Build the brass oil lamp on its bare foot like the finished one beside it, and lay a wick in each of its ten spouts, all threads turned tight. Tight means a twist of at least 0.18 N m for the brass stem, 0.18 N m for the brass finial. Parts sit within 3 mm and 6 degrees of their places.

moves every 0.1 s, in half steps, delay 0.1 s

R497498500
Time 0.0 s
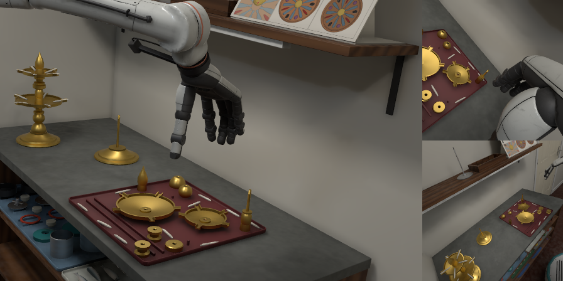C517 R501596547499600500550500586136t521485675i530648677m506649678r482650673l460647646e387527528

B503503495
B511511482
B522520466
B532529451
B538535441
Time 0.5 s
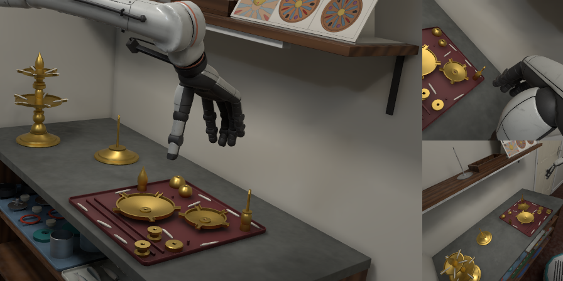C517 R500596544499600500558500581136t521484675i530648677m506649678r482650673l460647646e385527536

B543538434
B542537436
B539534439
B533529447
B524522461
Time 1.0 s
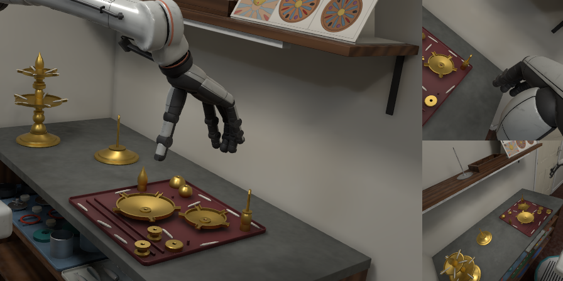C517 R499596538499600500574500567136t521484675i530648677m506649678r482650673l460647646e384527552

B513513478
hold
hold
hold
hold
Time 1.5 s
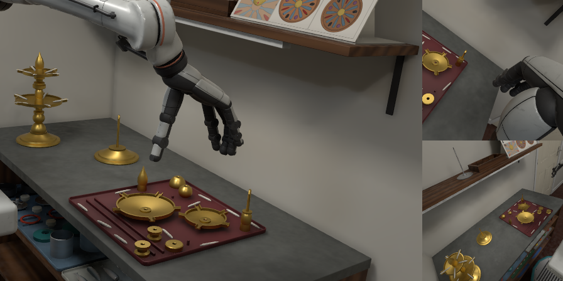C517 R498596535499600500578500562136t521484675i530648677m506649678r482650673l460647646e385527558

hold
Rm500499500
Ri498500500m500483501r500491501l500499501
Ri495500500m500438481r500454496l502475509
Ri493500499m502420447r502415462l507431500
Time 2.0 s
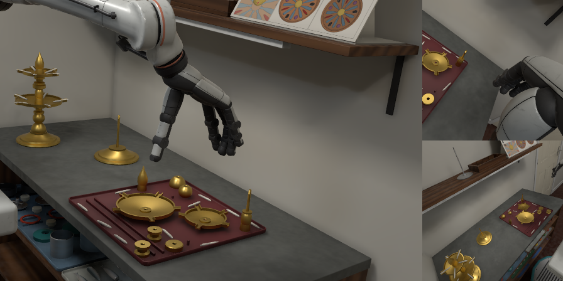C517 R498596535499600500578500563136t521485675i529649677m506636678r482642673l460645647e385527558

Ri494500499m503441437r503426433l510413463
Rm502478456r502463432l506443435
Rm501495483l502482444
Rm501499491r501499488l500501475
Rr501500497l501500497
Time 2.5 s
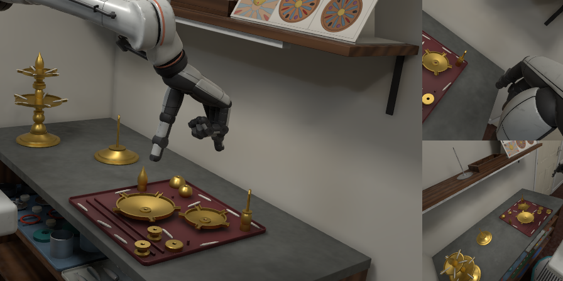C517 R498596535499600500578500562099t521484675i522648676m508562611r485557597l469555589e385527558

Rr501500498l501500497
Rr500500498
Rm500500499l501500497
Rt500502501i500491502l500500499
R495498507498504499500t500507501i500485502
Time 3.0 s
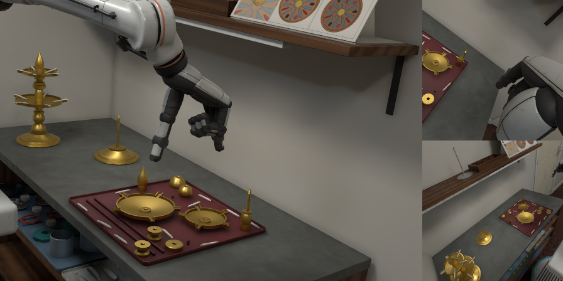C517 R498596535499600500578500563099t521484675i522648676m509562606r486557594l470555585e385527558

R493500517497512497500t500512501i500483501
R488500534494520493500t500514501i500487500
R483498547490530494500i500488500
R479502563489538495500i500486500
R479510572491542496500t500503498i500487498
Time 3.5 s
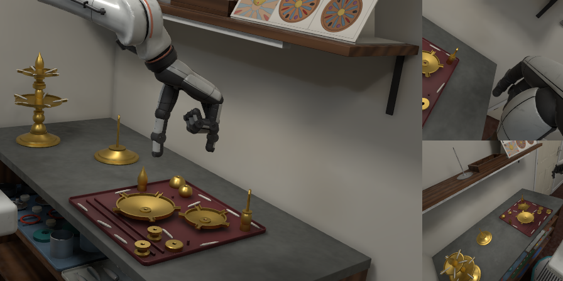C517 R495597545502600494590501543069t522501677i522620678m509562605r486557594l469555585e371523568

R483518577496542498500t500508499i500487490
R486522581504540502500t500511500
R486528581509538504500t500512500i500496491
R486532583513540505500t500512499i501496491
R486534581514540503500t500511495
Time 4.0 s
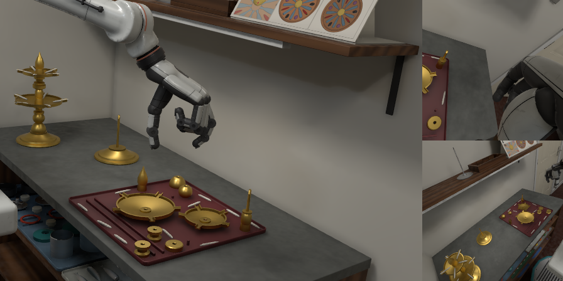C517 R491605567497600498600503505046t522516676i522605664m509562605r486557594l469555585e359521573

R486534581514540502500t500510489
R486532581516538502500t500505492
R485532578516538502500t500503492
R485532578515540500500t500504495i500499499
R485534578513540499500t500509499i501493497m500500497r500501497l501501498
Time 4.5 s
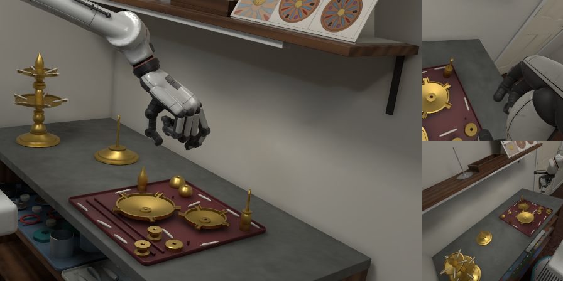C517 R487614589498599512594506468033t522528664i523603660m509562605r486557594l469555585e357521573

R488534577513538499500t501502495i500501500m500501500r500501500l501500500
R489538580512538496500t500503499i500497500m500500499r500500499l501500499
R492542583510540496500t500497496i499504501m500500502r500500501l500500501
R494548588508542497500
R497552592506542496500t500498497r500500501
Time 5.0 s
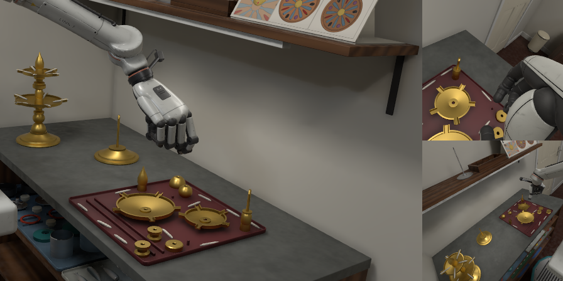C517 R485625612508598520576507435030t522530659i523602659m509562605r486557593l470556584e365522577

R497556596504544495500
R499556597504544495500
R498556599504544495500
R498556599502544494500
R499556597502542494500
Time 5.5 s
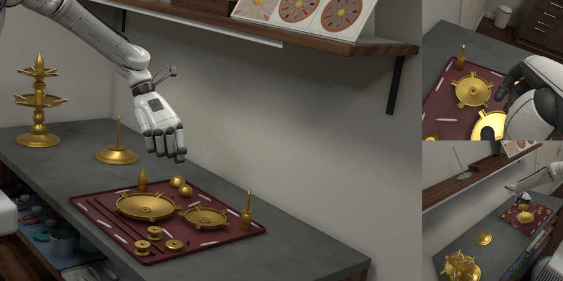C517 R486640639522596515542505409031t522530658i523603659m509562606r486557594l470556585e385529597

R501558598502542494500
R502556596502542496500
R501554593502540496500
R499550586502538494500
R501546582502536494500
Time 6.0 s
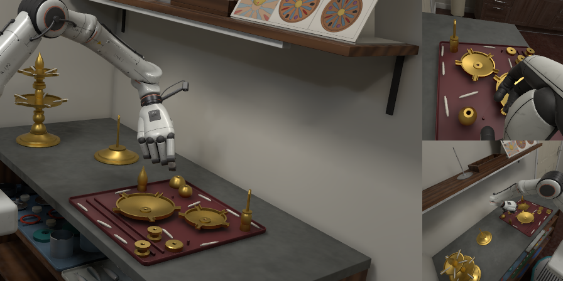C517 R486656666532595504502503400031t522530658i523603659m509562606r486557594l470556585e400552624

R505540573502530496500
R504534560503526499500
R502524542503518499500
R504512523503508499500
R503502508503502499500
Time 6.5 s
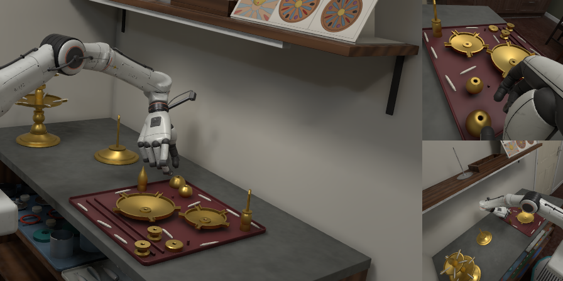C517 R486664680534594496481502402031t522530658i523603659m509562606r486557594l470556585e406572637

R503498499
hold
hold
hold
hold
R500496494
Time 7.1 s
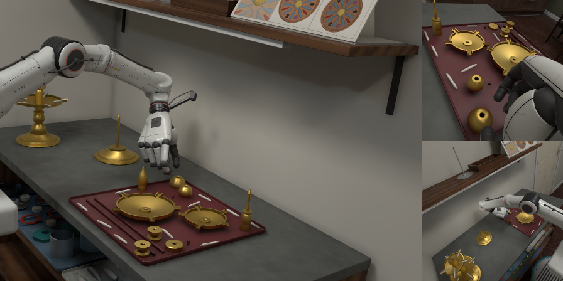C517 R486664680534594496480503402031t522530658i523603659m509562606r486557594l470556585e407574638

R500494494
hold
hold
R501500498
R503508497
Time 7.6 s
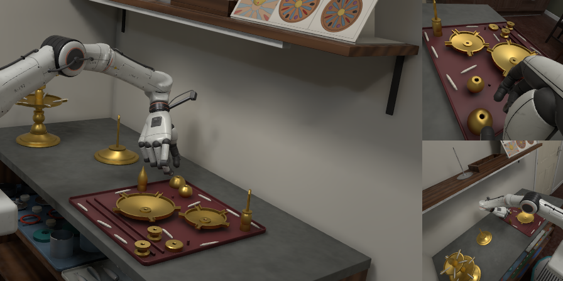C517 R487664680534594496480503402031t522530658i523603659m509562606r486557594l470556585e407573637

R506518496
R509530495
R510540496
R510540496
R509532495
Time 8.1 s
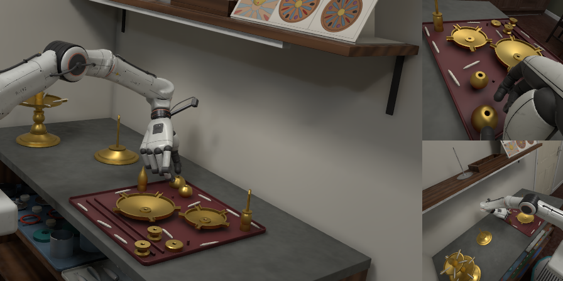C517 R489670680534594496480503402031t522530658i523603659m509562606r486557594l470556585e408578638

R506518496
R503510497
R501504498
hold
Rt500499501i500500501
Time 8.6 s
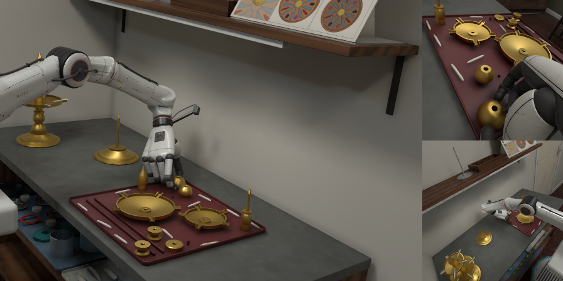C517 R490675679534594497480504402031t522530658i523603659m509562606r486557594l470556585e410581639

hold
Rt501503497i501497497
Rt501505497i501495497
hold
Rt500508499i501493499m500500498r500500498l501500499
Rt500517496i502484495m500499495r500500496l501500496
Rt501525492i504477491r500500496
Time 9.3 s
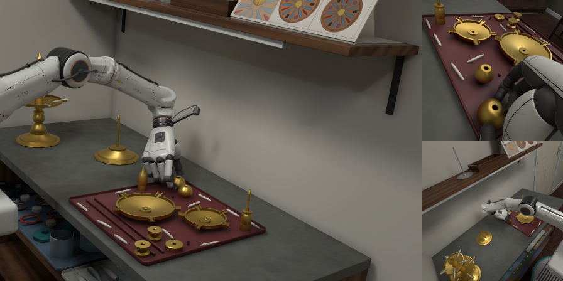C517 R490676679534594497480504402027t524532656i523600657m509562605r486557593l470556584e410581639

R499500497m500500495r500500496l501501496
Rt502525489i505476488m500500495r500500496l501501496
R499502497r500500496
Ri504476489m500500496r500501496l500501497
Rt501525490m500500496r500501496l500501497
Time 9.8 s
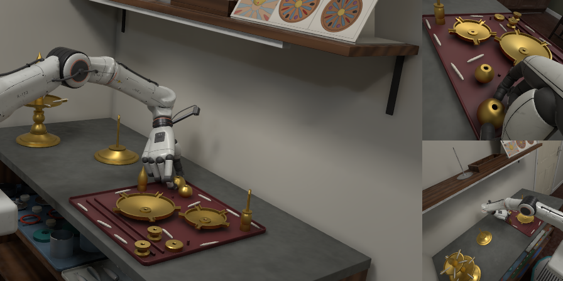C517 R490676679534594497480504402025t525534656i524600657m509561597r486557586l470557578e410581639

R499502497
Rm500501496r499501497l500501497
hold
Rm500501497r499502498l500501498
Rm500502498r500502498l500501499
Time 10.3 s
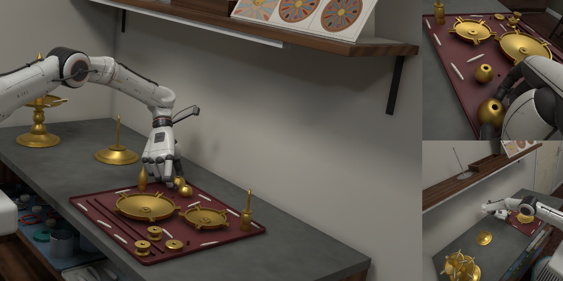C517 R490676679534594497480504402026t525534656i524599657m509562590r486559581l469559573e410581639

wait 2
R499498497
R499492497
R499482497
R501470498
R497458501
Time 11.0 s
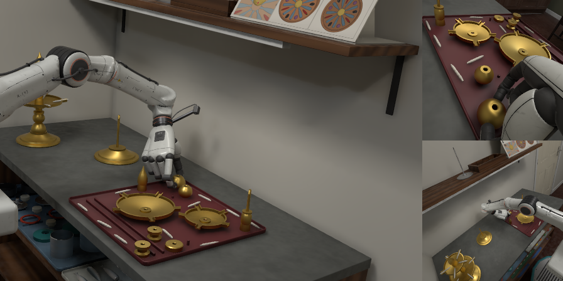C517 R490674679534594497480504402027t524534656i523599657m509564589r486560580l469559572e410581639

R491454507
R481452516500496500500
R471456523500490500500
R460460535500488500500
R449462544500486500500
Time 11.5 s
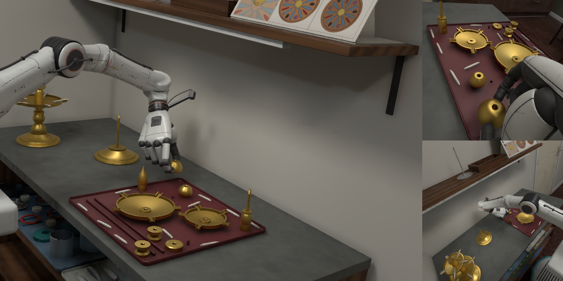C517 R484662685534594499486504401027t524534656i523599657m509564589r486560580l469559572e404573639

R445464551500484500500
R441464554501482498500
R439464553500482500500
R440464551500482500500
R443462555502482501500
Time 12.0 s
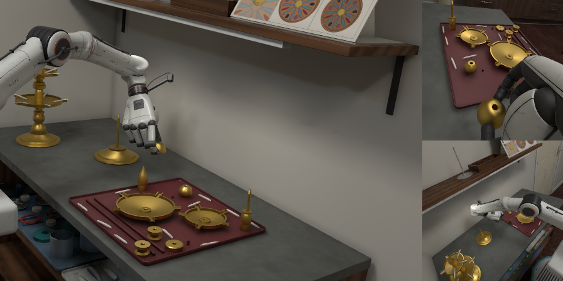C517 R470654699534594504501503400027t524534656i523599657m509564589r486560580l469559572e396569641

R441464554502482501500
R442464552500482500500
R442464552500482500500
R444464553502482501500
R442464552502482501500
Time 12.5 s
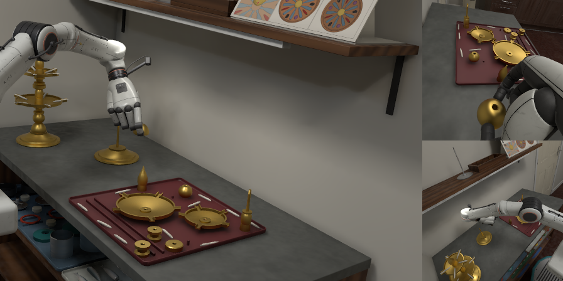C517 R452644716533594510520504402027t524534656i523599657m509564589r486560580l469559572e384567646

R441462554502482501500
R442466552502482501500
R448470548500484500500
R453476541500486500500
R463482532502488501500
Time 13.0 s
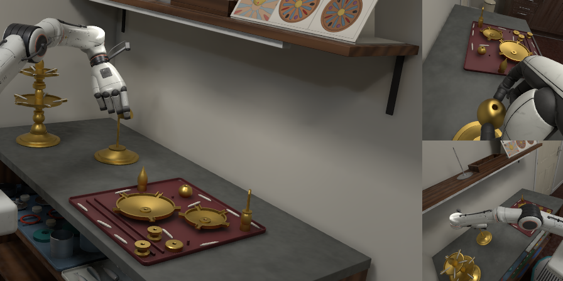C517 R438636730531594515534504406027t524534656i523599657m509564589r486560580l469559572e378569649

R473488524502492501500
R487494512502496501500
R495498502
R499498497
hold
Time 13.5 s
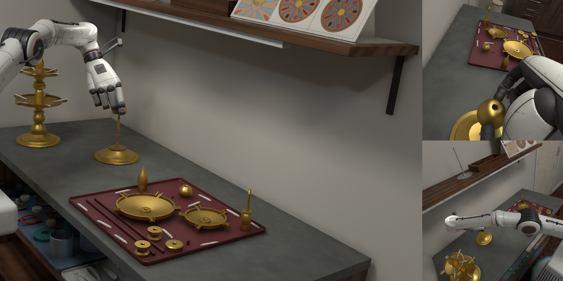C517 R433635735529594517539504408027t524534656i523599657m509564589r486560580l469559572e375573652

R499496497t500525489r499501499
hold
hold
R500498496
R500502496503498499500
R500506496
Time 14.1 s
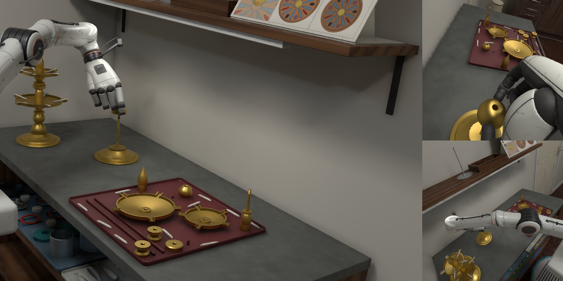C517 R433635735529594517539505408027t524534656i523600657m509564589r485561579l469560572e375573652

R498506495502500501500
R499506497
R500504496
R500504496
hold
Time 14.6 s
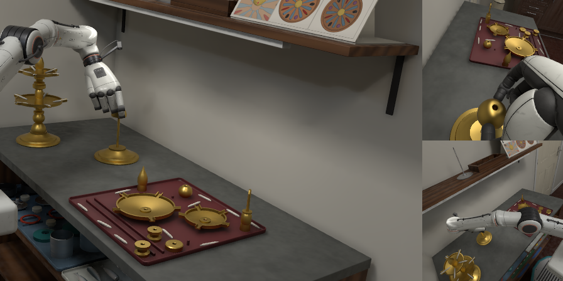C517 R433638735529594518539506408027t523534656i523600657m509564589r485561579l469560572e375571651

R499498497
hold
hold
hold
R500504496
R500514496
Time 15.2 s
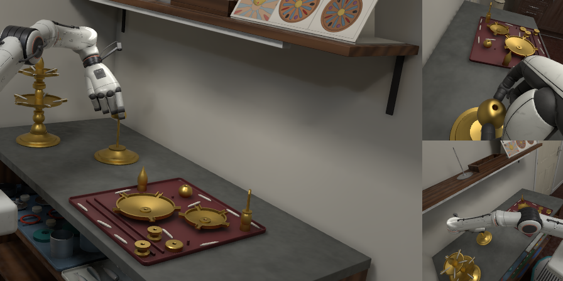C517 R433640735529594518540506408027t523534656i523600657m509564589r485561579l469560572e375571651

R500528496
R499538497
R500548496
R500550496
R499550497
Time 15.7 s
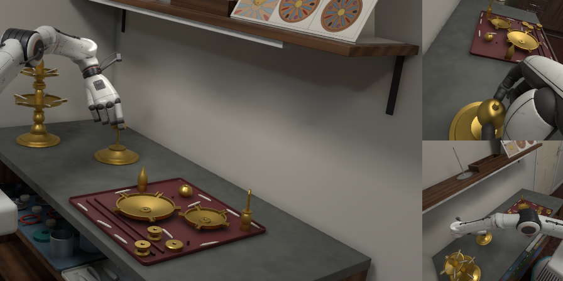C517 R433650735529594518540505408027t523533656i523599657m509564589r485561579l469560572e375573652

R499548497
R500546496
R500540496
R499530497
R497520497
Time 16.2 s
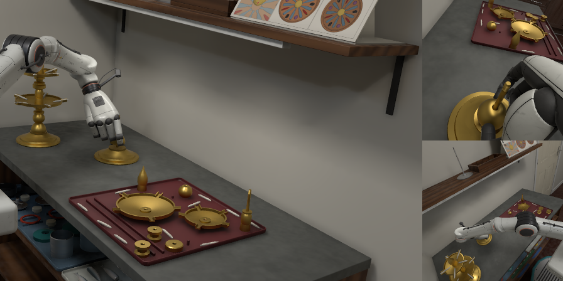C517 R433664735529594518539505408027t523533656i523599657m509564589r485561579l469560572e375578654

R499510497
R499502497
hold
hold
R500498496t500513496i502487496
Rt499500500i500499500
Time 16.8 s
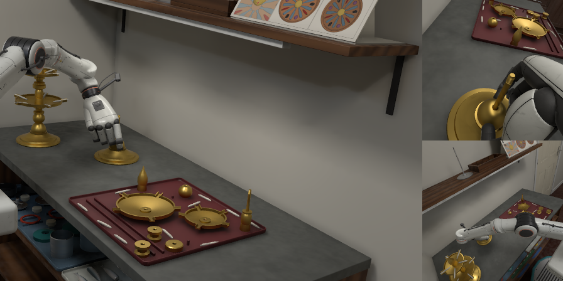C517 R433667735529594518540506408027t523533656i523599657m509564589r485561579l469560572e375579654

R499496497t500499501i500501500
Rt499500502i500502500
Rt501499505i500502500
Rt500500503
Rt500500502
R500496496t500500501
R500490496t499500501
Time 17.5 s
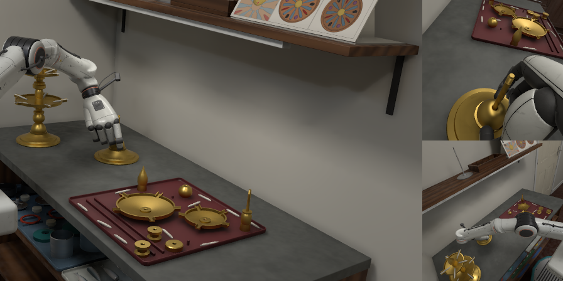C517 R433666735529594518540506408031t523531660i523602657m509564589r485561579l469560572e375579654

R499484497t498501501
R490478494t497501500r501500500l499500500
R477474488t500500499i499501503m500499505r501499502l500498503
R464474483t502500497m500498510r501499505l500498504
R456478480t502499497m500497511r500496507l501497508
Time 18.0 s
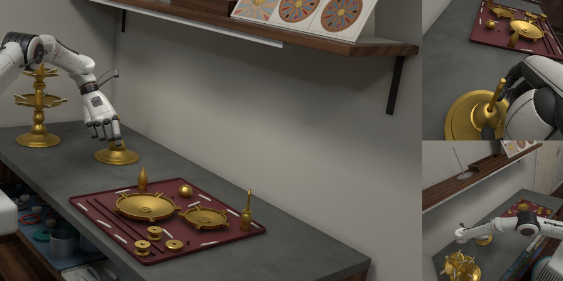C517 R430663734529594519540506408031t521531661i523603658m509564590r486560580l468559573e374575653

R461484480m500500508r499498508l501499505
R472490484m500500506l501500504
R482496491r500500506l501500502
R492498494m500500503r500500503l501500502
Rr500500503l501500502
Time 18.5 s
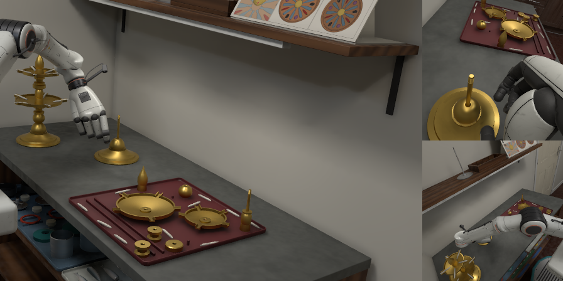C517 R422659730529594519540506408031t523530658i522603660m509562604r486557590l469557581e370567650

Rl500500502
hold
Rt500499501i500502502m500500501
Rt501492508i501511511m499501516
Rt504475518i504528518m498513545
Rt499465516i505537513m498553565l501499501
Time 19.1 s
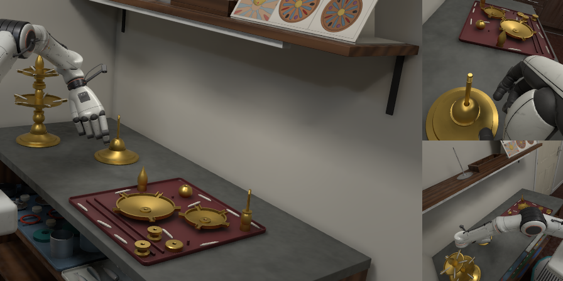C517 R421659730529594518540506408051t524519669i523619673m508563627r486557593l469556584e370567650

Rt501466507i509528504m501582551
Rt498480499i506510499m502569522
Rt498491498i505504499m502533502
Rm501511499
hold
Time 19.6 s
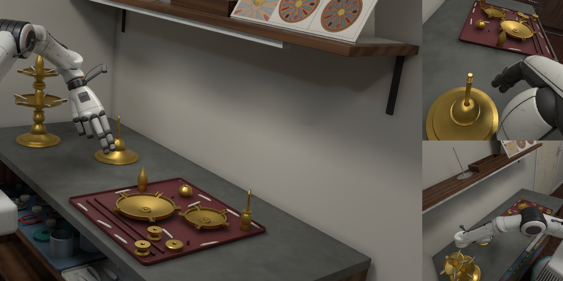C517 R421659730529594518540506408136t522485675i533647677m509646678r486557594l470555584e370567650

hold
hold
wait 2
R505494487503500499500t500510501i500492501m500495500
R513490473t500515501i500487501m500490500
R526480452505500498500t500515501i500487500m500488500
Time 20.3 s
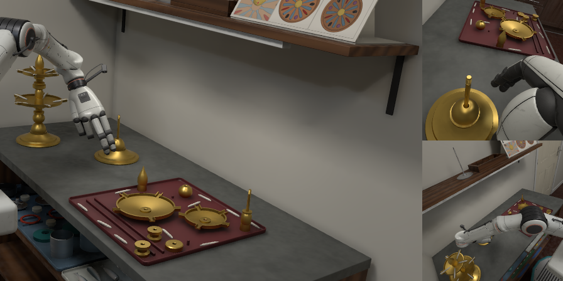C517 R423659728530593519540506408127t522494676i533639678m509644678r486557594l470555584e370564648

R536476433508500497500t500513500i501489500m500488500
R544470419510500497500t500514500i501488500m500488500
R550468410509500499500t500514500i500487500m500488500
R555468408506502500500t500513500i500488500m500488500
R560472412501502503500t500511500i500488500m500488500
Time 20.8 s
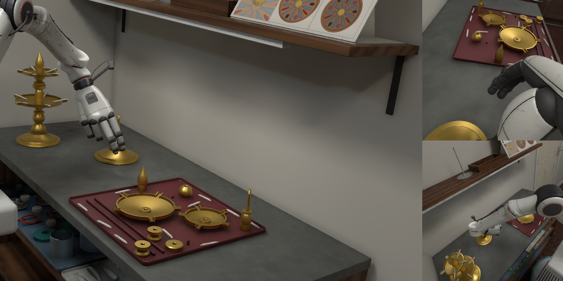C517 R434652709531591528541513410089t522514676i534621678m509626678r486557594l470555584e373547633

R569478420492502510500t500510500i500488500m500488500
R580484427484502517500t500509500i500489500m500488500
R587490436478504523500t500501500i500495500m500489500
R593494441472504525500t500501500i500497500m500495500
R597502442473502524500t500502500m500497500
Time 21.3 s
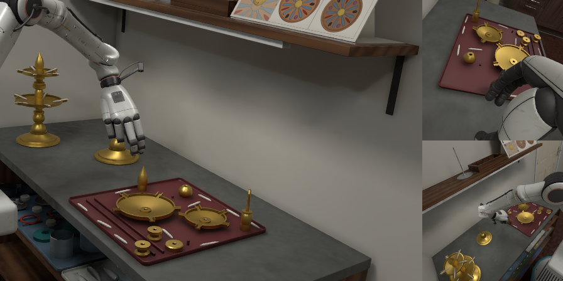C517 R457648687515598514537507407060t522525677i534606678m509606678r486557594l470555584e385543624

R596508440478500521500
R592514438483494515500t500507499i500496499m500496499r500500499l500500499
R588520439491488507500t500501500i500499500m500499500r500500501l501500500
R585526440495482502500i500501500
R583526441497480501500r500500501l500500501
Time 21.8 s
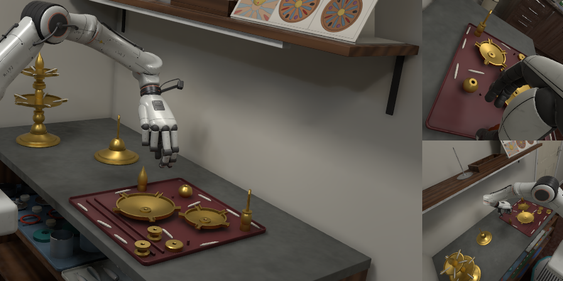C517 R479652672501600501542500409053t522530676i534603678m509604677r486557594l470555584e398551625

R577526445498482499500
R565522453499484497500
R546516467501488498500
R527508481501494498500
R513502490
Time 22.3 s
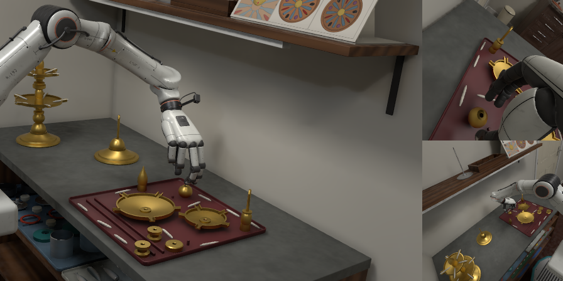C517 R497658660499600500555500416055t521528677i534605678m509604678r486557594l469555585e406552619

hold
hold
hold
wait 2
R498500499
hold
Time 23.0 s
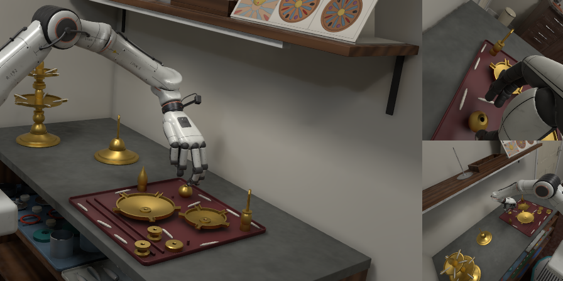C517 R497658659500600500555500417055t521528677i534605678m509604678r486557594l469555585e406552619

R498500499
R498498499
hold
hold
R499512497
R499526497
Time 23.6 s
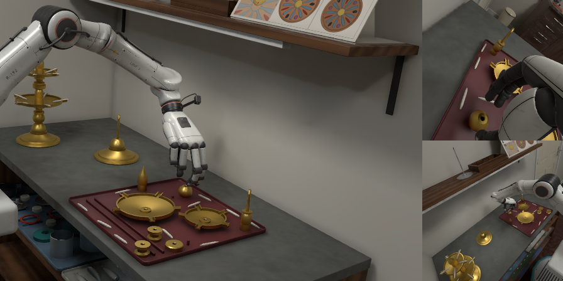C517 R497659660500600500555500417055t521528677i534605678m509604678r486557594l469555585e406552619

R499540497
R499542497500498500500
R499534497
R499516497
R499506497
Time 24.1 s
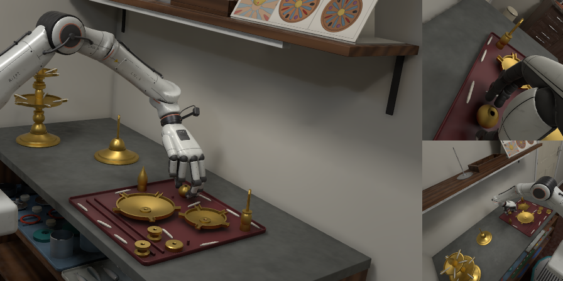C517 R497669659500600499556500417055t521528677i534605678m509604678r486557594l469555585e408556621

hold
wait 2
Rt500505500i500496500m500495500
hold
Rt500505500i500496500m500495500
Rt500504500i500496500m500495500
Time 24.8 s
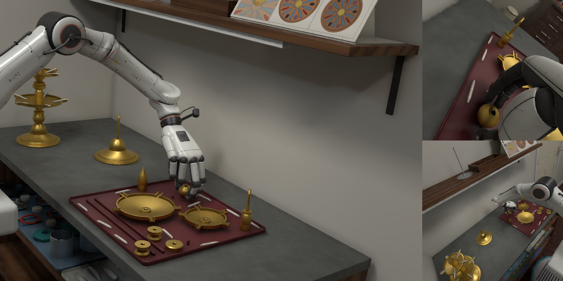C517 R497669659500600500556500417047t522533676i534601678m509600678r486557594l469555585e409556622

Rt500503500i500496500m500495500
Rt500504500i500496500m500495500
Rt500504500i500496500m500495500
Rt499499500i500496500m500501500
Rt499501500i500501500m500499500
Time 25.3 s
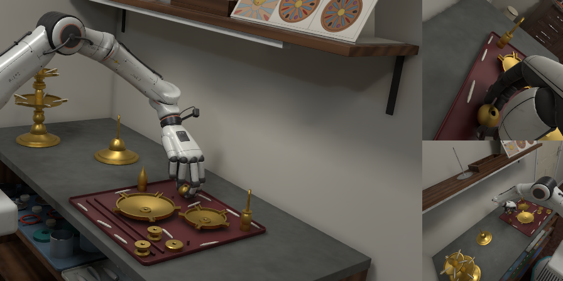C517 R497669659500600500556500417038t522536677i534596678m509595678r486557594l469555585e409556621

Rt501516496i499494498m500492497r500500497l501500498
Rt503531491i498488496m499485494r500500496l501501496
Rt504536488i498484495m499483493r500500496
Ri498484496r500500496l501501496
Rt503535489i498483496m500483494r500500496l501501496
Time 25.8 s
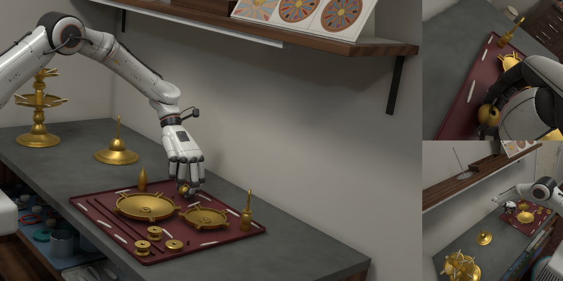C517 R497669659500600500556500417034t522538676i534595677m508594677r486557591l470556581e409556622

Rr500500496
Rr500501496l500501497
hold
R499496497m499482493r500501496l500501497
R498490499
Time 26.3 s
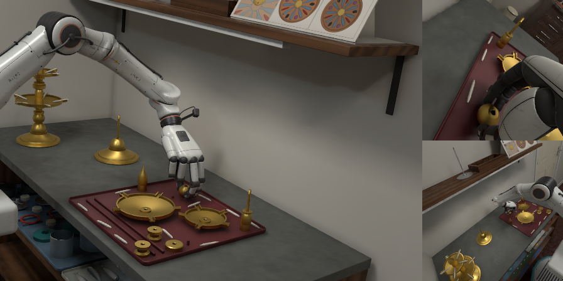C517 R497669659500600500556500417034t522539676i534595678m509594678r486558585l470558576e409556621

R498480499i497483495r499501497l500501497
R500468500t503538486i497481494m499481492r499502498
R497460501
R493454506r500502499
R481454520500496500500i497480494m500481492r500502499
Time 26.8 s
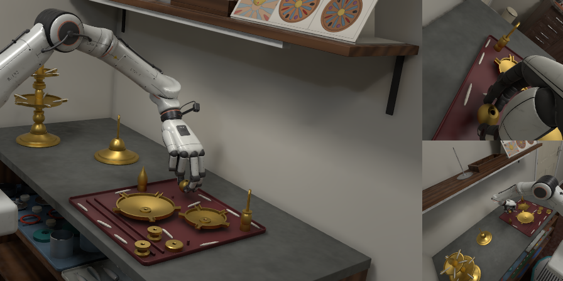C517 R497663660500600500556500417033t522540676i534595678m508593678r486560580l469559573e406553620

R465456538500492500500
R452460554500488500500
R439462570500486500500
R431462578500484500500
R429462579500484500500
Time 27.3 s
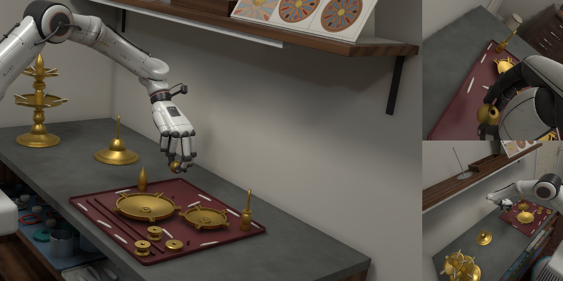C517 R486653672500600500563500422033t522540676i534595678m508593678r486561580l469559572e399549622

R428462581500484500500
R430462582499484502500
R431464580501484503500
R431464580502482501500
R431462578502482501500
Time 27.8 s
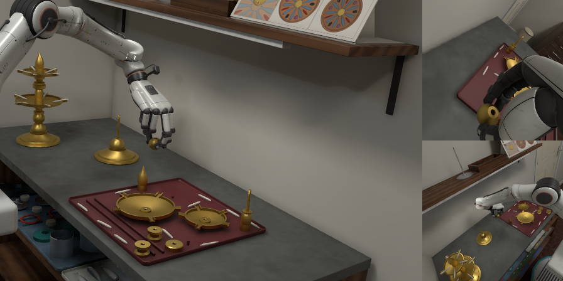C517 R467643695501600499574499432033t522540676i534595678m508593678r486561580l469559572e389549628

R431462580502484501500
R431464580502484501500
R429464579501484503500
R431462578501484503500
R432466576502484501500
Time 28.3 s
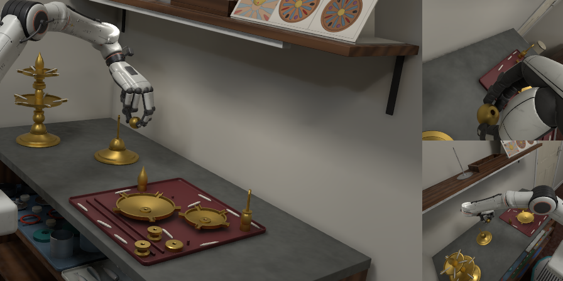C517 R445633720500600499584499446033t522540676i534595678m508593678r486561580l469559572e380554638

R440472566502486501500
R454482550502488501500
R472490532502492501500
R488496514
R496498505
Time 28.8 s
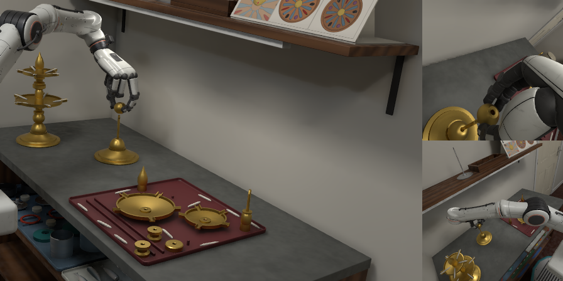C517 R433628734501600499589499455033t522540676i534595678m508593678r486561580l469559572e375561645

hold
hold
R502496496
hold
hold
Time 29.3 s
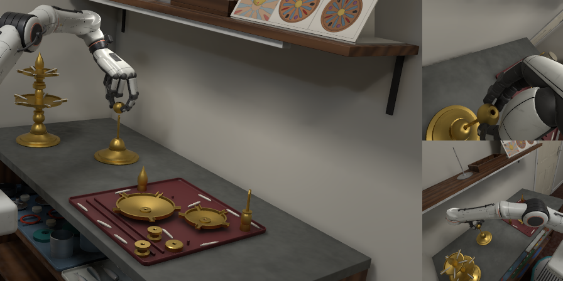C517 R432628735500600499589500455033t522540676i534595678m508593678r486561580l469559572e376562645

hold
R500496496
R500496494t502537487
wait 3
R499500497
R499504497503498499500
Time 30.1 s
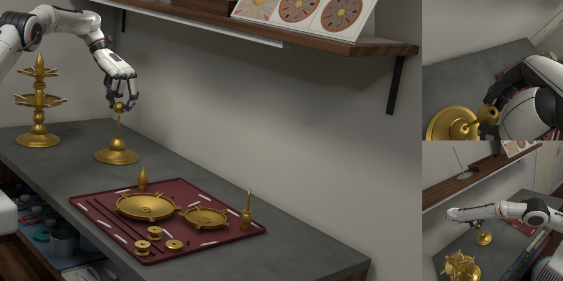C517 R433628735500600500589500455033t522540676i534595678m508593678r486561580l469559572e376561645

R499506497
R499506497503500499500
R499508497
R499508497
R500504496
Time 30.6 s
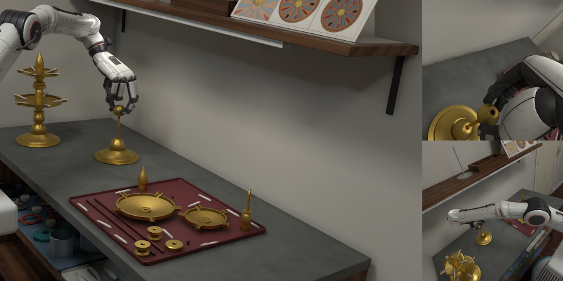C517 R433631735501600501590500456033t522540676i534595678m508593678r486561580l469559572e375560644

R500502496
hold
R499498497
hold
hold
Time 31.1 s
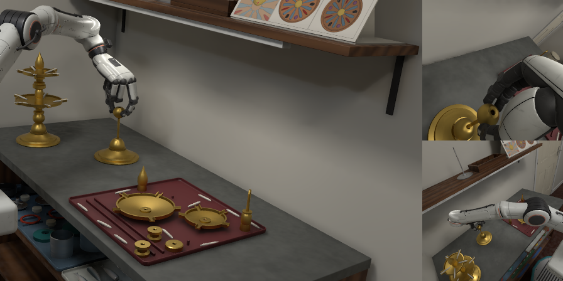C517 R433633735501600501590500456033t522540676i534595678m508593678r486561580l469559572e375560644

R499506497
R500518496
R500536496
R499548497
R499556497
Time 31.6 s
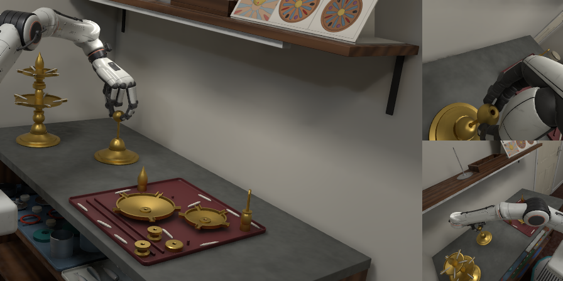C517 R432637735501600501590500456033t522540676i534595678m508593678r486561580l469559572e375561644

R499552497
R500542496
R500530496
R499514497
R499504497
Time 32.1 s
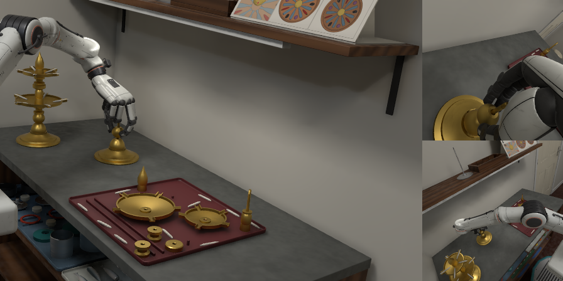C517 R433651735501600501590499456033t522540676i534595678m508593678r486561580l469559572e376564646

hold
hold
R499500497t500519495i498489497m500490497
Rt500499500i500499500m500499500
Ri500501500m500501500
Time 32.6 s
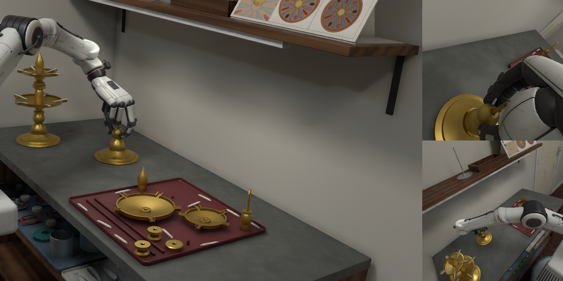C517 R432652735501600501590499456033t522539676i534595678m508593678r486561580l469559572e376564647

R499500497500500500500t500499500i500502500m500502500
Rt500499500i500502500m500502500
Rt500498500i500502500m500502500
Rt500492500i500508500m500509500r500497504l501498503
Rr500496505l501496505
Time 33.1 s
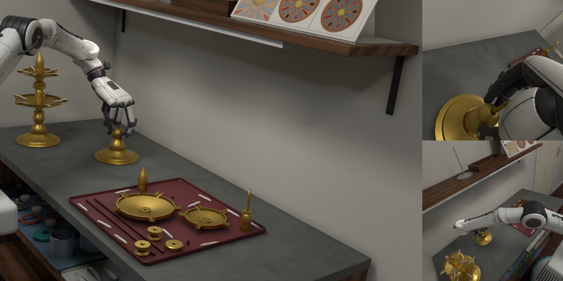C517 R432652735501600501590499456040t522536676i534598678m508596678r486561580l469559572e376564647

Ri500504500m500505500r500498509l501498507
Rt499499500r500499507l500499504
Ri500499500r500499505l500500503
Rr500500503l500500502
Rr500500503l501500502
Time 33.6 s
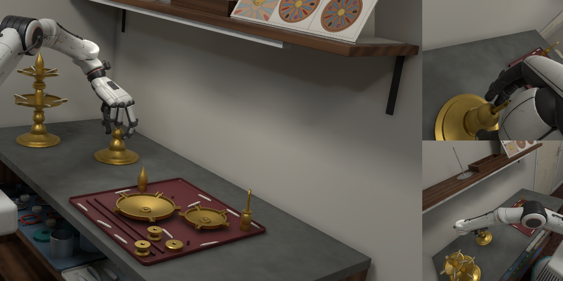C517 R432652735501600501590499456054t521529677i534604678m508604678r486557590l469556580e376564647

Rr500500503l501500502
R500494496l501500503
R500486496
R502480490
R506476479
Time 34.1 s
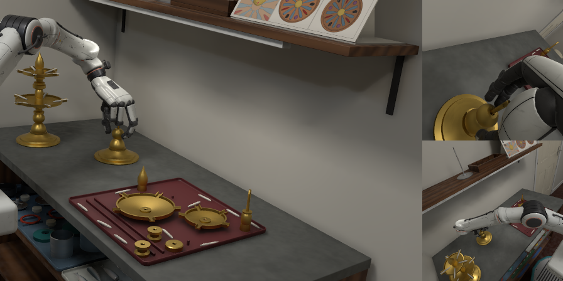C517 R432651735501600501590499456053t521529677i534604678m508604678r486557594l470556584e376563646

R514476456500498500500
R521480433
R528488416500496500500
R531496403
R532498394498496499500
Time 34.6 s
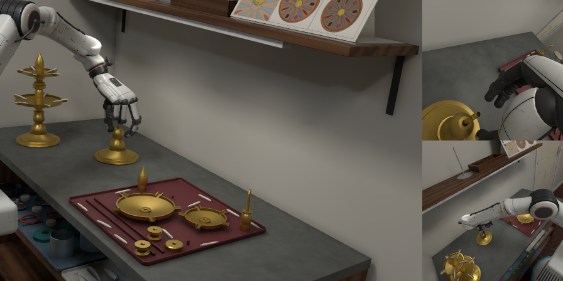C517 R437647722501600501591499458053t521529677i534604678m508604678r486557594l470556584e376550636

R534498395498496499500
R534500395498496499500
R534500395
R532500394497496501500
R534500395
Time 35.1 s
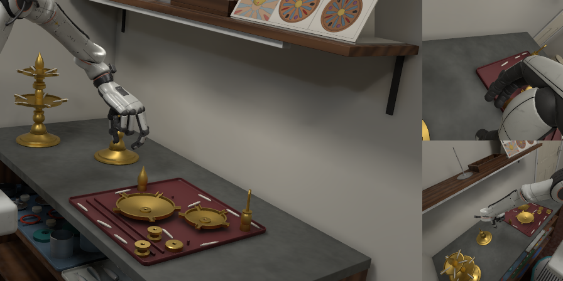C517 R446647693501600501592499461053t521529677i534604678m508604678r486557594l470556584e377535617

R534500395498498499500
R534500395498496499500
R532500394
R532502394
R532504394499502497500
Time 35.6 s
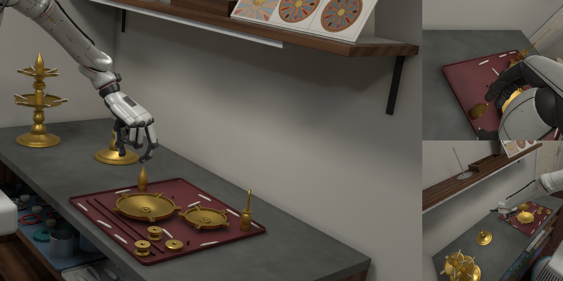C517 R457648662500600501594500465053t521529677i534604678m508604678r486557594l470556584e374526596

R532508394499506497500
R532510396498508499500
R532512394498510499500
R534512397498510499500
R532512394496510498500
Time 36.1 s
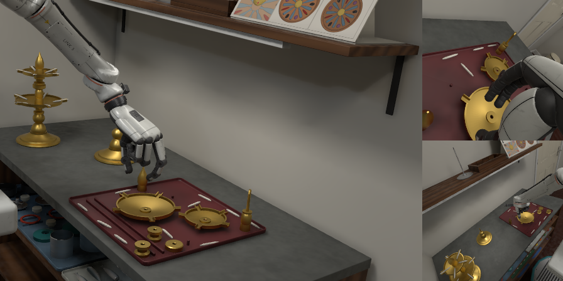C517 R465651636500600501592500461053t521529677i534604678m508604678r486557594l470556584e373524587

R532510394496508498500
R532512396498508499500
R534512397499510497500
R534512395497510497500
R532510401496510498500
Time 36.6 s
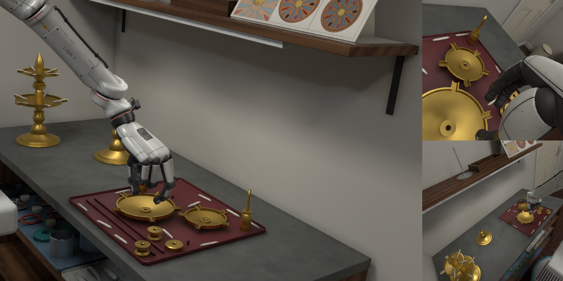C517 R474655608500600501589501454053t521529677i534604678m508604678r486557594l470556584e373523581

R527510414496508498500
R522506431496506498500
R514504454498506499500
R509502473
hold
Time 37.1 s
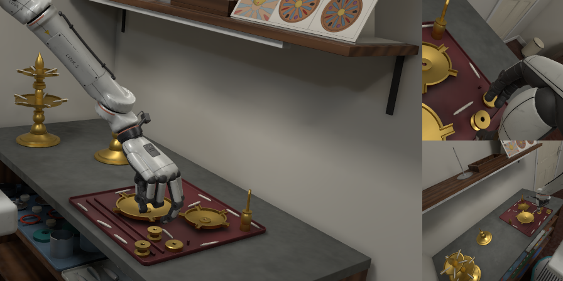C517 R480658586499600501586501448053t521529677i534604678m508604678r486557594l470556584e376524578

hold
hold
R500498500
R500504500t500502500i499498500m500499500
R500518500499500497500t501510499i499495499m500495499r500501497l500500498
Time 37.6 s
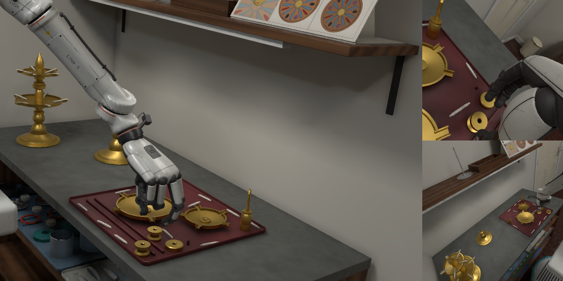C517 R481658585500600500585500448053t521529677i534604678m508604678r486557594l470556584e377524578

R499532502t500503500i500498500m500498500r499500500l500499500
R499540502t500499500r500500501l500500501
R497536501
R498524499
R500510500
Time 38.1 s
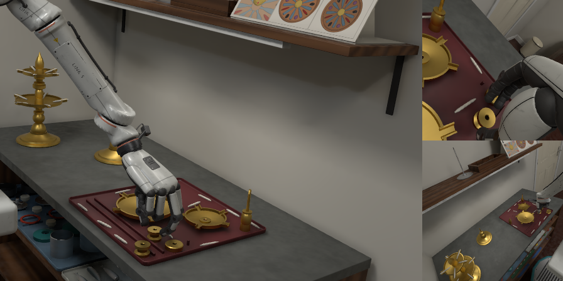C517 R481666585501600499585499448048t521532676i534601678m508601678r486557594l470556585e383525580

hold
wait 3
R498500499
hold
R497500501
hold
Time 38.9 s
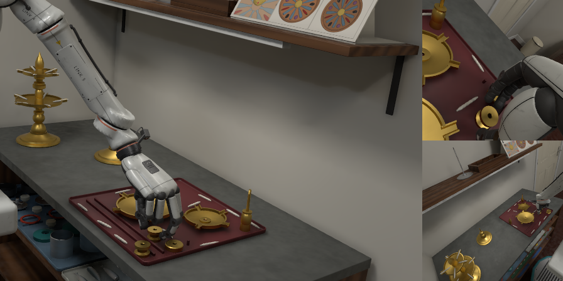C517 R481668586501600499585499448049t521532676i534601678m508601678r486557594l470556585e384526580

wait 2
Rt500504500i500495500m500495500
hold
Rt500504500i500494500m501495500
Rt500503500i500494500m501495500
Rt500503500i500495500m500495500
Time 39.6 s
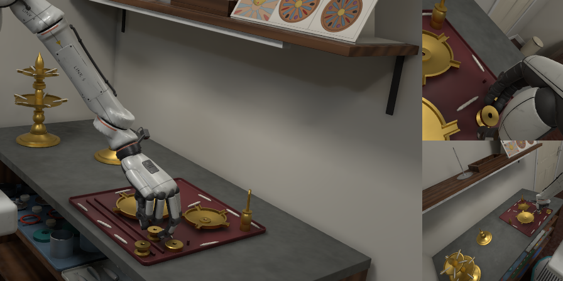C517 R481668586501600499585499448040t521535676i534596678m509596678r486557594l470556585e384526581

Rt500503500i500494500m500495500
Rt500504500i500494500m500500499
Rt500499500i500494500m500501500
Rt500507499i499496499m500495499r500500499l500500499
Rt502522494i498490496m499488496r500500496l501500497
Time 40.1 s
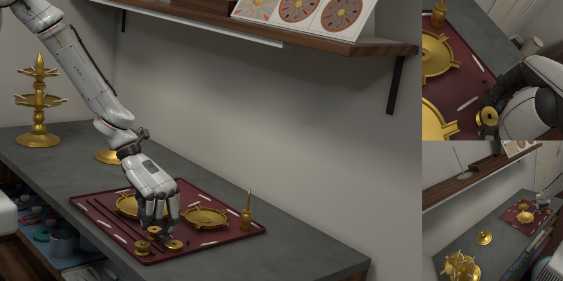C517 R481668586501600499585499448032t521537677i534588679m509593678r486557594l470556585e384526581

Rt502526493i498490496m499487496l501501496
Rt502526492i498488496m499488495r500500496l501501496
Rt502527492i498487496m500487495r500500496l501501496
Rt502528491i498486495r500500496
Rm500486494r500501496l500501497
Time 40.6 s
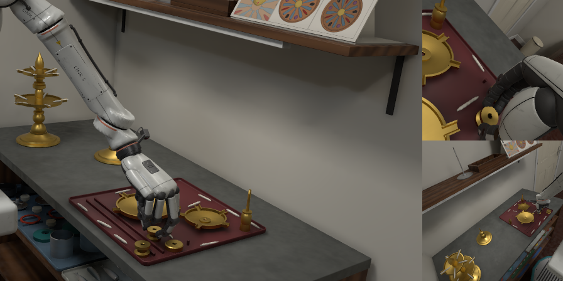C517 R481668586501600499585499448028t522540676i534588678m509590678r486557588l470557579e384526581

Rt502529490i497486495r499501496l500501497
Rt502530490i497486495r499501496l500501497
R498494499t503531490i497485495m499485494r500501496l500501497
R498490499r500501497l500501497
R498480499t503532489i497484494m499484493r500502498
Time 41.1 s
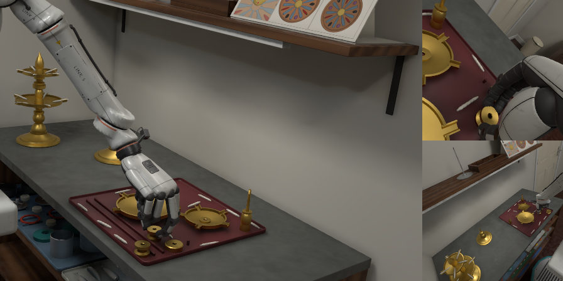C517 R481668586501600499585499448027t522540676i534588678m509590678r486558582l469558574e384526580

R500470500t503533488
R498462504t503537486i497482493m499482492r499502499
R495458511500498500500i497481493r499502499
R490458530499496502500
R482462555499494502500
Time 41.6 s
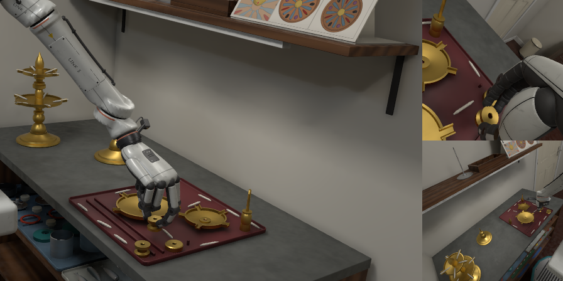C517 R480660587501600499586499448027t522541676i534588678m508590678r486561580l469559572e378524579

R474470578500492500500
R468474599500490500500
R465476607500488500500
R463478610501488503500
R465476611501488503500
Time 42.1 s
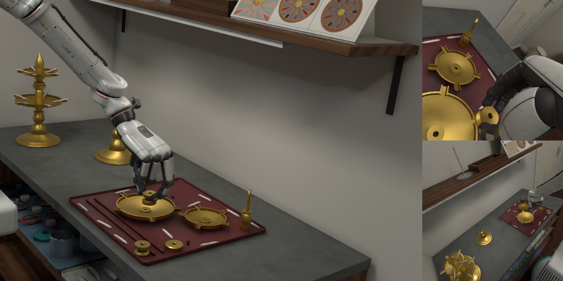C517 R472651612502600498590497456027t522541676i534588678m508590678r485561580l469559572e370523581

R465476611502488501500
R463476610502488501500
R464478609501488503500
R465476611503488503500
R465476611503488503500
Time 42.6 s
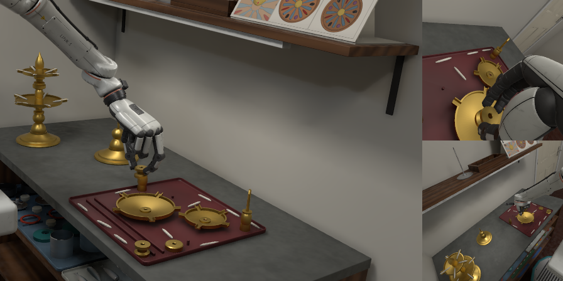C517 R463644642502600498594497466027t522541676i534588678m508590678r485561580l469559572e371524588

R465476611502488501500
R466476609502488501500
R465476607502488501500
R464476609502488501500
R463476610502488501500t502536487
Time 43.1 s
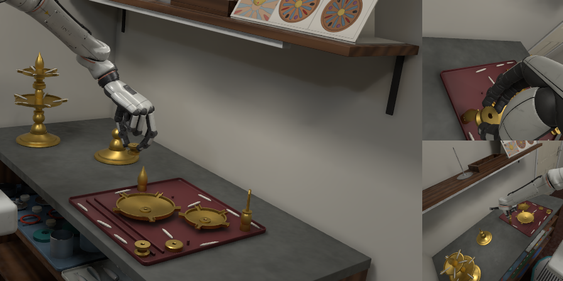C517 R453638672502600498597497476026t522541676i534588678m508590678r485561580l469559572e372527600

R466476609504488502500
R466476609504488502500
R467476607502488501500
R465474607502488501500
R465474607502488501500
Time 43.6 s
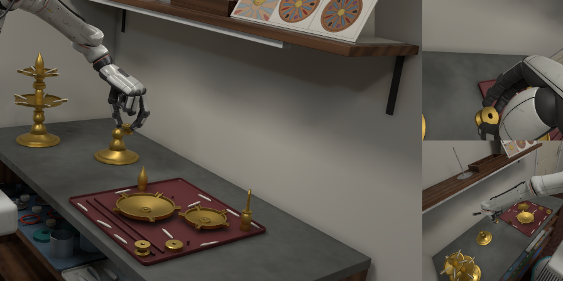C517 R443632703502600498599498486027t522541676i534588678m508590678r485561580l469559572e373534615

R465474607502488501500
R467478601502490501500
R472480590503490499500
R478488571504492500500
R486494544504494502500
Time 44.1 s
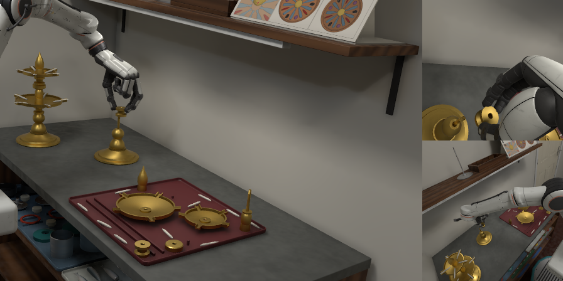C517 R435627729502600497600498495027t522541676i534588678m508590678r485561580l469559572e373543629

R494500521
R500500506
hold
hold
hold
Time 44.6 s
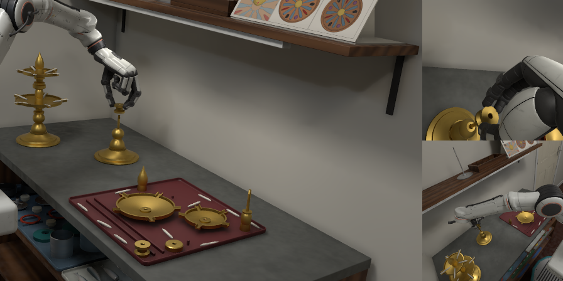C517 R433627736502600499600498497027t522541676i534588678m508590678r485561580l469559572e373547633

hold
Rt501536487m500481492
R502496494
hold
hold
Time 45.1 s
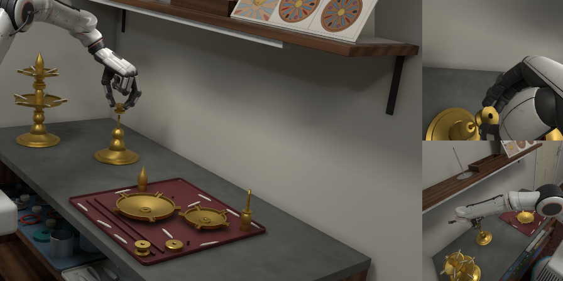C517 R433627736502600499600498497027t520541676i534588677m508590678r485561580l469559572e373547633

hold
R499502497
R497506497498500499500
R497510497
R499510497498500499500
R499510497
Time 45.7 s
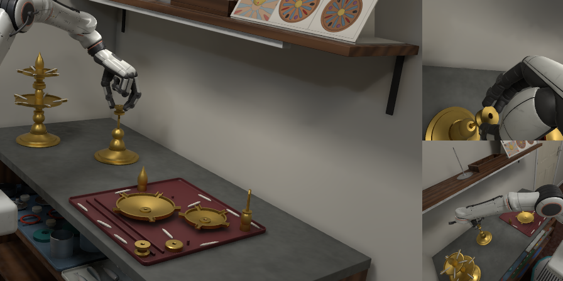C517 R433629735502600498600498497027t520541676i534588677m508590678r485561580l469559572e373548634

R499508497
R499506497
R502504496
hold
hold
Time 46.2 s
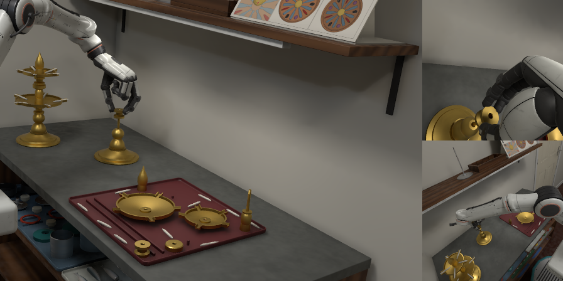C517 R433631735502600497600498497027t520541676i534588677m508590678r485561580l469559572e373548634

R499496497
hold
Rt504536487m500480491
hold
R499500497
R499508497
R499522497
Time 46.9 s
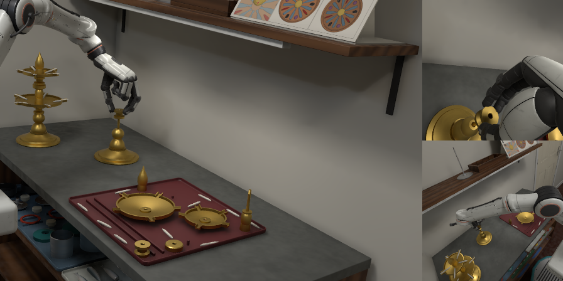C517 R433632736502600497600498497027t521541676i534588677m508590678r485561580l469559572e373548635

R500534496
R500536496
R499530497
R499518497
R499508497
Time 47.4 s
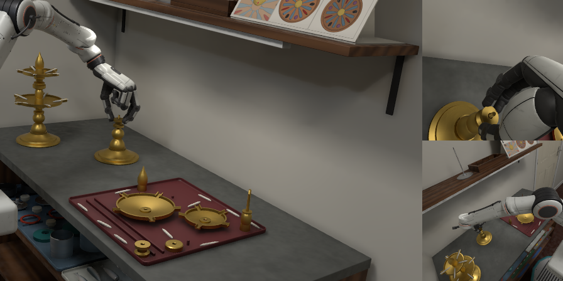C517 R433641736502600497600498497027t521541676i534588677m508590678r485561580l469559572e374550636

hold
hold
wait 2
R501500498t501519495i498490497m500490496
Rt500499500i500499500m500499500
R500500496i500501500m500501500
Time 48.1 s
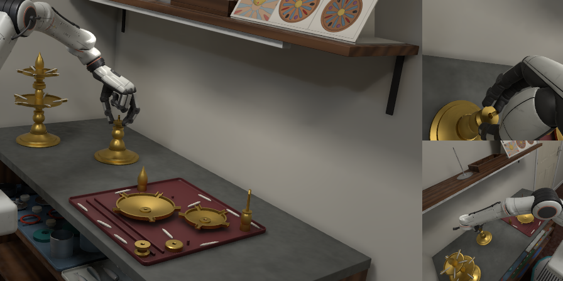C517 R433642736502600497600498497028t521540676i534588678m509591678r485561580l469559572e374550637

Rt500499500i500502500m500501500
Rt500499500i500502500m500502500
Rt500498500i500503500m500503500
Rt500493500i500510500m500509500r500497504l501498504
Ri499509500r501496505l500498504
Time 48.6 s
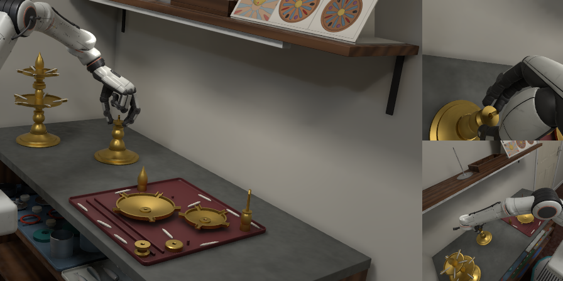C517 R433642735502600497600498497034t521537676i535591678m509594678r485561580l469559572e374550636

Rt501496500m500505500r500498508l501498508
Rt501500500r500499505l501498506
Rr500500503l500500504
Rr500500503l500500502
Rr500500503l501500503
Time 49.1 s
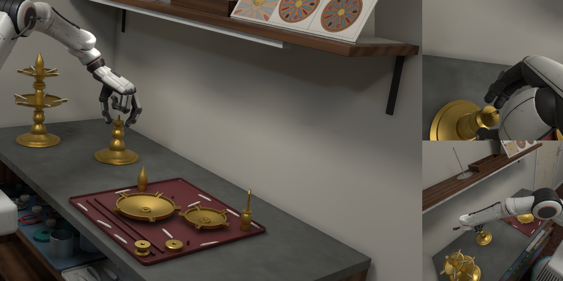C517 R433642735502600497600498497047t521532676i534600678m509601678r486557589l469556581e374550636

Rr500500503l501500502
R499494497r500500503l501500502
R499486497
R501476498l500499501
R501470498
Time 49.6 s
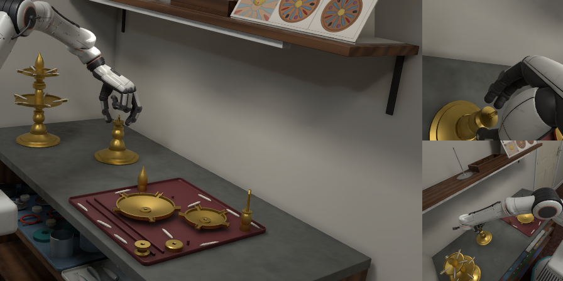C517 R433640736502600497600498497047t522532676i534600678m509601678r486557593l470556585e374550636

R499470497
R499474497
R500482496
hold
hold
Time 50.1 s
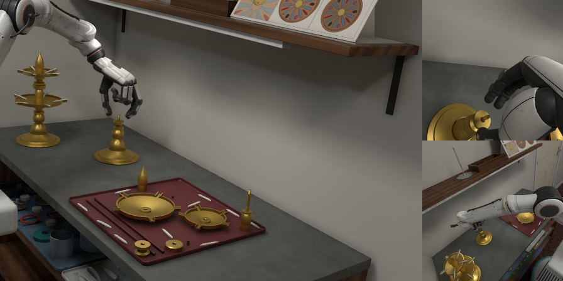C517 R433634735502600497600498497047t522532676i534600678m509601678r486557593l469555585e373549635

hold
Rt500497501i500505500
Rt499478503i501528499m500515500r499500508l501500502
Rt499449496i499557488m500544493r497515540l501500521
Rt500430480i497563479m498561484r494563563l495531557
Rt498443475i495548476m497561475r494613542l488591552
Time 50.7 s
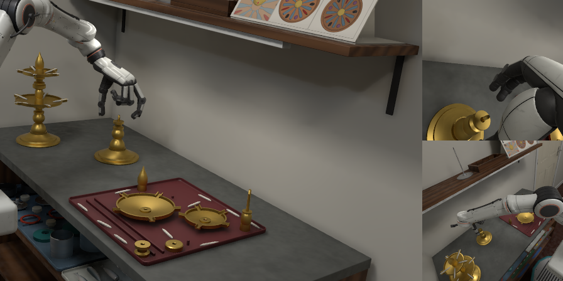C517 R433635735502600497600498497123t521495677i534645672m509633675r484563623l471554600e373549635

Rt497467478i497524484m498536480r497607506l484619505
Rt501488489i499514489m499516489r503562485l490587472
Rt502496494m500508493r503522488l498535472
Rt502498497l501509489
R501498492500502500500t500505502i500494507m500495506r500495506l505492509
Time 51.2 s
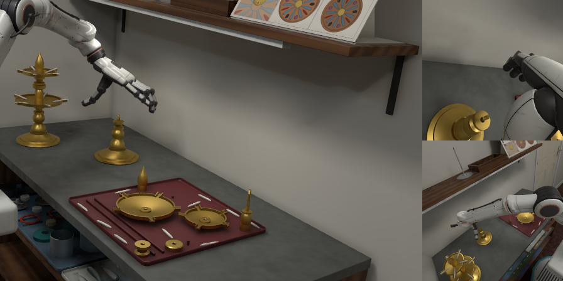C517 R433634735502600497600498497136t521448650i530684648m506684650r482684644l455677619e373548635

R506500481500506500500t500510508i500488512m500488512r500489512l504489513
R516504461500512500500t500512511i500487512m500488512r500489512
R525508439500518500500t500512510i500487511m500488511r500488511
R531512420500524500500t500511507i500495504m500495504r500495505l500496504
R533512408500530500500t500508504i500495504m500495504r500494504
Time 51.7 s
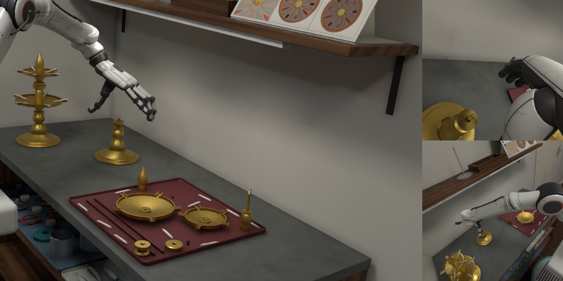C517 R437636725502600497599498486136t521462662i530668664m506669665r482670659l460665632e374546632

R536514400500534500500t501503502i500497501m500498500r500497502l500498502
R536516396500534500500t500492496i500499501m500498501
R534516395500536500500t500496498i500500501m500499501
R530516396497538501500t500500499i500500501
R529518393497540501500t500503501
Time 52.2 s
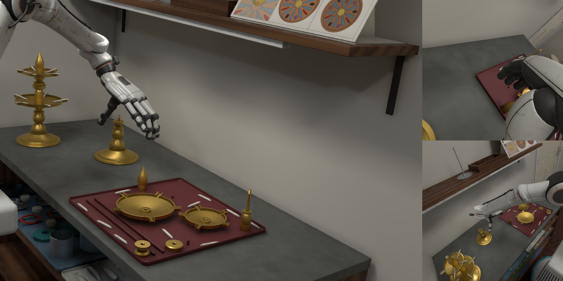C517 R447641695501600499588499452136t522464663i530666666m506666667r482666662l460663634e378538620

R526520394498540499500t500503502
R524518393498542499500t500511505i500493503m500496501
R522518392498542499500t500502501i501500500m499500500
R524520393498542499500i500502499
R522520392497542501500m500502500
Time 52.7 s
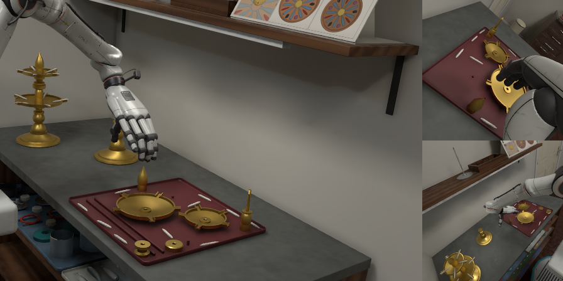C517 R454647670500600499566499424136t522471666i530663667m506664667r482666662l460663634e381535614

R526520394497542501500
R530524396498544499500
R535530400498546499500
R540536402498548499500
R541536411498546499500
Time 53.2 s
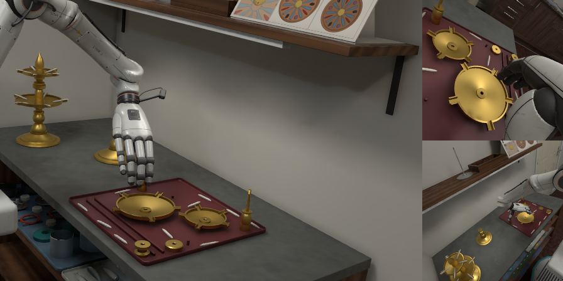C517 R463655639500600500524500403136t521468665i530665666m506666668r482666662l460663634e391535608

R539532421498540499500
R530524437498532499500
R520518456498520499500
R511508479498510499500
R503502493
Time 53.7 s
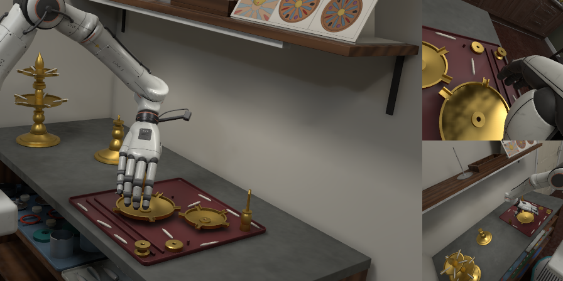C517 R471662625499600499499499400136t522468665i530665666m506666668r482666662l460663634e399539606

hold
hold
hold
hold
R496500498
hold
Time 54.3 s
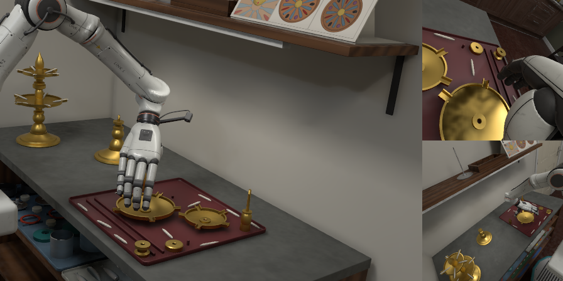C517 R471662624500600499498498400136t522468665i530665666m506666668r482666662l460663634e400540606

R498498499
hold
hold
R498512499
R498524499
R499536497
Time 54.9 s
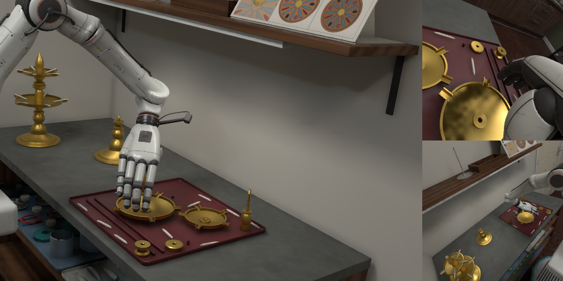C517 R471664625500600498498498400136t522468665i530665666m506666668r482666662l460663634e400540607

R499540497501502498500
R498530499
R496516498
hold
hold
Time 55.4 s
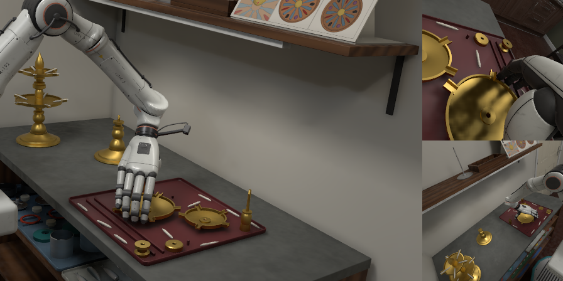C517 R470672624500600499497499400136t522468665i530665666m506666668r482666662l460663634e403543609

hold
Rt500505503i500495504m500495504r500495504l500494505
hold
Rt500504503i500494504m500494504r500495504l500494505
Rt500502502i500494504m500494504r500495503l500495504
Ri500499500m500494503r500494503l500495504
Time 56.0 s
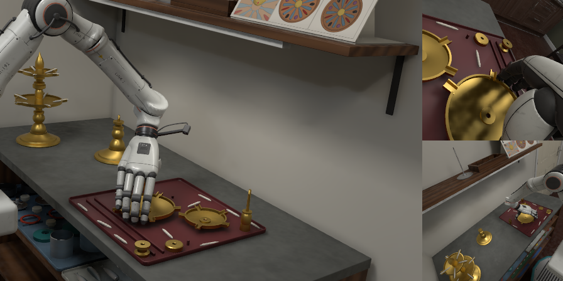C517 R470671624500600499497499400136t521472668i530660670m506660672r482661666l460657639e403543609

Rt500502501m500494503r500495503l500493505
Rt500505502m500499500r500496503l500491505
Rt500506502i500496502m500498500r500496502l500498501
Rt500516504i500490504m500495500
Rt500525506i500484506m500490502
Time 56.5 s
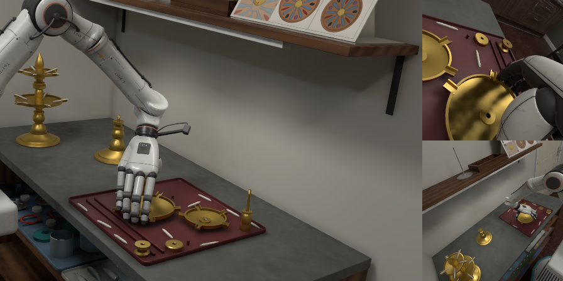C517 R470671625500600499497499400136t521476670i530660670m506657674r482653671l461644648e403543609

R499500497t500527506i499482506m500489502
Rt500525505i499481506m500487502
hold
Ri499480506r500500501
hold
R499498497
R499494497t499523504
R499484497
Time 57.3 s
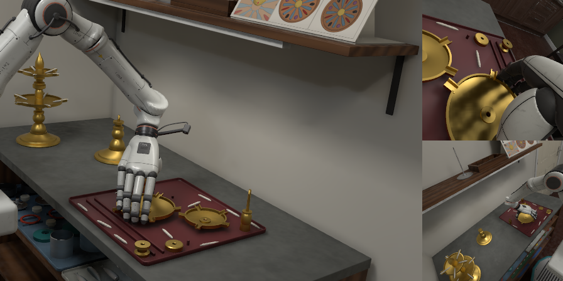C517 R470671625500600499497499400136t522480672i530660670m505658674r482653672l461645647e403543609

R499470497
R499458502500498500500t498522504
R498448506500496500500
R492448519500488500500
R486448535500480500500
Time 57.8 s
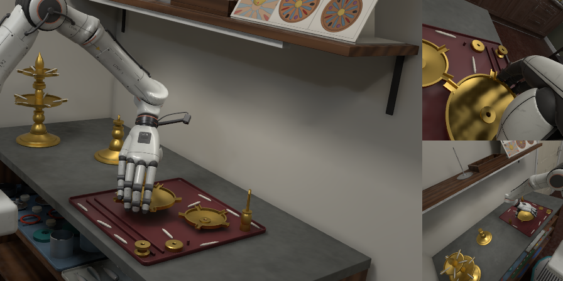C517 R470661627500600499502499400136t522480672i530660670m505658674r482653672l461645647e398539606

R481452553500472500500t497522504i499479507m501486503
R476452568500462500500
R470454578500462500500
R467456586500466500500
R467460590500470500500
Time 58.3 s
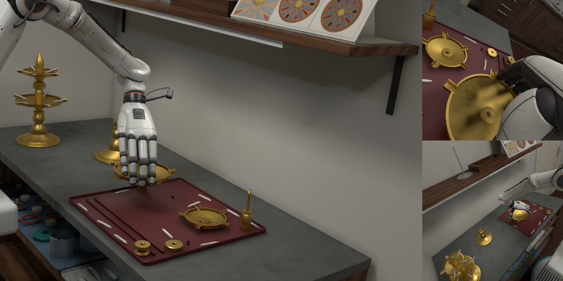C517 R463649646500600498533498406136t521480672i530660670m506658674r482653672l461645647e388535609

R466462594502474501500
R462464597503478499500
R462464597503478499500
R462466597502476501500
R464466598502472501500t498521503i499478506m501486502
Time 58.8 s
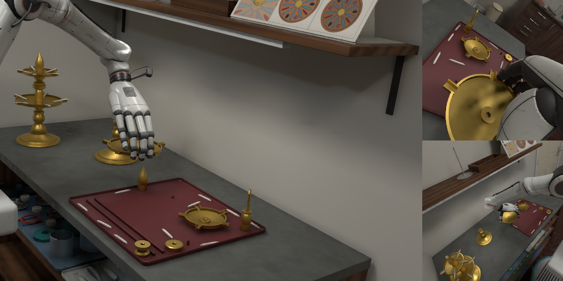C517 R454641671501600498552498415136t521480672i530660670m506658674r482653672l461645647e383536615

R464470598504466502500
R464474598504462502500
R465476600502458501500
R466476603502456501500
R467476601504456500500
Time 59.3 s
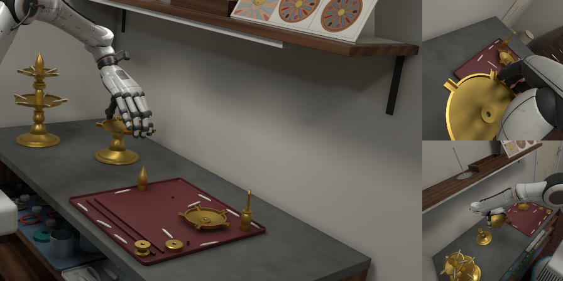C517 R443634702501600498581498442136t521480672i530660670m506658674r482653672l461645647e378542626

R465476600504456500500
R466476599504456502500t497519503i498477507m501485502r500499500
R468478595504458502500
R473482582504462500500
R480488565504470500500
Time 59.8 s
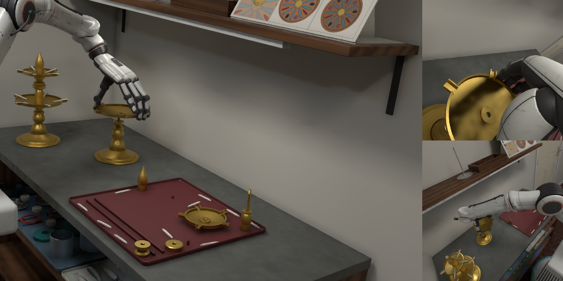C517 R434630729501600498598499478136t521480672i530660670m506658674r482652672l461645647e374547633

R488492540504482500500
R495498517504490500500
R500498504r500496501
hold
R501492498
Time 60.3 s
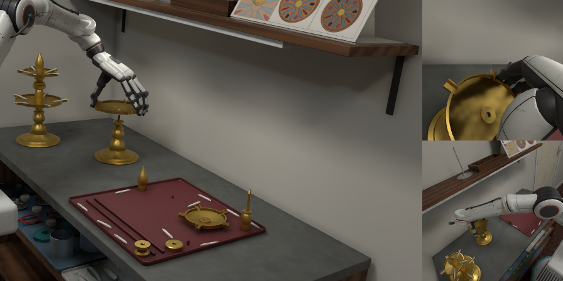C517 R432630735501600500599499488136t521480672i530660670m506658674r482651672l461645647e373549635

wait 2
Rt498518503i498477507m501485502r500498501
hold
R502494494
Rr501500500
hold
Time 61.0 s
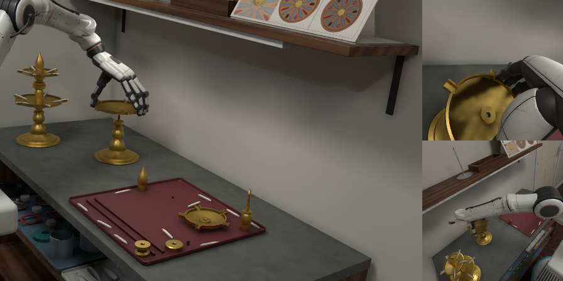C517 R432630735501600500599499487136t521479672i530660670m506658674r482651672l461646647e373548635

hold
R500496496
R500500496
R499502497
R499504497
R499506497
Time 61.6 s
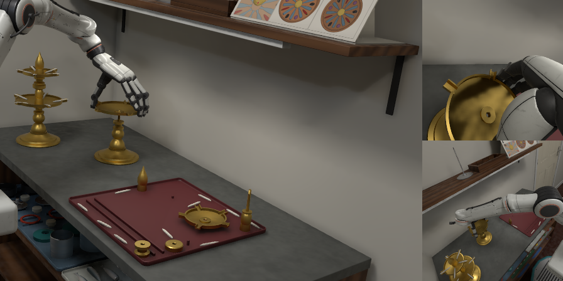C517 R432631735501600500599499487136t521479672i530660670m506658674r483652672l461646647e373548635

R500506496
R500502496
R501498498
R501496498
Rt499518503i498476507r500498500
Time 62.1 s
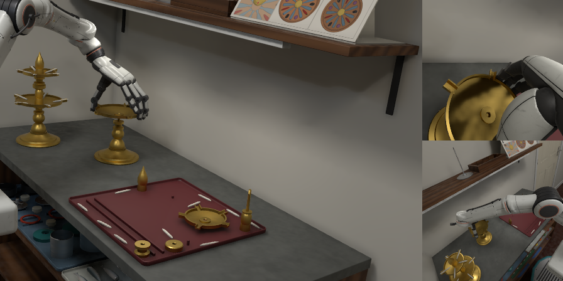C517 R432634735501600500599499487136t521479672i530660670m506658674r483652672l461646647e373549635

hold
hold
R499498497r500497501
R499502497
R499508497
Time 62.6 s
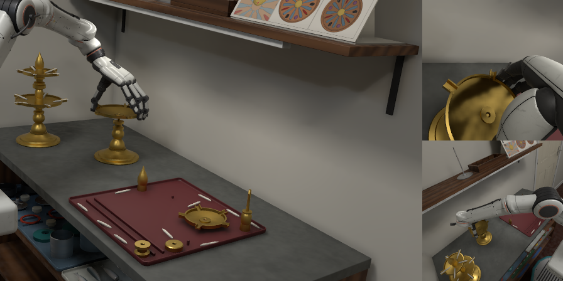C517 R432634735501600500599499487136t522479672i530660671m506657674r482651672l461646647e373549635

R499510497
R499506497
R499500497
hold
hold
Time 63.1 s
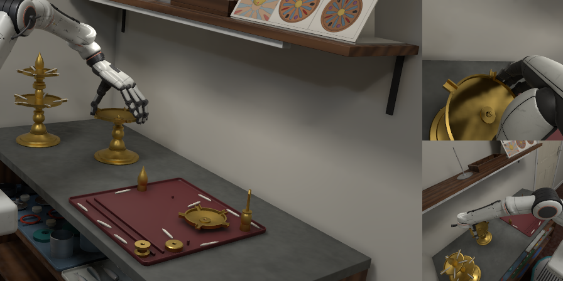C517 R432638735501600500599499487136t522479672i530660671m506657674r482651672l461646647e374550636

R499494497
hold
hold
Rt497519503i498475507m501484503r501498500
hold
hold
Rm501485502r501497501
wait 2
R499498497t498509502i499488504m501492501r500499500l500502499
Rt501500500i500500501m500500501r500500499l500501500
Rt500499499i500501499m500501499r500501499
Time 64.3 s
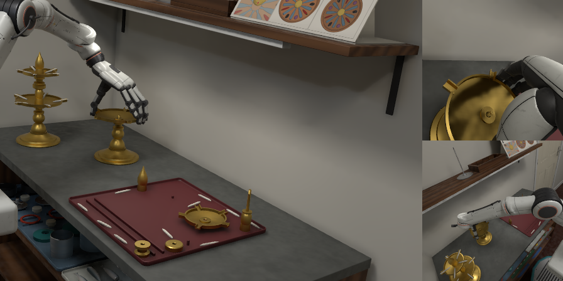C517 R432638735501600500599499487136t522478672i530661670m506658674r482651671l461647646e374550636

Rt500499499i500501499m500501499r500502499l500501500
R499496497t500498498i500501498m500501498r500502499
Rt500497498i500502498m500502498r500503498l500502499
Rt498493496i500505496m500507494r500510493l500507495
Rt496494497i500504497m500506494r500511493l501510493
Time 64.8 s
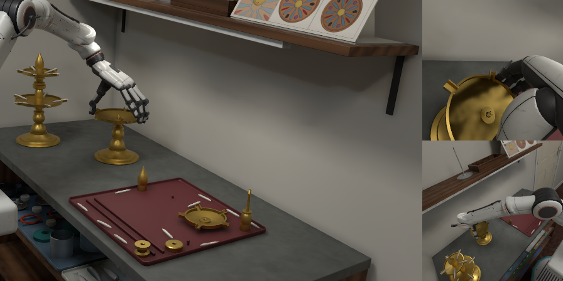C517 R432637735501600500599499487136t522475669i530663668m506661672r482655669l461648645e373550636

Rt496496498i500500499m500503497
Rt502498499i500498501
R499498497t503499499m500499501l499506496
Rr500501500l499506496
Rl498506495
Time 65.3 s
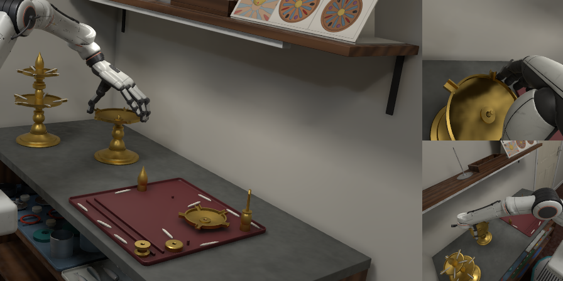C517 R432638735501600500599499487136t521469666i530665666m506665668r482665663l461657639e373550636

hold
R500494496
R500488496
R499476497
R501462498
R501452498
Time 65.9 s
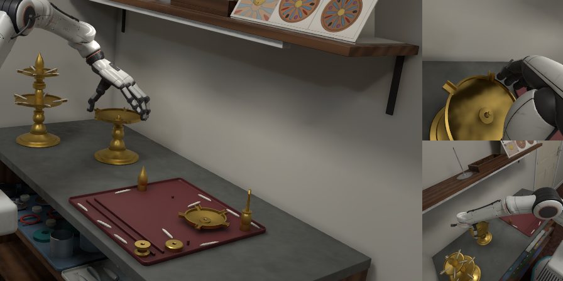C517 R432635735501600500599499487136t522469666i530664667m506665668r482666663l461658638e373549636

R500448496
R499452497502500501500
R499464497
R499480497
hold
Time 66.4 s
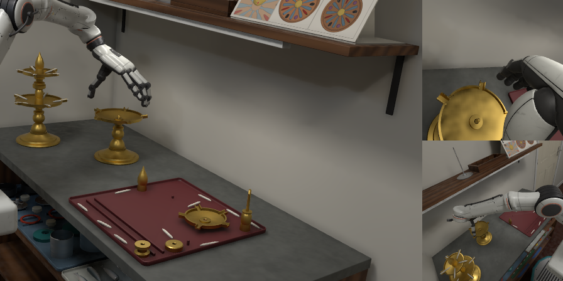C517 R432623735501600501599499487136t522469666i530664667m506665668r482666663l461658638e373547634

hold
R502498496
hold
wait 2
Rt500501501i498498502m500489502r500497501
Rt500506505i495493506m500453499r499474504l499496503
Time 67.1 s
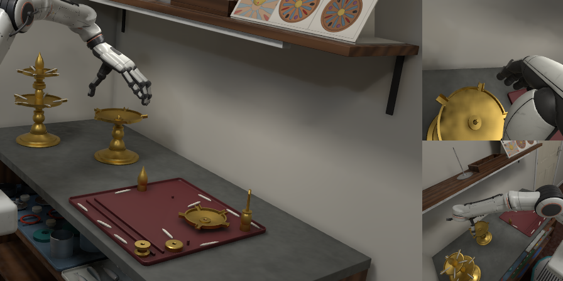C517 R432623735501600501599500487136t521469666i530664667m506665668r482666663l461658638e373547634

Rt503512508i493487508m501412471r501416487l503446513
Rt504515508i494486507m503417442r503401448l508406487
Rt501510505m503453445r504432429l509412445
Rt497504502m502487474r503477454l509460436
Rm500497490r501497486
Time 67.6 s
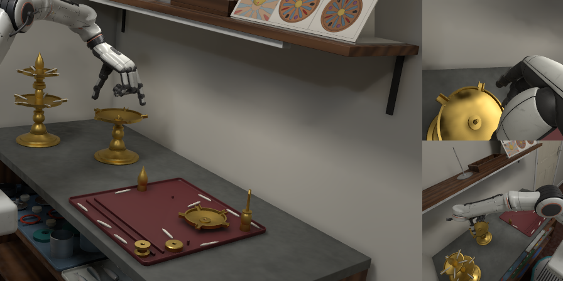C517 R432623735501600501599500487101t524484675i522649676m508563612r485558604l471555608e373547634

R499498497m500499495r500500497
Rr500500497l500500497
Rr500500497l500500498
Rr500500497
Rt500502501i499497501r500501497
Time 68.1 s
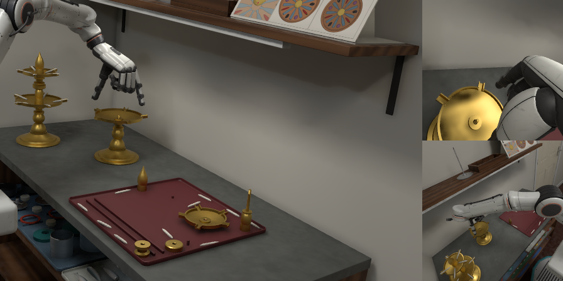C517 R432623735501600501599500487100t521484675i522649676m508562606r486557596l470555585e373547634

R504498491t500508502i499487502
R508498480t500513502i499482502
R520498463500498500500t500513501
R532498444500496500500i500490500
R541504426500496500500i500490500
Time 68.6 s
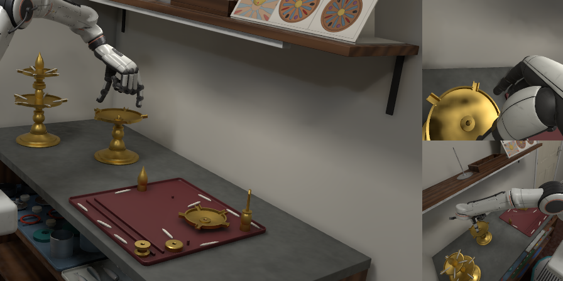C517 R436623728501600501599499489075t521499679i521629678m508562606r486557594l470555585e374542628

R549508418i500490500
R554514416500502500500t500502498i501490500
R558520416500506500500t500508499i500489495
R559528418500512500500t500510499i500489489
R560532423498514499500t500511500i502488481
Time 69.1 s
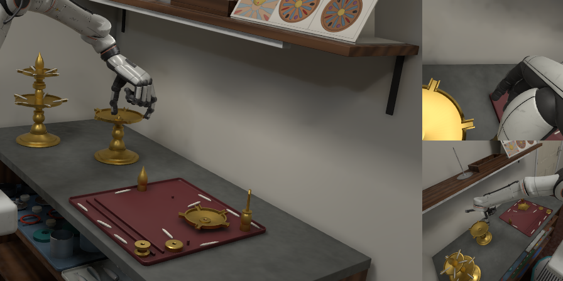C517 R450628708500600501599500487059t521506677i521611675m508562606r486557594l470555585e376535616

R562536424498516499500t500512500i502489484
R561536425498516499500t500512496i502490491
R562538424499516497500t500511488i501490497
R561538425499518497500t501512480i501490499
R558540427500520500500t502510483i501494500
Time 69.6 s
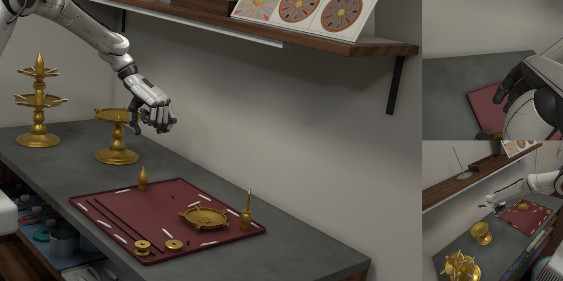C517 R467638688500600501596500473031t522526668i524593657m509562606r486557594l470555585e381534611

R558546427500520500500t502511490i501495500
R559546425499520497500t501509497
R558546427499522497500t501507499
R557548428498522499500t501505500
R559548429498522499500t500503500
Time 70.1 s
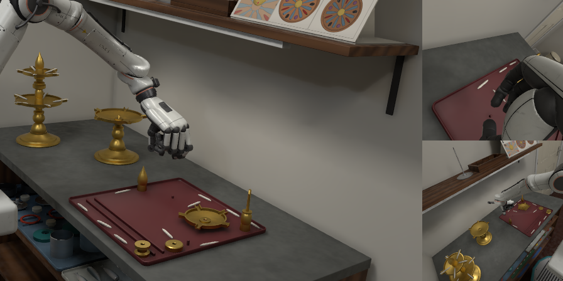C517 R485653666500600501588501453012t525541655i525587657m509562606r486557594l470555585e392538611

R560548427499522497500t500503500
R557546428501520498500t500504500
R553544433500520500500t500502499i500497499m500500499r500500499
R548538440498518499500t500507497i501492496m500500496r500500496l501501497
R535528456499512497500t500501499i500498499m500501500r500500499l501500500
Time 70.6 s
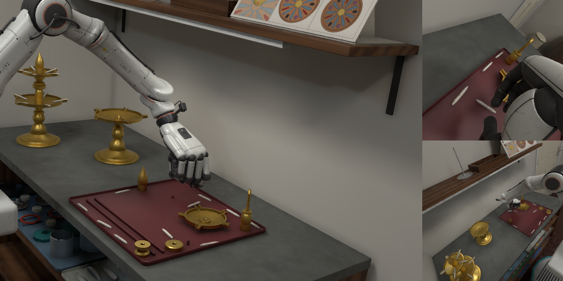C517 R500666647499600501577501437005t525547653i526584655m509561604r486557593l470556584e405545610

R523518470499508497500t500505499i500496499m500500499r500500498l500500498
R511508485t500498502i499504502m500500503r500500502l500500502
R502502494m500500502l500500501
hold
hold
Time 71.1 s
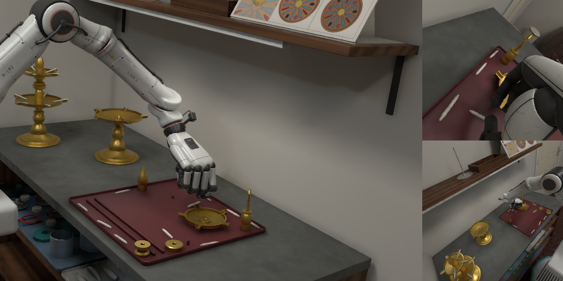C517 R504669643500600500575500434006t525547654i525586656m509562605r486557594l470556584e407547610

hold
hold
R498508499
R498518499
R500526500500502500500
R500530500
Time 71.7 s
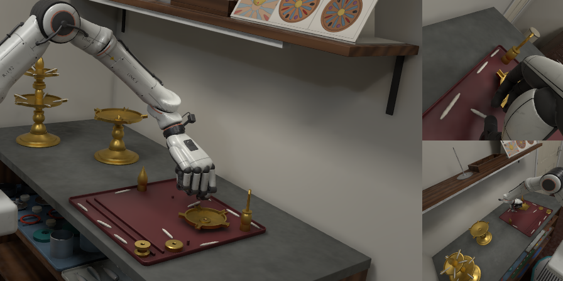C517 R504671644500600500575500434006t525547655i525586656m509562606r486557594l470556584e408548611

R498524499
R499514497
hold
hold
hold
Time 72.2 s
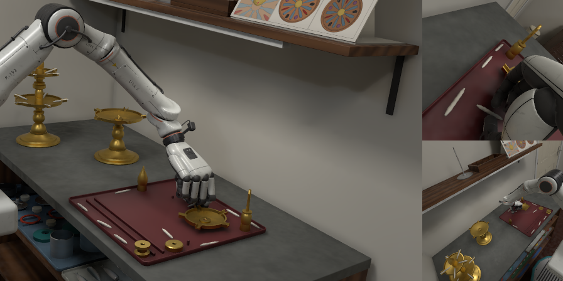C517 R504676644500600500574500433006t525547655i525586656m509562606r486557594l470556584e410550612

Rt500506500i501496500
hold
Rt500505500i500495500
Rt500503500i500495500
Rt500502500i500495500
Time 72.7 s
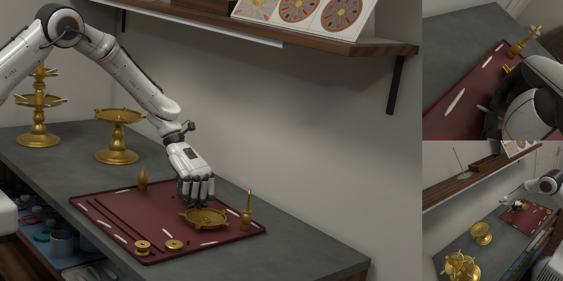C517 R504676644500600500574500433000t525553655i526582657m509562605r486557594l470556584e410550612

Rt500503500i501495500
Rt500504500i501495500
Rt500504500i501495500
Rt500500499i500499499
Rt500502498i500497498m500500498r500500498l501500498
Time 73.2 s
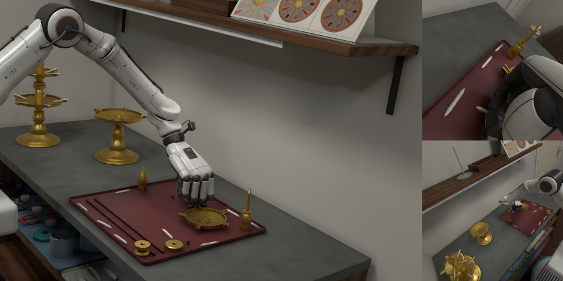C517 R504676644500600500574500433000t524555655i527577658m509562605r486557594l470556584e410550612

Rt500503497i500496497m500499495r500500496l501501496
Rt501504498r500500496
Rm500500495r500500496l501501496
R498496499m500500495r500500496l500501497
R498492499r500500496l500501497
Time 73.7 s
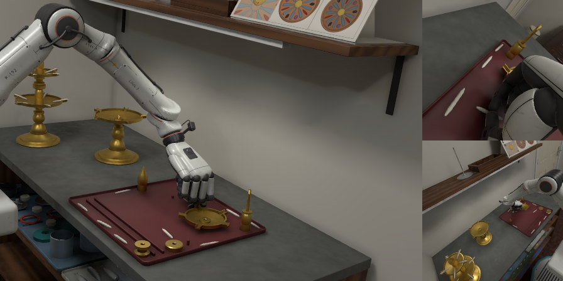C517 R504676644500600500574500433000t524555655i526577657m509561598r486557588l470557579e410550612

R495484502m500500496r500501496l500501497
R486474507498500499500
R473466519496500500500m500501497r499501497l500501497
R455460531495500502500
R439458544494500504500m500502498r500502498
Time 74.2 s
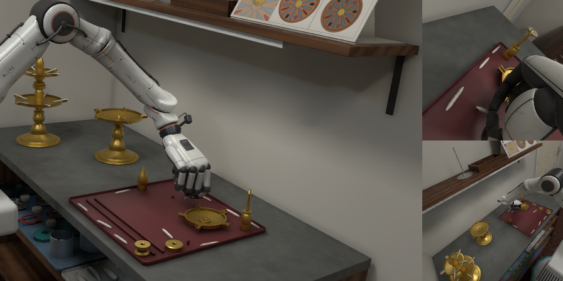C517 R498669648500600498575499433000t524555655i526577657m509562593r486558583l469559574e405546613

R427456552491500505500
R421456556491500507500
R421456556491500507500
R420456558493500508500
R420456558493500508500
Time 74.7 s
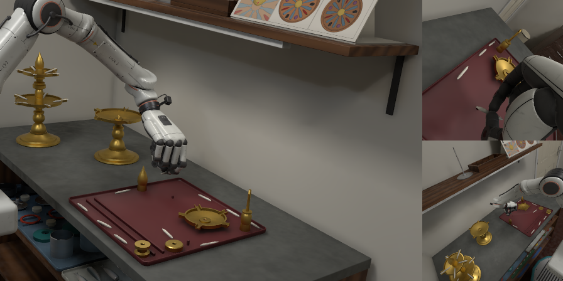C517 R477657663496599490575496433000t524555655i526577657m509564592r486560582l469559574e394543618

R420456558493500506500
R420458558
R420460558500500504500
R420462558505502504500
R419464560510502502500
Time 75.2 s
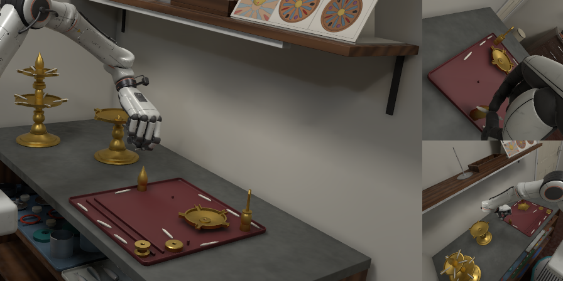C517 R457647677494599488574497433000t524555655i526577657m509564592r486560582l469559574e387542622

R417464559510500502500
R417464559510500502500
R422466559510502502500
R425468562508504501500
R433470570506504500500
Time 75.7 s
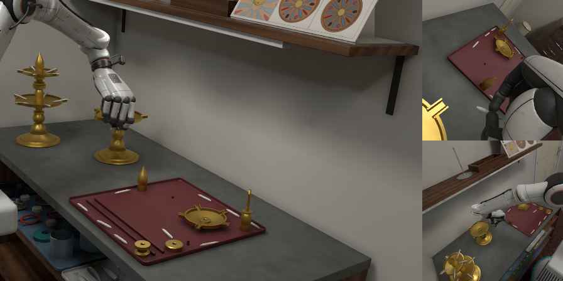C517 R433637697494600497573502432000t524555655i526577657m509564592r486560582l469559574e376540625

R440476577502504501500
R449482583498506499500
R459490578496508498500
R472498562497506501500
R483504541499504502500
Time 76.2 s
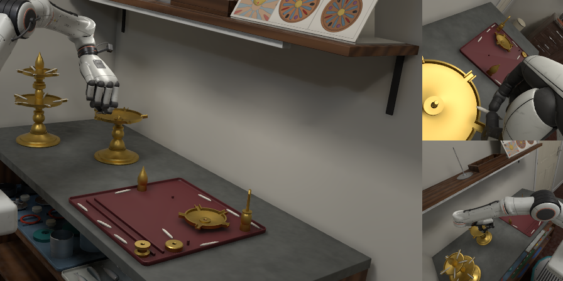C517 R420633716496600496569500428000t524555655i526577657m509564592r486560582l469559574e373552638

R492504519
R498504506
hold
hold
hold
hold
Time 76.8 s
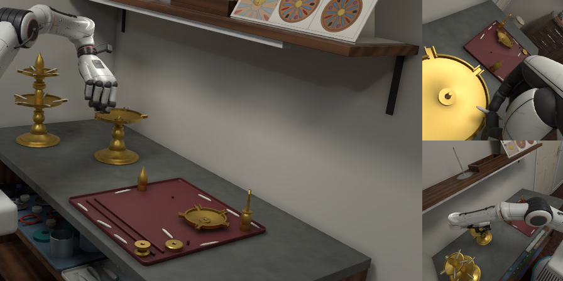C517 R419634720495600496568500427000t524555655i526577657m509564592r486560582l469559574e373559644

hold
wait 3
R502502496499500497500t501503499i501497498r499500500
R500504494497498497500m500499502r499500501l501499502
R500508494495498496500t500502499i500498499m500499503r500499503l501499503
R500508496497498497500m500499504r500499504l501499503
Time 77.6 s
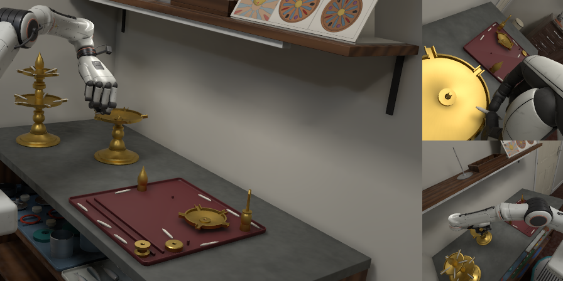C517 R419635720496600494569498428000t525554655i527576657m509563593r486560583l469558575e373559644

R499508497m500500504r500499503l501499503
R500504496i500499499m500500504r500499503l501499503
Rm500500504r500499503
Rl500500502
R499498497t500501500m499500502r500500502l500500502
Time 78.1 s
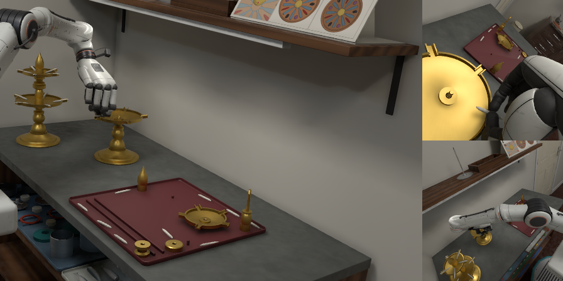C517 R419637720498600493569497428000t524555655i526577657m509562599r486558588l470556580e373559644

R499498497498500499500m499500502
hold
Rt501501500r500500501
Ri500499500m500500501
Rt500501500m500501500
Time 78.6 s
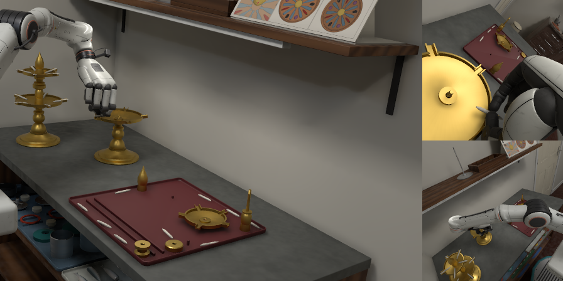C517 R419637720498600492569496428000t524555655i526577657m509562601r486558590l470556581e373560645

Rt500499500i500501500m500500499r500500499
Rt500498500i500501500
Rt500497500i500503500m500500501
Rt500494500i499507500m500500503r500500502l500499502
Rt500496500r500500503
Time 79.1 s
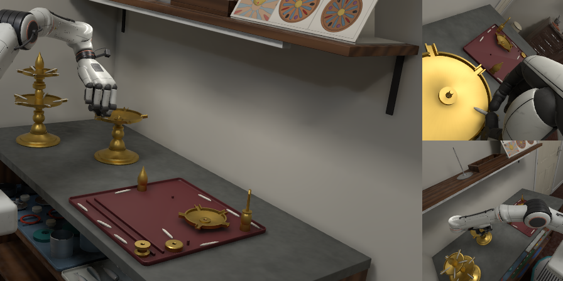C517 R419637720498600492569496428000t524553655i526579657m509562601r486558590l470556581e373560645

Rm500500503l500500502
Rm500500502r500499502
Rm500500502l501500501
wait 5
R499492497
R499486497
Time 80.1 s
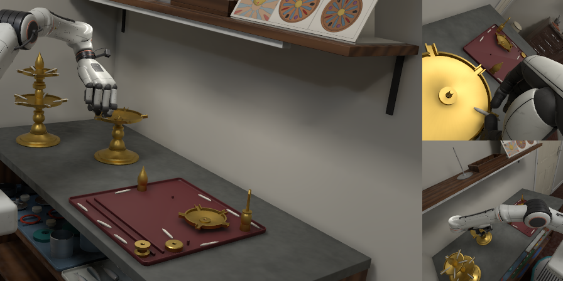C517 R419636720498600492569496428003t524549655i525585657m509561605r486557594l470556584e373560645

R499480497
R500478496
R500484496
hold
hold
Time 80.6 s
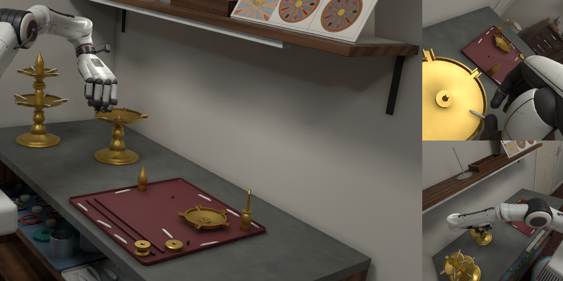C517 R419633720498600492569496428003t524549655i525585657m509561605r486557594l470556584e373559644

R509492493500494500500t500497500i500502500
R521486485501486498500t500492500i499508500
R538474475501476498500t499487500i498513499
R556466464501466498500t498484503i497516503
R573466454503458499500t496484513i497516514
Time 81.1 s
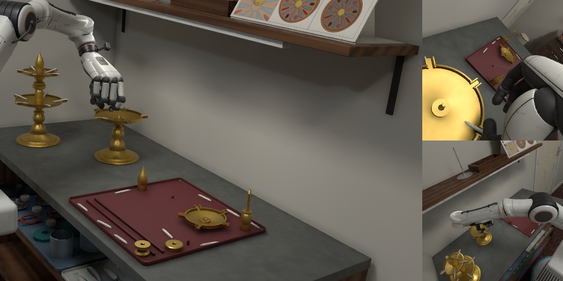C517 R426629716500600492579495439019t524539655i524596656m509562605r486557594l470556584e373554640

R581476445503454499500t497486518i498511519
R586490438504452500500t500484516i499515515
R586504433506452502500t502483508i501512506
R587514430506454507500t501487503i500514502
R589518431506454507500t500492500
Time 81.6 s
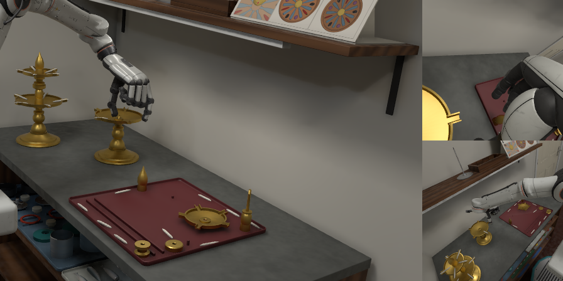C517 R448627701500600494598499479058t522512676i522620678m509562605r486557594l470556584e375536618

R592518429506452507500t499496500
R592518429504452506500
R588518432504456506500
R585520435501458507500
R578522437502462505500
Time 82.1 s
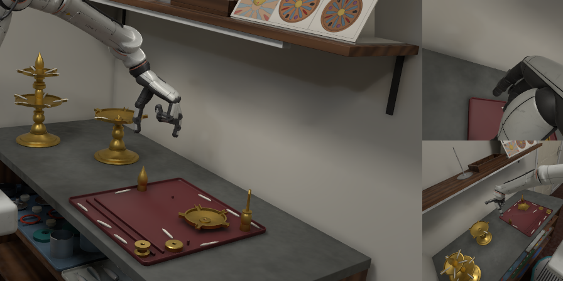C517 R474634682492600494596509527067t521506677i521627678m509562605r486557594l470556584e383530601

R573524439503464503500
R565534436501466503500
R560548432502470501500
R554562427502472501500
R548572425503474499500
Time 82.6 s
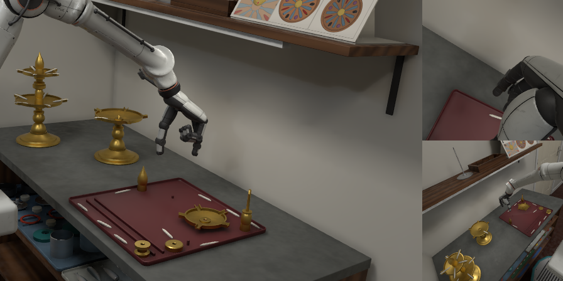C517 R491645664491599492582512556067t521506677i521627678m509562605r486557594l470556584e395533596

R540572428503478499500
R535566435503480499500
R531554446503484499500
R521536463503490499500
R510518480501494498500
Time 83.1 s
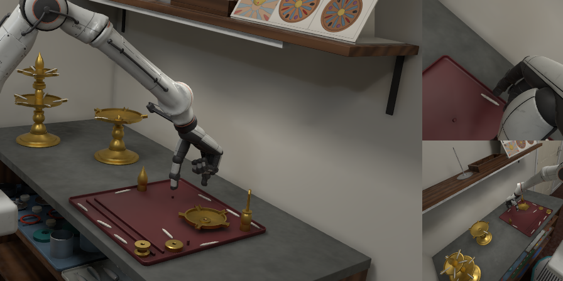C517 R500661650492599493571511569067t521506677i521627678m509562605r486557594l470556584e405538594

hold
R499500497
hold
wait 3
R496498500
R495498502
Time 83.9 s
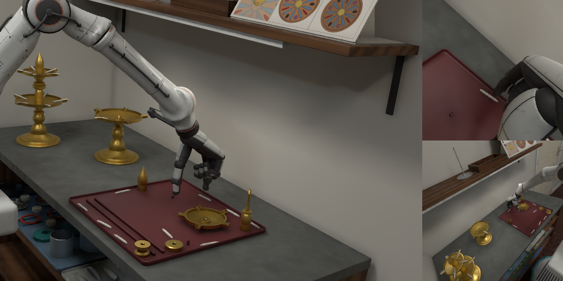C517 R501663648493599493570510571067t521506677i521627678m509562605r486557594l470556584e407539593

R497498501
hold
hold
R498506499
R498516499
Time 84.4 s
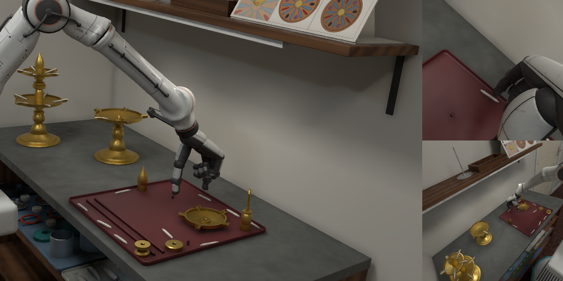C517 R501663649493599493570510571067t521506677i521627678m509562605r486557594l470556584e407539593

R498524499
R499524497
R499518497500502500500
R498508499
R498502499500500500500
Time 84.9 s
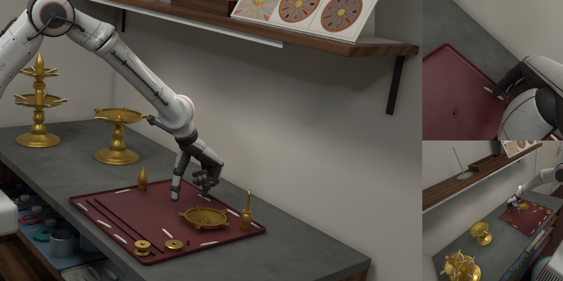C517 R501669649492599493571511570067t521506677i521627678m509562605r486557594l470556584e409541594

hold
hold
hold
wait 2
R498500495500496500500
R496502490500492500500i501500500
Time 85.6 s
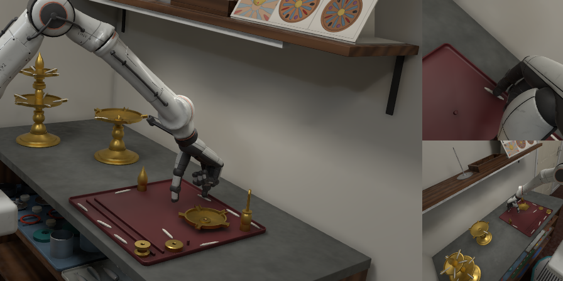C517 R501669649493599493570510570067t521506677i521627678m509562605r486557594l470556584e409541594

R490502481500486500500
R486500475499480502500
R485500468499474502500
R486502466499472502500
R488502467499474502500i500499500
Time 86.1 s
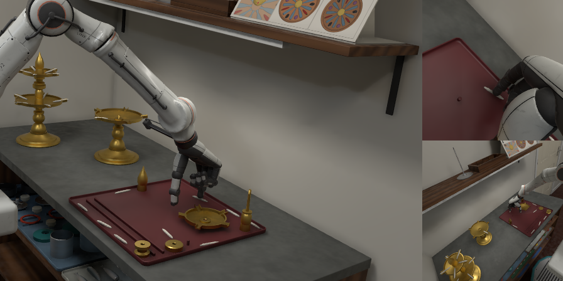C517 R499669644494599492558510581068t521506677i522628678m509562605r486557594l470556584e409540591

R488500471499478502500
R490500477499484502500
R493500486499490502500
R495498491499494502500i499499500
R497494497
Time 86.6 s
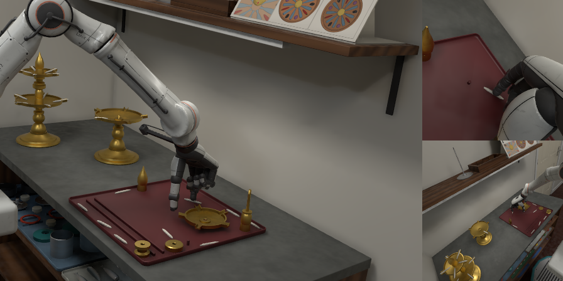C517 R497669637496600491542510590067t521506677i522627678m509562605r486557594l470556584e410540588

R499486497
R498480499
R498484499i500501500
hold
hold
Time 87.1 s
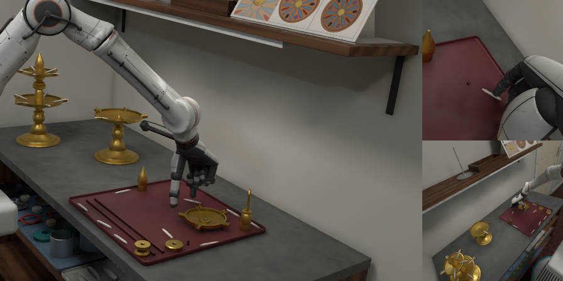C517 R496666637495599491542510590067t521506677i521626678m509562605r486557594l470556584e409539587

hold
R499498502t500503500i500497500
R502500505502502501500t500509500i500491500
R504502510503502499500t500512500i500488500
R507502514503502497500t500511499i500488496
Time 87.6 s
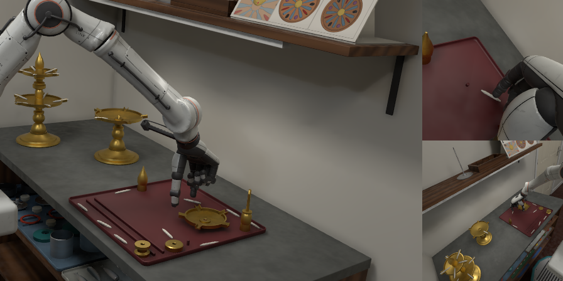C517 R497666638495600492543510590055t521514677i521618678m509562605r486557594l470556584e410540588

R510502519505502498500t500510495i500488488
R511504520505502498500t500510488i502488480
R513504521506502496500t501509483i503489484
R512504522506504496500t500503491i502490492
R511504522t501504490i501490498
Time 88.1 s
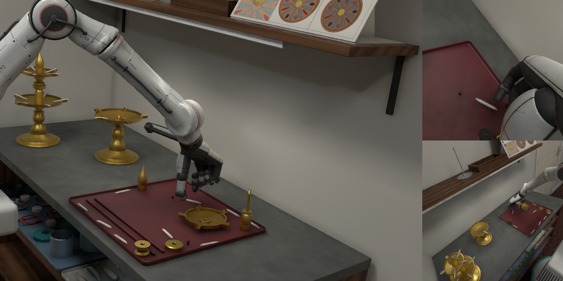C517 R501667644497600496545505589030t522529662i523599657m509562605r486557594l470556584e412542589

R511504522503502497500t502509494i502489500
R510502519506502496500t502511495i501495500
R508502516506502496500t501509499i500495500
R506502511503502497500t501506500
R504500506t500507500i500498500
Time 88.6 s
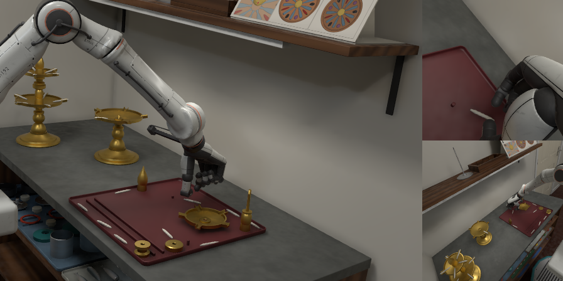C517 R504669649499600500547501589013t524541655i525588657m509562605r486557594l470556584e414544591

Rt500503498i501494497m500500499r500500499l500500499
Rt500499500i500499500m500501500r499500500l500500501
R498498499t500499500i500499500
Rt501508497i501494497m500500498r500501498l500500498
R498500499t500503500i500501500m500500501r501500500l501500500
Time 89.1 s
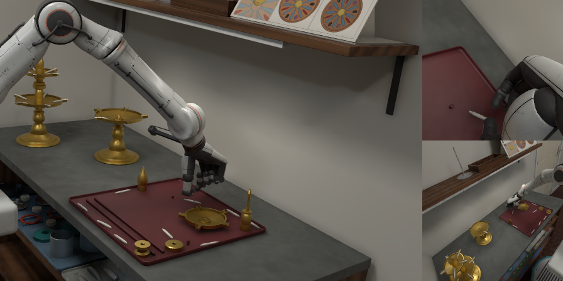C517 R504669650500600500547500588008t524544654i525585656m509562605r485557594l470556585e414545592

R498508499500498500500t500501501r500500501
R496516498500494500500
R496526498503492499500
R498530499503490499500
R498524499500494500500
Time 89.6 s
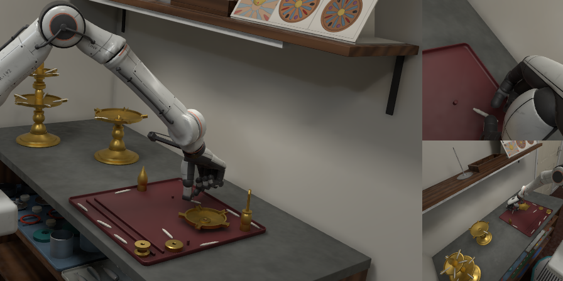C517 R504674650500600501542500591006t525547655i525586656m509562606r486557594l470556585e416546592

R500512500
R498504499
hold
hold
Rt500505500i500495500
hold
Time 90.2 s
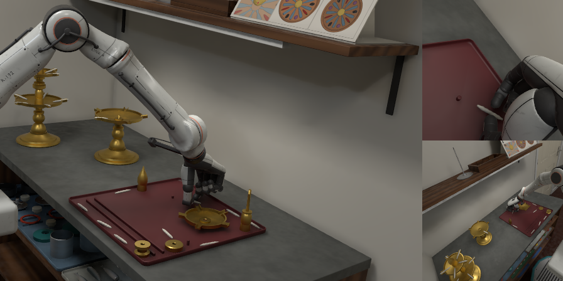C517 R504677650500600500541500591006t525547655i525586656m509562606r486557594l470556585e419549592

Rt500505500i501495500
Rt500503500i501495500
Rt500503500i501495500
Rt500503500i500495500
Rt500504500i500495500
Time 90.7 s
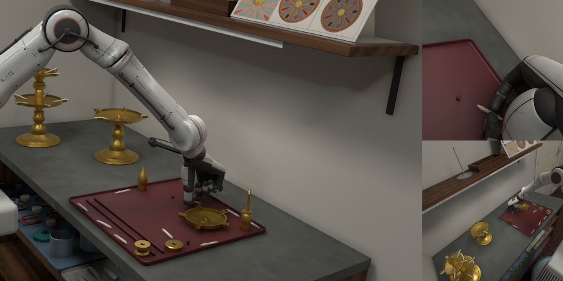C517 R504677650500600500541500591000t525553655i526578657m509562606r486557594l470556585e419549592

Rt500504500
Rt500501499i500498499m500500499r500500499l500500499
Rt501503497i501496497m500500496r500500496l500500497
Rm500499495l501500496
Rt500505498i501495498m500500495r500500496l501501496
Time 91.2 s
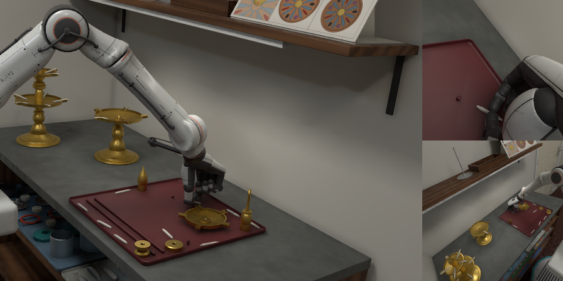C517 R504677650500600500541500591000t525554655i526576657m509562603r486557591l470556583e419549592

Rm500500495r500500496l501501496
R498496499
R498492499m500500496r500501496l500501497
R497484503m500500496r500501496l500501497
R491474511500496500500
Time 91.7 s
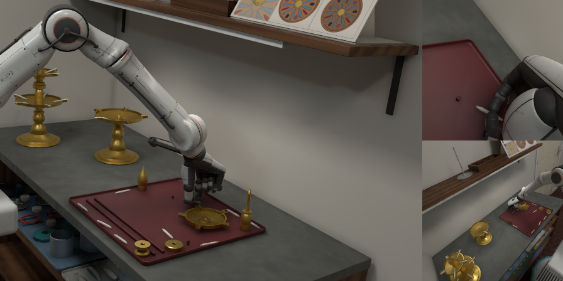C517 R504676650500600500541500591000t524555655i526576658m510562597r486557586l470557578e418548592

R482464529500492500500m500501497r500501497l500501497
R472456547501490503500
R463452565501488503500m500501498r499502499
R456450575501484503500
R451450582501482503500
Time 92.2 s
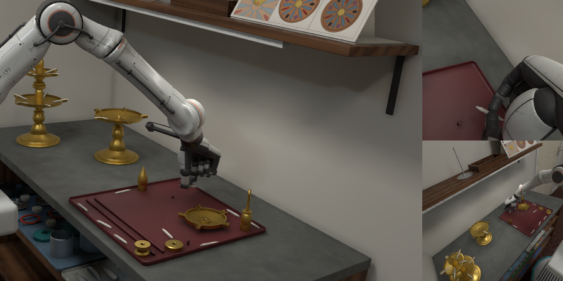C517 R498666660499600501534500594000t524555655i526576658m510563592r486559582l469558574e413545595

R453450582501482503500
R451450584502482505500
R451450582502482505500
R451450582503484503500
R451452584502486501500
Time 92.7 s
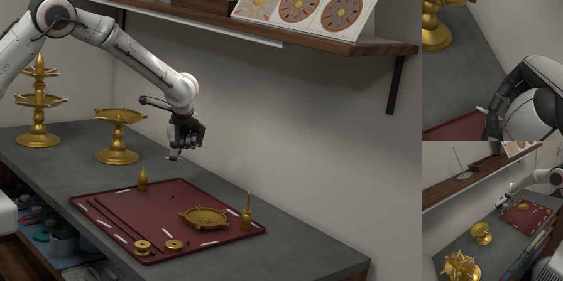C517 R485653683496600501517500598000t524555655i526576658m510563591r485559582l469558574e408543602

R453454584503488499500
R453458584504490495500
R451460584505492493500
R451460584505494493500
R450462585504494491500
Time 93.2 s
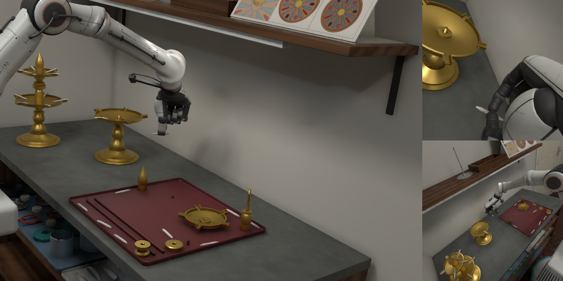C517 R472641707499600502507499600000t524555655i526576658m510563591r485559582l469558574e402542610

R448466585503492493500
R446472584502486494500
R448480580500482494500
R453492567498482495500
R463498554497482497500
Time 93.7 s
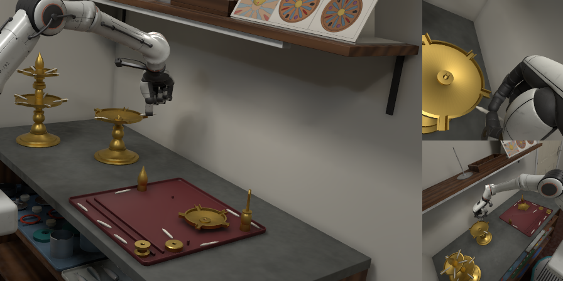C517 R458633730505600502495498600000t524555655i526576658m510563591r485559582l469558574e397545619

R475502535499486497500
R489504515
R497502503
R499500497502500501500
hold
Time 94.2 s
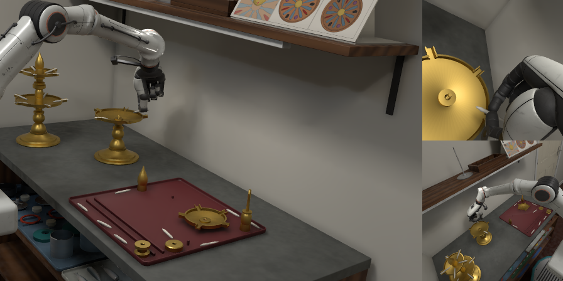C517 R452634739507600501486500599000t524555655i526576658m510563591r485559582l469558574e397550625

hold
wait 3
R502498496
hold
hold
R500496496
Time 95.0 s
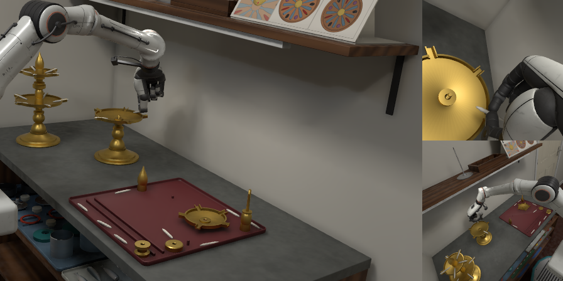C517 R452634739507600501486500599000t524555655i526576658m510563591r485559582l469558574e397550625

hold
R499498497t502504498r500501499l501500500
R501504498500498500500t501503499i500497498m500500501r500501500l501500501
R500508500m500499503r500500502l501499502
R501510498500498500500t500502499m499499504r500499503l501499503
R499508497i500498499m499499505r500499504l501499504
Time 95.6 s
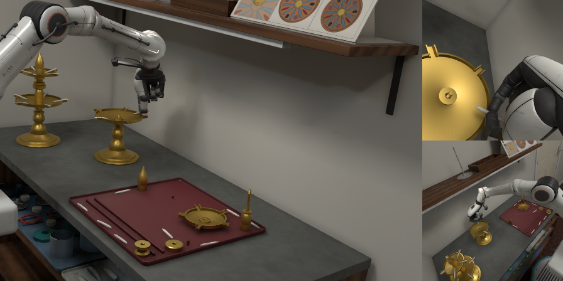C517 R453636739507600501485500599000t525555655i526576657m510563593r486560583l469558575e397551626

Rm500500504r500499504
Rm500500504l500499503
Rm500500503r500499502
Rm500500503r500499502l501499502
Rt500501499i500499499l501500501
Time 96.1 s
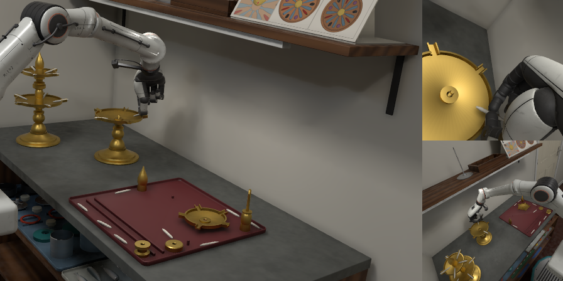C517 R452637739507600501484500599000t525555655i526576657m509561599r486558588l469556580e398551626

Rt500501500m500500499r500500499l500501500
Rt500499500i500501500l500501499
Rt500498500r500501499l500500499
Rt500497500i500502500
Rt500494500i499507500m500500502r500500502l500499502
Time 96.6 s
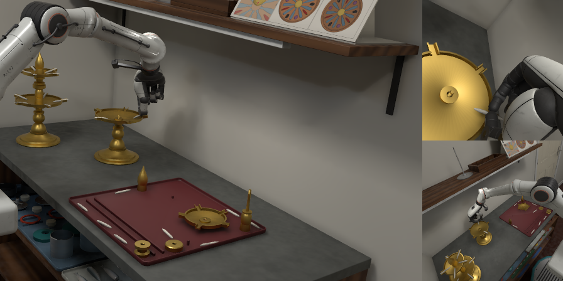C517 R453637739507600501484500599000t525553655i526577657m509561599r486558588l469557580e398551626

Ri499508500m500500503r500500503l500500502
Rt500498500m500500503r500500503l501500502
Rm499500503r500500503l501500502
Ri500500499m499500503l501500502
Rm500501503r500499502l500500502
Rl500499501
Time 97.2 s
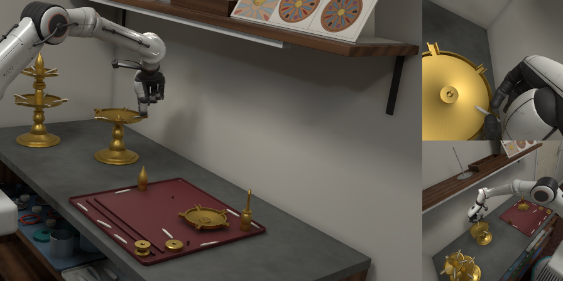C517 R453637739507600501484500599003t525549655i526585656m509562605r486557593l469556584e398551626

Rt500500499
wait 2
R501492498
R501486498
R500480496
R500478496
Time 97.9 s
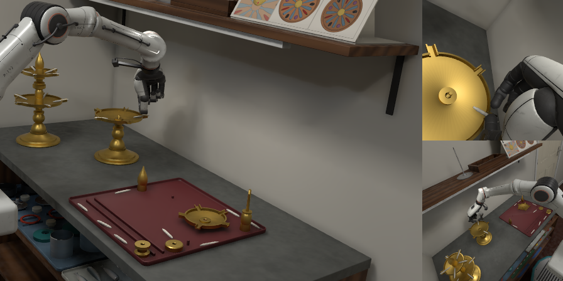C517 R453635739507600501484500599003t525549654i526584656m509562605r486557594l469555584e398551626

R501482498
R501492498
R499498497
hold
Rt500497500i500503500
R499496491504500502500t500491500i499509500
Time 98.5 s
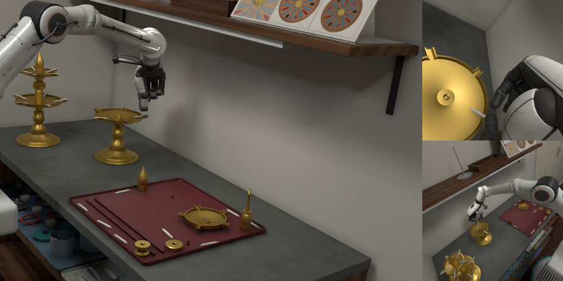C517 R453633739507600501484500599003t525549654i526585656m509562605r486557594l469555584e397551625

R498496484506500502500t499486501i498513500
R499496471511498505500t498484505i497516505
R498498462516496509500t495484514i497516515
R499498454520496510500t497486519i498515520
R497498449520496510500t501486515i500510513
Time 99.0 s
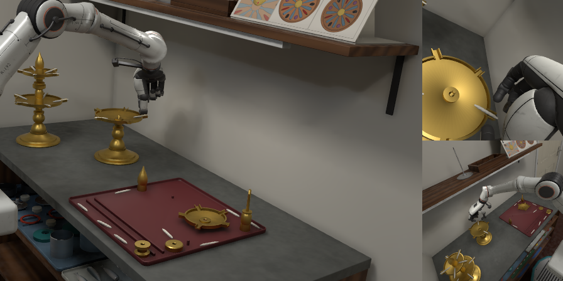C517 R452633734502599511483490598037t521527665i522608669m509562605r486557594l469555584e397544618

R496498451520496510500t501482507i500514505
R498498458518496509500i500513501
R500500470512498507500t502491501
R499498482507498505500
R497498490t499499500
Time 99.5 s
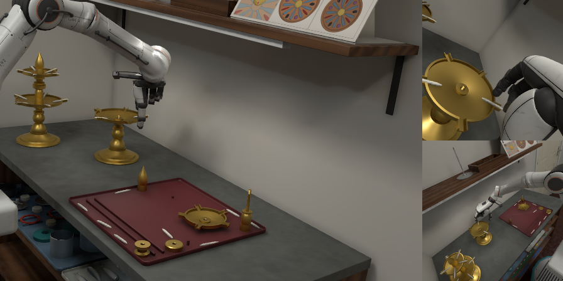C517 R451632725496596526481473595066t522507677i521626678m509562605r486557594l469555584e397540611

R500498496499500502500
R499500497
hold
R500498496t500503500i500496500
R503498486498502499500t500508500i500491500
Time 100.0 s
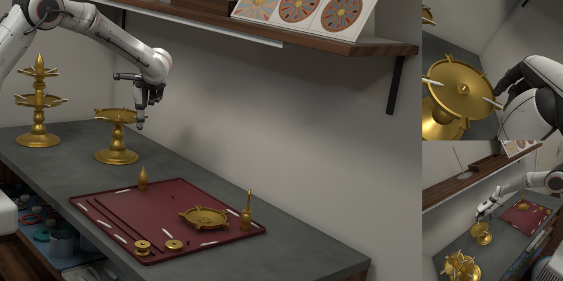C517 R451632724494596527481472594067t521506677i521627678m509562605r486557594l469555584e397540610

R507500473498508499500t500512500i500487500
R513504451496514500500t500511499i500487494
R520506430494518500500t500509495i500488486
R526508416492524499500t500509489i502488480
R529512404491528501500t501509484i502490486
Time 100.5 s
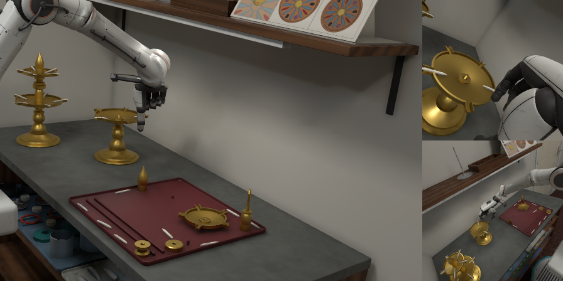C517 R454634714497597525490475596043t522521675i522607671m509562605r486557594l469555584e394536605

R528516401491528501500t500504491i502490494
R528522399491526501500t501505489i501491499
R528524401491526501500t502509493i501493499
R528526399491528501500t502511495i501494500
R527526397491528501500t501509499i501495500
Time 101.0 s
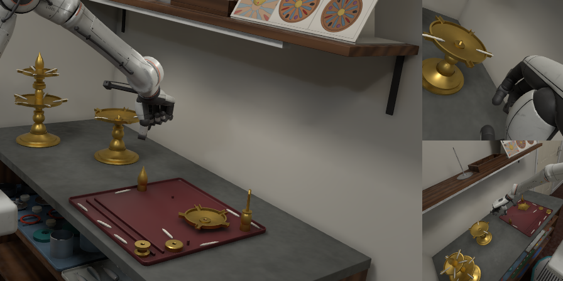C517 R463640685502598518519482597020t524535655i525591657m509562605r486557594l469555584e387528591

R526524400493526501500t500506500
R528526401493526501500t500507500
R528528399491528501500t500502498i500494498m500500499r500500499l501501499
R528530401491528501500t500499500i499499500m499500500r500500501l501500500
R526530400493526501500t500502500i500501500
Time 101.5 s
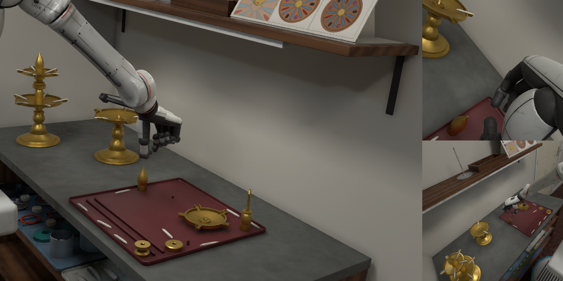C517 R470647660504599513542487590008t524545655i525586656m509562605r486557593l469555584e384526585

R528530401493526501500t501507498i501495498m500500499r500500498l500500499
R527532403493526501500t500503500i500501500m500500501r499500500l500500501
R528534401492526503500l500500501
R527532403492526503500r500500501
R528532401492526503500
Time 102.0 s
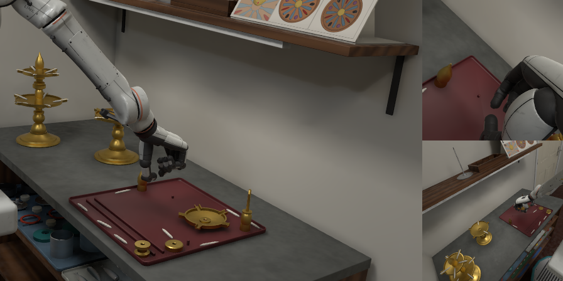C517 R478655633504600507563492577005t524548654i526585656m509562605r485557594l470555585e384526580

R527532403493526501500
R528532401495526502500
R527532403494526504500
R525528413494522504500
R521524427495520502500
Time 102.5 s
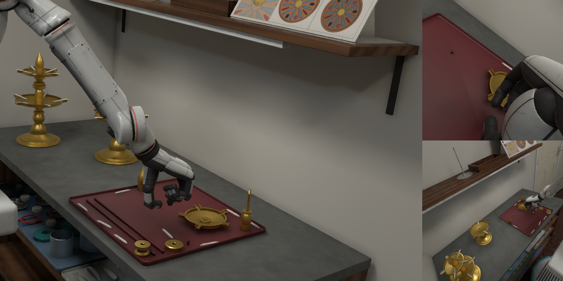C517 R486665603500600502582498558006t524547655i525586656m509562606r486557594l470555585e391528574

R515518448496514500500
R509510467496508500500
R504504484
hold
hold
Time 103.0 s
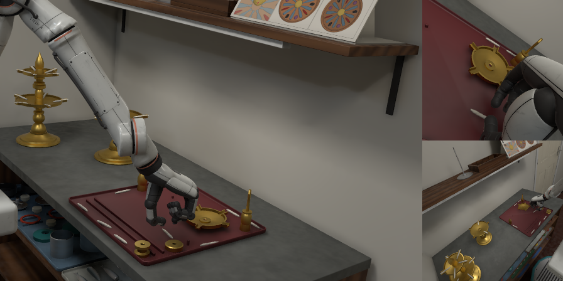C517 R489669592499600500587501550006t524547655i525586656m509562606r486557594l470555585e394529572

hold
R500498500
R500502500501502498500
R498512499
R498522499
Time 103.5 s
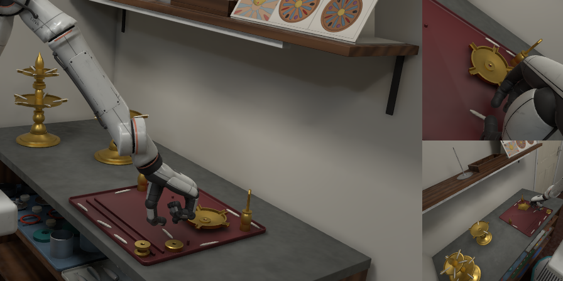C517 R489669593500600500587500549006t524547655i525586656m509562606r486557594l470555585e394529572

R500528500501502498500
R500528500
R498518499
R498506499
hold
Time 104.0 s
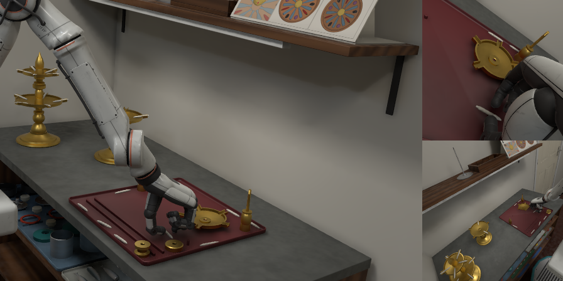C517 R489676593500600500588500548006t524547655i525586656m509562606r486557594l470555585e399531572

hold
hold
R497500501
R497500503
hold
hold
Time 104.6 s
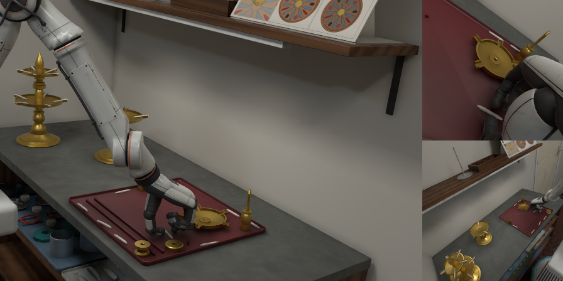C517 R489676593501600500588499548006t524547655i525586656m509562606r486557594l470555585e399531572

hold
Rt500506500i500495500
hold
Rt500505500i500495500
Rt500503500i500495500
Rt500503500i500495500
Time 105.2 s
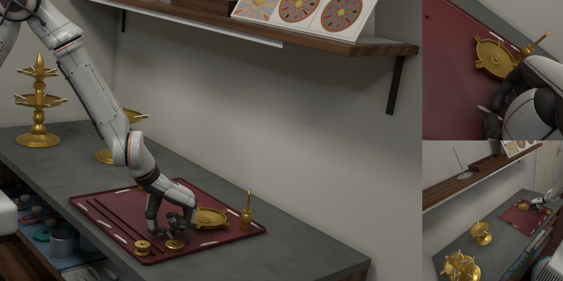C517 R489676593501600500588499548000t524553655i526582657m509562606r486557594l470555585e399531572

Rt500503500i501495500
Rt500504500i501495500
Rt500504500i501495500
Rt500500499i500498499
Rt501503498i500496497m500500497r500500497l501501498
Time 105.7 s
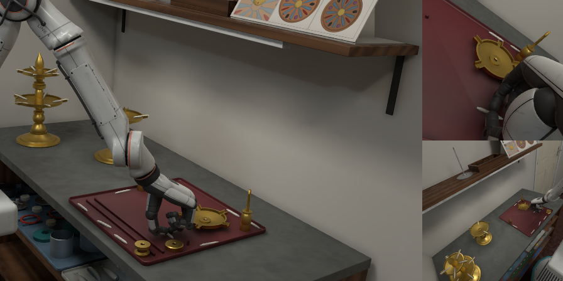C517 R489676593501600500588499548000t524556656i527577658m509562606r486557594l470555585e399531572

Rt501503497m500499495r500500496l501501496
Rt501505497i501496497r500500496
Ri501496498m500500495r500500496l501501496
R498496499t501505498m500500495r500500496l501501497
R498492499m500500496r500501496l500501497
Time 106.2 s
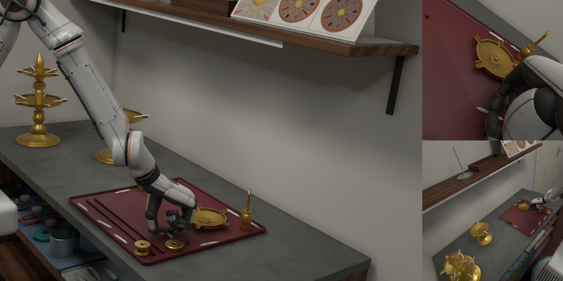C517 R489676593501600500588499548000t524555655i527577657m509562599r486557588l470557580e399531572

R496484505m500500496r500501496l500501497
R491478516502498501500m500500496r500501496l500501497
R485472533501496503500
R475466550503492503500m500501497r499502498l500500498
R465464570505490504500
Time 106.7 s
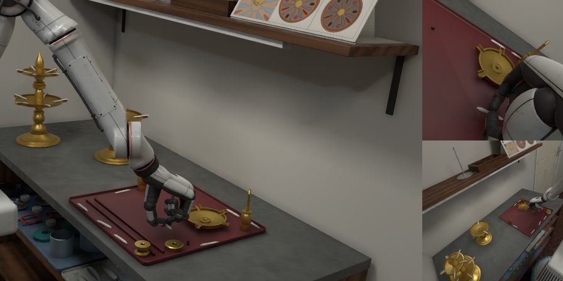C517 R486670600499600502586500551000t524555655i526577657m509562592r486558583l469558575e392529574

R458464582507488505500
R455466590507488505500
R454468591507488505500
R456468592508486507500
R457468590508486507500
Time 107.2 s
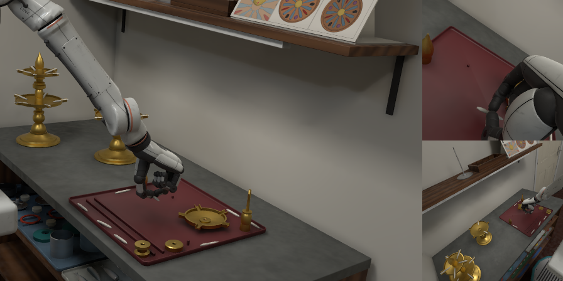C517 R475662622495600506580500559000t524555655i526577657m509563591r486559582l469558574e384526578

R457466590508488507500
R455466590508488507500
R456464592508486507500
R457466590508486507500
R456466592508488507500
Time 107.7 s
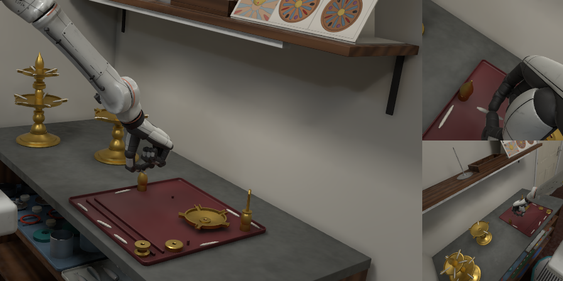C517 R462653647488599510572502569000t524555655i526577657m509563591r486560582l469558574e377524581

R456466592507490505500
R454466591507490505500
R451468592505492504500
R450470590504496502500
R449470594
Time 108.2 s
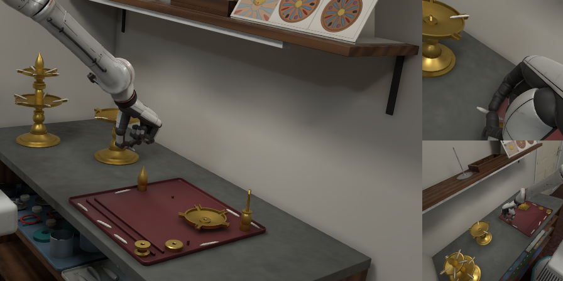C517 R448644675483598512566503575000t524555655i526577657m509563591r486560582l469558574e374524586

R448472591503500497500
R447472593
R448472591503500499500
R447472593502500496500
R448474591503498497500
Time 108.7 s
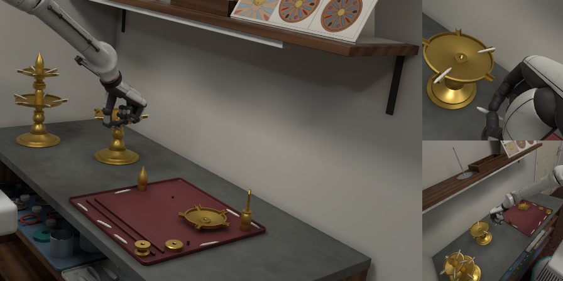C517 R434637701486598511566501575000t524555655i526577657m509563591r486560582l469558574e372525592

R449476592504496500500
R453480593504492502500
R459486595505486504500
R463492595506482507500
R465498596507480509500
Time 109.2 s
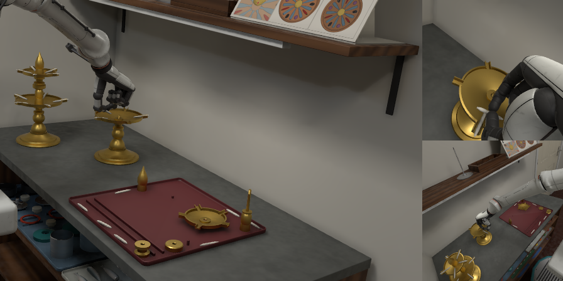C517 R422633725484598512559500581000t524555655i526577657m509563591r486560582l469558574e373528602

R471502581507482509500
R478506564506484507500
R487506542507490505500
R494506519506496502500
R501502503
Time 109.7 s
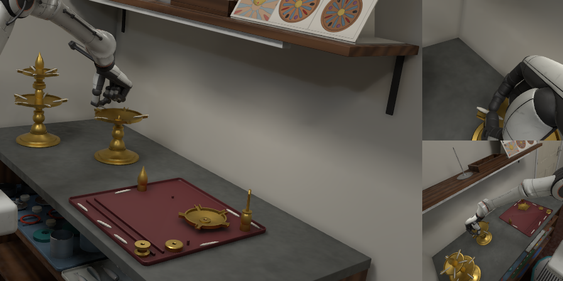C517 R415634743477597511547501588000t524555655i526577657m509563591r486560582l469558574e378536616

R503500497504500502500
R502498496
hold
hold
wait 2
R502496494
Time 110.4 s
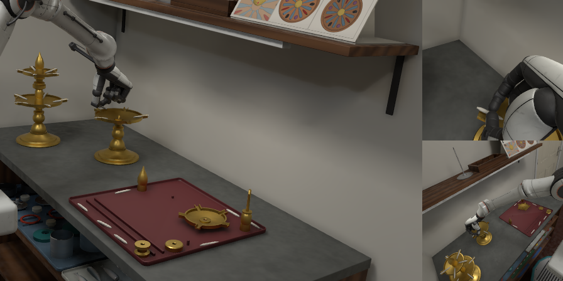C517 R415635743476596513547500588000t524555655i526577657m509563591r486560582l469558574e379536617

hold
hold
hold
R501502498t501504498
R502506496501500503500t501503499i500497498m500500502l501500501
R502508496502498505500m500500503r500500502l501499502
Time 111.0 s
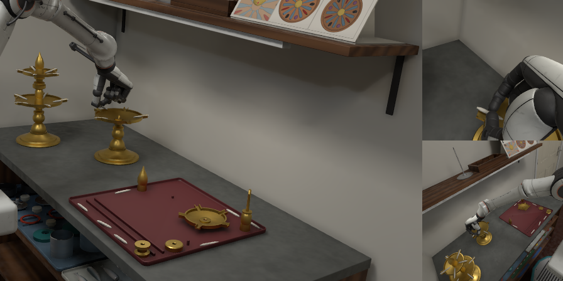C517 R416635743476596513547500588000t524555655i526577657m509563591r486560582l469558574e379536617

R502510496502498505500t501502499m500500504r500499503l501499503
R501508498i500498499m500500505r500499504l501499503
R499504497501500503500m500500505r500499503l501499503
Rm500500504r500499503l501499503
Rm500500503r500499503
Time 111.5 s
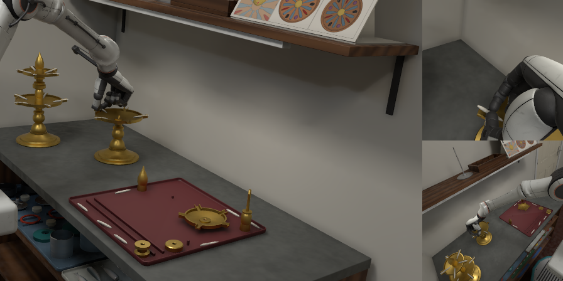C517 R416637743472595514546501589000t525555655i526577657m509562598r486558587l470556579e380537618

Rl500500502
Rm500500502
Rt500501499i500499499
Rt500501500i500499500m499500500
Rt500499500i500501500m500500499l501500499
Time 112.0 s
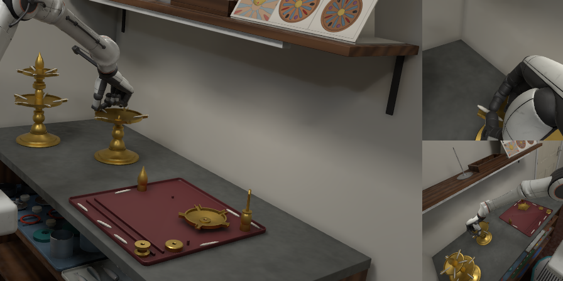C517 R416637743472595514546501589000t524555655i526577657m509562601r486557589l469556581e380537618

Rt500498500
Rt500497500i500503500
Rt500494500i499507500m500500502r500500502l500500502
Rt500496500m500500503r500500503
Rm499500503r500500503l500500503
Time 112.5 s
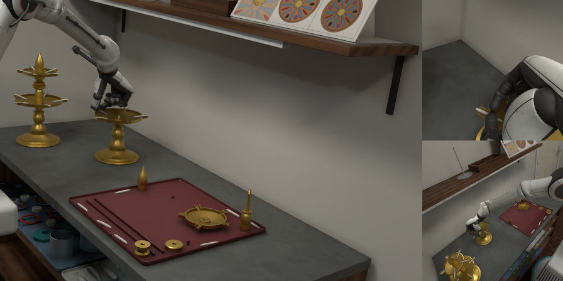C517 R416637743472595514546501589002t524549655i526583657m509562602r486557591l469556582e380537618

Rm499500503r500500502
Rm500500503r500500502l501500502
Rm500500502
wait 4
R499492497
R499486497
R499480497
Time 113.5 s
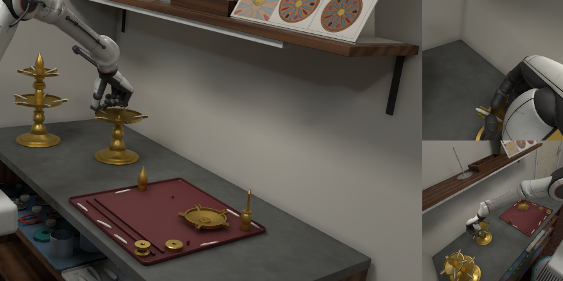C517 R416637743472595514546501589003t524549655i525585657m509561605r486557594l470556585e380537618

R502478496
R502484496
hold
R499498497
hold
R502496496t500498499i500502499
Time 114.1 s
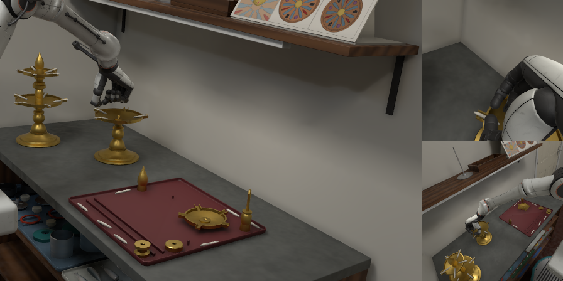C517 R416634743472595514546501589003t524549655i525585657m509561605r486557594l470556585e380536617

R509494489500502500500t500492499i499507499
R522492479502506501500t499486502i498513500
R542488461503510503500t498484504i497516504
R561484445504512506500t495484512i497516513
R574480435505516509500t498486517i498516520
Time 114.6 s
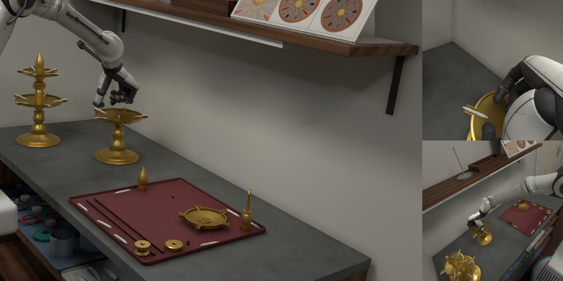C517 R423632737472594517551500586027t523533658i523601660m509562605r486557594l470556585e380535614

R582478427505518509500t500484516i499514515
R583482424503514508500t502484509i500515507
R581488423501510509500t501485503i500516501
R579498422494504508500t500484501i500516500
R578508420488498508500
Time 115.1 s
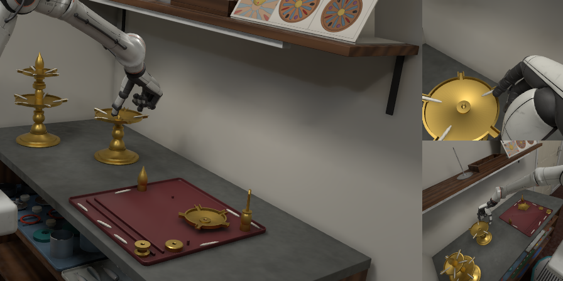C517 R447628716466591523562503579070t522505677i521631678m509562605r486557594l470556585e386532603

R576516421484492507500t499493500
R576520419482490506500
R575520418482488508500
R573520417482488508500
R573524416481492503500
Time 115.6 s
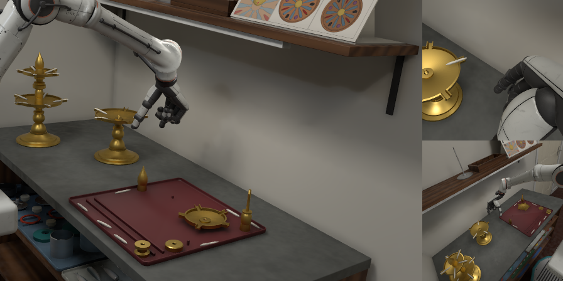C517 R465632696459591508555518582080t521498677i521635678m509562605r486557594l470556585e397536603

R571526417484496498500
R565528416487500495500
R563530414489506491500
R563532414490508487500
R561532415490508487500
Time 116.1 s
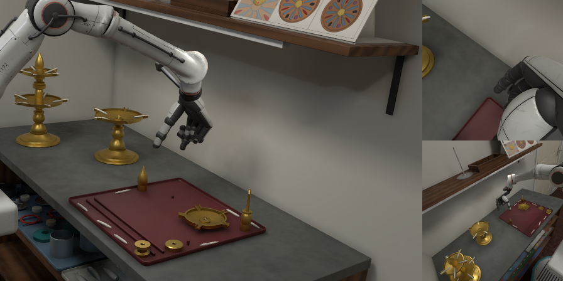C517 R484640672462592497556526579080t521498677i521635678m509562605r486557594l470556585e407542600

R561534415488510487500
R563534415488510487500
R563534415488510487500
R562532417488510487500
R563532415487510488500
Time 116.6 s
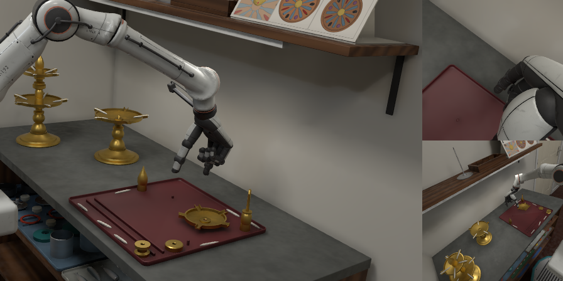C517 R502650649471595492566526570080t521498677i521635678m509562605r486557594l470556585e412543594

R563534415487510488500
R557530424489508489500
R547524437491506490500
R534518453493506491500
R520512472494504493500
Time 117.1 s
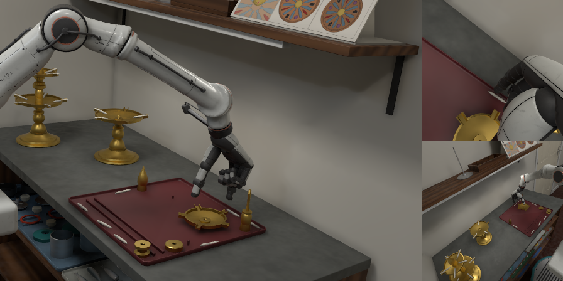C517 R518659628478596485574526562080t521498677i521635678m509562605r486557594l470556585e419548589

R508502486
R502498496
hold
hold
hold
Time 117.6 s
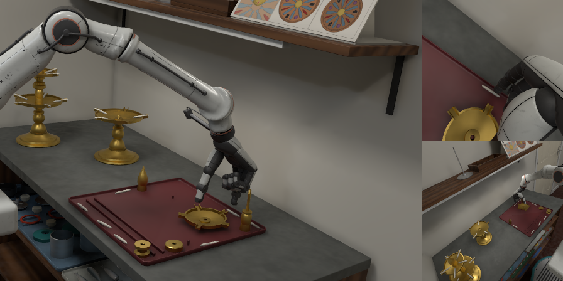C517 R520660625480597484575526561080t521498677i521635678m509562605r486557594l470556585e420549588

hold
R497498501
R495498502
hold
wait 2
R498508499
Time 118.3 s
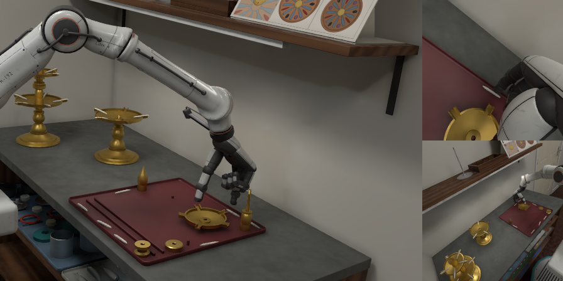C517 R520660626480597484575526561080t521498677i521635678m509562605r486557594l470556585e420548588

R500516500500498500500
R500524500
R501524498
R499518497500500500500
R498508499
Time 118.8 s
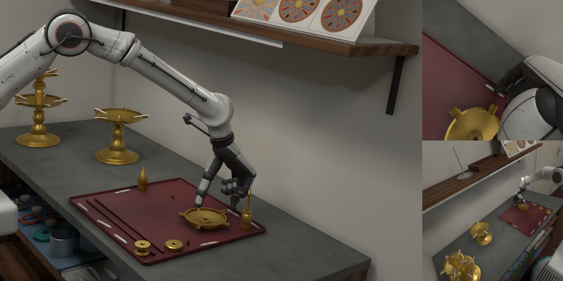C517 R520665625480596483574526562080t521498677i521635678m509562605r486557594l470556585e422551589

R498502499
hold
hold
hold
R495502502499504502500i501500500
R491502505499508502500
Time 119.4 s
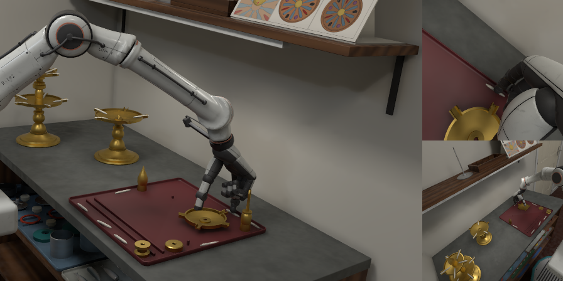C517 R521666626480597484574526562079t521498677i521635678m509562605r486557594l470556585e422551589

R485502511499516502500
R480502518498524499500
R476502522498528499500
R473502524499530502500
R473500524499532502500
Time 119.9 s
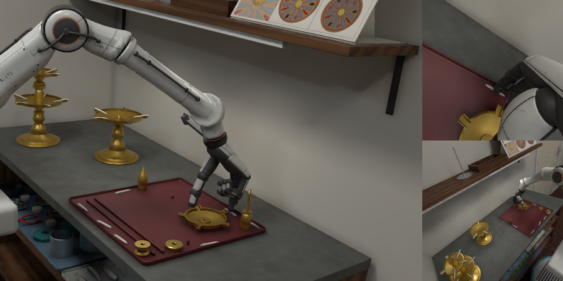C517 R517666629478597487584525548079t521498677i521635678m509562605r486557594l470556585e418548591

R475500524499532502500
R475500524497532501500
R475502524497532501500
R473502524499532502500
R473500524499532502500
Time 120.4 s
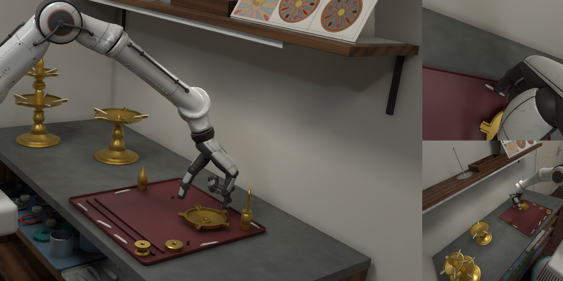C517 R511666636475597495595525520079t521498677i522635678m509562605r486557594l470556585e413545595

R473500524499532502500
R473502524499530502500
R473502524499530502500
R473500524497532503500i499500500
R473500524498532504500
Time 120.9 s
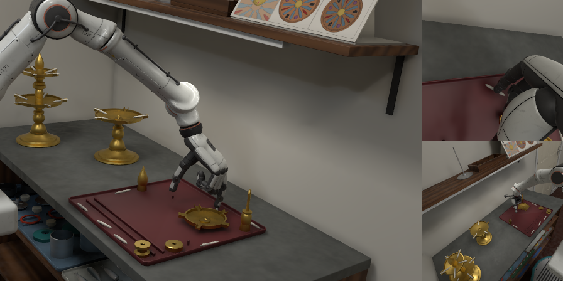C517 R505666643475597503596525491080t521498677i522636678m509562605r486557594l470556585e409543599

R473502524499532502500
R475502520499530502500i500499500
R477502519499526502500i501498500
R484502513499518502500
R488500508499512502500
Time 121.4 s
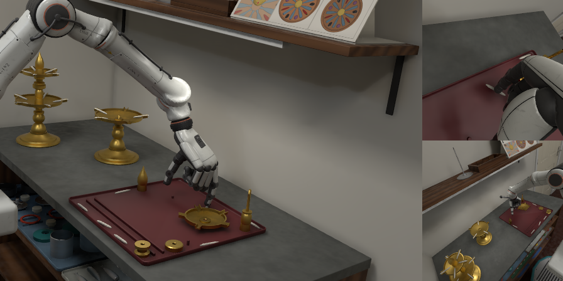C517 R498666650477597510589525462080t521498677i521636678m509562605r486557594l470556585e407543604

R492498503
R496494500
R498486499501500503500
R500480500
R500484500
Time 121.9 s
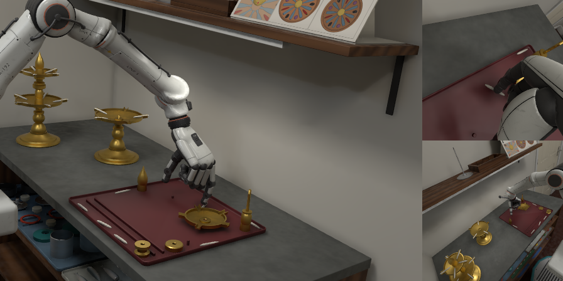C517 R497664650477597510587526458079t521498677i521635678m509562605r486557594l470556585e406542604

Ri500501500
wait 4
R499498497
hold
hold
hold
R502500496t500504500i500493500
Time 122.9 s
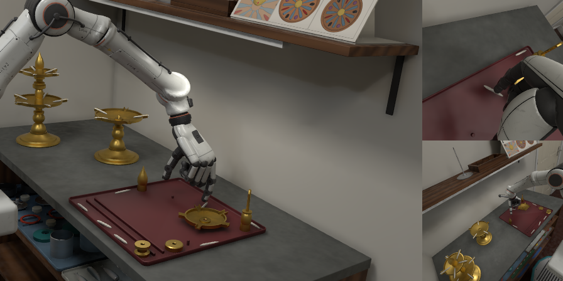C517 R497663650476597510587526458080t521498677i521636678m509562605r486557594l470556585e406542604

R504500495499500497500t500510500i500487500
R509502493498500495500t500511500i500487500
R512504492497502492500t500510499i500487500
R513506488495502491500t500510499i500487495
R516506487496502490500t500510500i500487489
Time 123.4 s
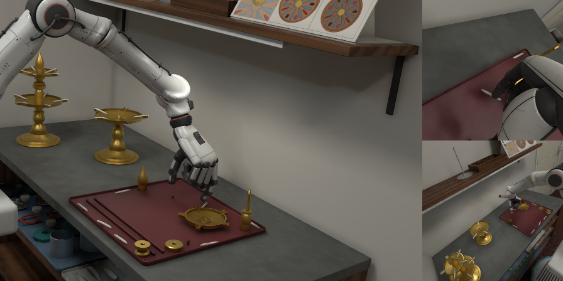C517 R501664648481598508588521457054t521513676i522614677m509562605r486557594l470556585e406543604

R518506488496502490500t500510497i501488482
R518508488494502489500t500511489i502489484
R518508488494502489500t501510483i502490491
R518508488496502490500t501505487i502490497
R518508488496502490500t501505489i501489500
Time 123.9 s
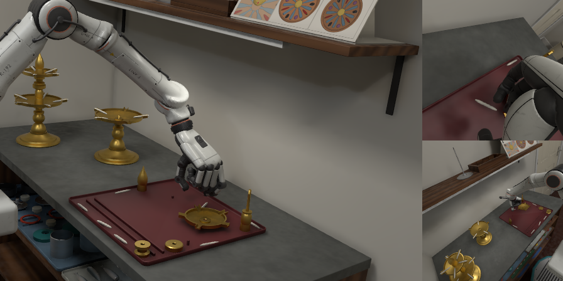C517 R506667645490599504589511455029t522529662i524596657m509562605r486557594l470556585e407544605

R516508487494504489500t502509494i501495500
R515506491496504490500t502511496i501495500
R512504492497502492500t501509499i500497500
R509504493496500494500t500507500
R505502493498500495500t500499499i500498499
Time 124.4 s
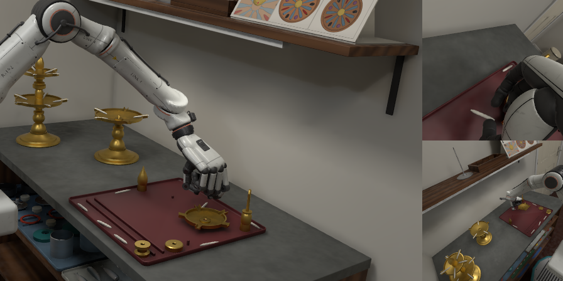C517 R511669643498600500588502453012t524541655i525587657m509561605r486557594l470556585e409546607

Rt501506497i502490496m500500497r500500497l500500498
Rt500502500i500499500m500500501r500499500l500499500
Rr500500501
R500498500t500502502i499505502l500500501
hold
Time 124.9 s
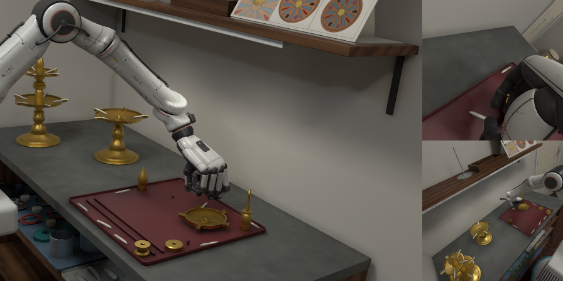C517 R512669642500600500588500453007t524545655i525586657m509561606r486557594l470555585e409546607

R498506499500496500500
R498516499500490500500
R498526499500488500500
R498530499501488498500
R499524497
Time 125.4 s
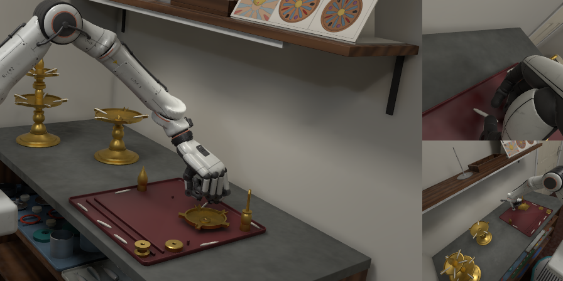C517 R512674643500600499592500460006t525547655i525586657m509561606r486557594l469556585e410548607

R499514497500498500500
hold
hold
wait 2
Rt500506500i501495500
hold
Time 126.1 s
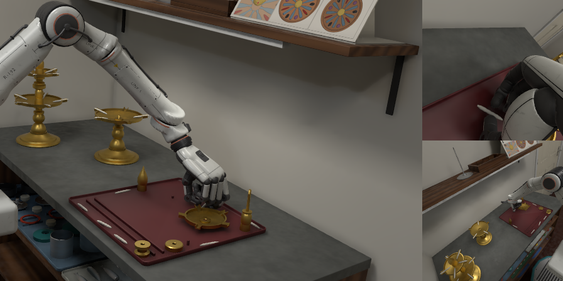C517 R512676642500600499592500461005t525547655i525586657m509561606r486557594l469556585e411548607

Ri500495500
Rt500503500i500495500
Rt499503500i500495500
Rt500503500i501494500
Rt500504499i501495499
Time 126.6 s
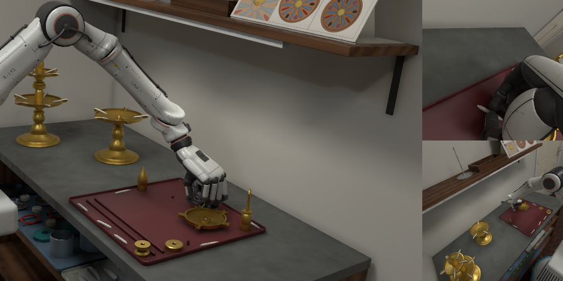C517 R512676642500600499592500461000t524555655i526577657m509561606r486557594l469556585e411548607

Rt500500499i500499499
Rt500502498i500498498m500501499r500500499l501500499
Rt500504497i500496497m500500495r500500496l501501496
Rr500500496
Rt501504498i501496498m500500495r500500496l501501496
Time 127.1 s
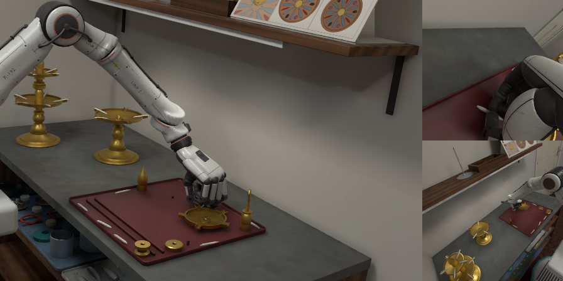C517 R512676642500600499592500461000t524555654i526577657m509562602r486557591l470556581e411548607

Rm500500495r500500496l501501497
R498496499r500500496l500501497
R498492499m500500496r500501496l500500497
R495484502500498500500m500500496r500501496l500501497
R489474511500494500500
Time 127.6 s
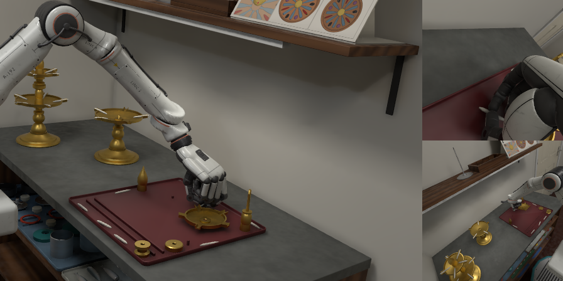C517 R512675642500600499592500461000t525555654i527576657m509562596r486558585l470557577e411548607

R475464524500490500500m500501497r499501497l500501498
R460458540500484500500
R446454553500478500500r499502498
R437452563500474500500
R431450569500472500500
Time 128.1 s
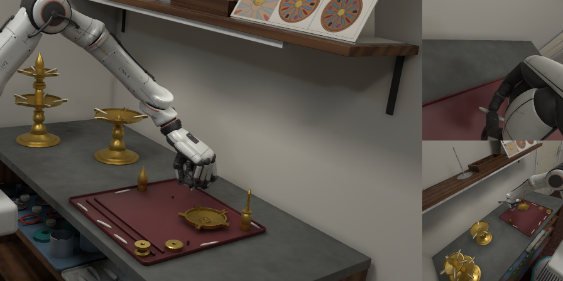C517 R502665653501600499597499475000t525555654i527576657m509563592r485559582l469559574e403541606

R431452569501472503500
R431452569501474503500
R433452570501476503500
R436452573501482503500
R440452577501494503500
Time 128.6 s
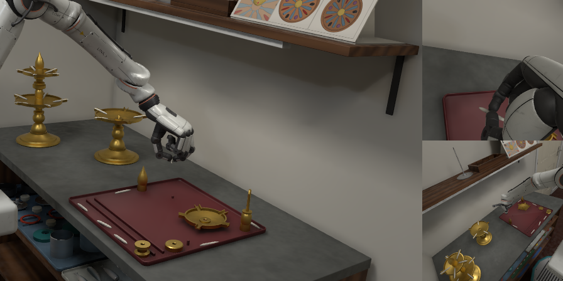C517 R481651674501600499600499500000t525555654i527576657m509563592r485560581l469559574e388533605

R443454581501504503500
R445456581501512503500
R444458579
R438462576500496500500
R434468570500480500500
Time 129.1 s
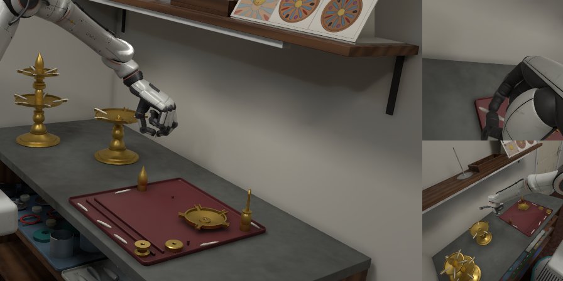C517 R467640694501600499600499495000t525555654i527576657m509563592r485560581l469559574e383534611

R432472565501464503500
R429476562501456503500
R431480558502454501500
R441484549502458501500
R454490538502468501500
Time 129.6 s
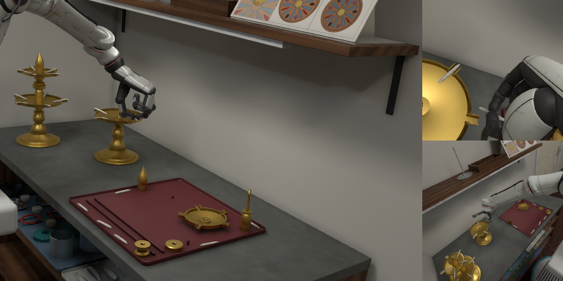C517 R449634712501600498595499530000t525555654i527576657m509563592r485560581l469559574e377533612

R469498524503478503500
R485504511503488503500
R495502502
hold
hold
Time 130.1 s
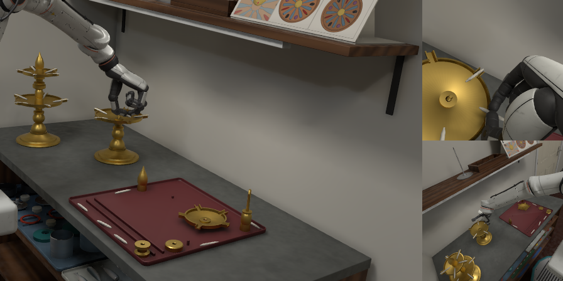C517 R442634718500600499590500543000t525555654i527576657m509563592r485560581l469559574e375532612

R502498496
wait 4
R500496496
hold
hold
R502498496
Rt500503499
R499502497500496500500t500502500i500497499m500500501r500500501
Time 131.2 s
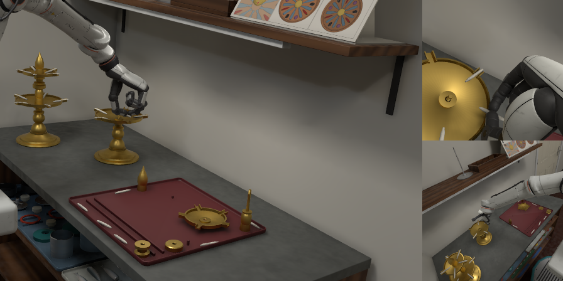C517 R443634717500600499590500543000t525555654i527576657m509563592r485560581l469559574e375532611

R498504499500494500500i500498499m500500502r500499502l501499502
R498508499500494500500t500501499m500500504r500499504l501499503
R498510499503494499500t500501499i500499499m500499505r500499504l501499503
R498508499503496499500m500499504r500499504l501499503
R499504497t500501500m500500504l501499503
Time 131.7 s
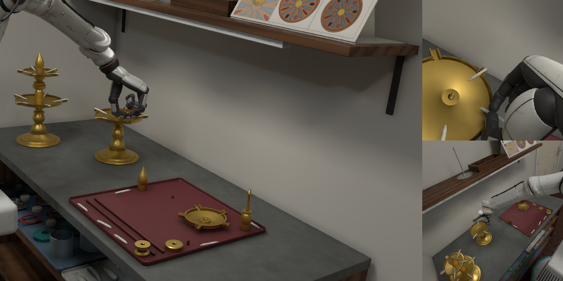C517 R443636718500600500588500548000t524555655i526576657m509562596r486559585l470557577e376532612

Rr500500503
Rm499500503r500500502l500500502
hold
Rr500499501
Ri500499500m500500501r500500501
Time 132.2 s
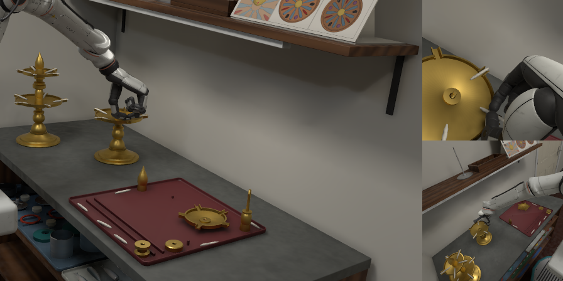C517 R442637718501600500588500548000t524555655i526576657m509561601r486558589l469557581e376532612

Rt500501500m500501500r500501500
Rt500499500i500501500m500500499r500501499
Rt500498500r500500499
Rt500497500i500502500
Rt500494500i499507500m500500503r500499502l500499501
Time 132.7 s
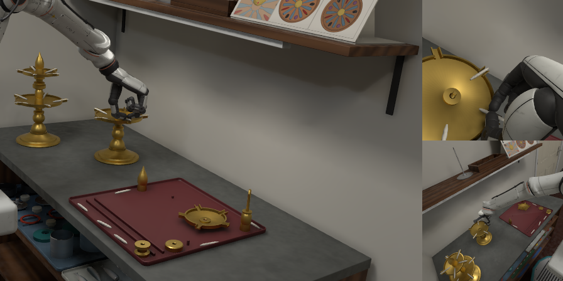C517 R442637718501600500588500548000t524554655i526577657m509561600r486558589l469557581e376532612

Ri499507500r500500503l500499502
Rt500497500m500500503r500500503
Rm500500503r500500502l501500502
Rr500499502
hold
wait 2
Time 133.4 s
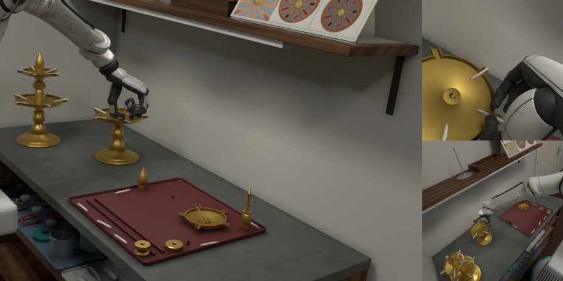C517 R442637718501600500588500548003t524549655i525585657m509561605r486557594l470556584e376532612

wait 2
R500492496
R500484496
R501478498
R501478498
R499484497
hold
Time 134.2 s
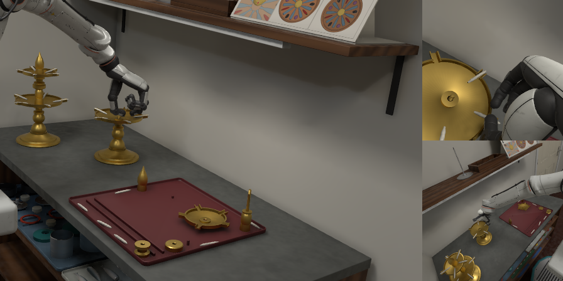C517 R443633718501600500588499548003t524549655i525585657m509561605r486557594l470556584e375532610

hold
hold
R506500485499504502500t500495500i499505500
R515504469499510502500t500489500i499511499
R528508449499518502500t499485501i498515500
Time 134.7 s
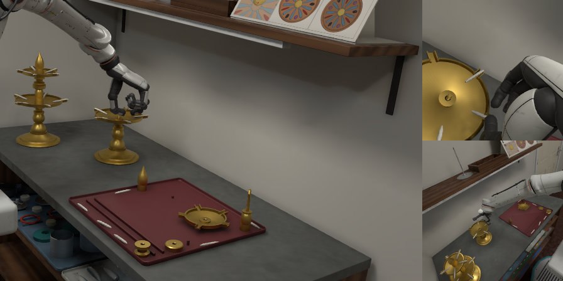C517 R443633716500600500589500546007t524546655i525588657m509561605r486557594l470556584e375532610

R538514429498524504500t497484508i497516509
R546518413498530506500t496486516i497516520
R553518403498536506500t498485518i498515518
R556518400498536506500t501485512i500510509
R554520399498536506500t501481506i500516503
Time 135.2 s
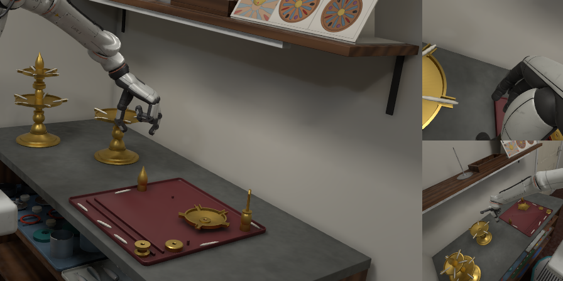C517 R457639692494600500598506517050t521518675i521616677m509561605r486557594l470556584e378529603

R554520399498536506500t501482502i500518501
R554520401498536506500t500486500i500515500
R554520399498536506500t499493499
R555522397498536506500
R554520401498536506500
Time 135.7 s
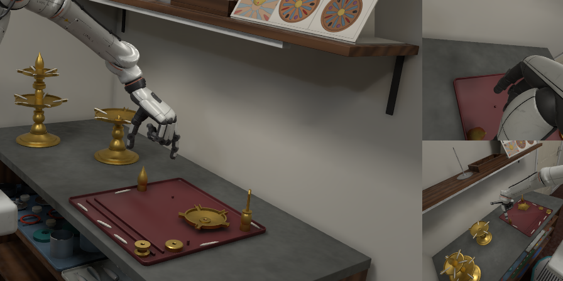C517 R471645665488599503598512483079t521498676i521635678m509561605r486557594l470556584e382529599

R554520399498536504500t500499500
R555520397500536504500
R554520401500536504500
R554520399500538504500
R552520398500536504500
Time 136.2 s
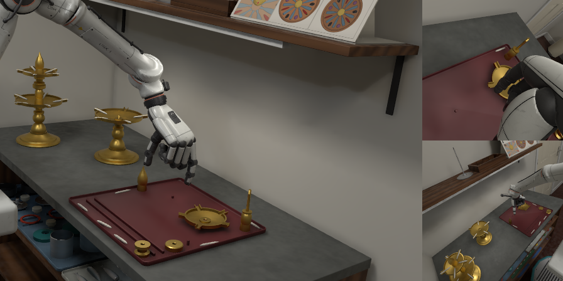C517 R486651638484598509585518451080t521497676i521635678m509561605r486557594l470556584e391531595

R553520396500536504500
R552522398501536503500
R554520399501536503500
R552520400503536503500
R546518409504532502500
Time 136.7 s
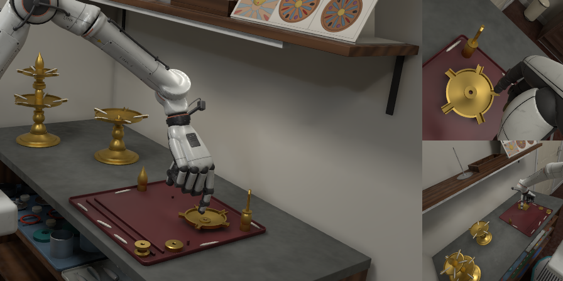C517 R500656614484597517565523428080t521497676i521635678m509561605r486557594l470556584e400534591

R540516419502528501500
R527510444500520500500
R515506467500512500500
R506502485498506499500
hold
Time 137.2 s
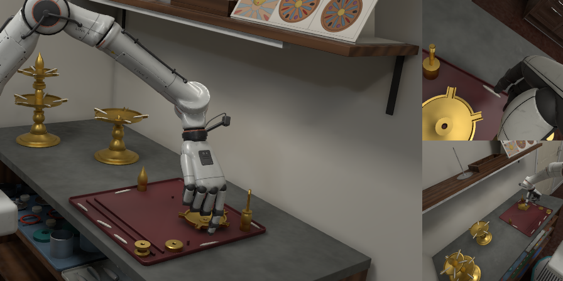C517 R508660598486596523549527417080t521497676i521635678m509561605r486557594l470556584e409539586

hold
hold
hold
hold
R497498501
hold
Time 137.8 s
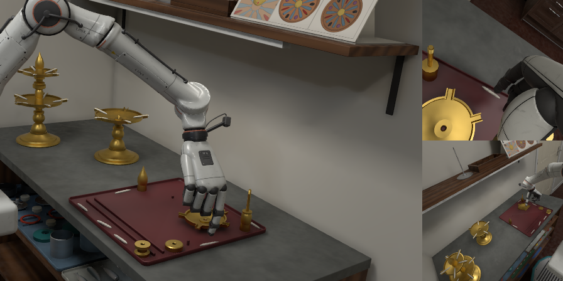C517 R508660598486597522549526417080t521497676i521635678m509561605r486557594l470556584e409539586

R497498501
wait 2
R496504498
R496514498
R496522500501498498500
R496524500
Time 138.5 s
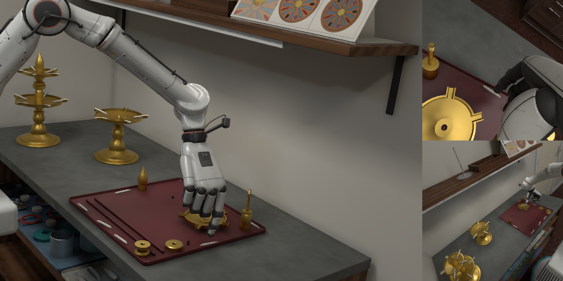C517 R508662598486597522549526417080t521497676i521635678m509561605r486557594l470556584e410540587

R498516499
R498510499
hold
hold
hold
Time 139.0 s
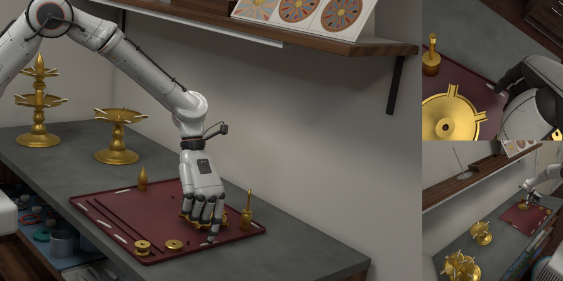C517 R508666598487597522550525417080t521497676i521635678m509561605r486557594l470556584e411541587

R494500500502498501500
R488500502502496501500
R479500504500492500500i500499500
R472500506500486500500
R469500507502484501500i500499500
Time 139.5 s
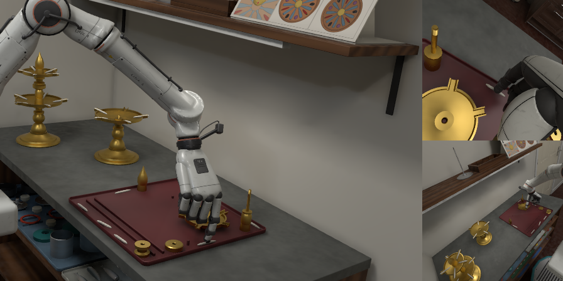C517 R505666599486597521554525420080t521497676i521635678m509561605r486557594l470556584e409539587

R467500508502484501500
R464500509502484501500
R464500509502484501500
R465500507501484503500
R467500508499484502500i500499501
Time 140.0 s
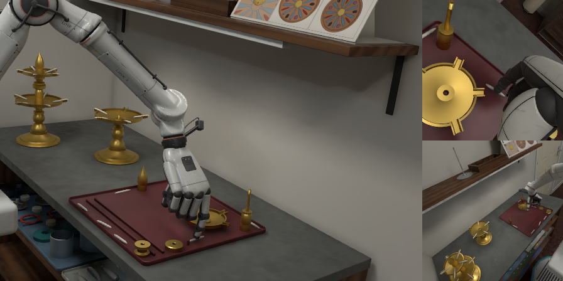C517 R496666601483597519566525429080t521497676i521635678m509561605r486557594l470556584e402535586

R468500509500484500500
R471500508502486501500
R479500504502490501500
R486500503501494503500
R491496501
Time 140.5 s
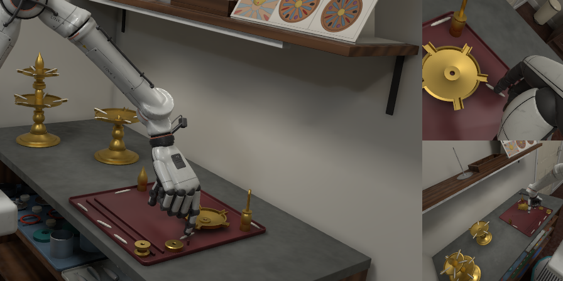C517 R488666603481597515575525439080t521497676i521635678m509561605r486557594l470556584e396531585

R496494498
R498486499502500501500
R500480500i500500499
R500484500
hold
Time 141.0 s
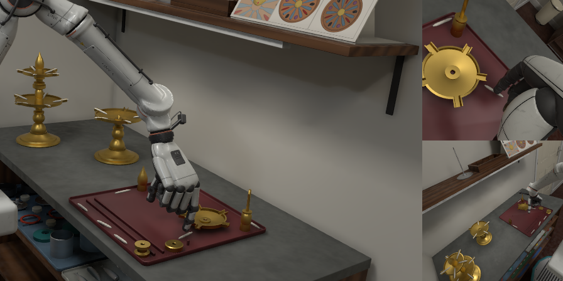C517 R488663603480597516575526439079t521497676i521634678m509561605r486557594l470556584e395530584

Ri500501500
hold
R499498497t500504500i500496500
R500500496t500510500i500490500
R502500494499500497500t500513500i500487500
R507502492496500494500t500513500i500487500
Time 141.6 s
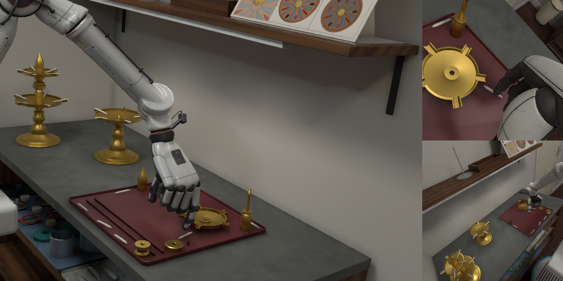C517 R488663602480597516575525439065t521507676i521625678m509561605r486557594l470556584e395530584

R510504491494502493500t500512500i500487499
R512506487494502493500t500510498i500487491
R513508484493502491500t500510493i501488484
R514508482493502491500t500510486i502489481
R513508484492502493500t501507486i502490488
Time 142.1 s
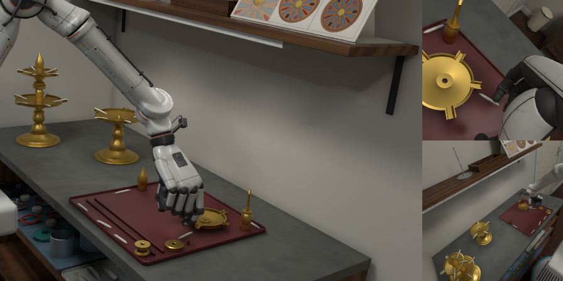C517 R492665599487599511575517437038t521524672i522604665m509561605r486557594l470556584e396531585

R513508484490502492500i502490495
R515508485491504490500t502506491i502490499
R515506485493504491500t502511494i501494500
R513506484493502491500t501511496i500495500
R512506486493502491500t501508499i500496500
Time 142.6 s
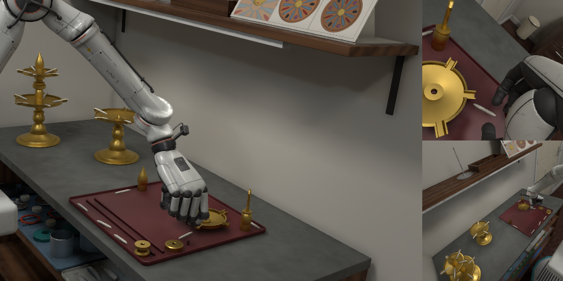C517 R498668594496600504575506434016t524538655i525590656m509561605r486557594l470556584e399533586

R511506489494502493500t500506500
R507504492496500494500t500499499
R503502493495500496500t501506497i502491496m500501497r500501497l500500498
R500500496t500502500i500499500m500501500r499500500l500500501
Rt500504501r500500501l500500501
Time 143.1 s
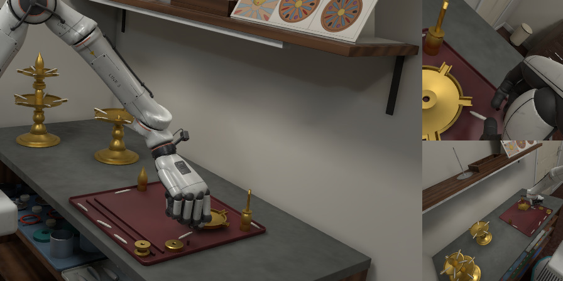C517 R500669592500600500574500433005t525545653i526582654m509562603r486557592l469556583e401534587

Rt500506499i500497499m499500500r500500499l501500499
Rt500501501i499501501m500500501r500500501l501500500
R498500499r500500501
R498508499501498498500r500500501
R498516499t500499500
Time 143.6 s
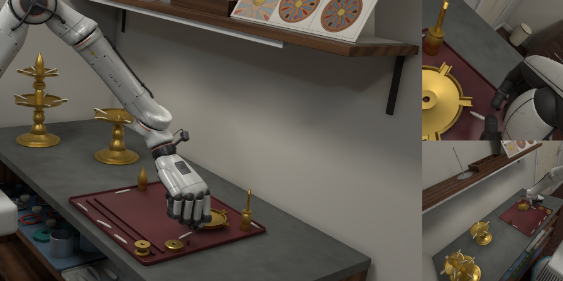C517 R500670592500600500575500434006t524547655i525586657m509562605r486557594l470556584e401534587

R496526500500496500500i500501500
R496530500500494500500
R496524498
R498514499
hold
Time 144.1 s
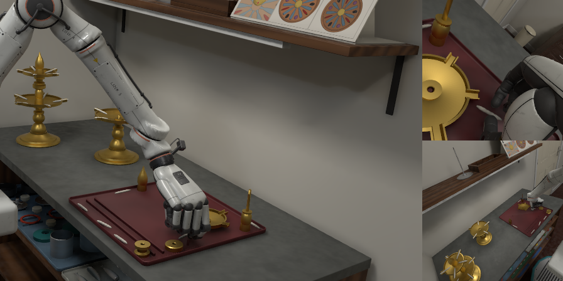C517 R500676592500600500577500436006t524547654i525587657m509562605r486557594l470556584e404536588

hold
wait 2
Rt500505500i500495500
hold
Ri501495500
Rt500503500i501494499
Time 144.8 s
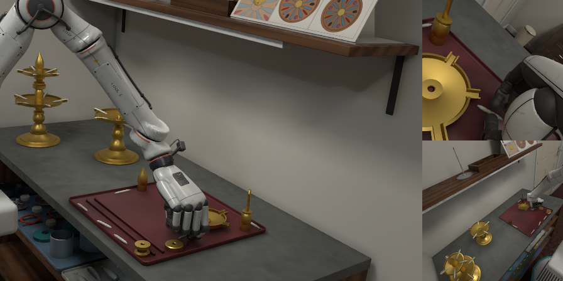C517 R500676592500600500577500436000t524551654i526582657m509562605r486557594l470556584e405536588

Ri501495500
Rt500503500i500495500
Rt500503500i500495500
Rt500504500
Rt500500499i500499499
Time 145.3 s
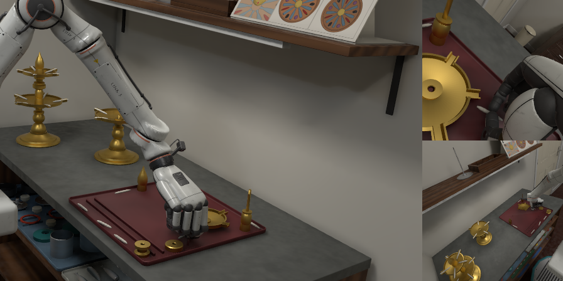C517 R500676592500600500577500436000t524554655i526576657m509562605r486557594l470556584e405536588

Rt501502498i501497497m500500498r500500498l500500499
Rt501503498i501496497m500499495r500500496l500500496
Rr500500496l501500496
Rm500500495r500500496l501501496
R498496499m500500495r500500496l501501496
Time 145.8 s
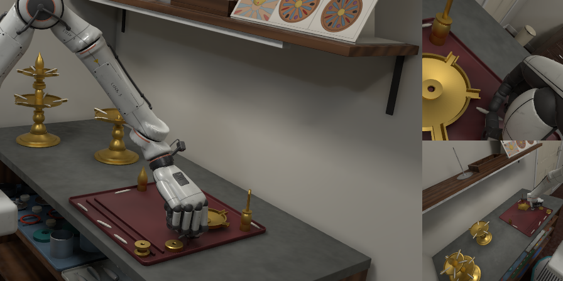C517 R500676592500600500577500436000t524554655i527576656m509561601r486557590l470556581e405536588

R498492499r500501496
R496484505i500497499m500500496r500501496l500501497
R491474516501498498500m500500496r500501496l500501497
R483468536503496499500
R474466558504492500500m500501497r499502498l500501498
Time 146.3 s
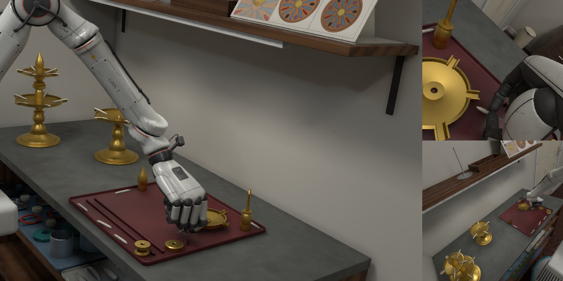C517 R498672596501600501578500437000t524554655i526576657m510562593r486558583l470558575e400534588

R468464578505490498500
R460466592505488498500
R458466597507488499500
R457466599507488499500
R459468595507488499500
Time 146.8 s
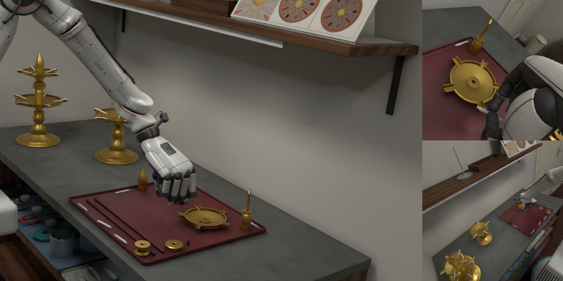C517 R489663618504600505583500444000t524554655i526576657m510563591r486559582l469559574e391530591

R458468597509488499500
R457466599509488499500
R459466595509488499500
R458466597509486499500
R458466597509486499500
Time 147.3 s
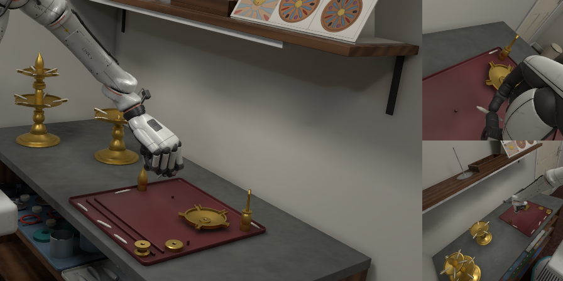C517 R478654645505599512589501454000t524554655i526576657m510563591r486559582l469559574e383528594

R459468595508488501500
R461468596508488501500
R460468598508490501500
R458468597506492500500
R458468597506492500500
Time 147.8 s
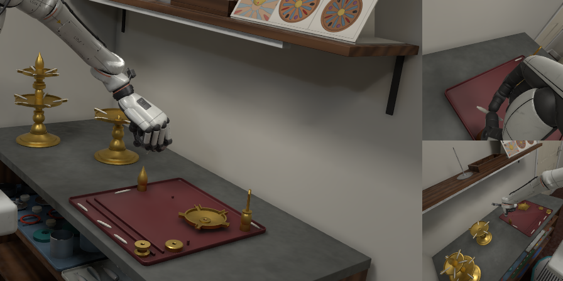C517 R466645673505598518593502463000t524554655i526576657m510563591r486559582l469559574e378528599

R458470597506494502500
R458470597506496502500
R459470595
R459468595506496502500
R459470595
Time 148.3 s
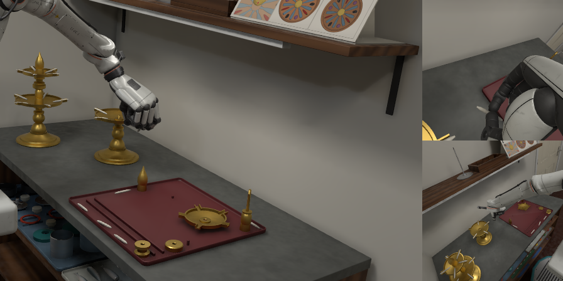C517 R454637703503598521594504467000t524554655i526576657m510563591r486559582l469559574e377532611

R459472595504496502500
R460476598504494500500
R462482597505492498500
R462490599506490496500
R462498599504488495500
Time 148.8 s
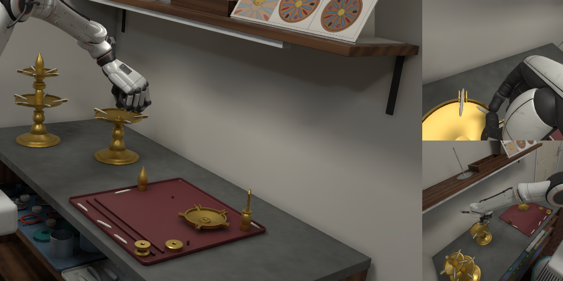C517 R443631731503597524596504472000t524554655i526576657m510563591r486559582l469559574e376541626

R465502596505488493500
R469506587505488493500
R477510566504490495500
R484510543505492498500
R494506521505496498500
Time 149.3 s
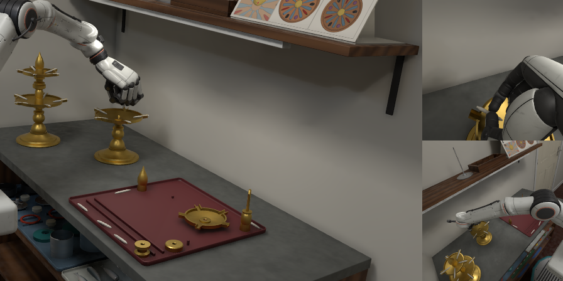C517 R435634752505597525598500481000t524554655i526576657m510563591r486559582l469559574e374551637

R498502506
hold
hold
hold
hold
hold
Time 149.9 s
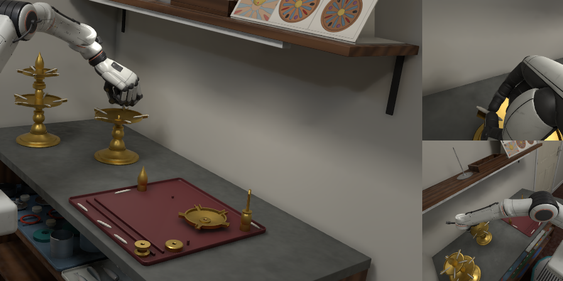C517 R435635754506596527598499482000t524554655i526576657m510563591r486559582l469559574e374553639

R502498496
R502496494
R502496494
hold
hold
R499500497497500501500r500501499
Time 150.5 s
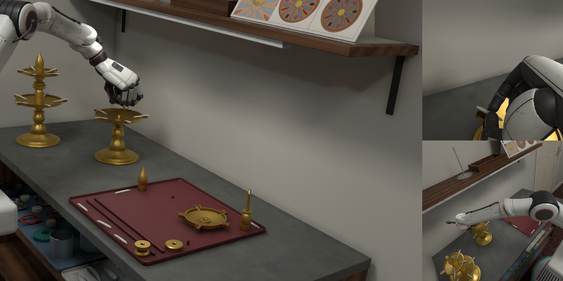C517 R435634753506596527598499482000t524554655i526576657m510563591r486559582l469559574e374553639

R501504498493498501500m500500502r500501500l501500501
R501508498490498503500t500503499i500498499m500500503r500500502l501499502
R502512496490500503500t500502499m500500504r500499503l501499503
R501508498m499500504r500499504l501499504
Ri500499499m499500504r500499504l501499503
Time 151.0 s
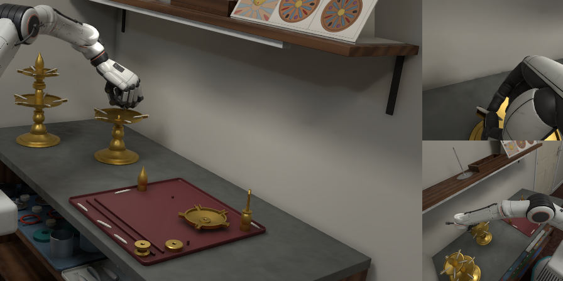C517 R435637753504598521598500483000t524554655i526576657m510562595r486559584l470558576e375557642

R499498497500500500500m500500504r500499503l500499503
Rm500500504r500499502
Rr500499502l500500502
Rt500501500i500498500m500500502
Ri500499500r500500501
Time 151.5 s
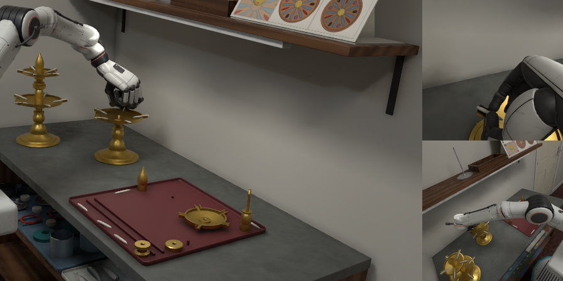C517 R435637753504598520598500483000t524554654i526577657m509562600r486557589l469556581e375557642

Rt501500500m500501500r500500499
Rt500499500i500501500m500500499l500500499
Rt500498500
Rt500496500i500505500m500500501r500500501l500499500
Rt500495500i499508499m500500503r500500503l501500502
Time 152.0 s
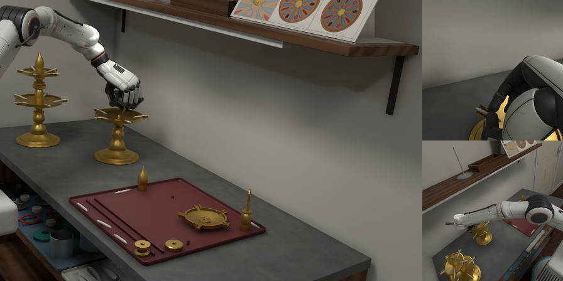C517 R435637753504598520598500483000t524553655i526577657m509562600r486557589l469557580e375557642

Rt500497500
Rm499500503r500500503l501500502
Rm499500503r500500502l500499502
Rr500500502
Rl500500501
Rm500500501
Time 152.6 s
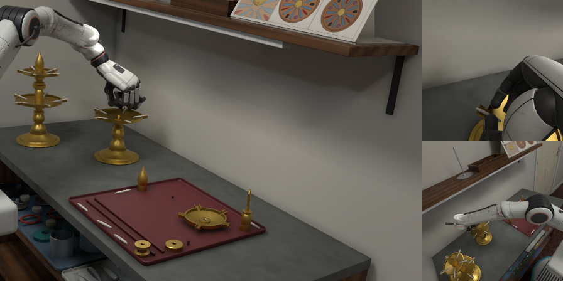C517 R435637753504598520598500483003t524549655i525585657m509562605r486557594l469556584e375557642

hold
R502492496i500499500
R502486496
R499478497
R499478497
R499484497
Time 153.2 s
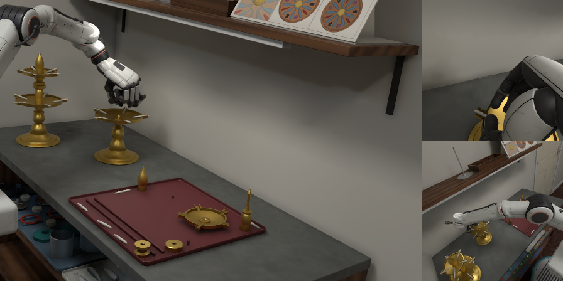C517 R435634753504598520598500483003t524549655i525585657m509561605r486557594l469556584e375556642

hold
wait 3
R500490496
R500480496
R501472498
R501472498
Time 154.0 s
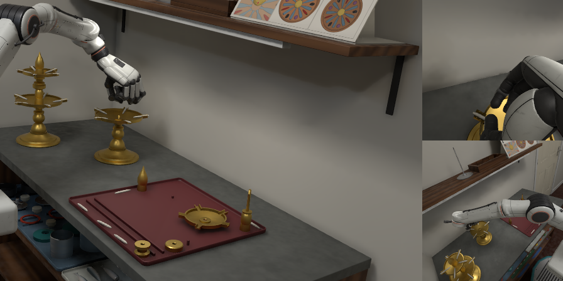C517 R435631753504598520598500483003t524549655i525585657m509561605r486557594l469556584e375556641

R501472498
R500478496
R499486497
hold
hold
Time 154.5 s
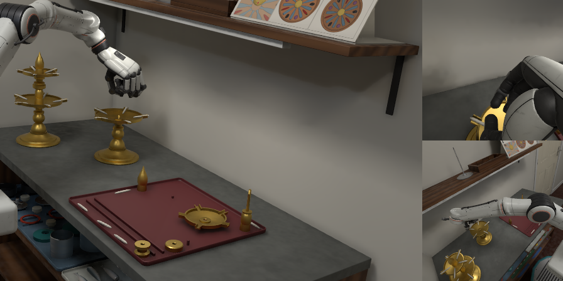C517 R435626753504598520598500483003t524549655i525585657m509561605r486557594l469556584e375555641

hold
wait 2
Rt500495506i499505507m500500506
Rt500478518i496526520m499507531
Rt500456522i503547521m497537560
Rt500452514i507548510m496567561
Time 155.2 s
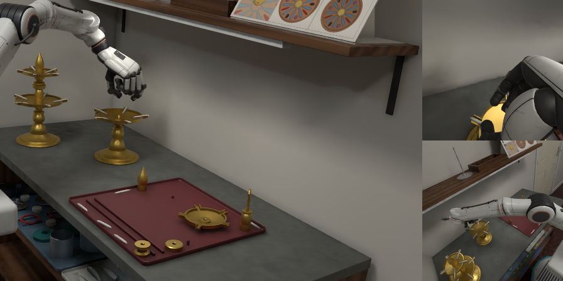C517 R435626753504598520598500483046t524525674i523614678m507571642r486557594l469556584e375555641

Rt498460502i508530501m499576536
Rt497479497i506512498m504545509
Rt498490498i504507499m504523500
hold
hold
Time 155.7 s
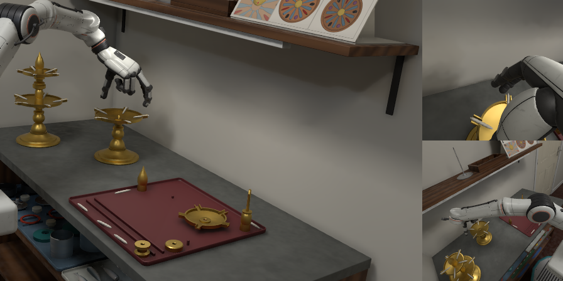C517 R435626753504598520598500483136t521485675i533647677m509647678r486557594l469556584e375555641

Ri500501500
R502498494t500502501i500494501m500498500
R509498489t500508501i500488501m500492499
R520498478t500512502i500487501m500489500
R537498461501500503500t500513501i500489500m500488500
R554498447501502503500i500489499m500487500
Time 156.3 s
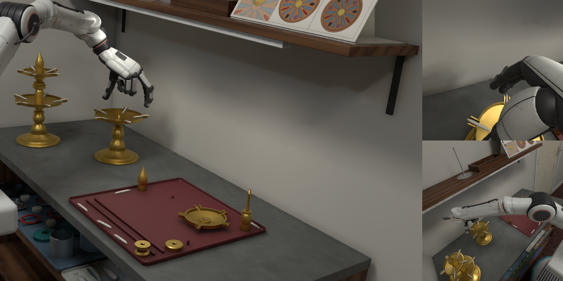C517 R439626750503598520599500483123t522493677i534635678m509639678r486557594l469556584e376552638

R569500433503502503500i500490500m500488500
R576500425503502503500i500489500m500488500
R579500424501504503500t499502498i500487500m500488500
R577502423501502503500t500508499i500488500m500488500
R578508420503502503500t500511500i500488500m500488500
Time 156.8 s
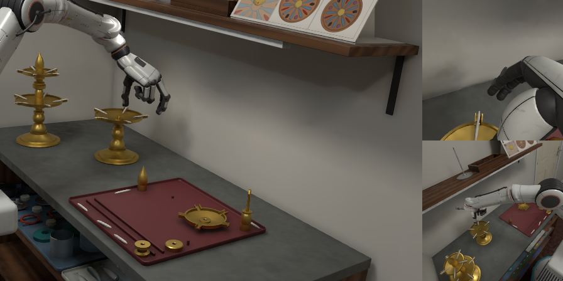C517 R456627734501598522598503481097t521501677i533618678m509621678r486557594l469556584e382545628

R574510420507500505500t500512500i500488500m500488500
R573516417508498506500t500512500i500488500m500488500
R571520417510498506500t500511500i500495500m500489500
R572524415510498506500t500511500i500496500m500495500
R569524416510498506500t500511500m500496500
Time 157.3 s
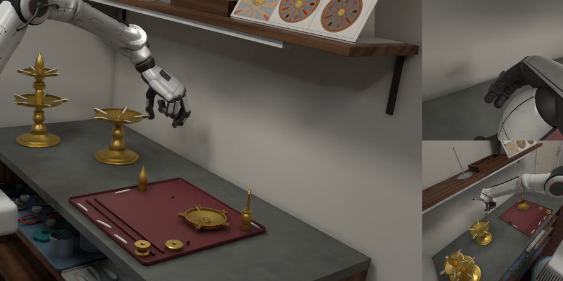C517 R477631713495596528598510483060t521519677i533600678m509602678r486557594l469556584e388538615

R570524414512498507500t500512500
R570524414510498506500t500503500i500497500m500497500
R568524413507498505500t501514497i499492498m500492497r500500497l501500498
R562522413501498503500t500503500i500501500m500501500r499500500l501500500
R556518411496500500500t500509498i500498499m500498499r500500499l501500500
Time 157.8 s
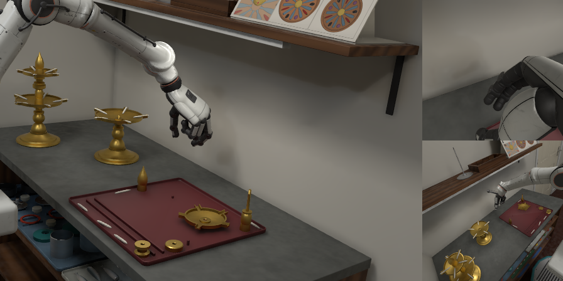C517 R497639688487592537597519488035t522537675i533593677m509593676r486557592l470556583e398537604

R555514408491500496500t499497501i501504501m500504501r500500502l500500502
R553512407487502495500m500502501l500500501
R548512409485502494500i500503501
R548514409483502493500
R551514408483502493500
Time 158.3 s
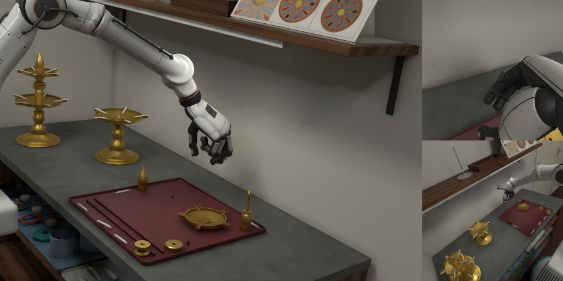C517 R510643665489595529598516486040t521536676i534597678m509597678r486557594l470556585e402538599

R551514408483502493500
R551514408483502493500
R549514408485502494500
R549514408485502494500
R550514410483502493500
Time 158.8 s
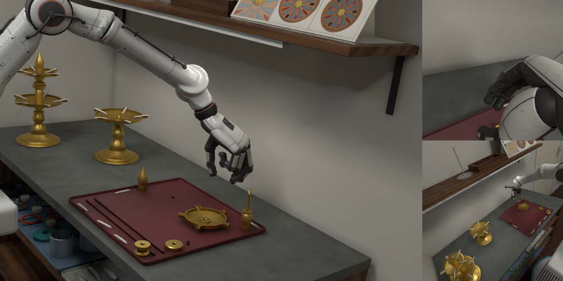C517 R526649636494599514598508483041t521536676i533597678m509597678r486557594l470556585e410541593

R549512412483502493500
R543512421485502494500
R537510431487502495500
R526508452491502496500
R516502472495502496500
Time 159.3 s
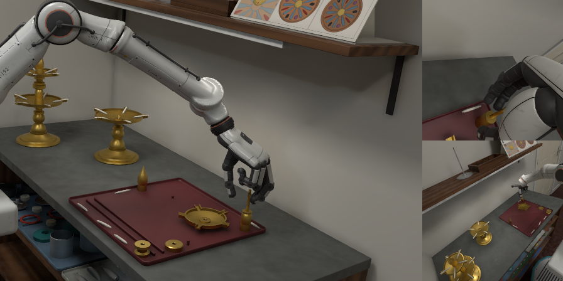C517 R539653614498600502598502481041t521535676i533597678m509597678r486557594l470556585e416546589

R505498487
hold
hold
hold
hold
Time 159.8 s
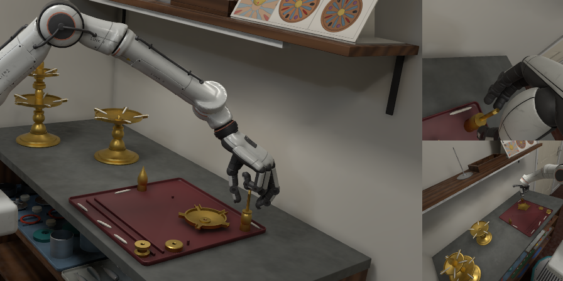C517 R541653612499600500598501480041t521535676i533597678m509597678r486557594l470556585e417546588

hold
R497500501
R497500503
hold
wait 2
R496506498
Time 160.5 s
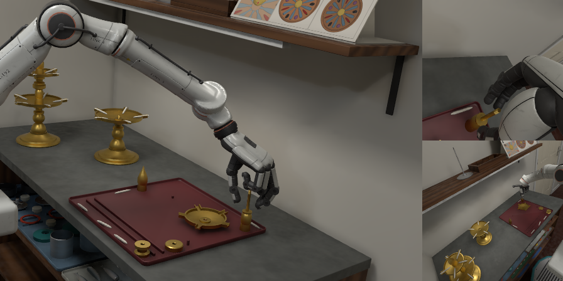C517 R540653612500600500598500480041t521535676i533597678m509597678r486557594l470556585e417546589

R496518498
R498534499498500499500
R498542499
R497540501
R498532499
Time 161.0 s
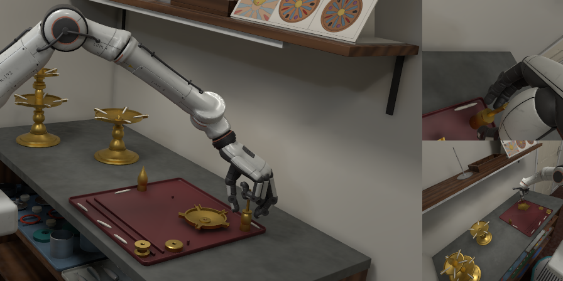C517 R540661612500600499598500480041t521535676i533597678m509597678r486557594l470556585e419548590

R498518499
R498510499
hold
R498500499
hold
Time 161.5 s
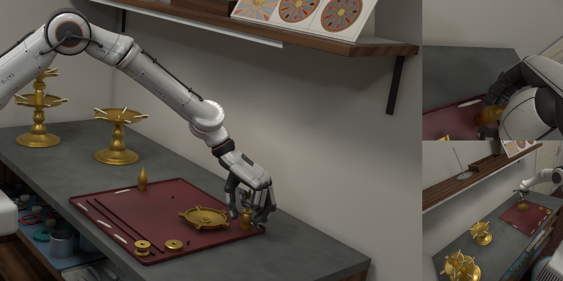C517 R540665612500600499598500480041t521535676i533597678m509597678r486557594l470556585e421550590

hold
Rt500502500i500497500m500497500
Rt500505500i500494500m500495500
Rm500495500
Rt500504500i500494500m500495500
Rt500503500i500494500m500495500
Rt500503500i500494500m500495500
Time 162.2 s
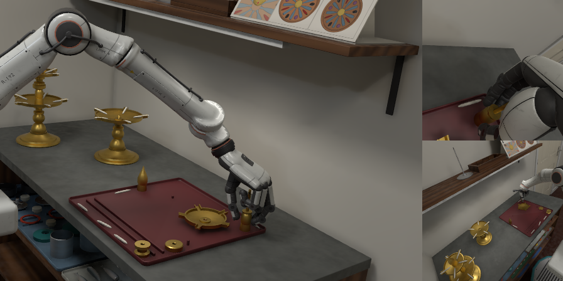C517 R540666612500600499598500480028t521541676i533590678m509591678r486557594l470556585e421550590

Rt500503501i500499500m500495500
Rt500499500m500495500
Rt501506498i499494498m500497498r500500499l500500499
Rt502521493i498486496m500491495r500500496l500500497
Rt503531489i498483494m499487493l501501496
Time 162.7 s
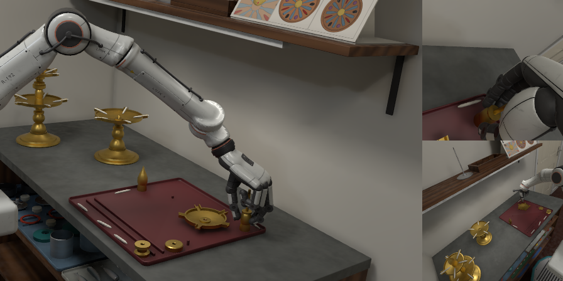C517 R541666612500600499598500480023t522543676i533587678m509586678r486557593l469556584e421550590

Rt502527491i498485495m499488495r500500496l501501496
R497496501t503527491i497484495m499487495r500500496l501501496
Rt503527491r500500496
Rt503528490m500487494r500501496l501501497
Rt503529490i497484494m500487494r500501496l500501497
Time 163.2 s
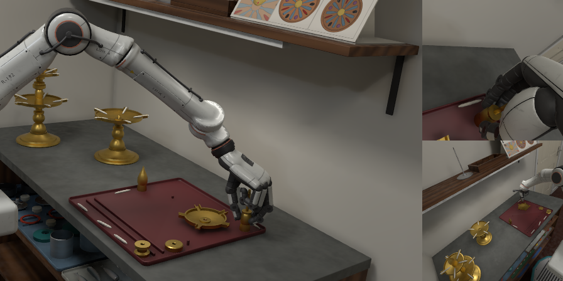C517 R540666612500600499598500480020t521544676i534586678m508586677r486557586l470557578e421550590

hold
Rt503531489i497483494m499486494r499501496l500501497
R498490499t504532488m499485493l500501497
R498482499t504533488i497482493r499501497
R498468499t504535487i496481493m499484493r500502498
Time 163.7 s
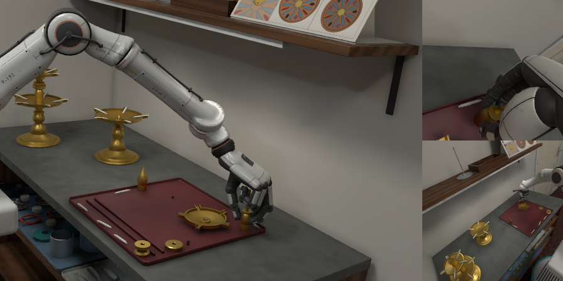C517 R540665612500600499598500480020t521545676i534585678m509586677r486558581l469559574e420550590

R496456500m499484492
R491446505500498500500t504537485i496480492m499483491r500502499
R486444514500496500500m500483492
R471450529499490502500
R455458546499484502500
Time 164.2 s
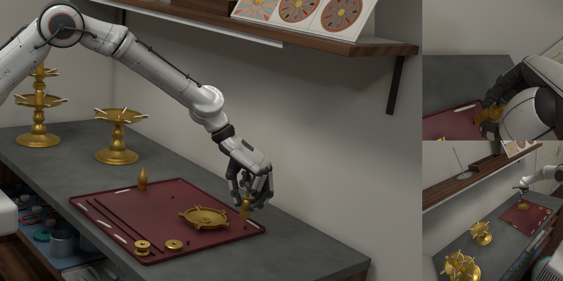C517 R539654613500600499598500482019t521545676i534585678m508585677r486561579l469559572e416545589

R439466564500478500500
R428468576500474500500
R422470580502474501500
R422472580502474501500
R424474581501472503500
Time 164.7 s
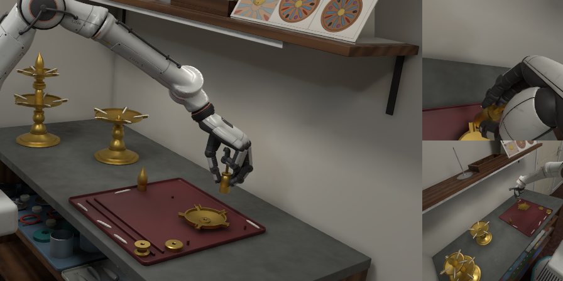C517 R522645631501600499600499503019t521545676i534585678m509585677r486561579l469559572e403536591

R424472581501472503500
R421472582501472503500
R422472580501472503500
R424472581501472503500
R424472581502474501500
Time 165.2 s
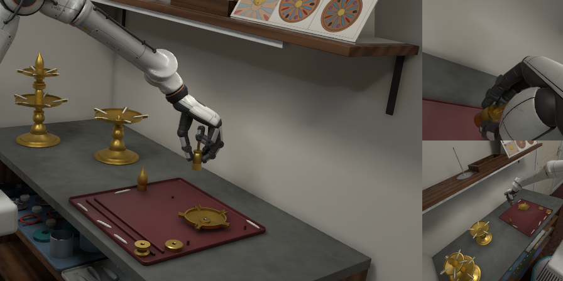C517 R501639654501600498596500529019t521545676i534585678m509585677r486561579l469559572e390530592

R423472583502474501500
R423472583501474503500
R425472582501476503500
R429472583501478503500
R431472584503480503500
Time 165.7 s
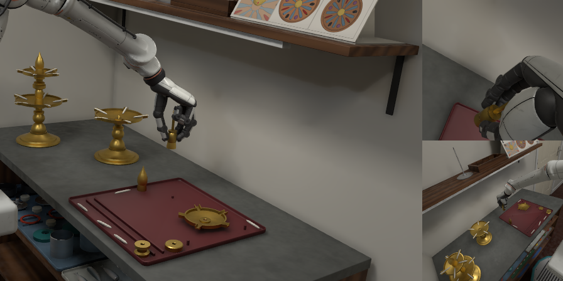C517 R480632676501600498586500551019t521545676i534585678m509585677r486561579l469559572e382527594

R430472586503480503500
R428470585502480501500
R429472583502480501500
R431476584502478501500
R431480584501476503500
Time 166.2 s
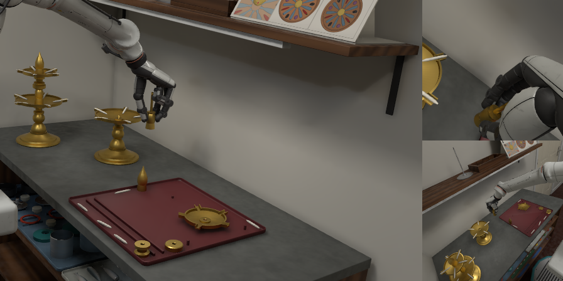C517 R459624702501600499573500568019t521545676i534585678m509585677r486561579l469559572e378528600

R429484583503472503500
R429490583504468502500
R430496582502464501500
R434500577502464501500
R446504564504470502500
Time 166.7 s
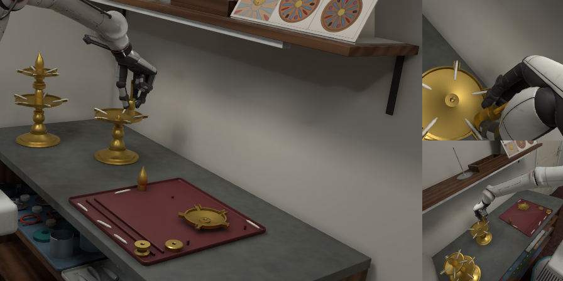C517 R442622723501600498553501585019t521545676i534585678m509585677r486561579l469559572e378531607

R460508546504478502500
R479506524504486502500
R492504510
R499500502
hold
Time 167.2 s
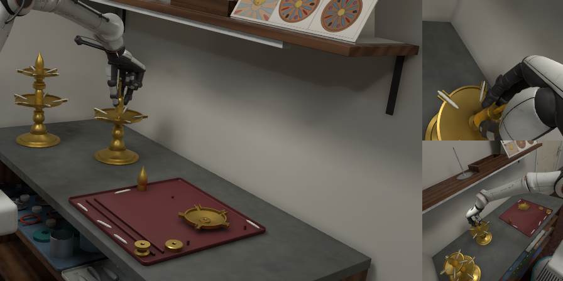C517 R432624735501600499536500593019t521545676i534585678m509585677r486561579l469559572e379534613

hold
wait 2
R500496496
R500496494
R502494494
hold
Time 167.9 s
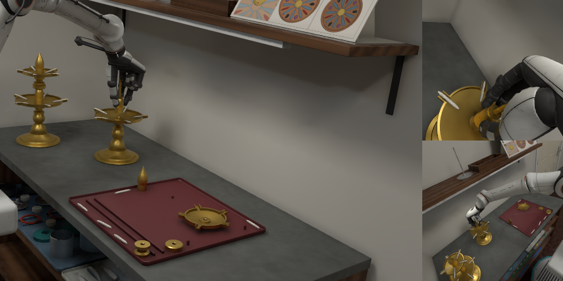C517 R432625735501600500537500593019t521545676i534585678m509585677r486561579l469559572e379534613

Rt505537486i496479492
hold
hold
R499500497
R499504497
R499508497501500503500
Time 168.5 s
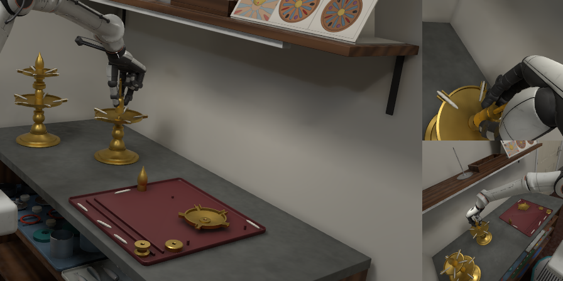C517 R433625735501600500537500593019t522545676i535585678m509585677r486561579l469559572e379534613

R500508496
R502508496
R499506497
R499506497
hold
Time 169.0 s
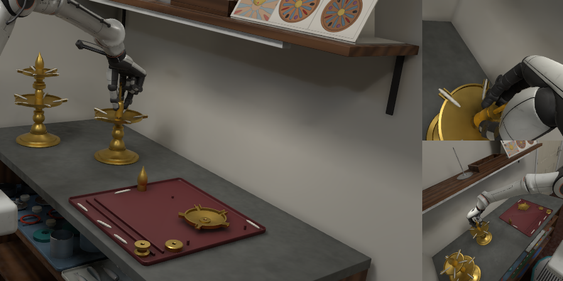C517 R433628735500600500537500593019t522545676i535585678m509585677r486561579l469559572e379535614

R500498496
hold
R499496497
hold
R499498497t503528490i496484494m500487494
Rt501510497i499494498m500495498
Rt500499500i500501500m500501500
Rt500499500i500501500m500501500
Rt500499500i500502500m500502500
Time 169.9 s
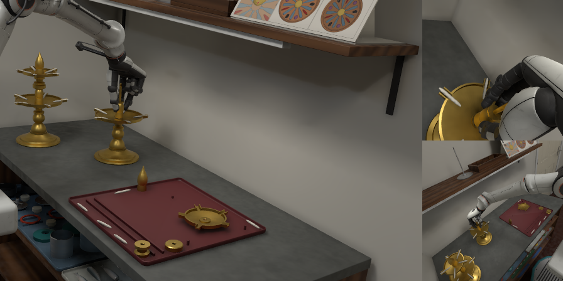C517 R433629735500600500537500593023t522543676i535587678m509587678r486561579l469559572e380535614

Rt500499500i500502500m500502500
Rt500495500i500507500m500506500r500499502l500499502
Rt500492500i499509500m500509500r500496504l500498505
Rt500495500i499506500m500507500r500498508
Rt500499500m500503500r500499506l501498508
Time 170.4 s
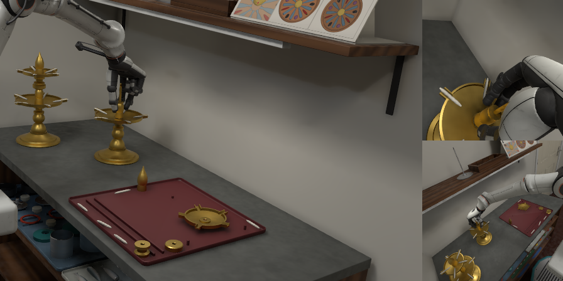C517 R432629735500600500537500593039t521536676i534596678m509596678r486557584l469557577e380535614

Rr500500504
Rr500500503l501499505
Rr500500503
Rr500500503l501500502
R498496499r500500503
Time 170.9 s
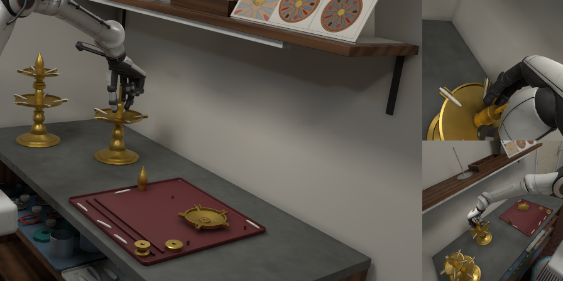C517 R433629735500600500537500593039t521537676i534596678m509597678r486558591l470555584e380535614

R499496513r500500503
R498498527498500499500
R490500529
R484496519
R476496495t501508500
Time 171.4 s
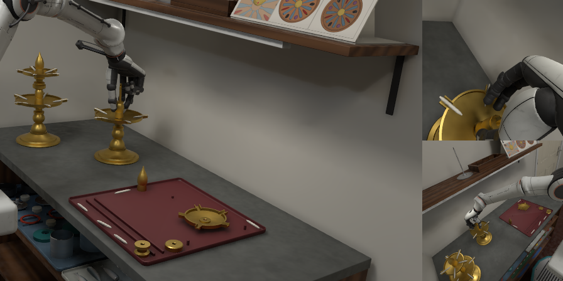C517 R430629740500600499537501593044t521532677i534596678m509597678r486557594l470556585e380537619

R475496470t501508500
R484496461t500503500
R497496464t500499500
R512498470
R524500473m500496499
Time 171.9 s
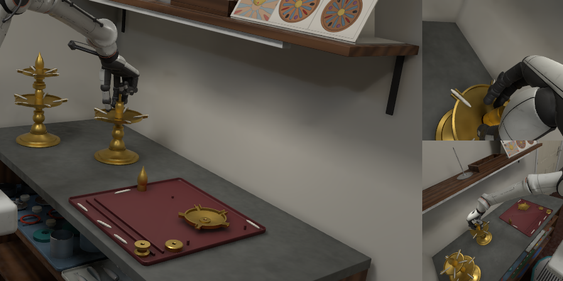C517 R427629734500600500537500593040t522538677i534596678m509601679r486558594l470556585e377533613

R536502476m499492499
R540502475m499489498
R538502470m499490498
R533502468i497491498m500497499
R523502496i497487498m500502500
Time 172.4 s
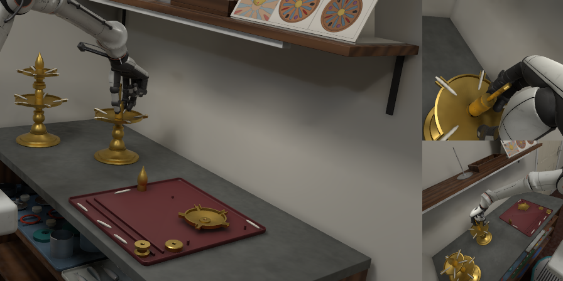C517 R437629728500600500537500593040t522537677i535604679m508593677r486558594l470556585e380533610

R518500531i498487498
R509500553
R500500554i501501500m500501500
R484498528i501504501
R472496504
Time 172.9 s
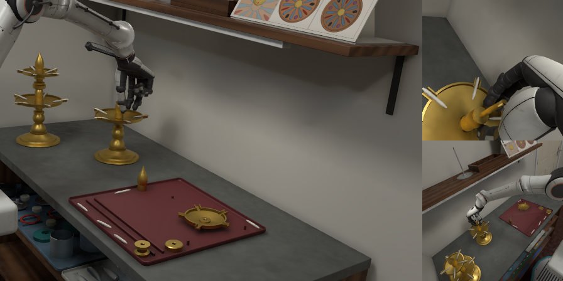C517 R439629738500600499537501593038t520535677i533593678m509596678r486558594l470556585e383538618

R466496499
R465496507502500501500t506502500i500501500
R468496515t507505499
R472498517t508509499
R474498496t506511498
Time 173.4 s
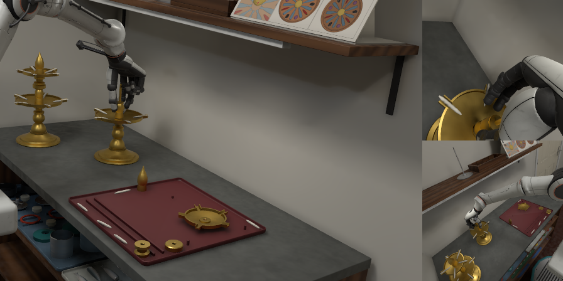C517 R431629740500600499536501593044t521530677i534596678m509596678r486558594l470556585e380537618

R475496470t503509499
R484496459t499502500
R495496464t497498501
R510498470t497497501
R525500471
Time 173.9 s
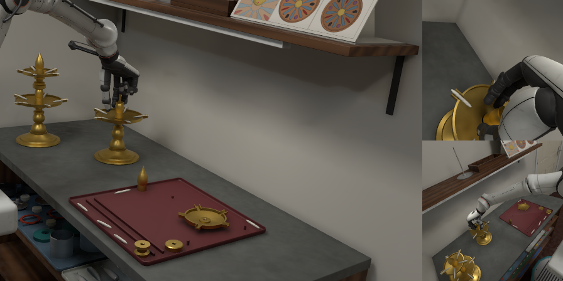C517 R428629733500600500536500593040t522538677i534596678m509602679r486558594l470556585e377533612

R537502474m500493499
R540502477t499499500m500489498
R537502472i499495499m500490498
R532502470i498491499m500497499
R524502495i498487498m500502500
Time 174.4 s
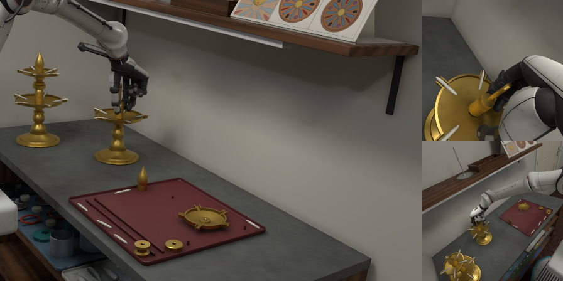C517 R437629728500600500536500593040t521537677i535604679m509593678r486558594l470556585e380533610

R516500528i498487497
R509500551i499492498
R501500555i500501500
R486498529i501504501
R472496504i501505501
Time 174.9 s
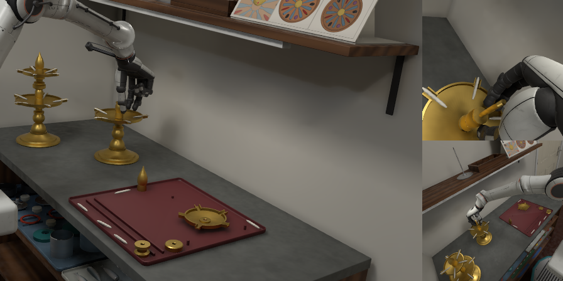C517 R439630738499600498536502593038t518536677i533593677m509596678r486558594l470556585e383539619

R464496498t503501500
R463498506t506502499
R468496515t508505499
R472498517t509509499
R474498496t506511499
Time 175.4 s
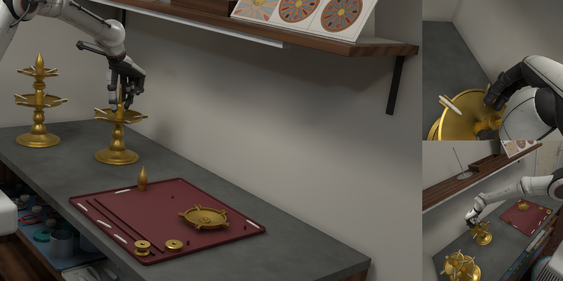C517 R431629740500600499536501593044t521530677i534596678m509596678r486558594l470556585e380537618

R475496470t503509499
R484494459t499501500
R496496462t497497500
R511500468
R525500471t498498500
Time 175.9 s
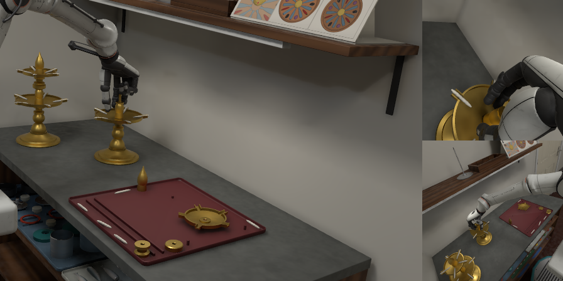C517 R427629734500600500536500593039t523538676i534596678m510601679r486558594l470556585e377533613

R536502476m499493498
R542502476m499489497
R538502470m499490497
R532502470i498491499m499497500
R523502496i498487498m500502501
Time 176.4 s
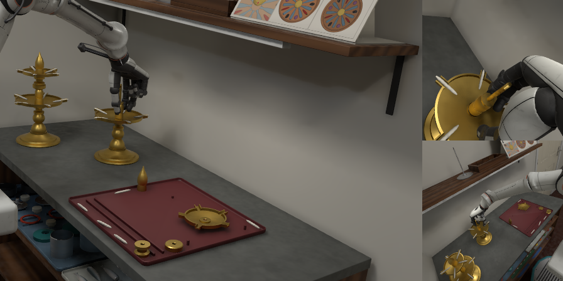C517 R437629728500600500536500593041t522537676i535605679m509593677r486558594l470556585e380533611

R516500530i498487498
R509500551i499492498
R500498552i500501500m500501500
R486498529i501504501
R472496506i501505501
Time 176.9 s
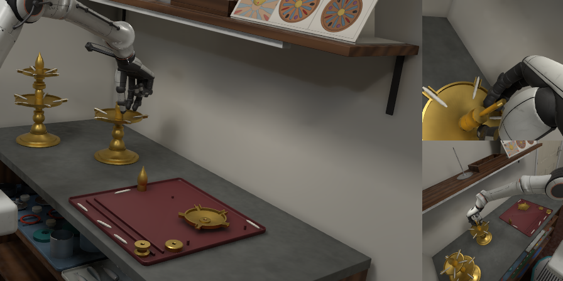C517 R439630738500600499536502593038t519535676i533594677m509596678r486558594l470556585e383538619

R466496499
R463498506t506502500
R467498517t508505500
R472498517t508508500
R474498494t505511499
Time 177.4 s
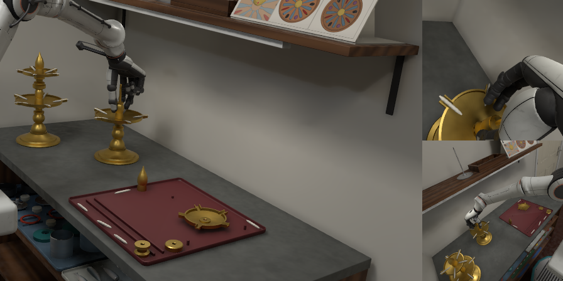C517 R431630740500600499536501593044t522530677i534596678m509596678r486558594l470556585e380537618

R475496470t502509499
R484496459t499501500
R496496462t497498500
R510498470t497497500
R522500477
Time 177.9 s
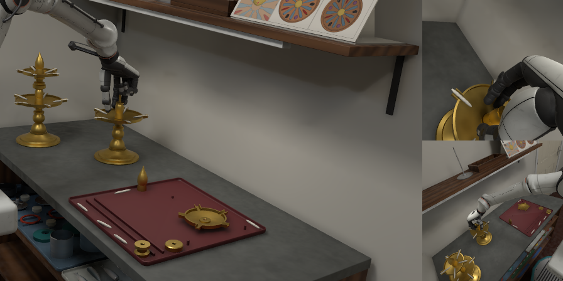C517 R428629733500600500536500593040t522538676i534596678m509603679r486558594l470556585e377533612

R528502496m499492498
R523502512m499490498
R512500513m500492498
Rm500498500
Rm500502500
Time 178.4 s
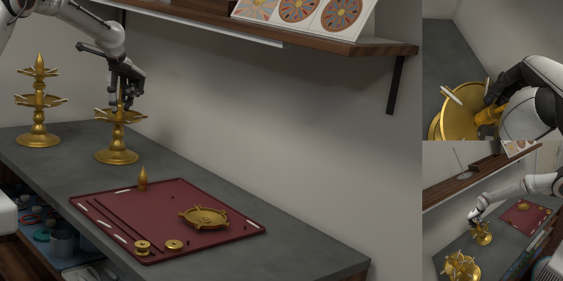C517 R432630735499600499536501593036t521537676i534596678m509593677r486558594l470556585e380535615

hold
R502498501
R502498516
R499498528
R490498529
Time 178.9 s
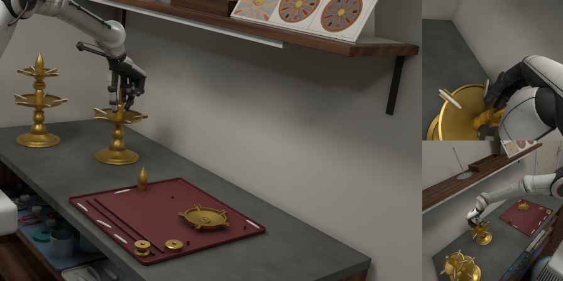C517 R433630737499600499536501593040t521535677i534596678m509596677r486558594l470556585e380536616

R484496519
R476496495t501509499
R475496472503500499500t501509499
R484496461t500504499
R496496462t500499500
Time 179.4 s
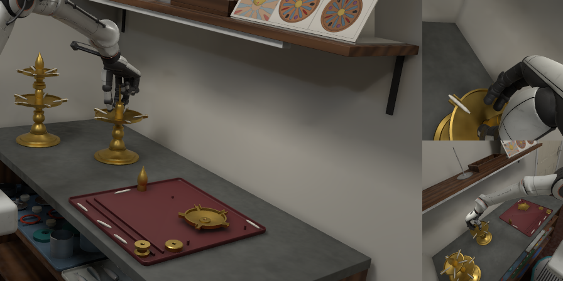C517 R427630736500600500536500593036t522539676i534596678m509596677r486558594l470556585e378534614

R513498469
R526500474
R536500476m500493499
R540500477m500491498
R536500471m500492498
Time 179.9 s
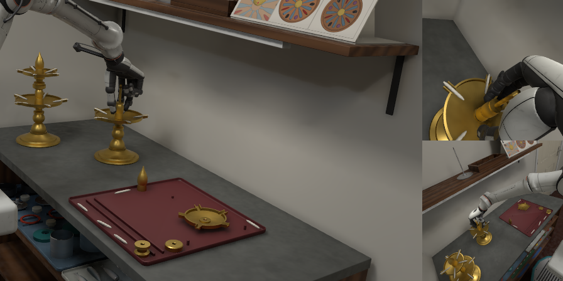C517 R433629731500600500536500593042t521537676i535602679m509599678r486558594l470556585e378533612

R532502470i498491499m500498500
R523502496i498488498m500501500
R518502531i498488498m500502501
R509500553i499494499
R500498552i500501500
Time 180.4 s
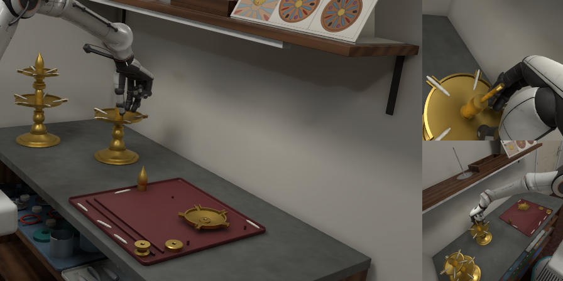C517 R440630734499600499536501593036t521537676i533592677m509596678r486558594l470556585e383537616

R486496529i501504501
R472496504
R466496499
R463498506t506502500
R465498516t508505500
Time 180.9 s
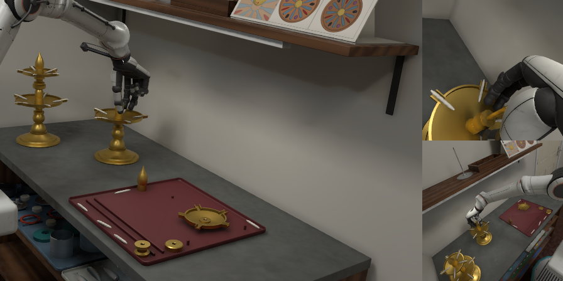C517 R434630738500600499536501593044t515530677i534596678m509596678r486558594l470556585e381537618

R472498517t509509500
R476498496t507512499
R475496470t503510499
R483496458t499502499
R496496462t497498500
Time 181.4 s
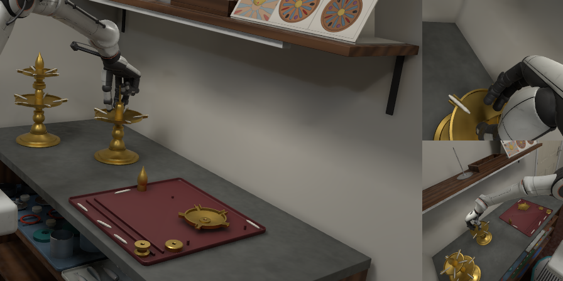C517 R427630737500600500536500593034t525541677i534596678m509596678r486558594l470556585e378535616

R513498469t496496500
R527500472
R536502476m499493498
R540502477m499490497
R536502471m499492497
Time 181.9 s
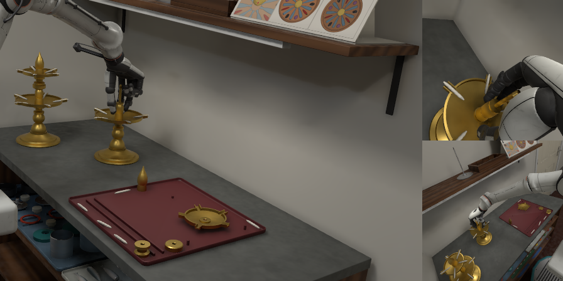C517 R433630731500600501536499593042t521537676i535602679m509598679r486558594l470556585e378533612

R532502470i498491498m500498499
R524500495i498488498m500502501
R518500531i498488498
R509500553
R500500554i500501500
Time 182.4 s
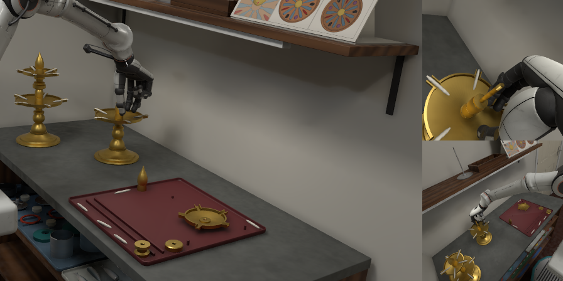C517 R440630734499600499536501593036t521537676i533592677m509596678r486558594l470556585e383537616

R486496529i501504501
R472496504
R466496499
R463496506t506502500
R466496514t509505500
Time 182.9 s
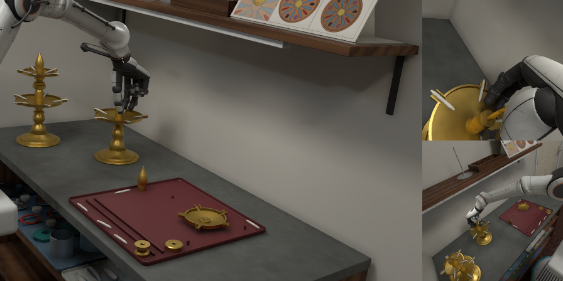C517 R435630738500600499536501593043t515531677i534596678m509596678r486558594l470556585e382538618

R472498517t510509500
R476498496t508512499
R475498470t503510499
R483496458t499502500
R494496461t496497500
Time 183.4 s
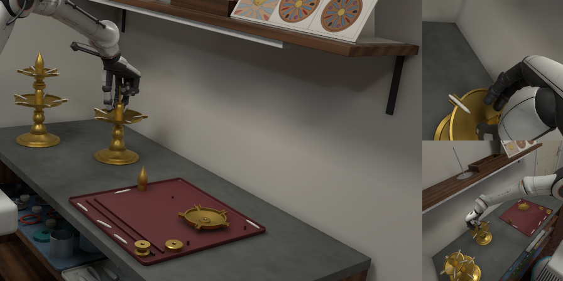C517 R427630736500600500536500593034t525541677i534596678m509596678r486558594l470556585e378534614

R513498469
R524500478
R528500496m500493498
R523500514m500491497
R512500513m500493498
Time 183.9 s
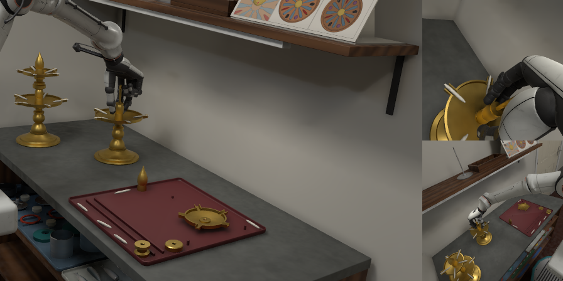C517 R432630734500600500536500593038t522537677i534596678m509596678r486558594l470556585e379535614

Rm500499500
Rm500502501
R499498497
hold
hold
hold
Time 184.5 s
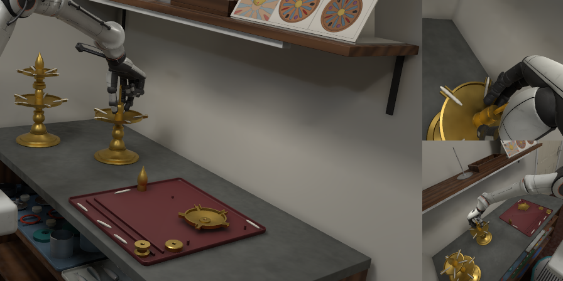C517 R433630735500600500536500593038t522537677i534596678m509596678r486558594l470556585e380535615

hold
R501498498
hold
R499498497
hold
Rt500505500i500494500m500495500
hold
Ri500494500m500495500
Rt500504500i500494500m500495500
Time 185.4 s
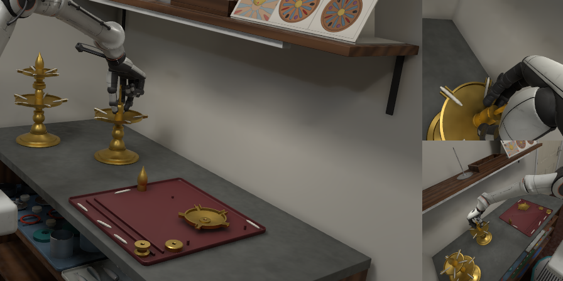C517 R433630735500600500536500593030t522541677i534591678m509592678r486558594l470556585e380535615

Ri500494500m500495500
Rt499499500i500494500m500495500
Rt500507498i499496498m500497498
Rt502523493i498489496m499491495r500500497l500500497
Rt504537486i497483493m499485492r500500496l501500496
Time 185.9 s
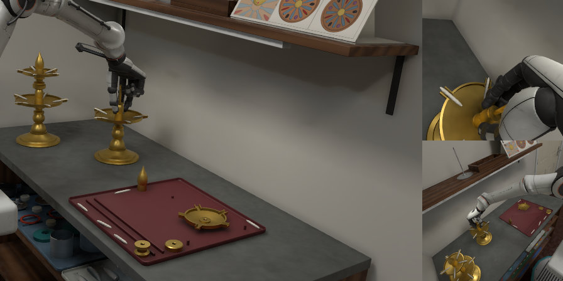C517 R432630735500600500536500593022t522543676i534585678m509587677r486558593l470556584e380535615

Rt504540484i497480493m499482492r500500496
Rt504539485r500500496l501501496
Ri496481493r500500496
Rr500501496l501501497
Rr499501496l500501497
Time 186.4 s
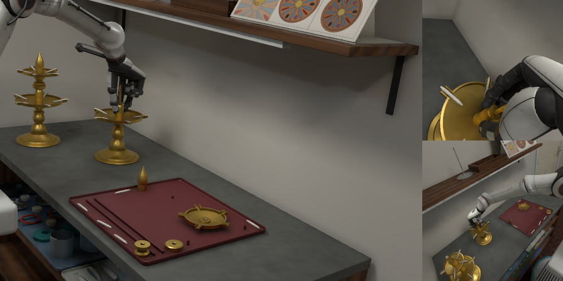C517 R432630735500600500536500593019t522545676i535584678m509586677r486558586l470557578e380535615

hold
R501496498500504500500r499501496l500501497
R501496498500510500500
R501496498500518500500r500501497l500501497
R499496497500528500500
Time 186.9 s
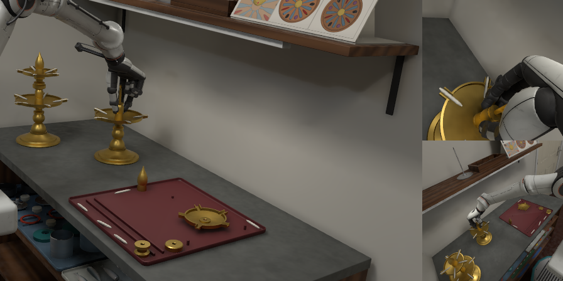C517 R432630735499600499543501590019t521545676i535584678m509586677r486559581l469558574e379535615

R499496497501534498500t505539485r500502498
R499496497501538498500
R500496496500538500500
R499496497500536500500
R499496497499530497500
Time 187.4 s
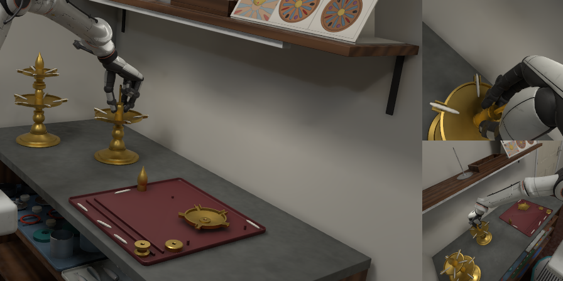C517 R433630735499600500571500570019t521545676i535584678m509587677r486560579l469559572e376535616

R499496497499522497500
R502494496500514500500
hold
hold
hold
hold
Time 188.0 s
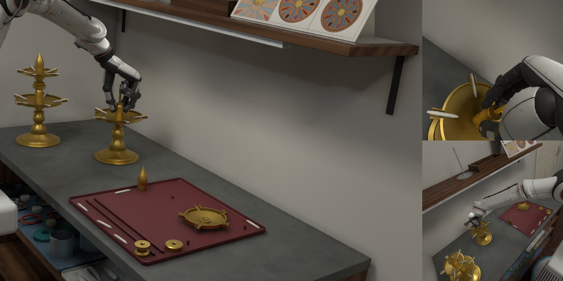C517 R433630735500600500579500562019t522545676i535585678m509587677r486560579l469559572e375535618

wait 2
R499496497500506500500
R499496497500514500500
R499496497500524500500
R500496496500532500500
R500496496500534500500
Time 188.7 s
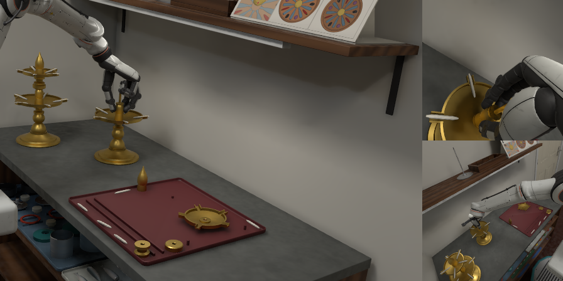C517 R433630735500600500588500548019t522545676i535585678m509587677r486560579l469559572e374537620

R499496497498534499500t506538485i495480492r499501500
R499496497498526499500
R500496496498518499500
R500496496500508500500
R500496496500502500500
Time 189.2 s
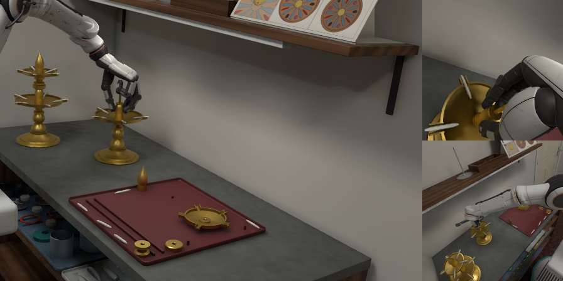C517 R433630735500600500596500528019t522545676i534585678m509587677r485561580l469559572e373540625

hold
hold
R500496496500506500500
R500496496500514500500
R500496496500524500500
R500496496500532500500
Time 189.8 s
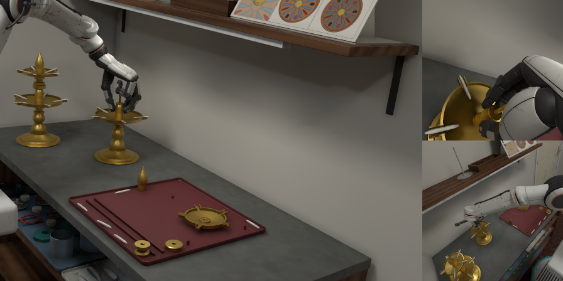C517 R433630735500600500598500521019t522545676i534585678m509587677r485561580l469559572e373541627

R500496496500536500500
R500496496497534501500
R500496496497526501500
R500496496500518500500
R500496496500510500500
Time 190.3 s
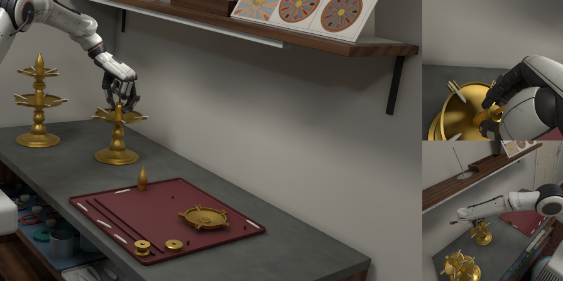C517 R433630735500600500600500493019t521545676i534585678m509587678r485561580l469559572e373547634

hold
hold
R500496494500506500500
R500496494500514500500
R500496494500524500500
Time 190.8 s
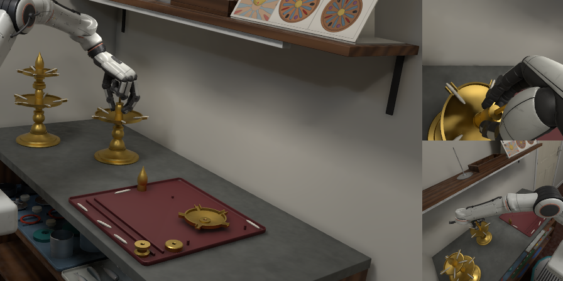C517 R433630735501600500599500487019t521545676i534585678m509587678r485561580l469559572e374549636

R500496496499534502500
R500496496499536502500
R500496494498534499500
R499496493498528499500
R499496493499520502500t511538484m498480491
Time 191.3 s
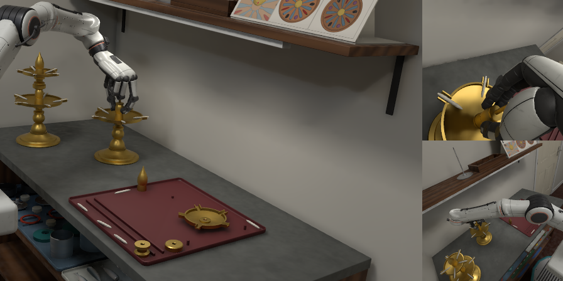C517 R433630736501600500592499462019t519545676i534584678m509588678r485561580l469559572e375558643

hold
R499496493499504502500
hold
hold
R499496493500510500500
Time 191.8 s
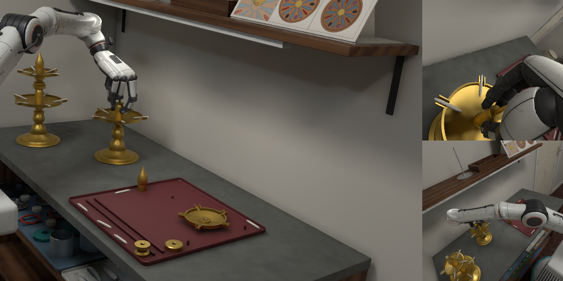C517 R433630736500600500589500454019t518546676i534584678m508588678r485561580l469559572e376562646

R499496493500518500500t513538485
R499496493499522502500
R499496493499522502500
hold
hold
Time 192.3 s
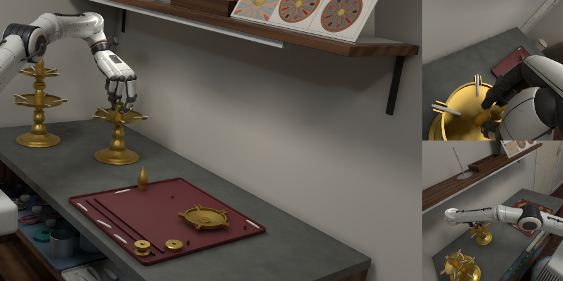C517 R433630736501600500581500441018t517546676i534584678m508588678r485561580l469559572e377572651

hold
Rt508520494i498490496m500490496
Rt499500500i500499500m500499500
Rt500499500i500501500m500501500
Rt500499500i499502500m500501500
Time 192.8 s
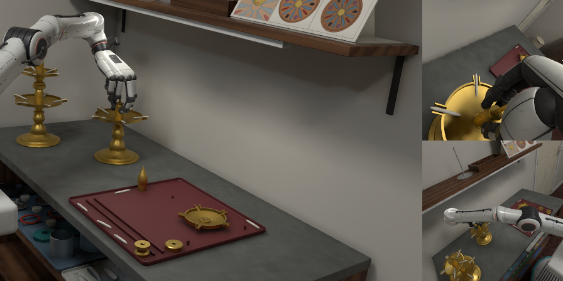C517 R433630736501600500580500441022t517544676i535586678m508589678r485561580l469559572e377572651

R499498493500502500500t500499500i499502500m500502500
Rt500498500i499502500m500503500
R500498496t502492500i500509500m500508500r500499502l500500503
Rt503492500i500511499m501506500r500497509l500498505
Rt503495500i500507499r500499507l501497508
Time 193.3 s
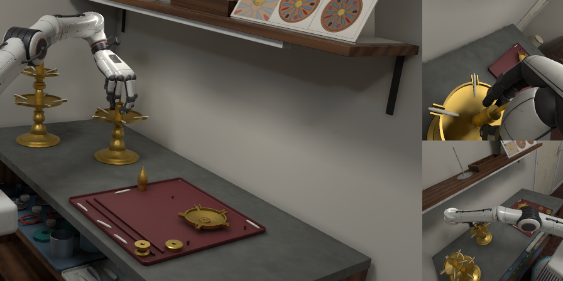C517 R433630735501600500580500440038t519537676i534595678m508596678r485559583l468558575e377572651

Rt502499500i500502500r500499503l501498507
Ri500499501r500500503l500501504
Rl501500502
Rr500500503l501500502
Rr500500503
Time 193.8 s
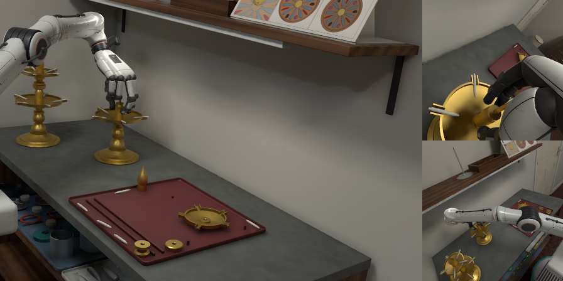C517 R433630735500600500580500440040t521535676i534597678m509597678r486558590l469556583e377572651

R499494497r500500503l501499502
R500488496
R496480490r500499502
R491472479
R483470467
R478474454
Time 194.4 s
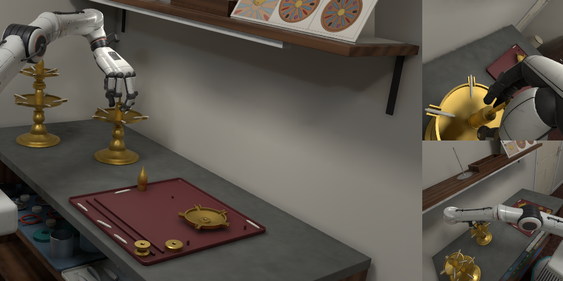C517 R432626734501600500580500440040t521535676i534597678m509597678r486557593l470555585e377568649

R478480454
R483488463
R488494476
hold
hold
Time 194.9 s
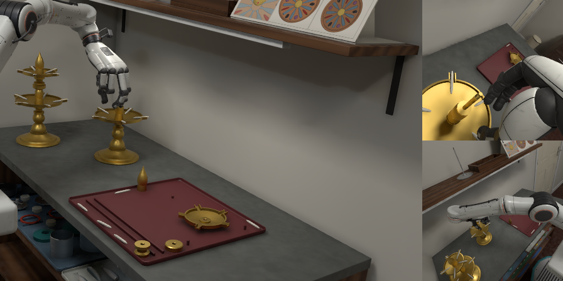C517 R427622724501600501580500440040t521535676i534597678m509597678r486557594l470555585e373553639

hold
Rt501499501i500502501m500499499
Rt500489503i498515503m499488492
Rt500471503i496533502m498473469
Rt501462500i492541498m499471448
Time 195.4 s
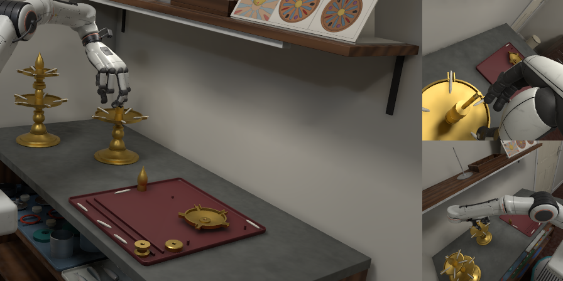C517 R427622724501600500580500440044t521532678i534602680m508593675r486557594l470555585e373553639

Rt501462496i493532496m502484446
Ri492518496m502494463
Rm501498485
Rm500498493
Rm500499497
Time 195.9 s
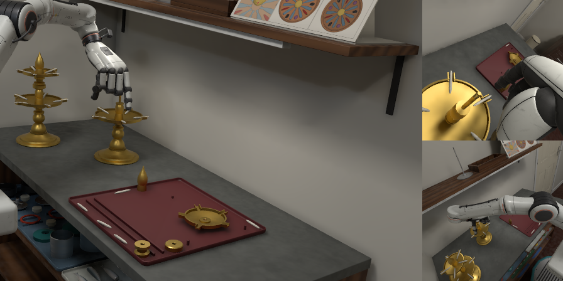C517 R427622724501600500580500440099t522485675i522647676m509562608r486557594l470555585e373553639

hold
hold
hold
R510498491504500502500t500510501i500487502
R527500483506502502500t500515501i500482502
R547500470509502504500t500515500i500483501
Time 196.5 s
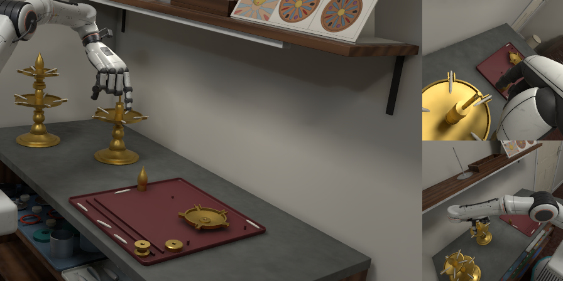C517 R429623723500600501580501440089t522491676i522640677m509562605r486557594l470555585e374552638

R564502459516504504500t500512500i500494500
R563506457525506502500t500506500i500497500
R550514458531510498500t500505501i500495501
R530520465535512493500t500501500i500498500
R515526478538516492500
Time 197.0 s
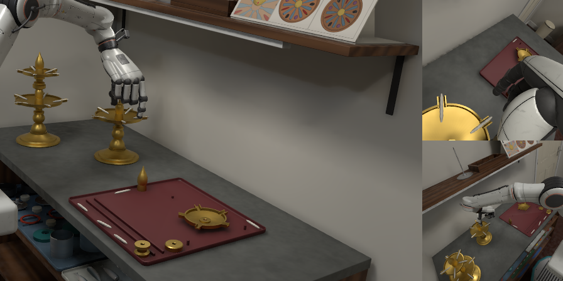C517 R444626715500598522576515437066t522506677i522626678m509562605r486557594l470555585e377539622

R520524499531516493500
R534522518521514496500
R550518536513510499500
R556510542506506502500
R545504533501504503500
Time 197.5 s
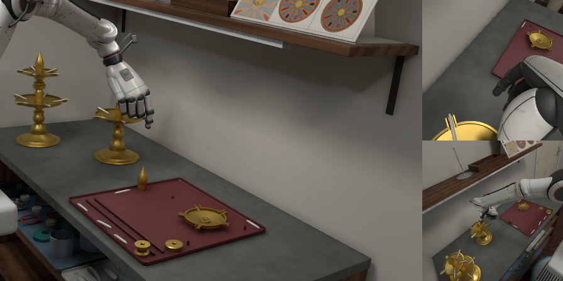C517 R452632719507591542569526433067t522506676i522627678m509562605r486557594l470555585e380539621

R528502520
R512498507502500501500
hold
hold
R499498497
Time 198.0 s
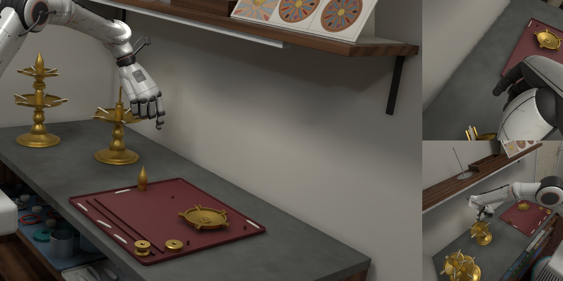C517 R459633725506591542568528432067t522506676i522627678m509562605r486557594l470555585e384545627

R501500498
R501504498
R501512498
R499518497
R499520497501498498500
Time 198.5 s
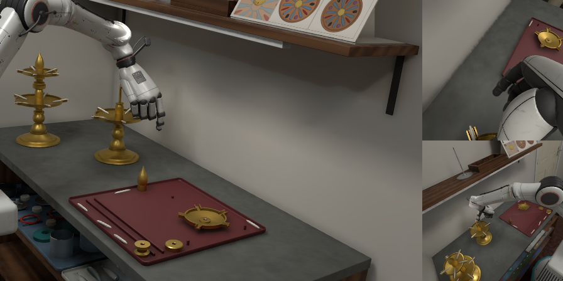C517 R459634725506590542568528432067t522506676i522627678m509562605r486557594l470555585e384545627

R499514497
R501508498
hold
hold
hold
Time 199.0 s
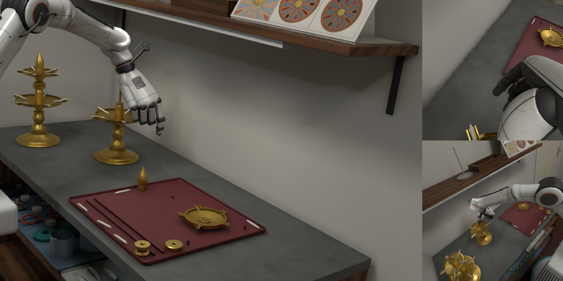C517 R459638725506590543569527433068t522505676i522627678m509562605r486557594l470555585e385546628

Rt499501500
hold
R500498496
R498500495
R498500495
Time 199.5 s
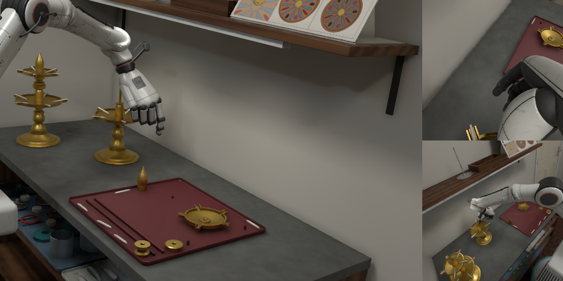C517 R459638725506590543569527433067t521506676i522627678m509562605r486557594l470555585e385546628

hold
R500498496
Rt499501501
R500498496
R500494496
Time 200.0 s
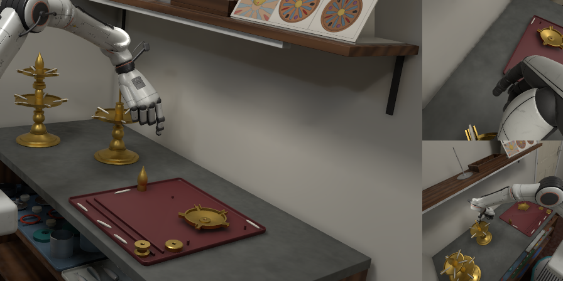C517 R459638725506590543569527433067t522505677i522627678m509562605r486557594l470555585e384545627

R500488496
R499478497
R501476498t500500499
R501478498
R501488498
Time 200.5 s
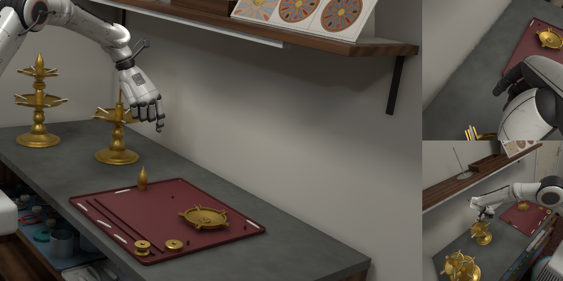C517 R459635724506590543569527433066t521507677i522627678m509562605r486557594l470555585e384544626

hold
R499496497
hold
hold
hold
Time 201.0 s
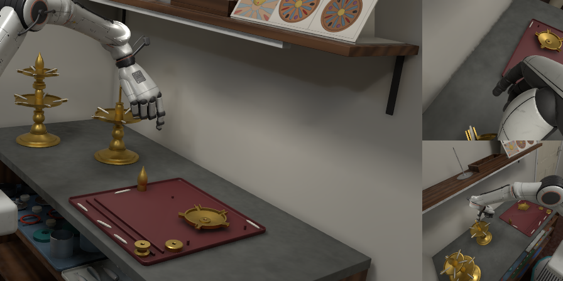C517 R459633724506590543569527432067t521506676i522627678m509562605r486557594l470555585e384544626

R499506497
R498512499499500502500
R498518499
R499518497
R499514497
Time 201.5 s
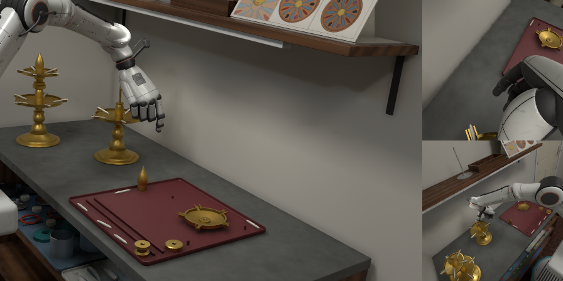C517 R459636725505591542568527432067t521506676i522627678m509562605r486557594l470555585e385545627

R499506497
hold
hold
hold
hold
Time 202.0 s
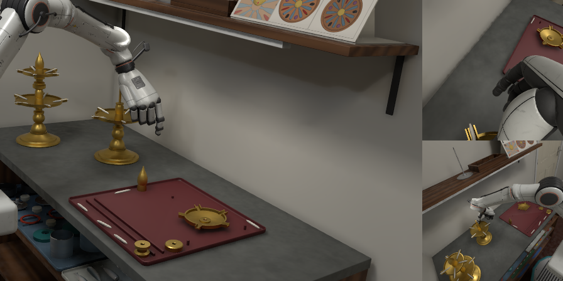C517 R459638725505590542568528432067t521506676i522627678m509562605r486557594l470555585e385546627

R500500496
hold
R500500494t500500501
hold
R500500496
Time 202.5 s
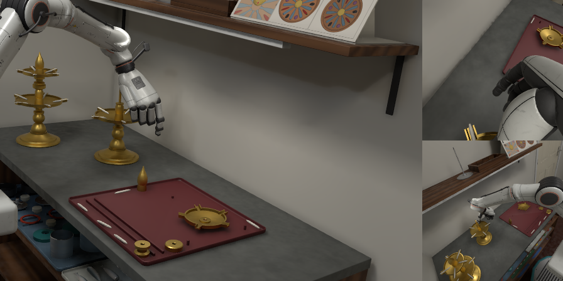C517 R459638724505590542568528432068t522505676i522627678m509562605r486557594l470555585e385545627

hold
R499496497
R499492497t499502500
R499484497
R499476497t499501499
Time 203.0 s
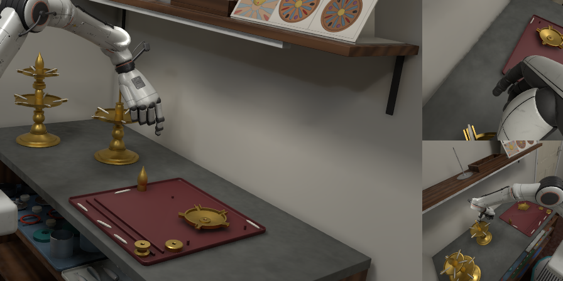C517 R459637724505591542568528432067t521506677i522627678m509562605r486557594l470555585e384545627

R499476497
R501482498
R501490498t500499500
hold
hold
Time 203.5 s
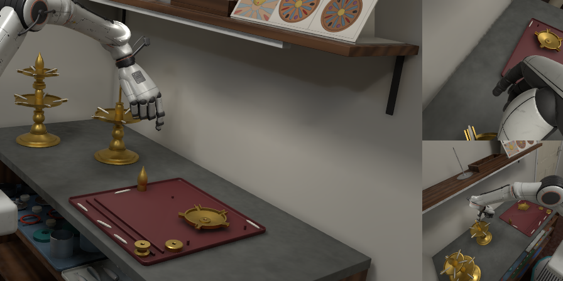C517 R459633724505591542568527432067t521506676i522627678m509562605r486557594l470555585e384544626

hold
R504498484t500507500i499493500
R508500469499502502500t500512500i499488500
R515502448t500512500i500487498
R521506427497504503500t500510497i500488490
R526506409496508505500t500509490i500492490
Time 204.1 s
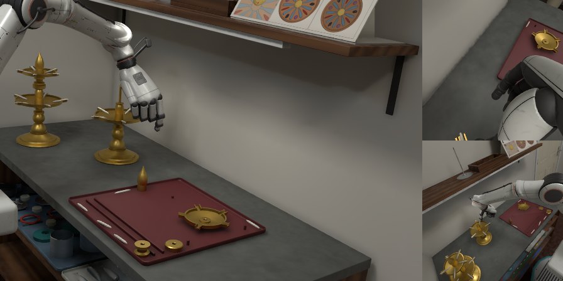C517 R461634716505591541567528431048t521517676i521613676m509562605r486557594l470555585e384540620

R528510399496510505500t501510484i500496491
R525514396495514502500t500505488i501496491
R523516397493516501500t501503492
R521518396491520501500t502505494i502495492
R522520394491524501500t500501498i500500499
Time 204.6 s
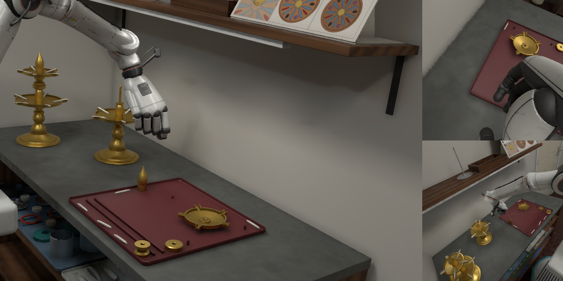C517 R468638689507593537558527423032t522529659i522603660m509562605r486557594l470555585e384533609

R521522396491526501500
R521522396489526500500t499498501
R520522398489524500500
R520524394491524501500
R521522396491526501500
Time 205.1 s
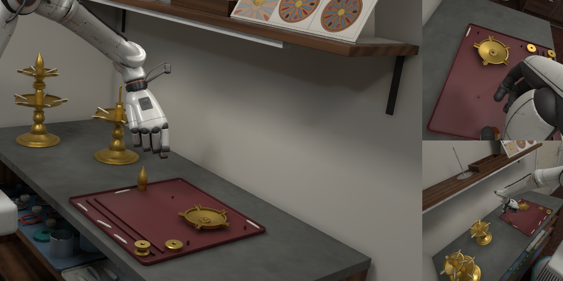C517 R474645660514595528539521410031t522530658i522603660m509562605r486557594l470555585e386531602

R521524396490528503500
R523524397490528503500
R523524397490526503500
R522524399490526503500
R522524399492528503500
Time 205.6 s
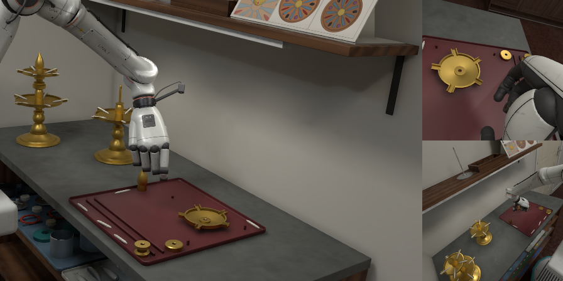C517 R480651634517597519517516403031t522530658i522603660m509562605r486557594l470555585e390531599

R523526397492528503500
R523526397492528503500
R524524400492528503500
R526522400492526503500
R524524400491526505500
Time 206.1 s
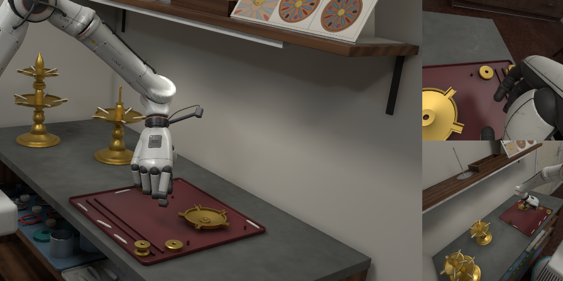C517 R487659603517598508489510401031t522530658i522603660m509562605r486557594l470555585e401535593

R522526399491528505500
R520522409494526504500
R518518423495520502500
R512512444495514502500
R507506466497510501500
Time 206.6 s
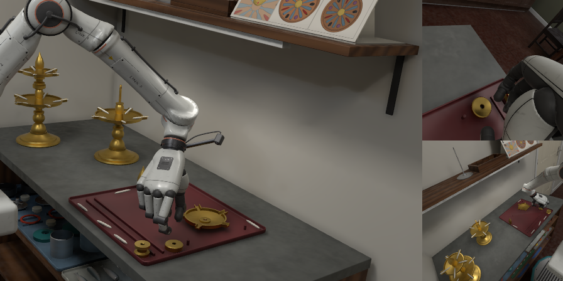C517 R493665578513599500467504406031t522530658i522603660m509562605r486557594l470555585e411541588

R502502484
R499500497498500499500
hold
hold
hold
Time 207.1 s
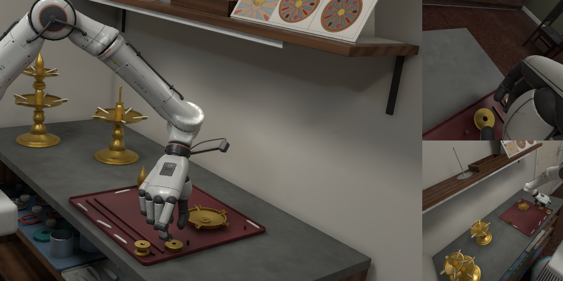C517 R494666575512599499464503407031t522530658i522603660m509562605r486557594l470555585e412542587

hold
hold
R497498501
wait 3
R498510499
R498524499
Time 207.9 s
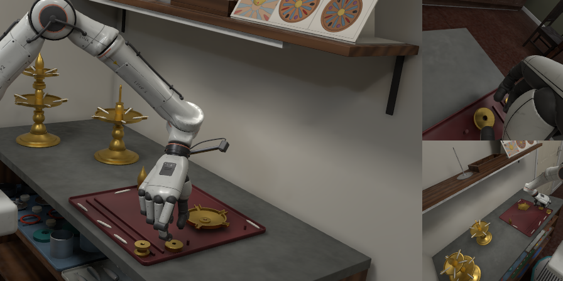C517 R494666575512599498464503407031t522530658i522603660m509562605r486557594l470555585e412542588

R498536499
R497540501498502499500
R496532500
R498516499
R496508498
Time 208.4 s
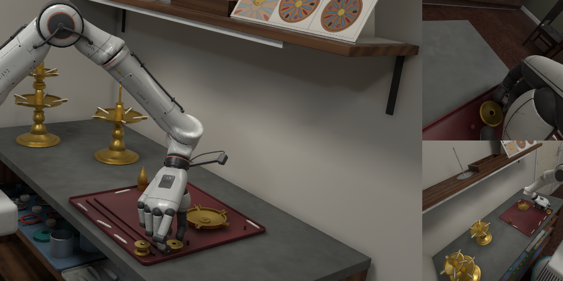C517 R494675575512599497463502407031t522530658i523602659m509562605r486557594l470555585e417546589

hold
hold
Rt501504497i500499498
Rt502506496i501496497
Rt501505497
Ri500497499
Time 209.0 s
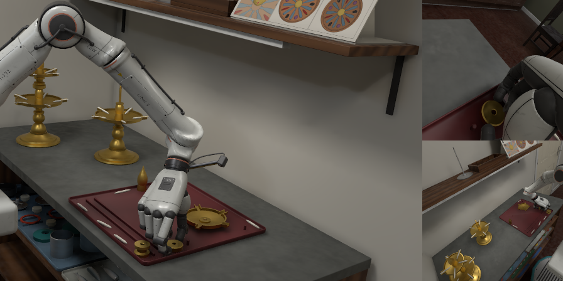C517 R494676575512599497463502407026t523534656i523600657m509562605r486557594l470555585e417546589

Rt499496502i499500500
Rt500500501i500497499m500500499r500500499l500500499
Rt500505500i501493498m500500495r500500496l501500496
Rt501511496i502488497r500500496
Rm500500495r500500496l501501496
R498500499i501492498m500500496r500500496l501501496
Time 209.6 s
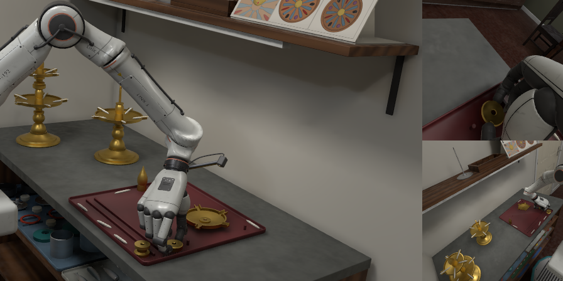C517 R493676575512599497463502407022t523535655i524595656m509562601r486557590l470555581e417546589

Rt501505498i501495499m500500496r500501496
R498500499t501504498i501496499m500500496r500501496l501501497
R497502501i500496499m500500496r500501496l500501497
Rt500505499m500500496r500501496l500501497
Rt500506499m500500496r500501496l500501497
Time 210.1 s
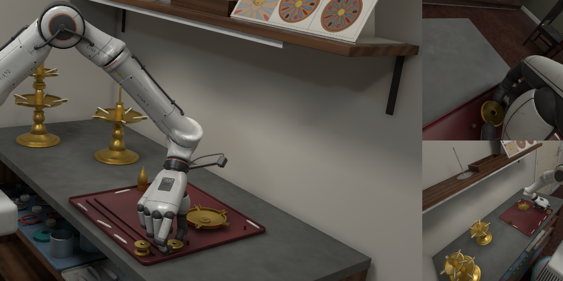C517 R493676575512599497463502407023t524534655i525595656m509562595r486558584l470557576e417546589

Rt501507499i501495499m500501497r499501497
Rt501508498i501494499m500501497r499502498l500501498
Rt501509497i501493498m500502498l500501499
Rt501510497i501492497r500502499
Ri501491497
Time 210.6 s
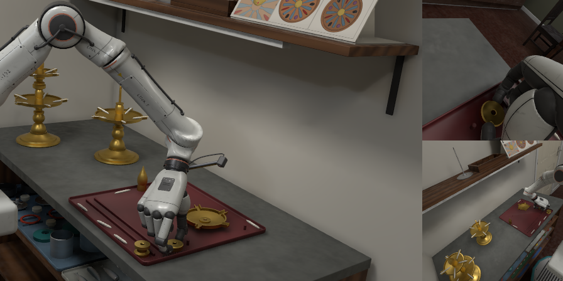C517 R493676575512599497463502407024t524534655i524595655m509564589r486560580l469559572e417546589

R498498499
R498492499
R498482499
R498472499t500507498i501494498
R497464503500498500500t500505499i501496499
R494458508500496500500
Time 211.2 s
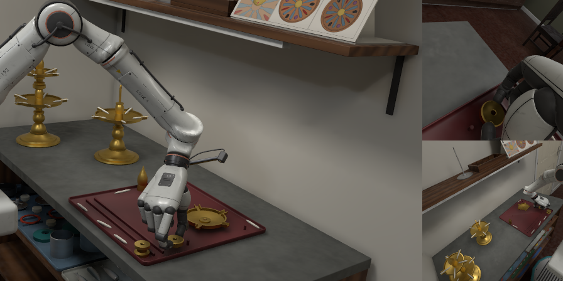C517 R493671576512599497464502407024t524534655i524595656m509564589r486561580l469559572e415544589

R492458520500492500500t501506498i501494498
R485460533500488500500t501507498
R478464549500482500500t501508497i501492497
R474466563500476500500t500509498i501491497
R471468570500472500500t500510497i501490496
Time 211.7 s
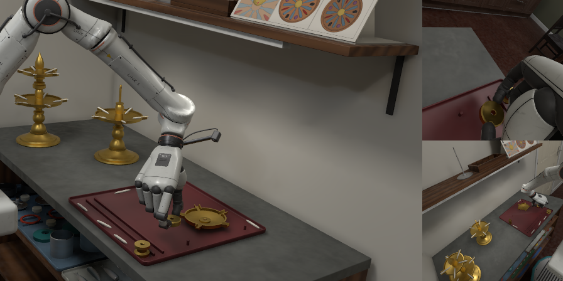C517 R490662585512599499475502403024t524534655i524595656m509564589r486561580l469559572e408539590

R470468574500472500500
R470470574502472501500t501510497
R470470574502472501500
R471470577500472500500
R469470576500470500500
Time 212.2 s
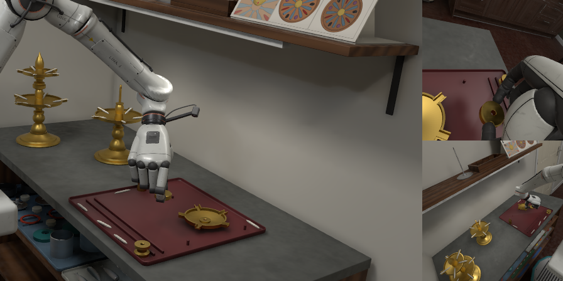C517 R481653608513599502505502400023t523535655i524594656m509564589r486561580l469559572e394532595

R470470574502470501500
R470470574502472501500
R470470574502472501500
R472470575502472501500
R472470575502470501500
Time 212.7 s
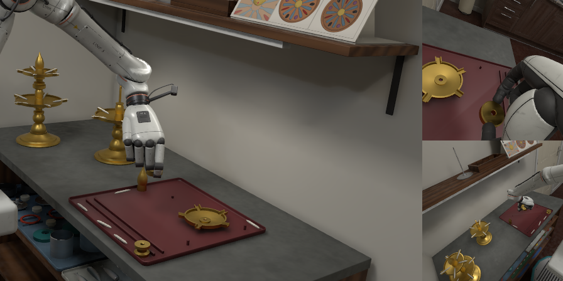C517 R474646627512599505529501404023t523535655i524594656m509564589r486561580l469559572e386529597

R472468575502470501500
R470470572502472501500
R472470575502472501500
R472468575502470501500
R470470572502470501500
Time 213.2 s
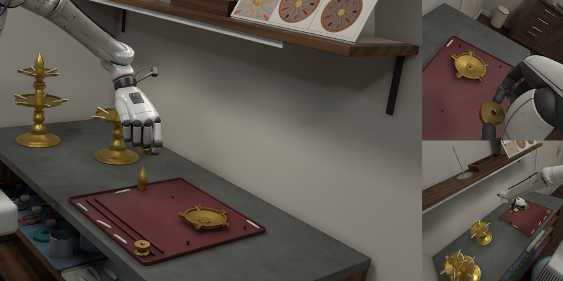C517 R466639649509599508555501416023t523535655i524594656m509564589r486561580l469559572e379528598

R470470572502472501500
R472470573502472501500
R472470573502472501500
R470470572502472501500
R472470573502470501500
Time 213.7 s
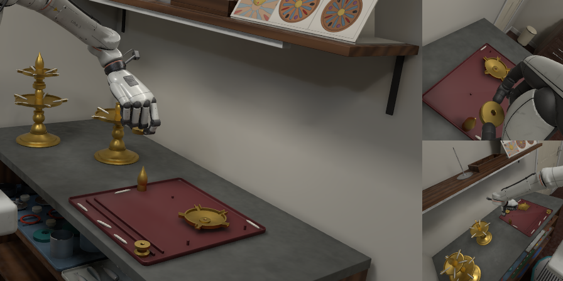C517 R458631670507599509576501435023t523535655i524594656m509564589r486561580l469559572e375528600

R472470573502470501500
R472470575504470502500
R472468573504472502500
R473468571503472499500
R472468573503470499500
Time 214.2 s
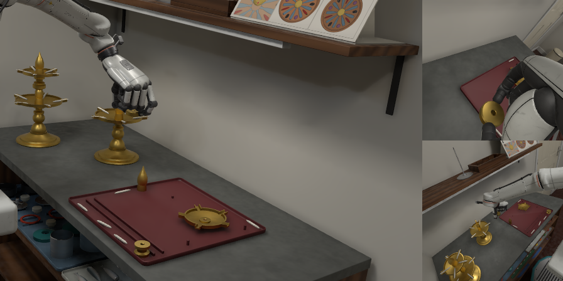C517 R450623691503599511591502458023t523535655i524594656m509564589r486561580l469559572e373528604

R472470575502470501500
R472470573502472501500
R473468571502472501500
R472468573504470502500
R472468573504470500500
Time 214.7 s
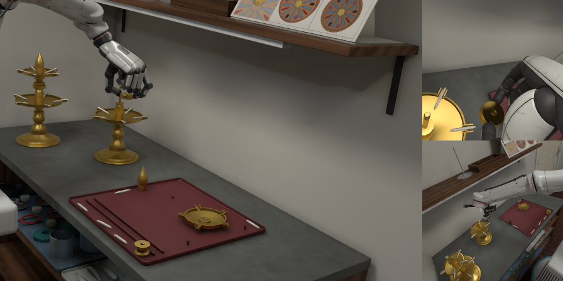C517 R442615712500599511599502485023t523535655i524594656m509564589r486561580l469559572e372531610

R473470571503472499500
R475472566502474501500
R478480558504476502500
R483486543504482500500
R488490530503488499500
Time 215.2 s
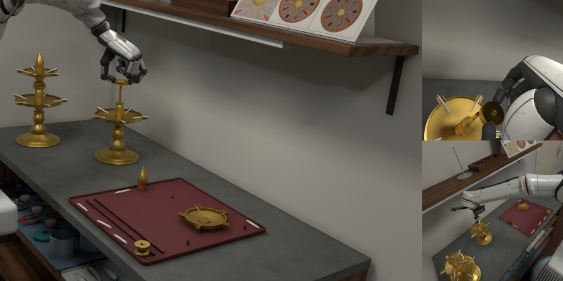C517 R434609731497599511600502510023t523535655i524594656m509564589r486561580l469559572e372535617

R493496517502492501500
R498500506
hold
hold
hold
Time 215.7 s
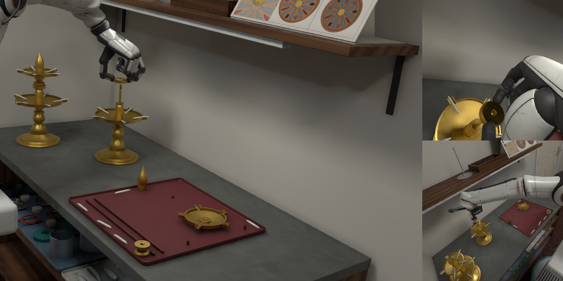C517 R433609735496599511599502514023t523535655i524594656m509564589r486561580l469559572e372536619

hold
R502496496
R502496494
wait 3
R499500497
R499504497501500498500
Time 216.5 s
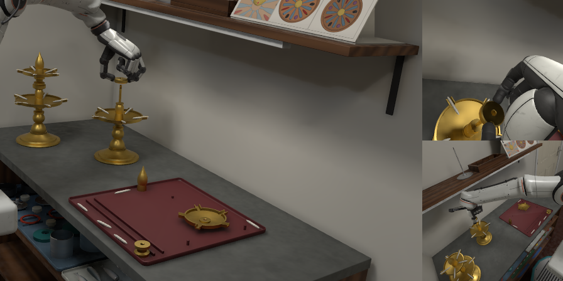C517 R433609734496599511599502514023t523535655i524594656m509564589r486561580l469559572e372536619

R499508497
R499508497501500498500
R501508498
R500508496
R500506496
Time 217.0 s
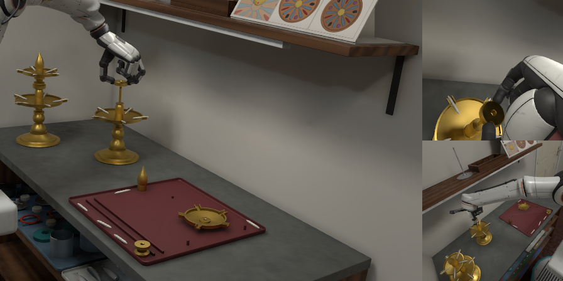C517 R433611735497599511599501514023t523535655i524594656m509564589r486561580l469559572e372536619

R499502497
hold
hold
hold
R500504496
R500512496t501509498i502490495
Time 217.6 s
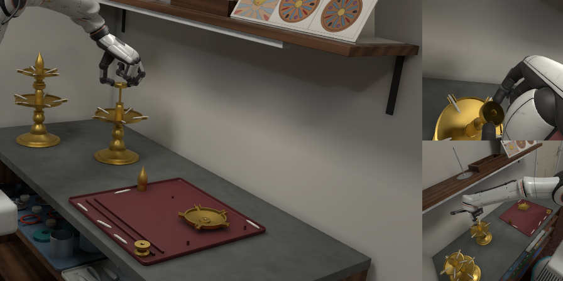C517 R433613735497599511599501514023t523535655i524594656m509564589r486561580l469559572e372536620

R502526496
R501536498
R499542497
R499538497
R499530497
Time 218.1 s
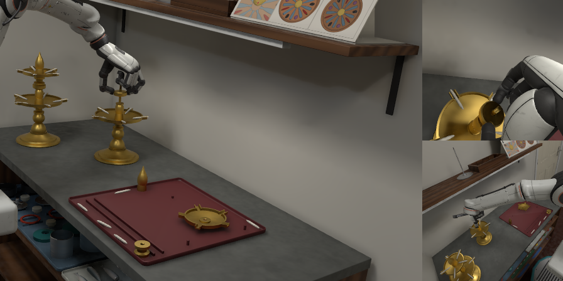C517 R434622735497599511599501514024t524534656i524594655m509564589r486561580l469559572e373537621

R500520496
R500508496
R499502497
hold
hold
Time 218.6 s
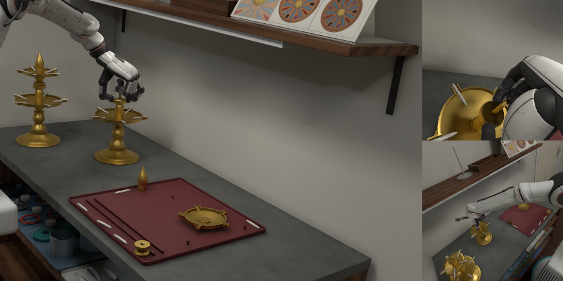C517 R434627735497599512599501514024t524534655i524594655m509564589r486561580l469559572e373538622

Rt501508498i501493497
Rt500503499i500497499
Rt500499500i500501500
Rt500498500i500501500
Rt500498500i500502500
Rt500498500i500502500
Rt499495504i499506503m500499503r500499502l500499502
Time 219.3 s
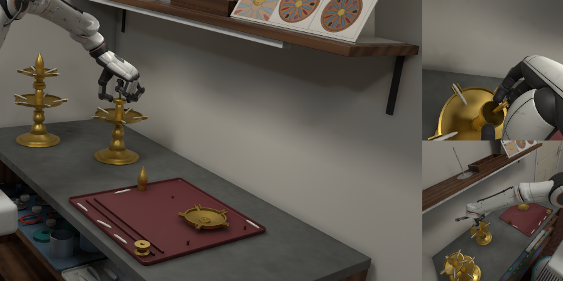C517 R433627735497599511599501514027t523532655i524597656m509564589r486561580l469559572e373538622

Rt499497503i499506504m500499508r500496504
Rt499499502i499504503m500497510r500498508l501497507
Rm500499510r500499506l501499504
Rt500501500m500500508r500500504l502497505
Rt500501500r500500503l501498504
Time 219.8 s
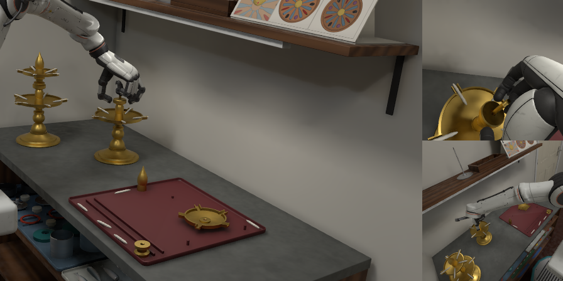C517 R433627735497599511599501514032t522529659i523603659m509562602r486558588l469556579e373538622

Rm500500503r500500503
R500492496r500500503l500500502
R500484494r500500503l500501502
R502482484r500500503
R503486471l500501502
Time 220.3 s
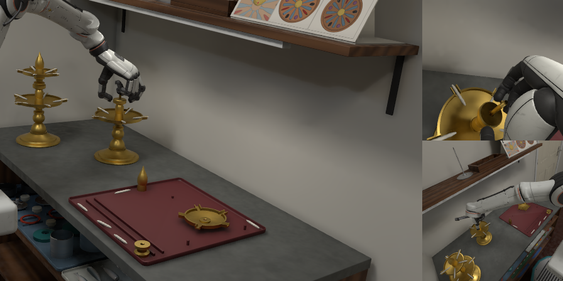C517 R434625734498599512599501515031t522529659i523603659m509562605r486557592l470555583e373537621

R506498455
R509508447
R507512455
R504510469
R501504483
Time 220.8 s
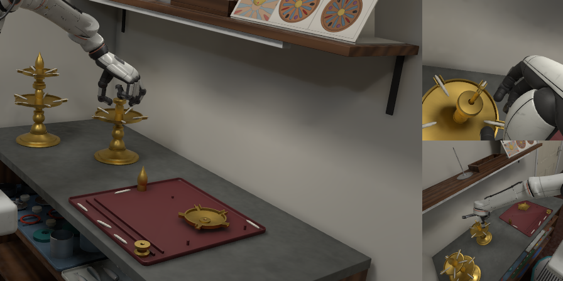C517 R435626723497599512599501515031t522529659i523603659m509562605r486557594l469556585e372532613

hold
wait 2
Ri500501501
Rt501497504i500505506m500500506
Rt501485514i502520516m499502529
Rt501469518i505534517m498531559
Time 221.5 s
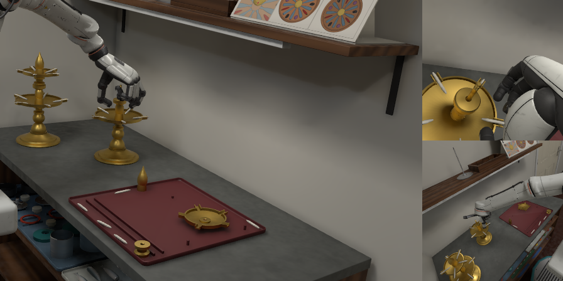C517 R435627722497599511599501514036t523527661i523607664m509561610r486557594l469556585e372532612

Rt501463511i506536508m499577561
Rt499474502i508518502m501573537
Rt498488499i506505500m502551510
Rt498495499i504503500m501521500
Rt499497499
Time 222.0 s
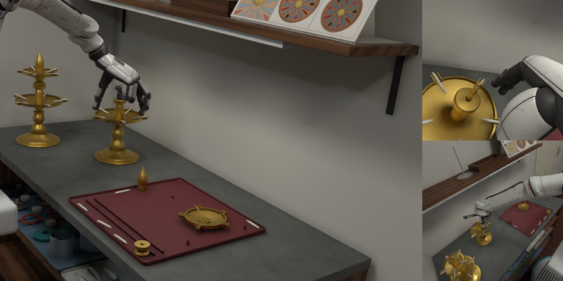C517 R435627722497599511599501514136t522486676i533645678m508646678r486557594l469556585e372532612

hold
Rt500502501i500498501m501499500
R502500490500502500500t500508502i500490501m501493500
R505502478500504500500t500513501i500485501m500488500
R510506454500506500500t500513501m500488500
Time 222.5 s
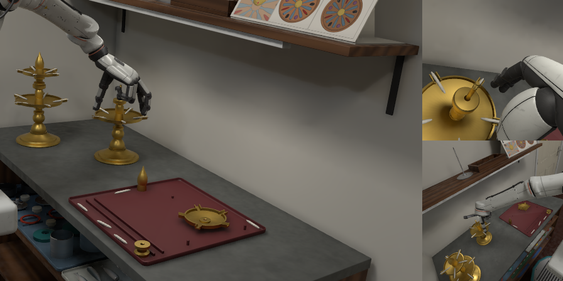C517 R436627721498599511599501513130t521490677i533640679m509644678r486557594l469556585e372532612

R517510433500510500500t500511500i500490500m500488500
R520514415498514499500t500511500i500489500m500488500
R522516405498516499500t500510500i500489500m500488500
R525518398496518500500t500510500i500489500m500488500
R525518396496518500500t500510500i500489500m500488500
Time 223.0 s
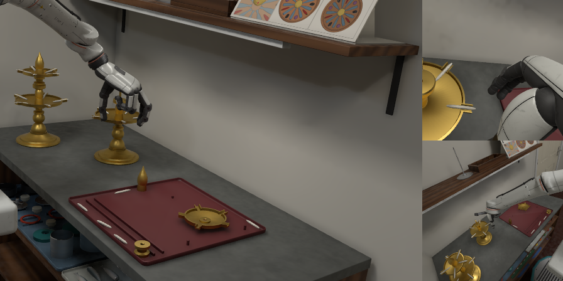C517 R441631700499599511600501502092t522509677i533622678m509624678r486557594l469556585e370527602

R526518394496518500500t500509500i500489500m500488500
R526518394496518500500t500509500i500488500m500488500
R525518398496518498500t500509500i500489500m500488500
R525518396496520498500t500509500i500494500m500495500
R525518396496518500500t500499500
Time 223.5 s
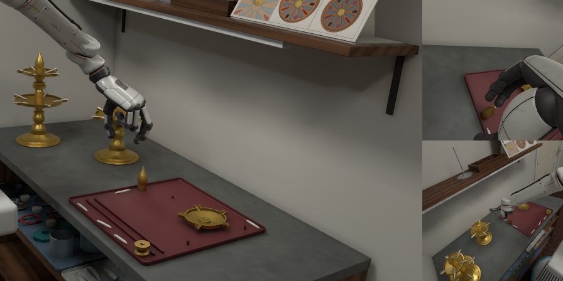C517 R448637672501600509599501485059t522524677i533603678m509604678r486557594l469556585e367524590

R525518398496518500500t500510498i500493498m500493498r500500498l501500498
R525518398496518500500t500503500i500499500m500498500r500499500l501500500
R525518396496518500500t500505500r500500501
R527518397496518500500t500510499i500497500m500496500r500500499l500500499
R526518398494518500500t500501500i500501500m500501500r500500501l500500501
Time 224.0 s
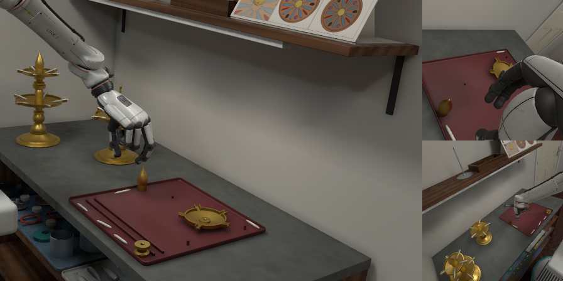C517 R456643641501600507594501467046t522533676i533600678m509600678r486557593l470556584e364522580

R525520396494520500500m500501500l500500501
R525520396496520500500r500500501
R527518397496518498500
R526516398496518498500
R525518396496518500500
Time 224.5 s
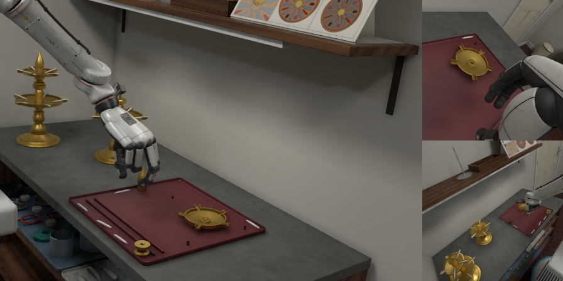C517 R463648613501600505587501451049t521531677i533601678m509601678r486557594l470556585e362522576

R526520398496518500500
R526520398494520500500
R526518398494520500500
R527518397496518498500
R527518397496518498500
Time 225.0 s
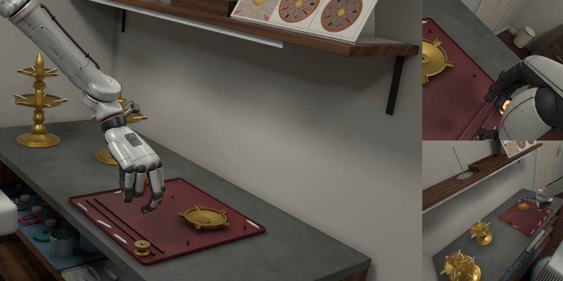C517 R469653587500600503579502438049t521531677i533601678m509601678r486557594l470556585e365522576

R524516404494518500500
R523514418494516500500
R517510438496512498500
R510506459496508498500
R506500481
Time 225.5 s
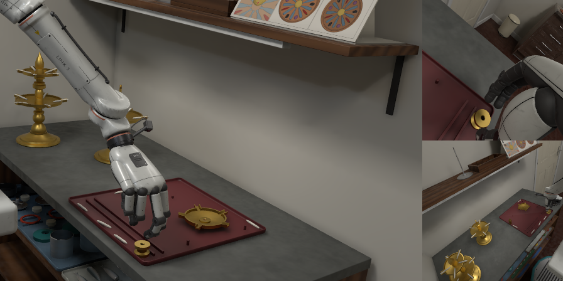C517 R474658565500600501570501428049t521531677i533601678m509601678r486557594l470556585e373523575

R503500493
hold
hold
hold
hold
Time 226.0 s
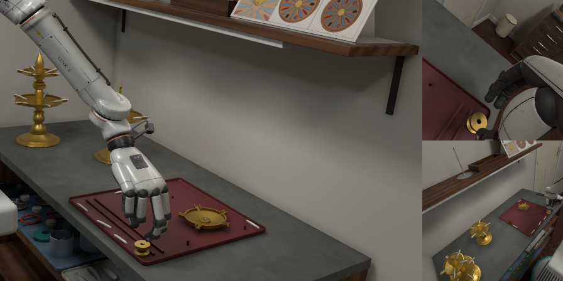C517 R475658564500600500569500428049t521531677i533601678m509601678r486557594l470556585e374523575

R499498502
R498500504
R498500504
hold
hold
R500512500
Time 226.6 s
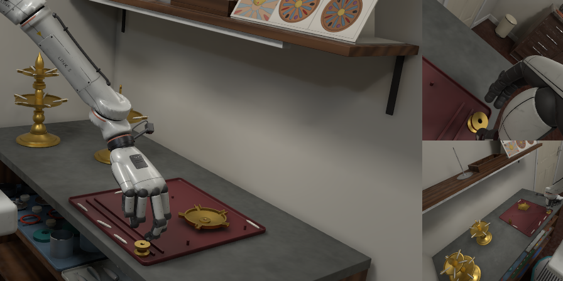C517 R475658564500600500569500428049t521531677i533601678m509601678r486557594l470556585e374523575

R498526499
R498536499
R498540499500500500500
R497532501
R497518501
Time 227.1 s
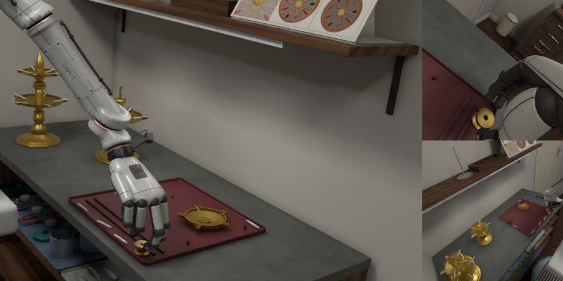C517 R475666564500600500569500428049t521531677i533601678m509601678r486557594l470556585e382525576

hold
hold
hold
Rt500506500i500495500m500495500
hold
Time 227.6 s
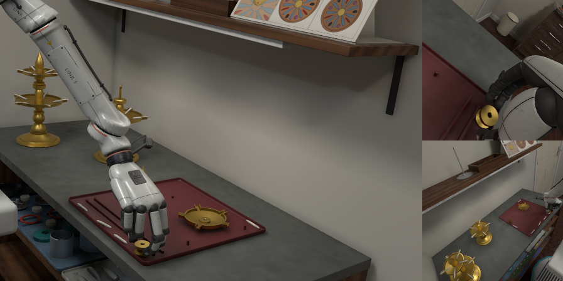C517 R475668564500600500569500428049t521531677i533601678m509601678r486557594l470556585e382525576

Rt500506500i500495500m500495500
Rt500504500i500495500m500495500
Rt500504500i500495500m500495500
Rt500504500i500495500m500495500
Rt499500500i500495500m500501500
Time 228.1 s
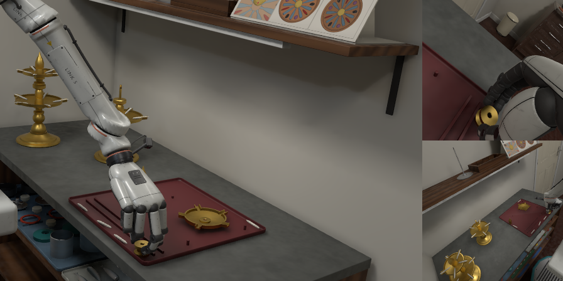C517 R475668564500600500569500428033t522539677i533593678m509593678r486557594l470556585e382525576

Rt500508498i500497499m500497499r500500499l500500499
Rt502523493i499491497m499490496r500500496l500500496
Rt504536487i498485494m499483493l501500496
Rt503528491i498487496m499487495r500500496l501501496
Rt503527492i498485496m500486495r500500496l501501496
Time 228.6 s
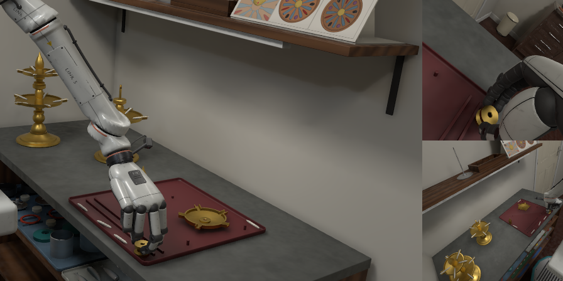C517 R475668564500600500569500428028t521543676i534591678m508592677r486557590l470556581e382525576

Rt503528492r500500496
Rt504529490i497485495m500485494r500501496l500501497
Rt504530490i497485495r499501496l500501497
R500496500t504531489i497484495r499501496l500501497
R500490500t504532489m499484494r499501496l500501497
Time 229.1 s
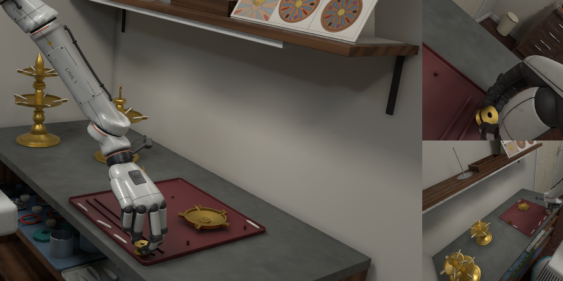C517 R475668564500600500569500428027t521542676i534590678m509592678r486558583l470558575e382525576

R500482500t505533489l500501497
R498472499t505533488i497483494r500502498l500501498
R498460504t505534488i497482494m500483493
R495454511500498500500t505538485i496480493m500482492r500502499
R492454529500494500500r499502499
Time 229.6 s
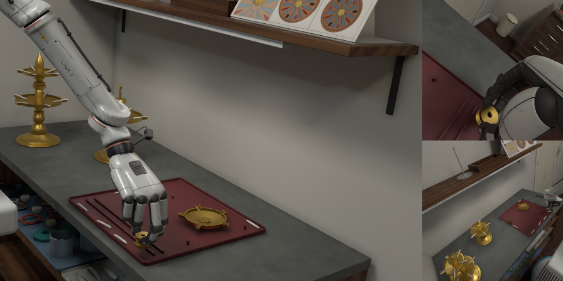C517 R475661565500600500569500428027t521542676i534590678m508591678r486560580l469559572e377524576

R487458553500490500500
R480460576499486502500
R476462596501484503500
R474462606502482501500
R473462608502480501500
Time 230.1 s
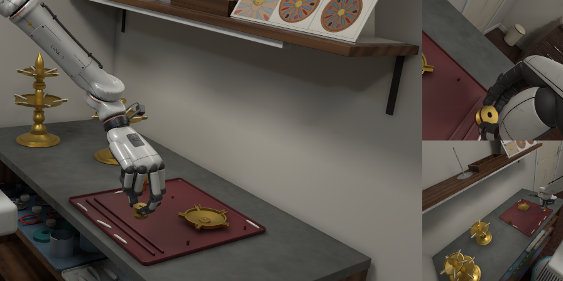C517 R470650584501600499577499436027t521543676i533591678m508591678r485561580l469559572e366522576

R473464608501480503500
R472464610503480503500
R472462610504480502500
R472462610504480502500
R473462608503480503500
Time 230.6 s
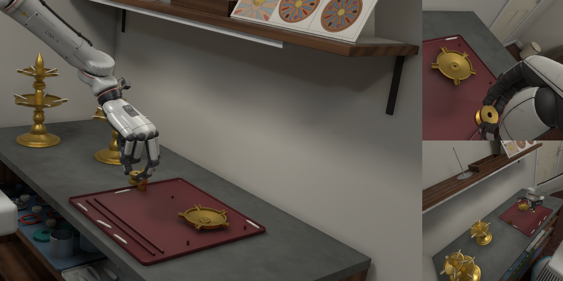C517 R462638617501600499588498452027t521543676i533591678m508591678r485561580l469559572e360521575

R473464608503480503500
R473462608504480502500
R473462608502480501500
R474462610502480501500
R475464609503480503500
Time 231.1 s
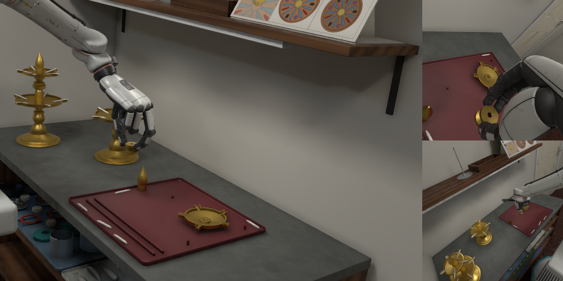C517 R455629643501600499595498468027t521543676i533591678m508591678r485561580l469559572e361522577

R476462607504480502500
R475462604502480501500
R474462606502480501500
R473462608504480502500
R474462606504480502500
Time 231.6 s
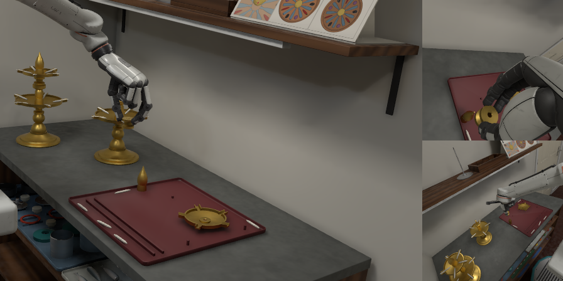C517 R448619673501600499599499485027t521543676i533591678m508591678r485561580l469559572e366523587

R474462606502480501500
R474460606502480501500
R474460606502482501500
R474460606504482500500
R474462606504480500500
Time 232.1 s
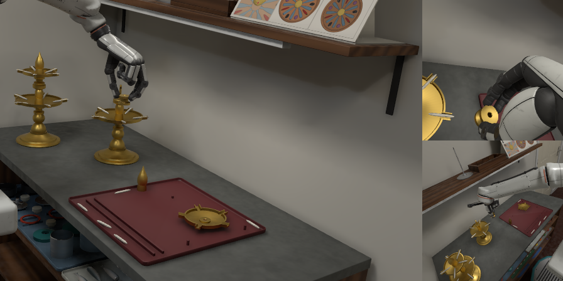C517 R440609703500600499600500503027t521543676i533591678m508591678r485561580l469559572e369527601

R475464602503480499500
R475464602502480501500
R479468589504484502500
R485478569504488500500
R491488544504490500500
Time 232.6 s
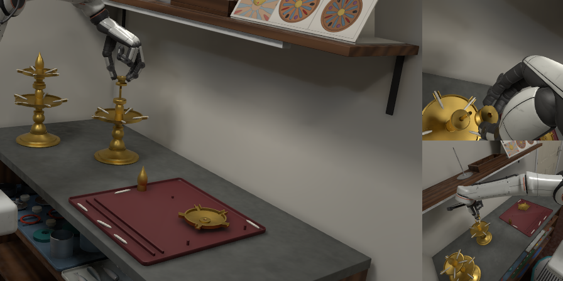C517 R433600730500600499598500520027t521543676i533591678m508591678r485561580l469559572e372536619

R495496522
R500498504
R501498498
hold
hold
hold
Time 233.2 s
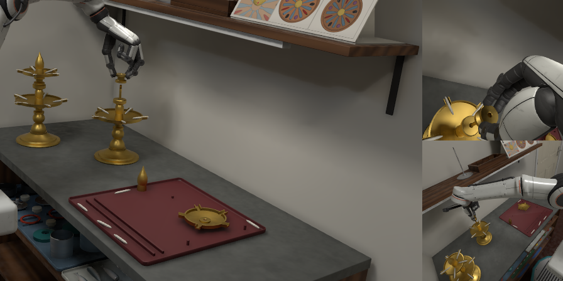C517 R432600735500600500597500523027t521543676i533591678m508591678r485561580l469559572e372538623

hold
R500496494
hold
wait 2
R500502496
R500506496499500497500
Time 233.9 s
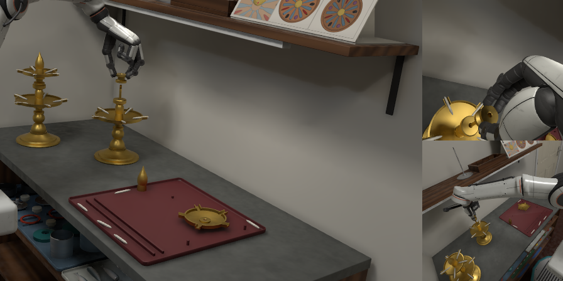C517 R433600735500600500597500523027t521543676i533591678m508591678r485561580l469559572e372538623

R500508496
R499510497
R499510497
R499508497
R500506496
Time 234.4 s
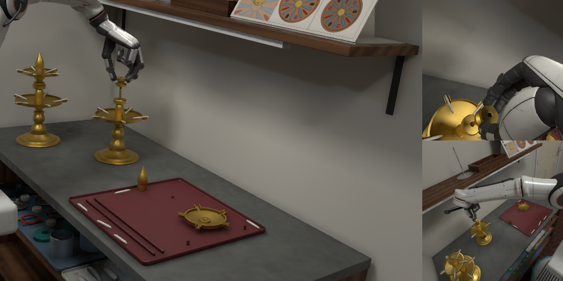C517 R433603735501600500597499523027t521543676i533591678m508591678r485561580l469559572e372538623

R500502496
hold
hold
R499506497
R499516497
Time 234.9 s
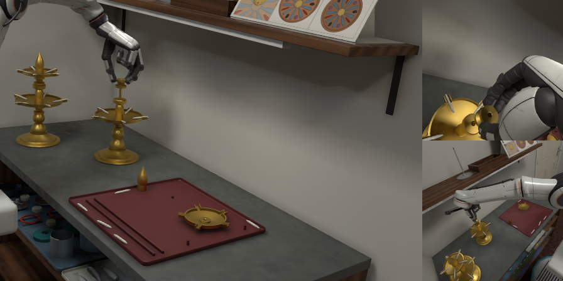C517 R433604735501600500597499523027t521543676i533591678m508591678r485561580l469559572e372538623

R499530497
R500536496
R500534496t505537486i497479492
R500524496
R499514497
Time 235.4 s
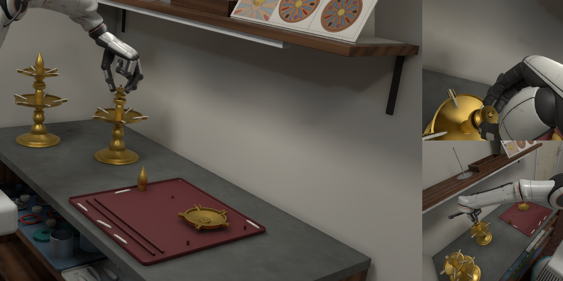C517 R432613735501600500597499523027t522543676i534591678m508591677r485561580l469559572e372538623

R499506497
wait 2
R500500496t502519495i498489497m500491497
Rt501500500i500499500m500499500
Rt500499500i500501500m500501500
Rt500499500i500502500m500501500
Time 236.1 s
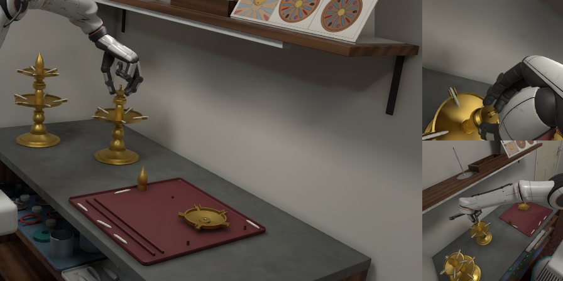C517 R432615735501600500597499523029t522541676i534591678m508592678r485561580l469559572e372538623

Rt500499500i500502500m500502500
Rt500498500i500502500m500502500
Rt500491500i500509500m500509500r500497504l501498503
Rt500486500i499513500m500514500r501496505l501497505
Rt500484500i499517500m500517500r500498508l501497508
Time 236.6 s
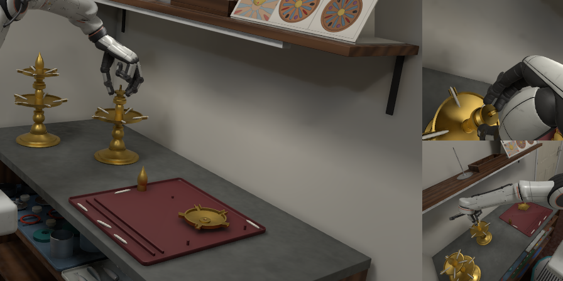C517 R432615735501600500597499523044t522534677i534599678m508599678r485559582l469558574e372539623

Rt500484500i500517500m500516500r500499505
Rt500483500i500517500m500516500r500500503l500500504
Rt500483500i500517500m500517500r500500503l501500502
Rt500483500i500517500m500517500r500500503l501500503
Rt500483500i500514500m500517500r500500503
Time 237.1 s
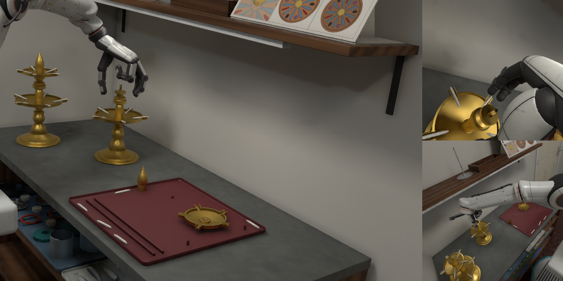C517 R432615735501600500597499523093t521510677i534625678m508624678r486557589l469556582e372539623

Rt500487500i500511500r500500503l500500502
hold
hold
Rr500500501
Rl501500500
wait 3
R501494498
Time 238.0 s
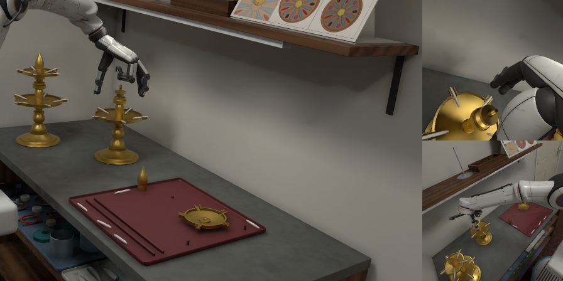C517 R432615735501600500597499523129t521491677i534642678m509641678r486557594l470556585e372539623

R501488498
R505484489500502500500
R512482477500504500500
R523490460500510500500
R538504440500516500500
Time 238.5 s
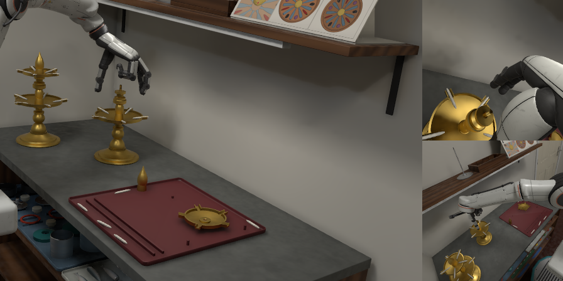C517 R434613733501600500598499522129t521491677i534642678m509641678r486557594l470556585e372538622

R548518425500520500500
R555530414500524500500
R556534411500526500500
R557536409500526500500
R556536411498524499500
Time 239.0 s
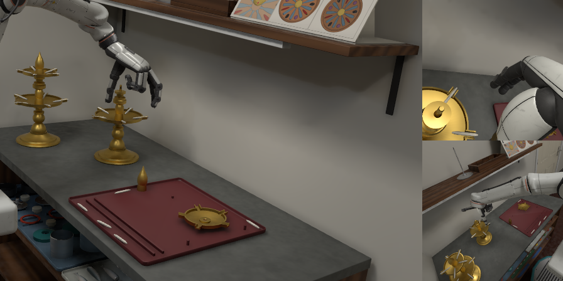C517 R449620710501600501600499499129t521491677i534642678m509641678r486557594l470556585e375532612

R557536409498524499500
R559534409498524499500
R559536408498526499500
R557538409498526499500
R556536411498526499500
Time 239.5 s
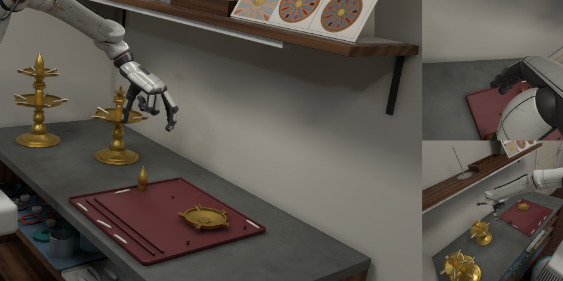C517 R465630686500600500597500476129t521491677i534642678m509641678r486557594l470556585e380531606

R557536409498526499500
R556536411498524499500
R557536409498524499500
R558534411501526498500
R557536409499526497500
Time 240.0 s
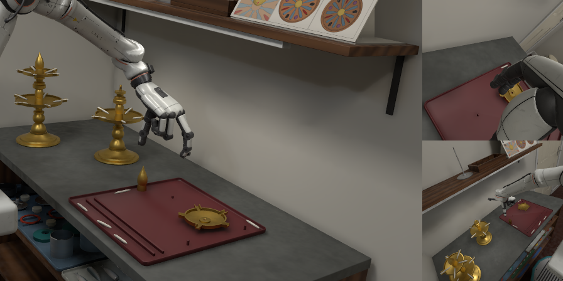C517 R479640664500600500590500456129t521491677i534642678m509641678r486557594l470556585e385532604

R557536409498524499500
R557536409498524499500
R559536409499526497500
R555536412499526497500
R555536412498524499500
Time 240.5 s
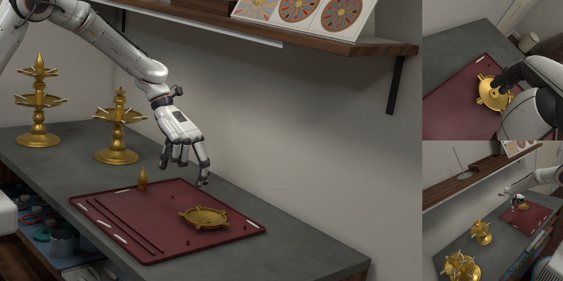C517 R495650639500600500576500435129t521491677i534642678m509641678r486557594l470556585e395535602

R554534416498524499500
R549530423498522499500
R538522440499516497500
R526516459499512497500
R513506479
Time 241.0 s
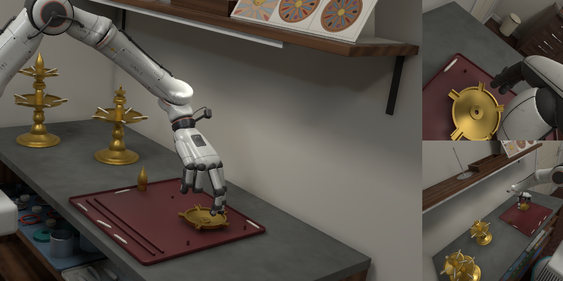C517 R510660616499600500560501420129t521491677i534642678m509641678r486557594l470556585e408542599

R505502493
R500498500
hold
hold
hold
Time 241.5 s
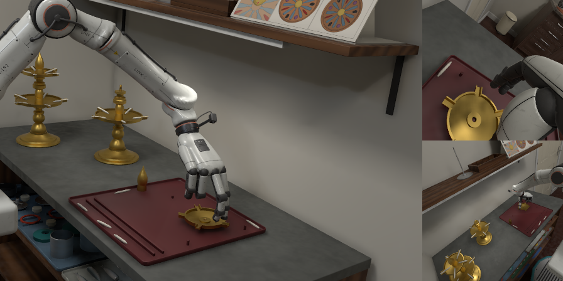C517 R511661615500600500559500419129t521491677i534642678m509641678r486557594l470556585e409543599

hold
R497498501
hold
R497498501
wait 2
R498510499
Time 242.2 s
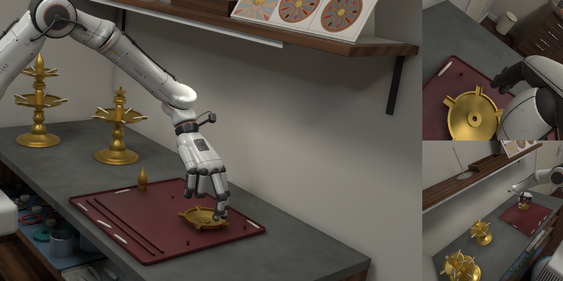C517 R511661615500600500559500419129t521491677i534642678m509641678r486557594l470556585e409542599

R498524499500502500500
R498536499
R498540499
R499530497
R499516497
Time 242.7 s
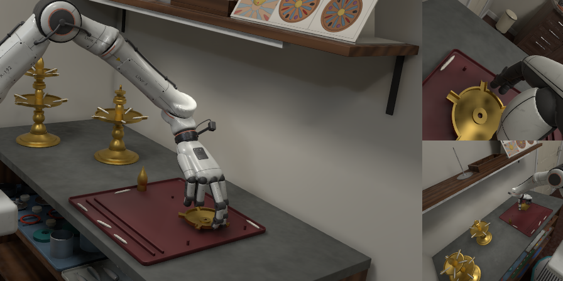C517 R511669615500600500559500419129t521491677i534642678m509641678r486557594l470556585e412546601

R498504499
hold
R498498499
hold
Rt500502500i500498500m500498500
Rt500505500i500496500m500495500
Ri500496500
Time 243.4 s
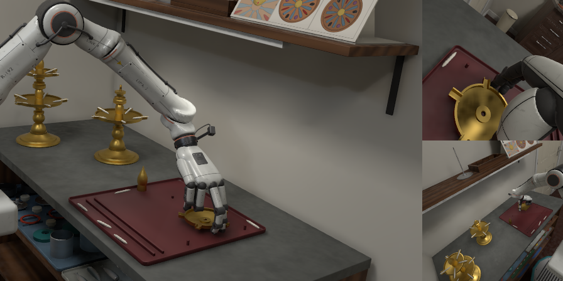C517 R511670615500600500559500419124t522494677i534639678m509639678r486557594l470556585e412546601

Rt500504500i500496500m500495500
Rt500504500i500496500m500495500
Rt500504500i500496500m500495500
Rt500504500i500501500m501495500
Rt500499500i500502500m501495500
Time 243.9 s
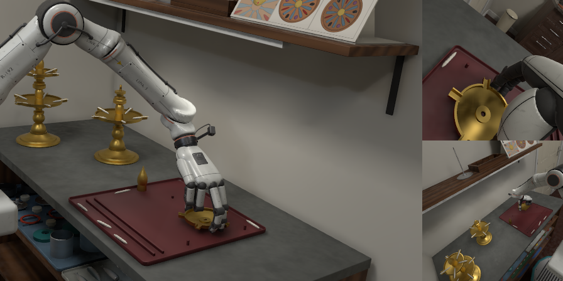C517 R511670615500600500559500419112t522500677i534636678m509631678r486557594l470556585e412546601

Rt500499500i500501500m501500500
Rt500515501i500492501m500493500r500500498l500500498
Rt501533500i499484501m499486498r500500496l500500496
Rt502545497i499479501m499479497r500500496l501501496
Rt502542498r500500496l501501496
Rt502543497i499478501m500478498r500500496l501501496
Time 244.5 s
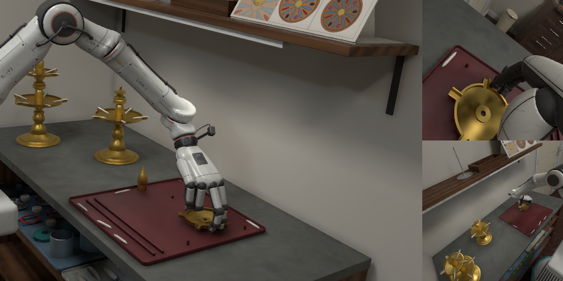C517 R511670615500600500559500419107t521503677i534633678m509629678r486557590l470556581e412546601

Rr500501496
Rr500501496l500501497
Rr500501496l500501497
hold
R498492499r499501497l500501497
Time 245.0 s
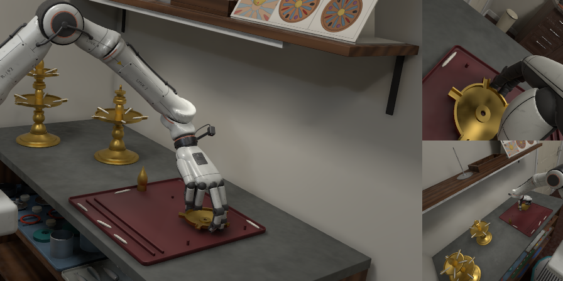C517 R511670615500600500559500419107t521503677i534633678m509629678r486558583l470558575e412546601

R498486499
R498474499i498478501r499502498l500501498
R498464499
R496454505500498500500
R490450513500496500500r500502499
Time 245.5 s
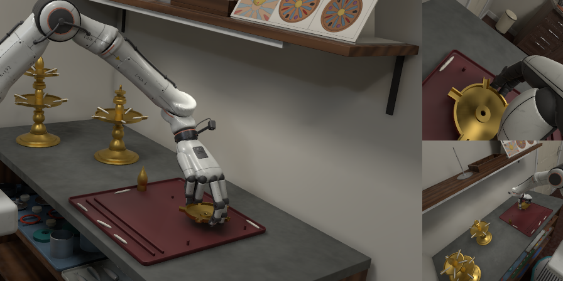C517 R511665615500600500559500419107t522503677i534633678m509629678r485560580l469559572e411544600

R480448528500490500500
R468450547500482500500
R456448564500476500500
R447446578500472500500
R444446583502472501500
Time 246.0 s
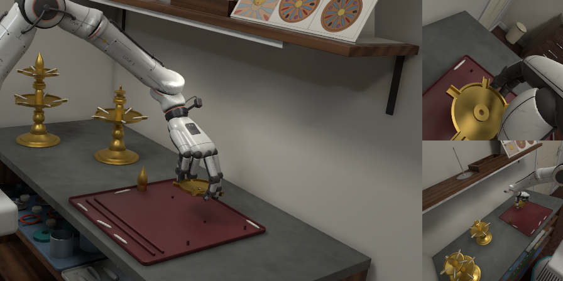C517 R501650630501600499572499431105t521504677i534633678m508627678r486561580l469559572e398536600

R444446585502470501500
R444446583502470501500
R442446584502470501500
R443446582502470501500
R445446581501470503500
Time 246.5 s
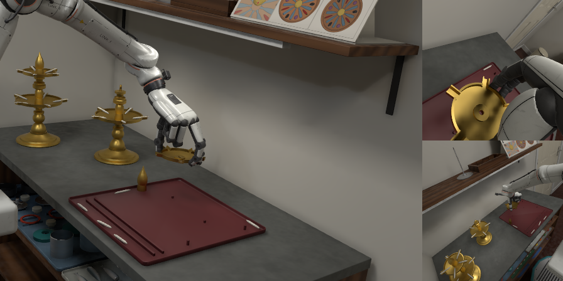C517 R487637651501600499587499452105t521504677i534633678m508627678r486561580l469559572e387531600

R444446583501470503500
R444448583502472501500
R444448583502472501500i497477501
R446450584502474501500
R446452584504476502500
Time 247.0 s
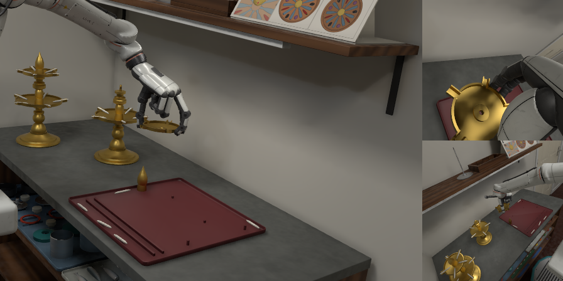C517 R472624675501600499597499478105t521504677i534633678m508627678r486561580l469559572e379528600

R445454586504478502500
R445452586502478501500
R445452588502478501500
R444456585502480501500
R444458585502478501500
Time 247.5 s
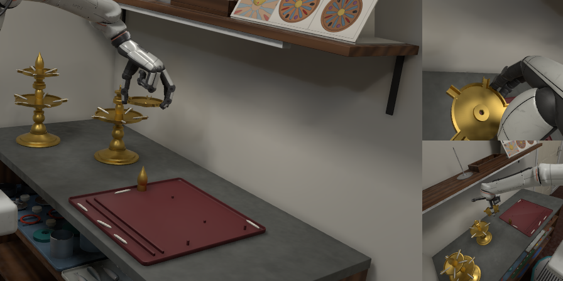C517 R456612699501600499600499498105t521504677i534633678m508627678r486561580l469559572e375529604

R443458587502474501500
R441462586504470502500
R441470582504468502500
R445476577502466501500
R452484565502470501500
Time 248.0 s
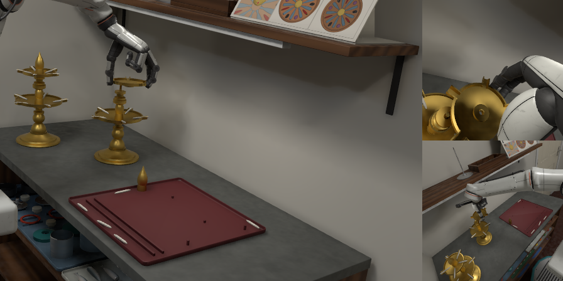C517 R440603723501600499597499525105t521504677i534633678m508627678r486561580l469559572e373532613

R464492546504478502500
R481498525504488502500
R494500508504494502500
hold
hold
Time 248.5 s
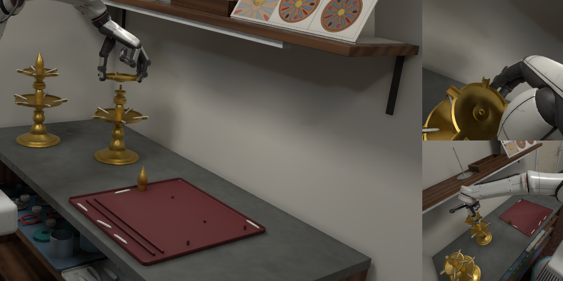C517 R433603733501600499592500540105t521504677i534633678m508627678r486561580l469559572e372535617

Rm502481498
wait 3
R500496496
R500496494
hold
hold
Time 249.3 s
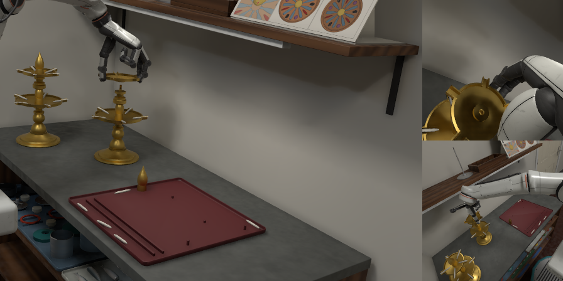C517 R434603732500600500592500539105t521504677i534633679m509627678r486561580l469559572e372534616

hold
R500500494504498502500
R503504493506494500500
R504506491508494501500
R501508492506494500500
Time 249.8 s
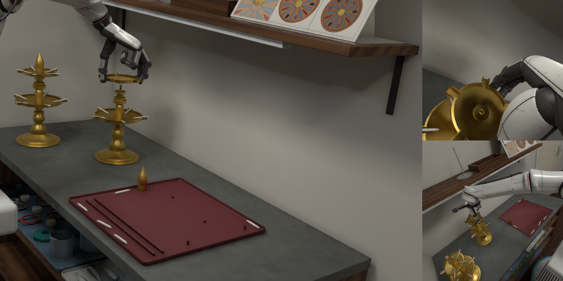C517 R434604732500600503591499542105t521504677i534633679m509627678r486561580l469559572e372533615

R500508494504496500500
R502508496
R502504496
R500502496
hold
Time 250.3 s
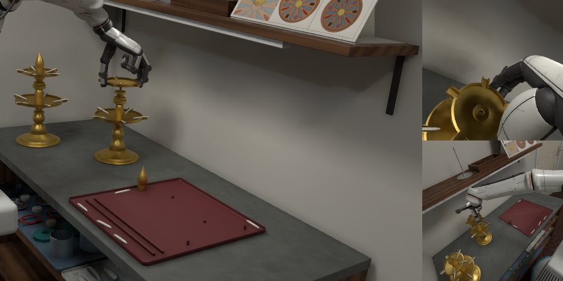C517 R434607731500600505590498544105t521504677i534633679m509627678r486561580l469559572e372532612

R499496497
hold
hold
R500500496
R500504496
R500508496
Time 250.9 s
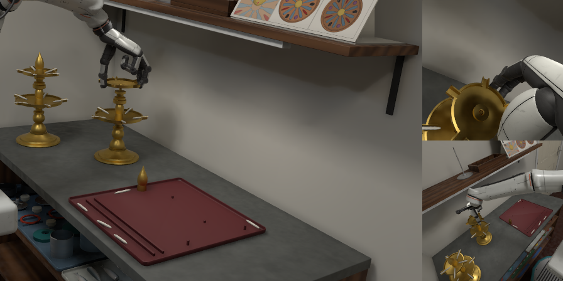C517 R434608731500600505590498544105t521504677i534633679m509627678r486561580l469559572e372532612

R499510497
R499508497
R499504497
hold
hold
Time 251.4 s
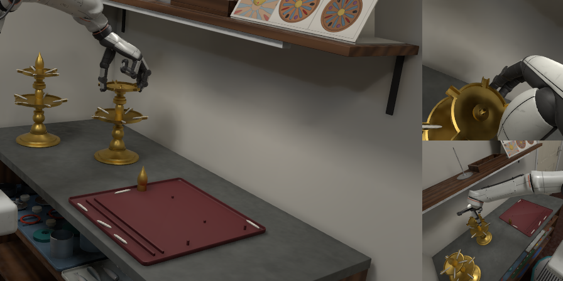C517 R434611731500600505590498544105t521504677i534633678m509627678r486561580l469559572e372532613

hold
R500498496t501521500i498488501m501490499
Rt500499500i500499500m500499500
Ri500501500m500501500
Rt500499500i500502500m500502500
Rt500499500i500502500m500502500
Rt500498500i500502500m500502500
Rt500492500i499508500m500513500r500497504l501498504
Ri499506500m500511500r500498504l500498504
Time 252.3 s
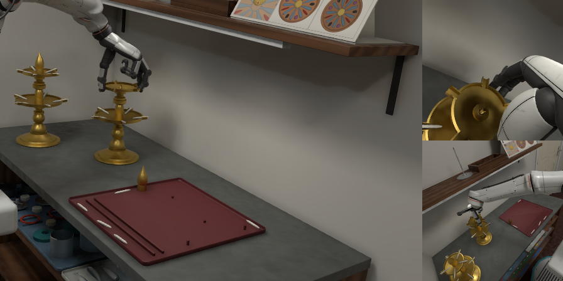C517 R434611731500600505590498544114t521499677i534637678m509631678r486561580l469559572e372532613

Rr500497509l501497508
Ri500499500r500499506
Ri500498500l501500505
Rr500500503l501500502
Rr500500503l500500503
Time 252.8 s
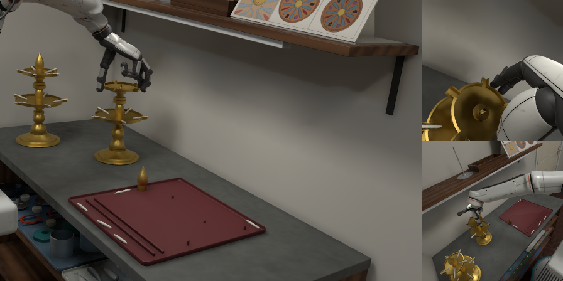C517 R434611731500600505590498544127t521493677i534641678m509641678r486558589l470556581e372532613

Rr500500503
R499492497r500500503
R499486497r500499502l501500501
R501478498
R501470498
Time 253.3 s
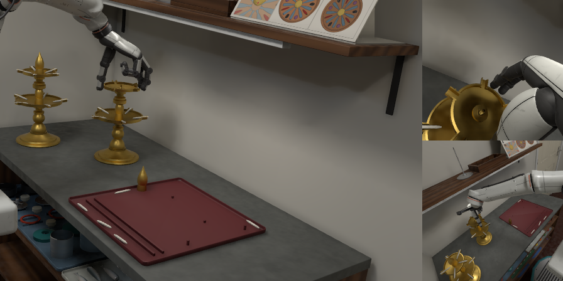C517 R434609731500600505590498544127t521493677i533640678m509641678r486557594l470556584e372532612

R500468496
R500474496
R499484497
R499492497
hold
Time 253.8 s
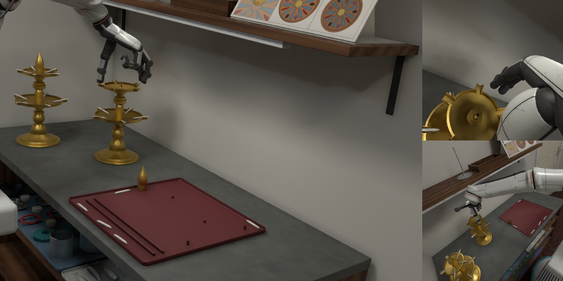C517 R434604731500600505590498544127t521493677i533640678m509641678r486557594l470556585e372532612

hold
Rt500499500m500498500
Rt500498500i497503500m499480498
Rt500495499i492505499m498441476
Rt500494499i490506498m499429444
Rt501494499i492504498m501451437
Ri497503499m501482456
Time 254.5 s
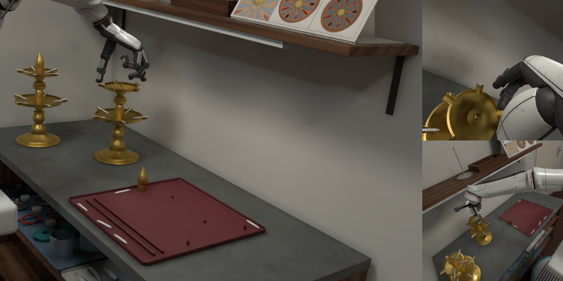C517 R434603731500600505590498544104t521488676i526646677m507579650r486557594l470556585e372532612

Rt500499500i498501500m501497482
Ri499500500
hold
R502496490500498500500t500507502i500495502
R505494478502492501500t500512502i500490502
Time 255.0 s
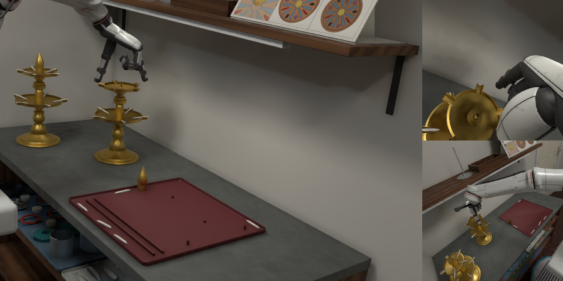C517 R434603731500600505590498544099t521485675i521648676m509562606r486557594l470556585e372532612

R511490457503484503500t500514501i500489501
R517488431503476503500i500491500
R521490416503468503500i500494499
R521500411503464503500i500493499
R521514416503462503500t500502498i500497499
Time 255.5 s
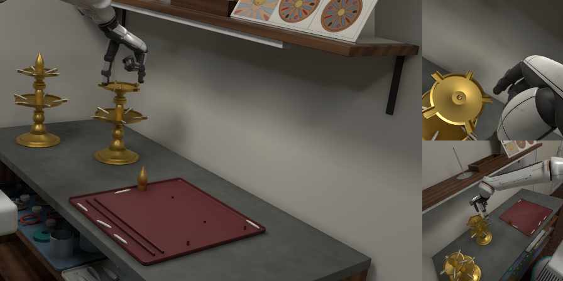C517 R438602716496600507578499563074t521501678i522631679m509562606r486557594l470556585e370526598

R521530427498462504500t500502499i500497499
R521542433497462503500t500504500i500499500
R519548439497462501500t500504501i500495501m500500499
R519550439497460501500t500503500i500500501
R518552440496460500500t500501500i500501500
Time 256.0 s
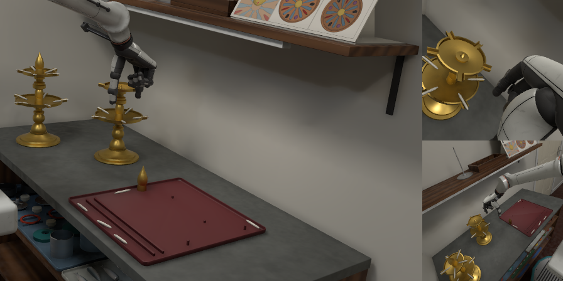C517 R443612697493600503550501587067t522505677i522625678m509562605r486557594l470556585e370524588

R520556441496458500500
R519558437496456498500
R521564433496454498500
R521566428494452498500
R521568427494450498500
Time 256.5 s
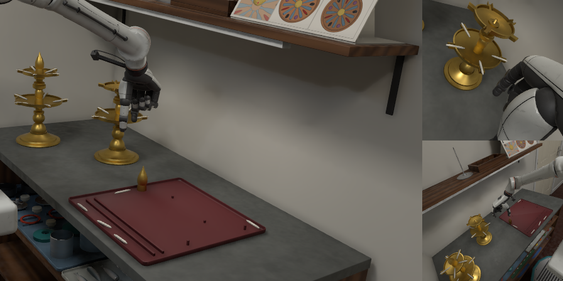C517 R449629680494600497510503599067t521506677i522627678m509562605r486557594l470556585e378525589

R521566427494450498500
R521568427494450498500
R521568427494450498500
R521568427495450496500
R520568426495450496500
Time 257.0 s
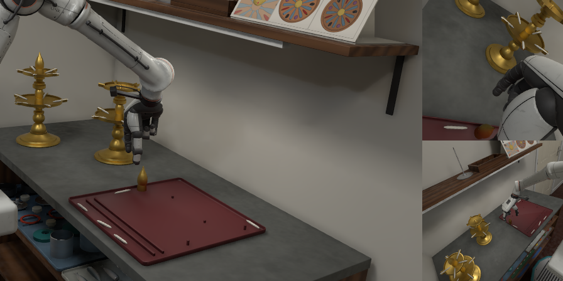C517 R455647660500600493464507593067t521506677i522627678m509562605r486557594l470556585e392530592

R517562431497454497500
R515552441497460497500
R511538457497472497500
R507522473496482498500
R503510486
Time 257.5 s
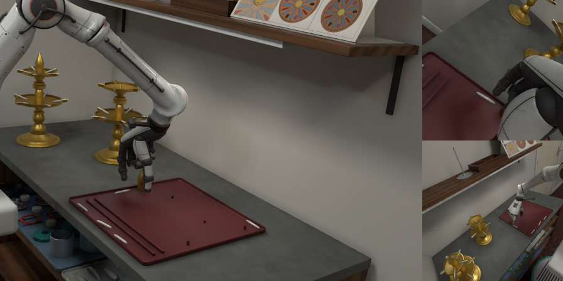C517 R460662645506600494434509575067t522506677i522627678m509562605r486557594l470556585e403537593

hold
hold
hold
R498498499
hold
R497498501
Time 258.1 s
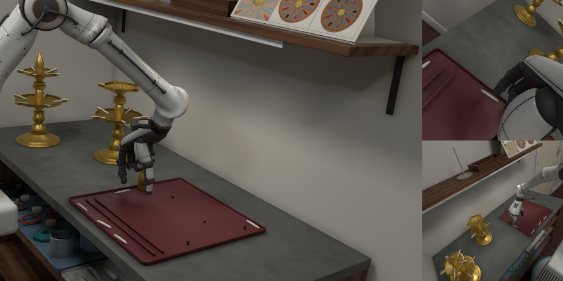C517 R460662644506600492432510573067t521506677i522627678m509562605r486557594l470556585e405538594

hold
hold
hold
R498506499
R496516498
R496524498499500497500
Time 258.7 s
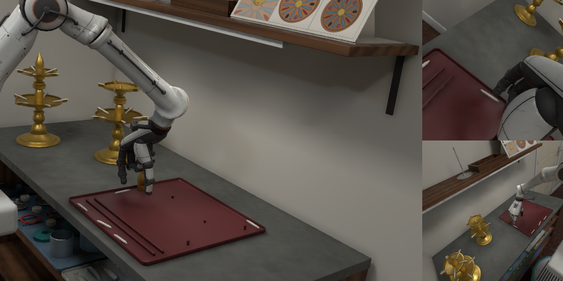C517 R460664645506600492432510573067t521506677i522627678m509562605r486557594l470556585e405538594

R498524499
R498518499
R499510497
hold
hold
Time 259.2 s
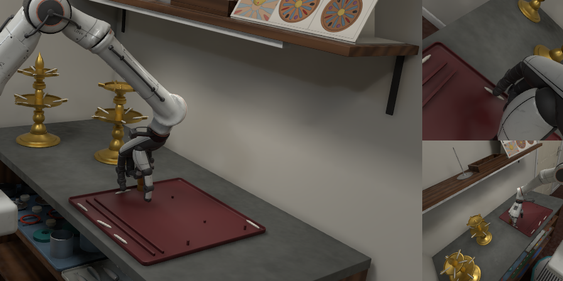C517 R460668645507599492432511573067t521506677i522627678m509562605r486557594l470556585e407540595

R498500499
hold
hold
hold
Ri499500500
R499500497
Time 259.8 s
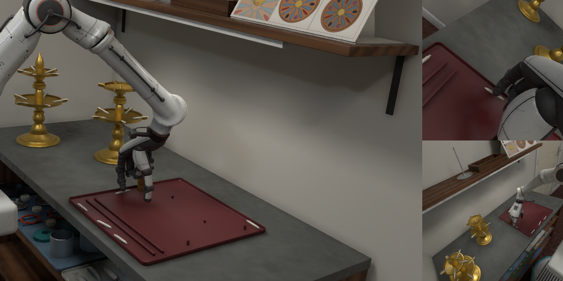C517 R460669645507599492432511573067t521506677i521627678m509562605r486557594l470556585e407540595

R502502494
R506502492
R513502484
R518502477
R523502470i501497500
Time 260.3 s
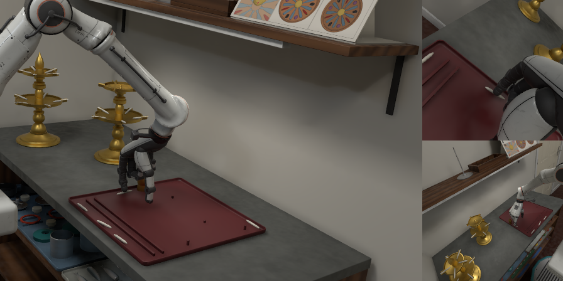C517 R462669642507599492432510573069t521506677i520629678m509562605r486557594l470556585e408540594

R526502469
R526502469
R526500469i501497501
R524500473i501496501
R521502474
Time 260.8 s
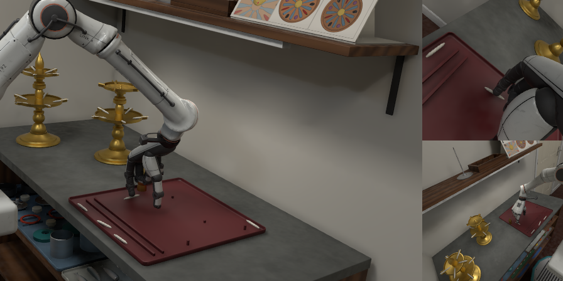C517 R468669635506600493432510573068t521506677i521628678m509562605r486557594l470556585e411542592

R515502480
R511502485
R506498492
R502494494
R501486498
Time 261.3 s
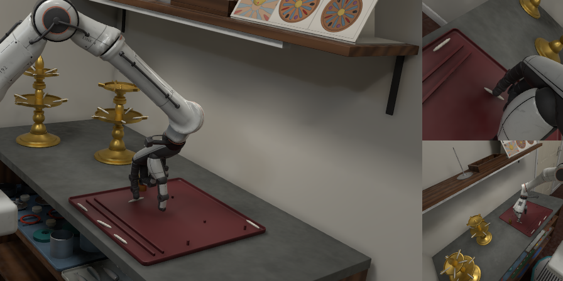C517 R471668632506600492432510573067t521506677i522626678m509562605r486557594l470556585e413543590

R498480499i500499500
R498484499i500501500
Ri499502500
hold
hold
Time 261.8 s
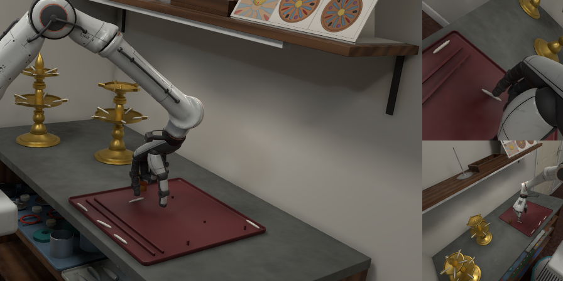C517 R472666632507599492432511573067t521506677i521626679m509562605r486557594l470556585e411542590

R496500500t500502500i500499500
R494500504502502501500t500507500i500494500
R492500510504502502500t500511500i500490500
R488502514503502503500t500511500i500490500
R484504517503502503500t500509498i500490495
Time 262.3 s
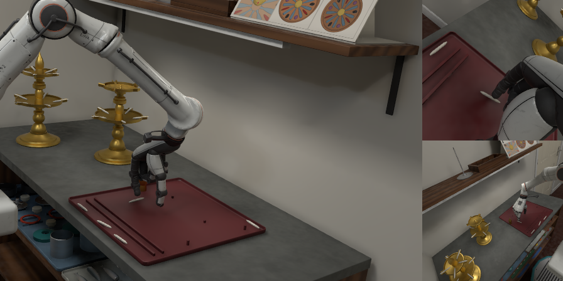C517 R470666633506600493433509574055t522514677i521618679m509562605r486557594l470556585e411542590

R484504519503502503500t500509492i501489486
R484504519505502504500t500510484i502488479
R484504519506502502500i502490484
R484504519506504502500t501503491i502490493
R482504518505504504500t501506492i501490499
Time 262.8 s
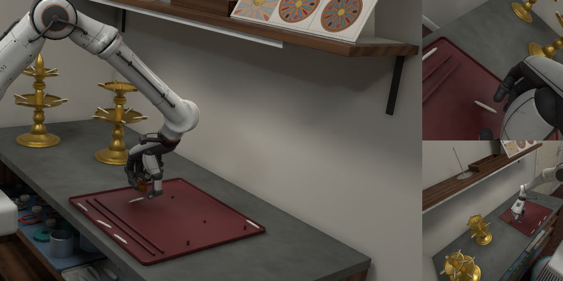C517 R465668640502600497435504576029t522529661i524598657m509562605r486557594l470556585e411542592

R484504517505502504500t502511494i501489500
R488502514t502510496i501495500m500500501
R489500511504502502500t501507499i500496500
R493500506t500504500
R497500501t500501500i500499499
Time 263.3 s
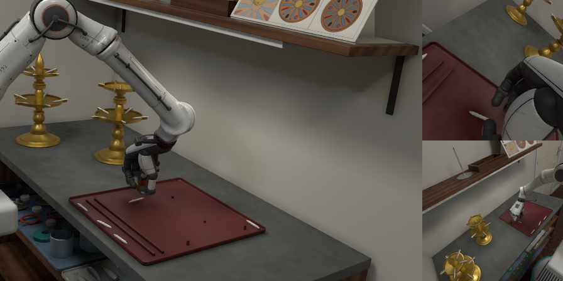C517 R462669644500600500436500577012t524542655i525588657m509562605r486557594l470556585e411542593

Rt500503498i501493497m500500498r500500498l500500499
Rt500501500i500499500m500501500r499500500l500499500
R498498499t500501500i500499500m500500501r500500501l501500500
R498500499t501509497i501493497m500500498r500501498l501500498
R498508499500496500500t500501500i500499500m500500501r500501500l501500500
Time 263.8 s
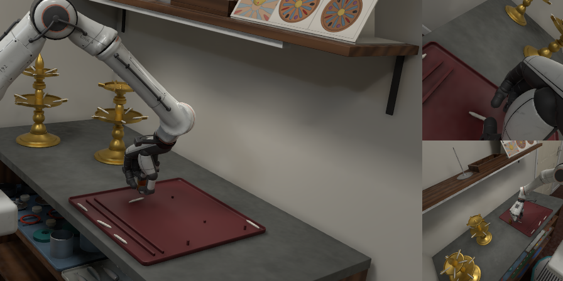C517 R462669644500600500436500577006t524546653i525584655m509562604r486557593l470555584e411542593

R499516497500492500500t501506498i501495498m500500498r500500498l500500499
R499526497500490500500t500498502i499505502m500500502r500500502l500500502
R499530497500490500500r500500501l500500501
R499524497500494500500
R499512497
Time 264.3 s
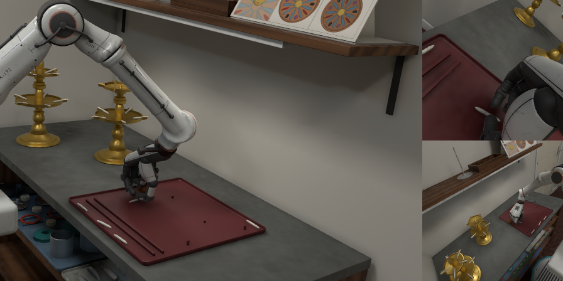C517 R462676644499600500430500572006t525547654i525586656m509562605r486557594l470555585e415546595

hold
hold
hold
Rt500506500i501495500
hold
Ri501495500
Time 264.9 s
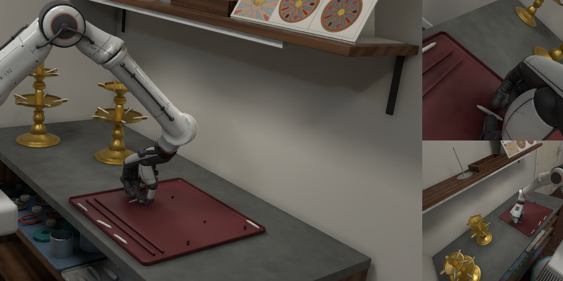C517 R462676643500600500431500572000t525551654i526583657m509561605r486557594l470555585e416547595

Rt500503500i500495500
Ri500495500
Rt500503500i500495500
Rt500503500i501495500
Rt500504500
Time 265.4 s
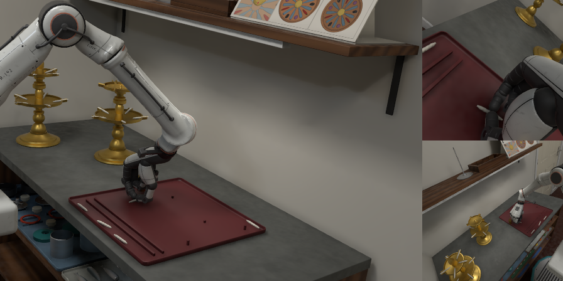C517 R462676643500600500431500572000t525555655i526577657m509561605r486557594l470555585e415547595

Rt500500499i500498499
R498500499500498500500t500502498i500497497m500500497r500500497l500501497
Rt500503498i500496497m500499495r500500496l501500496
Rt501505498r500500496l501501496
Rm500500495r500500496l501501496
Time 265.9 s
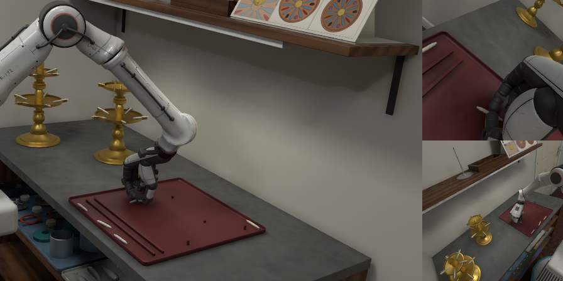C517 R462676643500600500430500571000t524554655i526576657m509561602r486557590l470556581e416547595

R500496500m500500495r500500496
R500492500m500500496r500501496l500501497
R495482502500502500500m500500496r500501496l500501497
R490470509499504502500
R481456520500506504500m500501497r499501497l500501498
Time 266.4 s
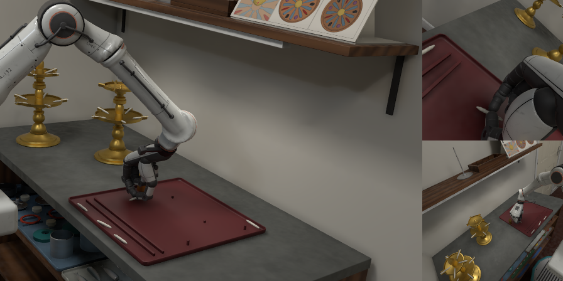C517 R462674644499600500431500572000t524554655i526576657m509561595r486558584l470558576e415546595

R469446533500508506500
R460434546500512506500m500502498r500502498
R451430556499514508500
R447428560500516511500
R447430560500516511500
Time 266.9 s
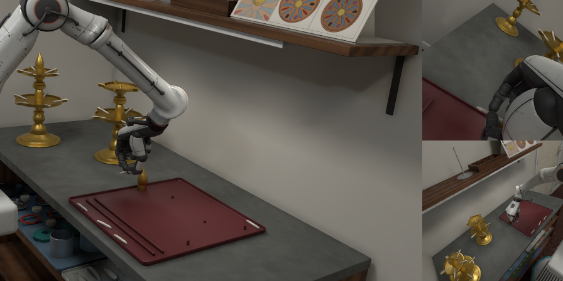C517 R451657656493600499439497579000t524554655i526576657m510563592r486560582l469559574e405538595

R449428561501516509500
R447428560503516510500
R447428560503516510500
R449430561503516510500
R449430566503518510500
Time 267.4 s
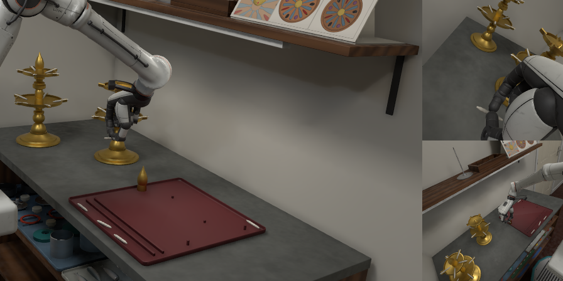C517 R437638673485599500452492588000t524554655i526576657m510563592r486560582l469559574e392531595

R455436568504518506500
R457438573503518503500
R457442578504520502500
R460444583504520500500
R461444584504520500500
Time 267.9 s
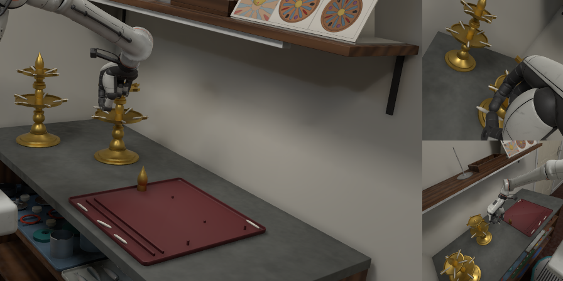C517 R424621694481598504469490595000t524554655i526576657m510563592r486560582l469559574e382528595

R467446586505520498500
R477454588503520497500
R489462591503518499500
R503474594503514499500
R510484586502512496500
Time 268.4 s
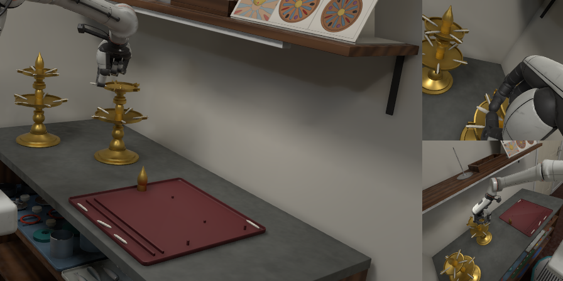C517 R418608722483598508487490599000t524554655i526576657m510563592r486560582l469559574e379530603

R511494569502510496500
R509500542
R507504520
R505504504503502499500
hold
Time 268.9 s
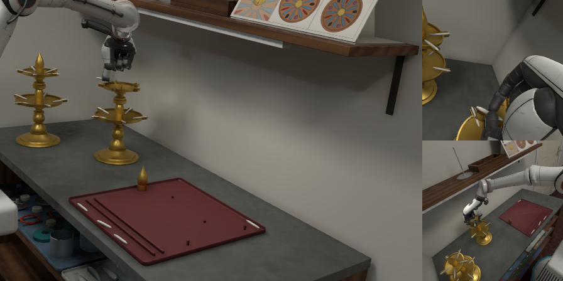C517 R420608734485598508491491599000t524554655i526576657m510563592r486560582l469559574e382533610

hold
hold
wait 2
R502498496
hold
R500498496
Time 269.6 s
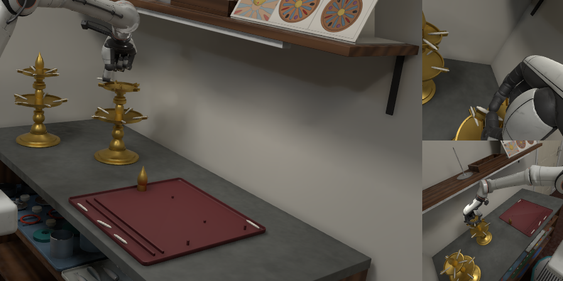C517 R420609733485598509492490599000t524554655i526576657m510563592r486560582l469559574e382533610

hold
hold
R501504498502498496500i500497499
R501508498500498494500t501504498i500498499m500500501r499500501
R499510497500498496500t501503498m500499503r499499502l501499502
R500508496502498496500t501502499m499499504r500499503l501499503
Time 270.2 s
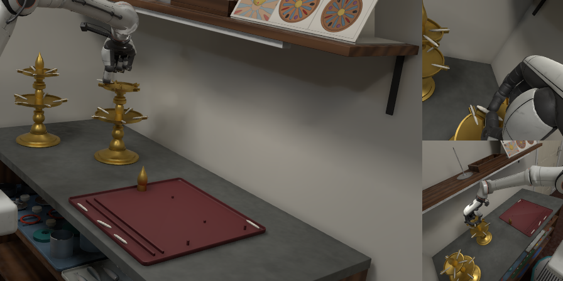C517 R420610734488599509490490599000t525555654i526577657m510563593r486559583l469558575e382533610

Rm499499505r500499504l501498503
Ri500498499m500500504r500499504l501499503
Rt500501499m500500504r500499503l501499503
Rm500500503r500500503
Rt500501500r500500501l500500501
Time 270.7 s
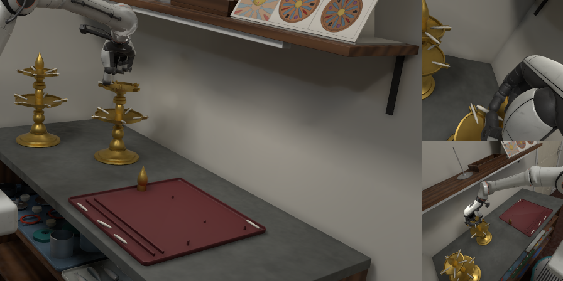C517 R420611733488599509489490599000t525555654i526577657m509562599r486558588l470556580e382533610

Ri500499500m500500499r500500499l500500499
Rt500499500i500501500
Ri500502500
Rt500497500i500503500m500500499
Rt500494500i499507500m500500503r500500503l500500502
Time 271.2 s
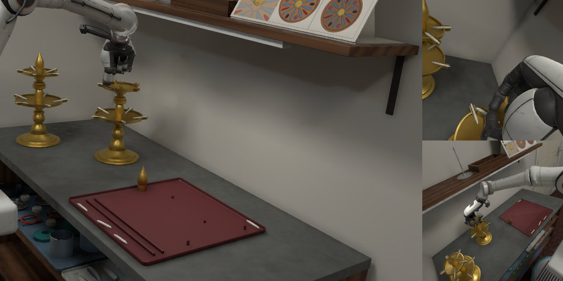C517 R420611733489599509489490599000t525554654i526578657m509562598r486558587l469556579e382533610

Rt500496500
Ri499504499m500499504r500500503l501500502
Rm500500503r500500503l501500502
Rm500500503l501500502
Rm499501503r500499502l500500502
Rr500499502l500499502
hold
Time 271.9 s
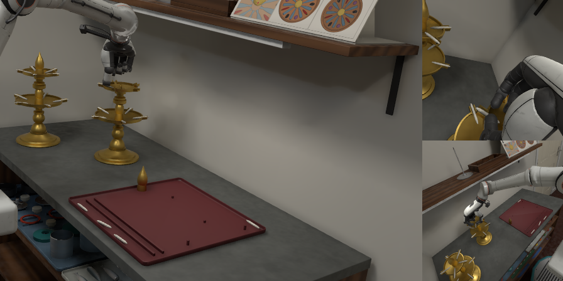C517 R420611733489599509489490599003t525549654i525585657m509561604r486557593l470556584e382533610

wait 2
R499492497
R499486497
R499480497i501499500
R499478497
R501484498
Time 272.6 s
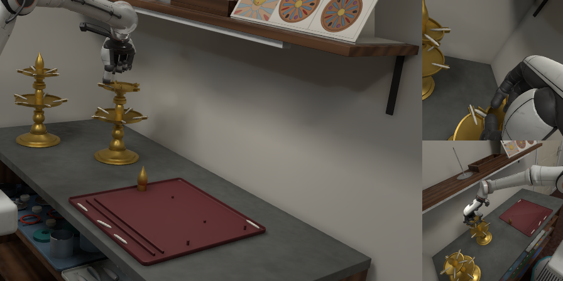C517 R420609733489599509489490599003t525549654i525585657m509562605r486557594l469555585e381533610

hold
R500498496i499500500
hold
R500496494t500497500i499503500
R507496488500504500500t500491500i499508500
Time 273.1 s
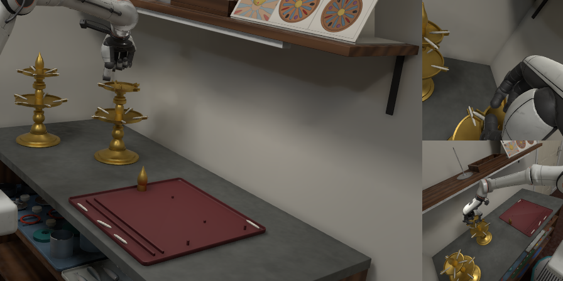C517 R420607733489599509489490599003t525549654i526585657m508562605r486557594l469555585e381533609

R516492476497506501500t499486501i498513500
R530484458497510501500t497484505i497516504
R543480442497516501500t495484513i497516514
R554476427495522502500t497486518i498512519
R561480419493522501500t501486515i499516514
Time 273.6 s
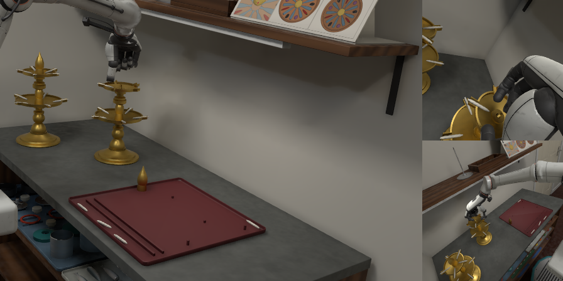C517 R428604723488599508500492600036t521527665i522608668m508562605r486557594l469555585e380529602

R566492419494520500500t502482509i501512506
R565504421494518498500t501486503i500513502
R567516421494518498500
R568526424495516496500
R570534423493514495500
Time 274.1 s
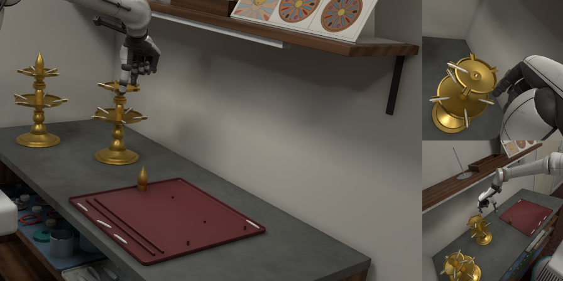C517 R447605702490599507519495598066t522507677i521627678m508562605r486557594l469555585e379526593

R570534423493514495500
R572534424495514496500
R570534425495514496500
R570536425493516495500
R569536427493516495500
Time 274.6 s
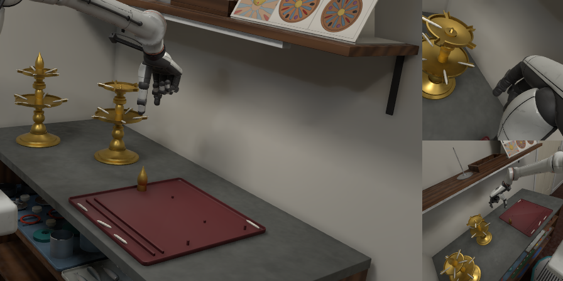C517 R465614684494600504531498595067t522506677i521627678m508562605r486557594l469555585e382526590

R569538427495516496500
R570542425494516498500
R566544428494516498500
R566548428494518498500
R566548428494518500500
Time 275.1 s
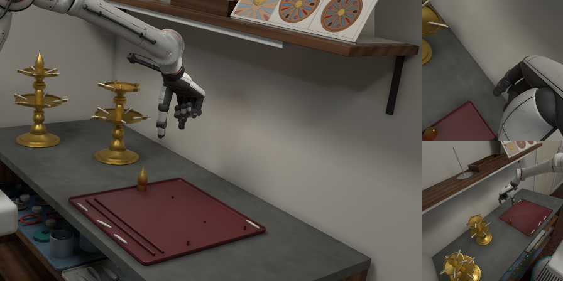C517 R486627662496600500547502588067t522506677i521627678m508562605r486557594l469555585e391529588

R566548428496518500500
R566548428496518498500
R567550426494520498500
R566548430494518498500
R566548430496518498500
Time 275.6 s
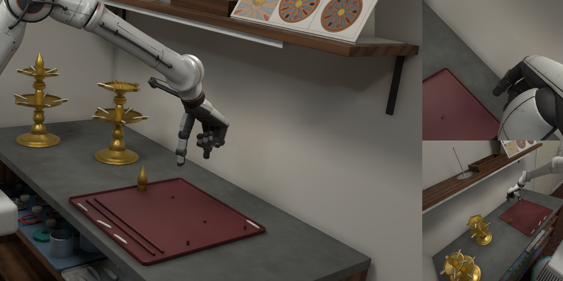C517 R505641642494600497562506579067t522506677i521627678m508562605r486557594l469555585e403535586

R566548430496518500500
R566548430496518500500
R566548430496518498500
R566546430496518498500
R561542436496516498500
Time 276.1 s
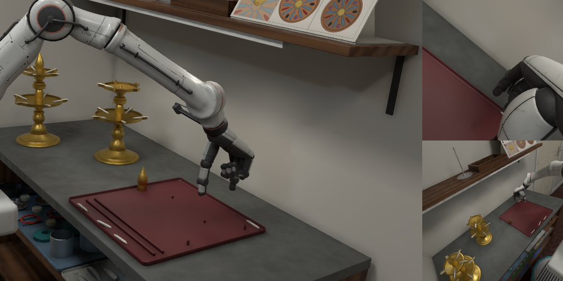C517 R523655622491600495574510567067t522506677i521627678m508562605r486557594l469555585e417545582

R552538446496514498500
R535526462496510498500
R521512476496506498500
R508502490499504497500
hold
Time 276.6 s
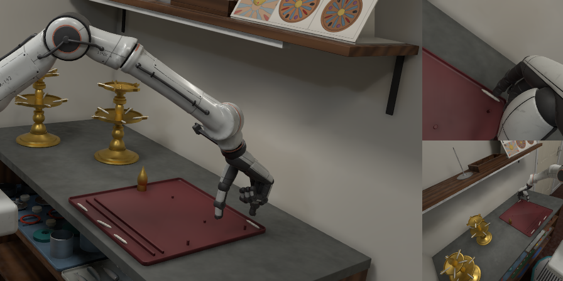C517 R534662610490599494580512559067t522506677i521627678m508562605r486557594l469555585e424552580

hold
R498498504
R499500502
R497506503
R496514505
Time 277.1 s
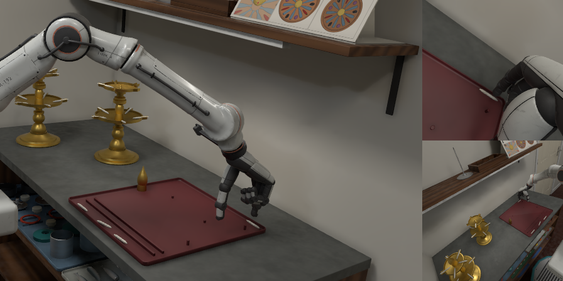C517 R534663610491599494580511558067t522506677i521627678m508562605r486557594l469555585e424552580

R498522506
R498524504499500497500
R499518502
R497510501
hold
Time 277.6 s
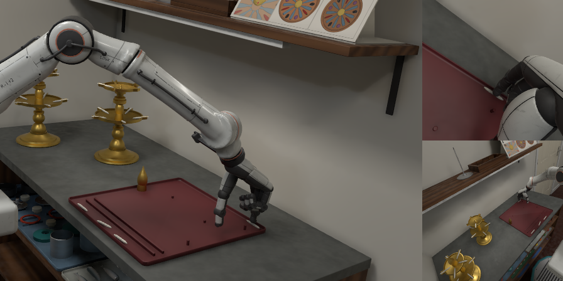C517 R535668612492599493580511558067t522506677i521627678m508562605r486557594l469555585e425553581

hold
hold
R496502498499494502500i501500499
R493502495499490502500
R488502493500482500500
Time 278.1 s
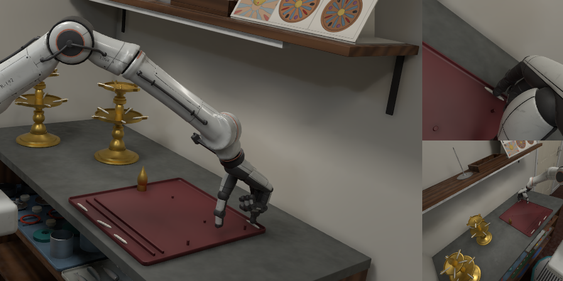C517 R534669612492599493579510560067t522506677i521627678m508562605r486557594l469555585e426554581

R485500489500474500500
R483500489499468502500
R482500486499466502500
R482500486499466502500i500500501
R482500486501466503500
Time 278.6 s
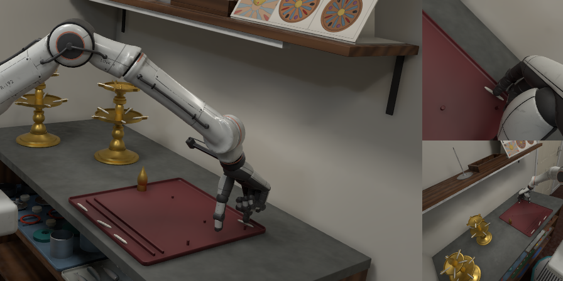C517 R531669609494599491563510577067t522506677i522627677m508562605r486557594l469555585e427555578

R482500486501464503500
R480502485499466502500i500499500
R481502488499468502500
R483500489498470504500
R489500491498480504500
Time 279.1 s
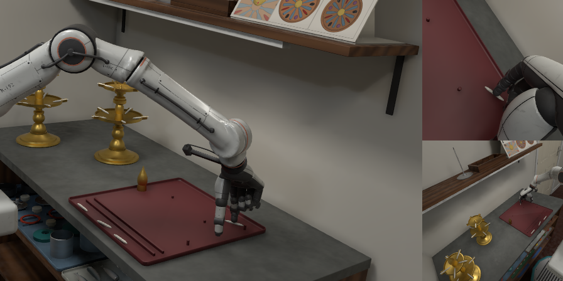C517 R527669605498600490535510593067t522506677i521627678m508562605r486557594l469555585e429557575

R492500494499488502500
R493498497
R496494498
R498486499
R498480499
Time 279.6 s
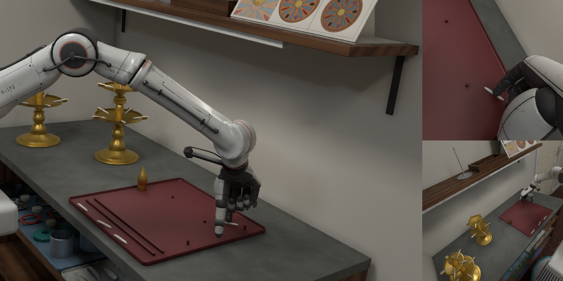C517 R525668604498599490524510596067t522506677i521627678m508562605r486557594l469555585e430559574

R498484499
hold
hold
hold
R497496501
hold
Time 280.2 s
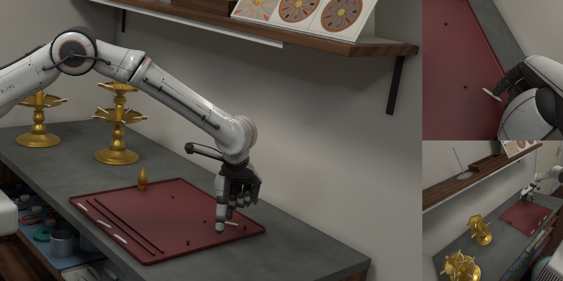C517 R526666604497599490524511596067t522506677i521627678m508562605r486557594l469555585e429558574

R494496504
hold
hold
hold
R499498502t500504500i500497500
R501498507t500509500i500491500
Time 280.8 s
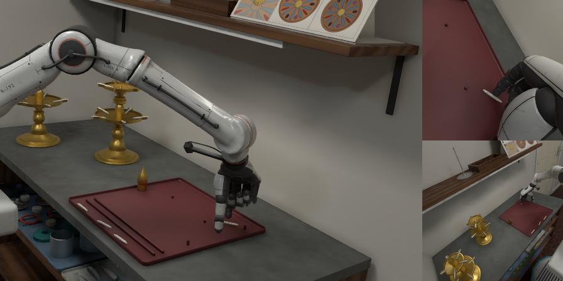C517 R525666604497599490524511596067t522506677i521627678m508562605r486557594l469555585e429558575

R502500512503500499500t500512500i500488500
R504502517504502500500t500511499i500488496
R504504521505502498500t500509494i500488488
R505504524505502498500t500510486i502488479
R505502524505502498500t500508485i502490484
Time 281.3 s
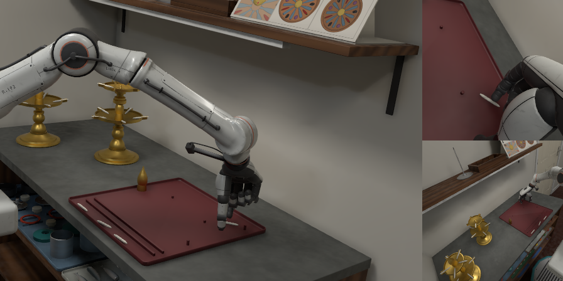C517 R527667608498600492525508596043t522521675i521609673m508562605r486557594l469555585e430559576

R507502525505502498500t500503492i502490492
R506504526505504498500t501505491i501490499
R505504524505504498500t502510494i501488500
R504502521505502498500t502511495i501494500
R505502519505502498500t501508498i501495499
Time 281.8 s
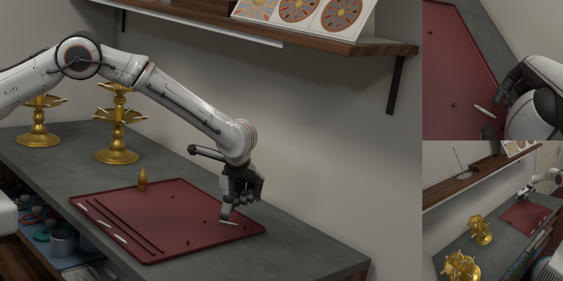C517 R529668616499600497528503596019t524536656i525590657m508562605r486557594l469555585e432561578

R503502514t500505499
R501500507t500503500
R498498504501500498500
R497498501t500503500
Rt500499500
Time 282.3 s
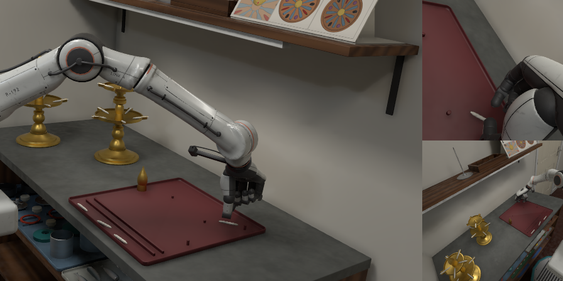C517 R530669619500600499529501596010t524543655i525587657m508562605r486557594l469555585e432562578

Rt501504498i501494498m500500499r500501498l501501498
Rt500502500i499499500m500500501r500501500l501500500
Rt500504499i500497499m501500500r500500499l501500500
R498498499t500501501i499502501m500500501r500500501l500500501
hold
hold
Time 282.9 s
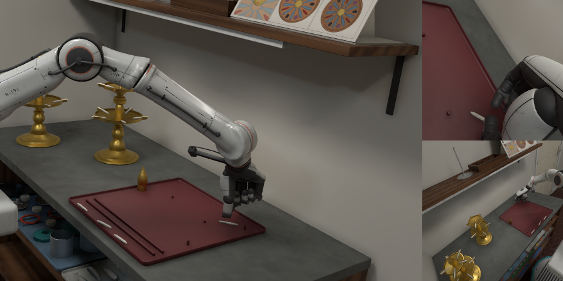C517 R530669619500600499529501596005t524547654i525585656m509561605r486557594l470555584e432562578

hold
R499508497
R499518497502500501500
R500528496502502501500
R500530496
R499522497
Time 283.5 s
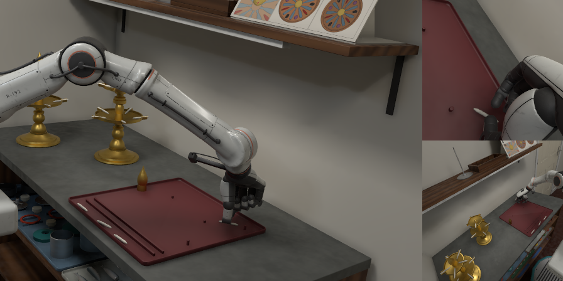C517 R530675618499600500530500596005t524547655i525586657m509561605r486557594l470555585e434565578

R498512499
R498504499
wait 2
Rt500503500i500497500
Rt500505500i501495500
Rt500505500i501495500
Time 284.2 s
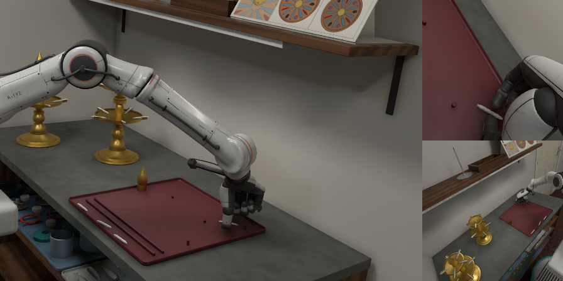C517 R531677618500600500530500596005t525548655i525586657m509561605r486557594l470555585e434566578

Rt500504500i501495500
Rt500503500i501495500
Rt500503500i501495500
Rt500504500i501495500
Rt500504500i500496500
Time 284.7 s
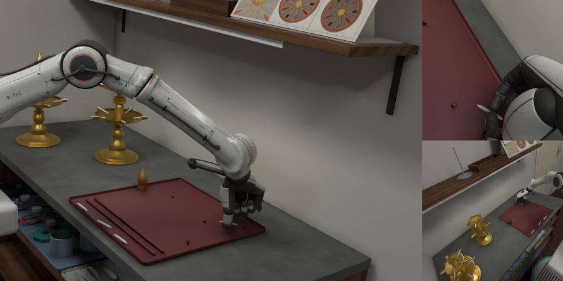C517 R531677618500600500530500596000t525555655i527577657m509561605r486557594l470555585e434566578

Rt500500499i499499499
Rt501502497i500497497m500500497r500500497l500500498
Rt500503497i500496497m500500495r500500496l501500496
Rr500500496l501501496
Rt500504499m500500495r500500496l501501496
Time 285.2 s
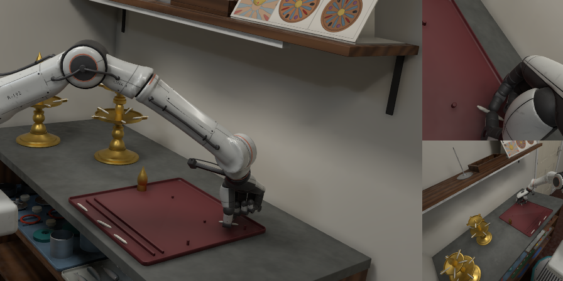C517 R531677618499600500530500596000t525554654i526576656m509562601r486557591l470556582e434566578

Rm500500496r500500496l501501496
R497494501m500500496r499500496l500501497
R497488501m500500496r499501496l500501497
R492476510m500500496r500501496l500501497
R481468520502502501500
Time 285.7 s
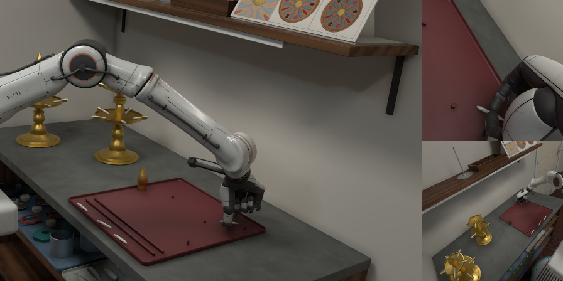C517 R531676618500600500530500596000t524555655i526576657m509562596r486558585l470557577e434565578

R467458538502504501500m500501497r500502498l500501498
R456452555500506500500
R446448569500508500500
R439450575501510503500
R438450578501510503500
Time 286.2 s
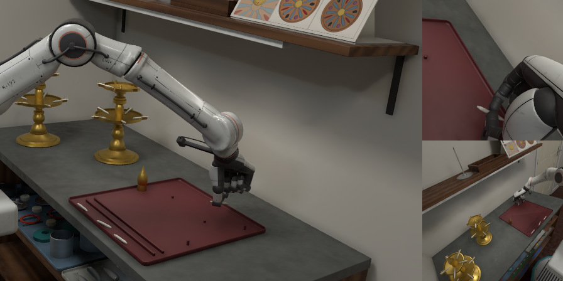C517 R521665630499600501534499594000t524555655i526576657m509563591r486560582l469559574e425553583

R438448578502508501500
R438448578502508501500
R438450578502508501500
R438450578503508503500
R438450578503508503500
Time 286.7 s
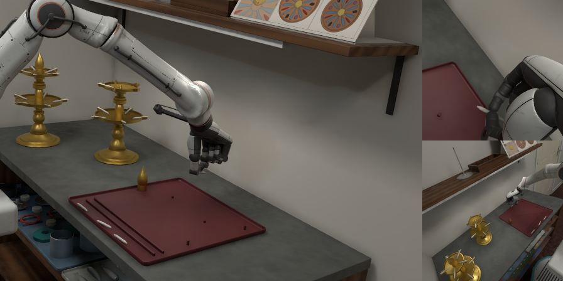C517 R503650654499600502543498590000t524555655i526576657m509563591r486560582l469559574e406538591

R438450578502508501500
R436450577502508501500
R436450577500506500500
R438450578500504500500
R438452578499502497500
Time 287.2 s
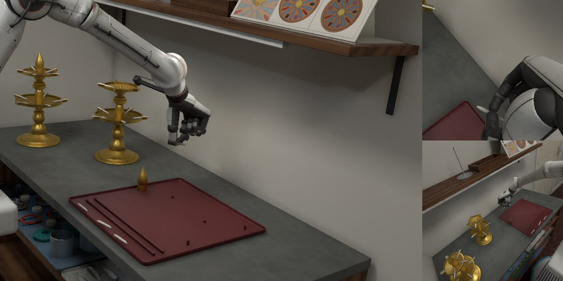C517 R485637676498600503550498587000t524555655i526576657m509563591r486560582l469559574e392531594

R438452578
R437452580499500497500
R438452578497500497500
R434452581497500497500
R438452578499500497500
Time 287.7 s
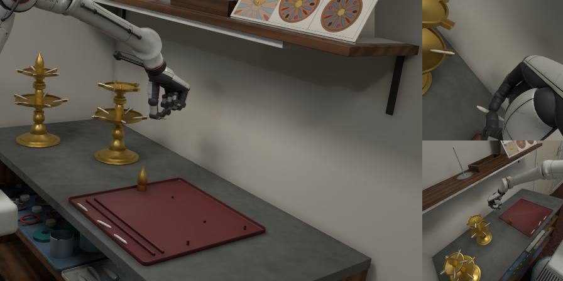C517 R468624698501600500551499586000t524555655i526576657m509563591r486560582l469559574e383529599

R437450580499500497500
R438452578499500497500
R438454578499500497500
R440460573497500497500
R452470558
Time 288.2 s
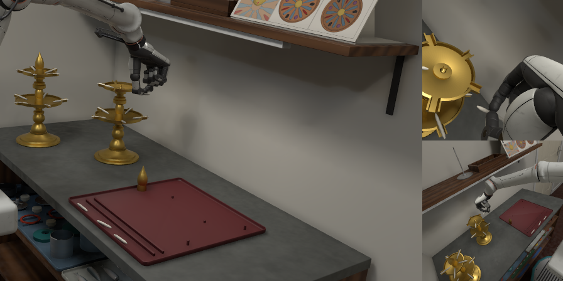C517 R452612720505600498551500586000t524555655i526576657m509563591r486560582l469559574e379531606

R465480542
R480492522
R491500507500500500500
hold
hold
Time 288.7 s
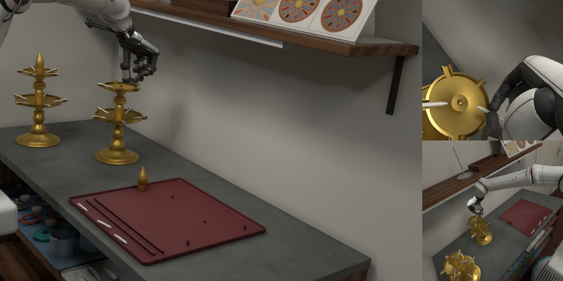C517 R445609728506600496552500586000t524555655i526576657m509563591r486560582l469559574e379532610

hold
hold
hold
R502498496
R502498494
hold
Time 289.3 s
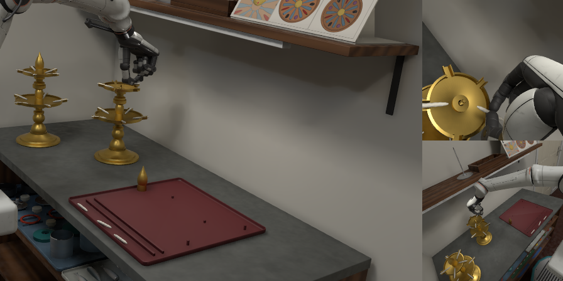C517 R445609728505600496552500586000t524555655i526576657m509563591r486560582l469559574e379532610

hold
hold
R501502498501500498500t499503499i501496498
R501508498499500497500t499502499i501497499m500500502r499500501l501499501
R499510497m500500503r500500502l501499502
R499508497t500501499i500498499m500500504r500499503l501499503
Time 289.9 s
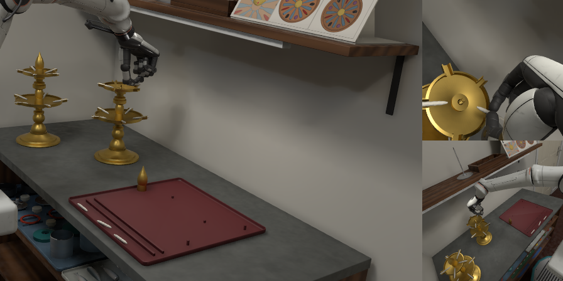C517 R445610728506600496552500586000t524555655i527576657m509563592r486560582l469559574e379532610

Rm500500504r500499504l501499503
Ri500499499m500500504l501499503
Rm500500504r500499503l500499503
Rm500500504r500499503l500499503
Rt500501500i500499500m500500502r500500501l500500501
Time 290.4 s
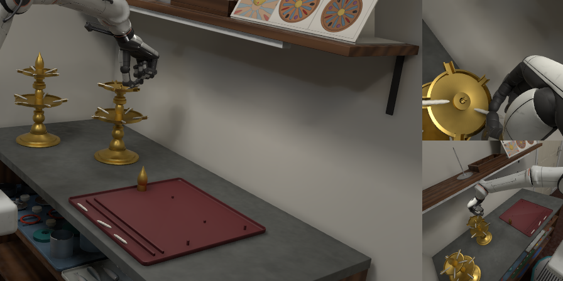C517 R445611728506600496552500586000t524555654i527576657m509562598r486558587l470557579e379532610

Rt500501500m500500499r500501499l501500499
Rt500499500i500501500m500500498r500501498
Rt500498500m500500498
Rt500497500i500503500
Rt500494500i499508500m500500502r500499502l500500502
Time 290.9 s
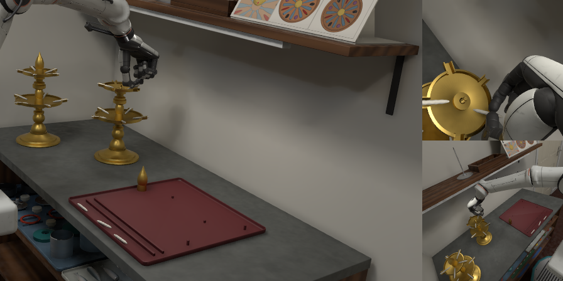C517 R445611728506600496552500586000t524554655i527577657m509562598r486558587l470556579e379532610

Rt501496500m500499504r500500503
Rm500499505r500500503l500500502
Rm500500503r500500503l500500502
Rm500500503l500500502
Rm499501503r500499502l500500502
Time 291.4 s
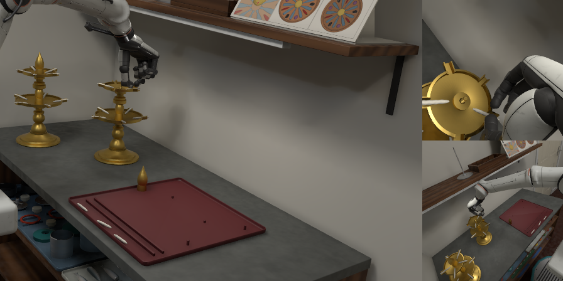C517 R445611728506600496552500586003t524549655i526585657m509561603r486558591l469556582e379532610

Rr500499502l501500502
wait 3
R499494497
R499486497
R500480496
R502478496
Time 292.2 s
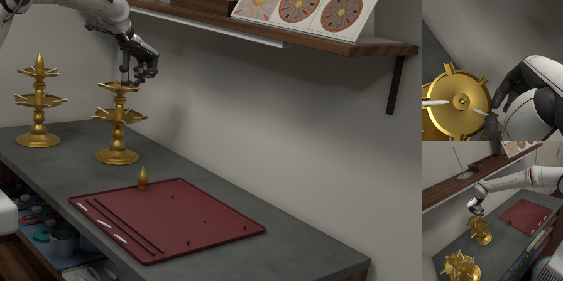C517 R445610728506600496552500586003t524549655i526585657m508562605r486557594l470556584e379532610

R501484498
hold
hold
hold
R506498485502498501500t500497500i499502500
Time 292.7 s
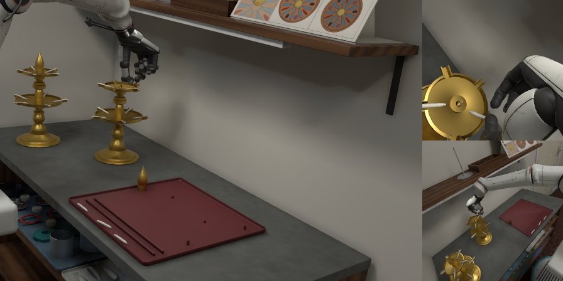C517 R445607728507600496552500586003t524549655i526585657m508562605r486557594l470556584e378532610

R512496470503496503500t500492500i499508500
R521496448507496505500t499486501i498513500
R528498432508496506500t498484505i497516504
R526506411507498505500t495484513i497516514
R520514402507502505500t497486518i498512519
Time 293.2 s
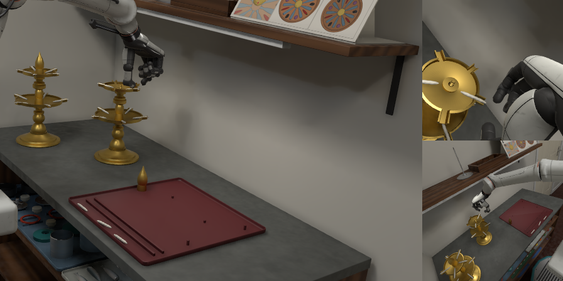C517 R451608714503600501548497587032t522530661i522605664m508562605r486557594l470556584e377528599

R512524397507508503500t501486514i499516514
R506530395506512500500t501482508i500513505
R502532395503514499500t501486503i500513501
R500534394503514499500t503491501
R499534396503514499500i500504501
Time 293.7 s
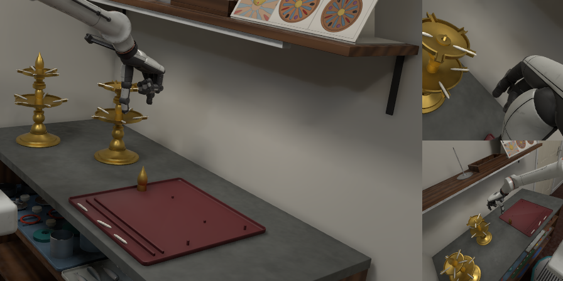C517 R453617686503600508557492581066t523507677i521626678m508562605r486557594l470556584e367522582

R501534397503514499500t499499500
R503536398502512501500
R508538397503510503500
R515542400503508503500
R520546402502504505500
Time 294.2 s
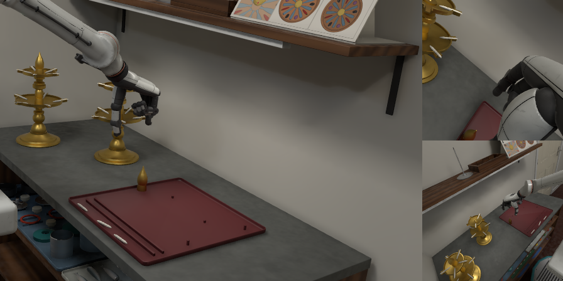C517 R454627659504599513566488574068t522506677i521627678m508562605r486557594l470556584e357521573

R522548403502502505500
R524550404502504505500
R525550402501504507500
R523548406501502507500
R523550406502502505500
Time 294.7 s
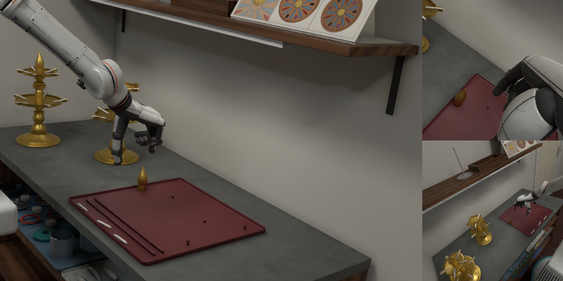C517 R460639635499599517568488572068t522506677i521627678m508562605r486557594l470556584e359521574

R523550406504504506500
R524548404504504506500
R524548404502504505500
R523548406501504507500
R523548406501502507500
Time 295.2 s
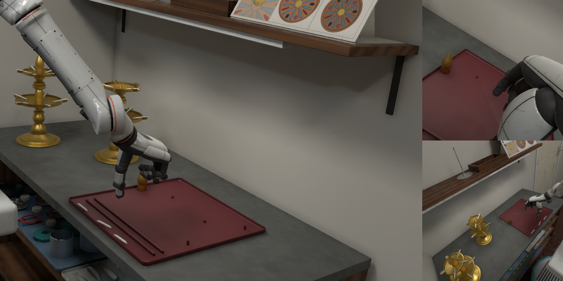C517 R467653607494597523572489569068t522506677i521627678m508562605r486557594l470556584e378524571

R519544417502502505500
R516538429503502503500
R512526449501502503500
R507516468
R503506488
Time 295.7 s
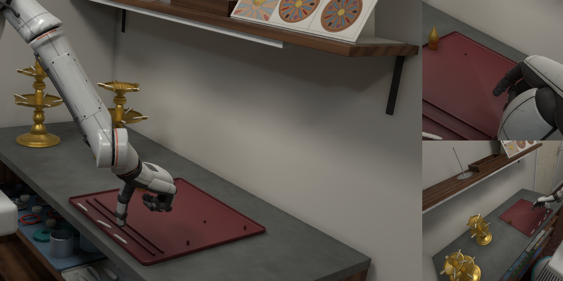C517 R471662591491596526573489567068t522506677i521627678m508562605r486557594l470556584e390528565

hold
hold
hold
hold
hold
R497498503
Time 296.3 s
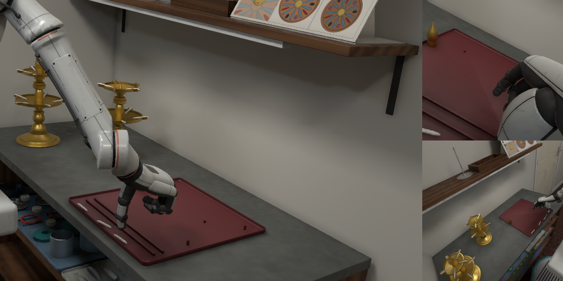C517 R471662590491596525573489567068t522506677i521627678m508562605r486557594l470556584e390528564

hold
hold
hold
R497508501
R497518501
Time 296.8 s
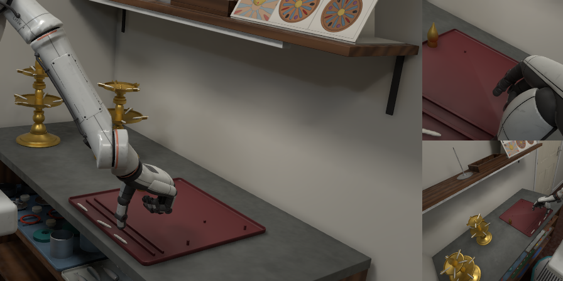C517 R471663590491596525573489567068t522506677i521627678m508562605r486557594l470556584e391528564

R498524499
R498526499
R498520499
R498512499
hold
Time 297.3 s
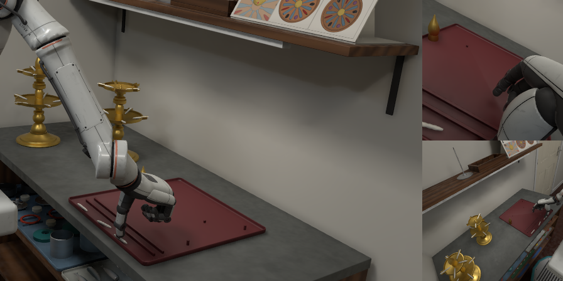C517 R471668590491596525573489567068t522506677i521627678m508562605r486557594l470556584e395530563

hold
R499500502500500500500
Rt499500500
hold
hold
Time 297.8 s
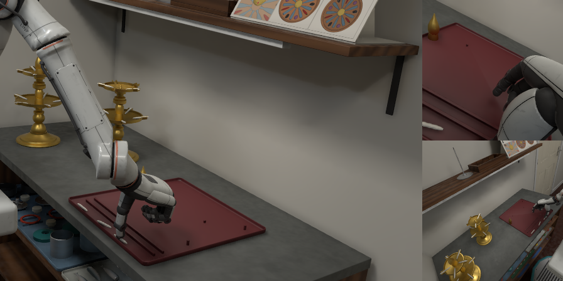C517 R471669590490596525573490567068t522506677i521627678m508562605r486557594l470556584e395530563

R502500496
R507502494500502500500
R515502489500506500500
R520500482500506500500
R524500479501506498500
R524502478501508498500
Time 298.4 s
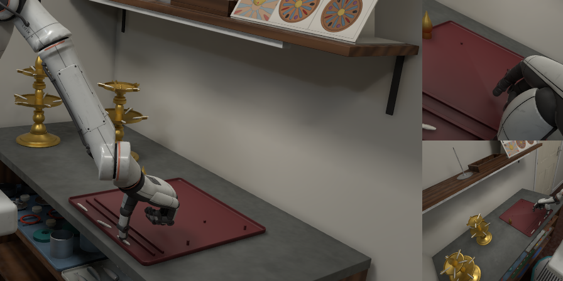C517 R475669587491596525576491565068t522506677i521627678m508562605r486557594l470556584e397531562

R524500478
R522500477501504498500t498500500
R519500475501504498500
R516500476499506497500
R513500479499512497500
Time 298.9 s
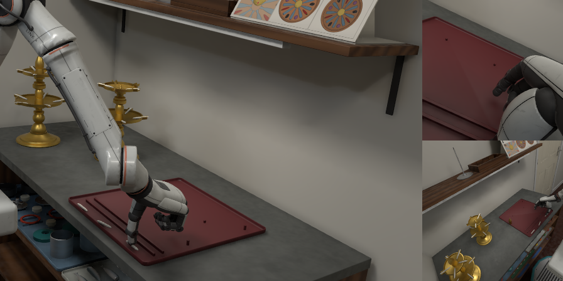C517 R481669581492596526579490561068t522506677i521627678m508562605r486557594l470556584e399533560

R510500480500518500500
R508500481500520500500
R505500483499520497500
R504500484499522497500
R504500484499522497500
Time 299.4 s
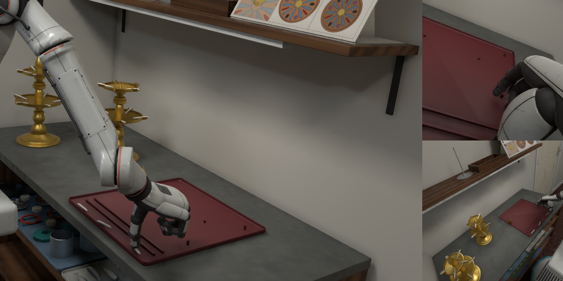C517 R484669576497596527588490546067t521506677i521627678m508562605r486557594l470556584e397532559

R506500485499520497500
R506500485498518499500
R505502487
R505500489501500498500
R504500491501488498500
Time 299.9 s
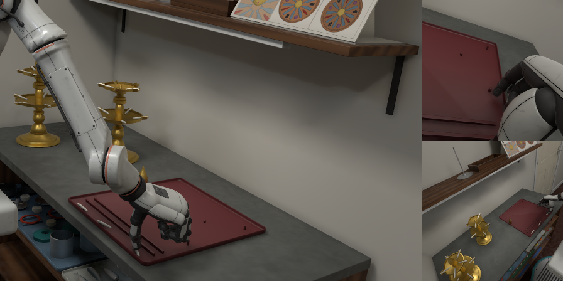C517 R486669572500596526594491532068t521506677i521627678m508562605r486557594l470556584e395531560

R502500496499478497500
R502500501499474497500t498500499
R501502503500474500500t499500499
R498502504502472501500
R498500506503472499500
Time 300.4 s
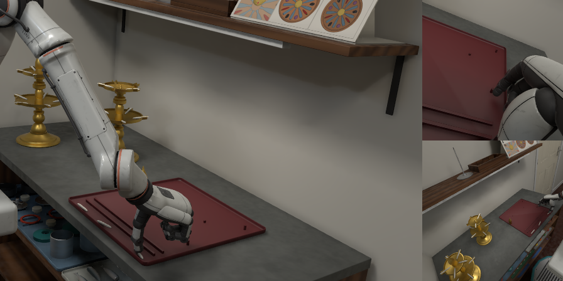C517 R486669571495597526586491551067t521506676i521627678m508562605r486557594l470556584e401534556

R498500506501472498500
R497500507500472500500t499500501
R497500507502472501500
R497500507503472499500
R495500507503472499500
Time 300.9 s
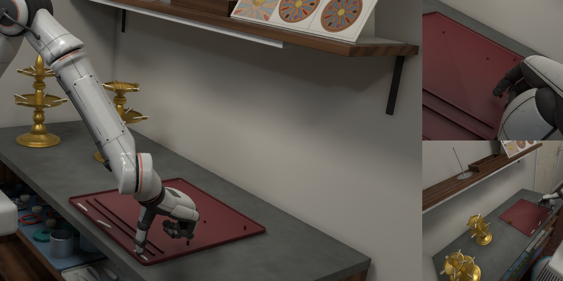C517 R486669572489596524570490571067t522506677i521627678m508562605r486557594l470556584e406538555

R495502507500472500500
R495502507500472500500
R495500507502472501500t498499500
R496500505503472499500t498499500
R496500505503474499500
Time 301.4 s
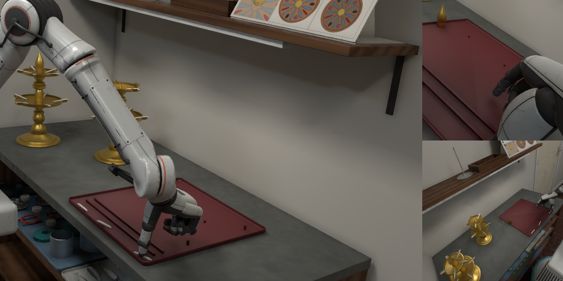C517 R484669573483596520549491587068t521506677i521627678m508562605r486557594l470556584e412543554

R493502506502474501500
R493502506502472501500
R494502504502472501500
R494502504502472501500
R493502506502472501500t498501500
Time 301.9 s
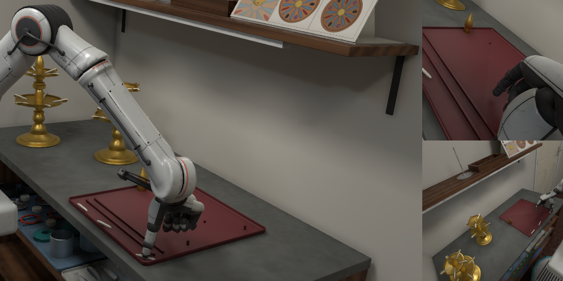C517 R483669574479596516529490595068t521505677i521627678m508562605r486557594l470556584e416546554

R493500506501472498500
R491502505500472500500
R492502503502472501500
R494502504502472501500t498500499
R494500504502474501500
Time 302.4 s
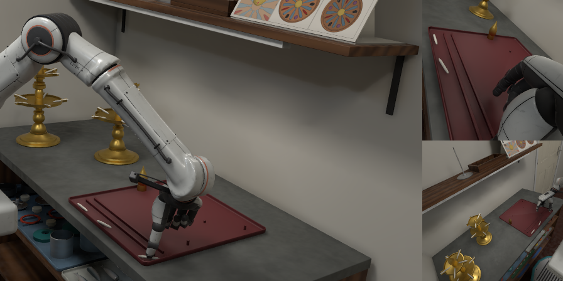C517 R481669575475596510501490600067t522506677i521627678m508562605r486557594l470556584e422551557

R494500504502474501500
R494502504502472501500t499500500
R496500505502472501500
R498500504501472503500
R498502504501474503500
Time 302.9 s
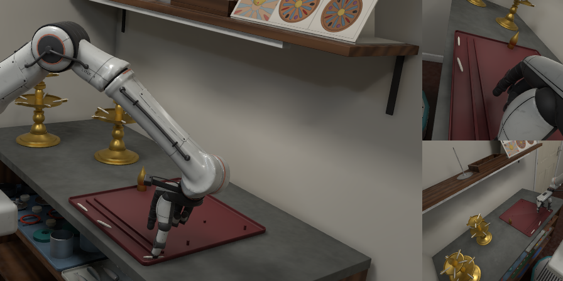C517 R481669575474597504479490597067t520506676i521627678m508562605r486557594l470556584e425554559

R500502504500478500500
R504500506500482500500t499500501
R507500509501488503500
R511502511
R511502511
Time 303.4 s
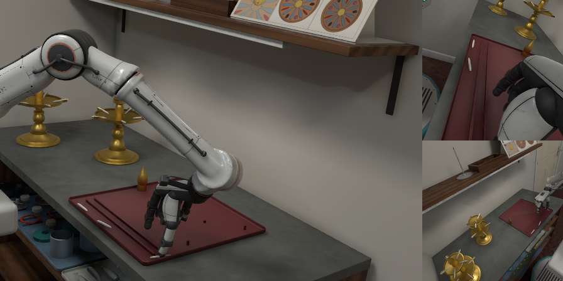C517 R482669576473596499461490592067t521506677i521627678m508562605r486557594l470556584e429559562

R510502513
R512502513
R513502512
R513502512
R511502511t498499499
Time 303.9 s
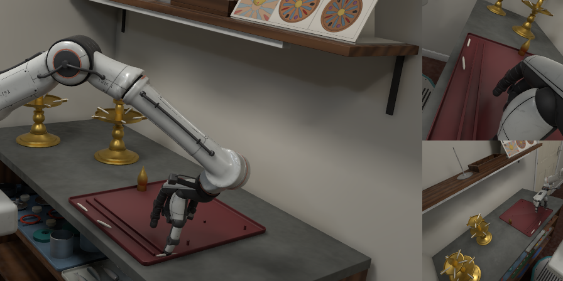C517 R486669579473596499461490592067t522506677i521627678m508562605r486557594l470556584e431562563

R511502511
R512502513
R512500513
R507500516
R501502520
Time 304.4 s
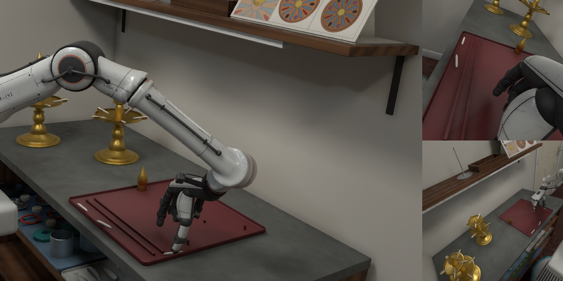C517 R490669583473596499461490592068t521505676i521627678m508562605r486557594l470556584e434565565

R494502526
R487500531
R484500534
R482500534t498502501
R482500534
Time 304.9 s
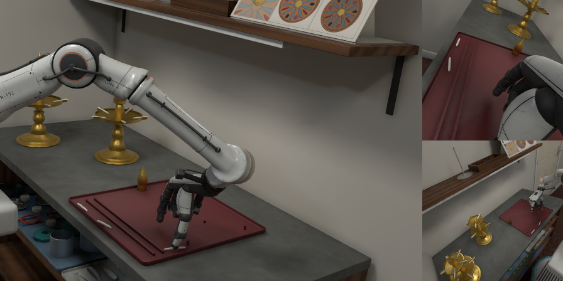C517 R488669590473596499461490592069t521504676i521627678m508562605r486557594l470556584e433563568

R482502534t499503501
R483502532
R485502526
R487502521
R492500514
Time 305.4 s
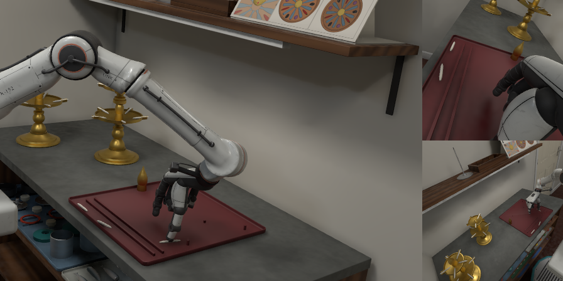C517 R485669598473596498461491592071t521503677i521627678m508562605r486557594l470556584e430559572

R494498508t500506500
R495494502t500505500
R496486500
R497480501
R498484499t500499500
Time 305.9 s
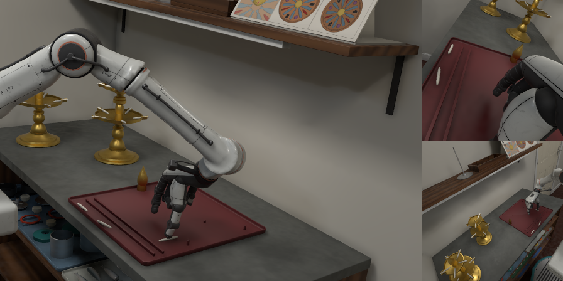C517 R484667600473596499461490592065t521508677i521627678m508562605r486557594l470556584e430558572

Rt500498500
hold
Rt501499500
Rt501502500i500498500
R499500497499500497500t500508500i500492500
R500500494500500496500t500510500i500489500
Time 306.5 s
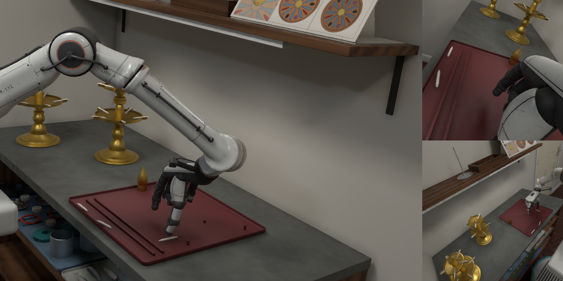C517 R484666600472596500461489591066t521507677i521627678m508562605r486557594l470556584e429558572

R501500487501502492500t500510500i500489500
R503502482500504489500t500508497i500489491
R506502479501504487500t500509491i501488484
R507502477499502487500t501510483i502489480
R508502475499502487500t501506487i502490488
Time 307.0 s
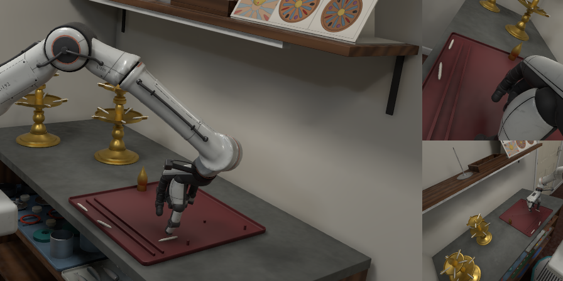C517 R486667596480598500462492592040t521523673i522606669m508562605r486557594l470556584e427555570

R508502475500504485500t501503491i502490495
R508504475500504485500t501507493i501491499
R505504476499502487500t502512494
R504504480499502487500i500494500
R505502483500502489500t501507499i501495500
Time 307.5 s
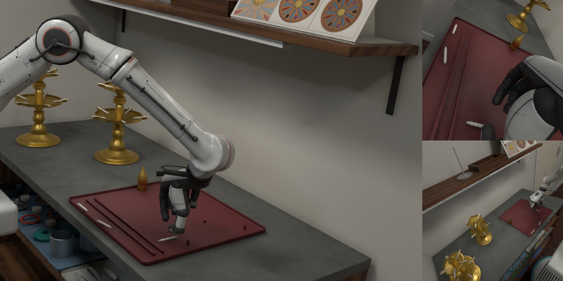C517 R489668589493600500464497593020t523536655i524592657m508562605r486557594l470556584e424551567

R503500486499502491500t500506500i501495500
R501500492t500499499i501497498
R499498497t501507497i502489495m500500497r499501497l500500498
Rt500501500i500499500m500500501r499500500l500499500
Rt500503502m500500501r500500501
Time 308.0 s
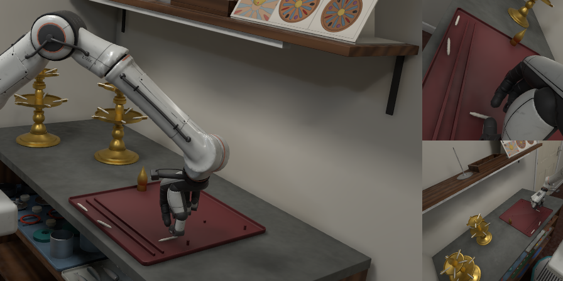C517 R491669586499600500465500594008t525543653i526584655m508562604r486557593l470556584e422549566

Rt500505499i500498499m500500499r500500499l501500500
R497500501500498500500t500501501i499502501m500500501r500500501l500500501
R497508501501490498500m500500501
R497518501501480498500l500500501
R497526501500474500500
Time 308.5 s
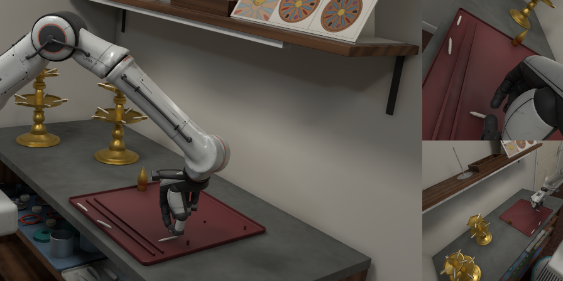C517 R491670586499600500462500593005t525548654i525585656m509562605r486557594l469555585e422550566

R497528503500474500500
R497522501498484499500
R497512501498494499500
hold
R497500501
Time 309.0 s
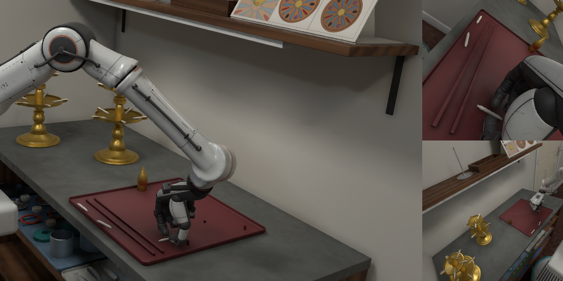C517 R490676587500600500447500584006t525547655i525586657m509562606r486557594l470555585e427555568

hold
hold
Rt500505500i500496500
Rt500507500i501495500
Ri501494500
Ri501494500
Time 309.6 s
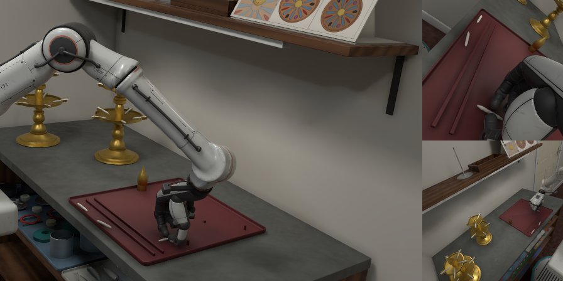C517 R490676587500600500447500585000t525552655i526583657m509562605r486557594l470555585e427555568

Rt500503500i500494500
Ri500494500
R498498499t500504499
Rt500500499i500499499
Rt500502498i500497498m500500499r500500498l501500498
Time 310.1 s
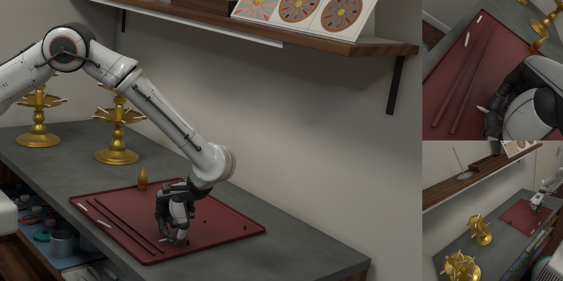C517 R490676587500600500447500585000t524555655i526577658m509562605r486557594l470555585e427555568

Rt501503498i501496497m500499495r500500496l501501496
Rr500500496
Ri501496498m500500495r500500496l501501496
Rt500504498m500500495r500500496l501501497
Rr500501496l500501497
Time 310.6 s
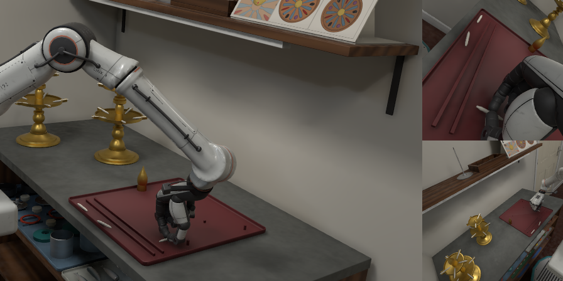C517 R490676587500600500447500585000t525555655i527576657m509561598r486557588l470557579e427555568

Rm500500496r500501496l500501497
Rm500501496r500501496l500501497
R498494499
R497486503m500501497r499502498l500501498
R494476510500504500500
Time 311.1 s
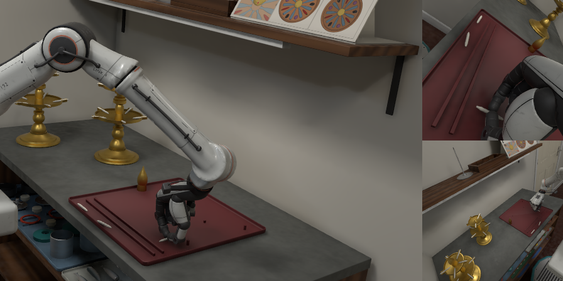C517 R490676587500600500447500585000t525555655i527576657m509562593r486558583l469558575e427555568

R488468523499508502500
R482460544498512504500
R474454563498516506500m500501500r500501499
R467450580498522506500
R464450587498524506500
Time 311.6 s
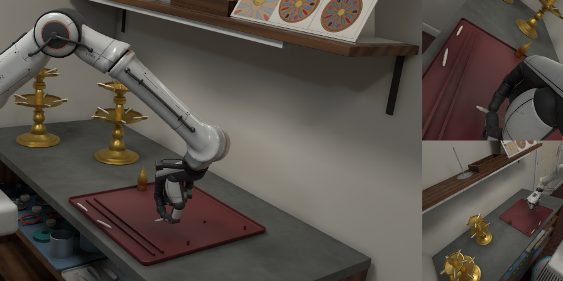C517 R486666598496600498457500590000t525555655i527576657m509563591r486560582l469559574e421548571

R464448589500526506500
R463448591500526506500
R461450590501526507500
R464450589501526507500
R464450589501526507500
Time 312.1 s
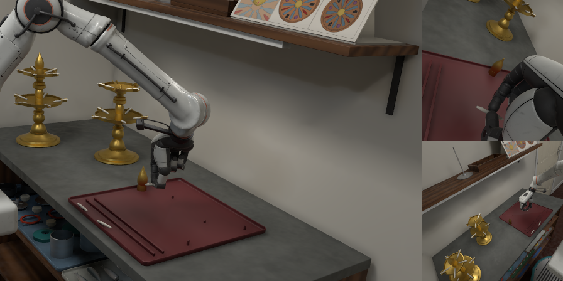C517 R475651625489599497483501598000t525555655i527576657m509563591r486560582l469559574e405536581

R464450589501526507500
R464450589501526507500
R465450585502526505500
R464450587504526506500
R463450586504526506500
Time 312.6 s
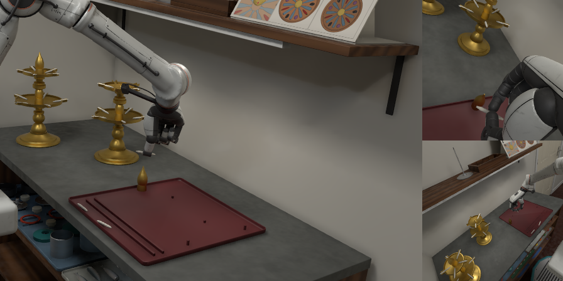C517 R465638650482598501507501600000t525555655i527576657m509563591r486560582l469559574e392529585

R464450589504526506500
R464452587505528504500
R464454589504530502500
R461456590502532501500
R462456593503534499500
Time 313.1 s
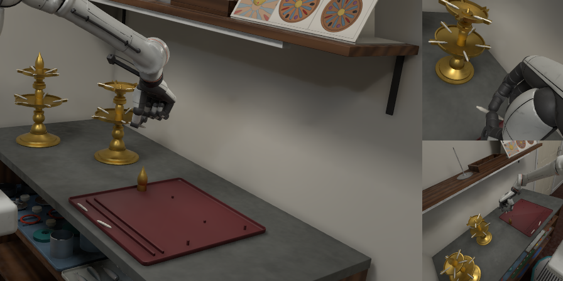C517 R454626676479597507535501594000t525555655i527576657m509563591r486560582l469559574e381526587

R462458593503534497500
R464460589503534497500
R467464581503532497500
R470464578503530497500
R470466574502528496500
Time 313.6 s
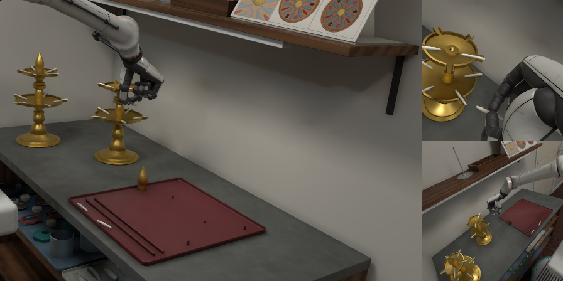C517 R446617698482597514559499580000t525555655i527576657m509563591r486560582l469559574e374524588

R470468574501528498500
R469470576503528499500
R468472578503528499500
R464478583502528501500
R461482590504528502500
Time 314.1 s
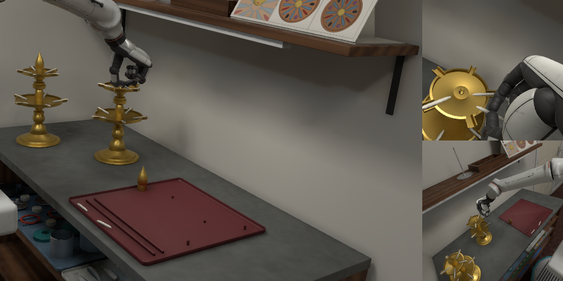C517 R438609719488598518579499562000t524555655i527576657m509563591r486560582l469559574e372525595

R461490590505526504500
R462496588505524504500
R468502573505520504500
R475506555506516502500
R485506531504510502500
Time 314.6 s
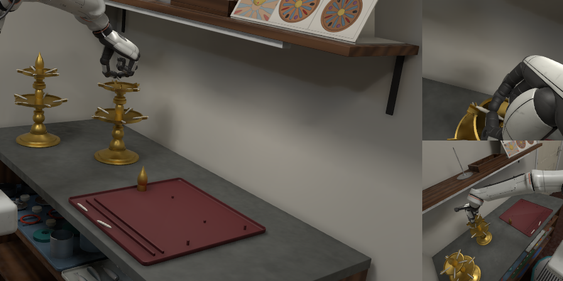C517 R428608743489597523591500542000t524555655i527576657m509563591r486560582l469559574e372532612

R493504512
R497502501
hold
hold
hold
hold
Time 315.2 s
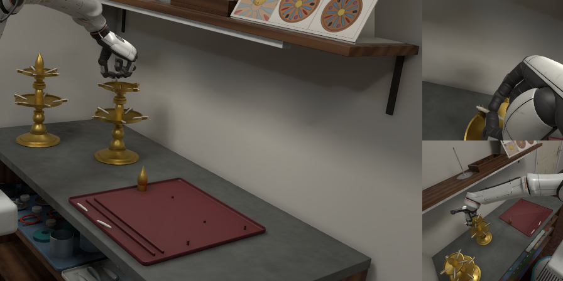C517 R427609747489596525592500540000t524555655i527576657m509563591r486560582l469559574e372534616

hold
R502496494
R503496493
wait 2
R499502497501502498500
R499504497502504496500t501503499i500497499m500500501l501499500
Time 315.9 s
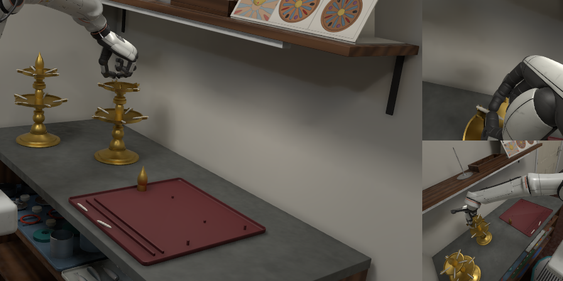C517 R427609746489596525592500540000t524555655i527576657m509563591r486560582l469559574e372534616

R499508497503506497500t501502499i500498499m500499502r500500502l501499501
R500508496503504497500m500499504r500499503l501499503
R500508496502502496500m500499504r500499504l501499503
R500504496t500501499i500499499m500500505r500499504l501499503
Rm500500504r500499503l501499503
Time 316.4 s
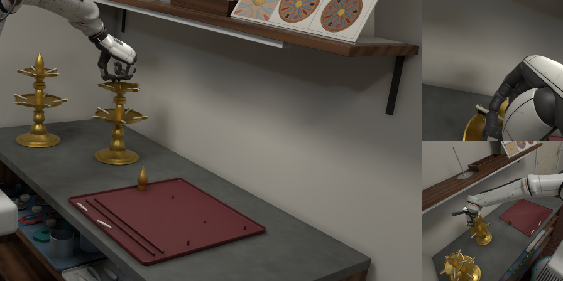C517 R427611746493596527593497537000t525555655i526576657m509562595r486559585l470558577e372533615

Rt500501500m500500504r500499503
Rl500499502
Ri500499500m500500502r500500502
Rr500500501
Rt500500499i500499500m499500500r500500499
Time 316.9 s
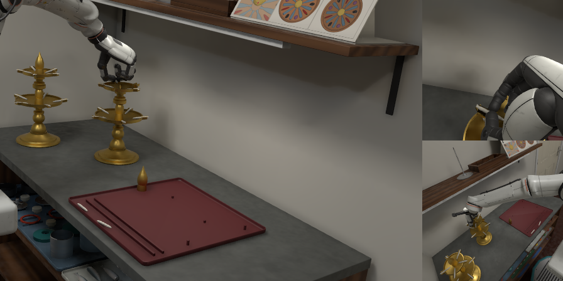C517 R427612746493596527593496536000t525555655i526576657m509561600r486558589l469556581e371533615

Rt500499500i500500499m500500499r500500499l500501499
Rt500498500i500502500
Rt500498500i500503500
Rt500495500i499507500m500500502r500500502l501500501
Ri499507500m500500503r500500503l501500502
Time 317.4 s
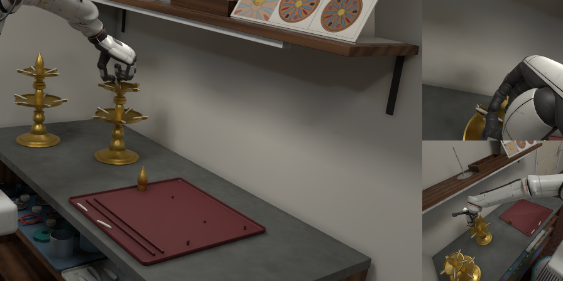C517 R427612746493596527593496536000t525553655i526578657m509561599r486558589l469557580e371533615

Rl500500502
Rm499500503r500500503l500500502
Rm499500503r500499502l500500502
Rr500499502
Rl501499501
Rl501499501
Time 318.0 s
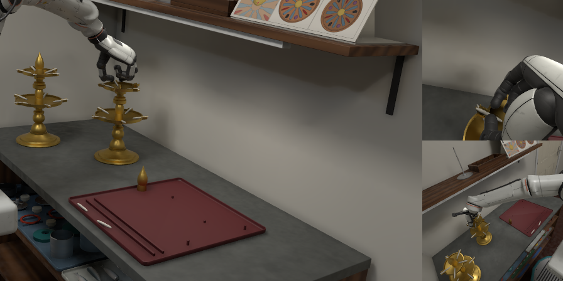C517 R427612746493596527593496536003t525549655i525585657m509561605r486557594l470556584e371533615

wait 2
R501492498
R501486498
R500480496
R500478496
R499484497
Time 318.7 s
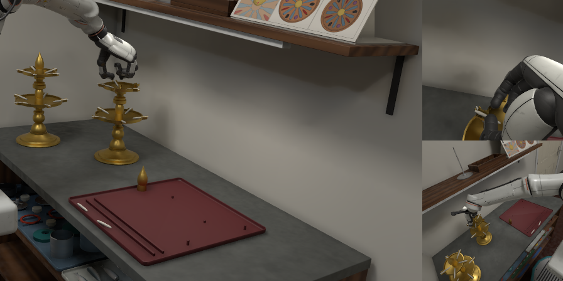C517 R427609746493596527593496536003t525549655i525585657m509561605r486557594l470555584e371533615

hold
R499498497
hold
R500496494t500497500i500502500
R502492486501500498500t500491500i499508500
R504484474500498496500t499486500i498513499
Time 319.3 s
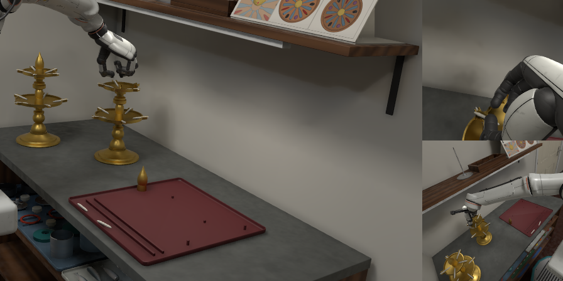C517 R428608745493596527593496536005t525547655i525586657m509561605r486557594l470555584e371532614

R508472454500494489500t498484505i497516504
R512464434502490486500t495485514i497516515
R515456415502488484500t497486518i498512519
R519454406501488483500t501486515i500510513
R522464403499490487500t501482508i500513506
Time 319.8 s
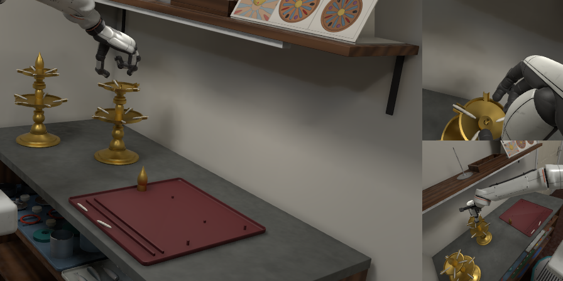C517 R431600732502596528589486543040t520525669i521610672m508561605r486557594l470555584e367526600

R522480403496490494500t501486503i500515502
R527500403492490503500t502491501
R531514403487492510500
R534524401485492515500t499499500i500501500
R533526403484492517500
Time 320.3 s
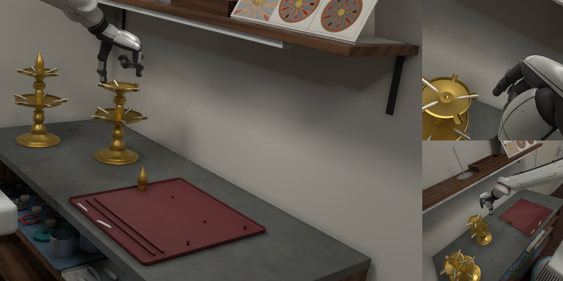C517 R438597705502597524584485552067t524506677i521627678m508561605r486557594l470555584e362522580

R534528401484494517500
R534528401484492517500
R533528403485492515500
R534530401483492515500
R532530401483492515500
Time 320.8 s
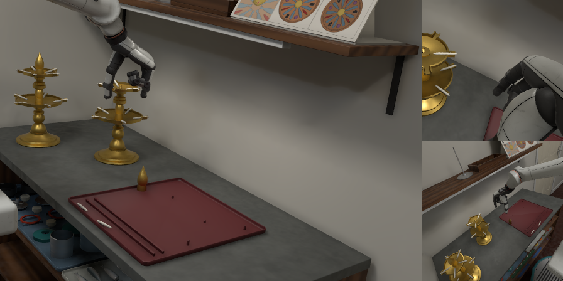C517 R447606675484598509580508559067t522506677i521627678m508561605r486557594l470555584e361521576

R530532404483492515500
R528540406487492512500
R523550412493492506500
R515562415501490498500
R508572417507490494500
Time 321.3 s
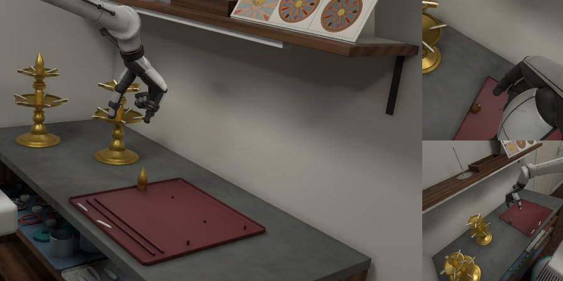C517 R453616652474596499575521563067t522506677i521627678m508561605r486557594l470555584e363522576

R502576421512492492500
R501578423513492490500
R502580425513492490500
R502580427515492491500
R502580427515492491500
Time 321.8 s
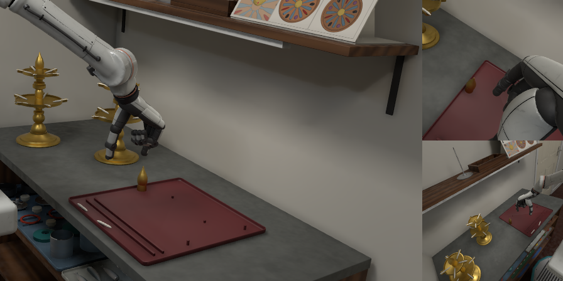C517 R455640629481598510569506572067t522506677i521627678m508561605r486557594l470555584e364522574

R502578427514492493500
R502572432512492492500
R502566438512492492500
R501550455509494495500
R501532472503496497500
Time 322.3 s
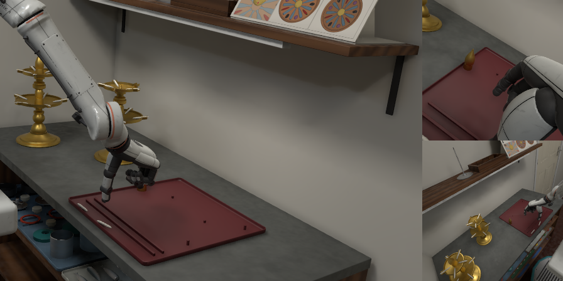C517 R456658613486597522564492576067t522506677i521627678m508561605r486557594l470555584e378524572

R499514487501496498500
hold
hold
hold
hold
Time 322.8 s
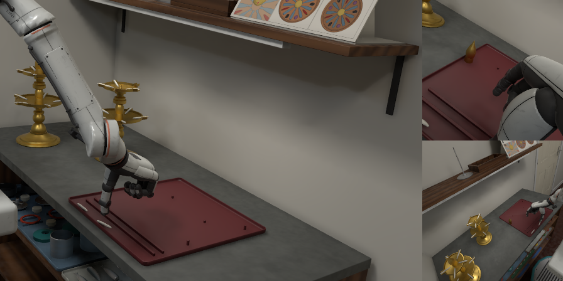C517 R456662610487596524562489578067t522506677i521627678m508561605r486557594l470555584e383525571

hold
R498500504
hold
hold
hold
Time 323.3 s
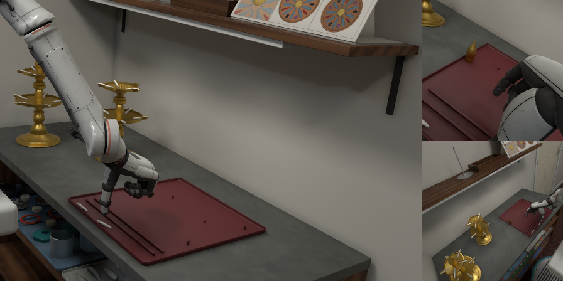C517 R456662610487596524562489578067t522506677i521627678m508561605r486557594l470555584e383525571

R498508499
R498516499
R498524499
R498526499498500499500
R498520499
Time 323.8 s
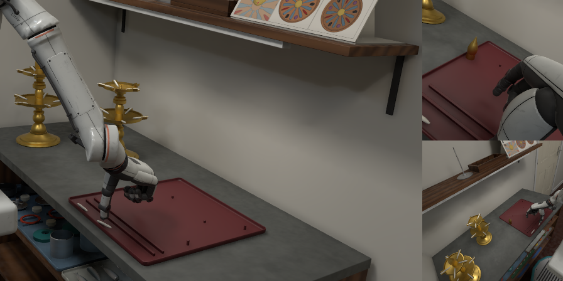C517 R456666610487596523562490578067t522506677i521627678m508561605r486557594l470555584e386526571

R498510499
R498504499
hold
hold
Rt499500499
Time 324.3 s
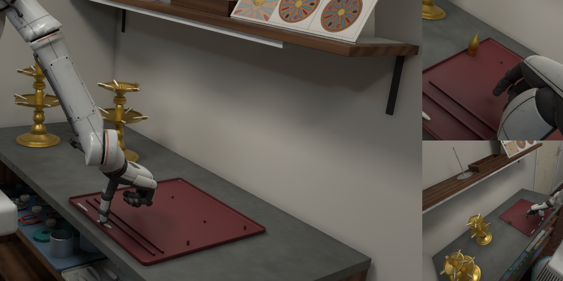C517 R455669610487597523562490578067t522506677i521627678m508561605r486557594l470555584e388527571

R501500498
R504502495500504500500t499499499
R511502489500510500500
R515500485500514500500
R519500480500518500500
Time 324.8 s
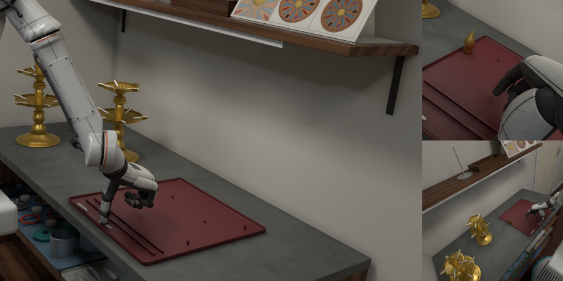C517 R458669608488596523567490574068t521505676i521627678m508561605r486557594l470555584e389527570

R523500475501520498500
R523500475501518498500t500500501
R521500474501516498500
R521500474500512500500
R522500472
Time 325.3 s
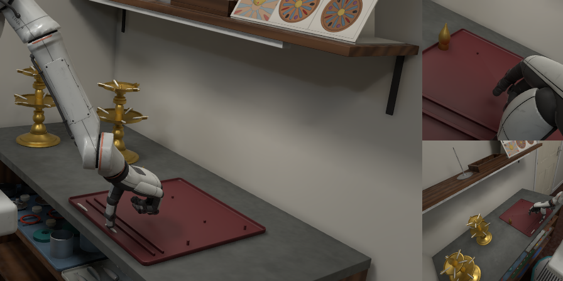C517 R464669601492596526578490562068t522505677i521627678m508561605r486557594l470555584e389527568

R523500470t498500500
R520500472499500497500
R522500472
R522500472t498501500
R522500472
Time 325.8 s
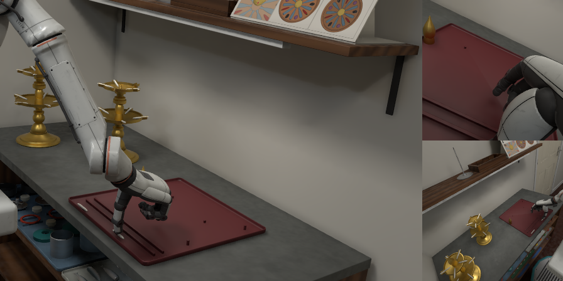C517 R470669594492596525578490562068t522506677i521627678m508561605r486557594l470555584e392529566

R520500473
R520500472
R522502472
R522502472t499500499
R520500472
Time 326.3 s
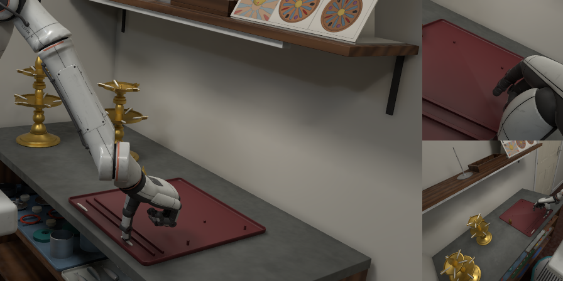C517 R476669586492596525578490562067t521506677i521627678m508561605r486557594l470555584e396531563

R520500473
R519500475501502498500t499499500
R517500475500508500500
R513500479500512500500
R509500482499516497500
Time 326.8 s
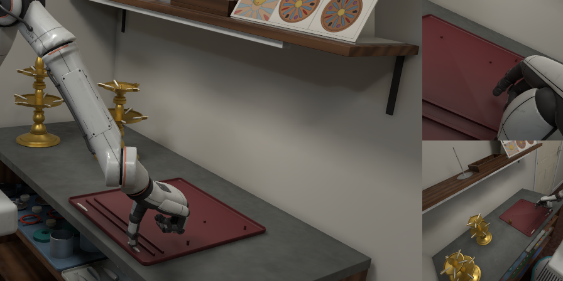C517 R482669579493596526581491558067t521506676i521627678m508561605r486557594l470555584e399533559

R507500483499520497500
R505500483501522498500
R504500484501522498500
R506500485498522499500t499499501
R506500485498522499500
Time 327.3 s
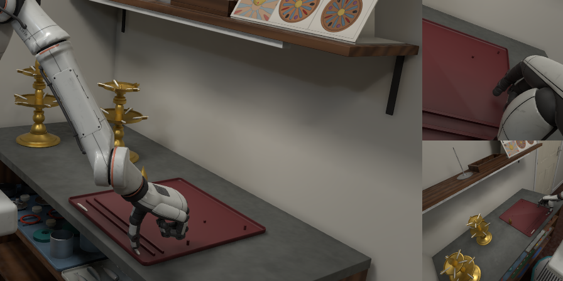C517 R485669574498596527591491540067t522506676i521627678m508561605r486557594l470555584e396531560

R506500485499516497500
R503500486499510497500t498500500
R503500488501500498500t498501500
R503500493501488498500
R503502497498478499500
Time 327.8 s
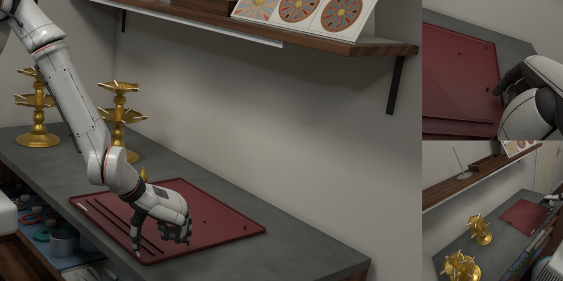C517 R486669570501596527594490534068t521505677i521627678m508561605r486557594l470555584e395531559

R502502501498474499500t498501499
R501500503501472498500
R498500504503472499500
R498500506502472501500
R497500507500472500500t500499500
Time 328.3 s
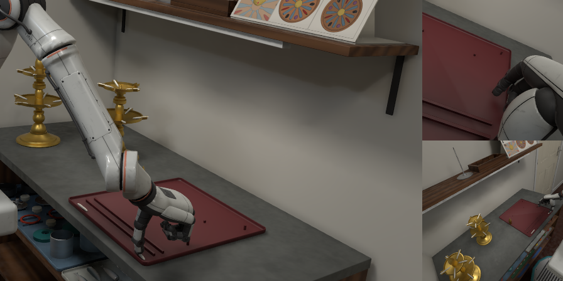C517 R486669571493597525581491558067t520507676i521627678m508561605r486557594l470555584e402535556

R497500507501472498500
R497500507503474499500
R497500507502474501500
R495500507502472501500
R495500507502472501500
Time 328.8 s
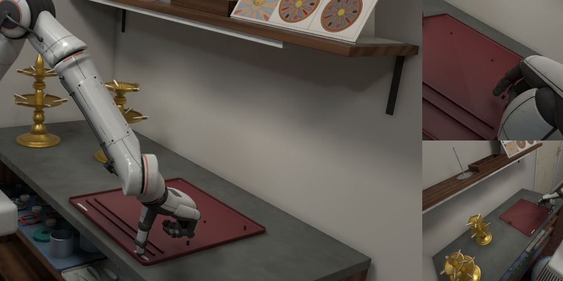C517 R485669572488597523566490575067t521506676i521627678m508561605r486557594l470555584e406538555

R495500507500472500500
R495500507500474500500
R496500505502474501500
R496500505502472501500t500499501
R495500507502472501500
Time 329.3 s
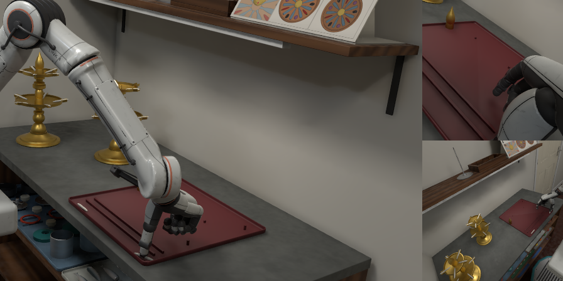C517 R484669573482596519544490589067t521506676i521627678m508561605r486557594l470555584e412542554

R493500506502474501500
R493500506502474501500
R494502504501474498500t498501500
R494502504500472500500t498501499
R493500506502472501500
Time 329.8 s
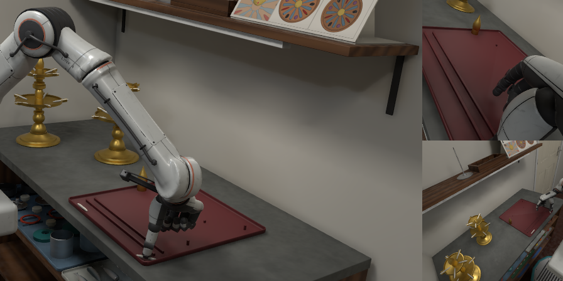C517 R482669574478597513518491598067t522506677i521627678m508561605r486557594l470555584e418548555

R493502506502474501500
R492500503502472501500
R491500505502472501500
R494500504500472500500
R494500504500472500500
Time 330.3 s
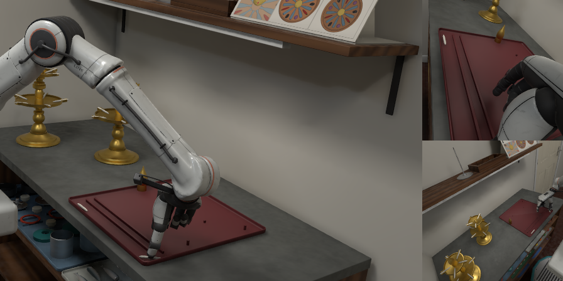C517 R481669574475597507492490599067t521506676i521627678m508561605r486557594l470555584e423552557

R496500505502474501500
R498500504501474503500
R498502504499474502500
R500500506500474500500
R501500507502478501500
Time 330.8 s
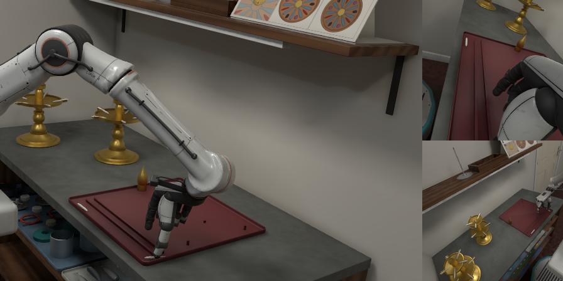C517 R481669575474596502470490595067t521506676i521627678m508561605r486557594l470555584e426556559

R506500507501486503500
R507500509500492500500
R509502510500496500500t499499501
R513500512
R512500513
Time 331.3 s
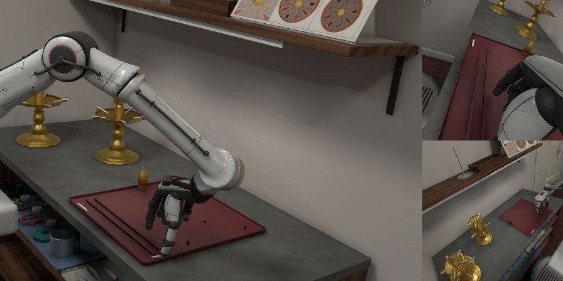C517 R483669577473596499461490592068t522506677i521627678m508561605r486557594l470555584e429559562

R512502513t499500500
R512502513
R513500512
R511500511t498500499
R513500512
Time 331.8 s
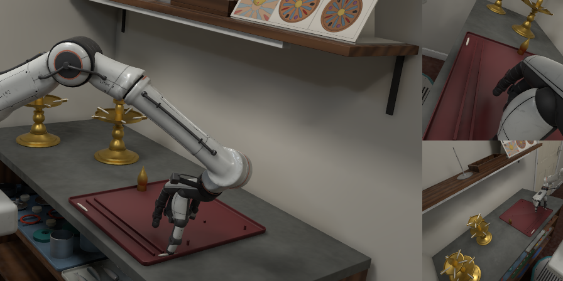C517 R487669580473596498461491592068t522505677i521627678m508561605r486557594l470555584e432562563

R512502513
R509500515
R504500517
R499500523t499500500
R492500529
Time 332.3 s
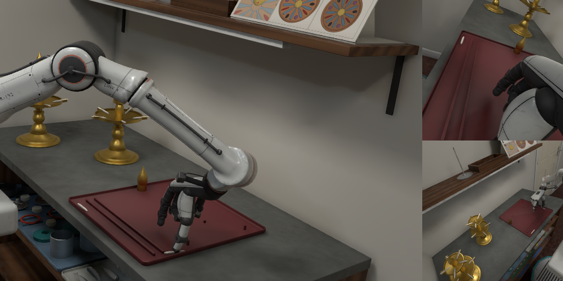C517 R490669584473596499461490592068t521505676i521627678m508561605r486557594l470555584e433565565

R490500524
hold
Rt499505501
Rt499506501
Rt500507501
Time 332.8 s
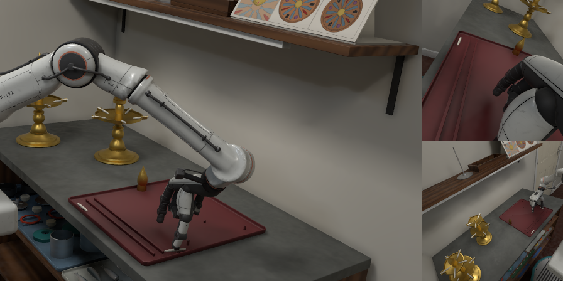C517 R489668587474596498461491592071t521502676i521627678m508561605r486557594l470555584e433563567

R493502512t500507501
R486502524t500508500
R481502536t499508500
R482500534
R484500533
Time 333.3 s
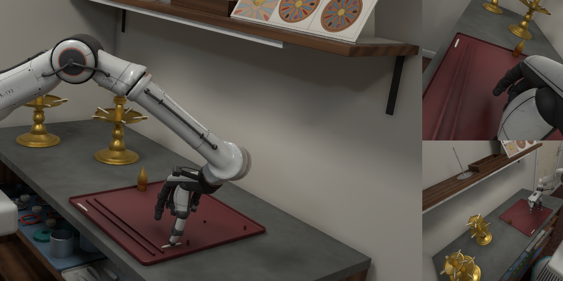C517 R486669593474596498461491592066t522507676i521627678m508561605r486557594l470555584e431561570

R485500533
R485500526t499503500
R488500519
R493498512
R495496507t499504501
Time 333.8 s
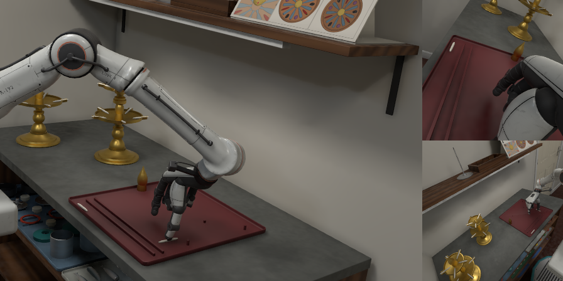C517 R484669599474596498461491592067t521506676i521627678m508561605r486557594l470555584e430559572

R497490503
R498482499
R498480499t500498500
Rt501497499
Rt501497499
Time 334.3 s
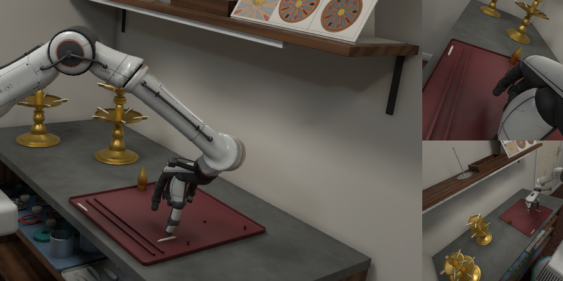C517 R484665599473596499461490592065t521508677i521627678m508561605r486557594l470555584e429557572

hold
Rt500499500
R499498497t500507500i500494500
R500498496501500498500t500512500i500489500
R500500489500502494500t500512500i500488500
R502502484499502491500t500510496i500488493
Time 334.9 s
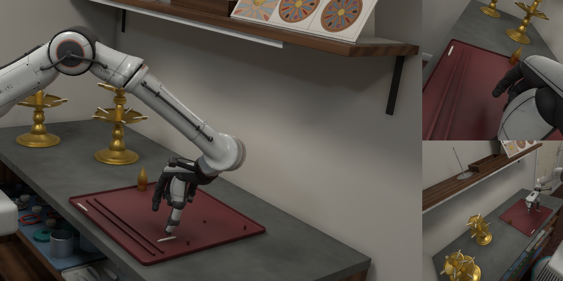C517 R484666599474597500461490592054t521515676i521619678m508561605r486557594l470555584e429557571

R506502481500504489500t500510489i500488485
R506502479501504487500t501510483i502488480
R506502474499504487500t500505488i502490486
R508502475500504485500t501503490i502490494
R507504477500502485500t501508494i501491499
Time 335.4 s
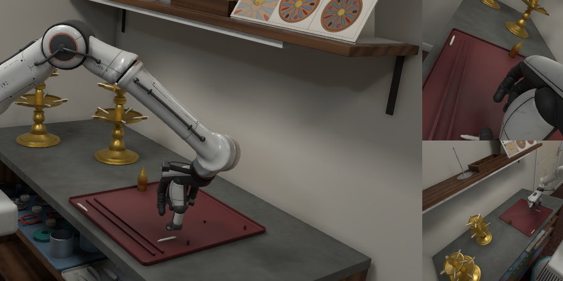C517 R487667593485599500464494593029t522530660i524598657m508561605r486557594l470555584e425553568

R505504476499502487500t502512496i501490500
R507502477499502487500i501495500
R506502481499502487500i501495500
R504502484500502489500t500506500
R500500489500502494500t500499499i500496499
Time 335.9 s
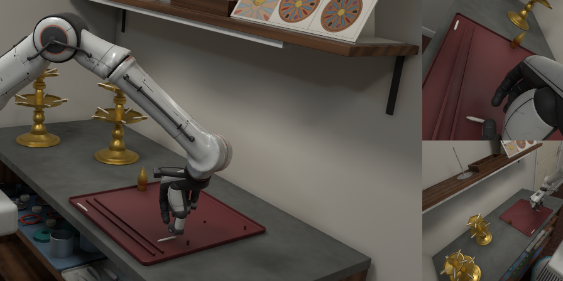C517 R490669587496600500465499594012t524542655i525589657m509561605r486557594l470555584e422550566

R500500494t501507496i502489495m500501497r500501497l500501497
Rt500502500i499500500m500501501r500501500l500500501
Rt500505499i500498499m500501500r500500499l501500500
Rt500500502i499505502m500500502r500500502l500499502
Rm500500501
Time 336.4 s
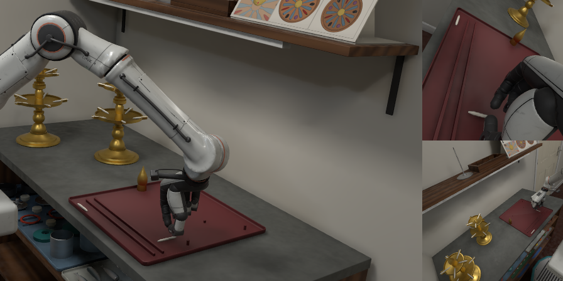C517 R491669586499600500466500594004t524548653i526583655m509562604r486557593l470556584e422549566

R496502500498494499500t500499501
R496510500499484497500
R495520502501476498500
R495528502500472500500
R495528502500474500500
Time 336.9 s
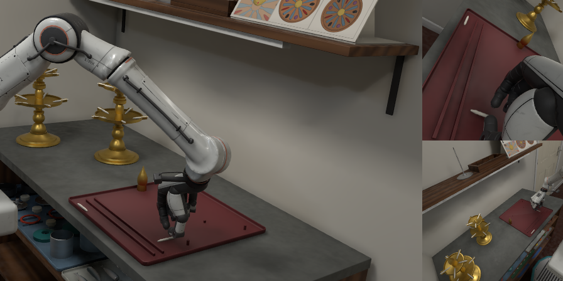C517 R490672586500600500453500588006t524547654i525586656m509562605r486557594l469555585e425553567

R496518500
R496508500
R498502499498500499500
hold
R497498501500500500500
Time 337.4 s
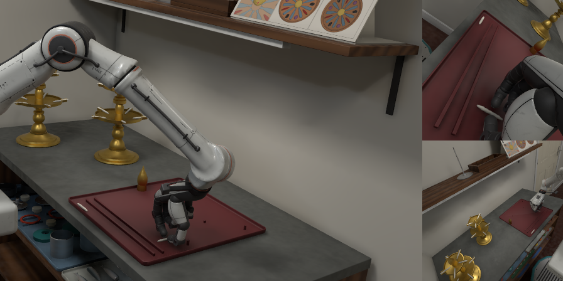C517 R490676586500600499445500584006t524547654i525586656m509562605r486557594l469555585e427555568

hold
Rt500506500i500496500
hold
Ri500495500
Rt500503500i501495500
Ri501495500
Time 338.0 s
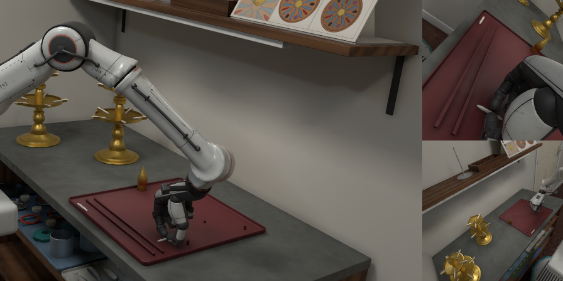C517 R490676586500600499445500584000t525553655i526581657m509562605r486557594l469555585e427555568

Rt500503500i501495500
Rt500503500i500495500
Rt500504500i500496500
Rt500500499i500499499
R498498499t501503498i501497498m500500498r500500497l501501497
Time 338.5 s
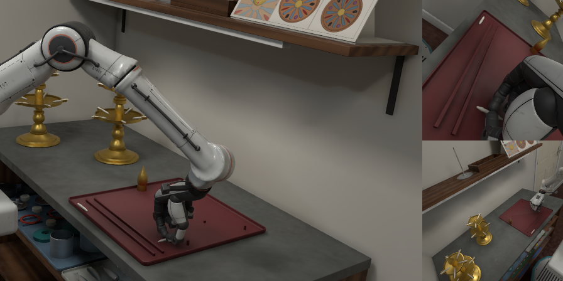C517 R490676586500600500445500584000t524555655i526577658m509562605r486557594l469555585e427555568

Ri501496497m500500495r500500496l501501496
Rt500504498r500500496
Rm500500495r500500496l501501496
R498496499m500500496r500500496
R498490499m500500496r499500496l500501497
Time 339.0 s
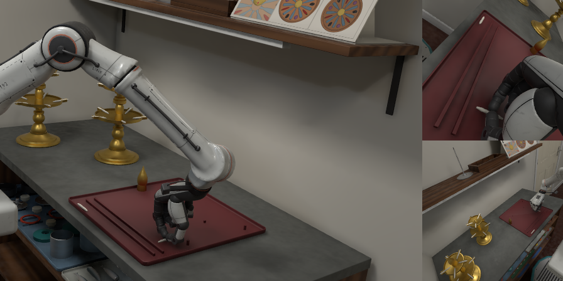C517 R490676586500600500445500584000t524555655i527577657m509562599r486557588l470557579e427555568

R497478503m500500496r499501496l500501497
R494464510501502498500m500500496r500501496l500501497
R489448521499506497500
R485430533499510497500m500501497r500502498l500501498
R480416544498514495500
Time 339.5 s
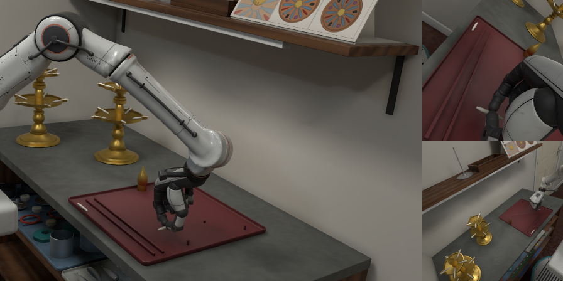C517 R488665590502600499449502586000t524555655i527577657m509562593r486559583l469558575e420547570

R475408550499516493500
R474404554499516493500
R474402554499518493500
R474406554499518493500
R475406555500516494500
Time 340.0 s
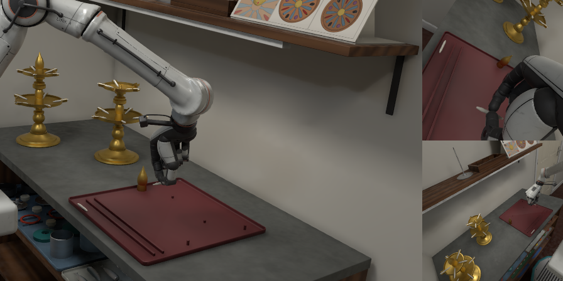C517 R482639605509599495464508593000t524555655i527577657m509563591r486560582l469559574e398531575

R475406555500516496500
R476408553498516495500
R477416556498520495500
R478426560499526497500
R480448565502532501500
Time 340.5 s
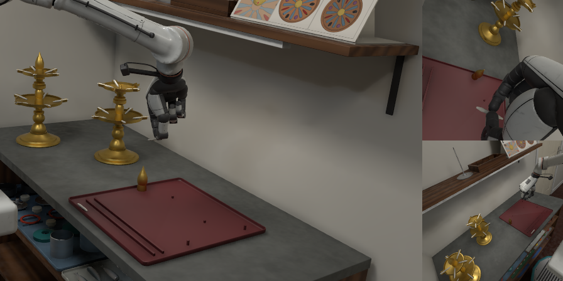C517 R476618619513599491481511597000t524555655i527577657m509563591r486560582l469559574e383525577

R482466570504540502500
R483480573506544502500
R485488574508546501500
R485492574508548501500
R485492574508550501500
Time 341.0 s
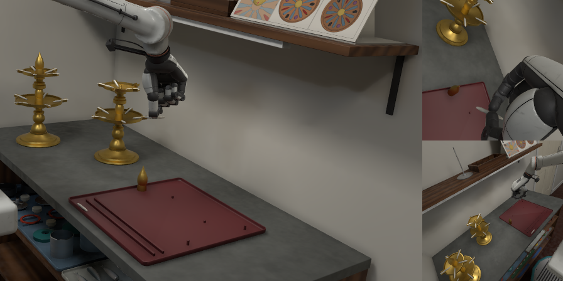C517 R472611638506599490521509597000t524555655i527577657m509563591r486560582l469559574e372523578

R486492572509548499500
R485492567507544499500
R485492563507542499500
R487494559507540499500
R487494557507538499500
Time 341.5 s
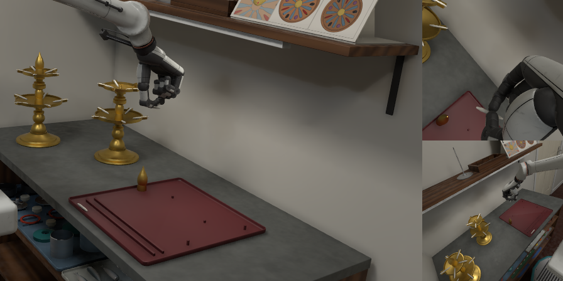C517 R467608659501600494563504577000t524555655i527577657m509563591r486560582l469559574e366522578

R487494557508536497500
R487494557506538496500
R487494557505538498500
R487494559505538498500
R486494561505540498500
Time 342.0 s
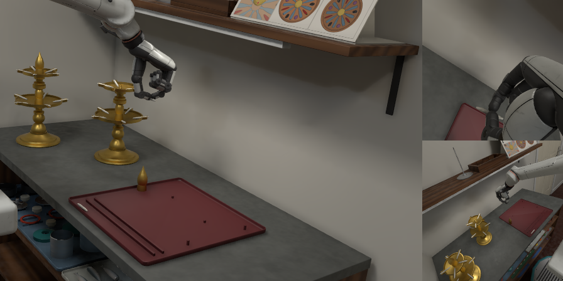C517 R464607676502600499587499550000t524555655i527577657m509563591r486560582l469559574e367522583

R482492566506542496500
R476494570503542497500
R461496575501542498500
R446498575498538499500
R432500576496534500500
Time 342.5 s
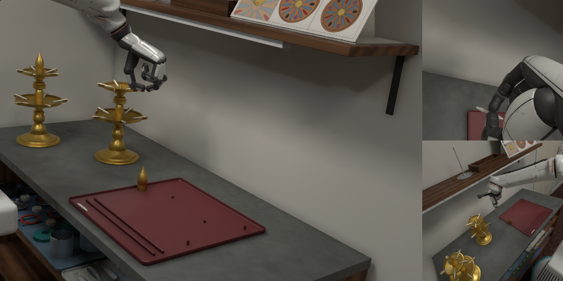C517 R456605696504600500599496512000t524555655i527577657m509563591r486560582l469559574e371526597

R422502578495532502500
R421504578492532503500
R422504574493530506500
R430508564494526508500
R446512547495520507500
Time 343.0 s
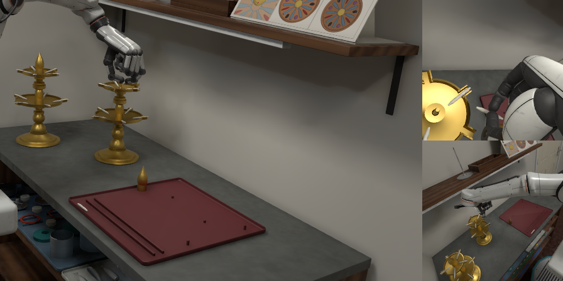C517 R435606716502600495599498483000t524555655i527577657m509563591r486560582l469559574e372537621

R464512529496512505500
R484510513498504504500
R495506502
hold
hold
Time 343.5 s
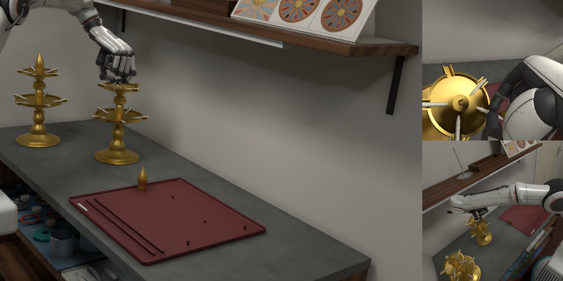C517 R430608721499600493597499477000t524555655i527577657m509563591r486560582l469559574e372542628

hold
hold
hold
R500496494
hold
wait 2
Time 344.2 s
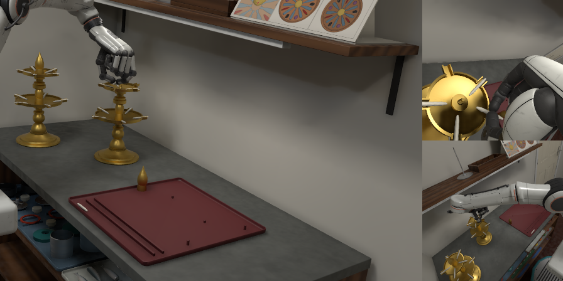C517 R430608721499600493597499478000t524555655i527577657m509563591r486560582l469559574e372542628

R500502496503502499500t501503498
R500506494507502499500t501503499i500497499m500500502l501499501
R502508494509502499500t501502499i500498499m500499503r500500502l501499502
R503508493509502499500m500499504r500499503l501499503
R502508494m500499504r500499504l501499503
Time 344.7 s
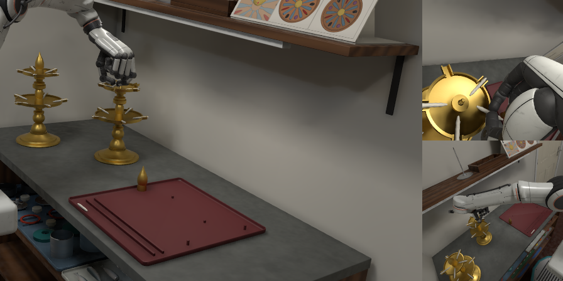C517 R431610721500600498597500476000t525555655i526577657m509562593r486559583l470558576e371540625

R500504496503500499500t500501499m500500504r500499503l501499503
R499500497m500500504r500499503l500499503
Ri500499499m500500504
Rt500501500r500500502l500500502
Rm500500502
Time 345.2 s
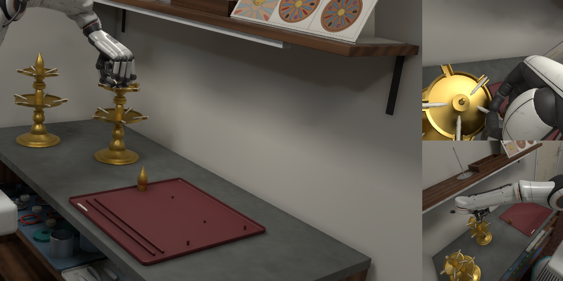C517 R431611720500600499597500476000t525554654i526577657m509561600r486558588l469556580e371539624

Ri500499500
Rm500501500
Rt500499500i500501500m500500499r500500499l500500499
Rt500498500
Rt500497500i500503500
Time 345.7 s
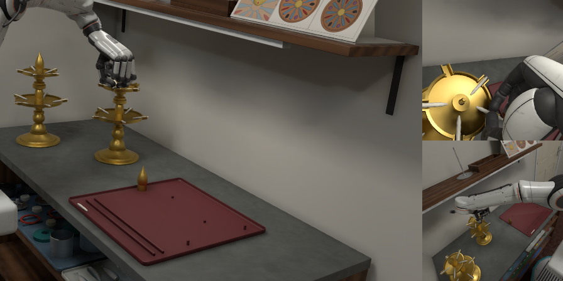C517 R431611720500600499597500476000t524554655i526577657m509562600r486558589l469556580e371539624

Rt500495500i499507500m500500503r500499502l500500502
Rr500500503
Rm499500503l501499503
Rm499500503r499500503l501500502
Rl501500502
Rr500499502l500500501
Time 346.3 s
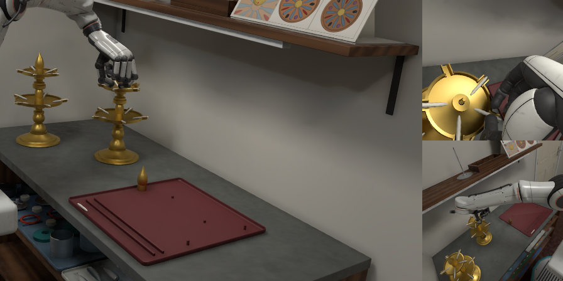C517 R431611720500600499597500476003t524549655i525584657m509561604r486558592l470556584e371539624

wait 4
R499492497
R499486497
R500480496
R502478496
R502484496
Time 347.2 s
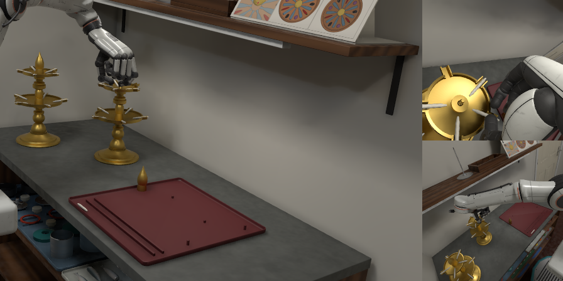C517 R431609720500600499597500476003t524549655i525585657m509561605r486557594l469556584e371539624

R499494497
hold
hold
R498504484502506501500t500498500i500502500
R498512469502512501500t500492500i499508500
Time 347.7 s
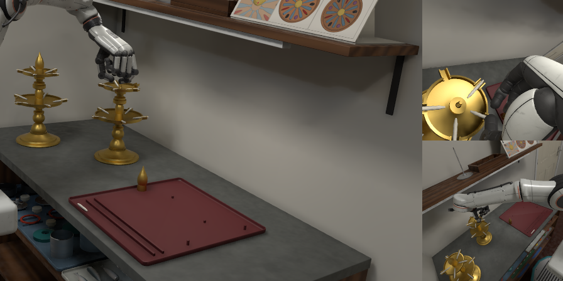C517 R431607720500600500597500475003t524549655i525585657m509561605r486557594l469556584e371538623

R493522448501518503500t499487500i498513499
R491532427500526504500t498484504i497516504
R489542411500534504500t496484513i497516514
R490550403502538505500t497486518i498512519
R493556400501540503500t500483516i499516515
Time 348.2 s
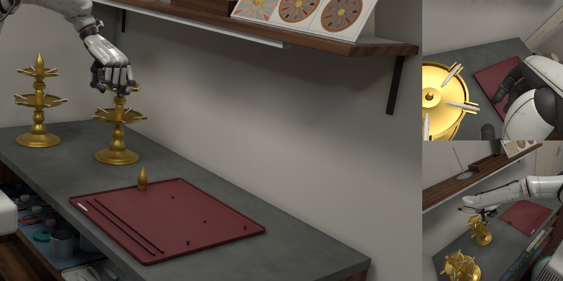C517 R428617703497600502588503453035t521528664i522607668m508561605r486557594l469556584e370532613

R495558401499542502500t501483509i500512506
R494560403498542504500t501487503i500513502
R496562403500540504500t500492500i500508500
R498562404500540504500
R498562404499540502500
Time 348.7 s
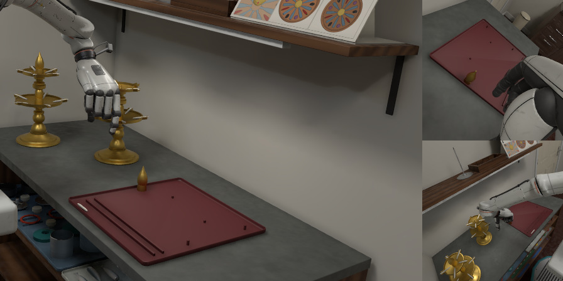C517 R427634677496600506564507423066t522507677i521626678m508561605r486557594l469556584e370528605

R498564404499540502500
R496562403501540503500
R498560404501540503500
R498560404499540502500
R498554415499536502500
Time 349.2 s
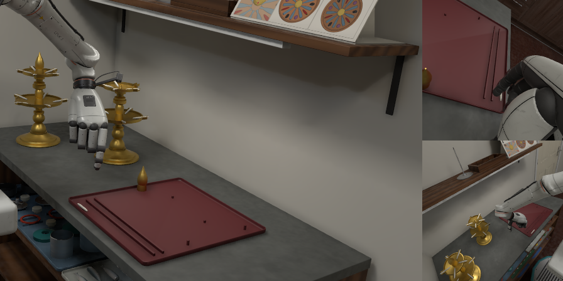C517 R427650653497600509534510406067t522506676i521627678m508561605r486557594l469556584e372527600

R496548425500532500500
R497534445500522500500
R499520465499514502500
R500508485
hold
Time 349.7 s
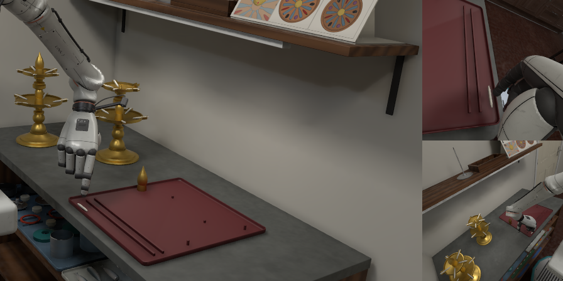C517 R426661636499599511509511401067t522506676i521627678m508561605r486557594l469556584e375527598

hold
hold
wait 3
R500498500
hold
hold
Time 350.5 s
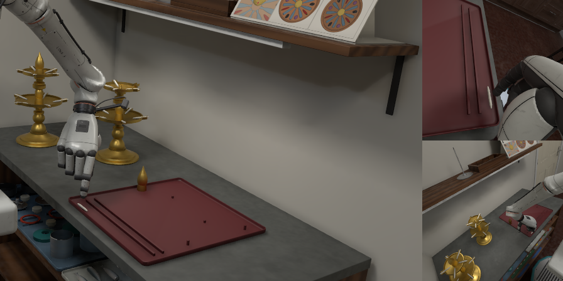C517 R426662636499599510508510401067t522506676i521627678m508561605r486557594l469556584e375527598

hold
R501508498
R499518497501502498500
R498524499
R498524499
R501520498
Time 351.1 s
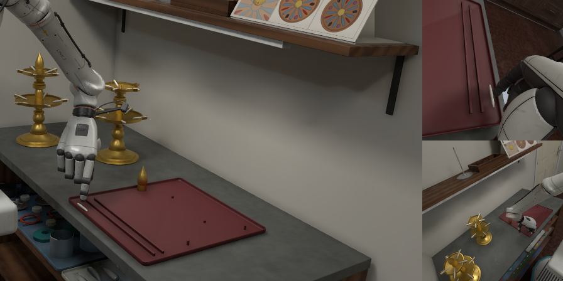C517 R426666636500599510508510401067t522506676i521627678m508561605r486557594l469556584e377528601

R501510498
hold
hold
hold
R502502494
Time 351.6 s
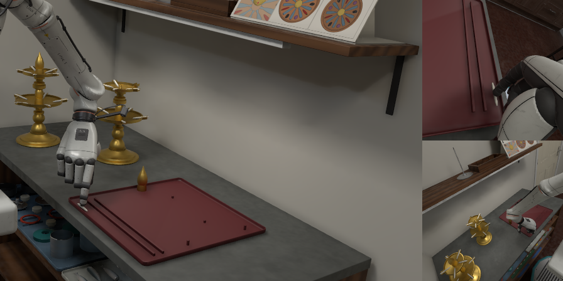C517 R426668636500599510508510401067t522506676i521627678m508561605r486557594l469556584e377529602

R506504492
R511504485
R515502480i501502500
R519502475
R520502472i501503500
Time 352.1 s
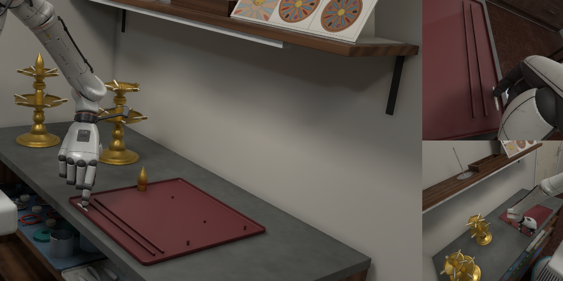C517 R428668633500600510508510401066t522506676i521625678m508561605r486557594l469556584e378528601

R521502470
R522500472i499500500
R521498474
R521498474
R522498472
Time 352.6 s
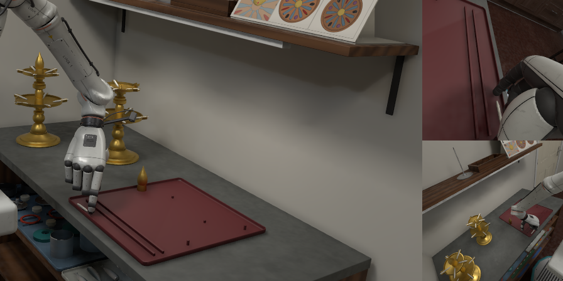C517 R434669626499599511508511401068t522505676i521628678m508561605r486557594l469556584e380528598

R520498472
R520498473
R520500473498500499500
R522500472
R520500473
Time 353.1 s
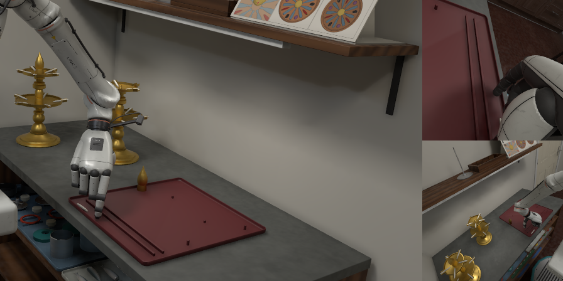C517 R440669619499599511508511401068t522505676i521627678m508561605r486557594l469556584e381528595

R520498473
R520498473
R522498472
R521500474
R519500475
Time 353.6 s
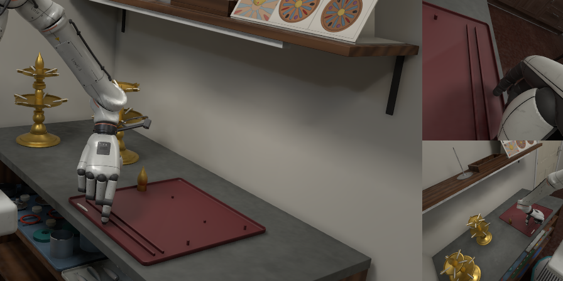C517 R446669612499599510508510401068t522505676i521627678m508561605r486557594l469556584e383528593

R515500478
R511498483
R506498490
R502496496
R501492498
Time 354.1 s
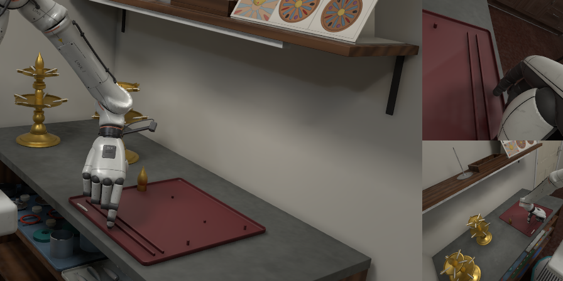C517 R450669607499599510508510401068t522505676i521627678m508561605r486557594l469556584e384528592

R500484500
R498480499
hold
R498496499
hold
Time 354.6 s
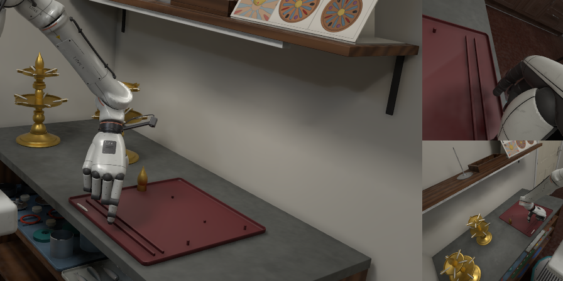C517 R450665607500599510508510401068t522505676i521627678m508561605r486557594l469556584e382527590

hold
R501490498t500501500i501499500
R501482498
R500474500i500499500
R500472500
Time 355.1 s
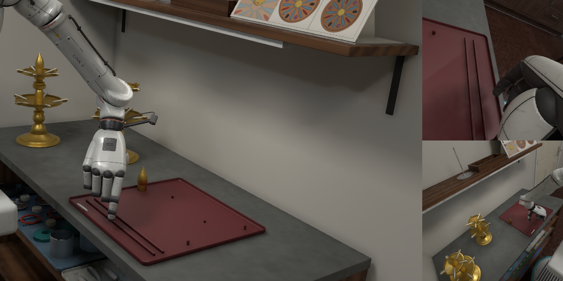C517 R450663607499599510508510401067t522506676i522627678m508561605r486557594l469556584e381526590

R500474500
R499480497
hold
hold
R500500500
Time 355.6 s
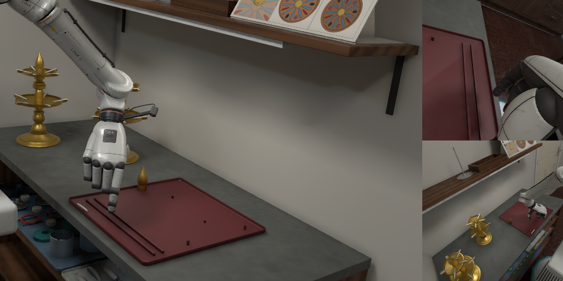C517 R450658607499599510508510401067t522506676i521626678m508561605r486557594l469556584e378525587

hold
hold
B498507500
B495519500
B493532500
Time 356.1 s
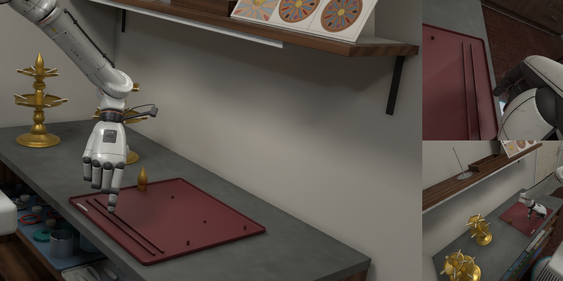C517 R449658608499599510508510401066t522506676i521626678m508561605r486557594l469556584e377525588

B491543500
B489552500
B487557501
B487559501
B487557501
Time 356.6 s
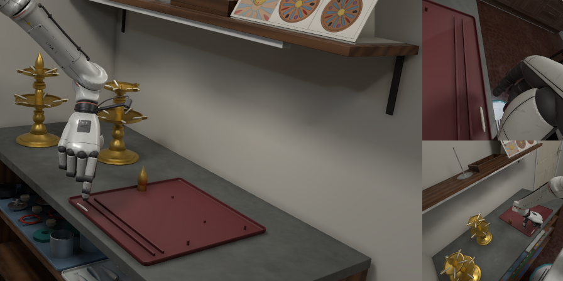C517 R424658628499599510508510401066t522506676i521626678m508561605r486557594l469556584e353525608

B488554500
B490546500
B492536500
B495524501
B498511500
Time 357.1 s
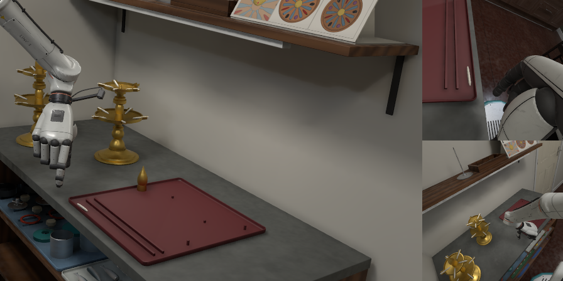C517 R406658643500600510508510401066t522506676i521626678m508561605r486557594l469556584e334525623

hold
hold
hold
hold
hold
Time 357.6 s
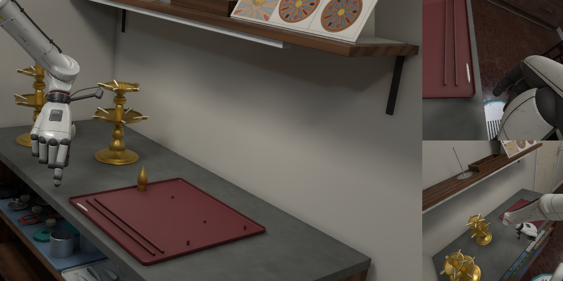C517 R406658643499599510508510401066t522506676i521626678m508561605r486557594l469556584e334525623

hold
R500500494502494501500i500501500
R502500490504488502500t500494500i500507500
R503498482506478500500t500492500i500509500
R504498474508468501500
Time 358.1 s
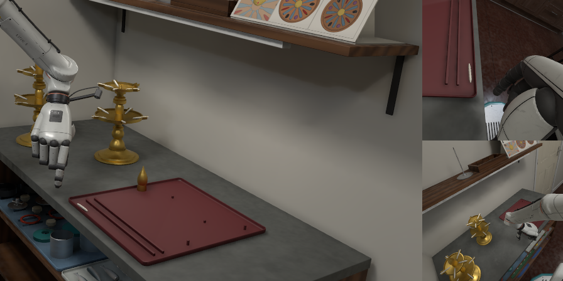C517 R406658641497599513517513402075t522501676i521633678m508561605r486557594l469556584e332524621

R507498466507460503500
R508498464509456504500
R508498464509454504500
R508498464508454506500
R510500465508454506500
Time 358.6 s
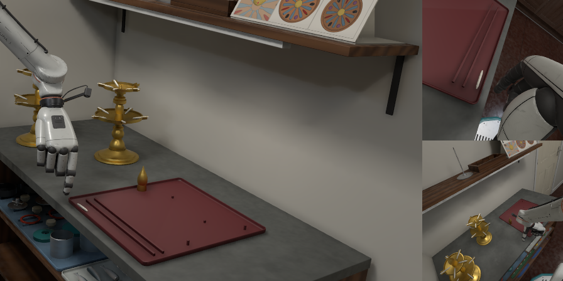C517 R408658632485597518554523419079t522498676i521635678m508561605r486557594l469556584e323522613

R511500468507454505500
R508498471503454503500
R508498475501454503500
R507498477501452503500
R507500477502452501500
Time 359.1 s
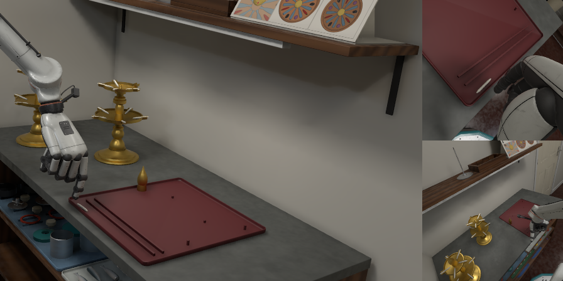C517 R410658625473595512583530453079t522498676i521635678m508561605r486557594l469556584e320522610

R507500477502454501500
R507498479502454501500
R506498481500454500500
R504500480500454500500
R506502481501454498500
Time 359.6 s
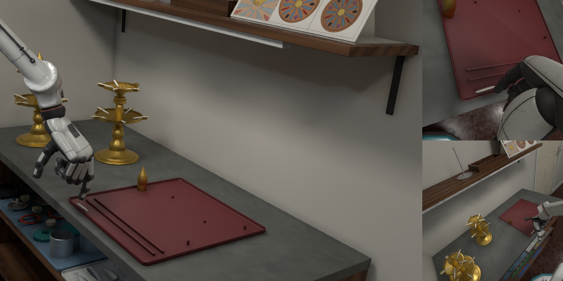C517 R411659619468595500595532494079t522498676i521635678m508561605r486557594l469556584e321522609

R505502483501452498500
R502502484502452496500
R502502486502454496500
R502502486503456497500
R502502486503456497500
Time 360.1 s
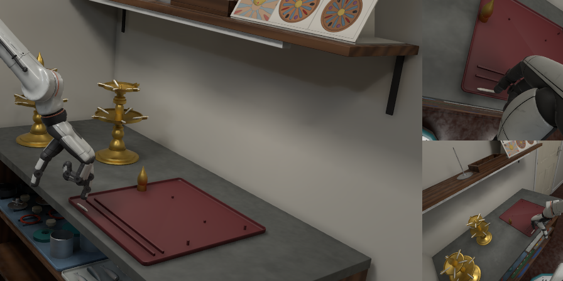C517 R413659614473596488589529536079t522498676i521635678m508561605r486557594l469556584e324522608

R502502486503458497500
R501502487503462497500
R502502490503472499500
R500500494502482501500
R499500497502490501500
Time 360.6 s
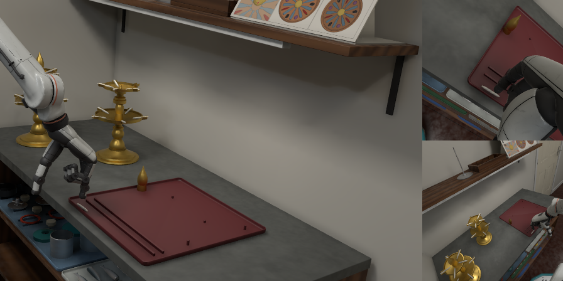C517 R414660611480596483575526561079t522498676i521635678m508561605r486557594l469556584e327523607

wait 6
R499500502
hold
hold
hold
R498506499498500499500
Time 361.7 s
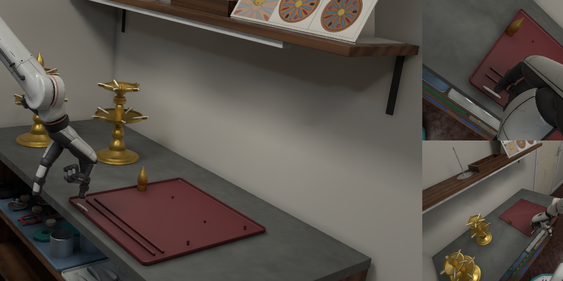C517 R414660611480597483573526563079t522498676i521635678m508561605r486557594l469556584e328523607

R498516499
R500524500
R501524498
R498518499
R498510499
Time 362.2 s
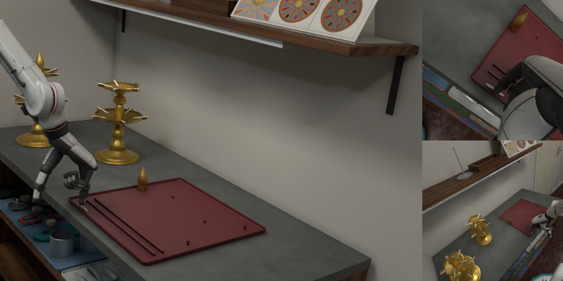C517 R414665611480596483573527563079t522498676i521635678m508561605r486557594l469556584e332523606

hold
hold
hold
hold
R498502504500504500500
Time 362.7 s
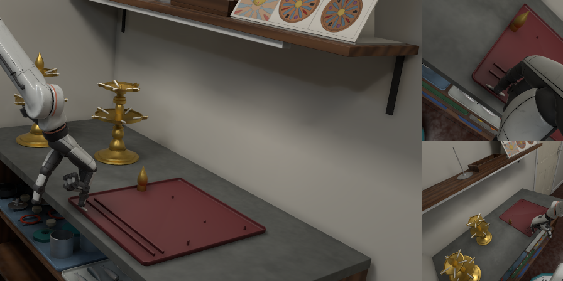C517 R414666611480596483573526563079t522498676i521635678m508561605r486557594l469556584e333524606

R496502505500508500500
R494502508500512500500
R491502511500516500500i501500500
R490500513500520500500
R489500515498522499500
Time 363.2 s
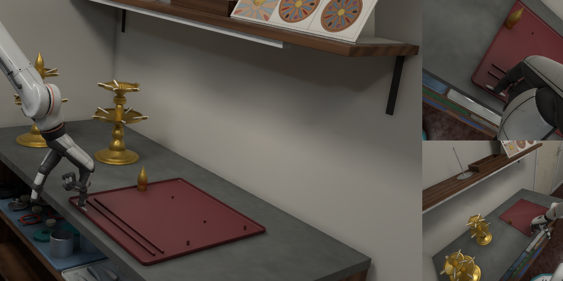C517 R413666613479597486580526555079t522498676i521635678m508561605r486557594l469556584e331523607

R489500515497522501500
R489500515499522502500
R491502516500520500500
R491502516500516500500
R491500516500514500500
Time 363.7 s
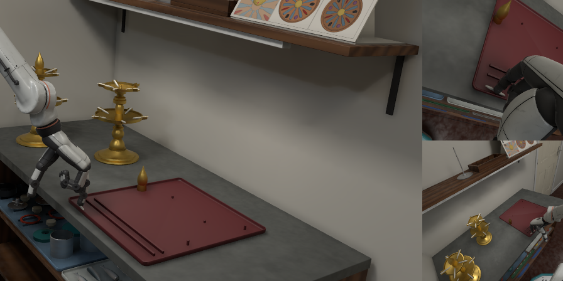C517 R410666618476597490590526536079t522498676i522635678m508561605r486557594l469556584e325522608

R493500517500512500500
R495500517499512502500
R493500517499514502500
R493500517499516502500
R495500517500516500500i500501500
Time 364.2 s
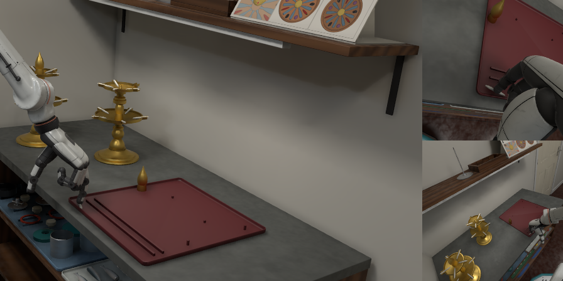C517 R408666622475597493594526523079t522498676i522635678m508561605r486557594l469556584e323522609

R498500516500516500500
R498500516500518500500
R498502516500518500500i499500500
R497502518502518501500
R497500518501520503500i500500501
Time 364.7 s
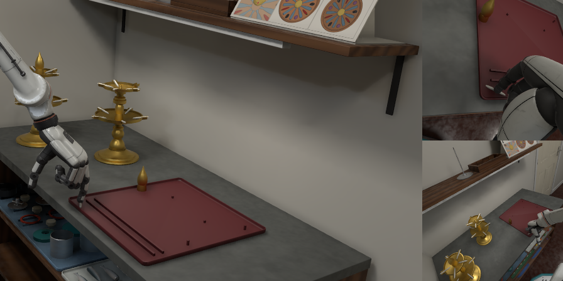C517 R408666627475597497596525508079t522498676i521636678m508561605r486557594l469556584e322522610

R497500518499520502500
R497500518500520500500
R499502519500520500500
R499502517499522502500
R499502517499522502500
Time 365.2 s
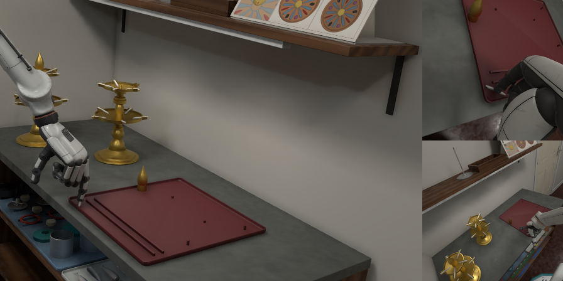C517 R407666632475597502596525489079t522498676i521636679m508561605r486557594l469556584e321522611

R499502517502522501500i501499499
R501502518502522501500
R503500519501522503500
R506500518499522502500
R504500517500520500500
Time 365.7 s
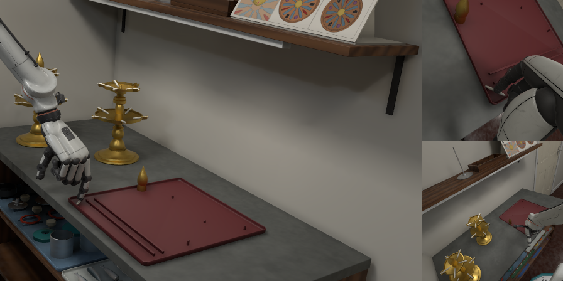C517 R408666637476597508592525469079t522498676i522635678m508561605r486557594l469556584e323522612

R505500515500520500500
R507500516500522500500i500501500
R506502518502522501500
R507500516502520501500
R507500516499520502500
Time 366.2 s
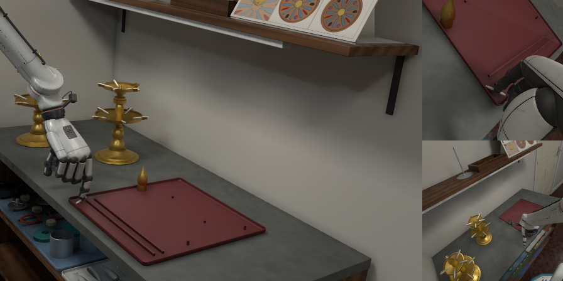C517 R410666642478597513583525450079t522498676i521635678m508561605r486557594l469556584e327523615

R507502516499520502500
R507502514500520500500
R509500515502520501500
R509500515502520501500
R510500513502520501500i500499501
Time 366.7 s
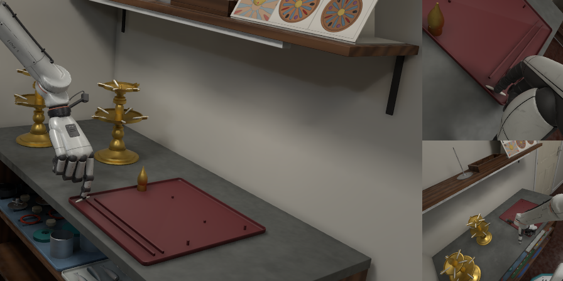C517 R413666646482597517570525433079t522498676i521636678m508561605r486557594l469556584e332524619

R510502513500520500500
R512500513500520500500
R512500513502518501500
R513502512502514501500
R513502510502514501500
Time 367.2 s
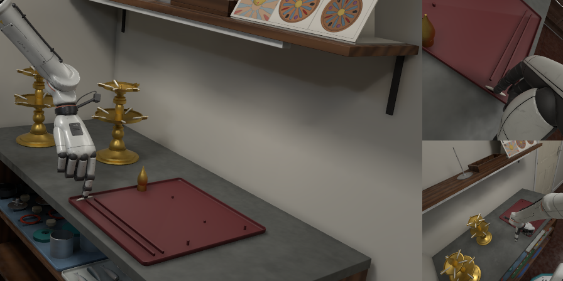C517 R416666650485597519558524422079t522498676i521635679m508561605r486557594l469556584e336525622

R513500510502514501500
R513500510502514501500
R513502510502514501500i501500499
R514502508502514501500
R515502506502514501500i501501499
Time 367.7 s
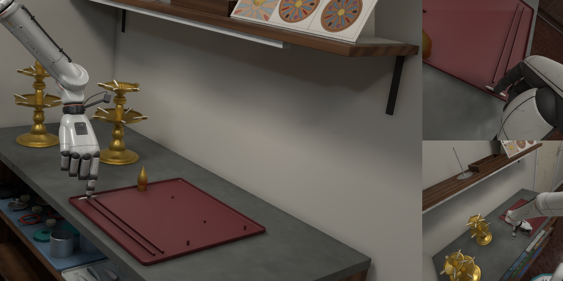C517 R420666653488597522547525415078t522498676i521634678m508561605r486557594l469556584e341527625

R517500507500516500500
R515500506500516500500
R514500508502516501500
R517500507502516501500
R515500506502516501500i500501501
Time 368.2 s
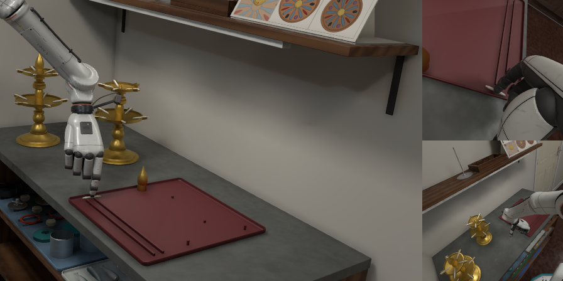C517 R424666655492597523533525409079t522498676i522635677m508561605r486557594l469556584e346530628

R515500506502516501500
R515500506502514501500
R516502504500512500500
R518502503501512498500
R518500503503512499500
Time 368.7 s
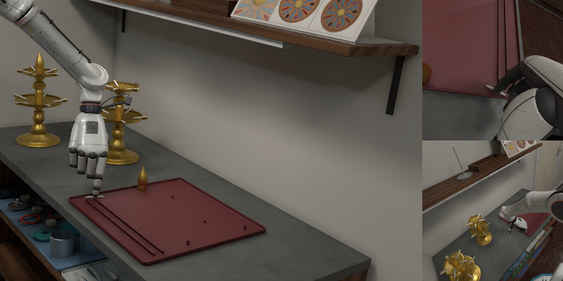C517 R430666657496597523518524405079t522498676i521636678m508561605r486557594l469556584e351533631

R516500504502512501500i501499500
R516502504502512501500
R516502502503512499500
R516500502503512499500
R518500503502514501500i500501500
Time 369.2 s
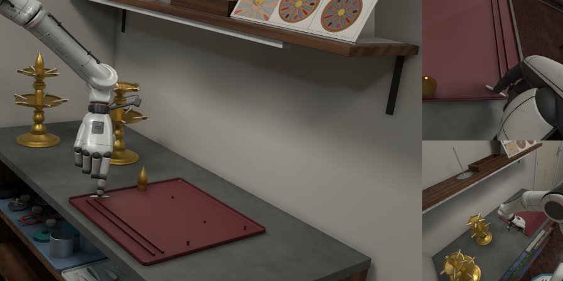C517 R434666658498597524508524403079t522498676i522635678m508561605r486557594l469556584e355535633

R521502502502514501500
R524502499503514499500
R529500499503516499500
R531500498503518499500
R534500497503520499500
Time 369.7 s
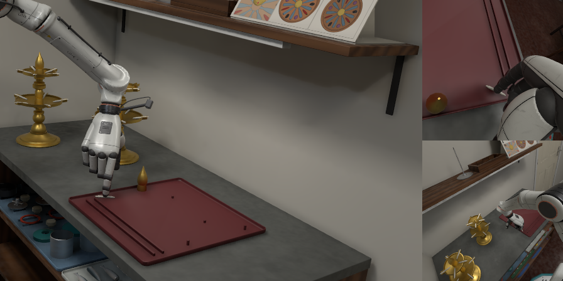C517 R441666659502597524493524403079t522498676i521635678m508561605r486557594l469556584e360539634

R534502497503520499500
R536502497503518499500
R534500497503518499500
R531502498502518501500
R527502498501516498500
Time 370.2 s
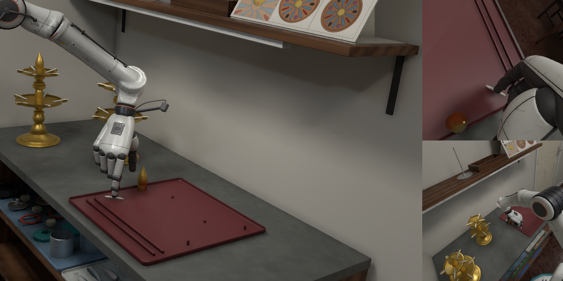C517 R451666658507597523473524407079t522498676i521635678m508561605r486557594l469556584e370547636

R520500498501510498500
R514500497503506499500
R507498499
R501496498
Ri500499499
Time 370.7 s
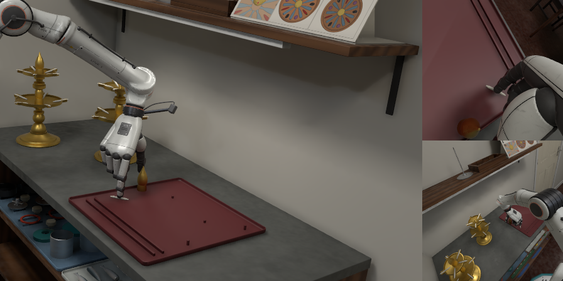C517 R455666658508597523468524408079t522498676i521636678m508561605r486557594l469556584e372550636

hold
hold
hold
R498486499i500501501
R498478499
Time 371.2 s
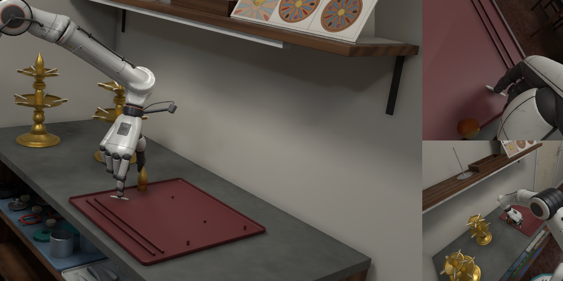C517 R455665658508597524468525409079t522498676i521635677m508561605r486557594l469556584e371549636

hold
hold
R500498500
hold
Rt500504500i500498500
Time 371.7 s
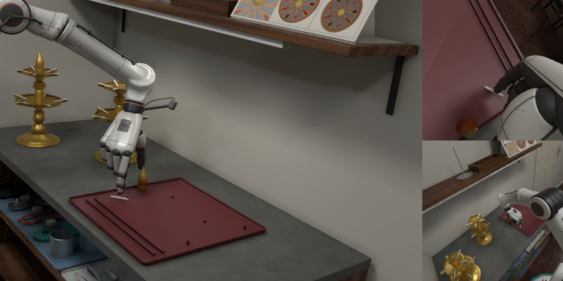C517 R455663658509597524468525409079t522498676i521635678m508561605r486557594l469556584e371548636

R495496496t500510500i500492500
R493494491499502502500t500514500i500489500
R487490484497502503500t500513500i500489500
R485486479496502505500t500512500i500489500
R484486476494502504500t500510497i500489499
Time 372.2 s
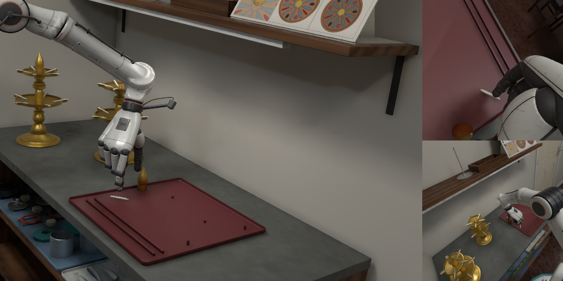C517 R453662656507597522467523409057t522513676i521622678m508561605r486557594l469556584e370547635

R487492475491500505500t500510491i500489493
R488500478489500506500t500510485i500488485
R492506482485500505500t500506488i502488480
R495512485483500504500t500504490i502490486
R497516486481500503500t502507492i502490494
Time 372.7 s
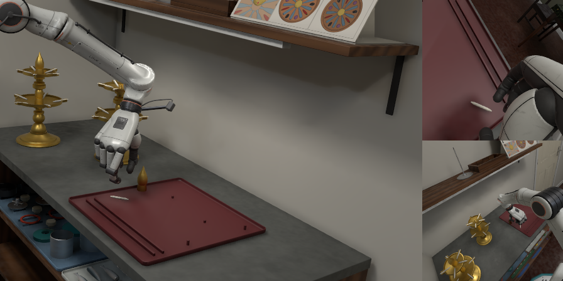C517 R450661650503599512466512407031t522529661i523601659m508561605r486557594l469556584e371548635

R496518483484500502500t502512494i501490499
R493520484487502501500i501490500
R493520484491504501500i501495500
R493520486495504502500t500503500i500496500
R492514488497504501500t500505500
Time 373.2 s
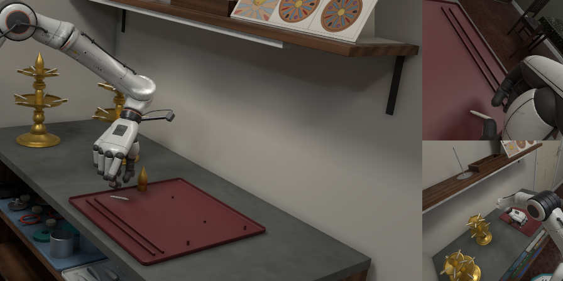C517 R449667645501600500464500407012t524541654i525589657m509561605r486557594l469556584e374553638

R495510491t500502500i500498500
R495504496500502500500t500503500
Rt501500500i500497499
R498498499t501505498i501492497m500501498r500501497l501500498
Rt500500499i500498499m500501501r499500500l501500500
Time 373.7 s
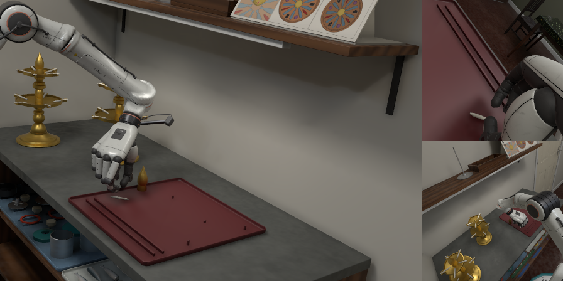C517 R448669643501600499462499408006t525546654i525585656m509561604r486557593l470556584e375554638

R499500497t500505498i501495498m500501499r500500498l501500499
R498508499500494500500t499499501i499503501m500500502r500500502l500500501
R497518501500486500500r500500501
R497526501502482501500t500498502
R497528501502484501500
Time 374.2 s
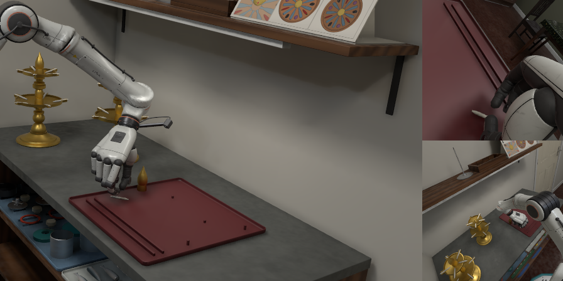C517 R448672644500600499468499405005t524547654i525586656m509562605r486557594l470556584e375554639

R496522500500490500500
R498512499
Ri500501500
R499500497
hold
R498498499
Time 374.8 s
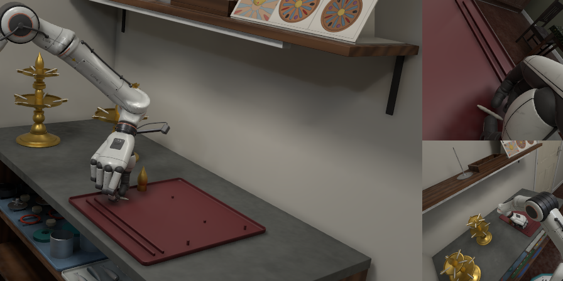C517 R448676644500600499475499403006t524546655i525587656m509562605r486557594l470556584e375555639

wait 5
R498498499t500505500i500496501
hold
Rt500505500i501495500
R498498499t500503500i501494500
Rt500503500i501494500
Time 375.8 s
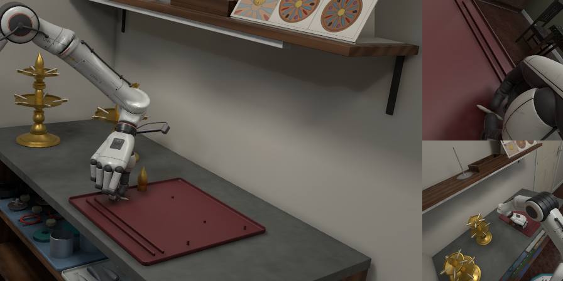C517 R448676644500600499474499403000t525552655i526581657m509561605r486557594l470556584e375554639

Rt500503500i500494500
Rt500504499i500495499
Rt500504499i500496499
Rt500500499i500498499
Rt501502498i501496497m500500498r500500498l501500499
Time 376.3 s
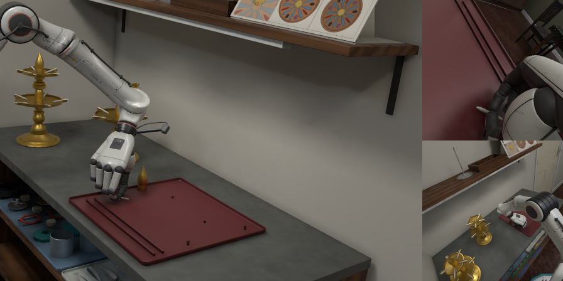C517 R448676644500600499474499403000t524555655i526577658m509561605r486557594l470556584e375554639

Rt501503498i501495497m500500495r500500496l501501496
Rr500500496
Rm500500495r500500496l501501496
R498496499m500500496r500500496l500501497
R498490499m500500496r500501496l500501497
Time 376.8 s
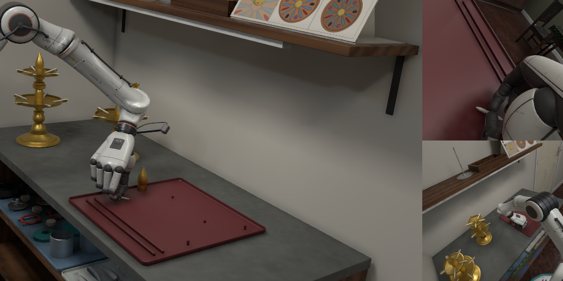C517 R448676644500600499474499403000t525554655i526576657m509562599r486557588l470557579e375554639

R495480502500498500500m500500496r500501496l500501497
R487468510499494497500m500500496r500501496l500501497
R476454522498488495500
R462438534495482491500m500501497r499502498l500500498
R449428544494476489500
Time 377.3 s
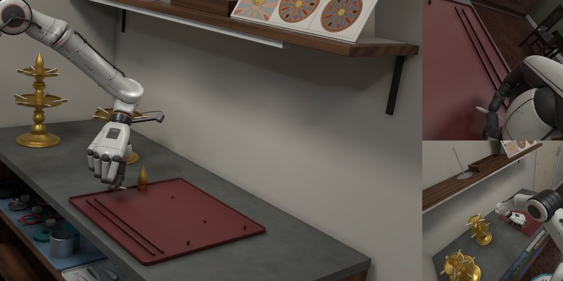C517 R443666648504600498483499401000t525554655i526576657m509562593r486559582l469559575e366546640

R441424554495472487500
R438422557495470487500
R439424555495470487500
R440426557495470485500
R443424561498470484500
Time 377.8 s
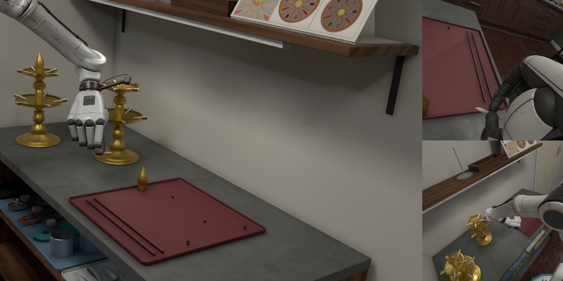C517 R428645664519598497512494401000t525554655i526576657m509563591r485560582l469558574e343531637

R450428564500474485500
R460432572500476485500
R469434580502478486500
R478436586502478484500
R481438587505480483500
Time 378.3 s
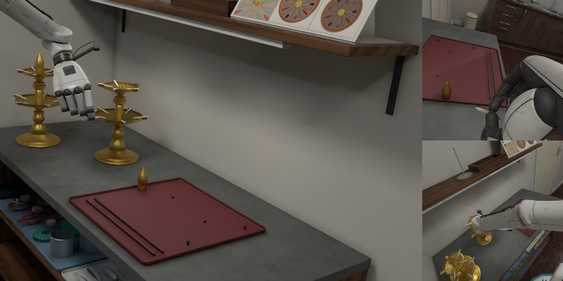C517 R418626685535594503533491406000t525554655i526576657m509563591r485560582l469558574e330527634

R482438590505480483500
R486440585504480484500
R494444588506480485500
R512456587506482490500
R532468585503484497500
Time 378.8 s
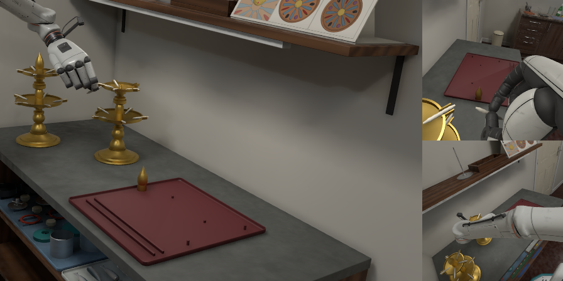C517 R416610710546588514548488413000t525554655i526576657m509563591r485560582l469558574e327528638

R554478585502484501500
R567488584498486504500
R574492582498488506500
R578494580500488504500
R568498571500488504500
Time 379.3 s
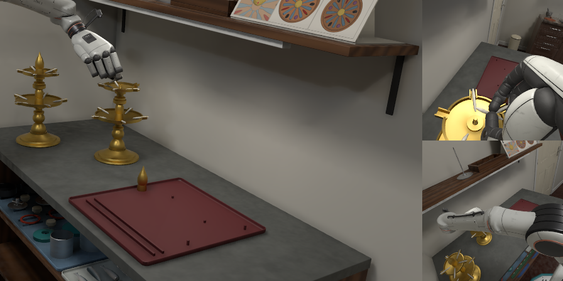C517 R433606734540590517559489420000t525554655i526576657m509563591r485560582l469558574e338539656

R553502554501490503500
R538504535502494501500
R522506515
R509506504
R503502499501498498500
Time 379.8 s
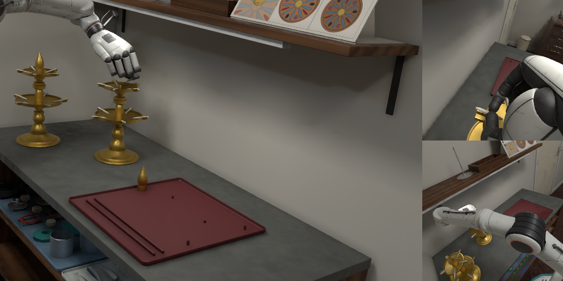C517 R441608744537591518562490423000t525554655i526576657m509563591r485560582l469558574e344548664

hold
hold
R502498496
R502500496502500501500i500497499m500500501l501500501
R502504494504500502500t500503498i500498499m500500502r500500501
R502506494506500502500t500502499m500500504r500500503l501499503
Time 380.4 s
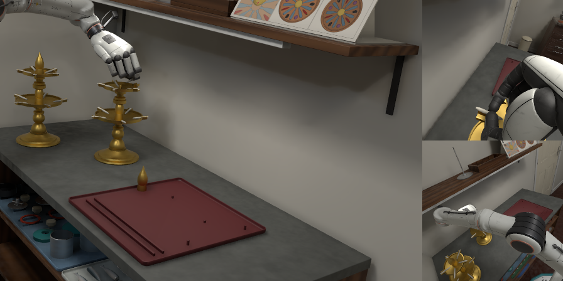C517 R442608744537591518563490423000t525554655i526576657m509563592r485560582l469558574e344548664

R502510494506500502500i500498499m500500504r500499504l501499503
R502510494m500500504r500499504l501499503
R502504496502500501500t500501499i500499499m500500504r500499503l501499503
R500502496m500500504r500499503
Rl501499502
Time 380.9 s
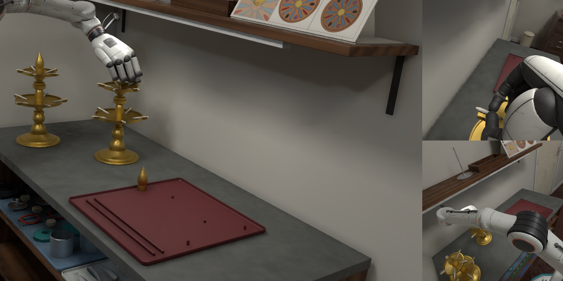C517 R442611743536591521563493423000t524554654i526576657m509562598r486558588l470557579e344547663

R499498497t500501500m499500502
Rm499500502r500500501l500500501
Rr500500501l500500501
Rr500500501
Rm500500501l501500501
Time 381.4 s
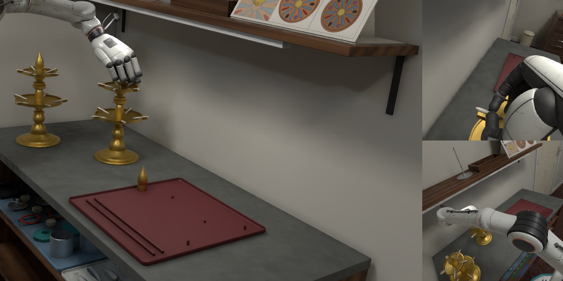C517 R442611743536591521563493423000t524554655i526577657m509562601r486558590l469556581e344547663

R500498494r500500501
Rm500500501
R500498496
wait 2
Ri500499500
Rt500501500i500499500
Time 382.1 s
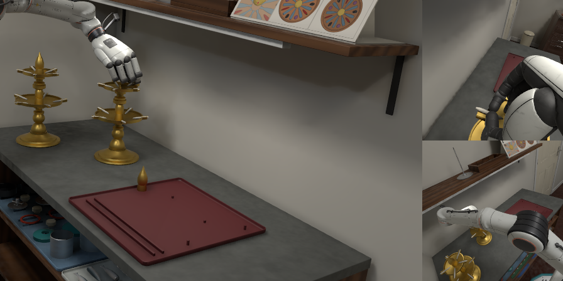C517 R442611743536591521563493423000t524554655i526577657m509561601r486558591l470556582e344547662

Rt500499500i500501500
Rt500498500i500502500
Rt500496500i499504500
Rt500495500i499507500m500500502r500500502l500500501
Rm500500503l500500502
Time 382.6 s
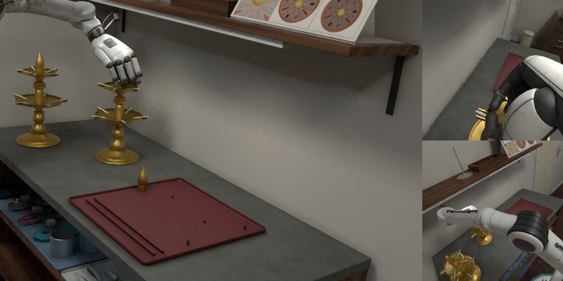C517 R442611743536591521563493423000t524551655i526581657m509562602r486558591l470556582e344547662

Rr500499502
hold
Rm500500501l501500501
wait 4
R499494497
R499490497
R500484496
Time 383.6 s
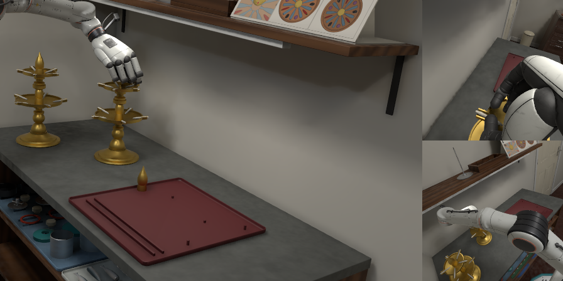C517 R442611743536591521563493423003t524549655i525585657m509562605r486557593l470556584e344547662

R500478496
R502480496
R501490498
hold
R499498497
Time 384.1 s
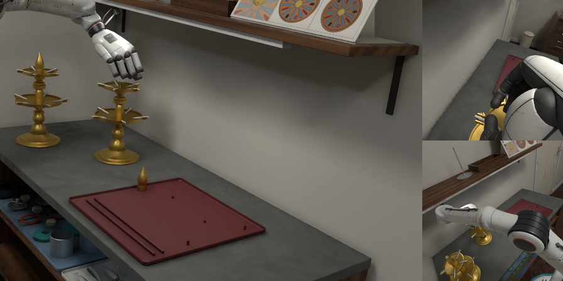C517 R442607743536591521563493423003t524549655i525585657m509562605r486557593l470556584e344546662

hold
R496498498t500495500i499505499
R493498501496500498500t500489500i499511499
R484496508493498497500t499484502i498515499
R474496515491496496500t497484509i497516509
R466498520487496495500t496486516i497516520
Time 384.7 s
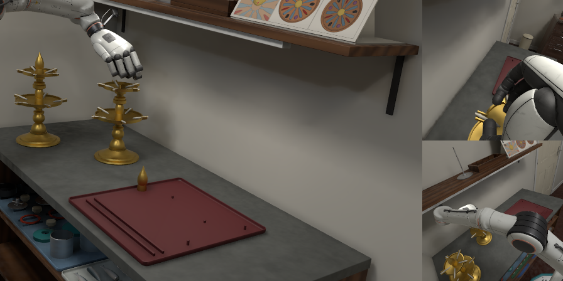C517 R441607744537591519564491423019t524538655i524596656m509562605r486557593l470556584e343547663

R460498524483494493500t498486518i498514519
R459498526483494493500t501485512i500515510
R462496523485496494500t501483505i501514502
R472498516489496495500t501488501i500510500
R483498510493498497500t500493500
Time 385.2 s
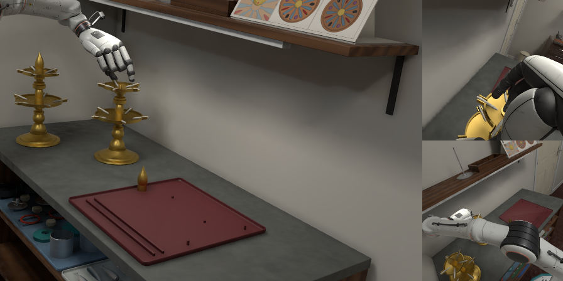C517 R430606751542591507566475429062t522510677i522624678m509562605r486557593l470556584e339552671

R490498502496498498500
hold
R499498497500500500500
hold
hold
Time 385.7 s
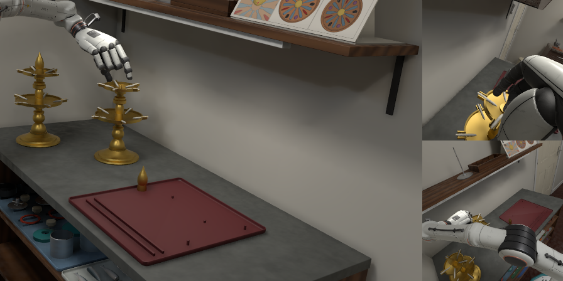C517 R428607752542590505567473431067t522506676i521627678m509562605r486557593l470556584e338553672

R501504498
R501512498
R501520498
R499522497501500498500
R499516497
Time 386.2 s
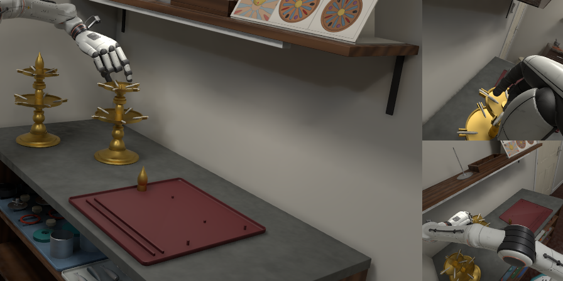C517 R428609753542590505567472431067t522506676i521627678m509562605r486557593l470556584e338554673

R499506497
R499500497
hold
hold
R502498496
R504498495
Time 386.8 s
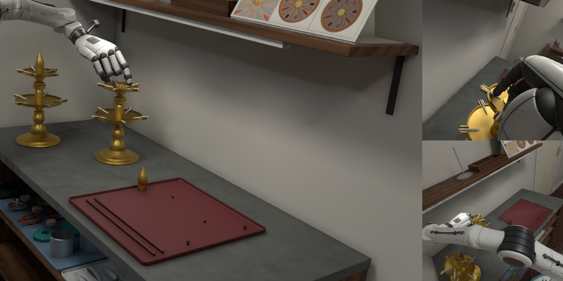C517 R428612753543590505566472431068t522506676i521627678m509562605r486557593l470556584e338554673

R506498496
Ri501500501
R502498496
hold
R502496496i500499500
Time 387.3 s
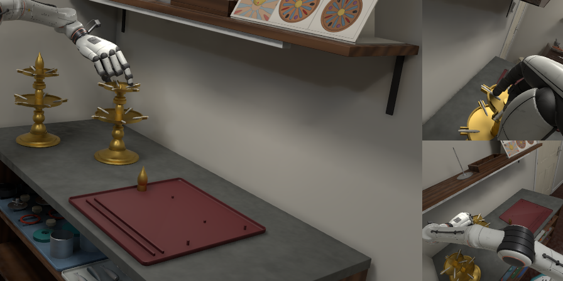C517 R429612753543590505566472431068t522505676i522628679m509562605r486557593l470556584e339554673

R502492496
R502482496
R499476497
R499478497
R499484497
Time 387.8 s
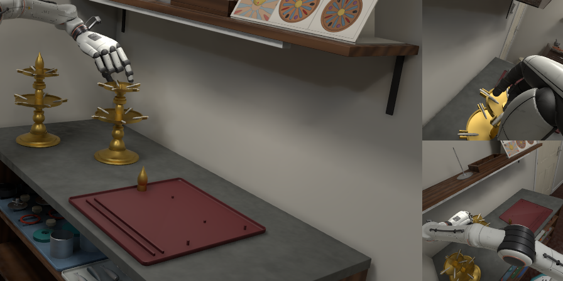C517 R429608753543590505566472431067t522505676i522627678m509562605r486557593l470556584e339554673

R500490496
hold
hold
R501498498
hold
R499496497i500501499
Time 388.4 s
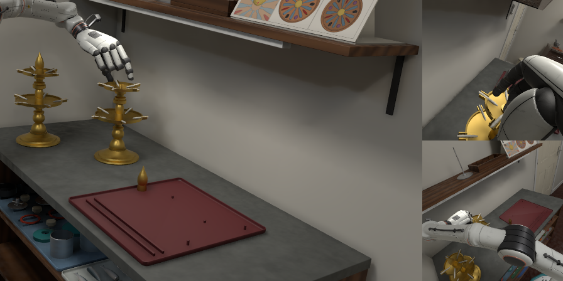C517 R429607753543590505566472431067t522505676i522627678m509562605r486557593l470556584e339554673

R500490496
R500480496i500501500
R500474496
R499472497
R499474497
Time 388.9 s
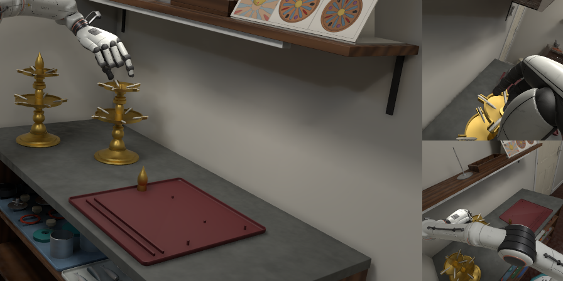C517 R429603752543590505566472431068t522505676i522628678m509562605r486557593l470556584e338553672

R501478498
R502486496
hold
hold
hold
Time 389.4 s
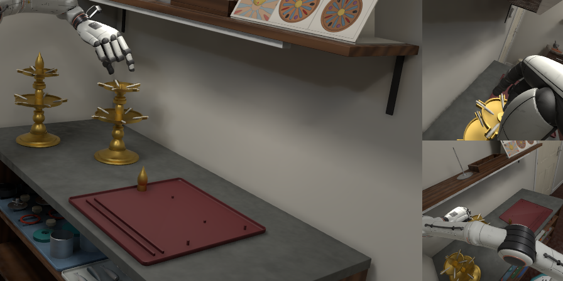C517 R429599752543590505566472431068t522505676i522628678m509562605r486557593l470556584e339554672

R499498497t500499500i500501500m500500501
Rt500495501i503506501m499501516
Rt500488501i507513501m498513545
Rt500483499i508513500m498554564
Rt500485498i509513498m501582551
Rm502559524
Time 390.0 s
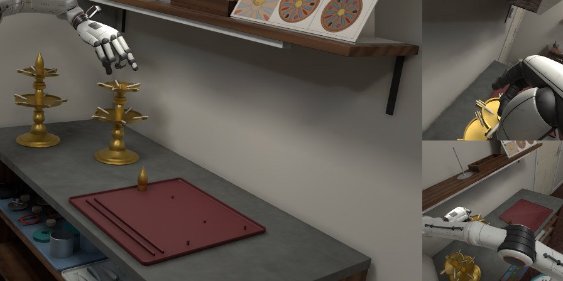C517 R429599753543590505566472431120t522488676i531644678m507613675r486557593l470556584e338554672

Rm502532502
Rm501513499
hold
hold
hold
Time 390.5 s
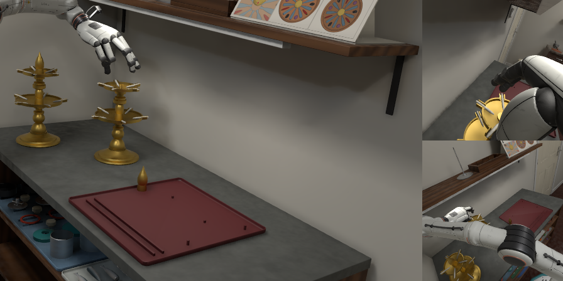C517 R429599753543590505566472431136t521484675i534649677m509649678r486557593l470556584e338554672

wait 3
R489496491496498498500t500507502i500495501m500498500
R474496485491496496500t500513502i500490501m500492500
R452492476485492489500t500515501i500486501m500488500
R434490466477490486500t500511500i500489500m500488500
R420490454473490482500t499509500i500489500m500488500
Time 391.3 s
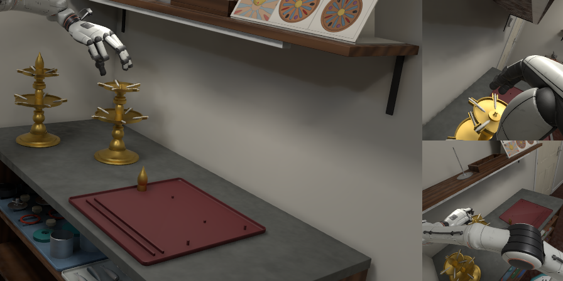C517 R420598748549587498568460438113t522500677i534633678m509637678r486557593l470556584e332546667

R418496447473490482500t499511500i500490500m500488500
R437508437479492487500t500511500i500489500m500488500
R464522431489494495500t500509500i500489500m500488500
R494538420498498506500t500509500i500489500m500488500
R514550413505500513500t500509500i500489500m500488500
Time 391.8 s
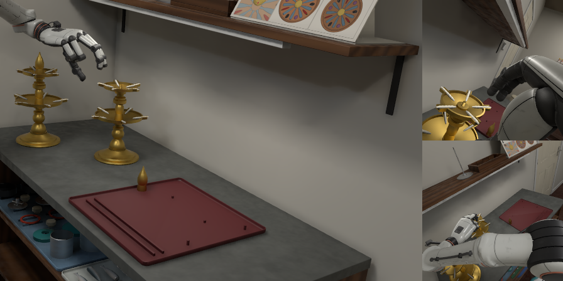C517 R407602730557581490568446450080t521515677i534616678m509617678r486557593l470556584e324534654

R527556409508498516500t500508500i500488500m500488500
R528556410510498517500t500509500i500488500m500488500
R528556410509500519500t500510500i500494500m500490500
R530556413509498519500t500510500i500495500m500495500
R536556413510498517500t500503499i500495499m500498499
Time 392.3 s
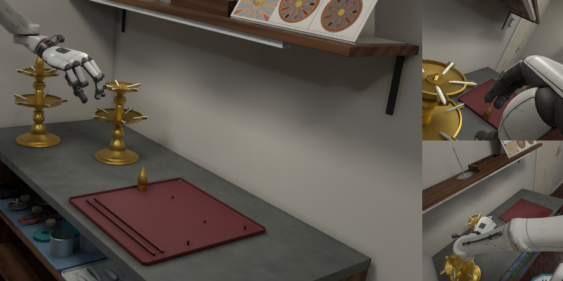C517 R414618709545589498576461448051t521528677i534602678m509600678r486557593l470556584e324528639

R541552415508498516500t501515497i499489498m500491498r500501497l500500497
R553550424506496518500t500501500i500499500m500499500r500500501l500499500
R565546432501494518500t501511498i499496499m500495499r500500499l500500499
R577542439499494519500t500496501i501505501m500504501r500500502l500500502
R582540443497492518500
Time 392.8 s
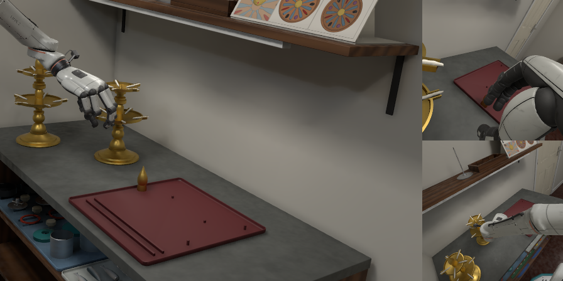C517 R427633689528596505584478450033t522540675i533594677m509595677r486557593l470555583e327525628

R586538444495492517500
R586538444495492517500i500501500
R588540443495490517500
R587540445494490515500
R579534450495490513500
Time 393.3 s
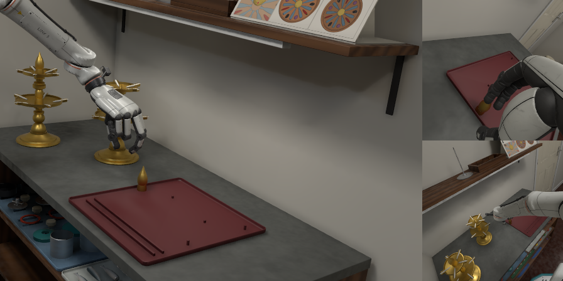C517 R450646674509600503591493458042t522535676i534598678m509598678r486557594l469555585e340528629

R565530458495492511500
R547520470497494507500
R529512482497496503500
R515502491
hold
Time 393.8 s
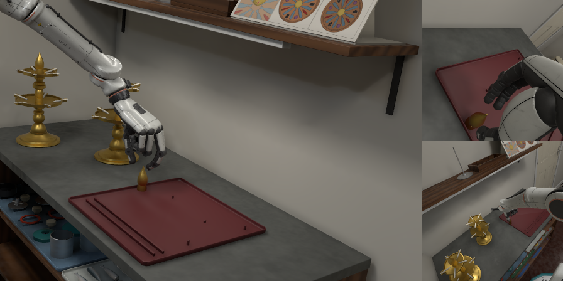C517 R463652665499600500593501464042t522535676i534598678m509599678r486557594l469556585e353534630

hold
hold
hold
hold
R500500500
hold
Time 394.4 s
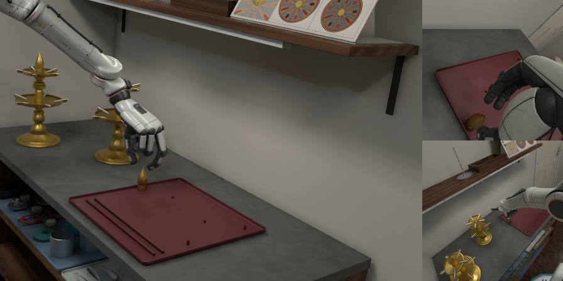C517 R463652665500600500593500464042t522535676i534598678m509599678r486557594l469556585e353534630

hold
hold
R498506499
R498520499
R498536499
R498542499
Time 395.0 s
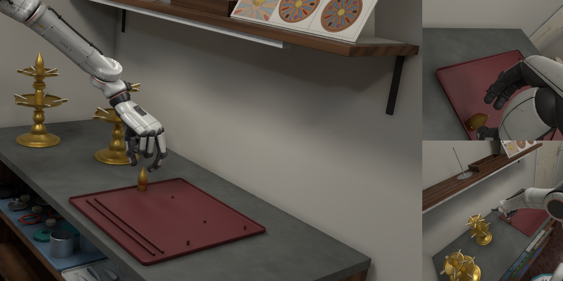C517 R463655665500600499593500464042t522535676i534598678m509599678r486557594l469556585e354535631

R496540498
R498532499
R499520497
R499510497
R498502499
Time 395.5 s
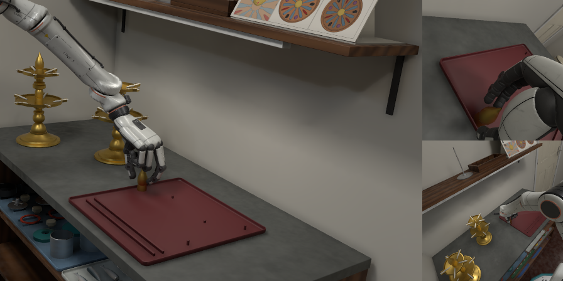C517 R463665665500600500593500464042t522535676i534598678m509599678r486557594l469556585e359538633

R498500499
hold
hold
Rt500505500i500495500m500495500
hold
Ri500495500m500495500
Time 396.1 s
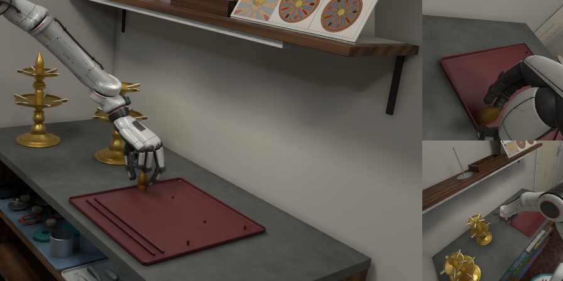C517 R463665665500600500593500464035t522538676i534594678m509595678r486557594l469556585e359538633

Rt500504500i500495500m500495500
Ri500495500m500495500
Rt500504500i500495500m500495500
Rt499504500i499500500m500501500
Rt500505499i499497499m500497499r500500499l501500499
Rt502520494i498489497m499490496r500500496l501500497
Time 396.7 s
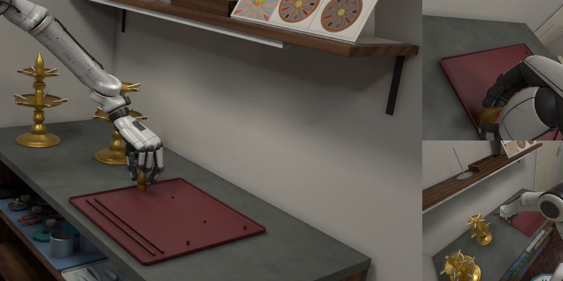C517 R463665665500600500593500464026t522543677i534590678m509590678r486557594l469556585e359538633

Rt503533488i498481494m499482493l501501496
Rt504537485i497480493m499481492r500500496l501501496
Rt504538485i497479493m499481492r500500496l501501496
Rr500500496
Rr500501496l500501497
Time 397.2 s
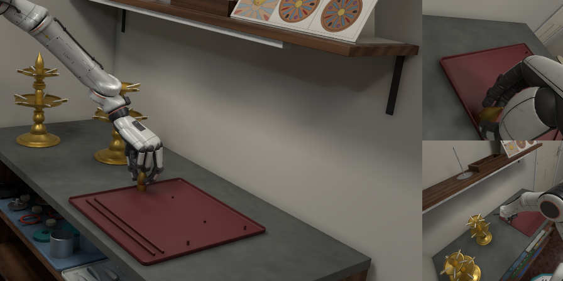C517 R463665665500600499593500464021t522545676i534587678m508588678r486557587l470557578e359538633

Rr500501496l500501497
R500494500
R498488499r499501496l500501497
R498476499
R498462499
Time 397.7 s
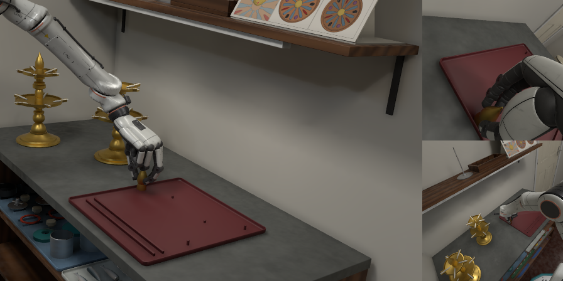C517 R463664665500600499593500464021t522545676i534587678m508588678r486558582l469558574e358538633

R499448502r500502498l500501498
R498440506500496500500
R491434518500490500500
R484428533500484500500
R478422549500476500500
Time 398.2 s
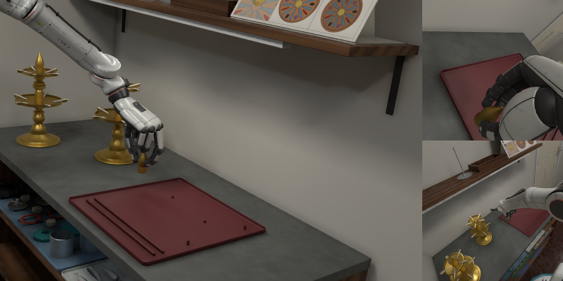C517 R462649668500600500595500469021t522545676i534587678m508588678r486560580l469560572e352533630

R472416562500470500500
R470414568500466500500
R468414571502464501500
R470412572502464501500
R469414570501464503500
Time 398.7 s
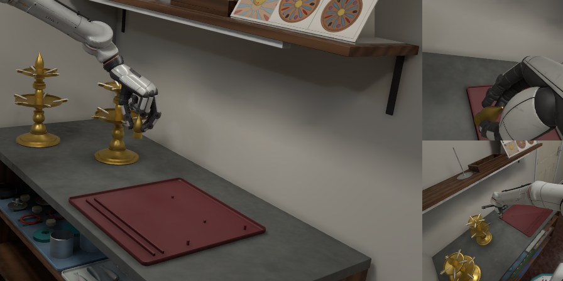C517 R453625688501600499600499501021t522545676i535587678m508588678r486560580l469560572e340527627

R468414573501464503500
R467418575502464501500
R468422578502462501500
R467428580502462501500
R464436582504462502500
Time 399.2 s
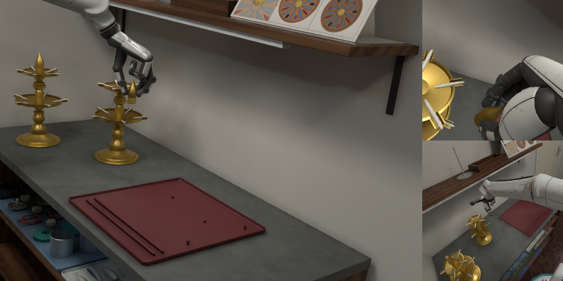C517 R444604709500600498593500536021t522545676i535587678m508588678r486560580l469560572e336527628

R461440584504460502500
R463454580502458501500
R465474574502460501500
R468494562504464502500
R475508546504470502500
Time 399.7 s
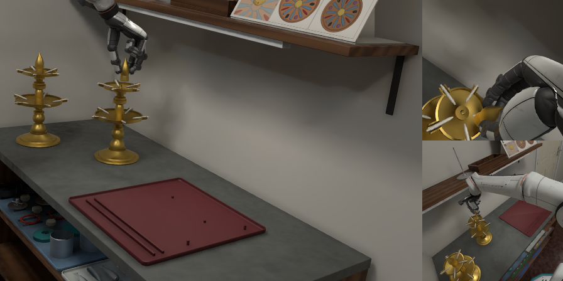C517 R434595731500600499573501568021t522545676i535587678m508588678r486560580l469560572e339529633

R482514527504480502500
R490512513504490502500
R497506503t503537485i496479492r499501499
R501502498502500501500
hold
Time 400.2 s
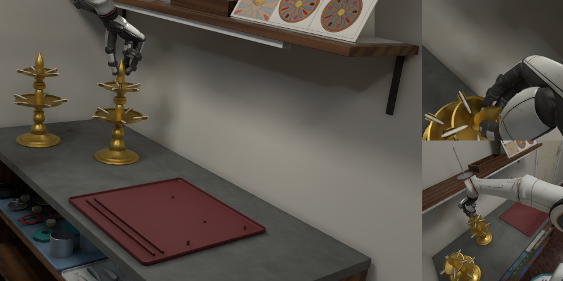C517 R432598735500600500566500575021t522545676i534587678m508588678r485561579l469560572e340530635

R499498497
hold
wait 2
R500496496
hold
hold
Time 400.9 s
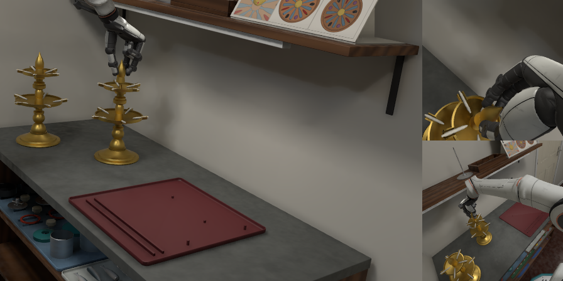C517 R432598735500600500566500575021t522545676i534587678m508588678r485561579l469560572e340530635

hold
R499498497501500498500
R500502496
R500506496501500498500
R499508497
R499508497
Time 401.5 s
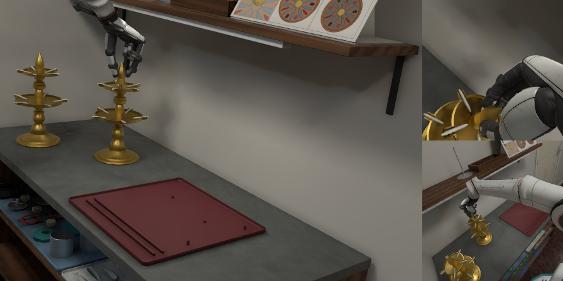C517 R432600735501600500566499575021t522545676i534587678m508588678r485561579l469560572e340529634

R499508497
R499506497
R499502497
hold
hold
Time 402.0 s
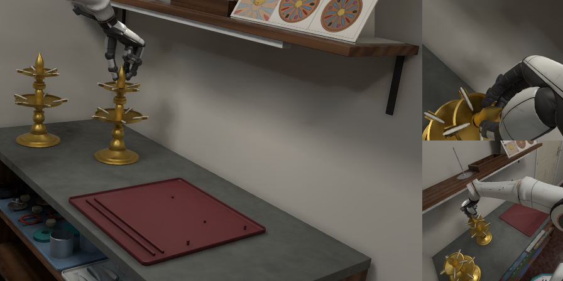C517 R432602735501600500566499575021t521545676i534587678m508588678r485561579l469560572e340529634

R499498497t502528490i496483494m500486494
Rt501510497i499494498m500495498
Rt500499500i500501500m500501500
Rt500499500m500501500
Rt500499500i500502500m500502500
R499498497t500499500i500502500m500502500
Rt500495500i500506500m500505500r500499502l500499502
Rt500492500i499508500m501508500
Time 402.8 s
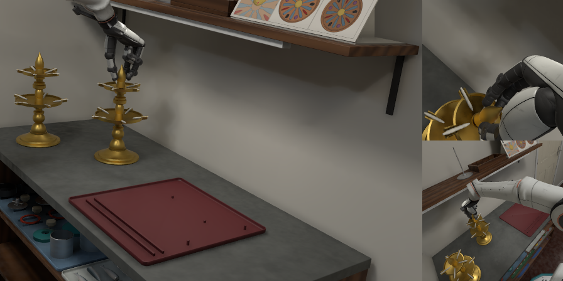C517 R432602735501600500566499575030t521541676i535592678m508592678r485560580l468559572e340529634

Rt500494500i499505500m501505500r500499507l501497507
Rr500499505l502496506
Rr500498510l501498507
Rl501499506
Rr500499506l500501504
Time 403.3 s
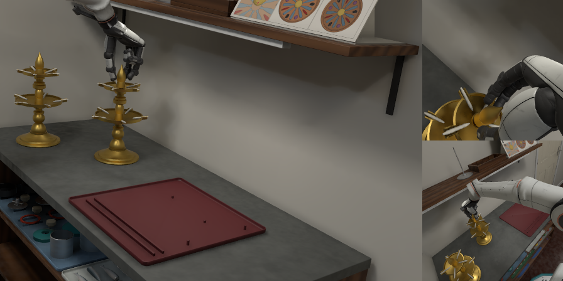C517 R432602735501600500566499575041t521535676i534597678m509597678r486557591l469555582e340529634

Rl501500502
R500498500
R503498514
R507500531499500502500
R501500535
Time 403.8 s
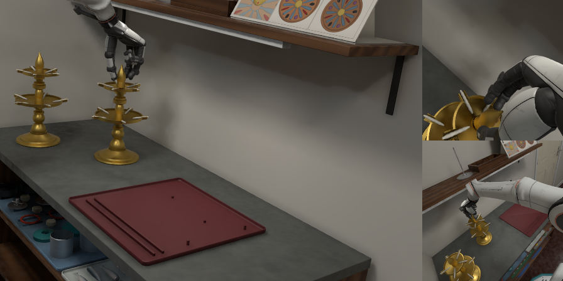C517 R433602737501600500566499575041t521535676i534597678m509597678r486557594l470555584e341530635

R491498527t500504500
R471496507t501508500
R454498485t500507500
R451496467t500502500
R464498461t500499500
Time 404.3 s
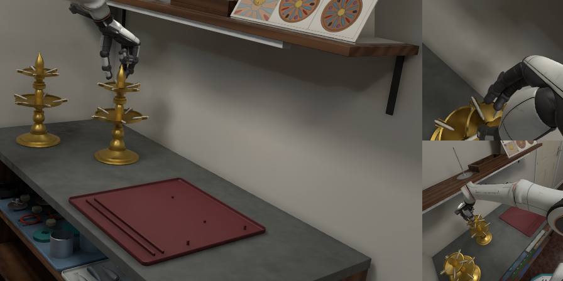C517 R426602740500600500566500575039t522537677i534597678m509597678r486557594l470555584e339530637

R500498470
R533500477
R552502469m499496499
R551502454m498493498
R537500448m499491498
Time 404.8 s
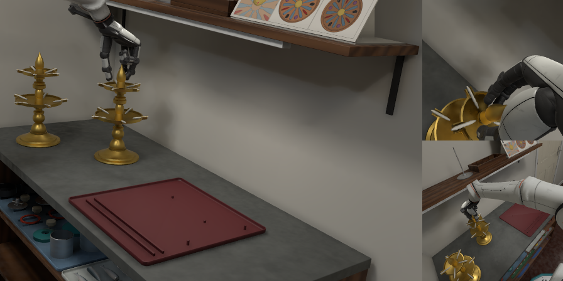C517 R430602733500600500566500575043t521536677i534598679m509602679r486557594l470555584e338528633

R526498452m500494498
R527500481i498489498m501500500
R528500520i498487498
R527500546m500502501
R514500549498500499500i501500500
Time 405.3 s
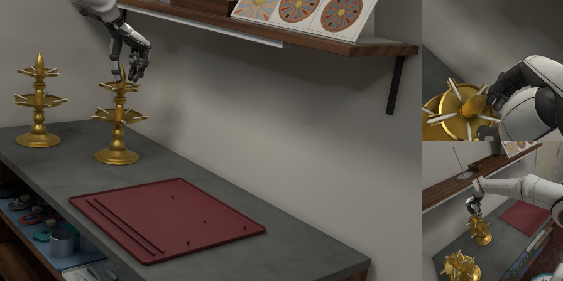C517 R438602730500600500566500575038t521536677i533595678m509596678r486557594l470555584e342530633

R493498532i501503500m500501500
R474496515
R466496514
R467498521t506503499
R477498529
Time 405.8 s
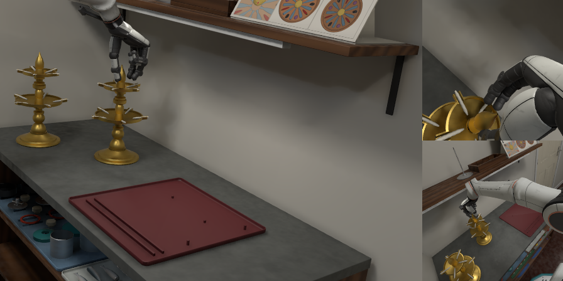C517 R434602738500600499566500575046t517530677i534597678m509597678r486557594l470555584e343532638

R482500529t507508499
R470498509t504510499
R454498485t502508499
R451494467t498500500
R462496461
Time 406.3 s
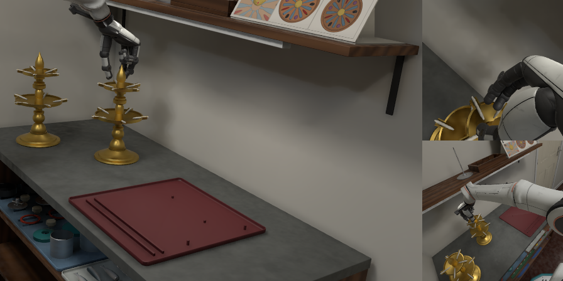C517 R426602740501600499566500575036t524539676i534597678m509597678r486557594l470555584e339530637

R500498470t497497500
R533500477t499498500
R552502469
R551502454m498493498
R537500448m498491498
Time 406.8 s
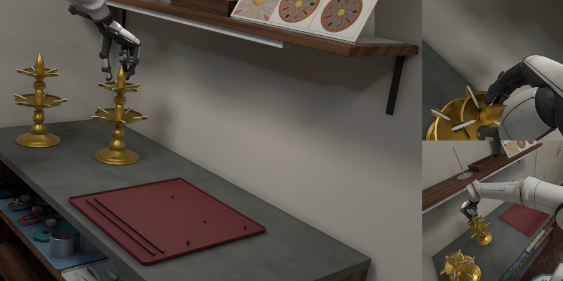C517 R431602732500600500566500575044t522536676i535602678m509600678r486557594l470555584e338528632

R527500451m499493499
R527502481i497489499m500500501
R529502519i498487498
R524500547i499494499m500503500
R516500550i501500500
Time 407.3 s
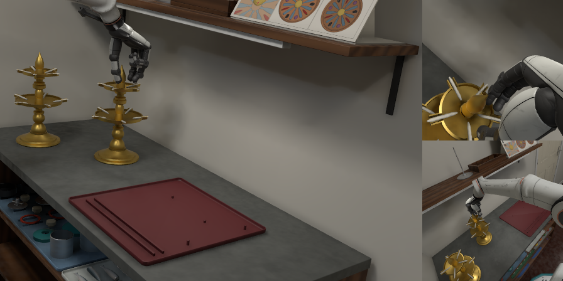C517 R439603731500600499566501575038t522536676i533594677m509596678r486557594l470555584e344531635

R495498533i501503501
R475496513
R466496514
R467498523t505503500
R474498531t506506500
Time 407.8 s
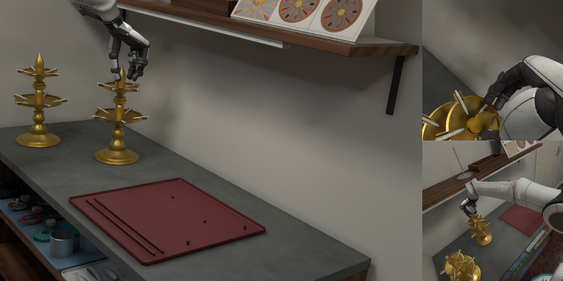C517 R434603738500600499566500575046t517529677i534597678m509597678r486557594l470555584e343532638

R482498529t506509500
R472498510t504510499
R454498485t502507499
R451496467t499500500
R462496461t498497500
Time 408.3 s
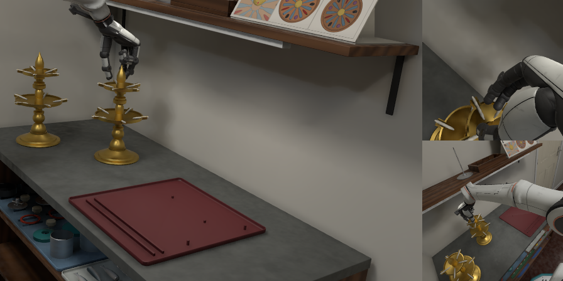C517 R425603739501600500566500575037t524539676i534597678m509598678r486557594l470555584e337529635

R500498470t497497500
R533500477
R552502469m499496499
R551502454m499493499
R535500447m499491498
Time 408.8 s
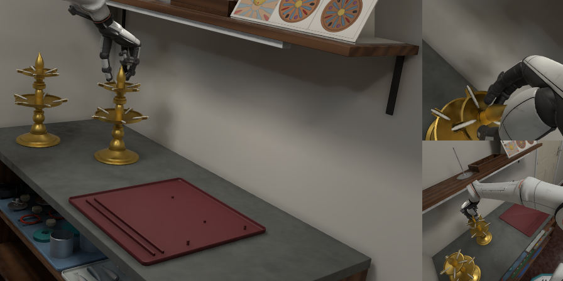C517 R431603732500600500566500575043t521536676i535602679m509600679r486557594l470555584e339528632

R527498451i498495499m500494499
R527502481i497488498m500499500
R529502519i498487497m500502500
R526500547i499493498
R516500550i500501500m500502500
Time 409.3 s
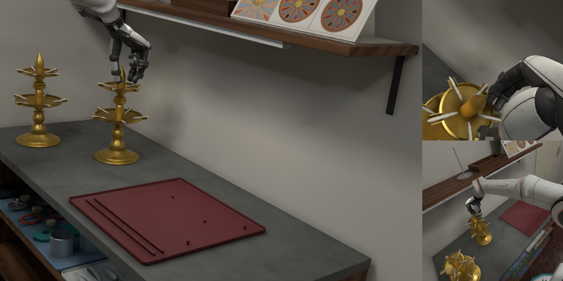C517 R439603732500600499566501575038t521536676i533594677m509597677r486557594l470555584e344531635

R493498532i501503501
R475496513
R466496514t503501500
R467498521t506502500
R474498531t508505500
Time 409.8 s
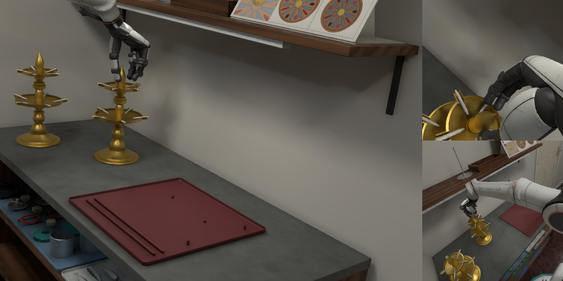C517 R434603738500600499566500575046t517529677i534597678m509597678r486557594l470555584e343532638

R482498529t508508499
R470498509t504510499
R454498485t501507499
R451496467t498500500
R464496461t497497500
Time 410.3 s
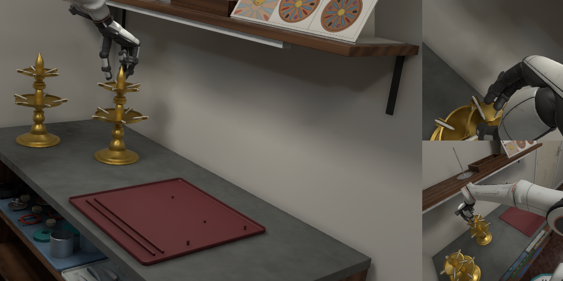C517 R426603740501600499566500575037t524539676i534597678m509597678r486557594l470555584e339530637

R500498470
R534500480m500499500
R551502486m499496499
R550502490m499493499
R528500494m499494499
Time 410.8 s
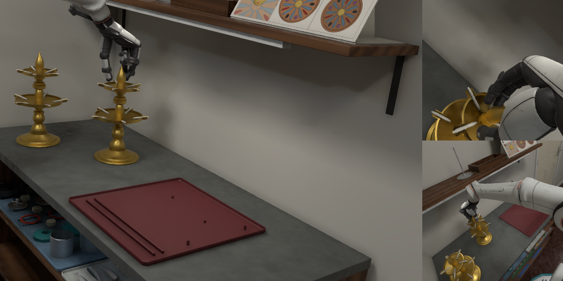C517 R430603735500600499566500575041t522536676i534597678m509599678r486557594l470555584e338529634

Rm500498500
Rm500501500
hold
hold
hold
R504498517
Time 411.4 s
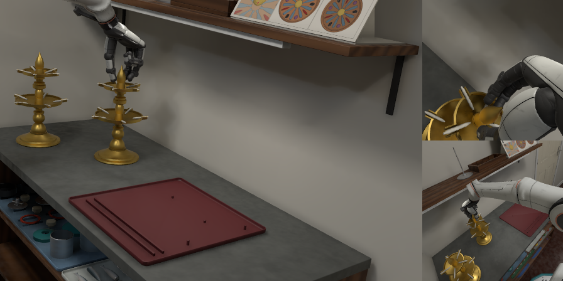C517 R432603735500600499566500575040t522536676i534597678m509597678r486557594l470555584e341530635

R506500533
R500502537
R490498528502500501500
R473496508t500507499
R454498485t500507500
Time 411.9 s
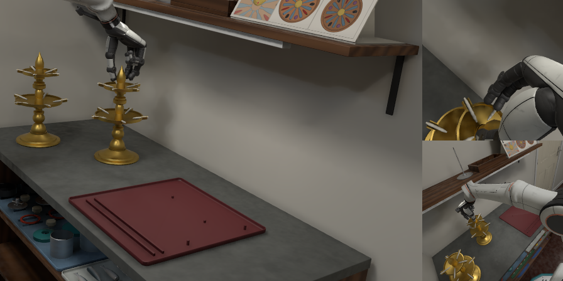C517 R431603742499600499566501575042t522534676i534597678m509597678r486557594l470555584e342532639

R451496467t500502500
R462496461t500499500
R500498470
R533500477
R552500469
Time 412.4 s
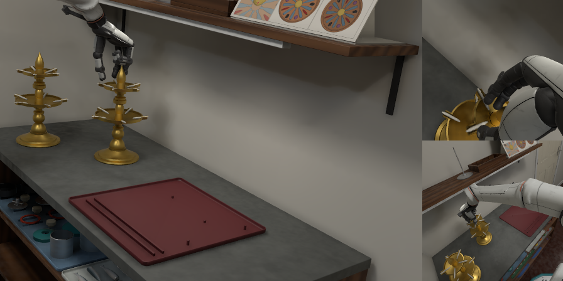C517 R424603736500600501566500575041t521536676i534597678m510600678r486557594l470555584e337528633

R551500454
R537500446m498492498
R527500451m499494499
R527502481i498490499m500499500
R528502520i498487498m501501500
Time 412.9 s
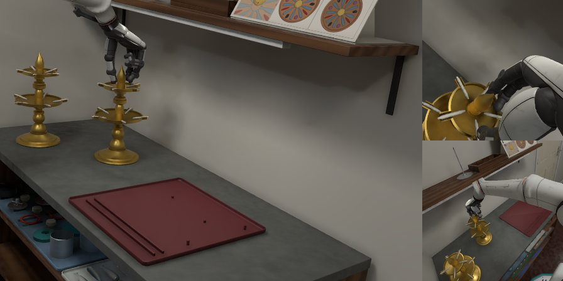C517 R434603727500600501566500575044t521536676i535606679m508596677r486557594l470555584e339528631

R527502546i498492499m501502500
R516500550i500499500
R495498533i501503500
R475496513
R466496514t504502500i500502500
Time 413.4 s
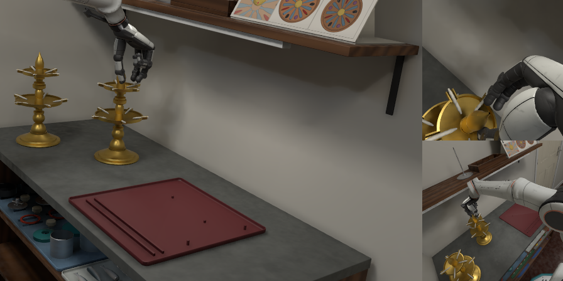C517 R439604736499600499566501575041t517534676i534596677m509597678r486557594l470555584e345532638

R467498523t506503500
R474498531t508507500
R479498530t507510500
R470498509t504511499
R457498484t501506499
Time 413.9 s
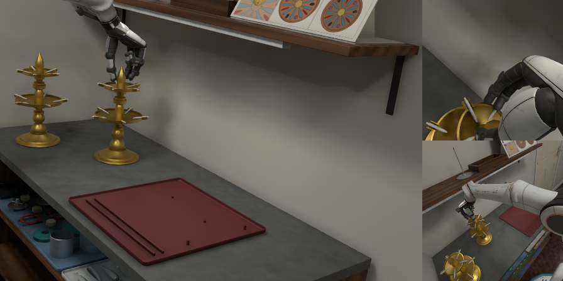C517 R431604743500600500566501575040t524536677i534597678m509597678r486557594l470555584e342532639

R452496465t498499500
R464496461t497497500
R499498471
R533500479t499498500
R550502469
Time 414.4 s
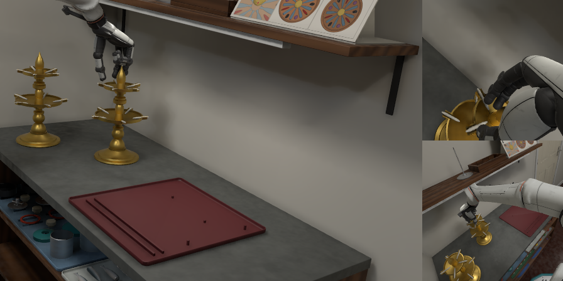C517 R424603736500600501566500575041t522536676i534597678m510600678r486557594l470555584e337528633

R551500454m498495499
R537500446m498492498
R527498451m499494499
R527500481i498489499m500499500
R531500519i498487499m500501501
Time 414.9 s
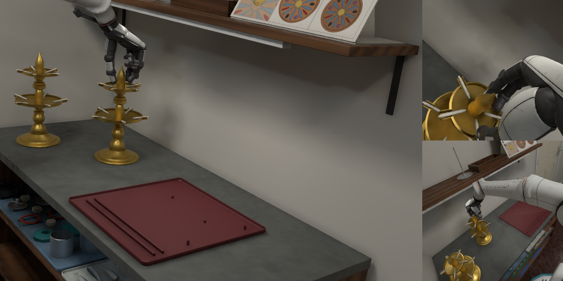C517 R435603726500600500566500575043t522536677i534604679m509595677r486557594l470555584e340529631

R527500546i499492499
R516500550i500499500
R493498532i501503500
R474498511
R462496497t503502500
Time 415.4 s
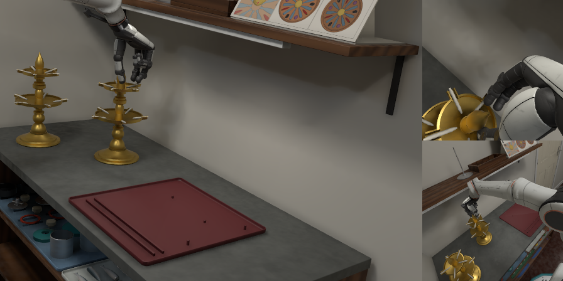C517 R439604736499600499566501575041t518534677i533595678m509597678r486557594l470555584e346533638

R460498492t505503500
R475498492t505503500
Rt501501500
hold
hold
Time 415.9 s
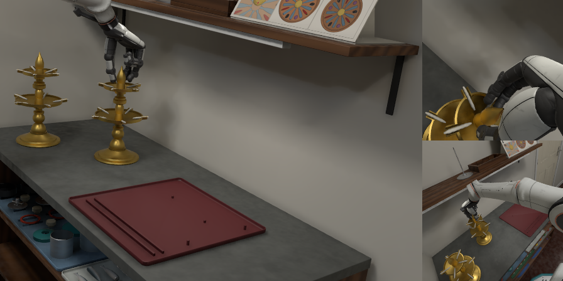C517 R432604735500600500566500575039t522536677i534597678m509597678r486557594l470555584e341530635

R499496497500490500500
R499496497500478500500
R500498496500468500500
R500498494500462500500
R500498496500466500500
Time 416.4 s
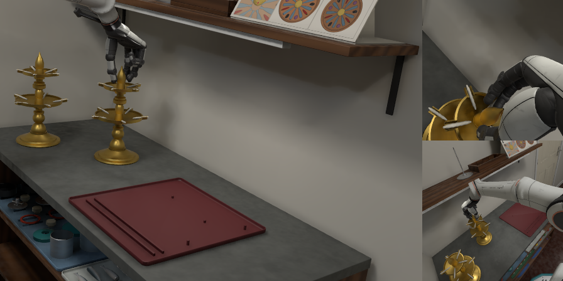C517 R432604735500600499554501584039t522536677i534597678m509597678r486557594l470555584e343531635

R500498496502474501500
R499496497501486503500
hold
hold
hold
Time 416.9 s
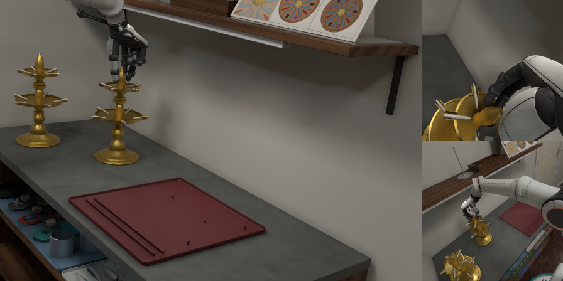C517 R432603735500600499536501593039t522536677i534597678m509597678r486557594l470555584e347533636

Rt499502500i500498500m500497500
Rt499505500i500496500m500494500
Ri500496500
Rt500504500i500496500m500494500
Rt500504500i500496500m500494500
Rt500504500i500496500m500498499
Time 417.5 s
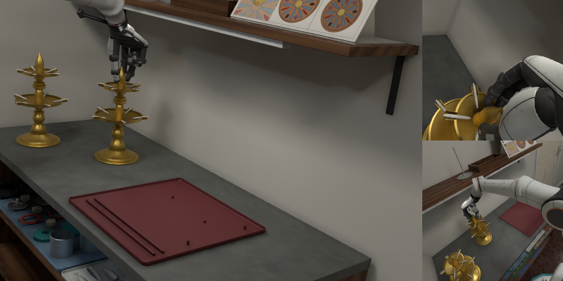C517 R432603735499600499536501593028t521541677i534592678m509590679r486557594l470555584e347533636

Rt500499500i500496500m500500499
Ri500495500
Rt501509498i499497499m500494498
Rt502524494i498491497m500488496r500501496l500501497
Rt503530490i497487495m500485494r500500496l501501496
Rr500500496
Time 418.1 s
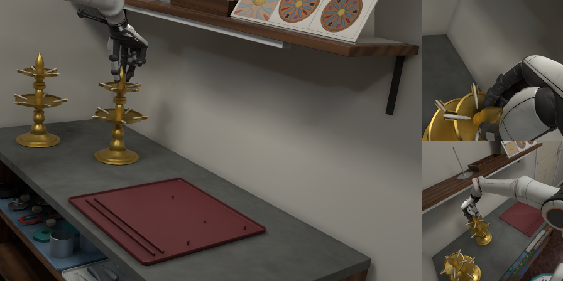C517 R432603735499600499536501593023t521544677i534588678m509588678r486557593l470556583e347533636

R499498497t503529490i498486495m499484494r500500496l501501497
Rt503529490r500500496l501501497
Rt503530489i498485495r500501496l500501497
Rt503531489m499483493r500501496l500501497
Rt503532489i497485495r500501496l500501497
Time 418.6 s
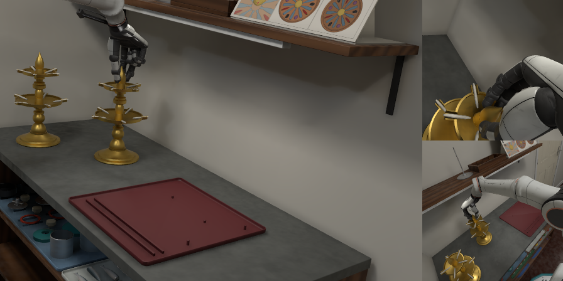C517 R432603735499600499536501593022t521545676i534587678m509588678r486557586l470557577e347533636

R499498497500506500500t503533488r500501496l500501497
R499498497500514500500t504537486i496483494m499481492l500501497
R499498497501524498500t504539485i496482494m499480491r499502498
R501498498500532500500t505539484r499502498
R501498498500536500500m500480491
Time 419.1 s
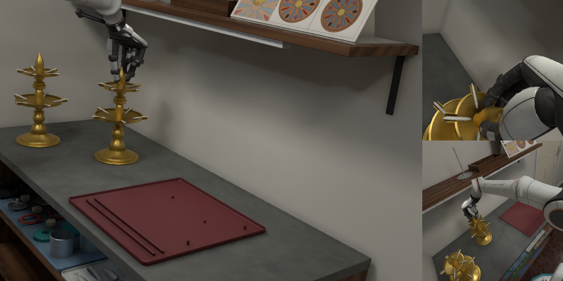C517 R432603735500600500546501589021t521545676i533587678m508588678r486559581l469559573e344531635

R501498498499536497500r500502499
R499498497499536497500
R501498498500534500500
R501498498500528500500
R502498496498518499500
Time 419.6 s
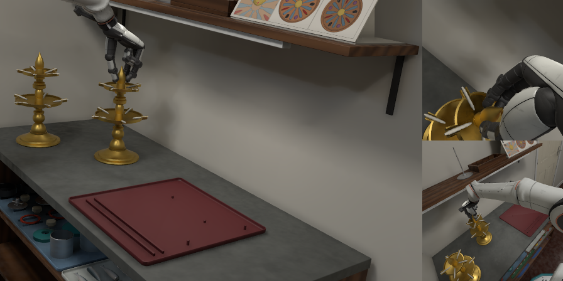C517 R432603735499600500572500569021t520545676i533587678m508588678r486561580l469559572e340530635

R502498496499508497500
hold
R502498496500502500500
hold
hold
R502498496500508500500
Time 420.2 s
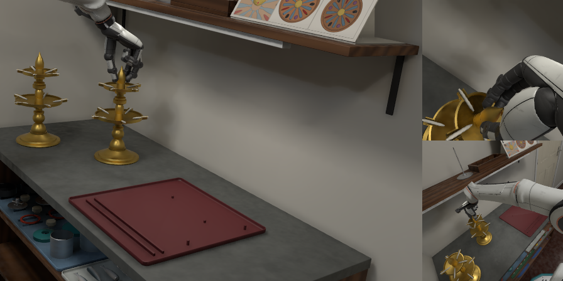C517 R432603735500600500578500563021t519545676i533587678m508588678r486561580l469559572e339530636

R502498496498516499500
R502498496498526499500
R502498496500532500500t508540484m499479490
R502498494500528500500
R502498494498520499500
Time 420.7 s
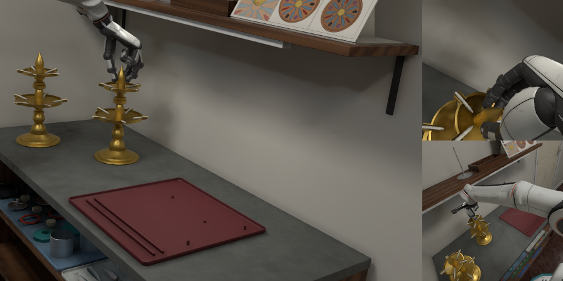C517 R432603735500600500587500548021t518545676i533586678m508588678r486561580l469559572e338530637

R502498494498512499500
Rt511540484
hold
hold
R502498494500506500500
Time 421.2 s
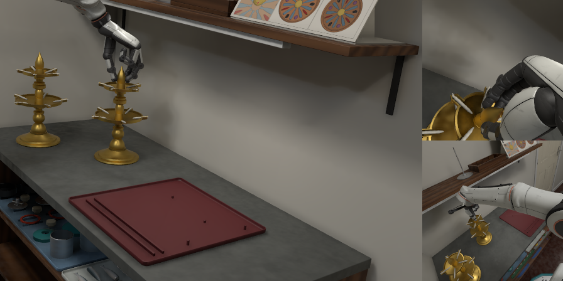C517 R432603735500600500591500541021t518545676i533586678m508588678r486561580l469559572e338530638

R502498494500512500500
R502498494500518500500
R502498494500522500500
R502498494500520500500
R502498494498516499500t513540484m500478490
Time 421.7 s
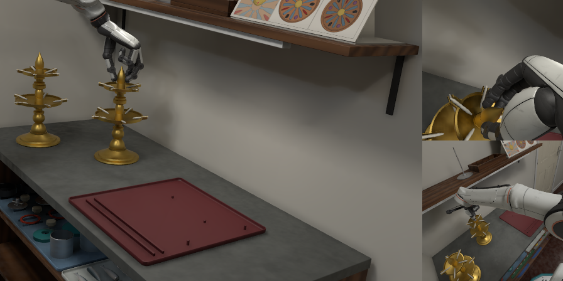C517 R432603735500600500596500529021t517545676i533586678m508588678r486561580l469559572e338531640

hold
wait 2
Rt511531489i498488495m498483492
Rt504511498i499496499m499494498
Rt500499500i500501500m500501500
Rt500499500i500501500m501501500
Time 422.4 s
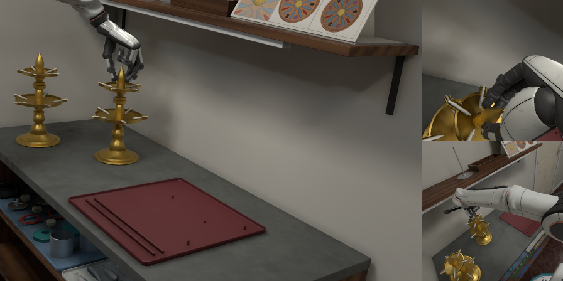C517 R433603735501600500597500524023t517543677i534586678m509589678r486561580l469559572e338531641

R500500494t500499500i500502500m501502500
Rt500499500i500502500m500502500
Rt501495500i499506500m500505500r500499502l500499502
Rt503492500i499510500m499507500r500500505l500500504
Rt503495499i500507500r500497508l500499505
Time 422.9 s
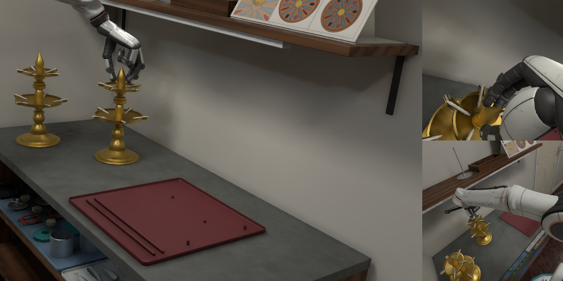C517 R433603735500600499597500523033t517538677i534592678m510594678r486561581l469559574e338531641

Rt503499500m500502500r500499504l502496506
Rr500496506l501497507
Rr500497505
Rr500498505
Rl501500502
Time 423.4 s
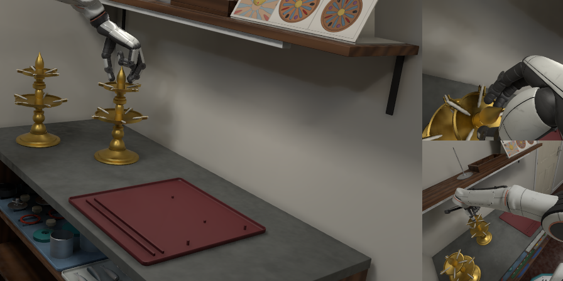C517 R433603735500600499597500523040t521536677i534597678m509597678r486556591l469556583e338531641

R499498497500498500500r500501502
R499498497500488500500
R499498497500478500500
R500498496502466501500
R497498497501454503500
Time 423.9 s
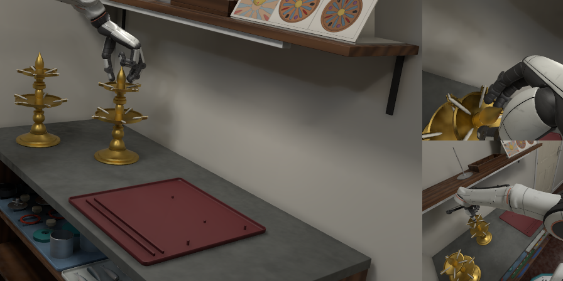C517 R433604735500600499594500535040t521536677i534597678m509597678r486557593l470555585e338531640

R500496496502452501500
R500498496502452501500
R500498496502450501500
R502496496502450501500
R501498498502452501500
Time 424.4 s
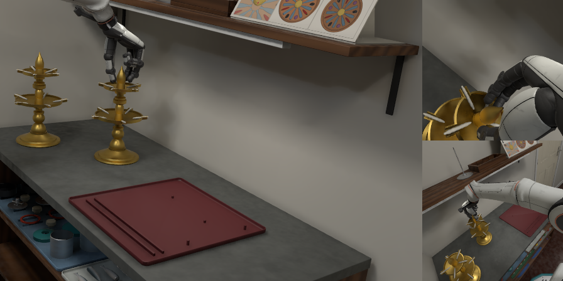C517 R432604735500600498567501574040t521536677i534597678m509597678r486557593l470555585e340530636

R499498497502454501500
R500498496502460501500
R499498497503472503500
R499498497501484503500
hold
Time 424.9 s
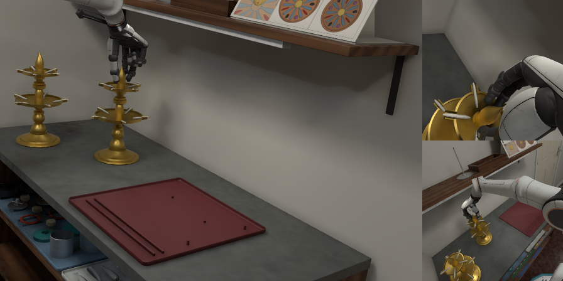C517 R432603735500600499536501593040t521536677i534597678m509597678r486557593l470555585e346533636

R499498497502500501500
hold
hold
hold
R498500499500502500500
hold
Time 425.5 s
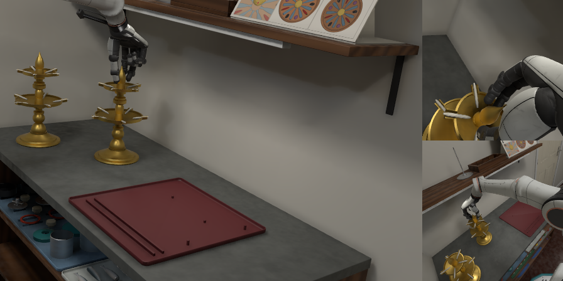C517 R432603735500600500536500593040t521536677i534597678m509597678r486557593l470555585e347533636

hold
hold
Rt500506500i500496501m499494500
hold
Rt500505500i500495500m500494500
Rt500505500i500493500m500494500
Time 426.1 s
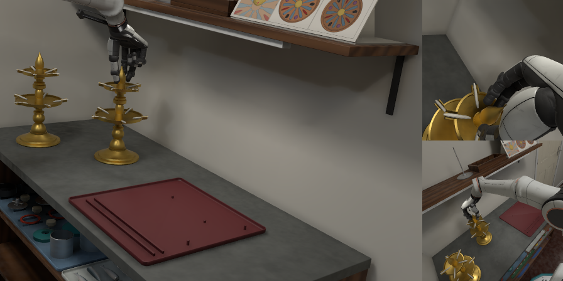C517 R432604735500600500537501593031t521541677i534594679m509592678r486557593l470555585e346533636

Ri500493500m500494500
Rt500499500i500494500m500499500
Rt500502499i500497499m500497498
Rt502518495i498492497m500491496r500500498l500500498
Rt503532490i497486495m499484494r500500496l501500496
Rm499485494r500500496
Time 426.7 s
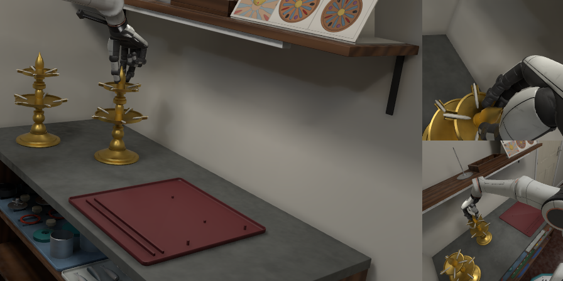C517 R432604735500600500537501593023t521543677i534587678m509588678r486557592l470556583e346533636

Rt503529490i498486495r500500496l501501496
Rr500500496l501501496
Rr500501496
Rr500501496l500501497
Rr499501496l500501497
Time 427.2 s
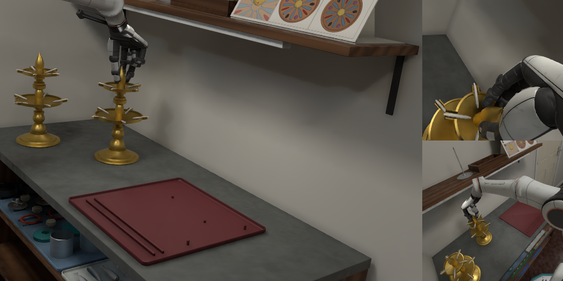C517 R432604735500600500537501593022t521544676i534587678m508588678r486557586l470557578e346532636

R499496497500502500500
R501496498500508500500r499501497l500501497
R501496498500518500500
R499496497500528500500
R499496497500534500500t504532489i497484495m500484493r500502499l500501499
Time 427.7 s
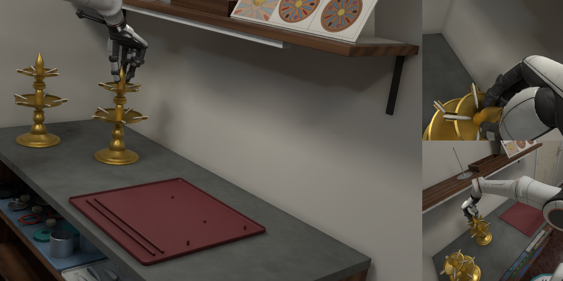C517 R432604735499600500543501590022t520544676i535587678m508588678r486558581l469558573e345532636

R501496498501536498500t507536487i496483494m499481492
R501496498499536497500t509540484i496482493m499479490r500502499
R502496496498538499500t512540484r500502499
R502496494498532499500m499478490
R502496494499524497500t516540484
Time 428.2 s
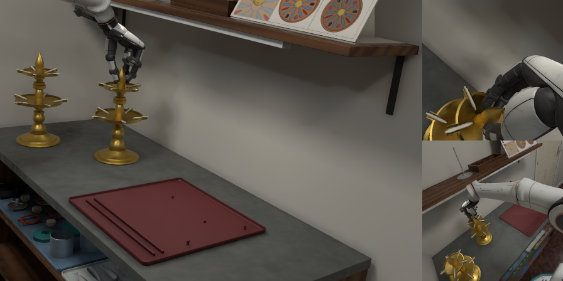C517 R432604735499600500572501569020t513545676i535584677m510589678r486561580l469559572e340530636

R502496494499516497500
Rt517540484
R504496495
Rt519540484m498477489
hold
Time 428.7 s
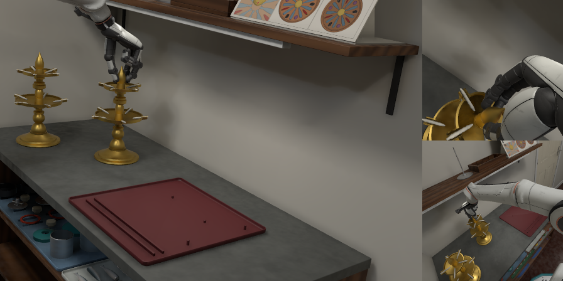C517 R432604735500600500578500563020t513545676i535584677m510589678r486561579l469559572e339530636

Rt510521494i497492497m499488495
Rt499500500i500499500m500499500
Rt500499500i500501500m500501500
Rt500499500i500501500m500502500
Rt500500499i500502500m500502500
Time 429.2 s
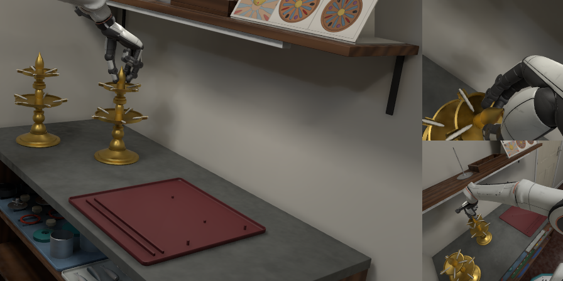C517 R433604735500600500578500562025t513542676i536586678m510590679r486561579l469559572e339530636

Rt500499499i500502499m500503500
Rt503493500i500509500m500507500r500498505l501497503
Rt506492501i500512500l500498504
Rt506495501i498509501m499504500r500498510l501498508
Rt504499500i498503500m499501499r500498507l500500505
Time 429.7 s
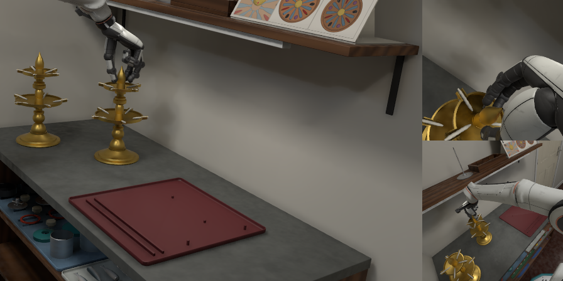C517 R433604735500600499578500562039t516536676i536595678m510597679r486559583l469557575e339530636

Ri499499500r499500505l501500503
Rt501500500r500500503l500500502
Rt501500500r500500503l500500502
Rl500500502
Rr500499502l501500502
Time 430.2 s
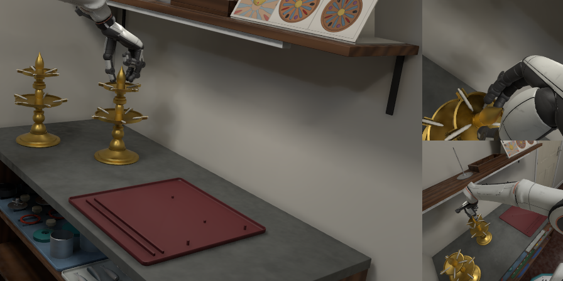C517 R433604735500600499578500562042t520535676i534597678m509598678r486558592l469557582e339530636

hold
R499494497l501499501
R499488497l500499501
R499478497l500499501
R497470497
R499468497
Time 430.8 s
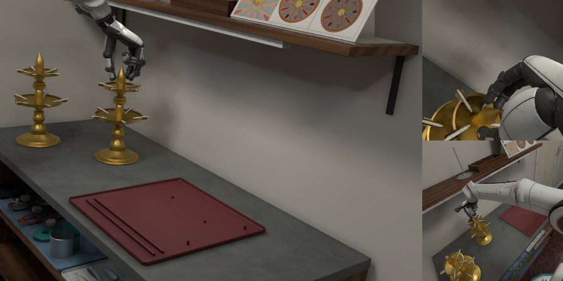C517 R433601735500600499578500562041t521535676i534597678m509598678r486557594l469556584e339530636

R499474497
R499484497
R499492497
hold
hold
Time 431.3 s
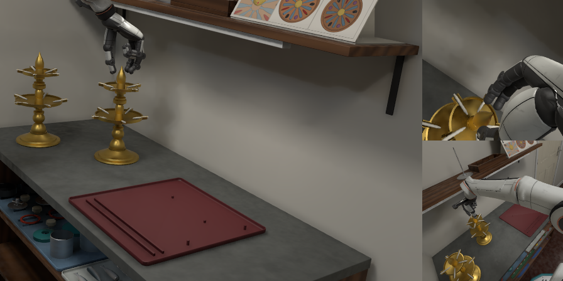C517 R432596735500600499578500562041t521535676i534597678m509598678r486557594l469555585e339529636

hold
Rt500499501i499503501m500499500
Rt500488502i498515503m499489495
Rt500470503i495532503m498470469
Rt501462501i494541499m499469447
Rt501464496i493533495m502483444
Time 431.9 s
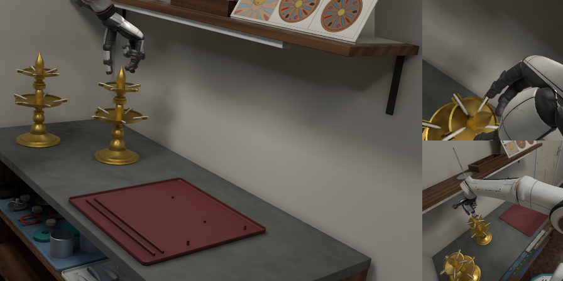C517 R433596735500600499578500562064t521513680i530623682m506573656r486557594l469555585e339530636

Rt500479495i492517495m502494463
Rt500490497m501499485
Rm500498494
hold
hold
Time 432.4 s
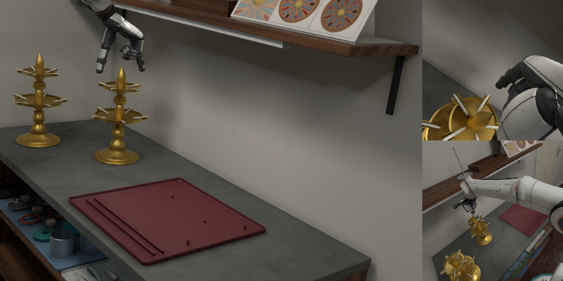C517 R432596735500600499578500562099t521484675i521648676m509562606r486557594l469555585e339530636

Rm500500499
R499498497502502501500t500510502i500491502
R498498499502506501500t500512503i500487503m500500499r500500499l501500499
R497500503501514498500t500505501i500495501r500501500l501500500
R492502508502526496500t500505501i500495501
R488504508502534494500t500515502i500485502m500500497r500501497l500501498
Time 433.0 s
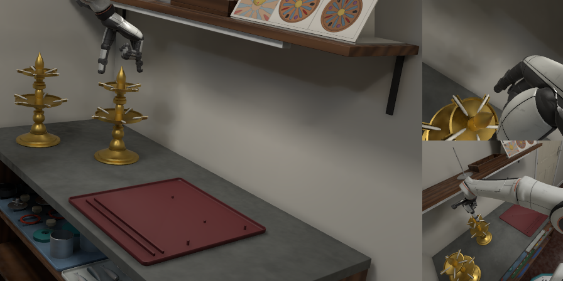C517 R432596735500600500582500558084t522494677i521638679m509562605r486557594l470555584e338529636

R487504512503540493500t500500499i500501500m500500501r499500500l500500501
R486504514503546493500r500499501l500500501
R487506516501548492500m500500502
R487508516500548489500
R486510518498548488500t500499500
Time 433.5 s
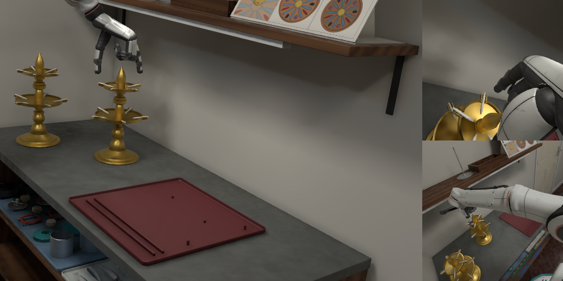C517 R430598740508600502598492517085t521494676i521639678m509562606r486557594l470556585e336531643

R483512519499546487500
R482518523497546486500
R481522525495544485500
R481528525495540487500
R483530521494534489500
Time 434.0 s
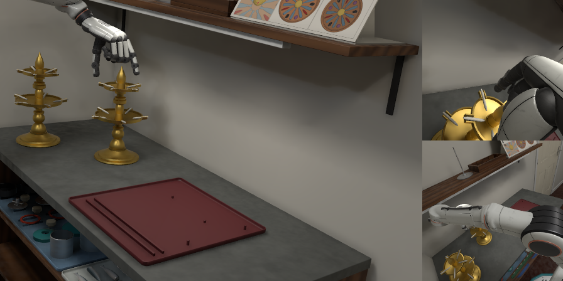C517 R427602745519598497596480478085t521494676i521639678m509562606r486557594l470556585e337539657

R488526514495522491500
R491518507496512494500
R496508500497506497500
hold
hold
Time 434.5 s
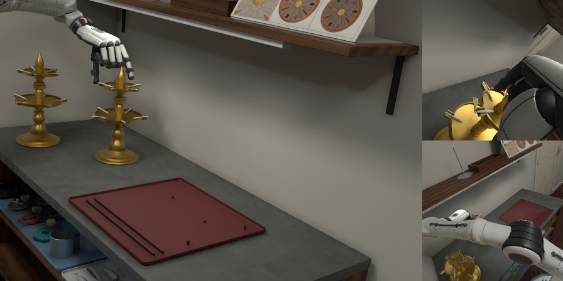C517 R424607749526596489588472461085t521494676i521639678m509562606r486557594l470556585e338549669

hold
hold
R499506497
R497512497
R497518497500498500500
R497520497
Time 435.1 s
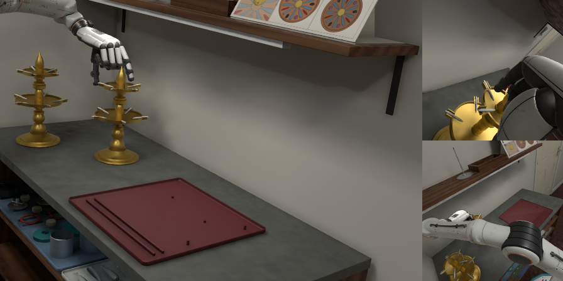C517 R424610749526596489588472461085t521494676i521639678m509562606r486557594l470556585e338549669

R500516496
R500508496
hold
hold
hold
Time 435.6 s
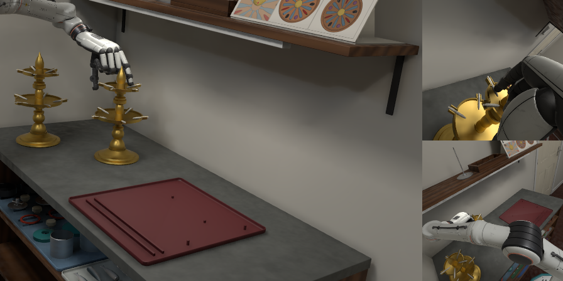C517 R424613749526596489588472462086t521494676i521639678m509562606r486557594l470556585e337549668

R502500496i500500499
hold
R502500494
R503498493
R503498493
R503498493
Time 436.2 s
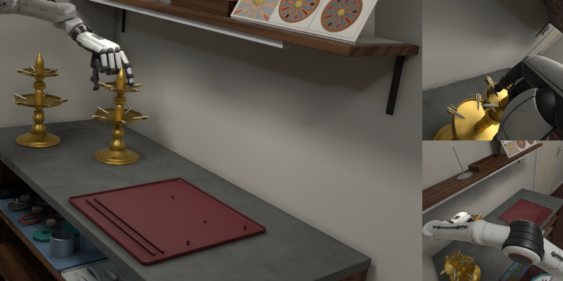C517 R424613748526596489588472462086t521494676i521639677m509562606r486557594l470556585e338549668

Ri500499501
hold
R499496497
R499492497
R499484497
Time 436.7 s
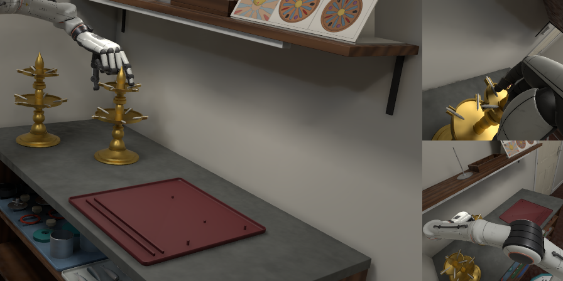C517 R424613748526596489588472462086t521494676i521639678m509562606r486557594l470556585e338549668

R499476497
R499476497
R499482497i500501500
hold
R502496496
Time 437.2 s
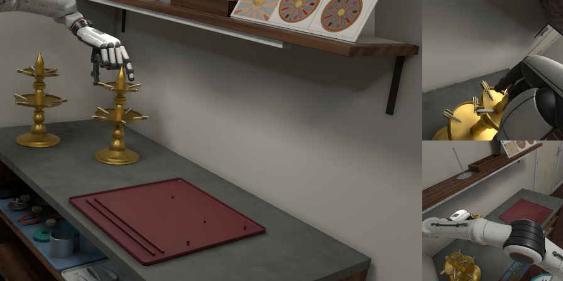C517 R424608748526596489588472462086t521494676i521640678m509562606r486557594l470556585e338548668

hold
hold
R498498499503502499500
R499496502505506498500
R502496505510514498500
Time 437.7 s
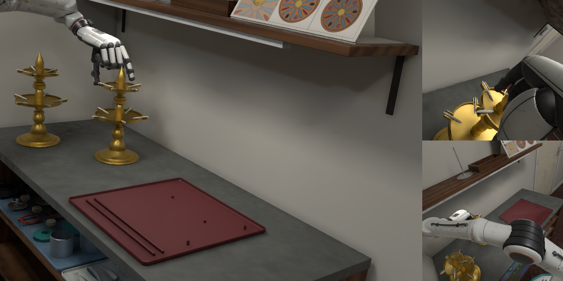C517 R424608748526596490587472460086t521494676i521640678m509562606r486557594l470556585e338548668

R506496507513518495500
R505498509514520493500
R502498510512520492500
R501498507509514493500
R501498503506508496500
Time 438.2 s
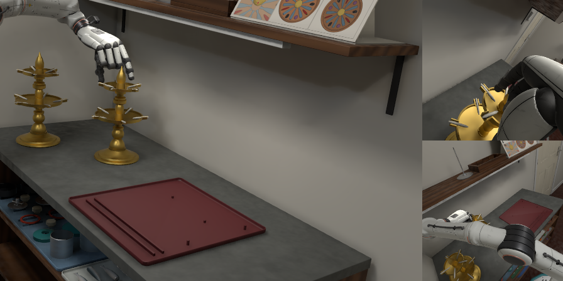C517 R426608752530595496578473443086t521494676i521640678m509562606r486557594l470556585e339554672

R503496499503504497500
hold
hold
hold
R500504496
R500512496
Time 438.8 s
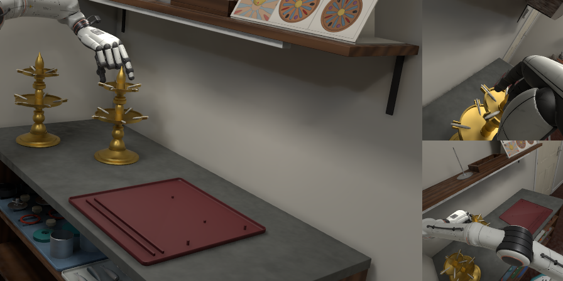C517 R426607752532595497576473441086t521494676i521640678m509562606r486557594l470556585e339556674

R499518497
R499520497
R499514497
R499508497
hold
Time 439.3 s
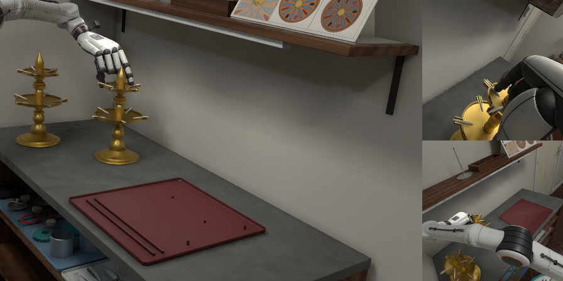C517 R426612752532595497576472441086t521494676i521640678m509562606r486557594l470556585e339556674

hold
Ri500499500
hold
hold
hold
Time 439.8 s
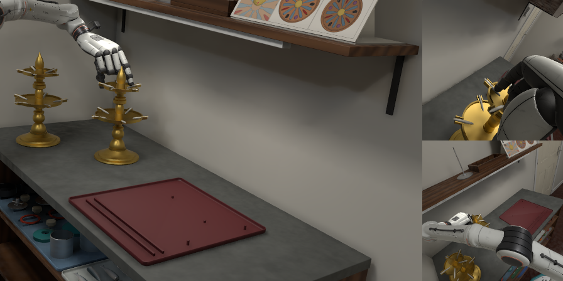C517 R426613752532595497576472441086t521494676i521639678m509562606r486557594l470556585e339556674

R500500494
Ri501499500
R503498493
R503498493
R503498493i500499500
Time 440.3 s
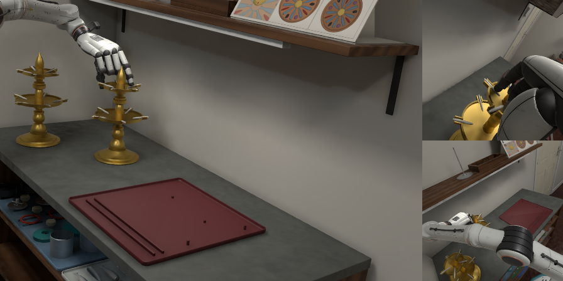C517 R426613752532595497576472441085t521494676i522639678m509562606r486557594l470556585e339555673

R502498494
hold
Ri499500500
R499496497
R499492497
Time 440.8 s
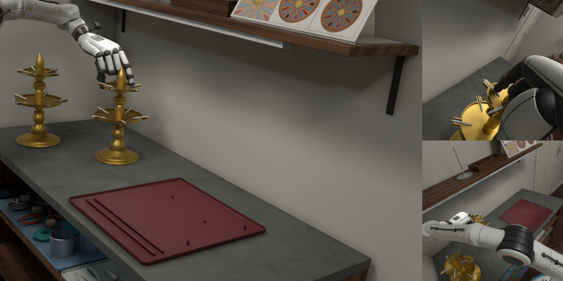C517 R427613751532595497576472441085t521494676i522638678m509562606r486557594l470556585e340555673

R500484496
R502476496
R501476498i500501500
R499482497
hold
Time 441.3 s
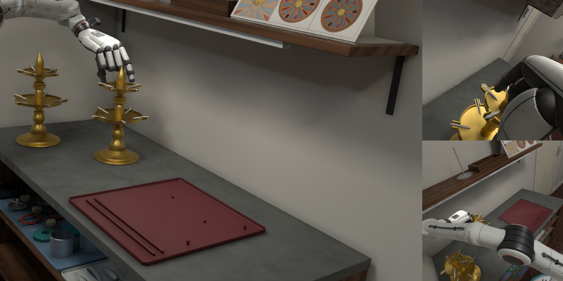C517 R427609751532595497576473441085t521494676i521639678m509562606r486557594l470556585e340555673

hold
hold
R488492497497498497500t500507500i500494500
R474486500494494493500t500512500i500488500
R451478504491488490500t500506501i500495501m500500499r500500499l500500499
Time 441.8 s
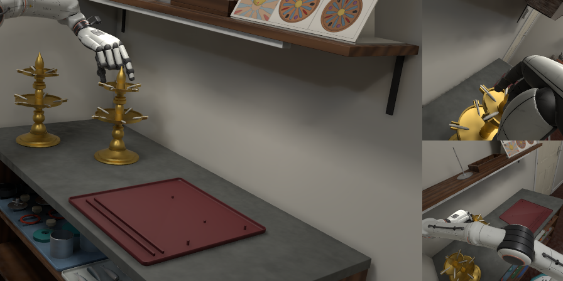C517 R426608751533594496576472441083t521495676i521637678m509562606r486557594l470556585e339554673

R432472502486484486500t500519501i501482501m500500496r500501496l500500497
R418466501486480481500t500503500i501497500m501500500r500501500l501500500
R415466495486476481500t500512500i501489500m500500499r500500499l501500499
R439476475491474490500t500493499i500506499m500500502r500500502l500500502
R467488454498472499500
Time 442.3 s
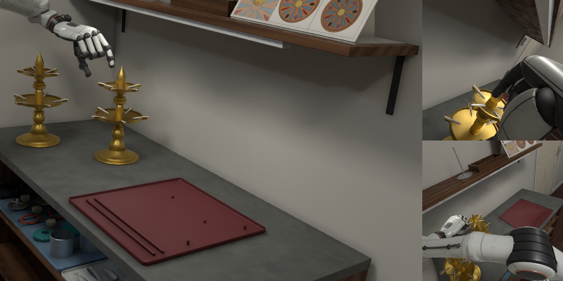C517 R406599752548587493579453462057t521513677i522620679m509562604r486557592l470556583e325540662

R498500432506472511500
R519508423509472519500t500498500
R534514412509470525500
R541518405509468530500
R553514403507468531500
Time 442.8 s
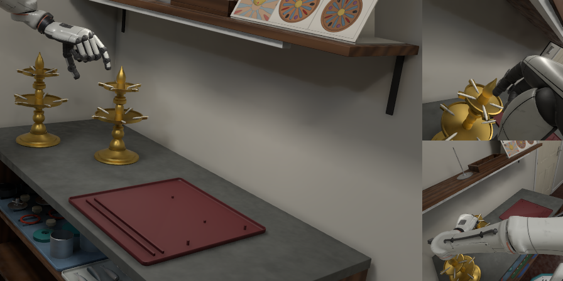C517 R409602733535593510593466484067t521506677i522627678m509562605r486557594l469556585e322524630

R566506415502468527500
R576496432496468520500
R581490445489470515500
R582488454487472510500
R587486458488472508500
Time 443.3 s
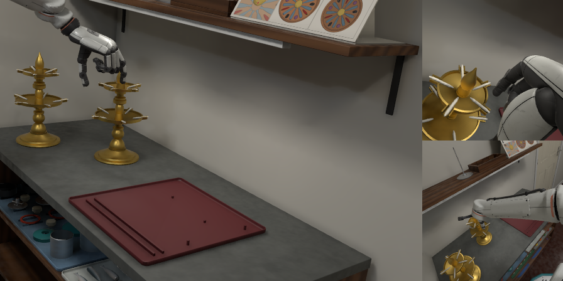C517 R426604715510599513598488514067t521506677i522627678m509562605r486557594l469556585e323523620

R586486460488472508500
R581486462487472505500
R574490463487474505500
R560492471490480504500
R539494479493486501500
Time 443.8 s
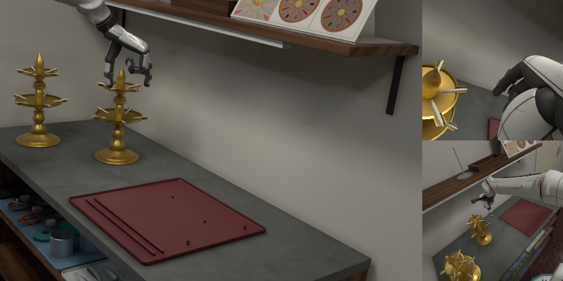C517 R445601705501600503592498539067t521506677i522627678m509562605r486557594l469556585e334525624

R518494488496492498500
hold
hold
hold
hold
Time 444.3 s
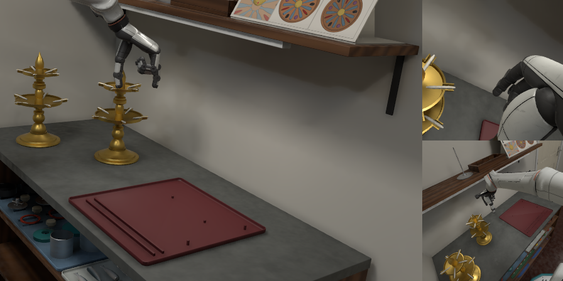C517 R450600702500600500589500545067t521506677i522627678m509562605r486557594l469556585e338527625

hold
hold
hold
hold
hold
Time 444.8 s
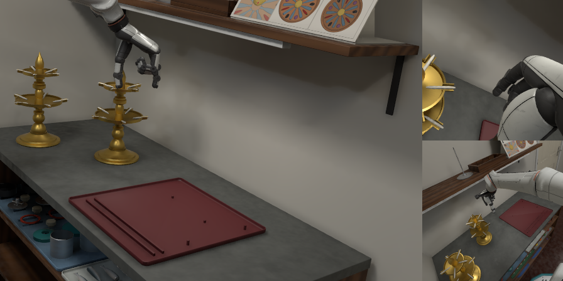C517 R450600702500600500589500545067t521506677i522627678m509562605r486557594l469556585e338527625

hold
hold
hold
hold
hold
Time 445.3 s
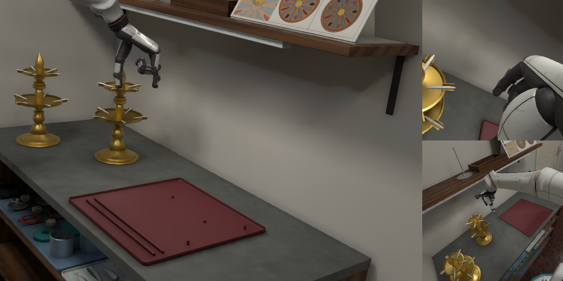C517 R450600702500600500589500545067t521506677i522627678m509562605r486557594l469556585e338527625

done
